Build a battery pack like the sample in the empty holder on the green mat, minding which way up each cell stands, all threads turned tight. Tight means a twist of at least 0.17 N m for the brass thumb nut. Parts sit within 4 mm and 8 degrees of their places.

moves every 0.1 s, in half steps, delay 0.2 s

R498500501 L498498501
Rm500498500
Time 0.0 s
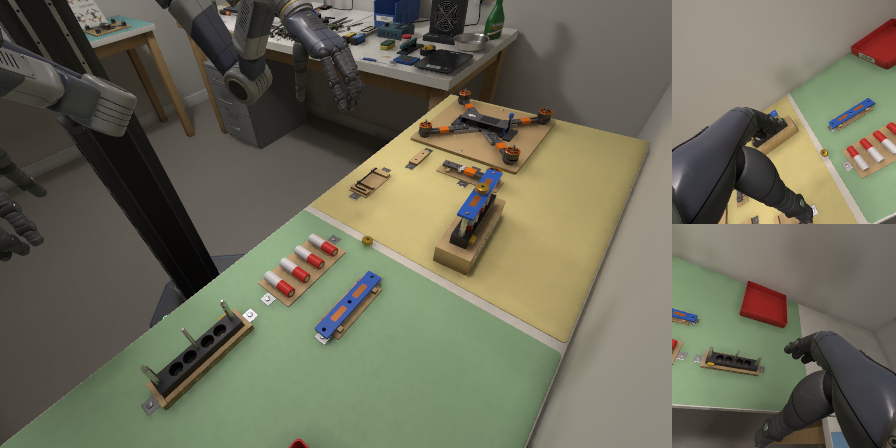C544 R398564327515599505550497413096t515488623i521606624m504606625r487607622l472604602e382563404 L488565398500599484427511568096t515512623i521394624m504394625r487393622l472396602e438578462

Ri498500500m500481499r500489501l500498501
R496498501i496500500m500456485r500458494l502476507
Ri495500500m502445462r502437467l506446496
Rm502458456r503449447l507439468
Ri498500500m502482469r502476456l505461455
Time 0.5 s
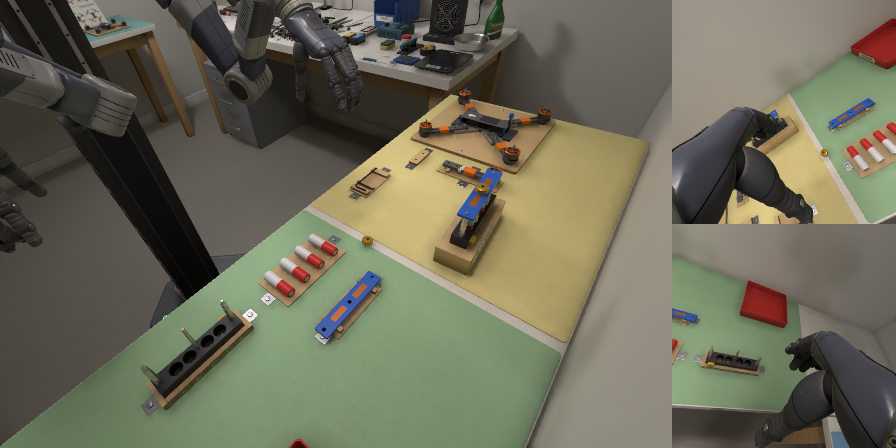C544 R398564328515599505550497413081t515488623i517606624m504562610r488563614l474577609e382563404 L488565398500599484427511568096t515512623i521394624m504394625r487393622l472396602e438578462

Rr501496479l501489465
Rm500499494l500501483
Rm500500495r500500498
Rr500501496l501500497 B503502498
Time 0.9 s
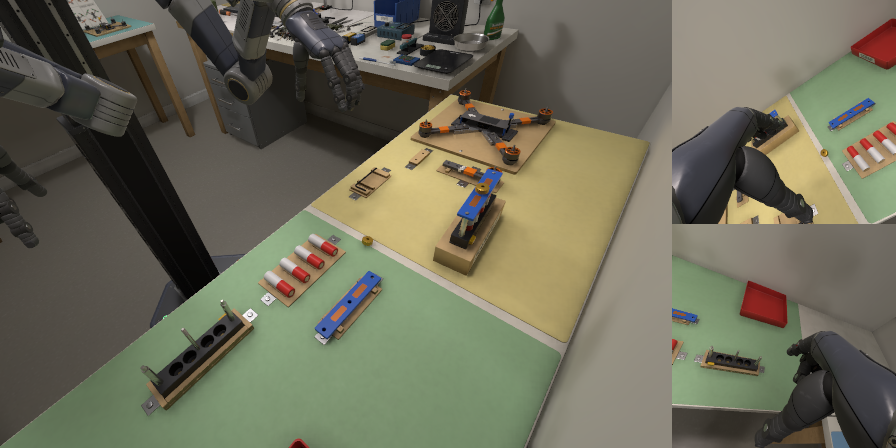C544 R398564328515599505550497413072t515488623i516605624m506544578r490539570l478539563e382563404 L488565398500599484427511568096t515512623i521394624m504394625r487393622l472396602e438578462

B510508494
Rr500500498 B520516488
Rr500500499 B530524482
B539530478
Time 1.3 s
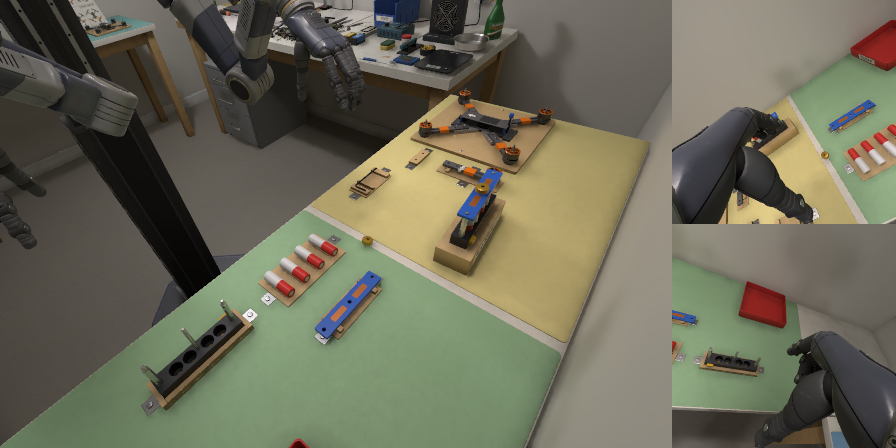C544 R400563326516599505548496412072t515488623i516605624m506544574r490540567l479539560e387563403 L491565395500599484428512569096t515512623i521394624m504394625r487393622l472396602e444578459

B544534475
B547536472
B548537471
B548536472
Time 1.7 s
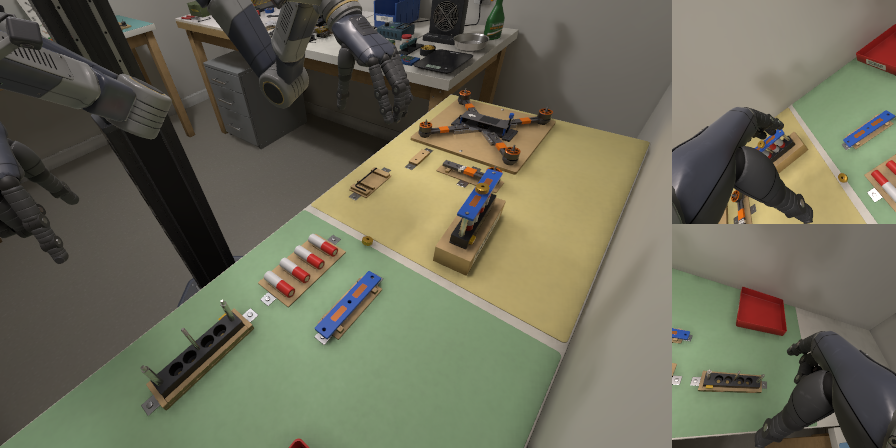C544 R417564320516599504541497409072t515488623i516605624m506544574r490540566l479539560e408563397 L513566381498599484434511574096t515512623i521394624m504394625r487393622l472396602e469578449

B544533474
B538529477
B530524482
B522517487
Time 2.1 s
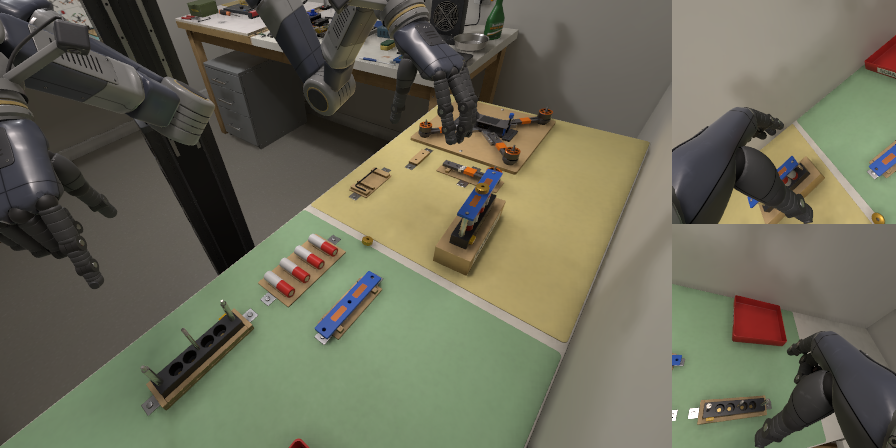C544 R430564312516599503535497406072t515488623i516605624m506544574r490540566l479539560e424563391 L530566366497599484440511579096t515512623i521394624m504394625r487393622l472396602e488578439

B512509493
hold
hold
L492496502
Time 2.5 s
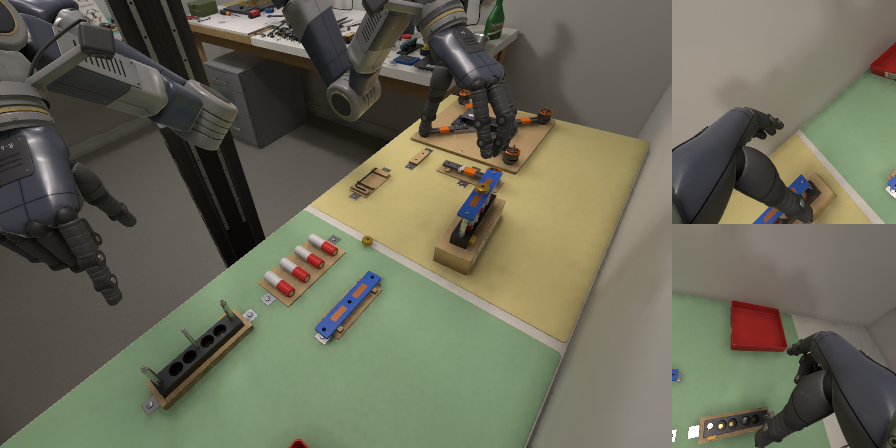C544 R436564308516599502531497405072t515488623i516605624m506544574r490540566l479539560e435563386 L538566359497599484442511581096t515512623i521394624m504394625r487393622l472396602e501578432

hold
hold
hold
hold
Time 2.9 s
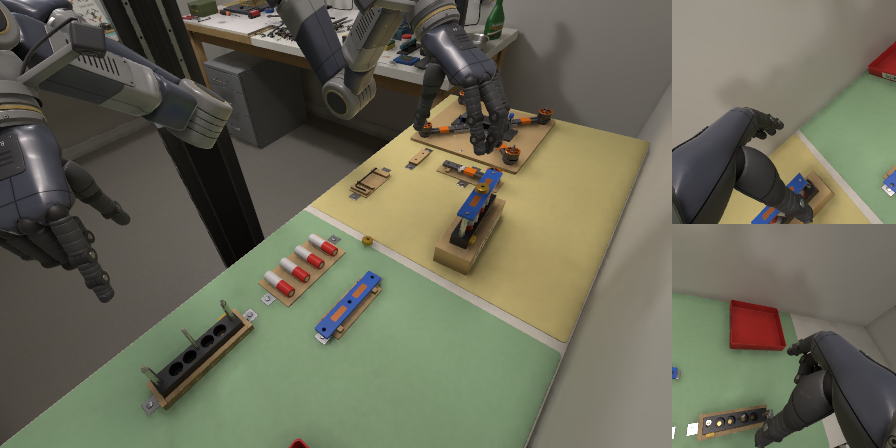C544 R434564309516599502531497405072t515488623i516605624m506544574r490540566l479539560e435563387 L536565360497599484442511581096t515512623i521394624m504394625r487393622l472396602e501578432

hold
hold
hold
hold
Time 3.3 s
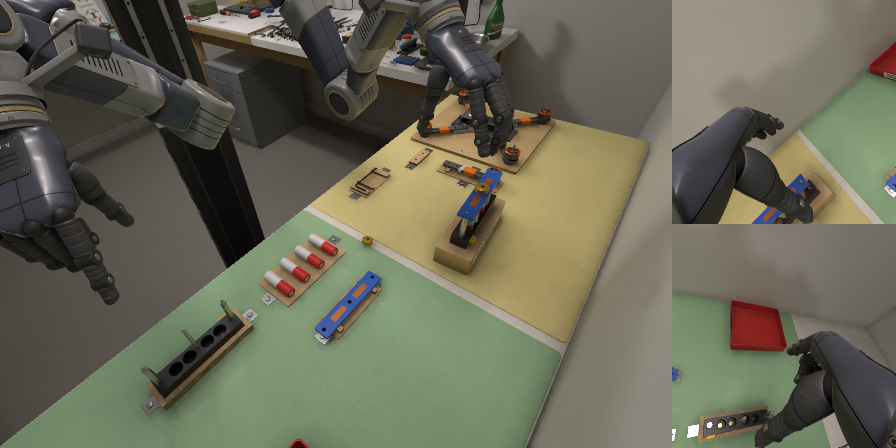C544 R435564309516599502531497405072t515488623i516605624m506544574r490540566l479539560e435563387 L537565360497599484442511581096t515512623i521394624m504394625r487393622l472396602e501578432

R501496498498500501500
R503490495496498499500
R502484491493494498500e499502488
R503478489489492497500e495506483
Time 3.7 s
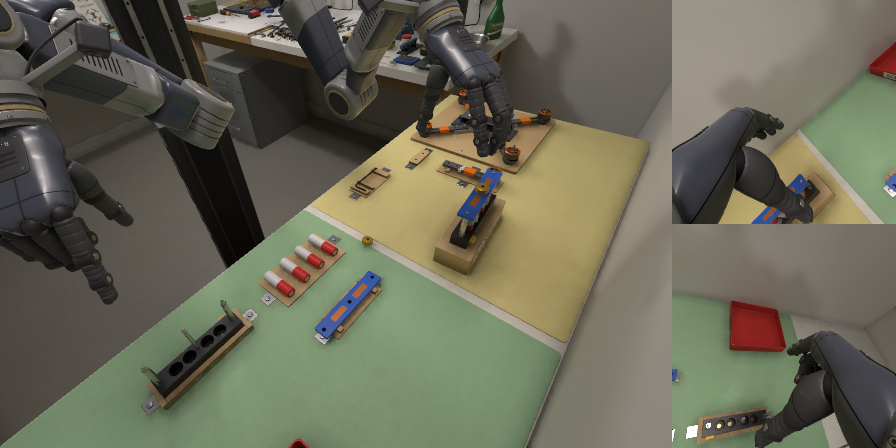C544 R436563308516599501532495405072t515488623i516605624m506544574r490540566l479539560e435563386 L537565359497599484442511581096t515512623i521394624m504394625r487393622l472396602e501578432

R506472486487492498500e494506481
R510464483483490499500e495506476
R513460480479488498500e492506473
R515456481477486498500e490508472
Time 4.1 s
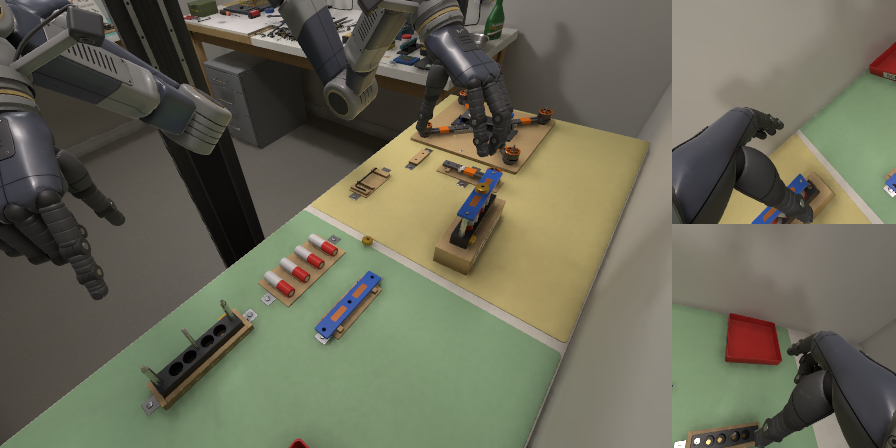C544 R438556304518598491538485409072t515488623i516605624m506544574r490540566l479539560e434564382 L537565360497599484442511581096t515512623i521394624m504394625r487393622l472396602e501578432

R516450483475482499500e488508466
R516446483471480500500e485508463
R519444486470480503500e483510461
R522442490468478503500e480510460
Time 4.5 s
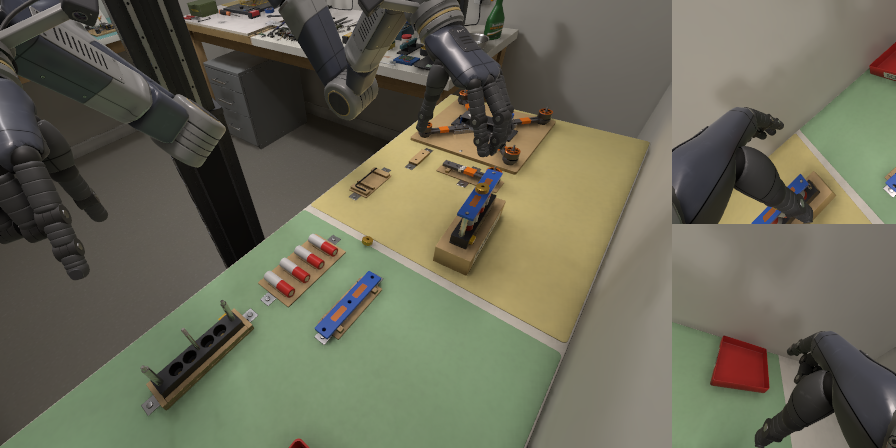C544 R442545299520595475550468419072t515488623i516605624m506544574r490540566l479539560e431566375 L537565360497599484442511581096t515512623i521394624m504394625r487393622l472396602e501578432

R526444495466474506500e475510457
R527446500467472508500e471510456
R529452508465470510500e469510457
R531458514466468512500e465512458
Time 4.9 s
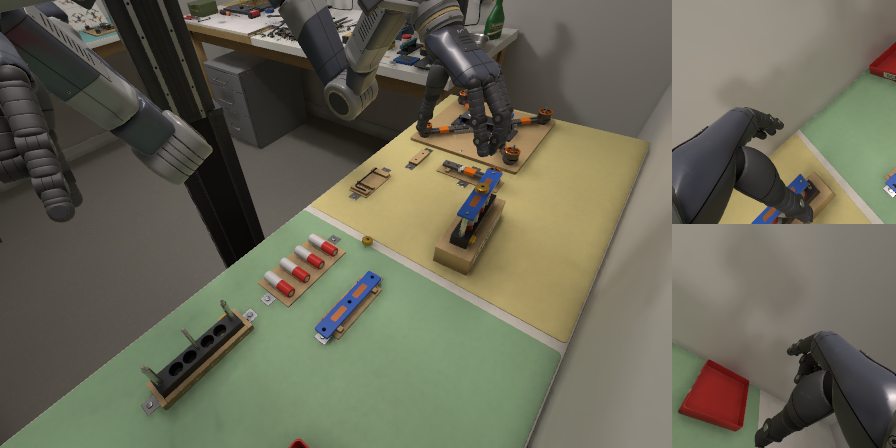C544 R447534297521588458563455437072t515488623i516605624m506544574r490540566l479539560e428568368 L537565360497599484442511581096t515512623i521394624m504394625r487393622l472396602e501578432

R535466519467468514500e460512455
R536476525468466518500e457512458
R536488531468464520500e453510459
R535496536471462521500e452512462
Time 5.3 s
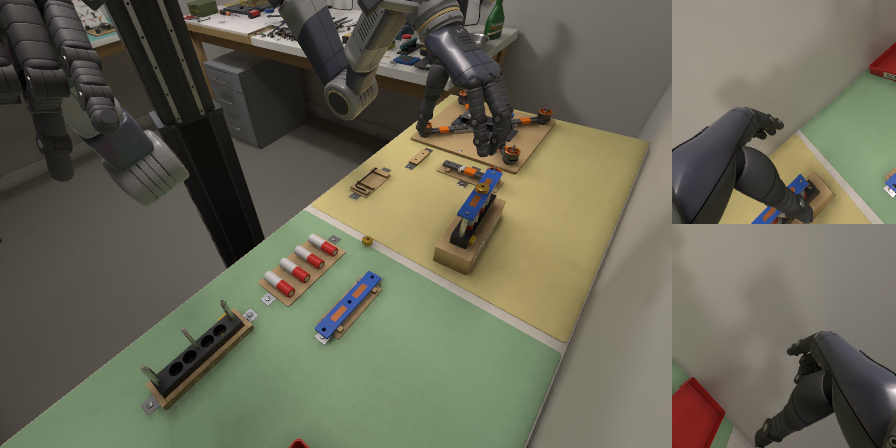C544 R456525300525576440583451472072t515488623i516605624m506544574r490540566l479539560e418570356 L537565360497599484442511581096t515512623i521394624m504394625r487393622l472396602e501578432

R532506539471464521500e448510465
R528512538473466520500e444508466
R523514537474468518500e442504467
R518512534473470516500e442502467
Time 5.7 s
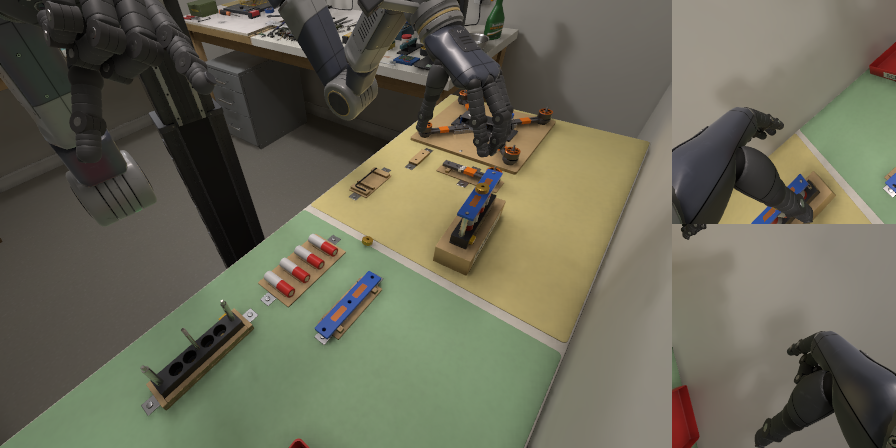C544 R464526308530566431593464506072t515488623i516605624m506544574r490540566l479539560e406572347 L537565360497599484442511581096t515512623i521394624m504394625r487393622l472396602e501578432

R513512532473474514500e443498469
R508512529472476512500e441496469
R506516527474478510500e438494472
R504520528476480509500e437492477
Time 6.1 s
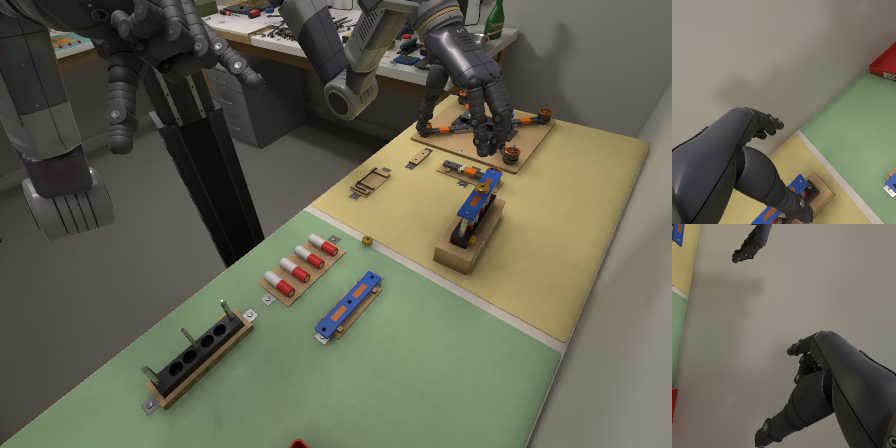C544 R468528314538555425593479532072t515488623i516605624m506544574r490540566l479539560e393572340 L537565360497599484442511581096t515512623i521394624m504394625r487393622l472396602e501578432

R500524529480480510500e438490480
R499532532482480511500e437488483
R497538532484480511500e436490487
R493544533491482511500e438490493
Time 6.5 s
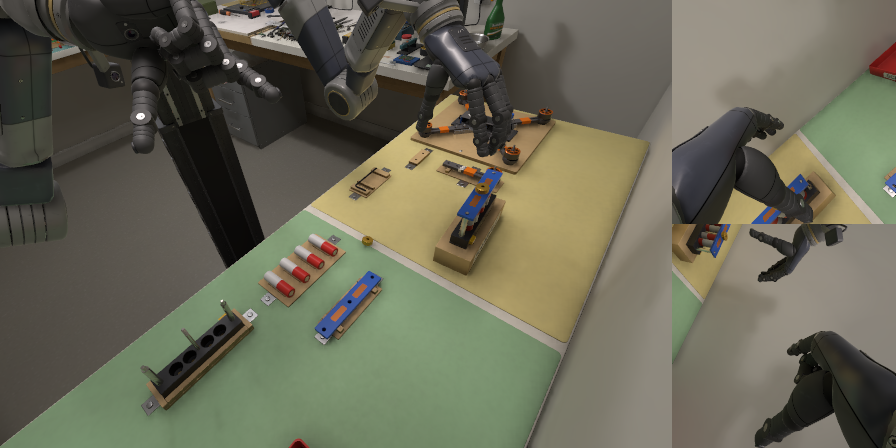C544 R470534320545545423588494548072t515488623i516605624m506544574r490540566l479539560e379570336 L537565359497599484442511581096t515512623i521394624m504394625r487393622l472396602e501578432

R489550534495482510500e437490499
R485552535497482511500e440490501
R483552536499484511500e444488502
R481550537501484510500e447488505
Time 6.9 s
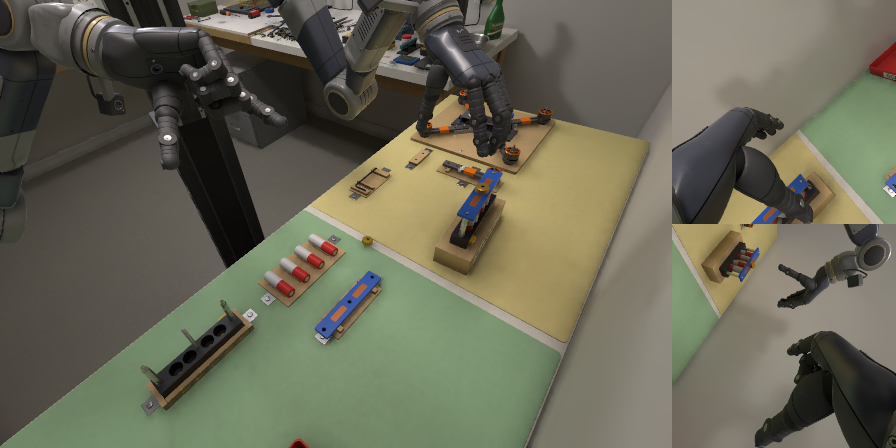C544 R468543327551545427581502558072t515488623i516605624m506544574r490540566l479539560e369569335 L537565359497599484442511581096t515512623i521394624m504394625r487393622l472396602e501578432

R479548537505486509500e450490508
R479546537506488507500e453488511
R479544535506488507500e456490513
R479540535508490506500e462490511
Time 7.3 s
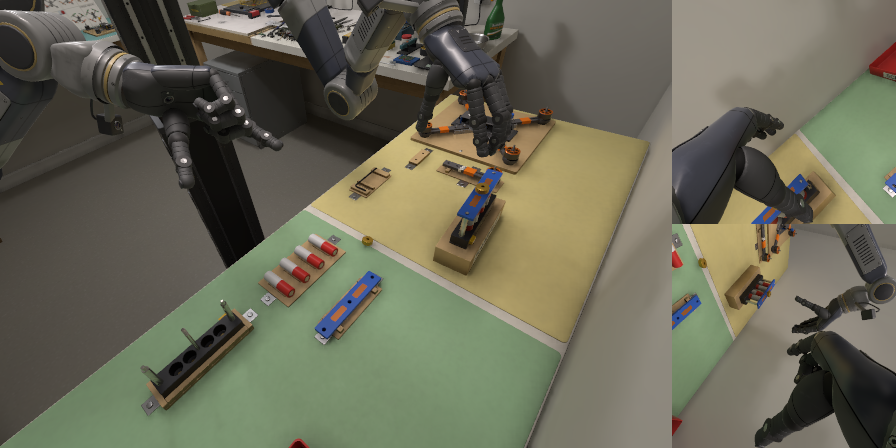C544 R464556336556550434573507568072t515488623i516605624m506544574r490540566l479539560e354566338 L537565359497599484442511581096t515512623i521394624m504394625r487393622l472396602e501578432

R480534533510492505500e468490511
R482530530510492505500e470492513
R483526528507494504500e474492512
R485520527507494502500
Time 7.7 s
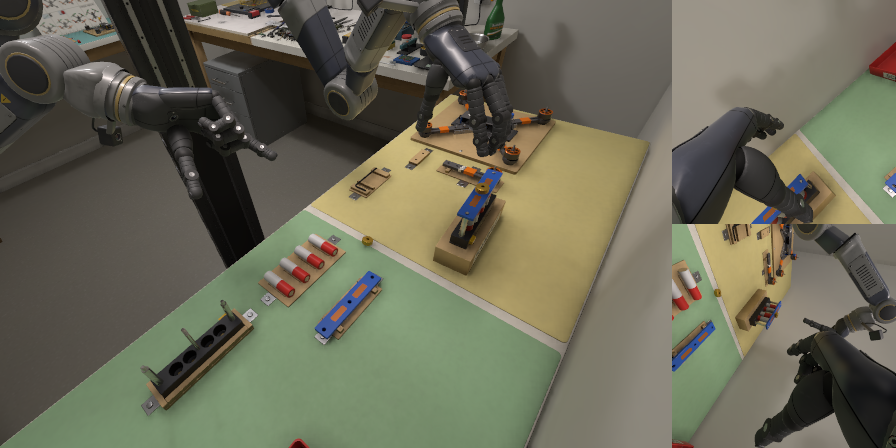C544 R460564343558557441568506573072t515488623i516605624m506544574r490540566l479539560e346564341 L537565359497599484442511581096t515512623i521394624m504394625r487393622l472396602e501578432

R486518523507496502500
R489514518507498502500
R492510515506498500500
R493506512504498501500
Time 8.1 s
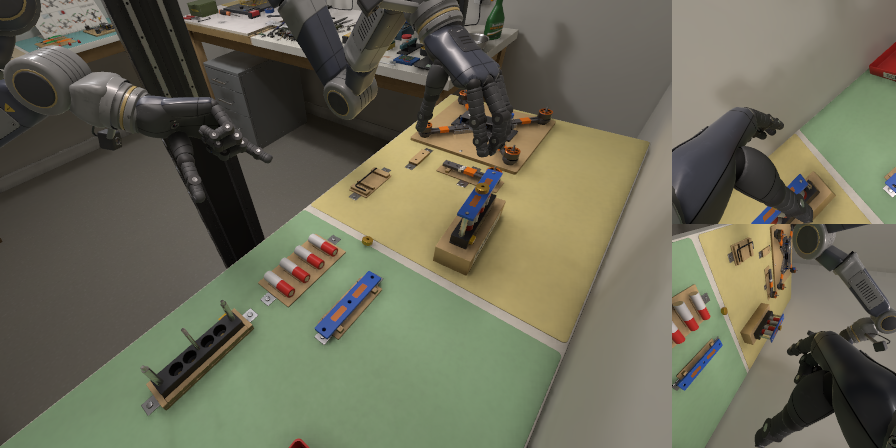C544 R457568348559560446566503575072t515488623i516605624m506544574r490540566l479539560e342563344 L537565359497599484442511581096t515512623i521394624m504394625r487393622l472396602e501578432

R494504508
R497502505
hold
hold
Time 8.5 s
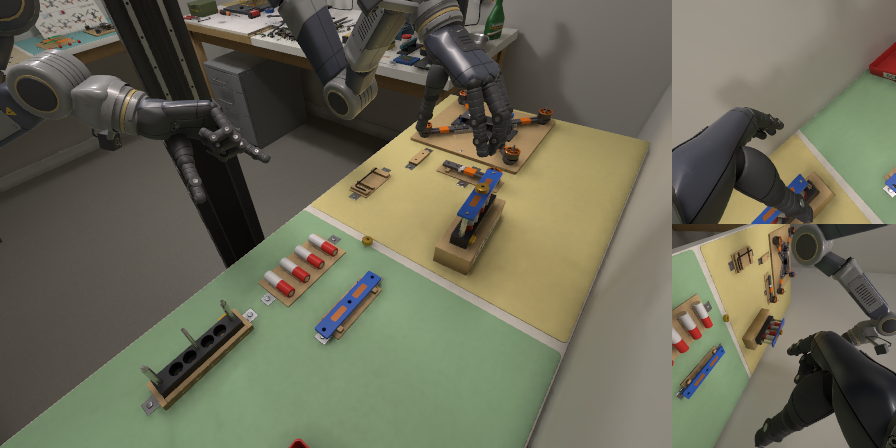C544 R456570350559562448565501576072t515488623i516605624m506544574r490540566l479539560e340563345 L537565359497599484442511581096t515512623i521394624m504394625r487393622l472396602e501578432

hold
hold
R499498502
R497498505
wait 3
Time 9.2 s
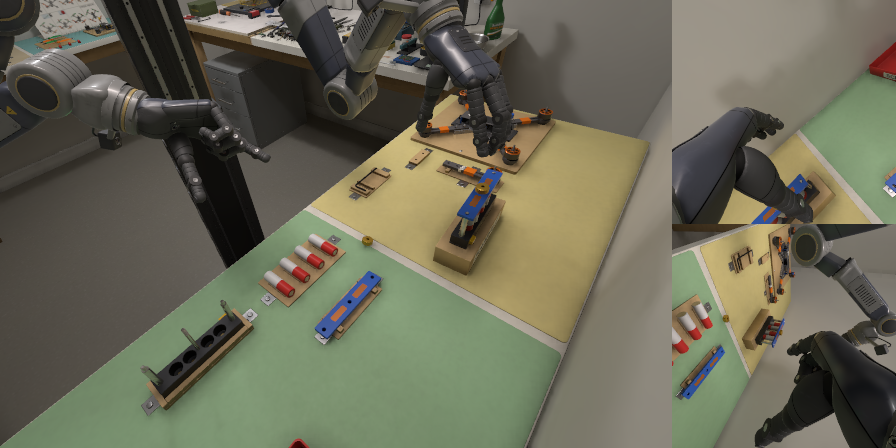C544 R456570350559562448565501576072t515488623i516605624m506544574r490540566l479539560e340563345 L537565359497599484442511581096t515512623i521394624m504394625r487393622l472396602e501578432

R498508501502494499500t500506502i500494502 L509494510
R498522501506490500500t500512501i500489501 L525490522
R499540498509490502500i500488501 L541484534
R499554498509490502500t500511500i500489500 L555480545
R498560501500498500500t500511500i500488500 L566476554
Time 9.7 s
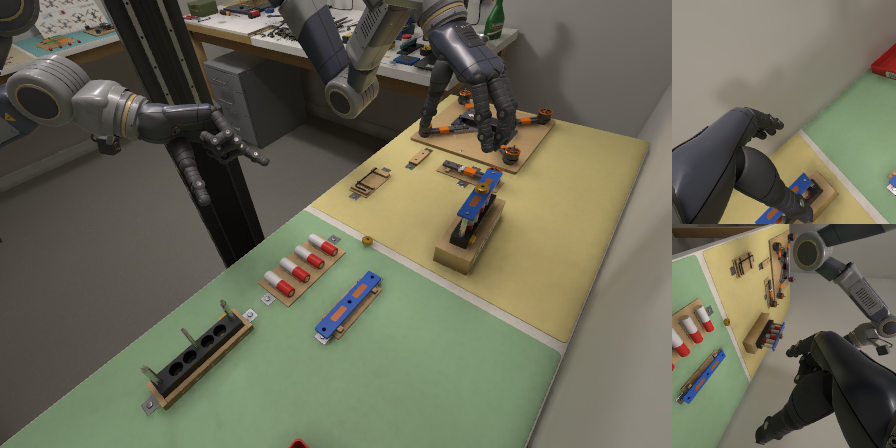C544 R456572350561563452562500578064t515493625i516599626m506544574r490540566l479539560e338561344 L539564361497599484442511581096t515512623i521394624m504394625r487393622l472396602e502577432

R499558502493508498500t500512500i500488500 L571474559
R500542506491510498500t500512500i500489500 L572472561
R499526504494508500500t500511500i500488500 L572472561
R499512502496506499500t500510500i500488500 L574472560
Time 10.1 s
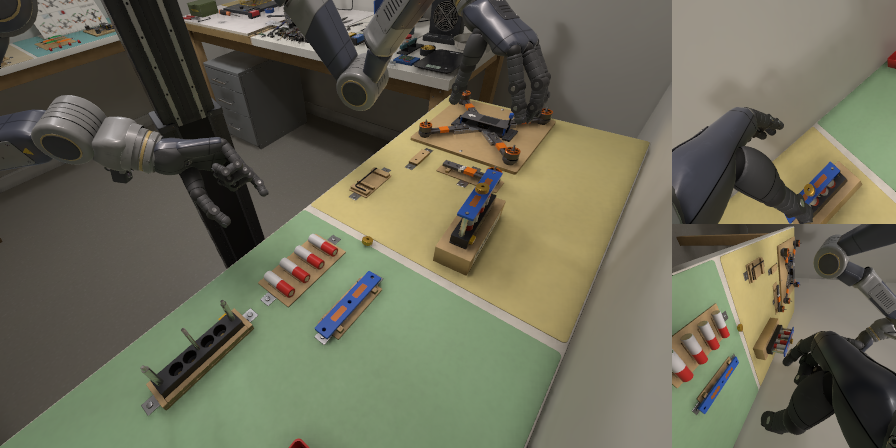C544 R456586350561563452562500578038t515510625i516582625m506544574r490540566l479539560e334562350 L556559374497599484442511581096t515512623i521394624m504394625r487393622l472396602e511572436

Rt500509500i500493500 L573472558
Rt500509500i500495500 L565474552500500500500
Rt500502499i500494499l500500499 L555478545
Rt501513497i502482496m500500497r500500497l500500498 L539484535
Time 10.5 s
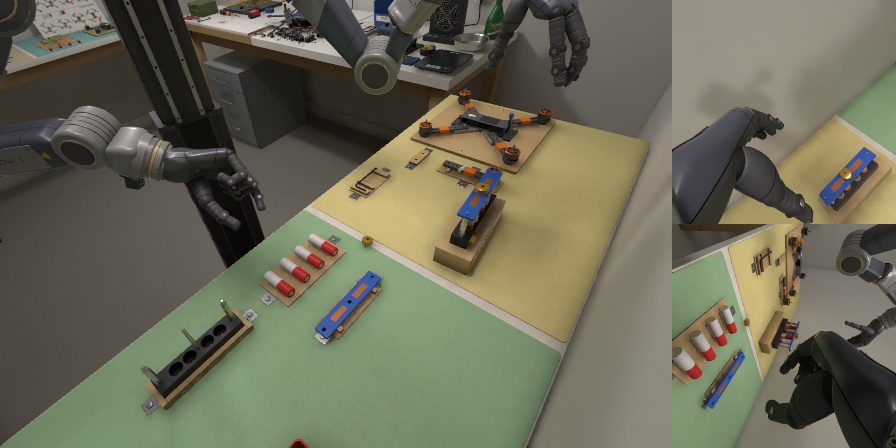C544 R457589350560561448565502576021t515522625i516570626m506544574r490540566l479539560e334564353 L572553387496599484442511581096t515512623i521394624m504394625r487393622l472396602e520564439

Rt500503499i500497499m501500500r500500499l500500499 L523488522
Rt501513497i501491497m500500498r500500498l500500499 L510494512
Rt499496502i498509502m500500502r500500501l500500501
hold
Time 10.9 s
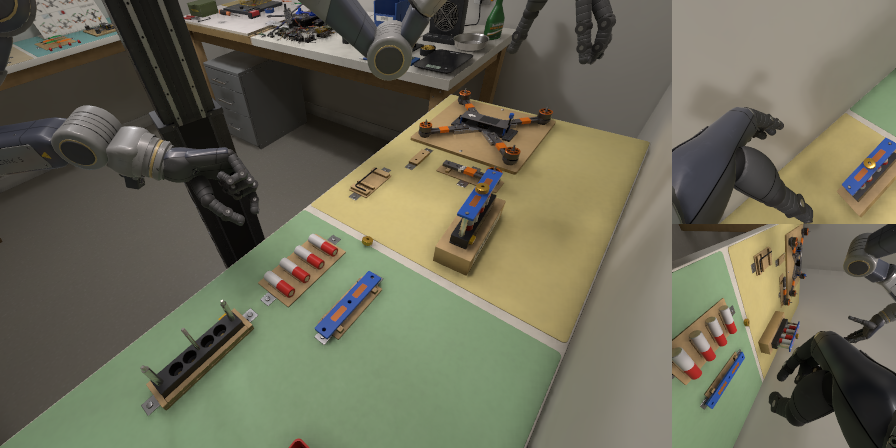C544 R457588350560561448565502576007t516530623i517560624m507544573r490540565l479539559e334564353 L581550393496599484442511581096t515512623i521394624m504394625r487393622l472396602e523560441

Rt499493502
hold
hold
L496496501
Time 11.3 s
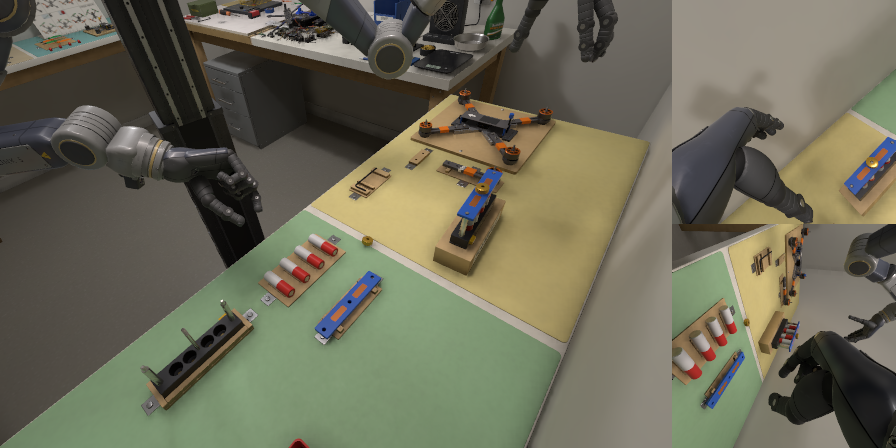C544 R457588350560561448565502576014t515527624i515567625m506544575r490540566l479539559e334564353 L581550393496599484442511581096t515512623i521394624m504394625r487393622l472396602e523561441

L494496502
hold
hold
hold
R499502502 L499502502
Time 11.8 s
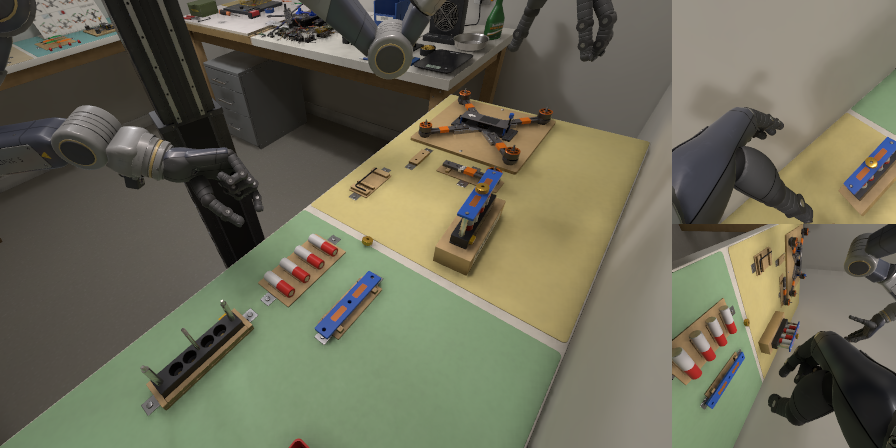C544 R456588350560561448565502576014t515527624i515567625m506544575r490540566l479539559e334564353 L580550393497599484442511581096t515512623i521394624m504394625r487393622l472396602e523561441

R499512502e502516499 L499512502e502510508
R498526501e502530499 L498526501e504526507
R496538501e501538498 L498536501e502538501
R496546501e499540498 L498544501e498544499
R498550501e500542500 L496548501e496546499
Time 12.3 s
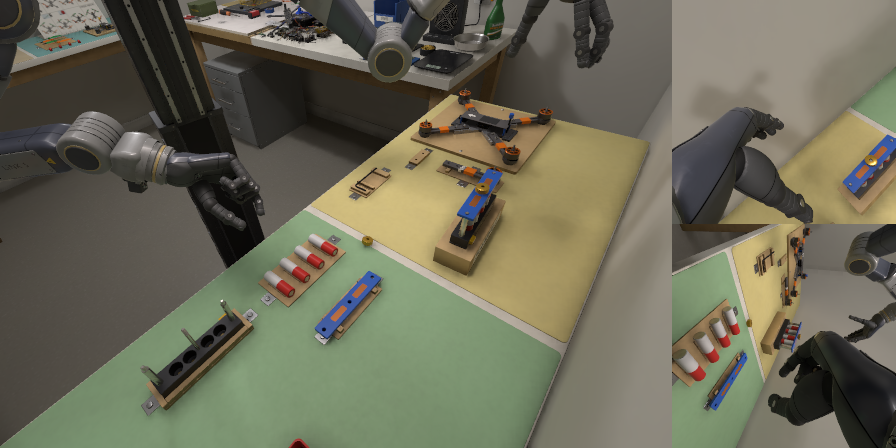C544 R457593350560561448565502576014t515527624i515567625m506544575r490540566l479539559e334569353 L580554393496599484442511581096t515512623i521394624m504394625r487393622l472396602e523566442

R498546501e502542499 L496546501e498544499
R498540501e502542499 L499540502e500540500
R496538501e502540499 L498536501e502538499
R498538501e501540498 L496536501e502538499
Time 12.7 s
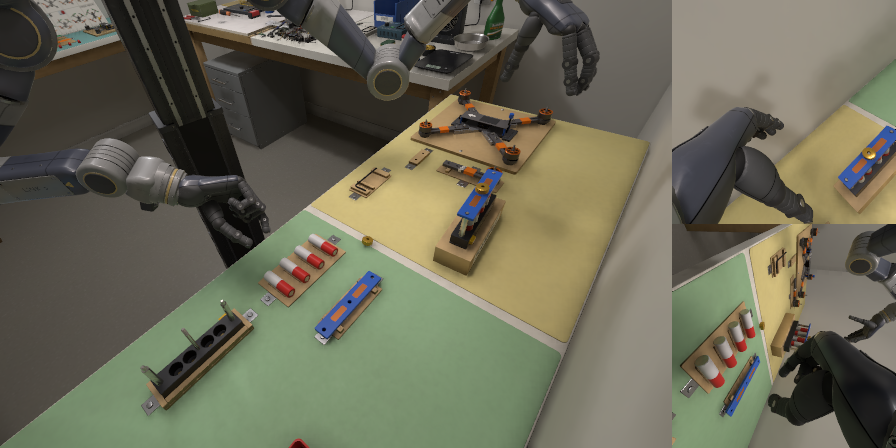C544 R457604350560561448565502576014t515527624i515567625m506544575r490540566l479539559e334579353 L580565393496599484442511581096t515512623i521394624m504394625r487393622l472396602e523576442

R498540501e501540498 L496538501e502538499
R498540501e502540499 L498538501e502538499
R496538501e502540499 L498538501e501538498
R498538501e502542499 L498538501e501540498
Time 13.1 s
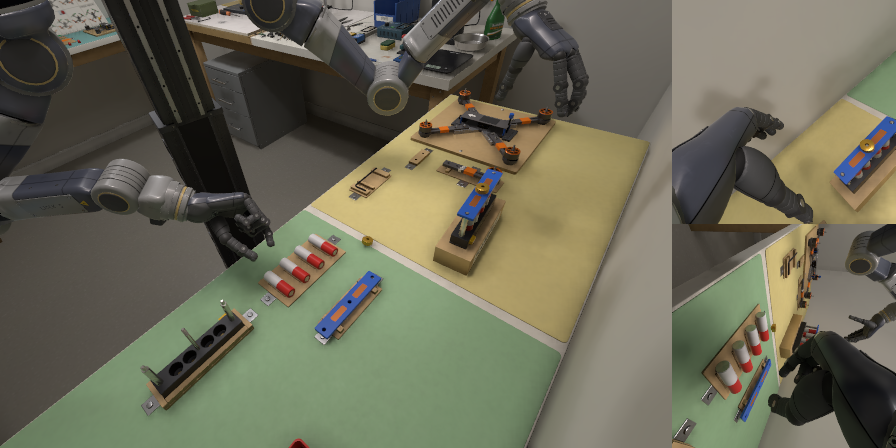C544 R457613350560561448565502576014t515527624i515567625m506544575r490540566l479539559e334588353 L580574393496599484442511581096t515512623i521394624m504394625r487393622l472396602e523585442

R498534501e504542499 L497532503e504536499
R498522501e503538497 L499520502e508526500
R499508502e503520497 L498508501
Re502504499
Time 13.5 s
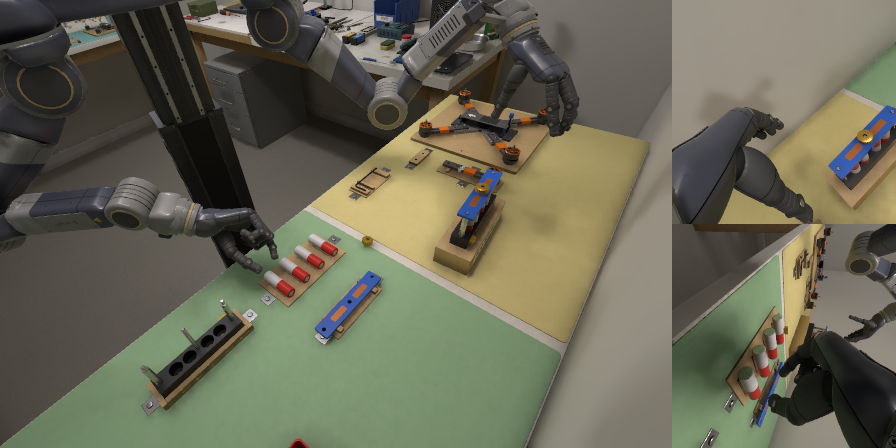C544 R456621350559561448565502576014t515527624i515567625m506544575r490540566l479539559e334597353 L580582393496599484442511581096t515512623i521394624m504394625r487393622l472396602e523593442

hold
hold
hold
R494512500
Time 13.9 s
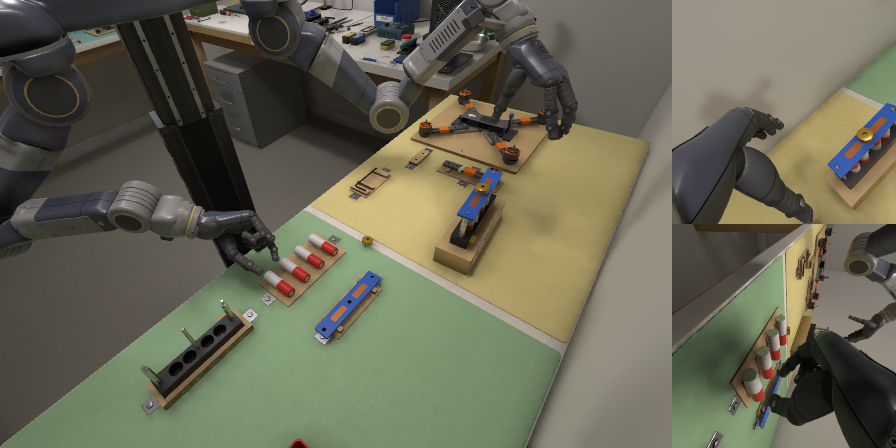C544 R457621350560561448565502576014t515527624i515567625m506544575r490540566l479539559e334597353 L580582393496599484442511581096t515512623i521394624m504394625r487393622l472396602e523593442

R492522500
R492528502502498499500
R494532502
R496530501
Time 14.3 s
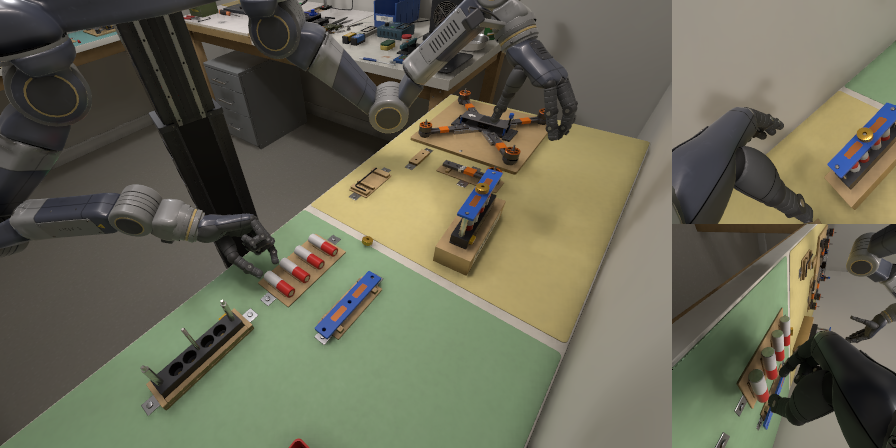C544 R456624350560561448565501576014t515527624i515567625m506544575r490540566l479539559e333595353 L580583393496599484442511581096t515512623i521394624m504394625r487393622l472396602e523593442

R496524501e500506508
R496512501e500506508
Re502502501
hold
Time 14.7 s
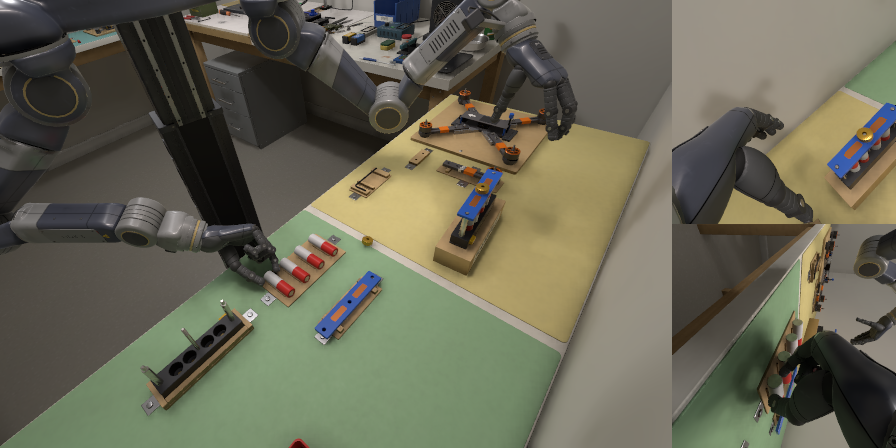C544 R455631350560562449564501577014t515527624i515567625m506544575r490540566l479539559e332596353 L580583393496599484442511581096t515512623i521394624m504394625r487393622l472396602e524593442

hold
hold
hold
R498500501
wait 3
R500500500
R500502500498502501500t500505500i500496500
Rt500506500
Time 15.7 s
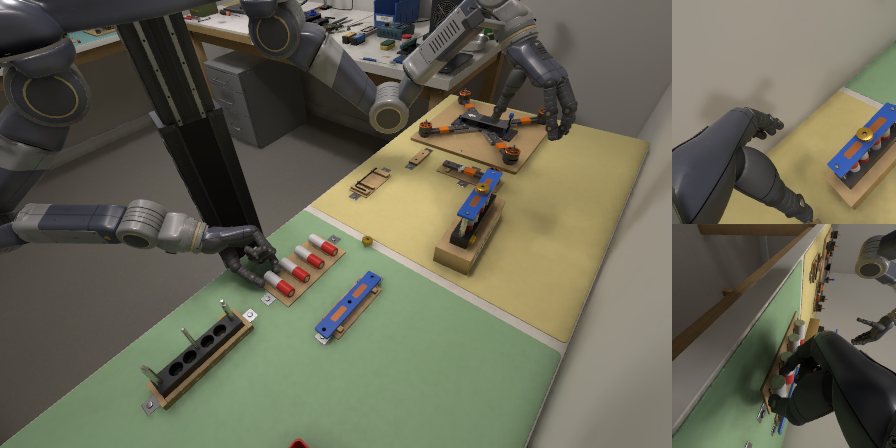C544 R455631350560562449564501577014t515527624i515567625m506544575r490540566l479539559e332596353 L580583393496599484442511581096t515512623i521394624m504394625r487393622l472396602e524593442

R499498502t500506500i500495500
Rt500505500i499500500
Rt501504499i501495499m500500499
Rt501511496i502487496m500500497r500501498l500500498
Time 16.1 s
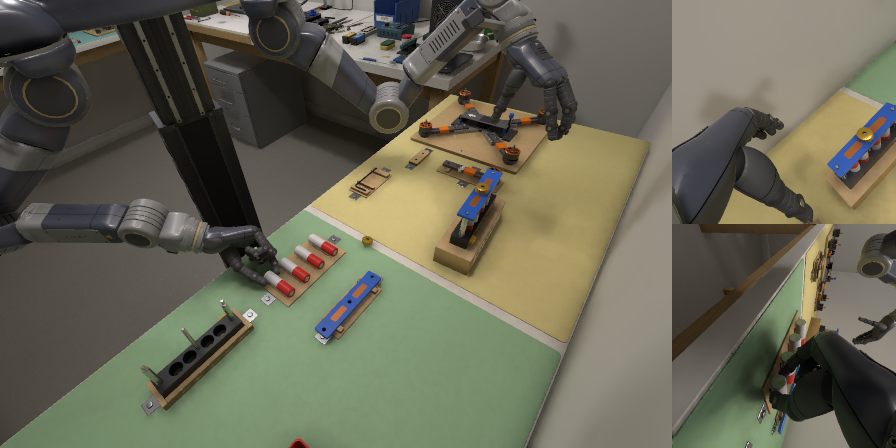C544 R455631350559561448565502576008t515531625i515565626m506544575r490540566l479539559e333597355 L580583393496599484442511581096t515512623i521394624m504394625r487393622l472396602e524593442

Rt502518494i504479493r500500497l501500497
Rt501519493i503480493m500500497
Rt501520493i503480493m500500497r500500497l501501497
Rm500500497r500500497
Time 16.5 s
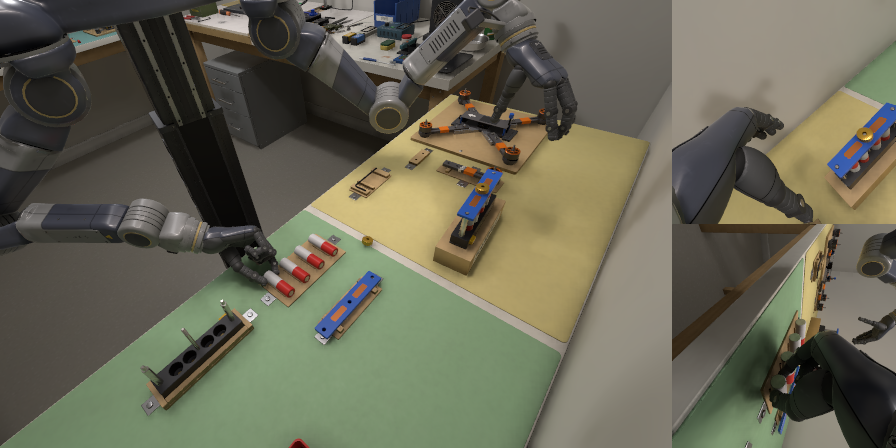C544 R456631350559561448565502576006t515532624i516562625m506544572r490540563l479539557e333597355 L580583393496599484442511581096t515512623i521394624m504394625r487393622l472396602e524593442

Rt502520493m500500497l500500498
Rm500500497r500500497l500500498
hold
R498496501m500500497r500501497l500501498
R498482501
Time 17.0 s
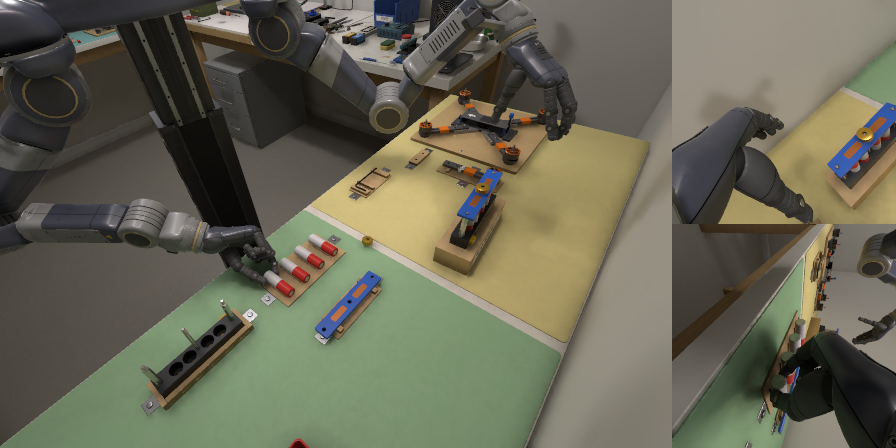C544 R455631350559561448565502576006t515532624i515562625m506544567r490540559l479540554e333597355 L580583393496599484442511581096t515512623i521394624m504394625r487393622l472396602e524593442

R498466501502500501500m500500497l500501498
R494452495511504501500r499501499
R490440488520510503500
R487430477530516504500m500501499r500501499l500501499
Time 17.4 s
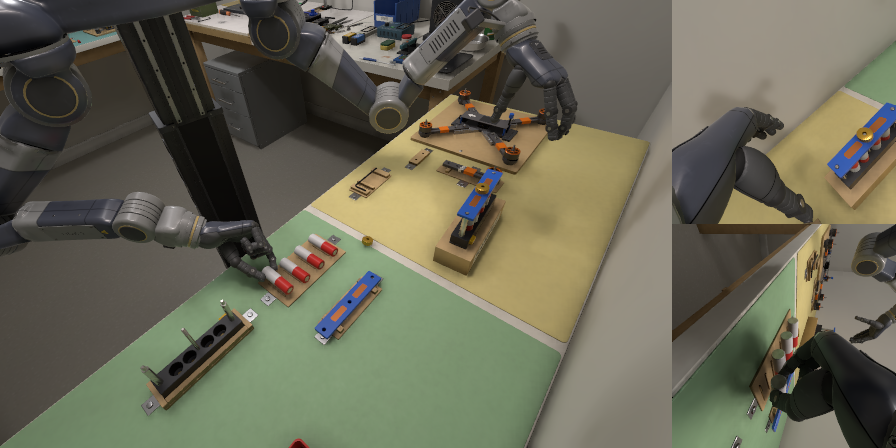C544 R455624349558564450566499575006t515532624i515562625m507544564r490541557l478541551e333596353 L580583393496599484442511581096t515512623i521394624m504394625r487393622l472396602e524593442

R485428469541520505500e508498485
R482434468547522505500e510496485
R480440466547524505500r500501499
R479450462548526507500
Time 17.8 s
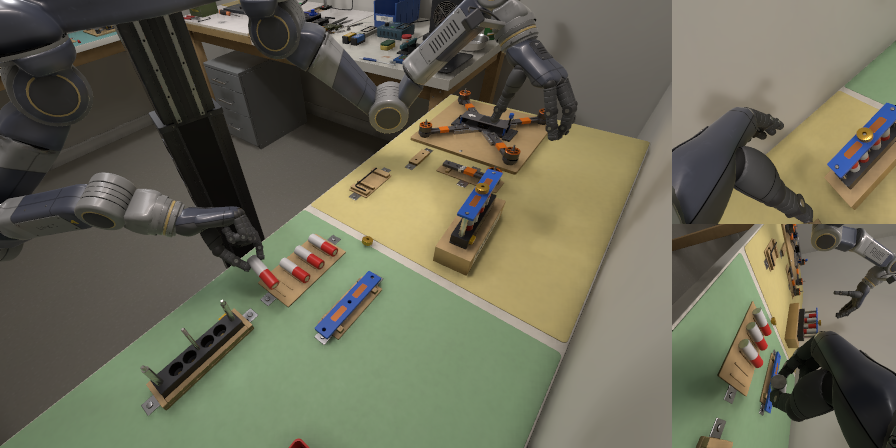C544 R452610344549579463576481562006t515532624i515562625m507545563r490542556l478542551e335595349 L580583393496599484442511581096t515512623i521394624m504394625r487393622l472396602e523593442

R481458462550526508500
R481466462548524509500
R481470462548524507500
R479474462548526509500
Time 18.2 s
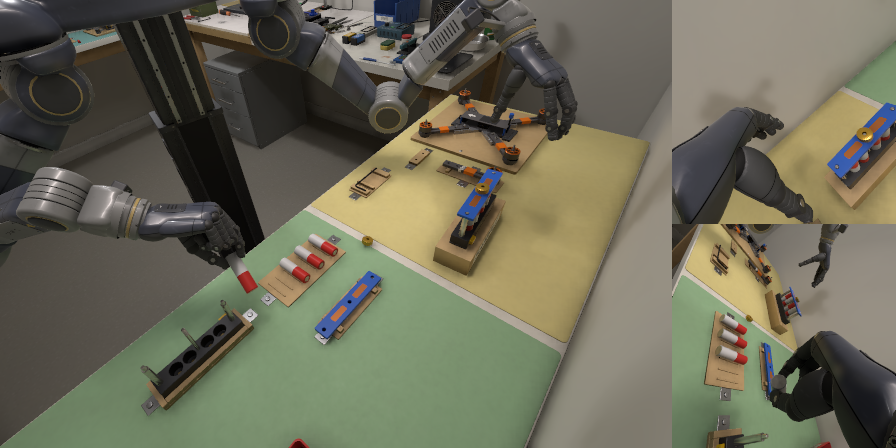C544 R447601336539591488587468536007t515532624i515562625m507545563r490543555l478542550e336592344 L580583393496599484442511581096t515512623i521394624m504394625r487393622l472396602e523593442

R479478462549526511500e496478480
R479482462546526509500e495478483
R479484462546526509500e496482487
R479484462547526511500e496482487
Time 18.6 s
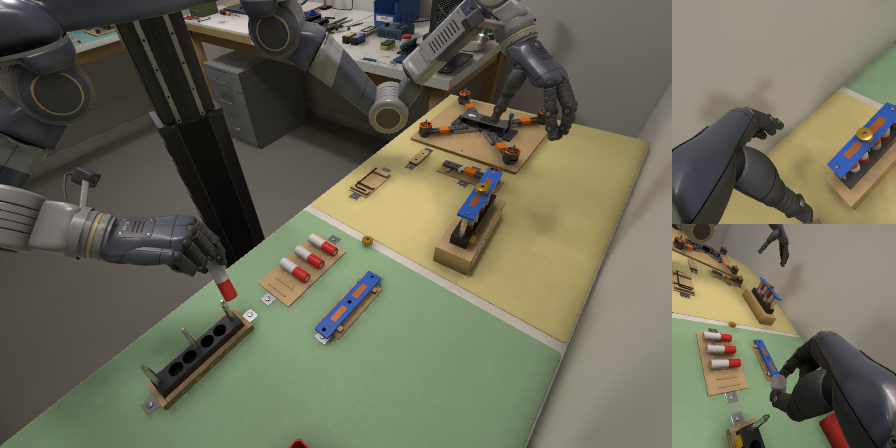C544 R443596329533593516594466505006t515532624i515562625m507545563r490543555l478542550e335588341 L580583393497599484442511581096t515512623i521394624m504394625r487393622l472396602e523593442

R479484464545526512500e498480486
R480486468540524509500e497482488
R485490475533520507500
R489506484520512505500
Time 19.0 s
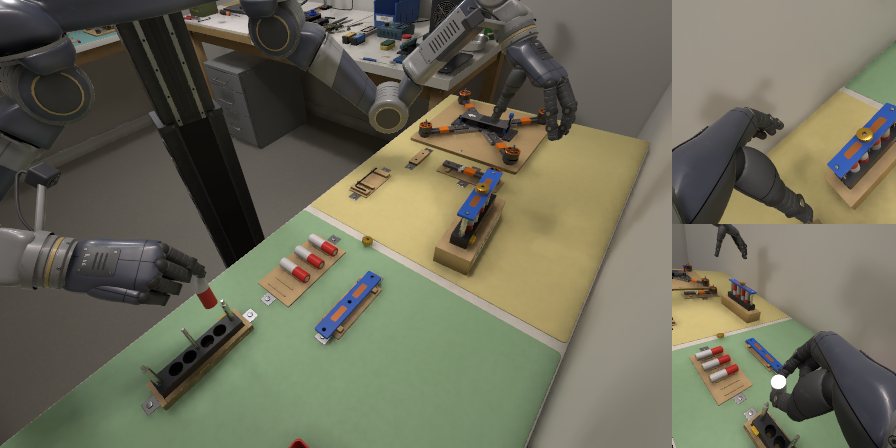C544 R438592322531585542594477476006t515532624i515562625m507545563r490543555l478542550e334584339 L580583393497599484442511581096t515512623i521394624m504394625r487393622l472396602e523593442

R494520495507504502500
R498516501
hold
R499500502500500500500
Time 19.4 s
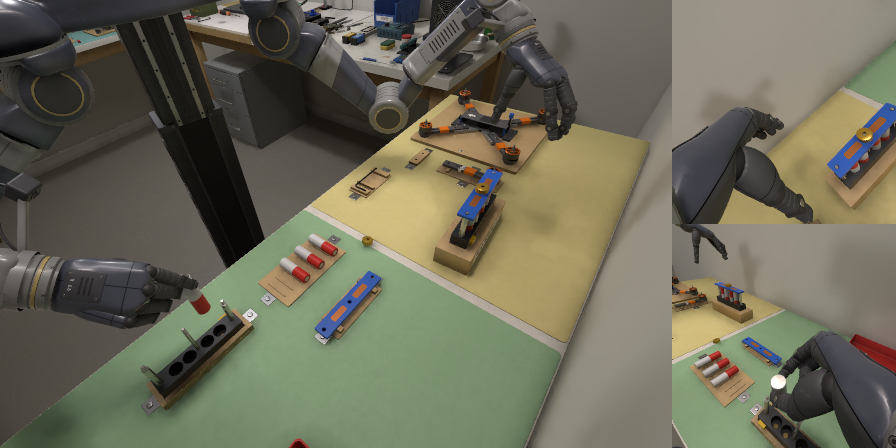C544 R437594320532582548593482469006t515532624i515562625m507545563r490543555l478542550e334585339 L580583393496599484442511581096t515512623i521394624m504394625r487393622l472396602e523593442

hold
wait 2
R499516502
R499534502
R499550502498500501500
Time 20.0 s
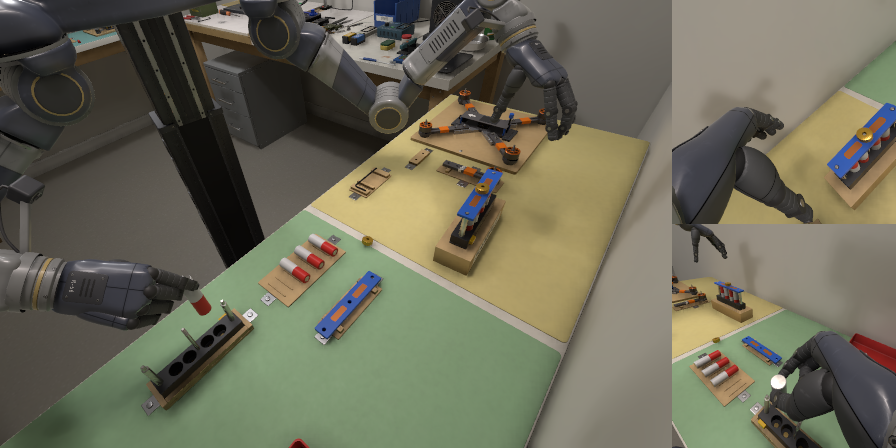C544 R437596320532582548593482469006t515532624i515562625m507545563r490543555l478542550e334586340 L580583393496599484442511581096t515512623i521394624m504394625r487393622l472396602e523593442

R499560502e502524522
R499552502e501518518
R499538502
R499524502
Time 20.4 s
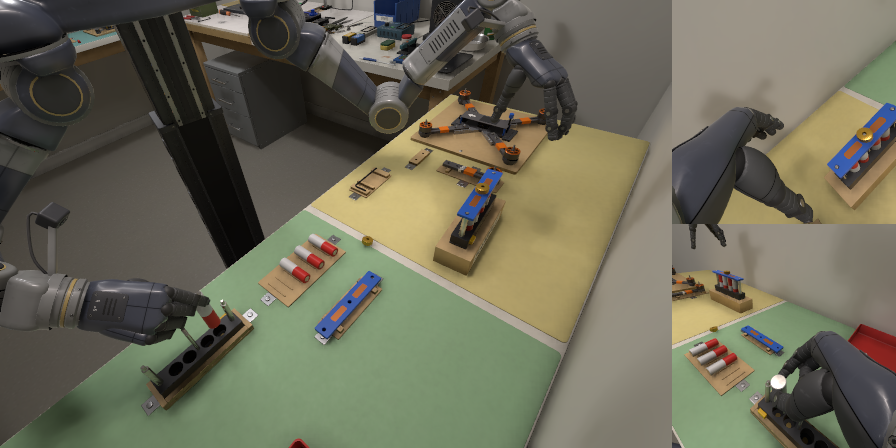C544 R437608320532582547593482469007t515532624i515562625m507545563r490543555l478542550e335591345 L580583393496599484442511581096t515512623i521394624m504394625r487393622l472396602e523593442

R498514501
R496506501
R495502504
R497500503504500505500
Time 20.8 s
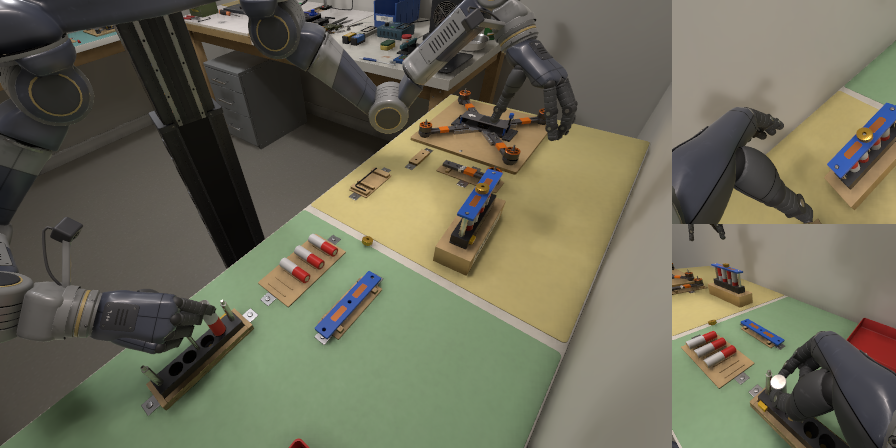C544 R437612320531582547593482469007t515532624i515562625m507545563r490543555l478542550e335593346 L580583393496599484442511581096t515512623i521394624m504394625r487393622l472396602e523593442

R500498500507500510500
R507500494513500515500
R512502490516500518500
R510504491513500515500
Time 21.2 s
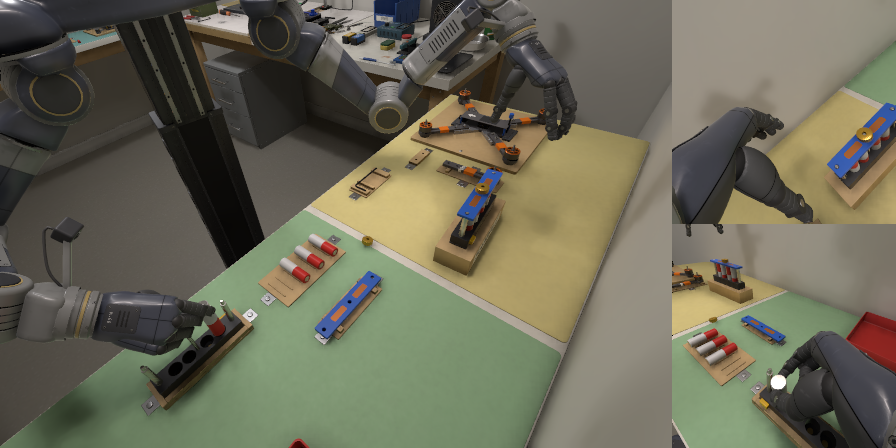C544 R437612320526581552594490468006t515533624i515562625m507545563r490543555l478542550e336590342 L580583393497599484442511581096t515512623i521394624m504394625r487393622l472396602e523593442

R507504494509500510500
R503502497504502505500
hold
R499498502500500500500
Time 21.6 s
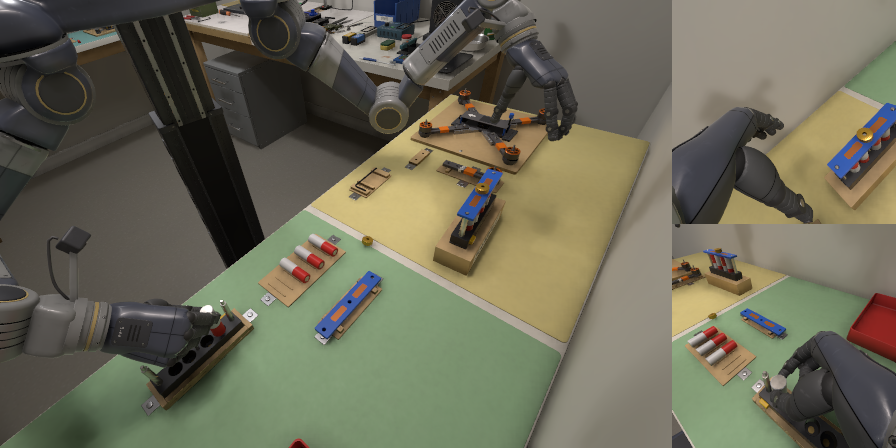C544 R439613318519579558595501468006t515533624i515562625m507545563r490543555l478542550e339587336 L580583393497599484442511581096t515512623i521394624m504394625r487393622l472396602e523593442

hold
R498500501
R498508501
R499518502t502515495i503485495
R499518502t501505499i501495499
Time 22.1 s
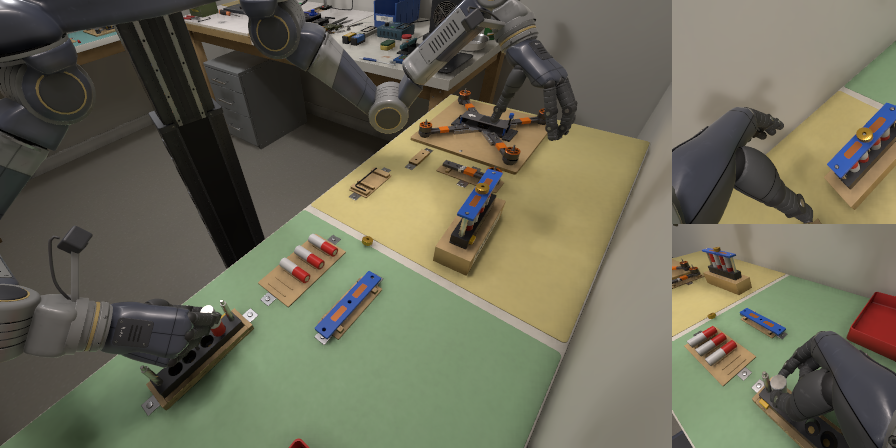C544 R439613318519579558595501468006t515533624i515562625m507545563r490543555l478542550e339587336 L580583393496599484442511581096t515512623i521394624m504394625r487393622l472396602e523593442

R498512501t500499500i500501500e499498498
Rt500498500i499502500e499496496
Rt499497500i499503500
R499500502t500497500i500503500
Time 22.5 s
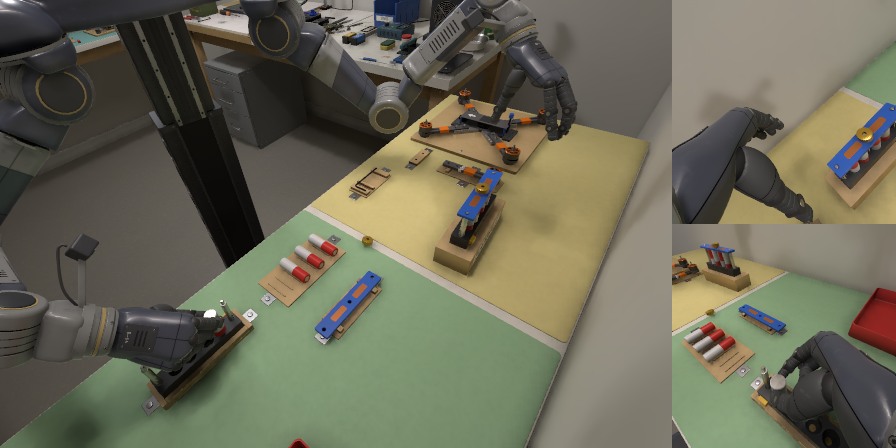C544 R439617318519579558595501468009t515531625i516564626m507545563r490543555l478542550e339588337 L580583393497599484442511581096t515512623i521394624m504394625r487393622l472396602e523593442

hold
Rt500498500i500501500m500499505r500499504l500498504
Rt500498500m500500506l501497504
R498490501m500500506r500498507l500499504
R498476501m500498505r500499503l500500502
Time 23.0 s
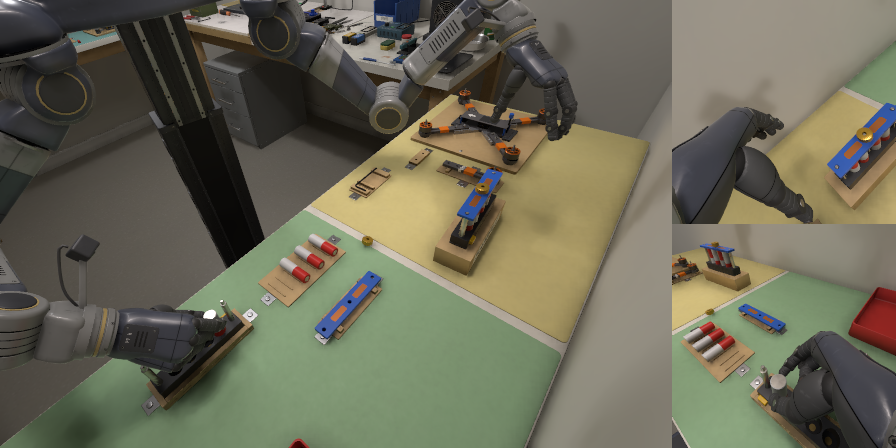C544 R439617319519579558595501468014t515527624i515567626m507544565r490542558l478541552e339588337 L580583393496599484442511581096t515512623i521394624m504394625r487393622l472396602e523593442

R504464507500494500500m500498504l500500502
R515462515499484498500m500499504r500500502
R528468525497472497500l500500502
R542478536497460497500
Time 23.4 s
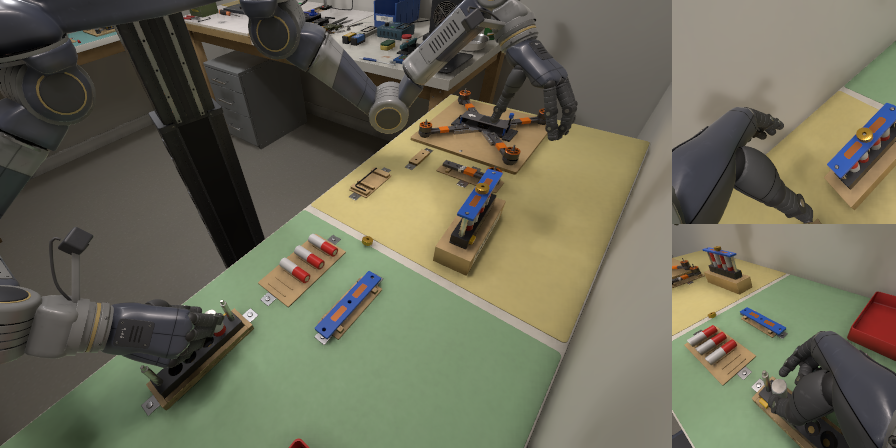C544 R440611319517579558596501471014t515526624i515567626m507543572r490541562l478540556e341585333 L580583393497599484442511581096t515512623i521394624m504394625r487393622l472396602e523593442

R550484544497452497500r500500502l500500502e572476446
R553488547498448499500e584472446
R553492547498448501500r500500502e597474453
R554498549501448502500l501499502e605476461
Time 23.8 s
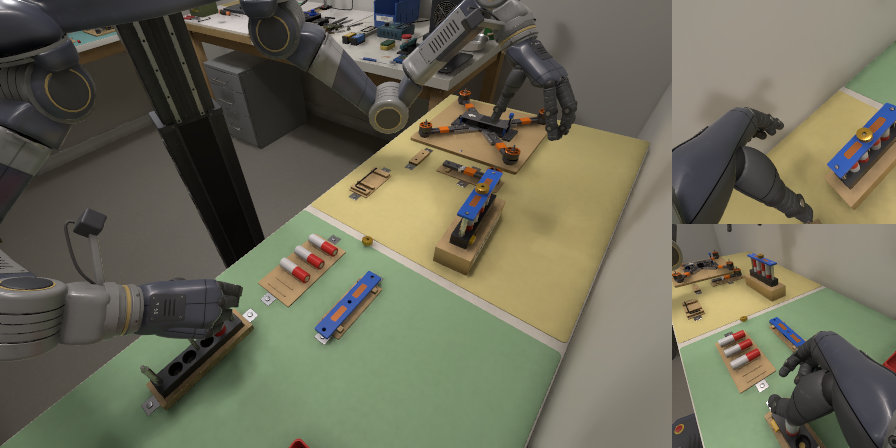C544 R449607327499581559600499503014t515526624i515567626m507543574r490540564l478540558e356580322 L580583393497599484442511581096t515512623i521394624m504394625r487393622l472396602e523593442

R554508551503448503500l501499501e614478471
R556518550504448505500e625482485
R554528549506448505500e629484500
R551538546506452507500
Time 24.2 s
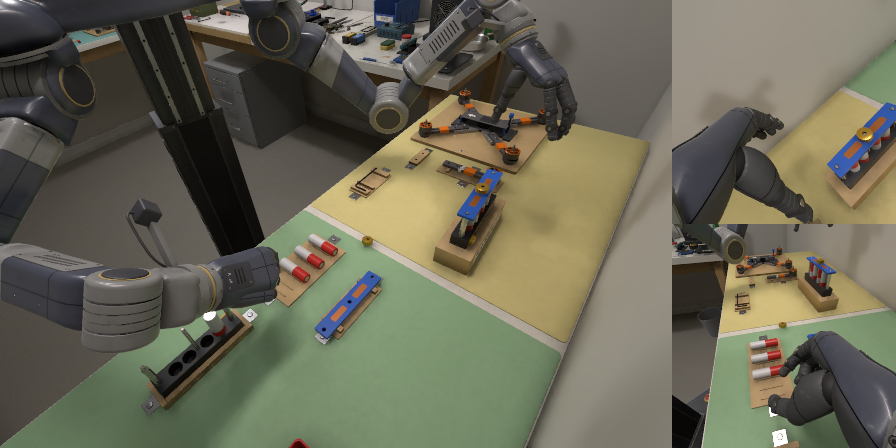C544 R461608338474579555590500543014t515526624i515567626m507543574r490540566l479539559e381576316 L580583393497599484442511581096t515512623i521394624m504394625r487393622l472396602e523594442

R543542542506458507500
R533540534506466505500
R521536523503478503500
R508532512501490502500
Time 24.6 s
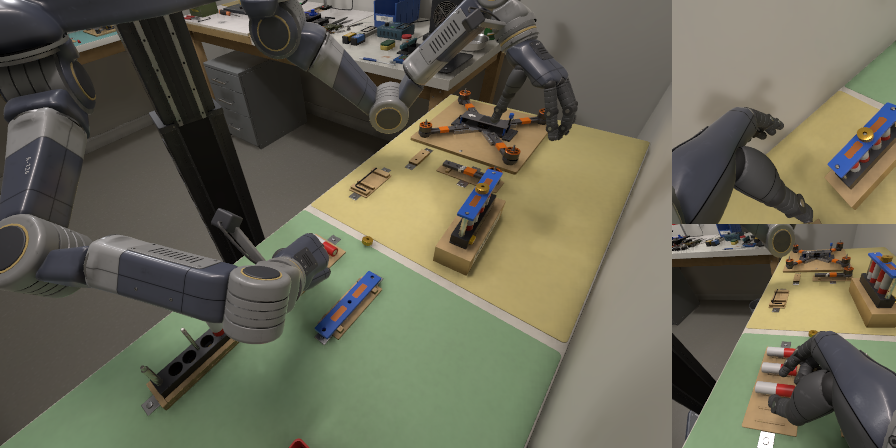C544 R471616347452575545570501571014t515526624i515567626m507543574r490540566l479539559e407574321 L581583393496599484442511581096t515512623i521394624m504394625r487393622l472396602e523593442

R499522504500496500500
R496510499
hold
R498498501
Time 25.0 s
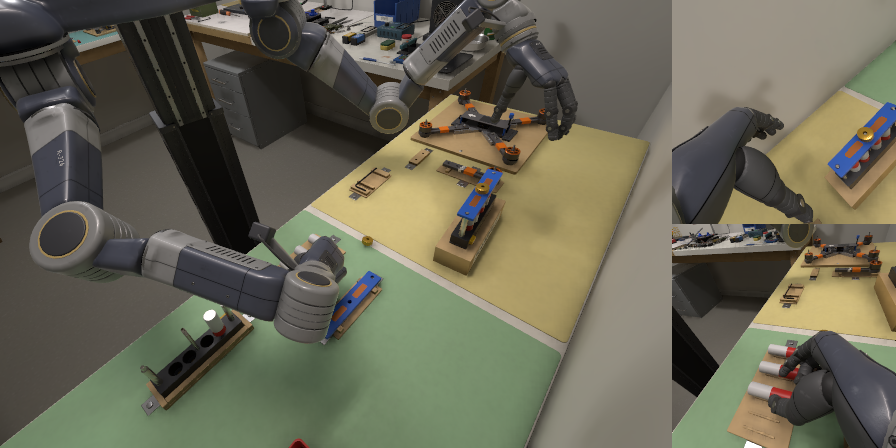C544 R473622349447574542564501577014t515526624i515567626m507543574r490540566l479539559e412575324 L580583393496599484442511581096t515512623i521394624m504394625r487393622l472396602e523593442

hold
hold
R498508501499502498500
R500518500
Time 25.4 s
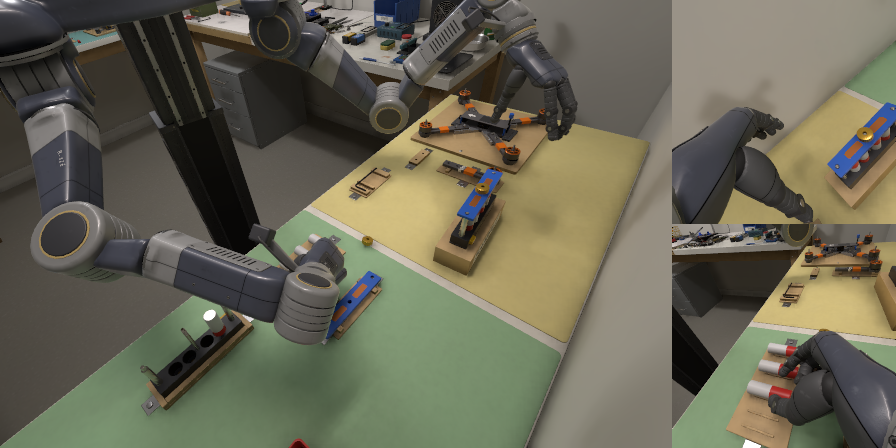C544 R473622349448574542564501577014t515526624i515567626m507543574r490540566l479539559e412575324 L580583393496599484442511581096t515512623i521394624m504394625r487393622l472396602e523593442

R498526501
R499528502500502500500
R499524502
R496518501
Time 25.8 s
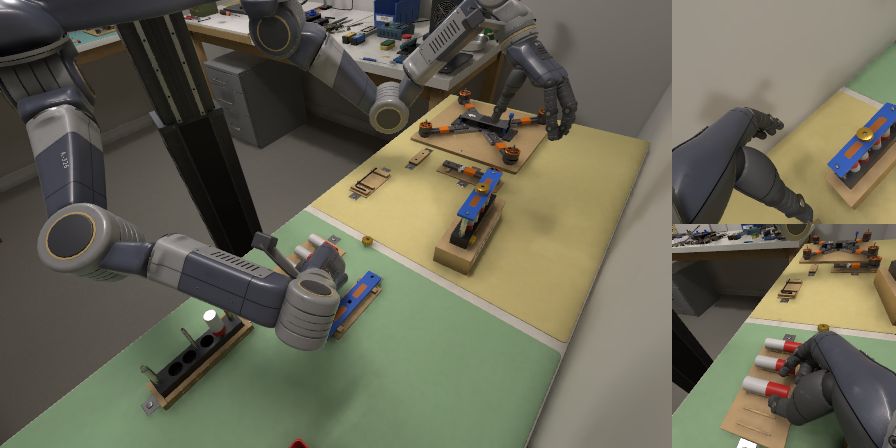C544 R474628349449574543565501576014t515526624i515567626m507543574r490540566l479539559e413577325 L580583393496599484442511581096t515512623i521394624m504394625r487393622l472396602e523593442

R496510501
hold
hold
R496500501
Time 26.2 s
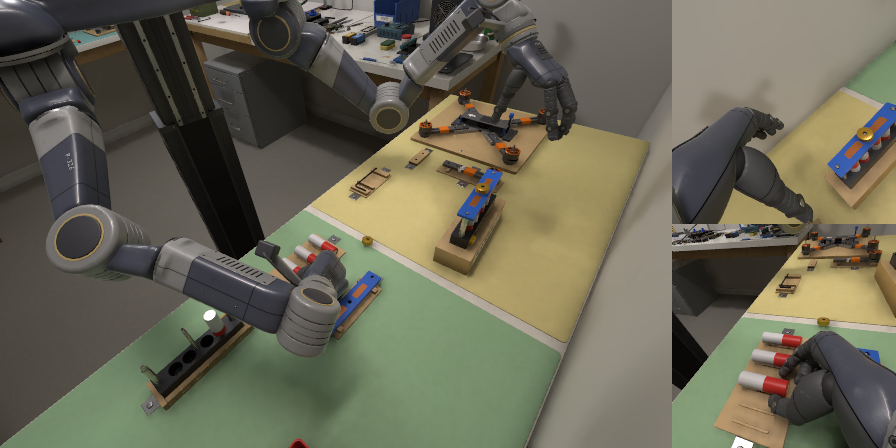C544 R474630349449574543565501576014t515526624i515567626m507543574r490540566l479539559e413578326 L580583393496599484442511581096t515512623i521394624m504394625r487393622l472396602e523593442

R496502499498498499500t500505500i500495500
Ri500494500
R498500501t500505500i500494500
Rt501500500i500496500
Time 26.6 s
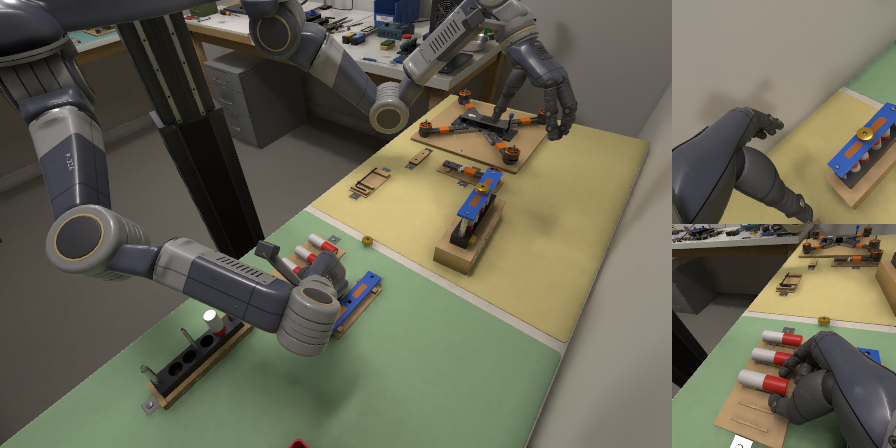C544 R474631349449575542565502576009t515529625i515564626m507543574r490540566l479539559e413578326 L580583393496599484442511581096t515512623i521394624m504394625r487393622l472396602e523593442

Rt501508498i501492498r500500499
Rt501515495i502485494m500500497r500500497l500500498
Rt502521493i504480492l501500497
Rm500500497r500500497
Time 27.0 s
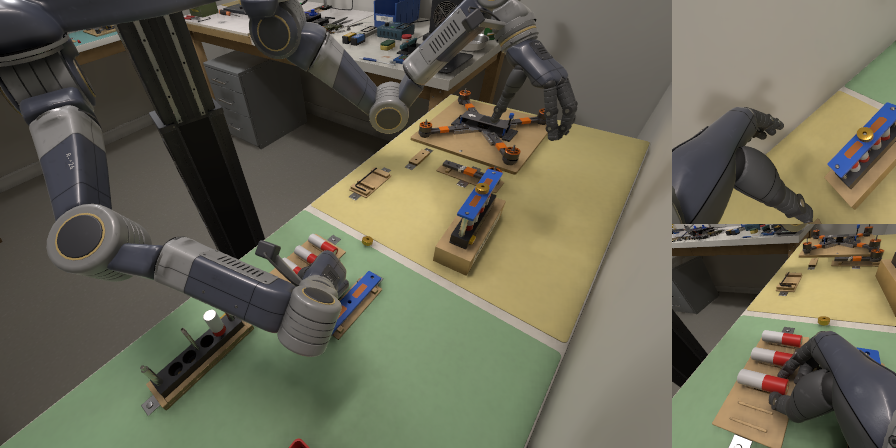C544 R474631349449575542565502576007t515530624i515561626m507543573r490540565l479539559e413578326 L580583393496599484442511581096t515512623i521394624m504394625r487393622l472396602e523593442

Rt502521493m500500497r500500497l501501497
Rm500500497
Rm500500497r500500497l500500498
Rm500500497r499500497l500500498
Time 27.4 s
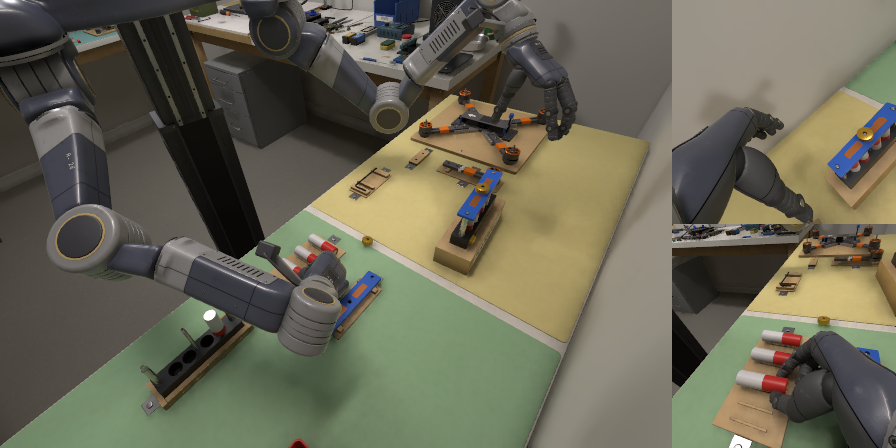C544 R474631349449575542565502576006t515531624i517561625m507543569r491540561l479540555e413578326 L580583393496599484442511581096t515512623i521394624m504394625r487393622l472396602e523593442

hold
R496498501t503520493m500500497r500501497l500501498
hold
hold
Rt503515496i501485495m500501499
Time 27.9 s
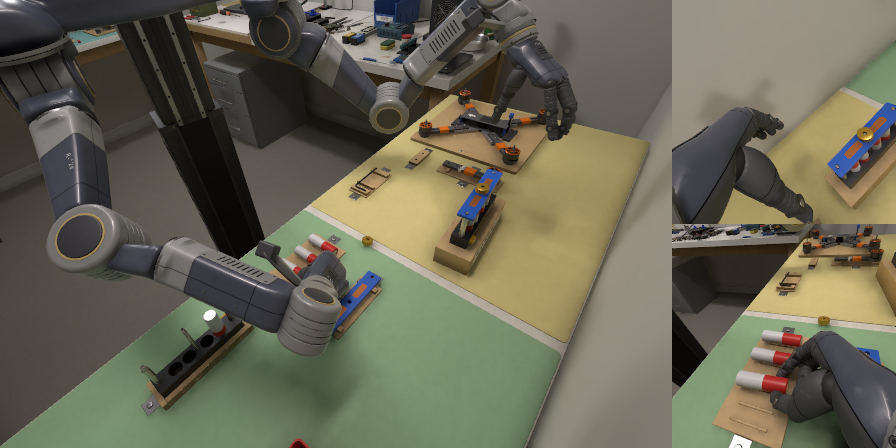C544 R474631349449575542565502576006t514531624i517561626m507543565r490541558l479540552e413578326 L580583393496599484442511581096t515512623i521394624m504394625r487393622l472396602e523593442

Rt501505499i500495499m500501500
Rt500499500i500501500m500500501r500500501
Rt500498500i501502500
R496498501t500497500i501503500
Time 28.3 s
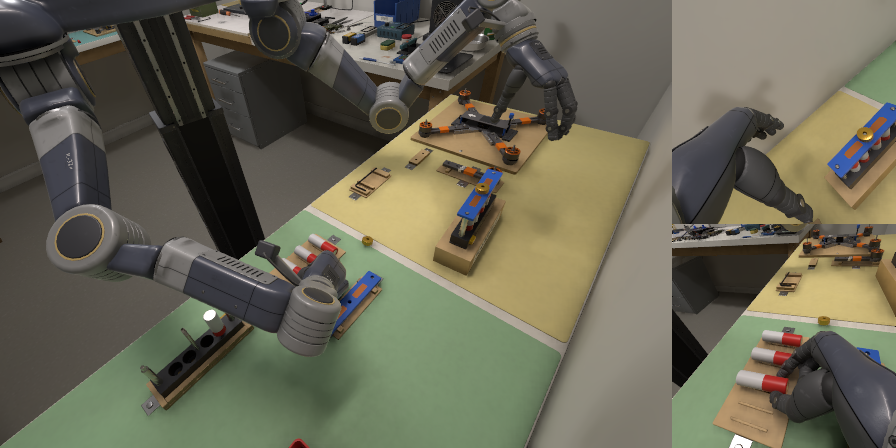C544 R474631349449575542565502576008t515530624i517562626m507544564r491541557l479540552e413578326 L580583393496599484442511581096t515512623i521394624m504394625r487393622l472396602e523593442

Rt500497500i500503500
hold
Ri499502500m500500504r500499503l500499504
Ri498501500m500500506r500498503l500499503
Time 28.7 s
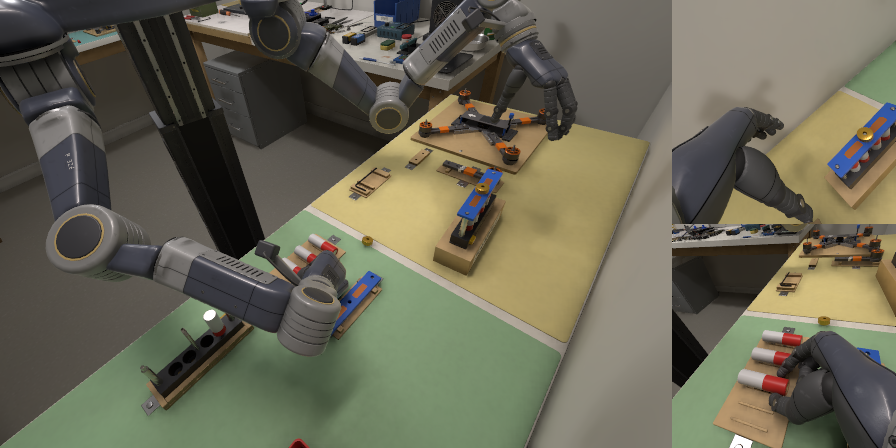C544 R474631349449575542565502576013t515527624i517565626m507543565r491541558l479540552e413578326 L580583393496599484442511581096t515512623i521394624m504394625r487393622l472396602e523593442

Rm499500506r499499506
Rm499500505l500500502
Rm500500502
Rm500500502r500500502
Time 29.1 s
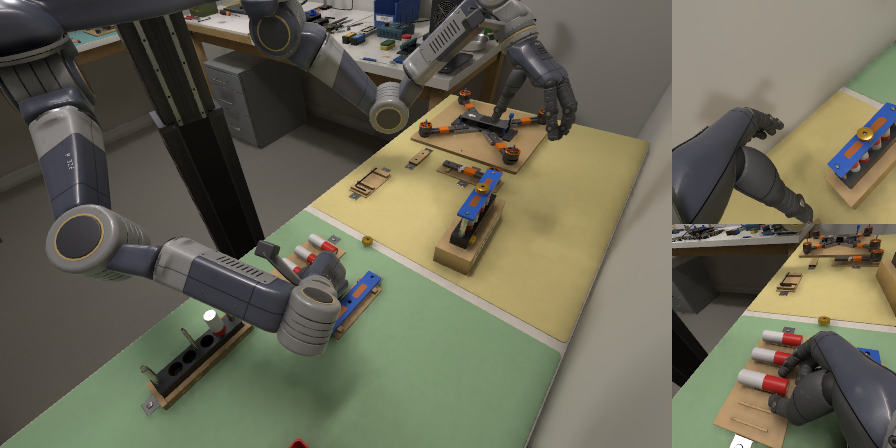C544 R474631349449575542565502576014t514527624i516567626m506543571r490539562l478539555e413578326 L580583393496599484442511581096t515512623i521394624m504394625r487393622l472396602e523593442

Rr500500502l500500502
hold
R496498501r500501501
R496488501l501500501
R496478501m500501501l501500501e500486492
R496466501
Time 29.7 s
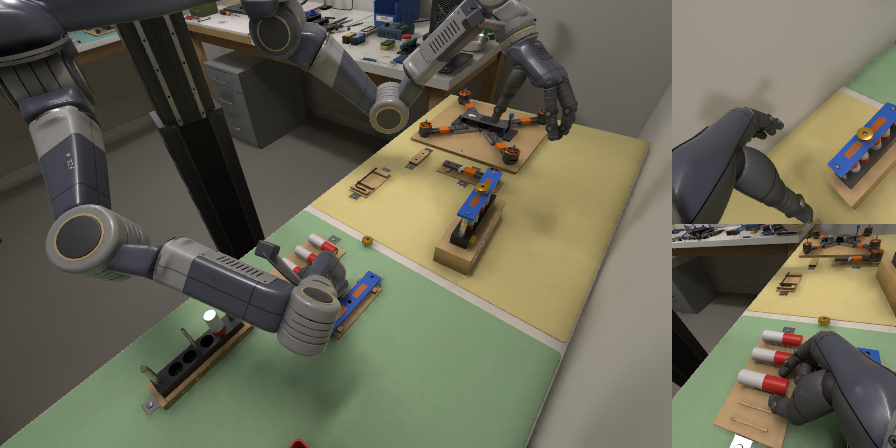C544 R474631349449575542565502576014t514526624i515567626m506543573r490540566l478539558e413578326 L580583393496599484442511581096t515512623i521394624m504394625r487393622l472396602e523593442

R496462501
R496470501502500501500
R496482501
hold
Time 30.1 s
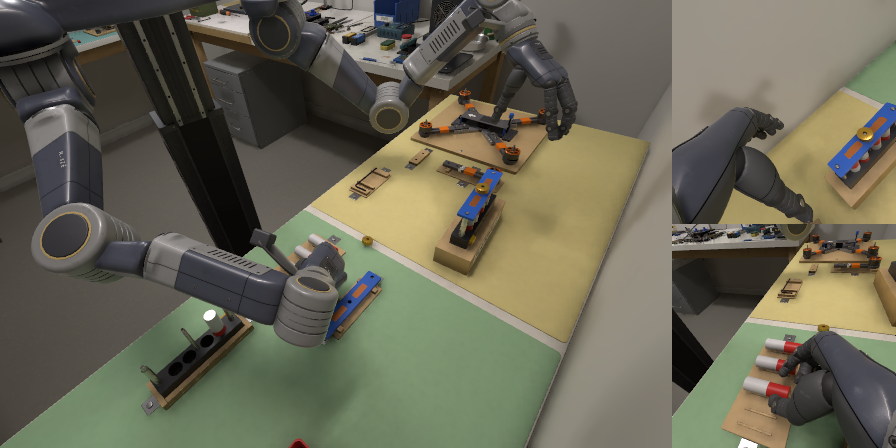C544 R473624349449575542565502576014t514526624i515567626m506544574r490540566l479539559e411575324 L580583393496599484442511581096t515512623i521394624m504394625r487393622l472396602e523593442

hold
hold
R496508499
R496518501
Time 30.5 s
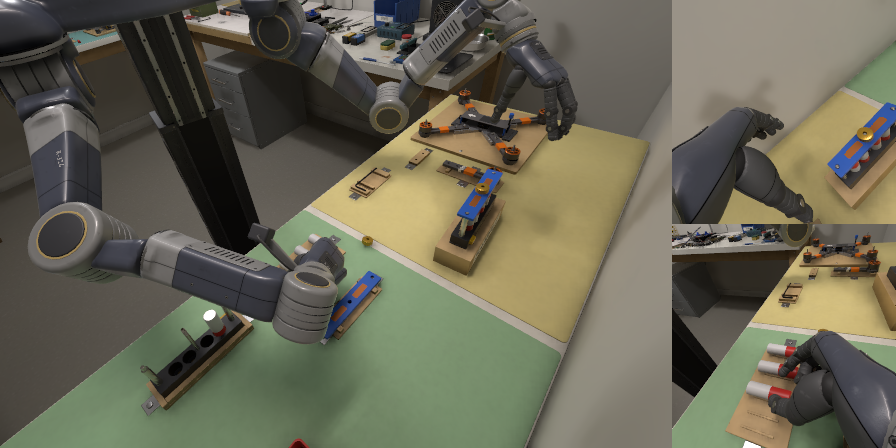C544 R473622349448574543565501576014t514526624i515567626m506544574r490540566l479539559e411575324 L580583393496599484442511581096t515512623i521394624m504394625r487393622l472396602e523593442

R498526501
R498528501
R496526501
R496520501
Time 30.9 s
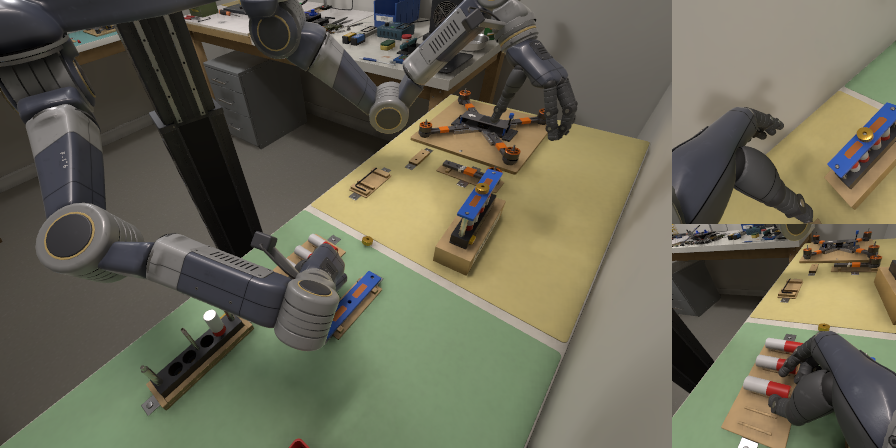C544 R473628349448574543565501576014t514526624i515567626m506544574r490540566l479539559e413577325 L580583393496599484442511581096t515512623i521394624m504394625r487393622l472396602e523593442

R498510501
hold
hold
R498500501
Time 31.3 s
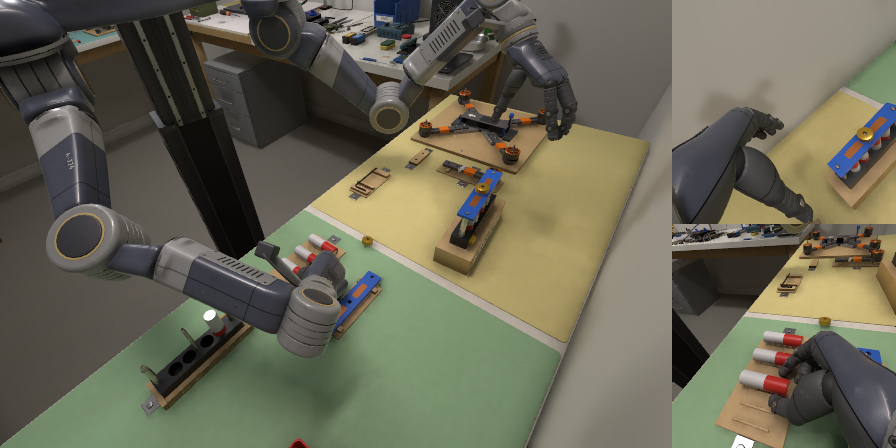C544 R473631349448574543565501576014t514526624i515567626m506544574r490540566l479539559e413578326 L580583393496599484442511581096t515512623i521394624m504394625r487393622l472396602e523593442

R498502501t501504500i500494499
Rt501505500i500493500
Rt500505500
Rt500500499i500499500
Rt500507498i501492497m500500499r500500499
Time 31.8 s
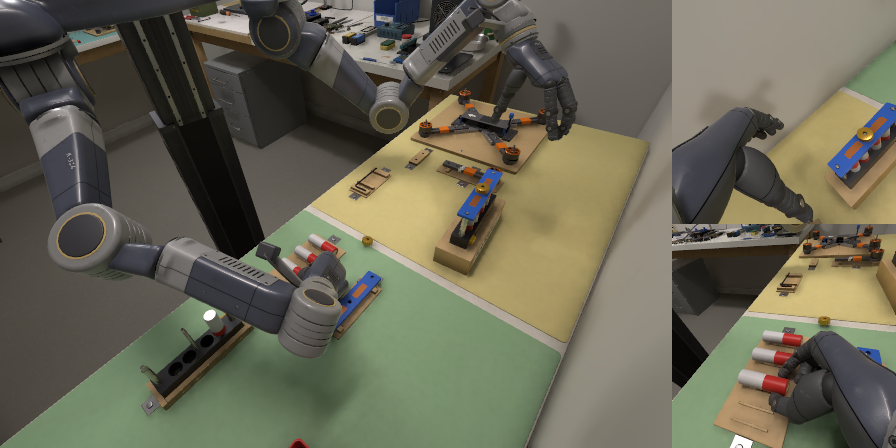C544 R474631349448574543565501576009t515529625i515563626m506544574r490540566l479539559e414578326 L580583393496599484442511581096t515512623i521394624m504394625r487393622l472396602e523593442

Rt501515495i502485494m500500497r500500497l500500498
Rt502520493i503480492
Rt502520494i503482493m500500497r500500497l501500497
Rm500500497r500500497
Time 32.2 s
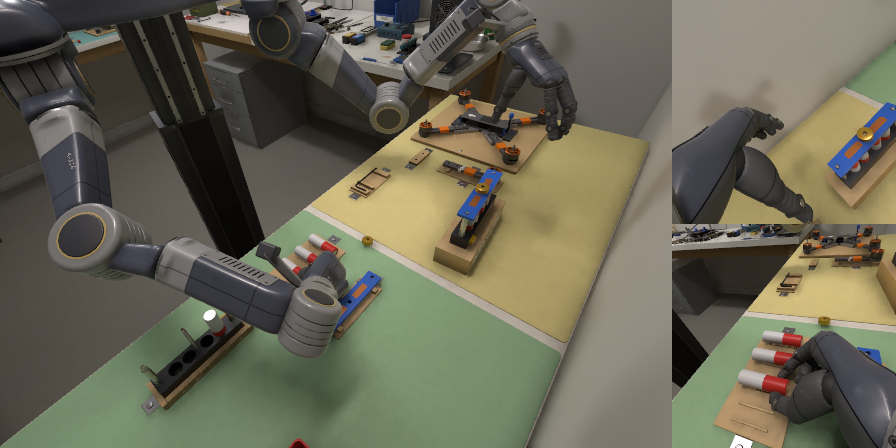C544 R474631349448574543565501576008t515530624i516561625m506544573r490540565l479539558e414578326 L580583393496599484442511581096t515512623i521394624m504394625r487393622l472396602e523593442

Rm500500497l501501498
Rm500500497r500500497l500500498
R496496501
R496482501m500500497r500500497l500500498
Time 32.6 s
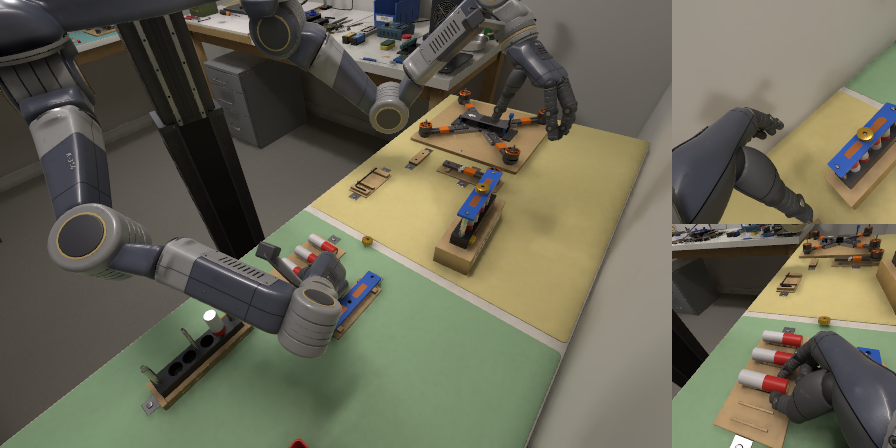C544 R474631349448574543565501576007t515531624i516561625m506544569r490540561l479540555e414578326 L580583393496599484442511581096t515512623i521394624m504394625r487393622l472396602e523593442

R496466499498502499500
R491452496491504496500e473478472
R484442488482508497500m500500497r500501498l500501498
R474436481472512496500
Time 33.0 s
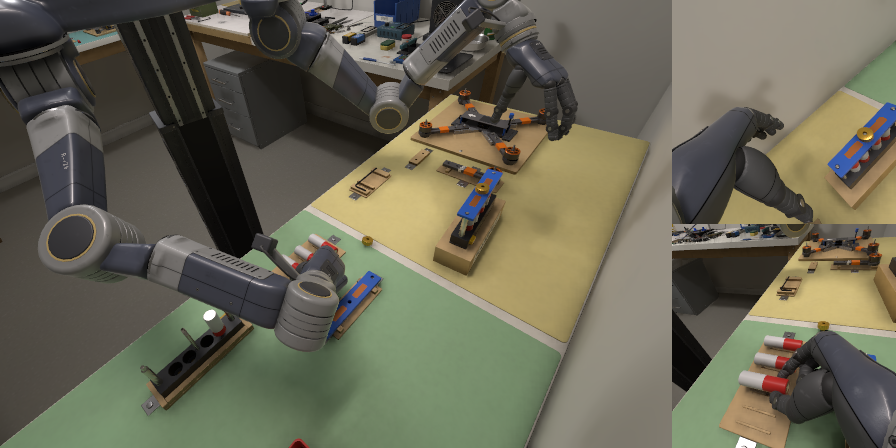C544 R473625348450576541566503575007t515531624i516561625m507544566r490540559l479540553e410576323 L581583393496599484442511581096t515512623i521394624m504394625r487393622l472396602e523593442

R466432475462516492500
R461436472457520489500m500501498r500501499l500501499e422452462
R458442470455522490500e424444468
R459450472454524491500
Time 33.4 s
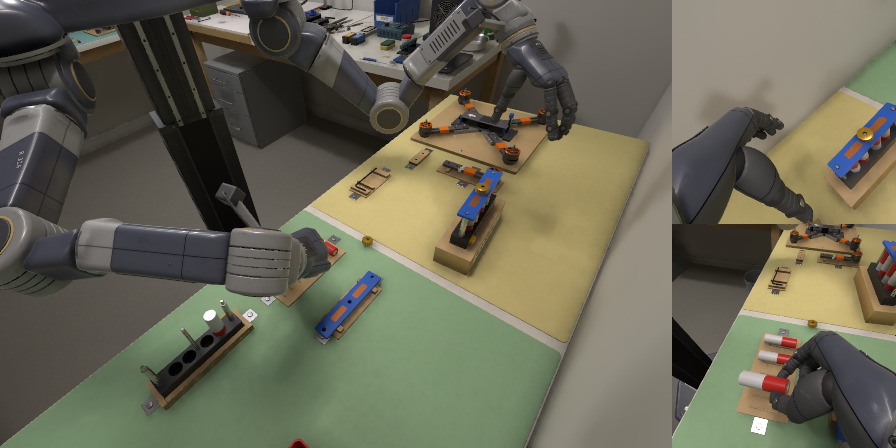C544 R468612343457586527573517566007t515531624i515561625m507545564r490541557l478541551e398570316 L580583393496599484442511581096t515512623i521394624m504394625r487393622l472396602e523593442

R461458472454524492500r499502499
R460466470456526492500
R460470470456528492500
R463474471457530494500
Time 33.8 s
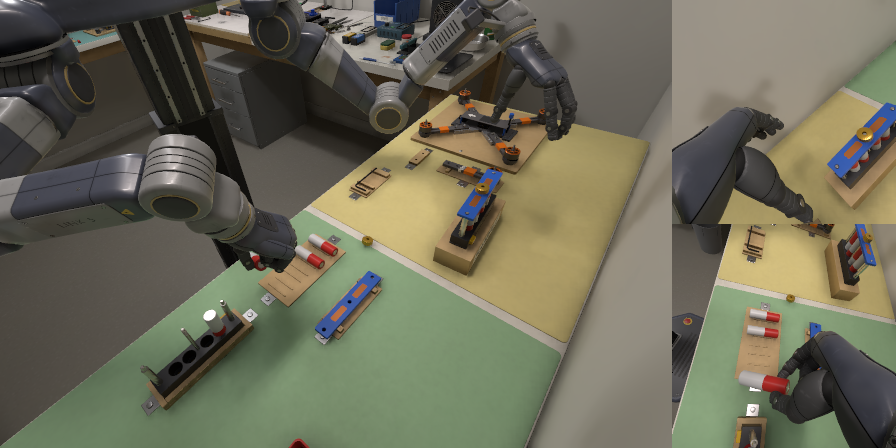C544 R459602334466594498587532538008t515531624i515561625m507545562r490543556l478542551e379555310 L580583393496599484442511581096t515512623i521394624m504394625r487393622l472396602e523593442

R463478471457530496500e468444499
R463482471458532498500
R464484471458532498500
R466488470456532500500
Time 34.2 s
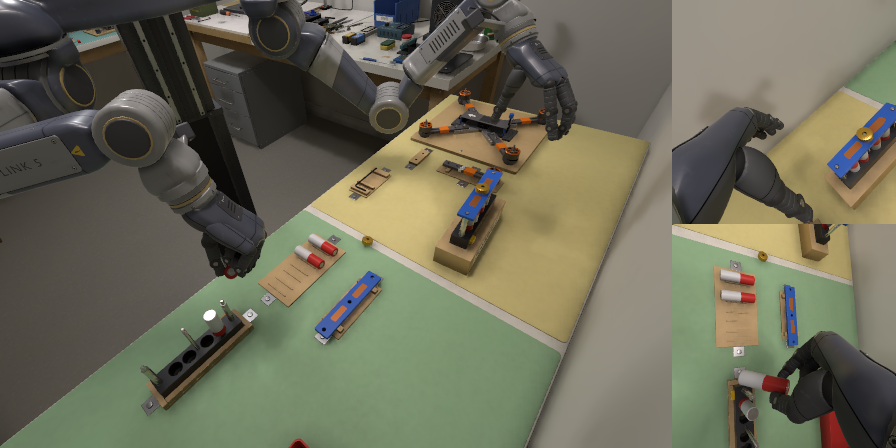C544 R451597326467591474593536505008t515531624i515561625m507545562r490543556l478542551e371544310 L580583393496599484442511581096t515512623i521394624m504394625r487393622l472396602e523593442

R466488470457534502500
R469486472459534501500
R469486472461532501500
R472490475465528502500
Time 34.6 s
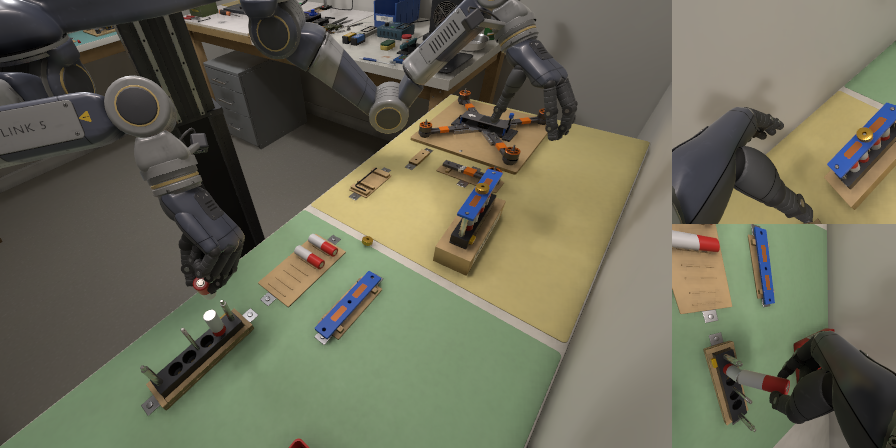C544 R443594319457579456590532470008t515531624i515561625m507545562r490543556l478542551e373535311 L580583393496599484442511581096t515512623i521394624m504394625r487393622l472396602e523593442

R478496481472524504500e540482503
R487508489482514503500e530490502
R493520496
R496516501498502501500
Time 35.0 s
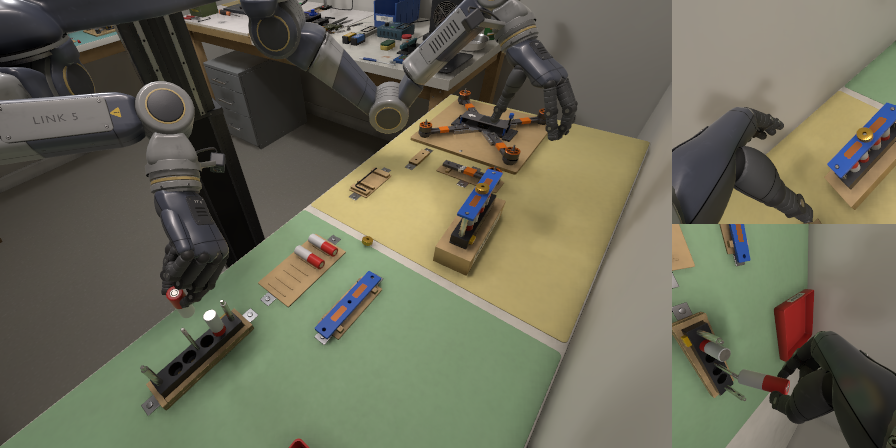C544 R438593314448568448582524449008t515531624i515561625m507545562r490543556l478542551e380531311 L580583393496599484442511581096t515512623i521394624m504394625r487393622l472396602e523594442

hold
hold
hold
R496516501
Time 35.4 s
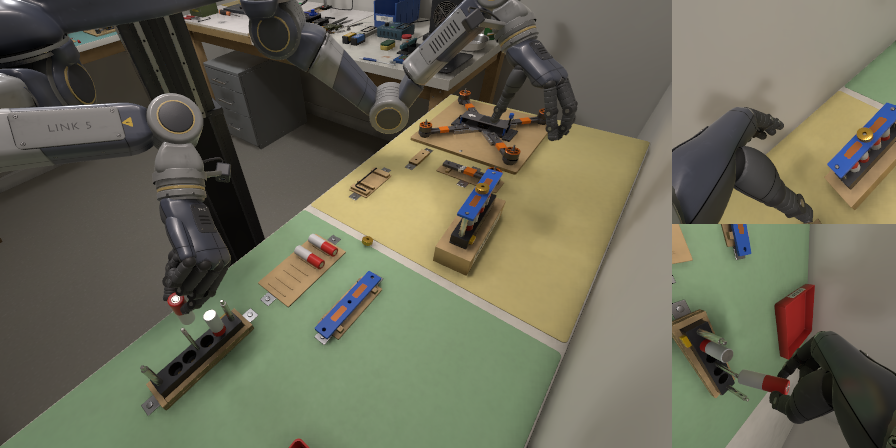C544 R438595314447567448582524448008t515531624i515561625m507545562r490543556l478542551e381532311 L580583393496599484442511581096t515512623i521394624m504394625r487393622l472396602e524594442

R497536503499500498500
R497552503499500496500
R499560502
R499554502499500496500e510530497
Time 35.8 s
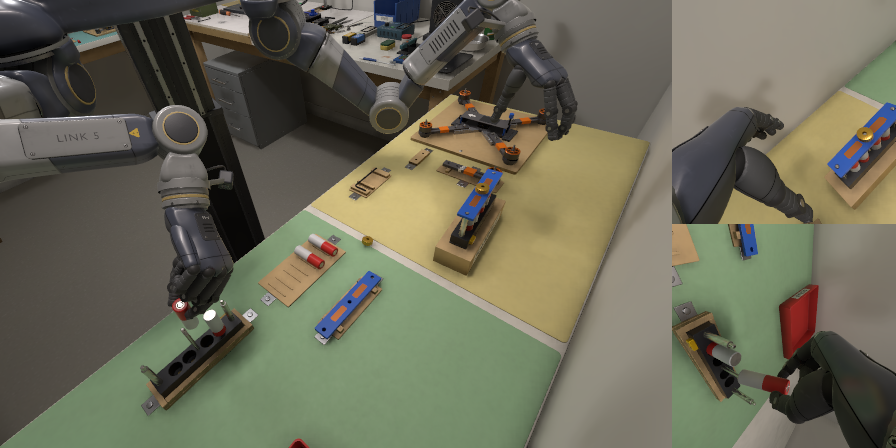C544 R438602314448568448582523448008t515531624i515561625m507545562r490543556l478542551e382537310 L580583393496599484442511581096t515512623i521394624m504394625r487393622l472396602e524594442

R497540503e510516499
R497524503e504514499
R499514502e502512499
R500508500e502506499
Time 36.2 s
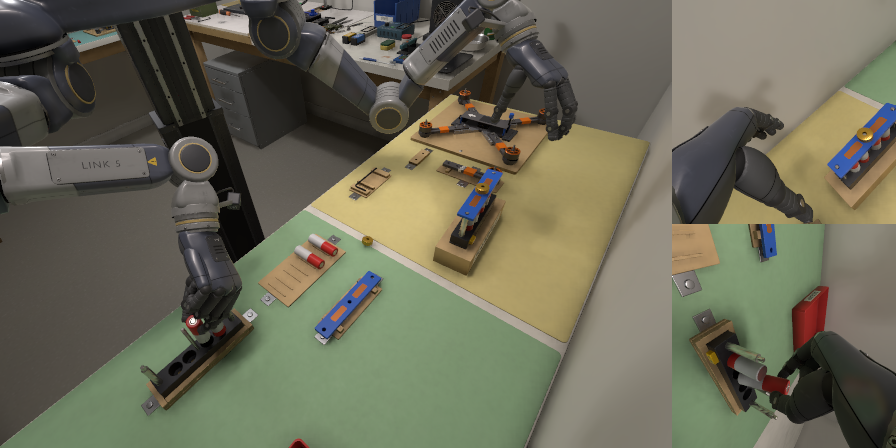C544 R438612314449568448582521448008t515531624i515561625m507545562r490543556l478542551e385542310 L580583393497599484442511581096t515512623i521394624m504394625r487393622l472396602e523593442

R501500498
R498500499496500495500
R494502502493500490500
R490500507487500485500
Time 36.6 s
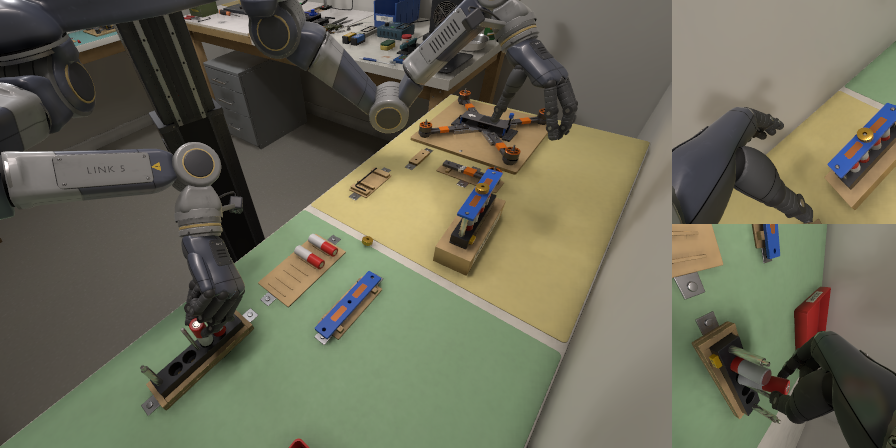C544 R439613314450568447583520447008t515531624i515561625m507545562r490543556l478542551e385543310 L580583393496599484442511581096t515512623i521394624m504394625r487393622l472396602e523593442

R484500511484500482500
R487502512487500485500
R490504509490500488500
R493504504494500493500
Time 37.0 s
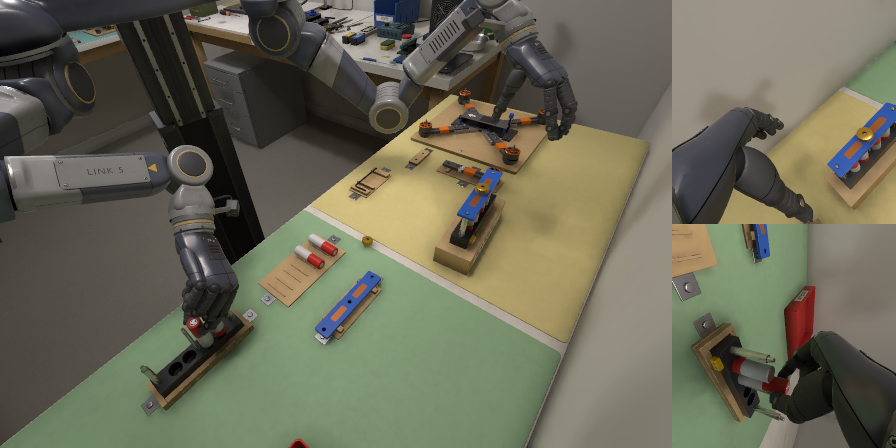C544 R437613315458568440584505446008t515531624i515561625m507545562r490543556l478542551e384546310 L580583393496599484442511581096t515512623i521394624m504394625r487393622l472396602e523593442

hold
hold
R499508502
R499516502t501515495i502486495e511502501
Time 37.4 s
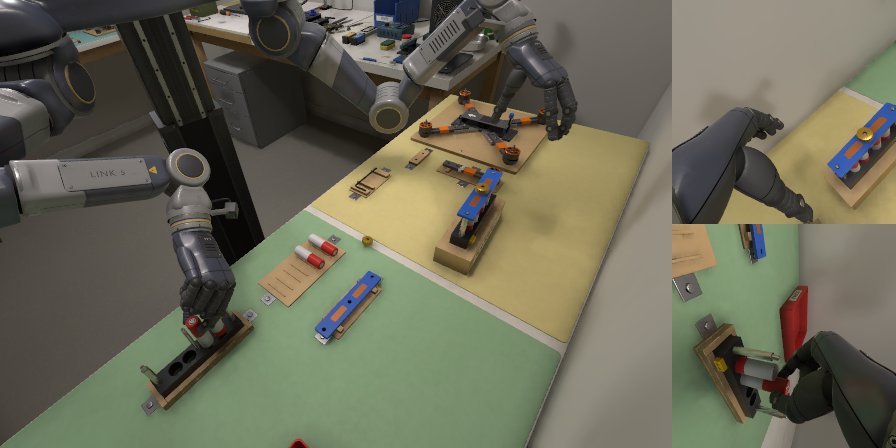C544 R436614316460568439584501446008t515531624i515561625m507545562r490543556l478542551e384547310 L580583393496599484442511581096t515512623i521394624m504394625r487393622l472396602e523593442

R498516501t501505499i501495499e506504500
R498512501t500499500i500501500
Rt500498500i500502500
Rt500497500i500503500
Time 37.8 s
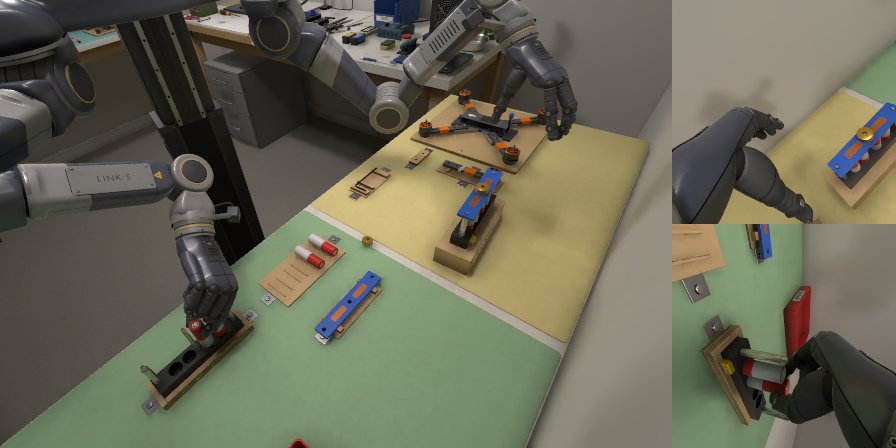C544 R436618316460568439584501446009t515530624i515562626m507545562r490543556l478542551e386548310 L580583393496599484442511581096t515512623i521394624m504394625r487393622l472396602e523594442

Rt500497500
Rt500498500
R498498501i500502500m500500502r500499502l500499501
R498484501m500498507r500498506l501498506
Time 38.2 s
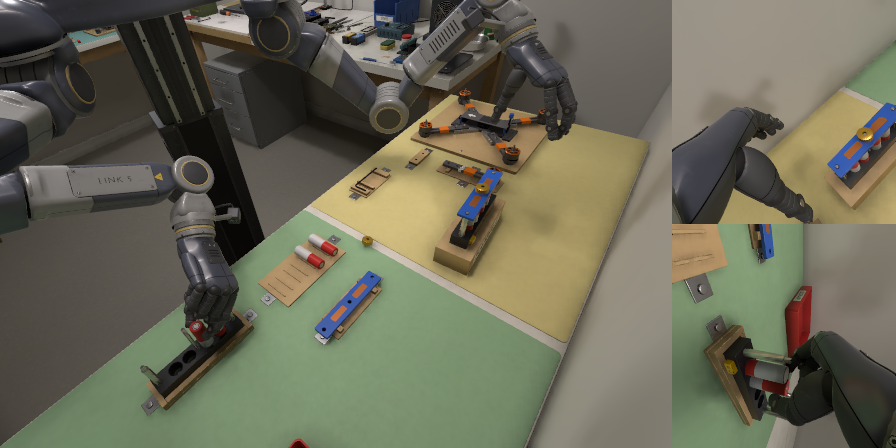C544 R436618316460568439584501446014t515527624i515565626m507545562r490543556l478542551e386548310 L580583393496599484442511581096t515512623i521394624m504394625r487393622l472396602e523593442

R499468502500498500500m500499507r500498504l501498504
R501460510505488503500i499501500m500499508r500499507l501498504
R508462521510478505500r500499505l500499504
R515470531514466506500m500499504e476454503
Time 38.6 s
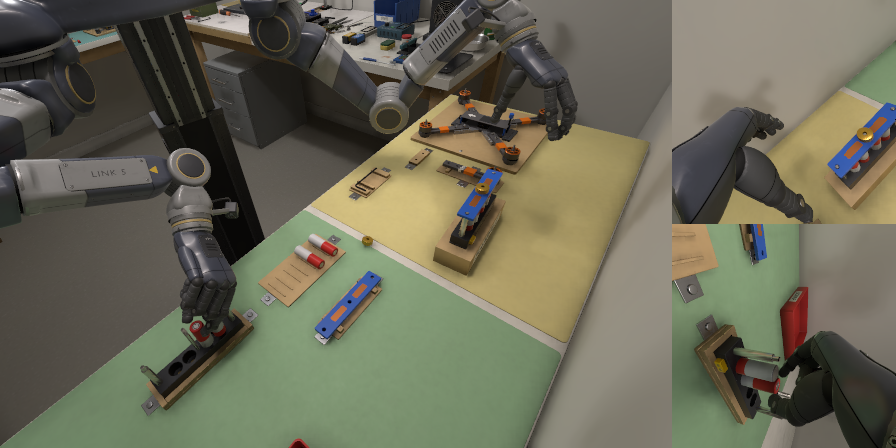C544 R437612317462569438586503450014t515526624i515567626m507544570r490541561l479539555e383545310 L580583393496599484442511581096t515512623i521394624m504394625r487393622l472396602e523593442

R520478540519456507500m499500502
R521480544521452508500r500500501l501500501
R522480546521450507500
R524482547520450503500m500500501e453464509
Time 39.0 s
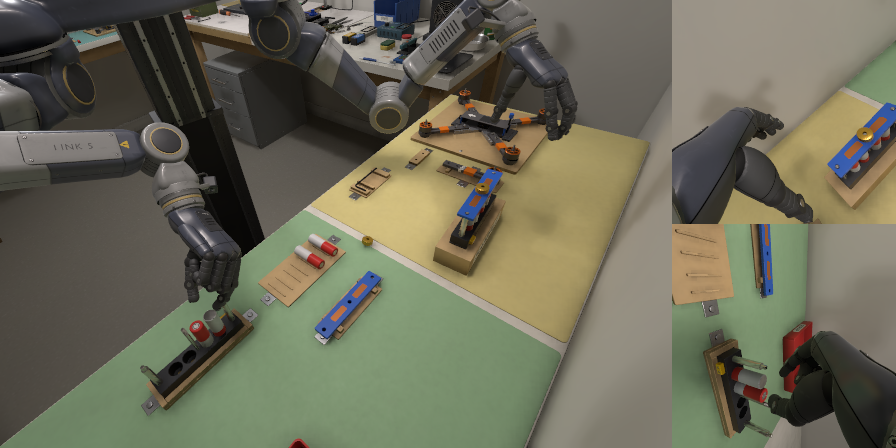C544 R441607324474574438596512475014t515526624i515567626m506543573r490540565l478539559e379537310 L580583393496599484442511581096t515512623i521394624m504394625r487393622l472396602e523593442

R526484549518448499500e453468511
R530486554517448495500e461482509
R531490558514448490500e471492506
R532498561508450485500e481514499
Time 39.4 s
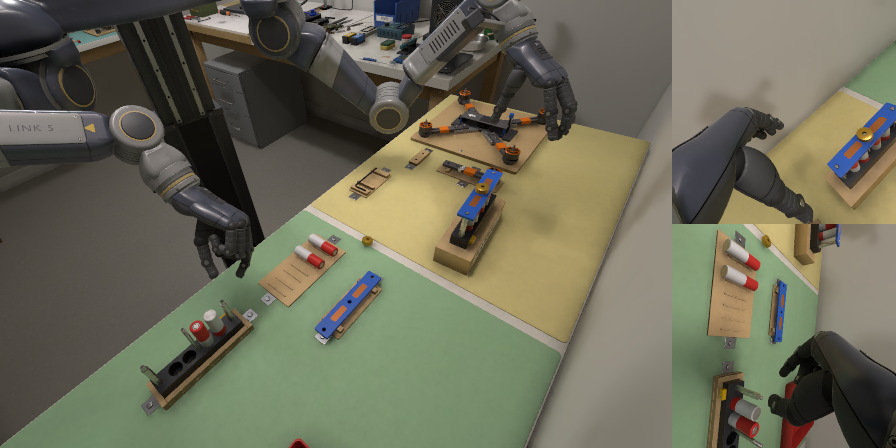C544 R449603336500583444597513520014t515526624i515567626m506543574r490540566l479539559e367529312 L580583393496599484442511581096t515512623i521394624m504394625r487393622l472396602e523593442

R533510565501450481500
R536524569491454476500
R536534569484458473500
R533546565478462473500
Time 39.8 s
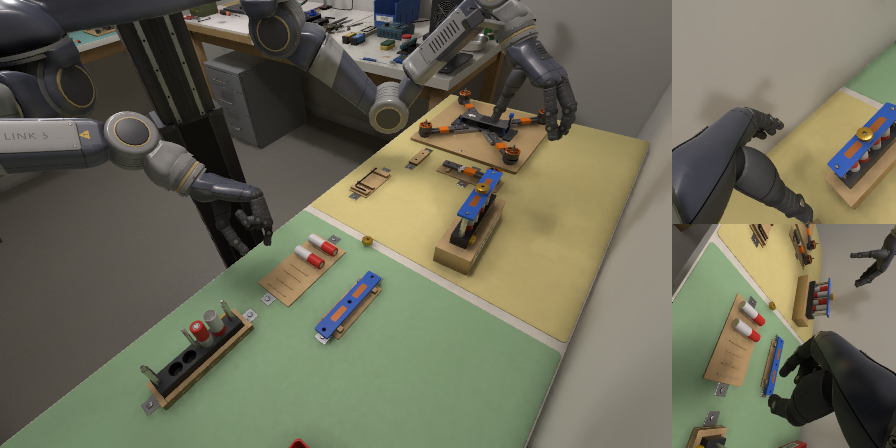C544 R459605350532580450583501555014t515526624i515567626m506543574r490540566l479539559e366539311 L580583393496599484442511581096t515512623i521394624m504394625r487393622l472396602e523593442

R529554558474468476500
R525550549475476480500
R519544536481482485500
R509538523489488491500
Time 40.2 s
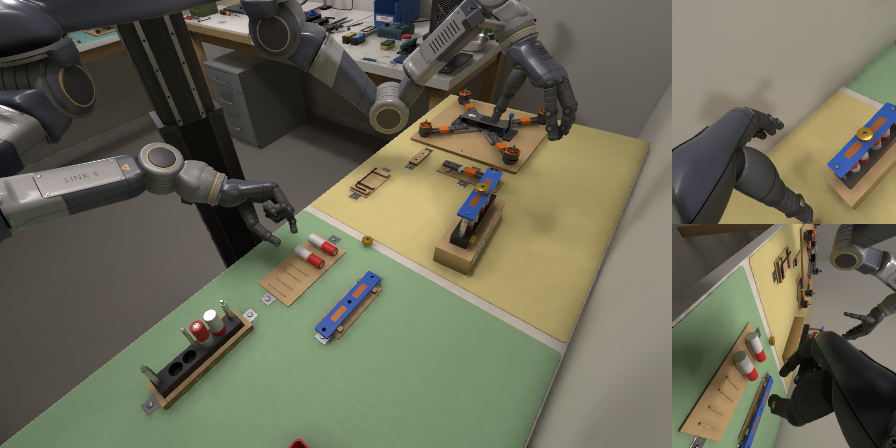C544 R467616363557563448567500574014t515526624i515567626m506543574r490540566l479539559e371565313 L580583393496599484442511581096t515512623i521394624m504394625r487393622l472396602e523593442

R501530510494494495500
R499516502
hold
hold
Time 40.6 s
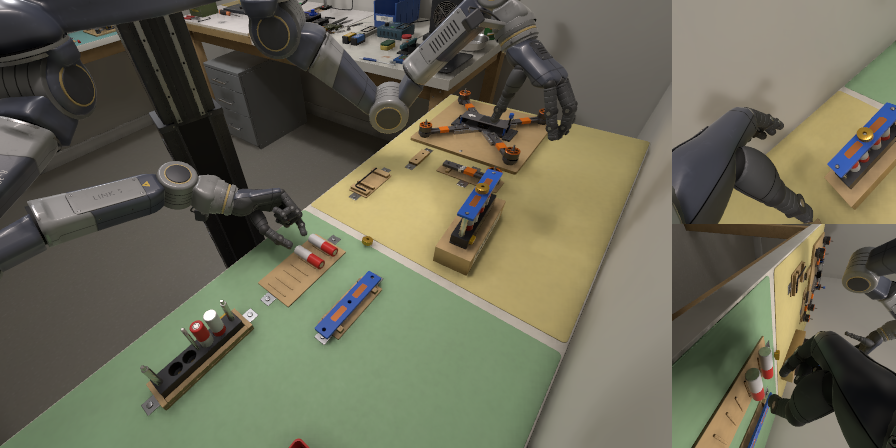C544 R469622366563558448563502578014t515526624i515567626m506543574r490540566l479539559e371574315 L580583393496599484442511581096t515512623i521394624m504394625r487393622l472396602e523593442

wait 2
R498508501
R498518501
R498526501499502498500
R498530501
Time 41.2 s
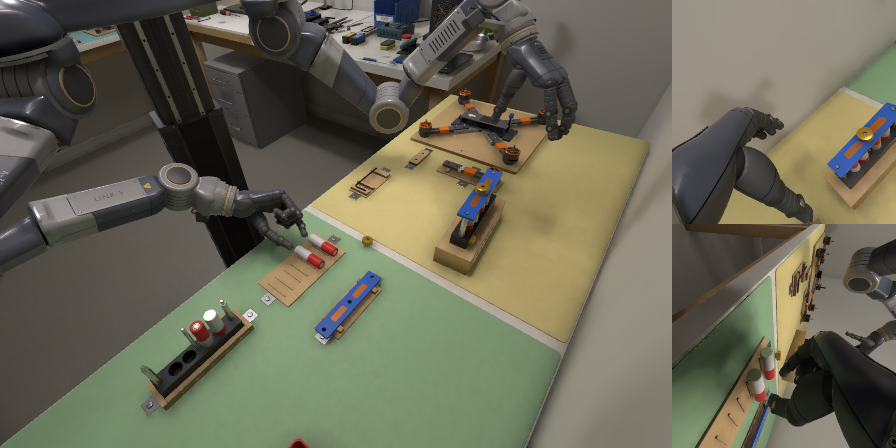C544 R469623366563558448563501578014t515526624i515567626m506543574r490540566l479539559e371574316 L580583393496599484442511581096t515512623i521394624m504394625r487393622l472396602e523593442

R498526501
R498520501
R498510501500502500500
hold
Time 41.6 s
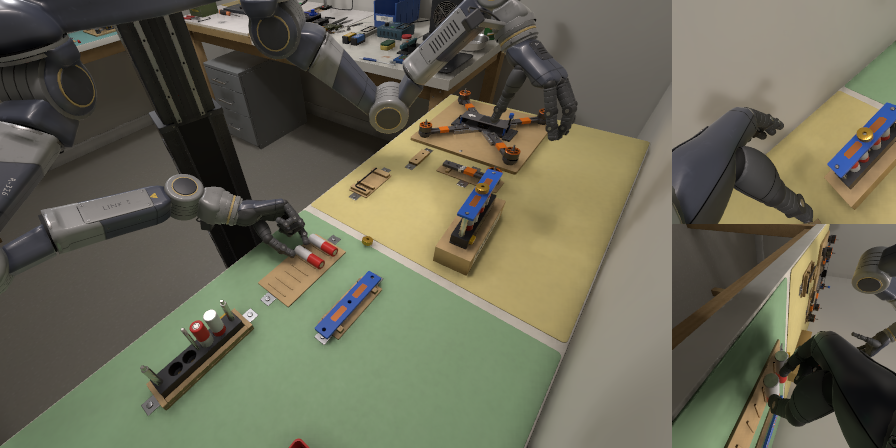C544 R469630366563557447564501577014t515526624i515567626m506543574r490540566l479539559e368580319 L580583393496599484442511581096t515512623i521394624m504394625r487393622l472396602e523593442

hold
R498502501
R498504501500498500500t500504500i500495500
Ri501494500
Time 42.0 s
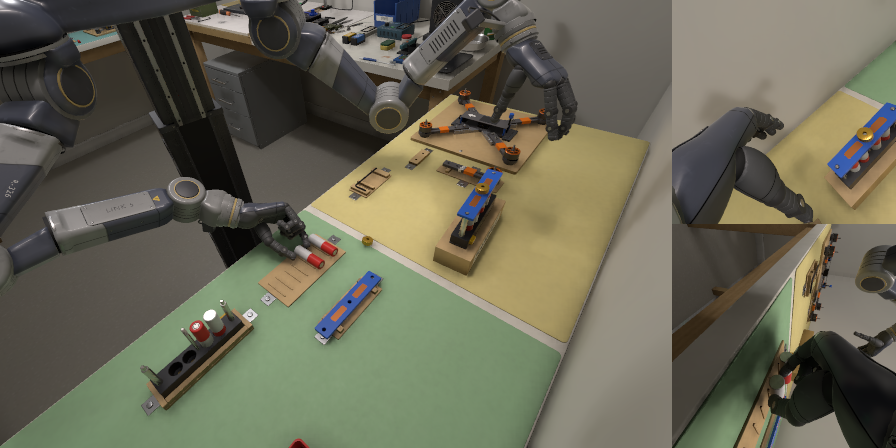C544 R469630366562557447564501577014t515526624i515567626m506543574r490540566l479539559e368581319 L580583393496599484442511581096t515512623i521394624m504394625r487393622l472396602e523593442

R498500501t500504500i501494500
Rt500504500i501494500
Rt500503499i500495498
Rt501511497i501488496m500500497r500500498l500501499
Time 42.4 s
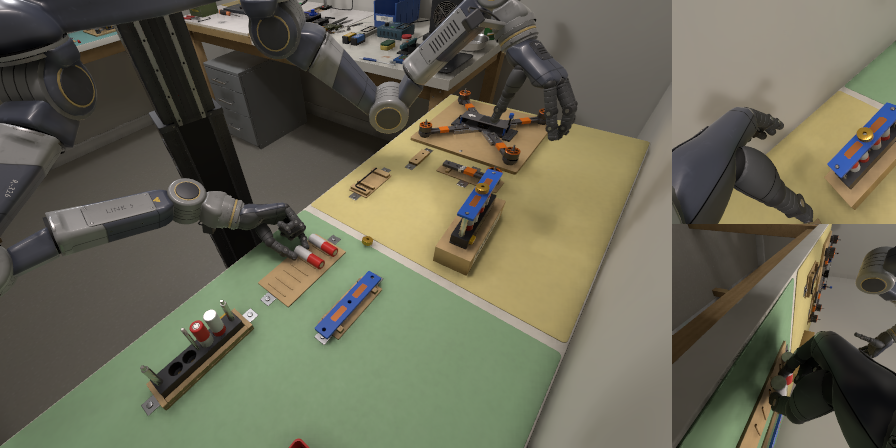C544 R469631366563557447564501577009t515529624i516563626m506543574r490540566l479539559e368581319 L580583393496599484442511581096t515512623i521394624m504394625r487393622l472396602e523593442

Rt502518494i503482493r500500497l501500497
Rt502519494i503481493m500500497
Rt502520494i503481493m500500497r500500497l501501497
Rm500500497r500500497l501500497
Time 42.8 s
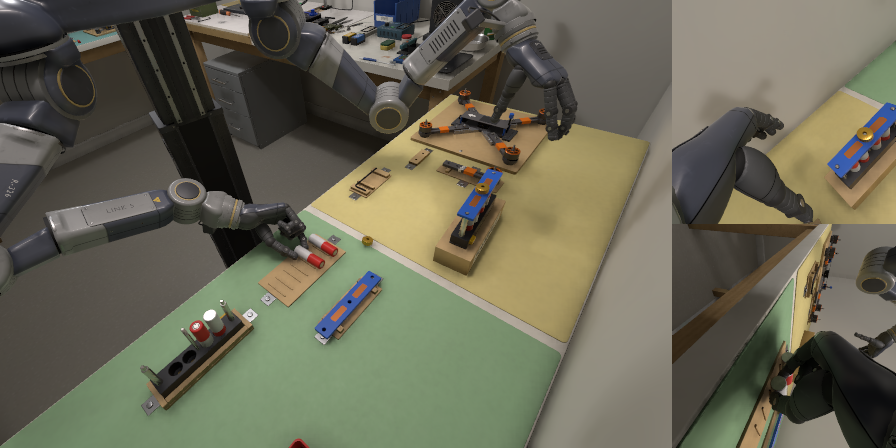C544 R469631366563557447564501577007t515531624i515561625m506543572r490540564l479539557e368581319 L580583393496599484442511581096t515512623i521394624m504394625r487393622l472396602e523593442

Rm500500497
Rm500500497r500500497l500500498
hold
R498496501m500500497r500501497l500501498
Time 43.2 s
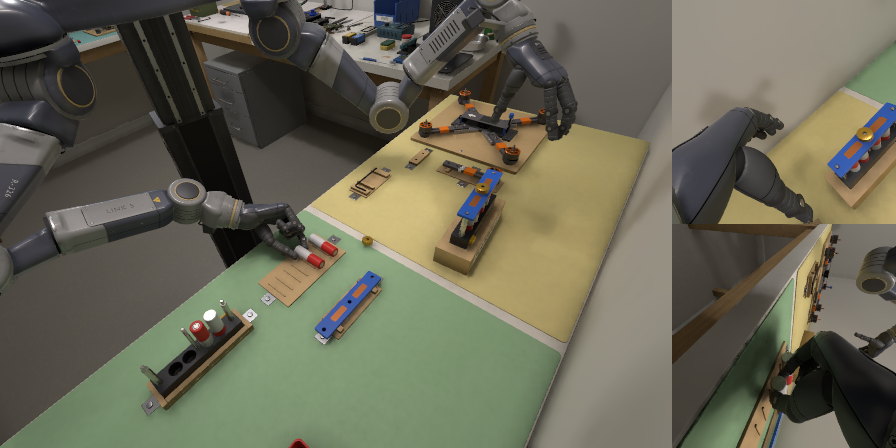C544 R469631366563557447564501577007t515531624i515561625m506544569r490540561l480539554e368581319 L580583393496599484442511581096t515512623i521394624m504394625r487393622l472396602e523593442

R498482501e511482488
R498466499501502502500m500500497r500501498l500501499
R494450493506508505500
R490440486509516508500
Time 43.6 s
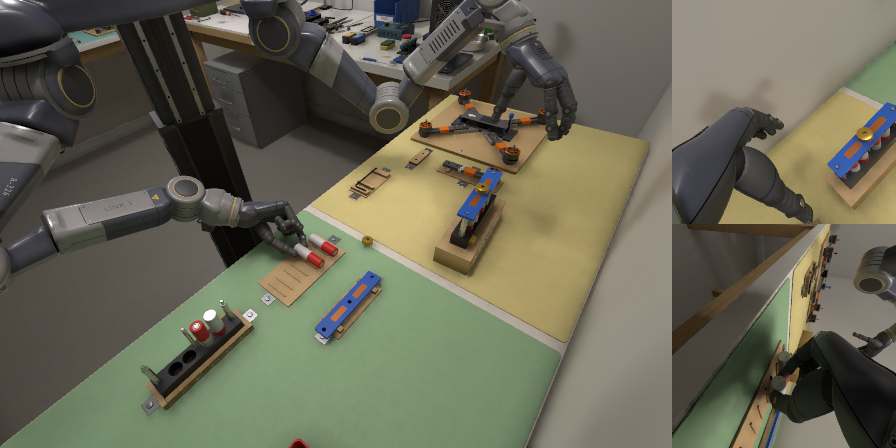C544 R469627366562558447564501577007t515531624i515561625m506544565r490541557l479540552e370577317 L580583393496599484442511581096t515512623i521394624m504394625r487393622l472396602e523593442

R485430475515526515500m500501498r500501499l500501499
R478424469520532519500
R475422464525538520500
R474426460525544520500r499501499
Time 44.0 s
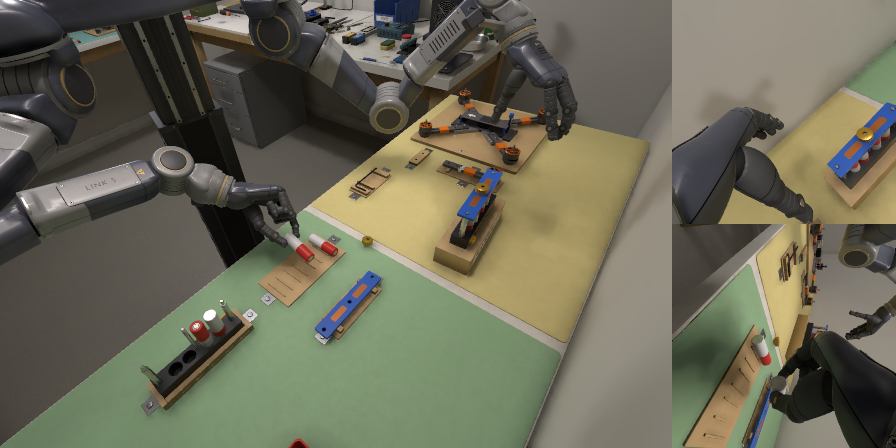C544 R466613361545570445577501564007t515531624i515561625m506545563r490542557l478541551e374565312 L580583393496599484442511581096t515512623i521394624m504394625r487393622l472396602e523593442

R471436458526544519500e498436492
R469446457526544518500
R468454453527546513500
R467462449528548511500
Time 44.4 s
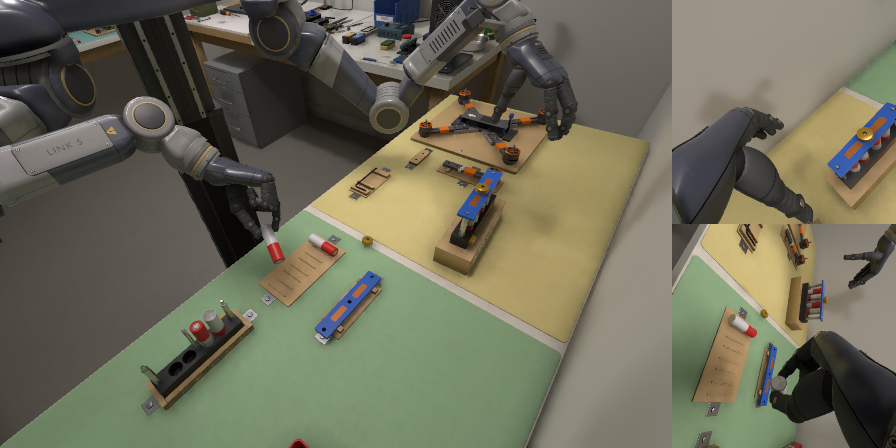C544 R459599351516585450593503536007t515531624i515561625m506545562r490543556l478541551e373551310 L580583393496599484442511581096t515512623i521394624m504394625r487393622l472396602e523593442

R463470444529548506500
R461476443529546500500
R458482439533542492500e408522527
R453486437536540488500e397532540
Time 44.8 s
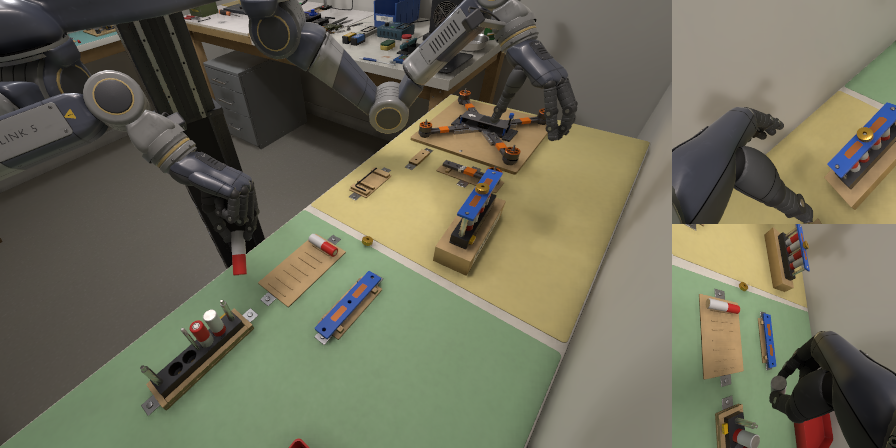C544 R452593341498594466600503505007t515531624i515561625m506545562r490543556l478541551e365549311 L580583393496599484442511581096t515512623i521394624m504394625r487393622l472396602e523593442

R450492435536534481500e394550558
R450498433537528477500
R450502435540524474500
R453502437542518471500
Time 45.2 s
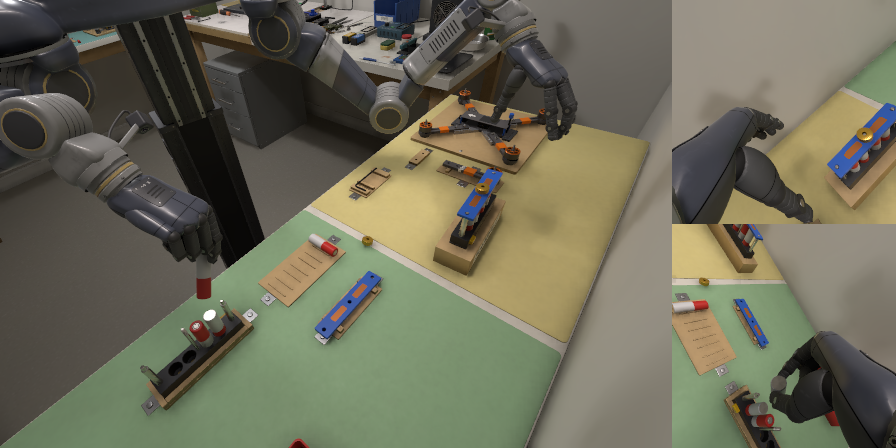C544 R440591326506600497596494474007t515531624i515561625m506545562r490543556l478541551e336561325 L580582393496599484442511581096t515512623i521394624m504394625r487393622l472396602e523593442

R455502438542512471500
R457502444542506471500
R464502454538504474500
R471504465530502481500e504530520
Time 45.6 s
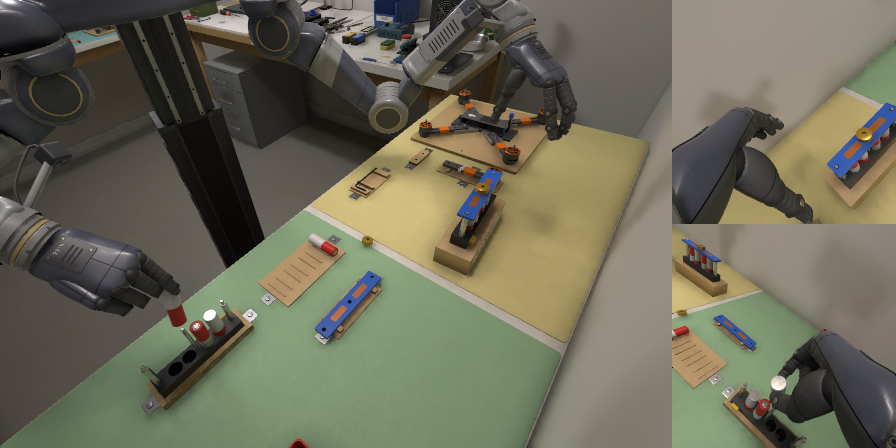C544 R431591314529592527590483460007t515531624i515561625m506545562r490543556l478541551e327577340 L580583393496599484442511581096t515512623i521394624m504394625r487393622l472396602e523593442

R482514480518500489500e503518512
R492522494507500496500
R498516501
hold
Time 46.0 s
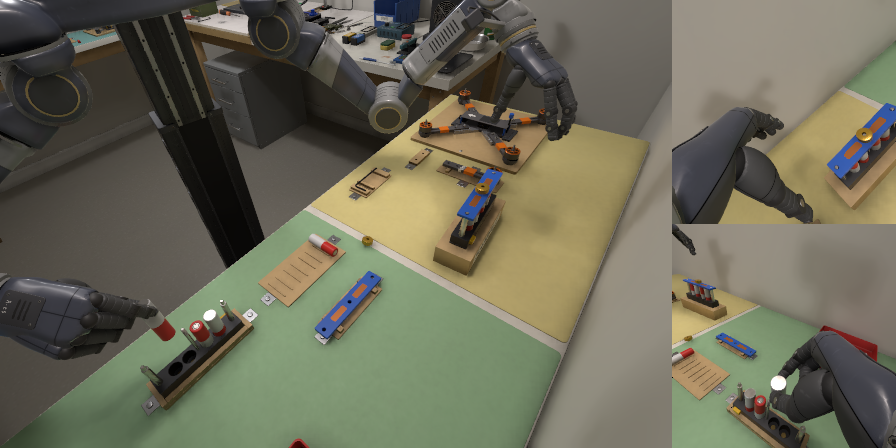C544 R427593309538583541588481457007t515531624i515561625m506545562r490543556l478541551e328582344 L580583393497599484442511581096t515512623i521394624m504394625r487393622l472396602e523593442

L499498502
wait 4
R501498502
hold
hold
hold
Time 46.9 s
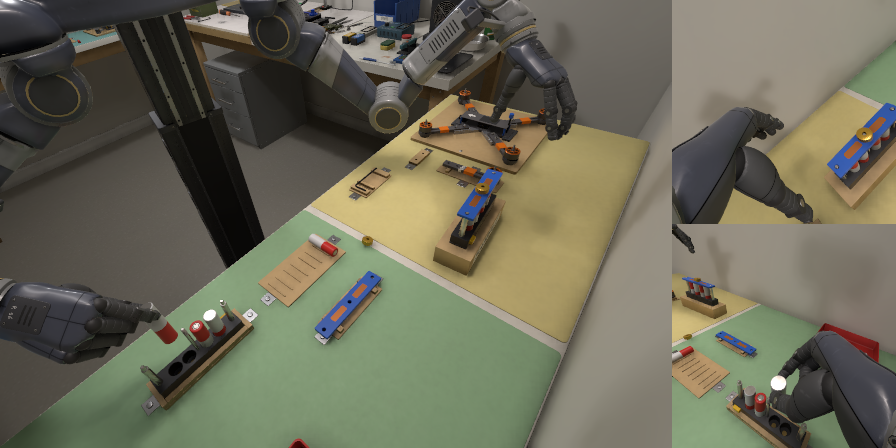C544 R428595309538583541588481457007t515531624i515561625m506545562r490543556l478541551e328583344 L580582393497599484442511581096t515512623i521394624m504394625r487393622l472396602e523593442

R499516502
R499534502499500498500
R499550502
R499560502e506528521
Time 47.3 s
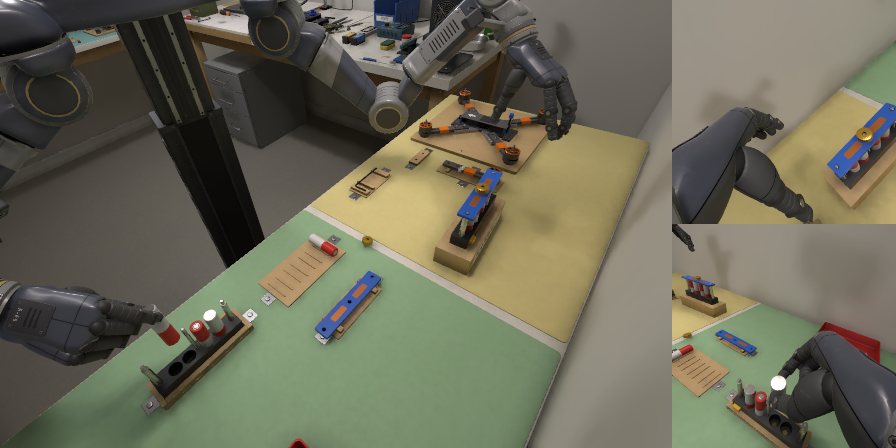C544 R428598309538583540588481457007t515531624i515561625m506545562r490543556l478541551e329586346 L580583393497599484442511581096t515512623i521394624m504394625r487393622l472396602e523593442

R499552502e505520517
R499538502e504516513
R499524502
R499514502
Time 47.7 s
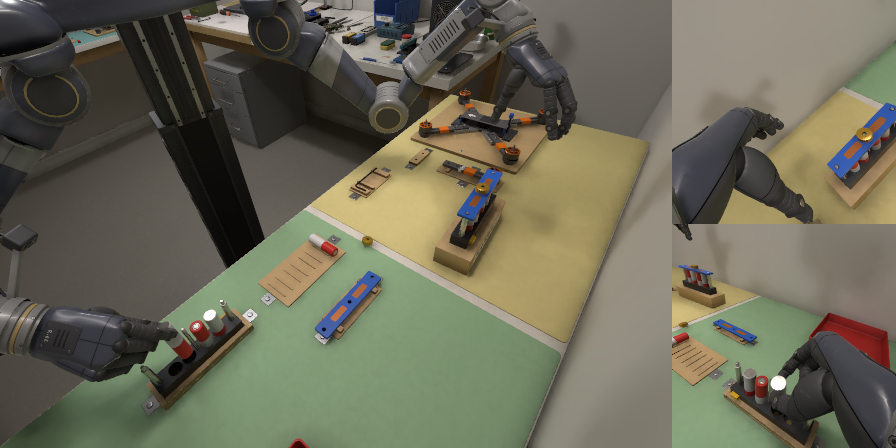C544 R428610309539583540588480457007t515531624i515561625m506545562r490543556l478541551e330591350 L580582393497599484442511581096t515512623i521394624m504394625r487393622l472396602e523593442

R497506503
R495502504500502500500
R497500503503502503500
R502498499507500508500
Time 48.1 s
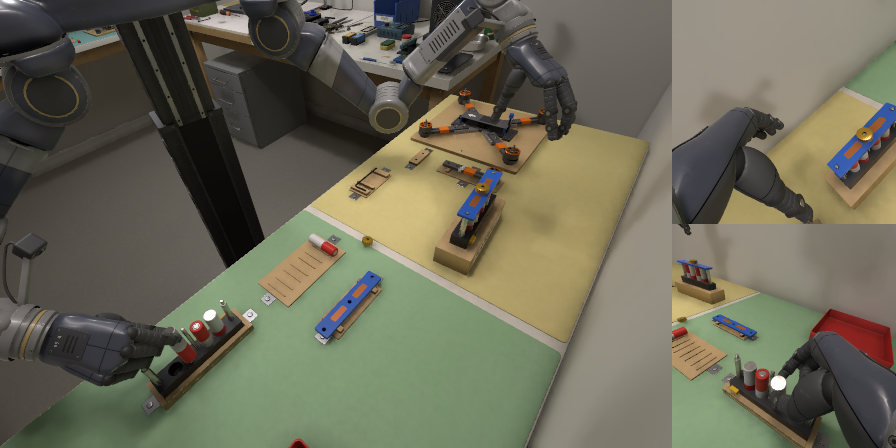C544 R427612309539583540588480456007t515531624i515561625m506545562r490543556l478541551e330592351 L580583393496599484442511581096t515512623i521394624m504394625r487393622l472396602e523593442

R507500494513500515500
R512502490516500518500t503519493
R512504490513500517500
R508504493510500512500
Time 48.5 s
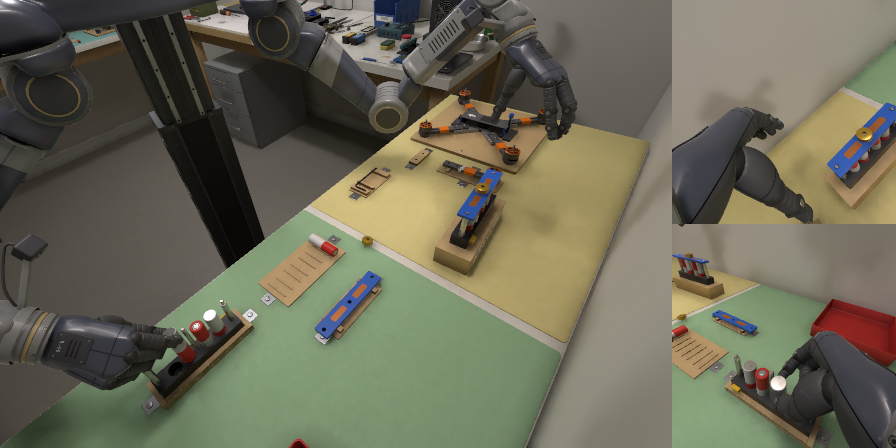C544 R429613308530583548589493455007t515531624i515561625m506545562r490543556l478541551e331587344 L580582393497599484442511581096t515512623i521394624m504394625r487393622l472396602e523593442

hold
R498498501
hold
hold
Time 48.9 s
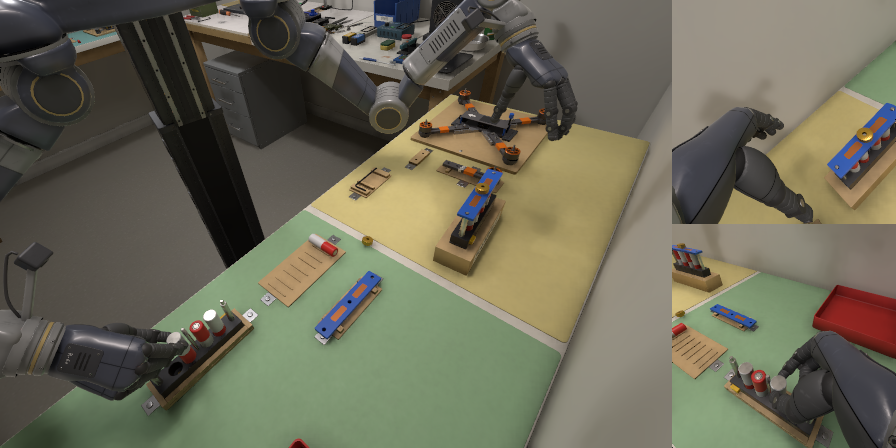C544 R430613307526582551589500455007t515531624i515561625m506545562r490543556l478541551e333585340 L580583393497599484442511581096t515512623i521394624m504394625r487393622l472396602e523593442

R498508501
R499518502t502515496i503485495
R499518502t501505499i501495499e502500499
R498512501t500499500i500501500e501498498
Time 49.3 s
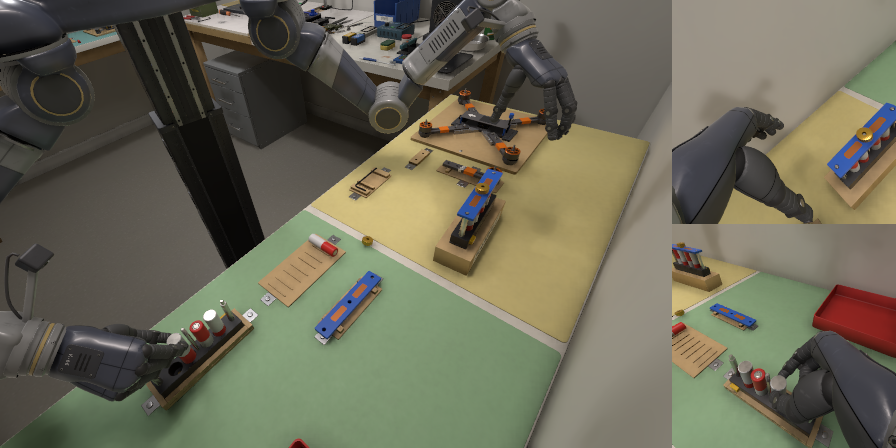C544 R430615307526582551589500455007t515531624i515561625m506545562r490543556l478541551e333586341 L580583393496599484442511581096t515512623i521394624m504394625r487393622l472396602e523593442

Rt500498500i499502500
R499500502t500497500i499503500
Rt500497500i500503500
hold
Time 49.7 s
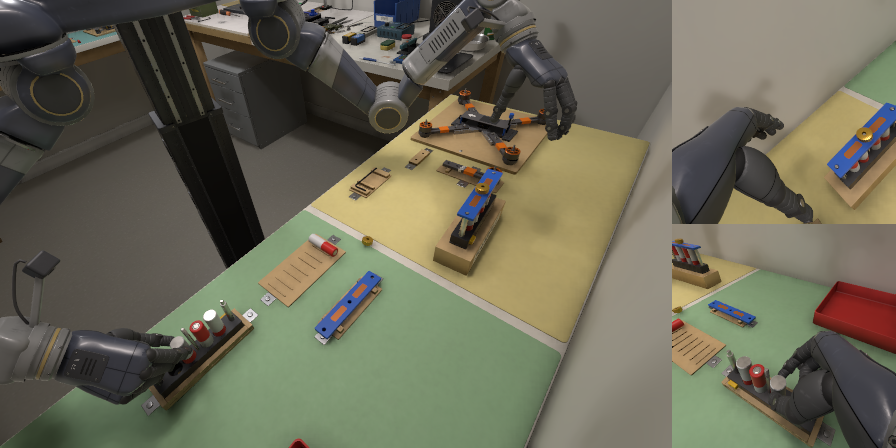C544 R430617307526582551589500455011t515528624i515564626m506545562r490543556l478541551e333586341 L580583393497599484442511581096t515512623i521394624m504394625r487393622l472396602e523593442

Rt500499500i500502500m500500502r500498503l500499501
R499496502i500502500m500498507r500498506l500498505
R499482502m500499509r500498506l500499504
R501466502500498500500r500500503l500500504
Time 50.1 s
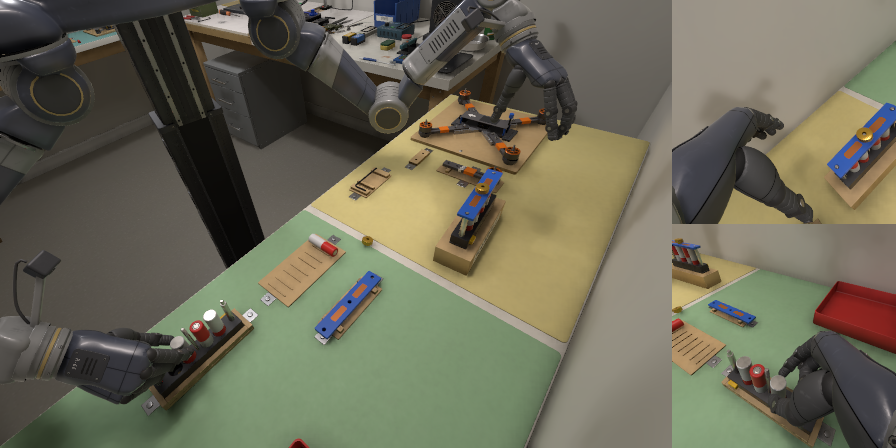C544 R430617307526582551589500455014t515526624i515567626m506544565r490541559l478540552e333586341 L580583393496599484442511581096t515512623i521394624m504394625r487393622l472396602e523593442

R512456513500492500500m500500505r500500502l501499504
R527452528502484499500m500500502r501499503l501499504
R546452545502472501500m500500502e533470449
R563452561502462501500r500500502e551466438
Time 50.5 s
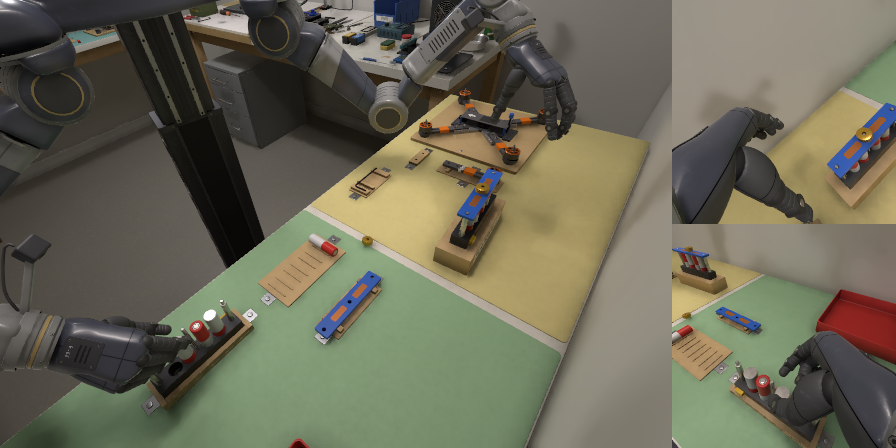C544 R432609309524582552591500459014t515526624i515568626m507543572r490540563l478539557e334583338 L580582393497599484442511581096t515512623i521394624m504394625r487393622l472396602e523593442

R575454572502456499500m500500502e572470433
R582456581504450501500r500501501e593472434
R585466584504448501500e611472439
R587480585504446501500r500500501e625476451
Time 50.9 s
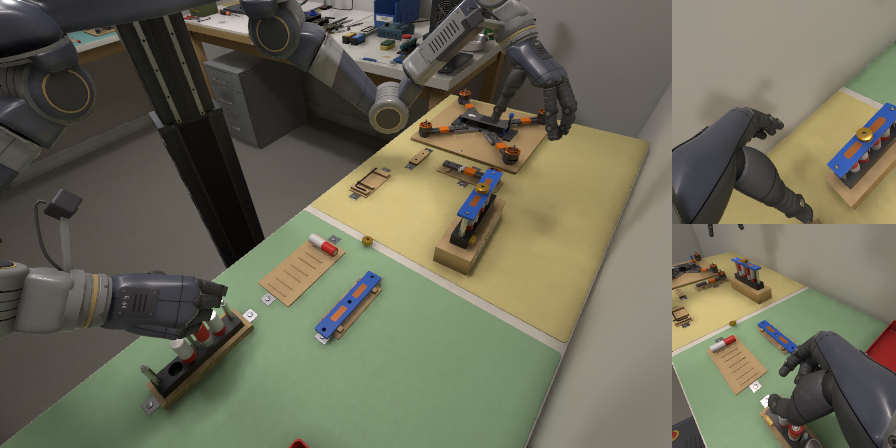C544 R448598326503581559600502493014t515526624i515568626m507543574r490540565l478539559e350575322 L580583393497599484442511581096t515512623i521394624m504394625r487393622l472396602e524593442

R585500586504446501500e638486466
R583518584507446502500e646494485
R580538583507446502500e649500505
R578554582504448501500e650504523
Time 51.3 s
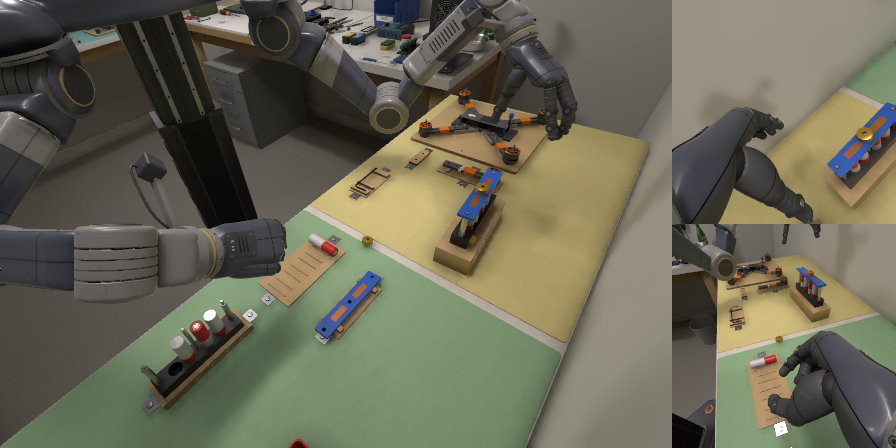C544 R467597344476578558594503535014t515526624i515568626m507543574r490540566l479539559e380571314 L580583393497599484442511581096t515512623i521394624m504394625r487393622l472396602e523594442

R569568574504452501500e641508541
R558572562504458501500e628508553
R544564552504466501500e606504557
R533554541502476501500
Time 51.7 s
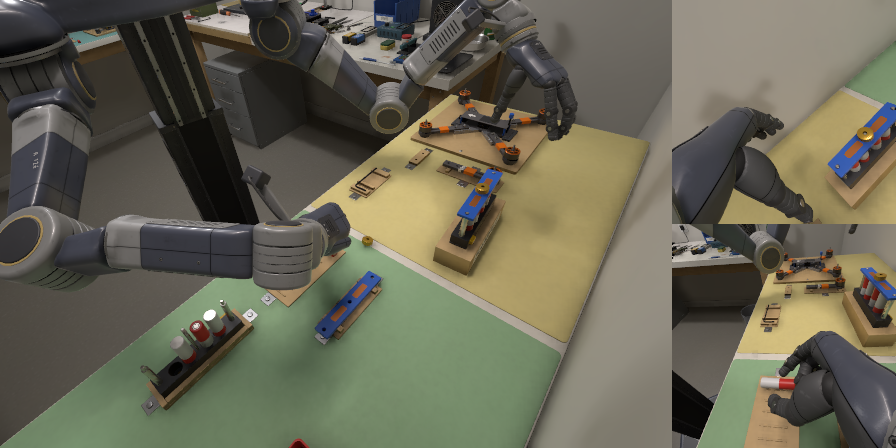C544 R482611359454575548574502567014t515526624i515568626m507543574r490540566l479539559e411572322 L581583393496599484442511581096t515512623i521394624m504394625r487393622l472396602e523593442

R519542522502486499500
R507532508
R499518502
hold
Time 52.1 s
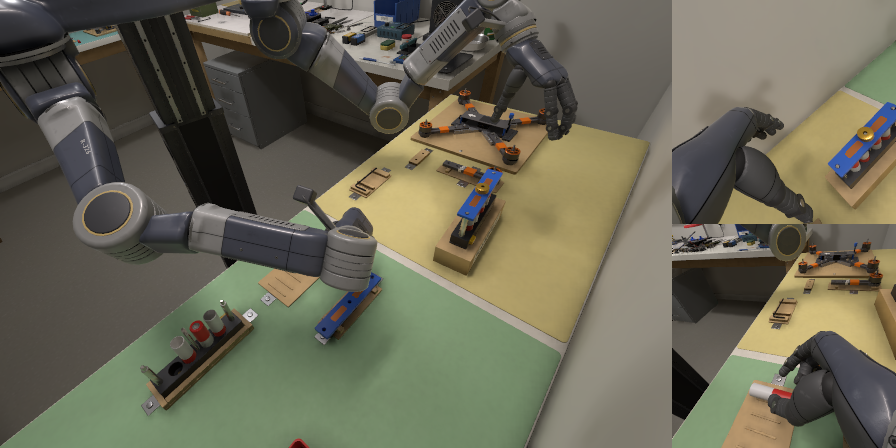C544 R487621365448574543565501576014t515526624i515568626m507543574r490540566l479539559e423574331 L581583393496599484442511581096t515512623i521394624m504394625r487393622l472396602e523593442

hold
hold
hold
hold
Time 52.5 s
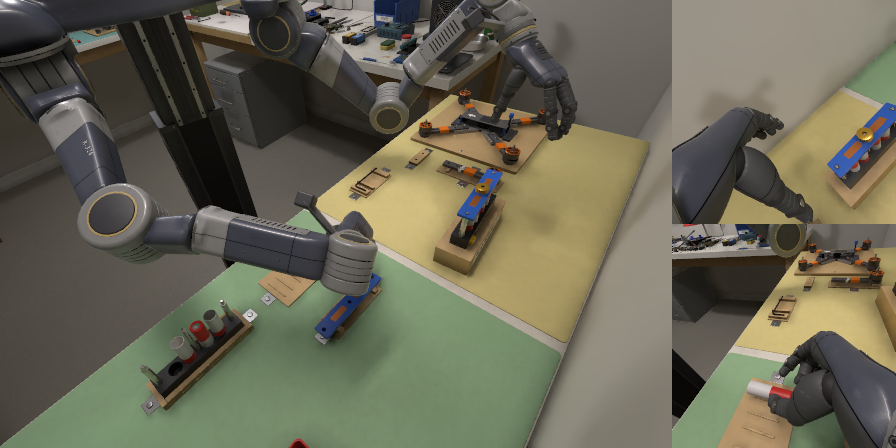C544 R487622365449574543565501576014t515526624i515568626m507543574r490540566l479539559e423574331 L580583393496599484442511581096t515512623i521394624m504394625r487393622l472396602e523593442

R496498499
hold
R496498499500498500500
hold
hold
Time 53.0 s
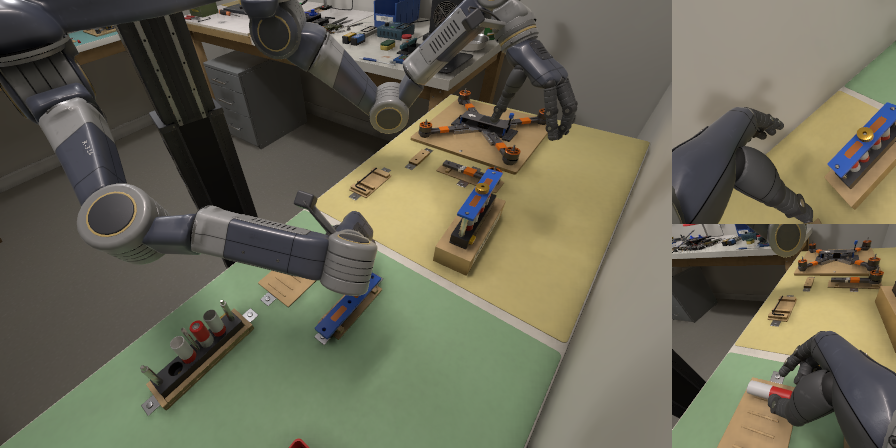C544 R487622365448574543565501576014t515526624i515568626m507543574r490540566l479539559e423574331 L580583393496599484442511581096t515512623i521394624m504394625r487393622l472396602e523593442

R499508502498502501500
R499518502498504499500
R499524502
R498528501
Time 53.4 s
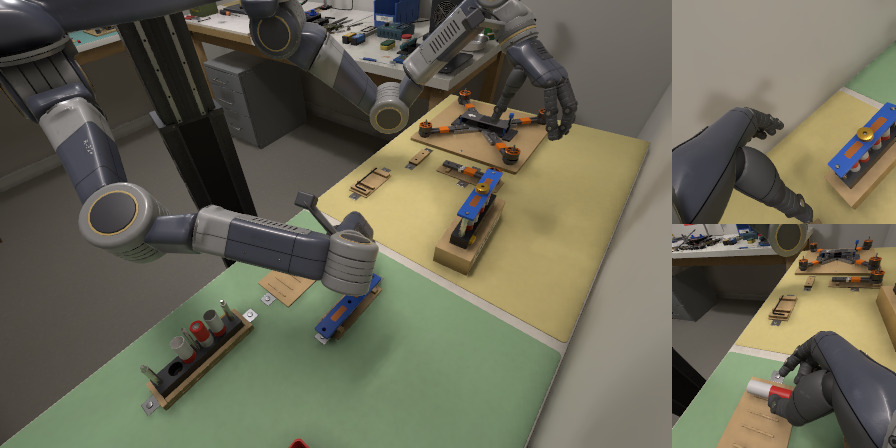C544 R487624365448574543565502576014t515526624i515568626m507543574r490540566l479539559e423575331 L580583393496599484442511581096t515512623i521394624m504394625r487393622l472396602e523593442

R498526501
R498520501
R496510501
hold
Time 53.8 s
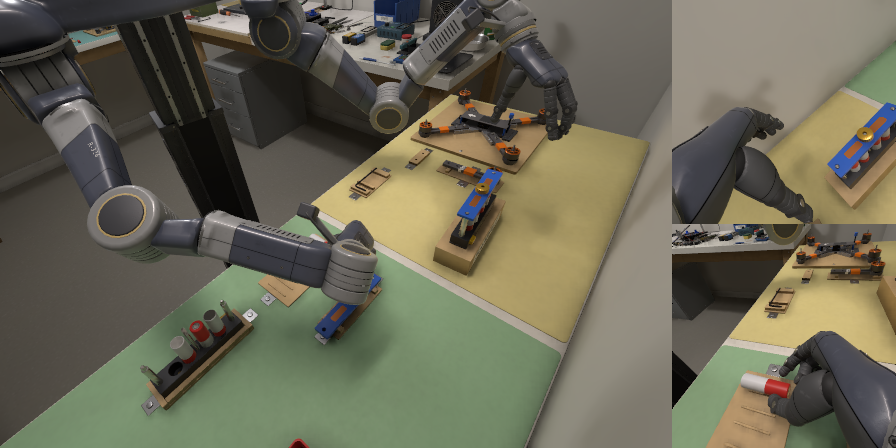C544 R487629365449575543566501575014t515526624i515568626m507543574r490540566l479539559e424577333 L580583393496599484442511581096t515512623i521394624m504394625r487393622l472396602e523593442

hold
hold
R498500501
R498502501500502500500t500503500i500495499
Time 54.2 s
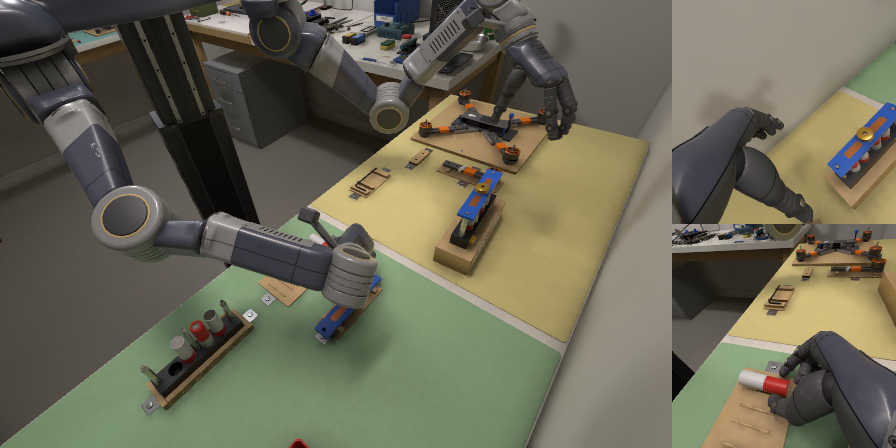C544 R487630365449575543566501575014t515526624i515568626m507543574r490540566l479539559e424577333 L580583393496599484442511581096t515512623i521394624m504394625r487393622l472396602e523593442

Rt500504500i500494499
Ri500495500
Rt500504500i500496500
Rt500502499i500498499
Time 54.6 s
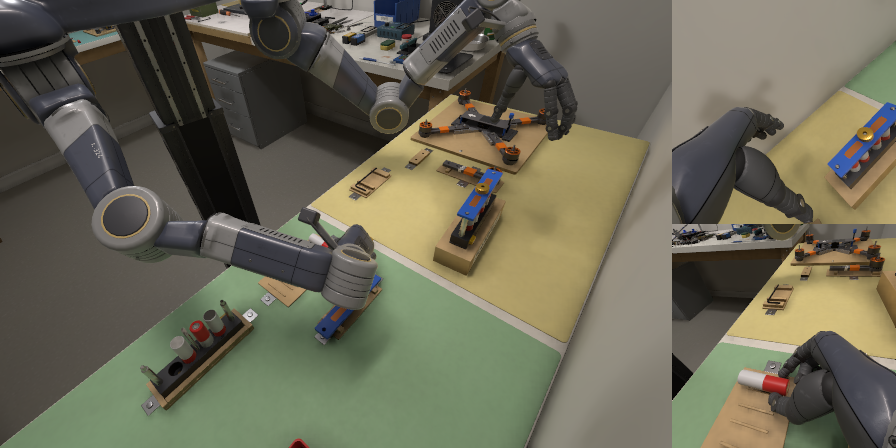C544 R488631365449574544567501575009t515529624i515563625m507543574r490540566l479539559e424578334 L580583393496599484442511581096t515512623i521394624m504394625r487393622l472396602e523593442

Rt500509498i501491497m500500498r500501498l500500499
Rt501517494i502484494m500500497r500500497l501500497
Rt502519494i503483494
Rt502519494i503482494m500500497r500500497
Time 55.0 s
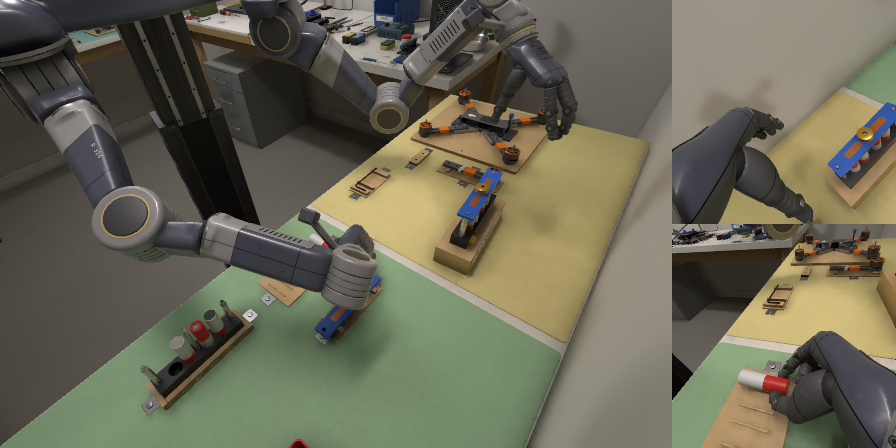C544 R488631365449574544567502575007t515531624i515561625m507543573r490540564l479539558e424578334 L580583393496599484442511581096t515512623i521394624m504394625r487393622l472396602e523593442

Rm500500497r500500497l501501498
Rm500500497l501501498
Rm500500497r500500497l500500498
Rm500500497l500500498
R496496499
R496482499m500500497r500501497l500501498
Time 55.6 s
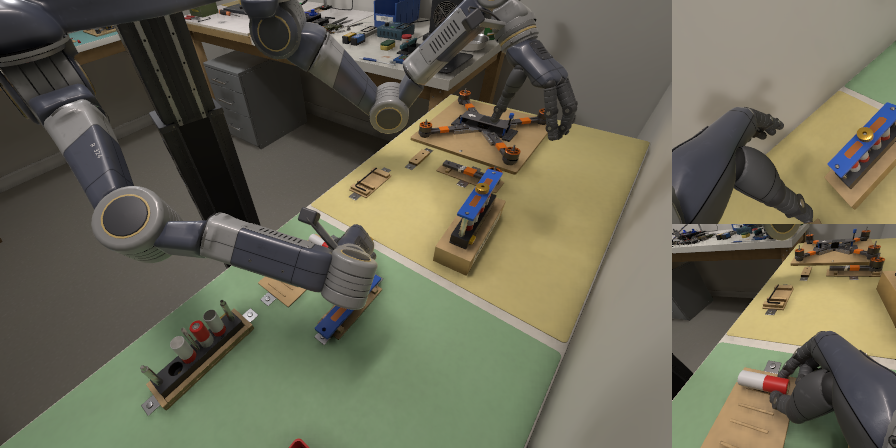C544 R488631365449574544567501575007t515531624i515561625m507544568r490540560l479540554e424578334 L580583393496599484442511581096t515512623i521394624m504394625r487393622l472396602e523593442

R496466499498500501500
R487452491492504500500e477478469
R475444478483508499500t503519494m500501498r499501499l500501499e457472452
R461438465474514497500e433464440
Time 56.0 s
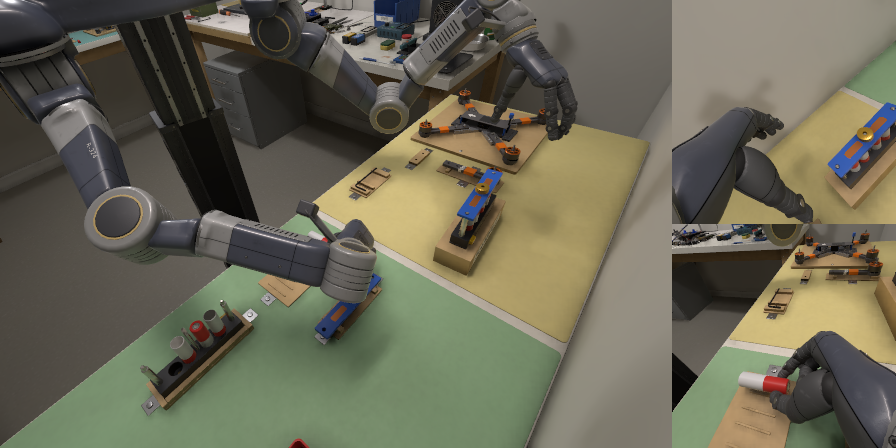C544 R487625364450576542567504574007t515531624i515561625m507544565r491541557l479541552e421575330 L581583393496599484442511581096t515512623i521394624m504394625r487393622l472396602e523593442

R449436454465518495500
R441438446459522495500r500502499
R436442444455524496500
R434448444453526497500e416432462
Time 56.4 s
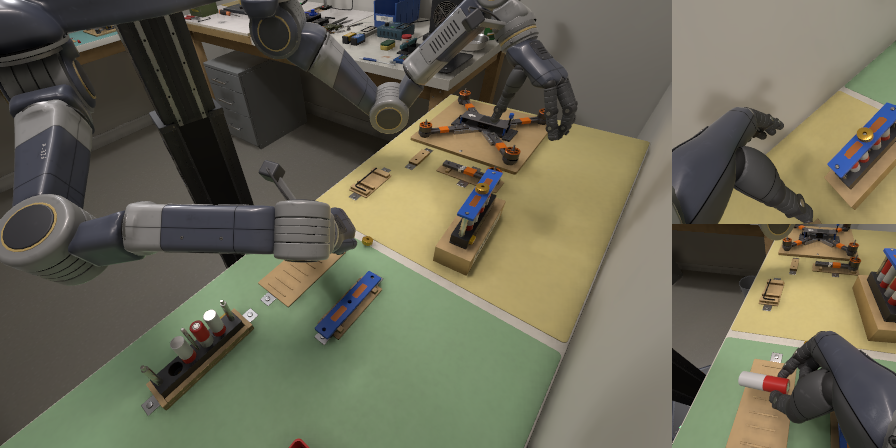C544 R477611353457586527577519561007t515531624i515561625m507545563r490542556l478541551e403566316 L580583393496599484442511581096t515512623i521394624m504394625r487393622l472396602e523593442

R434456444451526495500
R435464442453526495500
R437470441453528497500
R438474443453528497500e439442497
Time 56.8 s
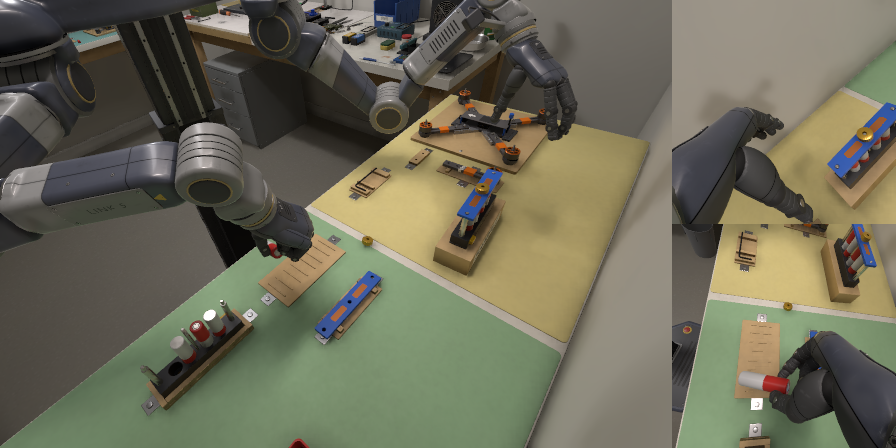C544 R463602339463593502588534533007t515531624i515561625m507545563r490543556l478541551e384552310 L580583393496599484442511581096t515512623i521394624m504394625r487393622l472396602e523593442

R438478443453528497500e442444502
R438482443454528499500e450444506
R440484442456530498500
R442484444455530496500
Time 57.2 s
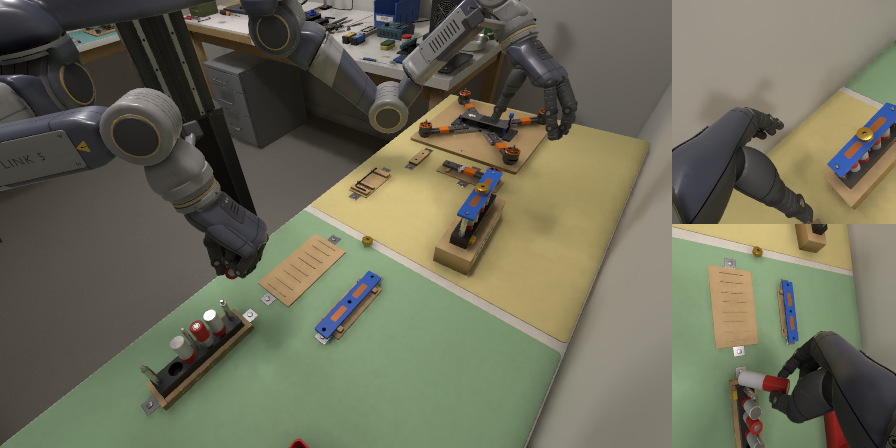C544 R449597325463590477592538500007t516531624i515561625m507545563r490543556l478541551e370539310 L580583393496599484442511581096t515512623i521394624m504394625r487393622l472396602e523593442

R442486444454530499500
R442486444454528501500
R448488448458528500500
R456488456465524500500
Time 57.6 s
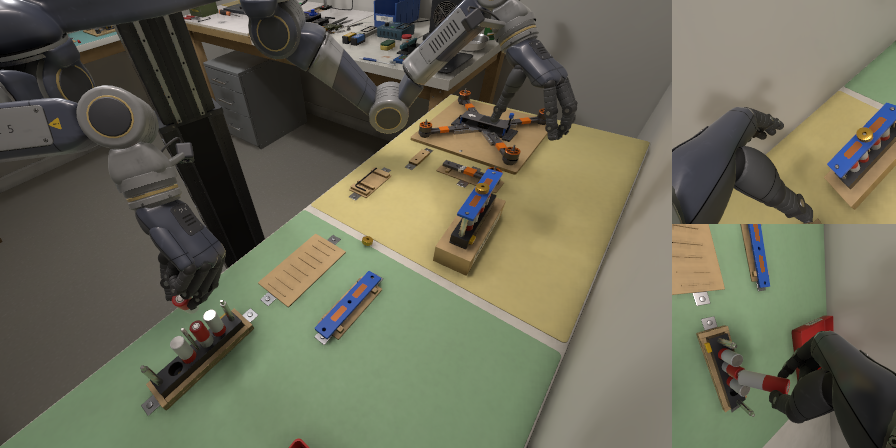C544 R436594311456578456589531466007t516531624i515561625m507545563r490543556l478541551e364531313 L580583393496599484442511581096t515512623i521394624m504394625r487393622l472396602e523593442

R465492466471518500500
R477508479482510501500
R490522493494504500500
R498518499
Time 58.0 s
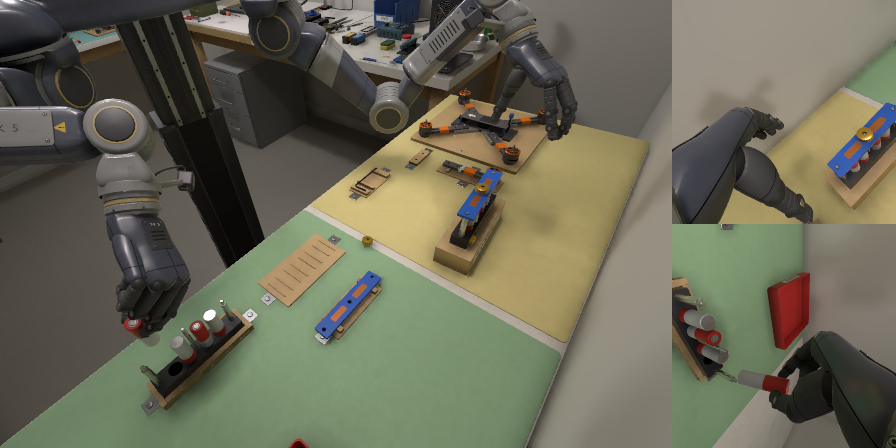C544 R428593303450568447583521448007t516531624i515561625m507545563r490543556l478541551e363530313 L580583393496599484442511581096t515512623i521394624m504394625r487393622l472396602e523593442

hold
hold
R497498503498500501500
hold
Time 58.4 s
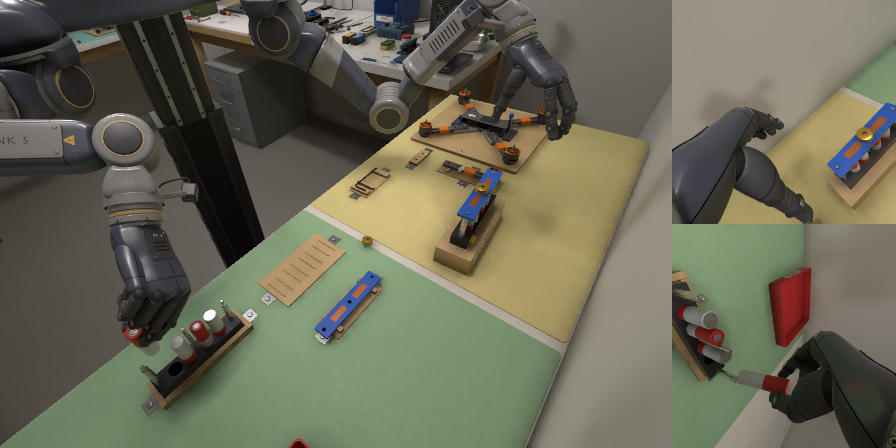C544 R428595302450568447583521448007t516531624i515561625m507545563r490543556l478541551e363531313 L580583393496599484442511581096t515512623i521394624m504394625r487393622l472396602e523593442

hold
R498510501
R499524502
R499536502
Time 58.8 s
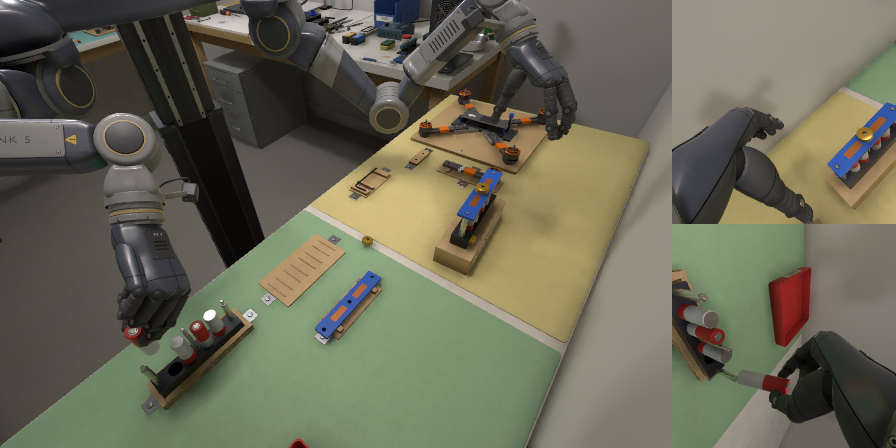C544 R428596302449568446583520448007t516531624i515561625m507545563r490543556l478541551e364532312 L580583393496599484442511581096t515512623i521394624m504394625r487393622l472396602e523593442

R498546501
R496550501
R497546503
R499536502
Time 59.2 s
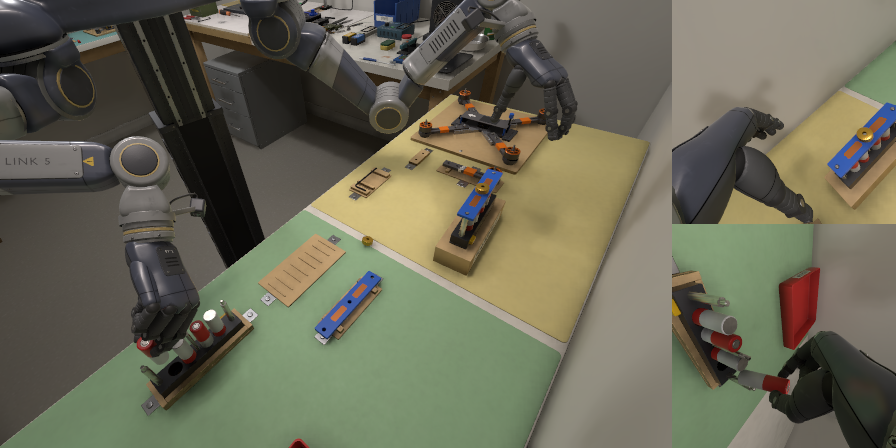C544 R428606302449567446583520447007t516531624i515561625m507545563r490543556l478541551e366538311 L580583393496599484442511581096t515512623i521394624m504394625r487393622l472396602e523593442

R499526502
R496518501e504508499
R498512501e504504499
R500506500e501498498
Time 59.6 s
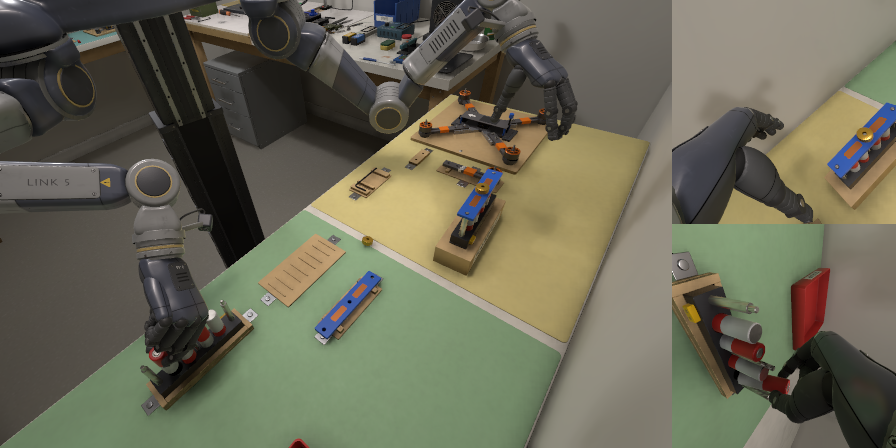C544 R428612303449568446583520448007t516531624i515561625m507545563r490543556l478541551e367542311 L580583393496599484442511581096t515512623i521394624m504394625r487393622l472396602e523593442

R502502499501500498500
R498502501496500495500
R494502502493500490500
R490500507487500485500
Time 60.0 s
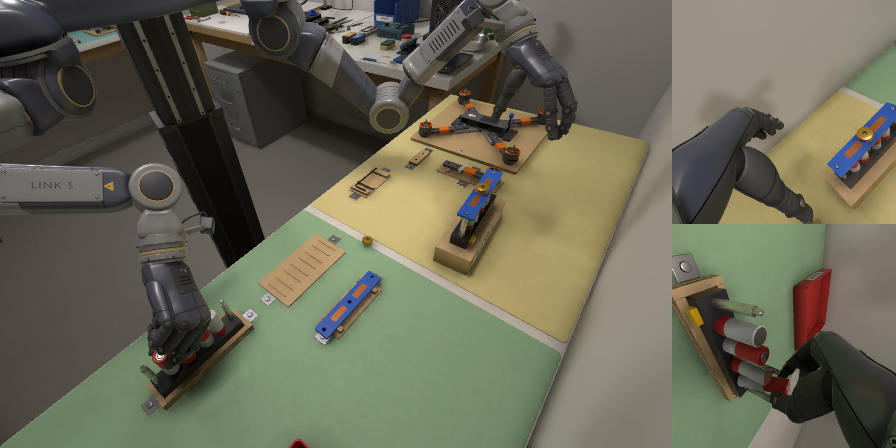C544 R429614302451568446583518447007t516531624i515561625m507545563r490543556l478541551e367543311 L580583393496599484442511581096t515512623i521394624m504394625r487393622l472396602e523593442

R486500510484500482500
R486504510487500485500t501518494i503482493
R488504510490500488500
R493502506494500493500
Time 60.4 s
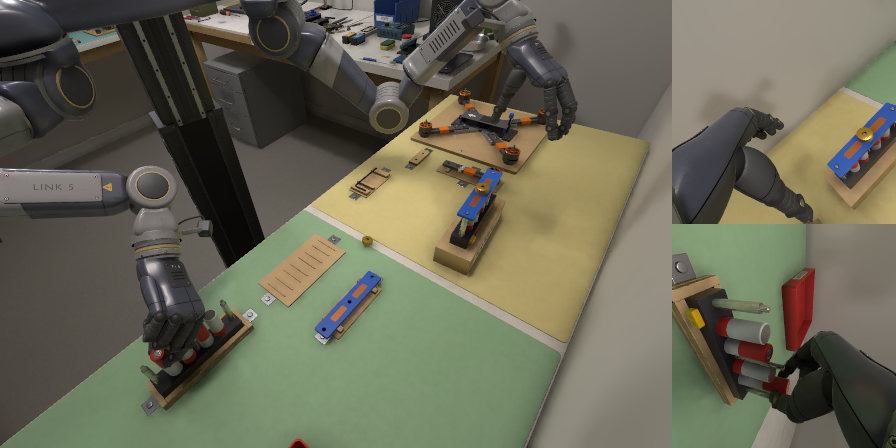C544 R427614304459568439584503446007t516531624i515561625m507545563r490543556l478541551e364546311 L580583393496599484442511581096t515512623i521394624m504394625r487393622l472396602e523593442

hold
hold
R498500501
hold
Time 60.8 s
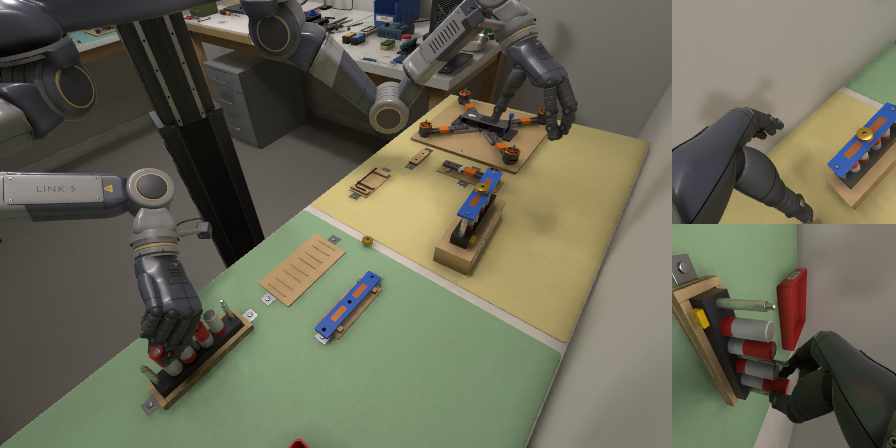C544 R426615304461567437584499446007t516531624i515561625m507545563r490543556l478541551e364547311 L580583393496599484442511581096t515512623i521394624m504394625r487393622l472396602e523593442

hold
hold
R499500502
hold
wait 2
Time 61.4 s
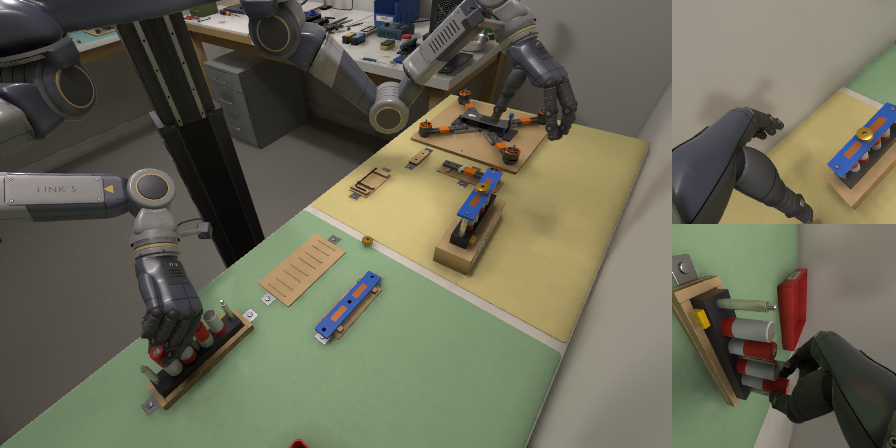C544 R426615304461567437584500446007t516531624i515561625m507545563r490543556l478541551e364547311 L580583393496599484442511581096t515512623i521394624m504394625r487393622l472396602e523593442

R496508501
R496518501t501514496i503486495
R498518501t500505499i501495499
R499512502t500499500i500501500
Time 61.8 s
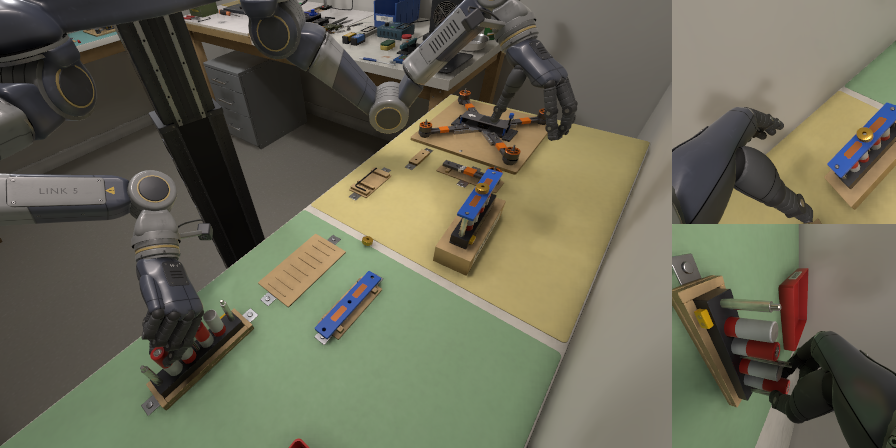C544 R426617304461567437584499446007t516531624i516561625m507545563r490543556l478541551e364549311 L580583393496599484442511581096t515512623i521394624m504394625r487393622l472396602e523593442

Rt500498500i499502500
Rt501497500i500503500
hold
R498500499t500498500
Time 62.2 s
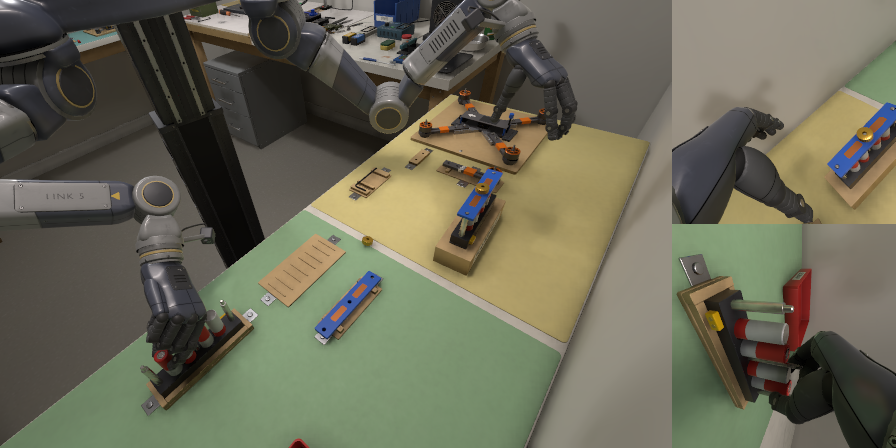C544 R426618305461567437584500446010t515529624i515564625m507545563r490543556l478541551e365550311 L580583393496599484442511581096t515512623i521394624m504394625r487393622l472396602e523593442

Ri500501500m500500501r500499501l500500501
R498496501m500499505r500498504l500500503
R499486502i499501500m500500506r500499503l500499503e504486499
R499476502t499499500i499501500m499500506r500499506l501498505
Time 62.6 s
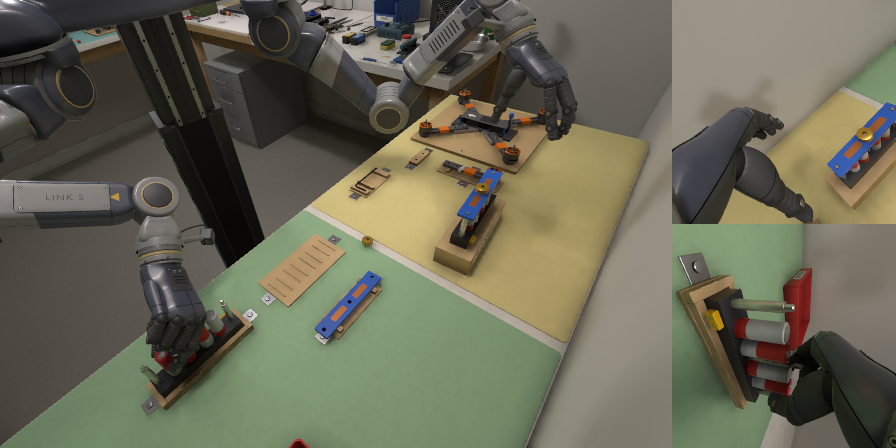C544 R426619304461567437584500446013t516527624i516566625m507545564r490543556l478541552e365550311 L580583393496599484442511581096t515512623i521394624m504394625r487393622l472396602e523593442

R498464501m499500502l500499503
R498456501m500500502l500500503
R498460501m500500502r500500502l500500502
R498472501r500500502
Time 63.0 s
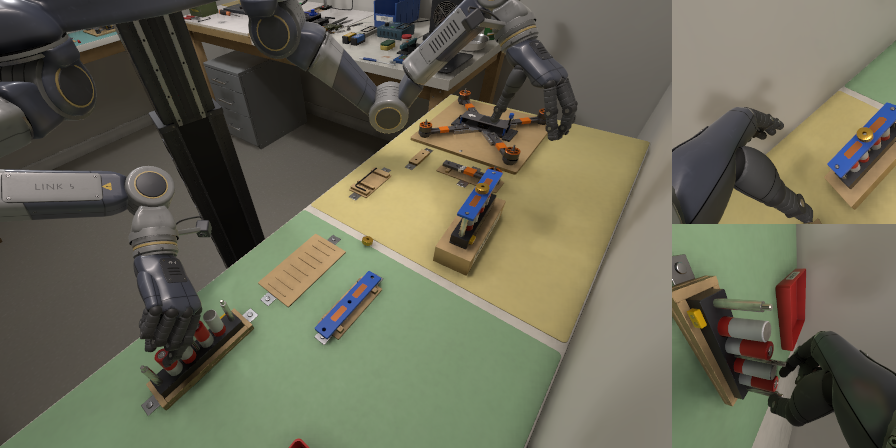C544 R426611304461567437584499446014t515526624i515567625m506544570r490541563l478540557e363545311 L580583393496599484442511581096t515512623i521394624m504394625r487393622l472396602e523593442

R498486501m500500502r500500502
Rm500500502l501500501
Rm500500502r500499501
Rm500500502r500499501
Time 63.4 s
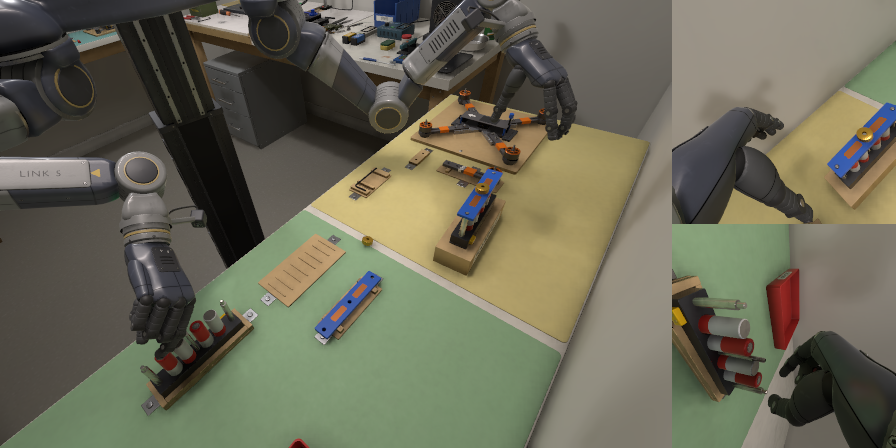C544 R426607304461567437584500446014t515526624i515567625m507544572r490541565l478540558e362543311 L580583393496599484442511581096t515512623i521394624m504394625r487393622l472396602e523593442

Ri500501500l500499501
R496498501t500496501i500506501m499500505
Rt500485502i501516502m499505523
Rt500472501i504526501m497528544
Rt500469498i507531498m498551544
Rt500475497i507522497m499550527
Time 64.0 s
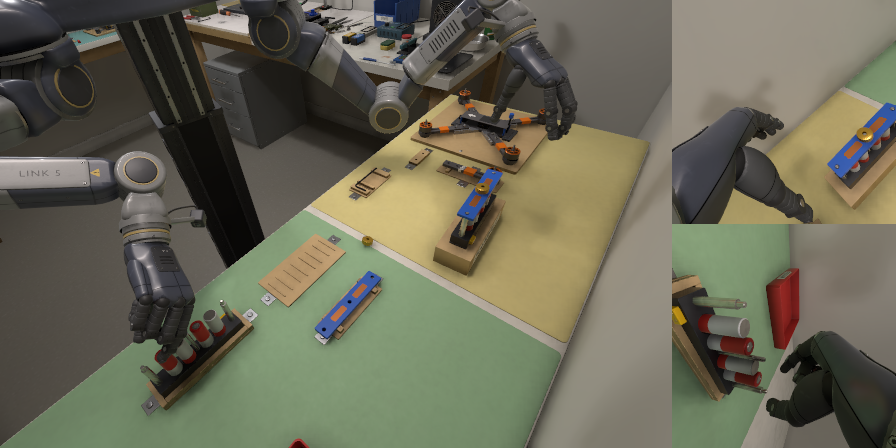C544 R426607304461567437584500446039t515512626i516583628m505549599r490540566l479539560e362543312 L580583393496599484442511581096t515512623i521394624m504394625r487393622l472396602e523593442

Ri505512497m503533507
Rm503519500
hold
hold
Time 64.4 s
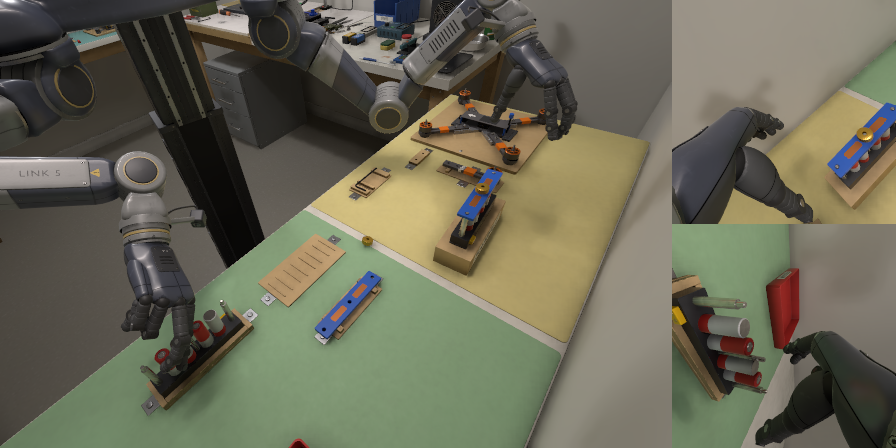C544 R426607304461567437584500446096t515488623i523604625m505601625r490540566l479539560e362543312 L580583393496599484442511581096t515512623i521394624m504394625r487393622l472396602e523593442

R510498505503500497500t500508502i501498500m500496500
R522496510509500495500t500517502i501489500m500488500e514500498
R536494517514500492500t500516501m500488500e515502496
R550490521519498488500t500511500m500488500e520508496 Le502498499
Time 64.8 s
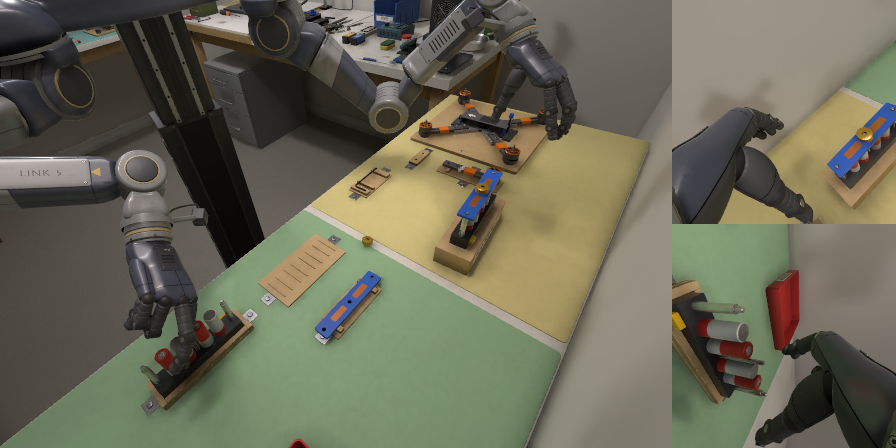C544 R429607305462570440584500446090t515495625i524598627m506601625r490540566l479539560e363543311 L580583393497599484442511581096t515512623i521394624m504394625r487393622l472396602e523593442

R566488527525498485500t500509499i500492499m500488500e526516495
R580486533530500481500t500513500i500488500m500488500e536520494
R592488536534502480500t500513500i500488500m500488500e551526496
R598490538534502480500t500504500i500489500m500489500e555532497
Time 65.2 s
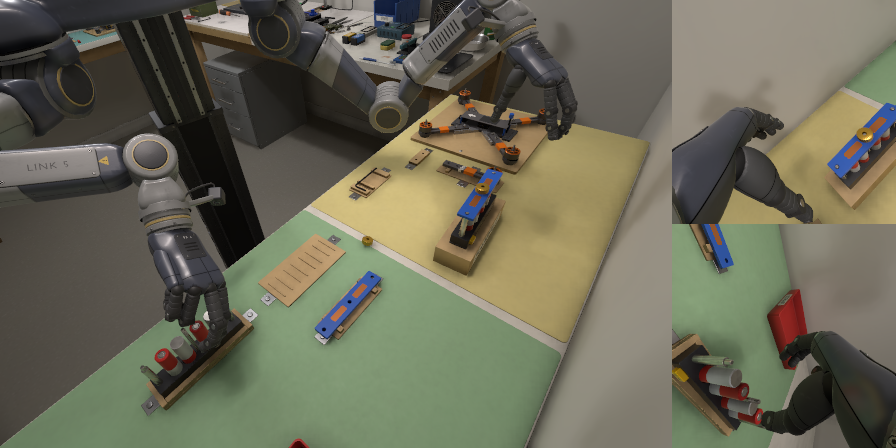C544 R444605312471584454585500447060t515510624i524585625m506585625r490540566l479539560e370546310 L580583393497599484442511581096t515512623i521394624m504394625r487393622l472396602e523593442

R599498540532504480500t500502500i500495500m500495500e567534501
R599508540529506479500t500502500i500496500m500496500e566536504
R597518539527508480500e567540510
R594526537525510480500t500502500i500498500e569542515
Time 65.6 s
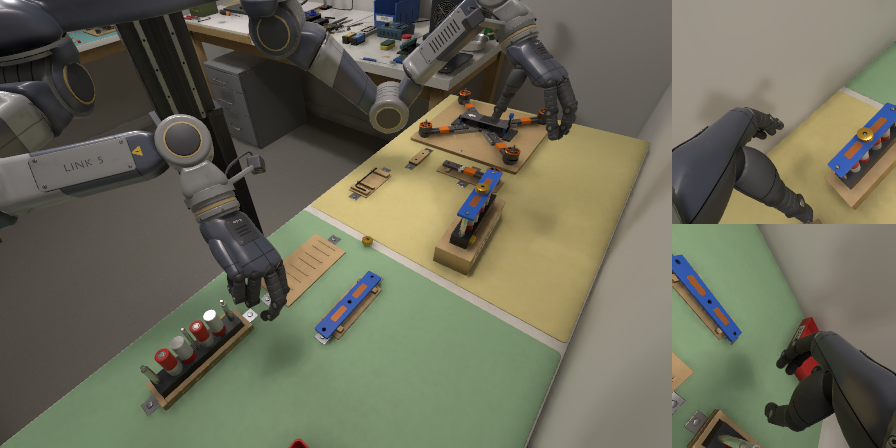C544 R467606321483596477583501444044t515517624i524576625m506576625r490540566l479539560e384553310 L580583393496599484442511581096t515512623i521394624m504394625r487393622l472396602e523593442

R588538537522510481500t501508499i499495499m500495499r500501498l500501498e564546519
R578548534518510484500t500501500i499500500m500501500r500501500l501500500e554548522
R564548525513510486500i500501500m500501500r500500501e543538521
R547542520509508489500l500500501
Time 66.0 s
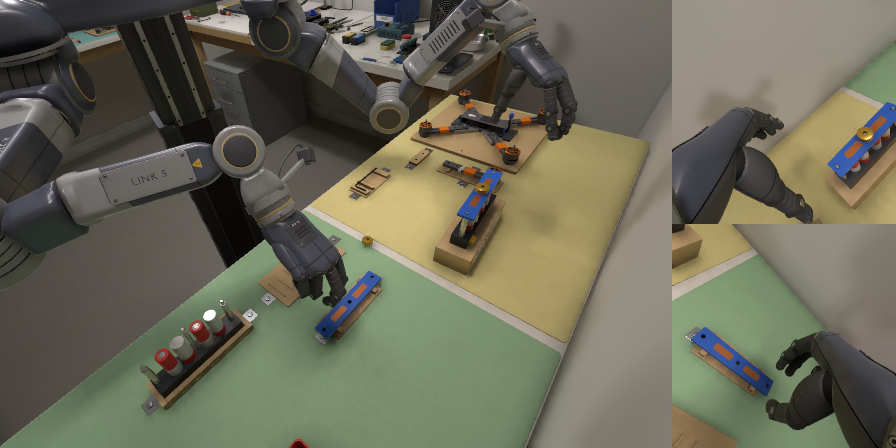C544 R488614330494600496578502438035t515522624i523572625m506572625r490541565l479539559e398563314 L580583393496599484442511581096t515512623i521394624m504394625r487393622l472396602e523593442

R524536512
R507528504501500496500
R498514501501500498500
R496504499
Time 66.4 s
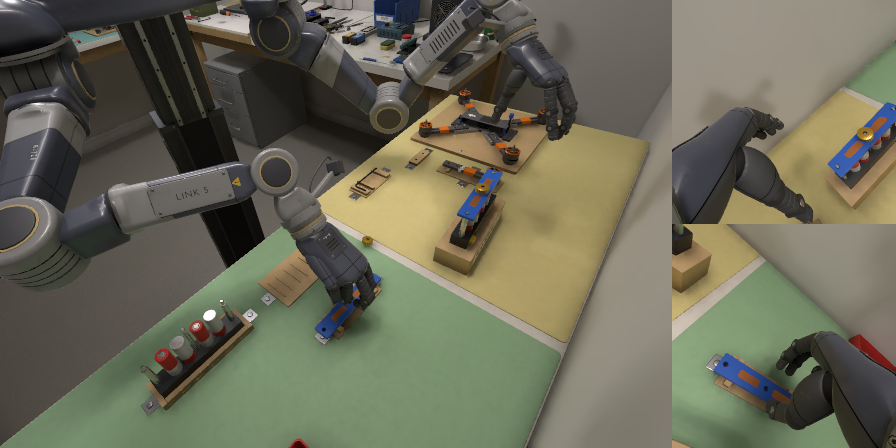C544 R496623333499600500576501435040t515520624i524574625m506574625r490540566l478539560e403568317 L580583393496599484442511581096t515512623i521394624m504394625r487393622l472396602e523593442

hold
hold
R498506501
R498516501
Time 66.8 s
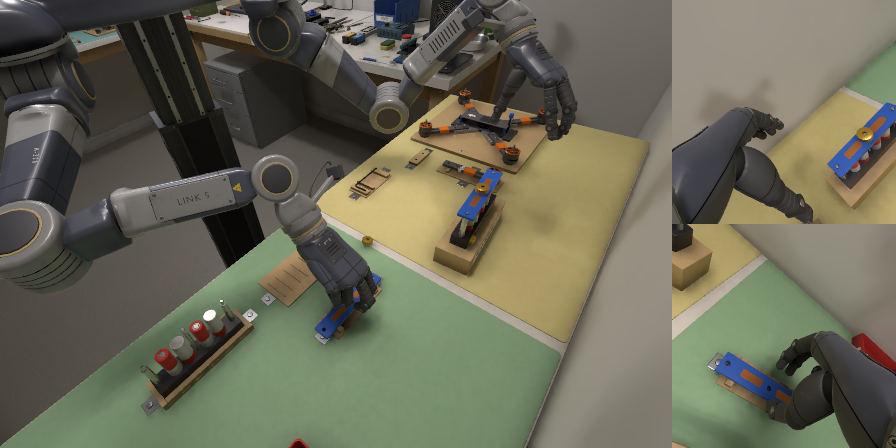C544 R495623333500600501576501435040t515519624i524574625m506574625r490540566l478539560e403569317 L580583393496599484442511581096t515512623i521394624m504394625r487393622l472396602e523593442

R498524501
R498528501
R496524501
R497518503
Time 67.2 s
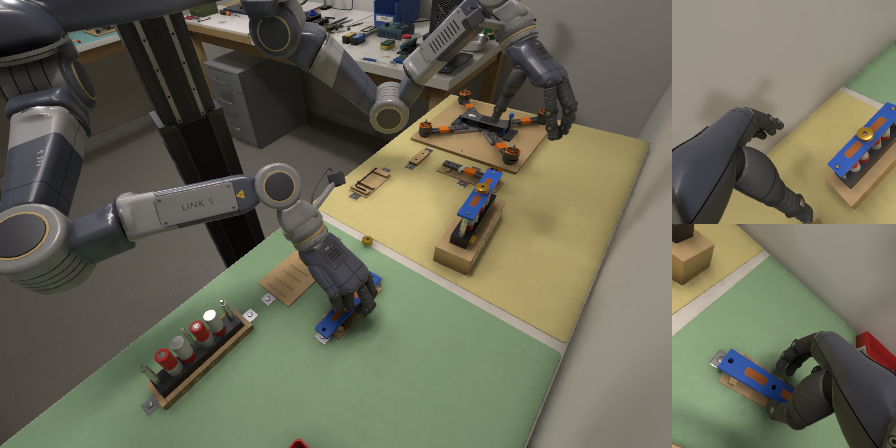C544 R496628333499600501576501435040t515519624i524574625m506574625r490540566l478539560e402572318 L580583393496599484442511581096t515512623i521394624m504394625r487393622l472396602e523593442

R498510501
hold
hold
Rt500505500i500496500m500496500
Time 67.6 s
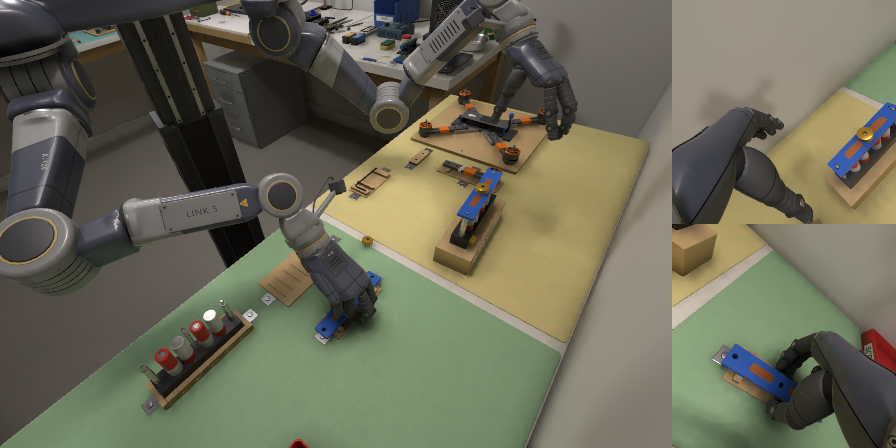C544 R496631333500600501576501435040t515519624i524574625m506574625r490540566l478539560e402573319 L580583393496599484442511581096t515512623i521394624m504394625r487393622l472396602e523593442

Rt500506500m500495500
Ri500496500
Rt500505500i500496500m500495500
Rt500504500i500496500m500495500
Rt500499500i500496500m500498500
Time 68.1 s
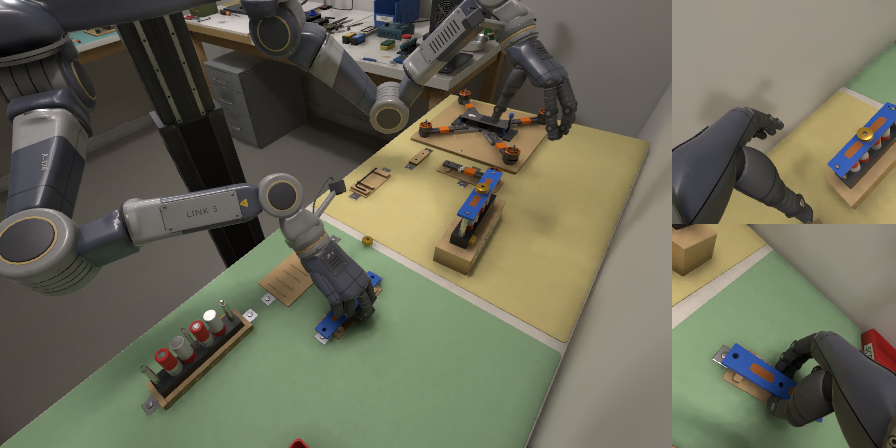C544 R496631333500600501576501435030t515525624i524570625m506569625r490540566l478539560e402573319 L580583393496599484442511581096t515512623i521394624m504394625r487393622l472396602e523593442

Rt500503499i500499500
Rt501509498i499498500m500497499r500500498l501500499
Rt501515496i499496499m500495498r500500497l501500497
Rt501516496i499494498m500493497
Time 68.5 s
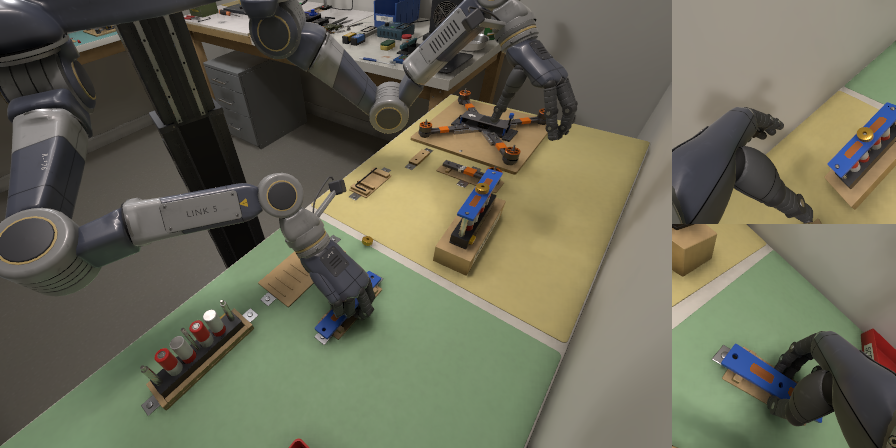C544 R496631333500600501576501435028t515525625i524568625m506568625r490540566l478539560e402573319 L580583393496599484442511581096t515512623i521394624m504394625r487393622l472396602e523593442

Ri499493498m500492497r500500497l501500497
Rr500500497l501500497
Rr500500497
Rr500500497l500500498
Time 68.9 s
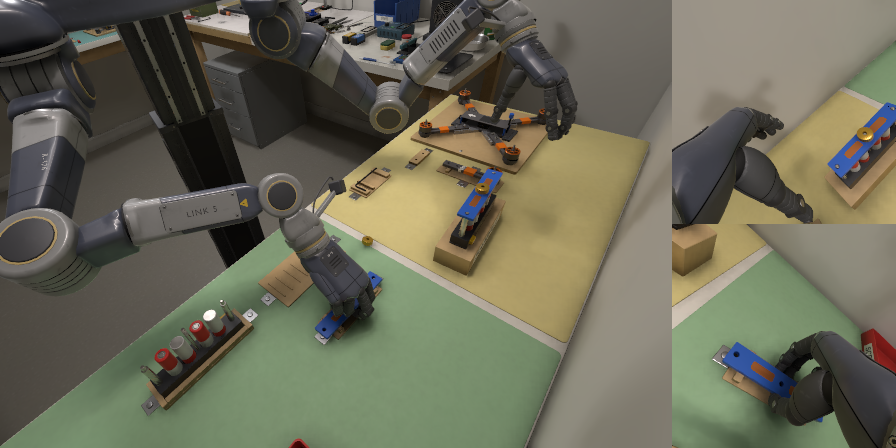C544 R496631333500600501576501435026t515527624i523568625m507567625r490540563l479539557e402573319 L580583393496599484442511581096t515512623i521394624m504394625r487393622l472396602e523593442

Rr500500497l500500498
R496496501
R496484501r500501498l500501498e503486495
R496468499
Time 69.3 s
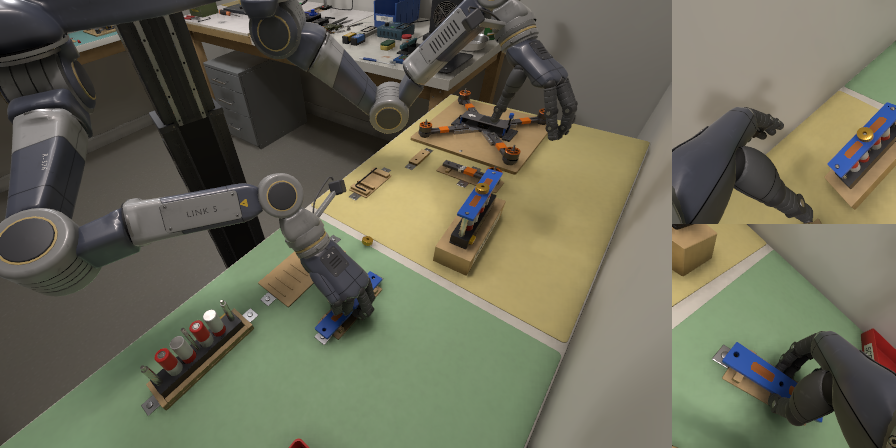C544 R496631333500600501576501435026t515527624i523568625m507567625r491540559l479539553e402573319 L580583393496599484442511581096t515512623i521394624m504394625r487393622l472396602e523593442

R482456495499500498500
R464448490r499501499l500501499
R440442480499498498500e441478477
R421442473497498497500e420474475
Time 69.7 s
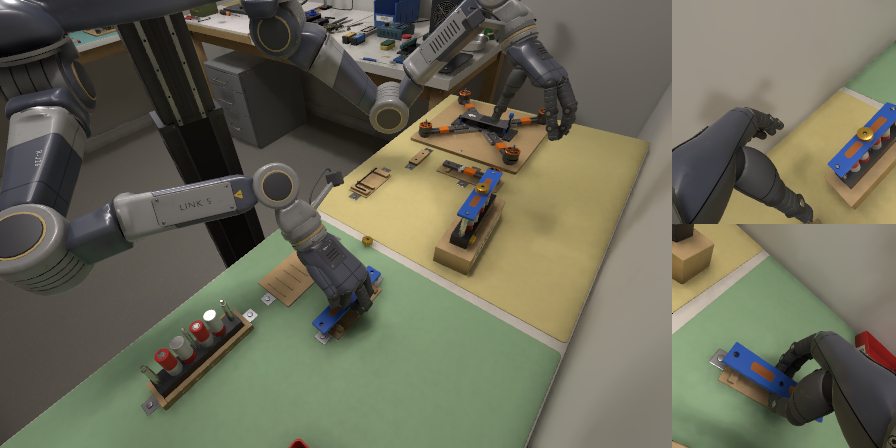C544 R494625332500600501576500435026t515527624i523568625m507567625r491541558l479540552e401570317 L581583393496599484442511581096t515512623i521394624m504394625r487393622l472396602e523593442

R408448468497498497500r500501499l500501499e403478480
R399458469499498498500e393480489
R397464467e385480498
R396472465e382482509
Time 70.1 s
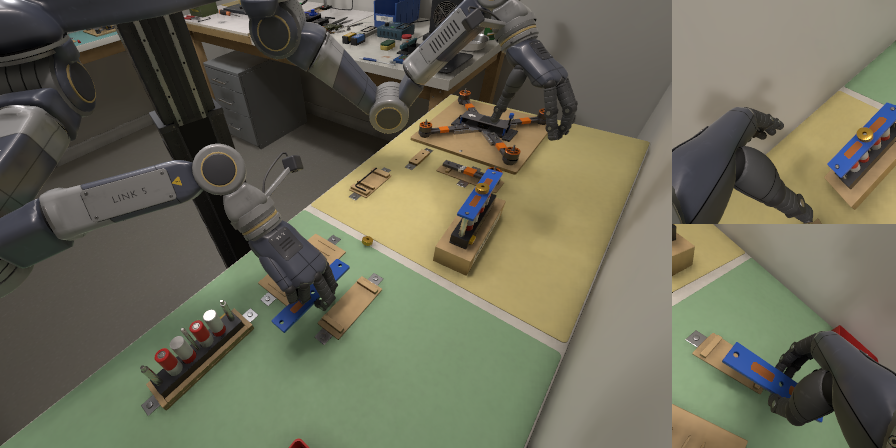C544 R475612326503600499577497436026t515527624i523568625m507567625r490542557l478542551e377564312 L580583393496599484442511581096t515512623i521394624m504394625r487393622l472396602e523593442

R394478466e379486522
R394482466501498502500e379484535
R399486467503498503500
R408488468504500505500
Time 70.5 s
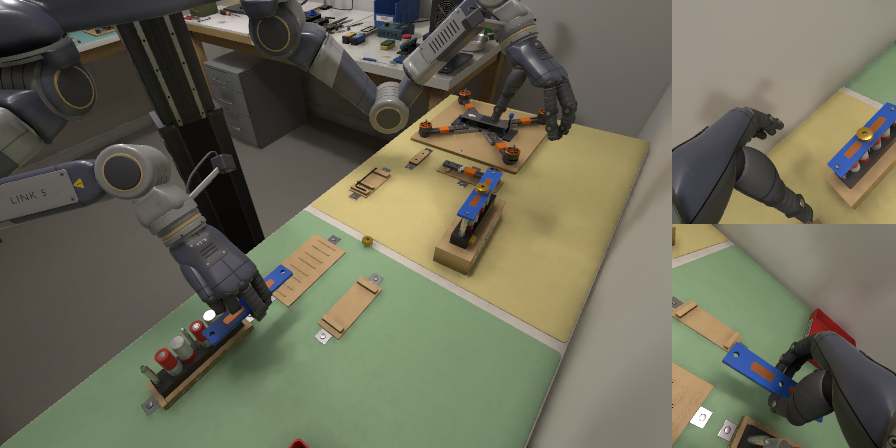C544 R452606318503600499577497437026t515527624i523568625m507567625r490542556l478542551e350561317 L580583393496599484442511581096t515512623i521394624m504394625r487393622l472396602e524593442

R428498475
R449510483
R473520493501500502500
R491524498e495502504
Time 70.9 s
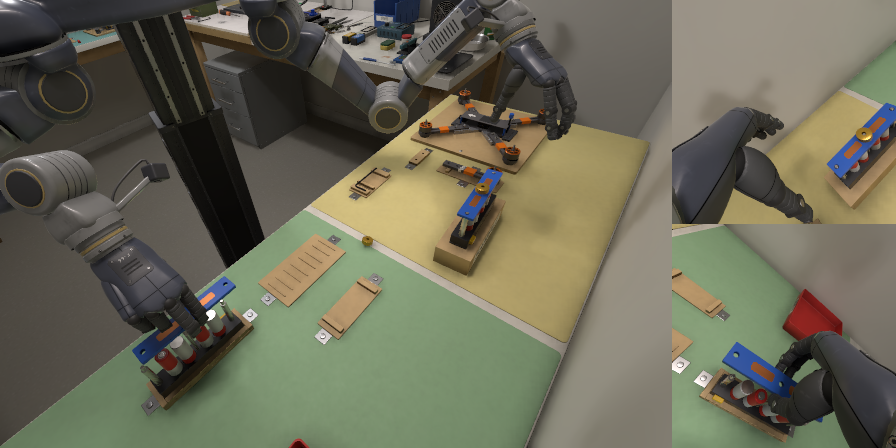C544 R435605312501600500578500437026t515527624i523568625m507567625r490542556l478542551e335559325 L580582393496599484442511581096t515512623i521394624m504394625r487393622l472396602e523593442

R498514501e502502499
R498504501e504502499
hold
hold
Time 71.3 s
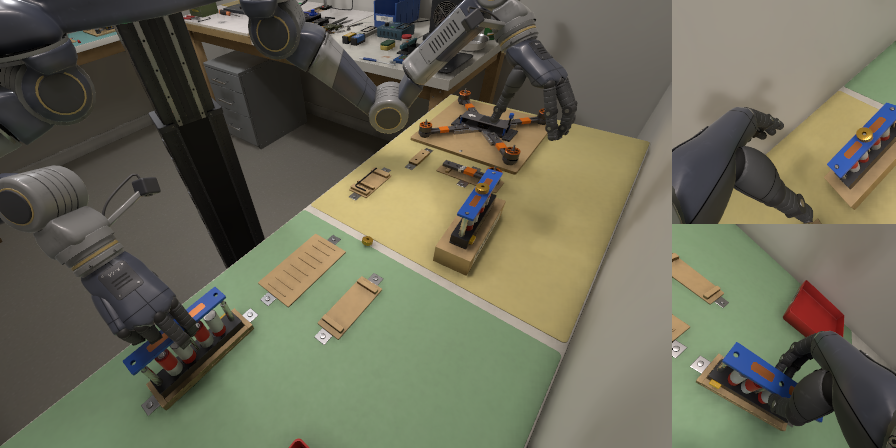C544 R432609311500600501578500437026t515527624i523568625m507567625r490542556l478542551e332561328 L580583393496599484442511581096t515512623i521394624m504394625r487393622l472396602e524593442

R501502502
R501508504
R501512502
R501512502
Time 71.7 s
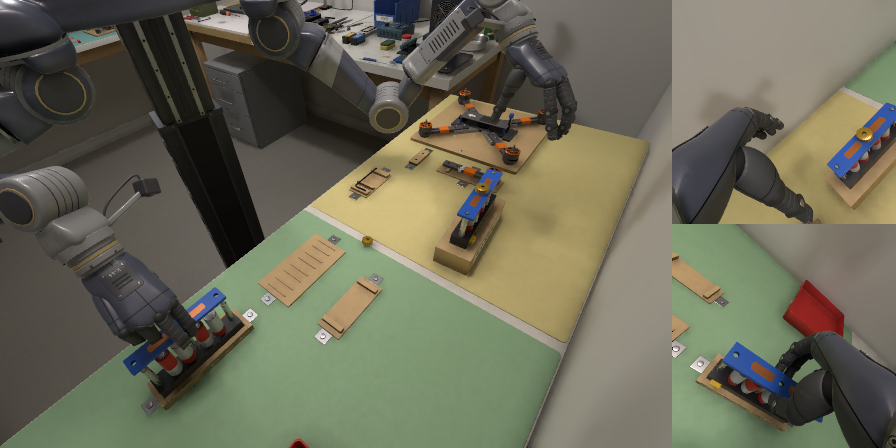C544 R432609311500600501578500437026t515527624i523568625m507567625r490542556l478542551e332561328 L580582393497599484442511581096t515512623i521394624m504394625r487393622l472396602e523593442

R499508502
hold
hold
R498498501
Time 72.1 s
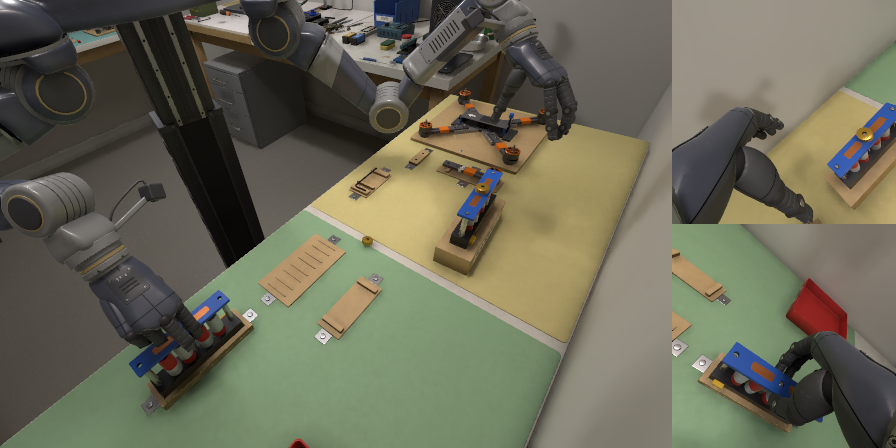C544 R432612312500600501578501437026t515527624i523568625m507567625r490542556l478542551e333563328 L580583393496599484442511581096t515512623i521394624m504394625r487393622l472396602e523593442

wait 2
R498504501500502500500
R498508501499502498500
R499506502499502498500
hold
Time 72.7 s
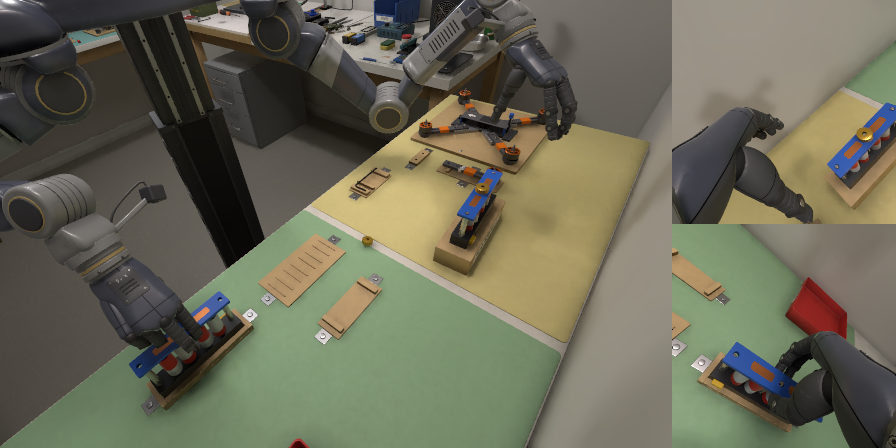C544 R433613311500600501577500436026t515527624i523568625m507567625r490542556l478542551e332563328 L580583393496599484442511581096t515512623i521394624m504394625r487393622l472396602e523593442

hold
hold
R498504501t500507499i500497499m499496499
R498506501t501500500i500499500m500499500
R498504501t500499500i500502500m500502500
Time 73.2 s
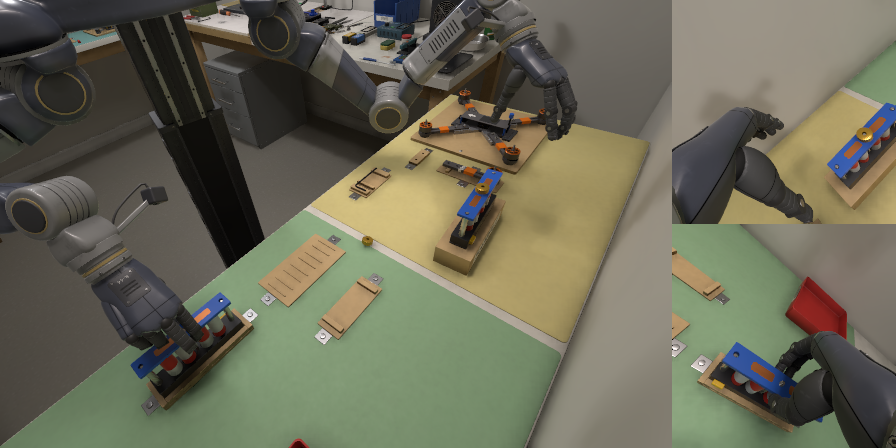C544 R433613311501600500577500436026t515527624i523568625m507567625r490542556l478542551e332564329 L580583393496599484442511581096t515512623i521394624m504394625r487393622l472396602e523593442

Rt500498500i500503500m500503500
Rt500497500i500504500m500504500
Rt500495500i500505500m500505500r500499502l500499501
Rt500495500r500497503l501498505
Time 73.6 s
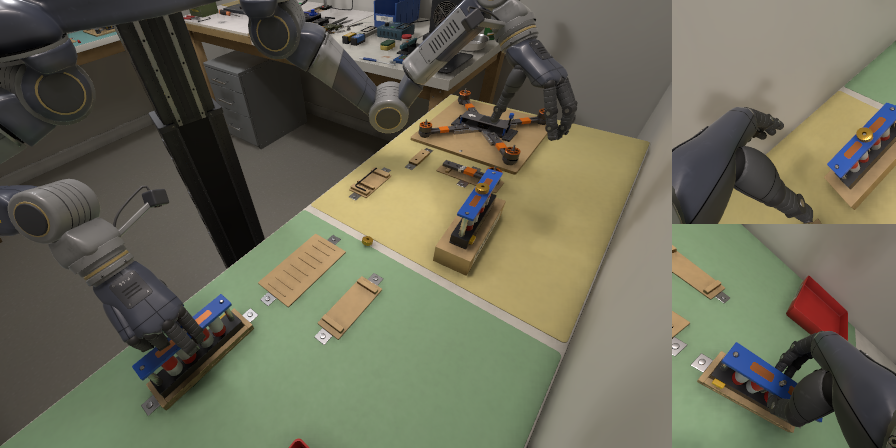C544 R432614311501600500577500436031t515524624i523571625m507570625r490542556l478542551e332565329 L580583393496599484442511581096t515512623i521394624m504394625r487393622l472396602e523593442

Ri500502500r500499506l500498504
Rl501498504
R499488502r500499503l500499504
R499472504500498500500t500502500i500499500m500498500r500500505l501499505
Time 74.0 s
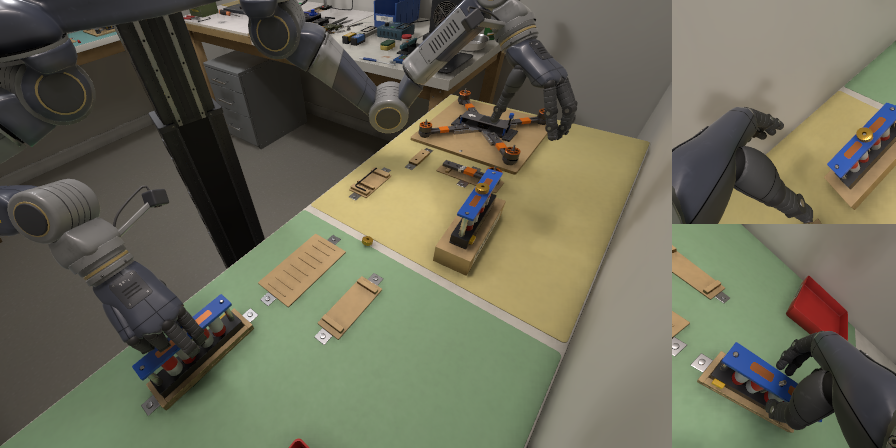C544 R432614311501600500577500436040t515520624i523574625m507574625r490540561l478540555e332565329 L580583393496599484442511581096t515512623i521394624m504394625r487393622l472396602e523593442

R513472515501490502500t500504500r500500503l500500503
R533480528501480504500t500501500m500499500r500501503e532474468
R552486543504468505500i500499500
R566488554504460505500t500499500
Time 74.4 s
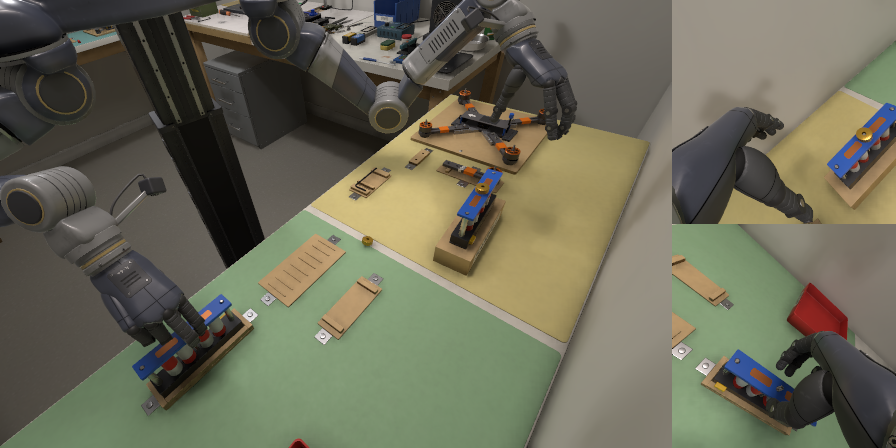C544 R436609315499600501582501442036t515522624i523573625m507572625r490540566l478539559e336560325 L580582393497599484442511581096t515512623i521394624m504394625r487393622l472396602e523593442

R575490564504454505500
R580490568504450505500e594486456
R583492572505448503500e598490463
R584494574506446500500e600496473
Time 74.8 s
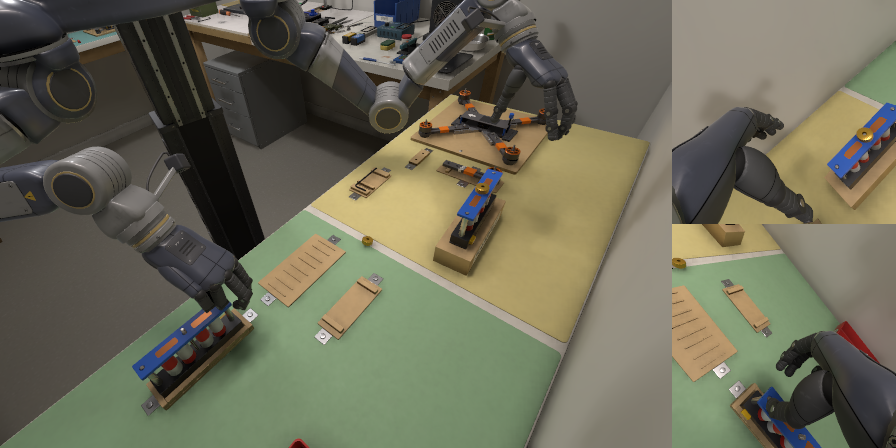C544 R452607328494600503596507474037t515521624i523573625m507573625r490540566l478539559e354557315 L580583393497599484442511581096t515512623i521394624m504394625r487393622l472396602e523593442

R584498574504446499500
R581502572504448499500
R581508572503448497500
R581514572503448495500e603520510
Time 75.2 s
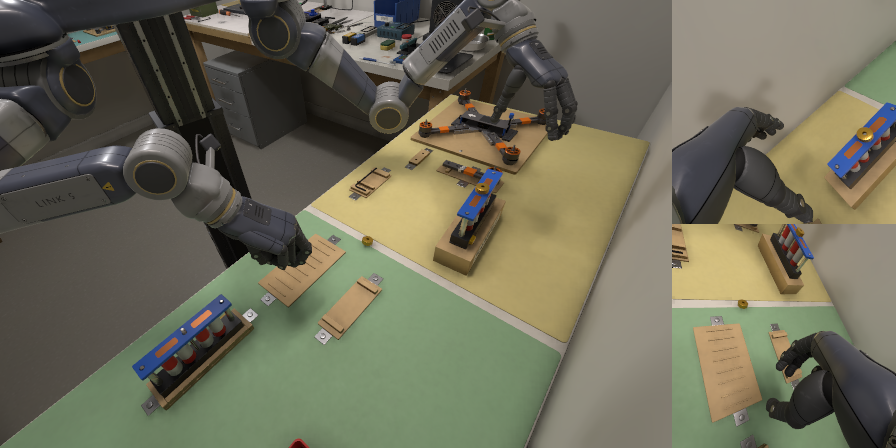C544 R472607344491600503599508515037t515521624i523573625m507573625r490540566l478539559e377557310 L580583393497599484442511581096t515512623i521394624m504394625r487393622l472396602e523593442

R579522571502448493500e599524519
R578528569502448491500e598532530
R573536566502450491500e592530536
R565540558500456492500
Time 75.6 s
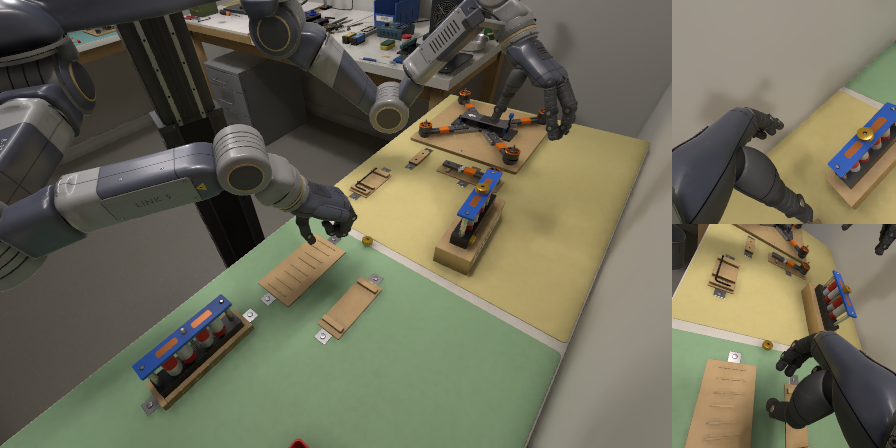C544 R491611360494600502585504553037t515521624i523573625m507573625r490540566l478539559e400563315 L580583393497599484442511581096t515512623i521394624m504394625r487393622l472396602e523593442

R553538547498464492500
R540532538500470492500
R524528524500480494500
R510528512
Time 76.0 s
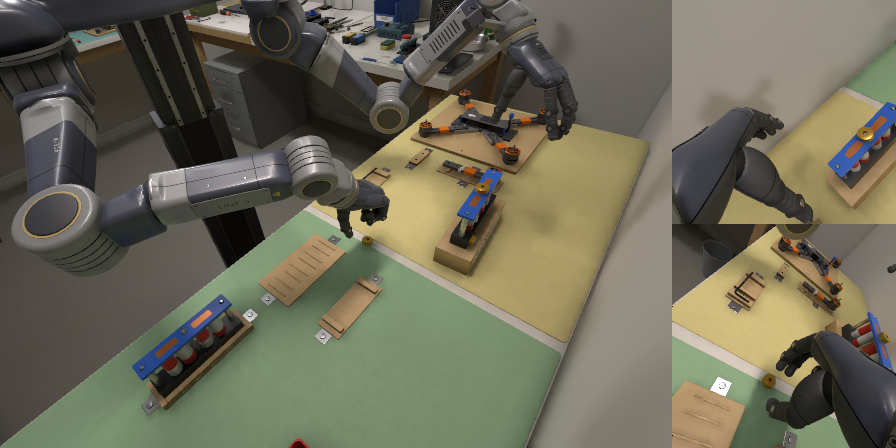C544 R504620371499600501566500575037t515521624i523573625m507573625r490540566l478539559e416569323 L581583393496599484442511581096t515512623i521394624m504394625r487393622l472396602e523593442

R501518504499498498500
hold
hold
hold
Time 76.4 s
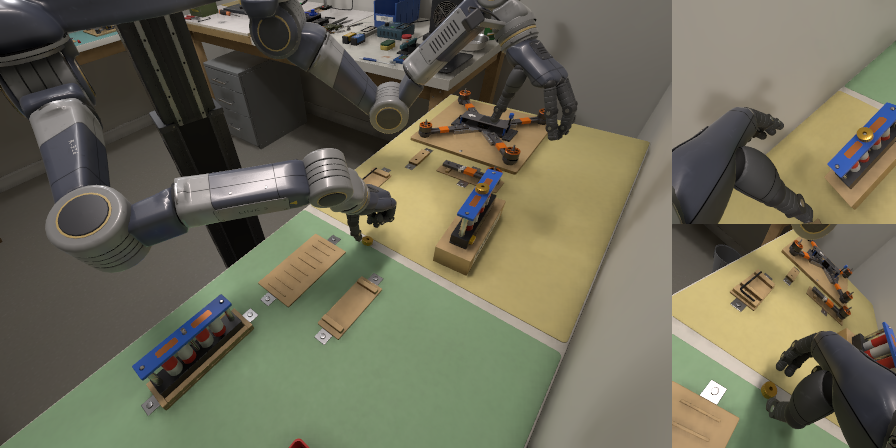C544 R505624372500600501563500578037t515521624i523573625m507573625r490540566l478539559e418571326 L580583393496599484442511581096t515512623i521394624m504394625r487393622l472396602e523593442

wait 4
R500512500
R502526501498500501500e506504507
R501532502
R498528501
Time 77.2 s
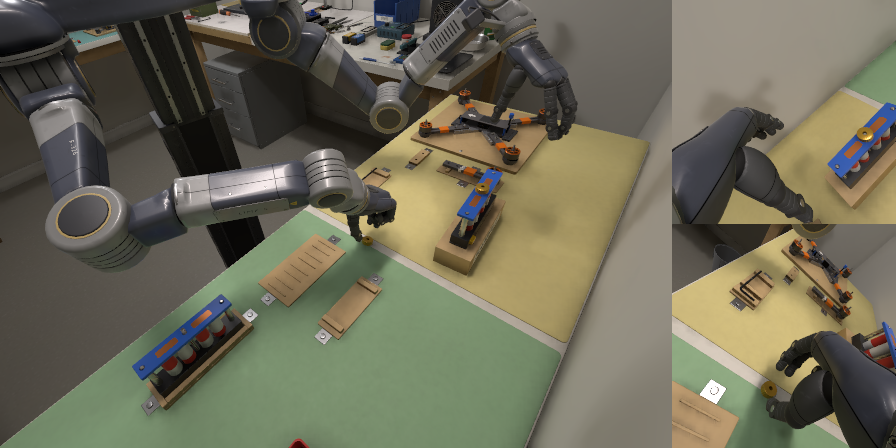C544 R506626372500600500563500578037t515521624i523573625m507573625r490540566l478539559e419572326 L580583393496599484442511581096t515512623i521394624m504394625r487393622l472396602e523593442

R496518501
hold
hold
hold
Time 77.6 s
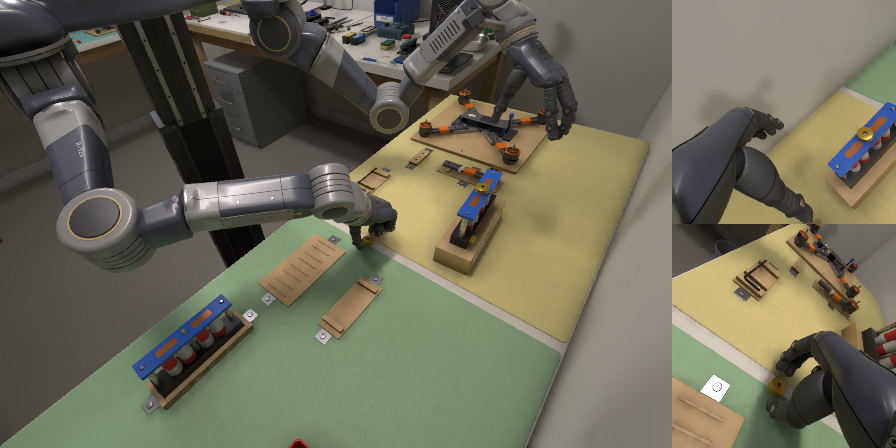C544 R506631372500600500563500578037t515521624i523573625m507573625r490540566l478539559e419574327 L580583393496599484442511581096t515512623i521394624m504394625r487393622l472396602e523593442

R498500501
R500502500501502498500t500504500i500496500m500496500
Rt500505500m500495500
Rt500505500i500495500m500495500
Rt500505500i500495500m500495500
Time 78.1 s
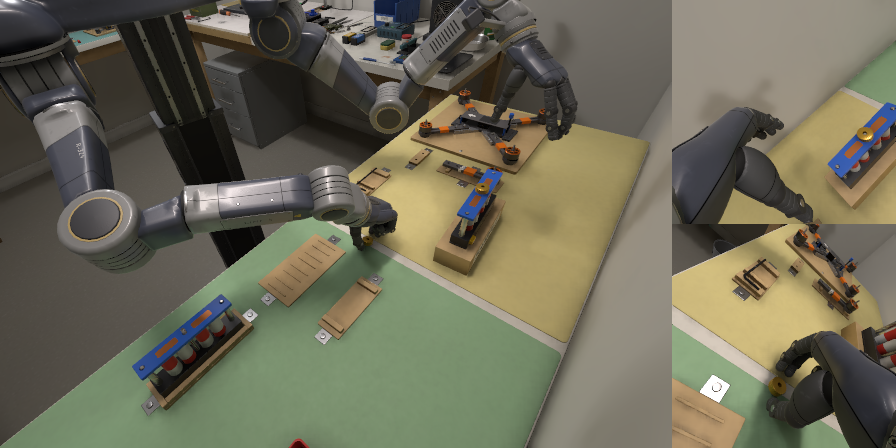C544 R506632372500600500563499577031t515524624i523570625m507570625r490540566l478539559e418574327 L580583393496599484442511581096t515512623i521394624m504394625r487393622l472396602e523593442

Rt500504500i500495500m500495500
Rt500504500i500495500m500495500
Rt500504500i500495500m500495500
Rt499500500i501500500m500495500
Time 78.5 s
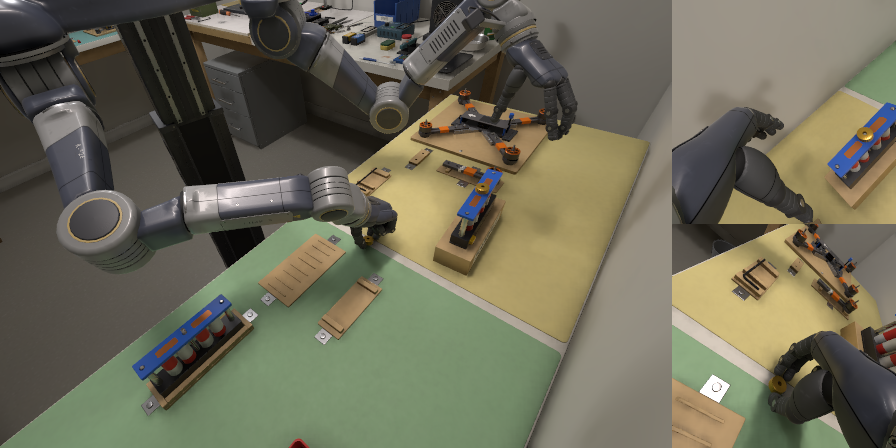C544 R506632372501600500563499577021t515529625i523565625m507564625r490540566l478539559e418574327 L580583393496599484442511581096t515512623i521394624m504394625r487393622l472396602e523593442

Rt500503499i500499499m500499499
Rt500508498i499497499m499498499r500500498l501500499
Rt501512497i499495499m499497498r500500497l501500497
Rt500509497i499496499
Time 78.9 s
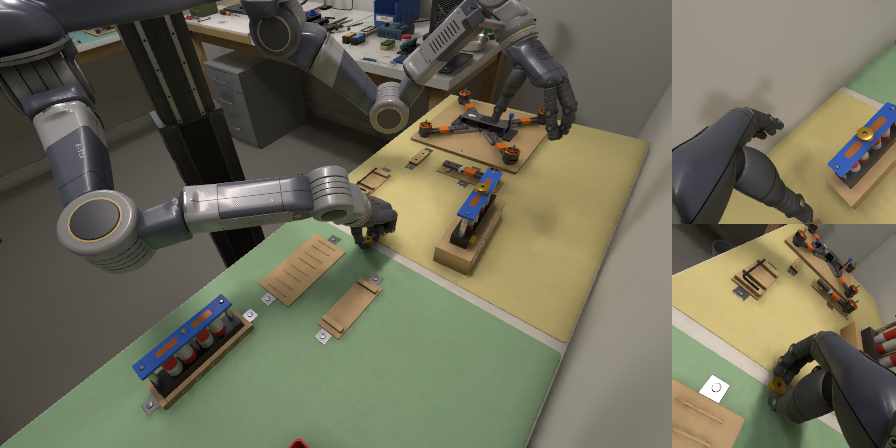C544 R506632372501600500563499577019t515529625i524563625m506562625r490540566l479539559e418574327 L580583393496599484442511581096t515512623i521394624m504394625r487393622l472396602e523593442

Rt500508498i500495499m500496498r500500497l501500497
Rr500500497l501500498
Rl500500498
Rt501509498m500496499r500500497l500500498
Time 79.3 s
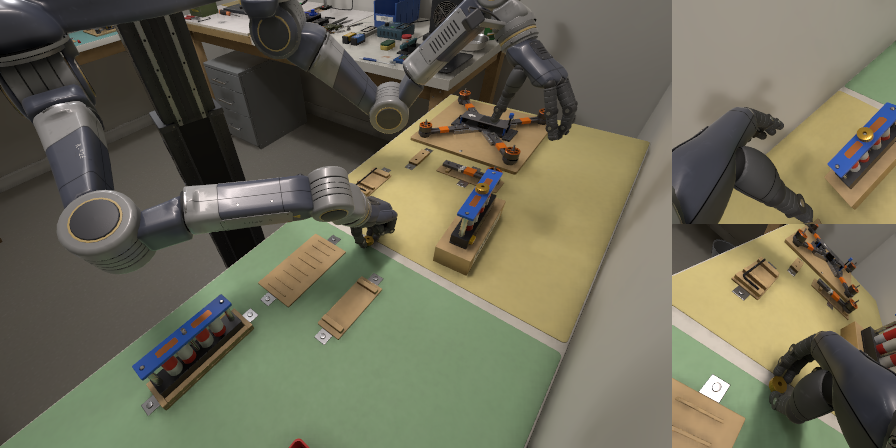C544 R506632372501600500563499577018t515530624i524563625m506562625r490540563l479539556e418574327 L580583393496599484442511581096t515512623i521394624m504394625r487393622l472396602e523593442

Rl500500498
R496498501t501510498r500500497l500501498
R496492501i499495498e502490501 L496490501e501490498
R496478501r499501498l500501499e502476501 L496478501e501478498
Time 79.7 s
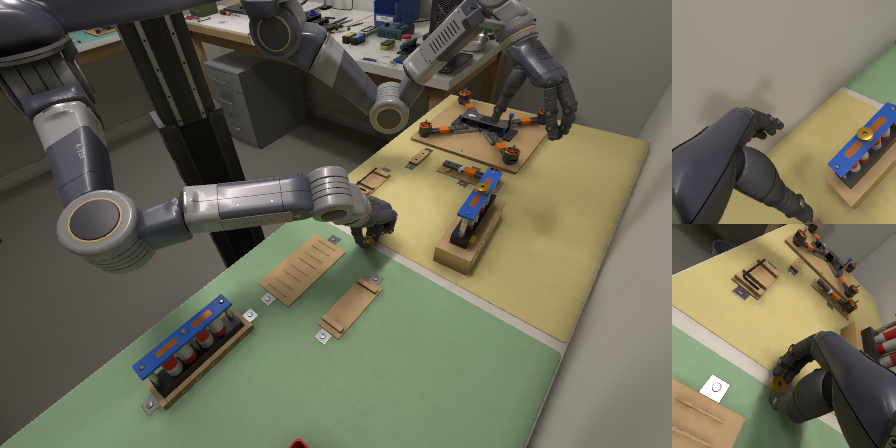C544 R506632372501600500563499577017t515530624i524562625m506562625r491540559l479539553e418574327 L580583393496599484442511581096t515512623i521394624m504394625r487393622l472396602e523593442

R498464501m500495498l500501499e502466501 L496464501e501464498
R496454501t501510497e502460501 L496452501e504456499
R496448501t501511497r500501499l500501499e502456501 L496446501e506450498
R498450499l500501499e502456501 L498450501e504452499
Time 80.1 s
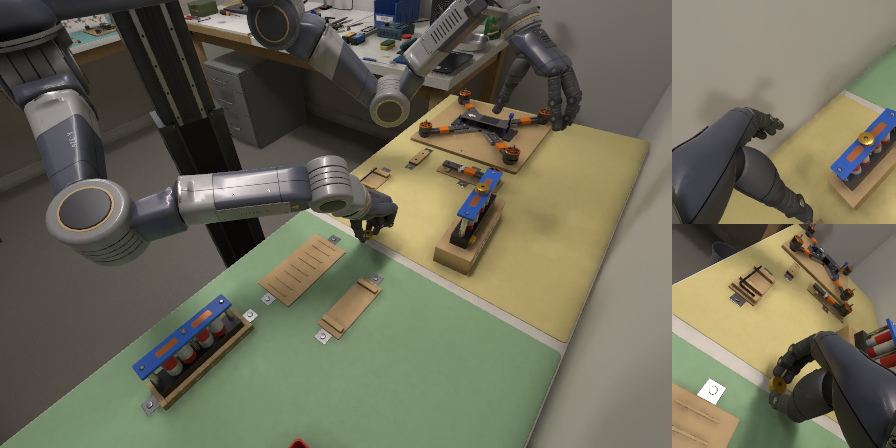C544 R506625372501600500563499577017t515530625i524562625m506562625r490541557l478541552e418567327 L580575393496599484442511581096t515512623i521394624m504394625r487393622l472396602e524586442

R498452499r500501499e502456501 L498454499e503454497
R498458501r500501499e502458501 L496458499e501458498
R496460501r500502499e503460503 L496460501e500460500
R496458501e503460503 L496458501e500458500
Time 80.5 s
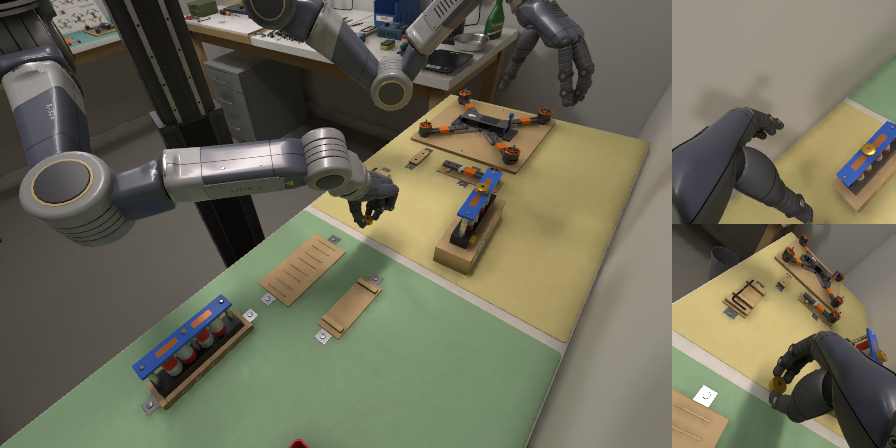C544 R506614372501600500563499577017t515530625i524562625m506562625r490542556l478542551e418557327 L580565393496599484442511581096t515512623i521394624m504394625r487393622l472396602e524576442

R496456501e502458501 L496456501e501456498
R496456501e502458501 L496456501e501456498
R496458501e503460503 L496458501e502458499
R498468501e503464503 L498466501e498464501
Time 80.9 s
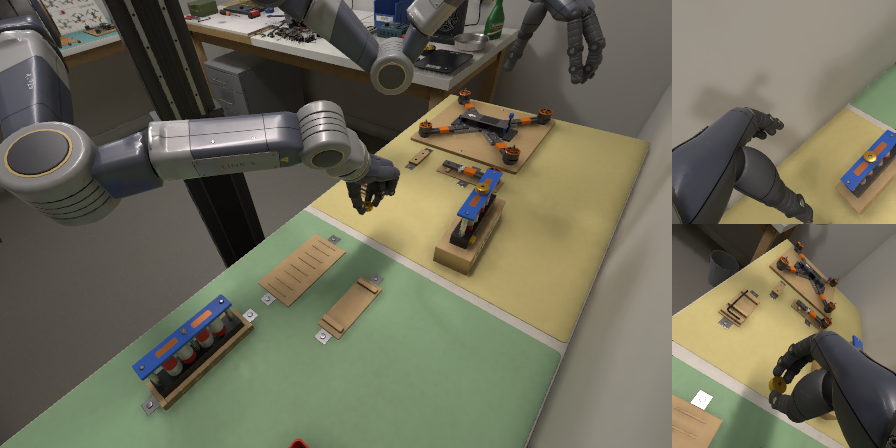C544 R506605372500600500563499577017t515530625i524562625m506562625r490543556l478542551e418548327 L580556393496599484442511581096t515512623i521394624m504394625r487393622l472396602e524567442

R498482501e504476505 L498480501e496476499
hold
R496498501
hold
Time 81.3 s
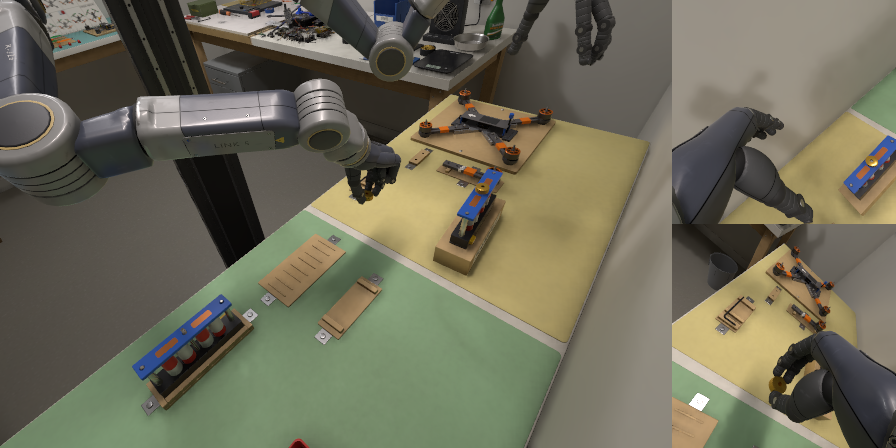C544 R506600372500600500563499577017t515530625i524562625m506562625r490543556l478542551e418542327 L581551393496599484442511581096t515512623i521394624m504394625r487393622l472396602e523562442

hold
hold
R488498493498496499500 L484502496501506498500t500493501i500507501m500507500r500508500l500505503
R477498484494490500500 L470508490501510496500t500489501i500512501m500512500r500512500l500509505
R461498474491482498500 L455514480502516493500t500488501i500513501m500512500r500512500l500509504
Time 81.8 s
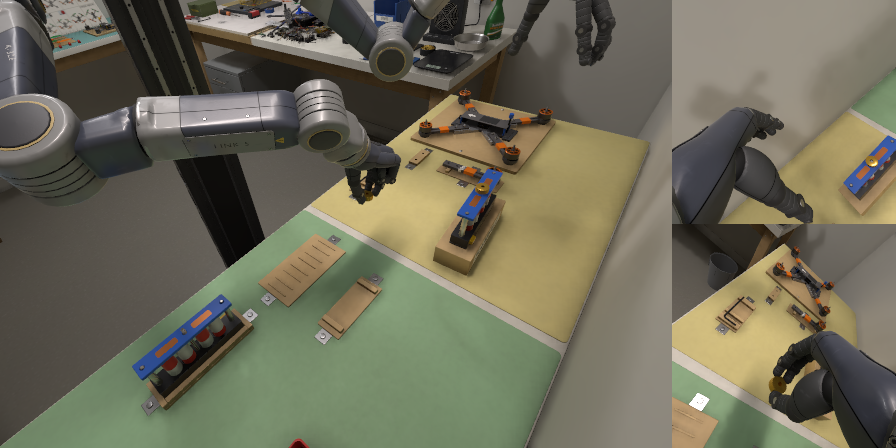C544 R506600372501600500563499577017t515530625i524562625m506562625r490543556l478542551e418543327 L581551393496599484442511581096t515512623i521394624m504394625r487393622l472396602e523562442

R448498463487476498500 L442518471504522491500t500488500i500511500m500512500r500512500l501510504
R432500451485470498500e459490472 L423526464504528491500t500488500i500511500m500512500r500512500l501508503
R420500440483462499500e452486470 L409532458503534489500t500488500i500511500m500512500r500512500l500513502
R412500432484458501500e446486472 L401534454502536487500t500487500i500511500m500512500r500512500l500514501
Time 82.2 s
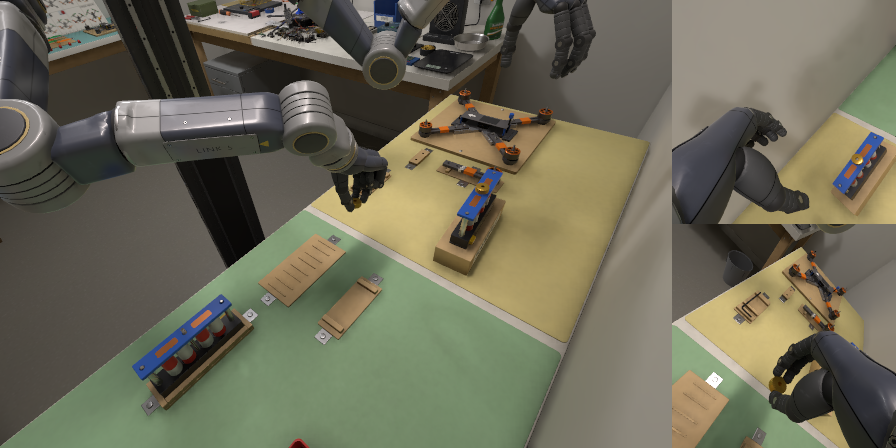C544 R497600365503600492550506586017t515530625i524562625m506562625r490543556l478542551e410542322 L570555388500599486456512589071t515497624i521411626m504409625r488409622l472408608e517569441

R406500427485456504500e445486474 L398536450505538488500t500497500i500501500m500501500r500505500l500506500
R403500424487454506500e443486477 L396538451505538490500t501487498i500506499m500503499r500505500l500503499
R405500423492454509500e444486481 L396540451504538493500t500498500i500505500m500505500r500504500l500502500
R405498423499456511500e452484485 L399540452503538495500t500497500i500505500m500505500
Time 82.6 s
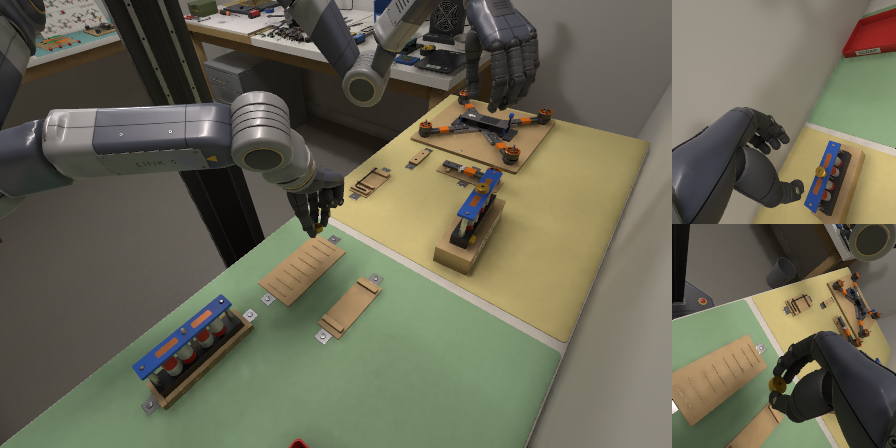C544 R480601351506598482525516596017t515530625i524562625m506562625r490543556l478542551e400539317 L551563379506599488480513597049t515485624i521421626m504421625r488422622l472421610e509575439

R405498423503456512500e457484487 L399538452503536497500m500504500r500502500
R406500421508456512500e462486490 L399538452502534499500t500488498i500506499
R408500420510456512500e469484492 L399538452501534502500t500499500i500501500m500501500
R414500425513458511500e480488495 L399538452499532504500i500499500
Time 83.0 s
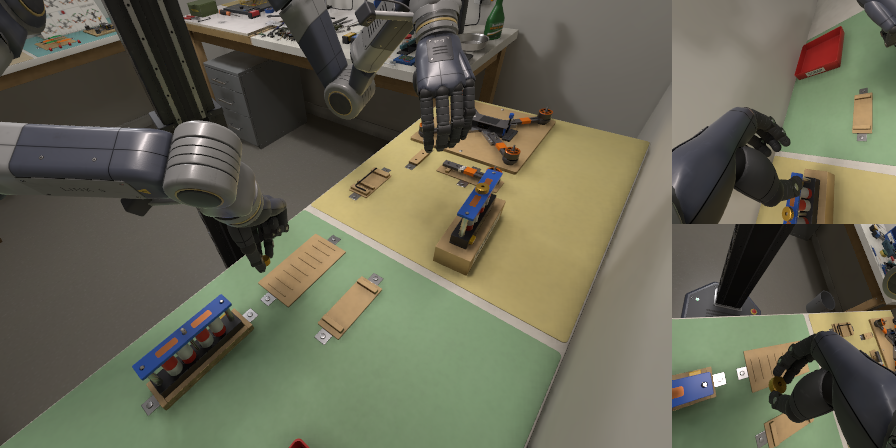C544 R457601332506598483485517597017t515530625i524562625m506562625r490543556l478542551e385536313 L526573367507599490512509599041t515481624i521426625m504425625r488425622l472423610e497582437

R420500433515462510500e489492497 L399540454497532505500
R434502444515470508500e495492497 L401540454496530507500
R450504458510476507500e501492498 L401540454495530510500
R472514477506486505500t500512496i498494498 L402540455493530510500t500501500
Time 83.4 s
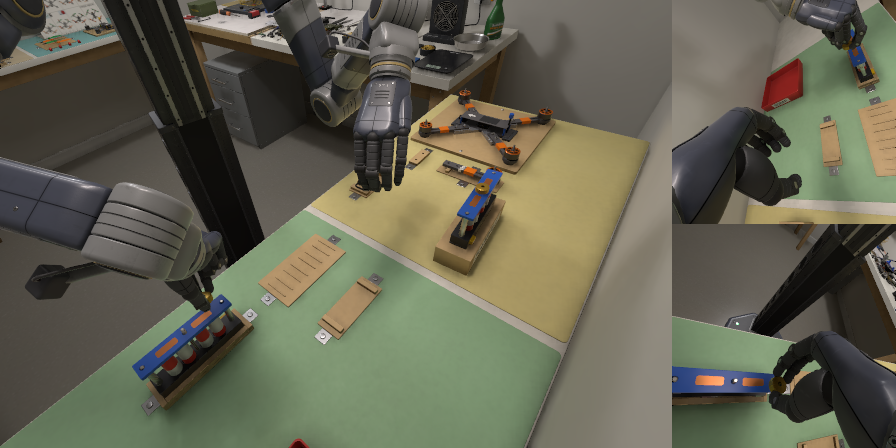C544 R440601318503600494458507591017t515530625i524562625m506562625r490543556l478542551e381534312 L506581357503599488534510594038t515479624i521426625m504425625r488425622l472423610e491584437

R490522493 L404540455491528511500
R498516501501498502500 L404540455489526513500
L402540455487524514500
R499500502498500501500 L402540455485524515500
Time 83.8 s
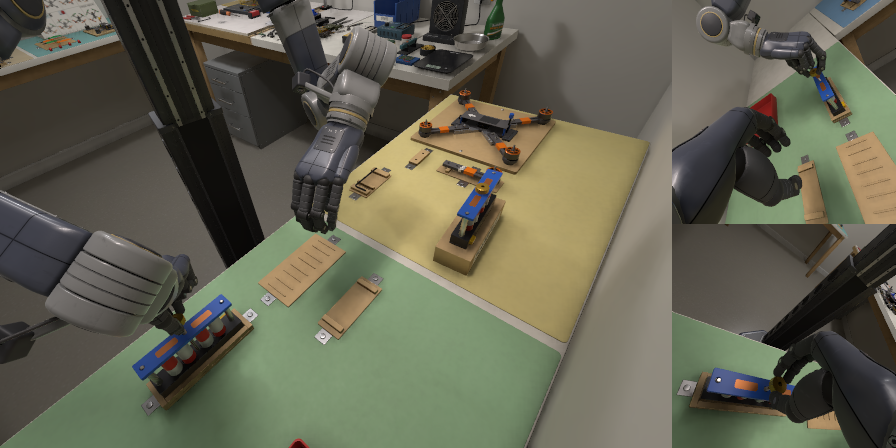C544 R433605312500600500448500585017t515530624i523562625m506562625r490543556l478542551e381534312 L483590346492598484553518583040t515480624i521426625m504425625r488425622l472423610e486586436

L404538455484524515500
L413536457484522515500
R501498502 L424534461485518515500
L444532470488514510500
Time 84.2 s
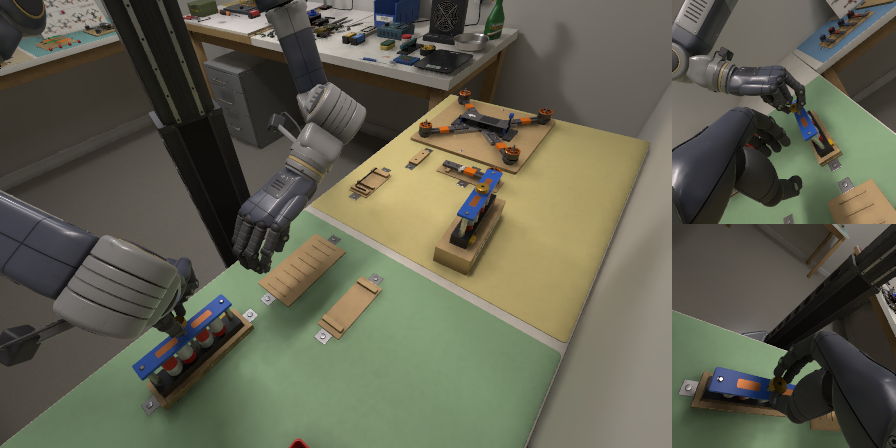C544 R433605312500600500448500585017t515530624i523562625m506562625r490543556l478542551e381535312 L458600334475594477566534567040t515481624i521426625m504425625r488425622l472423610e483586432

L461532482490510507500
L479532493
L488532501
L494518502m500496500
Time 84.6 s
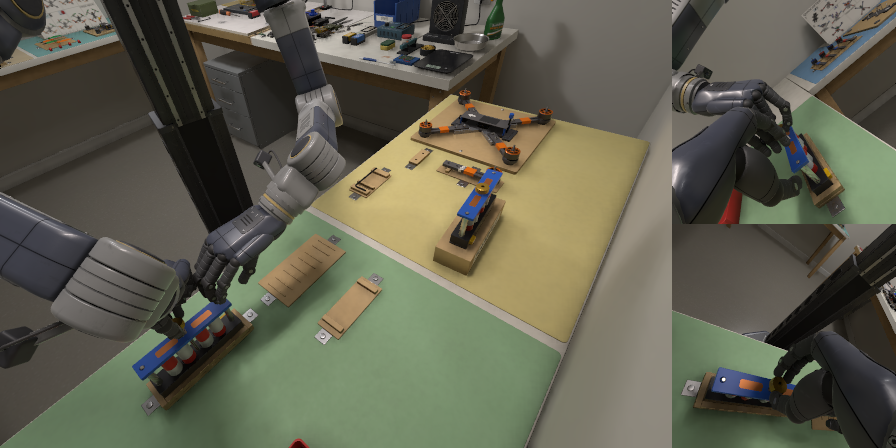C544 R432606311500600499448500585017t515530624i523562625m506562625r490543556l479542550e381535312 L447608328466590472569544557038t515481624i521426625m504428625r488425622l472423610e482586431

hold
Lm500498500
Lm500498501
L502498501
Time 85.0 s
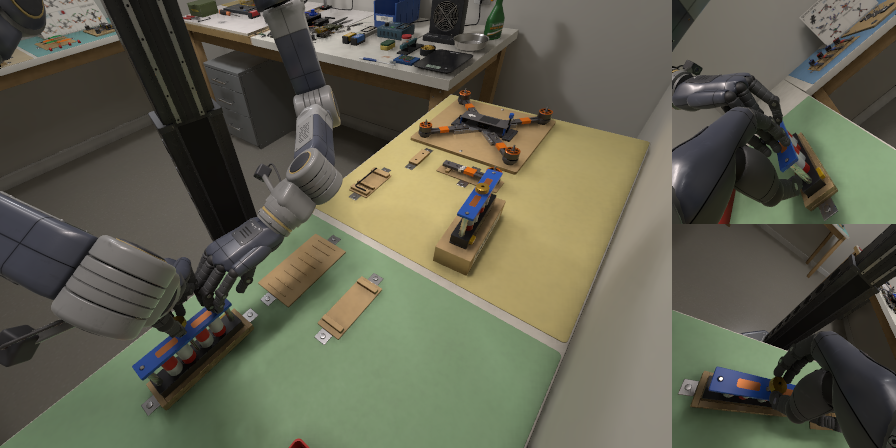C544 R433605311500600500448500585017t515530624i523562625m506562625r490543556l478542550e381535312 L446611328466590473570544557040t515481624i521426625m504426625r488425622l472423610e482586430

R501506504 L506506500
R501512504500502500500 L508512498
R501514504 L506514498
R501512502 L502512501
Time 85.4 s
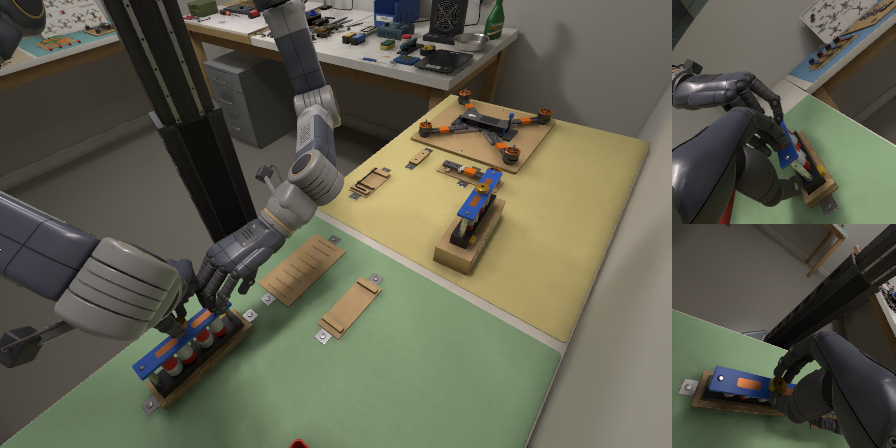C544 R433607312500600500448500586017t515530624i523562625m506562625r490543556l478542550e382535313 L447613327466590473570543557040t515481624i521426625m504424626r488425622l472423610e482586430

R501508502 L501508502m500500499
R499508502 L499510502
Lm500502500
Lm500503500
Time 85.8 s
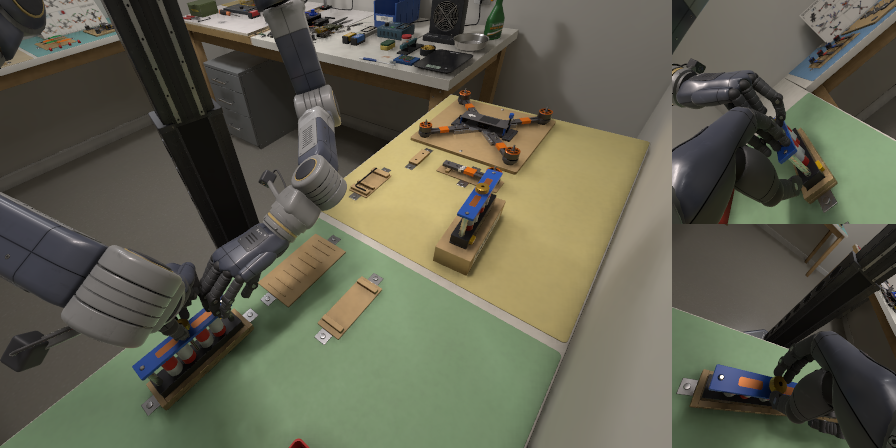C544 R433608312500600500448500586017t515531624i523562625m506562625r490543556l478542550e382536313 L447614327466590472569544557041t515481624i521425625m504423625r488425622l472423610e482586430

hold
Lm500504500
R501504502499506502500 Li500501500
R501504502499532502500
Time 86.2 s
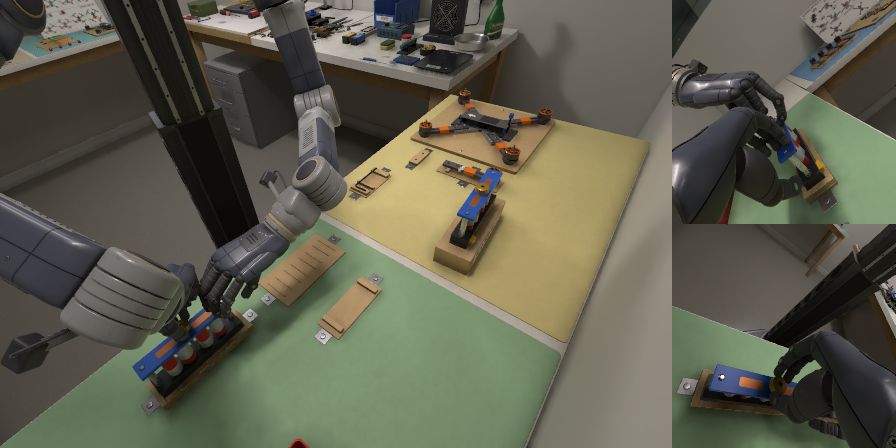C544 R433609312501600501448500586017t515531624i523562625m506562625r490543556l478542550e382537313 L447614327466589472569545557041t515481624i521425625m504423625r488425622l472423610e482586430

R501504502498562501500e461510503 Lm500505500
R502504501499584502500
R501500502499596502500
R501500504498600501500e411526524 Lm500505500
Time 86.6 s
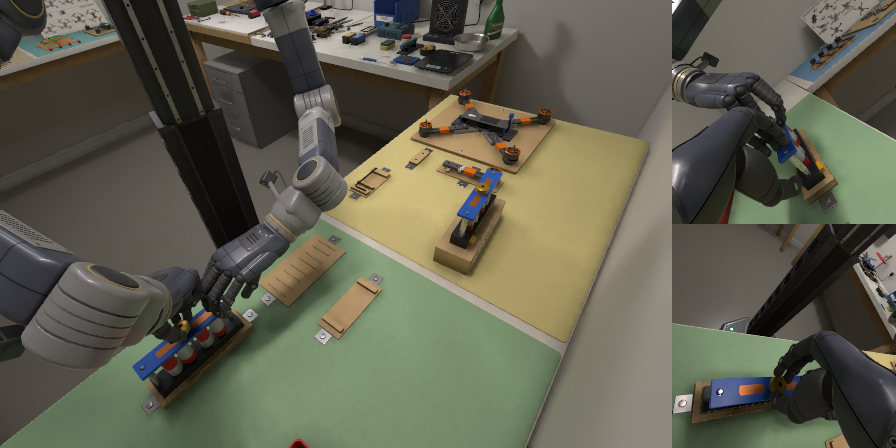C544 R433609312500600500487500599017t515530624i523562625m506561625r490543556l478542550e373539314 L447614327465589471569545557040t515481624i521426625m504424625r488425622l472423610e482586430

R499500502500600500500
R499498502500600500500e406526542
R502498501500602500500t502512497i500496499 Lm500505500
R502498501500602500500e419518552
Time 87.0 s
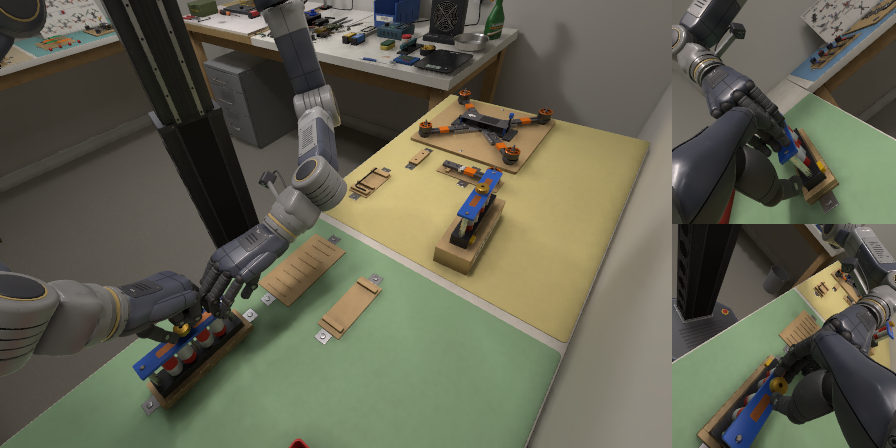C544 R433609312500600500559500581017t512529624i523561624m507562625r490543556l478542551e353545321 L448614326466589471568545558040t515481624i521426625m502425625r488425622l472423610e482586430

R504498499498602501500 L485508513501506498500
R501500504498596501500 Li500502500m501496500
R501500504500590500500e461532553 Lm501495501
R502500501500588500500e478546554 Lm502494501
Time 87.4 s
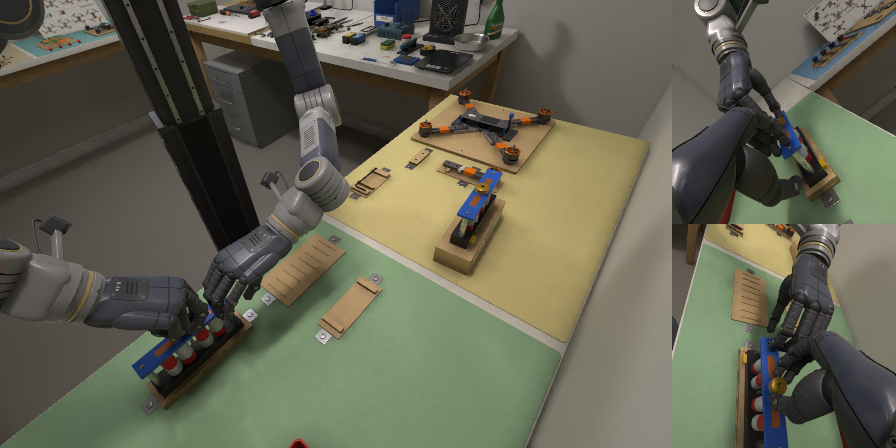C544 R433609312499600500596501526017t514529624i524561624m506560625r490543556l478542551e340548330 L448614326466589471568545558037t515481624i521425625m503432624r488425622l472423610e482586430

R502500501498586501500 Li500502500m502493501
R503500503498584501500 Lm502492502
R503498503498590501500t504514497i499498500m500498499 Lm503491502
R502498501498596501500 Lm503491502
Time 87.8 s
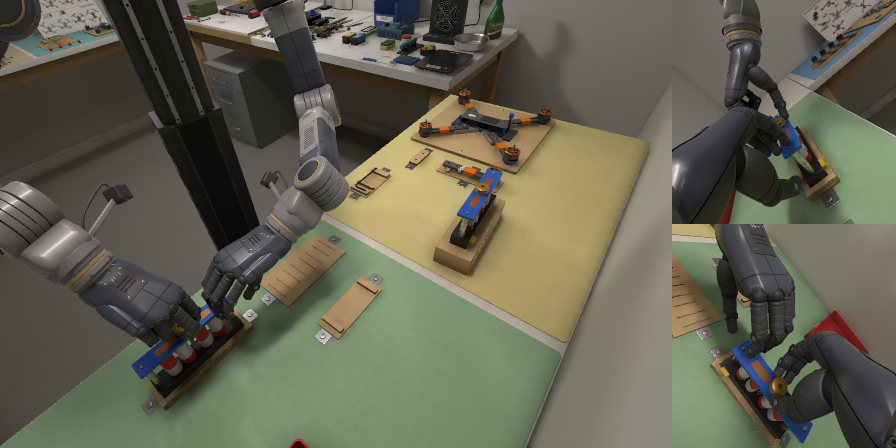C544 R433609312500600500589500454017t513528624i524560624m506560624r490543556l478542551e335561346 L448614326466590471569544558038t515481624i521424625m503430624r488425622l472423610e482586430

R502498501498598501500 Li500503500m503491502
R502498501499598502500t505514496 Lm503491502
R502498501501592502500 L488508510
R501500504499584502500m500497499e593536513 Li499504500m503493502
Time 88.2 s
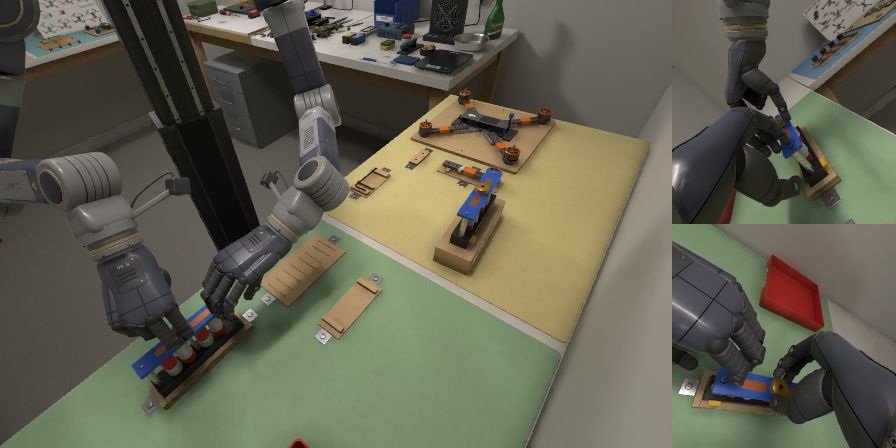C544 R433609312501600500543500410017t513528625i523560625m506560625r490543556l478542551e346576358 L449614326466590471568544558040t515481624i521424625m504427625r488425622l472423610e482586430

R499500504499580502500 Li499505500
R499500504501576502500t505512497e568500462
R499500504501556502500t502505499i500499500m500498499 Lm503496501
R501500502499528502500t499498500i500500499m500499499 Li499505499m503497501
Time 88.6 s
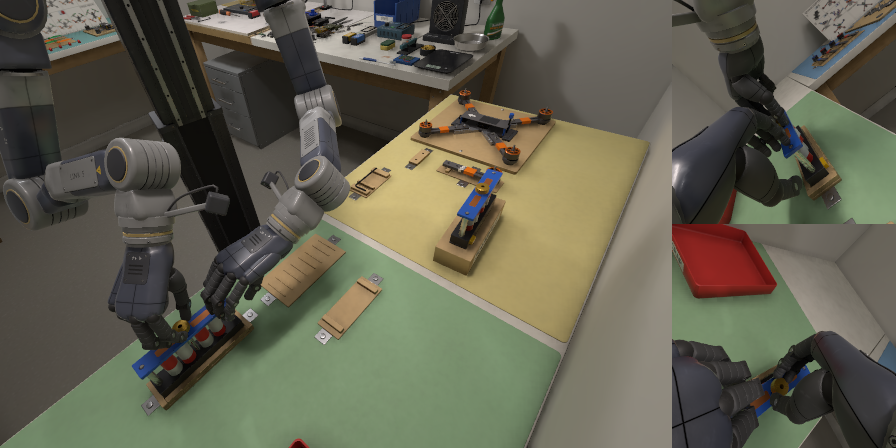C544 R433609312501600500474500404017t515530624i523560625m506563625r490543556l478542551e369584360 L449614326466590471568545558042t515481624i521424626m504423626r488425622l472423610e482586430

R499500502501510502500t497496500i500502500m500500499 Lm503498501
Rt498495500i500504500m500501499 Li499506499
Rt499495500i500505501m500503500 Lm502500500
Rt501495500i500508500m500506500r500499502l500499501 Lm501500500
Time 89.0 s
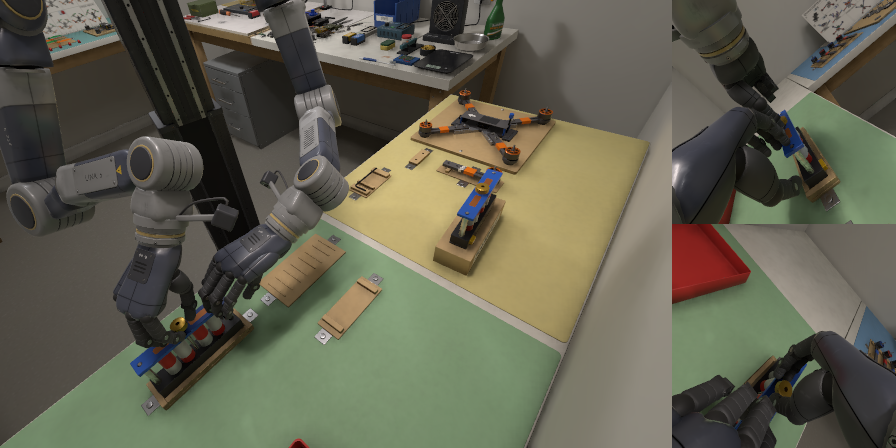C544 R433609312501600500461500408021t513527624i523561624m506564625r490543556l478542551e372584357 L448614327466589471569545557042t515481624i521425626m505422626r488425622l472423610e482586430

Rt501497500i500507500r500498506l501498505 L493510506m501501500
Ri501505500r500498504l500498504 Lm500502500
R499500502t501500500i501502501r500497504l500500505 Li500507499
R499502502r500498504l500499504 Lm500503499
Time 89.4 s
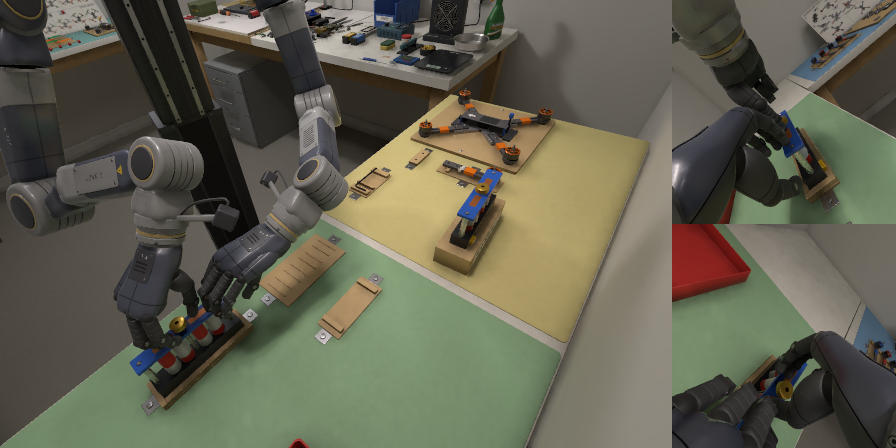C544 R433609312500600500461500408032t514523624i523569625m506570625r490541560l478540554e372584357 L448614327466589471569545557042t515481624i521425626m505423626r488425622l472423610e482586430

Rl501499504
Lm500503499
Rr500500502
Rl500500501
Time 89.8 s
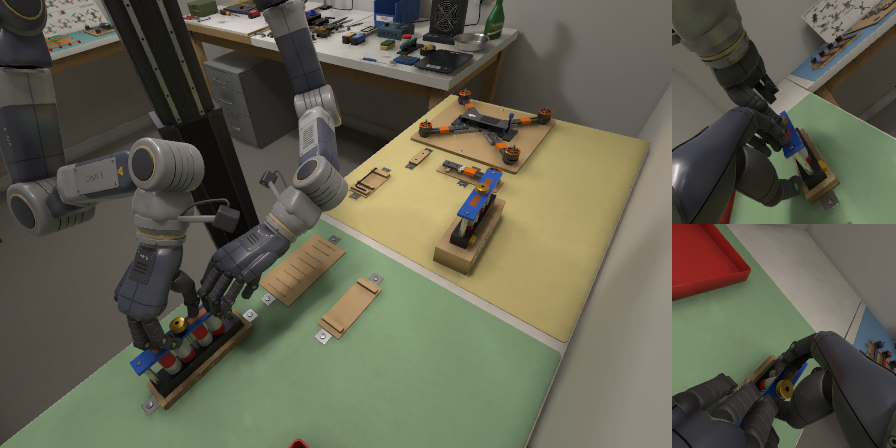C544 R433609312500600500461500408033t515523624i524570626m506570625r490539564l479539559e372584357 L448614327466589471569545557040t515481624i521426625m504425625r488425622l472423610e482586430

Rr500501501
R501498502500498500500r500501501
R501496502498484501500
R498496501500466500500
R497498503502448499500e478518567
R497500505500436500500e492526610
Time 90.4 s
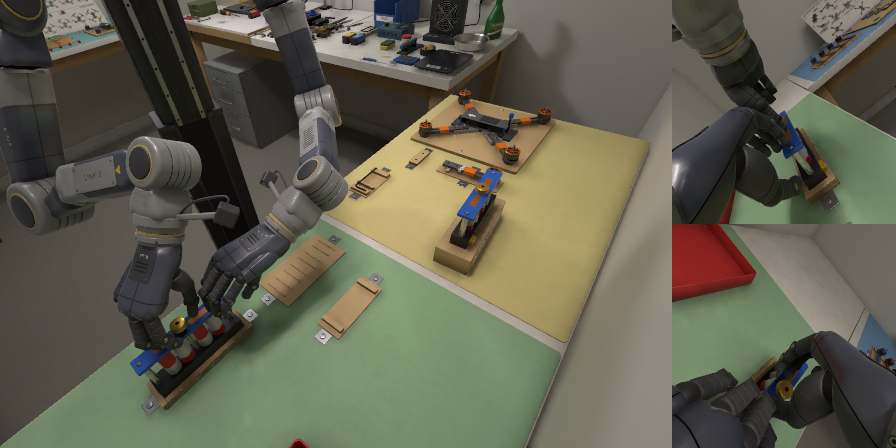C544 R433609312500600500474500404033t515523624i524570626m506570625r490540566l479539560e370584360 L448614327465589471569545557040t515481624i521425625m504426625r488425622l472423610e482586430

R499500504500432500500e524524633
R502498501500432500500
R502496499498432499500e559504597 Li501506499
R499498498498428499500
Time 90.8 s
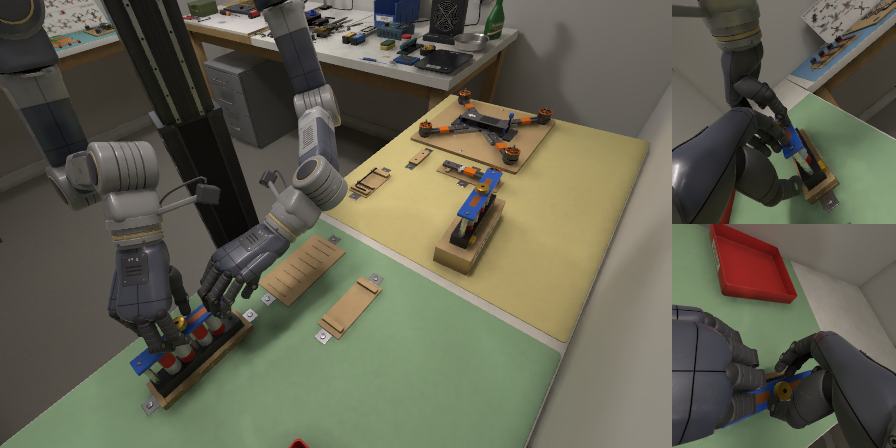C544 R433609312500600502517502401033t515523624i524570626m506570625r490540566l479539560e371589379 L448614327466589471569545557040t515481624i521426625m504426625r488425622l472423610e482586430

R498500501498416501500
R496500499498406501500t500501500
R493500498498402501500
R494500500500400500500t498503500
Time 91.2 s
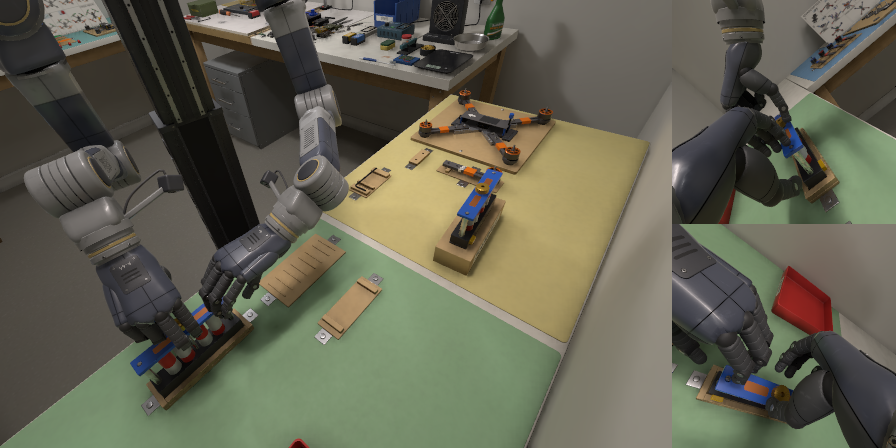C544 R434609312500600500576500435034t516521624i524570626m506570625r490540566l479539560e374589386 L448614327466589471569545557040t515481624i522426625m504426625r488425622l472423610e482586430

R496500501500400500500t497504500 Li499506500
R498500501500400500500e440452372 Lm500499500
R499500502501400502500t498504500
R499498502501400502500t499504499
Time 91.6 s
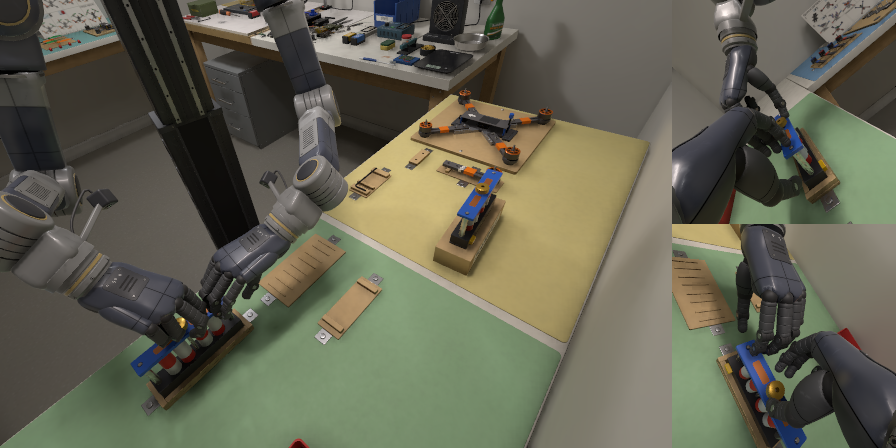C544 R433609312500600499600500505034t515522625i524570626m506570625r490540566l479539560e359583361 L448614327466589471569545557038t515481624i521427625m504427625r488425622l472423610e482586430

R502498508502398501500t500501499i501502500 Lm501498500
R503500510502398501500t501506499i501496500m500496500 Li500505499
R501500510501398502500t501504500i500495500m501497501 Lr499496500
R499502513499394502500i500495500m502498501e555440424
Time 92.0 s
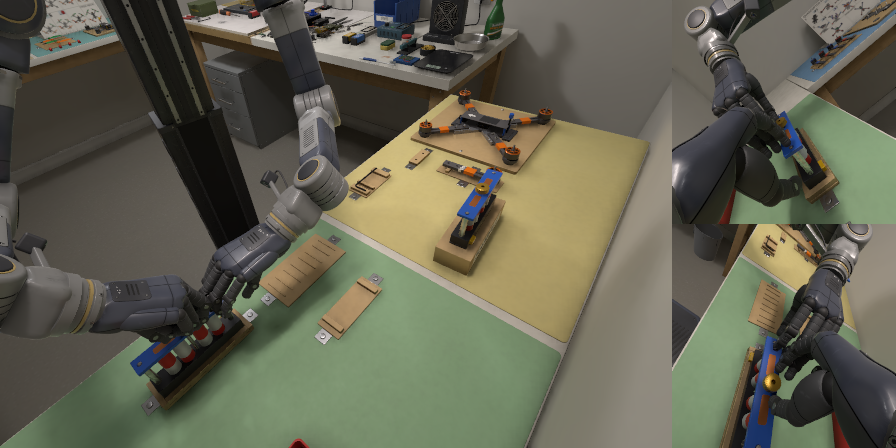C544 R433609311501600500570499571026t514526624i524569625m505565624r490540566l479539560e360570338 L447614327465589471569546556039t515481624i522426626m505426625r488428622l472423610e482586431

R496504516499392502500t500503500i500495500m503498501e557434430 Li498506500m499498501r500496500
R497502518499402502500t500503500i500495500m502500502e549430440 Lm498497501r500499500
R492504507495430504500t500503500i501496499e537442456 Lm498497500r500501500
R488506503497458505500t500504500i500498499m500496500e525468478 Lm498499500
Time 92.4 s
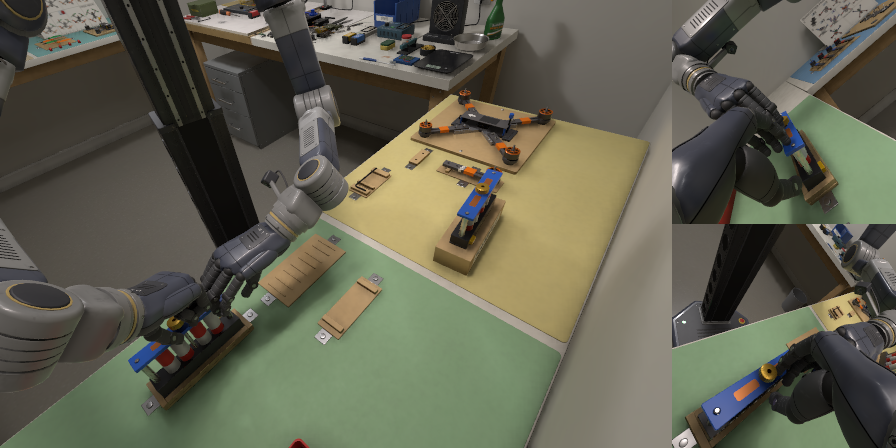C544 R435609312502600501504499600016t515531624i523565626m507558625r491540565l479539559e372556323 L447614328465589471570546555040t515481624i521424626m506426625r488424622l472423610e482586431

R485508504497478505500t500504500m500495500 Li499509498
R483508505497488505500t500504500m500495500 Lm498500500
Rt500504500i501497499 Li499510498r499497500
Rt500504500 Li499510498m497499500r499496500
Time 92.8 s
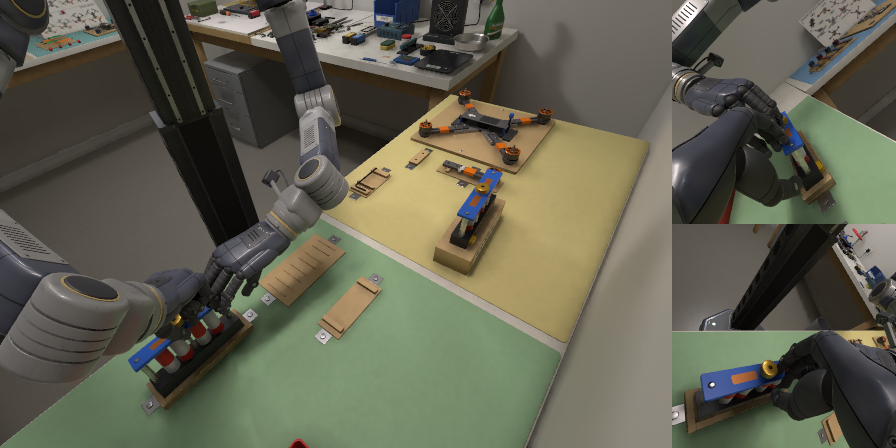C544 R435609312502600502488499599011t515534624i523567626m507553625r491538563l479538559e375552320 L447614328465589470570546555041t515481624i521423626m505425625r488428622l472423610e481586431

R488506503493500506500t500504500i501496499 Li499511498
R490506503493528506500t500504500i501495499 Lr500496500
R494504502495560506500t500504500 Li500512498m498496500r500496500
R497504503497582505500t501502499m500499499e441534534 Lm499495500r500498500
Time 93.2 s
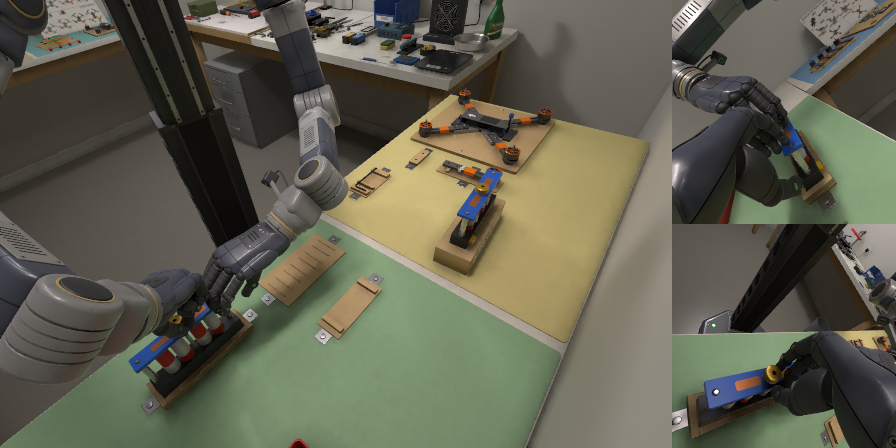C544 R433609312502600501498499600006t514539624i524569626m507551625r490539564l479539560e372554321 L448614327465589470569546556039t515481624i520425625m503429625r487425622l472423610e482586431

R497502503497594505500t504508497i499494498m499496498r500501500l500501498 Li500510499m499494500r500501500
R497502503499600504500t503512495i499492498m499494497r500500497l501500497 Lm500497500
R497502505499602502500t504515495i499492498m499493497r500500497l501501497e438552574 Li500507500m501500500r500502500
R498500507499600502500r500500497l501501497 Lm502500500
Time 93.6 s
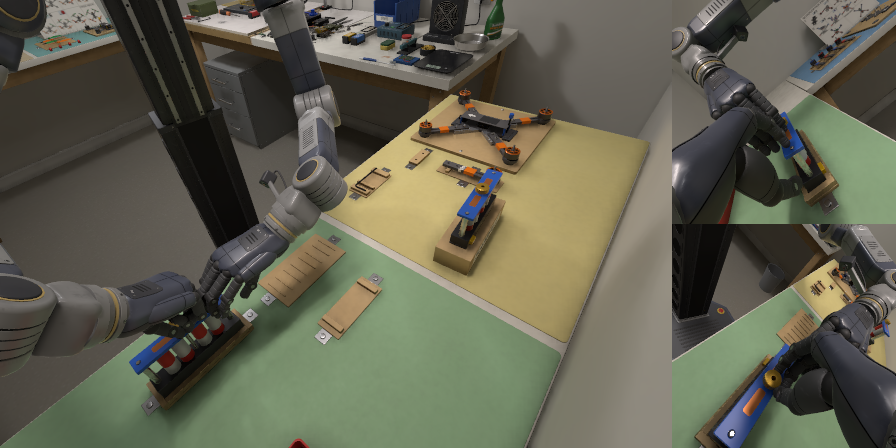C544 R433610312501600500554500584003t512539624i523565625m506549624r490540565l478539559e361560328 L447614327465589471569545556039t515481624i521427625m501425625r487423622l472423610e482586430

R498500507501600502500r500500497 Lm502501500
R500502508502602501500l500500498 Li500506499
R501504510503602503500r500500497l500500498 Lm501501500
R501504512501600504500r500500497l500500498 Li500505499
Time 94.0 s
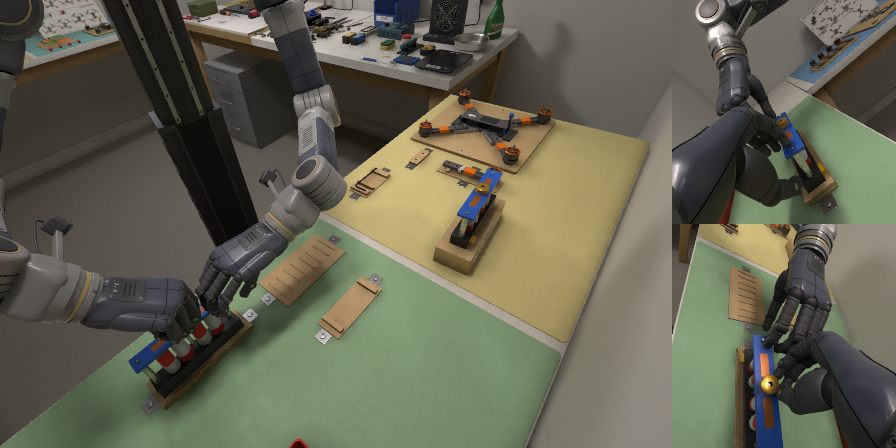C544 R433610311501600499599499513000t511542623i523558623m506550625r490540561l479540555e350576353 L447613327465589472569545556039t515481624i521428625m504425625r487425622l472423610e482586430

R503502512501600502500t504501501i501502502m500499500r500500506l500499505e551552612
R504502513502600499500i501501502m500499500e577546617 Li499505500
R506502515502600501500i501499502m500498499e584532603 Li499504500
R508500514502602501500i500496500l500500502e563516561 Li498504500
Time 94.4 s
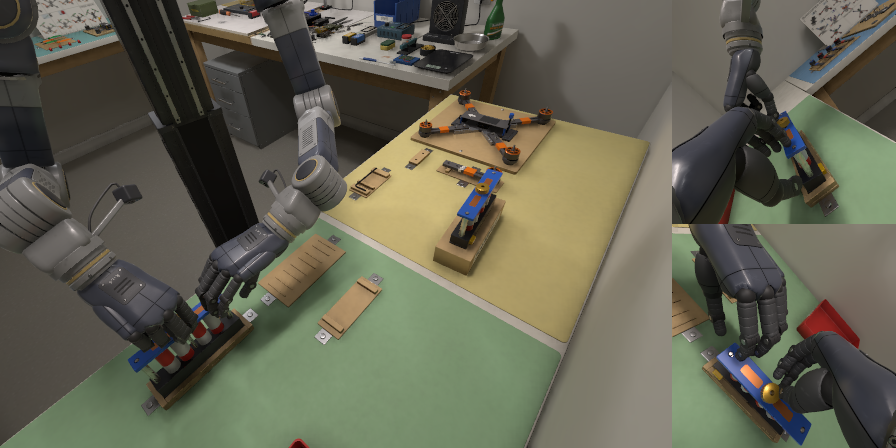C544 R432610311500600499581499441000t508545623i524560625m507554627r491539564l479539558e360587377 L447613327465589472569545556039t515481624i522428625m504425625r487425622l472423610e482586430

R510498514500600500500i500494500e558508533
R508498512500596500500i500494500e597506553 Li498503500
R503500510501592502500t504493502i500494500m499493497e637494577
R501502510501586502500t502496501i499498499m499492497e648474580
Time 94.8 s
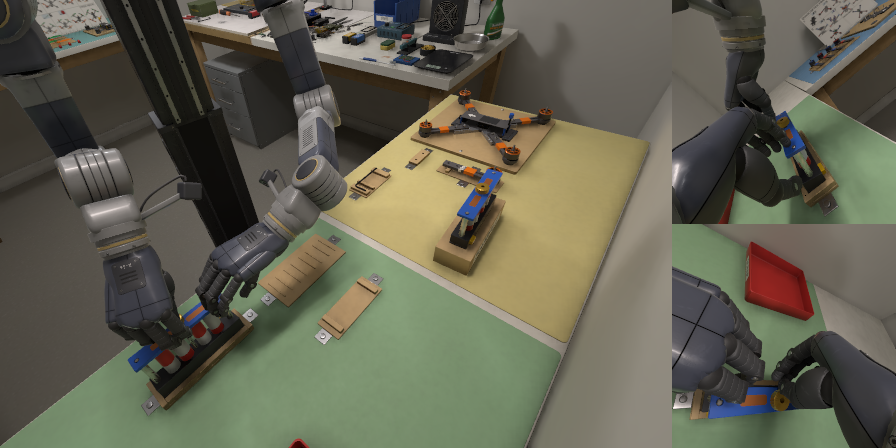C544 R433610311501600500519500402000t513549622i524555626m507557628r491540566l479539560e377589389 L447613327465589472569545556039t515481624i521427625m504425625r487425622l472423610e482586430

R498502509501578502500t502500500i499497498m499489495r500500498l500500499e642458567
R493502506501556504500t502499500i499501499m499492496e597464539
R492504507501530504500t502488501i501509500m499501496r499500500e543480513
R489504505t501478502i500515500m499511498l500500501
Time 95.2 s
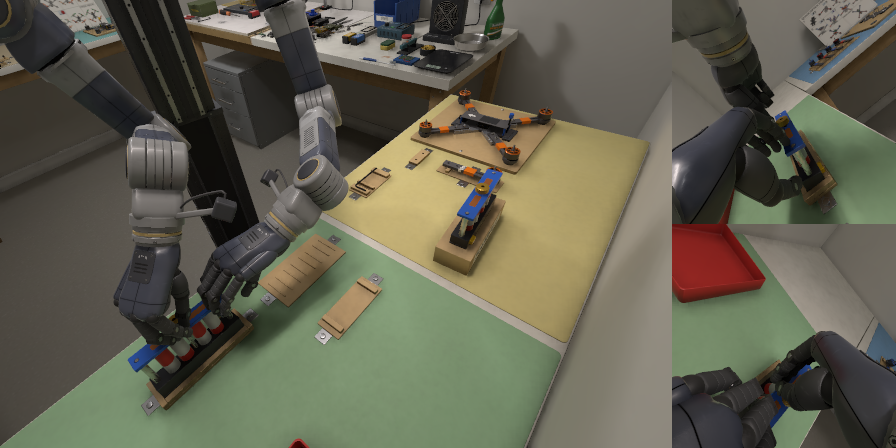C544 R434609312502600499469500405000t514547622i524553625m508560629r491540565l479539559e401584401 L447614328464589472569545556040t515481624i521424626m504425625r487425622l472423610e482586430

Rt500479502i500515500m499511498 Li499507499
R488500503501504502500m498508498
Rt500493500m498504497
R492502500
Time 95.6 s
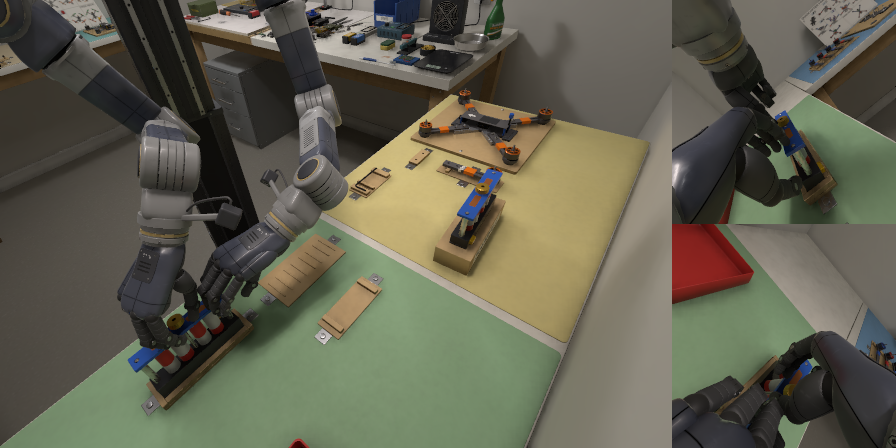C544 R434610312501600499462500407028t515527624i524568625m508571627r490540566l478539560e407582403 L447614328465589472569545556040t515481624i521424626m504425625r487425622l472423610e482586430

Rt500499500m497499498 Li500507498
R492498502501492502500m498498500
R497496503501474502500m500498501
R496498501501448502500m501498501 Li501507499
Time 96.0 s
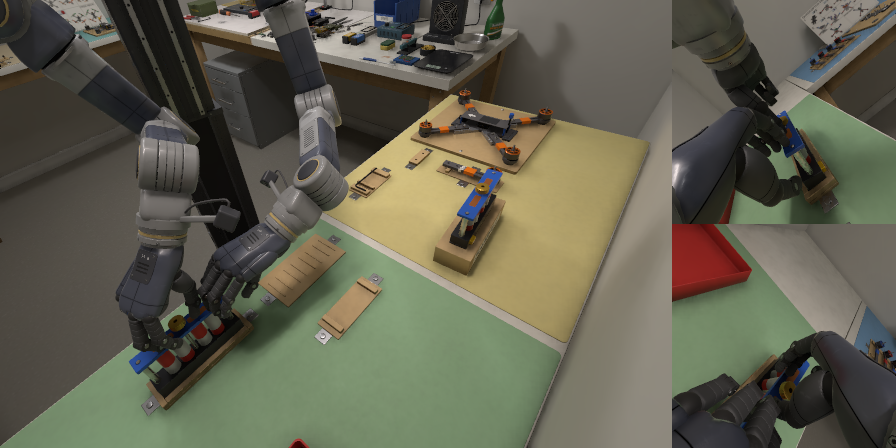C544 R433610312500600500464500407034t515523624i524570625m505573624r490540566l478539560e406582403 L448614327465589471569545556040t515481624i520425625m504425625r487425622l472423610e482586430

R496500501500420500500e386536460
R498500501500412500500e376532446 Li501508500
R498496501500420500500e428514469
R498496501501424498500
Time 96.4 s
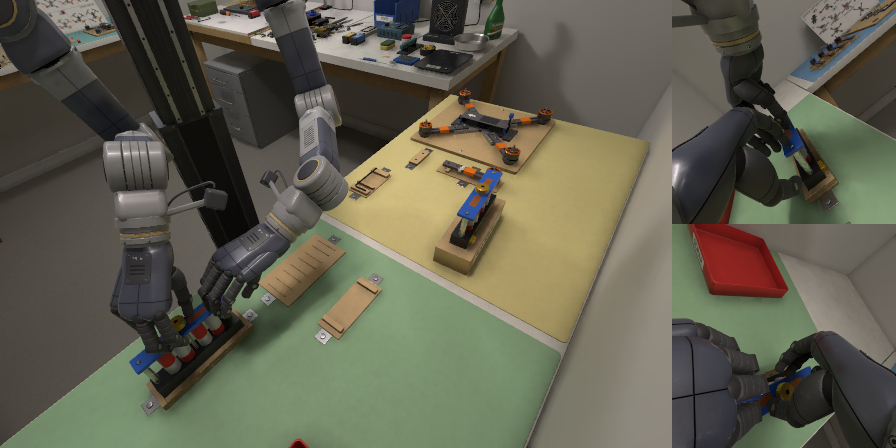C544 R433610312499600500517500401033t515523624i524570625m506571625r490540566l478539560e385588396 L447614327465589471569545557040t515481624i521426625m504425625r487425622l472423610e482586430

R501500502501416498500
R501500502500406500500 Li500505499
R498500501500402500500e413496402 Li500506499
R496500501500402500500t500502499
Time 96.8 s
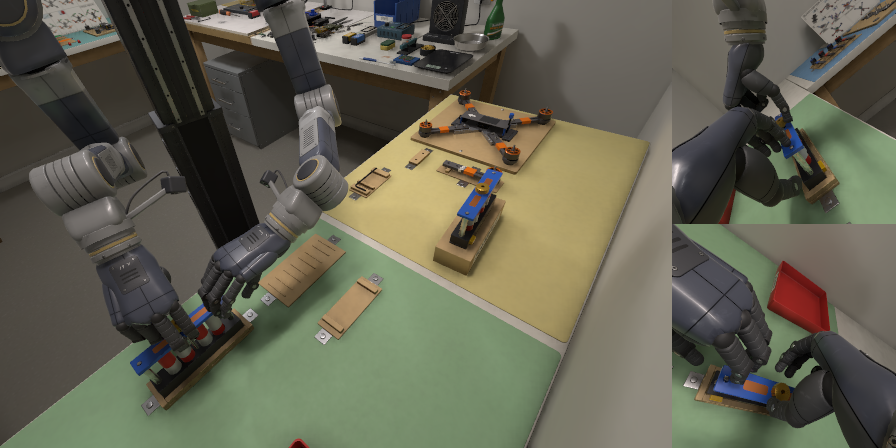C544 R433609312499600500573500431034t515522625i524570625m506571625r490540566l478539560e376589388 L448614327465589471569545557040t515481624i521426625m504425625r487425622l472423610e482586430

R496502501502402499500 Li499505500
R499502502502400499500t500503499
R499502502502400499500t500503500
R499500502502402499500t500503500 Li499503500
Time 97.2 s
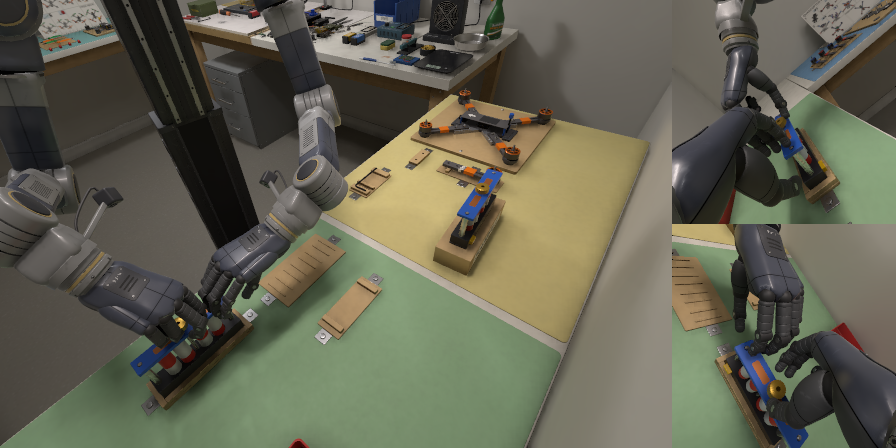C544 R433609312499600499600500491034t515522624i524570625m506571625r490540566l478539560e361585369 L448614327466589471569545557039t515481624i521427625m503426625r487425622l472423610e482586430

R500500508502402499500t500501500
R501500510502400499500t500503500i501498500m500497500e526440403
R501502510501398502500t500504500i500496500m501497501e540438409
R500504515501396502500m502498501e555444424 Li500504499r500496500
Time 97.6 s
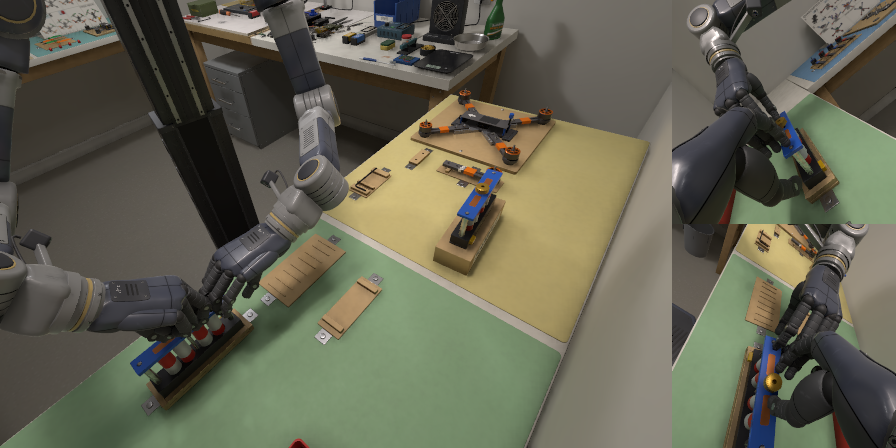C544 R433609311501600500574500568028t515525624i524569625m505566624r490540566l478539560e359570339 L447614327465589471569546556040t515481624i521426626m505426625r487428621l472423610e482586431

R495506518501396502500t500503500i500496500m502498501e564450440 Lm499499501
R495506520499398502500t500503500i500496500m502499502e557442446 Lr500499500
R493504506497424503500t500503500i500499500m500497501e541440453
R490508503499452502500t500504500i500498499m500495500r500501502e525458470 Li500506499m499498500
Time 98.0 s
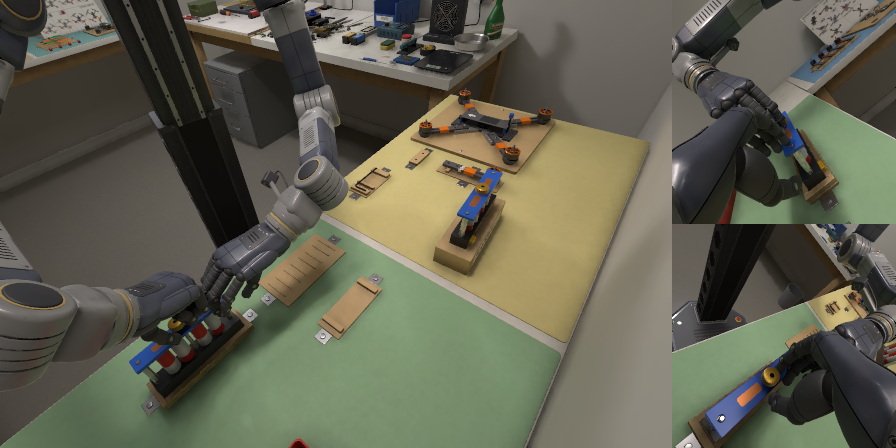C544 R434609312501600500508500600020t515529624i524568626m506559625r490539564l478539560e371557324 L447614327465589470569546556040t515481624i521425625m505427626r488425621l472423610e482586431

R490510503499474502500t500504500m500495500e513478486 Lr500499500
Rt500504500m500495500 Lm499498499
Rt500504500i500497499 Lm499497500
Li500506500
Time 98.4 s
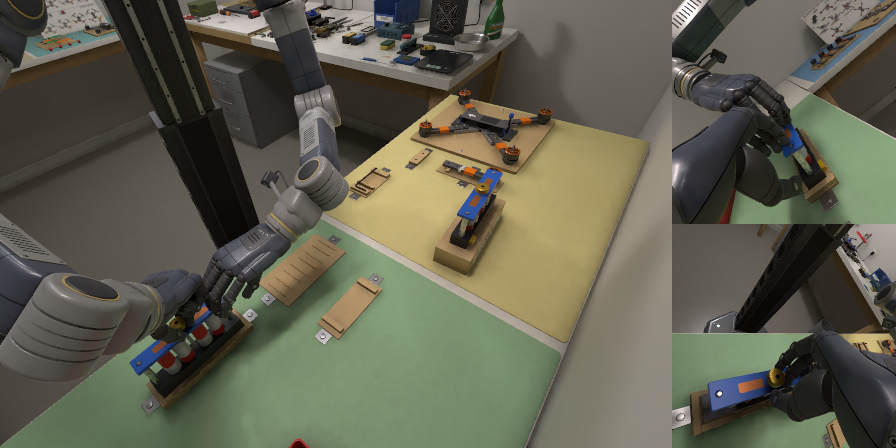C544 R433609312501600501485499599014t515534624i524570626m506554626r490539566l478539559e374551319 L448614327465589471569545556039t515481624i521425625m504427625r487425621l472423610e482586430

R495504504497502503500t499503500 Lm499496500
R495506504497528503500t499504500i500498499 Li500507500
R495506504497560503500 Lm499496500
R494506502499582502500t501504499i499497500m500498499r500501500l501500500
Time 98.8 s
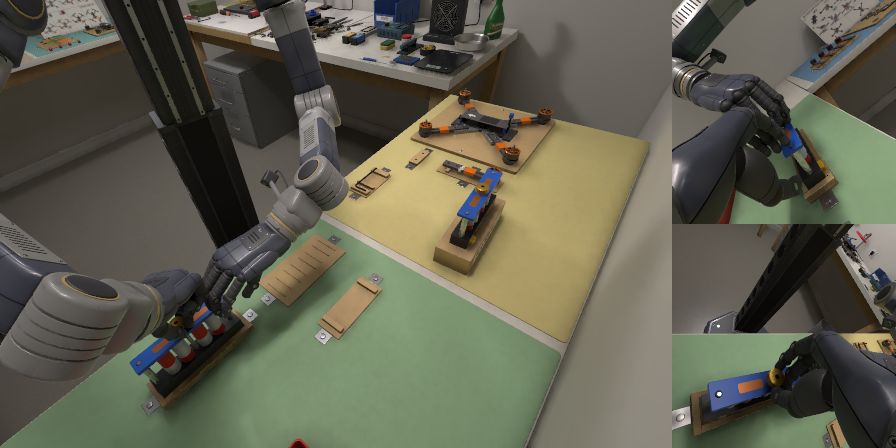C544 R433610312501600501494499600010t514536624i524570625m506551625r490539566l478539560e372552320 L448614327465589471569545557039t515481624i521425626m503427625r487425621l472423610e482586430

R495504504499596502500t503509497i499495500m500496498r501501498l501501498e428542548 Lm501495500
R495504504499602502500t503513495i499492499m499493497r500500497
R495504506501602502500i499494498r500500497l501500497 Li500505499m501501500
R498504507502602501500t504513495i499494498m499495497r500500497l501500497e443554583 Lm501502500
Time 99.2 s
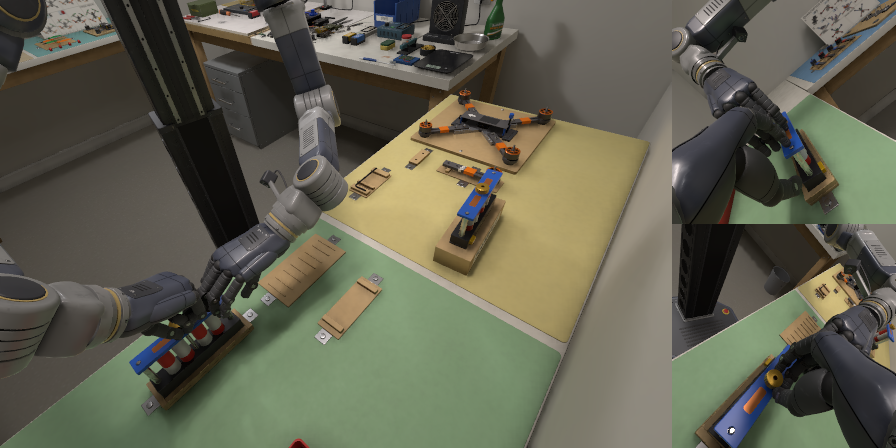C544 R433610311500600499558500581004t513538624i523566625m506548624r490540564l479540558e357561330 L447613327465589471569545556040t515481624i521427626m503423625r487425621l472423610e482586430

R498504507502602501500r500500497
R498502509501602502500r500500497l500500498 Lm500502500
R501502510500604500500m500495498r500500497l500500498
R503504512502604499500t505511497l500500498 Li499503499
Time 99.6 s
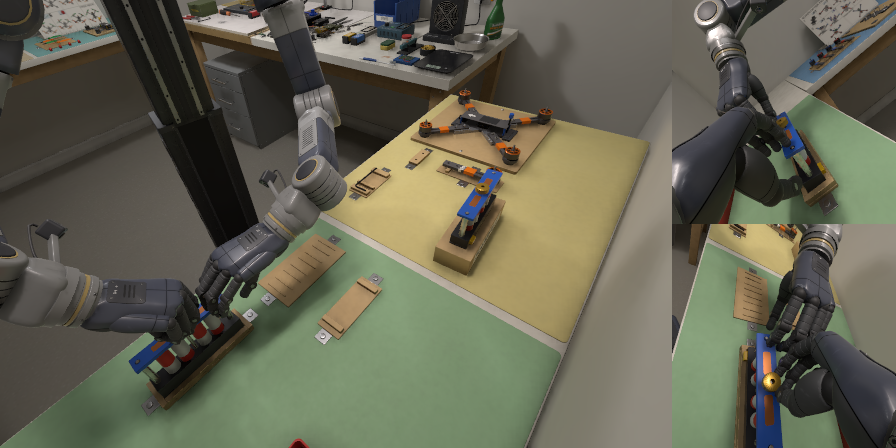C544 R432610311499600499598501518000t511540623i523561624m505549624r490540561l479540555e348573350 L447613327465589472569545556039t515481624i522427625m504425625r487425621l472423610e482586430

R503504512502602499500r500501497l500501498e540554611 Li499504499
R506502513502602499500l500501498e563550611 Li499504500
R509502516502602499500t505498502i501504502m501500500r500500505l500499504e582542605 Li499505500
R511500516502602499500t506500502i501501502r500500509l500499507e578528577
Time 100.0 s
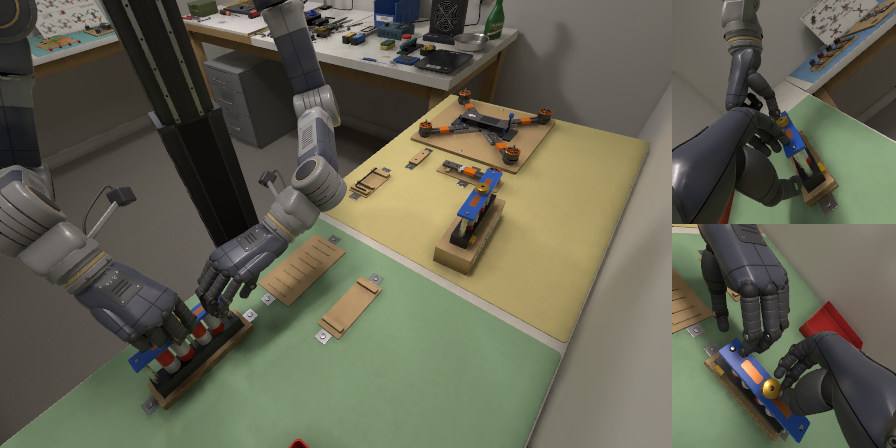C544 R431610310500600500583500444000t509543622i522560623m505552626r490541557l478541553e355585373 L447614327465589472569545556040t515481624i521425625m504426625r487425621l472423610e482586430

R510502514502600499500t508500503m501498499e564516542 Li499505500
R512502511500588500500i500496500e578510540
R510504514500576500500i500495500e614504571 Li499506500
R507506517502570499500i500495500e633492585
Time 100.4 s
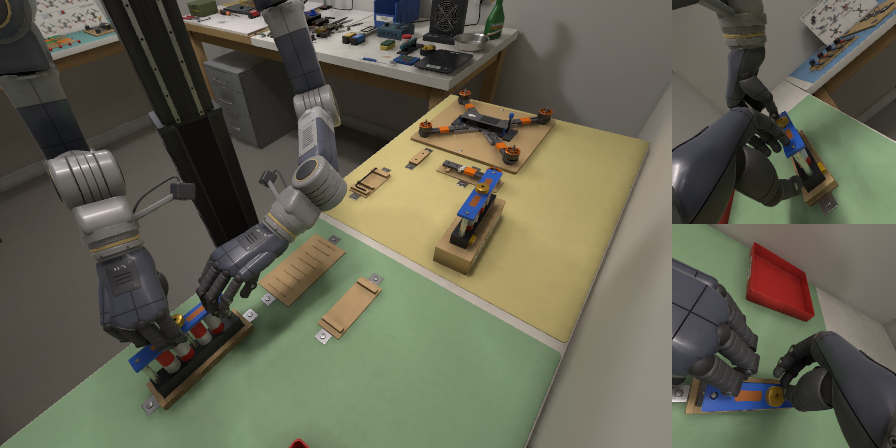C544 R431609310500600499526499403000t503547622i523561625m508559628r490540566l478539559e372589385 L447614327465589472569545556040t515481624i521425625m504426625r487425621l472423610e482586430

R506506515502572499500i500495500e633478570
R506506513502574501500t507485504i500498500m498493496e633462557
R503506512502556501500t507471504i500508500m498501496e600462538
R498504509502530501500t506462502i501515500m497508495 Li499507499
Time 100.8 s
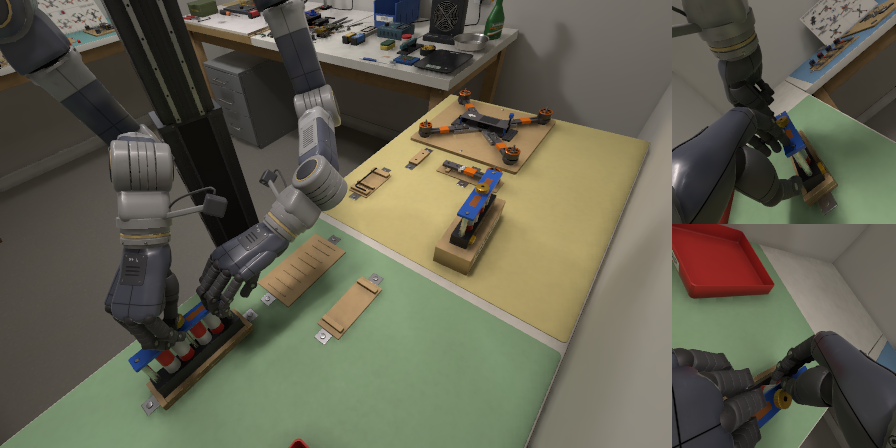C544 R433609311500600499474499403000t512553621i524556626m509565630r490540566l478540560e400585401 L447614327465589472569545556040t515481624i521424626m504426625r487425621l472423610e482586430

R494504508502514499500t505462501i500513500m497506494 Li499508499
R491502505t503476499m496502495
Rt501486499m497499496 Li499509498
Rt498498501i500499500m498499500 Li499510498
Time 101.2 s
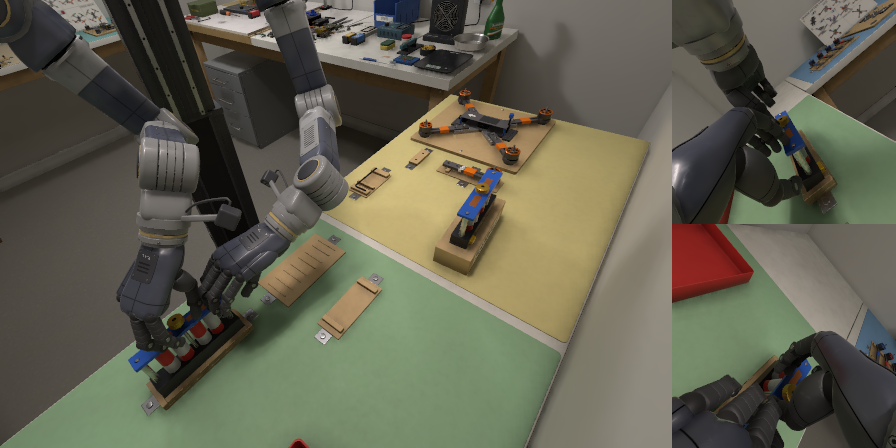C544 R434610312501600499463500407040t519517623i524569626m508575624r490540566l478540560e406582403 L447614328465589472569545556041t515481624i521423626m504426625r487425621l472423610e482586430

Rt497509501i500496499m500498501r500500498l501500498
Rt498518499i499494498m501496501r500500497
Rt498501501i500502500m501498502r499500500l500499500
Rt499501501m500499502r500500501
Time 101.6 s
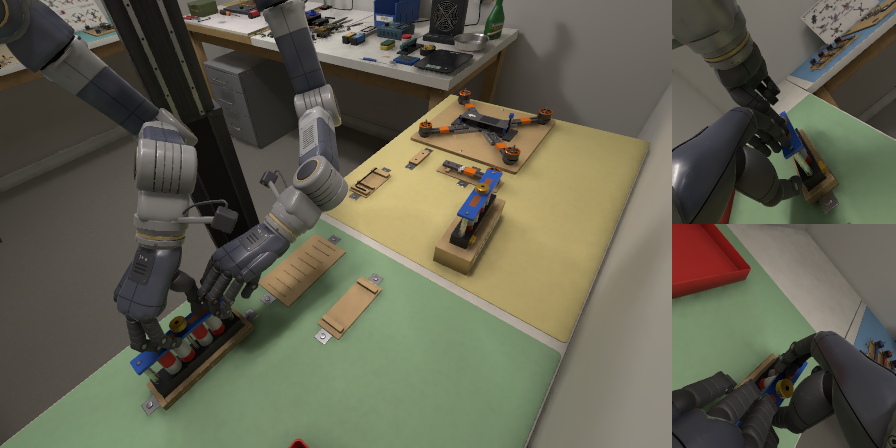C544 R432610312500600500461500408037t517519623i524567625m506572624r490541565l479540559e406582403 L447614327465589471569545556039t515481624i520426625m504426625r487425621l472423610e482586430

R498498501500494500500t499499501i500503501m500501501l500500501
R498498501500480500500t499501500i500502500m500499500r500500501l500500501 Lm500499500
R496498501500456500500t500503500i500499500m500498500
R496500501500428500500t500500501i500501500m500499500e399534469
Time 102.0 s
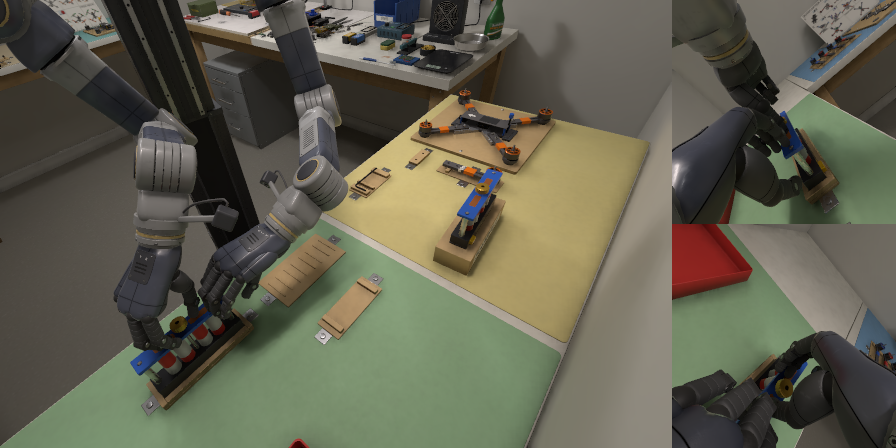C544 R433610312500600500468500405032t515523624i523569625m506571625r490540566l479539559e404583403 L448614327465589471569545557039t515481624i520426625m504426625r487425621l472423610e482586430

R496500501500414500500 Li501507500m501499501
R498496501500420500500t500499500m500502500e422514468
R502496499501430498500
R501500504502430499500m500501500
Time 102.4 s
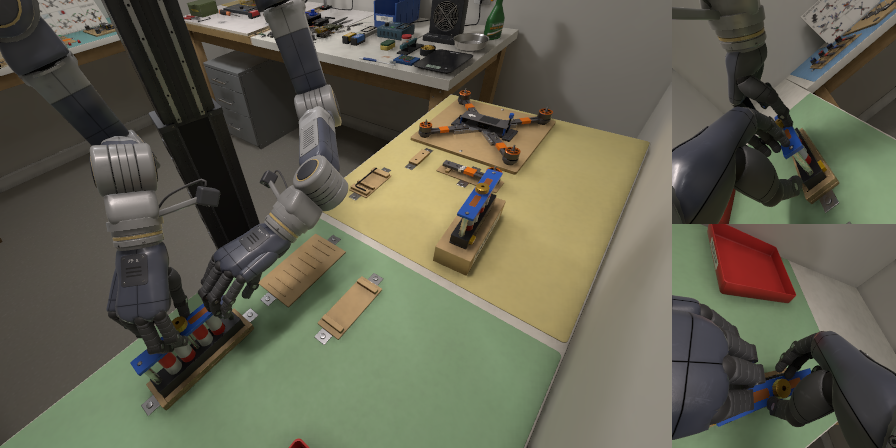C544 R432610312499600500525500403032t515523625i523570625m506570625r490540566l478539560e383589395 L448614327466589471569545557039t515481624i521427626m504426625r487425621l472423610e482586430

R501500502500416500500
R498500501500404500500t499501500
R496500501499402498500t499502500e412494396
R496500501502402499500 Li500506498
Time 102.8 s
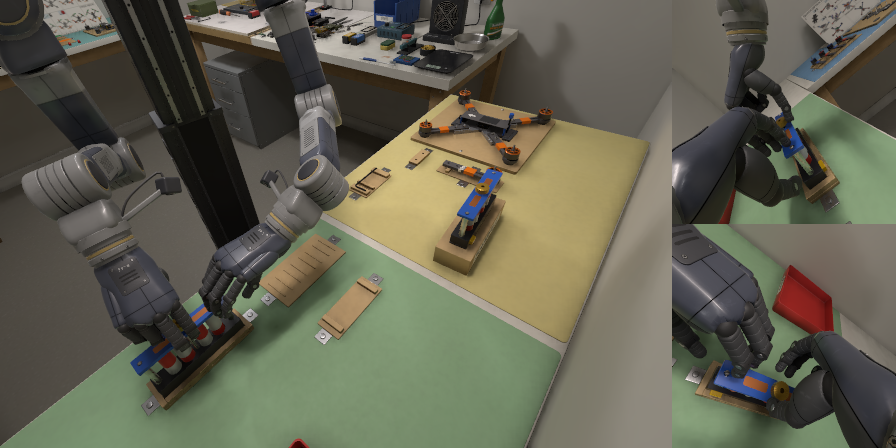C544 R433610312499600500571500430034t515522624i523570625m506571625r490540566l478539560e379589392 L448614327465589471569545557040t515481624i521426626m504425626r487425621l472423610e482586430

R494502502502400501500
R499502502502400499500t500503499
R499502502502402499500t500501500
R499500504502402499500 Lm500500499
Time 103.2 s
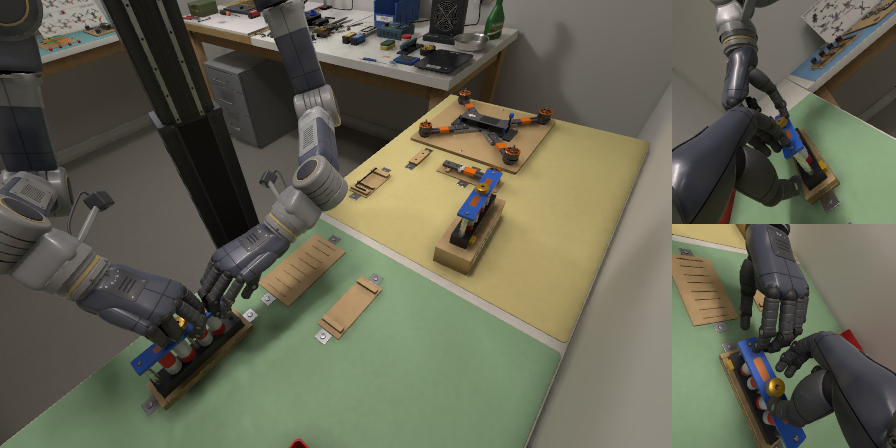C544 R432610312499600499600501498033t515523625i523570625m506571625r490540566l478539560e360585366 L448614327466589471569545557039t515481624i521427625m504426626r487425621l472423610e482586430

R500500508502400499500t500499500i501501500 Li500505500
R501500510500400500500t500505500i501496500m500496500
R501502510501398502500i500496500m501496500
R498506515501396504500i500496500m502497501 Li499505500m499500500
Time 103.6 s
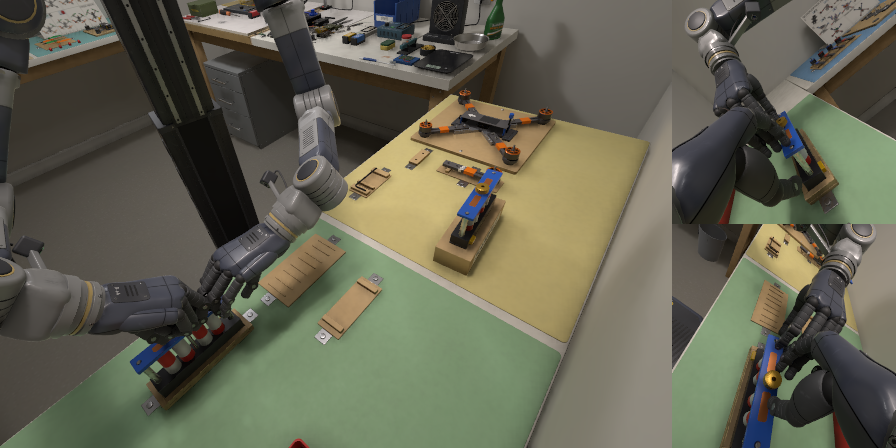C544 R433609310501600499569500573028t515525624i524569625m504565624r490540566l478539560e360569337 L447614328465589471570546556040t515481624i522426625m505426625r488427621l472423610e482586431

R495506520501394502500t500504500i500501500m502499502e559444439
R494504514499408502500t500504500i501500500m501499502e547436445 Li498506499m498496501
R490504503499436502500t500504500e533444457
R491506505499460502500t500505500i500498500m500495500e520466475 Li499507499
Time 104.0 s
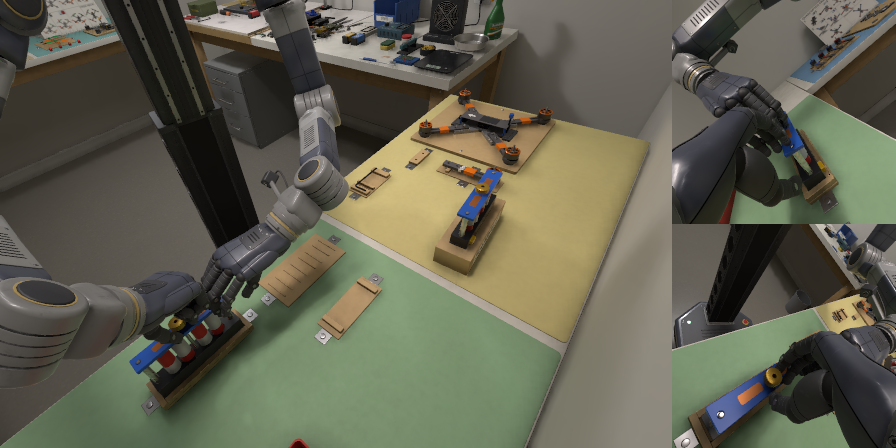C544 R433609312501600500503500600020t515530624i524571626m506559626r490539565l478539560e371557323 L447614328465589471569546556039t515481624i521425626m505427625r488425621l472423610e482586431

Rt500505500m500495500e509484489 Lm499497500
Rt500505500m500495500
Rt500505500i500498499 Lm499496501
Rt500504500
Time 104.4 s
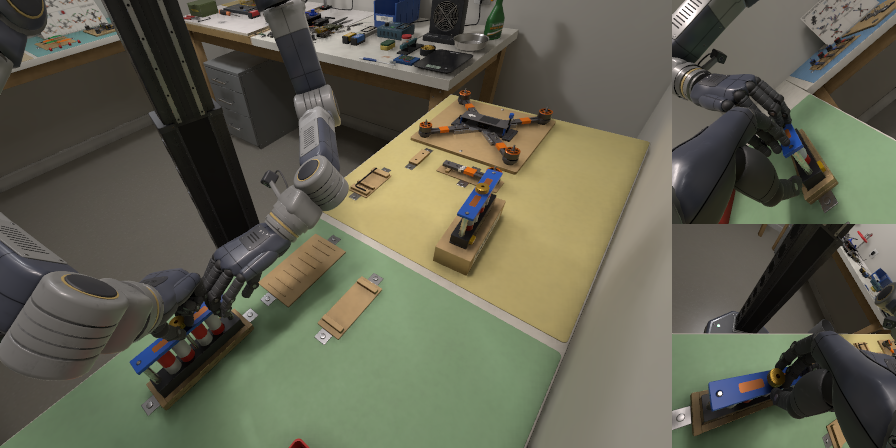C544 R433609312501600501486499599012t515535624i524571626m506554626r490540566l478538559e374552320 L448614327465589471569546556039t515481624i521425625m504428625r488425621l472423610e482586431

R494506502497512503500t500501499i500496499 Li500507499m499495501
R494506502499542502500t501506498i499493499m500497498r500501499l501501499
R492506502499572502500t502512495i499491498m500495497r500500497l501501497 Li500508499
R494504502499592502500t503515495m500494497e433542542 Lm501495500
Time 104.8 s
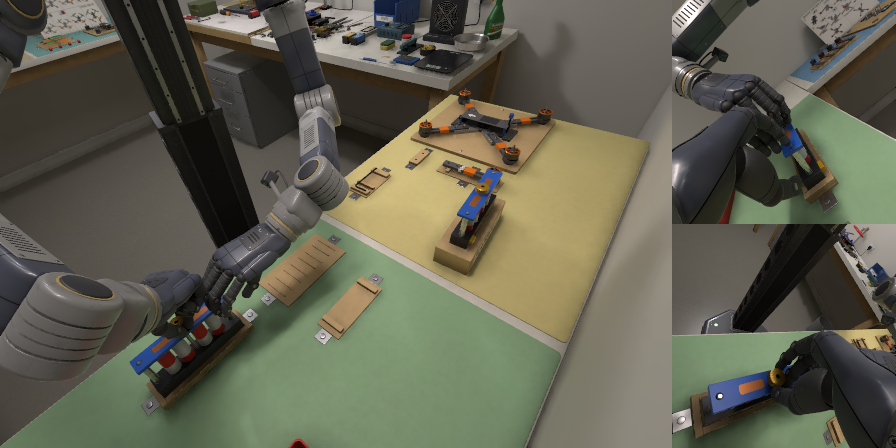C544 R433610312501600501493500600009t514537625i524570626m506551625r490540566l478539559e373552320 L448614327465589471569546556040t515481624i521425625m503427625r488425621l472423610e482586430

R495504504499600502500t504515495r500500497l501500497
R495504506501602502500r500500497 Lm501501499
R497502505501602502500t505512496i499494499l501501498e441552577 Lm501503499
R498504507501602502500t503512496i499495499m499496498r500500497l500500498 Lm500504500
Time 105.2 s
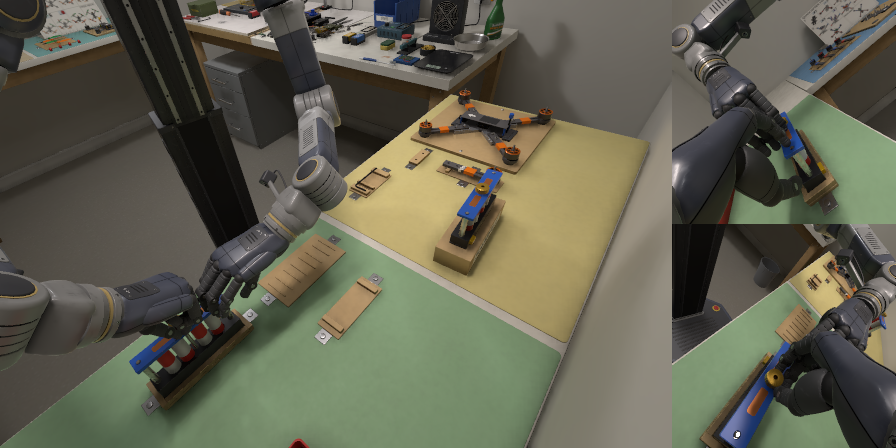C544 R432610312501600499566500575003t513540624i523566624m507548624r490540561l479539556e356564334 L447613327465589472569545556041t515481624i521427625m504422625r488425621l472423610e482586430

R498504509502600501500l500500498 Lm500502500
R498504509502600499500t504513496i500497500m499495498r500501497l500500498 Li499505499
R501504510500602500500l500501498e507556610 Li499505500
R503504512502602501500i500499500e532554611 Li499504500
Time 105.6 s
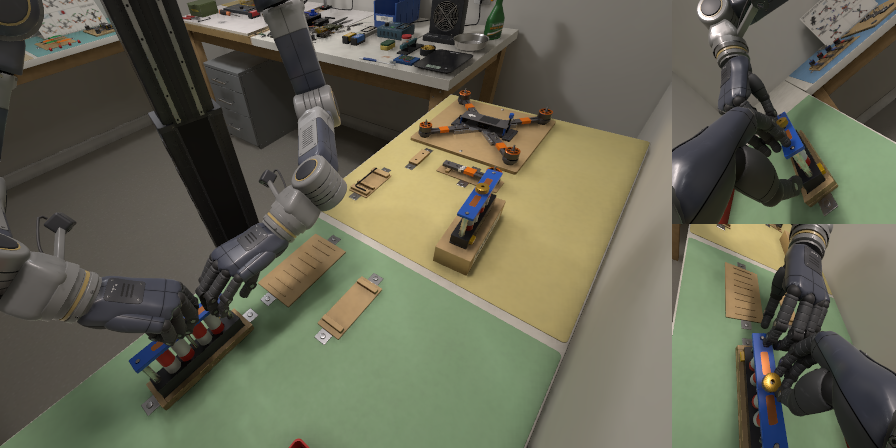C544 R432610311500600499598500518000t511540623i522561624m506549624r490540559l479540553e349573348 L447613327465589472569545556039t515481624i521427625m504426625r488425621l472423610e482586430

R504506513502600501500t506513496i500499500r500501499l500501499e561552618
R504506513502600501500r500501499l500501499e584546617
R508504512502600499500r500501499l500501499e575530589 Li499504500
R512502511502596499500r499501499e545512539
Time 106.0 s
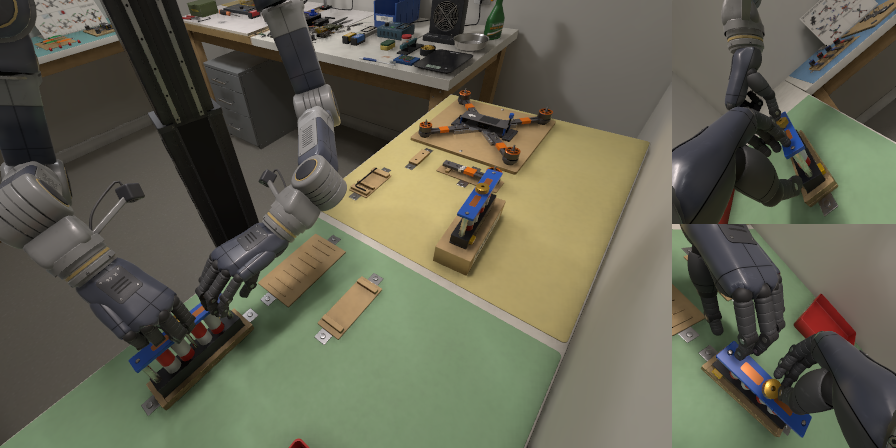C544 R431610311499600499583500444000t510542623i523559624m506550625r490541557l478541552e355584372 L447613327465589472569545556039t515481624i521426625m504426625r488425621l472423610e482586430

R514500513501590498500t506501502i501500502m500499500r500499510l501498509e539506512 Li499504500
R513500511499578498500t506496501m500499499e575510537
R513504511500566500500t506496501i501498501e620504578
R511506516500562500500i500494500m500498499r500500502l500500502e633490586
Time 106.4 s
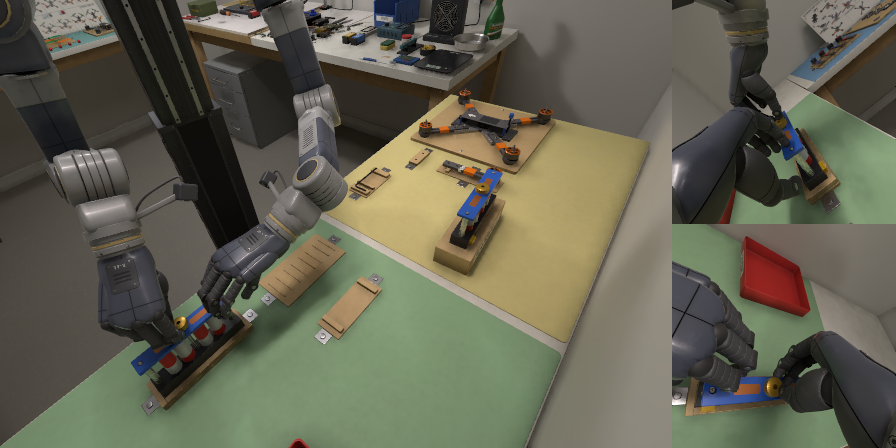C544 R431610310500600500521500402000t509542624i524560626m506553626r490540564l479539558e372589386 L448614326466589471569545557039t515481624i519427626m503426625r488425621l472423610e482586430

R512502511500568500500t507501501i500498499m500498499e628476567 Li501504499
R511502509500570500500t507503500i499497499m500498499e623464550 Li501504499
R512502507499550498500t503502500i499499499m500499499e588468531 Lm502500500
R512500505499524498500t501500500i499500500m500501500 Li502504499
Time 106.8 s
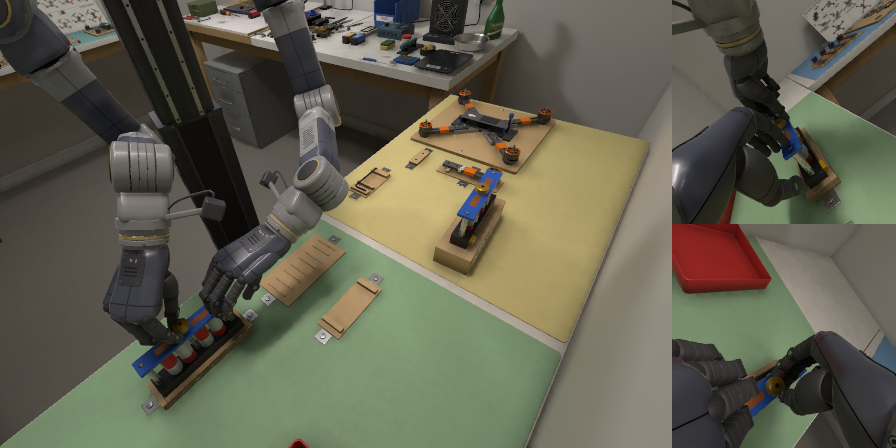C544 R431610312499600500471500404001t506541623i524560626m506552626r490540566l479539560e399585401 L448614326466590471569545558040t515481624i520426625m503425625r488425621l472423610e482586430

R510500505500508500500t501498500i500501500m500501500 Lm503500501
Rt502496500i500502499m500502499 Lm503501501
Rt503494500i500503499m500503499 Li501505500
Rt508486501i500510499m500514499
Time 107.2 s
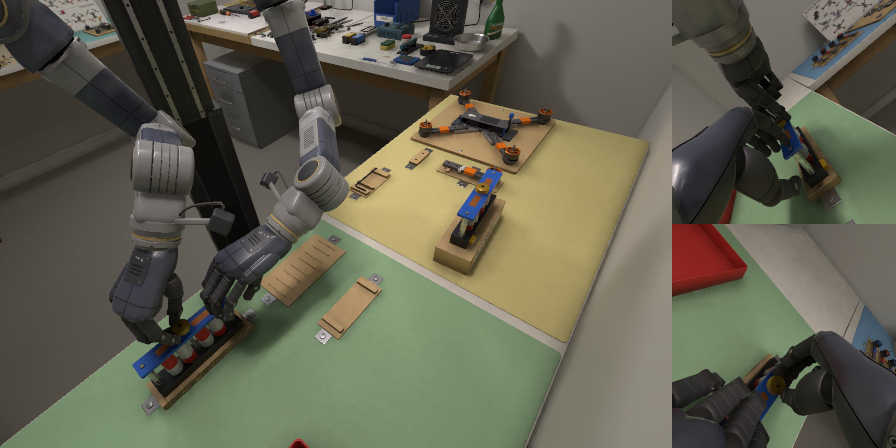C544 R431610312499600500461500408003t504541622i524562627m506555626r490540566l479539560e405583402 L448614326466590471568545558040t515481624i521426625m503425625r488425621l472423610e482586430

Rt511483501i500513499m500517499 Lm503500500
Rt513484501i500513499m499517498 Li499505500
Rt509491500i499509499m500506500
Rt502500501i500498501m500499501
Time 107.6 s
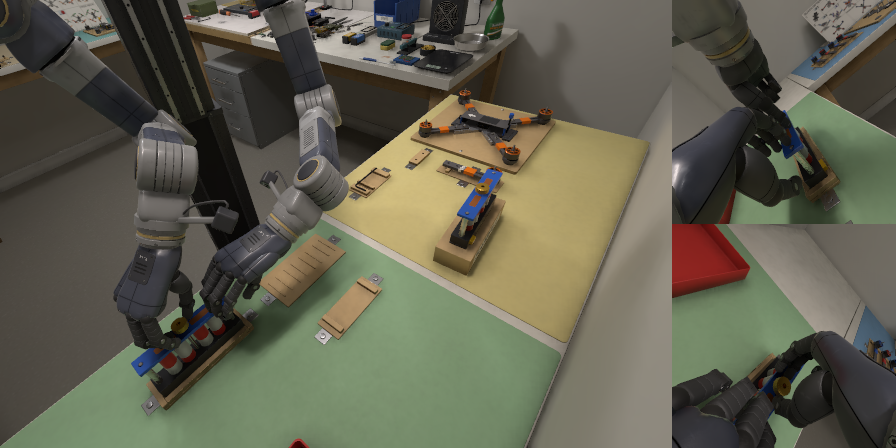C544 R432610312500600500461500408032t512524624i524572625m506570625r490540566l479539560e405583402 L448614327466589471569545557040t515481624i523425626m505425626r488425621l472423610e482586430

R498498501500498500500t499504501i500494501 Lm501501499
R498498501500484500500t498504501i500493501 Li498506499
R496498501500464500500m500498500 Lm501501499
R496498501500440500500t499501500m500499500
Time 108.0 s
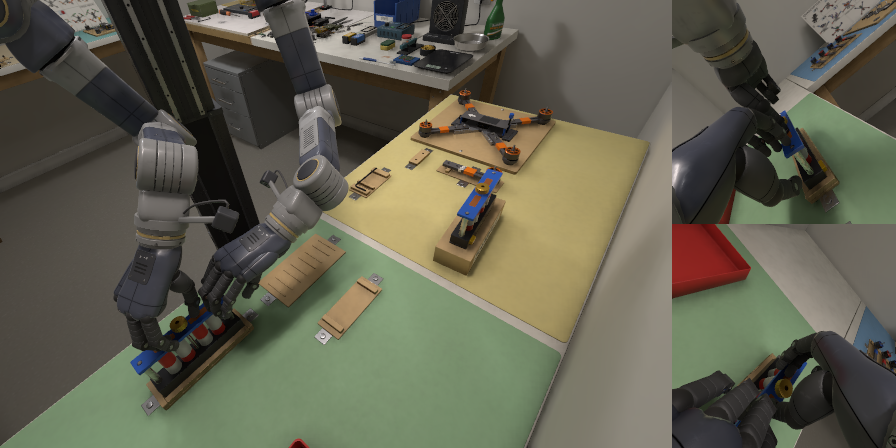C544 R433610312500600500466500406035t516522625i524572626m506571625r490540566l479539560e403583402 L448614327465589471569545557040t515481624i522425626m505425625r488425621l472423610e482586430

R496500501500422500500e378532452
R498498501499422498500e400520458 Li499506499m501501500
R500496500501432498500e464504492
R501498502502438499500 Li499506499
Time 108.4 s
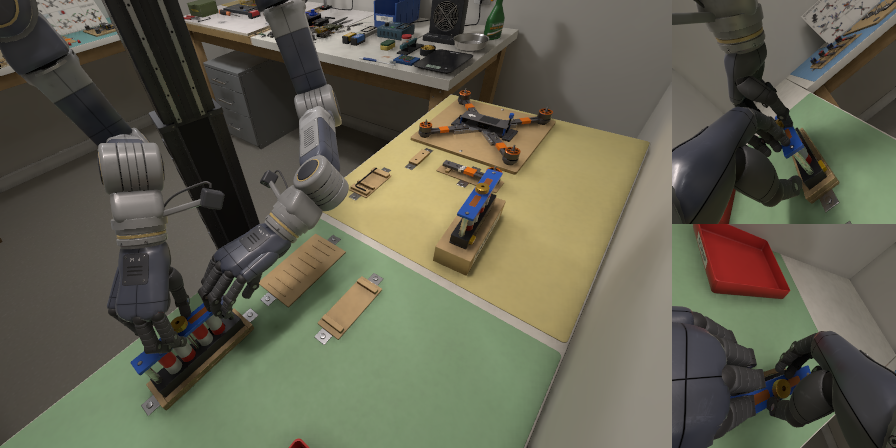C544 R432610312499600500518500402032t515523625i523570626m506570625r490540566l479539560e383589395 L448614327465589471569545557040t515481624i521426625m505426625r488425621l472423610e482586430

R499500502500428500500
R499500502500412500500
R498500501500402500500 Lm500501500
R498500501499400498500e412492390 Li500506499
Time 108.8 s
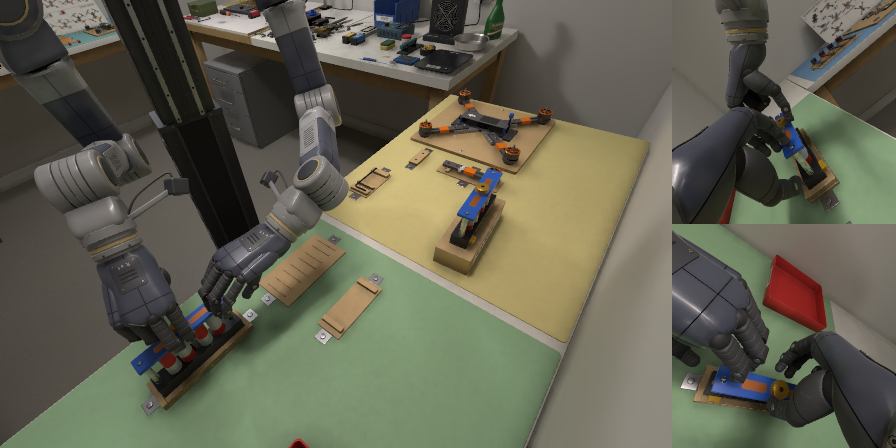C544 R432610312499600500568501427033t515523625i523570626m506570625r490540566l479539560e378589391 L448614327465589471569545557040t515481624i520425625m504425625r488425621l472423610e482586430

R496500501501400498500t500502499
R497502503502402499500
R499500504502402501500t500501500
R499500504501400502500t500499500 Lm500499500
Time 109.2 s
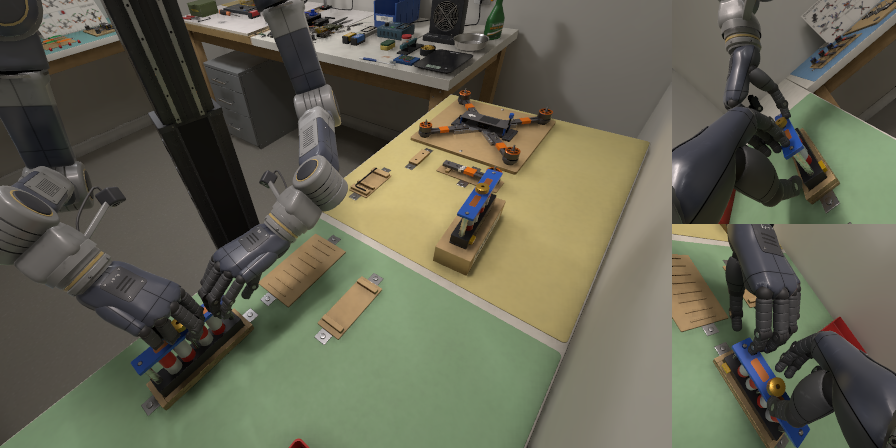C544 R432610312500600499600500494031t515524624i523570626m506570625r490540566l479539560e360585366 L448614327466589471569545557039t515481624i520426625m504427625r488425621l472423610e482586430

R499500502502400499500
R502500506502402499500t500501500i501498500m500498500 Li501505499
R502500506500402500500t500504500i501494500m500495500 Li501505500
R499502513500398500500m502496500 Lm500499501
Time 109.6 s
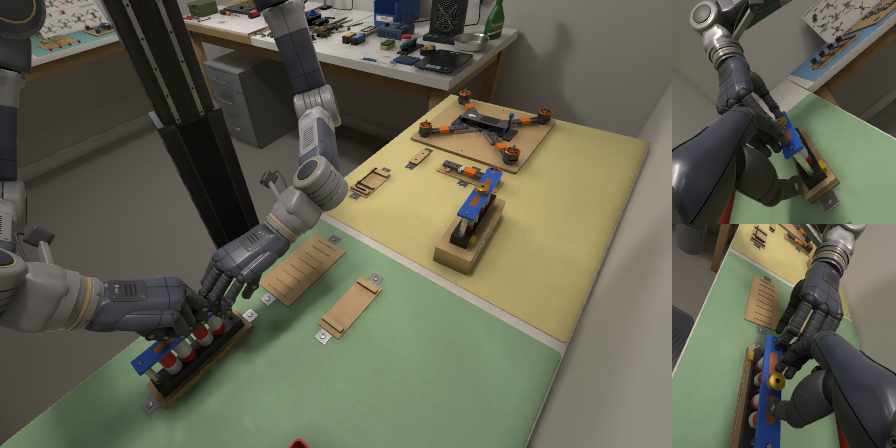C544 R432609311500600499577501564030t515523624i523569626m505567625r490540566l479539560e359572341 L447614327465589471569545556039t515481624i521426625m505426625r488426621l472423610e482586430

R497504518501396502500t500504500i500499500m502497501e553444431 Lm499498501
R496504516501396502500t500504500m502499502e551430431
R494502502498418501500t500504500e541428440 Lm499497500
R496506501498444501500t500504500m500495500e531448462
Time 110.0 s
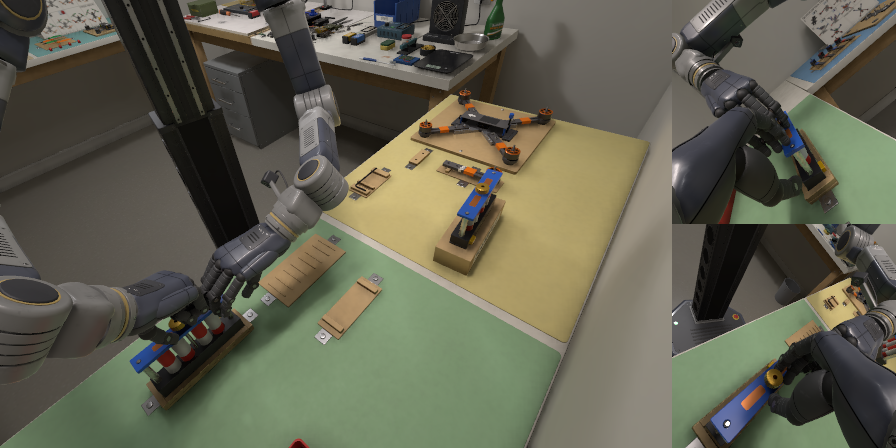C544 R433610312500600500512500599021t515528624i524569626m506560625r490540565l479539560e370559325 L448614327465589471569546556040t515481624i521425626m505426626r487425621l472423610e482586430

R497506503499470502500t500504500m500494499 Li500507499m498498500
R494504502499490502500t500504500m500494500 Lm498497500
R494506502t500504500
Rt500504500m500495499 Li500508499
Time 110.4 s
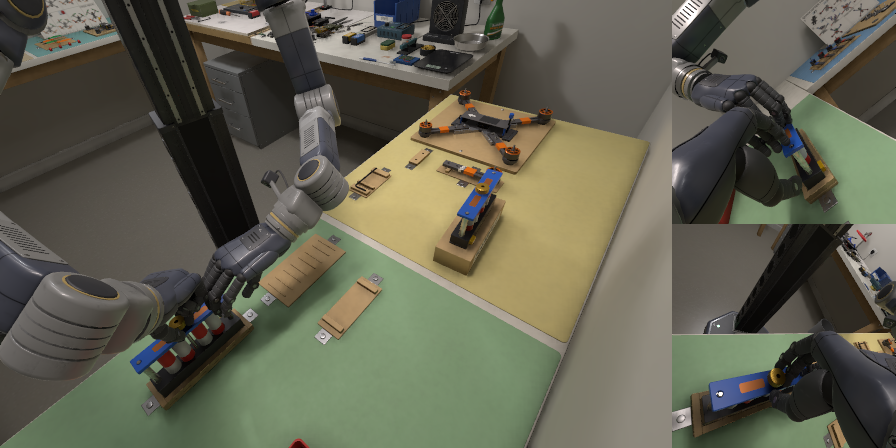C544 R433610312501600501486499599015t515533624i524571626m507555626r490540565l479539559e374552320 L448614327465589471569546556040t515481624i521425626m504427626r487425621l472423610e482586431

Rt499504500 Lm499496500
R494506502497516503500t499502500
R494506502497546503500t500504499i499493499m499495498l500501500e464516512
R494506500497574503500t502510497i499492498m499493497r500501498l500501498 Lm500496500
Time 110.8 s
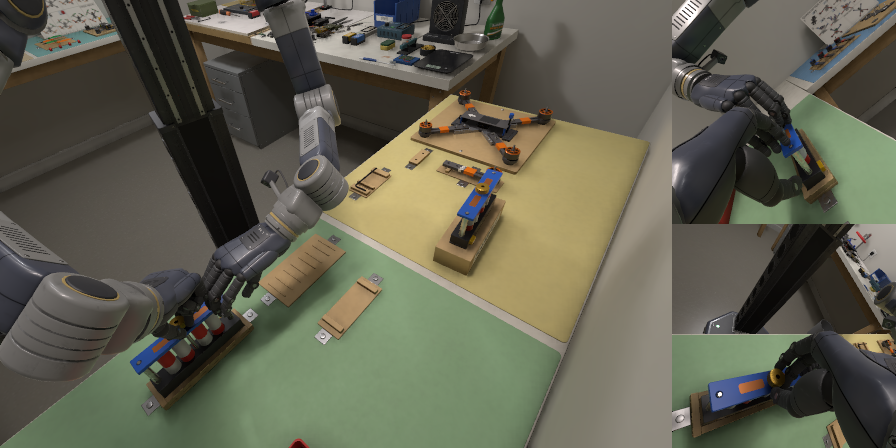C544 R433610312501600501491499600011t515535625i524569626m507553626r490540565l479539559e373553321 L448614327465589471569546556040t515481624i521425626m503427625r487425621l472423610e482586431

R494506500499592502500t504516494i499492498m499492496r500500497l501500497
R494506502499600502500r500500497l501500497e427546558 Li499508499m501496500
R495504504499602502500t507515495i499492498m500495498r500500497 Li499507499m501501500
R495502504501604502500t506512496i499491498r500500497l501500498 Lm501502500
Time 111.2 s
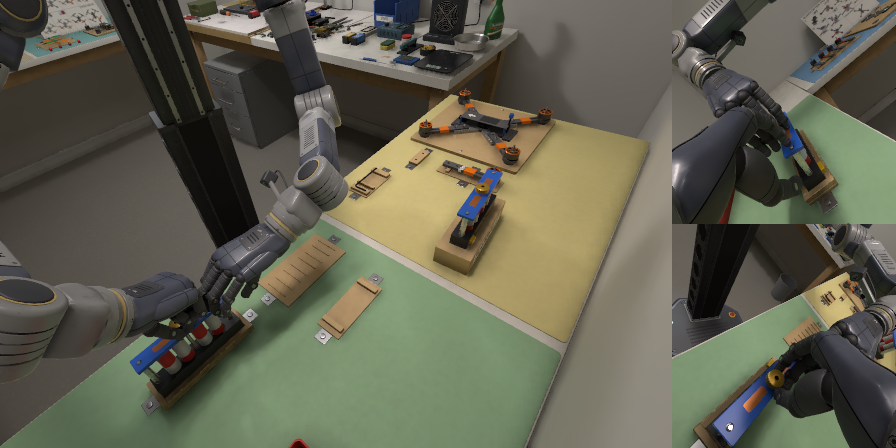C544 R433610312501600500552500586004t510538623i524566625m506548624r490540563l479539557e359561329 L447614327465589472569545556040t515481624i522427625m503423625r487425621l472423610e482586430

R495504504502604501500r500500497l500500498e451556589
R495504504501604502500l500500498 Li498506499
R495506506501604502500t508510497m499492496r500501497l500500498 Lm500501500
R497506505500604500500m499492496l500501498
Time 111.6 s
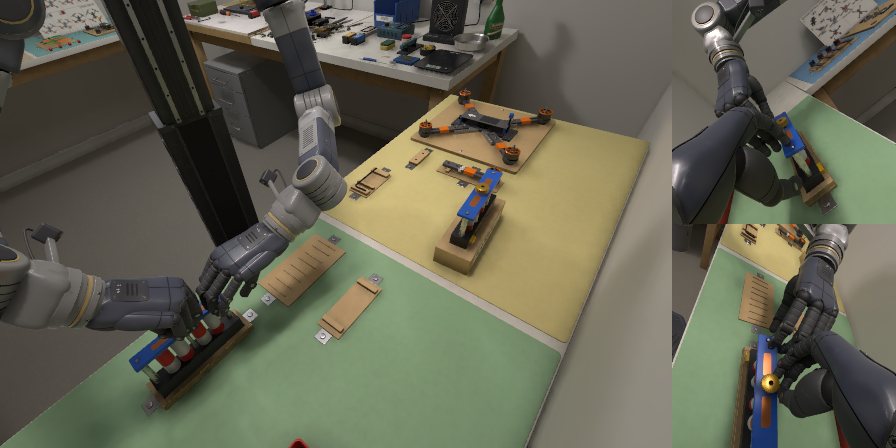C544 R433610312500600500594500535000t509541622i523558624m507551626r490540560l479540554e350569342 L447613327464589472569545556040t515481624i522426625m504425625r487425621l472423610e482586430

R498504507502602499500
R500504508502602501500r499501499l500501499
R503506510502604501500l500501499e578544611
R505504511500604500500t509506499i500502501r500501499e575530589 Li499505500
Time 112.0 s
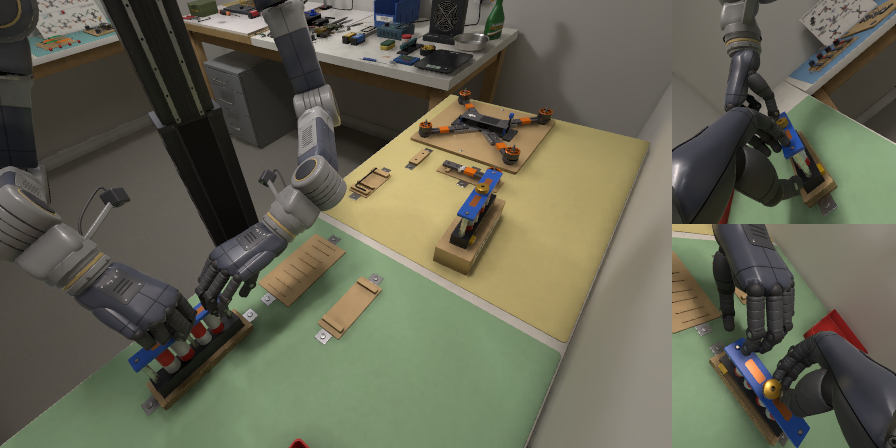C544 R431610311500600500587500451000t507544621i523555623m507553627r490541557l478541552e355584372 L446613327465589472570545556039t515481624i521427625m504426625r487425621l472423610e482586430

R507502510500604500500t509499502i500503501m499491497r500501500e559516547
R507502508500598500500i500503501r500501502l501500501e567512531 Li499505500
R505502509500590500500r500500503l501499502
R503504510502586499500l501499503
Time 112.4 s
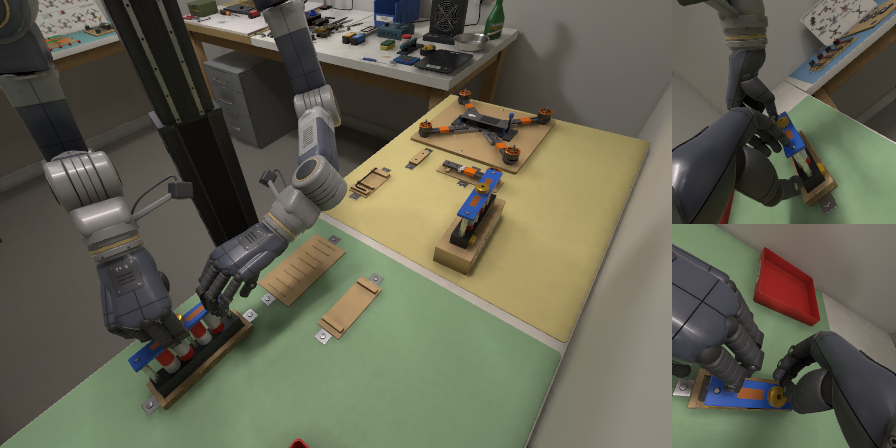C544 R432610311500600499530499405000t508551619i523559624m508557628r490542557l478541552e370589385 L447613327465589472569545556040t515481624i521426625m504426625r487425621l472423610e482586430

R501506510502584499500t506492503m497488494e650474581
R498506509502576501500m497487494r500500501e624464556
R494506508502552501500t500489503i500503500m497491495r500500502l500500502e577472528
R489506505501528502500t499484503i501507501m498501496r500499504e534486511
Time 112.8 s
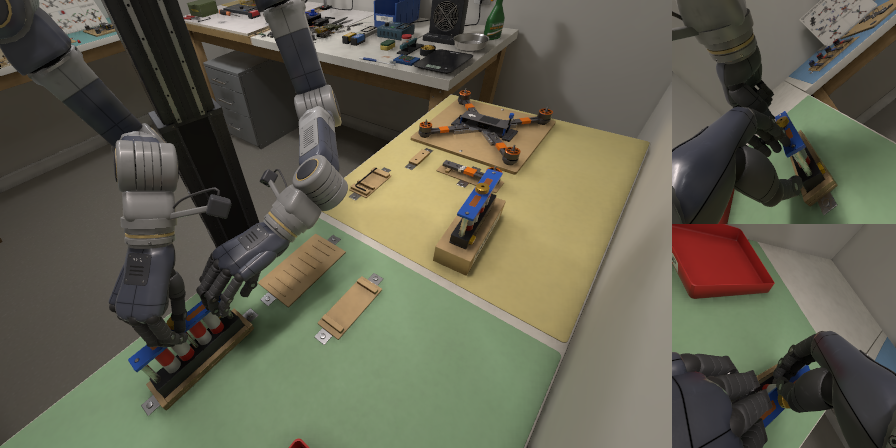C544 R434610312501600499472500404000t516546621i523560625m509562630r490542560l479540554e400585400 L447613328464589472569545556040t515481624i521425626m504426625r487425621l472423610e482586430

Rt499480502i501510501m498510497r500499505
Rt500483502m498509497r500498504l500500502 Li498508499
R486504502502506501500t500483501i500504500m498505496r500500502
Rt499486501m497501496r500500501l500500502 Li499508498
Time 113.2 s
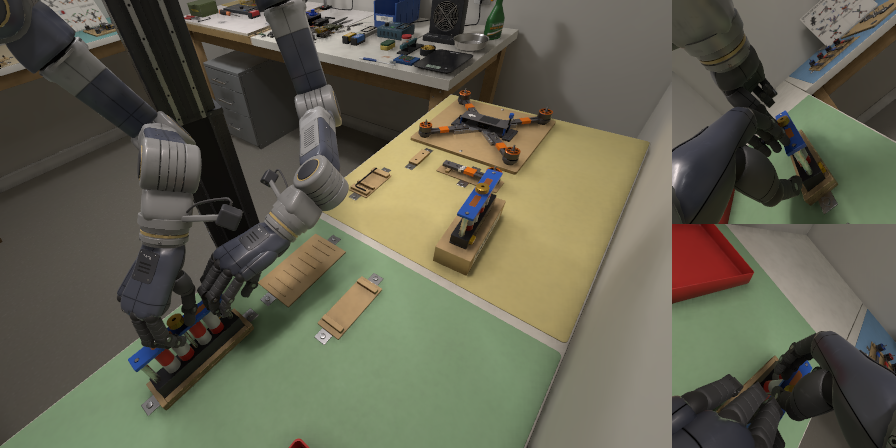C544 R434610312500600499463499407024t516532623i524569625m509571627r490540565l479540556e404583402 L447613327465589472569545556040t515481624i521424626m504426625r487425621l472423610e482586430

Rt499488501m496498497 Li500509498
Rt500491501m497496498
R488504501500504500500t501502501i500498500m497499500l501499501
R488502501500492500500t501511499i499496499m498496500r500500498l501499499
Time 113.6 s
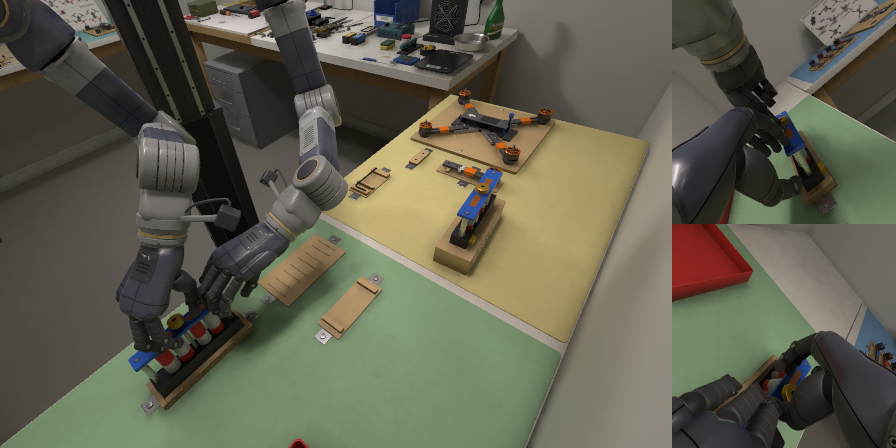C544 R434610312500600500463500407037t514521624i524570625m508575624r490540566l478540558e405583402 L447614327465589472569545556040t515481624i521424625m504426625r487425621l472423610e482586430

R488502501501474502500t502517497i499493498m498493499r500500497l500500498 Li499509499
R487502499501452502500i499495499l500500497 Li499510499
R490502501500432500500t501507498m499493499r500500497
R494500500500428500500t498488503i501506502m500497501r500500502l500499503e401520460 Li500510499
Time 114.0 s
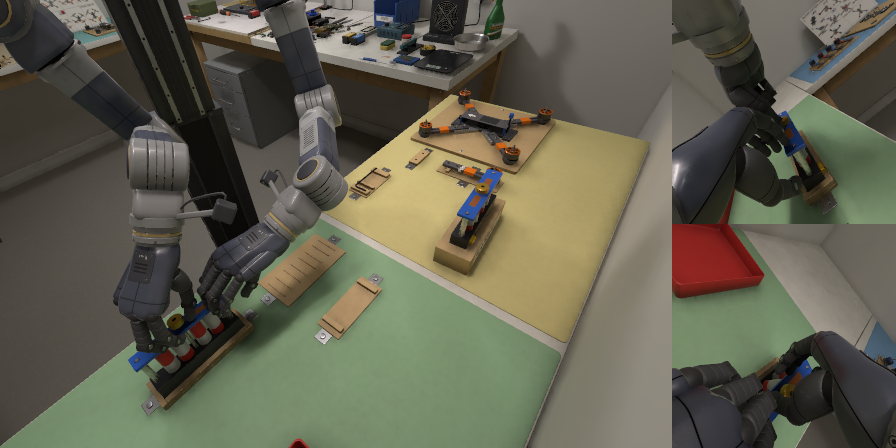C544 R433610313500600500485500401020t517534622i523564624m507573624r490540563l479540557e395586400 L447614327465589472569545556040t515481624i520425625m504426625r487425621l472423610e482586430

R494496495500434500500t496484503r500500502e455506488 Li500510499
R494498493499438498500t494483503l500499502
R494500495499434498500t494489501i500502500r500500502l500500501
R496498499500420500500
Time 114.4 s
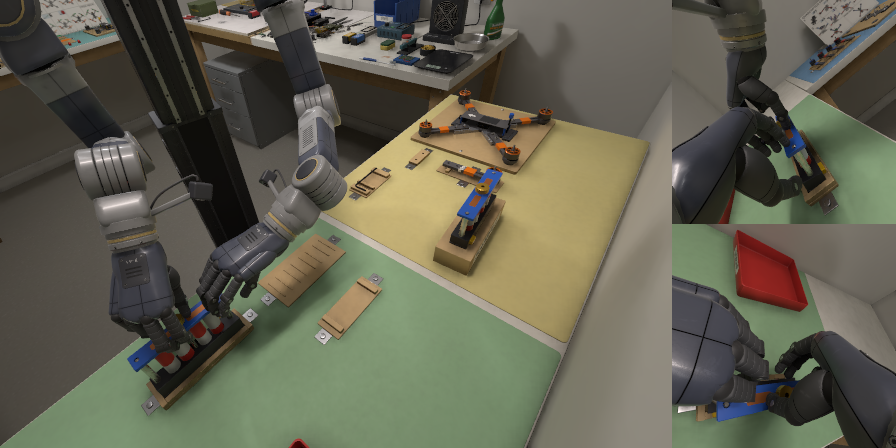C544 R433610313499600501531501405032t517523625i524569626m507570625r490540565l479539559e383589396 L447613327465589471569545556039t515481624i520426625m504426625r487425621l472423610e482586430

R498498499500406500500t499502500
R498498499499402498500t502506499e422498404
R498498501499402498500
R496500501502402499500t502505499 Li501509499
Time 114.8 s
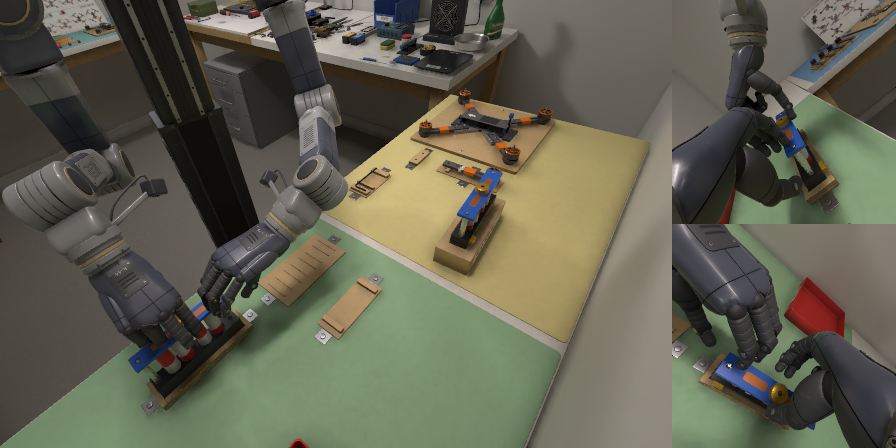C544 R432610312499600500587501451037t513519625i523570625m507570625r490540566l478539559e371589382 L448613327465589471569545557039t515481624i520426625m504426625r487425621l472423610e482586430

R499500502502402499500 Li501508499
R499500502501402498500t500501500 Li501507499
R499500502502402499500e483442384 Li501506499
R500500506502400499500
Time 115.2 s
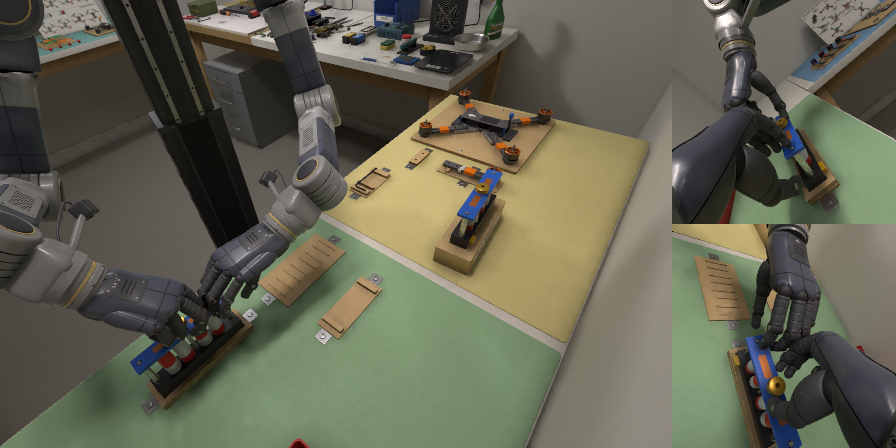C544 R432610312499600499599501515033t515523624i523572626m507570625r490540566l478539559e359583362 L447613327465589471569545556038t515481624i521428625m504426625r487425621l472423610e482586430

R499502511502398501500t500504500i502498499m500495500e524436402 Li499507499m499498500
R498502513501398502500i503498499m500496500e542438413
R492504517501396504500t500504500i503499499m501496500e554446428 Lm499498500
R493504519501394502500t500504500i501502500m501498501e561446437
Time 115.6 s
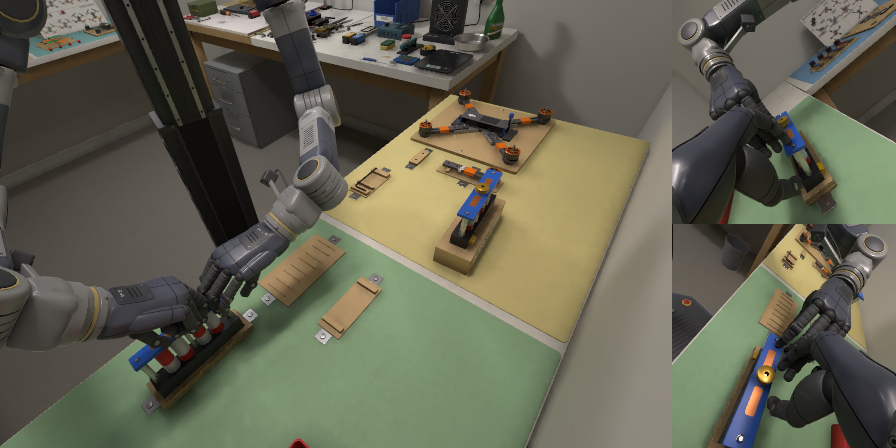C544 R433610310501600499556500583026t515526624i523573625m505560624r490540566l478539559e362566333 L447614328464589471570546555038t515481624i522425626m506428625r488426621l472423610e482586431

R498502507499408502500t500504500m500497501e554436441
R501504502501434502500t500504500m500496500e539444455
R499506504499460502500t500504500m500494500e526464474
R497506503498482501500t500504500m500495500 Li499507498
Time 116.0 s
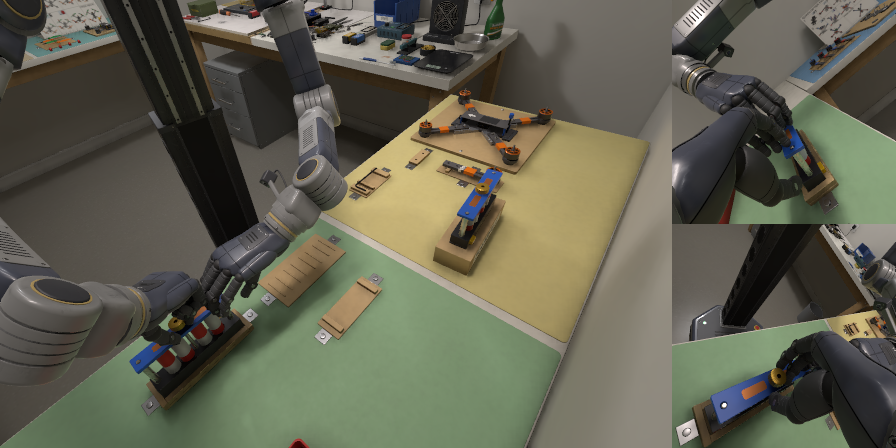C544 R432610312501600501493499600022t515530624i524574625m506558625r491539565l478539559e372554321 L447614327465589471569546556039t515481624i521426626m504427625r488425621l472423610e482586430

Rt500504500m500495500
R495506504t500504500m500494499 Lm499497500
Rt500504500
R497506503497510503500t500504500 Lm499496500
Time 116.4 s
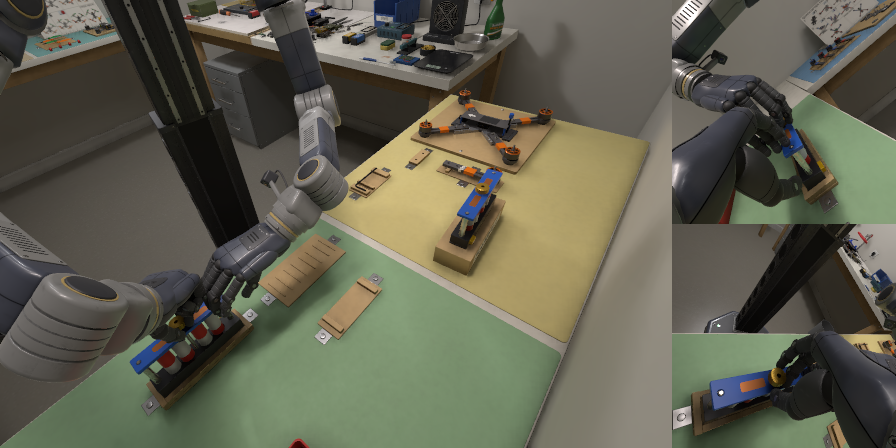C544 R433610312501600501485499599015t515535624i524574625m506555626r490540566l478538559e374552320 L447614327465589471569546556038t515481624i521427625m504427625r488425621l472423610e482586430

R497508503497538503500t500504500 Li500506500m499496501
R495506504497566503500t500502499i500499500m500498499e451528525 Lm499495501
R494506502499588502500t502509497i500496500m500496498r500501498l501501499
R494506502499600502500t503514495i500493499m500493496r500500497l501501497 Lm501496500
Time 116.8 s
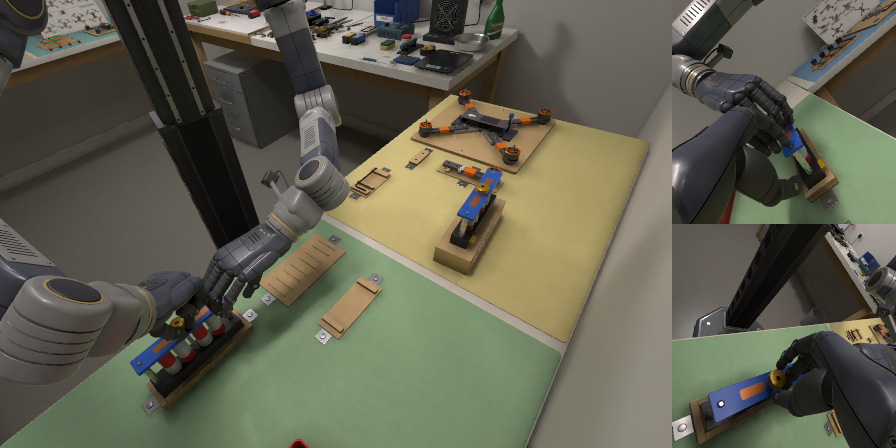C544 R433610312501600500512500599014t513535625i524574625m506553626r490540566l478539559e368555323 L448614327465589471569546557039t515481624i521426625m503426626r488425621l472423610e482586430

R495506504501602502500t504514495r500500497e430550566 Lm501499499
R497504505501602502500t506513496i499495499m500495498r500500497l501500497 Lm501502499
R497504505501604502500r500500497 Li499504500m501502500
R497504505502604501500r500500497l500500498
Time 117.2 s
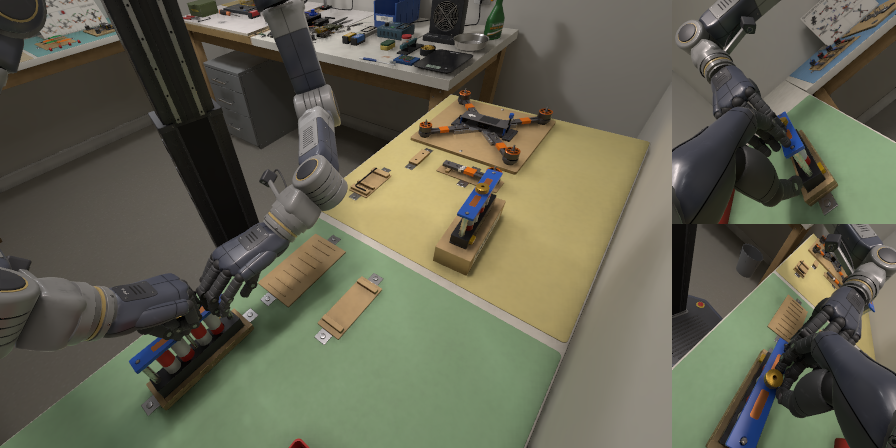C544 R432610312500600499576500565004t508540623i524567624m506550624r490540562l479540556e353566336 L447613327465589472569545556040t515481624i521428625m504424625r488425621l472423610e482586430

R498506507502604501500t509511497m499493497r500500497l500500498e480556604
R496508507502604501500l500500498 Li499505499
R498506507500604500500i500501501r500501497l500501498
R503506510501602502500t507509497l500501498 Li499504500
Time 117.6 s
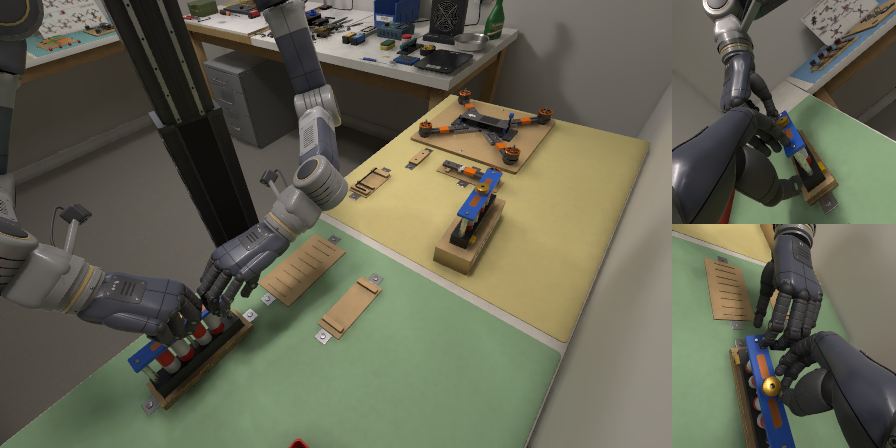C544 R432610311500600499600500493001t509543622i523565624m507552626r491540559l479540554e349578358 L447613327465589472569545556039t515481624i521427625m504426625r488425621l472423610e482586430

R505506509502602499500m498490496
R505504509502602499500t508507498r499501499l500501499e578532596 Li499503500
R507502508502600499500t509500501i501503500m499491497r499502500l500501500e549514546
R506502507500594500500r499501501l500500501e535508513 Li499503500
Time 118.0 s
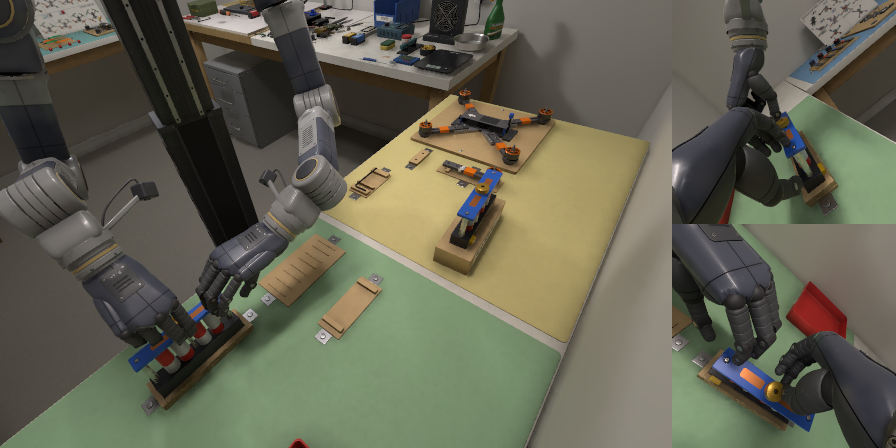C544 R431610311500600500567500426000t506549619i523565624m506556628r490541557l479541552e363588382 L447613327465589472569545556039t515481624i521427625m504426625r488425621l472423610e482586430

R502502506500588500500r500500502l500499502e570510532 Li499503500
R500504508500582500500r500500502l501499502e616504569
R501506510500578500500r500500502e636490582
R498504507502580499500t502494503l501500501e644472573
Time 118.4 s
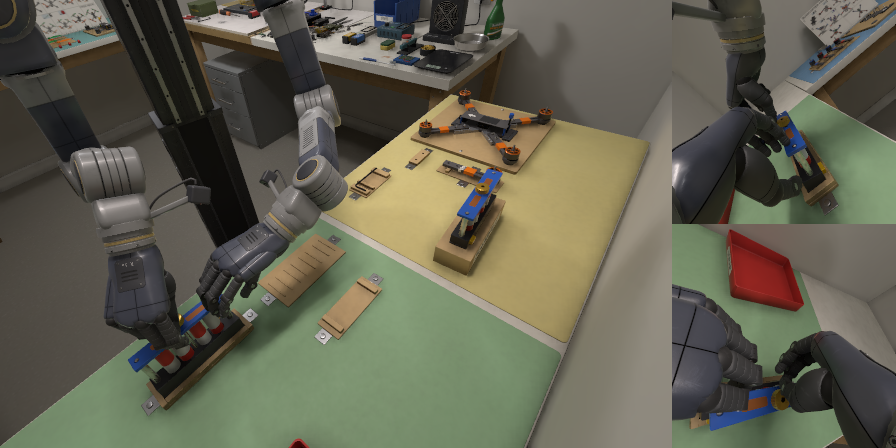C544 R432610311500600499509499400000t514551619i524568624m508559629r490541559l478540553e379589391 L447613327465589472569545556040t515481624i521424626m504426625r488425621l472423610e482586430

R494504508502570499500t500495502m498487494r500500501 Li499506499
R492504507501544502500t499491502m498495495r500500502l500500502e573472529 Li499507499
R489504505501522502500t499482502i500502500m498505497l500499504e540482516 Li499509499
R487504506502510501500t499479502i500502501m499510497r500500502
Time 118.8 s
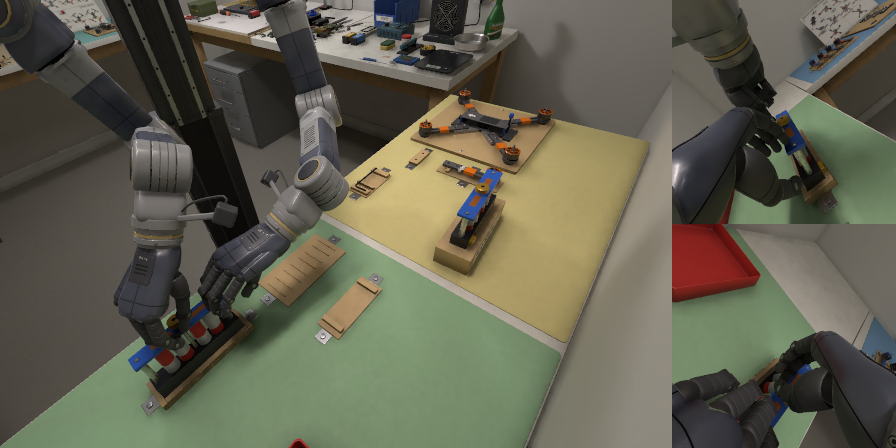C544 R434610311501600499466499406005t516545622i524568625m509562630r490541560l479540554e400585400 L447614327465589472569545556041t515481624i521422626m504426625r488425621l472423610e482586430

Rt499477503m498508497r500500502l501499503 Li499509499
Rt499478503m498504497r500500502l500500502 Li499510499
Rt499481502m497500497r500500502
R492506500501498502500t499485501m497497497r500500502l500500501 Li500511498
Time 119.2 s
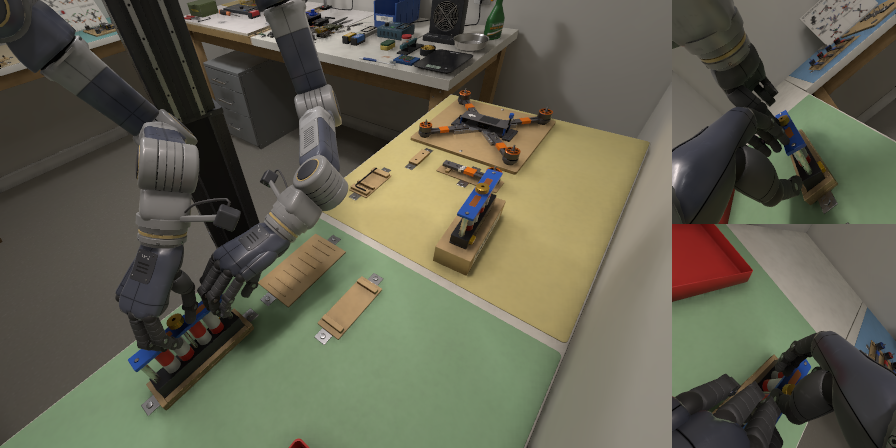C544 R433610312500600499462500407026t516531623i524570625m509573626r490541563l479539558e405582402 L447614327465589472569545556041t515481624i521423626m504426625r488425621l472423610e482586430

R492504500501484502500t500489501m496496498 Li500511498
R490502501500464500500t501501500i500498499m496498499r500499501 Li500511498
R490502501500440500500t501513499i500496499m498496500r500499499l501500498e404530471 Li500512498
R492502502500424500500t501521497i499494499m499494500r500500497e380530451
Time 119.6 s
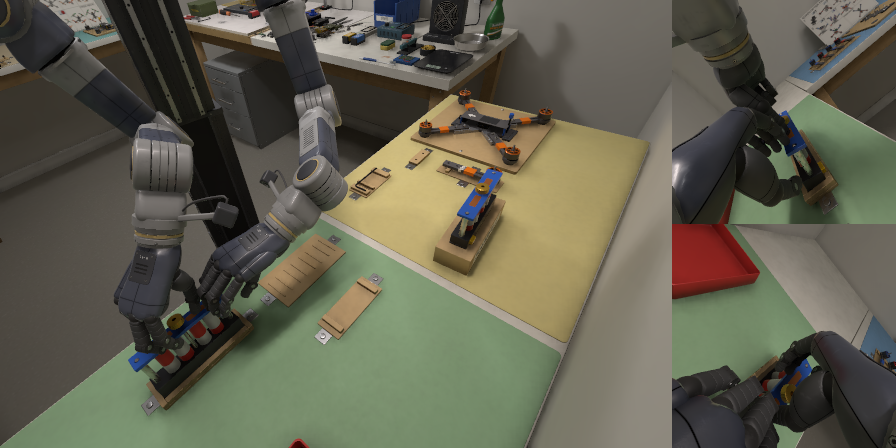C544 R433610312500600500478500403042t515515625i524570625m507574624r490541565l478539560e399585402 L447614327465589472569545556041t515481624i521424625m504426625r488425621l472423610e482586430

R496498499500428500500t501518497i499494499m500494499l501500497e421514471
R499496496498438499500m500495499r500500497
R498496494498442499500t498495501i501506501m500501501r500499500l501500500 Li500510499
R496498495500432500500t495492502r500500502l500500502 Li500509499
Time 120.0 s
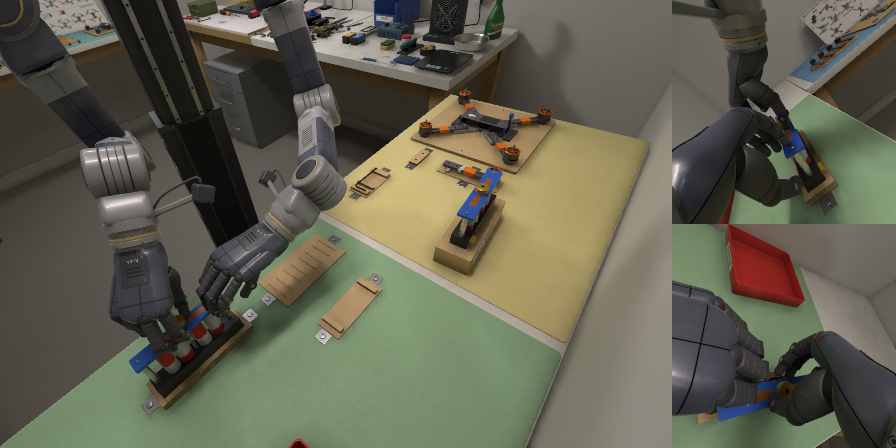C544 R433611313500600501531501405021t519530623i523563624m506568624r490541562l479539557e383588397 L447614327465589471569545557039t515481624i521427625m504426625r488425621l472423610e482586430

R493498496500416500500t494490501r500500502
R493498498499404498500t496494500r500500502 Li500508499
R495498497499402498500t500499500r500500502l500500501e418494395 Li500507499
R496498499501402498500t501502500l500500501
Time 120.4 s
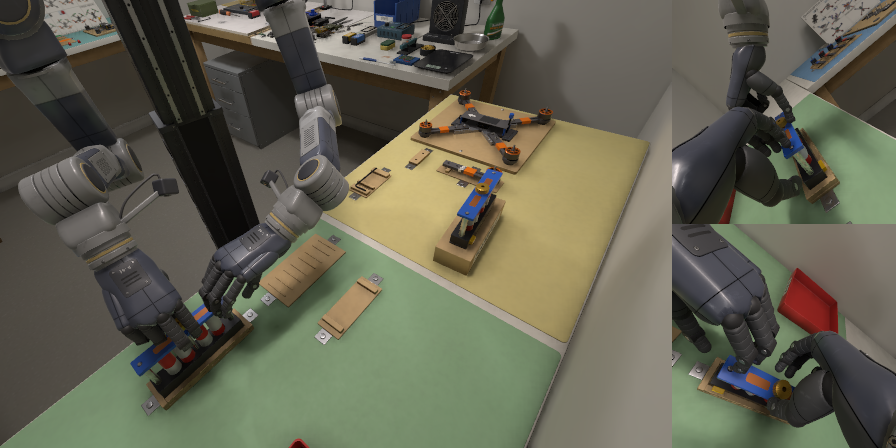C544 R433611313499600500575501434034t514522625i524570625m506570625r490541564l479539558e378589391 L448614327465589471569545557038t515481624i521428625m504426625r488425621l472423610e482586430

R494500502502402499500 Li500505499
R498498501501402498500t501502500r500500501
R498498501502402499500 Li500504500
R499500502502402499500 Li499503500m500499500
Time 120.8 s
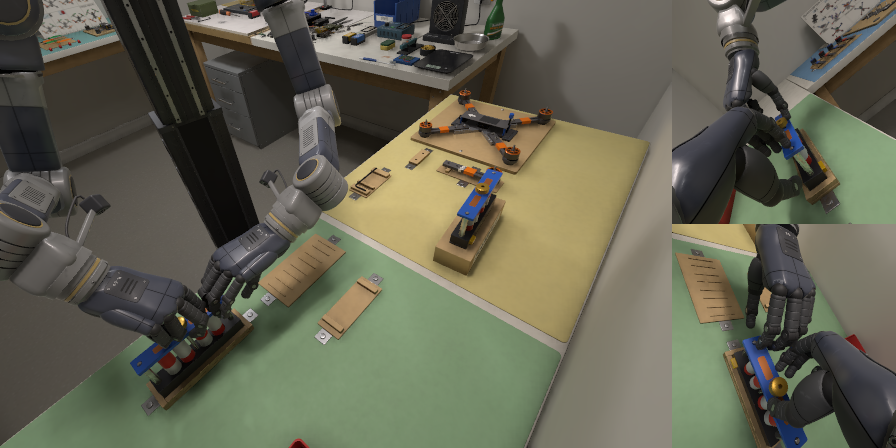C544 R432610312499600499599501513034t514523625i523572626m506571625r490540566l479539559e359582360 L447613327465589471569545556038t515481624i521429625m504426625r488425621l472423610e482586430

R500502506502400499500t500502500i501498500m500499501
R499502511502398501500t500506500i502498500m501496501 Li499504500m499497500
R496506516501398504500i503499500m501496501e543444419
R490506517501396504500t499505500m501495500e551444431 Li498506499r499496501
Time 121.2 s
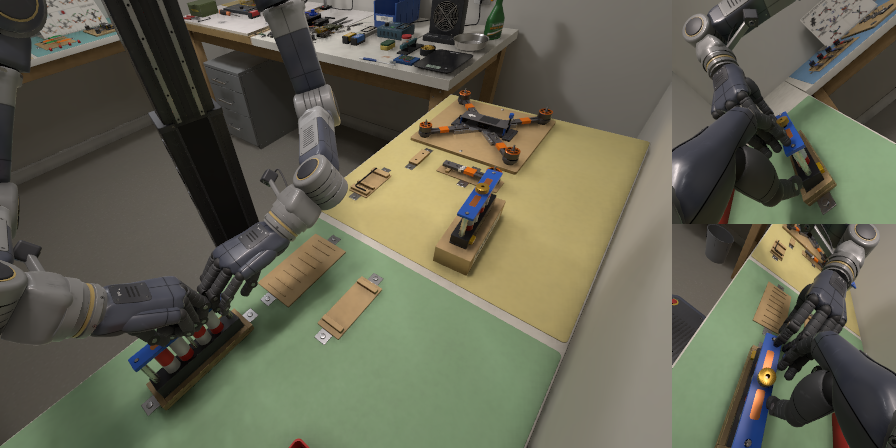C544 R433609310501600499565500576030t516525625i520575626m505565625r490540566l479539559e362570337 L447613328464589471569546555040t515481624i522425625m505426625r488428621l472423610e482586431

R483506520501394504500t500505500m502496501e551434433
R486508517501412502500t500504500i503500500m501498502e540434445 Li499507499m497496501r500500501
R493504504499442502500t500505500m500495500e535452463 Lm499498501r500501500
R497506503499468502500t500505500m500494500e523480485
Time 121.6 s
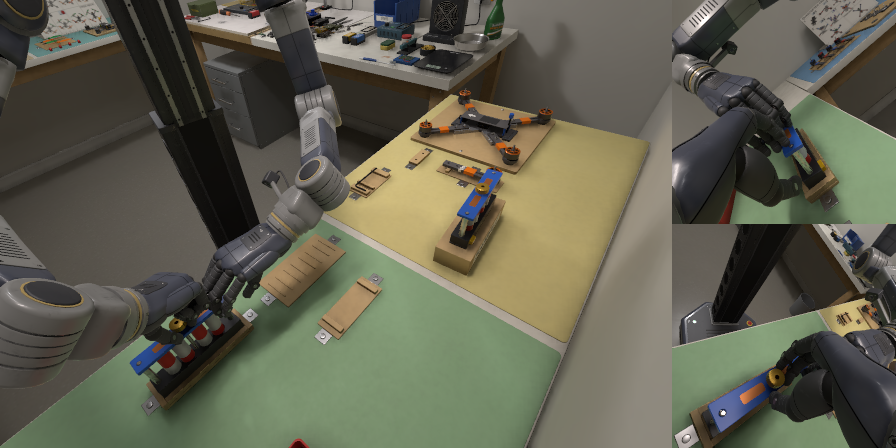C544 R432610312501600501499499600019t515532625i524574626m506557626r490540565l479539559e371556323 L447614327465589471569546556039t515481624i520426625m504427625r487424622l472423610e482586431

Rt500505500m500495500
Rt500505499m500495499 Lm499497500
Rt500503500
Rt500505498i500496499m500496497 Li501505500
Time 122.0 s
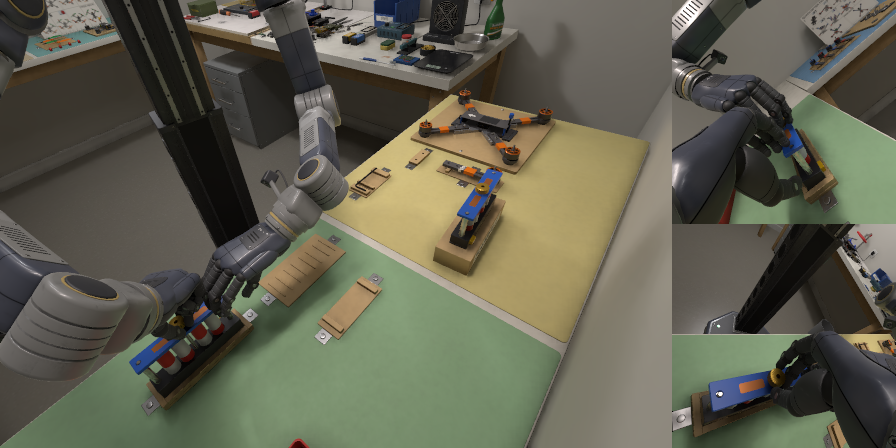C544 R433610312501600501486499599013t515536625i523574626m506554627r490540566l479539559e374553320 L448614327465589471569546556039t515481624i520426625m504426626r487425622l472423610e482586430

R495508504497522503500t501510497i500493499m500493497r500500497l500501499
R495508504497554503500t502514495i499492499m500492496l501500497 Lm499496500
R494508502499578502500t502513495i499494499r500500497l501501497e443536533
R496506501499594502500t504514495i499494499m499495498r500500497e432542547
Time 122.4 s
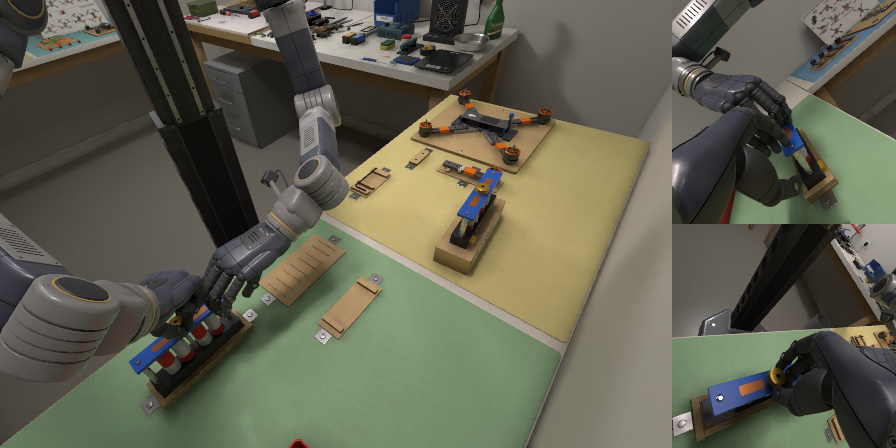C544 R433610312501600500504500600006t513539624i524570625m506549624r490540564l479539557e370556323 L448614327465589471569546556040t515481624i522426626m503426625r487425622l472423610e482586430

R495504504499602502500l501501498 Lm501500500
R495504504501604502500t504512496r500500497l500500498 Lm501502500
R495504504501604502500t505512496i500498499r500500497l500500498e446556586 Lm501502500
R495506504501604502500i500499500m500494497l500500498
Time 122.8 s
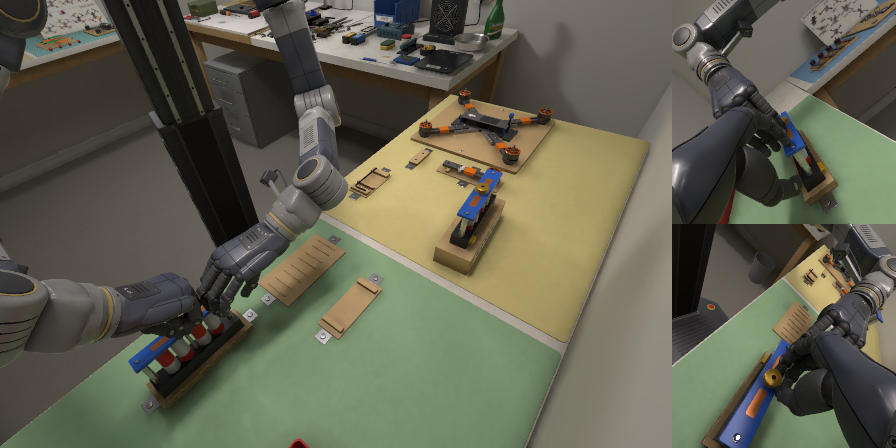C544 R433610312500600500570500572001t510541623i523564624m506550625r490540561l479540555e356566335 L447613327465589472569545556040t515481624i522426626m504424625r487425622l472423610e482586430

R495508506501604502500r500501497l500501498 Li499504499
R496508507502602501500l500501498 Li498504499
R496508509502602501500
R496508509502604501500r499501499l500501499e549556625
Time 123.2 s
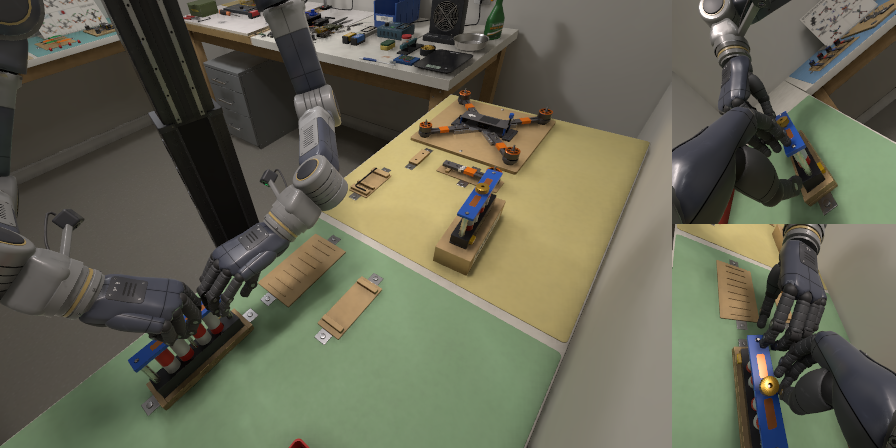C544 R432610311500600499599500512000t509545622i523562623m506553626r490541558l479540552e351575351 L447613327464589472569545556039t515481624i522426625m504426625r487425622l472423610e482586430

R500506508502598499500e575546624
R503506510500590500500r500502499e568530599
R507504510500588500500r500502499e540514559
R509502510502590499500m499486494e523506522 Li499504500
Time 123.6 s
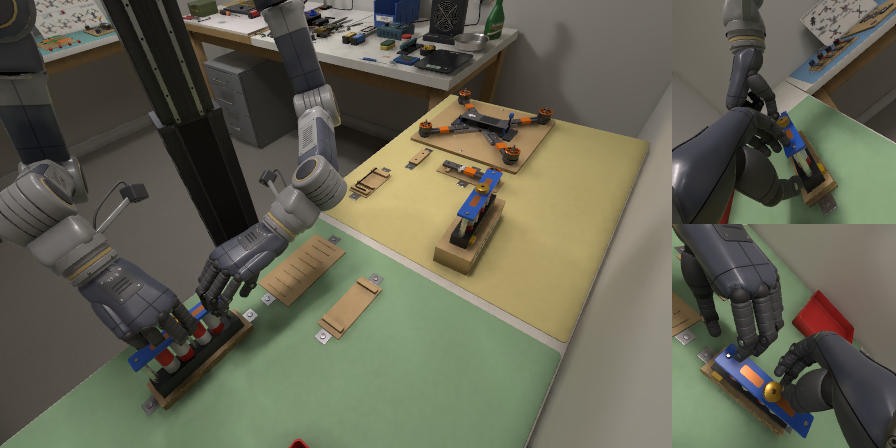C544 R431610311500600500581500442000t510550620i523563624m507556627r490542556l478542551e360586376 L447613327465589472569545556039t515481624i521426625m504426625r487425622l472423610e482586430

R507502508502590499500e526504505
R505502509500580500500e557508523
R502504508498572501500i500499500e602506564 Li499506500
R500506508500568500500
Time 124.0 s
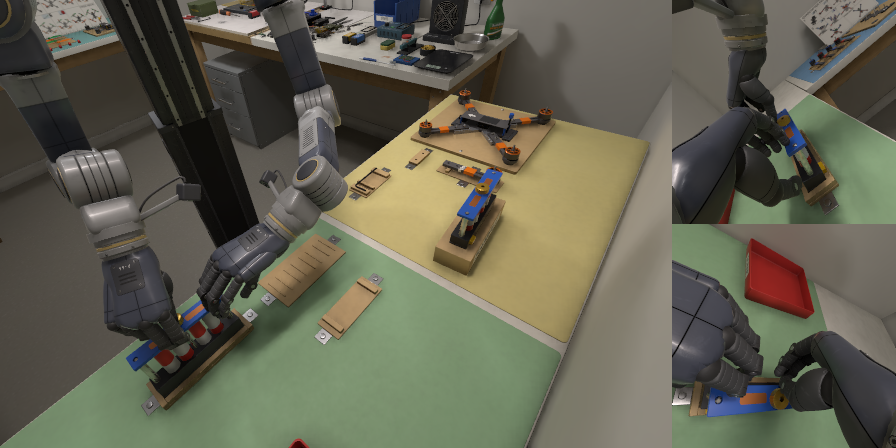C544 R432610311500600500523500403000t513552619i523563624m508558629r490543556l478542551e372589386 L447614327465589472569545556040t515481624i521424625m504426625r487425622l472423610e482586430

R497502505500572500500
R493502506501574502500t501501500e632462560 Li500508499
R492500507501554502500t500495502i500501500m498489494r500499502l500499501e594466537
R490502507501528502500t500483504i500505501m498500496r500499504l501498503 Li500509499
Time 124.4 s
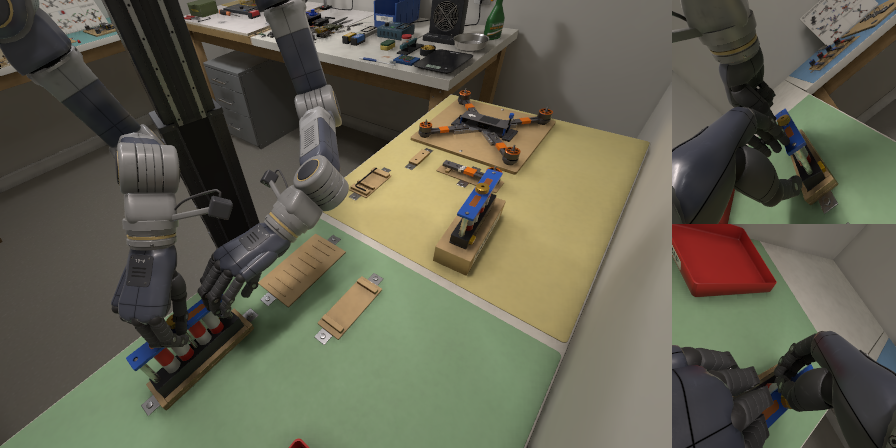C544 R433611311501600499473500404000t516552619i523562624m509560629r490543556l478542551e400585401 L447614327465589472569545556041t515481624i521423626m504426625r487425622l472423610e482586430

R487502506501514502500t500474504i501507501m499510497r500497507l501498507
Rt499474503i500506501m498511497r500498508l500499505 Li499510499
Rt496475502m498508497r500499505
Rt492478502r500500502l500500502 Li499511498
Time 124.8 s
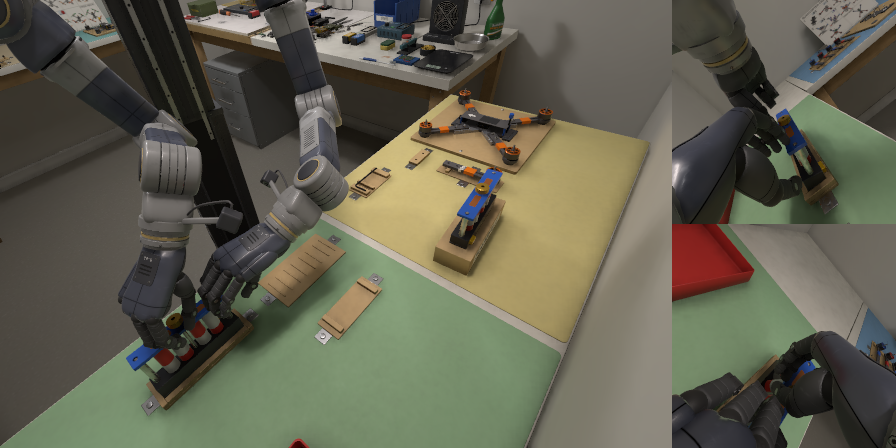C544 R434611312500600499462499407017t521537622i524569625m509569626r490540563l479539557e405583403 L447614327465589472569545556041t515481624i521423626m504426625r487425622l472423610e482586430

R490500503t490478502i500501500m497503498r500500502
R494496502t488479502i500501500 L497506503i499511498
R496488501t486479502m497501500r500500501l501500501 L497500505
R497480503t490494502i500499500m499501501 L495494506i500511498
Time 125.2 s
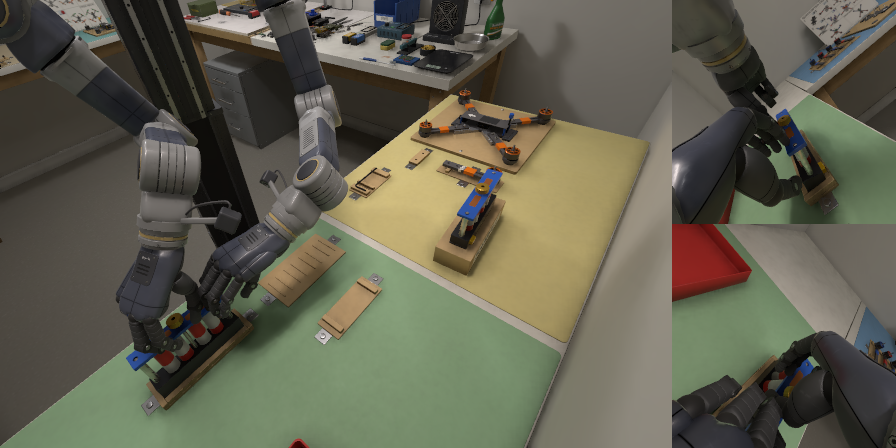C544 R433610312500600499461499408030t523527622i523570625m507574624r490540566l478539558e405582402 L447613327465589472569545556040t515481624i521424625m504426625r487425622l472423610e482586430

R498474501t499512499i500497500m501498501r500500498l500500499e527486507 L493488506i500507499
R498474501t504523497i500494499m501495500r500500497l500500497e530482510 L495486504
R499478502t503503500i500501500m501500501r500500501l500500501e526484509 L497486503i500495501
R496486501t501496501i500504500m500499501r500500502 Li501492501
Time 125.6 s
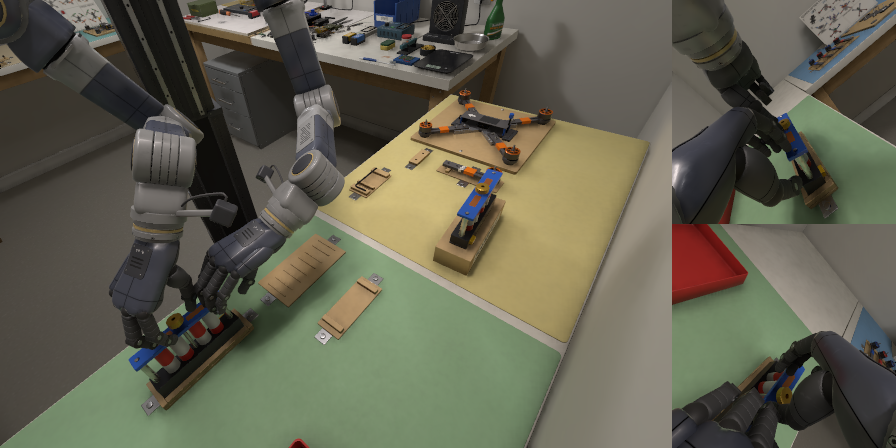C544 R433605312500600500461500408029t514526624i523568625m506572625r490540565l479539558e411580404 L446611328466590473570544557035t515481624i520435624m504426625r487425622l472423610e482586430

Rr500500502l500500502 Li501492501
hold
hold
hold
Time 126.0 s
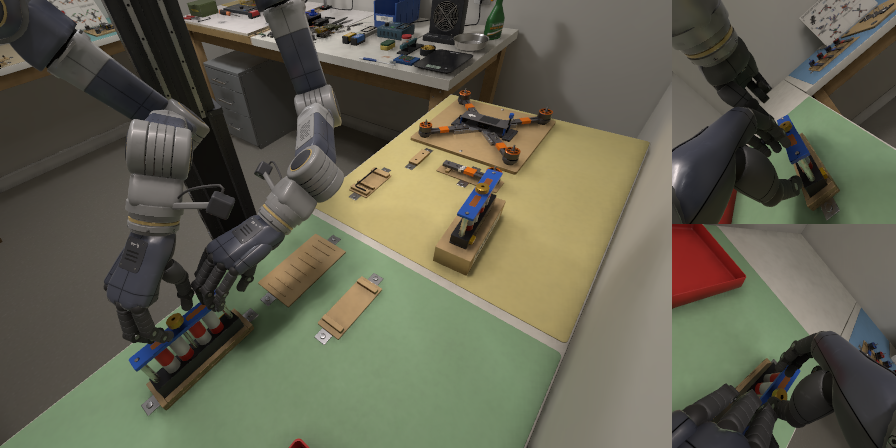C544 R433604312499600500460500408034t515523625i523572625m506572626r490540566l478539559e413579404 L446610328466590473570543557039t515481624i521426625m504426625r487425622l472423610e482586430

hold
R501500502
L501500502
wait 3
R497500503499468498500t500499500i500501500m500501500
R493500506500436500500
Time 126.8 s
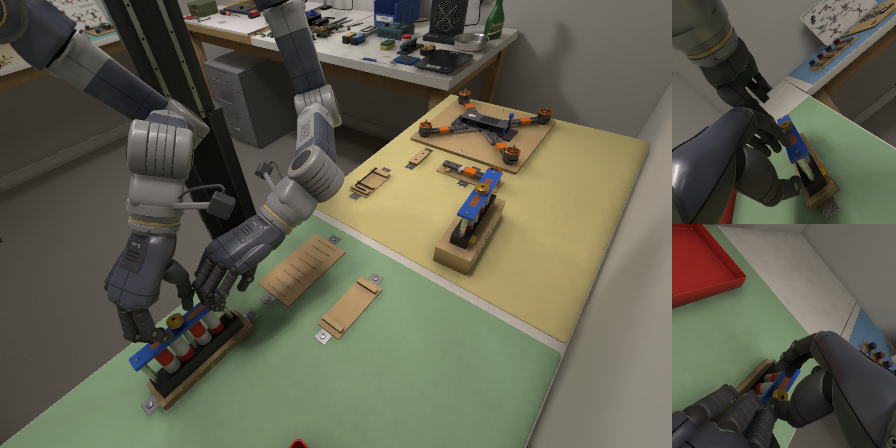C544 R433604312499600500460500408034t515522625i523572625m506572626r490540566l478539559e413578404 L446610328466590473570544557039t515481624i521426625m504426625r487425622l472423610e482586430

R492498507500426500500e413538479
R491498505500426500500e409534466
R493498504500426500500e411528457
R495498506501428498500e418520455
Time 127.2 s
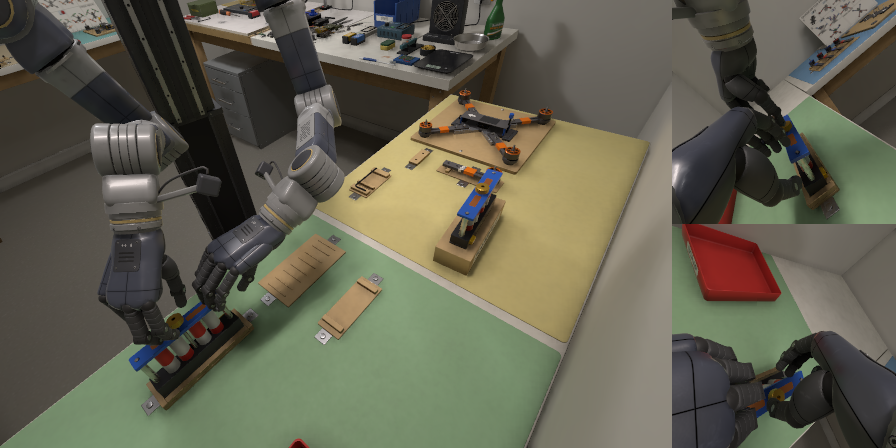C544 R432604313499600500505500400036t515522625i523573625m506572626r490540566l478539559e400584403 L446610328466590473570544557039t515481624i521426625m504426625r487425622l472423610e482586430

R496498507501428498500
R494498508500426500500
R494498508500426500500
R494500508502426499500e417494422
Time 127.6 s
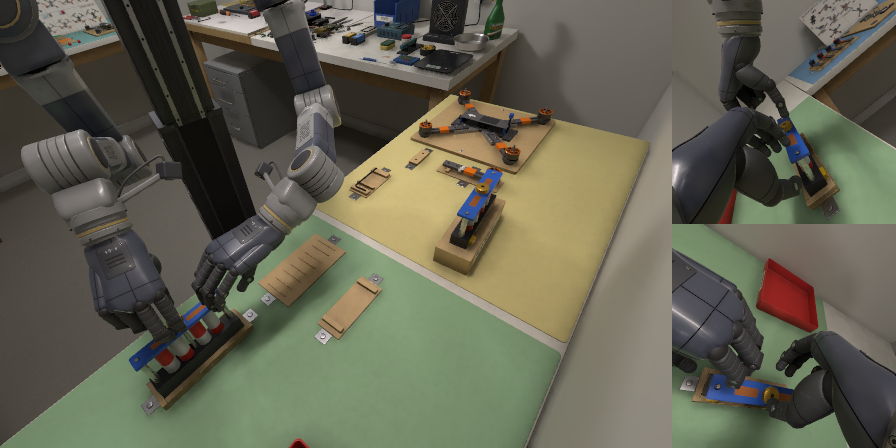C544 R431603313499600499563500423036t515522625i523573625m506573626r490540566l478539559e379589391 L446610328466590473570544557039t515481624i521426625m504426625r487425622l472423610e482586430

R493500506502426499500
R495498506501432498500
R495500506501458498500
R499500504
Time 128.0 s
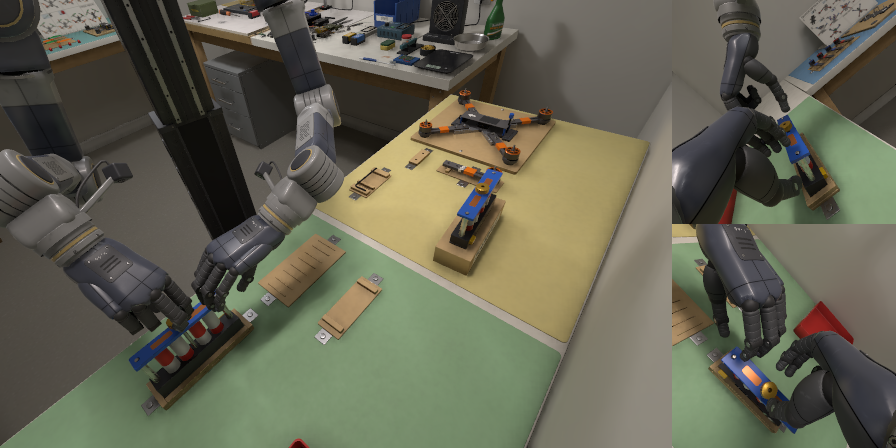C544 R429603314500600499595500467036t515522625i523573625m506573626r490540566l478539559e362587374 L446610328466590473570543557039t515481624i521426625m504426625r487425622l472423610e482586430

R502498506500498500500 L501498504
hold
hold
Re477490484
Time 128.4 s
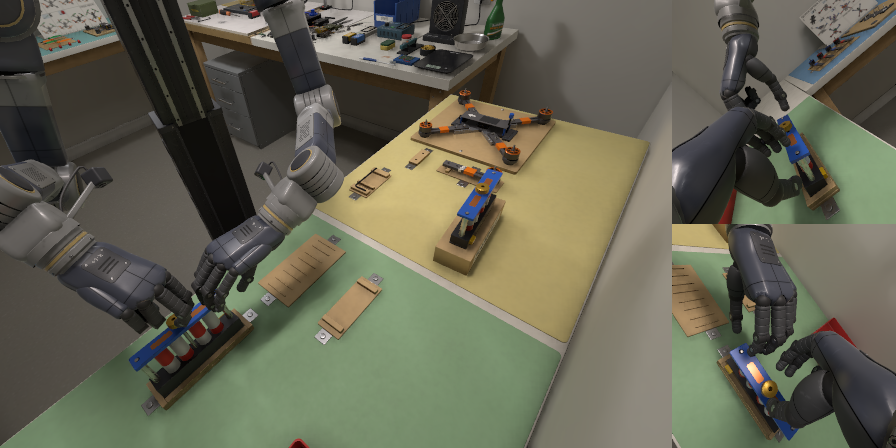C544 R429603315500600499597500474036t515522625i523573625m506573626r490540566l478539559e360586372 L446610328466590473570544557039t515481624i521426625m504426625r487425622l472423610e482586430

Re454480472
Re449474467
Re448470465
Re449466461
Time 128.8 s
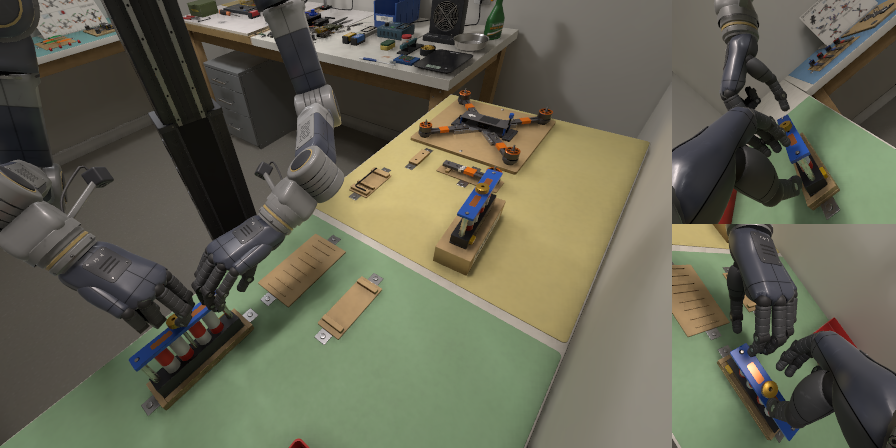C544 R429603314500600500596500474036t515522625i523573625m506573626r490540566l478539559e352582367 L446610328466590473570543557039t515481624i521426625m504426625r487425622l472423610e482586430

Re450460458
Re458462462
hold
R501500502
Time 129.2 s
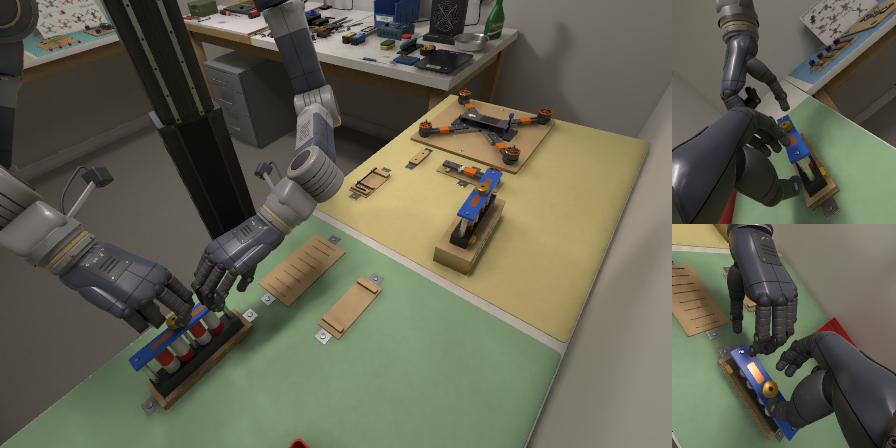C544 R429603314500600500596500474036t515522625i523573625m506573626r490540566l478539559e342574359 L446610328466590473570543557039t515481624i521426625m504426625r487425622l472423610e482586430

hold
hold
R499502504500506500500
R499506504500512500500
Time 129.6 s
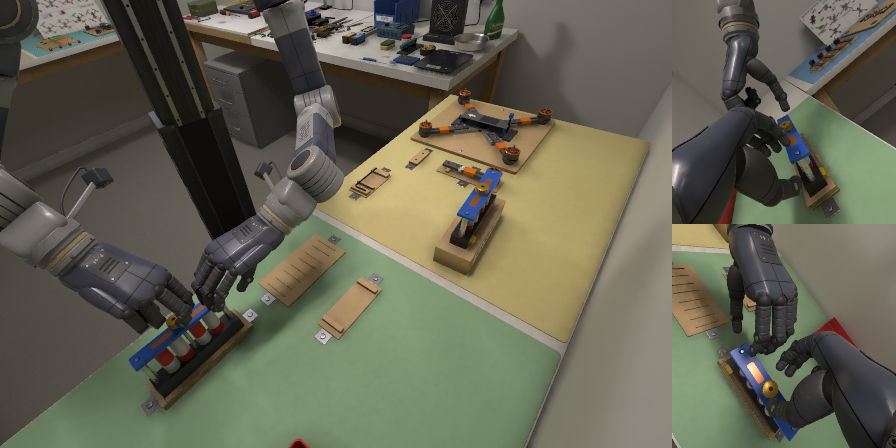C544 R429603314500600500596500474036t515522625i523573625m506573626r490540566l478539559e341574359 L446610328466590473570543557039t515481624i521426625m504426625r487425622l472423610e482586430

R501510504500516500500
R501512504500520500500
R499512504500520500500
R499512504500516500500e504506515
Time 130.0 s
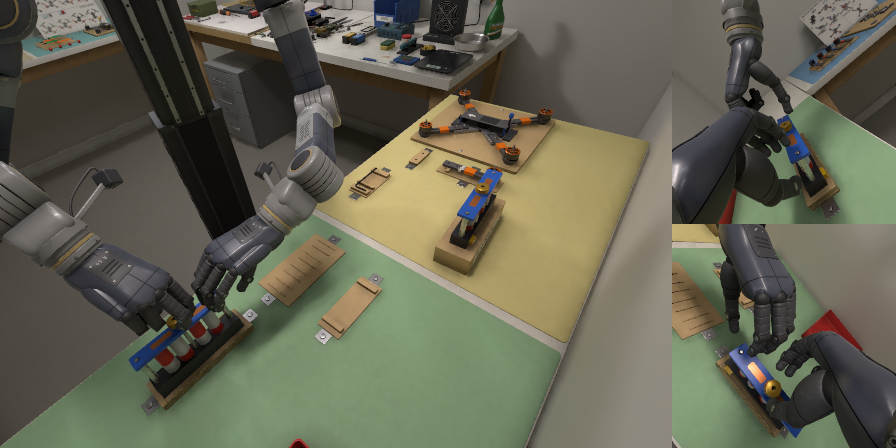C544 R429606315500600500593500462036t515522625i523573625m506573626r490540566l478539559e343577363 L446610328466590473570543557039t515481624i521426625m504426625r487425622l472423610e482586430

R499512502e502502508
R499512502e502502506
Re502502501
R501502502
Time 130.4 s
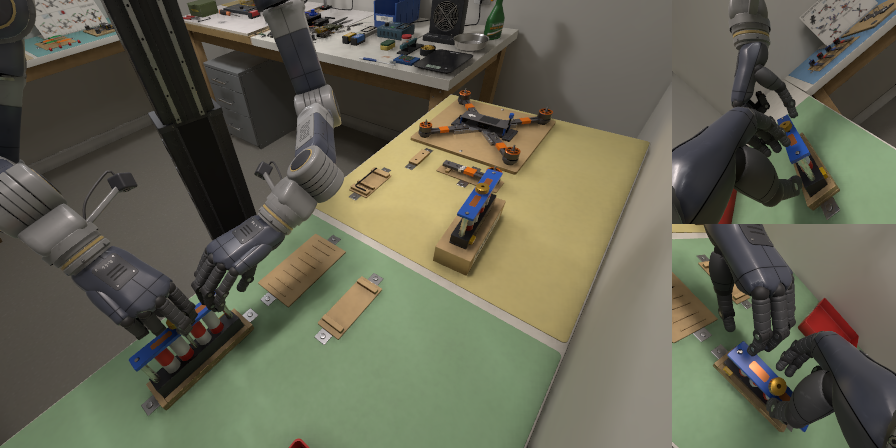C544 R429609315500600500590500456036t515522625i523573625m506573626r490540566l478539559e343578366 L446610328466590473570543557039t515481624i521426625m504426625r487425622l472423610e482586430

Rt500505500i500496500m500495500
Rt500506500m500494500
R501498504500502500500t500506500i500496500m500494500
Rt500505500i500496500m500494500
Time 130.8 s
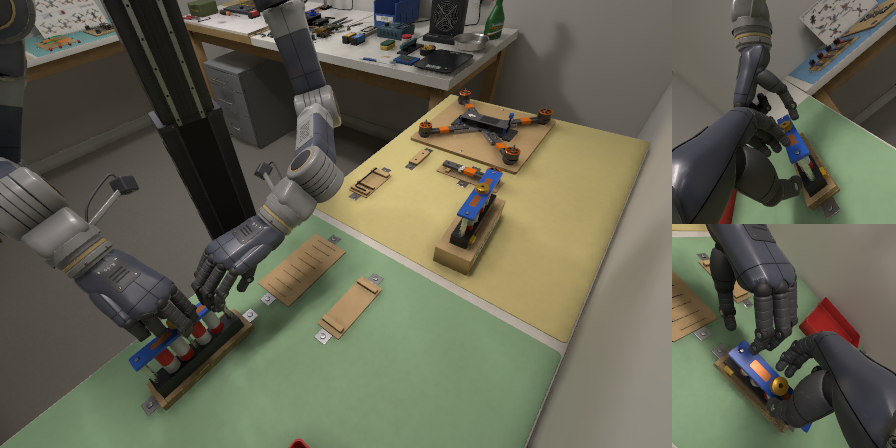C544 R429609315500600500590500456029t515525625i523570625m506569626r490540566l478539559e343578366 L446610328466590473570543557039t515481624i521426625m504426625r487425622l472423610e482586430

R499498502t500505500i500496500m500494500
Rt500500499i500496500m500494500
Ri500496500m500499499
Ri500496500
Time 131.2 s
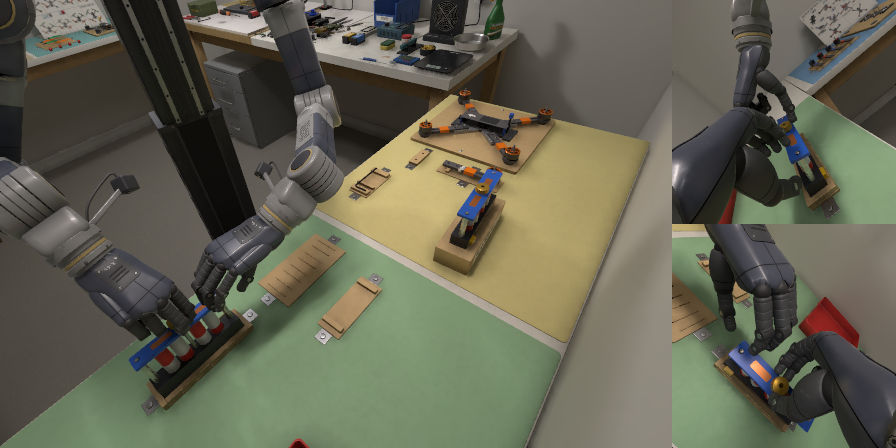C544 R429609315500600500589500455021t515528625i523565625m506564626r490540566l478539559e343578367 L446610328466590473570543557039t515481624i521426625m504426625r487425622l472423610e482586430

Ri500495500
Rt500499500i500495500
Rt500502500i500499499m500498499
Rt501507499i499498499m500496499r500500498l501500498
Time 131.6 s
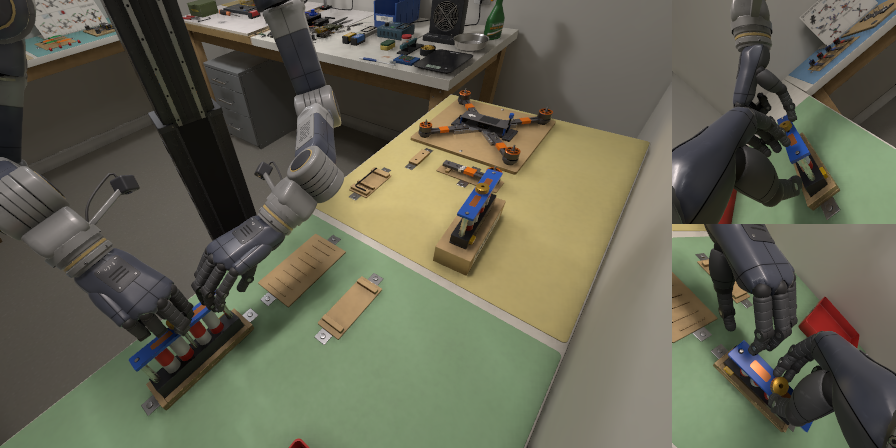C544 R429609315500600500589500455021t515527624i524561626m506564625r490540566l478539559e343578367 L446610328466590473570543557039t515481624i521426625m504426625r487425622l472423610e482586430

Rr500500497
Rt500507499i499497499m500496499r500500497l501500497
Rt500508498i500495498m500495498r500500497
Rt500507498r500500497l500500498
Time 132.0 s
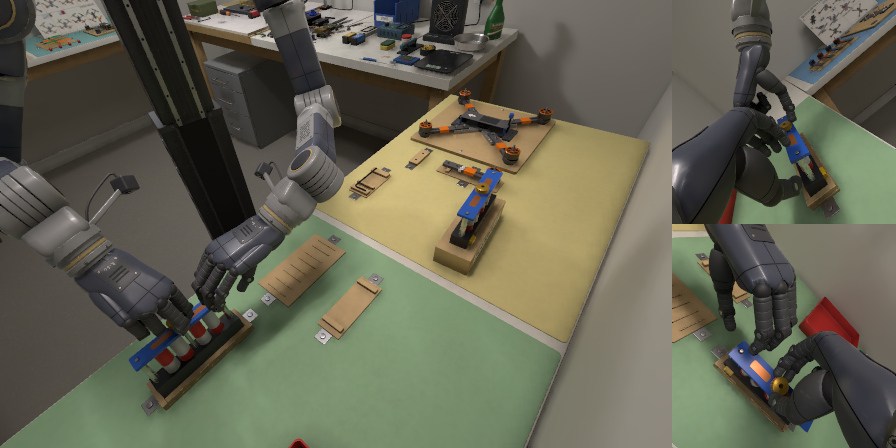C544 R429609315500600500589500455019t516529624i523562625m506563625r490540564l479539557e343578367 L446610328466590473570543557039t515481624i521426625m504426625r487425622l472423610e482586430

Rt500508498i499494499m500494498r500500497l500500498
R501500502i499496499r500500497l500500498
R502500499r500500497l500501498
R504500499
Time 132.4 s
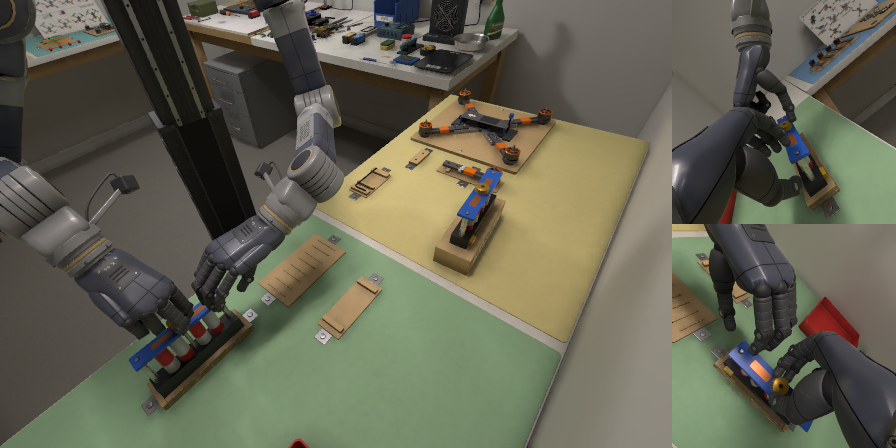C544 R429609315500600500589500455018t516529624i524560625m506563625r490540560l479539555e343578367 L446610328466590473570543557039t515481624i521426625m504426625r487425622l472423610e482586430

R505500496t499509498r500501498l500501498
R507500496t499511497m500494498l500501498
R507502496t499509498m500495498r500501498
R507502496r499501499l500501499
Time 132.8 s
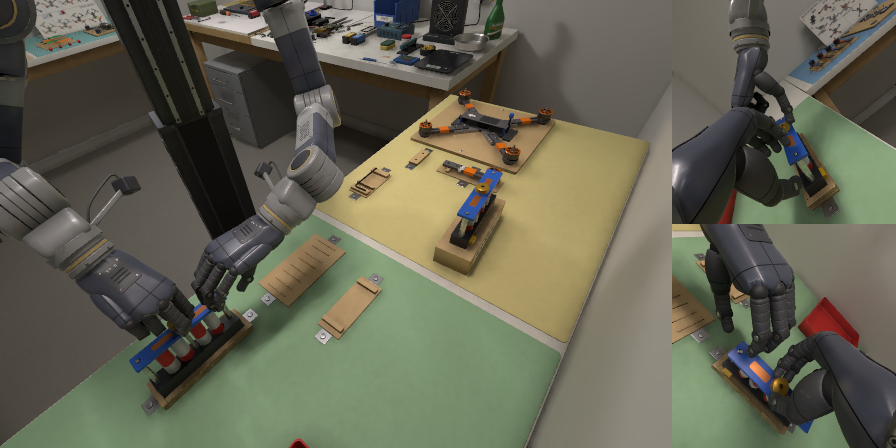C544 R431609314500600500589500455017t515529624i524560625m506562625r491540558l478541552e344578365 L446610328466590473570543557039t515481624i521426625m504426625r487425622l472423610e482586430

R506500498t500509498m499494498r499501499
R506500498t500511497i499495499m499493497r499501499
R505500496t500509498i499496499r500502499
R505500496t500508498
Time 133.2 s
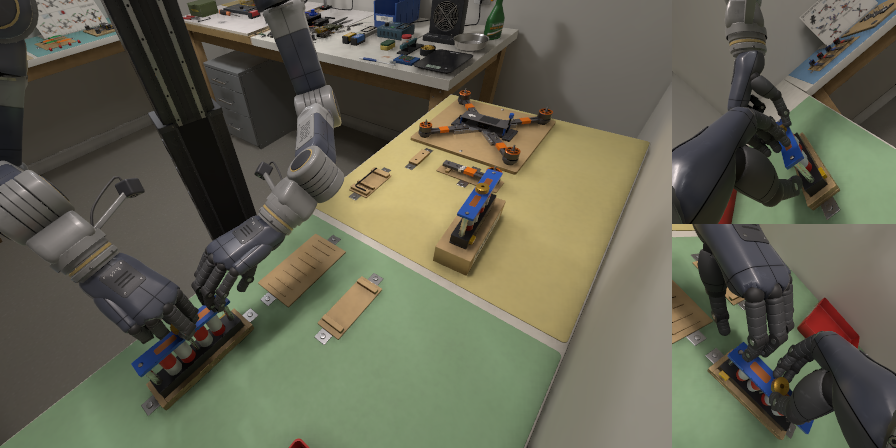C544 R432609313500600500589500455017t515530624i524560625m506563625r490541557l478542551e345578364 L446610328466590473570543557039t515481624i521426625m504426625r487425622l472423610e482586430

hold
Rm500494498
hold
hold
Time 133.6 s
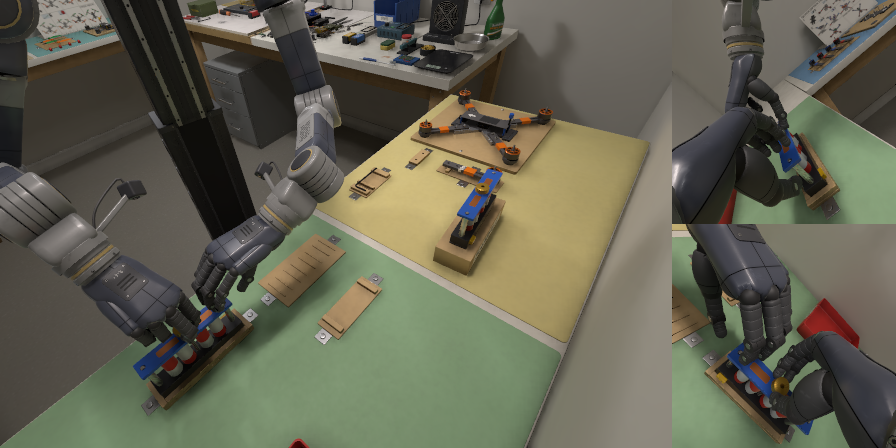C544 R433609312500600500589500455017t515530624i523560625m506563625r490543556l478542551e346578362 L446610328466590473570543557039t515481624i521426625m504426625r487425622l472423610e482586430

L502506499
L504512499
L502514499
L500514500
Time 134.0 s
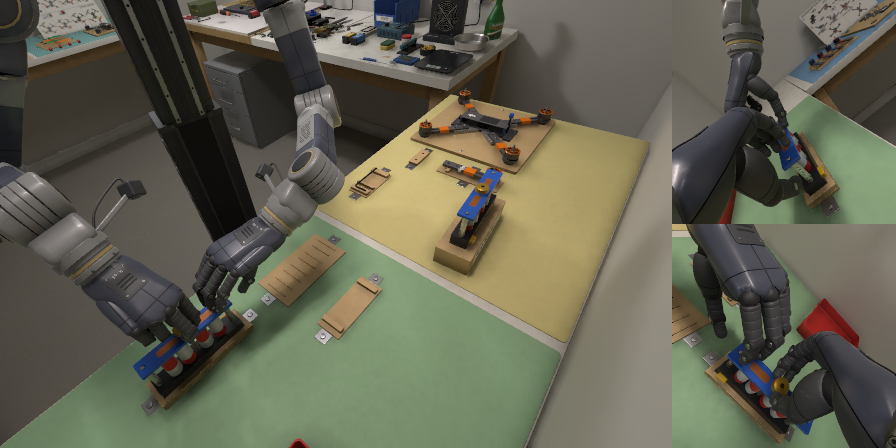C544 R433609312500600500589500455017t515530624i523560625m506563626r490543556l478542551e346578363 L447612327466590473570543557039t515481624i521426625m504426625r487425622l472423610e482586430

L501510502
Rt500506499i500497500m500495498 L501508502
Rt500502500i500499500m500498500 L499510502
Rt500499500i500501500m500501500 L499510502
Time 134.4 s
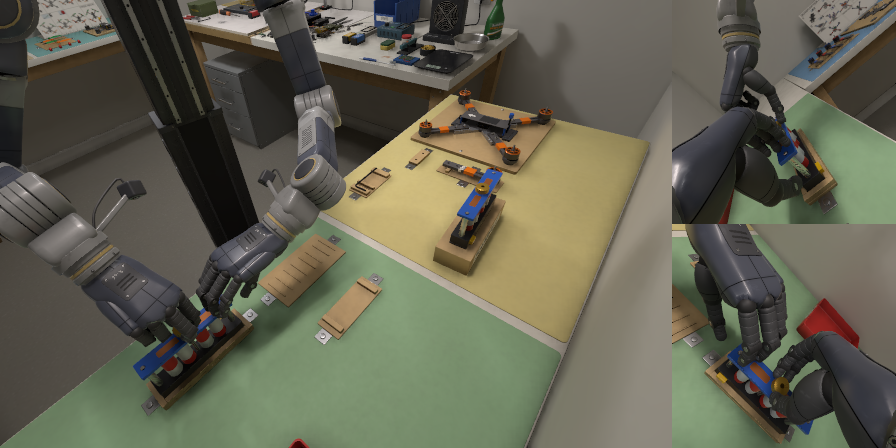C544 R433609312500600500589500455017t515530624i523560625m506563626r490543556l478542551e346578363 L447614327466590472570544557040t515481624i521426625m504425625r487425622l472423610e482586430

Rt500498500i500502500m500502500 L499510502
Rt500496499i500503499m500503499
Rt500495500i500504500m500504500
Ri500507500m500505500r500498504l501498502 Lm500502500
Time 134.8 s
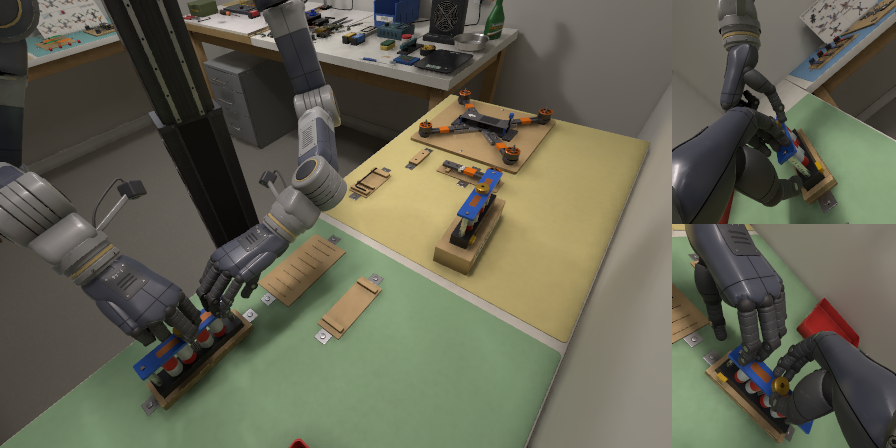C544 R433609312500600500589500455022t515528624i524563625m506566626r490543556l478542551e346578363 L447614327466590472569545556040t515481624i521426625m504424625r487425622l472423610e482586430

Rm500504500r500499504l500499503 Lm500502500
R501500502500498500500i500504500r500498507l501498506 Lm500503501
R501498502500486500500i500502500
R499496502500470500500r500500503l500500503
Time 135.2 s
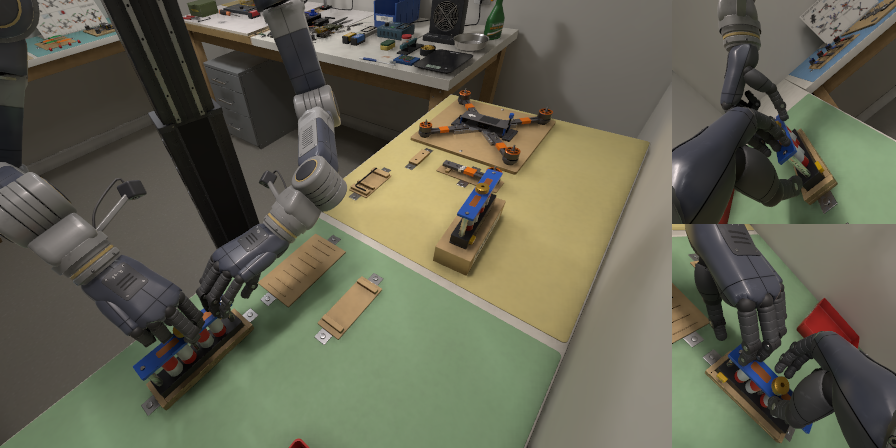C544 R433609312500600500589500455031t515524624i524569625m506571626r490541560l478540554e346578362 L447614327465589472569545556040t515481624i521426625m504424625r487425622l472423610e482586430

R499498502500442500500r500500502l500500502
R498500501500414500500r500500502l500500502
R499498498500400500500 Lm499504501
R502496499499396498500r500500502
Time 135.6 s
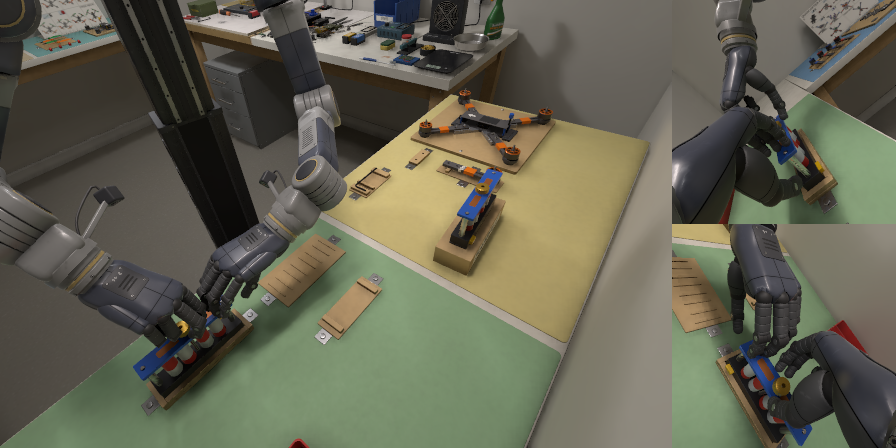C544 R433609312499600500600501497032t515523624i524570625m506571626r490541564l478539558e343570350 L447614327466589471569545556040t515481624i521426625m504425625r487425622l472423610e482586430

R503496503501394498500
R503498510502392499500t500502500i501499500m500497499
R503500512500392500500t500504500i500495500m501495500e576450424
R502500514501390502500i500495500m502496500e585450434 Lr500497500
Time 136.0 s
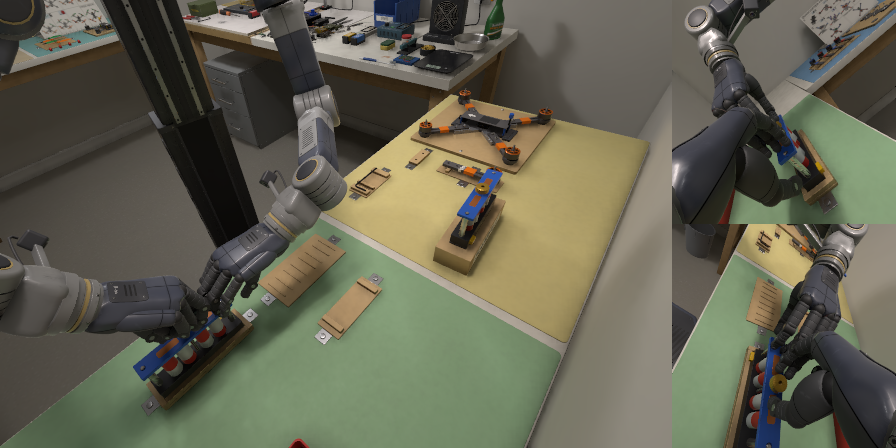C544 R433609311500600500572500569029t515524624i524569625m505567625r490541566l479539559e352559331 L447614327465589471569545556040t515481624i521426625m504425626r487428622l472423610e482586431

R497502518501388502500t500504500i501500500m502497501e589454447 Lm498504499
R495504518500390500500t500504501i500500499m502499502e585460461
R495506510498414501500m501499502
R497508503499444502500t501502500i499497500m500499500 Lm498504499
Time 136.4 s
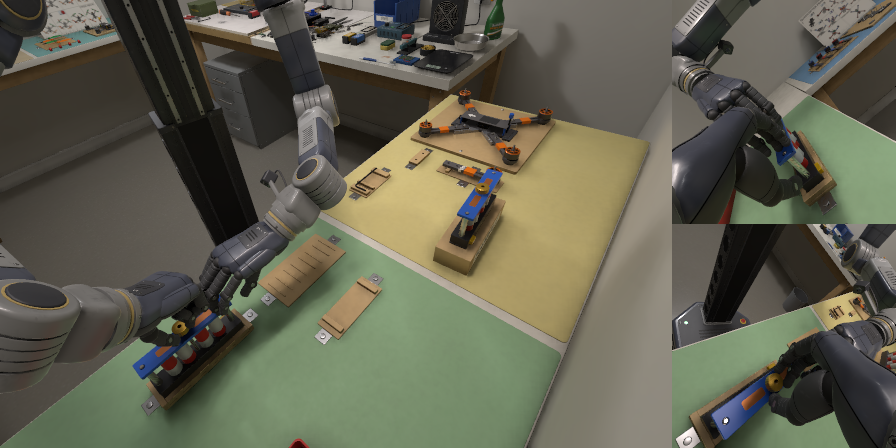C544 R434608312501600502510498599020t515528624i524567626m506558625r490540566l479539559e366551320 L447614328465589470570546555040t515481624i521426625m505425626r487425622l472423610e481586431

R497510505497470503500t501506497i499495499m500497497r499501500l500500499
Rt501511496i499492499m500494496r500501498l501500497 Lm498504499
Rt501512496r500500497
R497506503t501512497i500494499m500493498r500500497l501501497
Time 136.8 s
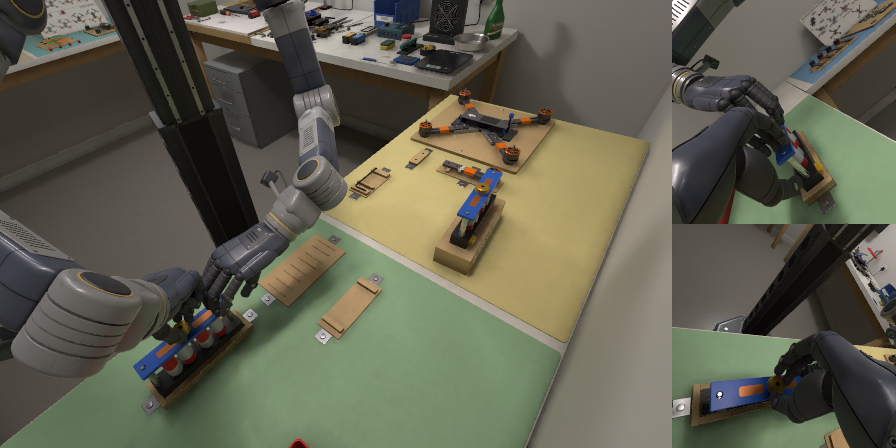C544 R433609312501600502475499597017t515530624i523564625m506559625r490539564l478539559e376547317 L447614328465589471569546555040t515481624i521426625m504426625r487425622l472423610e482586431

Rr500500497l501500498
R497506503497518503500t502512497l500500498 Lm499502501
R496506501499544502500r500501498l500500498 Lm500502501
R494506502498568501500e447524517 Lm500501501
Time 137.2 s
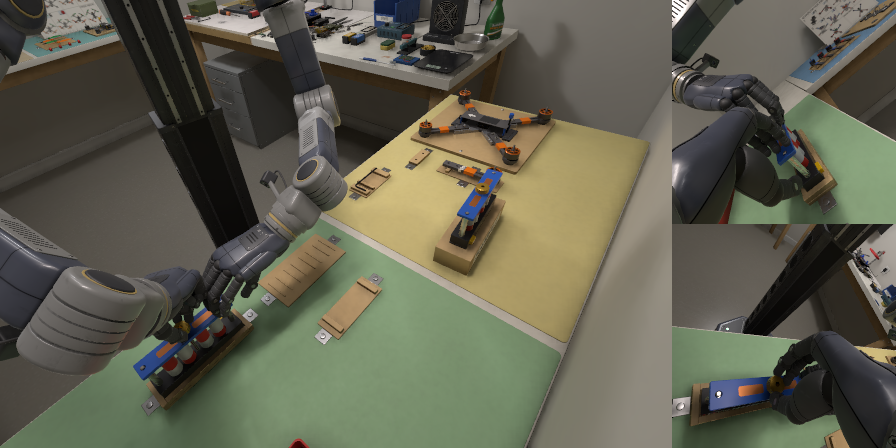C544 R434609312500600501479499598015t514530624i524562625m506558625r490539559l479540555e376547317 L447614327465589471569545556039t515481624i521426625m503427624r487425622l472423610e482586430

R494506502499584502500m500495498l500501498
R494506502499590502500r500501499l500501498 Lm501501501
R494508502501590502500e424540547
R495508504501590502500e426540555
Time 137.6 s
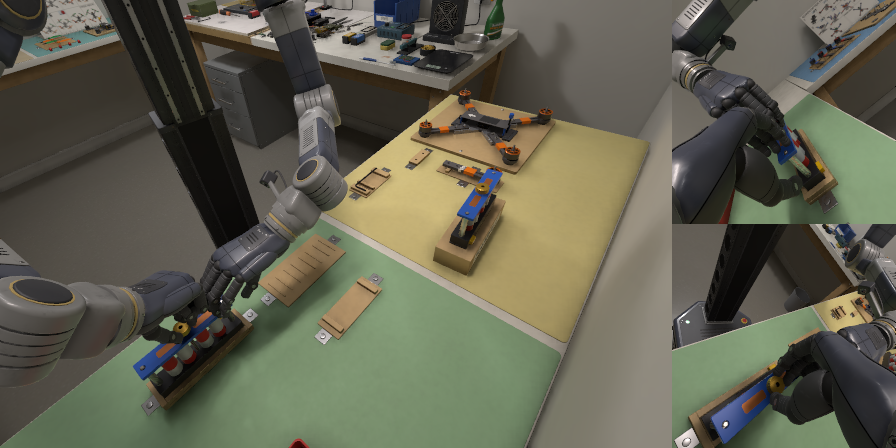C544 R434609312500600500536500593015t513530624i524562625m507558625r490540558l478541552e362554323 L447614327465589471569545556039t515481624i521426625m503427624r487425622l472423610e482586430

R497506503501592502500t505513497i499497499r499501499l500501499e433542563
R499506502501594502500 Lm502501501
R501506502501594502500
R501504504500594500500t504512496i499495498m499499499r500502499e461542576 Lm502497501
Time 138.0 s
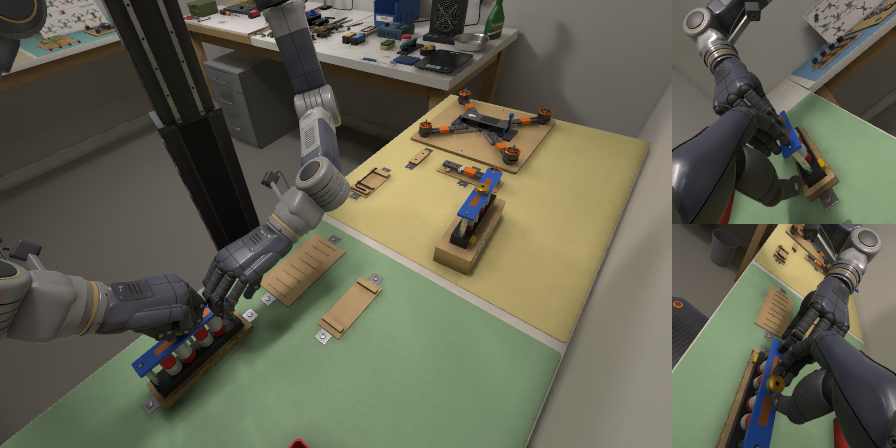C544 R433609311500600500586500551013t514530624i524563625m507555624r490541556l478542551e348562336 L448614327465589471568545557038t515481624i521425625m503429625r487425622l472423610e482586430

R502502508500592500500i499494498m500501500
R505500509500590500500t507511497m500499499 Lm502495501
R507500508499590498500i499496499 Li499501500
R507500508499592498500 Lm502494501
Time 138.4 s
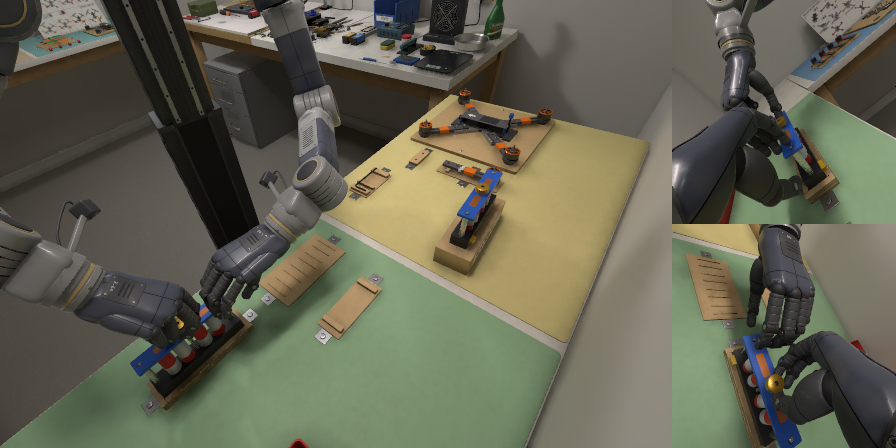C544 R432610311499600500599501485011t511531623i523561624m506554623r490543556l478542551e342571352 L448614327466589471569545557039t515481624i522425625m504429625r487425622l472423610e482586430

R509498510499592498500t509512497 Li499502500
R511496509499584498500 Li499503501m501493502
R510496507499572498500t509511497 Lm501492502
R511496509499550496500t504505499i500499500
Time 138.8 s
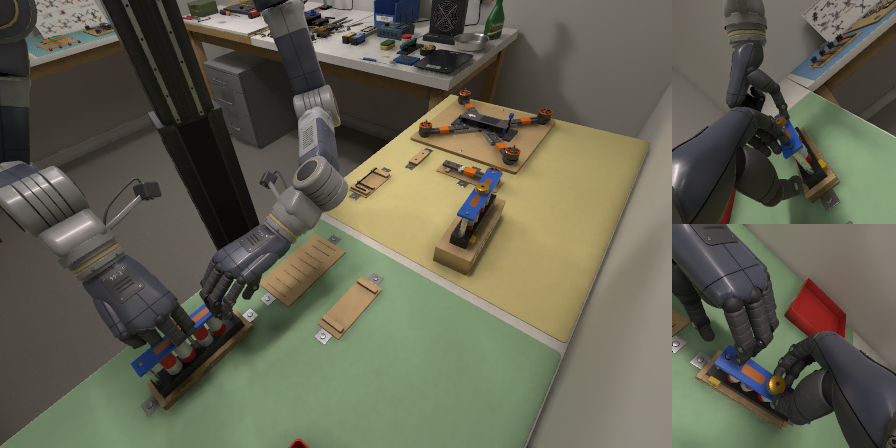C544 R431610311499600500573501432012t511530623i523561624m506553623r490543556l478542551e348580366 L448614326466590471569545557039t515481624i521424625m504429624r487425622l472423610e482586430

R511496509499526496500t500499500i500501500m500500499 Lm502492501
R510496507499512498500t500498500i500502500m500501500
Rt502497500i500503500m500503500 Li500504499
Rt503498500i500504500m500504500
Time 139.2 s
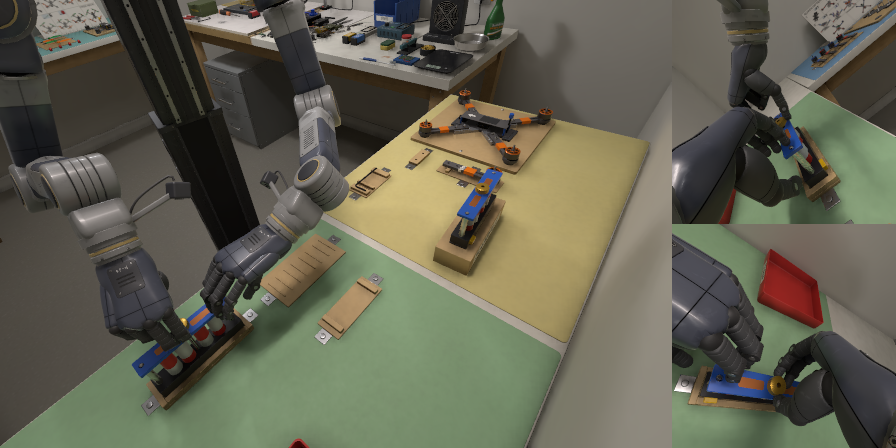C544 R432610311499600500549501413016t508528623i523562624m506555623r490543556l478542551e358586375 L448614326466589471569545557040t515481624i521424626m504426625r487425622l472423610e482586430

Rt506496500i500506500m500513501r500499502l500499501 L490510507m502493502
Rt506497500m500515501r500498506l501498505 Li499505499m502494502
Rt507498501i501504501m500511502r500499504l500499504 Li499506499
Rt506500500m500504501r500498504l501498504 Li499507499m502496501
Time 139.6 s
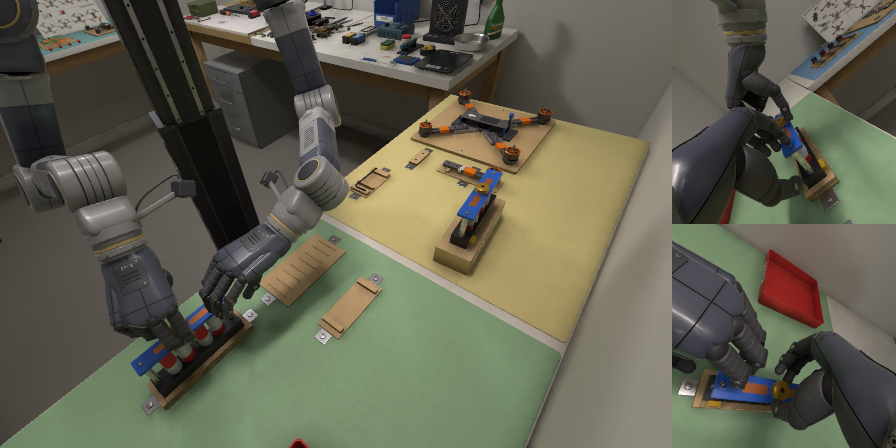C544 R433610312499600500549501413032t512521624i523568624m506566624r490542558l478541552e359586375 L448614327466589471569545557042t515481624i521423626m504424626r487425622l472423610e482586430

Rm500500501r500499505l501498503 Lm502497501
Rt502502500l501499503 Li499507499
Rt500502500r500501503 L493506504i499508499m501498501
Rr500500502l500500501 L493500504
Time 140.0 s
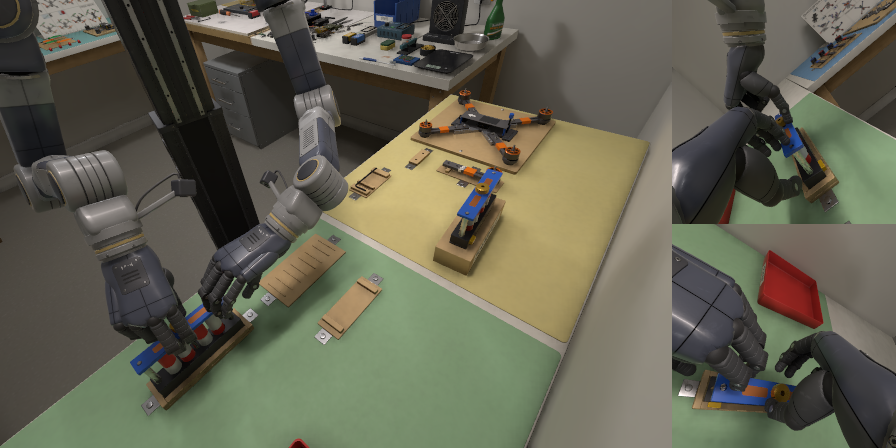C544 R433610312499600500548500412035t518520624i524570625m506571625r490540564l479538557e359586375 L448614327466589471569545557042t515481624i521424625m505423626r487425622l472423610e482586430

Rt499503500l500500501 L493496504m501499500
Rt498503500l500500501 L492492507
L492492509
Rt498505500 Li501500500m500499500
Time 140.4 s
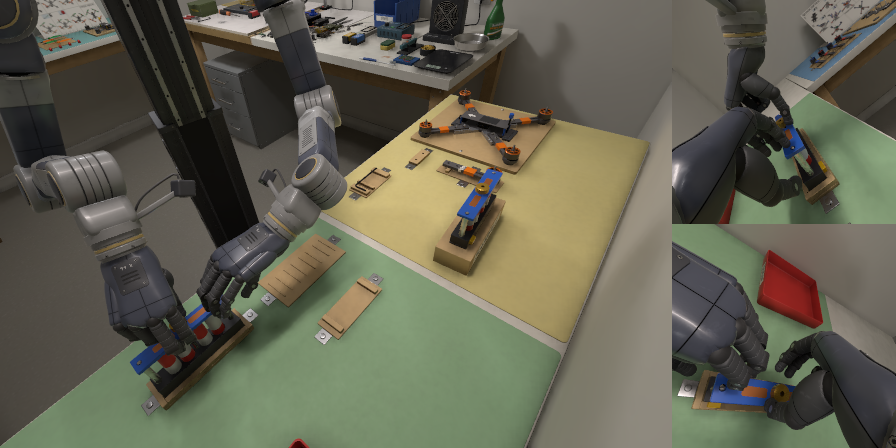C544 R433610312499600500548501412036t517519625i524570625m506570625r490540566l478539559e359586375 L447613327466590472569544557038t515481624i520430625m505424626r487425622l472423610e482586430

Rt498506500 L493498506i501496501
Li501495501m500501500
Rt498506499
Rt498507499 Li500498500m501501500
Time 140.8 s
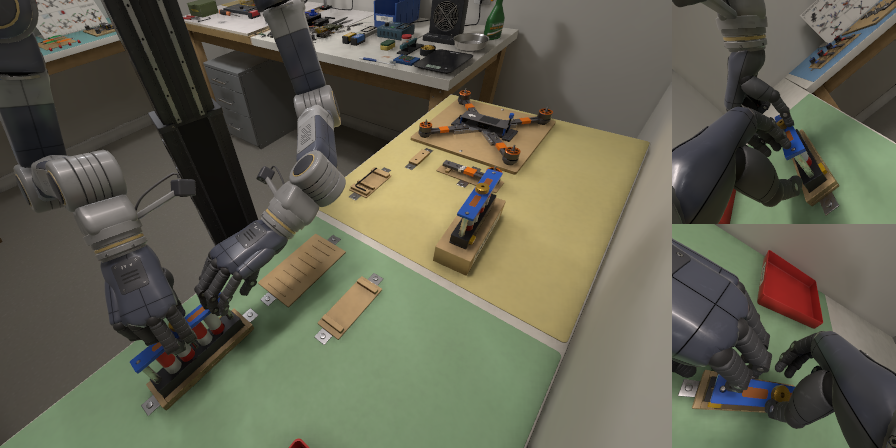C544 R433610312500600500548501412036t516520625i524570625m506570625r490540566l478539559e359586375 L447612327466590472569544557040t515481624i521428625m504423626r487425622l472423610e482586430

Lm501502500
R494498502t498507498
R489494505 Lm501502499
R485494506500492500500t498507498 Lm501502499
R484494509500476500500 Lm501502499
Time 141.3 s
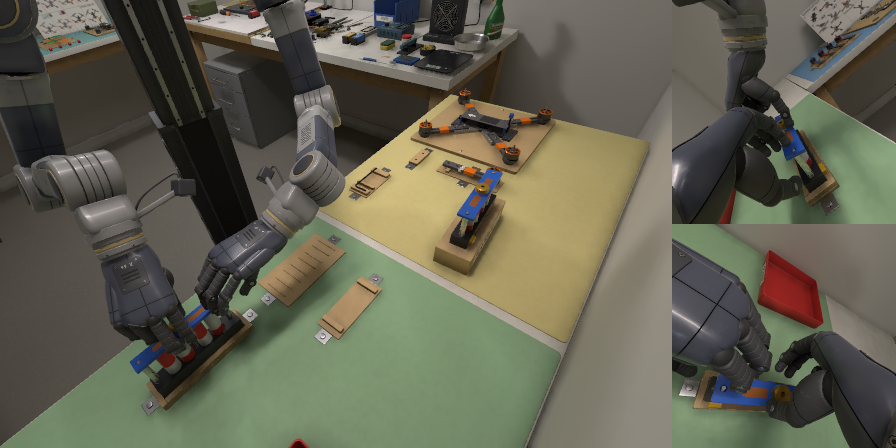C544 R433610312500600500548501412034t516522625i524570625m506570625r490540566l478539559e358586375 L447612327466590472569544557040t515481624i521426625m504424626r487425622l472423610e482586430

R486496508500452500500t498504499
R491500505500424500500
R496500501500408500500t500500501 Lm500501500
R498498501501402498500t501497501e447434411
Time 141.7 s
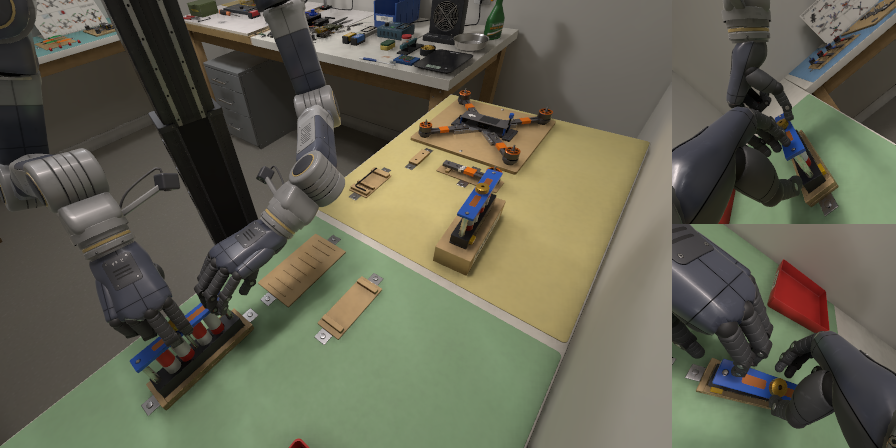C544 R430609314499600500570501429029t514527623i524570625m506570625r490540566l478539559e345579368 L447612328466590472570544557040t515481624i521426625m504426625r487425622l472423610e482586430

R500498500501402498500
R500496500499402498500
R501496502499402498500 Lm500499501
R501496504501404498500
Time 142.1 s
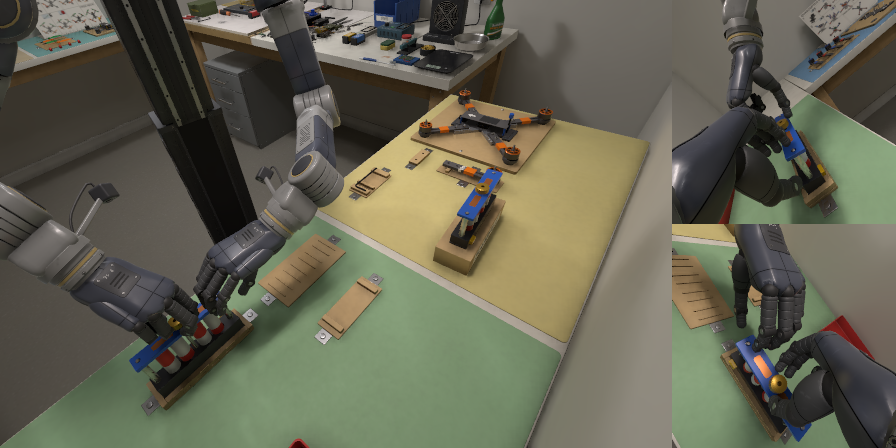C544 R430609313499600500600501495031t514524624i524570625m506570625r490540566l478539559e338565348 L446612327466590473570543557039t515481624i521426625m504427625r487425622l472423610e482586430

R503498503501404498500i500501500
R503498503499402498500 Lm500499500
R499500511500398500500e573458429 Lm499498500
R499500519500398500500m502506501e579458436
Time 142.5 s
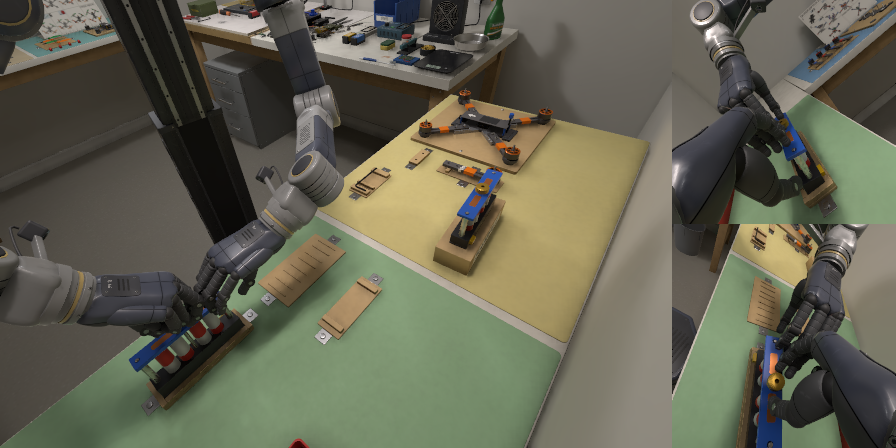C544 R430609312500600500578500562030t514524624i524570625m504568625r490540566l478539559e349557331 L446612328466590472570544556039t515481624i521426625m505427626r487425622l472423610e482586431

R502498514498400501500i500497500m502508501e584460446 Lm498494500
R499498504498400501500i500499500m501502500e587462456 Lm500499500
R501500502500416500500
R501504502498442501500m499499500
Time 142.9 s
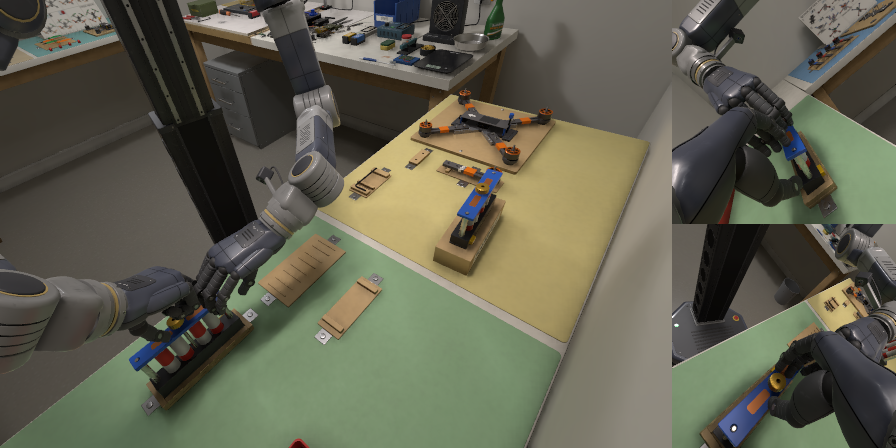C544 R430609314500600500522500597032t514524624i524571625m506571625r490540566l478539559e361550321 L446612328466590472570544557040t515481624i521426625m504426625r487425622l472423610e482586430

R499506504498466501500
R498506507499484502500l500501502 Lm499497500
hold
Rl500501502 Lm499495500
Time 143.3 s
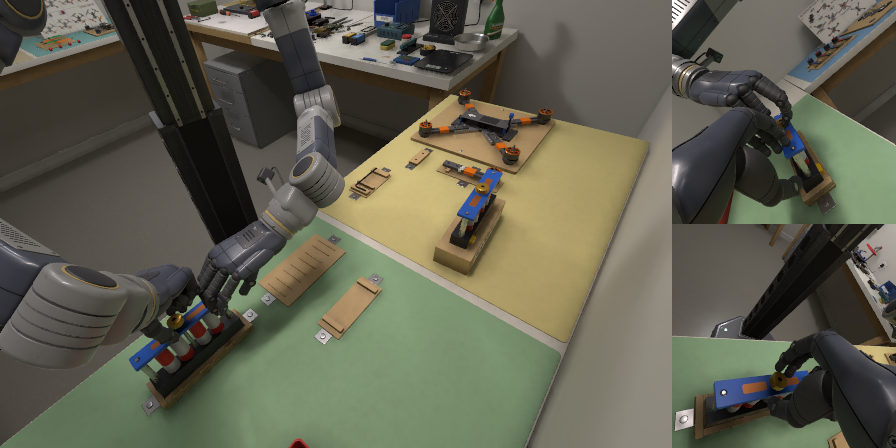C544 R430609313501600501475499597032t514524624i524571625m506571625r490540566l479538558e372546317 L446613328466590473570543557038t515481624i521426625m505428625r487425622l472423610e482586431

Rt501504500i500495500m500495500l500501501
Lm499494500
Rt500504500i500495500m500495500 Lm499494501
Rt500504500i499500500m501500500 Lm499493501
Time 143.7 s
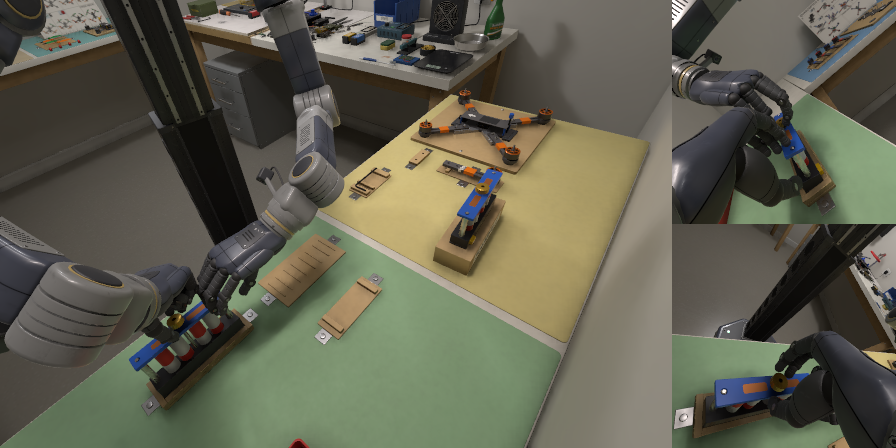C544 R430609313501600502473499596030t515524624i524569625m506570625r490540566l479539559e373546317 L446613328466590473570543557038t515481624i521426625m504428625r487425622l472423610e482586430

Rm500501500
Rt500503501
Rt500503501i500501500 Lm500494500
Rt500504500
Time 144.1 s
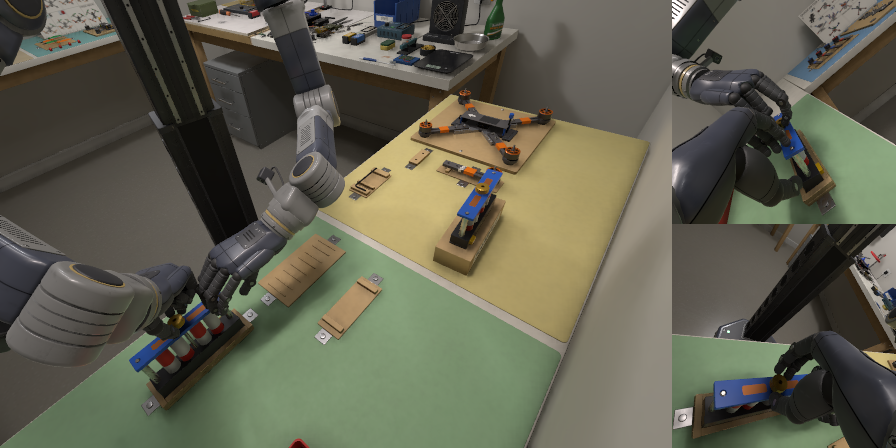C544 R430609313501600502473499596023t515530624i523568626m506567626r490540566l479539559e372546317 L447613328466590473570543557039t515481624i521426625m503426626r487425622l472423610e482586430

Rt500506500
Lm501495500
Rt500506498i500496499m500497499r500500499l499500500
Rt501511496i500493498m500494498r500500497l500500498
Rt501515494i499492498m500492497
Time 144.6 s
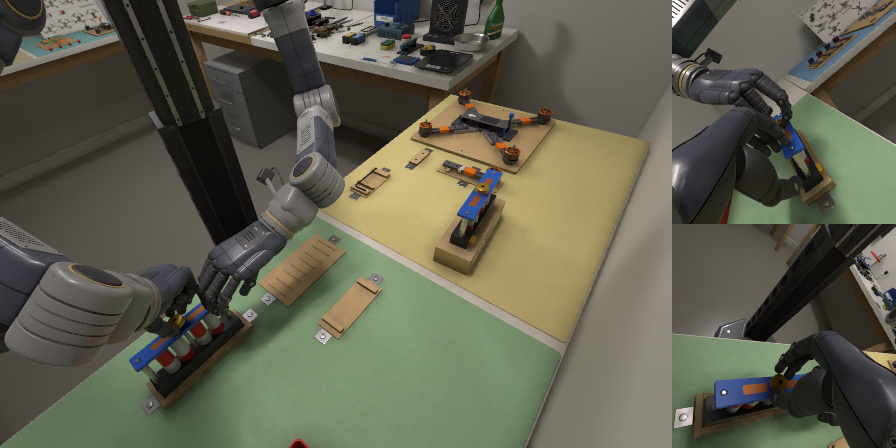C544 R430609313501600502473499596018t515534625i524567625m506567625r490540566l479539559e372546317 L447613328466590473570543557040t515481624i521426625m504425625r487425622l472423610e482586430

Rr500500497l501501497
Rm500494498r500500497
Rr500500497l500500498
Rr500500497l500500498
Rr500500497l500500498 Lm501496500
Lm501497500
R501504502r500501497l500501498
R504506501
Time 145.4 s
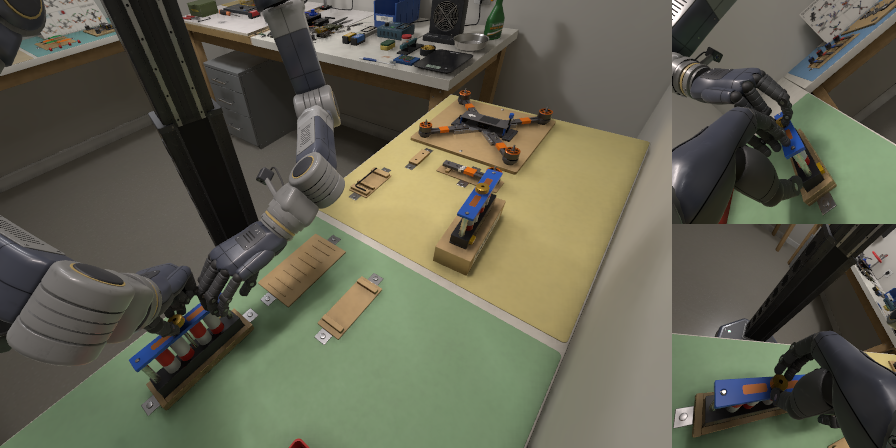C544 R430609313501600501473499596017t515535624i523566625m506566625r491540559l479540553e372546317 L447613328466590473569543558040t515481624i521426625m504424625r487425622l472423610e482586430

R506506498 Lm500498500
R508506498r499501499l499501499
R508506498
R508506498 Lm501497500
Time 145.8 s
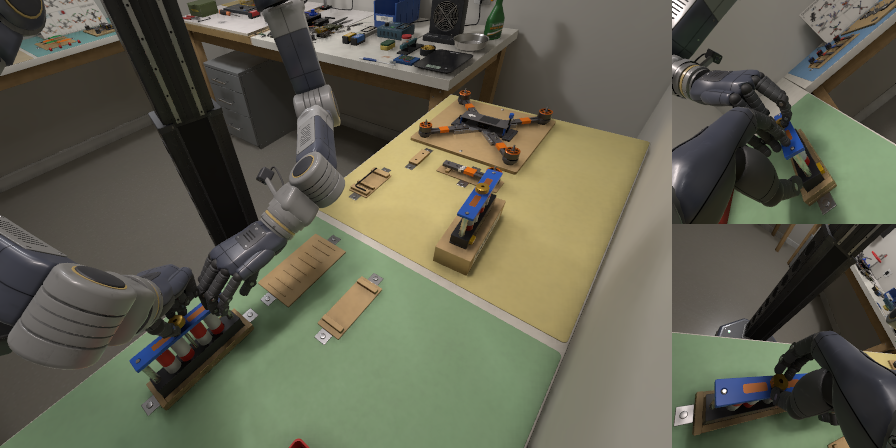C544 R431609313500600502473499596016t515535624i524567625m506566625r491541557l479541551e374546317 L447613328466590473569543558040t515481624i521426625m503426625r487425622l472423610e482586430

R508506498496502501500t501513496i499492498r500502499
R508506498
R508506498 Lm502497500
Rt500511497m500492498
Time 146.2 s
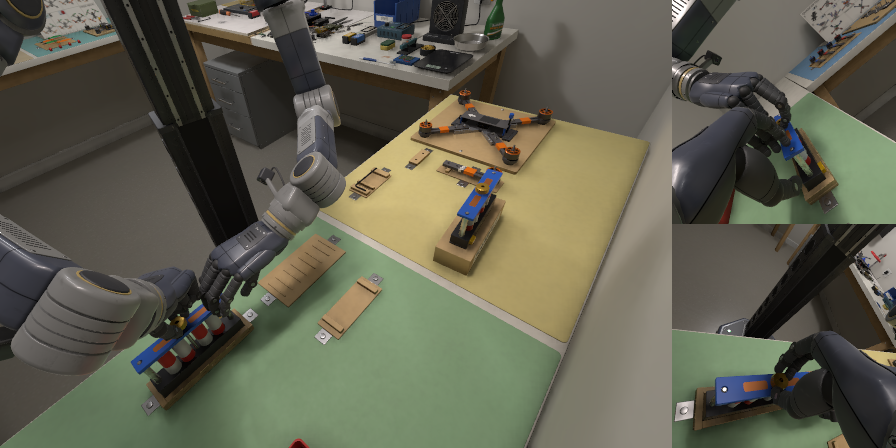C544 R432609312500600502473499596016t516537624i524568625m506567625r490542556l478542550e375545316 L447613327467590473569543558040t515481624i521426625m503426625r487425622l472423610e482586430

hold
hold
Lm503496500
L492492507
L493488504
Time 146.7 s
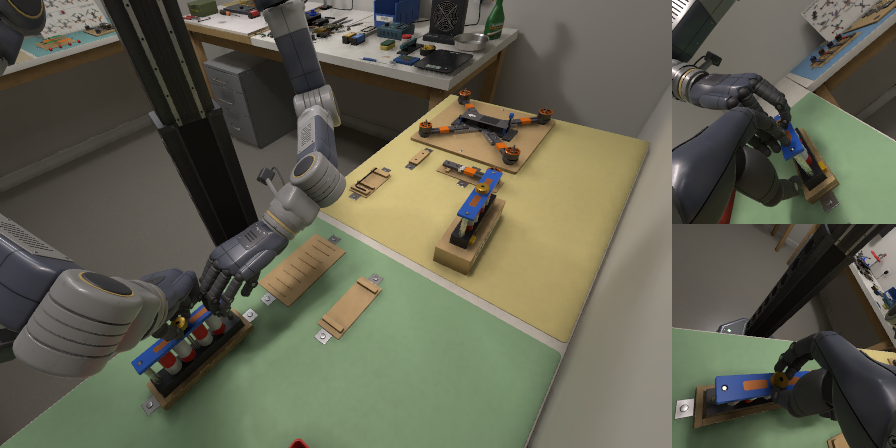C544 R432609312500600502473498596016t516537624i524568625m506567626r490543556l478542550e376545316 L448613327467590472569543558040t515481624i521426625m503426625r487425622l472423610e482586430

L493484504
L492484507
L497488505m501497501e512498497
Lm501498501
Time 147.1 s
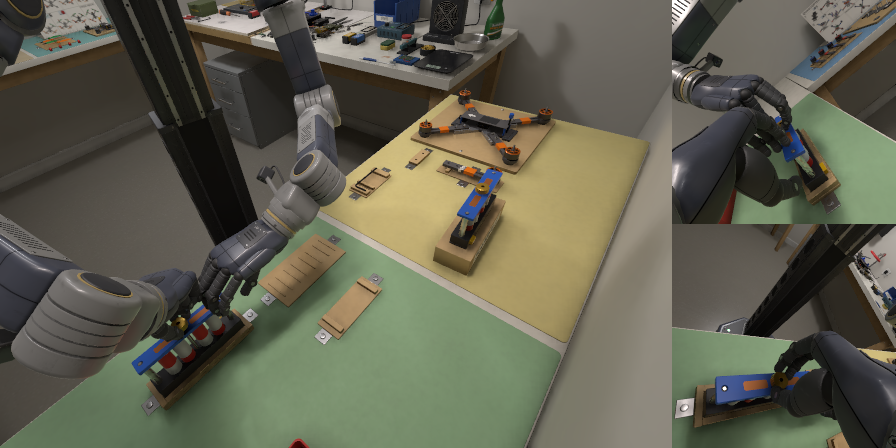C544 R433609311501600501473499596016t516535625i524566625m506565625r490543556l478542550e376545316 L447611327466590473570544557041t515481624i521426625m506424625r487425622l472423610e482586430

Lm500499500
Lm499500500
Rt500514495m500495498 Lm498501500
Lr501500499
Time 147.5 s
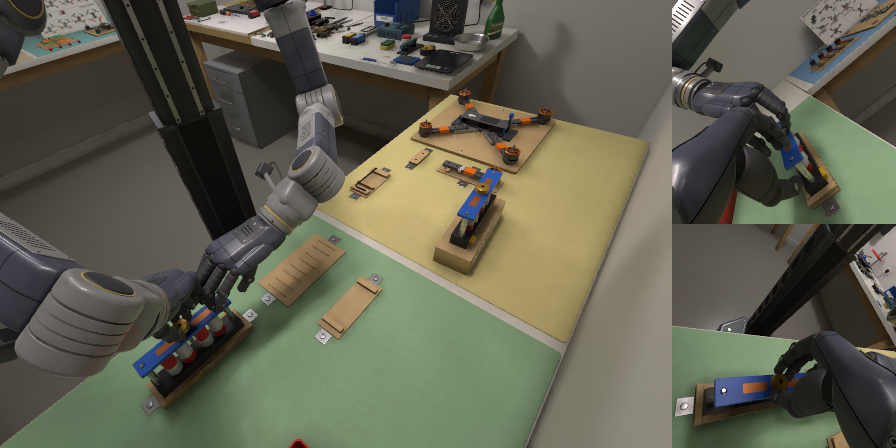C544 R433609311500600501473499596016t515534625i524566625m506565625r490543556l478542551e376545316 L447610328466590473570544557041t515481624i521426625m506424626r487425622l472423610e483586430

hold
L499500502
L500504500m499501499
R501504502 L500508500m498501499
L500512500r500499501
R501502502 L501514502
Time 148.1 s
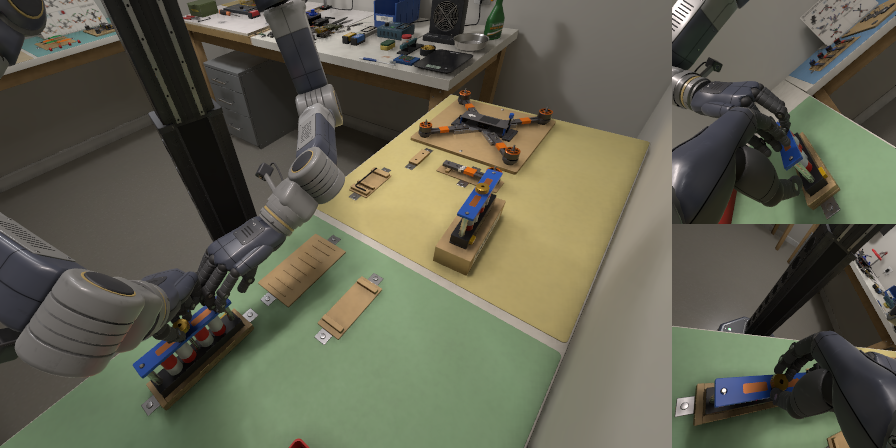C544 R433609311500600501473499596016t515535625i524566625m506565625r490543556l478542550e376545316 L447611327466590472570544557040t515481624i521426625m505426625r488426621l472423610e483586430

L501512502
L501510502
L501508502m501500500
L499510502
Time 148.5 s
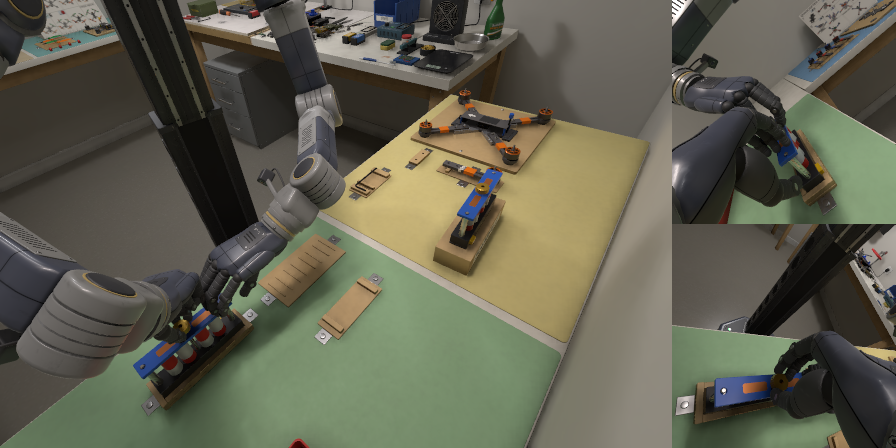C544 R433609311500600501473499596016t515534625i524566625m506565625r490543556l478542551e377545316 L447614327466590473570544557040t515481624i521426625m503426625r488425622l472423610e483586430

R497502505e499494498 L499510502m501501501
L499510504
R497502503
hold
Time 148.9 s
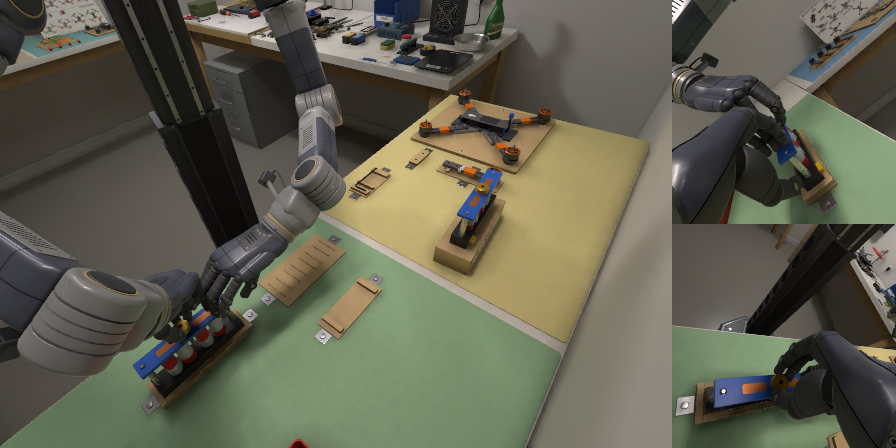C544 R433609311500600500474500596016t515534625i524565625m506564625r490543556l478542551e376544316 L447614327466590472569545557040t515481624i521426625m504425625r488425622l472423610e483586430

L497510503m500502501
hold
R497502503500512500500
R497502505500530500500
R497502505500550500500 Lm500503502
R497502505500564500500t502515495i499496499
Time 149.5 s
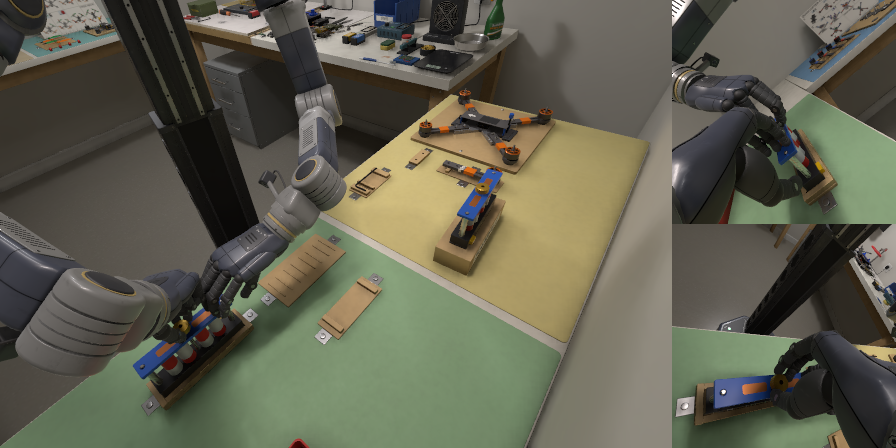C544 R433609311500600500477500597016t515534625i524565625m506564625r490543556l478542551e376545316 L447614327465589471569545556040t515481624i521426625m504425625r488425622l472423610e483586430

R500502506500572500500e440526524
R500502506500576500500 L497512505
R499502504500576500500
R501502504500574500500t504516495e439528541
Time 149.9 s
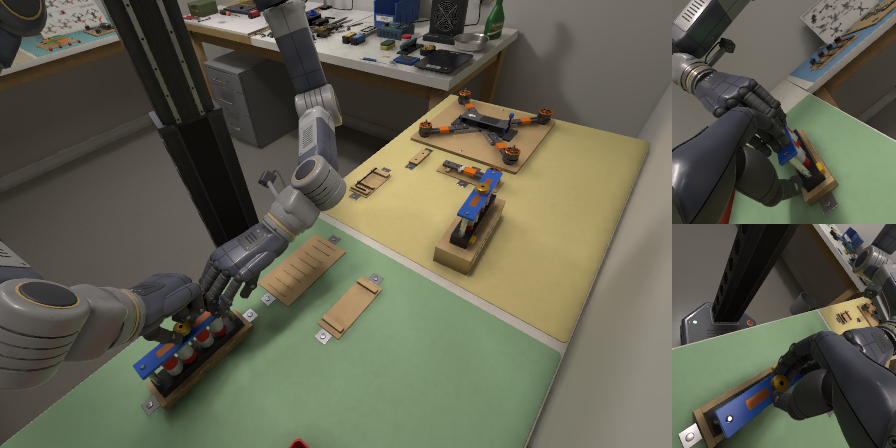C544 R433610311500600500528500596016t513533625i523564624m506564624r490543556l478542551e361551322 L447614327466589471569545556040t515481624i521426625m504426626r488425622l472423610e483586430

R503500503500576500500
R504500501500578500500t507516495i500498499 Lm501502499
R504500501500580500500e452530551
R507500502502580499500
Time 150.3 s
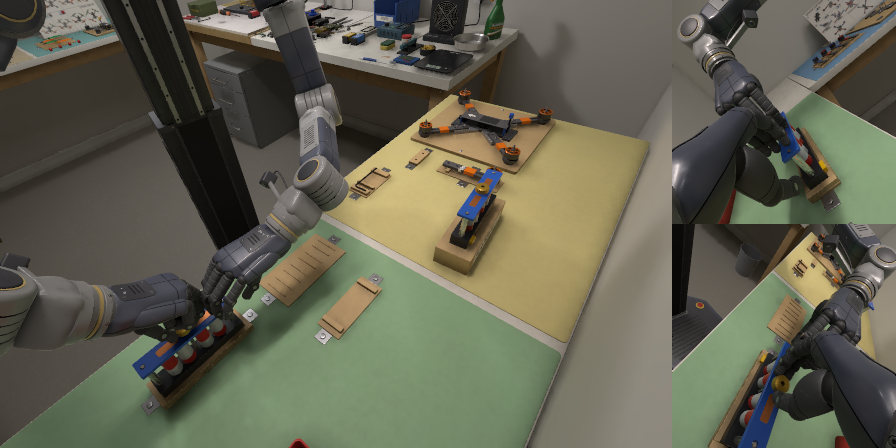C544 R432610312500600500569500572016t511533624i523563624m508565625r490543556l478542551e351556329 L448614326465589471568545558040t515481624i521426625m501425627r488425622l472423610e483586430

R505500503502578499500 Lm502497500
R505500503500576500500 Lm502496501
R505500503500576500500e481528551 Li500502500m502495501
R504500501500576500500 Lm503494501
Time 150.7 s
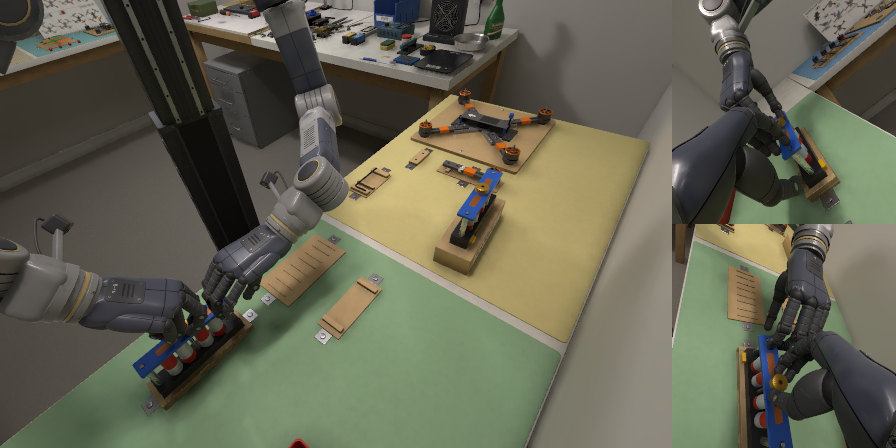C544 R432610311500600501599500516016t517533625i524565624m506563624r490543556l478542551e340564344 L448614326466589471568545558038t515481624i521425625m502430625r488425622l472423610e483586430

R504500501498574499500 Lm503493501
R506500500498574499500 Lm503493501
R504498501499576498500t501516495i499496500m500498499 Li499503500m504493501
R504498499499576498500 Li499504500m504493502
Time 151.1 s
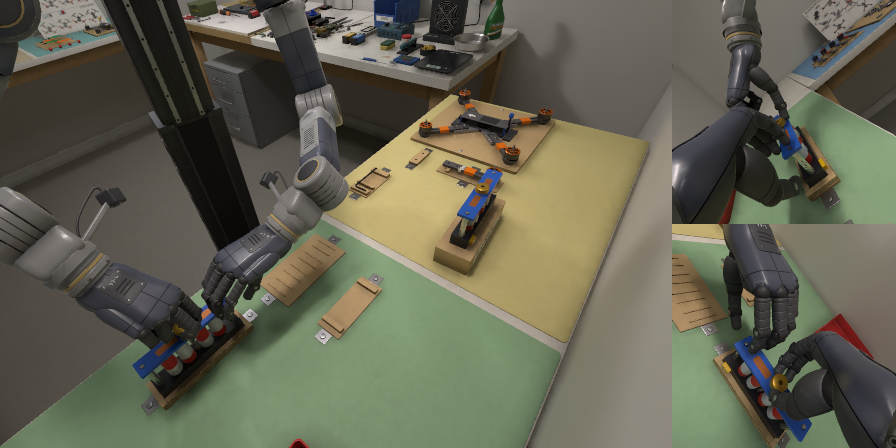C544 R432610312499600500592501461017t516532625i524564624m506563624r490543556l478542551e341573357 L448614326466590471568545558039t515481624i521424625m503428624r488425622l472423610e483586430

R504498499498570501500i499497500 Lm505494502
R504498499498560501500 Lm505494502
R501498498498542499500t502509498i500499500m500499500 Li499505499
Rt501500500i501500500m500499500 Li499506499m505494501
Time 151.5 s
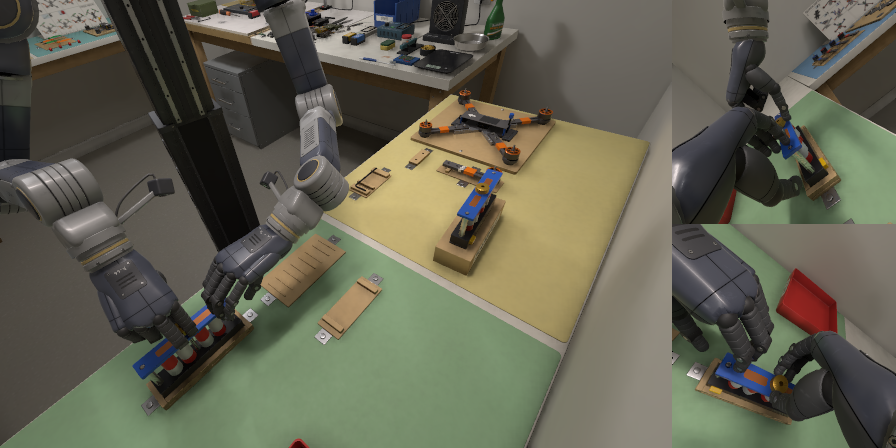C544 R432610312499600501560501420017t514531625i523563625m506563624r490543556l478542551e352583368 L449614326467590471568544558041t515481624i521423626m503426625r488425622l472423610e483586430

Rt501499500i500502500m500502500
Rt502499499i500504500m500504500
Rt502501499i500505500m500505500 Li500506500m503494502
Rt503499499i500505500m500505500r500499502l500499501
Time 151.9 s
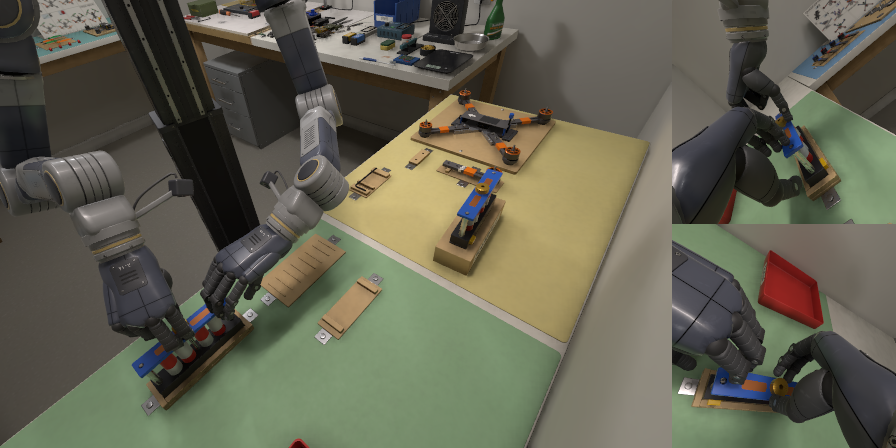C544 R433610312499600501549501413024t513525626i524564625m506563624r490543556l478542551e354584370 L448614326466589471568545558040t515481624i521424625m505426625r488425622l472423610e483586430

R502500499499502498500i500503500m500503501r500497503l501497503 Li500506500
Rt503502499m500502501r500498506l501498505
Rt503504499m500501501r500499504 Li500507499
R498498499t502505499l500500502 Lm501495501
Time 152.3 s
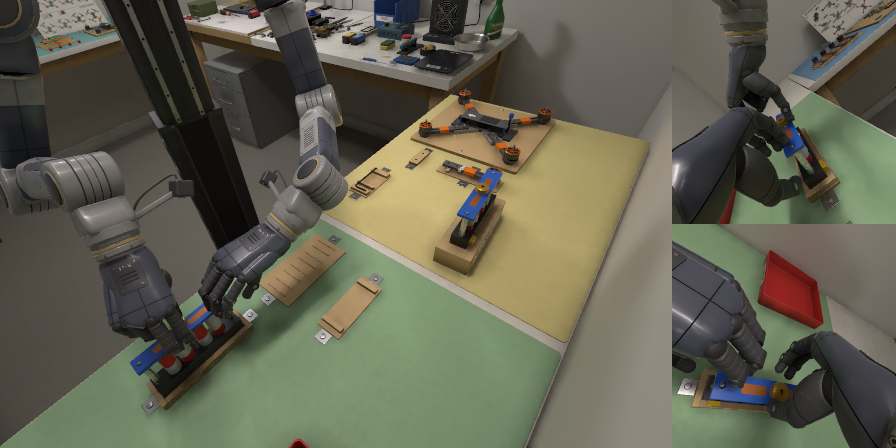C544 R433610312500600501549501413034t514520625i524569625m506569625r490541558l478540553e355584370 L448614327466589471568545557041t515481624i521425626m506425625r488425622l472423610e483586430

Rt501506499r500500502l500501503
Rt500507499
Rt500507499r500500502l500500503 Lm500495501
R496496501t500508499r500500502
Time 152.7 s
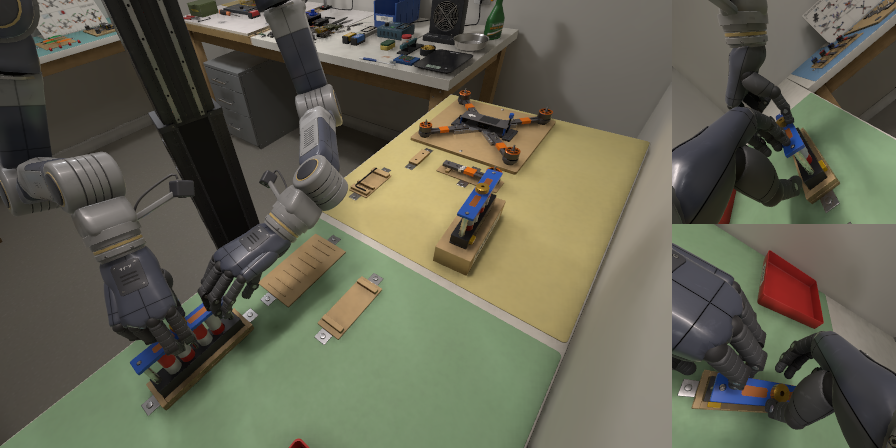C544 R433610312500600501549500413034t516520625i524569625m506569625r490540563l478540557e355584370 L448614327466589471568545557040t515481624i521425626m506425625r488425622l472423610e483586430

R492494507t499508499r500500502 Lm500496501
R488494510t499508499r500500502 Li499507498m500497501
R486496508l501500501
R489496505t498504499 Lm499498501
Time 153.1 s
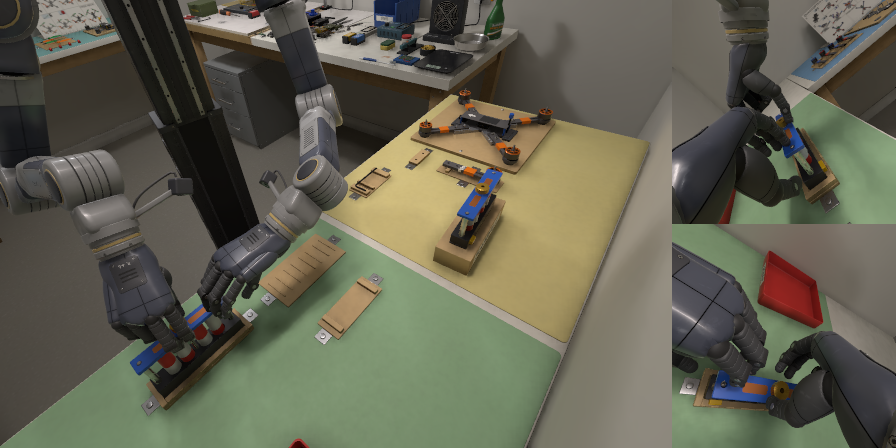C544 R432609313500600500549500413029t517525624i524569625m506569625r490540565l478539559e353584371 L448614327465589471569545557041t515481624i521425625m505424626r488425622l472423610e483586430

R495498504 Li500507499
Rt499501500
Rt499499500 Lm501499500
Rt500498501i500497501m500495500 Li501507500m501500500
Rt500498501
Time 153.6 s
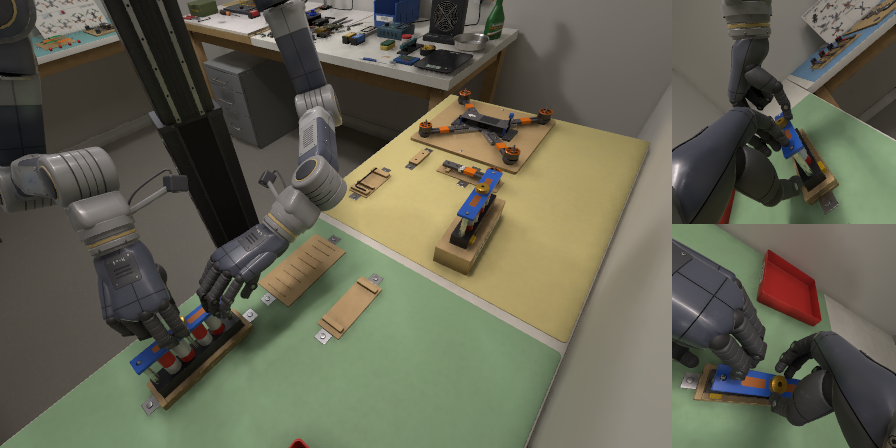C544 R430609313500600500548500413026t515528624i524569625m506569625r490540566l479539560e352583371 L447614327465589471569545557041t515481624i520426625m504423626r488425622l472423610e483586430

Ri500496500m500495500 Lm501501500
Rt500499500i500494500m500495500 Lm500502499
Ri500494500m500495500
Ri500495500m500495500 Lm500502499
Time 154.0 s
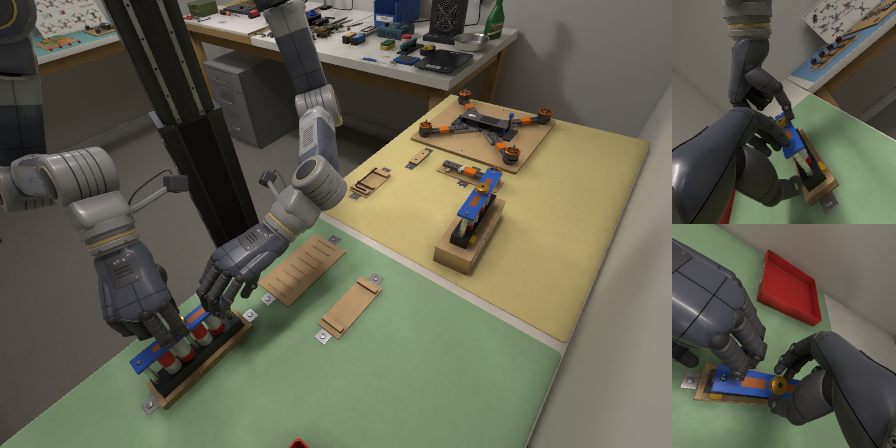C544 R430609313500600500548500413023t515526625i524565625m506563625r490540566l479539560e352583371 L447614327465589471569545557041t515481624i521426625m504424626r488425622l472423610e483586430

Rt501502499i500498499m500499499
Rt501507499i499497499m500498499r500500499l500500499 Lm500501500
Rt501512497i499495498m500496497r500500497l500500497
Rt501514497i499493498m500493497 Li500506500m500501500
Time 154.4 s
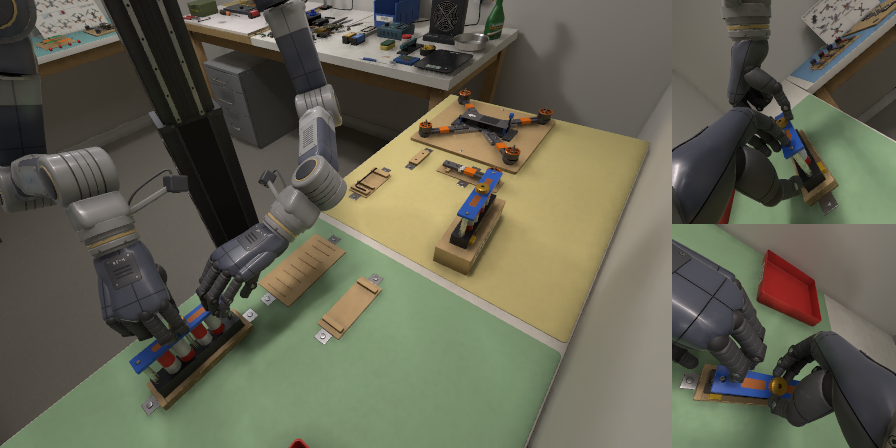C544 R430609313500600500548500412020t515527624i524562625m506561625r490540566l479539560e352583371 L447614327465589471569545557040t515481624i521426625m504425625r488425622l472423610e483586430

Rr500500497l501500497
Ri499492497r500500497l501500498
Rl501500498
Rr500500497l500500498
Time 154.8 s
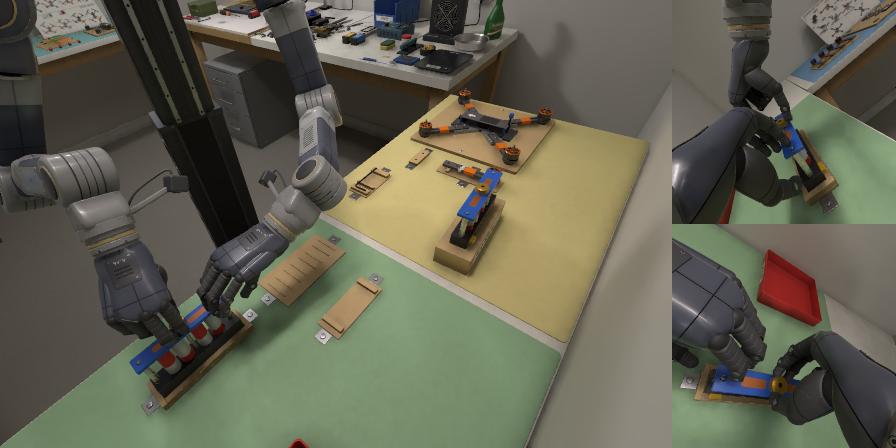C544 R430609313500600500548500413017t515529624i524561625m507561625r491540562l479539556e352583371 L447614327465589471569545557039t515481624i521426626m504426625r488425622l472423610e483586430

Ri498493498m499493497l500500498
Rr499500497l500500498 L497508505
L499500504i500505499
Rr500501498l500501498 L499492502502502499500
L501486504497500503500m500499500
L502484506492500509500i500499500
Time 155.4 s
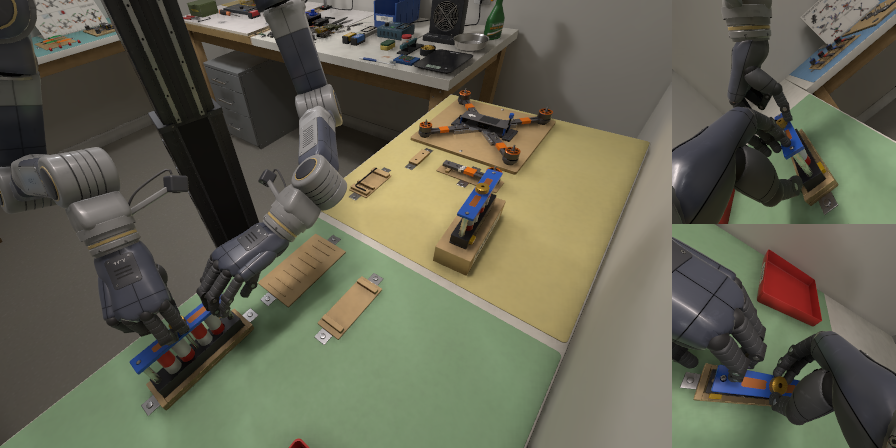C544 R431609313500600500549500413017t515529624i523561625m506561625r490540558l479540553e352583371 L447613327465590472569544557038t515481624i521428626m504426625r488425622l472423610e483586430

Rt501513497m500494498r499501499l500501499 L502490506489500513500i500496500
R501498502 L500498506488500516500i500495500
R502500499 L502504506486500517500
R503500497r500502499 L499508504486500517500
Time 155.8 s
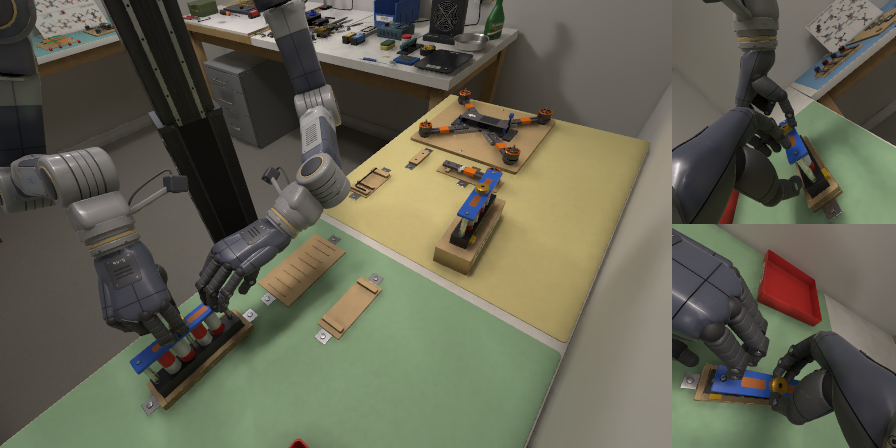C544 R431609313500600500548500413017t515529624i523561625m506561625r490541557l478541551e352583371 L447611328458585467566553554039t515481624i521428625m504425625r488425622l472423610e481587432

R505500496 L499508502487500514500
R505500496 L499506502491500511500
R505500496 L499504502
R504502499 L499504502
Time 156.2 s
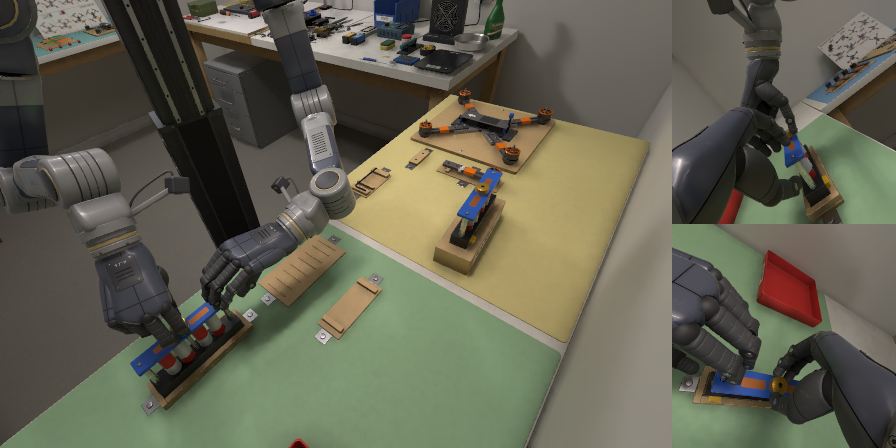C544 R431609312500600500548500413017t515529624i523561625m506561625r490543556l478541551e353584371 L447612328450577460559564548040t515481624i521426625m504425625r488425622l472423610e479587434

R502500499 L501504502
R502500499
L499500502
hold
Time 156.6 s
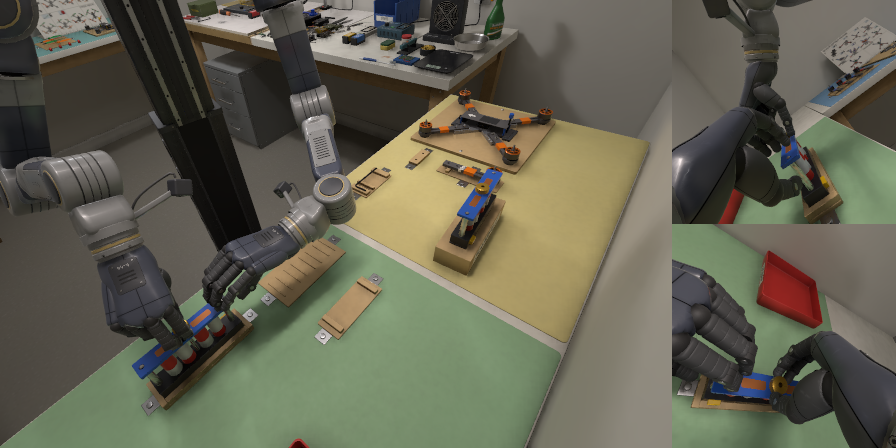C544 R433609311500600501548500413017t515530624i523561625m506561625r490543556l478541551e355584370 L447613328448575458558567547040t515481624i521426625m504425625r488425622l472423610e479588434

hold
L501506502
L501512502
L501512502
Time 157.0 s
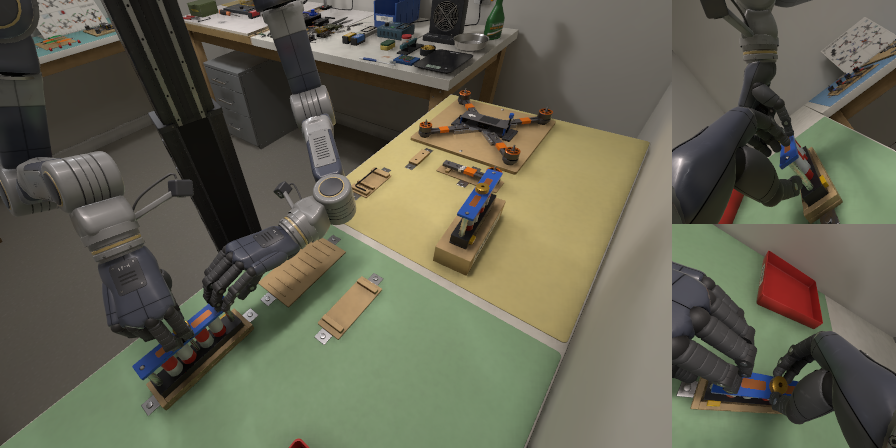C544 R433610311500600500548500413017t515530624i523561625m506561625r490543556l478541551e355584370 L447614328448575458558567547040t515481624i521426625m504425625r488425622l472423610e479588434

L499510502
L499508502
Rt501509497i499494498m500495498 L499508502
Rt500503499i500498499m500498499 L499508502m500501500
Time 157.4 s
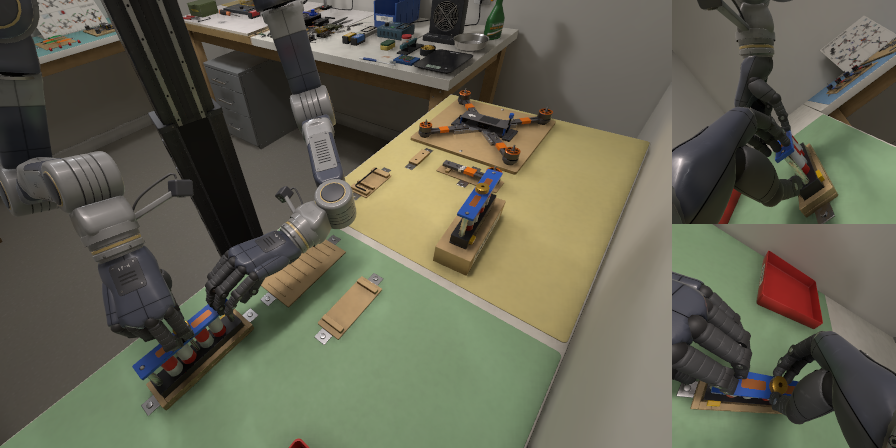C544 R433610311500600500548500413017t515530624i524561625m506561625r490543556l478541551e355584370 L447616328448575458558567547040t515481624i521426625m504425625r488425622l472423610e479588434

R499498502500498500500t500499500i500501500m500501500 L499508502m500502500
R499498502500484500500t500498500i500502500m500502500 Lm500503500
R499498502500466500500t500496500i500503500m500503500 L496508501m500504500
R499500502500438500500t500495500i500504500m500504500 Li500502501
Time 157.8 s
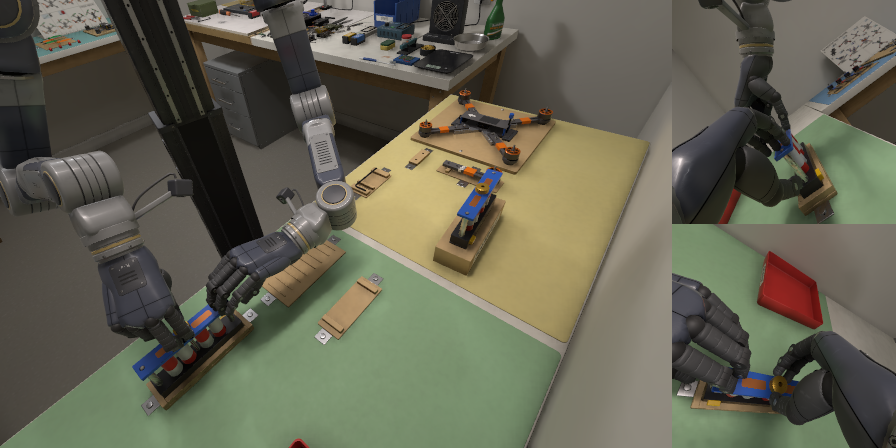C544 R433609311500600500553500415020t515529624i524563626m506563626r490543556l478541551e353583369 L447616328448574458557567547042t515481624i521425625m504423625r488425622l472423610e479588434

R499502502500414500500i500506500m500507500r500498504l500500503 Lm500505500
R499502502500404500500r500499504l500499503e441432419
R499500502501404498500m500503500r500498507l501498506 Lm501506500
R501498502501404498500
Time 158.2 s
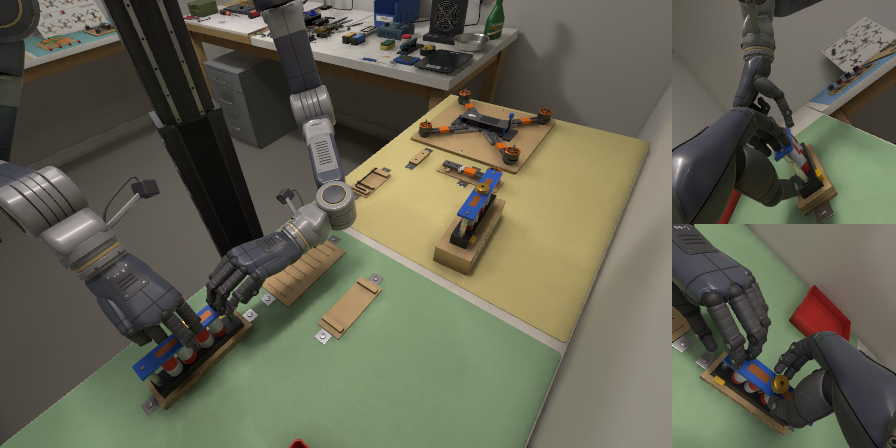C544 R432610312498600500587501451029t514524624i524568626m506569626r490542558l478541552e343576360 L447616328448574457557567547041t515481624i521425626m504424625r488425622l472423610e479588434

R502498499501402498500r500500504l500500503
R502498499501402498500r500500502l500500502
R501498502499402498500r500500502l500500502 Li500501499m500506499
R501498504499402498500
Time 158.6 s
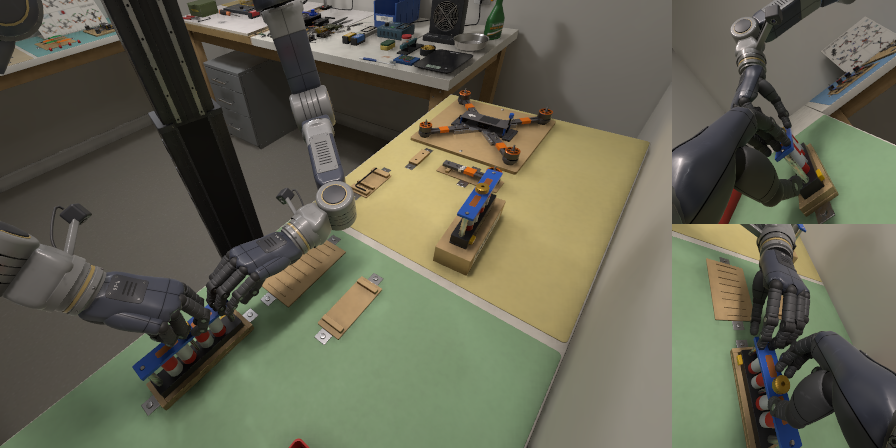C544 R432610312499600500595501532032t514524624i524570626m506570626r490541564l478540558e342560337 L447616327448574457557568547041t515481624i521426626m504424626r488425622l472423610e479587434

R501498504502404499500 Lm500507499
R499498502500404500500r500499501e580460439 Li499501500
R499500504500402500500
R501500502500402500500
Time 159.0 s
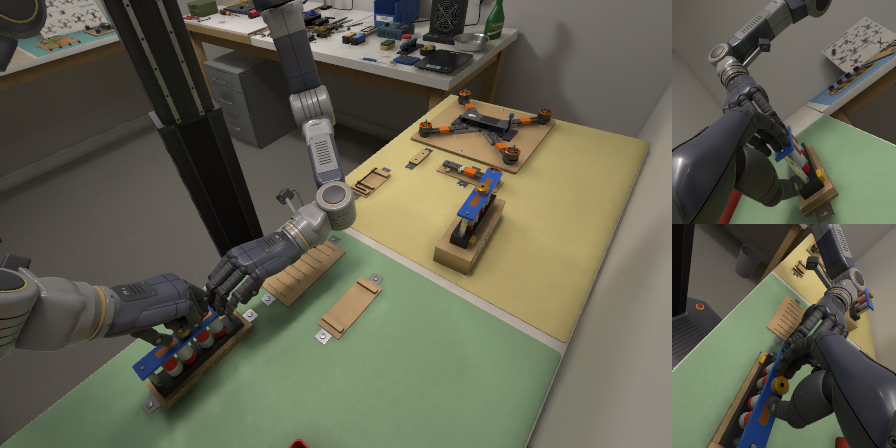C544 R432610312500600501556500583031t514524624i524570626m506569626r490541565l478539559e353554327 L447616327448574457557568546040t515481624i521426625m504424625r488425622l472423610e479587434

R501500502500408500500e582466468
R498500501500430500500
R498502501500454500500t501503501i500495500m500495500 Lm500508499
R499502502500478500500t501504501m500494500
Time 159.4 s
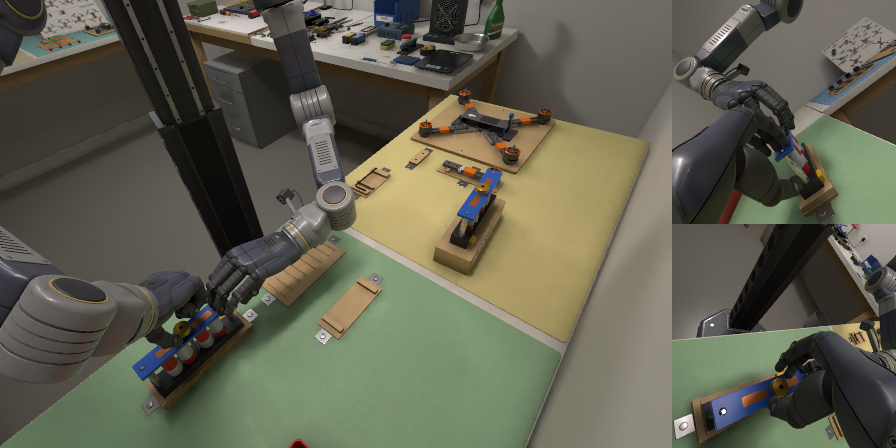C544 R433610312500600501484499599032t514524624i524570626m506570626r490540566l478539559e374545316 L447616327448574457557568546041t515481624i520426625m504424625r488425622l472423610e479587434

R499500502498494501500t500504500i500494500m500494500 Li501502500
R498500501t500501500i500494500m500494500
Ri500494500m500494500 Lm500508499
Ri500494500m500494500
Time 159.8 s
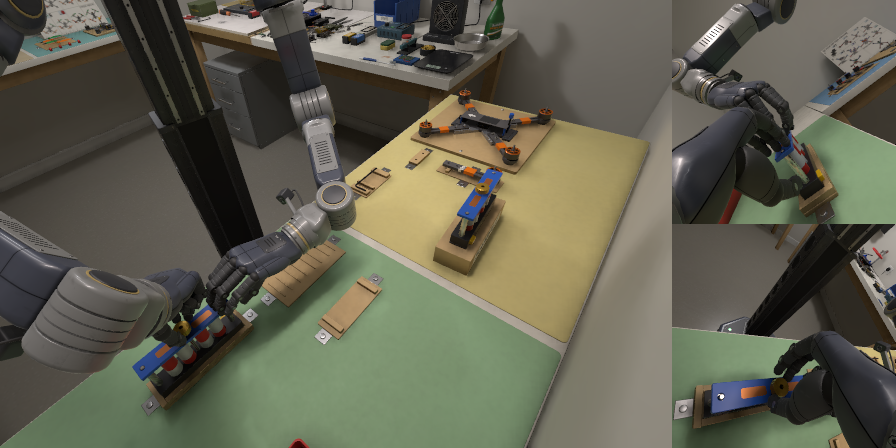C544 R432610312500600500474500596023t515526625i524564626m506563626r490540566l478539559e376545316 L447616327448574457557568546040t515481624i521426625m504425625r488425622l472423610e479587434

Ri500494500m500499500 Lm500509499
Ri500494500m500500499 Li500501500
Rt500506499i499498499m500496498
Rt501511497i499497498m500493497r500501498l500500499 L499510502
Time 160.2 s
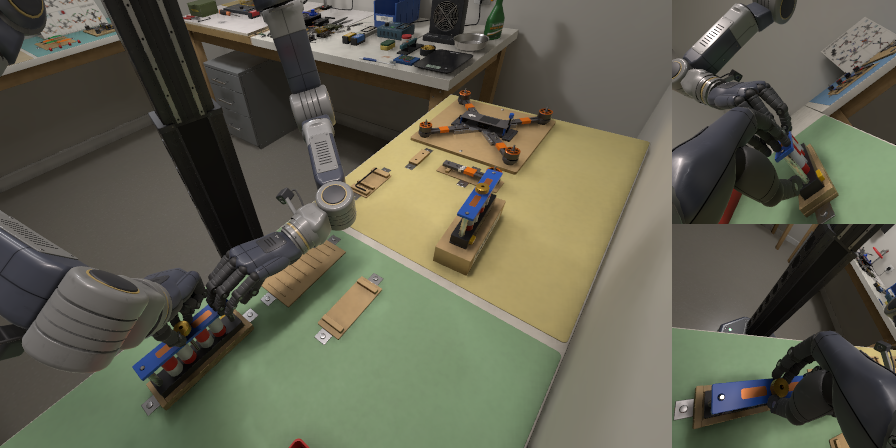C544 R432610312500600500474500596019t515525625i524558626m506561626r490540566l478539559e376545316 L447616328448574457557568546040t515481624i521426625m504425626r488425622l472423610e479587434

Rt501513497i498496498m500492498r500500497l501500497
Ri499495498r500500497
Rm499492497r500500497 Lm500509498
Rr500500497l501500498 Li499500499
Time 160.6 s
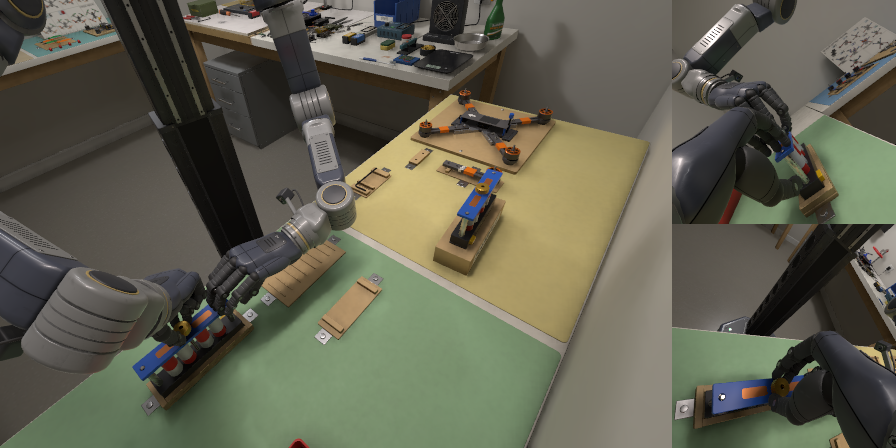C544 R432610312500600500474500597017t515527624i524558626m507560626r490540563l479540557e376545316 L447616327448574457557568546040t515481624i521426626m504425626r488425622l472423610e479587434

Rr500500497l500500498
R501498502500504500500
R500498500500520500500m500493497r500500497l500500498
R500498500500540500500e469508507 Li501500501m501509498
R500498500500558500500r500501498l500501498
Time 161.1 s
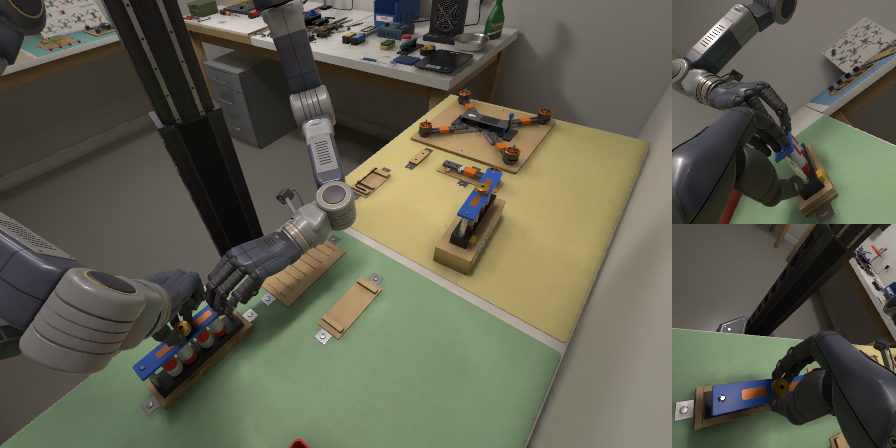C544 R432610312500600500480500598017t515527624i524557625m506560626r490540560l479540554e375545316 L447616327448574457557568546040t515481624i520426625m504425626r488425622l472423610e479587434

R500496500500568500500t501512497i499494498m500492497r500501498l500501498 Lm501510497
R500496500500572500500t502514497m500491496e438522524
R500498500498574501500t502515496i498493497m499490495r499501499l500501499
R500498500498574501500m499489495
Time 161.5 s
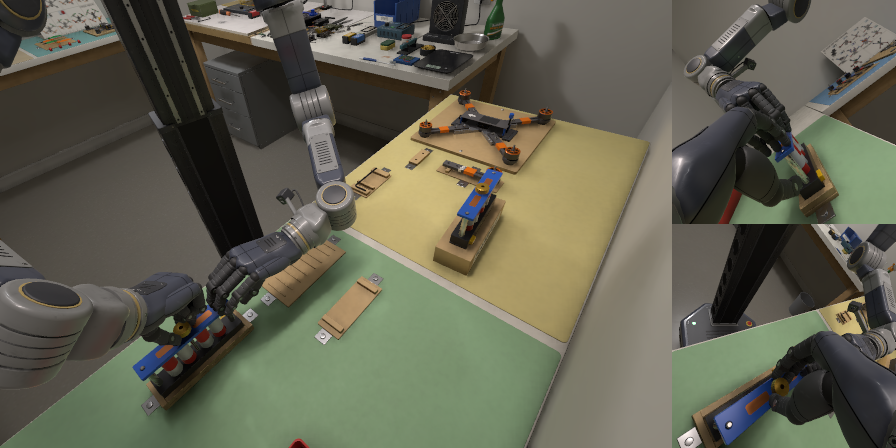C544 R433610312500600501529499596016t514528624i524558625m507561626r491541557l478541552e363550320 L447616327448574457557568546040t515481624i521426626m504425625r488425622l472423610e479587434

R498498501499574498500r499502499e437526541
R499498498499574498500 Li499500500
R499498498498574501500 Lm500511498
R498496499498574501500
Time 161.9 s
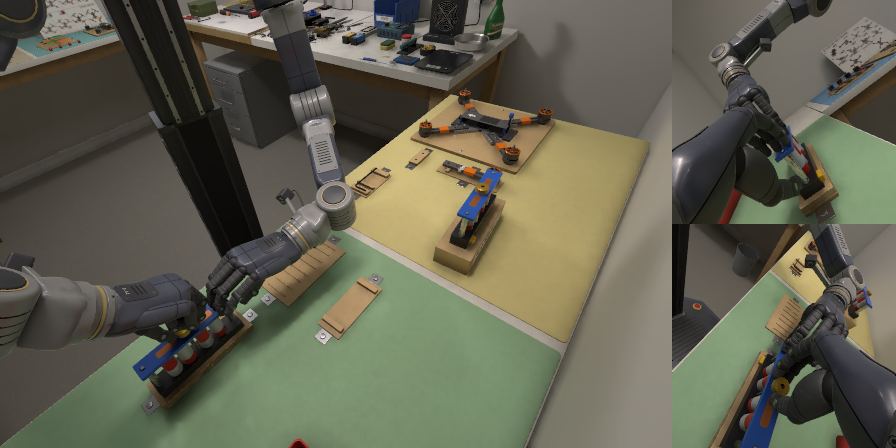C544 R433610312500600501571499571016t514529624i524558625m506561626r490542556l478541551e353554327 L447616327448574457557568546040t515481624i521426626m504425625r488425622l472423610e479587434

R498496499500574500500e456522550
R498498499500574500500
R498498499498574501500
R498498499498574501500
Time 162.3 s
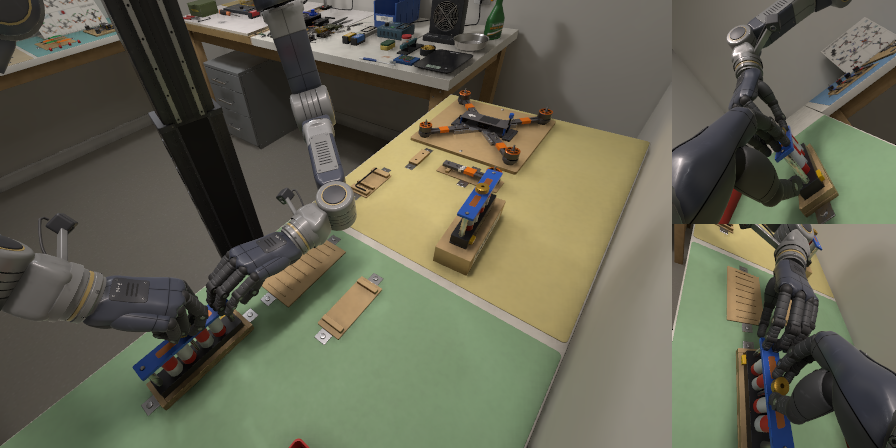C544 R433610312500600501599500516016t515529624i524559625m506561626r490542556l478541551e340562341 L447616327447574457557568546040t515481624i520425626m504425625r488425622l472423610e479587433

R498498499500574500500 Li501501499m500511497
R498498501501574502500
R498498501499574502500
R496496499498574501500 Lm501511497
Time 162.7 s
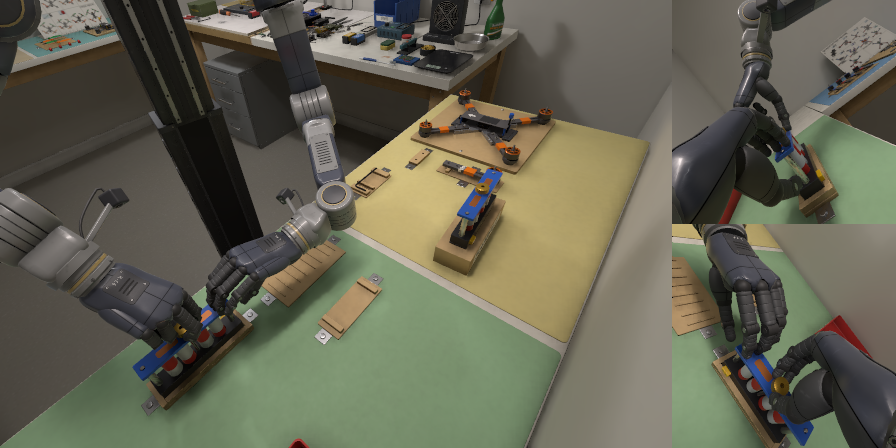C544 R433610312500600501592500460016t515529624i524559625m506561626r490542556l478541551e340570353 L447616327448574457557568546040t515481624i521426625m504425625r488425622l472423610e479587433

R496496499498572501500
R498496501499564502500
R496496501499550502500t500510498i499493498m500492497
R496498501500528500500t500503499i500498499m500497499 Li500500501m500512498
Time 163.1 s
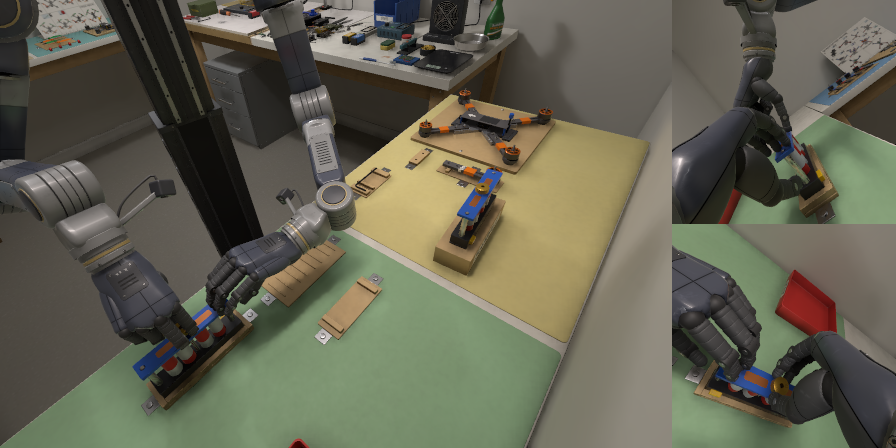C544 R433610311501600500563500423016t516529624i524559625m506560626r490542556l478541551e347579364 L447616327448574457557568546040t515481624i521426625m504425625r488425622l472423610e479587433

Rt500499500i500501500m500501500 Li499500501
Rt500498500i499503500m500502500
Rt500497500i499503500m500504500
R501498502501500502500t500496500i500504500m500504500
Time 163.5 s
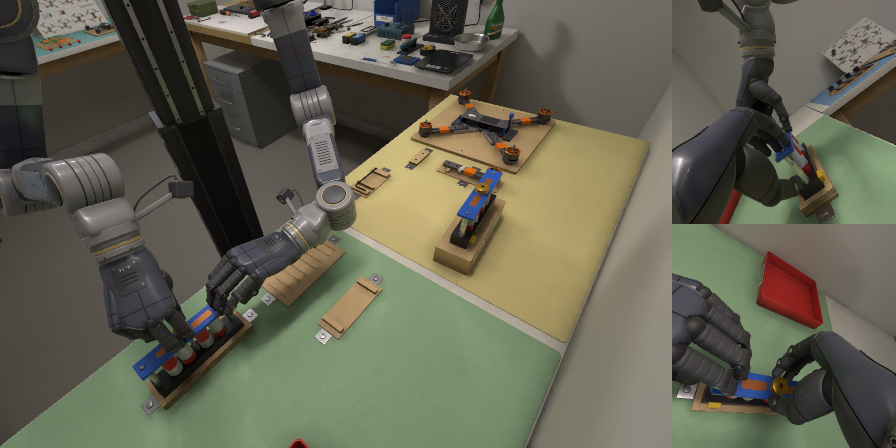C544 R433610311501600500548500412020t516527625i525561626m506562626r490542556l478541551e353583369 L447616327448574457557568546040t515481624i521426626m504426626r488425622l472423610e479587433

Rt500496500i500509500m500508500r500500503l500499502 Lm500511497
Rt500498500i500507500m500506499r500499504l501498505
Rr500498507l500499504
R499500502t500501500r500500504 Li501500500
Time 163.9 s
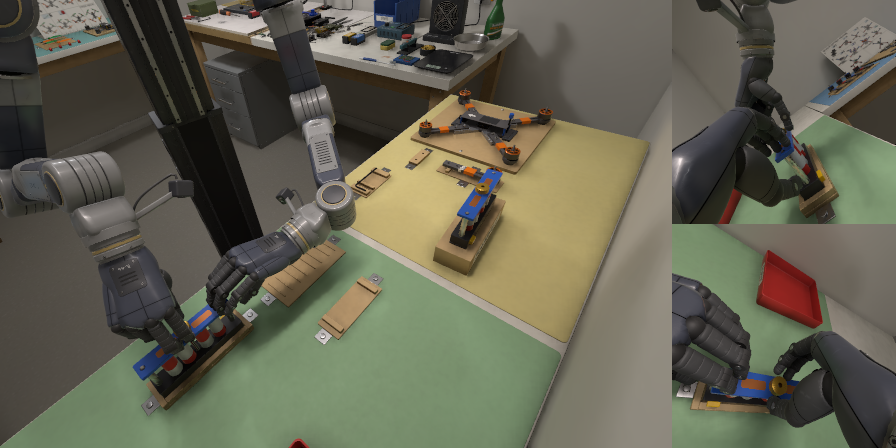C544 R433610311500600501548501412031t515523625i524569626m506569626r490542559l478540553e354583368 L447616327448574457557568546040t515481624i521426626m504426625r488425622l472423610e479587433

Rr500501503l500500502
Rr500500502
Rr500500502
Rl501500502 Li500500499
Rr500500501
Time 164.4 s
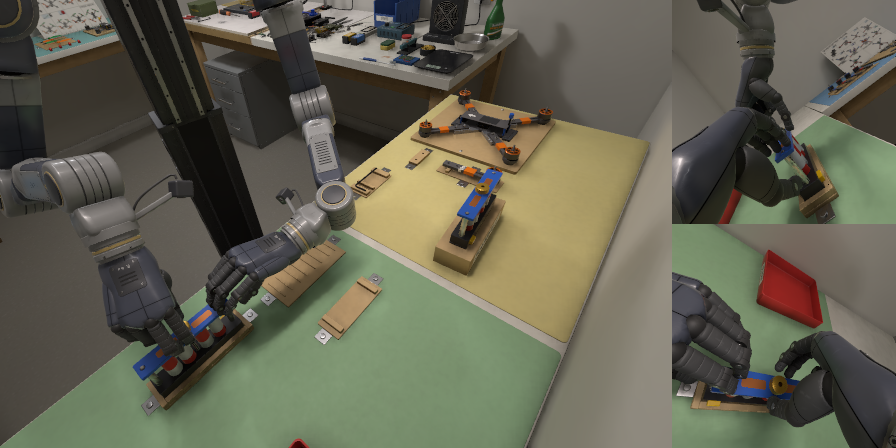C544 R433610311500600501548501412032t515524625i524570626m506570625r490541564l478540557e354583368 L447616327448574457557568546040t515481624i521426626m504426625r488425622l472423610e479587433

R501498502500496500500r500499501
R501498502500484500500l500500501
R501498502500466500500r500499501l500499501
R501498502500438500500 Li500500501
R501500502500416500500
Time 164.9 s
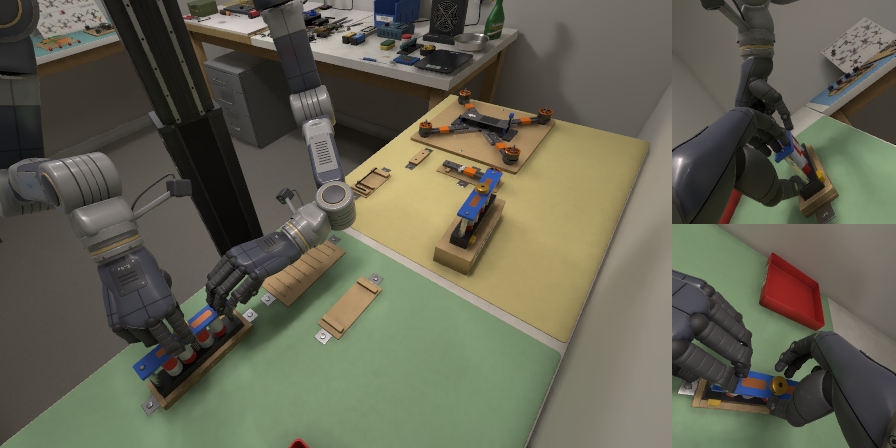C544 R433610311500600501556501417032t515524625i524570626m506570625r490541565l478540559e350581366 L447616327448574457557568546040t515481624i521426625m504426625r488425622l472423610e479587433

R501500502500406500500
R501500502501402498500
R500498500501402498500
R500496500501404498500
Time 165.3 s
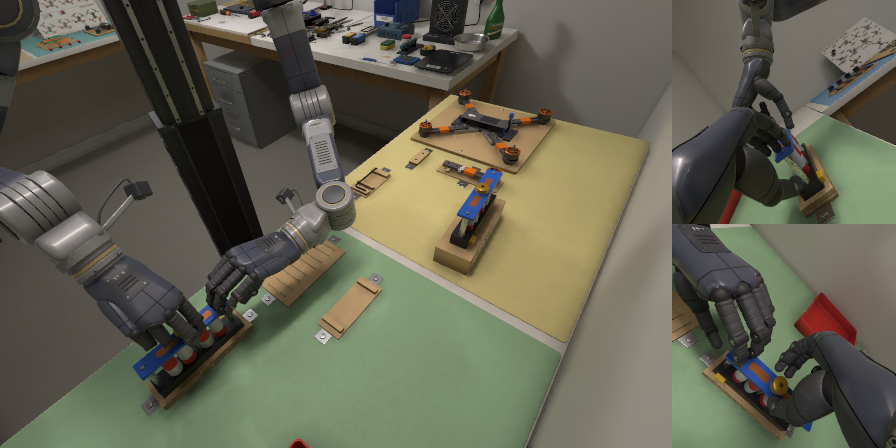C544 R433610312498600500595501468032t515524625i524570626m506570625r490540566l478539560e338566348 L447616327448574457557568546040t515481624i521426626m504426625r488425622l472423610e479587433

R502496501501404498500 Lm500510497
R503498503499402498500
R501500504499402498500
R501500504500402500500 Lm501510498
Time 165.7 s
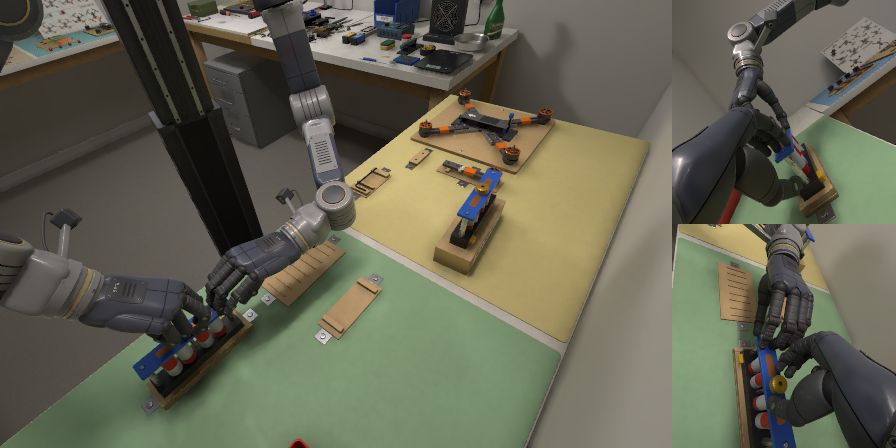C544 R433610311499600500592500540032t515524625i524570626m506570625r490540566l478539560e345556332 L447616327448574457557568546040t515481624i521426626m504426625r488425622l472423610e479587433

R501498502500402500500e583462441
R501498504500402500500 Li499500499
R501500504500404500500
R501500504500408500500e583466470
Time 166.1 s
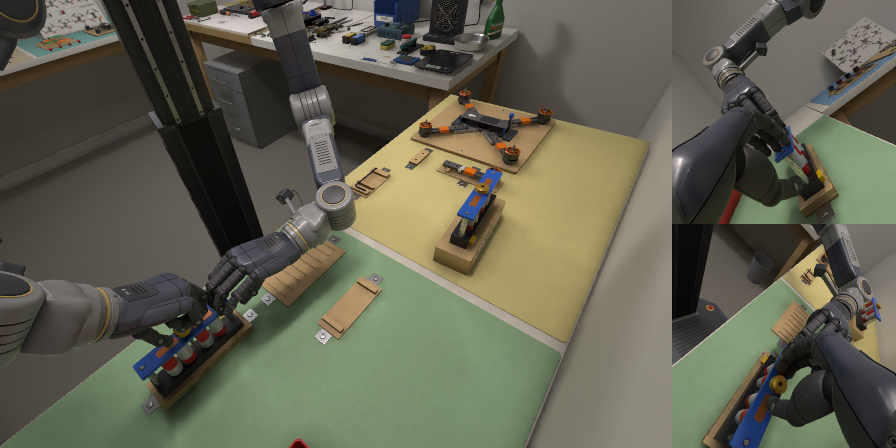C544 R433609311500600500539500592031t515524625i524570626m506570625r490540566l478539560e362549320 L447616327448574457557568546040t515481624i521425626m504426625r488425622l472423610e479587434

R499500502498428501500 Lm500510498
R498502501498454501500t500505500i500495500m500496500
R498502501500478500500i500494500m500495500
Rt500505500i500494500m500495500
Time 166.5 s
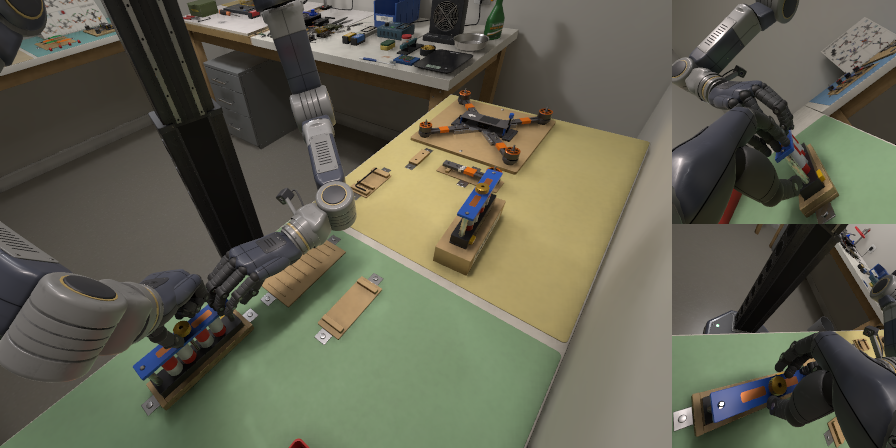C544 R433610312500600500479500598031t515524625i524570626m506570625r490540566l478539560e375544316 L447616327448574457557568546040t515481624i520426625m504425625r488425622l472423610e479587434

R501500502t500505500i500494500m500495500
Rt499500500i500494500m500495500
Rt500499500i500494500m500495500
Rt500502499i499498499m500499499
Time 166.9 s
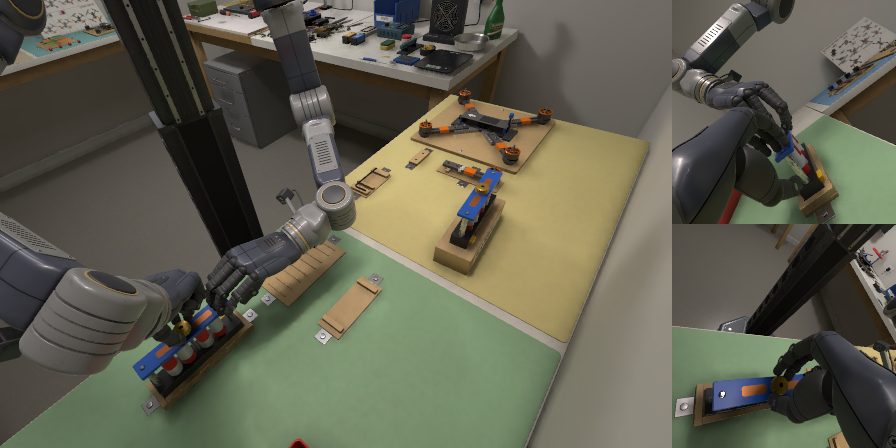C544 R433610312500600500474500596020t515529625i524563626m506564626r490540566l478539560e376544315 L447616327448574457557568546040t515481624i520426625m504425625r488425622l472423610e479587434

Rt501509498i499497499m500498499r500500499 Lm500511498
Rt501515496i499495498m500496498r500500497l501501498
Rt501518495i499492497m500494497
Rt501516495r500500497l501501497
Rt502515496r500500497
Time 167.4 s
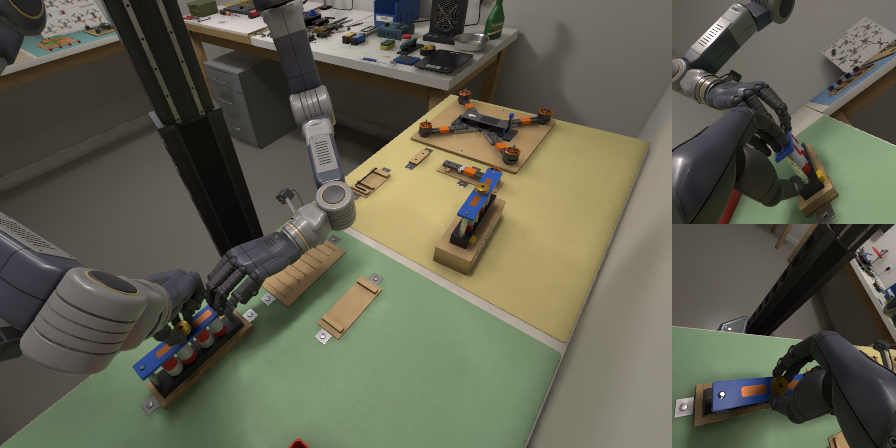C544 R433610312500600500474500597017t515529624i524561626m506562625r490540565l479539559e376544315 L447616327448574457557568546040t515481624i520426625m504425625r488425622l472423610e479587434

Rl501500498
Rr500500497l500500498
hold
Rr500501497l500500498
hold
Rr500501498l500501498
hold
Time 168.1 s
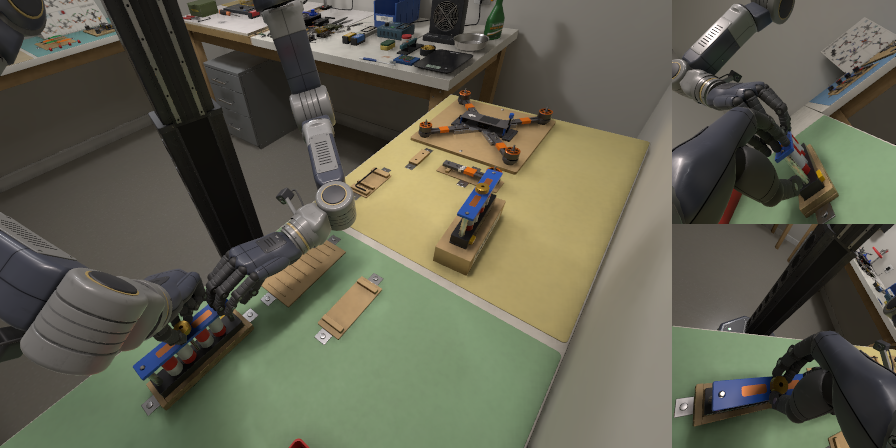C544 R433610312500600500474500597016t515530624i525560625m507562625r490541558l478540553e376544316 L447616327448574457557568546040t515481624i520426625m504426625r488425622l472423610e479587434

hold
R501498504500522500500r500501498l500501498
R501498504500546500500e465510508
R499498502500564500500
R501498502500576500500
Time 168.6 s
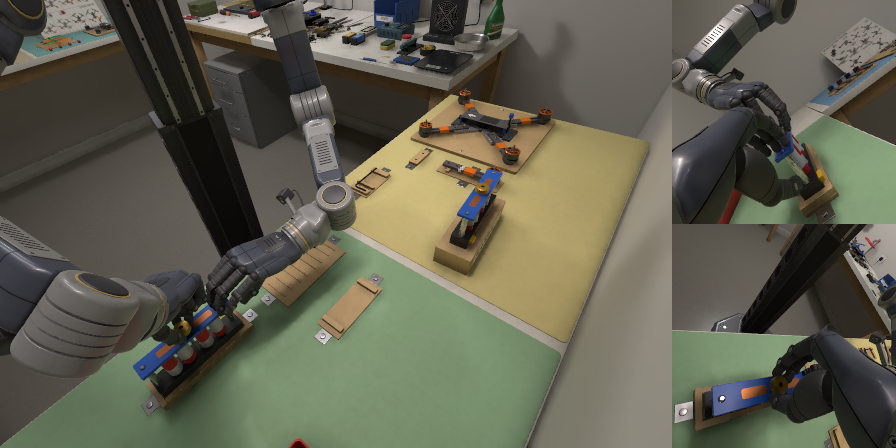C544 R433610312500600500486500599016t515530624i525560625m507562625r490542556l478541551e375544316 L447616327447574457557568546040t515481624i520426625m504426625r488425622l472423610e479587434

R501498504500580500500e431528528
R501498502500580500500
R501498502500580500500e431528541 Li501500501m500510499
R501498502500582500500
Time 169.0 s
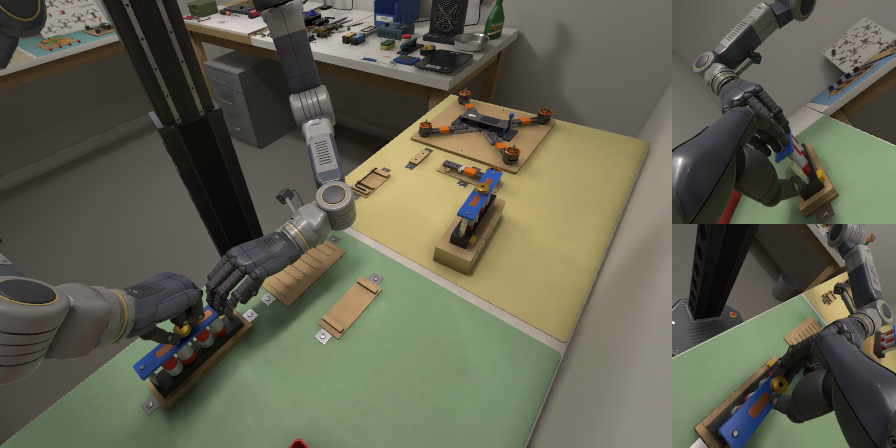C544 R433610312500600500549500587016t515530624i525560625m507562625r490542556l478542551e358551323 L447616327448574457557568546040t515481624i520426625m504426625r488425622l472423610e479587434

R501498502500582500500t503516495m499494498r499501500e438528551
R501498502500580500500
R501498502500580500500
R501500502500580500500e459522553 Lm500510498
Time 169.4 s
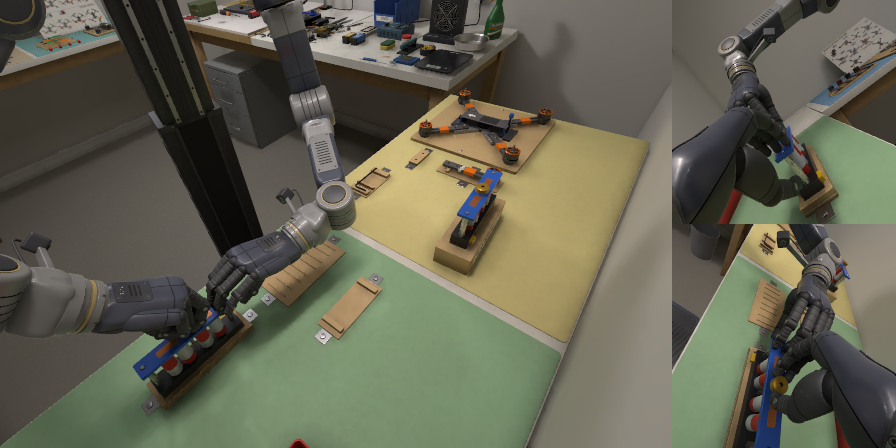C544 R433610312500600500591500542016t515530624i525560625m506562625r490543556l478542551e344557334 L447616328448574457557568546040t515481624i521425626m504426626r488425622l472423610e479587434

R501500502500580500500
R501500502500582500500
R501500502501582502500 Lm501509497
R501500502501580502500
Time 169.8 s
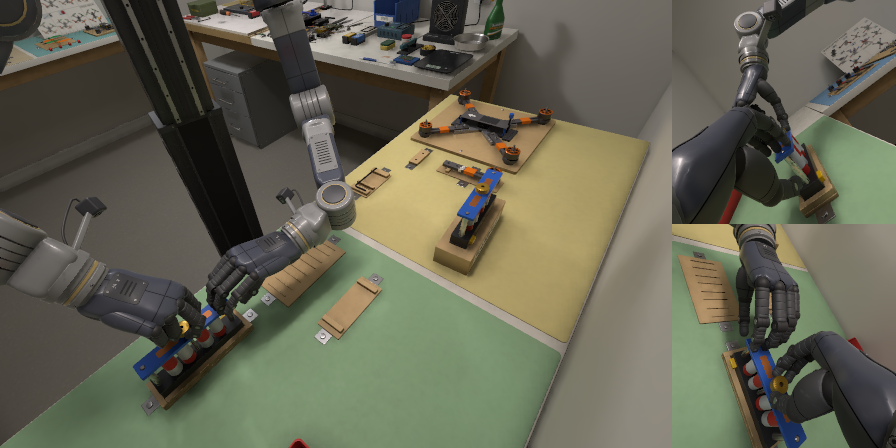C544 R433610312500600500599500490016t515531624i525561625m506562625r490543556l478542551e338561343 L447616328448574457557568546040t515481624i521425626m503426626r488425622l472423610e479587434

R501498502500580500500
R501498502500580500500
R501498502499570502500
R500498500499556502500t502511497i498494498m500495498
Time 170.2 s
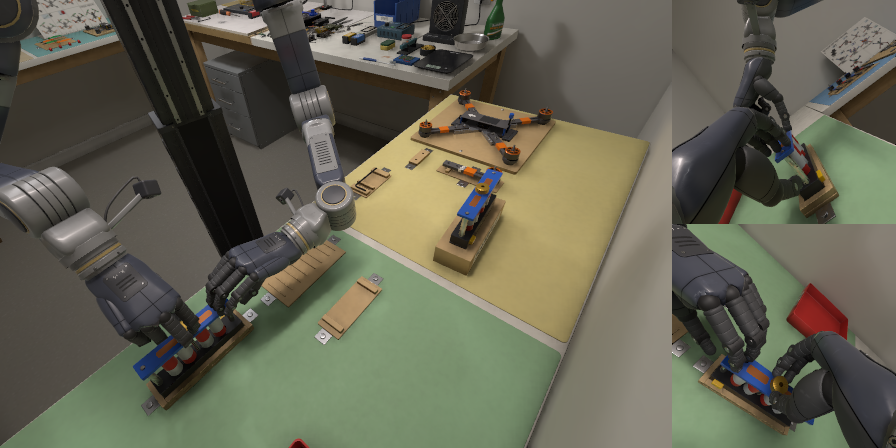C544 R433610312501600501575500434016t515531624i525561625m506562625r490543556l478542551e341573357 L447616327448574457557568546040t515481624i521425626m504426625r488425622l472423610e479587433

R498500501501532502500t501504499i499498499m500498499 Li499500499
Rt500499500i500501500m500501500
Rt500498500i501502500m500502500
R499500502t500498500i500503500m500504500
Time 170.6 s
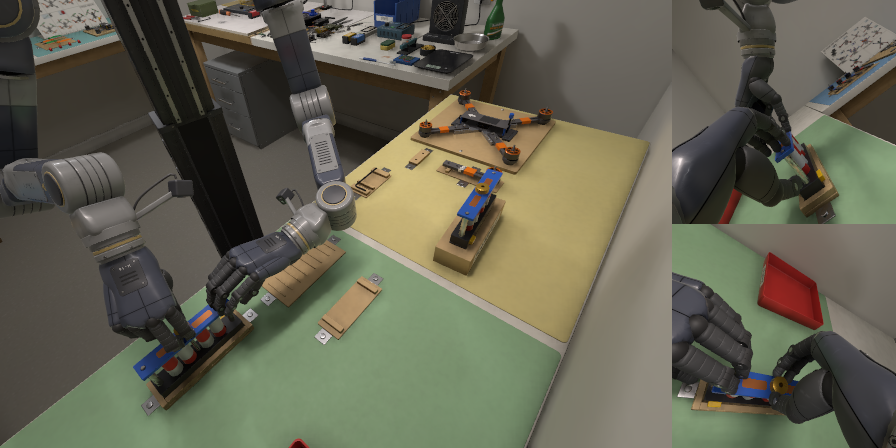C544 R433610311501600500549500413018t515529624i524561625m506562625r490543556l478542551e351581366 L447616327448574457557568546040t515481624i521425625m504425625r488425622l472423610e479587433

Rt500497500i500504500m500505500 Lm500509498
Rt500495500i500507500m500506500r500500503l501499504 Li501500501m500509499
Rt500497500i500506500r500499504l500499503
Ri499504500r500498507l501498506
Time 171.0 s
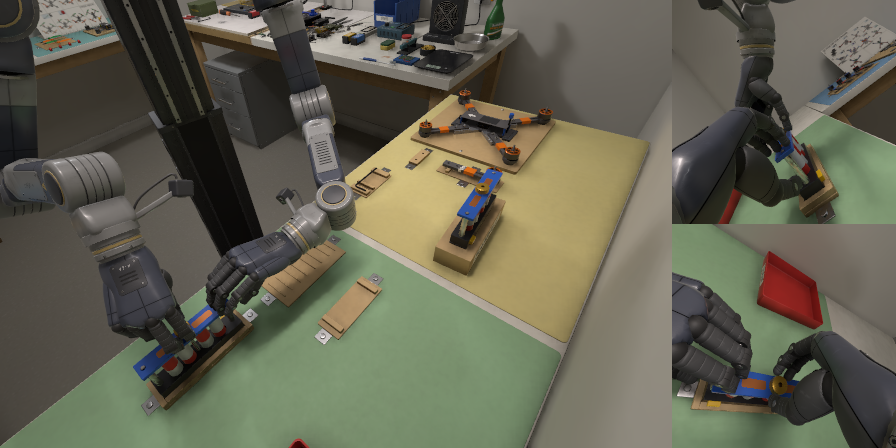C544 R433610311500600500549500413025t515526624i525565625m506567625r490543556l478542551e351582366 L447616327448574457557568546040t515481624i520425625m504425625r488425622l472423610e479587433

Ri499501500r500499504l500499503
Rr500501504l500500503 Lm500510498
Rr500500502l500500502
Rr500500502
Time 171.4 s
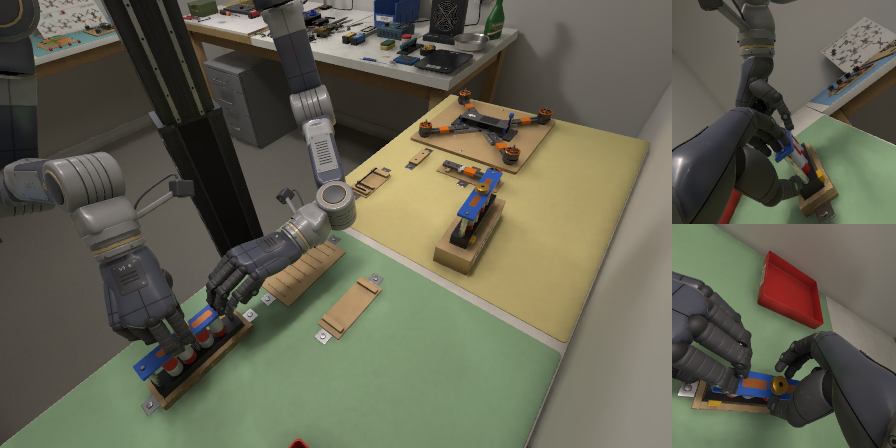C544 R433610312500600500549500413031t515524624i524570625m506570625r490542563l478540557e351582366 L447616327448574457557568546040t515481624i521425626m504425625r488425622l472423610e479587433

hold
Rr500499501l501500501
Rr500499501
Lm501510498
Rr500500501
R500500500
Rl500499501
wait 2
R501498502500486500500
R501496502500466500500
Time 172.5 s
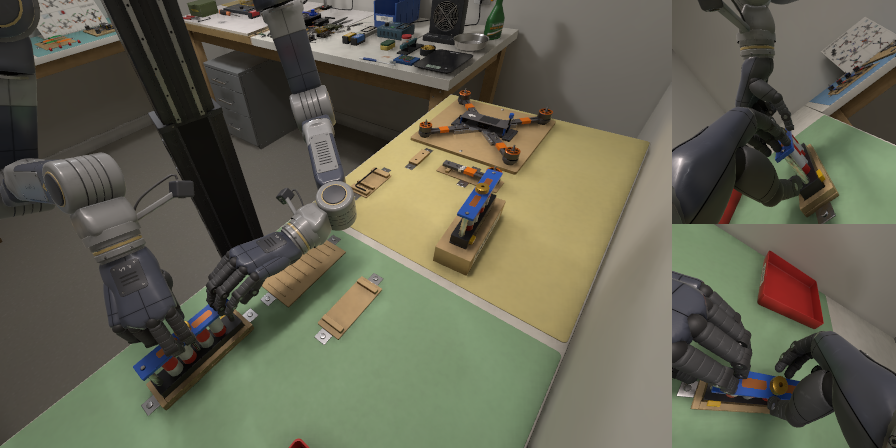C544 R433610311500600500549500413031t515524624i524570625m506570625r490540566l478539560e352582366 L447616327448574457557568546040t515481624i521425626m504425625r488425622l472423610e479587433

R498496501500438500500
R499500502500414500500
R499500502500404500500
R498498501501402498500e468422418
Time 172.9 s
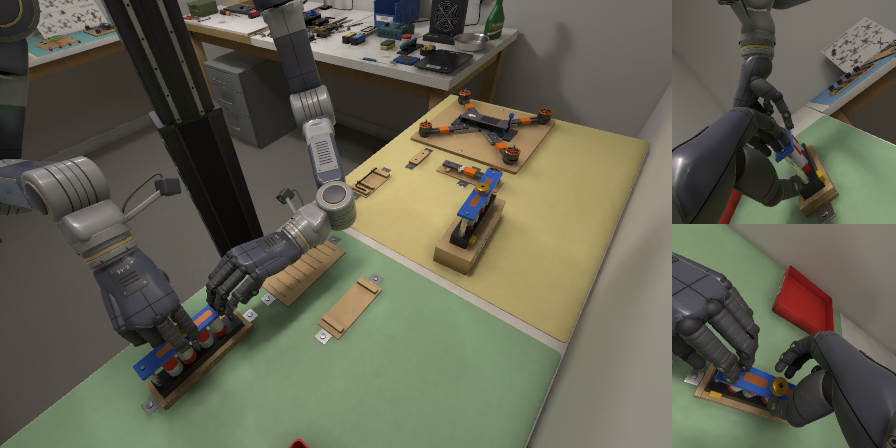C544 R433610312499600500576501435031t515524624i524570625m506570625r490540566l478539560e341572356 L447616327448574457557568546040t515481624i521425626m504425625r488425622l472423610e479587433

R500496500501404498500 Lm500510498
R502496501501404498500
R502498501501402498500
R502498501499402498500 Lm500510498
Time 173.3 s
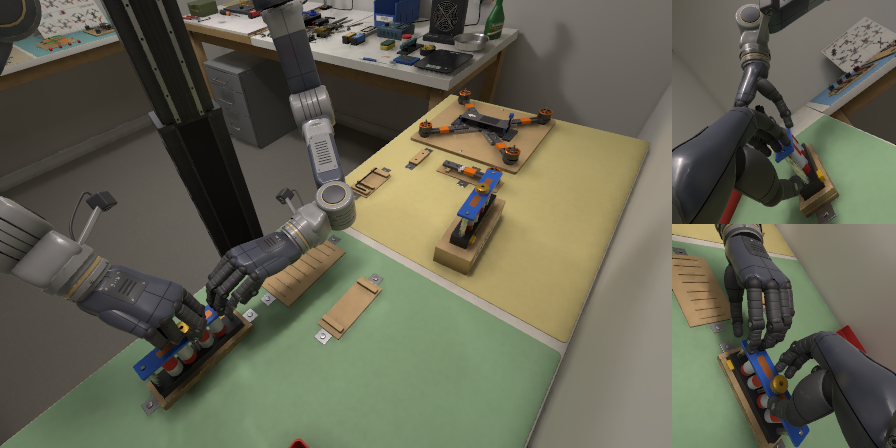C544 R433610312499600500600501504031t515524624i524570625m506570625r490540566l478539560e339558338 L447616327448574457557568546040t515481624i521425626m504426625r488425622l472423610e479587433

R501498504499402498500
R501498504500402500500
R501498502500402500500e583462443
R501500504500402500500
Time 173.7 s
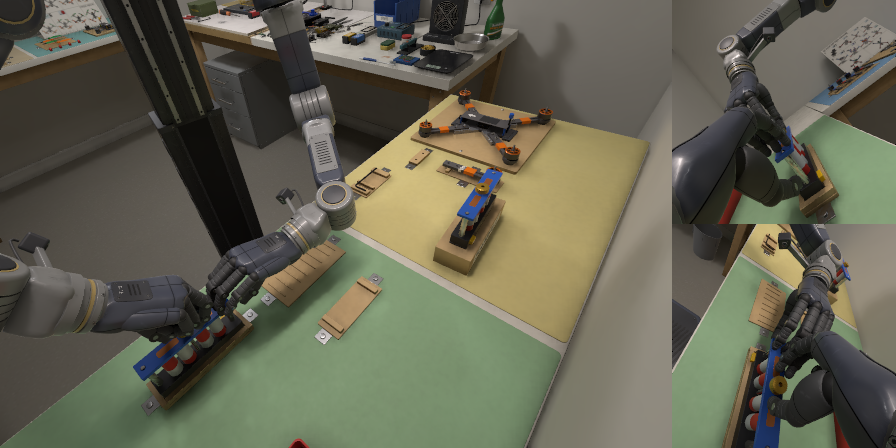C544 R433609312500600500570500571031t515524624i524570625m506570625r490540566l478539560e353552325 L447616327448574457557568546040t515481624i521425626m504426625r488425622l472423610e479587434

R499500502500404500500
R499500502500408500500e583470472
R501502502500428500500
R500502500500454500500t500505500i500496500m500496500
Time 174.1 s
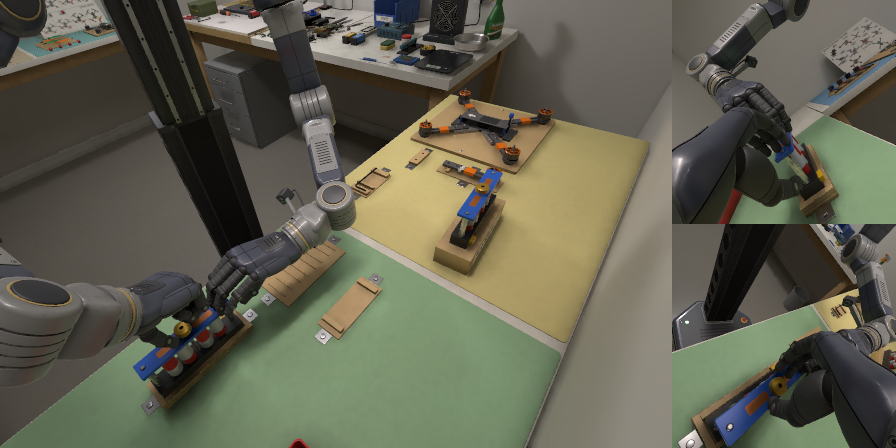C544 R433609312500600501503499600031t515524624i524570625m506570625r490540566l478539560e371544316 L447616327448574457557568546040t515481624i521425626m504426625r488425622l472423610e479587434

R498502501500478500500i500495500m500495500
Rt500505500i500495500
Rt500505500i500495500m500495500
Rt500500499i500495500m500495500
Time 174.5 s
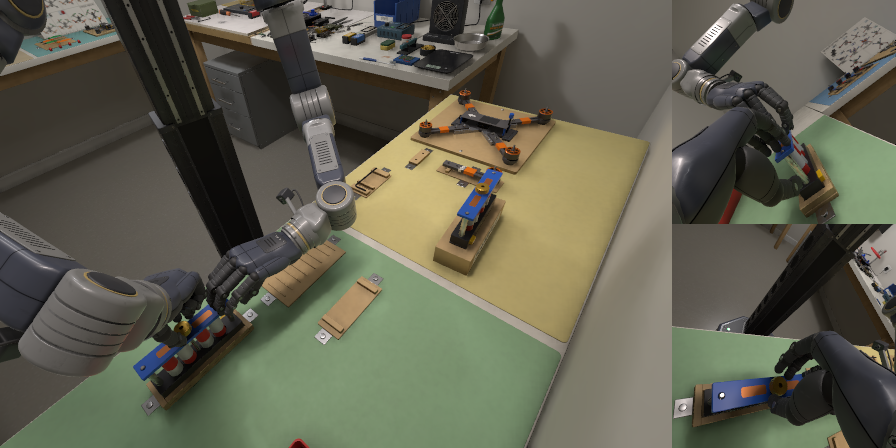C544 R433610312500600501474499596025t515527625i524567625m506567625r490540566l478539560e376543315 L447616327448574457557568546040t515481624i521425626m504426625r488425622l472423610e479587434

Rt500499500i500495500m500495500
Ri500495500m501500500
Rt501506499i500499499m500499499
Rt501512497i499498498m500497498r500500498l501501498
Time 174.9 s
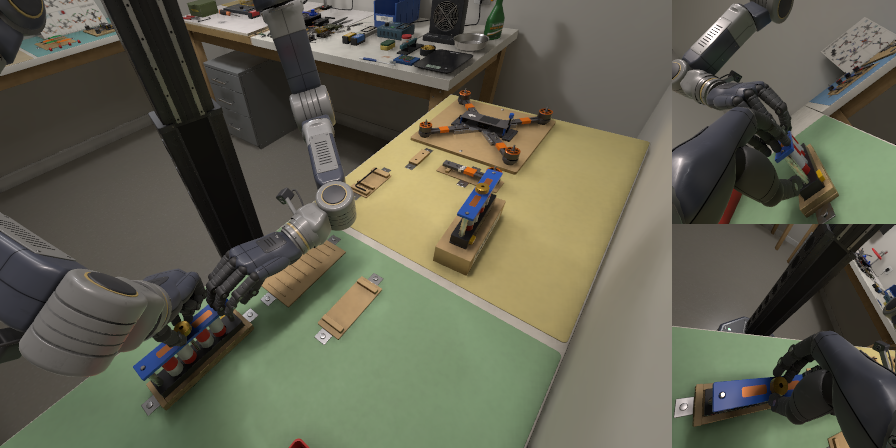C544 R433610312500600501474499596020t515527624i524561626m506562626r490540566l478539560e376543315 L447616327448574457557568546040t515481624i521425626m504426625r488425622l472423610e479587434

Rt501513497i499497498m500495498r500500497
R501498502t501509498m500496499l501501497
Rt501510498m500496498r500500497l501500497
Rr500500497
Rl500500498
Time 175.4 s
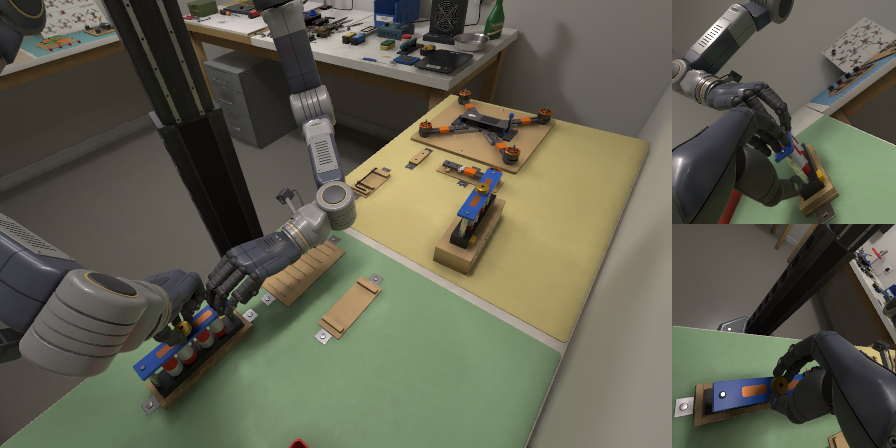C544 R433610312500600501474499596018t515529624i524561625m506562625r490541563l479540557e376543315 L447616327448574457557568546040t515481624i521425626m504426625r488425622l472423610e479587434

Rr500500497l500500498
hold
Rr500501497l500501498
hold
R499498504
Rr500501498l500501498
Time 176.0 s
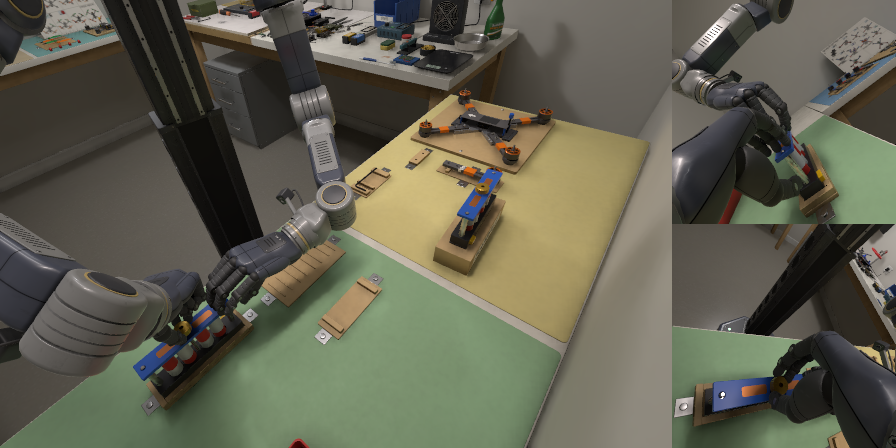C544 R433610312500600501474499596017t515530624i524561625m506562625r490541558l478540553e376543315 L447616327448574457557568546040t515481624i521425626m504426625r488425622l472423610e479587434

hold
Rt500512497i499495499m500495499
Rt500514496i499494499m500494498r500501499
R499498502500512500500
R499498502498534501500i499494498e476504503
R499498502498554501500
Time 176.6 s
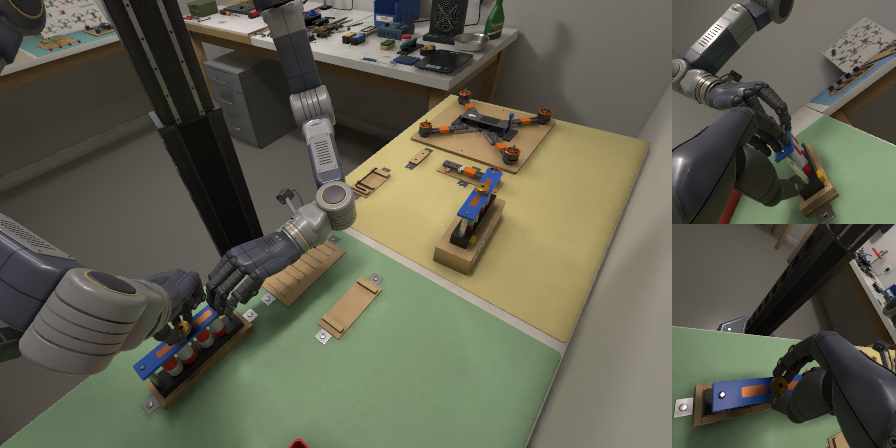C544 R433610312500600501477499597017t515529624i524561625m507562625r490542556l478541551e375543315 L447616327447574457557568546040t515481624i521425626m504426625r488425622l472423610e479587434

R499498502500570500500t502514496
R501498502500578500500e432524524
R501498502500580500500
R501498502500582500500t504514496m499493497 Lm500509499
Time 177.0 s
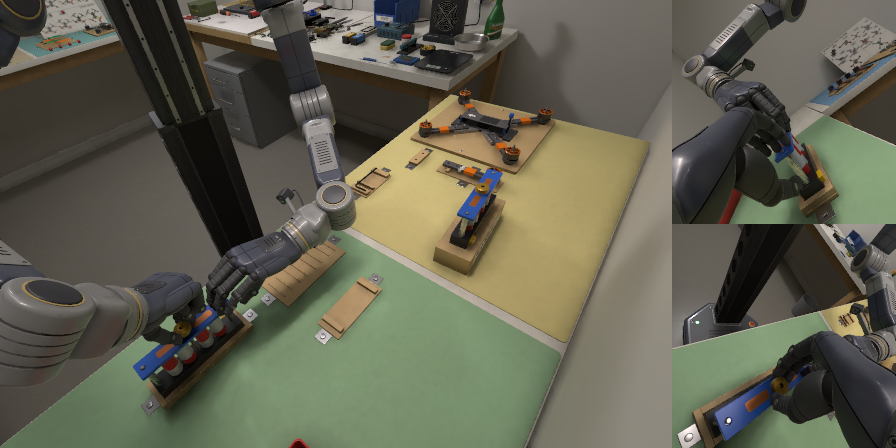C544 R433610312500600500527500596016t513530624i524560625m507562625r490543556l478541551e363547319 L447616327448574457557568546040t515481624i521425626m504426625r488425622l472423610e479587434

R501498502500582500500e431526543
R501498502500580500500
R501498502500580500500
R501498502500580500500e446522551
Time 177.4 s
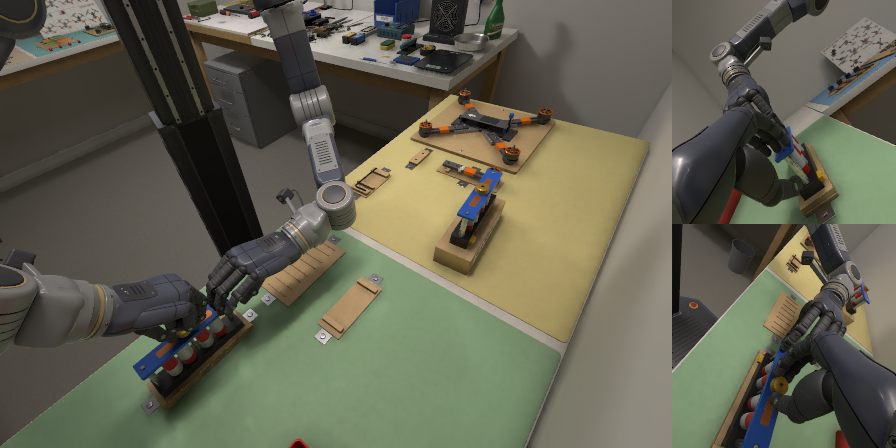C544 R433610312499600500578500562016t514530624i524561625m506562625r490543556l478541551e348553329 L447616328448574457557568546040t515481624i521425626m504426626r488425622l472423610e479587434

R501498502500580500500
R501498502500582500500
R501500502500582500500
R501500502500580500500 Lm501509498
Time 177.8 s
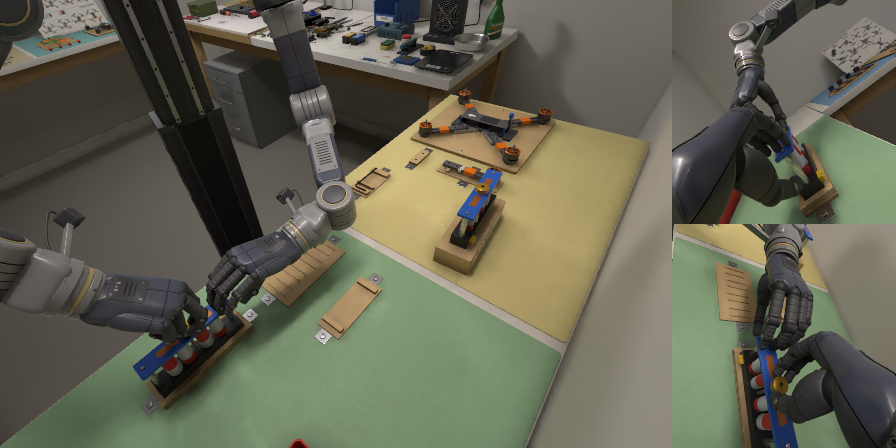C544 R433610312500600500600500505016t514530624i524561625m506562625r490543556l478541551e338559340 L447616328448574457557568546040t515481624i521425626m504425626r488425622l472423610e479587434

R501498502500580500500
R501498502501582502500
R500498500501582502500 Lm500509498
R500498500499576502500
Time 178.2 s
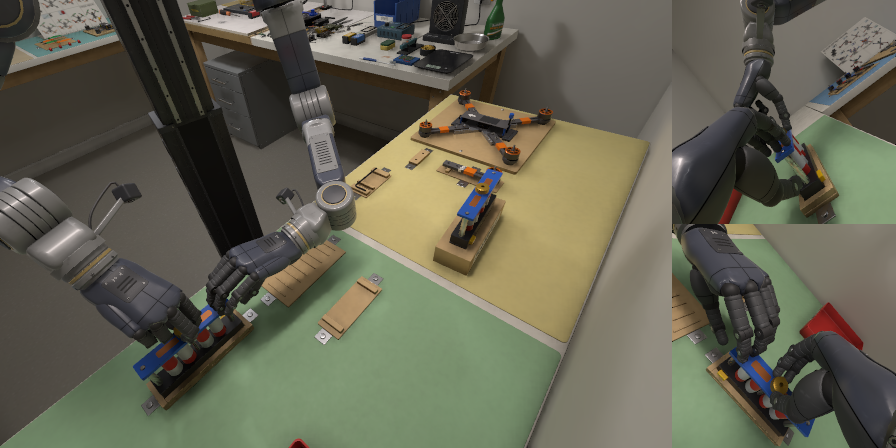C544 R433610312500600501588500453016t514530624i524561625m506562625r490543556l478541551e337566350 L447616327448574457557568546040t515481624i521425626m504426625r488425622l472423610e479587433

R500498500499564502500t504513496
R498498501498544501500t502507498i499497499m500497499
Rt499500500i500499500m500501500
R499498502501504502500t499499500i500502500m500502500
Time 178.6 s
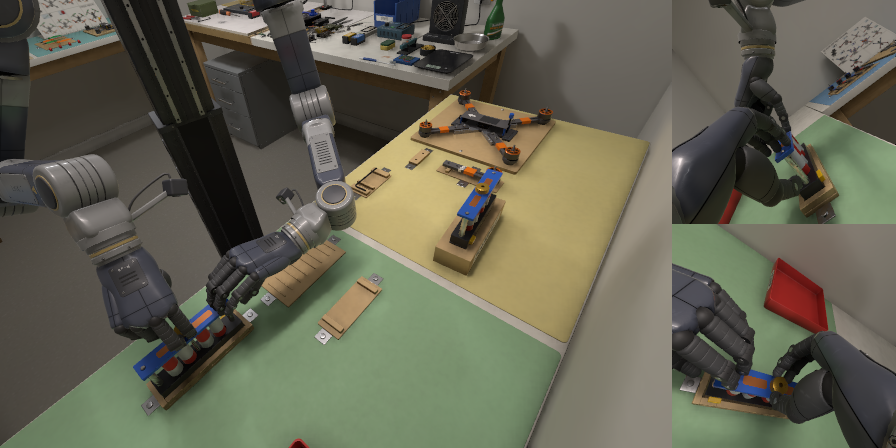C544 R433610311501600500550499413017t515530624i524561625m506562625r490543556l478541551e349580364 L447616327448574457557568546040t515481624i521425626m504425625r488425622l472423610e479587433

Rt499498500i500503500m500503500
Rt500497500i500504500m500504500
Rt500495500i500506500m500506500r500499502l500499501
Rt501496500r500497503l501497503
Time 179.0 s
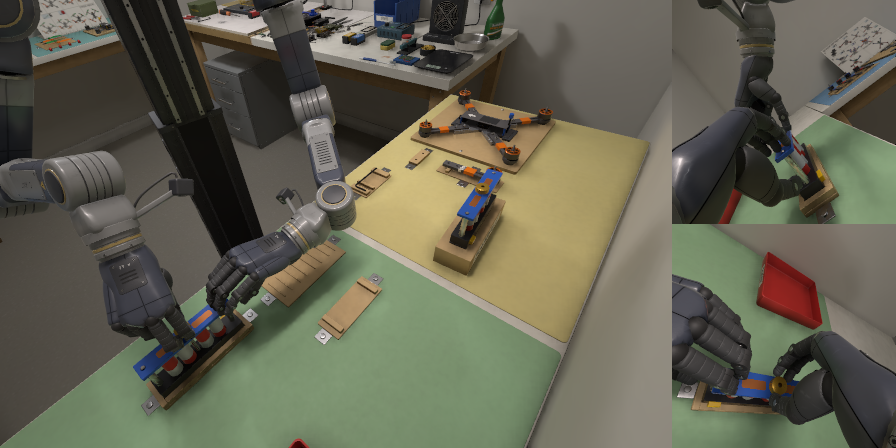C544 R433609312500600500548500412022t514527624i524564625m506565625r490543556l478541551e350580364 L447616327448574457557568546040t515481624i521425626m504426625r488425622l472423610e479587433

Rt501498500i500504500r500498506l501498505
Rr500499504
Rr500500503l500500502
Rr500500502l500500504
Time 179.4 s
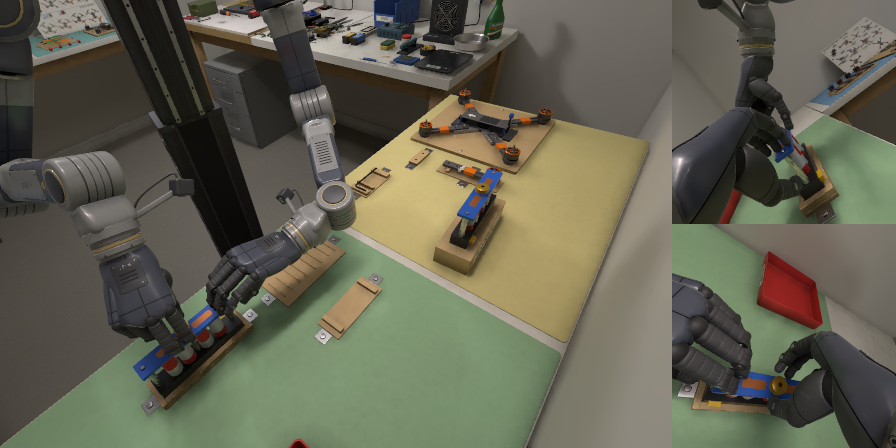C544 R433609312500600500548500413031t515524624i524570625m506570625r490540561l479539555e350580364 L447616327448574457557568546040t515481624i521425626m504426625r488425622l472423610e479587433

Rr500500502
Rr500500502
R500500500r500500502
Rr500500502
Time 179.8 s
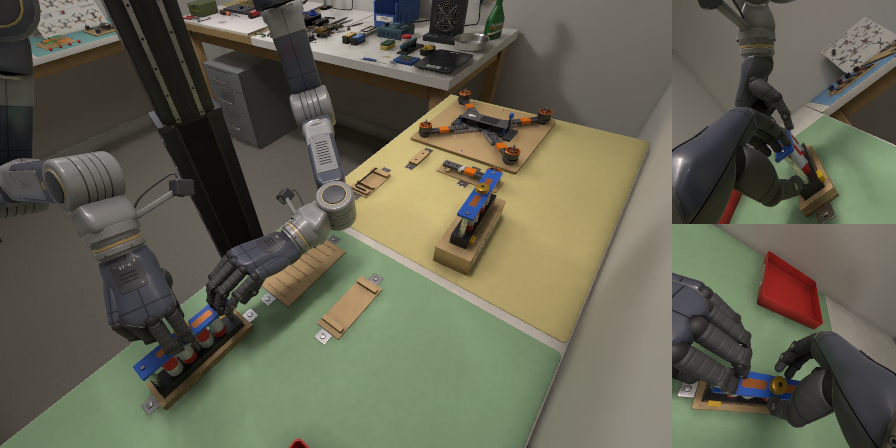C544 R433610312500600500549500413031t515524624i524570625m506570625r490540564l478539559e350580364 L447616327448574457557568546040t515481624i521425626m504426625r488425622l472423610e479587433

R501498502500492500500
R499496502500476500500
R499498502500452500500
R501500502500426500500
R499500502500408500500
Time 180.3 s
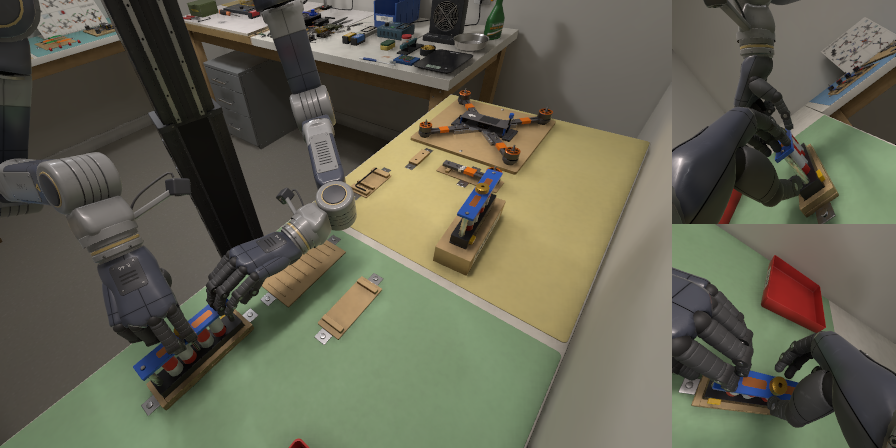C544 R433609312500600500560500420031t515524624i524570625m506570625r490540565l478539559e345576360 L447616327448574457557568546040t515481624i521425626m504425625r488425622l472423610e479587433

R498498501502402499500
R500498500502404499500e484424421 Lm500509498
R502496499501406498500
R502496501501406498500
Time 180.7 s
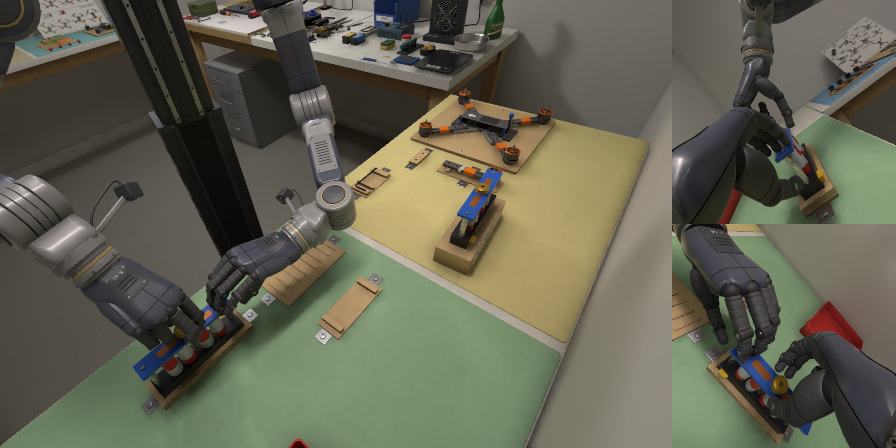C544 R432610312498600500597502477031t515524624i524570625m506570625r490540565l479539559e336559342 L447616327448574457557568546040t515481624i521425626m504426625r488425622l472423610e479587433

R502498501499404498500
R501498502499404498500
R501498504501402498500
R501498504502402499500e581466441
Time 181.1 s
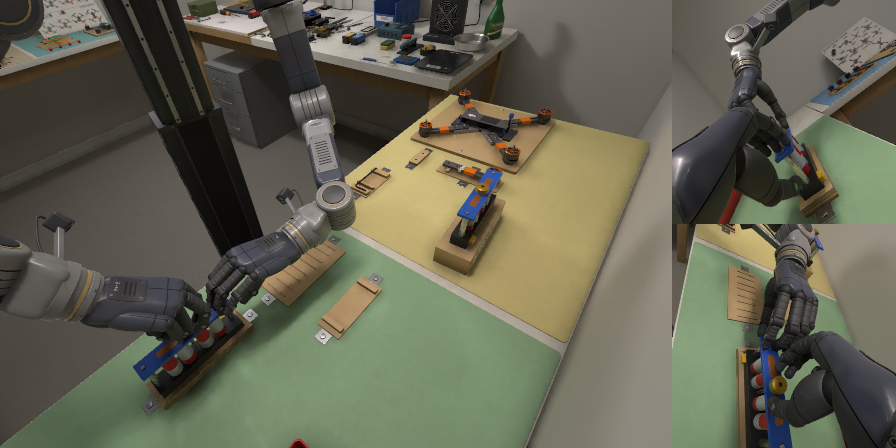C544 R433609312499600500588501547031t515524624i524570625m506570625r490540565l479539559e346552329 L447616327448574457557568546040t515481624i521425626m504426625r488425622l472423610e479587433

R501500502500404500500
R501500502498402501500m501501500
R501498502500402500500e591470468
R499500502500416500500
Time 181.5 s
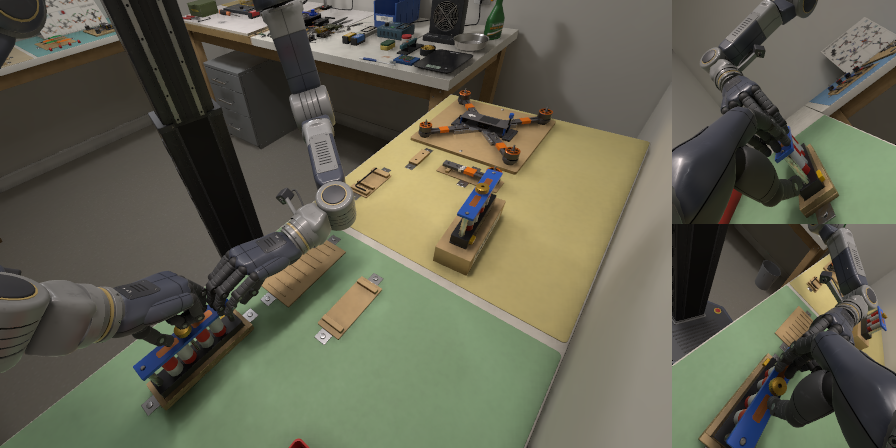C544 R433609312500600501541499591031t515524624i524570625m506570625r490540565l479539559e359547320 L447616327448574457557568546040t515481624i521425626m504426625r488425622l472423610e479587434

R499502502500440500500e552478487
R498502501500464500500t500505500i500495500m500495500
hold
R501500502498498501500t500505500i500495500 Li499501499m501509498
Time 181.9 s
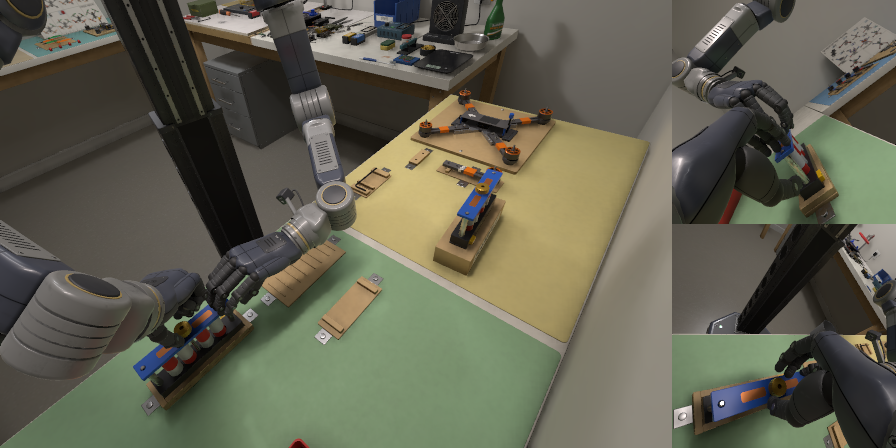C544 R433609312500600501480499598031t515524624i524570625m507570625r490540565l479539559e375542315 L447616327448574457557568546040t515481624i521425626m504425625r488425622l472423610e479587434

R501500502t500500499i500495500m500495500
R501500502500500500500t500499500i500495500m500495500
Ri500495500m500495500
Ri499494500m499500500
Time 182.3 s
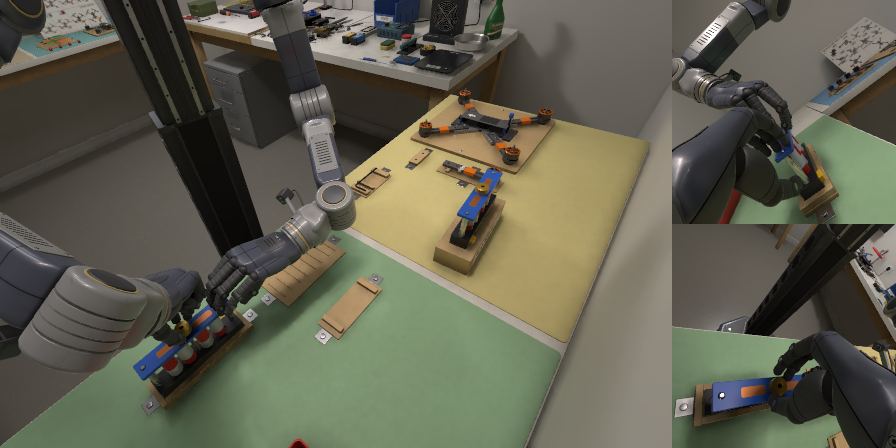C544 R433609312500600500474500596021t515527624i524563626m507564625r490540565l479539559e376541315 L447616327448574457557568546040t515481624i521426625m504426625r488425622l472423610e479587434

Rt500503499i499498499m499499499
Rt501508498i499497498m500496498r500500499l500500499
Rt501513497i499495498m500494498r500500497l501500497
Rt501510498m500495498
Rt501508498r500500497 Lm500509499
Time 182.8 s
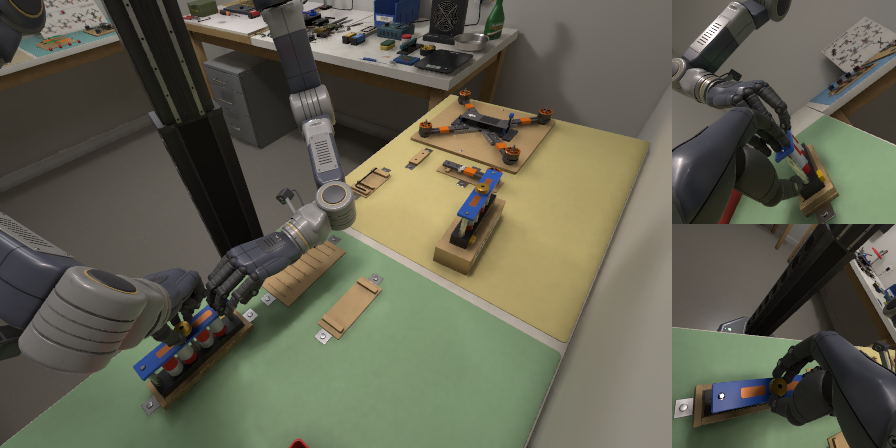C544 R433610312500600500474500597018t515528624i524560625m506562625r490540565l478539559e376541315 L447616327448574457557568546040t515481624i521426625m504425625r488425622l472423610e479587434

Rr500500497l501501497
hold
Rr500500497
R499500502500510500500r500500497l500500498 Lm500509498
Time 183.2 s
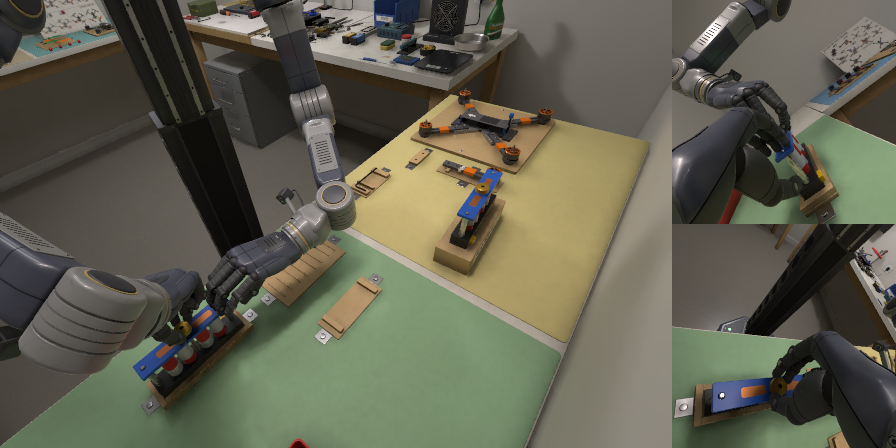C544 R433610312500600500474500596017t515528624i524560626m506561625r491540561l479540555e376541315 L447616327448574457557568546040t515481624i521426625m504425625r488425622l472423610e479587434

R499500502500532500500
R499500502500552500500
R499500502500568500500t501509498r499501499l500501499e442518515
R499500502500578500500
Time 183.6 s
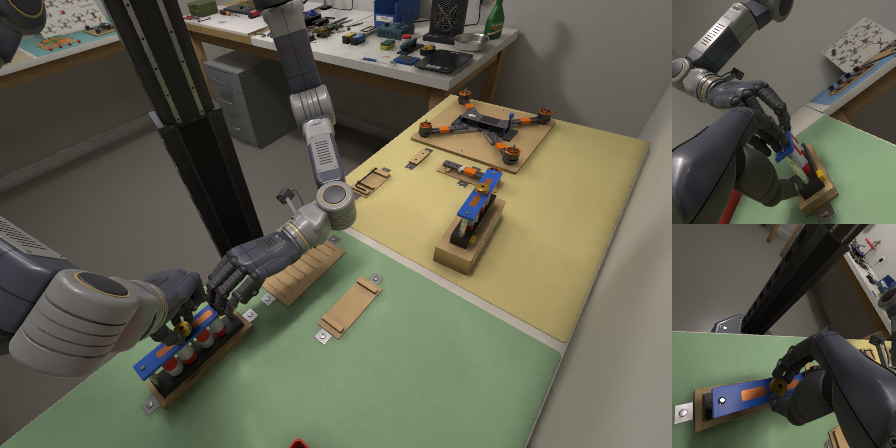C544 R433610312500600500490500600017t515528624i524559625m506561625r491540558l479540553e371544316 L447616327448574457557568546040t515481624i520426625m504425625r488425622l472423610e479587434

R500500500500582500500t501510497m500495498l500501499
R500498500500582500500t502512497i499495498m500494498r500501499l500501499e427524536
R500500500498580501500t502513497
R501500502498580501500i499494498m499493497r500501499
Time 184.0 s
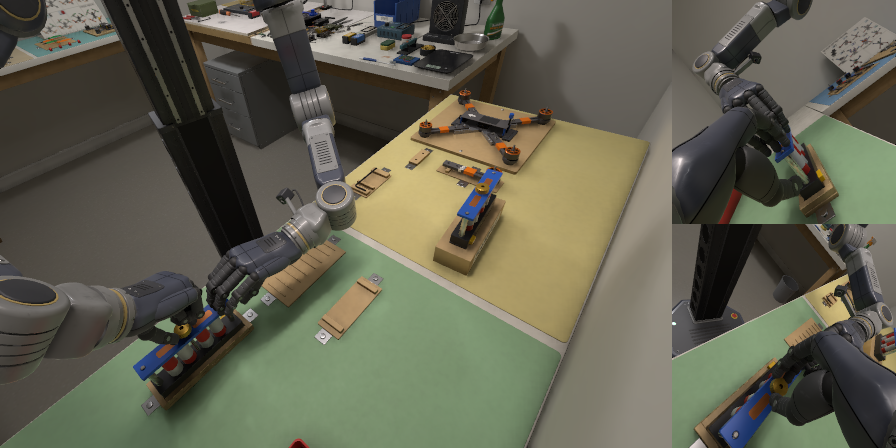C544 R433610312500600501548500588017t514529624i524559625m506561625r490541557l479541552e355549322 L447616327448574457557568546040t515481624i520426625m504425625r488425622l472423610e479587434

R500498500500580500500r500502499e437522547
R500500500500580500500t502510497i499495498
R500500500500580500500t502508498m500494498
R498500501500582500500t502509498
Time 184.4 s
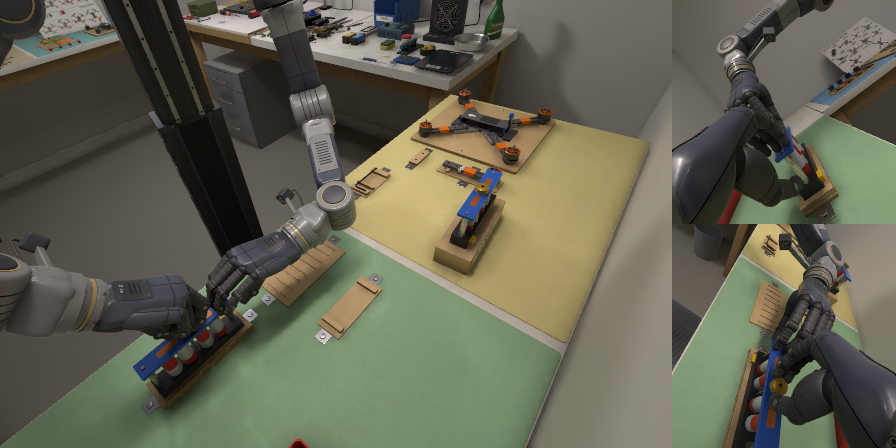C544 R433610312500600500590500544017t514529624i524560625m506562625r490542556l478542551e342554333 L447616327448574457557568546040t515481624i520426625m504425625r488425622l472423610e479588434

R499500502501582502500t502511497i498493498m500493497
R499500502501580502500t501512497m500492497
R499500502500580500500
R499500502500582500500
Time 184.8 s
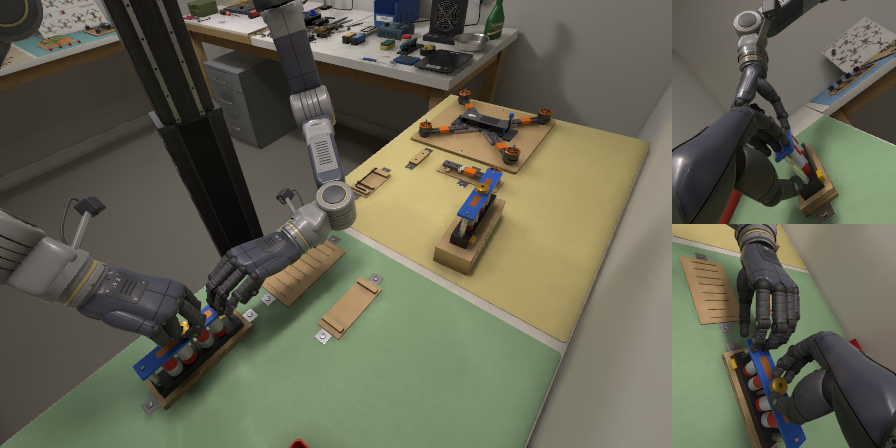C544 R433610312500600501599500483017t515529624i524560625m506562625r490543556l478542551e335560344 L447616327448574457557568546040t515481624i520426625m504425625r488425622l472423610e479587433

R500500500499582502500
R500500500499576502500
R498500501501564502500
R498500501501546502500t501507498i499497499m500496498
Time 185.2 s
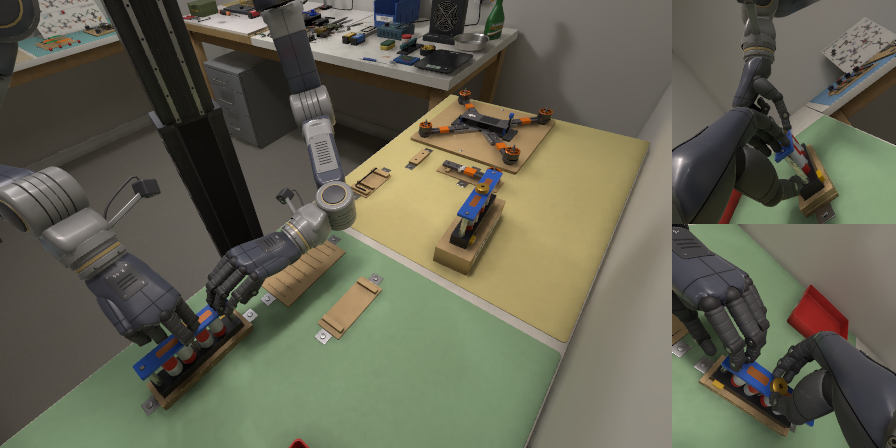C544 R433610312500600500571500429017t515529624i524560625m506562625r490543556l478542551e343575357 L447616327448574457557568546040t515481624i520426625m504425625r488425622l472423610e479588433

R498498501499522502500t500501500i500499500m500499500
Rt500499500i500501500m500501500 Lm500510498
R498500501500500500500t500498500i500503500m500503500
Rt500497500i500504500m500504500
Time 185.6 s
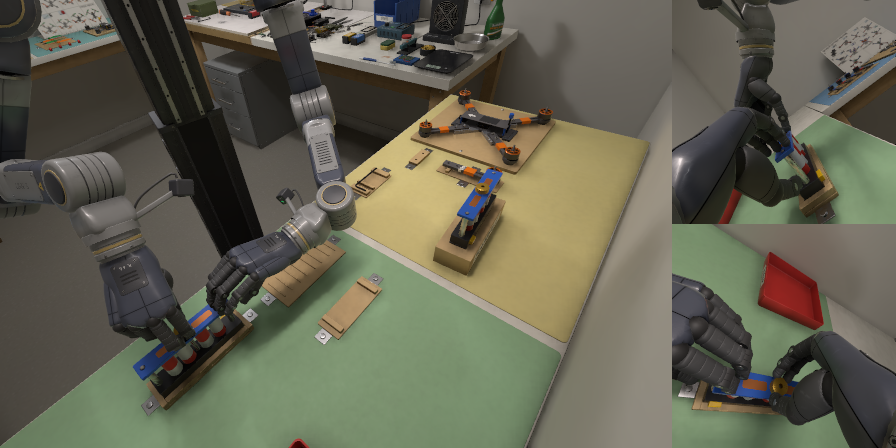C544 R433609311500600500548500412019t515528624i524560626m507562625r490543556l478542551e349579361 L447616327447574457557568546040t515481624i520426625m504425625r488425622l472423610e479587433

R499500502t500495500i500508500m500506500r500499502l500499501
Rt500496500i500507500r500498504
Rt500499500r500499503l500498505
Rr500499506l500499504
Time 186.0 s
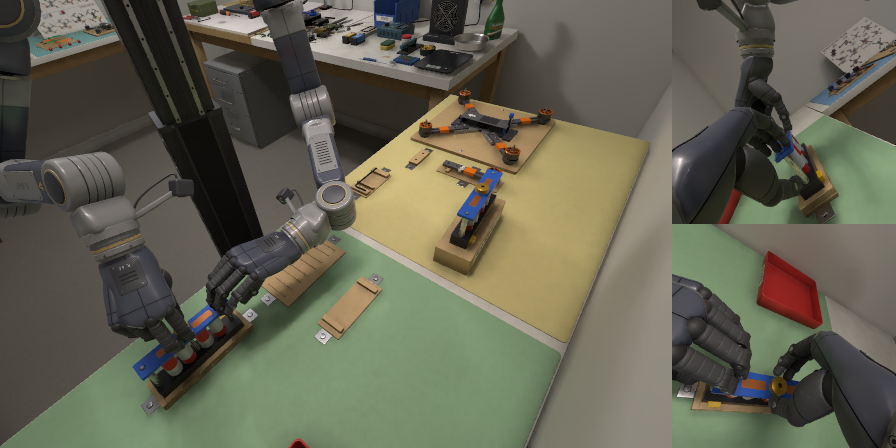C544 R433610312500600500548500412028t514524624i524567626m507568625r490542557l478541552e349579361 L447616327448574457557568546040t515481624i520426625m504425625r488425622l472423610e479587433

hold
Rl501500502
Rr500500502
Rr500500502l500500502
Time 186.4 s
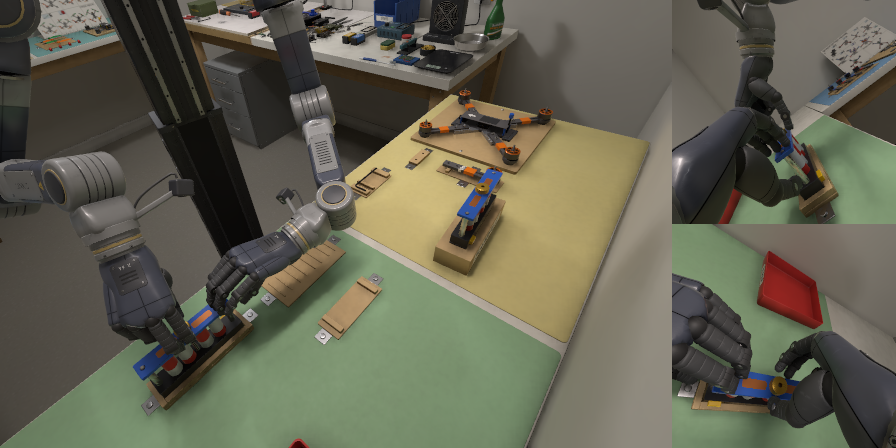C544 R433610312500600500548500413031t515524624i524570626m507569625r490541563l478540556e349579361 L447616327448574457557568546040t515481624i520426625m504425625r488425622l472423610e479587433

Rl500500502
Rr500500502
hold
Rl500500501
R500500500 Lm501510498
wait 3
R501498502500484500500
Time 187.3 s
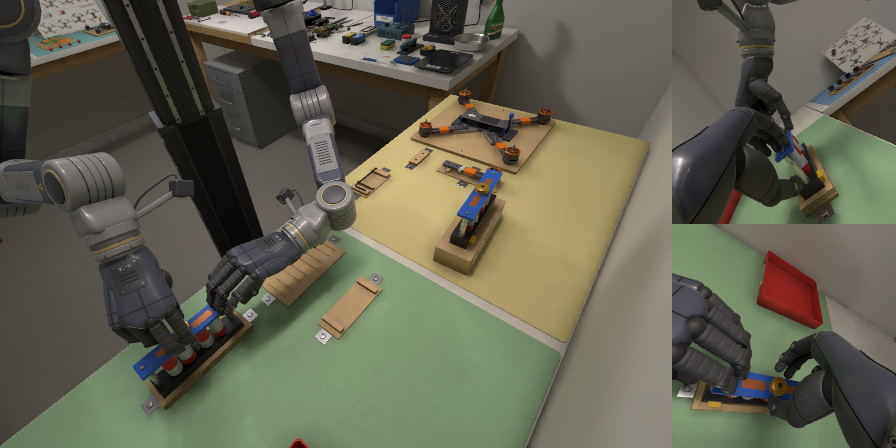C544 R433610311500600500549500413031t515524624i524570626m507569625r490541566l478540559e349579361 L447616327448574457557568546040t515481624i520426625m504425625r488425622l472423610e479587433

R501498502500464500500
R500498500500438500500
R499500502500416500500
R499500502500406500500
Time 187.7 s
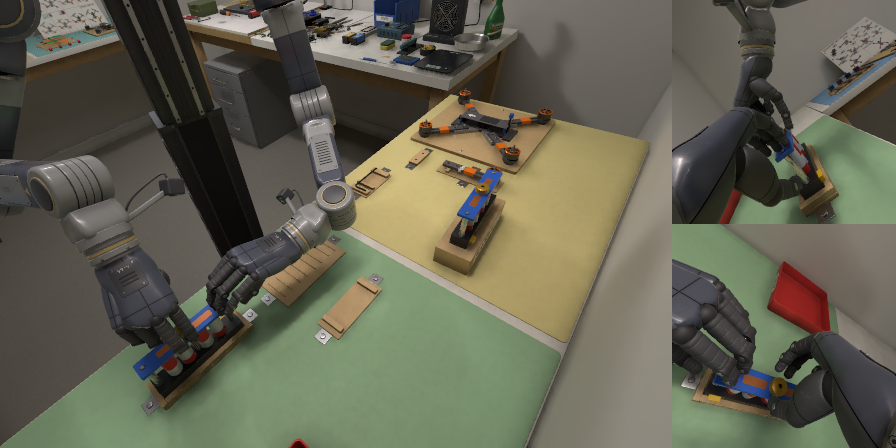C544 R433610311499600500571501429031t515524624i524570626m507569625r490541566l478540559e342573356 L447616327448574457557568546040t515481624i520426625m504425625r488425622l472423610e479587433

R499500502502406499500
R500498500501410498500 Lm500510498
R502496499501412498500
R502498501501408498500
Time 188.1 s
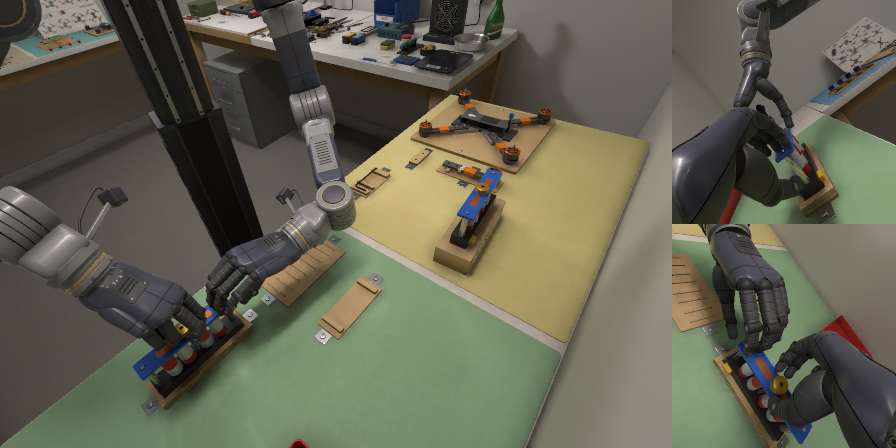C544 R433610312499600500600501492031t515524624i524570626m507569625r490541566l478540559e335555339 L447616327448574457557568546040t515481624i520426625m504426625r488425622l472423610e479587433

R501498504499404498500
R501498504499404498500
R501498502500402500500
R501500502500402500500e586470446 Lm500510498
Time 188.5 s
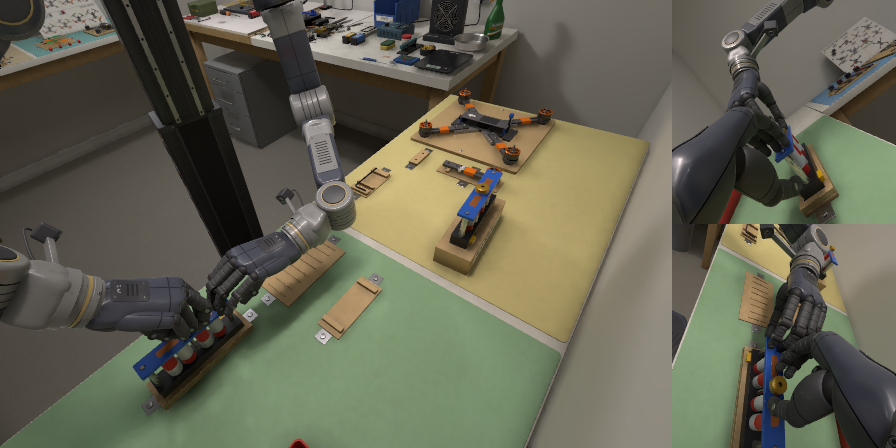C544 R433610311500600500585501552031t515524624i524570626m507569625r490541566l478540559e342551330 L447616327448574457557568546040t515481624i520426625m504426625r488425622l472423610e479587433

R501500502500402500500
R501500504500402500500m500501500
R501498502500404500500e589470470
R498500501500422500500
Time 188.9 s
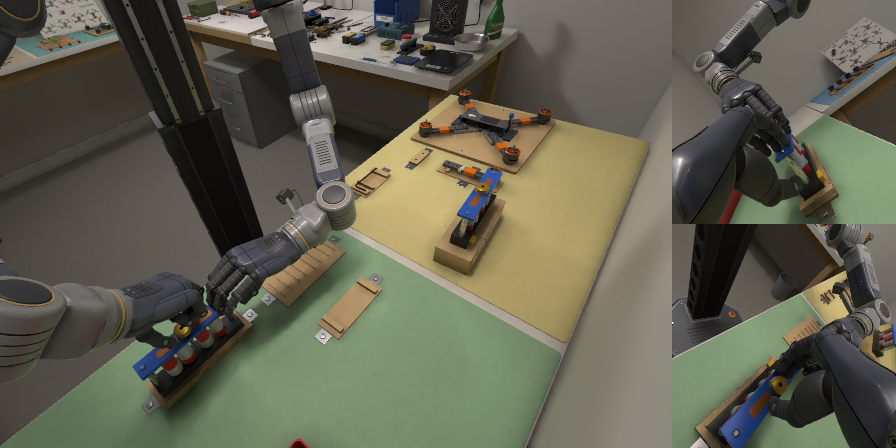C544 R433610312500600500517500598031t515524624i524570626m507569625r490541566l478540559e366544317 L447616327448574457557568546040t515481624i520426625m504426625r488425622l472423610e479587434

R499502502500448500500t500501500i500497500m500498500
R499502502500472500500t500505500i500494500m500495500
Rm500495500
Rt500504500i500494500m500495500
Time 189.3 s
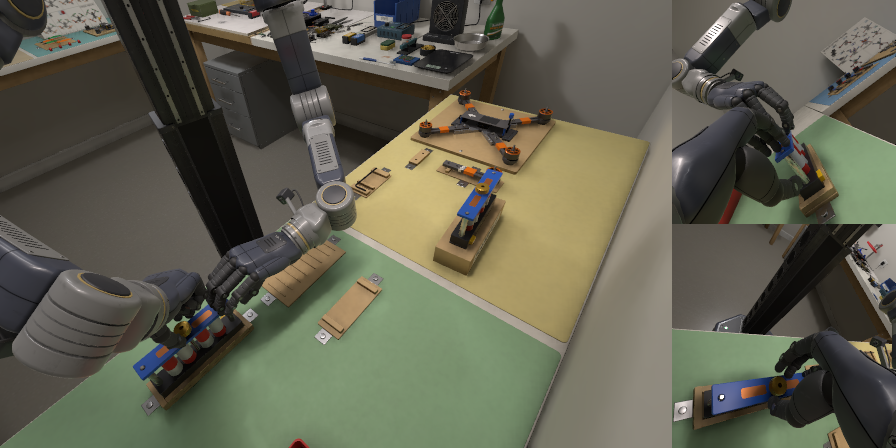C544 R433610312500600501474499597028t515525624i524567626m507568625r490541566l478540559e376541314 L447616327448574457557568546040t515481624i520426625m504425625r488425622l472423610e479588434

Rt500504500i500494500m500495500
Rt500499500i500494500m500495500
Ri500498500m500494500
Rt501505499i499497499m500498499r500500499 Lm500511498
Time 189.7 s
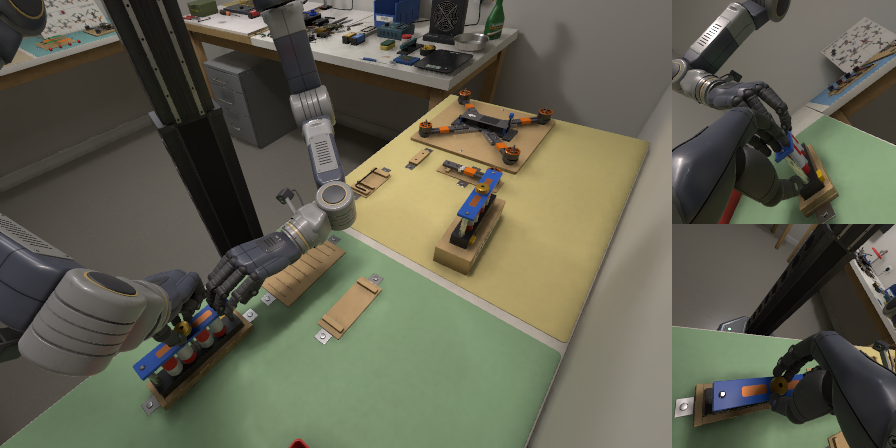C544 R433610312500600501474499597019t514528625i524561626m507562626r490541566l478540559e376541314 L447616327448574457557568546040t515481624i520426625m504425625r488425622l472423610e479588434

Rt501512497i499495498m499497498r500500497l501500498
Rt502516496i498492497m499494496
Rt501514496r500500497l501500497
Rt501514496i498491497m500493497r500500497
Rl500500498
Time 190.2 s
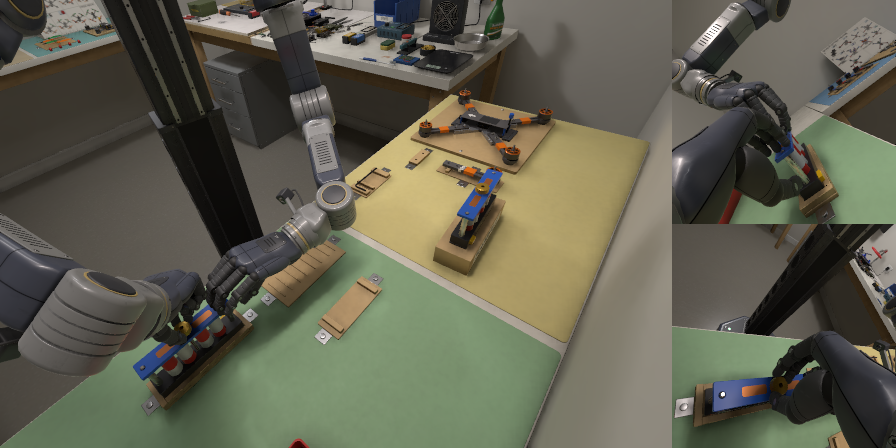C544 R433610312500600500474500597016t514530624i524560626m506561625r491541562l479540556e376541314 L447616327448574457557568546040t515481624i520426625m504426625r488425622l472423610e479588434

Rr499500497l500500498
hold
Rr500500497l500501498
R501500502500516500500
R501500502500538500500r500501497l500501498e474504503
R501500502500558500500
R501500502500572500500
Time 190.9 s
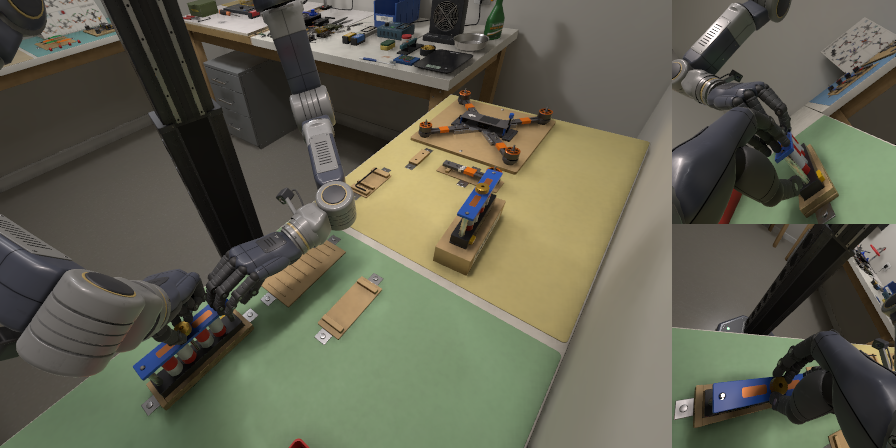C544 R433610312500600500483500599016t514530624i524560626m506561625r490541558l478541553e373541315 L447616327447574457557568546040t515481624i520426625m504426625r488425622l472423610e479587434

R501500502500580500500r500501499l500501498e429524522 Lm501510498
R501500502500580500500
R500500500500580500500
R502500499500580500500e431522541
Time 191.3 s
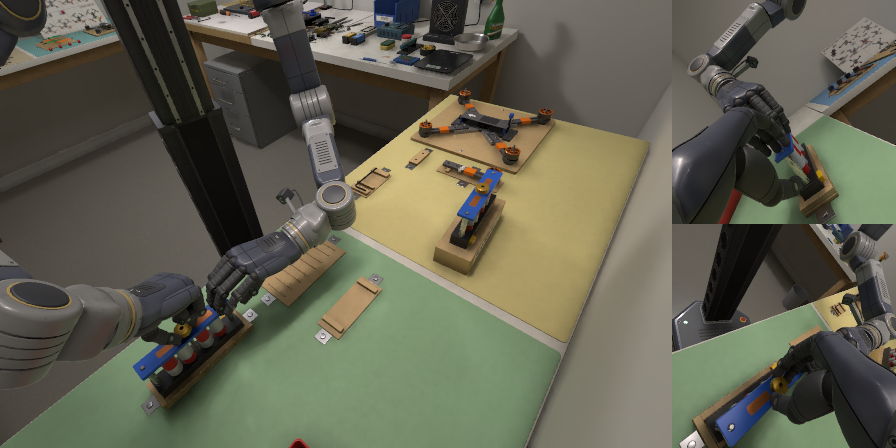C544 R433610312500600500538500593016t514530624i524560626m506561625r490542556l478542551e358546320 L447616327448574457557568546040t515481624i520426625m504426625r488425622l472423610e479588434

R500500500498580501500
R500500500498582501500
R500500500500582500500e444514545
R500500500500580500500
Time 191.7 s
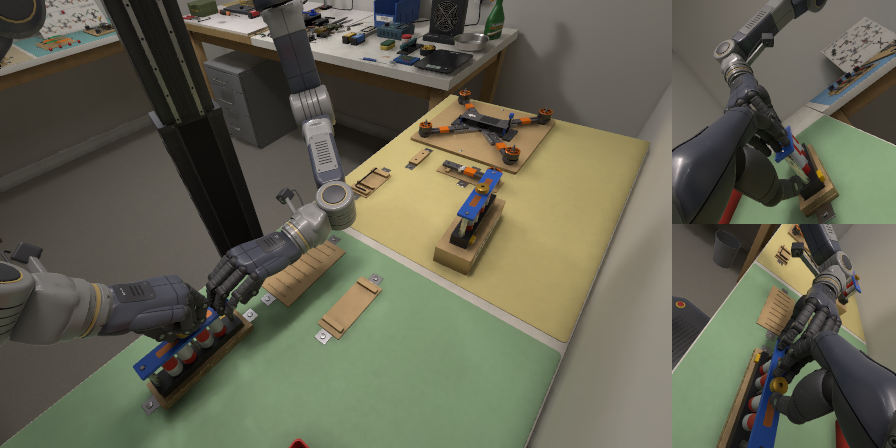C544 R433610312500600500584500554016t514530624i524560626m506561625r490542556l478542551e343551330 L447616327448574457557568546040t515481624i520426625m504426625r488425622l472423610e479587433

R500500500500580500500 Lm500510497
R500500500500582500500
R500500500500582500500
R500500500500580500500
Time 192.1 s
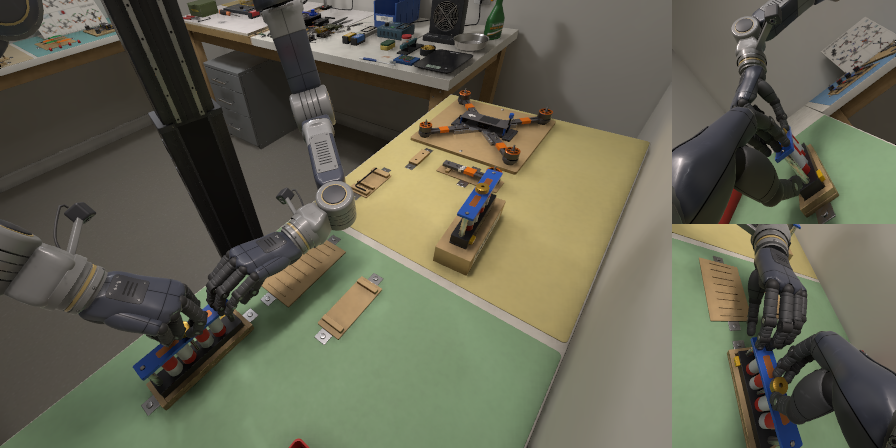C544 R433610312500600500600500502016t514530624i524560626m506561625r490542556l478542551e336553337 L447616327448574457557568546040t515481624i520426625m504426625r488425622l472423610e479587433

R500500500501580502500
R499500498499582502500
R499498498498574501500
R498498499498562501500t502513497i499493498m500494498r500501499 Lm500510498
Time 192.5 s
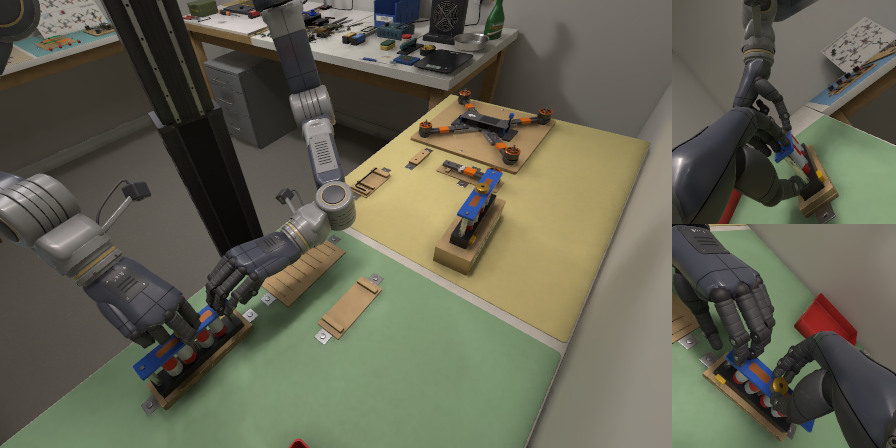C544 R433610312500600501583500444016t513530624i524560626m506561625r490542556l478542551e337565349 L447616327448574457557568546040t515481624i520426625m504426625r488425622l472423610e479587433

R498500499499540502500t501506499i500497499m500497499r500501500
Rt500499500i500501500m500501500r500499500
Rt500498500i500502500m500502500r500499500 Li501500501
Rt500497500i499503500m500503500
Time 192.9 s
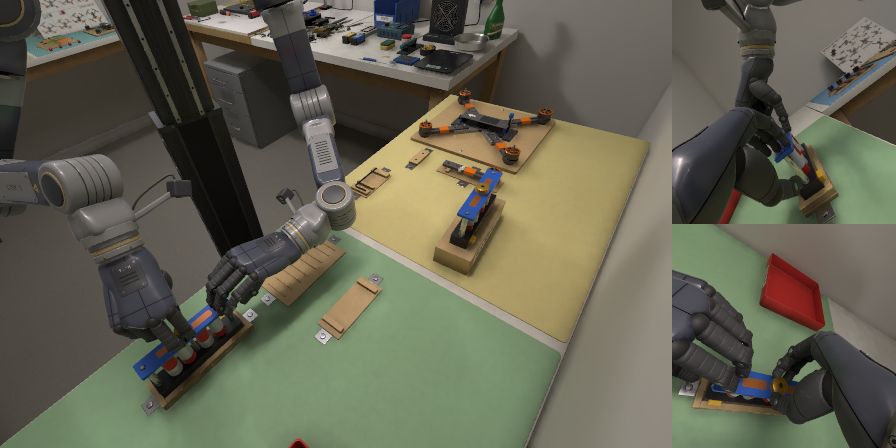C544 R433610311500600500548500413017t513529624i524560626m507562625r490543556l478542551e347577358 L447616327448574457557568546040t515481624i520426625m504425625r488425622l472423610e479587433

Rt500497500i499504500m500504500 Lm501510498
Rt501495500i500509500m500506500r500500503l500499501
Rt501498500i500507500r500499504l501498505
Rt501499500i500504500r500499507l500498504
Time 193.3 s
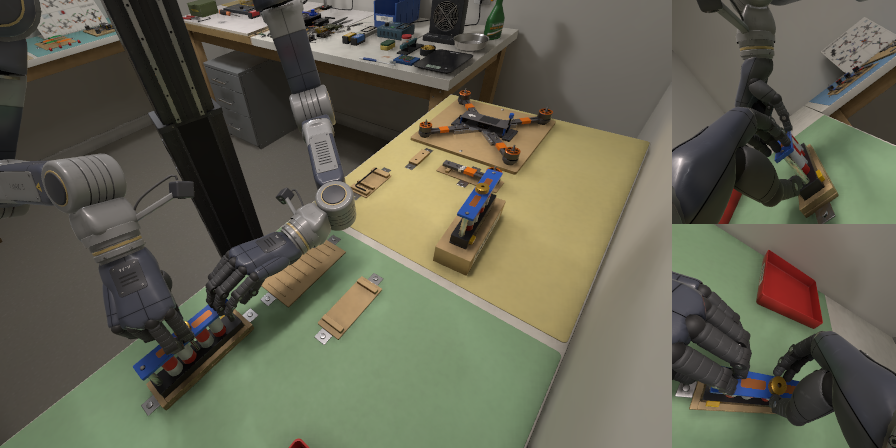C544 R433610311500600500548500413025t513526624i523564626m507565625r490542556l478542551e347577358 L447616327448574457557568546040t515481624i521426626m504425625r488425622l472423610e479587433

Rl501499506
Rm500501500r500500503
R501498502r500500502l501499504 Li499500499
Rr500500502l500500502
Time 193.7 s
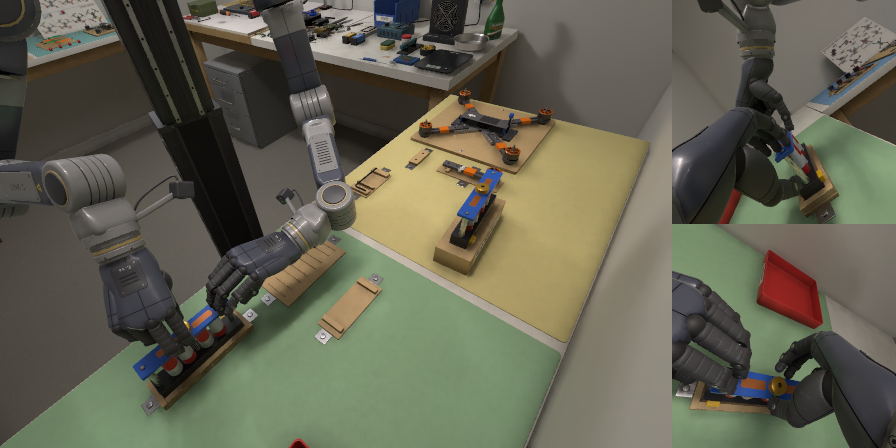C544 R433610311500600500549500413031t514524624i523570626m507569625r490541563l479540556e347577358 L447616327448574457557568546040t515481624i522426626m504425625r488425622l472423610e479587433

hold
Rr500500502l500500501
hold
R501498502500490500500 Li500500501m500511499
R501498502500474500500
R499498502500448500500
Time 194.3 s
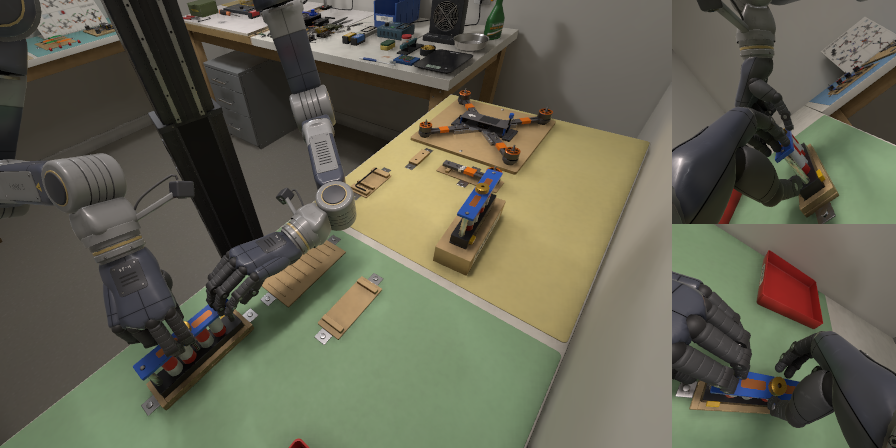C544 R433610311500600500549500413032t514524624i523570626m507570625r490541566l479539560e347577358 L447616327448574457557568546040t515481624i521426625m504425625r488425622l472423610e479587433

R499500502500422500500
R498500501502410499500
R500498500501412498500 Lm500510497
R499498498501414498500
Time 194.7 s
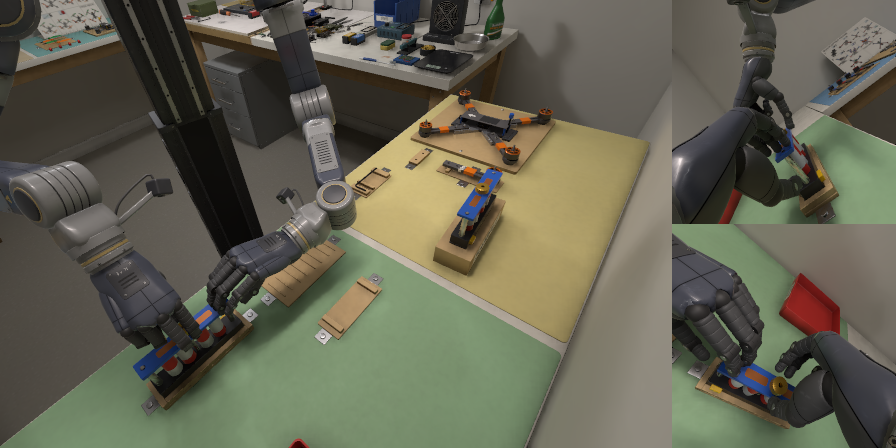C544 R433610312499600500583501445032t514524624i523570626m507570625r490541566l479539560e336562346 L447616328448574457557568546040t515481624i521425626m504426626r488425622l472423610e479587433

R500498500499414498500e511448445
R502496499499414498500
R502498501502410499500
R502498501501406498500
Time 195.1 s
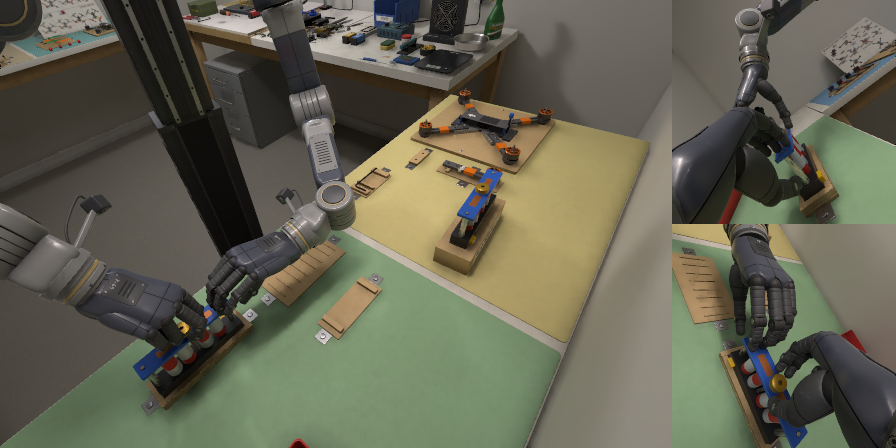C544 R432610311499600500600501507032t514524624i523570626m507570625r490541566l479539560e337550333 L447616327448574457557568546040t515481624i521425626m504426625r488425622l472423610e479587433

R503498503499406498500
R503498503500406500500e579476448
R501498502500406500500 Lm501509498
R501500502500416500500t501505500i500494500m500495500e581476462
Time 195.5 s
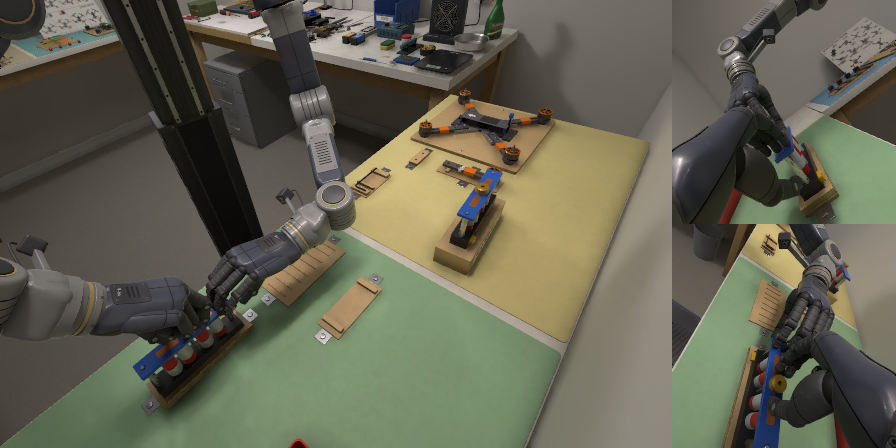C544 R433610311500600500571500571032t514524624i523570626m507570625r490541566l479539560e352546322 L447616327448574457557568546040t515481624i521425626m504426625r488425622l472423610e479587433

R499504502500438500500
R499504502500462500500t500505500i500494500m500495500
R499502502500484500500t500504500i500494500m500495500
Rt500504500i500494500m500495500 Li501501499
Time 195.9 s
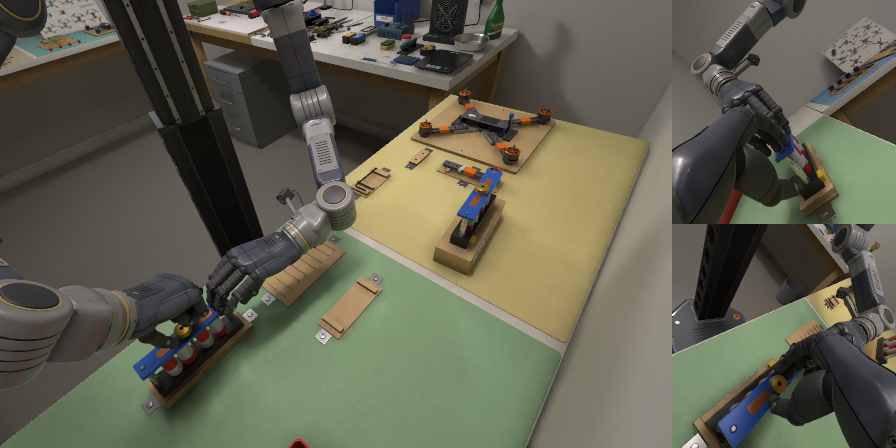C544 R433610311500600501526499597024t515527624i523566626m507566625r490541566l479539560e364543317 L447616327448574457557568546040t515481624i521425626m504426625r488425622l472423610e479587434

Rt500500499i500497499m500499500
Rt501506498i499496498m500498498r500500499l500500499 Lm500509498
Rt501513496i499493497m499495497r500500497l500500497
Rt502517495i499490497m499492497l501500497
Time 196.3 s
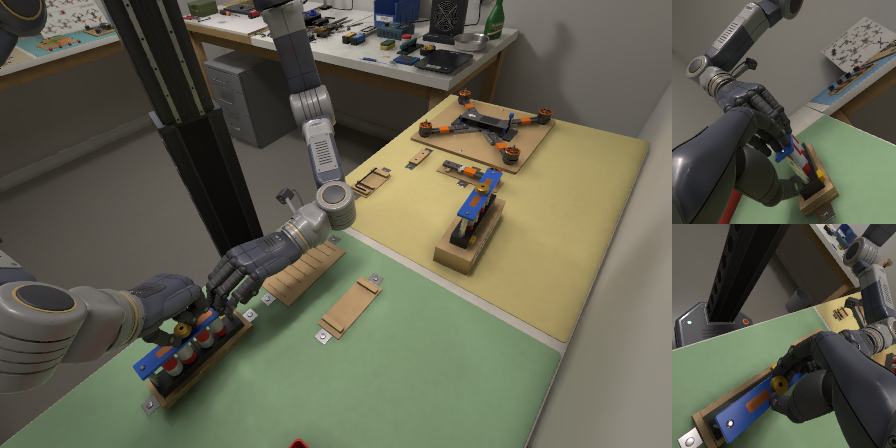C544 R433610311500600501519499598019t515529624i524563626m507563625r490541566l479539560e366543317 L447616327448574457557568546040t515481624i521426625m504425625r488425622l472423610e479587434

R499498502498514501500r500500497
R499498502498550501500r499500497l501501497e453510516
R499500502500580500500m500493497
R499500502500590500500r500500497e420522540
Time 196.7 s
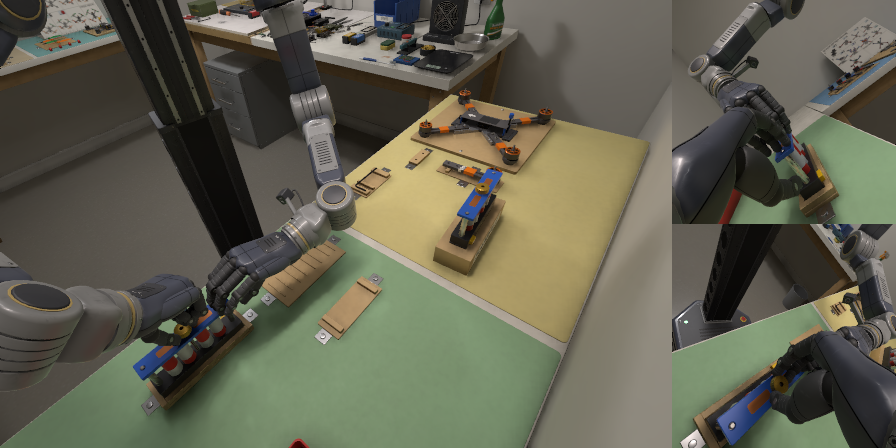C544 R433610311499600500535500593016t515531624i525561625m506562625r490541562l479539556e361544318 L447616327448574457557568546040t515481624i522426625m504425625r488425622l472423610e479587434

R501498502500590500500r500501497l500500498
R501498502500590500500e426516548
R501500502500590500500i497491497r500501497l500500498
R500500500498590501500
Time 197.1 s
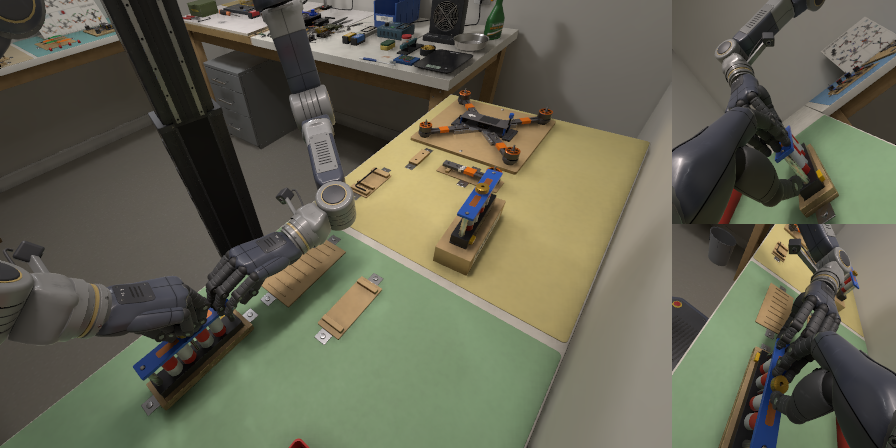C544 R433610312499600500587500549016t514531624i525561625m506562625r490541559l479540553e344549328 L447616327448574457557568546040t515481624i521426625m504425625r488425622l472423610e479587434

R501500502498590501500e459528553
R501500502500588500500r500501499l500501499e476548561
R501500502500588500500
R501500502500588500500
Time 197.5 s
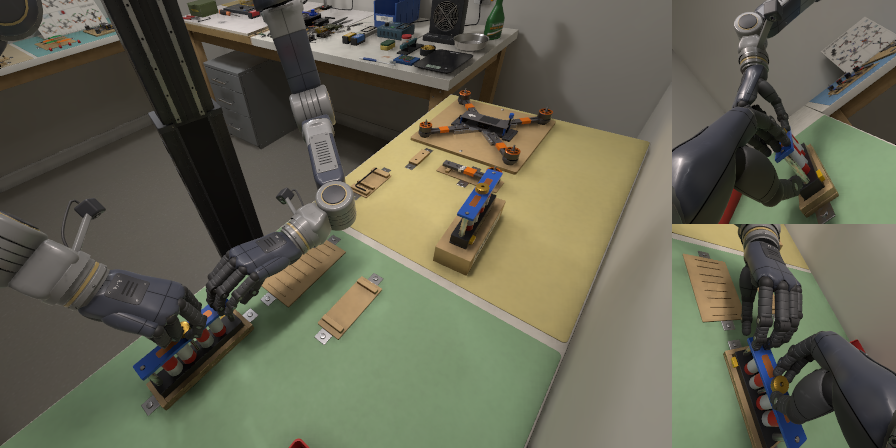C544 R433610312500600500599500483016t514531624i524561626m506562625r490542557l479540552e334555340 L447616327448574457557568546040t515481624i522426625m504425625r488425622l472423610e479587433

R500500500500590500500
R500498500499592502500
R500498500499582502500
R500498500499546502500
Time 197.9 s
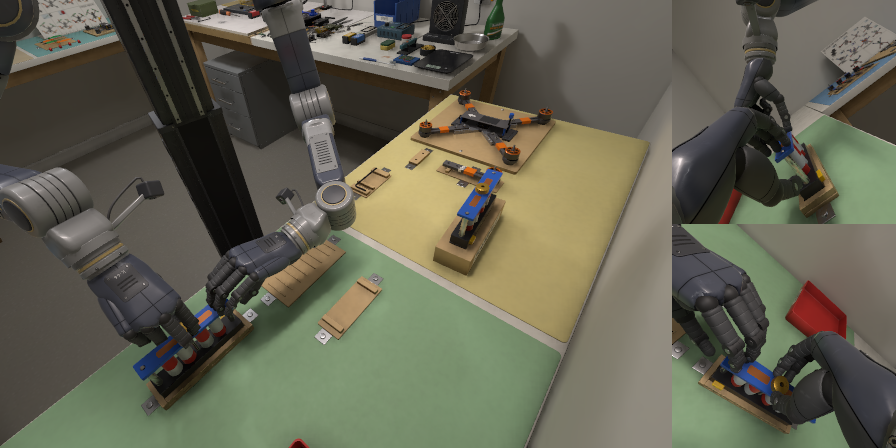C544 R433610312501600501566500425016t514531624i524561625m506562625r490542557l478541551e342572356 L447616327448574457557568546040t515481624i522426625m504426625r488425622l472423610e479587433

R498498501499514502500t504516495r499501499l500501499 Lm500510499
Li499500501
hold
Rt502510497i499494498m500495498
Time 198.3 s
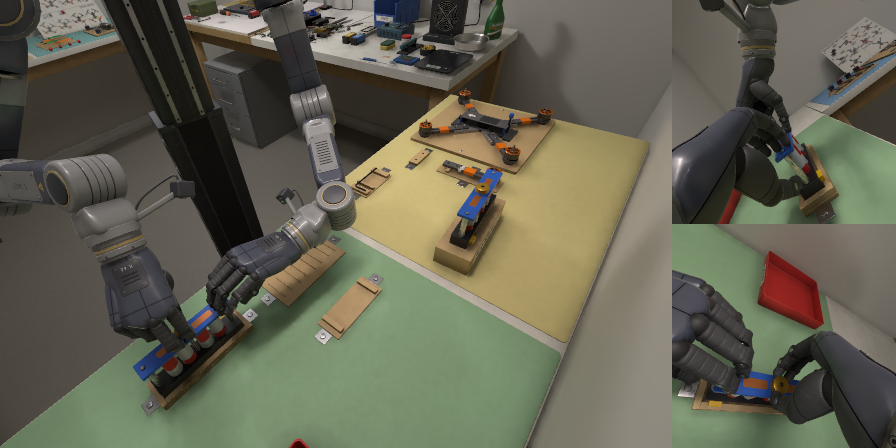C544 R433610312500600500549500413016t515531624i523561626m506562625r490543556l478542551e347577359 L447616327448574457557568546040t515481624i521426625m504426626r488425622l472423610e479587433

Rt500502500i500498500m500499500
Rt500499500i500501500m500501500
Rt500498500i500502500m500503500
Rt500497500i499503500m500504500 Li501500499
Rt500496500i500504500m500504500 Lm500509497
Rt500498500
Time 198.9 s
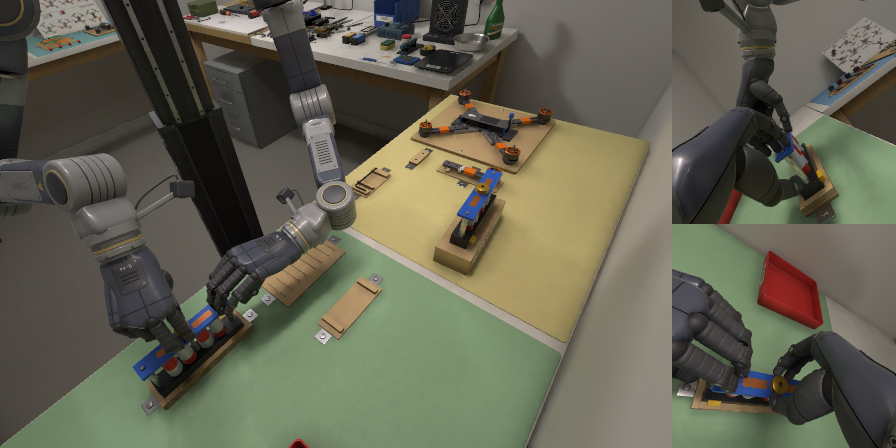C544 R433610311500600500549500413022t515528624i524564626m506565625r490543556l478542551e347577359 L447616328448574457557568546040t515481624i521426626m504426626r488425622l472423610e479587433

Rt500499500i500504500m500502500r501498503l500500503
Rr500499503l500499504
R501500502t500499500r500498507l501498506
R501500502500496500500r500499504l501499503
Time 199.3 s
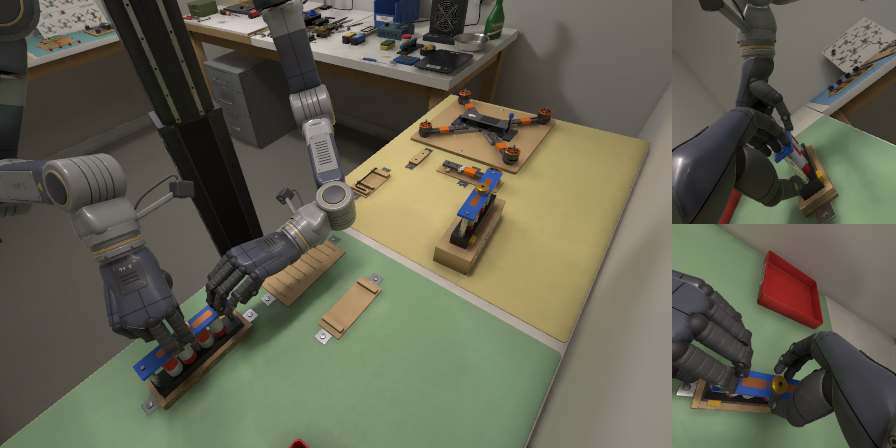C544 R433610311500600500549500413028t515526624i523568626m506568625r490542558l478542553e347577359 L447616327448574457557568546040t515481624i522426625m504426625r488425622l472423610e479587433

R501498502500482500500l500500502
R501498502500460500500r500500502l500500502
R501500502502432499500 Lm501510498
R499500502502414499500r500500502
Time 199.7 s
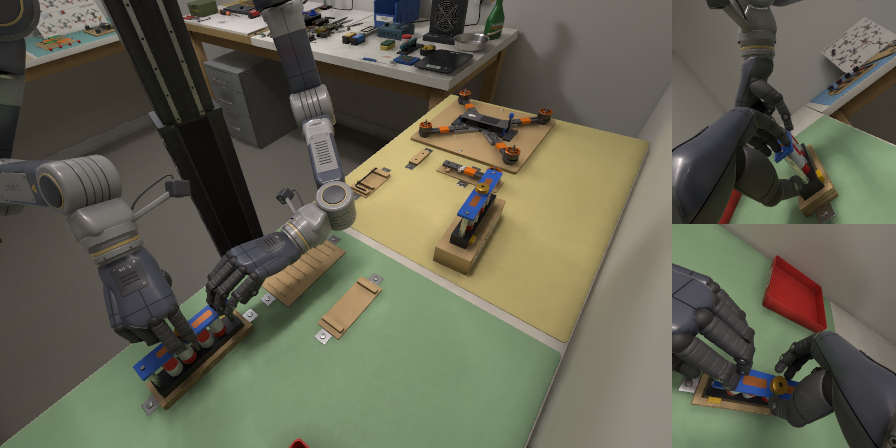C544 R433610312500600500562500422029t514525624i523569626m506568625r490541562l478540557e343574356 L447616327448574457557568546040t515481624i522426625m503425625r488425622l472423610e479587433

R498498501500412500500r500500502
R498498501500414500500r500500502l501499501
R500498500501416498500e501436439 Lm501509499
R502498499501416498500
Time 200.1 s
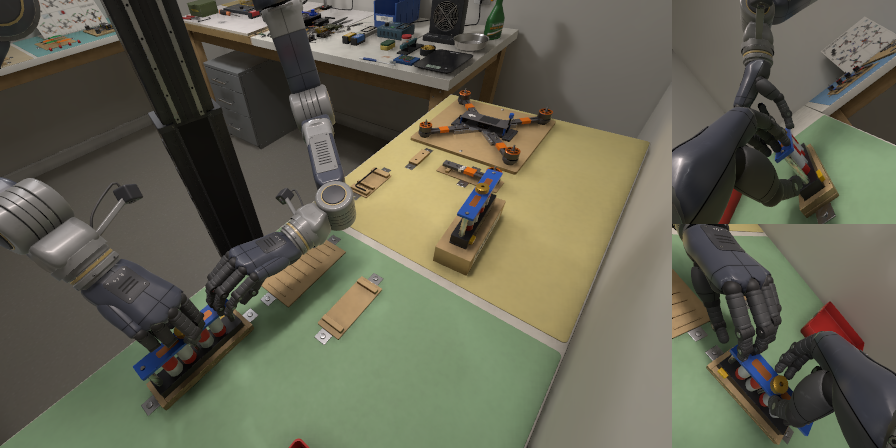C544 R432610312498600500597501476029t514525624i523569626m506568625r490541565l478540558e334554340 L447616327448574457557568546040t515481624i522426625m504426625r488425622l472423610e479587433

R502498501501414498500l500500501
R501498504502406499500
R501498504499410498500t501504500i500493499m500495500
R503498503499434498500 Lm500510498
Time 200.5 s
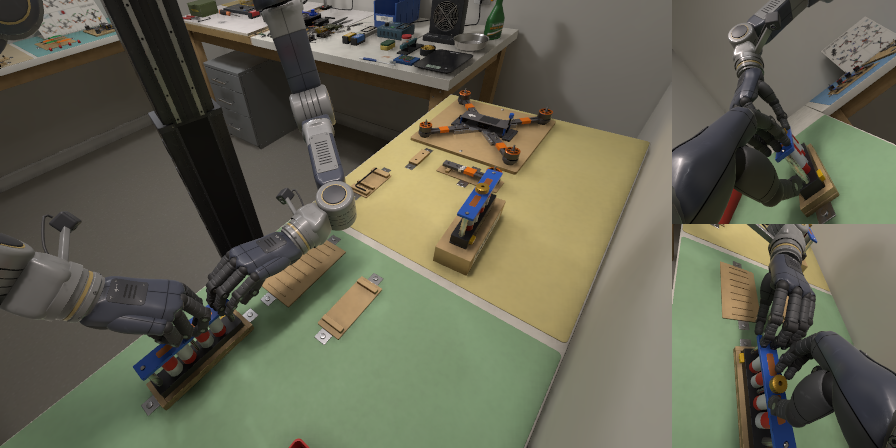C544 R433610311499600501591501542029t514525624i523569626m506568625r490541566l479539560e342549329 L447616327448574457557568546040t515481624i522426625m505425625r488425622l472423610e479587433

R501500504500462500500t500504500
R499500502500484500500t500504500i500495500m500495500 Lm499510498
Rt500499500i500501500m500495500
Ri500501500m500498500
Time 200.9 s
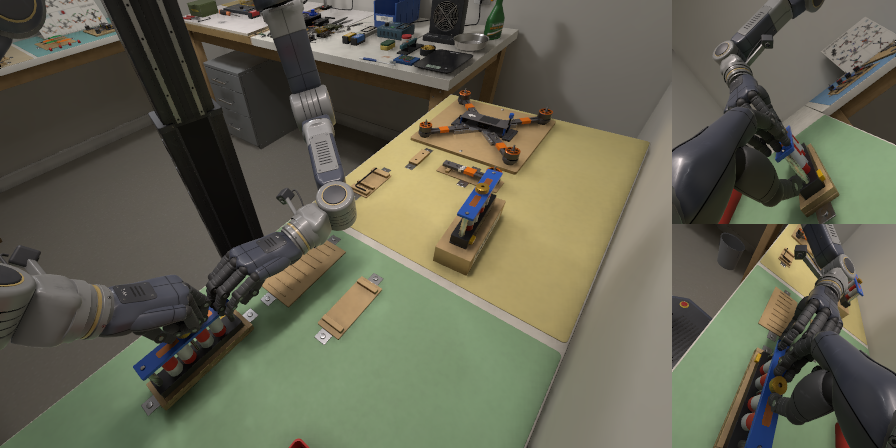C544 R433610312500600500572500569020t515528624i523563625m506563625r490541566l478539560e349548325 L447616327448574457557568546040t515481624i522426625m505425625r488425622l472423610e479587434

R501502502500500500500t501506499i500498499m500498499l500500499
Rt501512497i499494498m500496497r500500497l500500497
Rt501508498i500496499m500497498l501500497
R499500502500516500500t501509498i499496499m500496498r500500497e487496504
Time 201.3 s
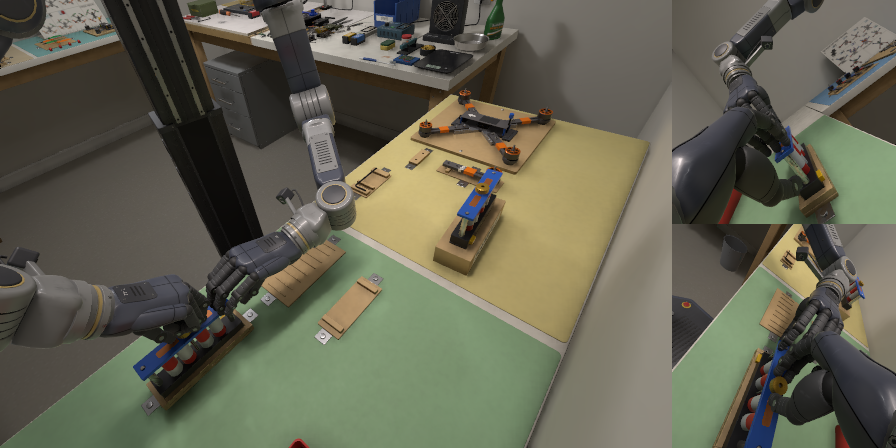C544 R433610312500600500571500570018t515529624i524562625m506562625r490541565l478539559e350548325 L447616327448574457557568546040t515481624i522426625m504425625r488425622l472423610e479587434

R499500502498552501500t501510497m500495498r500500497l501501498
R499500502499582502500t501512497i499495499m500494498l501501498
R499500502500592500500t501513496i499493498r500500497l500500498e441510546
R499500502500590500500t502515496i499492498m500492497r500500497l500500498
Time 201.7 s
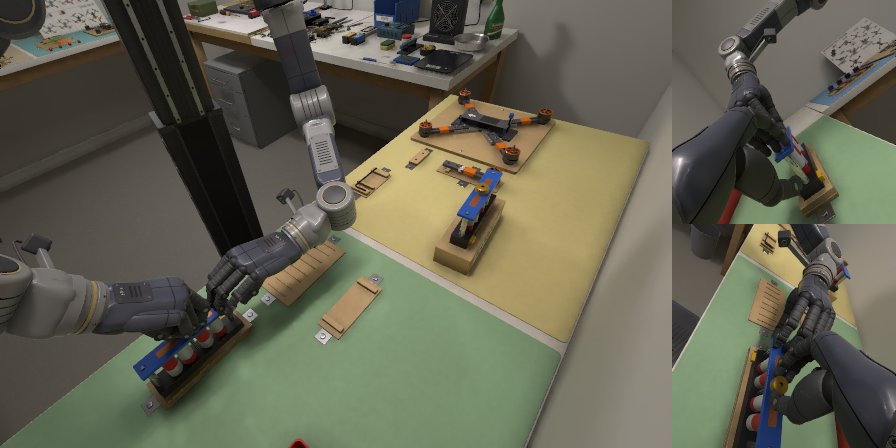C544 R433610312499600500591501541017t515530624i523562625m506562625r490541561l479540555e342549330 L447616327447574457557568546040t515481624i522426625m504425625r488425622l472423610e479587434

R501500502500586500500l500500498
R501500502500582500500r500501497l500501498
R501500504500582500500l500501498e500562556
R501500504498584501500 Lm501510498
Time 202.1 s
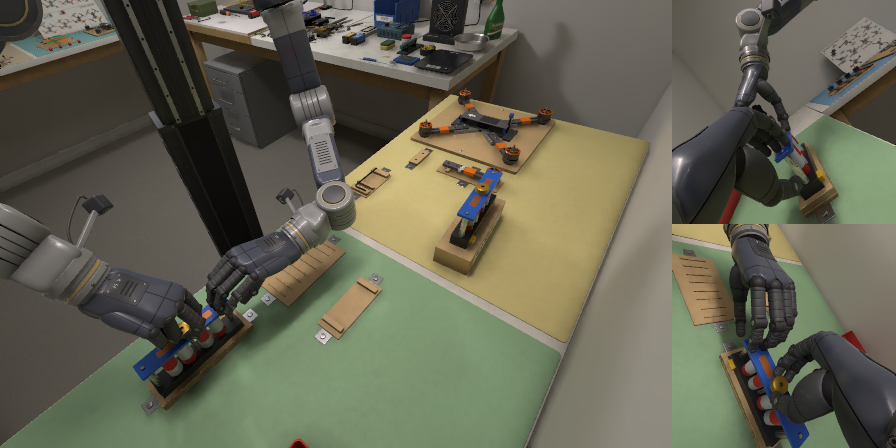C544 R433610312500600501597501476016t514531624i524561625m506562625r490541558l479540553e333552338 L447616327448574457557568546040t515481624i522426625m504426625r488425622l472423610e479587433

R501500502498588501500
R501500502500594500500r499501499l500501499
R501500502501572502500
R501500502499532502500
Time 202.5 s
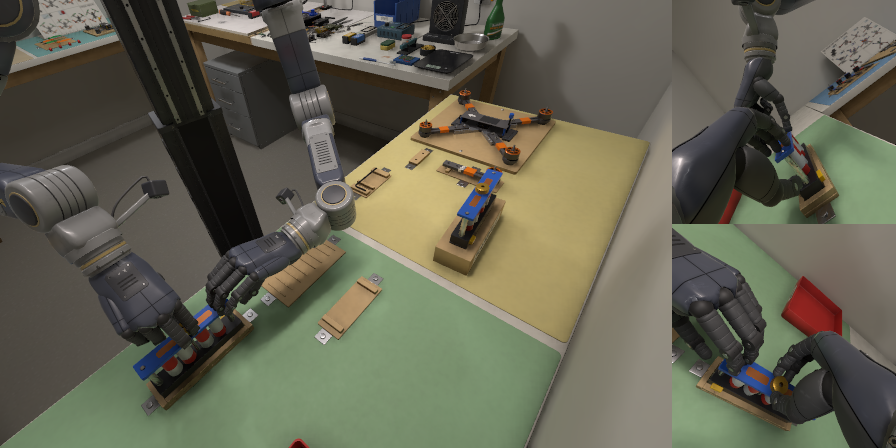C544 R433610312501600501568500427016t514531624i524561625m506562625r490541557l478541552e338567350 L447616327448574457557568546040t515481624i522426625m504426625r488425622l472423610e479587433

hold
hold
Rt502511497i499495498m500495498r500501500
Rt501503499i500498499m500498499r500501500
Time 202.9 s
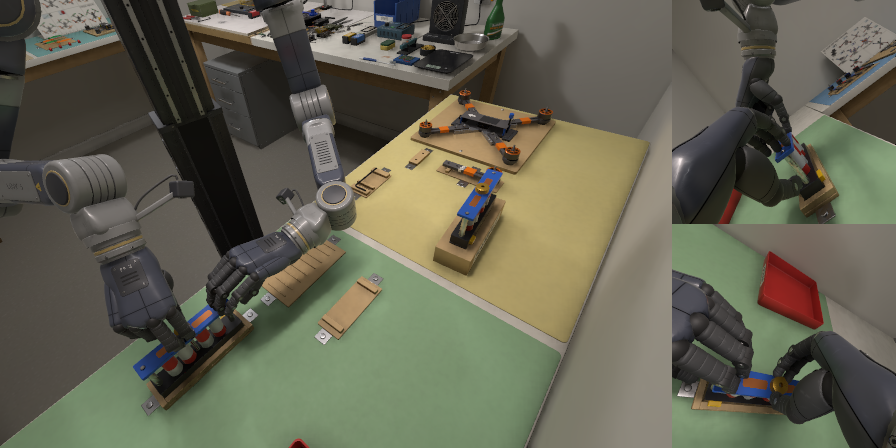C544 R433610312500600500549500413016t514530624i524561625m506562625r490542556l478542551e346575357 L447616327448574457557568546040t515481624i522426625m504426625r488425622l472423610e479587433

Rt500499500i500501500m500501500r500499500
Rt500498500i500502500m500502500r500499500 Lm500510499
Rt500497500i500503500m500503500
Rt500496500i500505500m500505500l500500501
Ri500505500r500498503l500499501
Rr500499506l501498505
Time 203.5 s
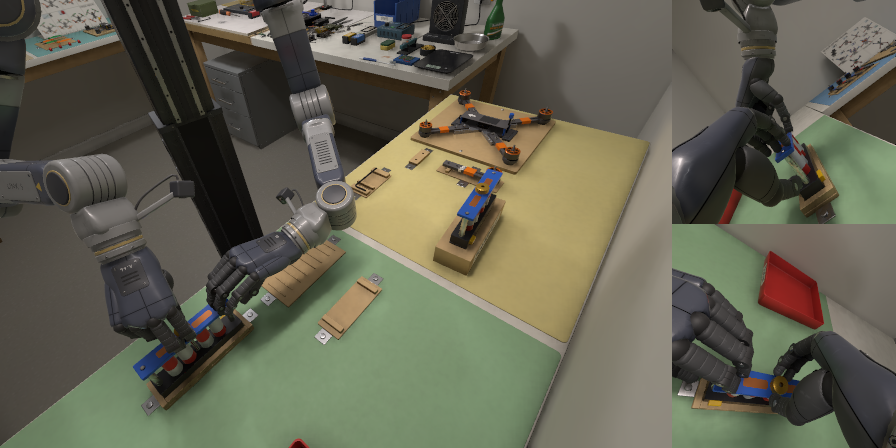C544 R433610312500600500549500413023t514527624i524564625m507565625r490542556l478542551e346575357 L447616327448574457557568546040t515481624i522426625m504426626r488425622l472423610e479587433

R500498500500498500500r500499505l501498506
R500498500500484500500t501500500l500499504
R500498500500464500500r500500502l500500503 Lm500509497
R499498502500436500500r500500502
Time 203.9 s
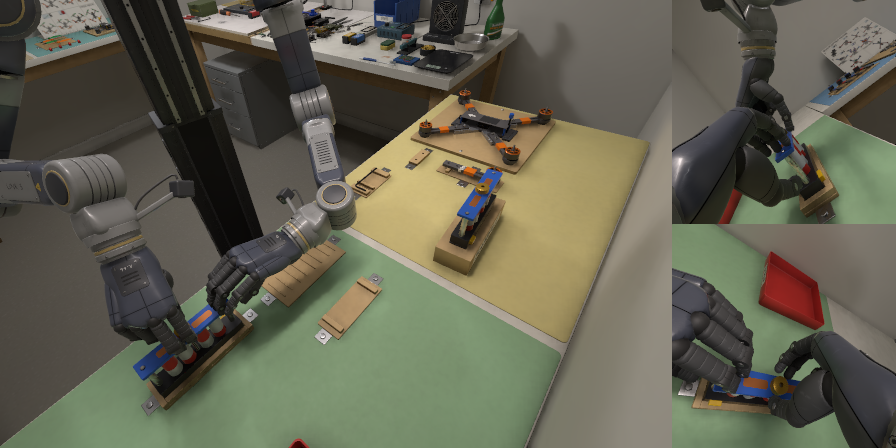C544 R433610312500600500554500416029t514525624i524568625m507568625r490540562l478540557e345574356 L447616328448574457557568546040t515481624i522426625m504426626r488425622l472423610e479587433

R499500502500414500500r500500502
R498500501502412499500r500500502l501500501
R498498501502416499500r500500502
R500496500499420498500r500500502
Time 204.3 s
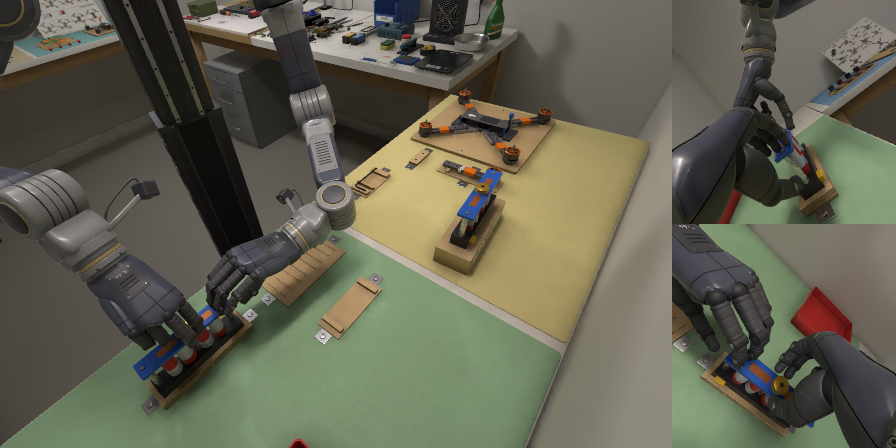C544 R433610312499600501591501459029t515525624i524568625m507568625r490540564l478540558e334557343 L447616327448574457557568546040t515481624i522426625m504426625r488425622l472423610e479587433

R502498499499420498500l500499501
R502498501501418498500
R503496503501410498500 Lm501509499
R503498503499406498500t500503500i500497500m500496500
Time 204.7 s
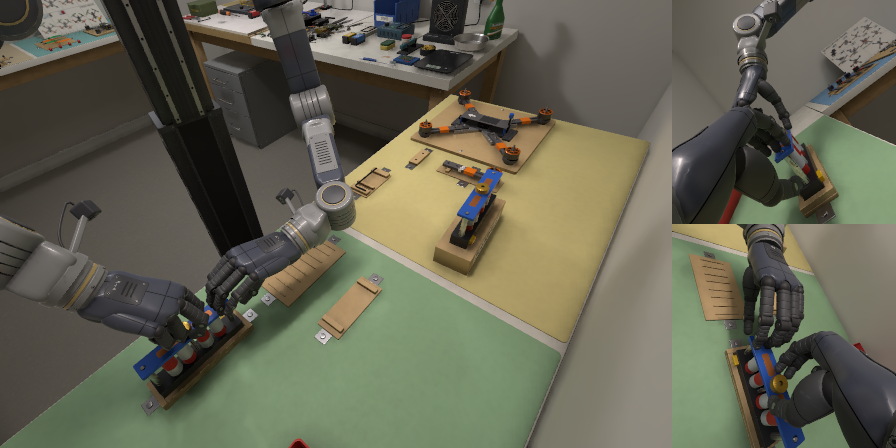C544 R433610311499600500598501519029t515525624i524568625m507568625r490540566l479539559e337546331 L447616327448574457557568546040t515481624i522426625m504426625r488425622l472423610e479587433

R502500501500426500500t500504500i500496500m500495500
R501500502500454500500t500504500i500496500m500495500
R499500502500478500500t500504500i500496500m500495500
Rt500504500i500496500m500495500
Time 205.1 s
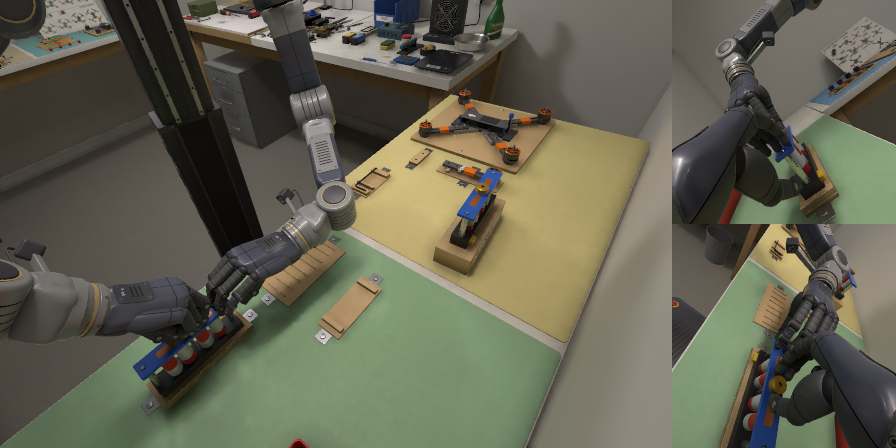C544 R433610311500600500574500568022t515528624i524565625m507564625r490540566l478539560e349546324 L447616327448574457557568546040t515481624i522426625m505425625r488425622l472423610e479587434

Rt500498500i500496500m500499500
R501500502500500500500t499500500i499500500m500499499 Lm500510498
Rt500507498i499498499m500496498r500500499l500500499
Rt501514496i499495498m499493497r500500497l501500497
R499500502500508500500t502518495i499492498m499491497 Lm500510498
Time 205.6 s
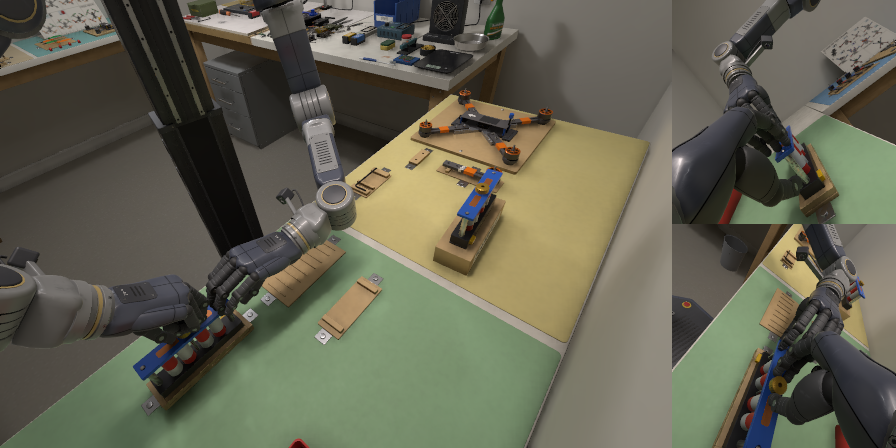C544 R433610311500600500571500570019t515528624i524562625m507562625r490540566l478539559e349546323 L447616327448574457557568546040t515481624i522426625m504425625r488425622l472423610e479587434

R499500502500540500500t501514496i499493498m499492497r500500497l501501497e466502518
R499500502498576501500t501510498i499495499m500494498r500500497l501501497
R499500502498590501500e437502541 Lm499510498
R499500502500590500500t502513496i499494498m500493497r500500497l500500498e448510544
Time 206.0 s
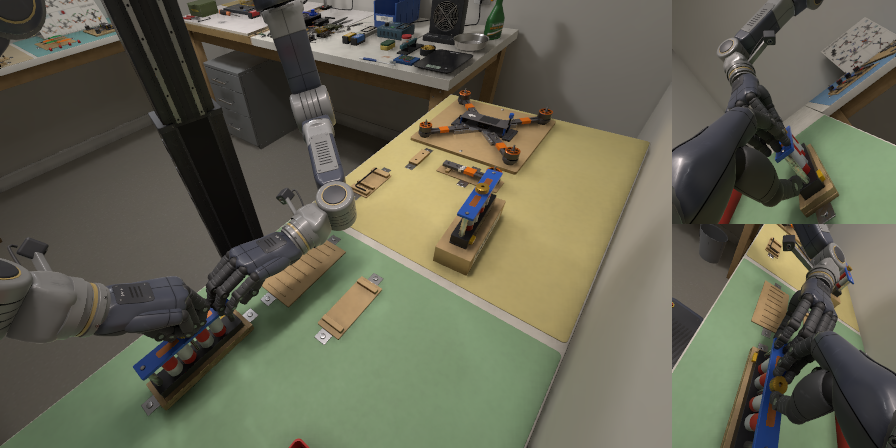C544 R433610311500600500585500553016t514530624i524561625m506561625r490540563l479540556e346546325 L447616327448574457557568546040t515481624i522426625m504425625r488425622l472423610e479587434

R499502502500586500500t503515496i499493498m500492497r500501497l500500498e462530550
R501502502500582500500t503516495m500491496l500500498e477542550
R501500504500582500500r500501498l500501498
R501500504501584502500r500501498 Lm501509498
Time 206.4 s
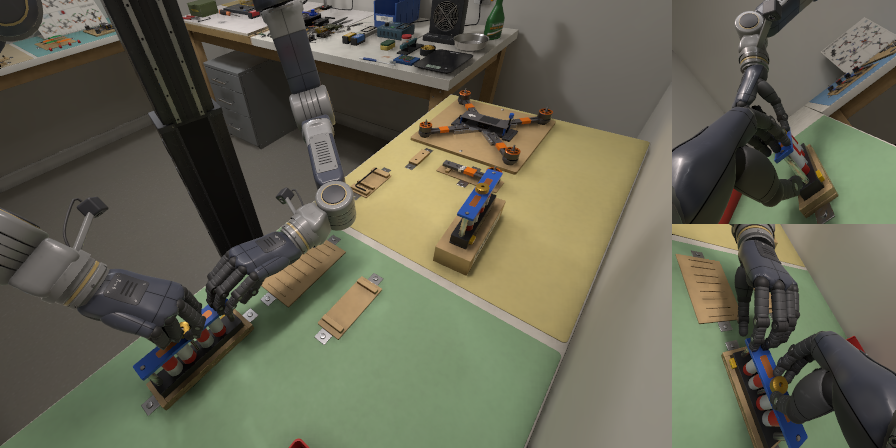C544 R433610312500600500598500481016t514531624i524561625m506561625r490541559l479540553e334552338 L447616328448574457557568546040t515481624i522426625m503426625r488425622l472423610e479587434

R501500502501588502500e539596572
R502500501498594501500 Lm501509499
R501500502498582501500i498493497r500501499l500501499
R501498502499544502500
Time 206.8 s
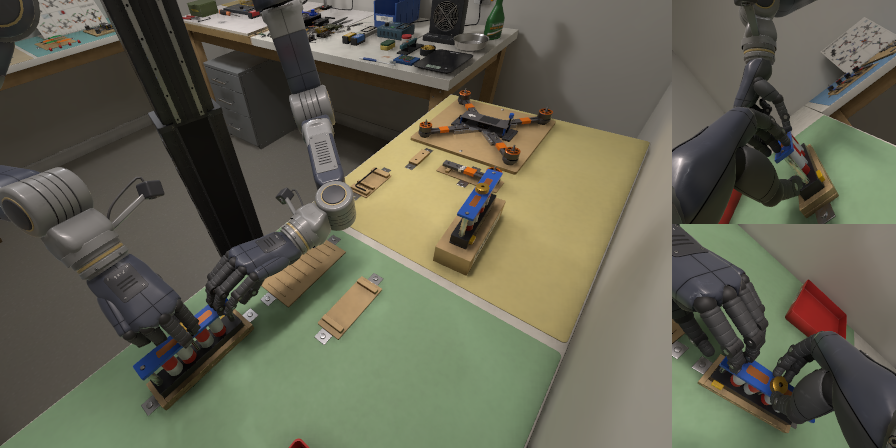C544 R433610312501600501565500424016t514530624i524561625m507561625r490541557l478541552e341571353 L447616327448574457557568546040t515481624i522426625m504426625r488425622l472423610e479587433

hold
hold
R499500502500500500500t504514496i499494499m499492497r499501499
Rt503510497i500496499m499493497
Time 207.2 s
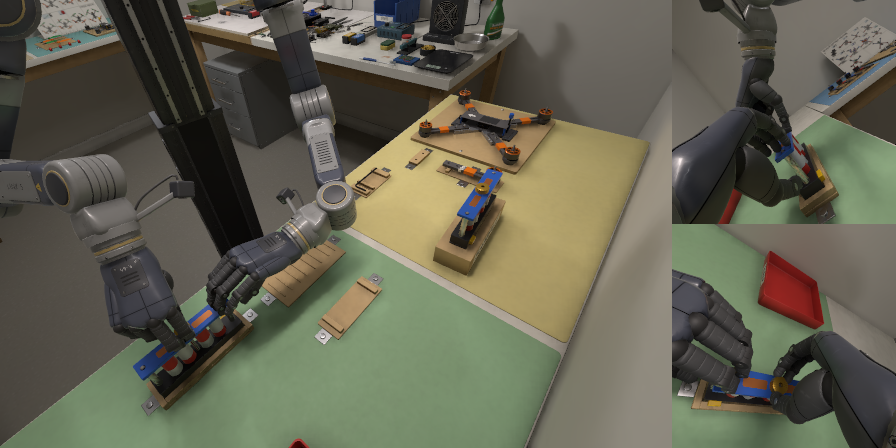C544 R433610311500600500549500413016t514530624i523561625m507561625r490542556l478542551e346576357 L447616327448574457557568546040t515481624i522426625m504426625r488425622l472423610e479587433

hold
Rt501506499i499497499m500496499
Rt500501500i499500500m500499500
Rt500499500i499501500m500501500
R501500502t500498500i500503500m500503500
Rt500497500i500504500m500504500
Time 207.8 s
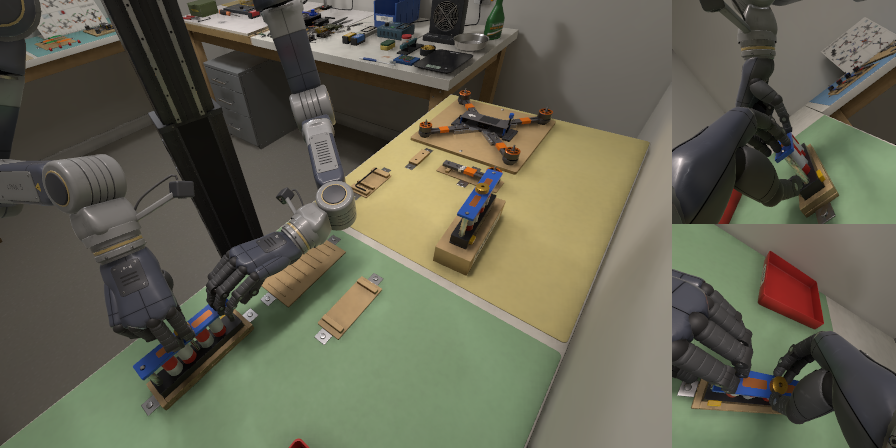C544 R433610312500600500549500413019t514529624i523563625m506562626r490543556l478542551e346576357 L447616327448574457557568546040t515481624i522426625m504426625r488425622l472423610e479587433

Rt500496500i500505500m500506500r500499502l500499501 Lm501509498
Rt500497500r501497503
Rt501499500r500498506l501498505
Rr500499504l501499503
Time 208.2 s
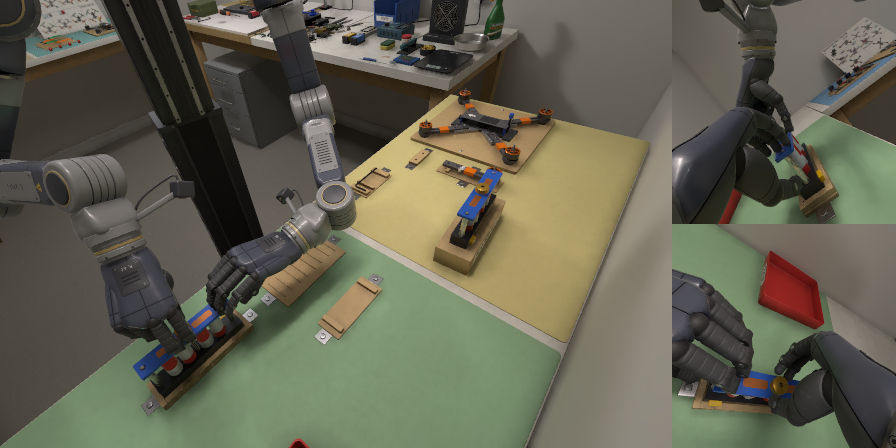C544 R433610312500600500549500413028t514525624i523568625m506568625r490541557l478541552e346576357 L447616327448574457557568546040t515481624i522426625m504426625r488425622l472423610e479587433

Rr500501505l501499506 Lm500509498
R501498502500494500500r500501504
R501496502500480500500i501501500l500499504
R498496501500460500500r500500502l500500502
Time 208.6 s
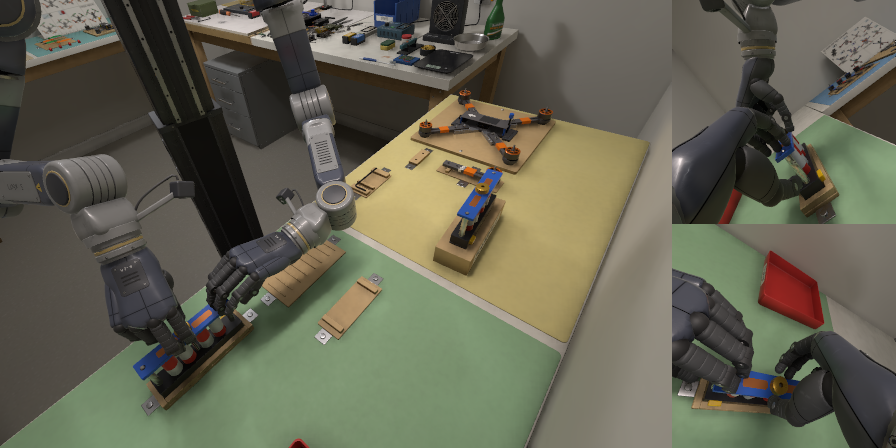C544 R433610312500600500551500414029t515525624i523568625m506569625r490541563l479539558e346575356 L447616327448574457557568546040t515481624i522426625m504426625r488425622l472423610e479587433

R498500501500430500500l500500501e445430445
R499502502500412500500r500499501
R499498502500412500500
R500498500501418498500 Lm500509498
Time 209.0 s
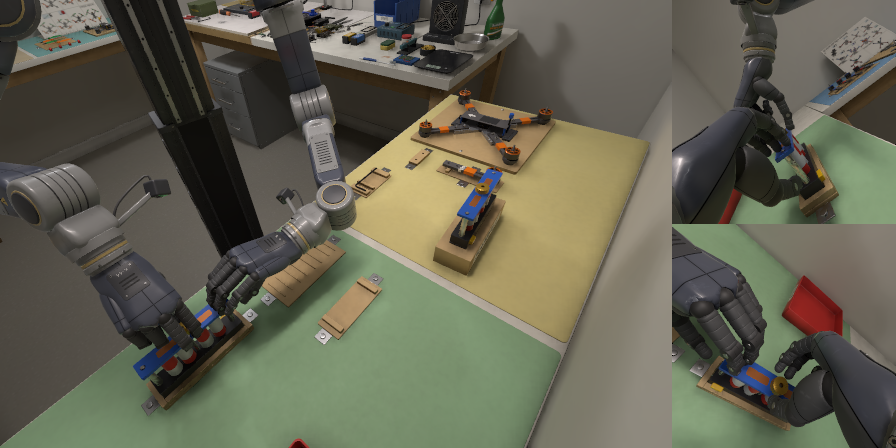C544 R433610312499600500585501447029t515525624i524569625m506569625r490541566l478539559e335561346 L447616327448574457557568546040t515481624i522426625m504426625r488425622l472423610e479587433

R502498499501420498500e507436444
R502498499499420498500
R501498502500416500500
R501498502502408499500
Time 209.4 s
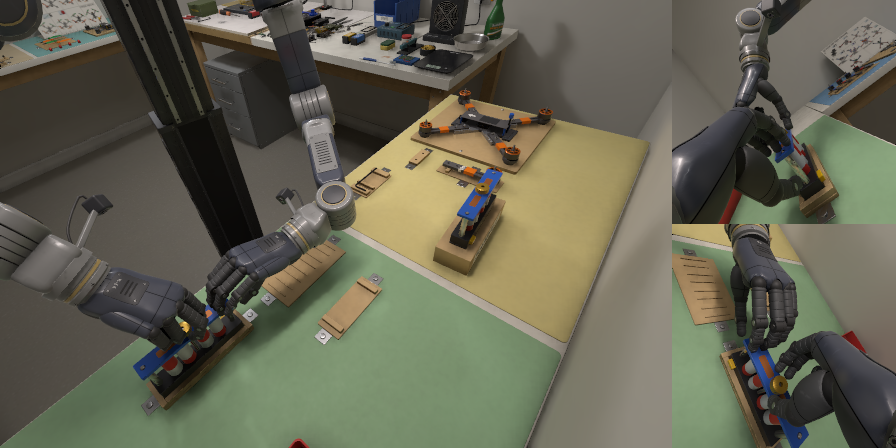C544 R433610311499600500600501507029t515525624i524569625m506569625r490540566l478539559e336547333 L447616327448574457557568546040t515481624i522426625m504426625r488425622l472423610e479587433

R502498501501410498500t500505500i500495500m501495500
R502498501499432498500
R501500502499458498500i500495500m500495500e536490475
R499500502500482500500i500495500m500494500
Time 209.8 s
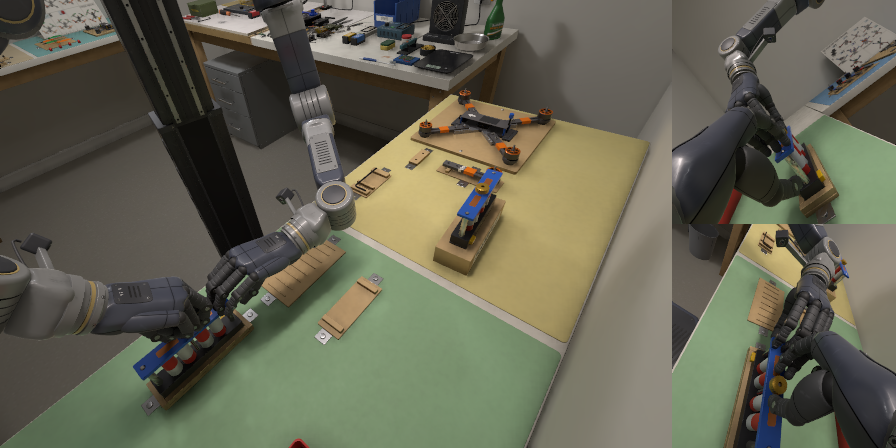C544 R433610311500600500577500564022t515528624i524566625m507565626r490540566l478539559e347546325 L447616327448574457557568546040t515481624i522426625m504426625r488425622l472423610e479587434

Rt500499500i500495500m500494500
R499500502500500500500t500501500i499499500m500499500
Rt501509498i499498499m500497498r500500499l500500499
Rt501516496i499495498m499495497r500500497l501500497
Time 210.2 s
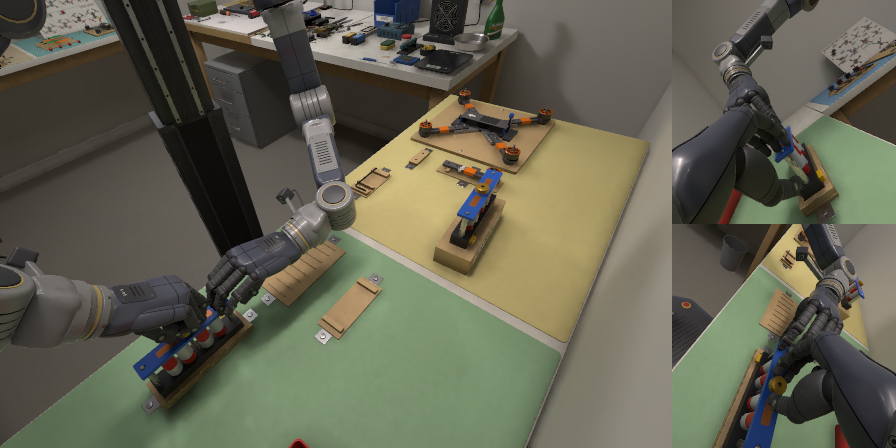C544 R433610312500600500571499570020t515528625i524562626m507562626r490540566l478539559e349545323 L447616327448574457557568546040t515481624i522426625m504425625r488425622l472423610e479587434

Rt502518494i499492497m499492496
R501500502r500500497
Rt502517495i498491497m500491496r500500497l501500498
R501500504498528501500t502516495l501500498
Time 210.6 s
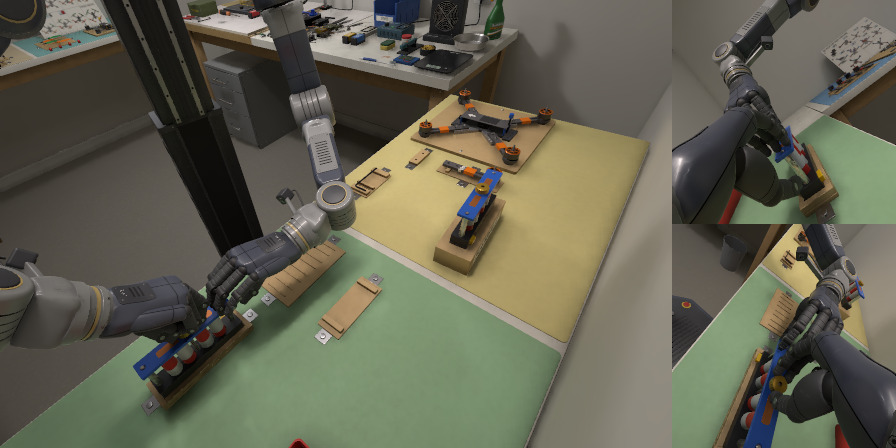C544 R433610311500600500572499570016t515531624i524562625m506562625r490540563l479539557e349545323 L447616327448574457557568546040t515481624i522426625m504426625r488425622l472423610e479587434

R499500504499568502500r500500497l500500498
R499500504500590500500m500492497r500500497l500500498e436508544
R499500502500592500500 Lm500509499
R499500502500588500500r500501497l500501498e458526550
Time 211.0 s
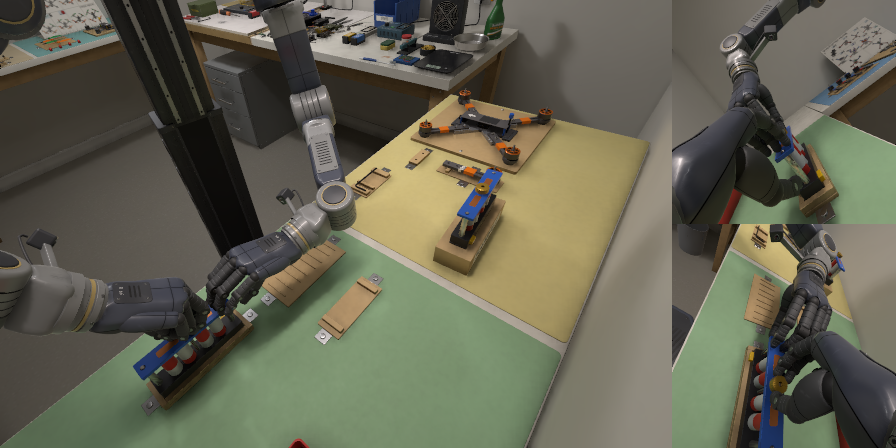C544 R433610312499600500594501534016t514531624i524562625m506561625r490540560l479539554e340547329 L447616327448574457557568546040t515481624i522426625m504426625r488425622l472423610e479587434

R501500502500584500500e474544555
R501500502500582500500
R502500501498582501500t506516495i499493498m500490496r499501499l500501499
R502500499498586501500
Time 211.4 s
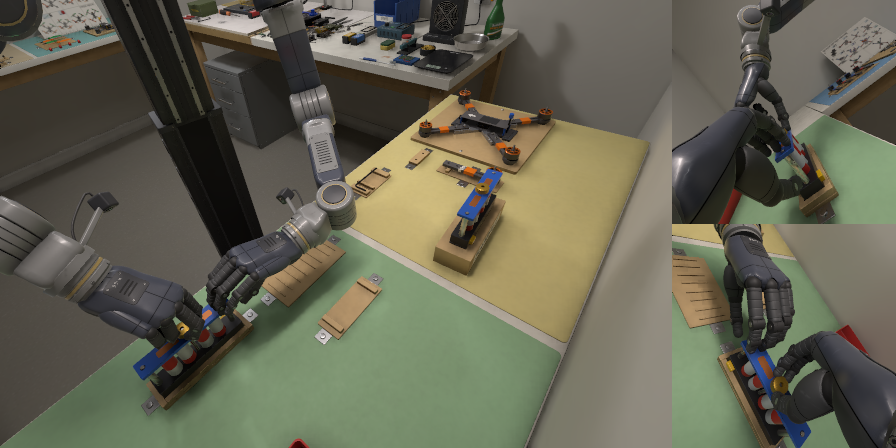C544 R433610312500600501595501470016t512531624i524561625m506563625r490541557l479540552e333554340 L447616328448574457557568546040t515481624i522426625m504425626r488425622l472423610e479587433

R502500499500592500500
R499500498500590500500t507517495i499495499m499489496r500502499l500501499
R500498500499558502500
Rt509517495
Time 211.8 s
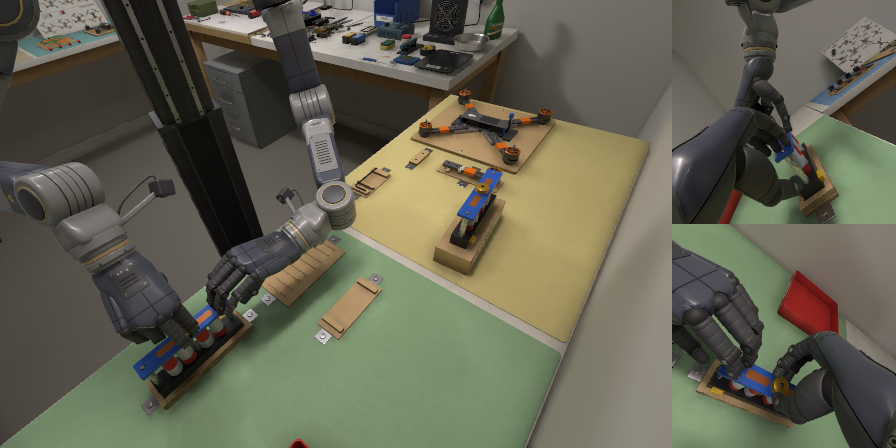C544 R433610312501600501557500418016t511531624i524560625m507563626r490542556l478541551e343573355 L447616327448574457557568546040t515481624i522426625m504426626r488425622l472423610e479587433

Lm500509498
R496500499
Rt502513496i499497499m499491496
Rt500504499i500499500m500497499
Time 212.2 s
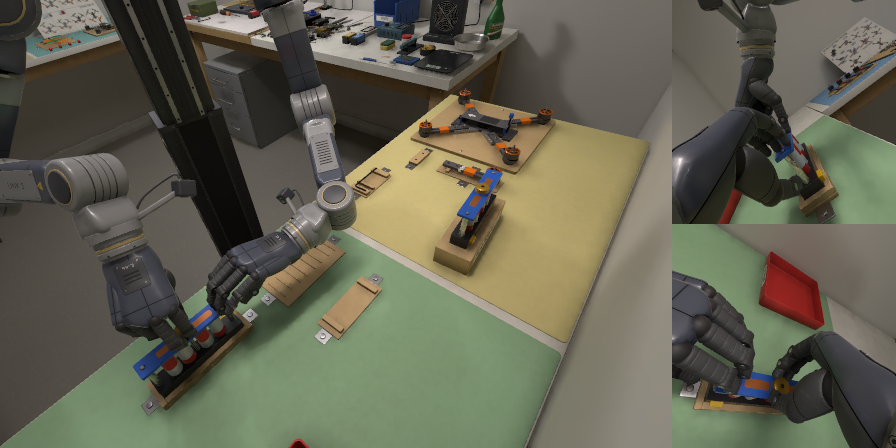C544 R433610312500600500549500413015t517531624i524559625m507563626r490543556l478542551e346575356 L447616328448574457557568546040t515481624i522426625m504425626r488425622l472423610e479587433

Rt499499500i500501500m500501500 Lm500509497
Rt500498500i500502500m500502500
Rt500497500i500503500m500503500
R498502501500500500500t500496500i500504500m500504500
Rt499495500i500507500m500504499r500498504l500498504
R501500502t499497500i499506500r500499504l500499503
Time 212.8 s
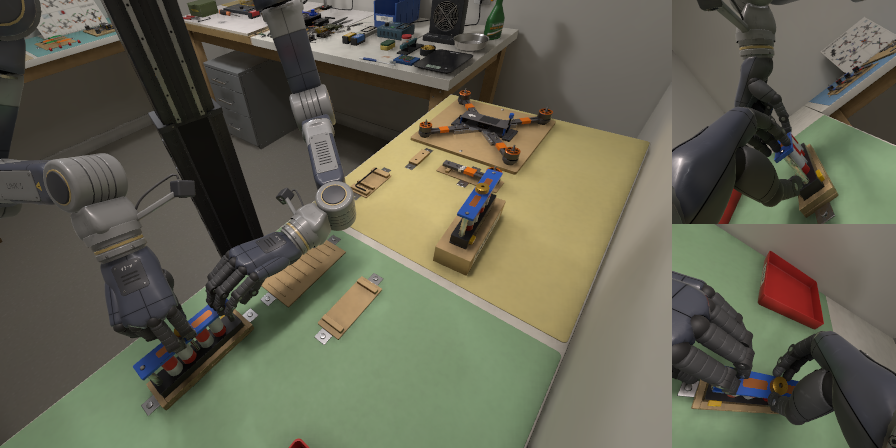C544 R433610311500600500549500413023t516527624i524563625m507567626r490543556l478542551e346575356 L447616327448574457557568546040t515481624i522426625m503425625r488425622l472423610e479587433

Rt499499500m499501499r500498507l501498506
Rr500500504l501500503 Lm501509499
R501498502500498500500r500500504l500500503
R501498502500484500500r500500502l500500502
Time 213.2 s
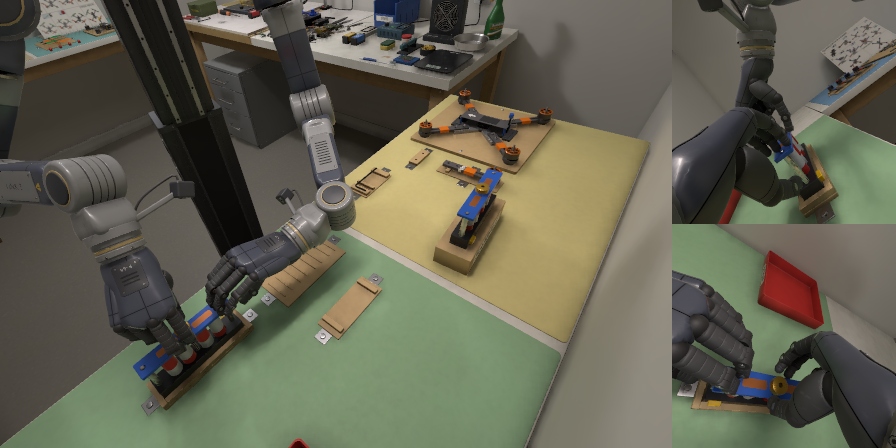C544 R433610311500600500549500413030t515524624i523569625m506569625r490541562l478540556e346575356 L447616327448574457557568546040t515481624i522426625m504425625r488425622l472423610e479587433

R501496502500466500500r500500502
R499498502500440500500
R499502502500416500500r500499501l501500501
R498500501502412499500r500499501
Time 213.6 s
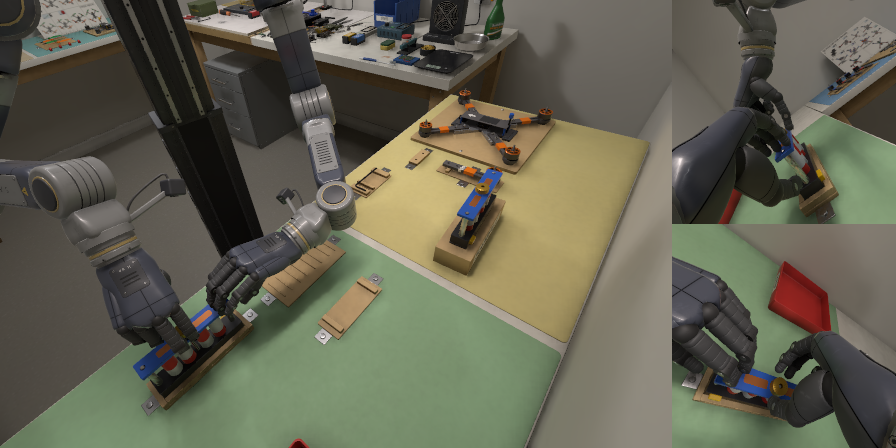C544 R433610312499600500571501429030t515524624i523569625m506569625r490541565l478540558e340568351 L447616327448574457557568546040t515481624i522426625m504425625r488425622l472423610e479587433

R498498501501416498500
R500498500499418498500r500500501l500499501e499428440
R502498499500420500500 Lm500510499
R502496501502420499500
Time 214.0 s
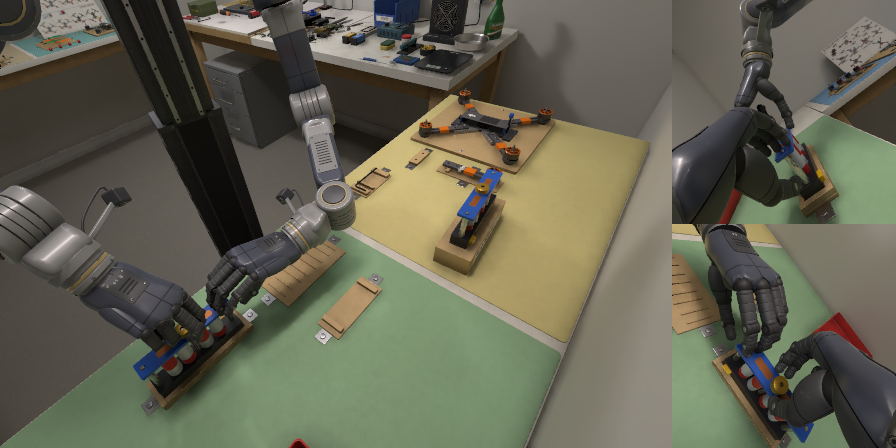C544 R433610312499600500599501487030t515524624i523569625m506569625r490540566l479540559e334549336 L447616327448574457557568546040t515481624i522426625m504426625r488425622l472423610e479587433

R502496501501412498500
R501498502501406498500t500503500i500497500m500497500
R501500502501424498500t500505500i500496500m500495500
R501502502499450498500i500496500
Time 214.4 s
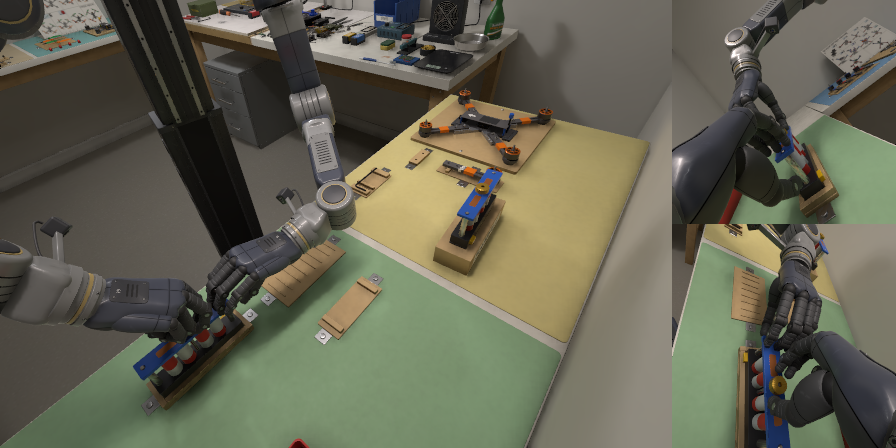C544 R433610311499600500590501543030t515524624i523569625m506569625r490540566l479539560e340546329 L447616327448574457557568546040t515481624i522426625m504426626r488425622l472423610e479587433

R501502502500474500500t500504500i500495500m500495500 Lm500509498
Rt500499500i500496500m500495500
Ri500495500m500495500
Rt500501500i500499500m501500500
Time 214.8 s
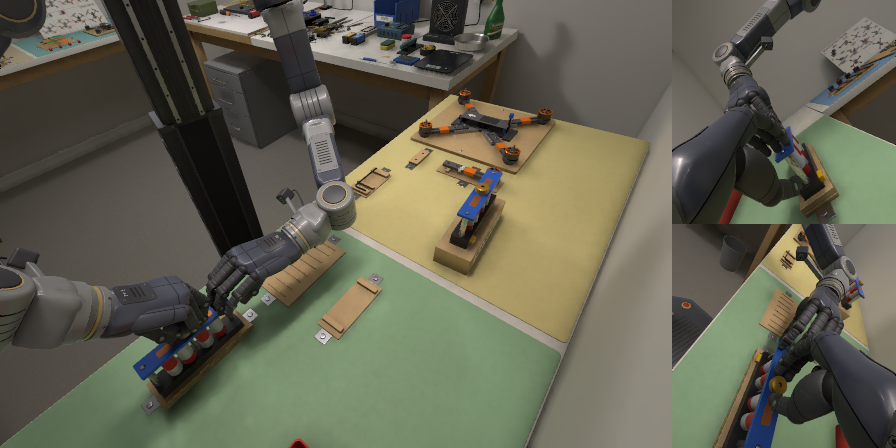C544 R433610311500600501571499570020t515528624i523564625m506563625r490540566l479539560e349546324 L447616327448574457557568546040t515481624i522426625m504426626r488425622l472423610e479587434

Rt501508499i500497499m500498499r500500499l500500499
Rt501514497i499494498m500495498r500500497l501500497
Rt502518495i499492497m499492496
Rr500500497l501501497
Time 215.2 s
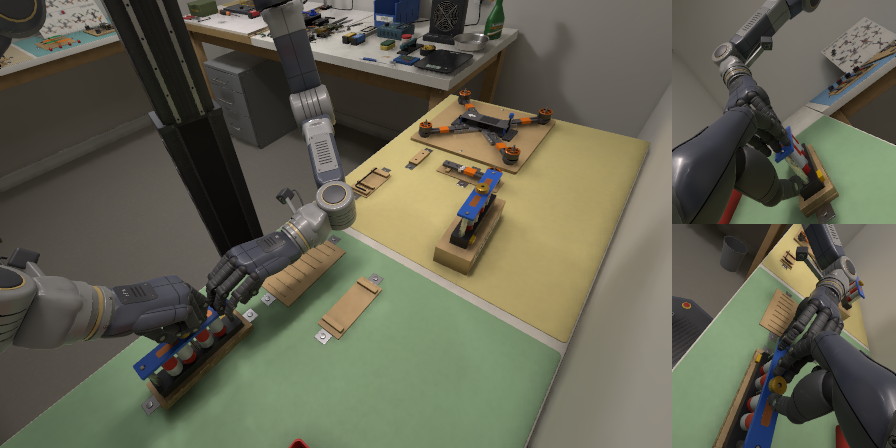C544 R433610311500600501572499570018t515529625i524562625m506562625r490540565l479539559e350546323 L447616327448574457557568546040t515481624i522426625m504426625r488425622l472423610e479587434

R499500502498518501500t502517495i498490497m500491496r500500497l501500497e483496505
R499500504498556501500
R499498504500584500500m500492497r500500497l500500498
R497498503500592500500e439502542 Lm501509497
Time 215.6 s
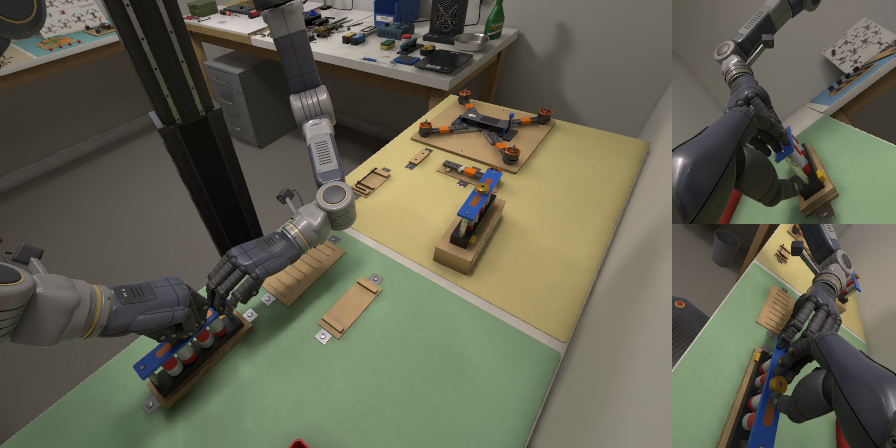C544 R433610311499600500584501555016t513530624i524561625m507561625r490540561l479539555e345546326 L447616327447574457557568546040t515481624i522426625m504426625r488425622l472423610e479588434

R499500502500590500500t507517495i499492498m499491497r500501497l500501498e454518549
R500500500500586500500e469538553
R502500499498582501500t509517495i499494498m499488495r500501498l500501498
R502500501498584501500e502564556 Lm500509498
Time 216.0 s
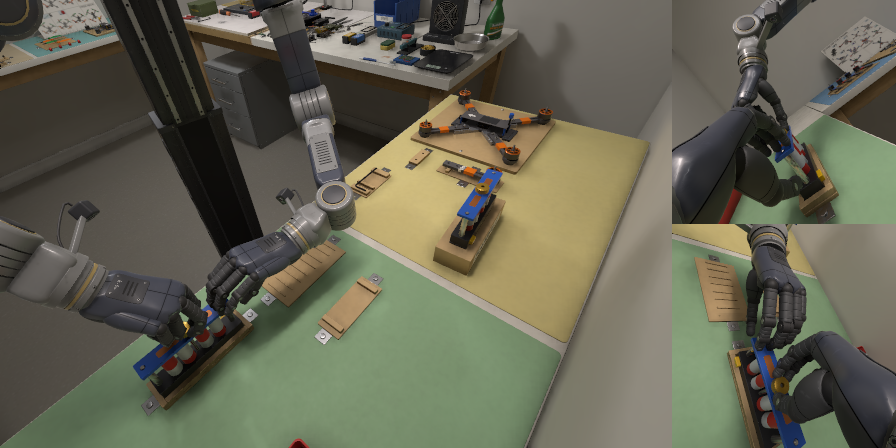C544 R433610312499600501600501490015t510531624i525559625m506563626r490541558l479540553e334551337 L447616327448574457557568546040t515481624i522426625m504425625r488425622l472423610e479587433

R501500498498586501500m499487494r499501498l500501499
R501500496498590501500
R498498494498594501500 Lm500509499
R494498493499570502500t499513496i499499500r500502499
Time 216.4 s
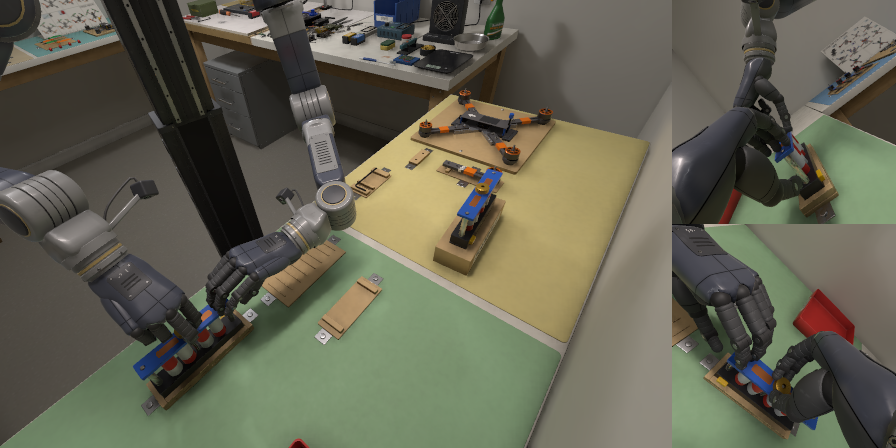C544 R434611313500600501574500432011t518533624i523555624m506563626r490542556l478541551e339568351 L447616327448574457557568546040t515481624i522426625m504425625r488425622l472423610e479587433

R492498494499530502500t497512496i499499500m500485494
hold
Rt496512496l500501500 Lm500511498
Rt496511496m499486494
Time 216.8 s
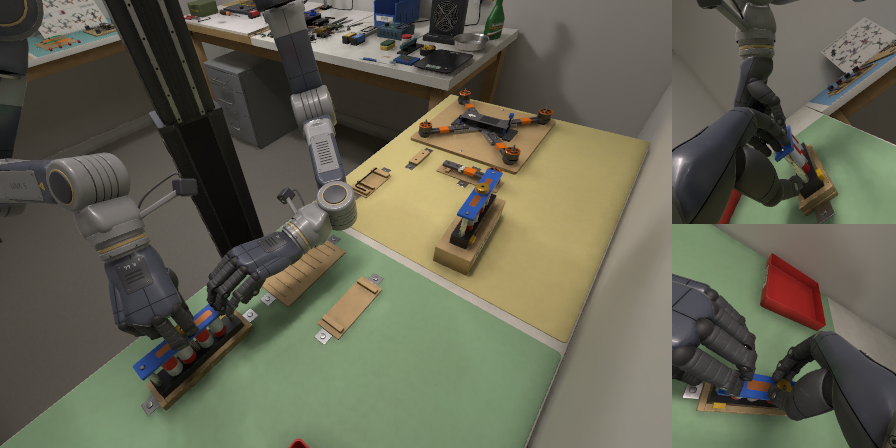C544 R434610312501600501549500413010t520535624i523555624m506563626r490543556l478541551e346576357 L447616328447574457557568546041t515481624i522425625m504424625r488425622l472423610e479587433

Rt498505499i500499500m499494498
Rt500499500i500501500m499500500l500499500
Rt500498500i500502500m500502500 Lm500511498
Rt500498500i500503500m500503500
Rt499497500i500503500m500504500
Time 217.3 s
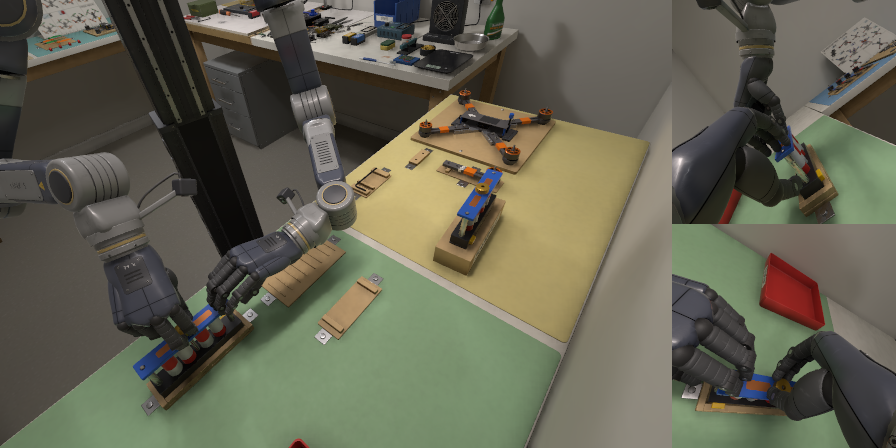C544 R434610312501600500549500413013t521533624i523557625m506564627r490543556l478542551e346576357 L447616328447574457557568546040t515481624i522425625m504425625r488425622l472423610e479587433

Rt497493500i500508500m500505499r500498503l501500501
Rt495492500i500510500m500503499r500499504l501498505
R498502501t494493500i500509500m500501499r500499504l500499504
Rt497498500i500504500r500498506l500499503
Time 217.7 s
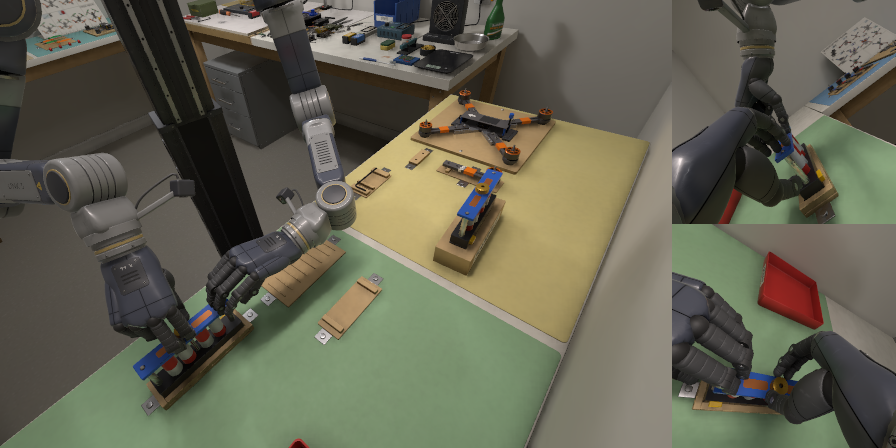C544 R433610312500600500549500413024t519528624i523564625m507569626r490542557l478541552e346576357 L447616328448574457557568546040t515481624i522426625m504426625r488425622l472423610e479587433

Ri500500501l500500502
R501498502500490500500t500502500r500500503
R501498502500474500500r500500502l501500502
R501498502500448500500i500499500r500500502
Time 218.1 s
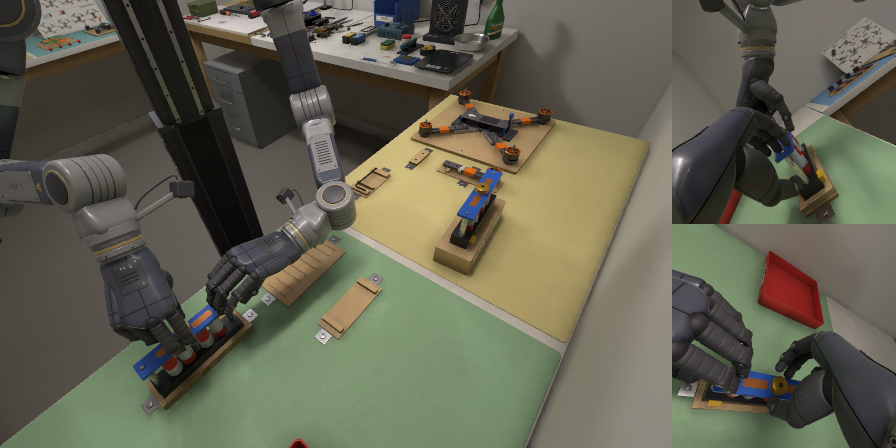C544 R433610312500600500552500414031t515524624i524570626m507569625r490540564l478540556e345575356 L447616328448574457557568546040t515481624i522426625m504426625r488425622l472423610e479587433

R501500502500424500500l500500502
R498500501500412500500l500500502
R498498501502412499500 Lm500509497
R500498500502416499500
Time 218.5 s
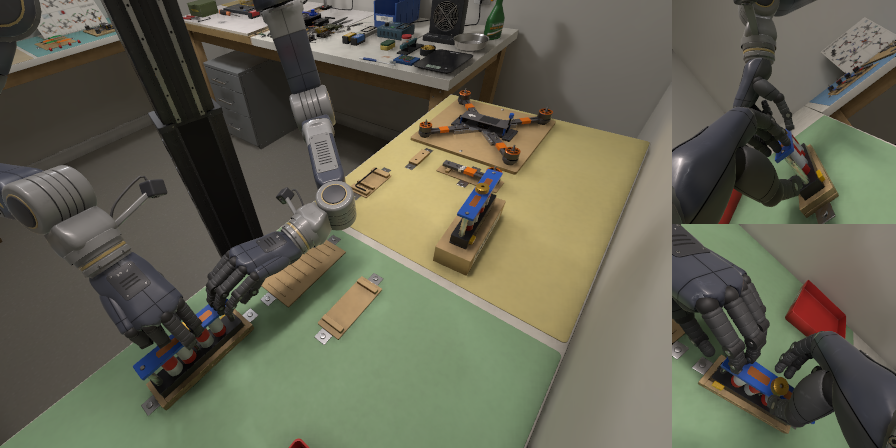C544 R433610312499600500588501452029t515525624i524569626m507569625r490540566l478539559e335560345 L447616328448574457557568546040t515481624i522426625m504426625r488425622l472423610e479587433

R502498499499420498500 Lm500509498
R502498499499420498500
R501498502499414498500
R503498503501418498500t500504500i500494500m500495500 Lm500509499
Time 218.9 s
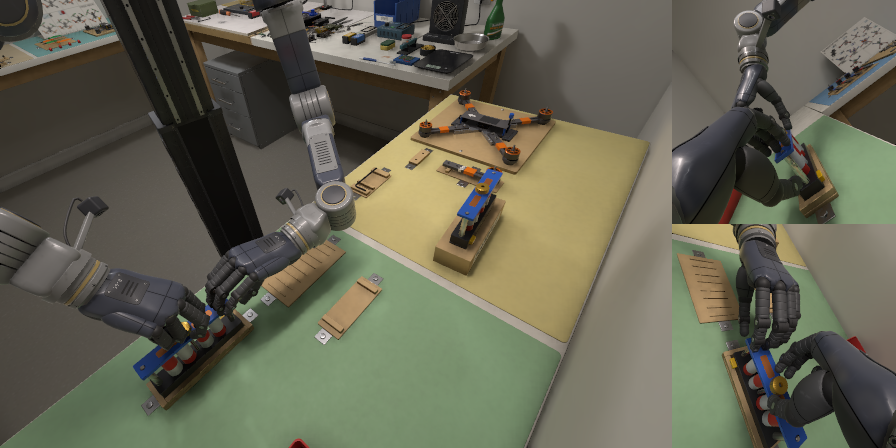C544 R433610311499600500599501512029t515525624i524569626m507569625r490540566l478539559e336546332 L447616327448574457557568546040t515481624i522426625m504426625r488425622l472423610e479587433

R501498502501438498500
R501500502500462500500i500494500m500495500
R501500502500484500500t499499500i500494500m500495500
R499500502500496500500i500494500m500495500
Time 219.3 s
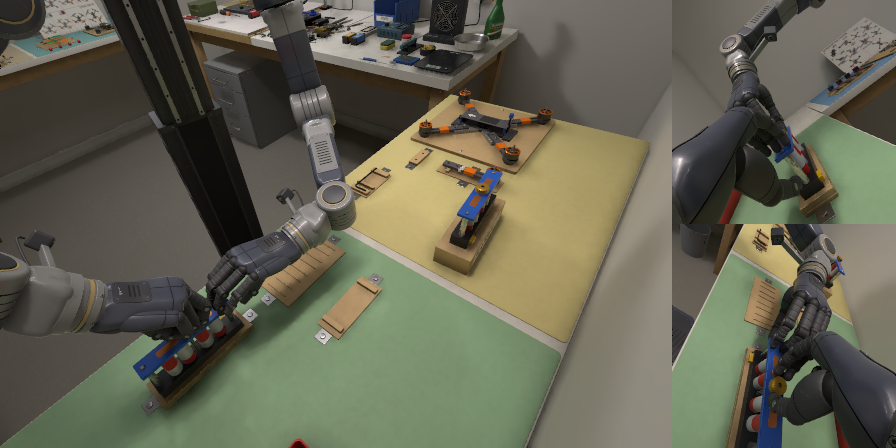C544 R433610312500600500583500556021t516528624i524563626m507564625r490540566l478539559e345547326 L447616328447574457557568546040t515481624i522426625m504426625r488425622l472423610e479587434

Ri500498499m500495500
Rt500503499i500496498m500498499
Rt501514497i499492497m499494497r500500498l501500499
Rt502522493i498488496m499490495r500500497l501500497
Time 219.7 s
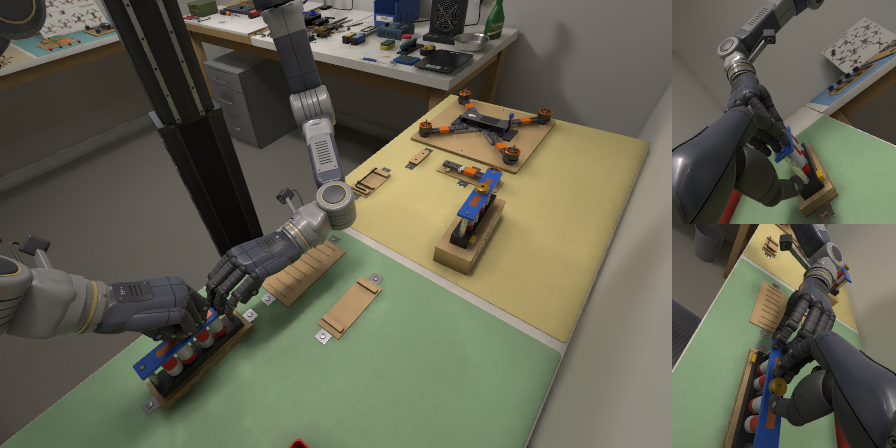C544 R433610312500600501582499558020t515526624i524560625m507561626r490540566l478539559e345547326 L447616328448574457557568546040t515481624i522426625m504425625r488425622l472423610e479587434

R499500498500516500500t502525491i497486495m499488494
R499500498498556501500t502524492m500488494r500500497e461500524
R498500499499584502500i497486495r500500497l500500498
R498500499500588500500l500500498e453514545
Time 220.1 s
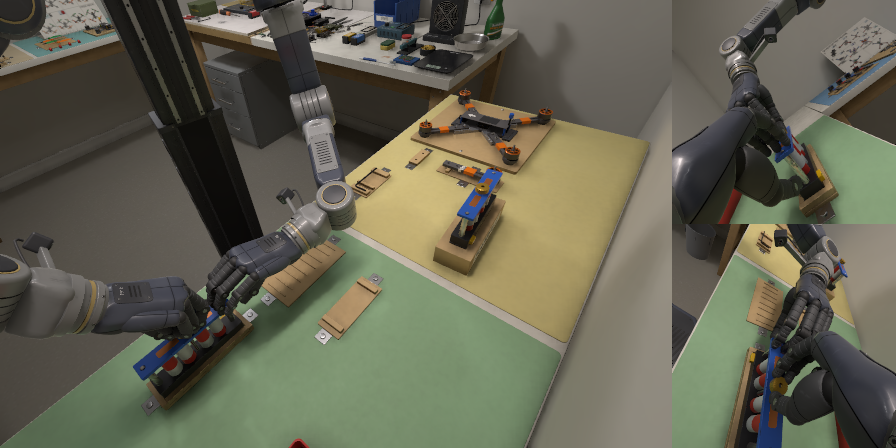C544 R433610312500600500591500541015t514530623i524559625m506560625r490540563l479540557e341547328 L447616328447574457557568546040t515481624i522426625m504426625r488425622l472423610e479587434

R499500496500586500500t507522492m499486494r500500497l500501498e467534551 Lm501509498
R498500494498584501500
R496500493498584501500t513522493r500501497l500501498e495560556
R492500494500584500500e513580567
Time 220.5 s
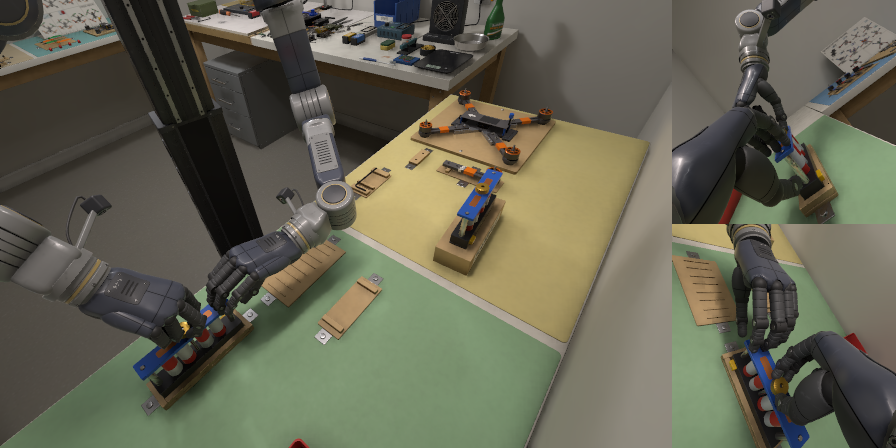C544 R433610312500600501597501477013t507532623i525558625m507561625r490540559l479540554e334552338 L447616328448574457557568546040t515481624i522426625m504425625r488425622l472423610e479587433

R491500498500582500500t515521493i495484494m499490496l500501498
R493498504498574501500t513519493i495480492m499496498r500501498l500501498
R498498509499564502500t508511496i497485495m500502501r500501499l500500499 Lm500508499
R506498513501544502500t501501500i500496499r500500501l500500501
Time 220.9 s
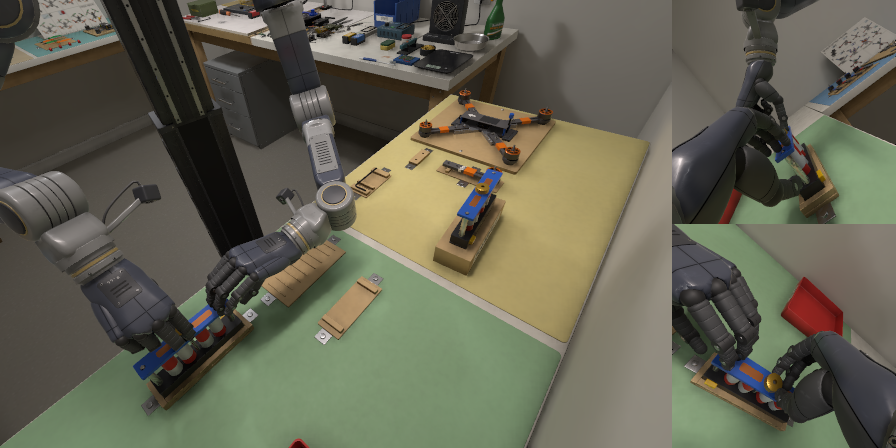C544 R431610309501600500567499426003t512538622i524561626m506550621r490541557l478542552e339569353 L447616327448574457557568546039t515481624i522426625m505427624r488425622l472423610e479587434

R513498517502524499500t496494502i502504501m501502501
Rt498493501i502505500m500503500l500500501 Lm499506500
Rt501492501i501505500m500504500
Rt503493501i500505500m500506501
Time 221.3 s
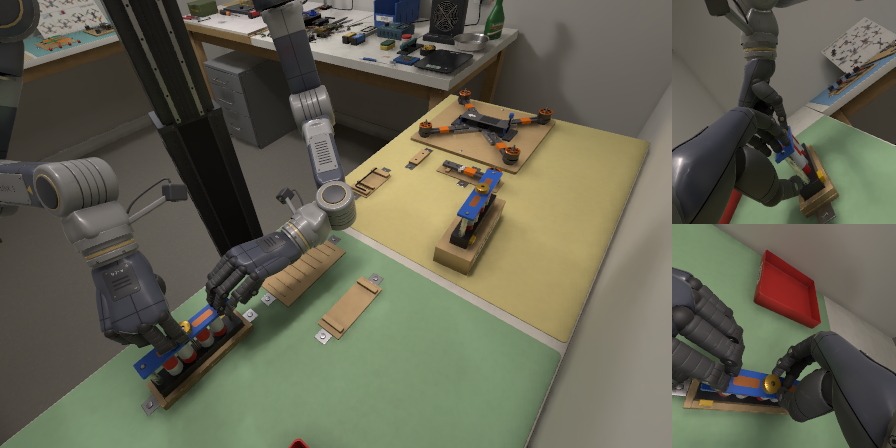C544 R432610310501600500548500413008t507535622i525563626m506553622r490541558l478541553e345575357 L447616327448574457557568546039t515481624i522426625m504426625r488425622l472423610e479587434

R504502505501500502500t505490501i499507499m500514502r500500502l501498503 Lm500507500
Rt506490501i499505499m500516503l500499503
Rt504495501i499502499m500513502r500499506l500500503
R498500501t502500501i499500500m500504501l501499504
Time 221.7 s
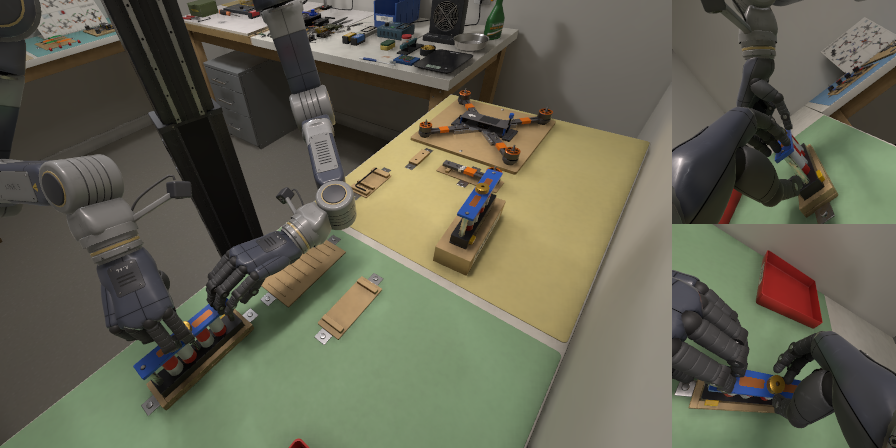C544 R432610311500600500549500413029t513525623i525570625m506567624r490541560l478540555e346576357 L447616328448574457557568546040t515481624i522426625m504426626r488425622l472423610e479587434

Rm500499501r500499504 Lm500507499
R498498501500490500500l501499503
R500498500500474500500r500500502
R500498500500450500500m500499500l500500501
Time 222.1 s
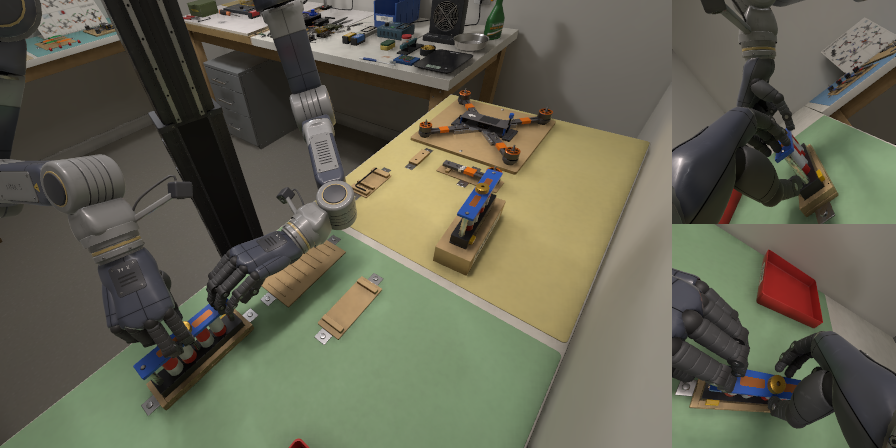C544 R432610311500600500551500414031t514524624i524570625m506570625r491540565l479539559e345575357 L447616328448574457557568546040t515481624i522426625m504426626r488425622l472423610e479587434

R499500502500426500500e444422441
R499500502500416500500
R498500501502416499500
R500498500502418499500e489416432 Lm500506499
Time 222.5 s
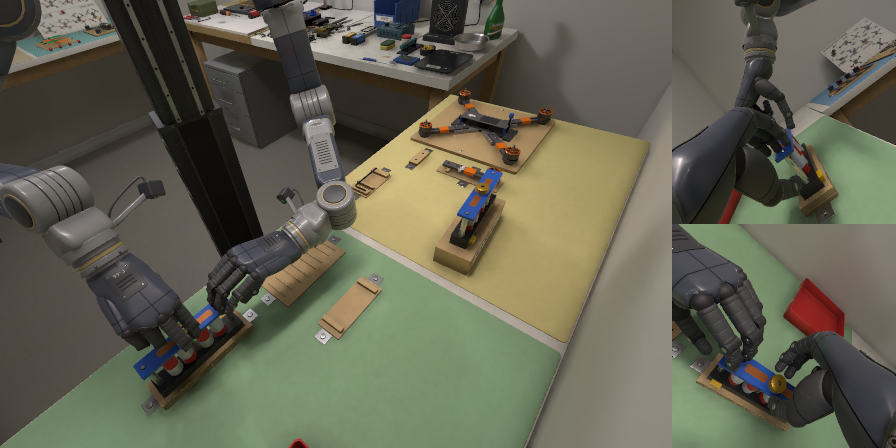C544 R432610311499600500586501450030t514524624i524570625m506569625r491540566l479539560e335560345 L447616328448574457557568546040t515481624i522426625m504426625r488425622l472423610e479587434

R499498498499420498500
R500498500499420498500
R500498500502416499500
R503498503501416498500t501504500i500495500m500495500
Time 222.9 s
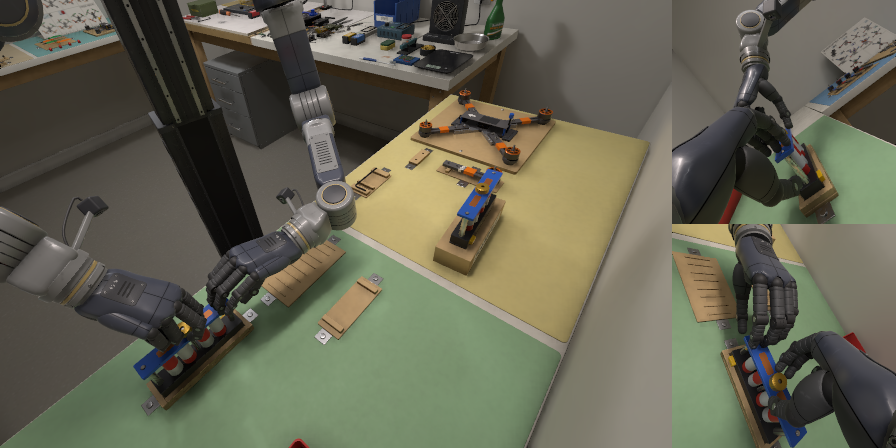C544 R432610311499600500600501509030t514524624i524570625m506569625r491540566l479539560e335546333 L447616328448574457557568546040t515481624i522426625m504426625r488425622l472423610e479588434

R506500507501434498500
R506502507500456500500t500504500i500495500m500495500
R504500505500478500500t500504500i500495500m500495500
Rt500504500i500495500m500495500
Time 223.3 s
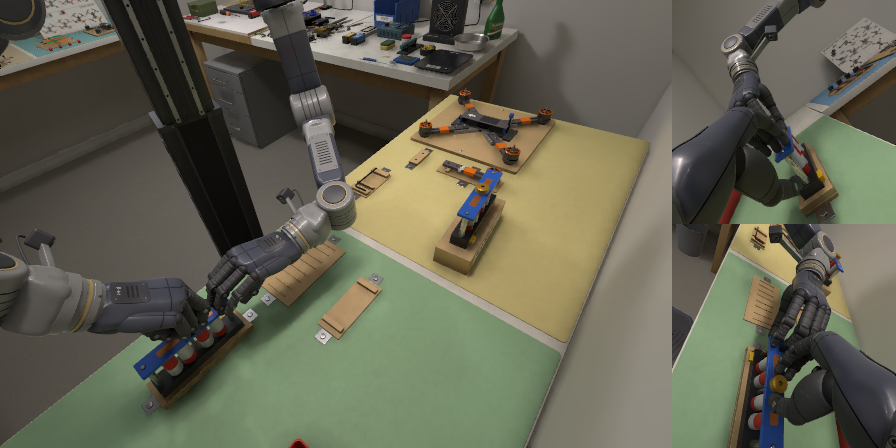C544 R433610312500600500583500556022t515528624i524565625m506565625r491540566l479539560e345547326 L447616328447574457557568546040t515481624i522426625m504426625r488425622l472423610e479588434

Rt500499500i500495500m500495500 Lm500506499
Rt500501500i500499500m500499500
Rt501512497i499495498m500495497r499500499l500500499
Rt502523493i498491497m500491495r500500497l500500497
Rt503529489i498488495m499487493l501500497 Lm500506500
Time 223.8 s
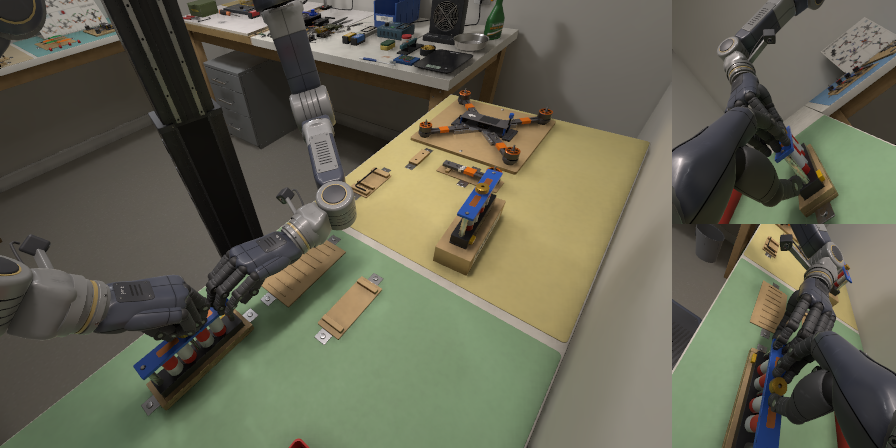C544 R433610312500600501581500558019t515528625i524561625m506562626r490540566l479539560e346547326 L447616328448574457557568546040t515481624i522425625m504425625r488425622l472423610e479588434

Rt502527490m499488494r500500497
R501500502500528500500t501519494i498492497m500490496r500500497l501501497e481498512
R501500502498568501500
R498500501498588501500r500500497
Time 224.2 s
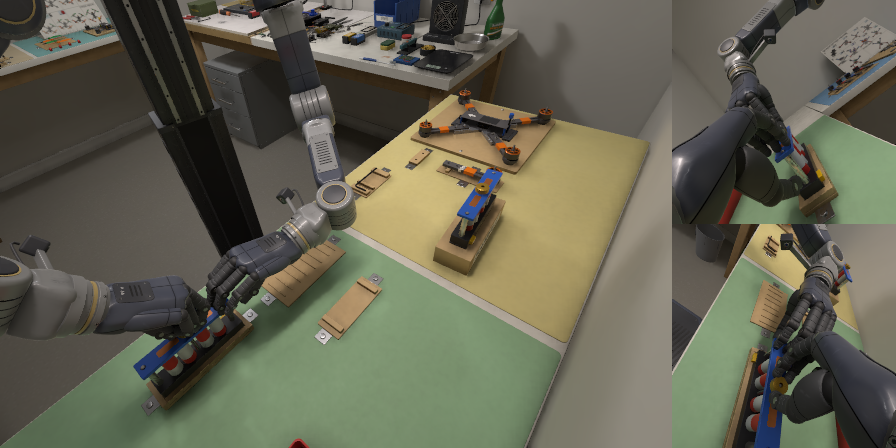C544 R433610312500600501586500551015t515530624i524560625m505561625r490540562l479539556e344546327 L447616328448574457557568546040t515481624i522426625m504426625r488425622l472423610e479587434

R498500501500588500500t504519494r500500497l500500498e457520546
R499500498500584500500t508520493i498491497m499488495l500500498e472536548
R498500494500582500500t510523492i498491497m499485494r500501498l500500498
R496500493500582500500t513525491i498490497m498484493l500501498
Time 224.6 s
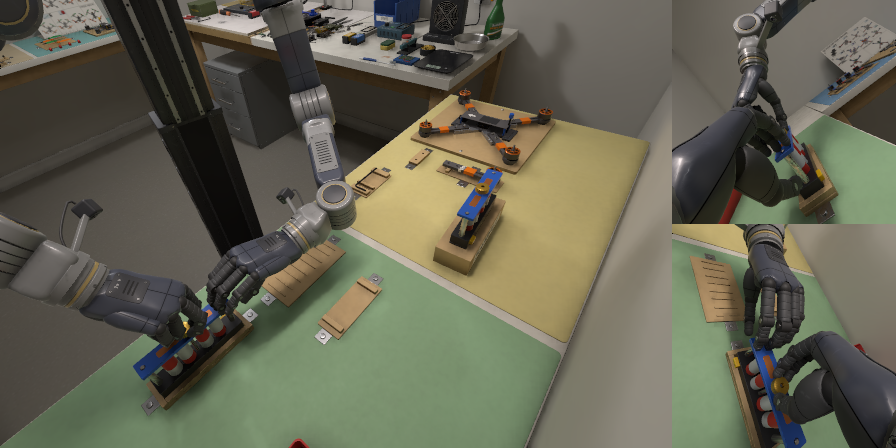C544 R433610312499600500599501488015t508531623i524559625m507563626r491540559l479540553e334551337 L447616328448574457557568546040t515481624i522425625m504425626r488425622l472423610e479587434

R496500499500582500500t513525491i497486495r499501499
R494498502500580500500t513524491i497484494m499490495r499501499
R495498506500574500500i496481492m500498499l500501499
R501498510501558502500t507510497i498489496m500502501
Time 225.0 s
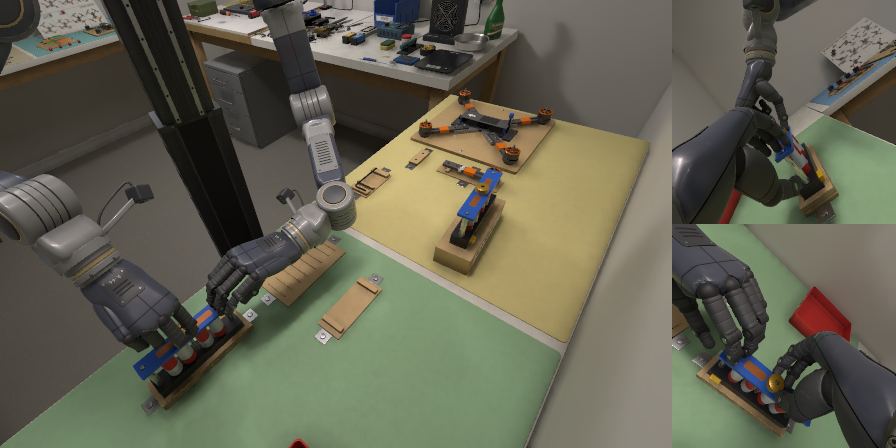C544 R431610310501600500574500433004t510538622i524563626m505550620r490541557l479541551e337566350 L447616327448574457557568546040t515481624i522426625m504426625r488425622l472423610e479587434

R508498514501536502500t500497501i500499500m500502501l500499500
R511500516501518502500t498492502i502504501m500502501r501499501l500499501
R508502514502508501500t500492502i501505501m500503501
R507502510t502493501i500505500m500505501
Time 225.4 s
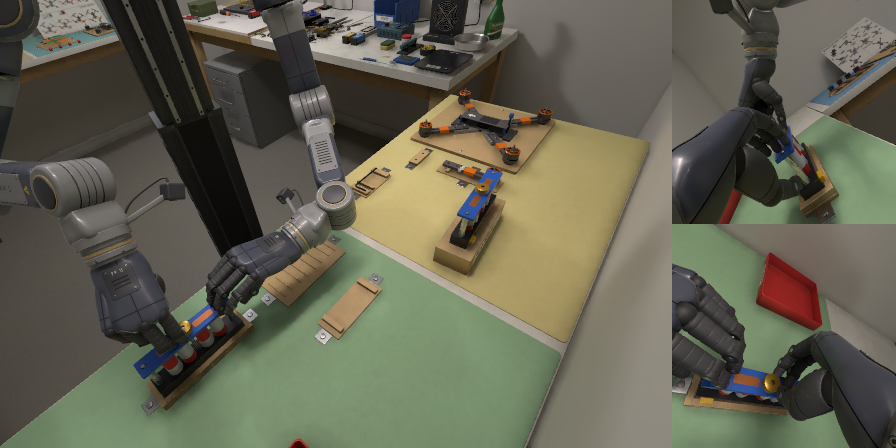C544 R431610310500600499549499413005t507538622i524563626m505553622r490541557l478541551e344575357 L447616327448574457557568546040t515481624i522426625m504425625r488425622l472423610e479587434

Rt503491500i500506499m500511501r500500502l501500501
Rt505490501m500515502l501499504 Lm500506499
Rt506492501i500502500m501515503r499501505l500499503
Rt504498501m501507502r499500504
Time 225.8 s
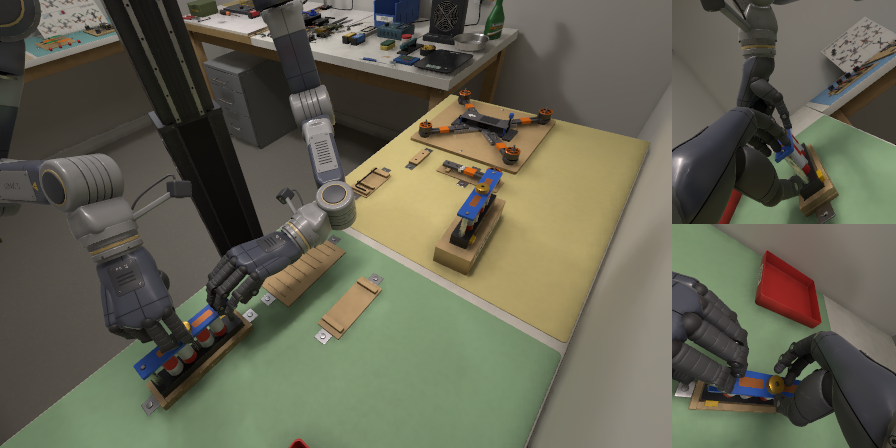C544 R432610311501600500548500412025t511526623i524570625m505564623r491540559l479540553e345575357 L447616328448574457557568546040t515481624i522425625m504425626r488425622l472423610e479587434

Ri499499500m501501501l501499503 Lm500507499
Rm500498500r500500502l501499503
R499500502500494500500m500498500r500500502
R499498502500478500500r500500502l500500502
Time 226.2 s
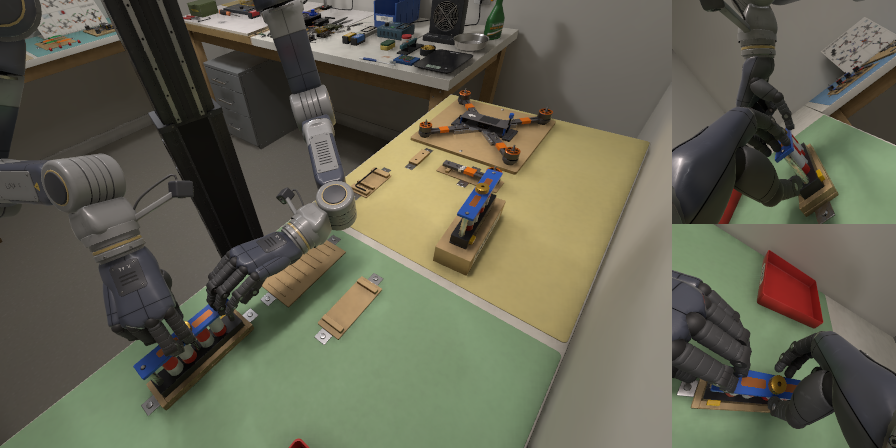C544 R432610312500600500548500413031t514524624i524569625m506570625r490540563l479539557e345575356 L447616328448574457557568546040t515481624i522425625m504425626r488425622l472423610e479587434

R498498501500458500500r500500502
R500500500500434500500 Lm500508498
R501500502500418500500
R499500502500414500500
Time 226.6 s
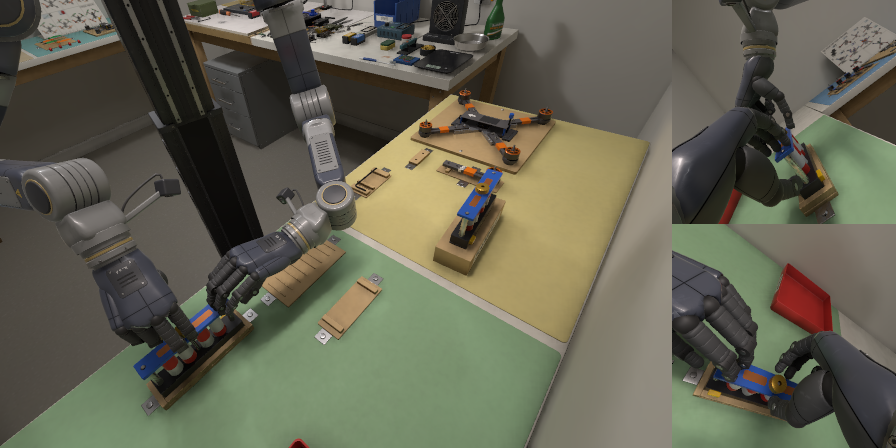C544 R432610312499600500574501432030t514524624i524569625m506569625r490541566l479539559e338567350 L447616328448574457557568546040t515481624i522425625m504425625r488425622l472423610e479587433

R498498501502416499500l500500501
R500498500502420499500e504430441
R502498499499422498500
R502498501499418498500 Lm501508499
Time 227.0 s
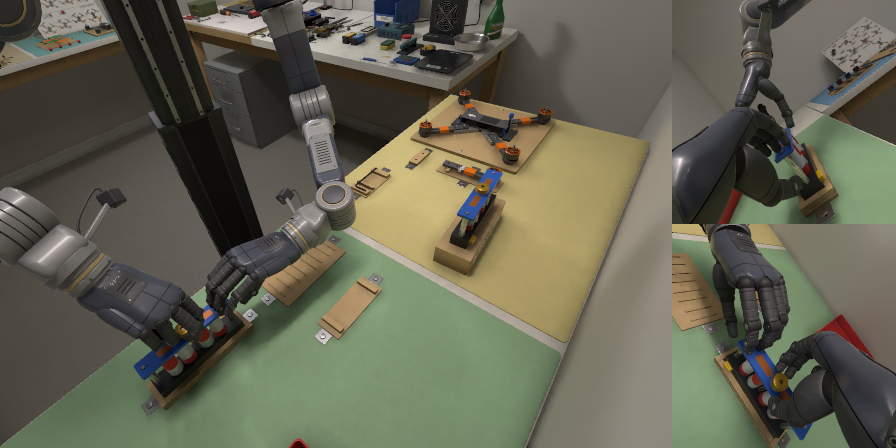C544 R432610312499600500599501490030t514524624i524569625m506569625r490541566l479539560e334548335 L447616327448574457557568546040t515481624i522426625m504425625r488425622l472423610e479587433

R502498501501414498500t501502500i500498500m500498500
R503498503501428498500t501504500i500495500m500495500
R504500507499450498500 Lm500508499
R504502507500472500500t500504500i500495500m500495500
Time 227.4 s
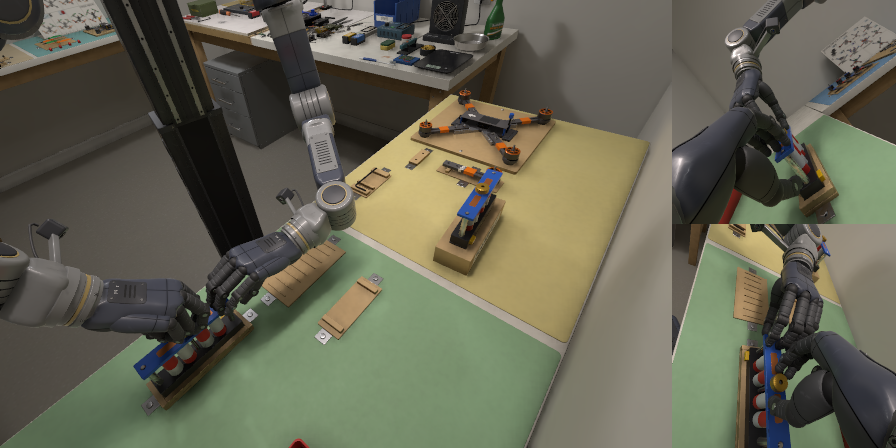C544 R432610311500600500588500547026t515526624i524567625m506567625r490541566l479539560e342546328 L447616327448574457557568546040t515481624i522425625m504425625r488425622l472423610e479587433

R501500504t500503500i500495500m500495500
Rt500499500i500495500m500495500
Ri500495500m501500500 Lm500509499
Rt500504499i500498499m500498499
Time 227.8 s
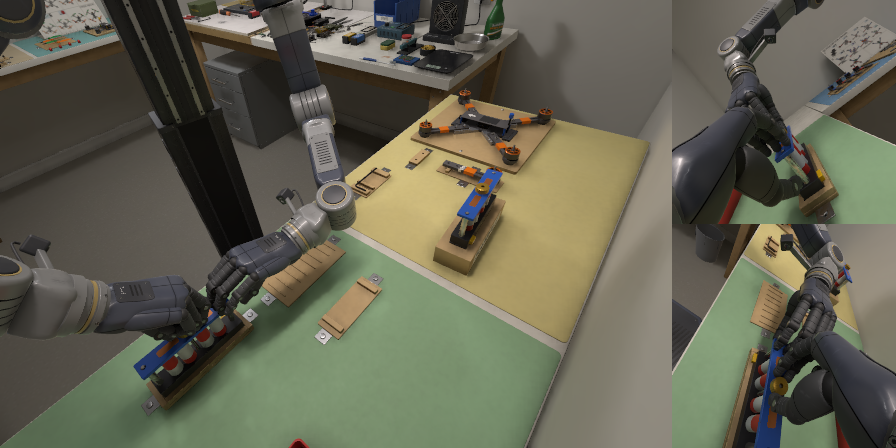C544 R433610312500600501581500558019t515528624i524561626m506562626r490541566l479539560e345547326 L447616327448574457557568546040t515481624i522425625m504425625r488425622l472423610e479587434

Rt501517496i499493497m500492496r500500498l500501498
Rt502524493i498489496m499488495r500500497l501500497
Rl501501497
R501500502500516500500m499487495r500500497l501501497e488496503
R500500500498556501500r500500497
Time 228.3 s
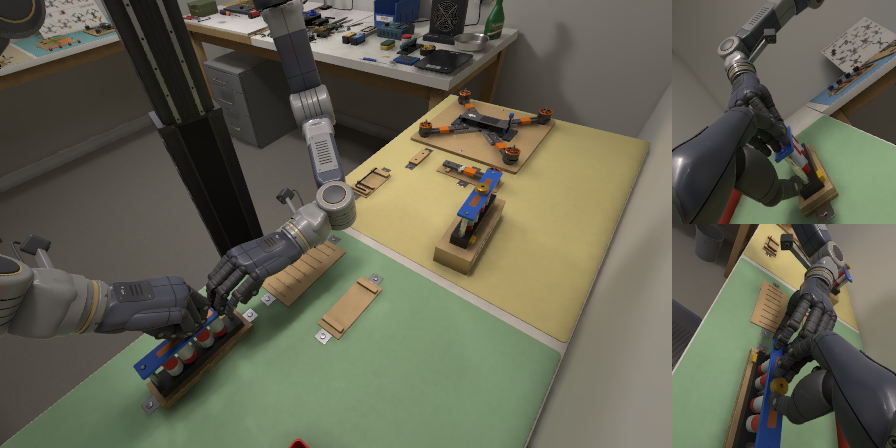C544 R433610312500600500582500558016t516530624i524559625m507562625r490541564l479539558e345547326 L447616327448574457557568546040t515481624i522426625m504425625r488425622l472423610e479587434

R500500500498584501500l500500498
R498500499500588500500t504524491i498489496m499485494r500500497l500500498e452512543
R497500497500586500500t507527489i497487494m499484492l500500498e468528547
R499500496500584500500t510529488i497486494m499481491r500501497l500501498
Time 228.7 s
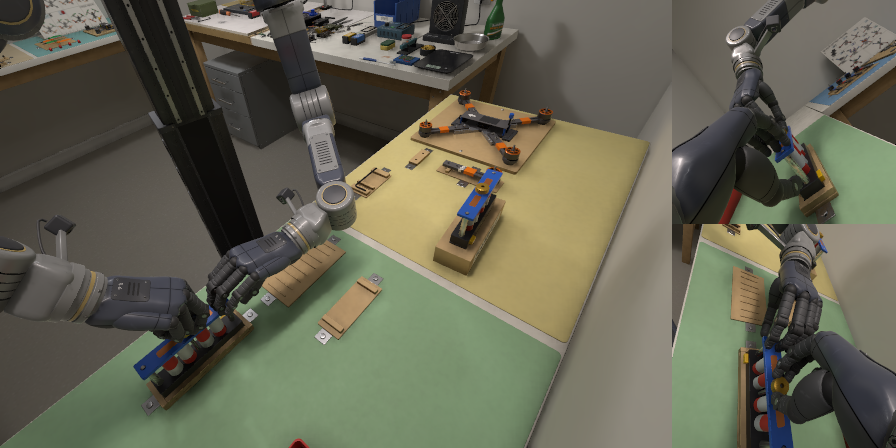C544 R433610312499600500599501517015t511531624i524559625m506562626r490541561l479540555e336547333 L447616328448574457557568546040t515481624i522426625m504425626r488425622l472423610e479587434

R497500497500582500500r500501497l500501498e497560555 Lm501510498
R494500495498582501500t515528489i496486494
R492498494499582502500t517528489i495485494r500501498l500501499
R492498500501576502500t517526489i494480492m501487493l500501499
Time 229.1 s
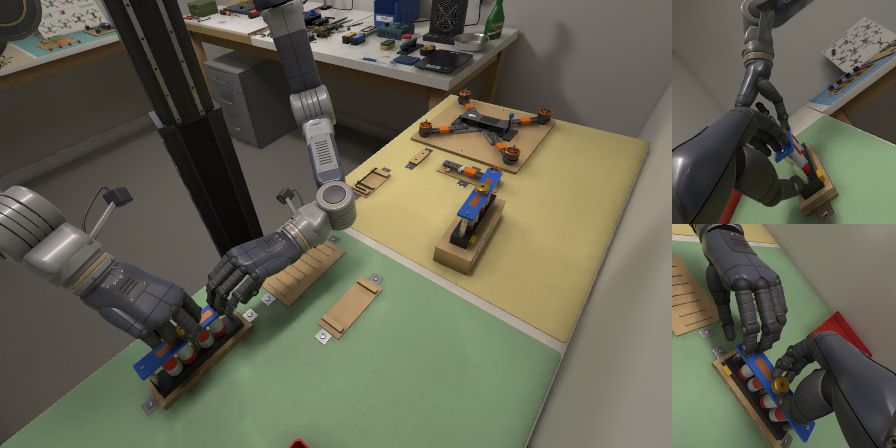C544 R432611311500600501590500456011t507534622i526560625m505559625r490541557l478541552e334560346 L447616327448574457557568546040t515481624i522426625m504425626r488425622l472423610e479587433

R496498507500564500500t511516494i496483494m500498499 Lm500510498
R506498513500544500500t500502500i500494499m500503502r500500501l500499500
R511500518501524502500t495494501i502503500m500505502r500499501l500499501
R511500516t496493501i502504500m499506502 Lm500508499
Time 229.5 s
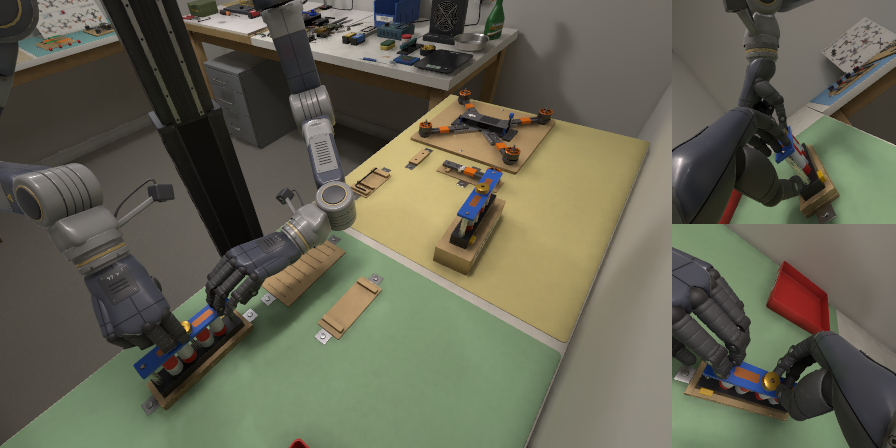C544 R430610309501600500558499419000t513541621i523560626m506550621r490542556l478542551e341572355 L447616327448574457557568546039t515481624i522426625m505427625r488425622l472423610e479587434

Rt499492501i501504500m499506501 Lm500508499
Rt501493501i500504500m499507501
Rt505489501i499506499m501512501r500499504l501498502
R501500504500500500500t506491502i498504500m501513502l501497503
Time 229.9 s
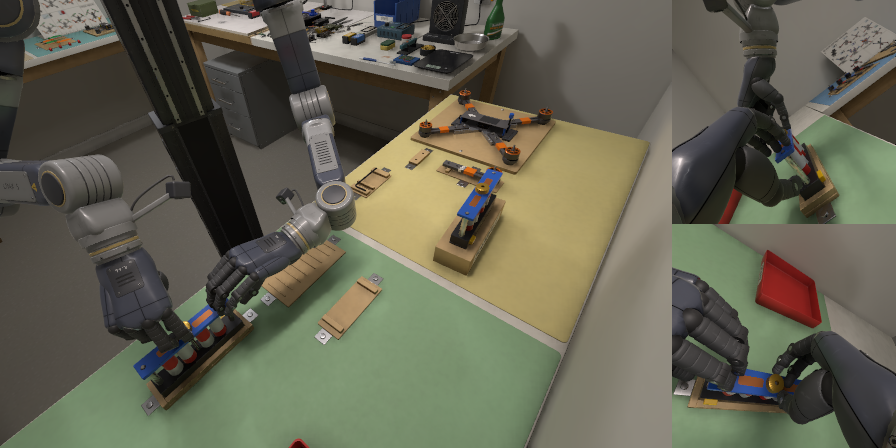C544 R432610311500600500549500413013t507533622i526565626m504558623r490541557l478541552e345575357 L447616327448574457557568546040t515481624i522426625m504426626r488425622l472423610e479587433

Rt506495502m502509502l501499505
Ri499500500m501502501r499501504 Lm500509498
R501500502500492500500r500500504l500500503
R502498501500476500500t501500500r500500504l500500502
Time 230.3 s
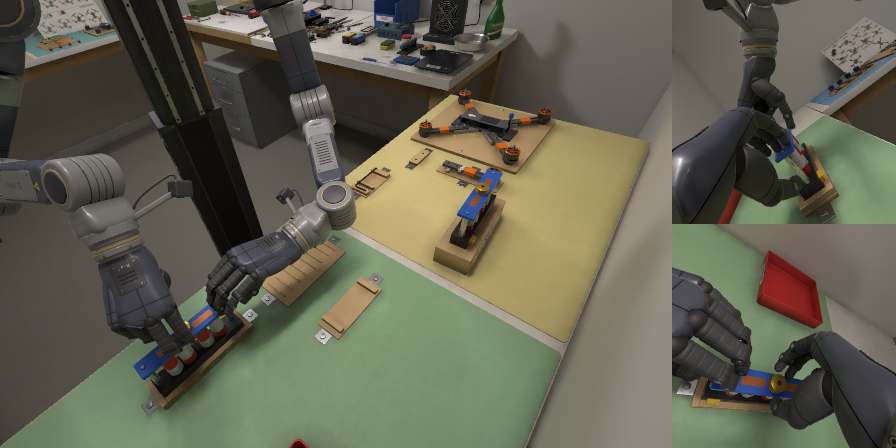C544 R432610312500600500549500413032t513524624i524570626m505570625r490540561l479538555e345575357 L447616327448574457557568546040t515481624i522426625m504425626r488425622l472423610e479587433

R502498501500452500500l500500502
R503500503501422502500
R501500504502408501500
R501498502502412499500
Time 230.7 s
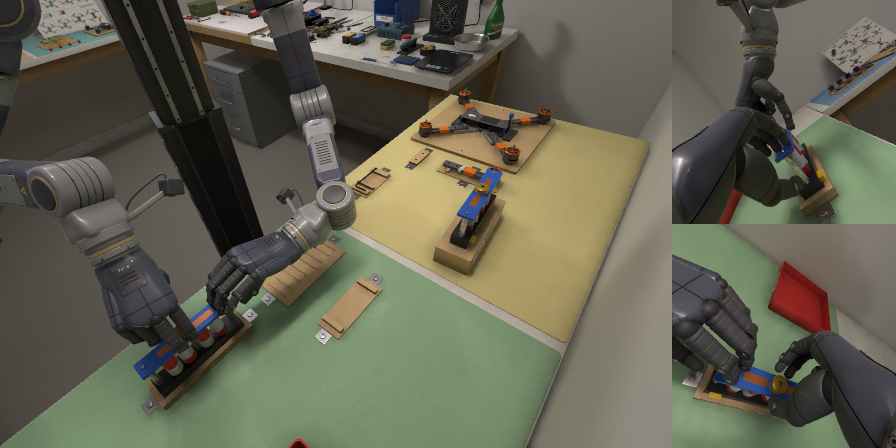C544 R433610312500600500571500430030t514524624i524570625m506569625r490540566l478539559e337566349 L447616328448574457557568546040t515481624i522426625m504425626r488425622l472423610e479587433

R502498499501416498500
R502498499499418498500
R500498500499420498500
R501498502501416498500
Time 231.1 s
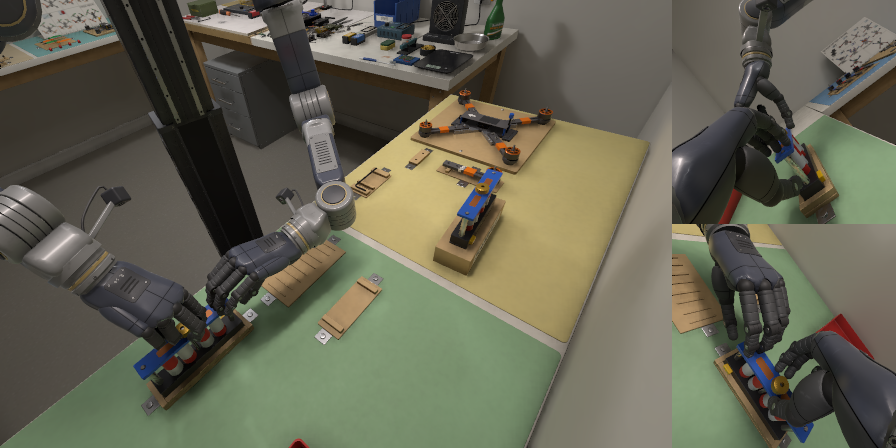C544 R433610312499600500599501489031t515524624i524570625m506569625r490540566l478539559e335547333 L447616327448574457557568546040t515481624i522426625m504426625r488425622l472423610e479587433

R501498504501406498500
R501498504501418498500
R501500502500444500500t500501500i500499500m500499500
R501502502500468500500t500505500i500495500m500495500
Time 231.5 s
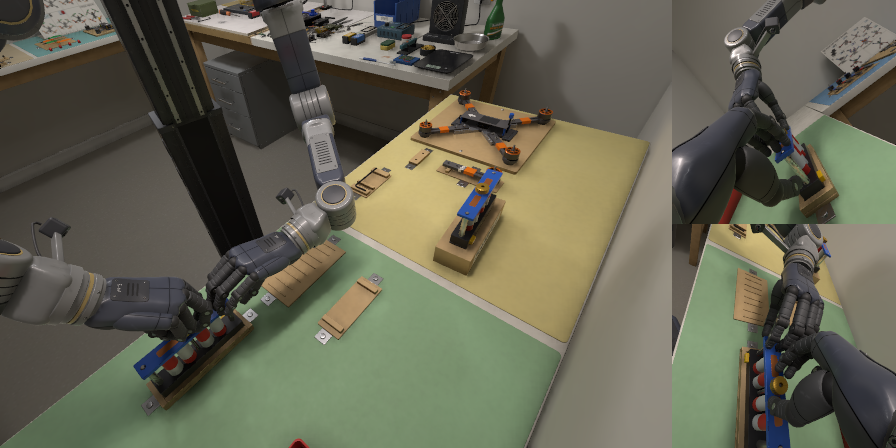C544 R433610312500600500585500553031t515524624i524570625m506569625r490540566l478539559e345546326 L447616327448574457557568546040t515481624i522426625m504426625r488425622l472423610e479587433

hold
Rt500505500i500495500m500495500
Rt501500500i500495500m500495500
Ri500495500m500495500
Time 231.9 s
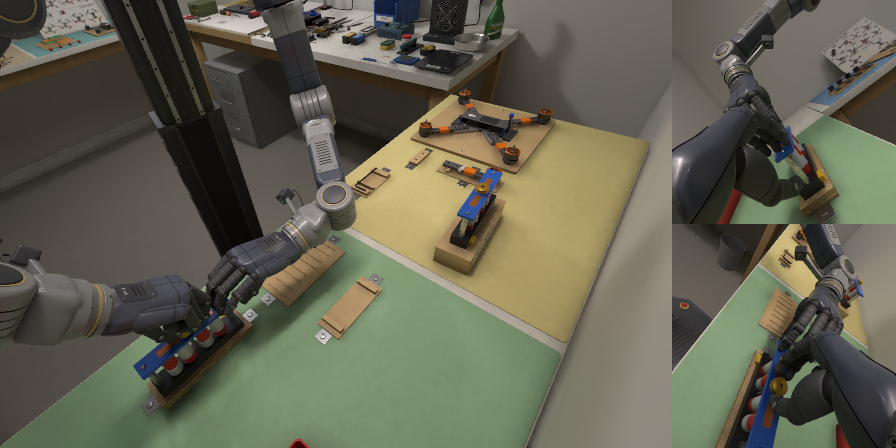C544 R433610312500600501573499569023t514527625i524565625m506565625r490540566l478539559e349546324 L447616327448574457557568546040t515481624i522426625m504426625r488425622l472423610e479587434

Ri500495500m500495500
Ri500494500m500500499
Ri500494500m500501499
Rt500508499i499497499m500496499 Lm500509497
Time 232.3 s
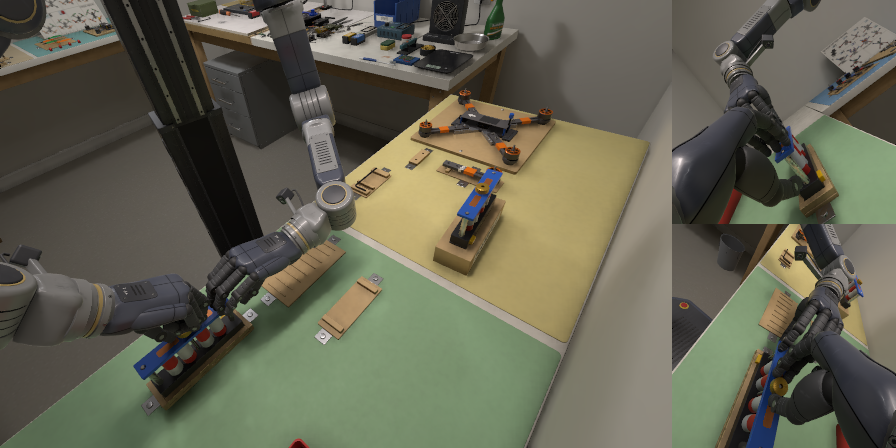C544 R433610312500600501573499568019t515526625i524560626m506561626r490540566l478539559e349546324 L447616327448574457557568546040t515481624i522426625m504425625r488425622l472423610e479587434

Rt501517495i498494497m500491497r500500498l501501498
Rt502517495i498494497m500491497r500500497
Rt502519494i498491496m500490496l501500497
Rr500500497l500500498 Lm501509498
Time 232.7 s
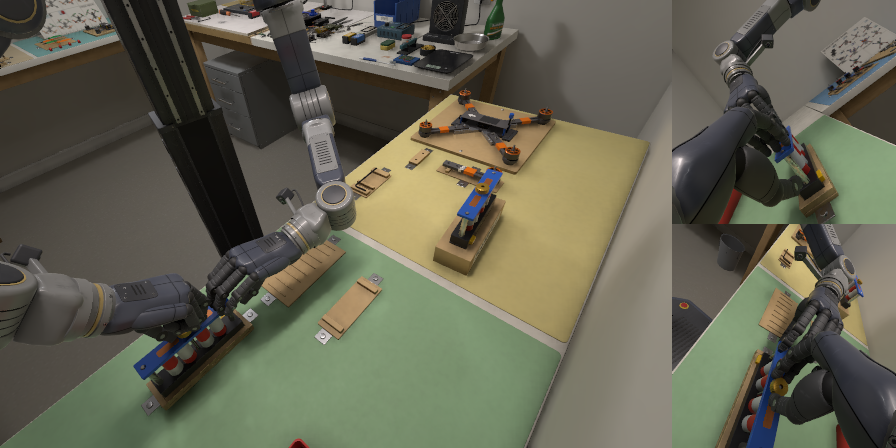C544 R433610312500600501573499568016t515529624i524559626m506561626r490540565l479540558e349546324 L447616327448574457557568546040t515481624i522426625m504425625r488425622l472423610e479587434

Rm499489495r500500497l500500498 Li499500501m501509499
Rl500500498
Rr500500497l500501498
Li500501500
R501498502498524501500t503519494r500501497l500501498e482500509
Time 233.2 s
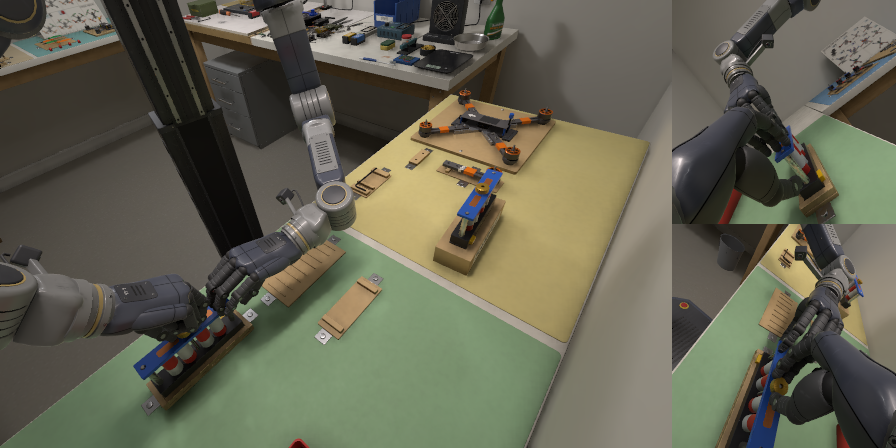C544 R433610312500600501573499568016t514529624i524558625m506560625r490540560l479540554e349546324 L447616327448574457557568546040t515481624i521425626m504425625r488425622l472423610e479587434

R501500502498562501500
R498500501500582500500t504520494i498491497l500501498e440502538
R498500499500588500500t504522492i498491497m499487494r499501498
R499500496498584501500t505526491i498491497m499483493 Lm500510498
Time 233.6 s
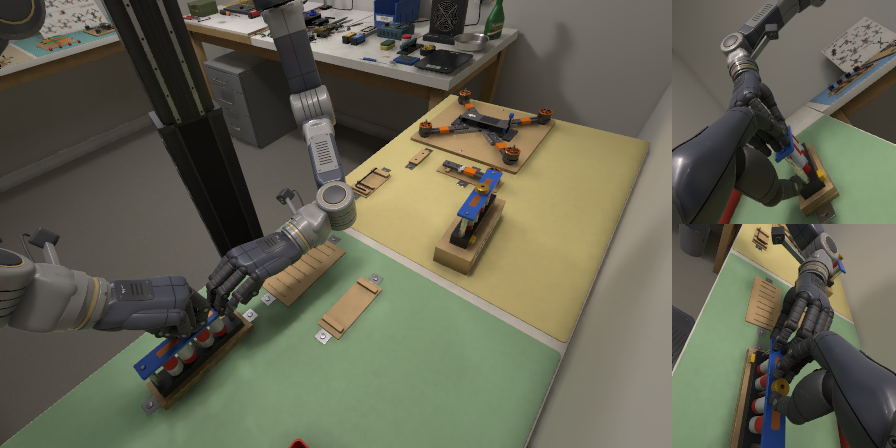C544 R433611313500600501593500536015t514529624i524556624m506562626r490541557l478541552e340546329 L447616327448574457557568547040t515481624i521425626m504425625r488425622l472423610e479587434

R501500496498578501500t504524491m499481492r499501499l500500499 Li500501499
R500498494498558501500m499480491r500502499
R498498492498528501500t497518493i499495498m498478489
Rt497517493i499493497m499483493 Li500501500
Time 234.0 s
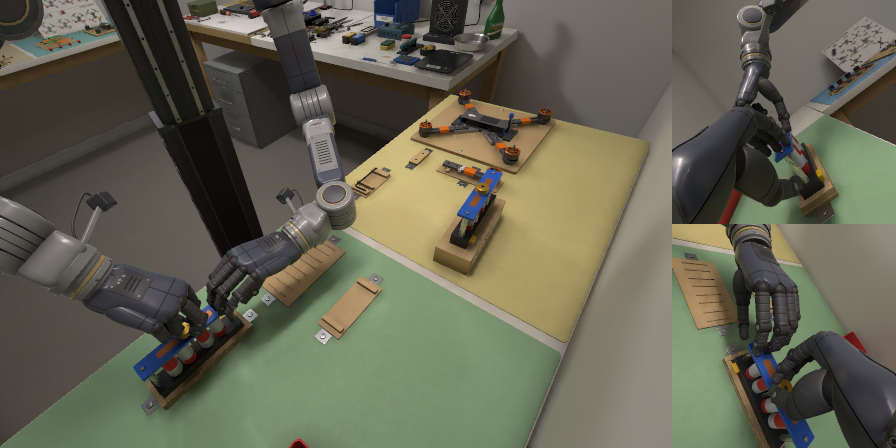C544 R434610314500600501599500485002t521539622i522551623m507562626r490542556l478542551e334546334 L447616328448574457557568546040t515481624i521425625m504425625r488425622l472423610e479587433

Lm500511498
hold
R487504491499510502500t496515494i498491497m500484493
R490504495499524502500
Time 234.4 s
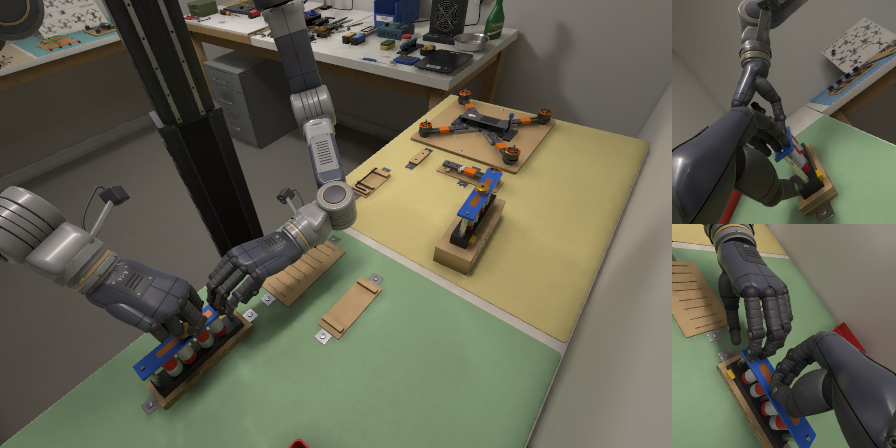C544 R434610313501600501598499479000t523543621i524552624m507559626r490543555l478542551e333548336 L447616328447574457557568546040t515481624i521426625m504425626r488425622l472423610e479587433

R490504495499528502500t496512495i498492497m498486493r500499501l500500501 Lm500511497
R490506495499524502500t494500499i499502499m499495496r500498504l501499503
R488506493499518504500t493487503i500511501m499506499r500498507l501498507
Rt493482503i501514501m500509499l501498505e500502500
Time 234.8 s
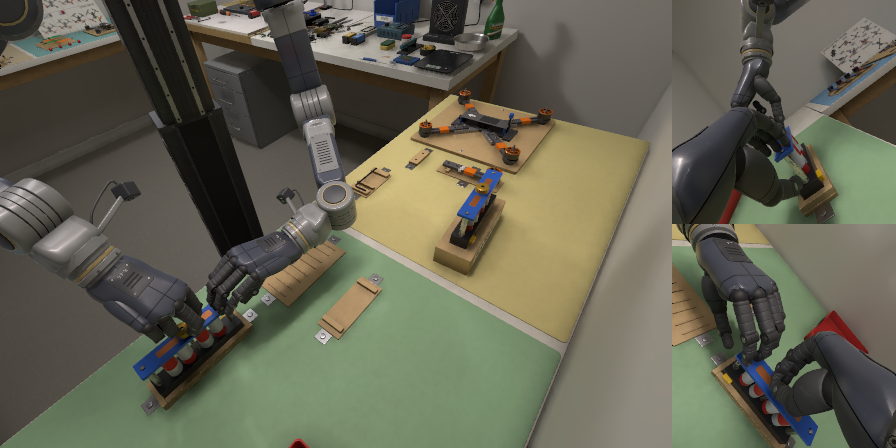C544 R435610313502600501592499462000t522542621i524553624m506560626r490542557l478541552e333553340 L447616328447574457557568546040t515481624i521426625m504425625r488425622l472423610e479587433

R490504493t492479503i500513501m499509499 Lm501511497
Rt492483501m500506499r500500502l500500502
Rt498494500m500502500r500500502 Lm501511498
Rt501500500i500502500r500500502l500500502
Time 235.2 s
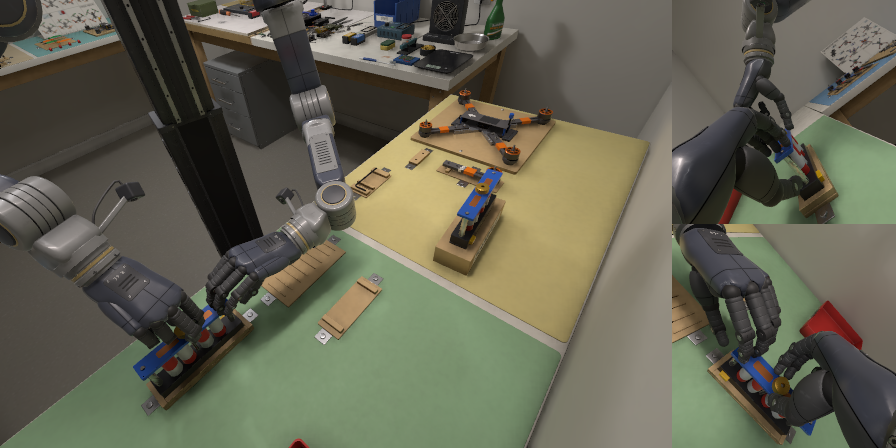C544 R433610312500600501591500458032t514523624i524568625m506570625r490541563l479539557e333553340 L447616327448574457557568546039t515481624i521426625m504426625r488425622l472423610e479587433

Rr500500502 Li500499500
Lm500510498
Rr500499501
Rt500501500r500499501
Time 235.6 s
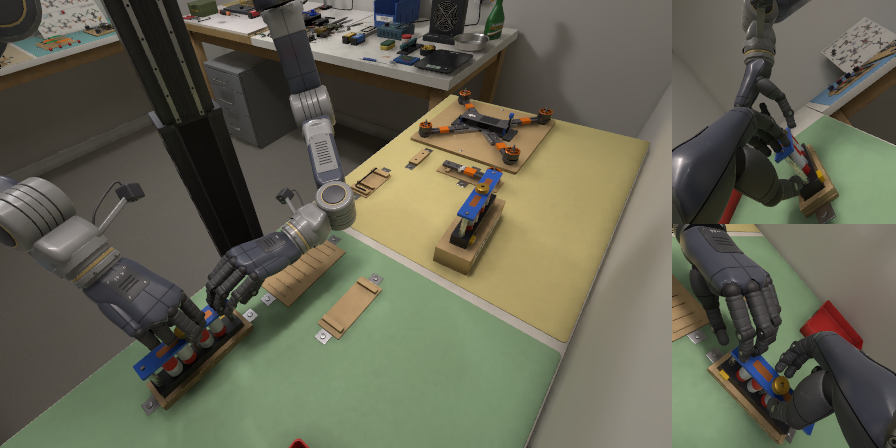C544 R433610312500600500591500458033t515523624i524570625m506570625r490540566l478539559e333553340 L447616327448574457557568546040t515481624i521425625m504426625r488425622l472423610e479587433

hold
Lm500510498
Rt500501500m500499500
Rt501506499i500497499m500496499r500500499l501500499
R501492502m500497499
R501476502t500501500i500501500m500502500
R499462502t499492501i500507501m500508501l500500501 L499504504
R496454499t499489501i500509501m500509501r500500501 L499492502
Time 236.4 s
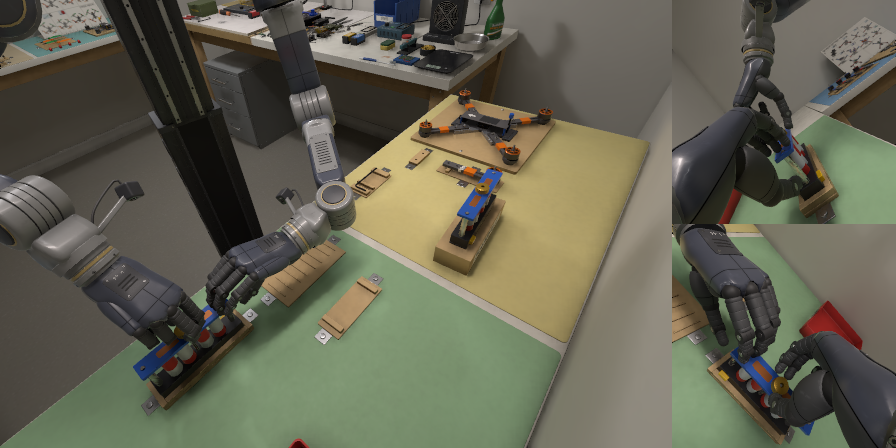C544 R433609312500600500591500458025t516528623i524567624m506567624r490540565l479539558e333553340 L447616327448574457557568546040t515481624i521425625m504426625r488425622l472423610e479587433

R484448494 L501476504m500509498
R468444489 L505464509
R454442484 L512458519m500494501
R447442482e461452515 L524460533m500491502
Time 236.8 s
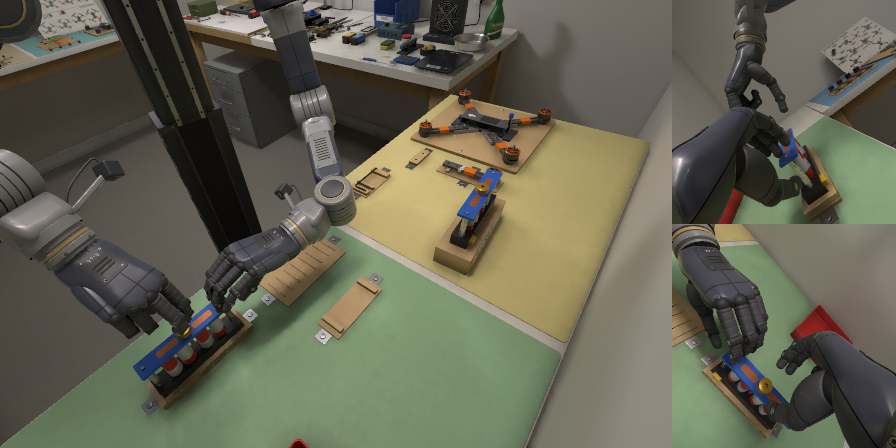C544 R429597310500600500591500458044t515518624i524576625m506577625r490540566l479539559e329546339 L447611328448575458558567547035t515481624i521425625m504435623r488425622l472423610e479588435

R451452483e465456516 L536462544
R465464487 L544466552m500496501
R479478492 L547470553
L544472550
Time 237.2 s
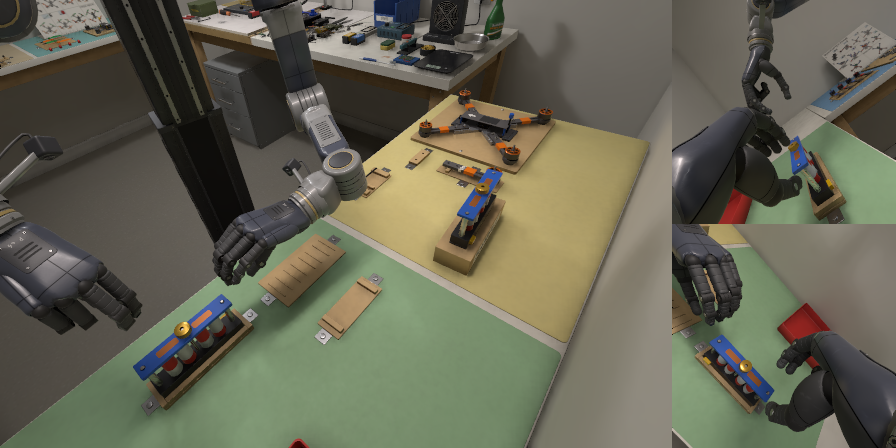C544 R419587307500600500591500458045t515517624i524577625m506577625r490540566l479539559e323539342 L453604335448575458558566547039t515481624i521425625m504427625r488425622l472423610e476588439

L535474542
L524482533
L516490520
hold
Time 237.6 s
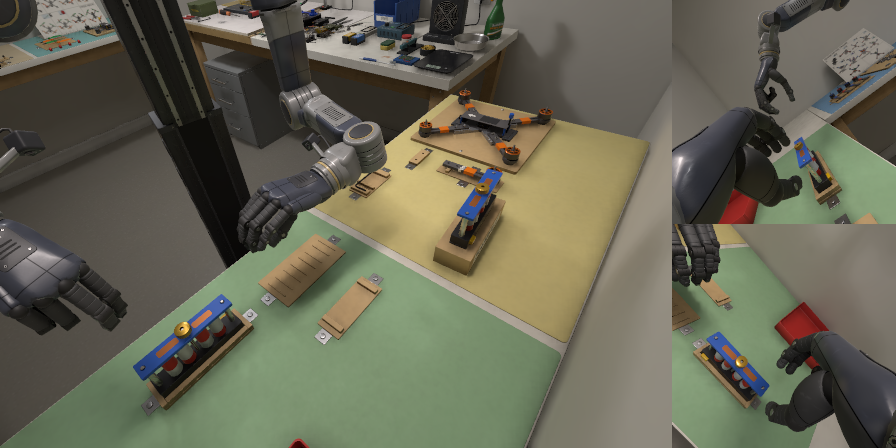C544 R418586306500600500591501458045t515517624i524577625m506577625r490540566l479539559e321537343 L462598346448575458558566547040t515481624i521425625m504426625r488425622l472423610e472589443

L501498504
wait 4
R499496504
L501498504
hold
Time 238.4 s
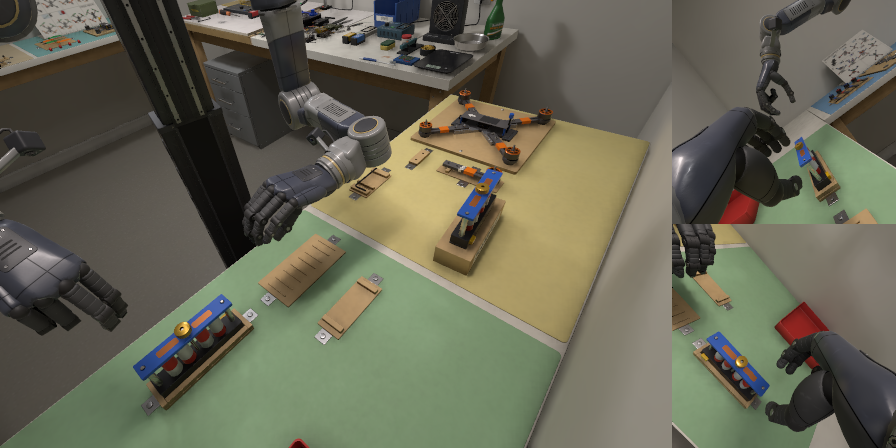C544 R418586306500600501591501458045t515517624i524577625m506577625r490540566l479539559e321537343 L463597346448575458558566547040t515481624i521425625m504426625r488425622l472423610e472589444

hold
hold
hold
hold
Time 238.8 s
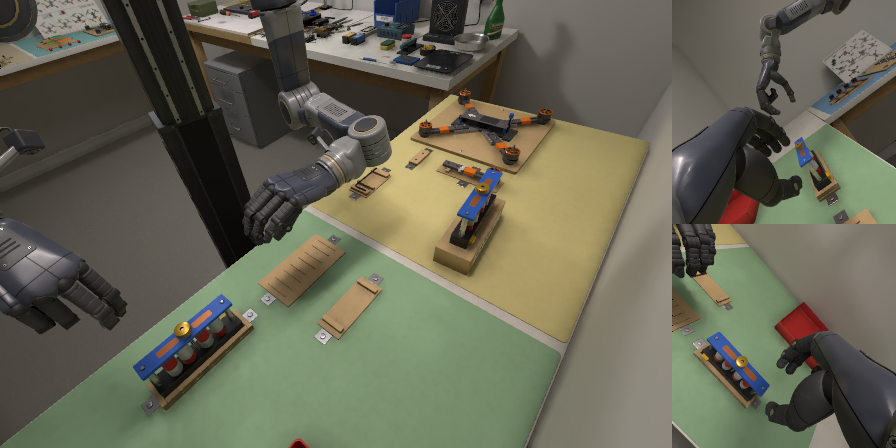C544 R417585306500600500591500458045t515517624i524577625m506577625r490540566l479539559e321537343 L463597347448575458558566547040t515481624i521425625m504426625r488425622l472423610e472589444

hold
hold
hold
hold
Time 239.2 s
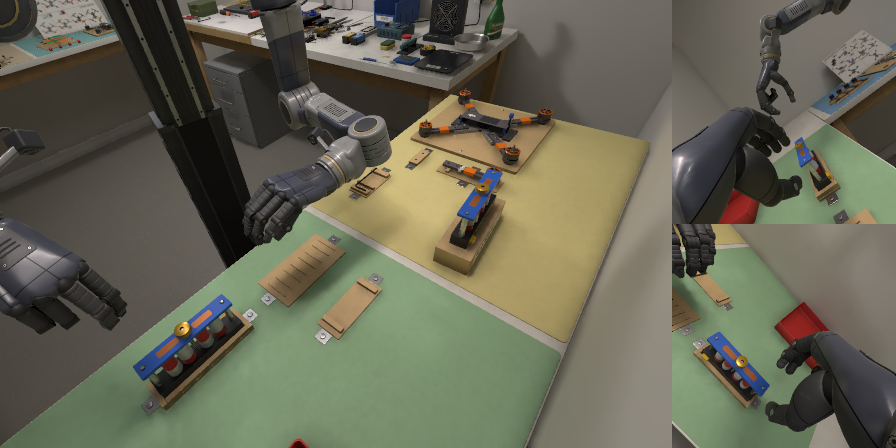C544 R417585306500600501591501458045t515517624i524577625m506577625r490540566l479539559e321537343 L463597347448575458558566547040t515481624i521425625m504426625r488425622l472423610e472589444

done
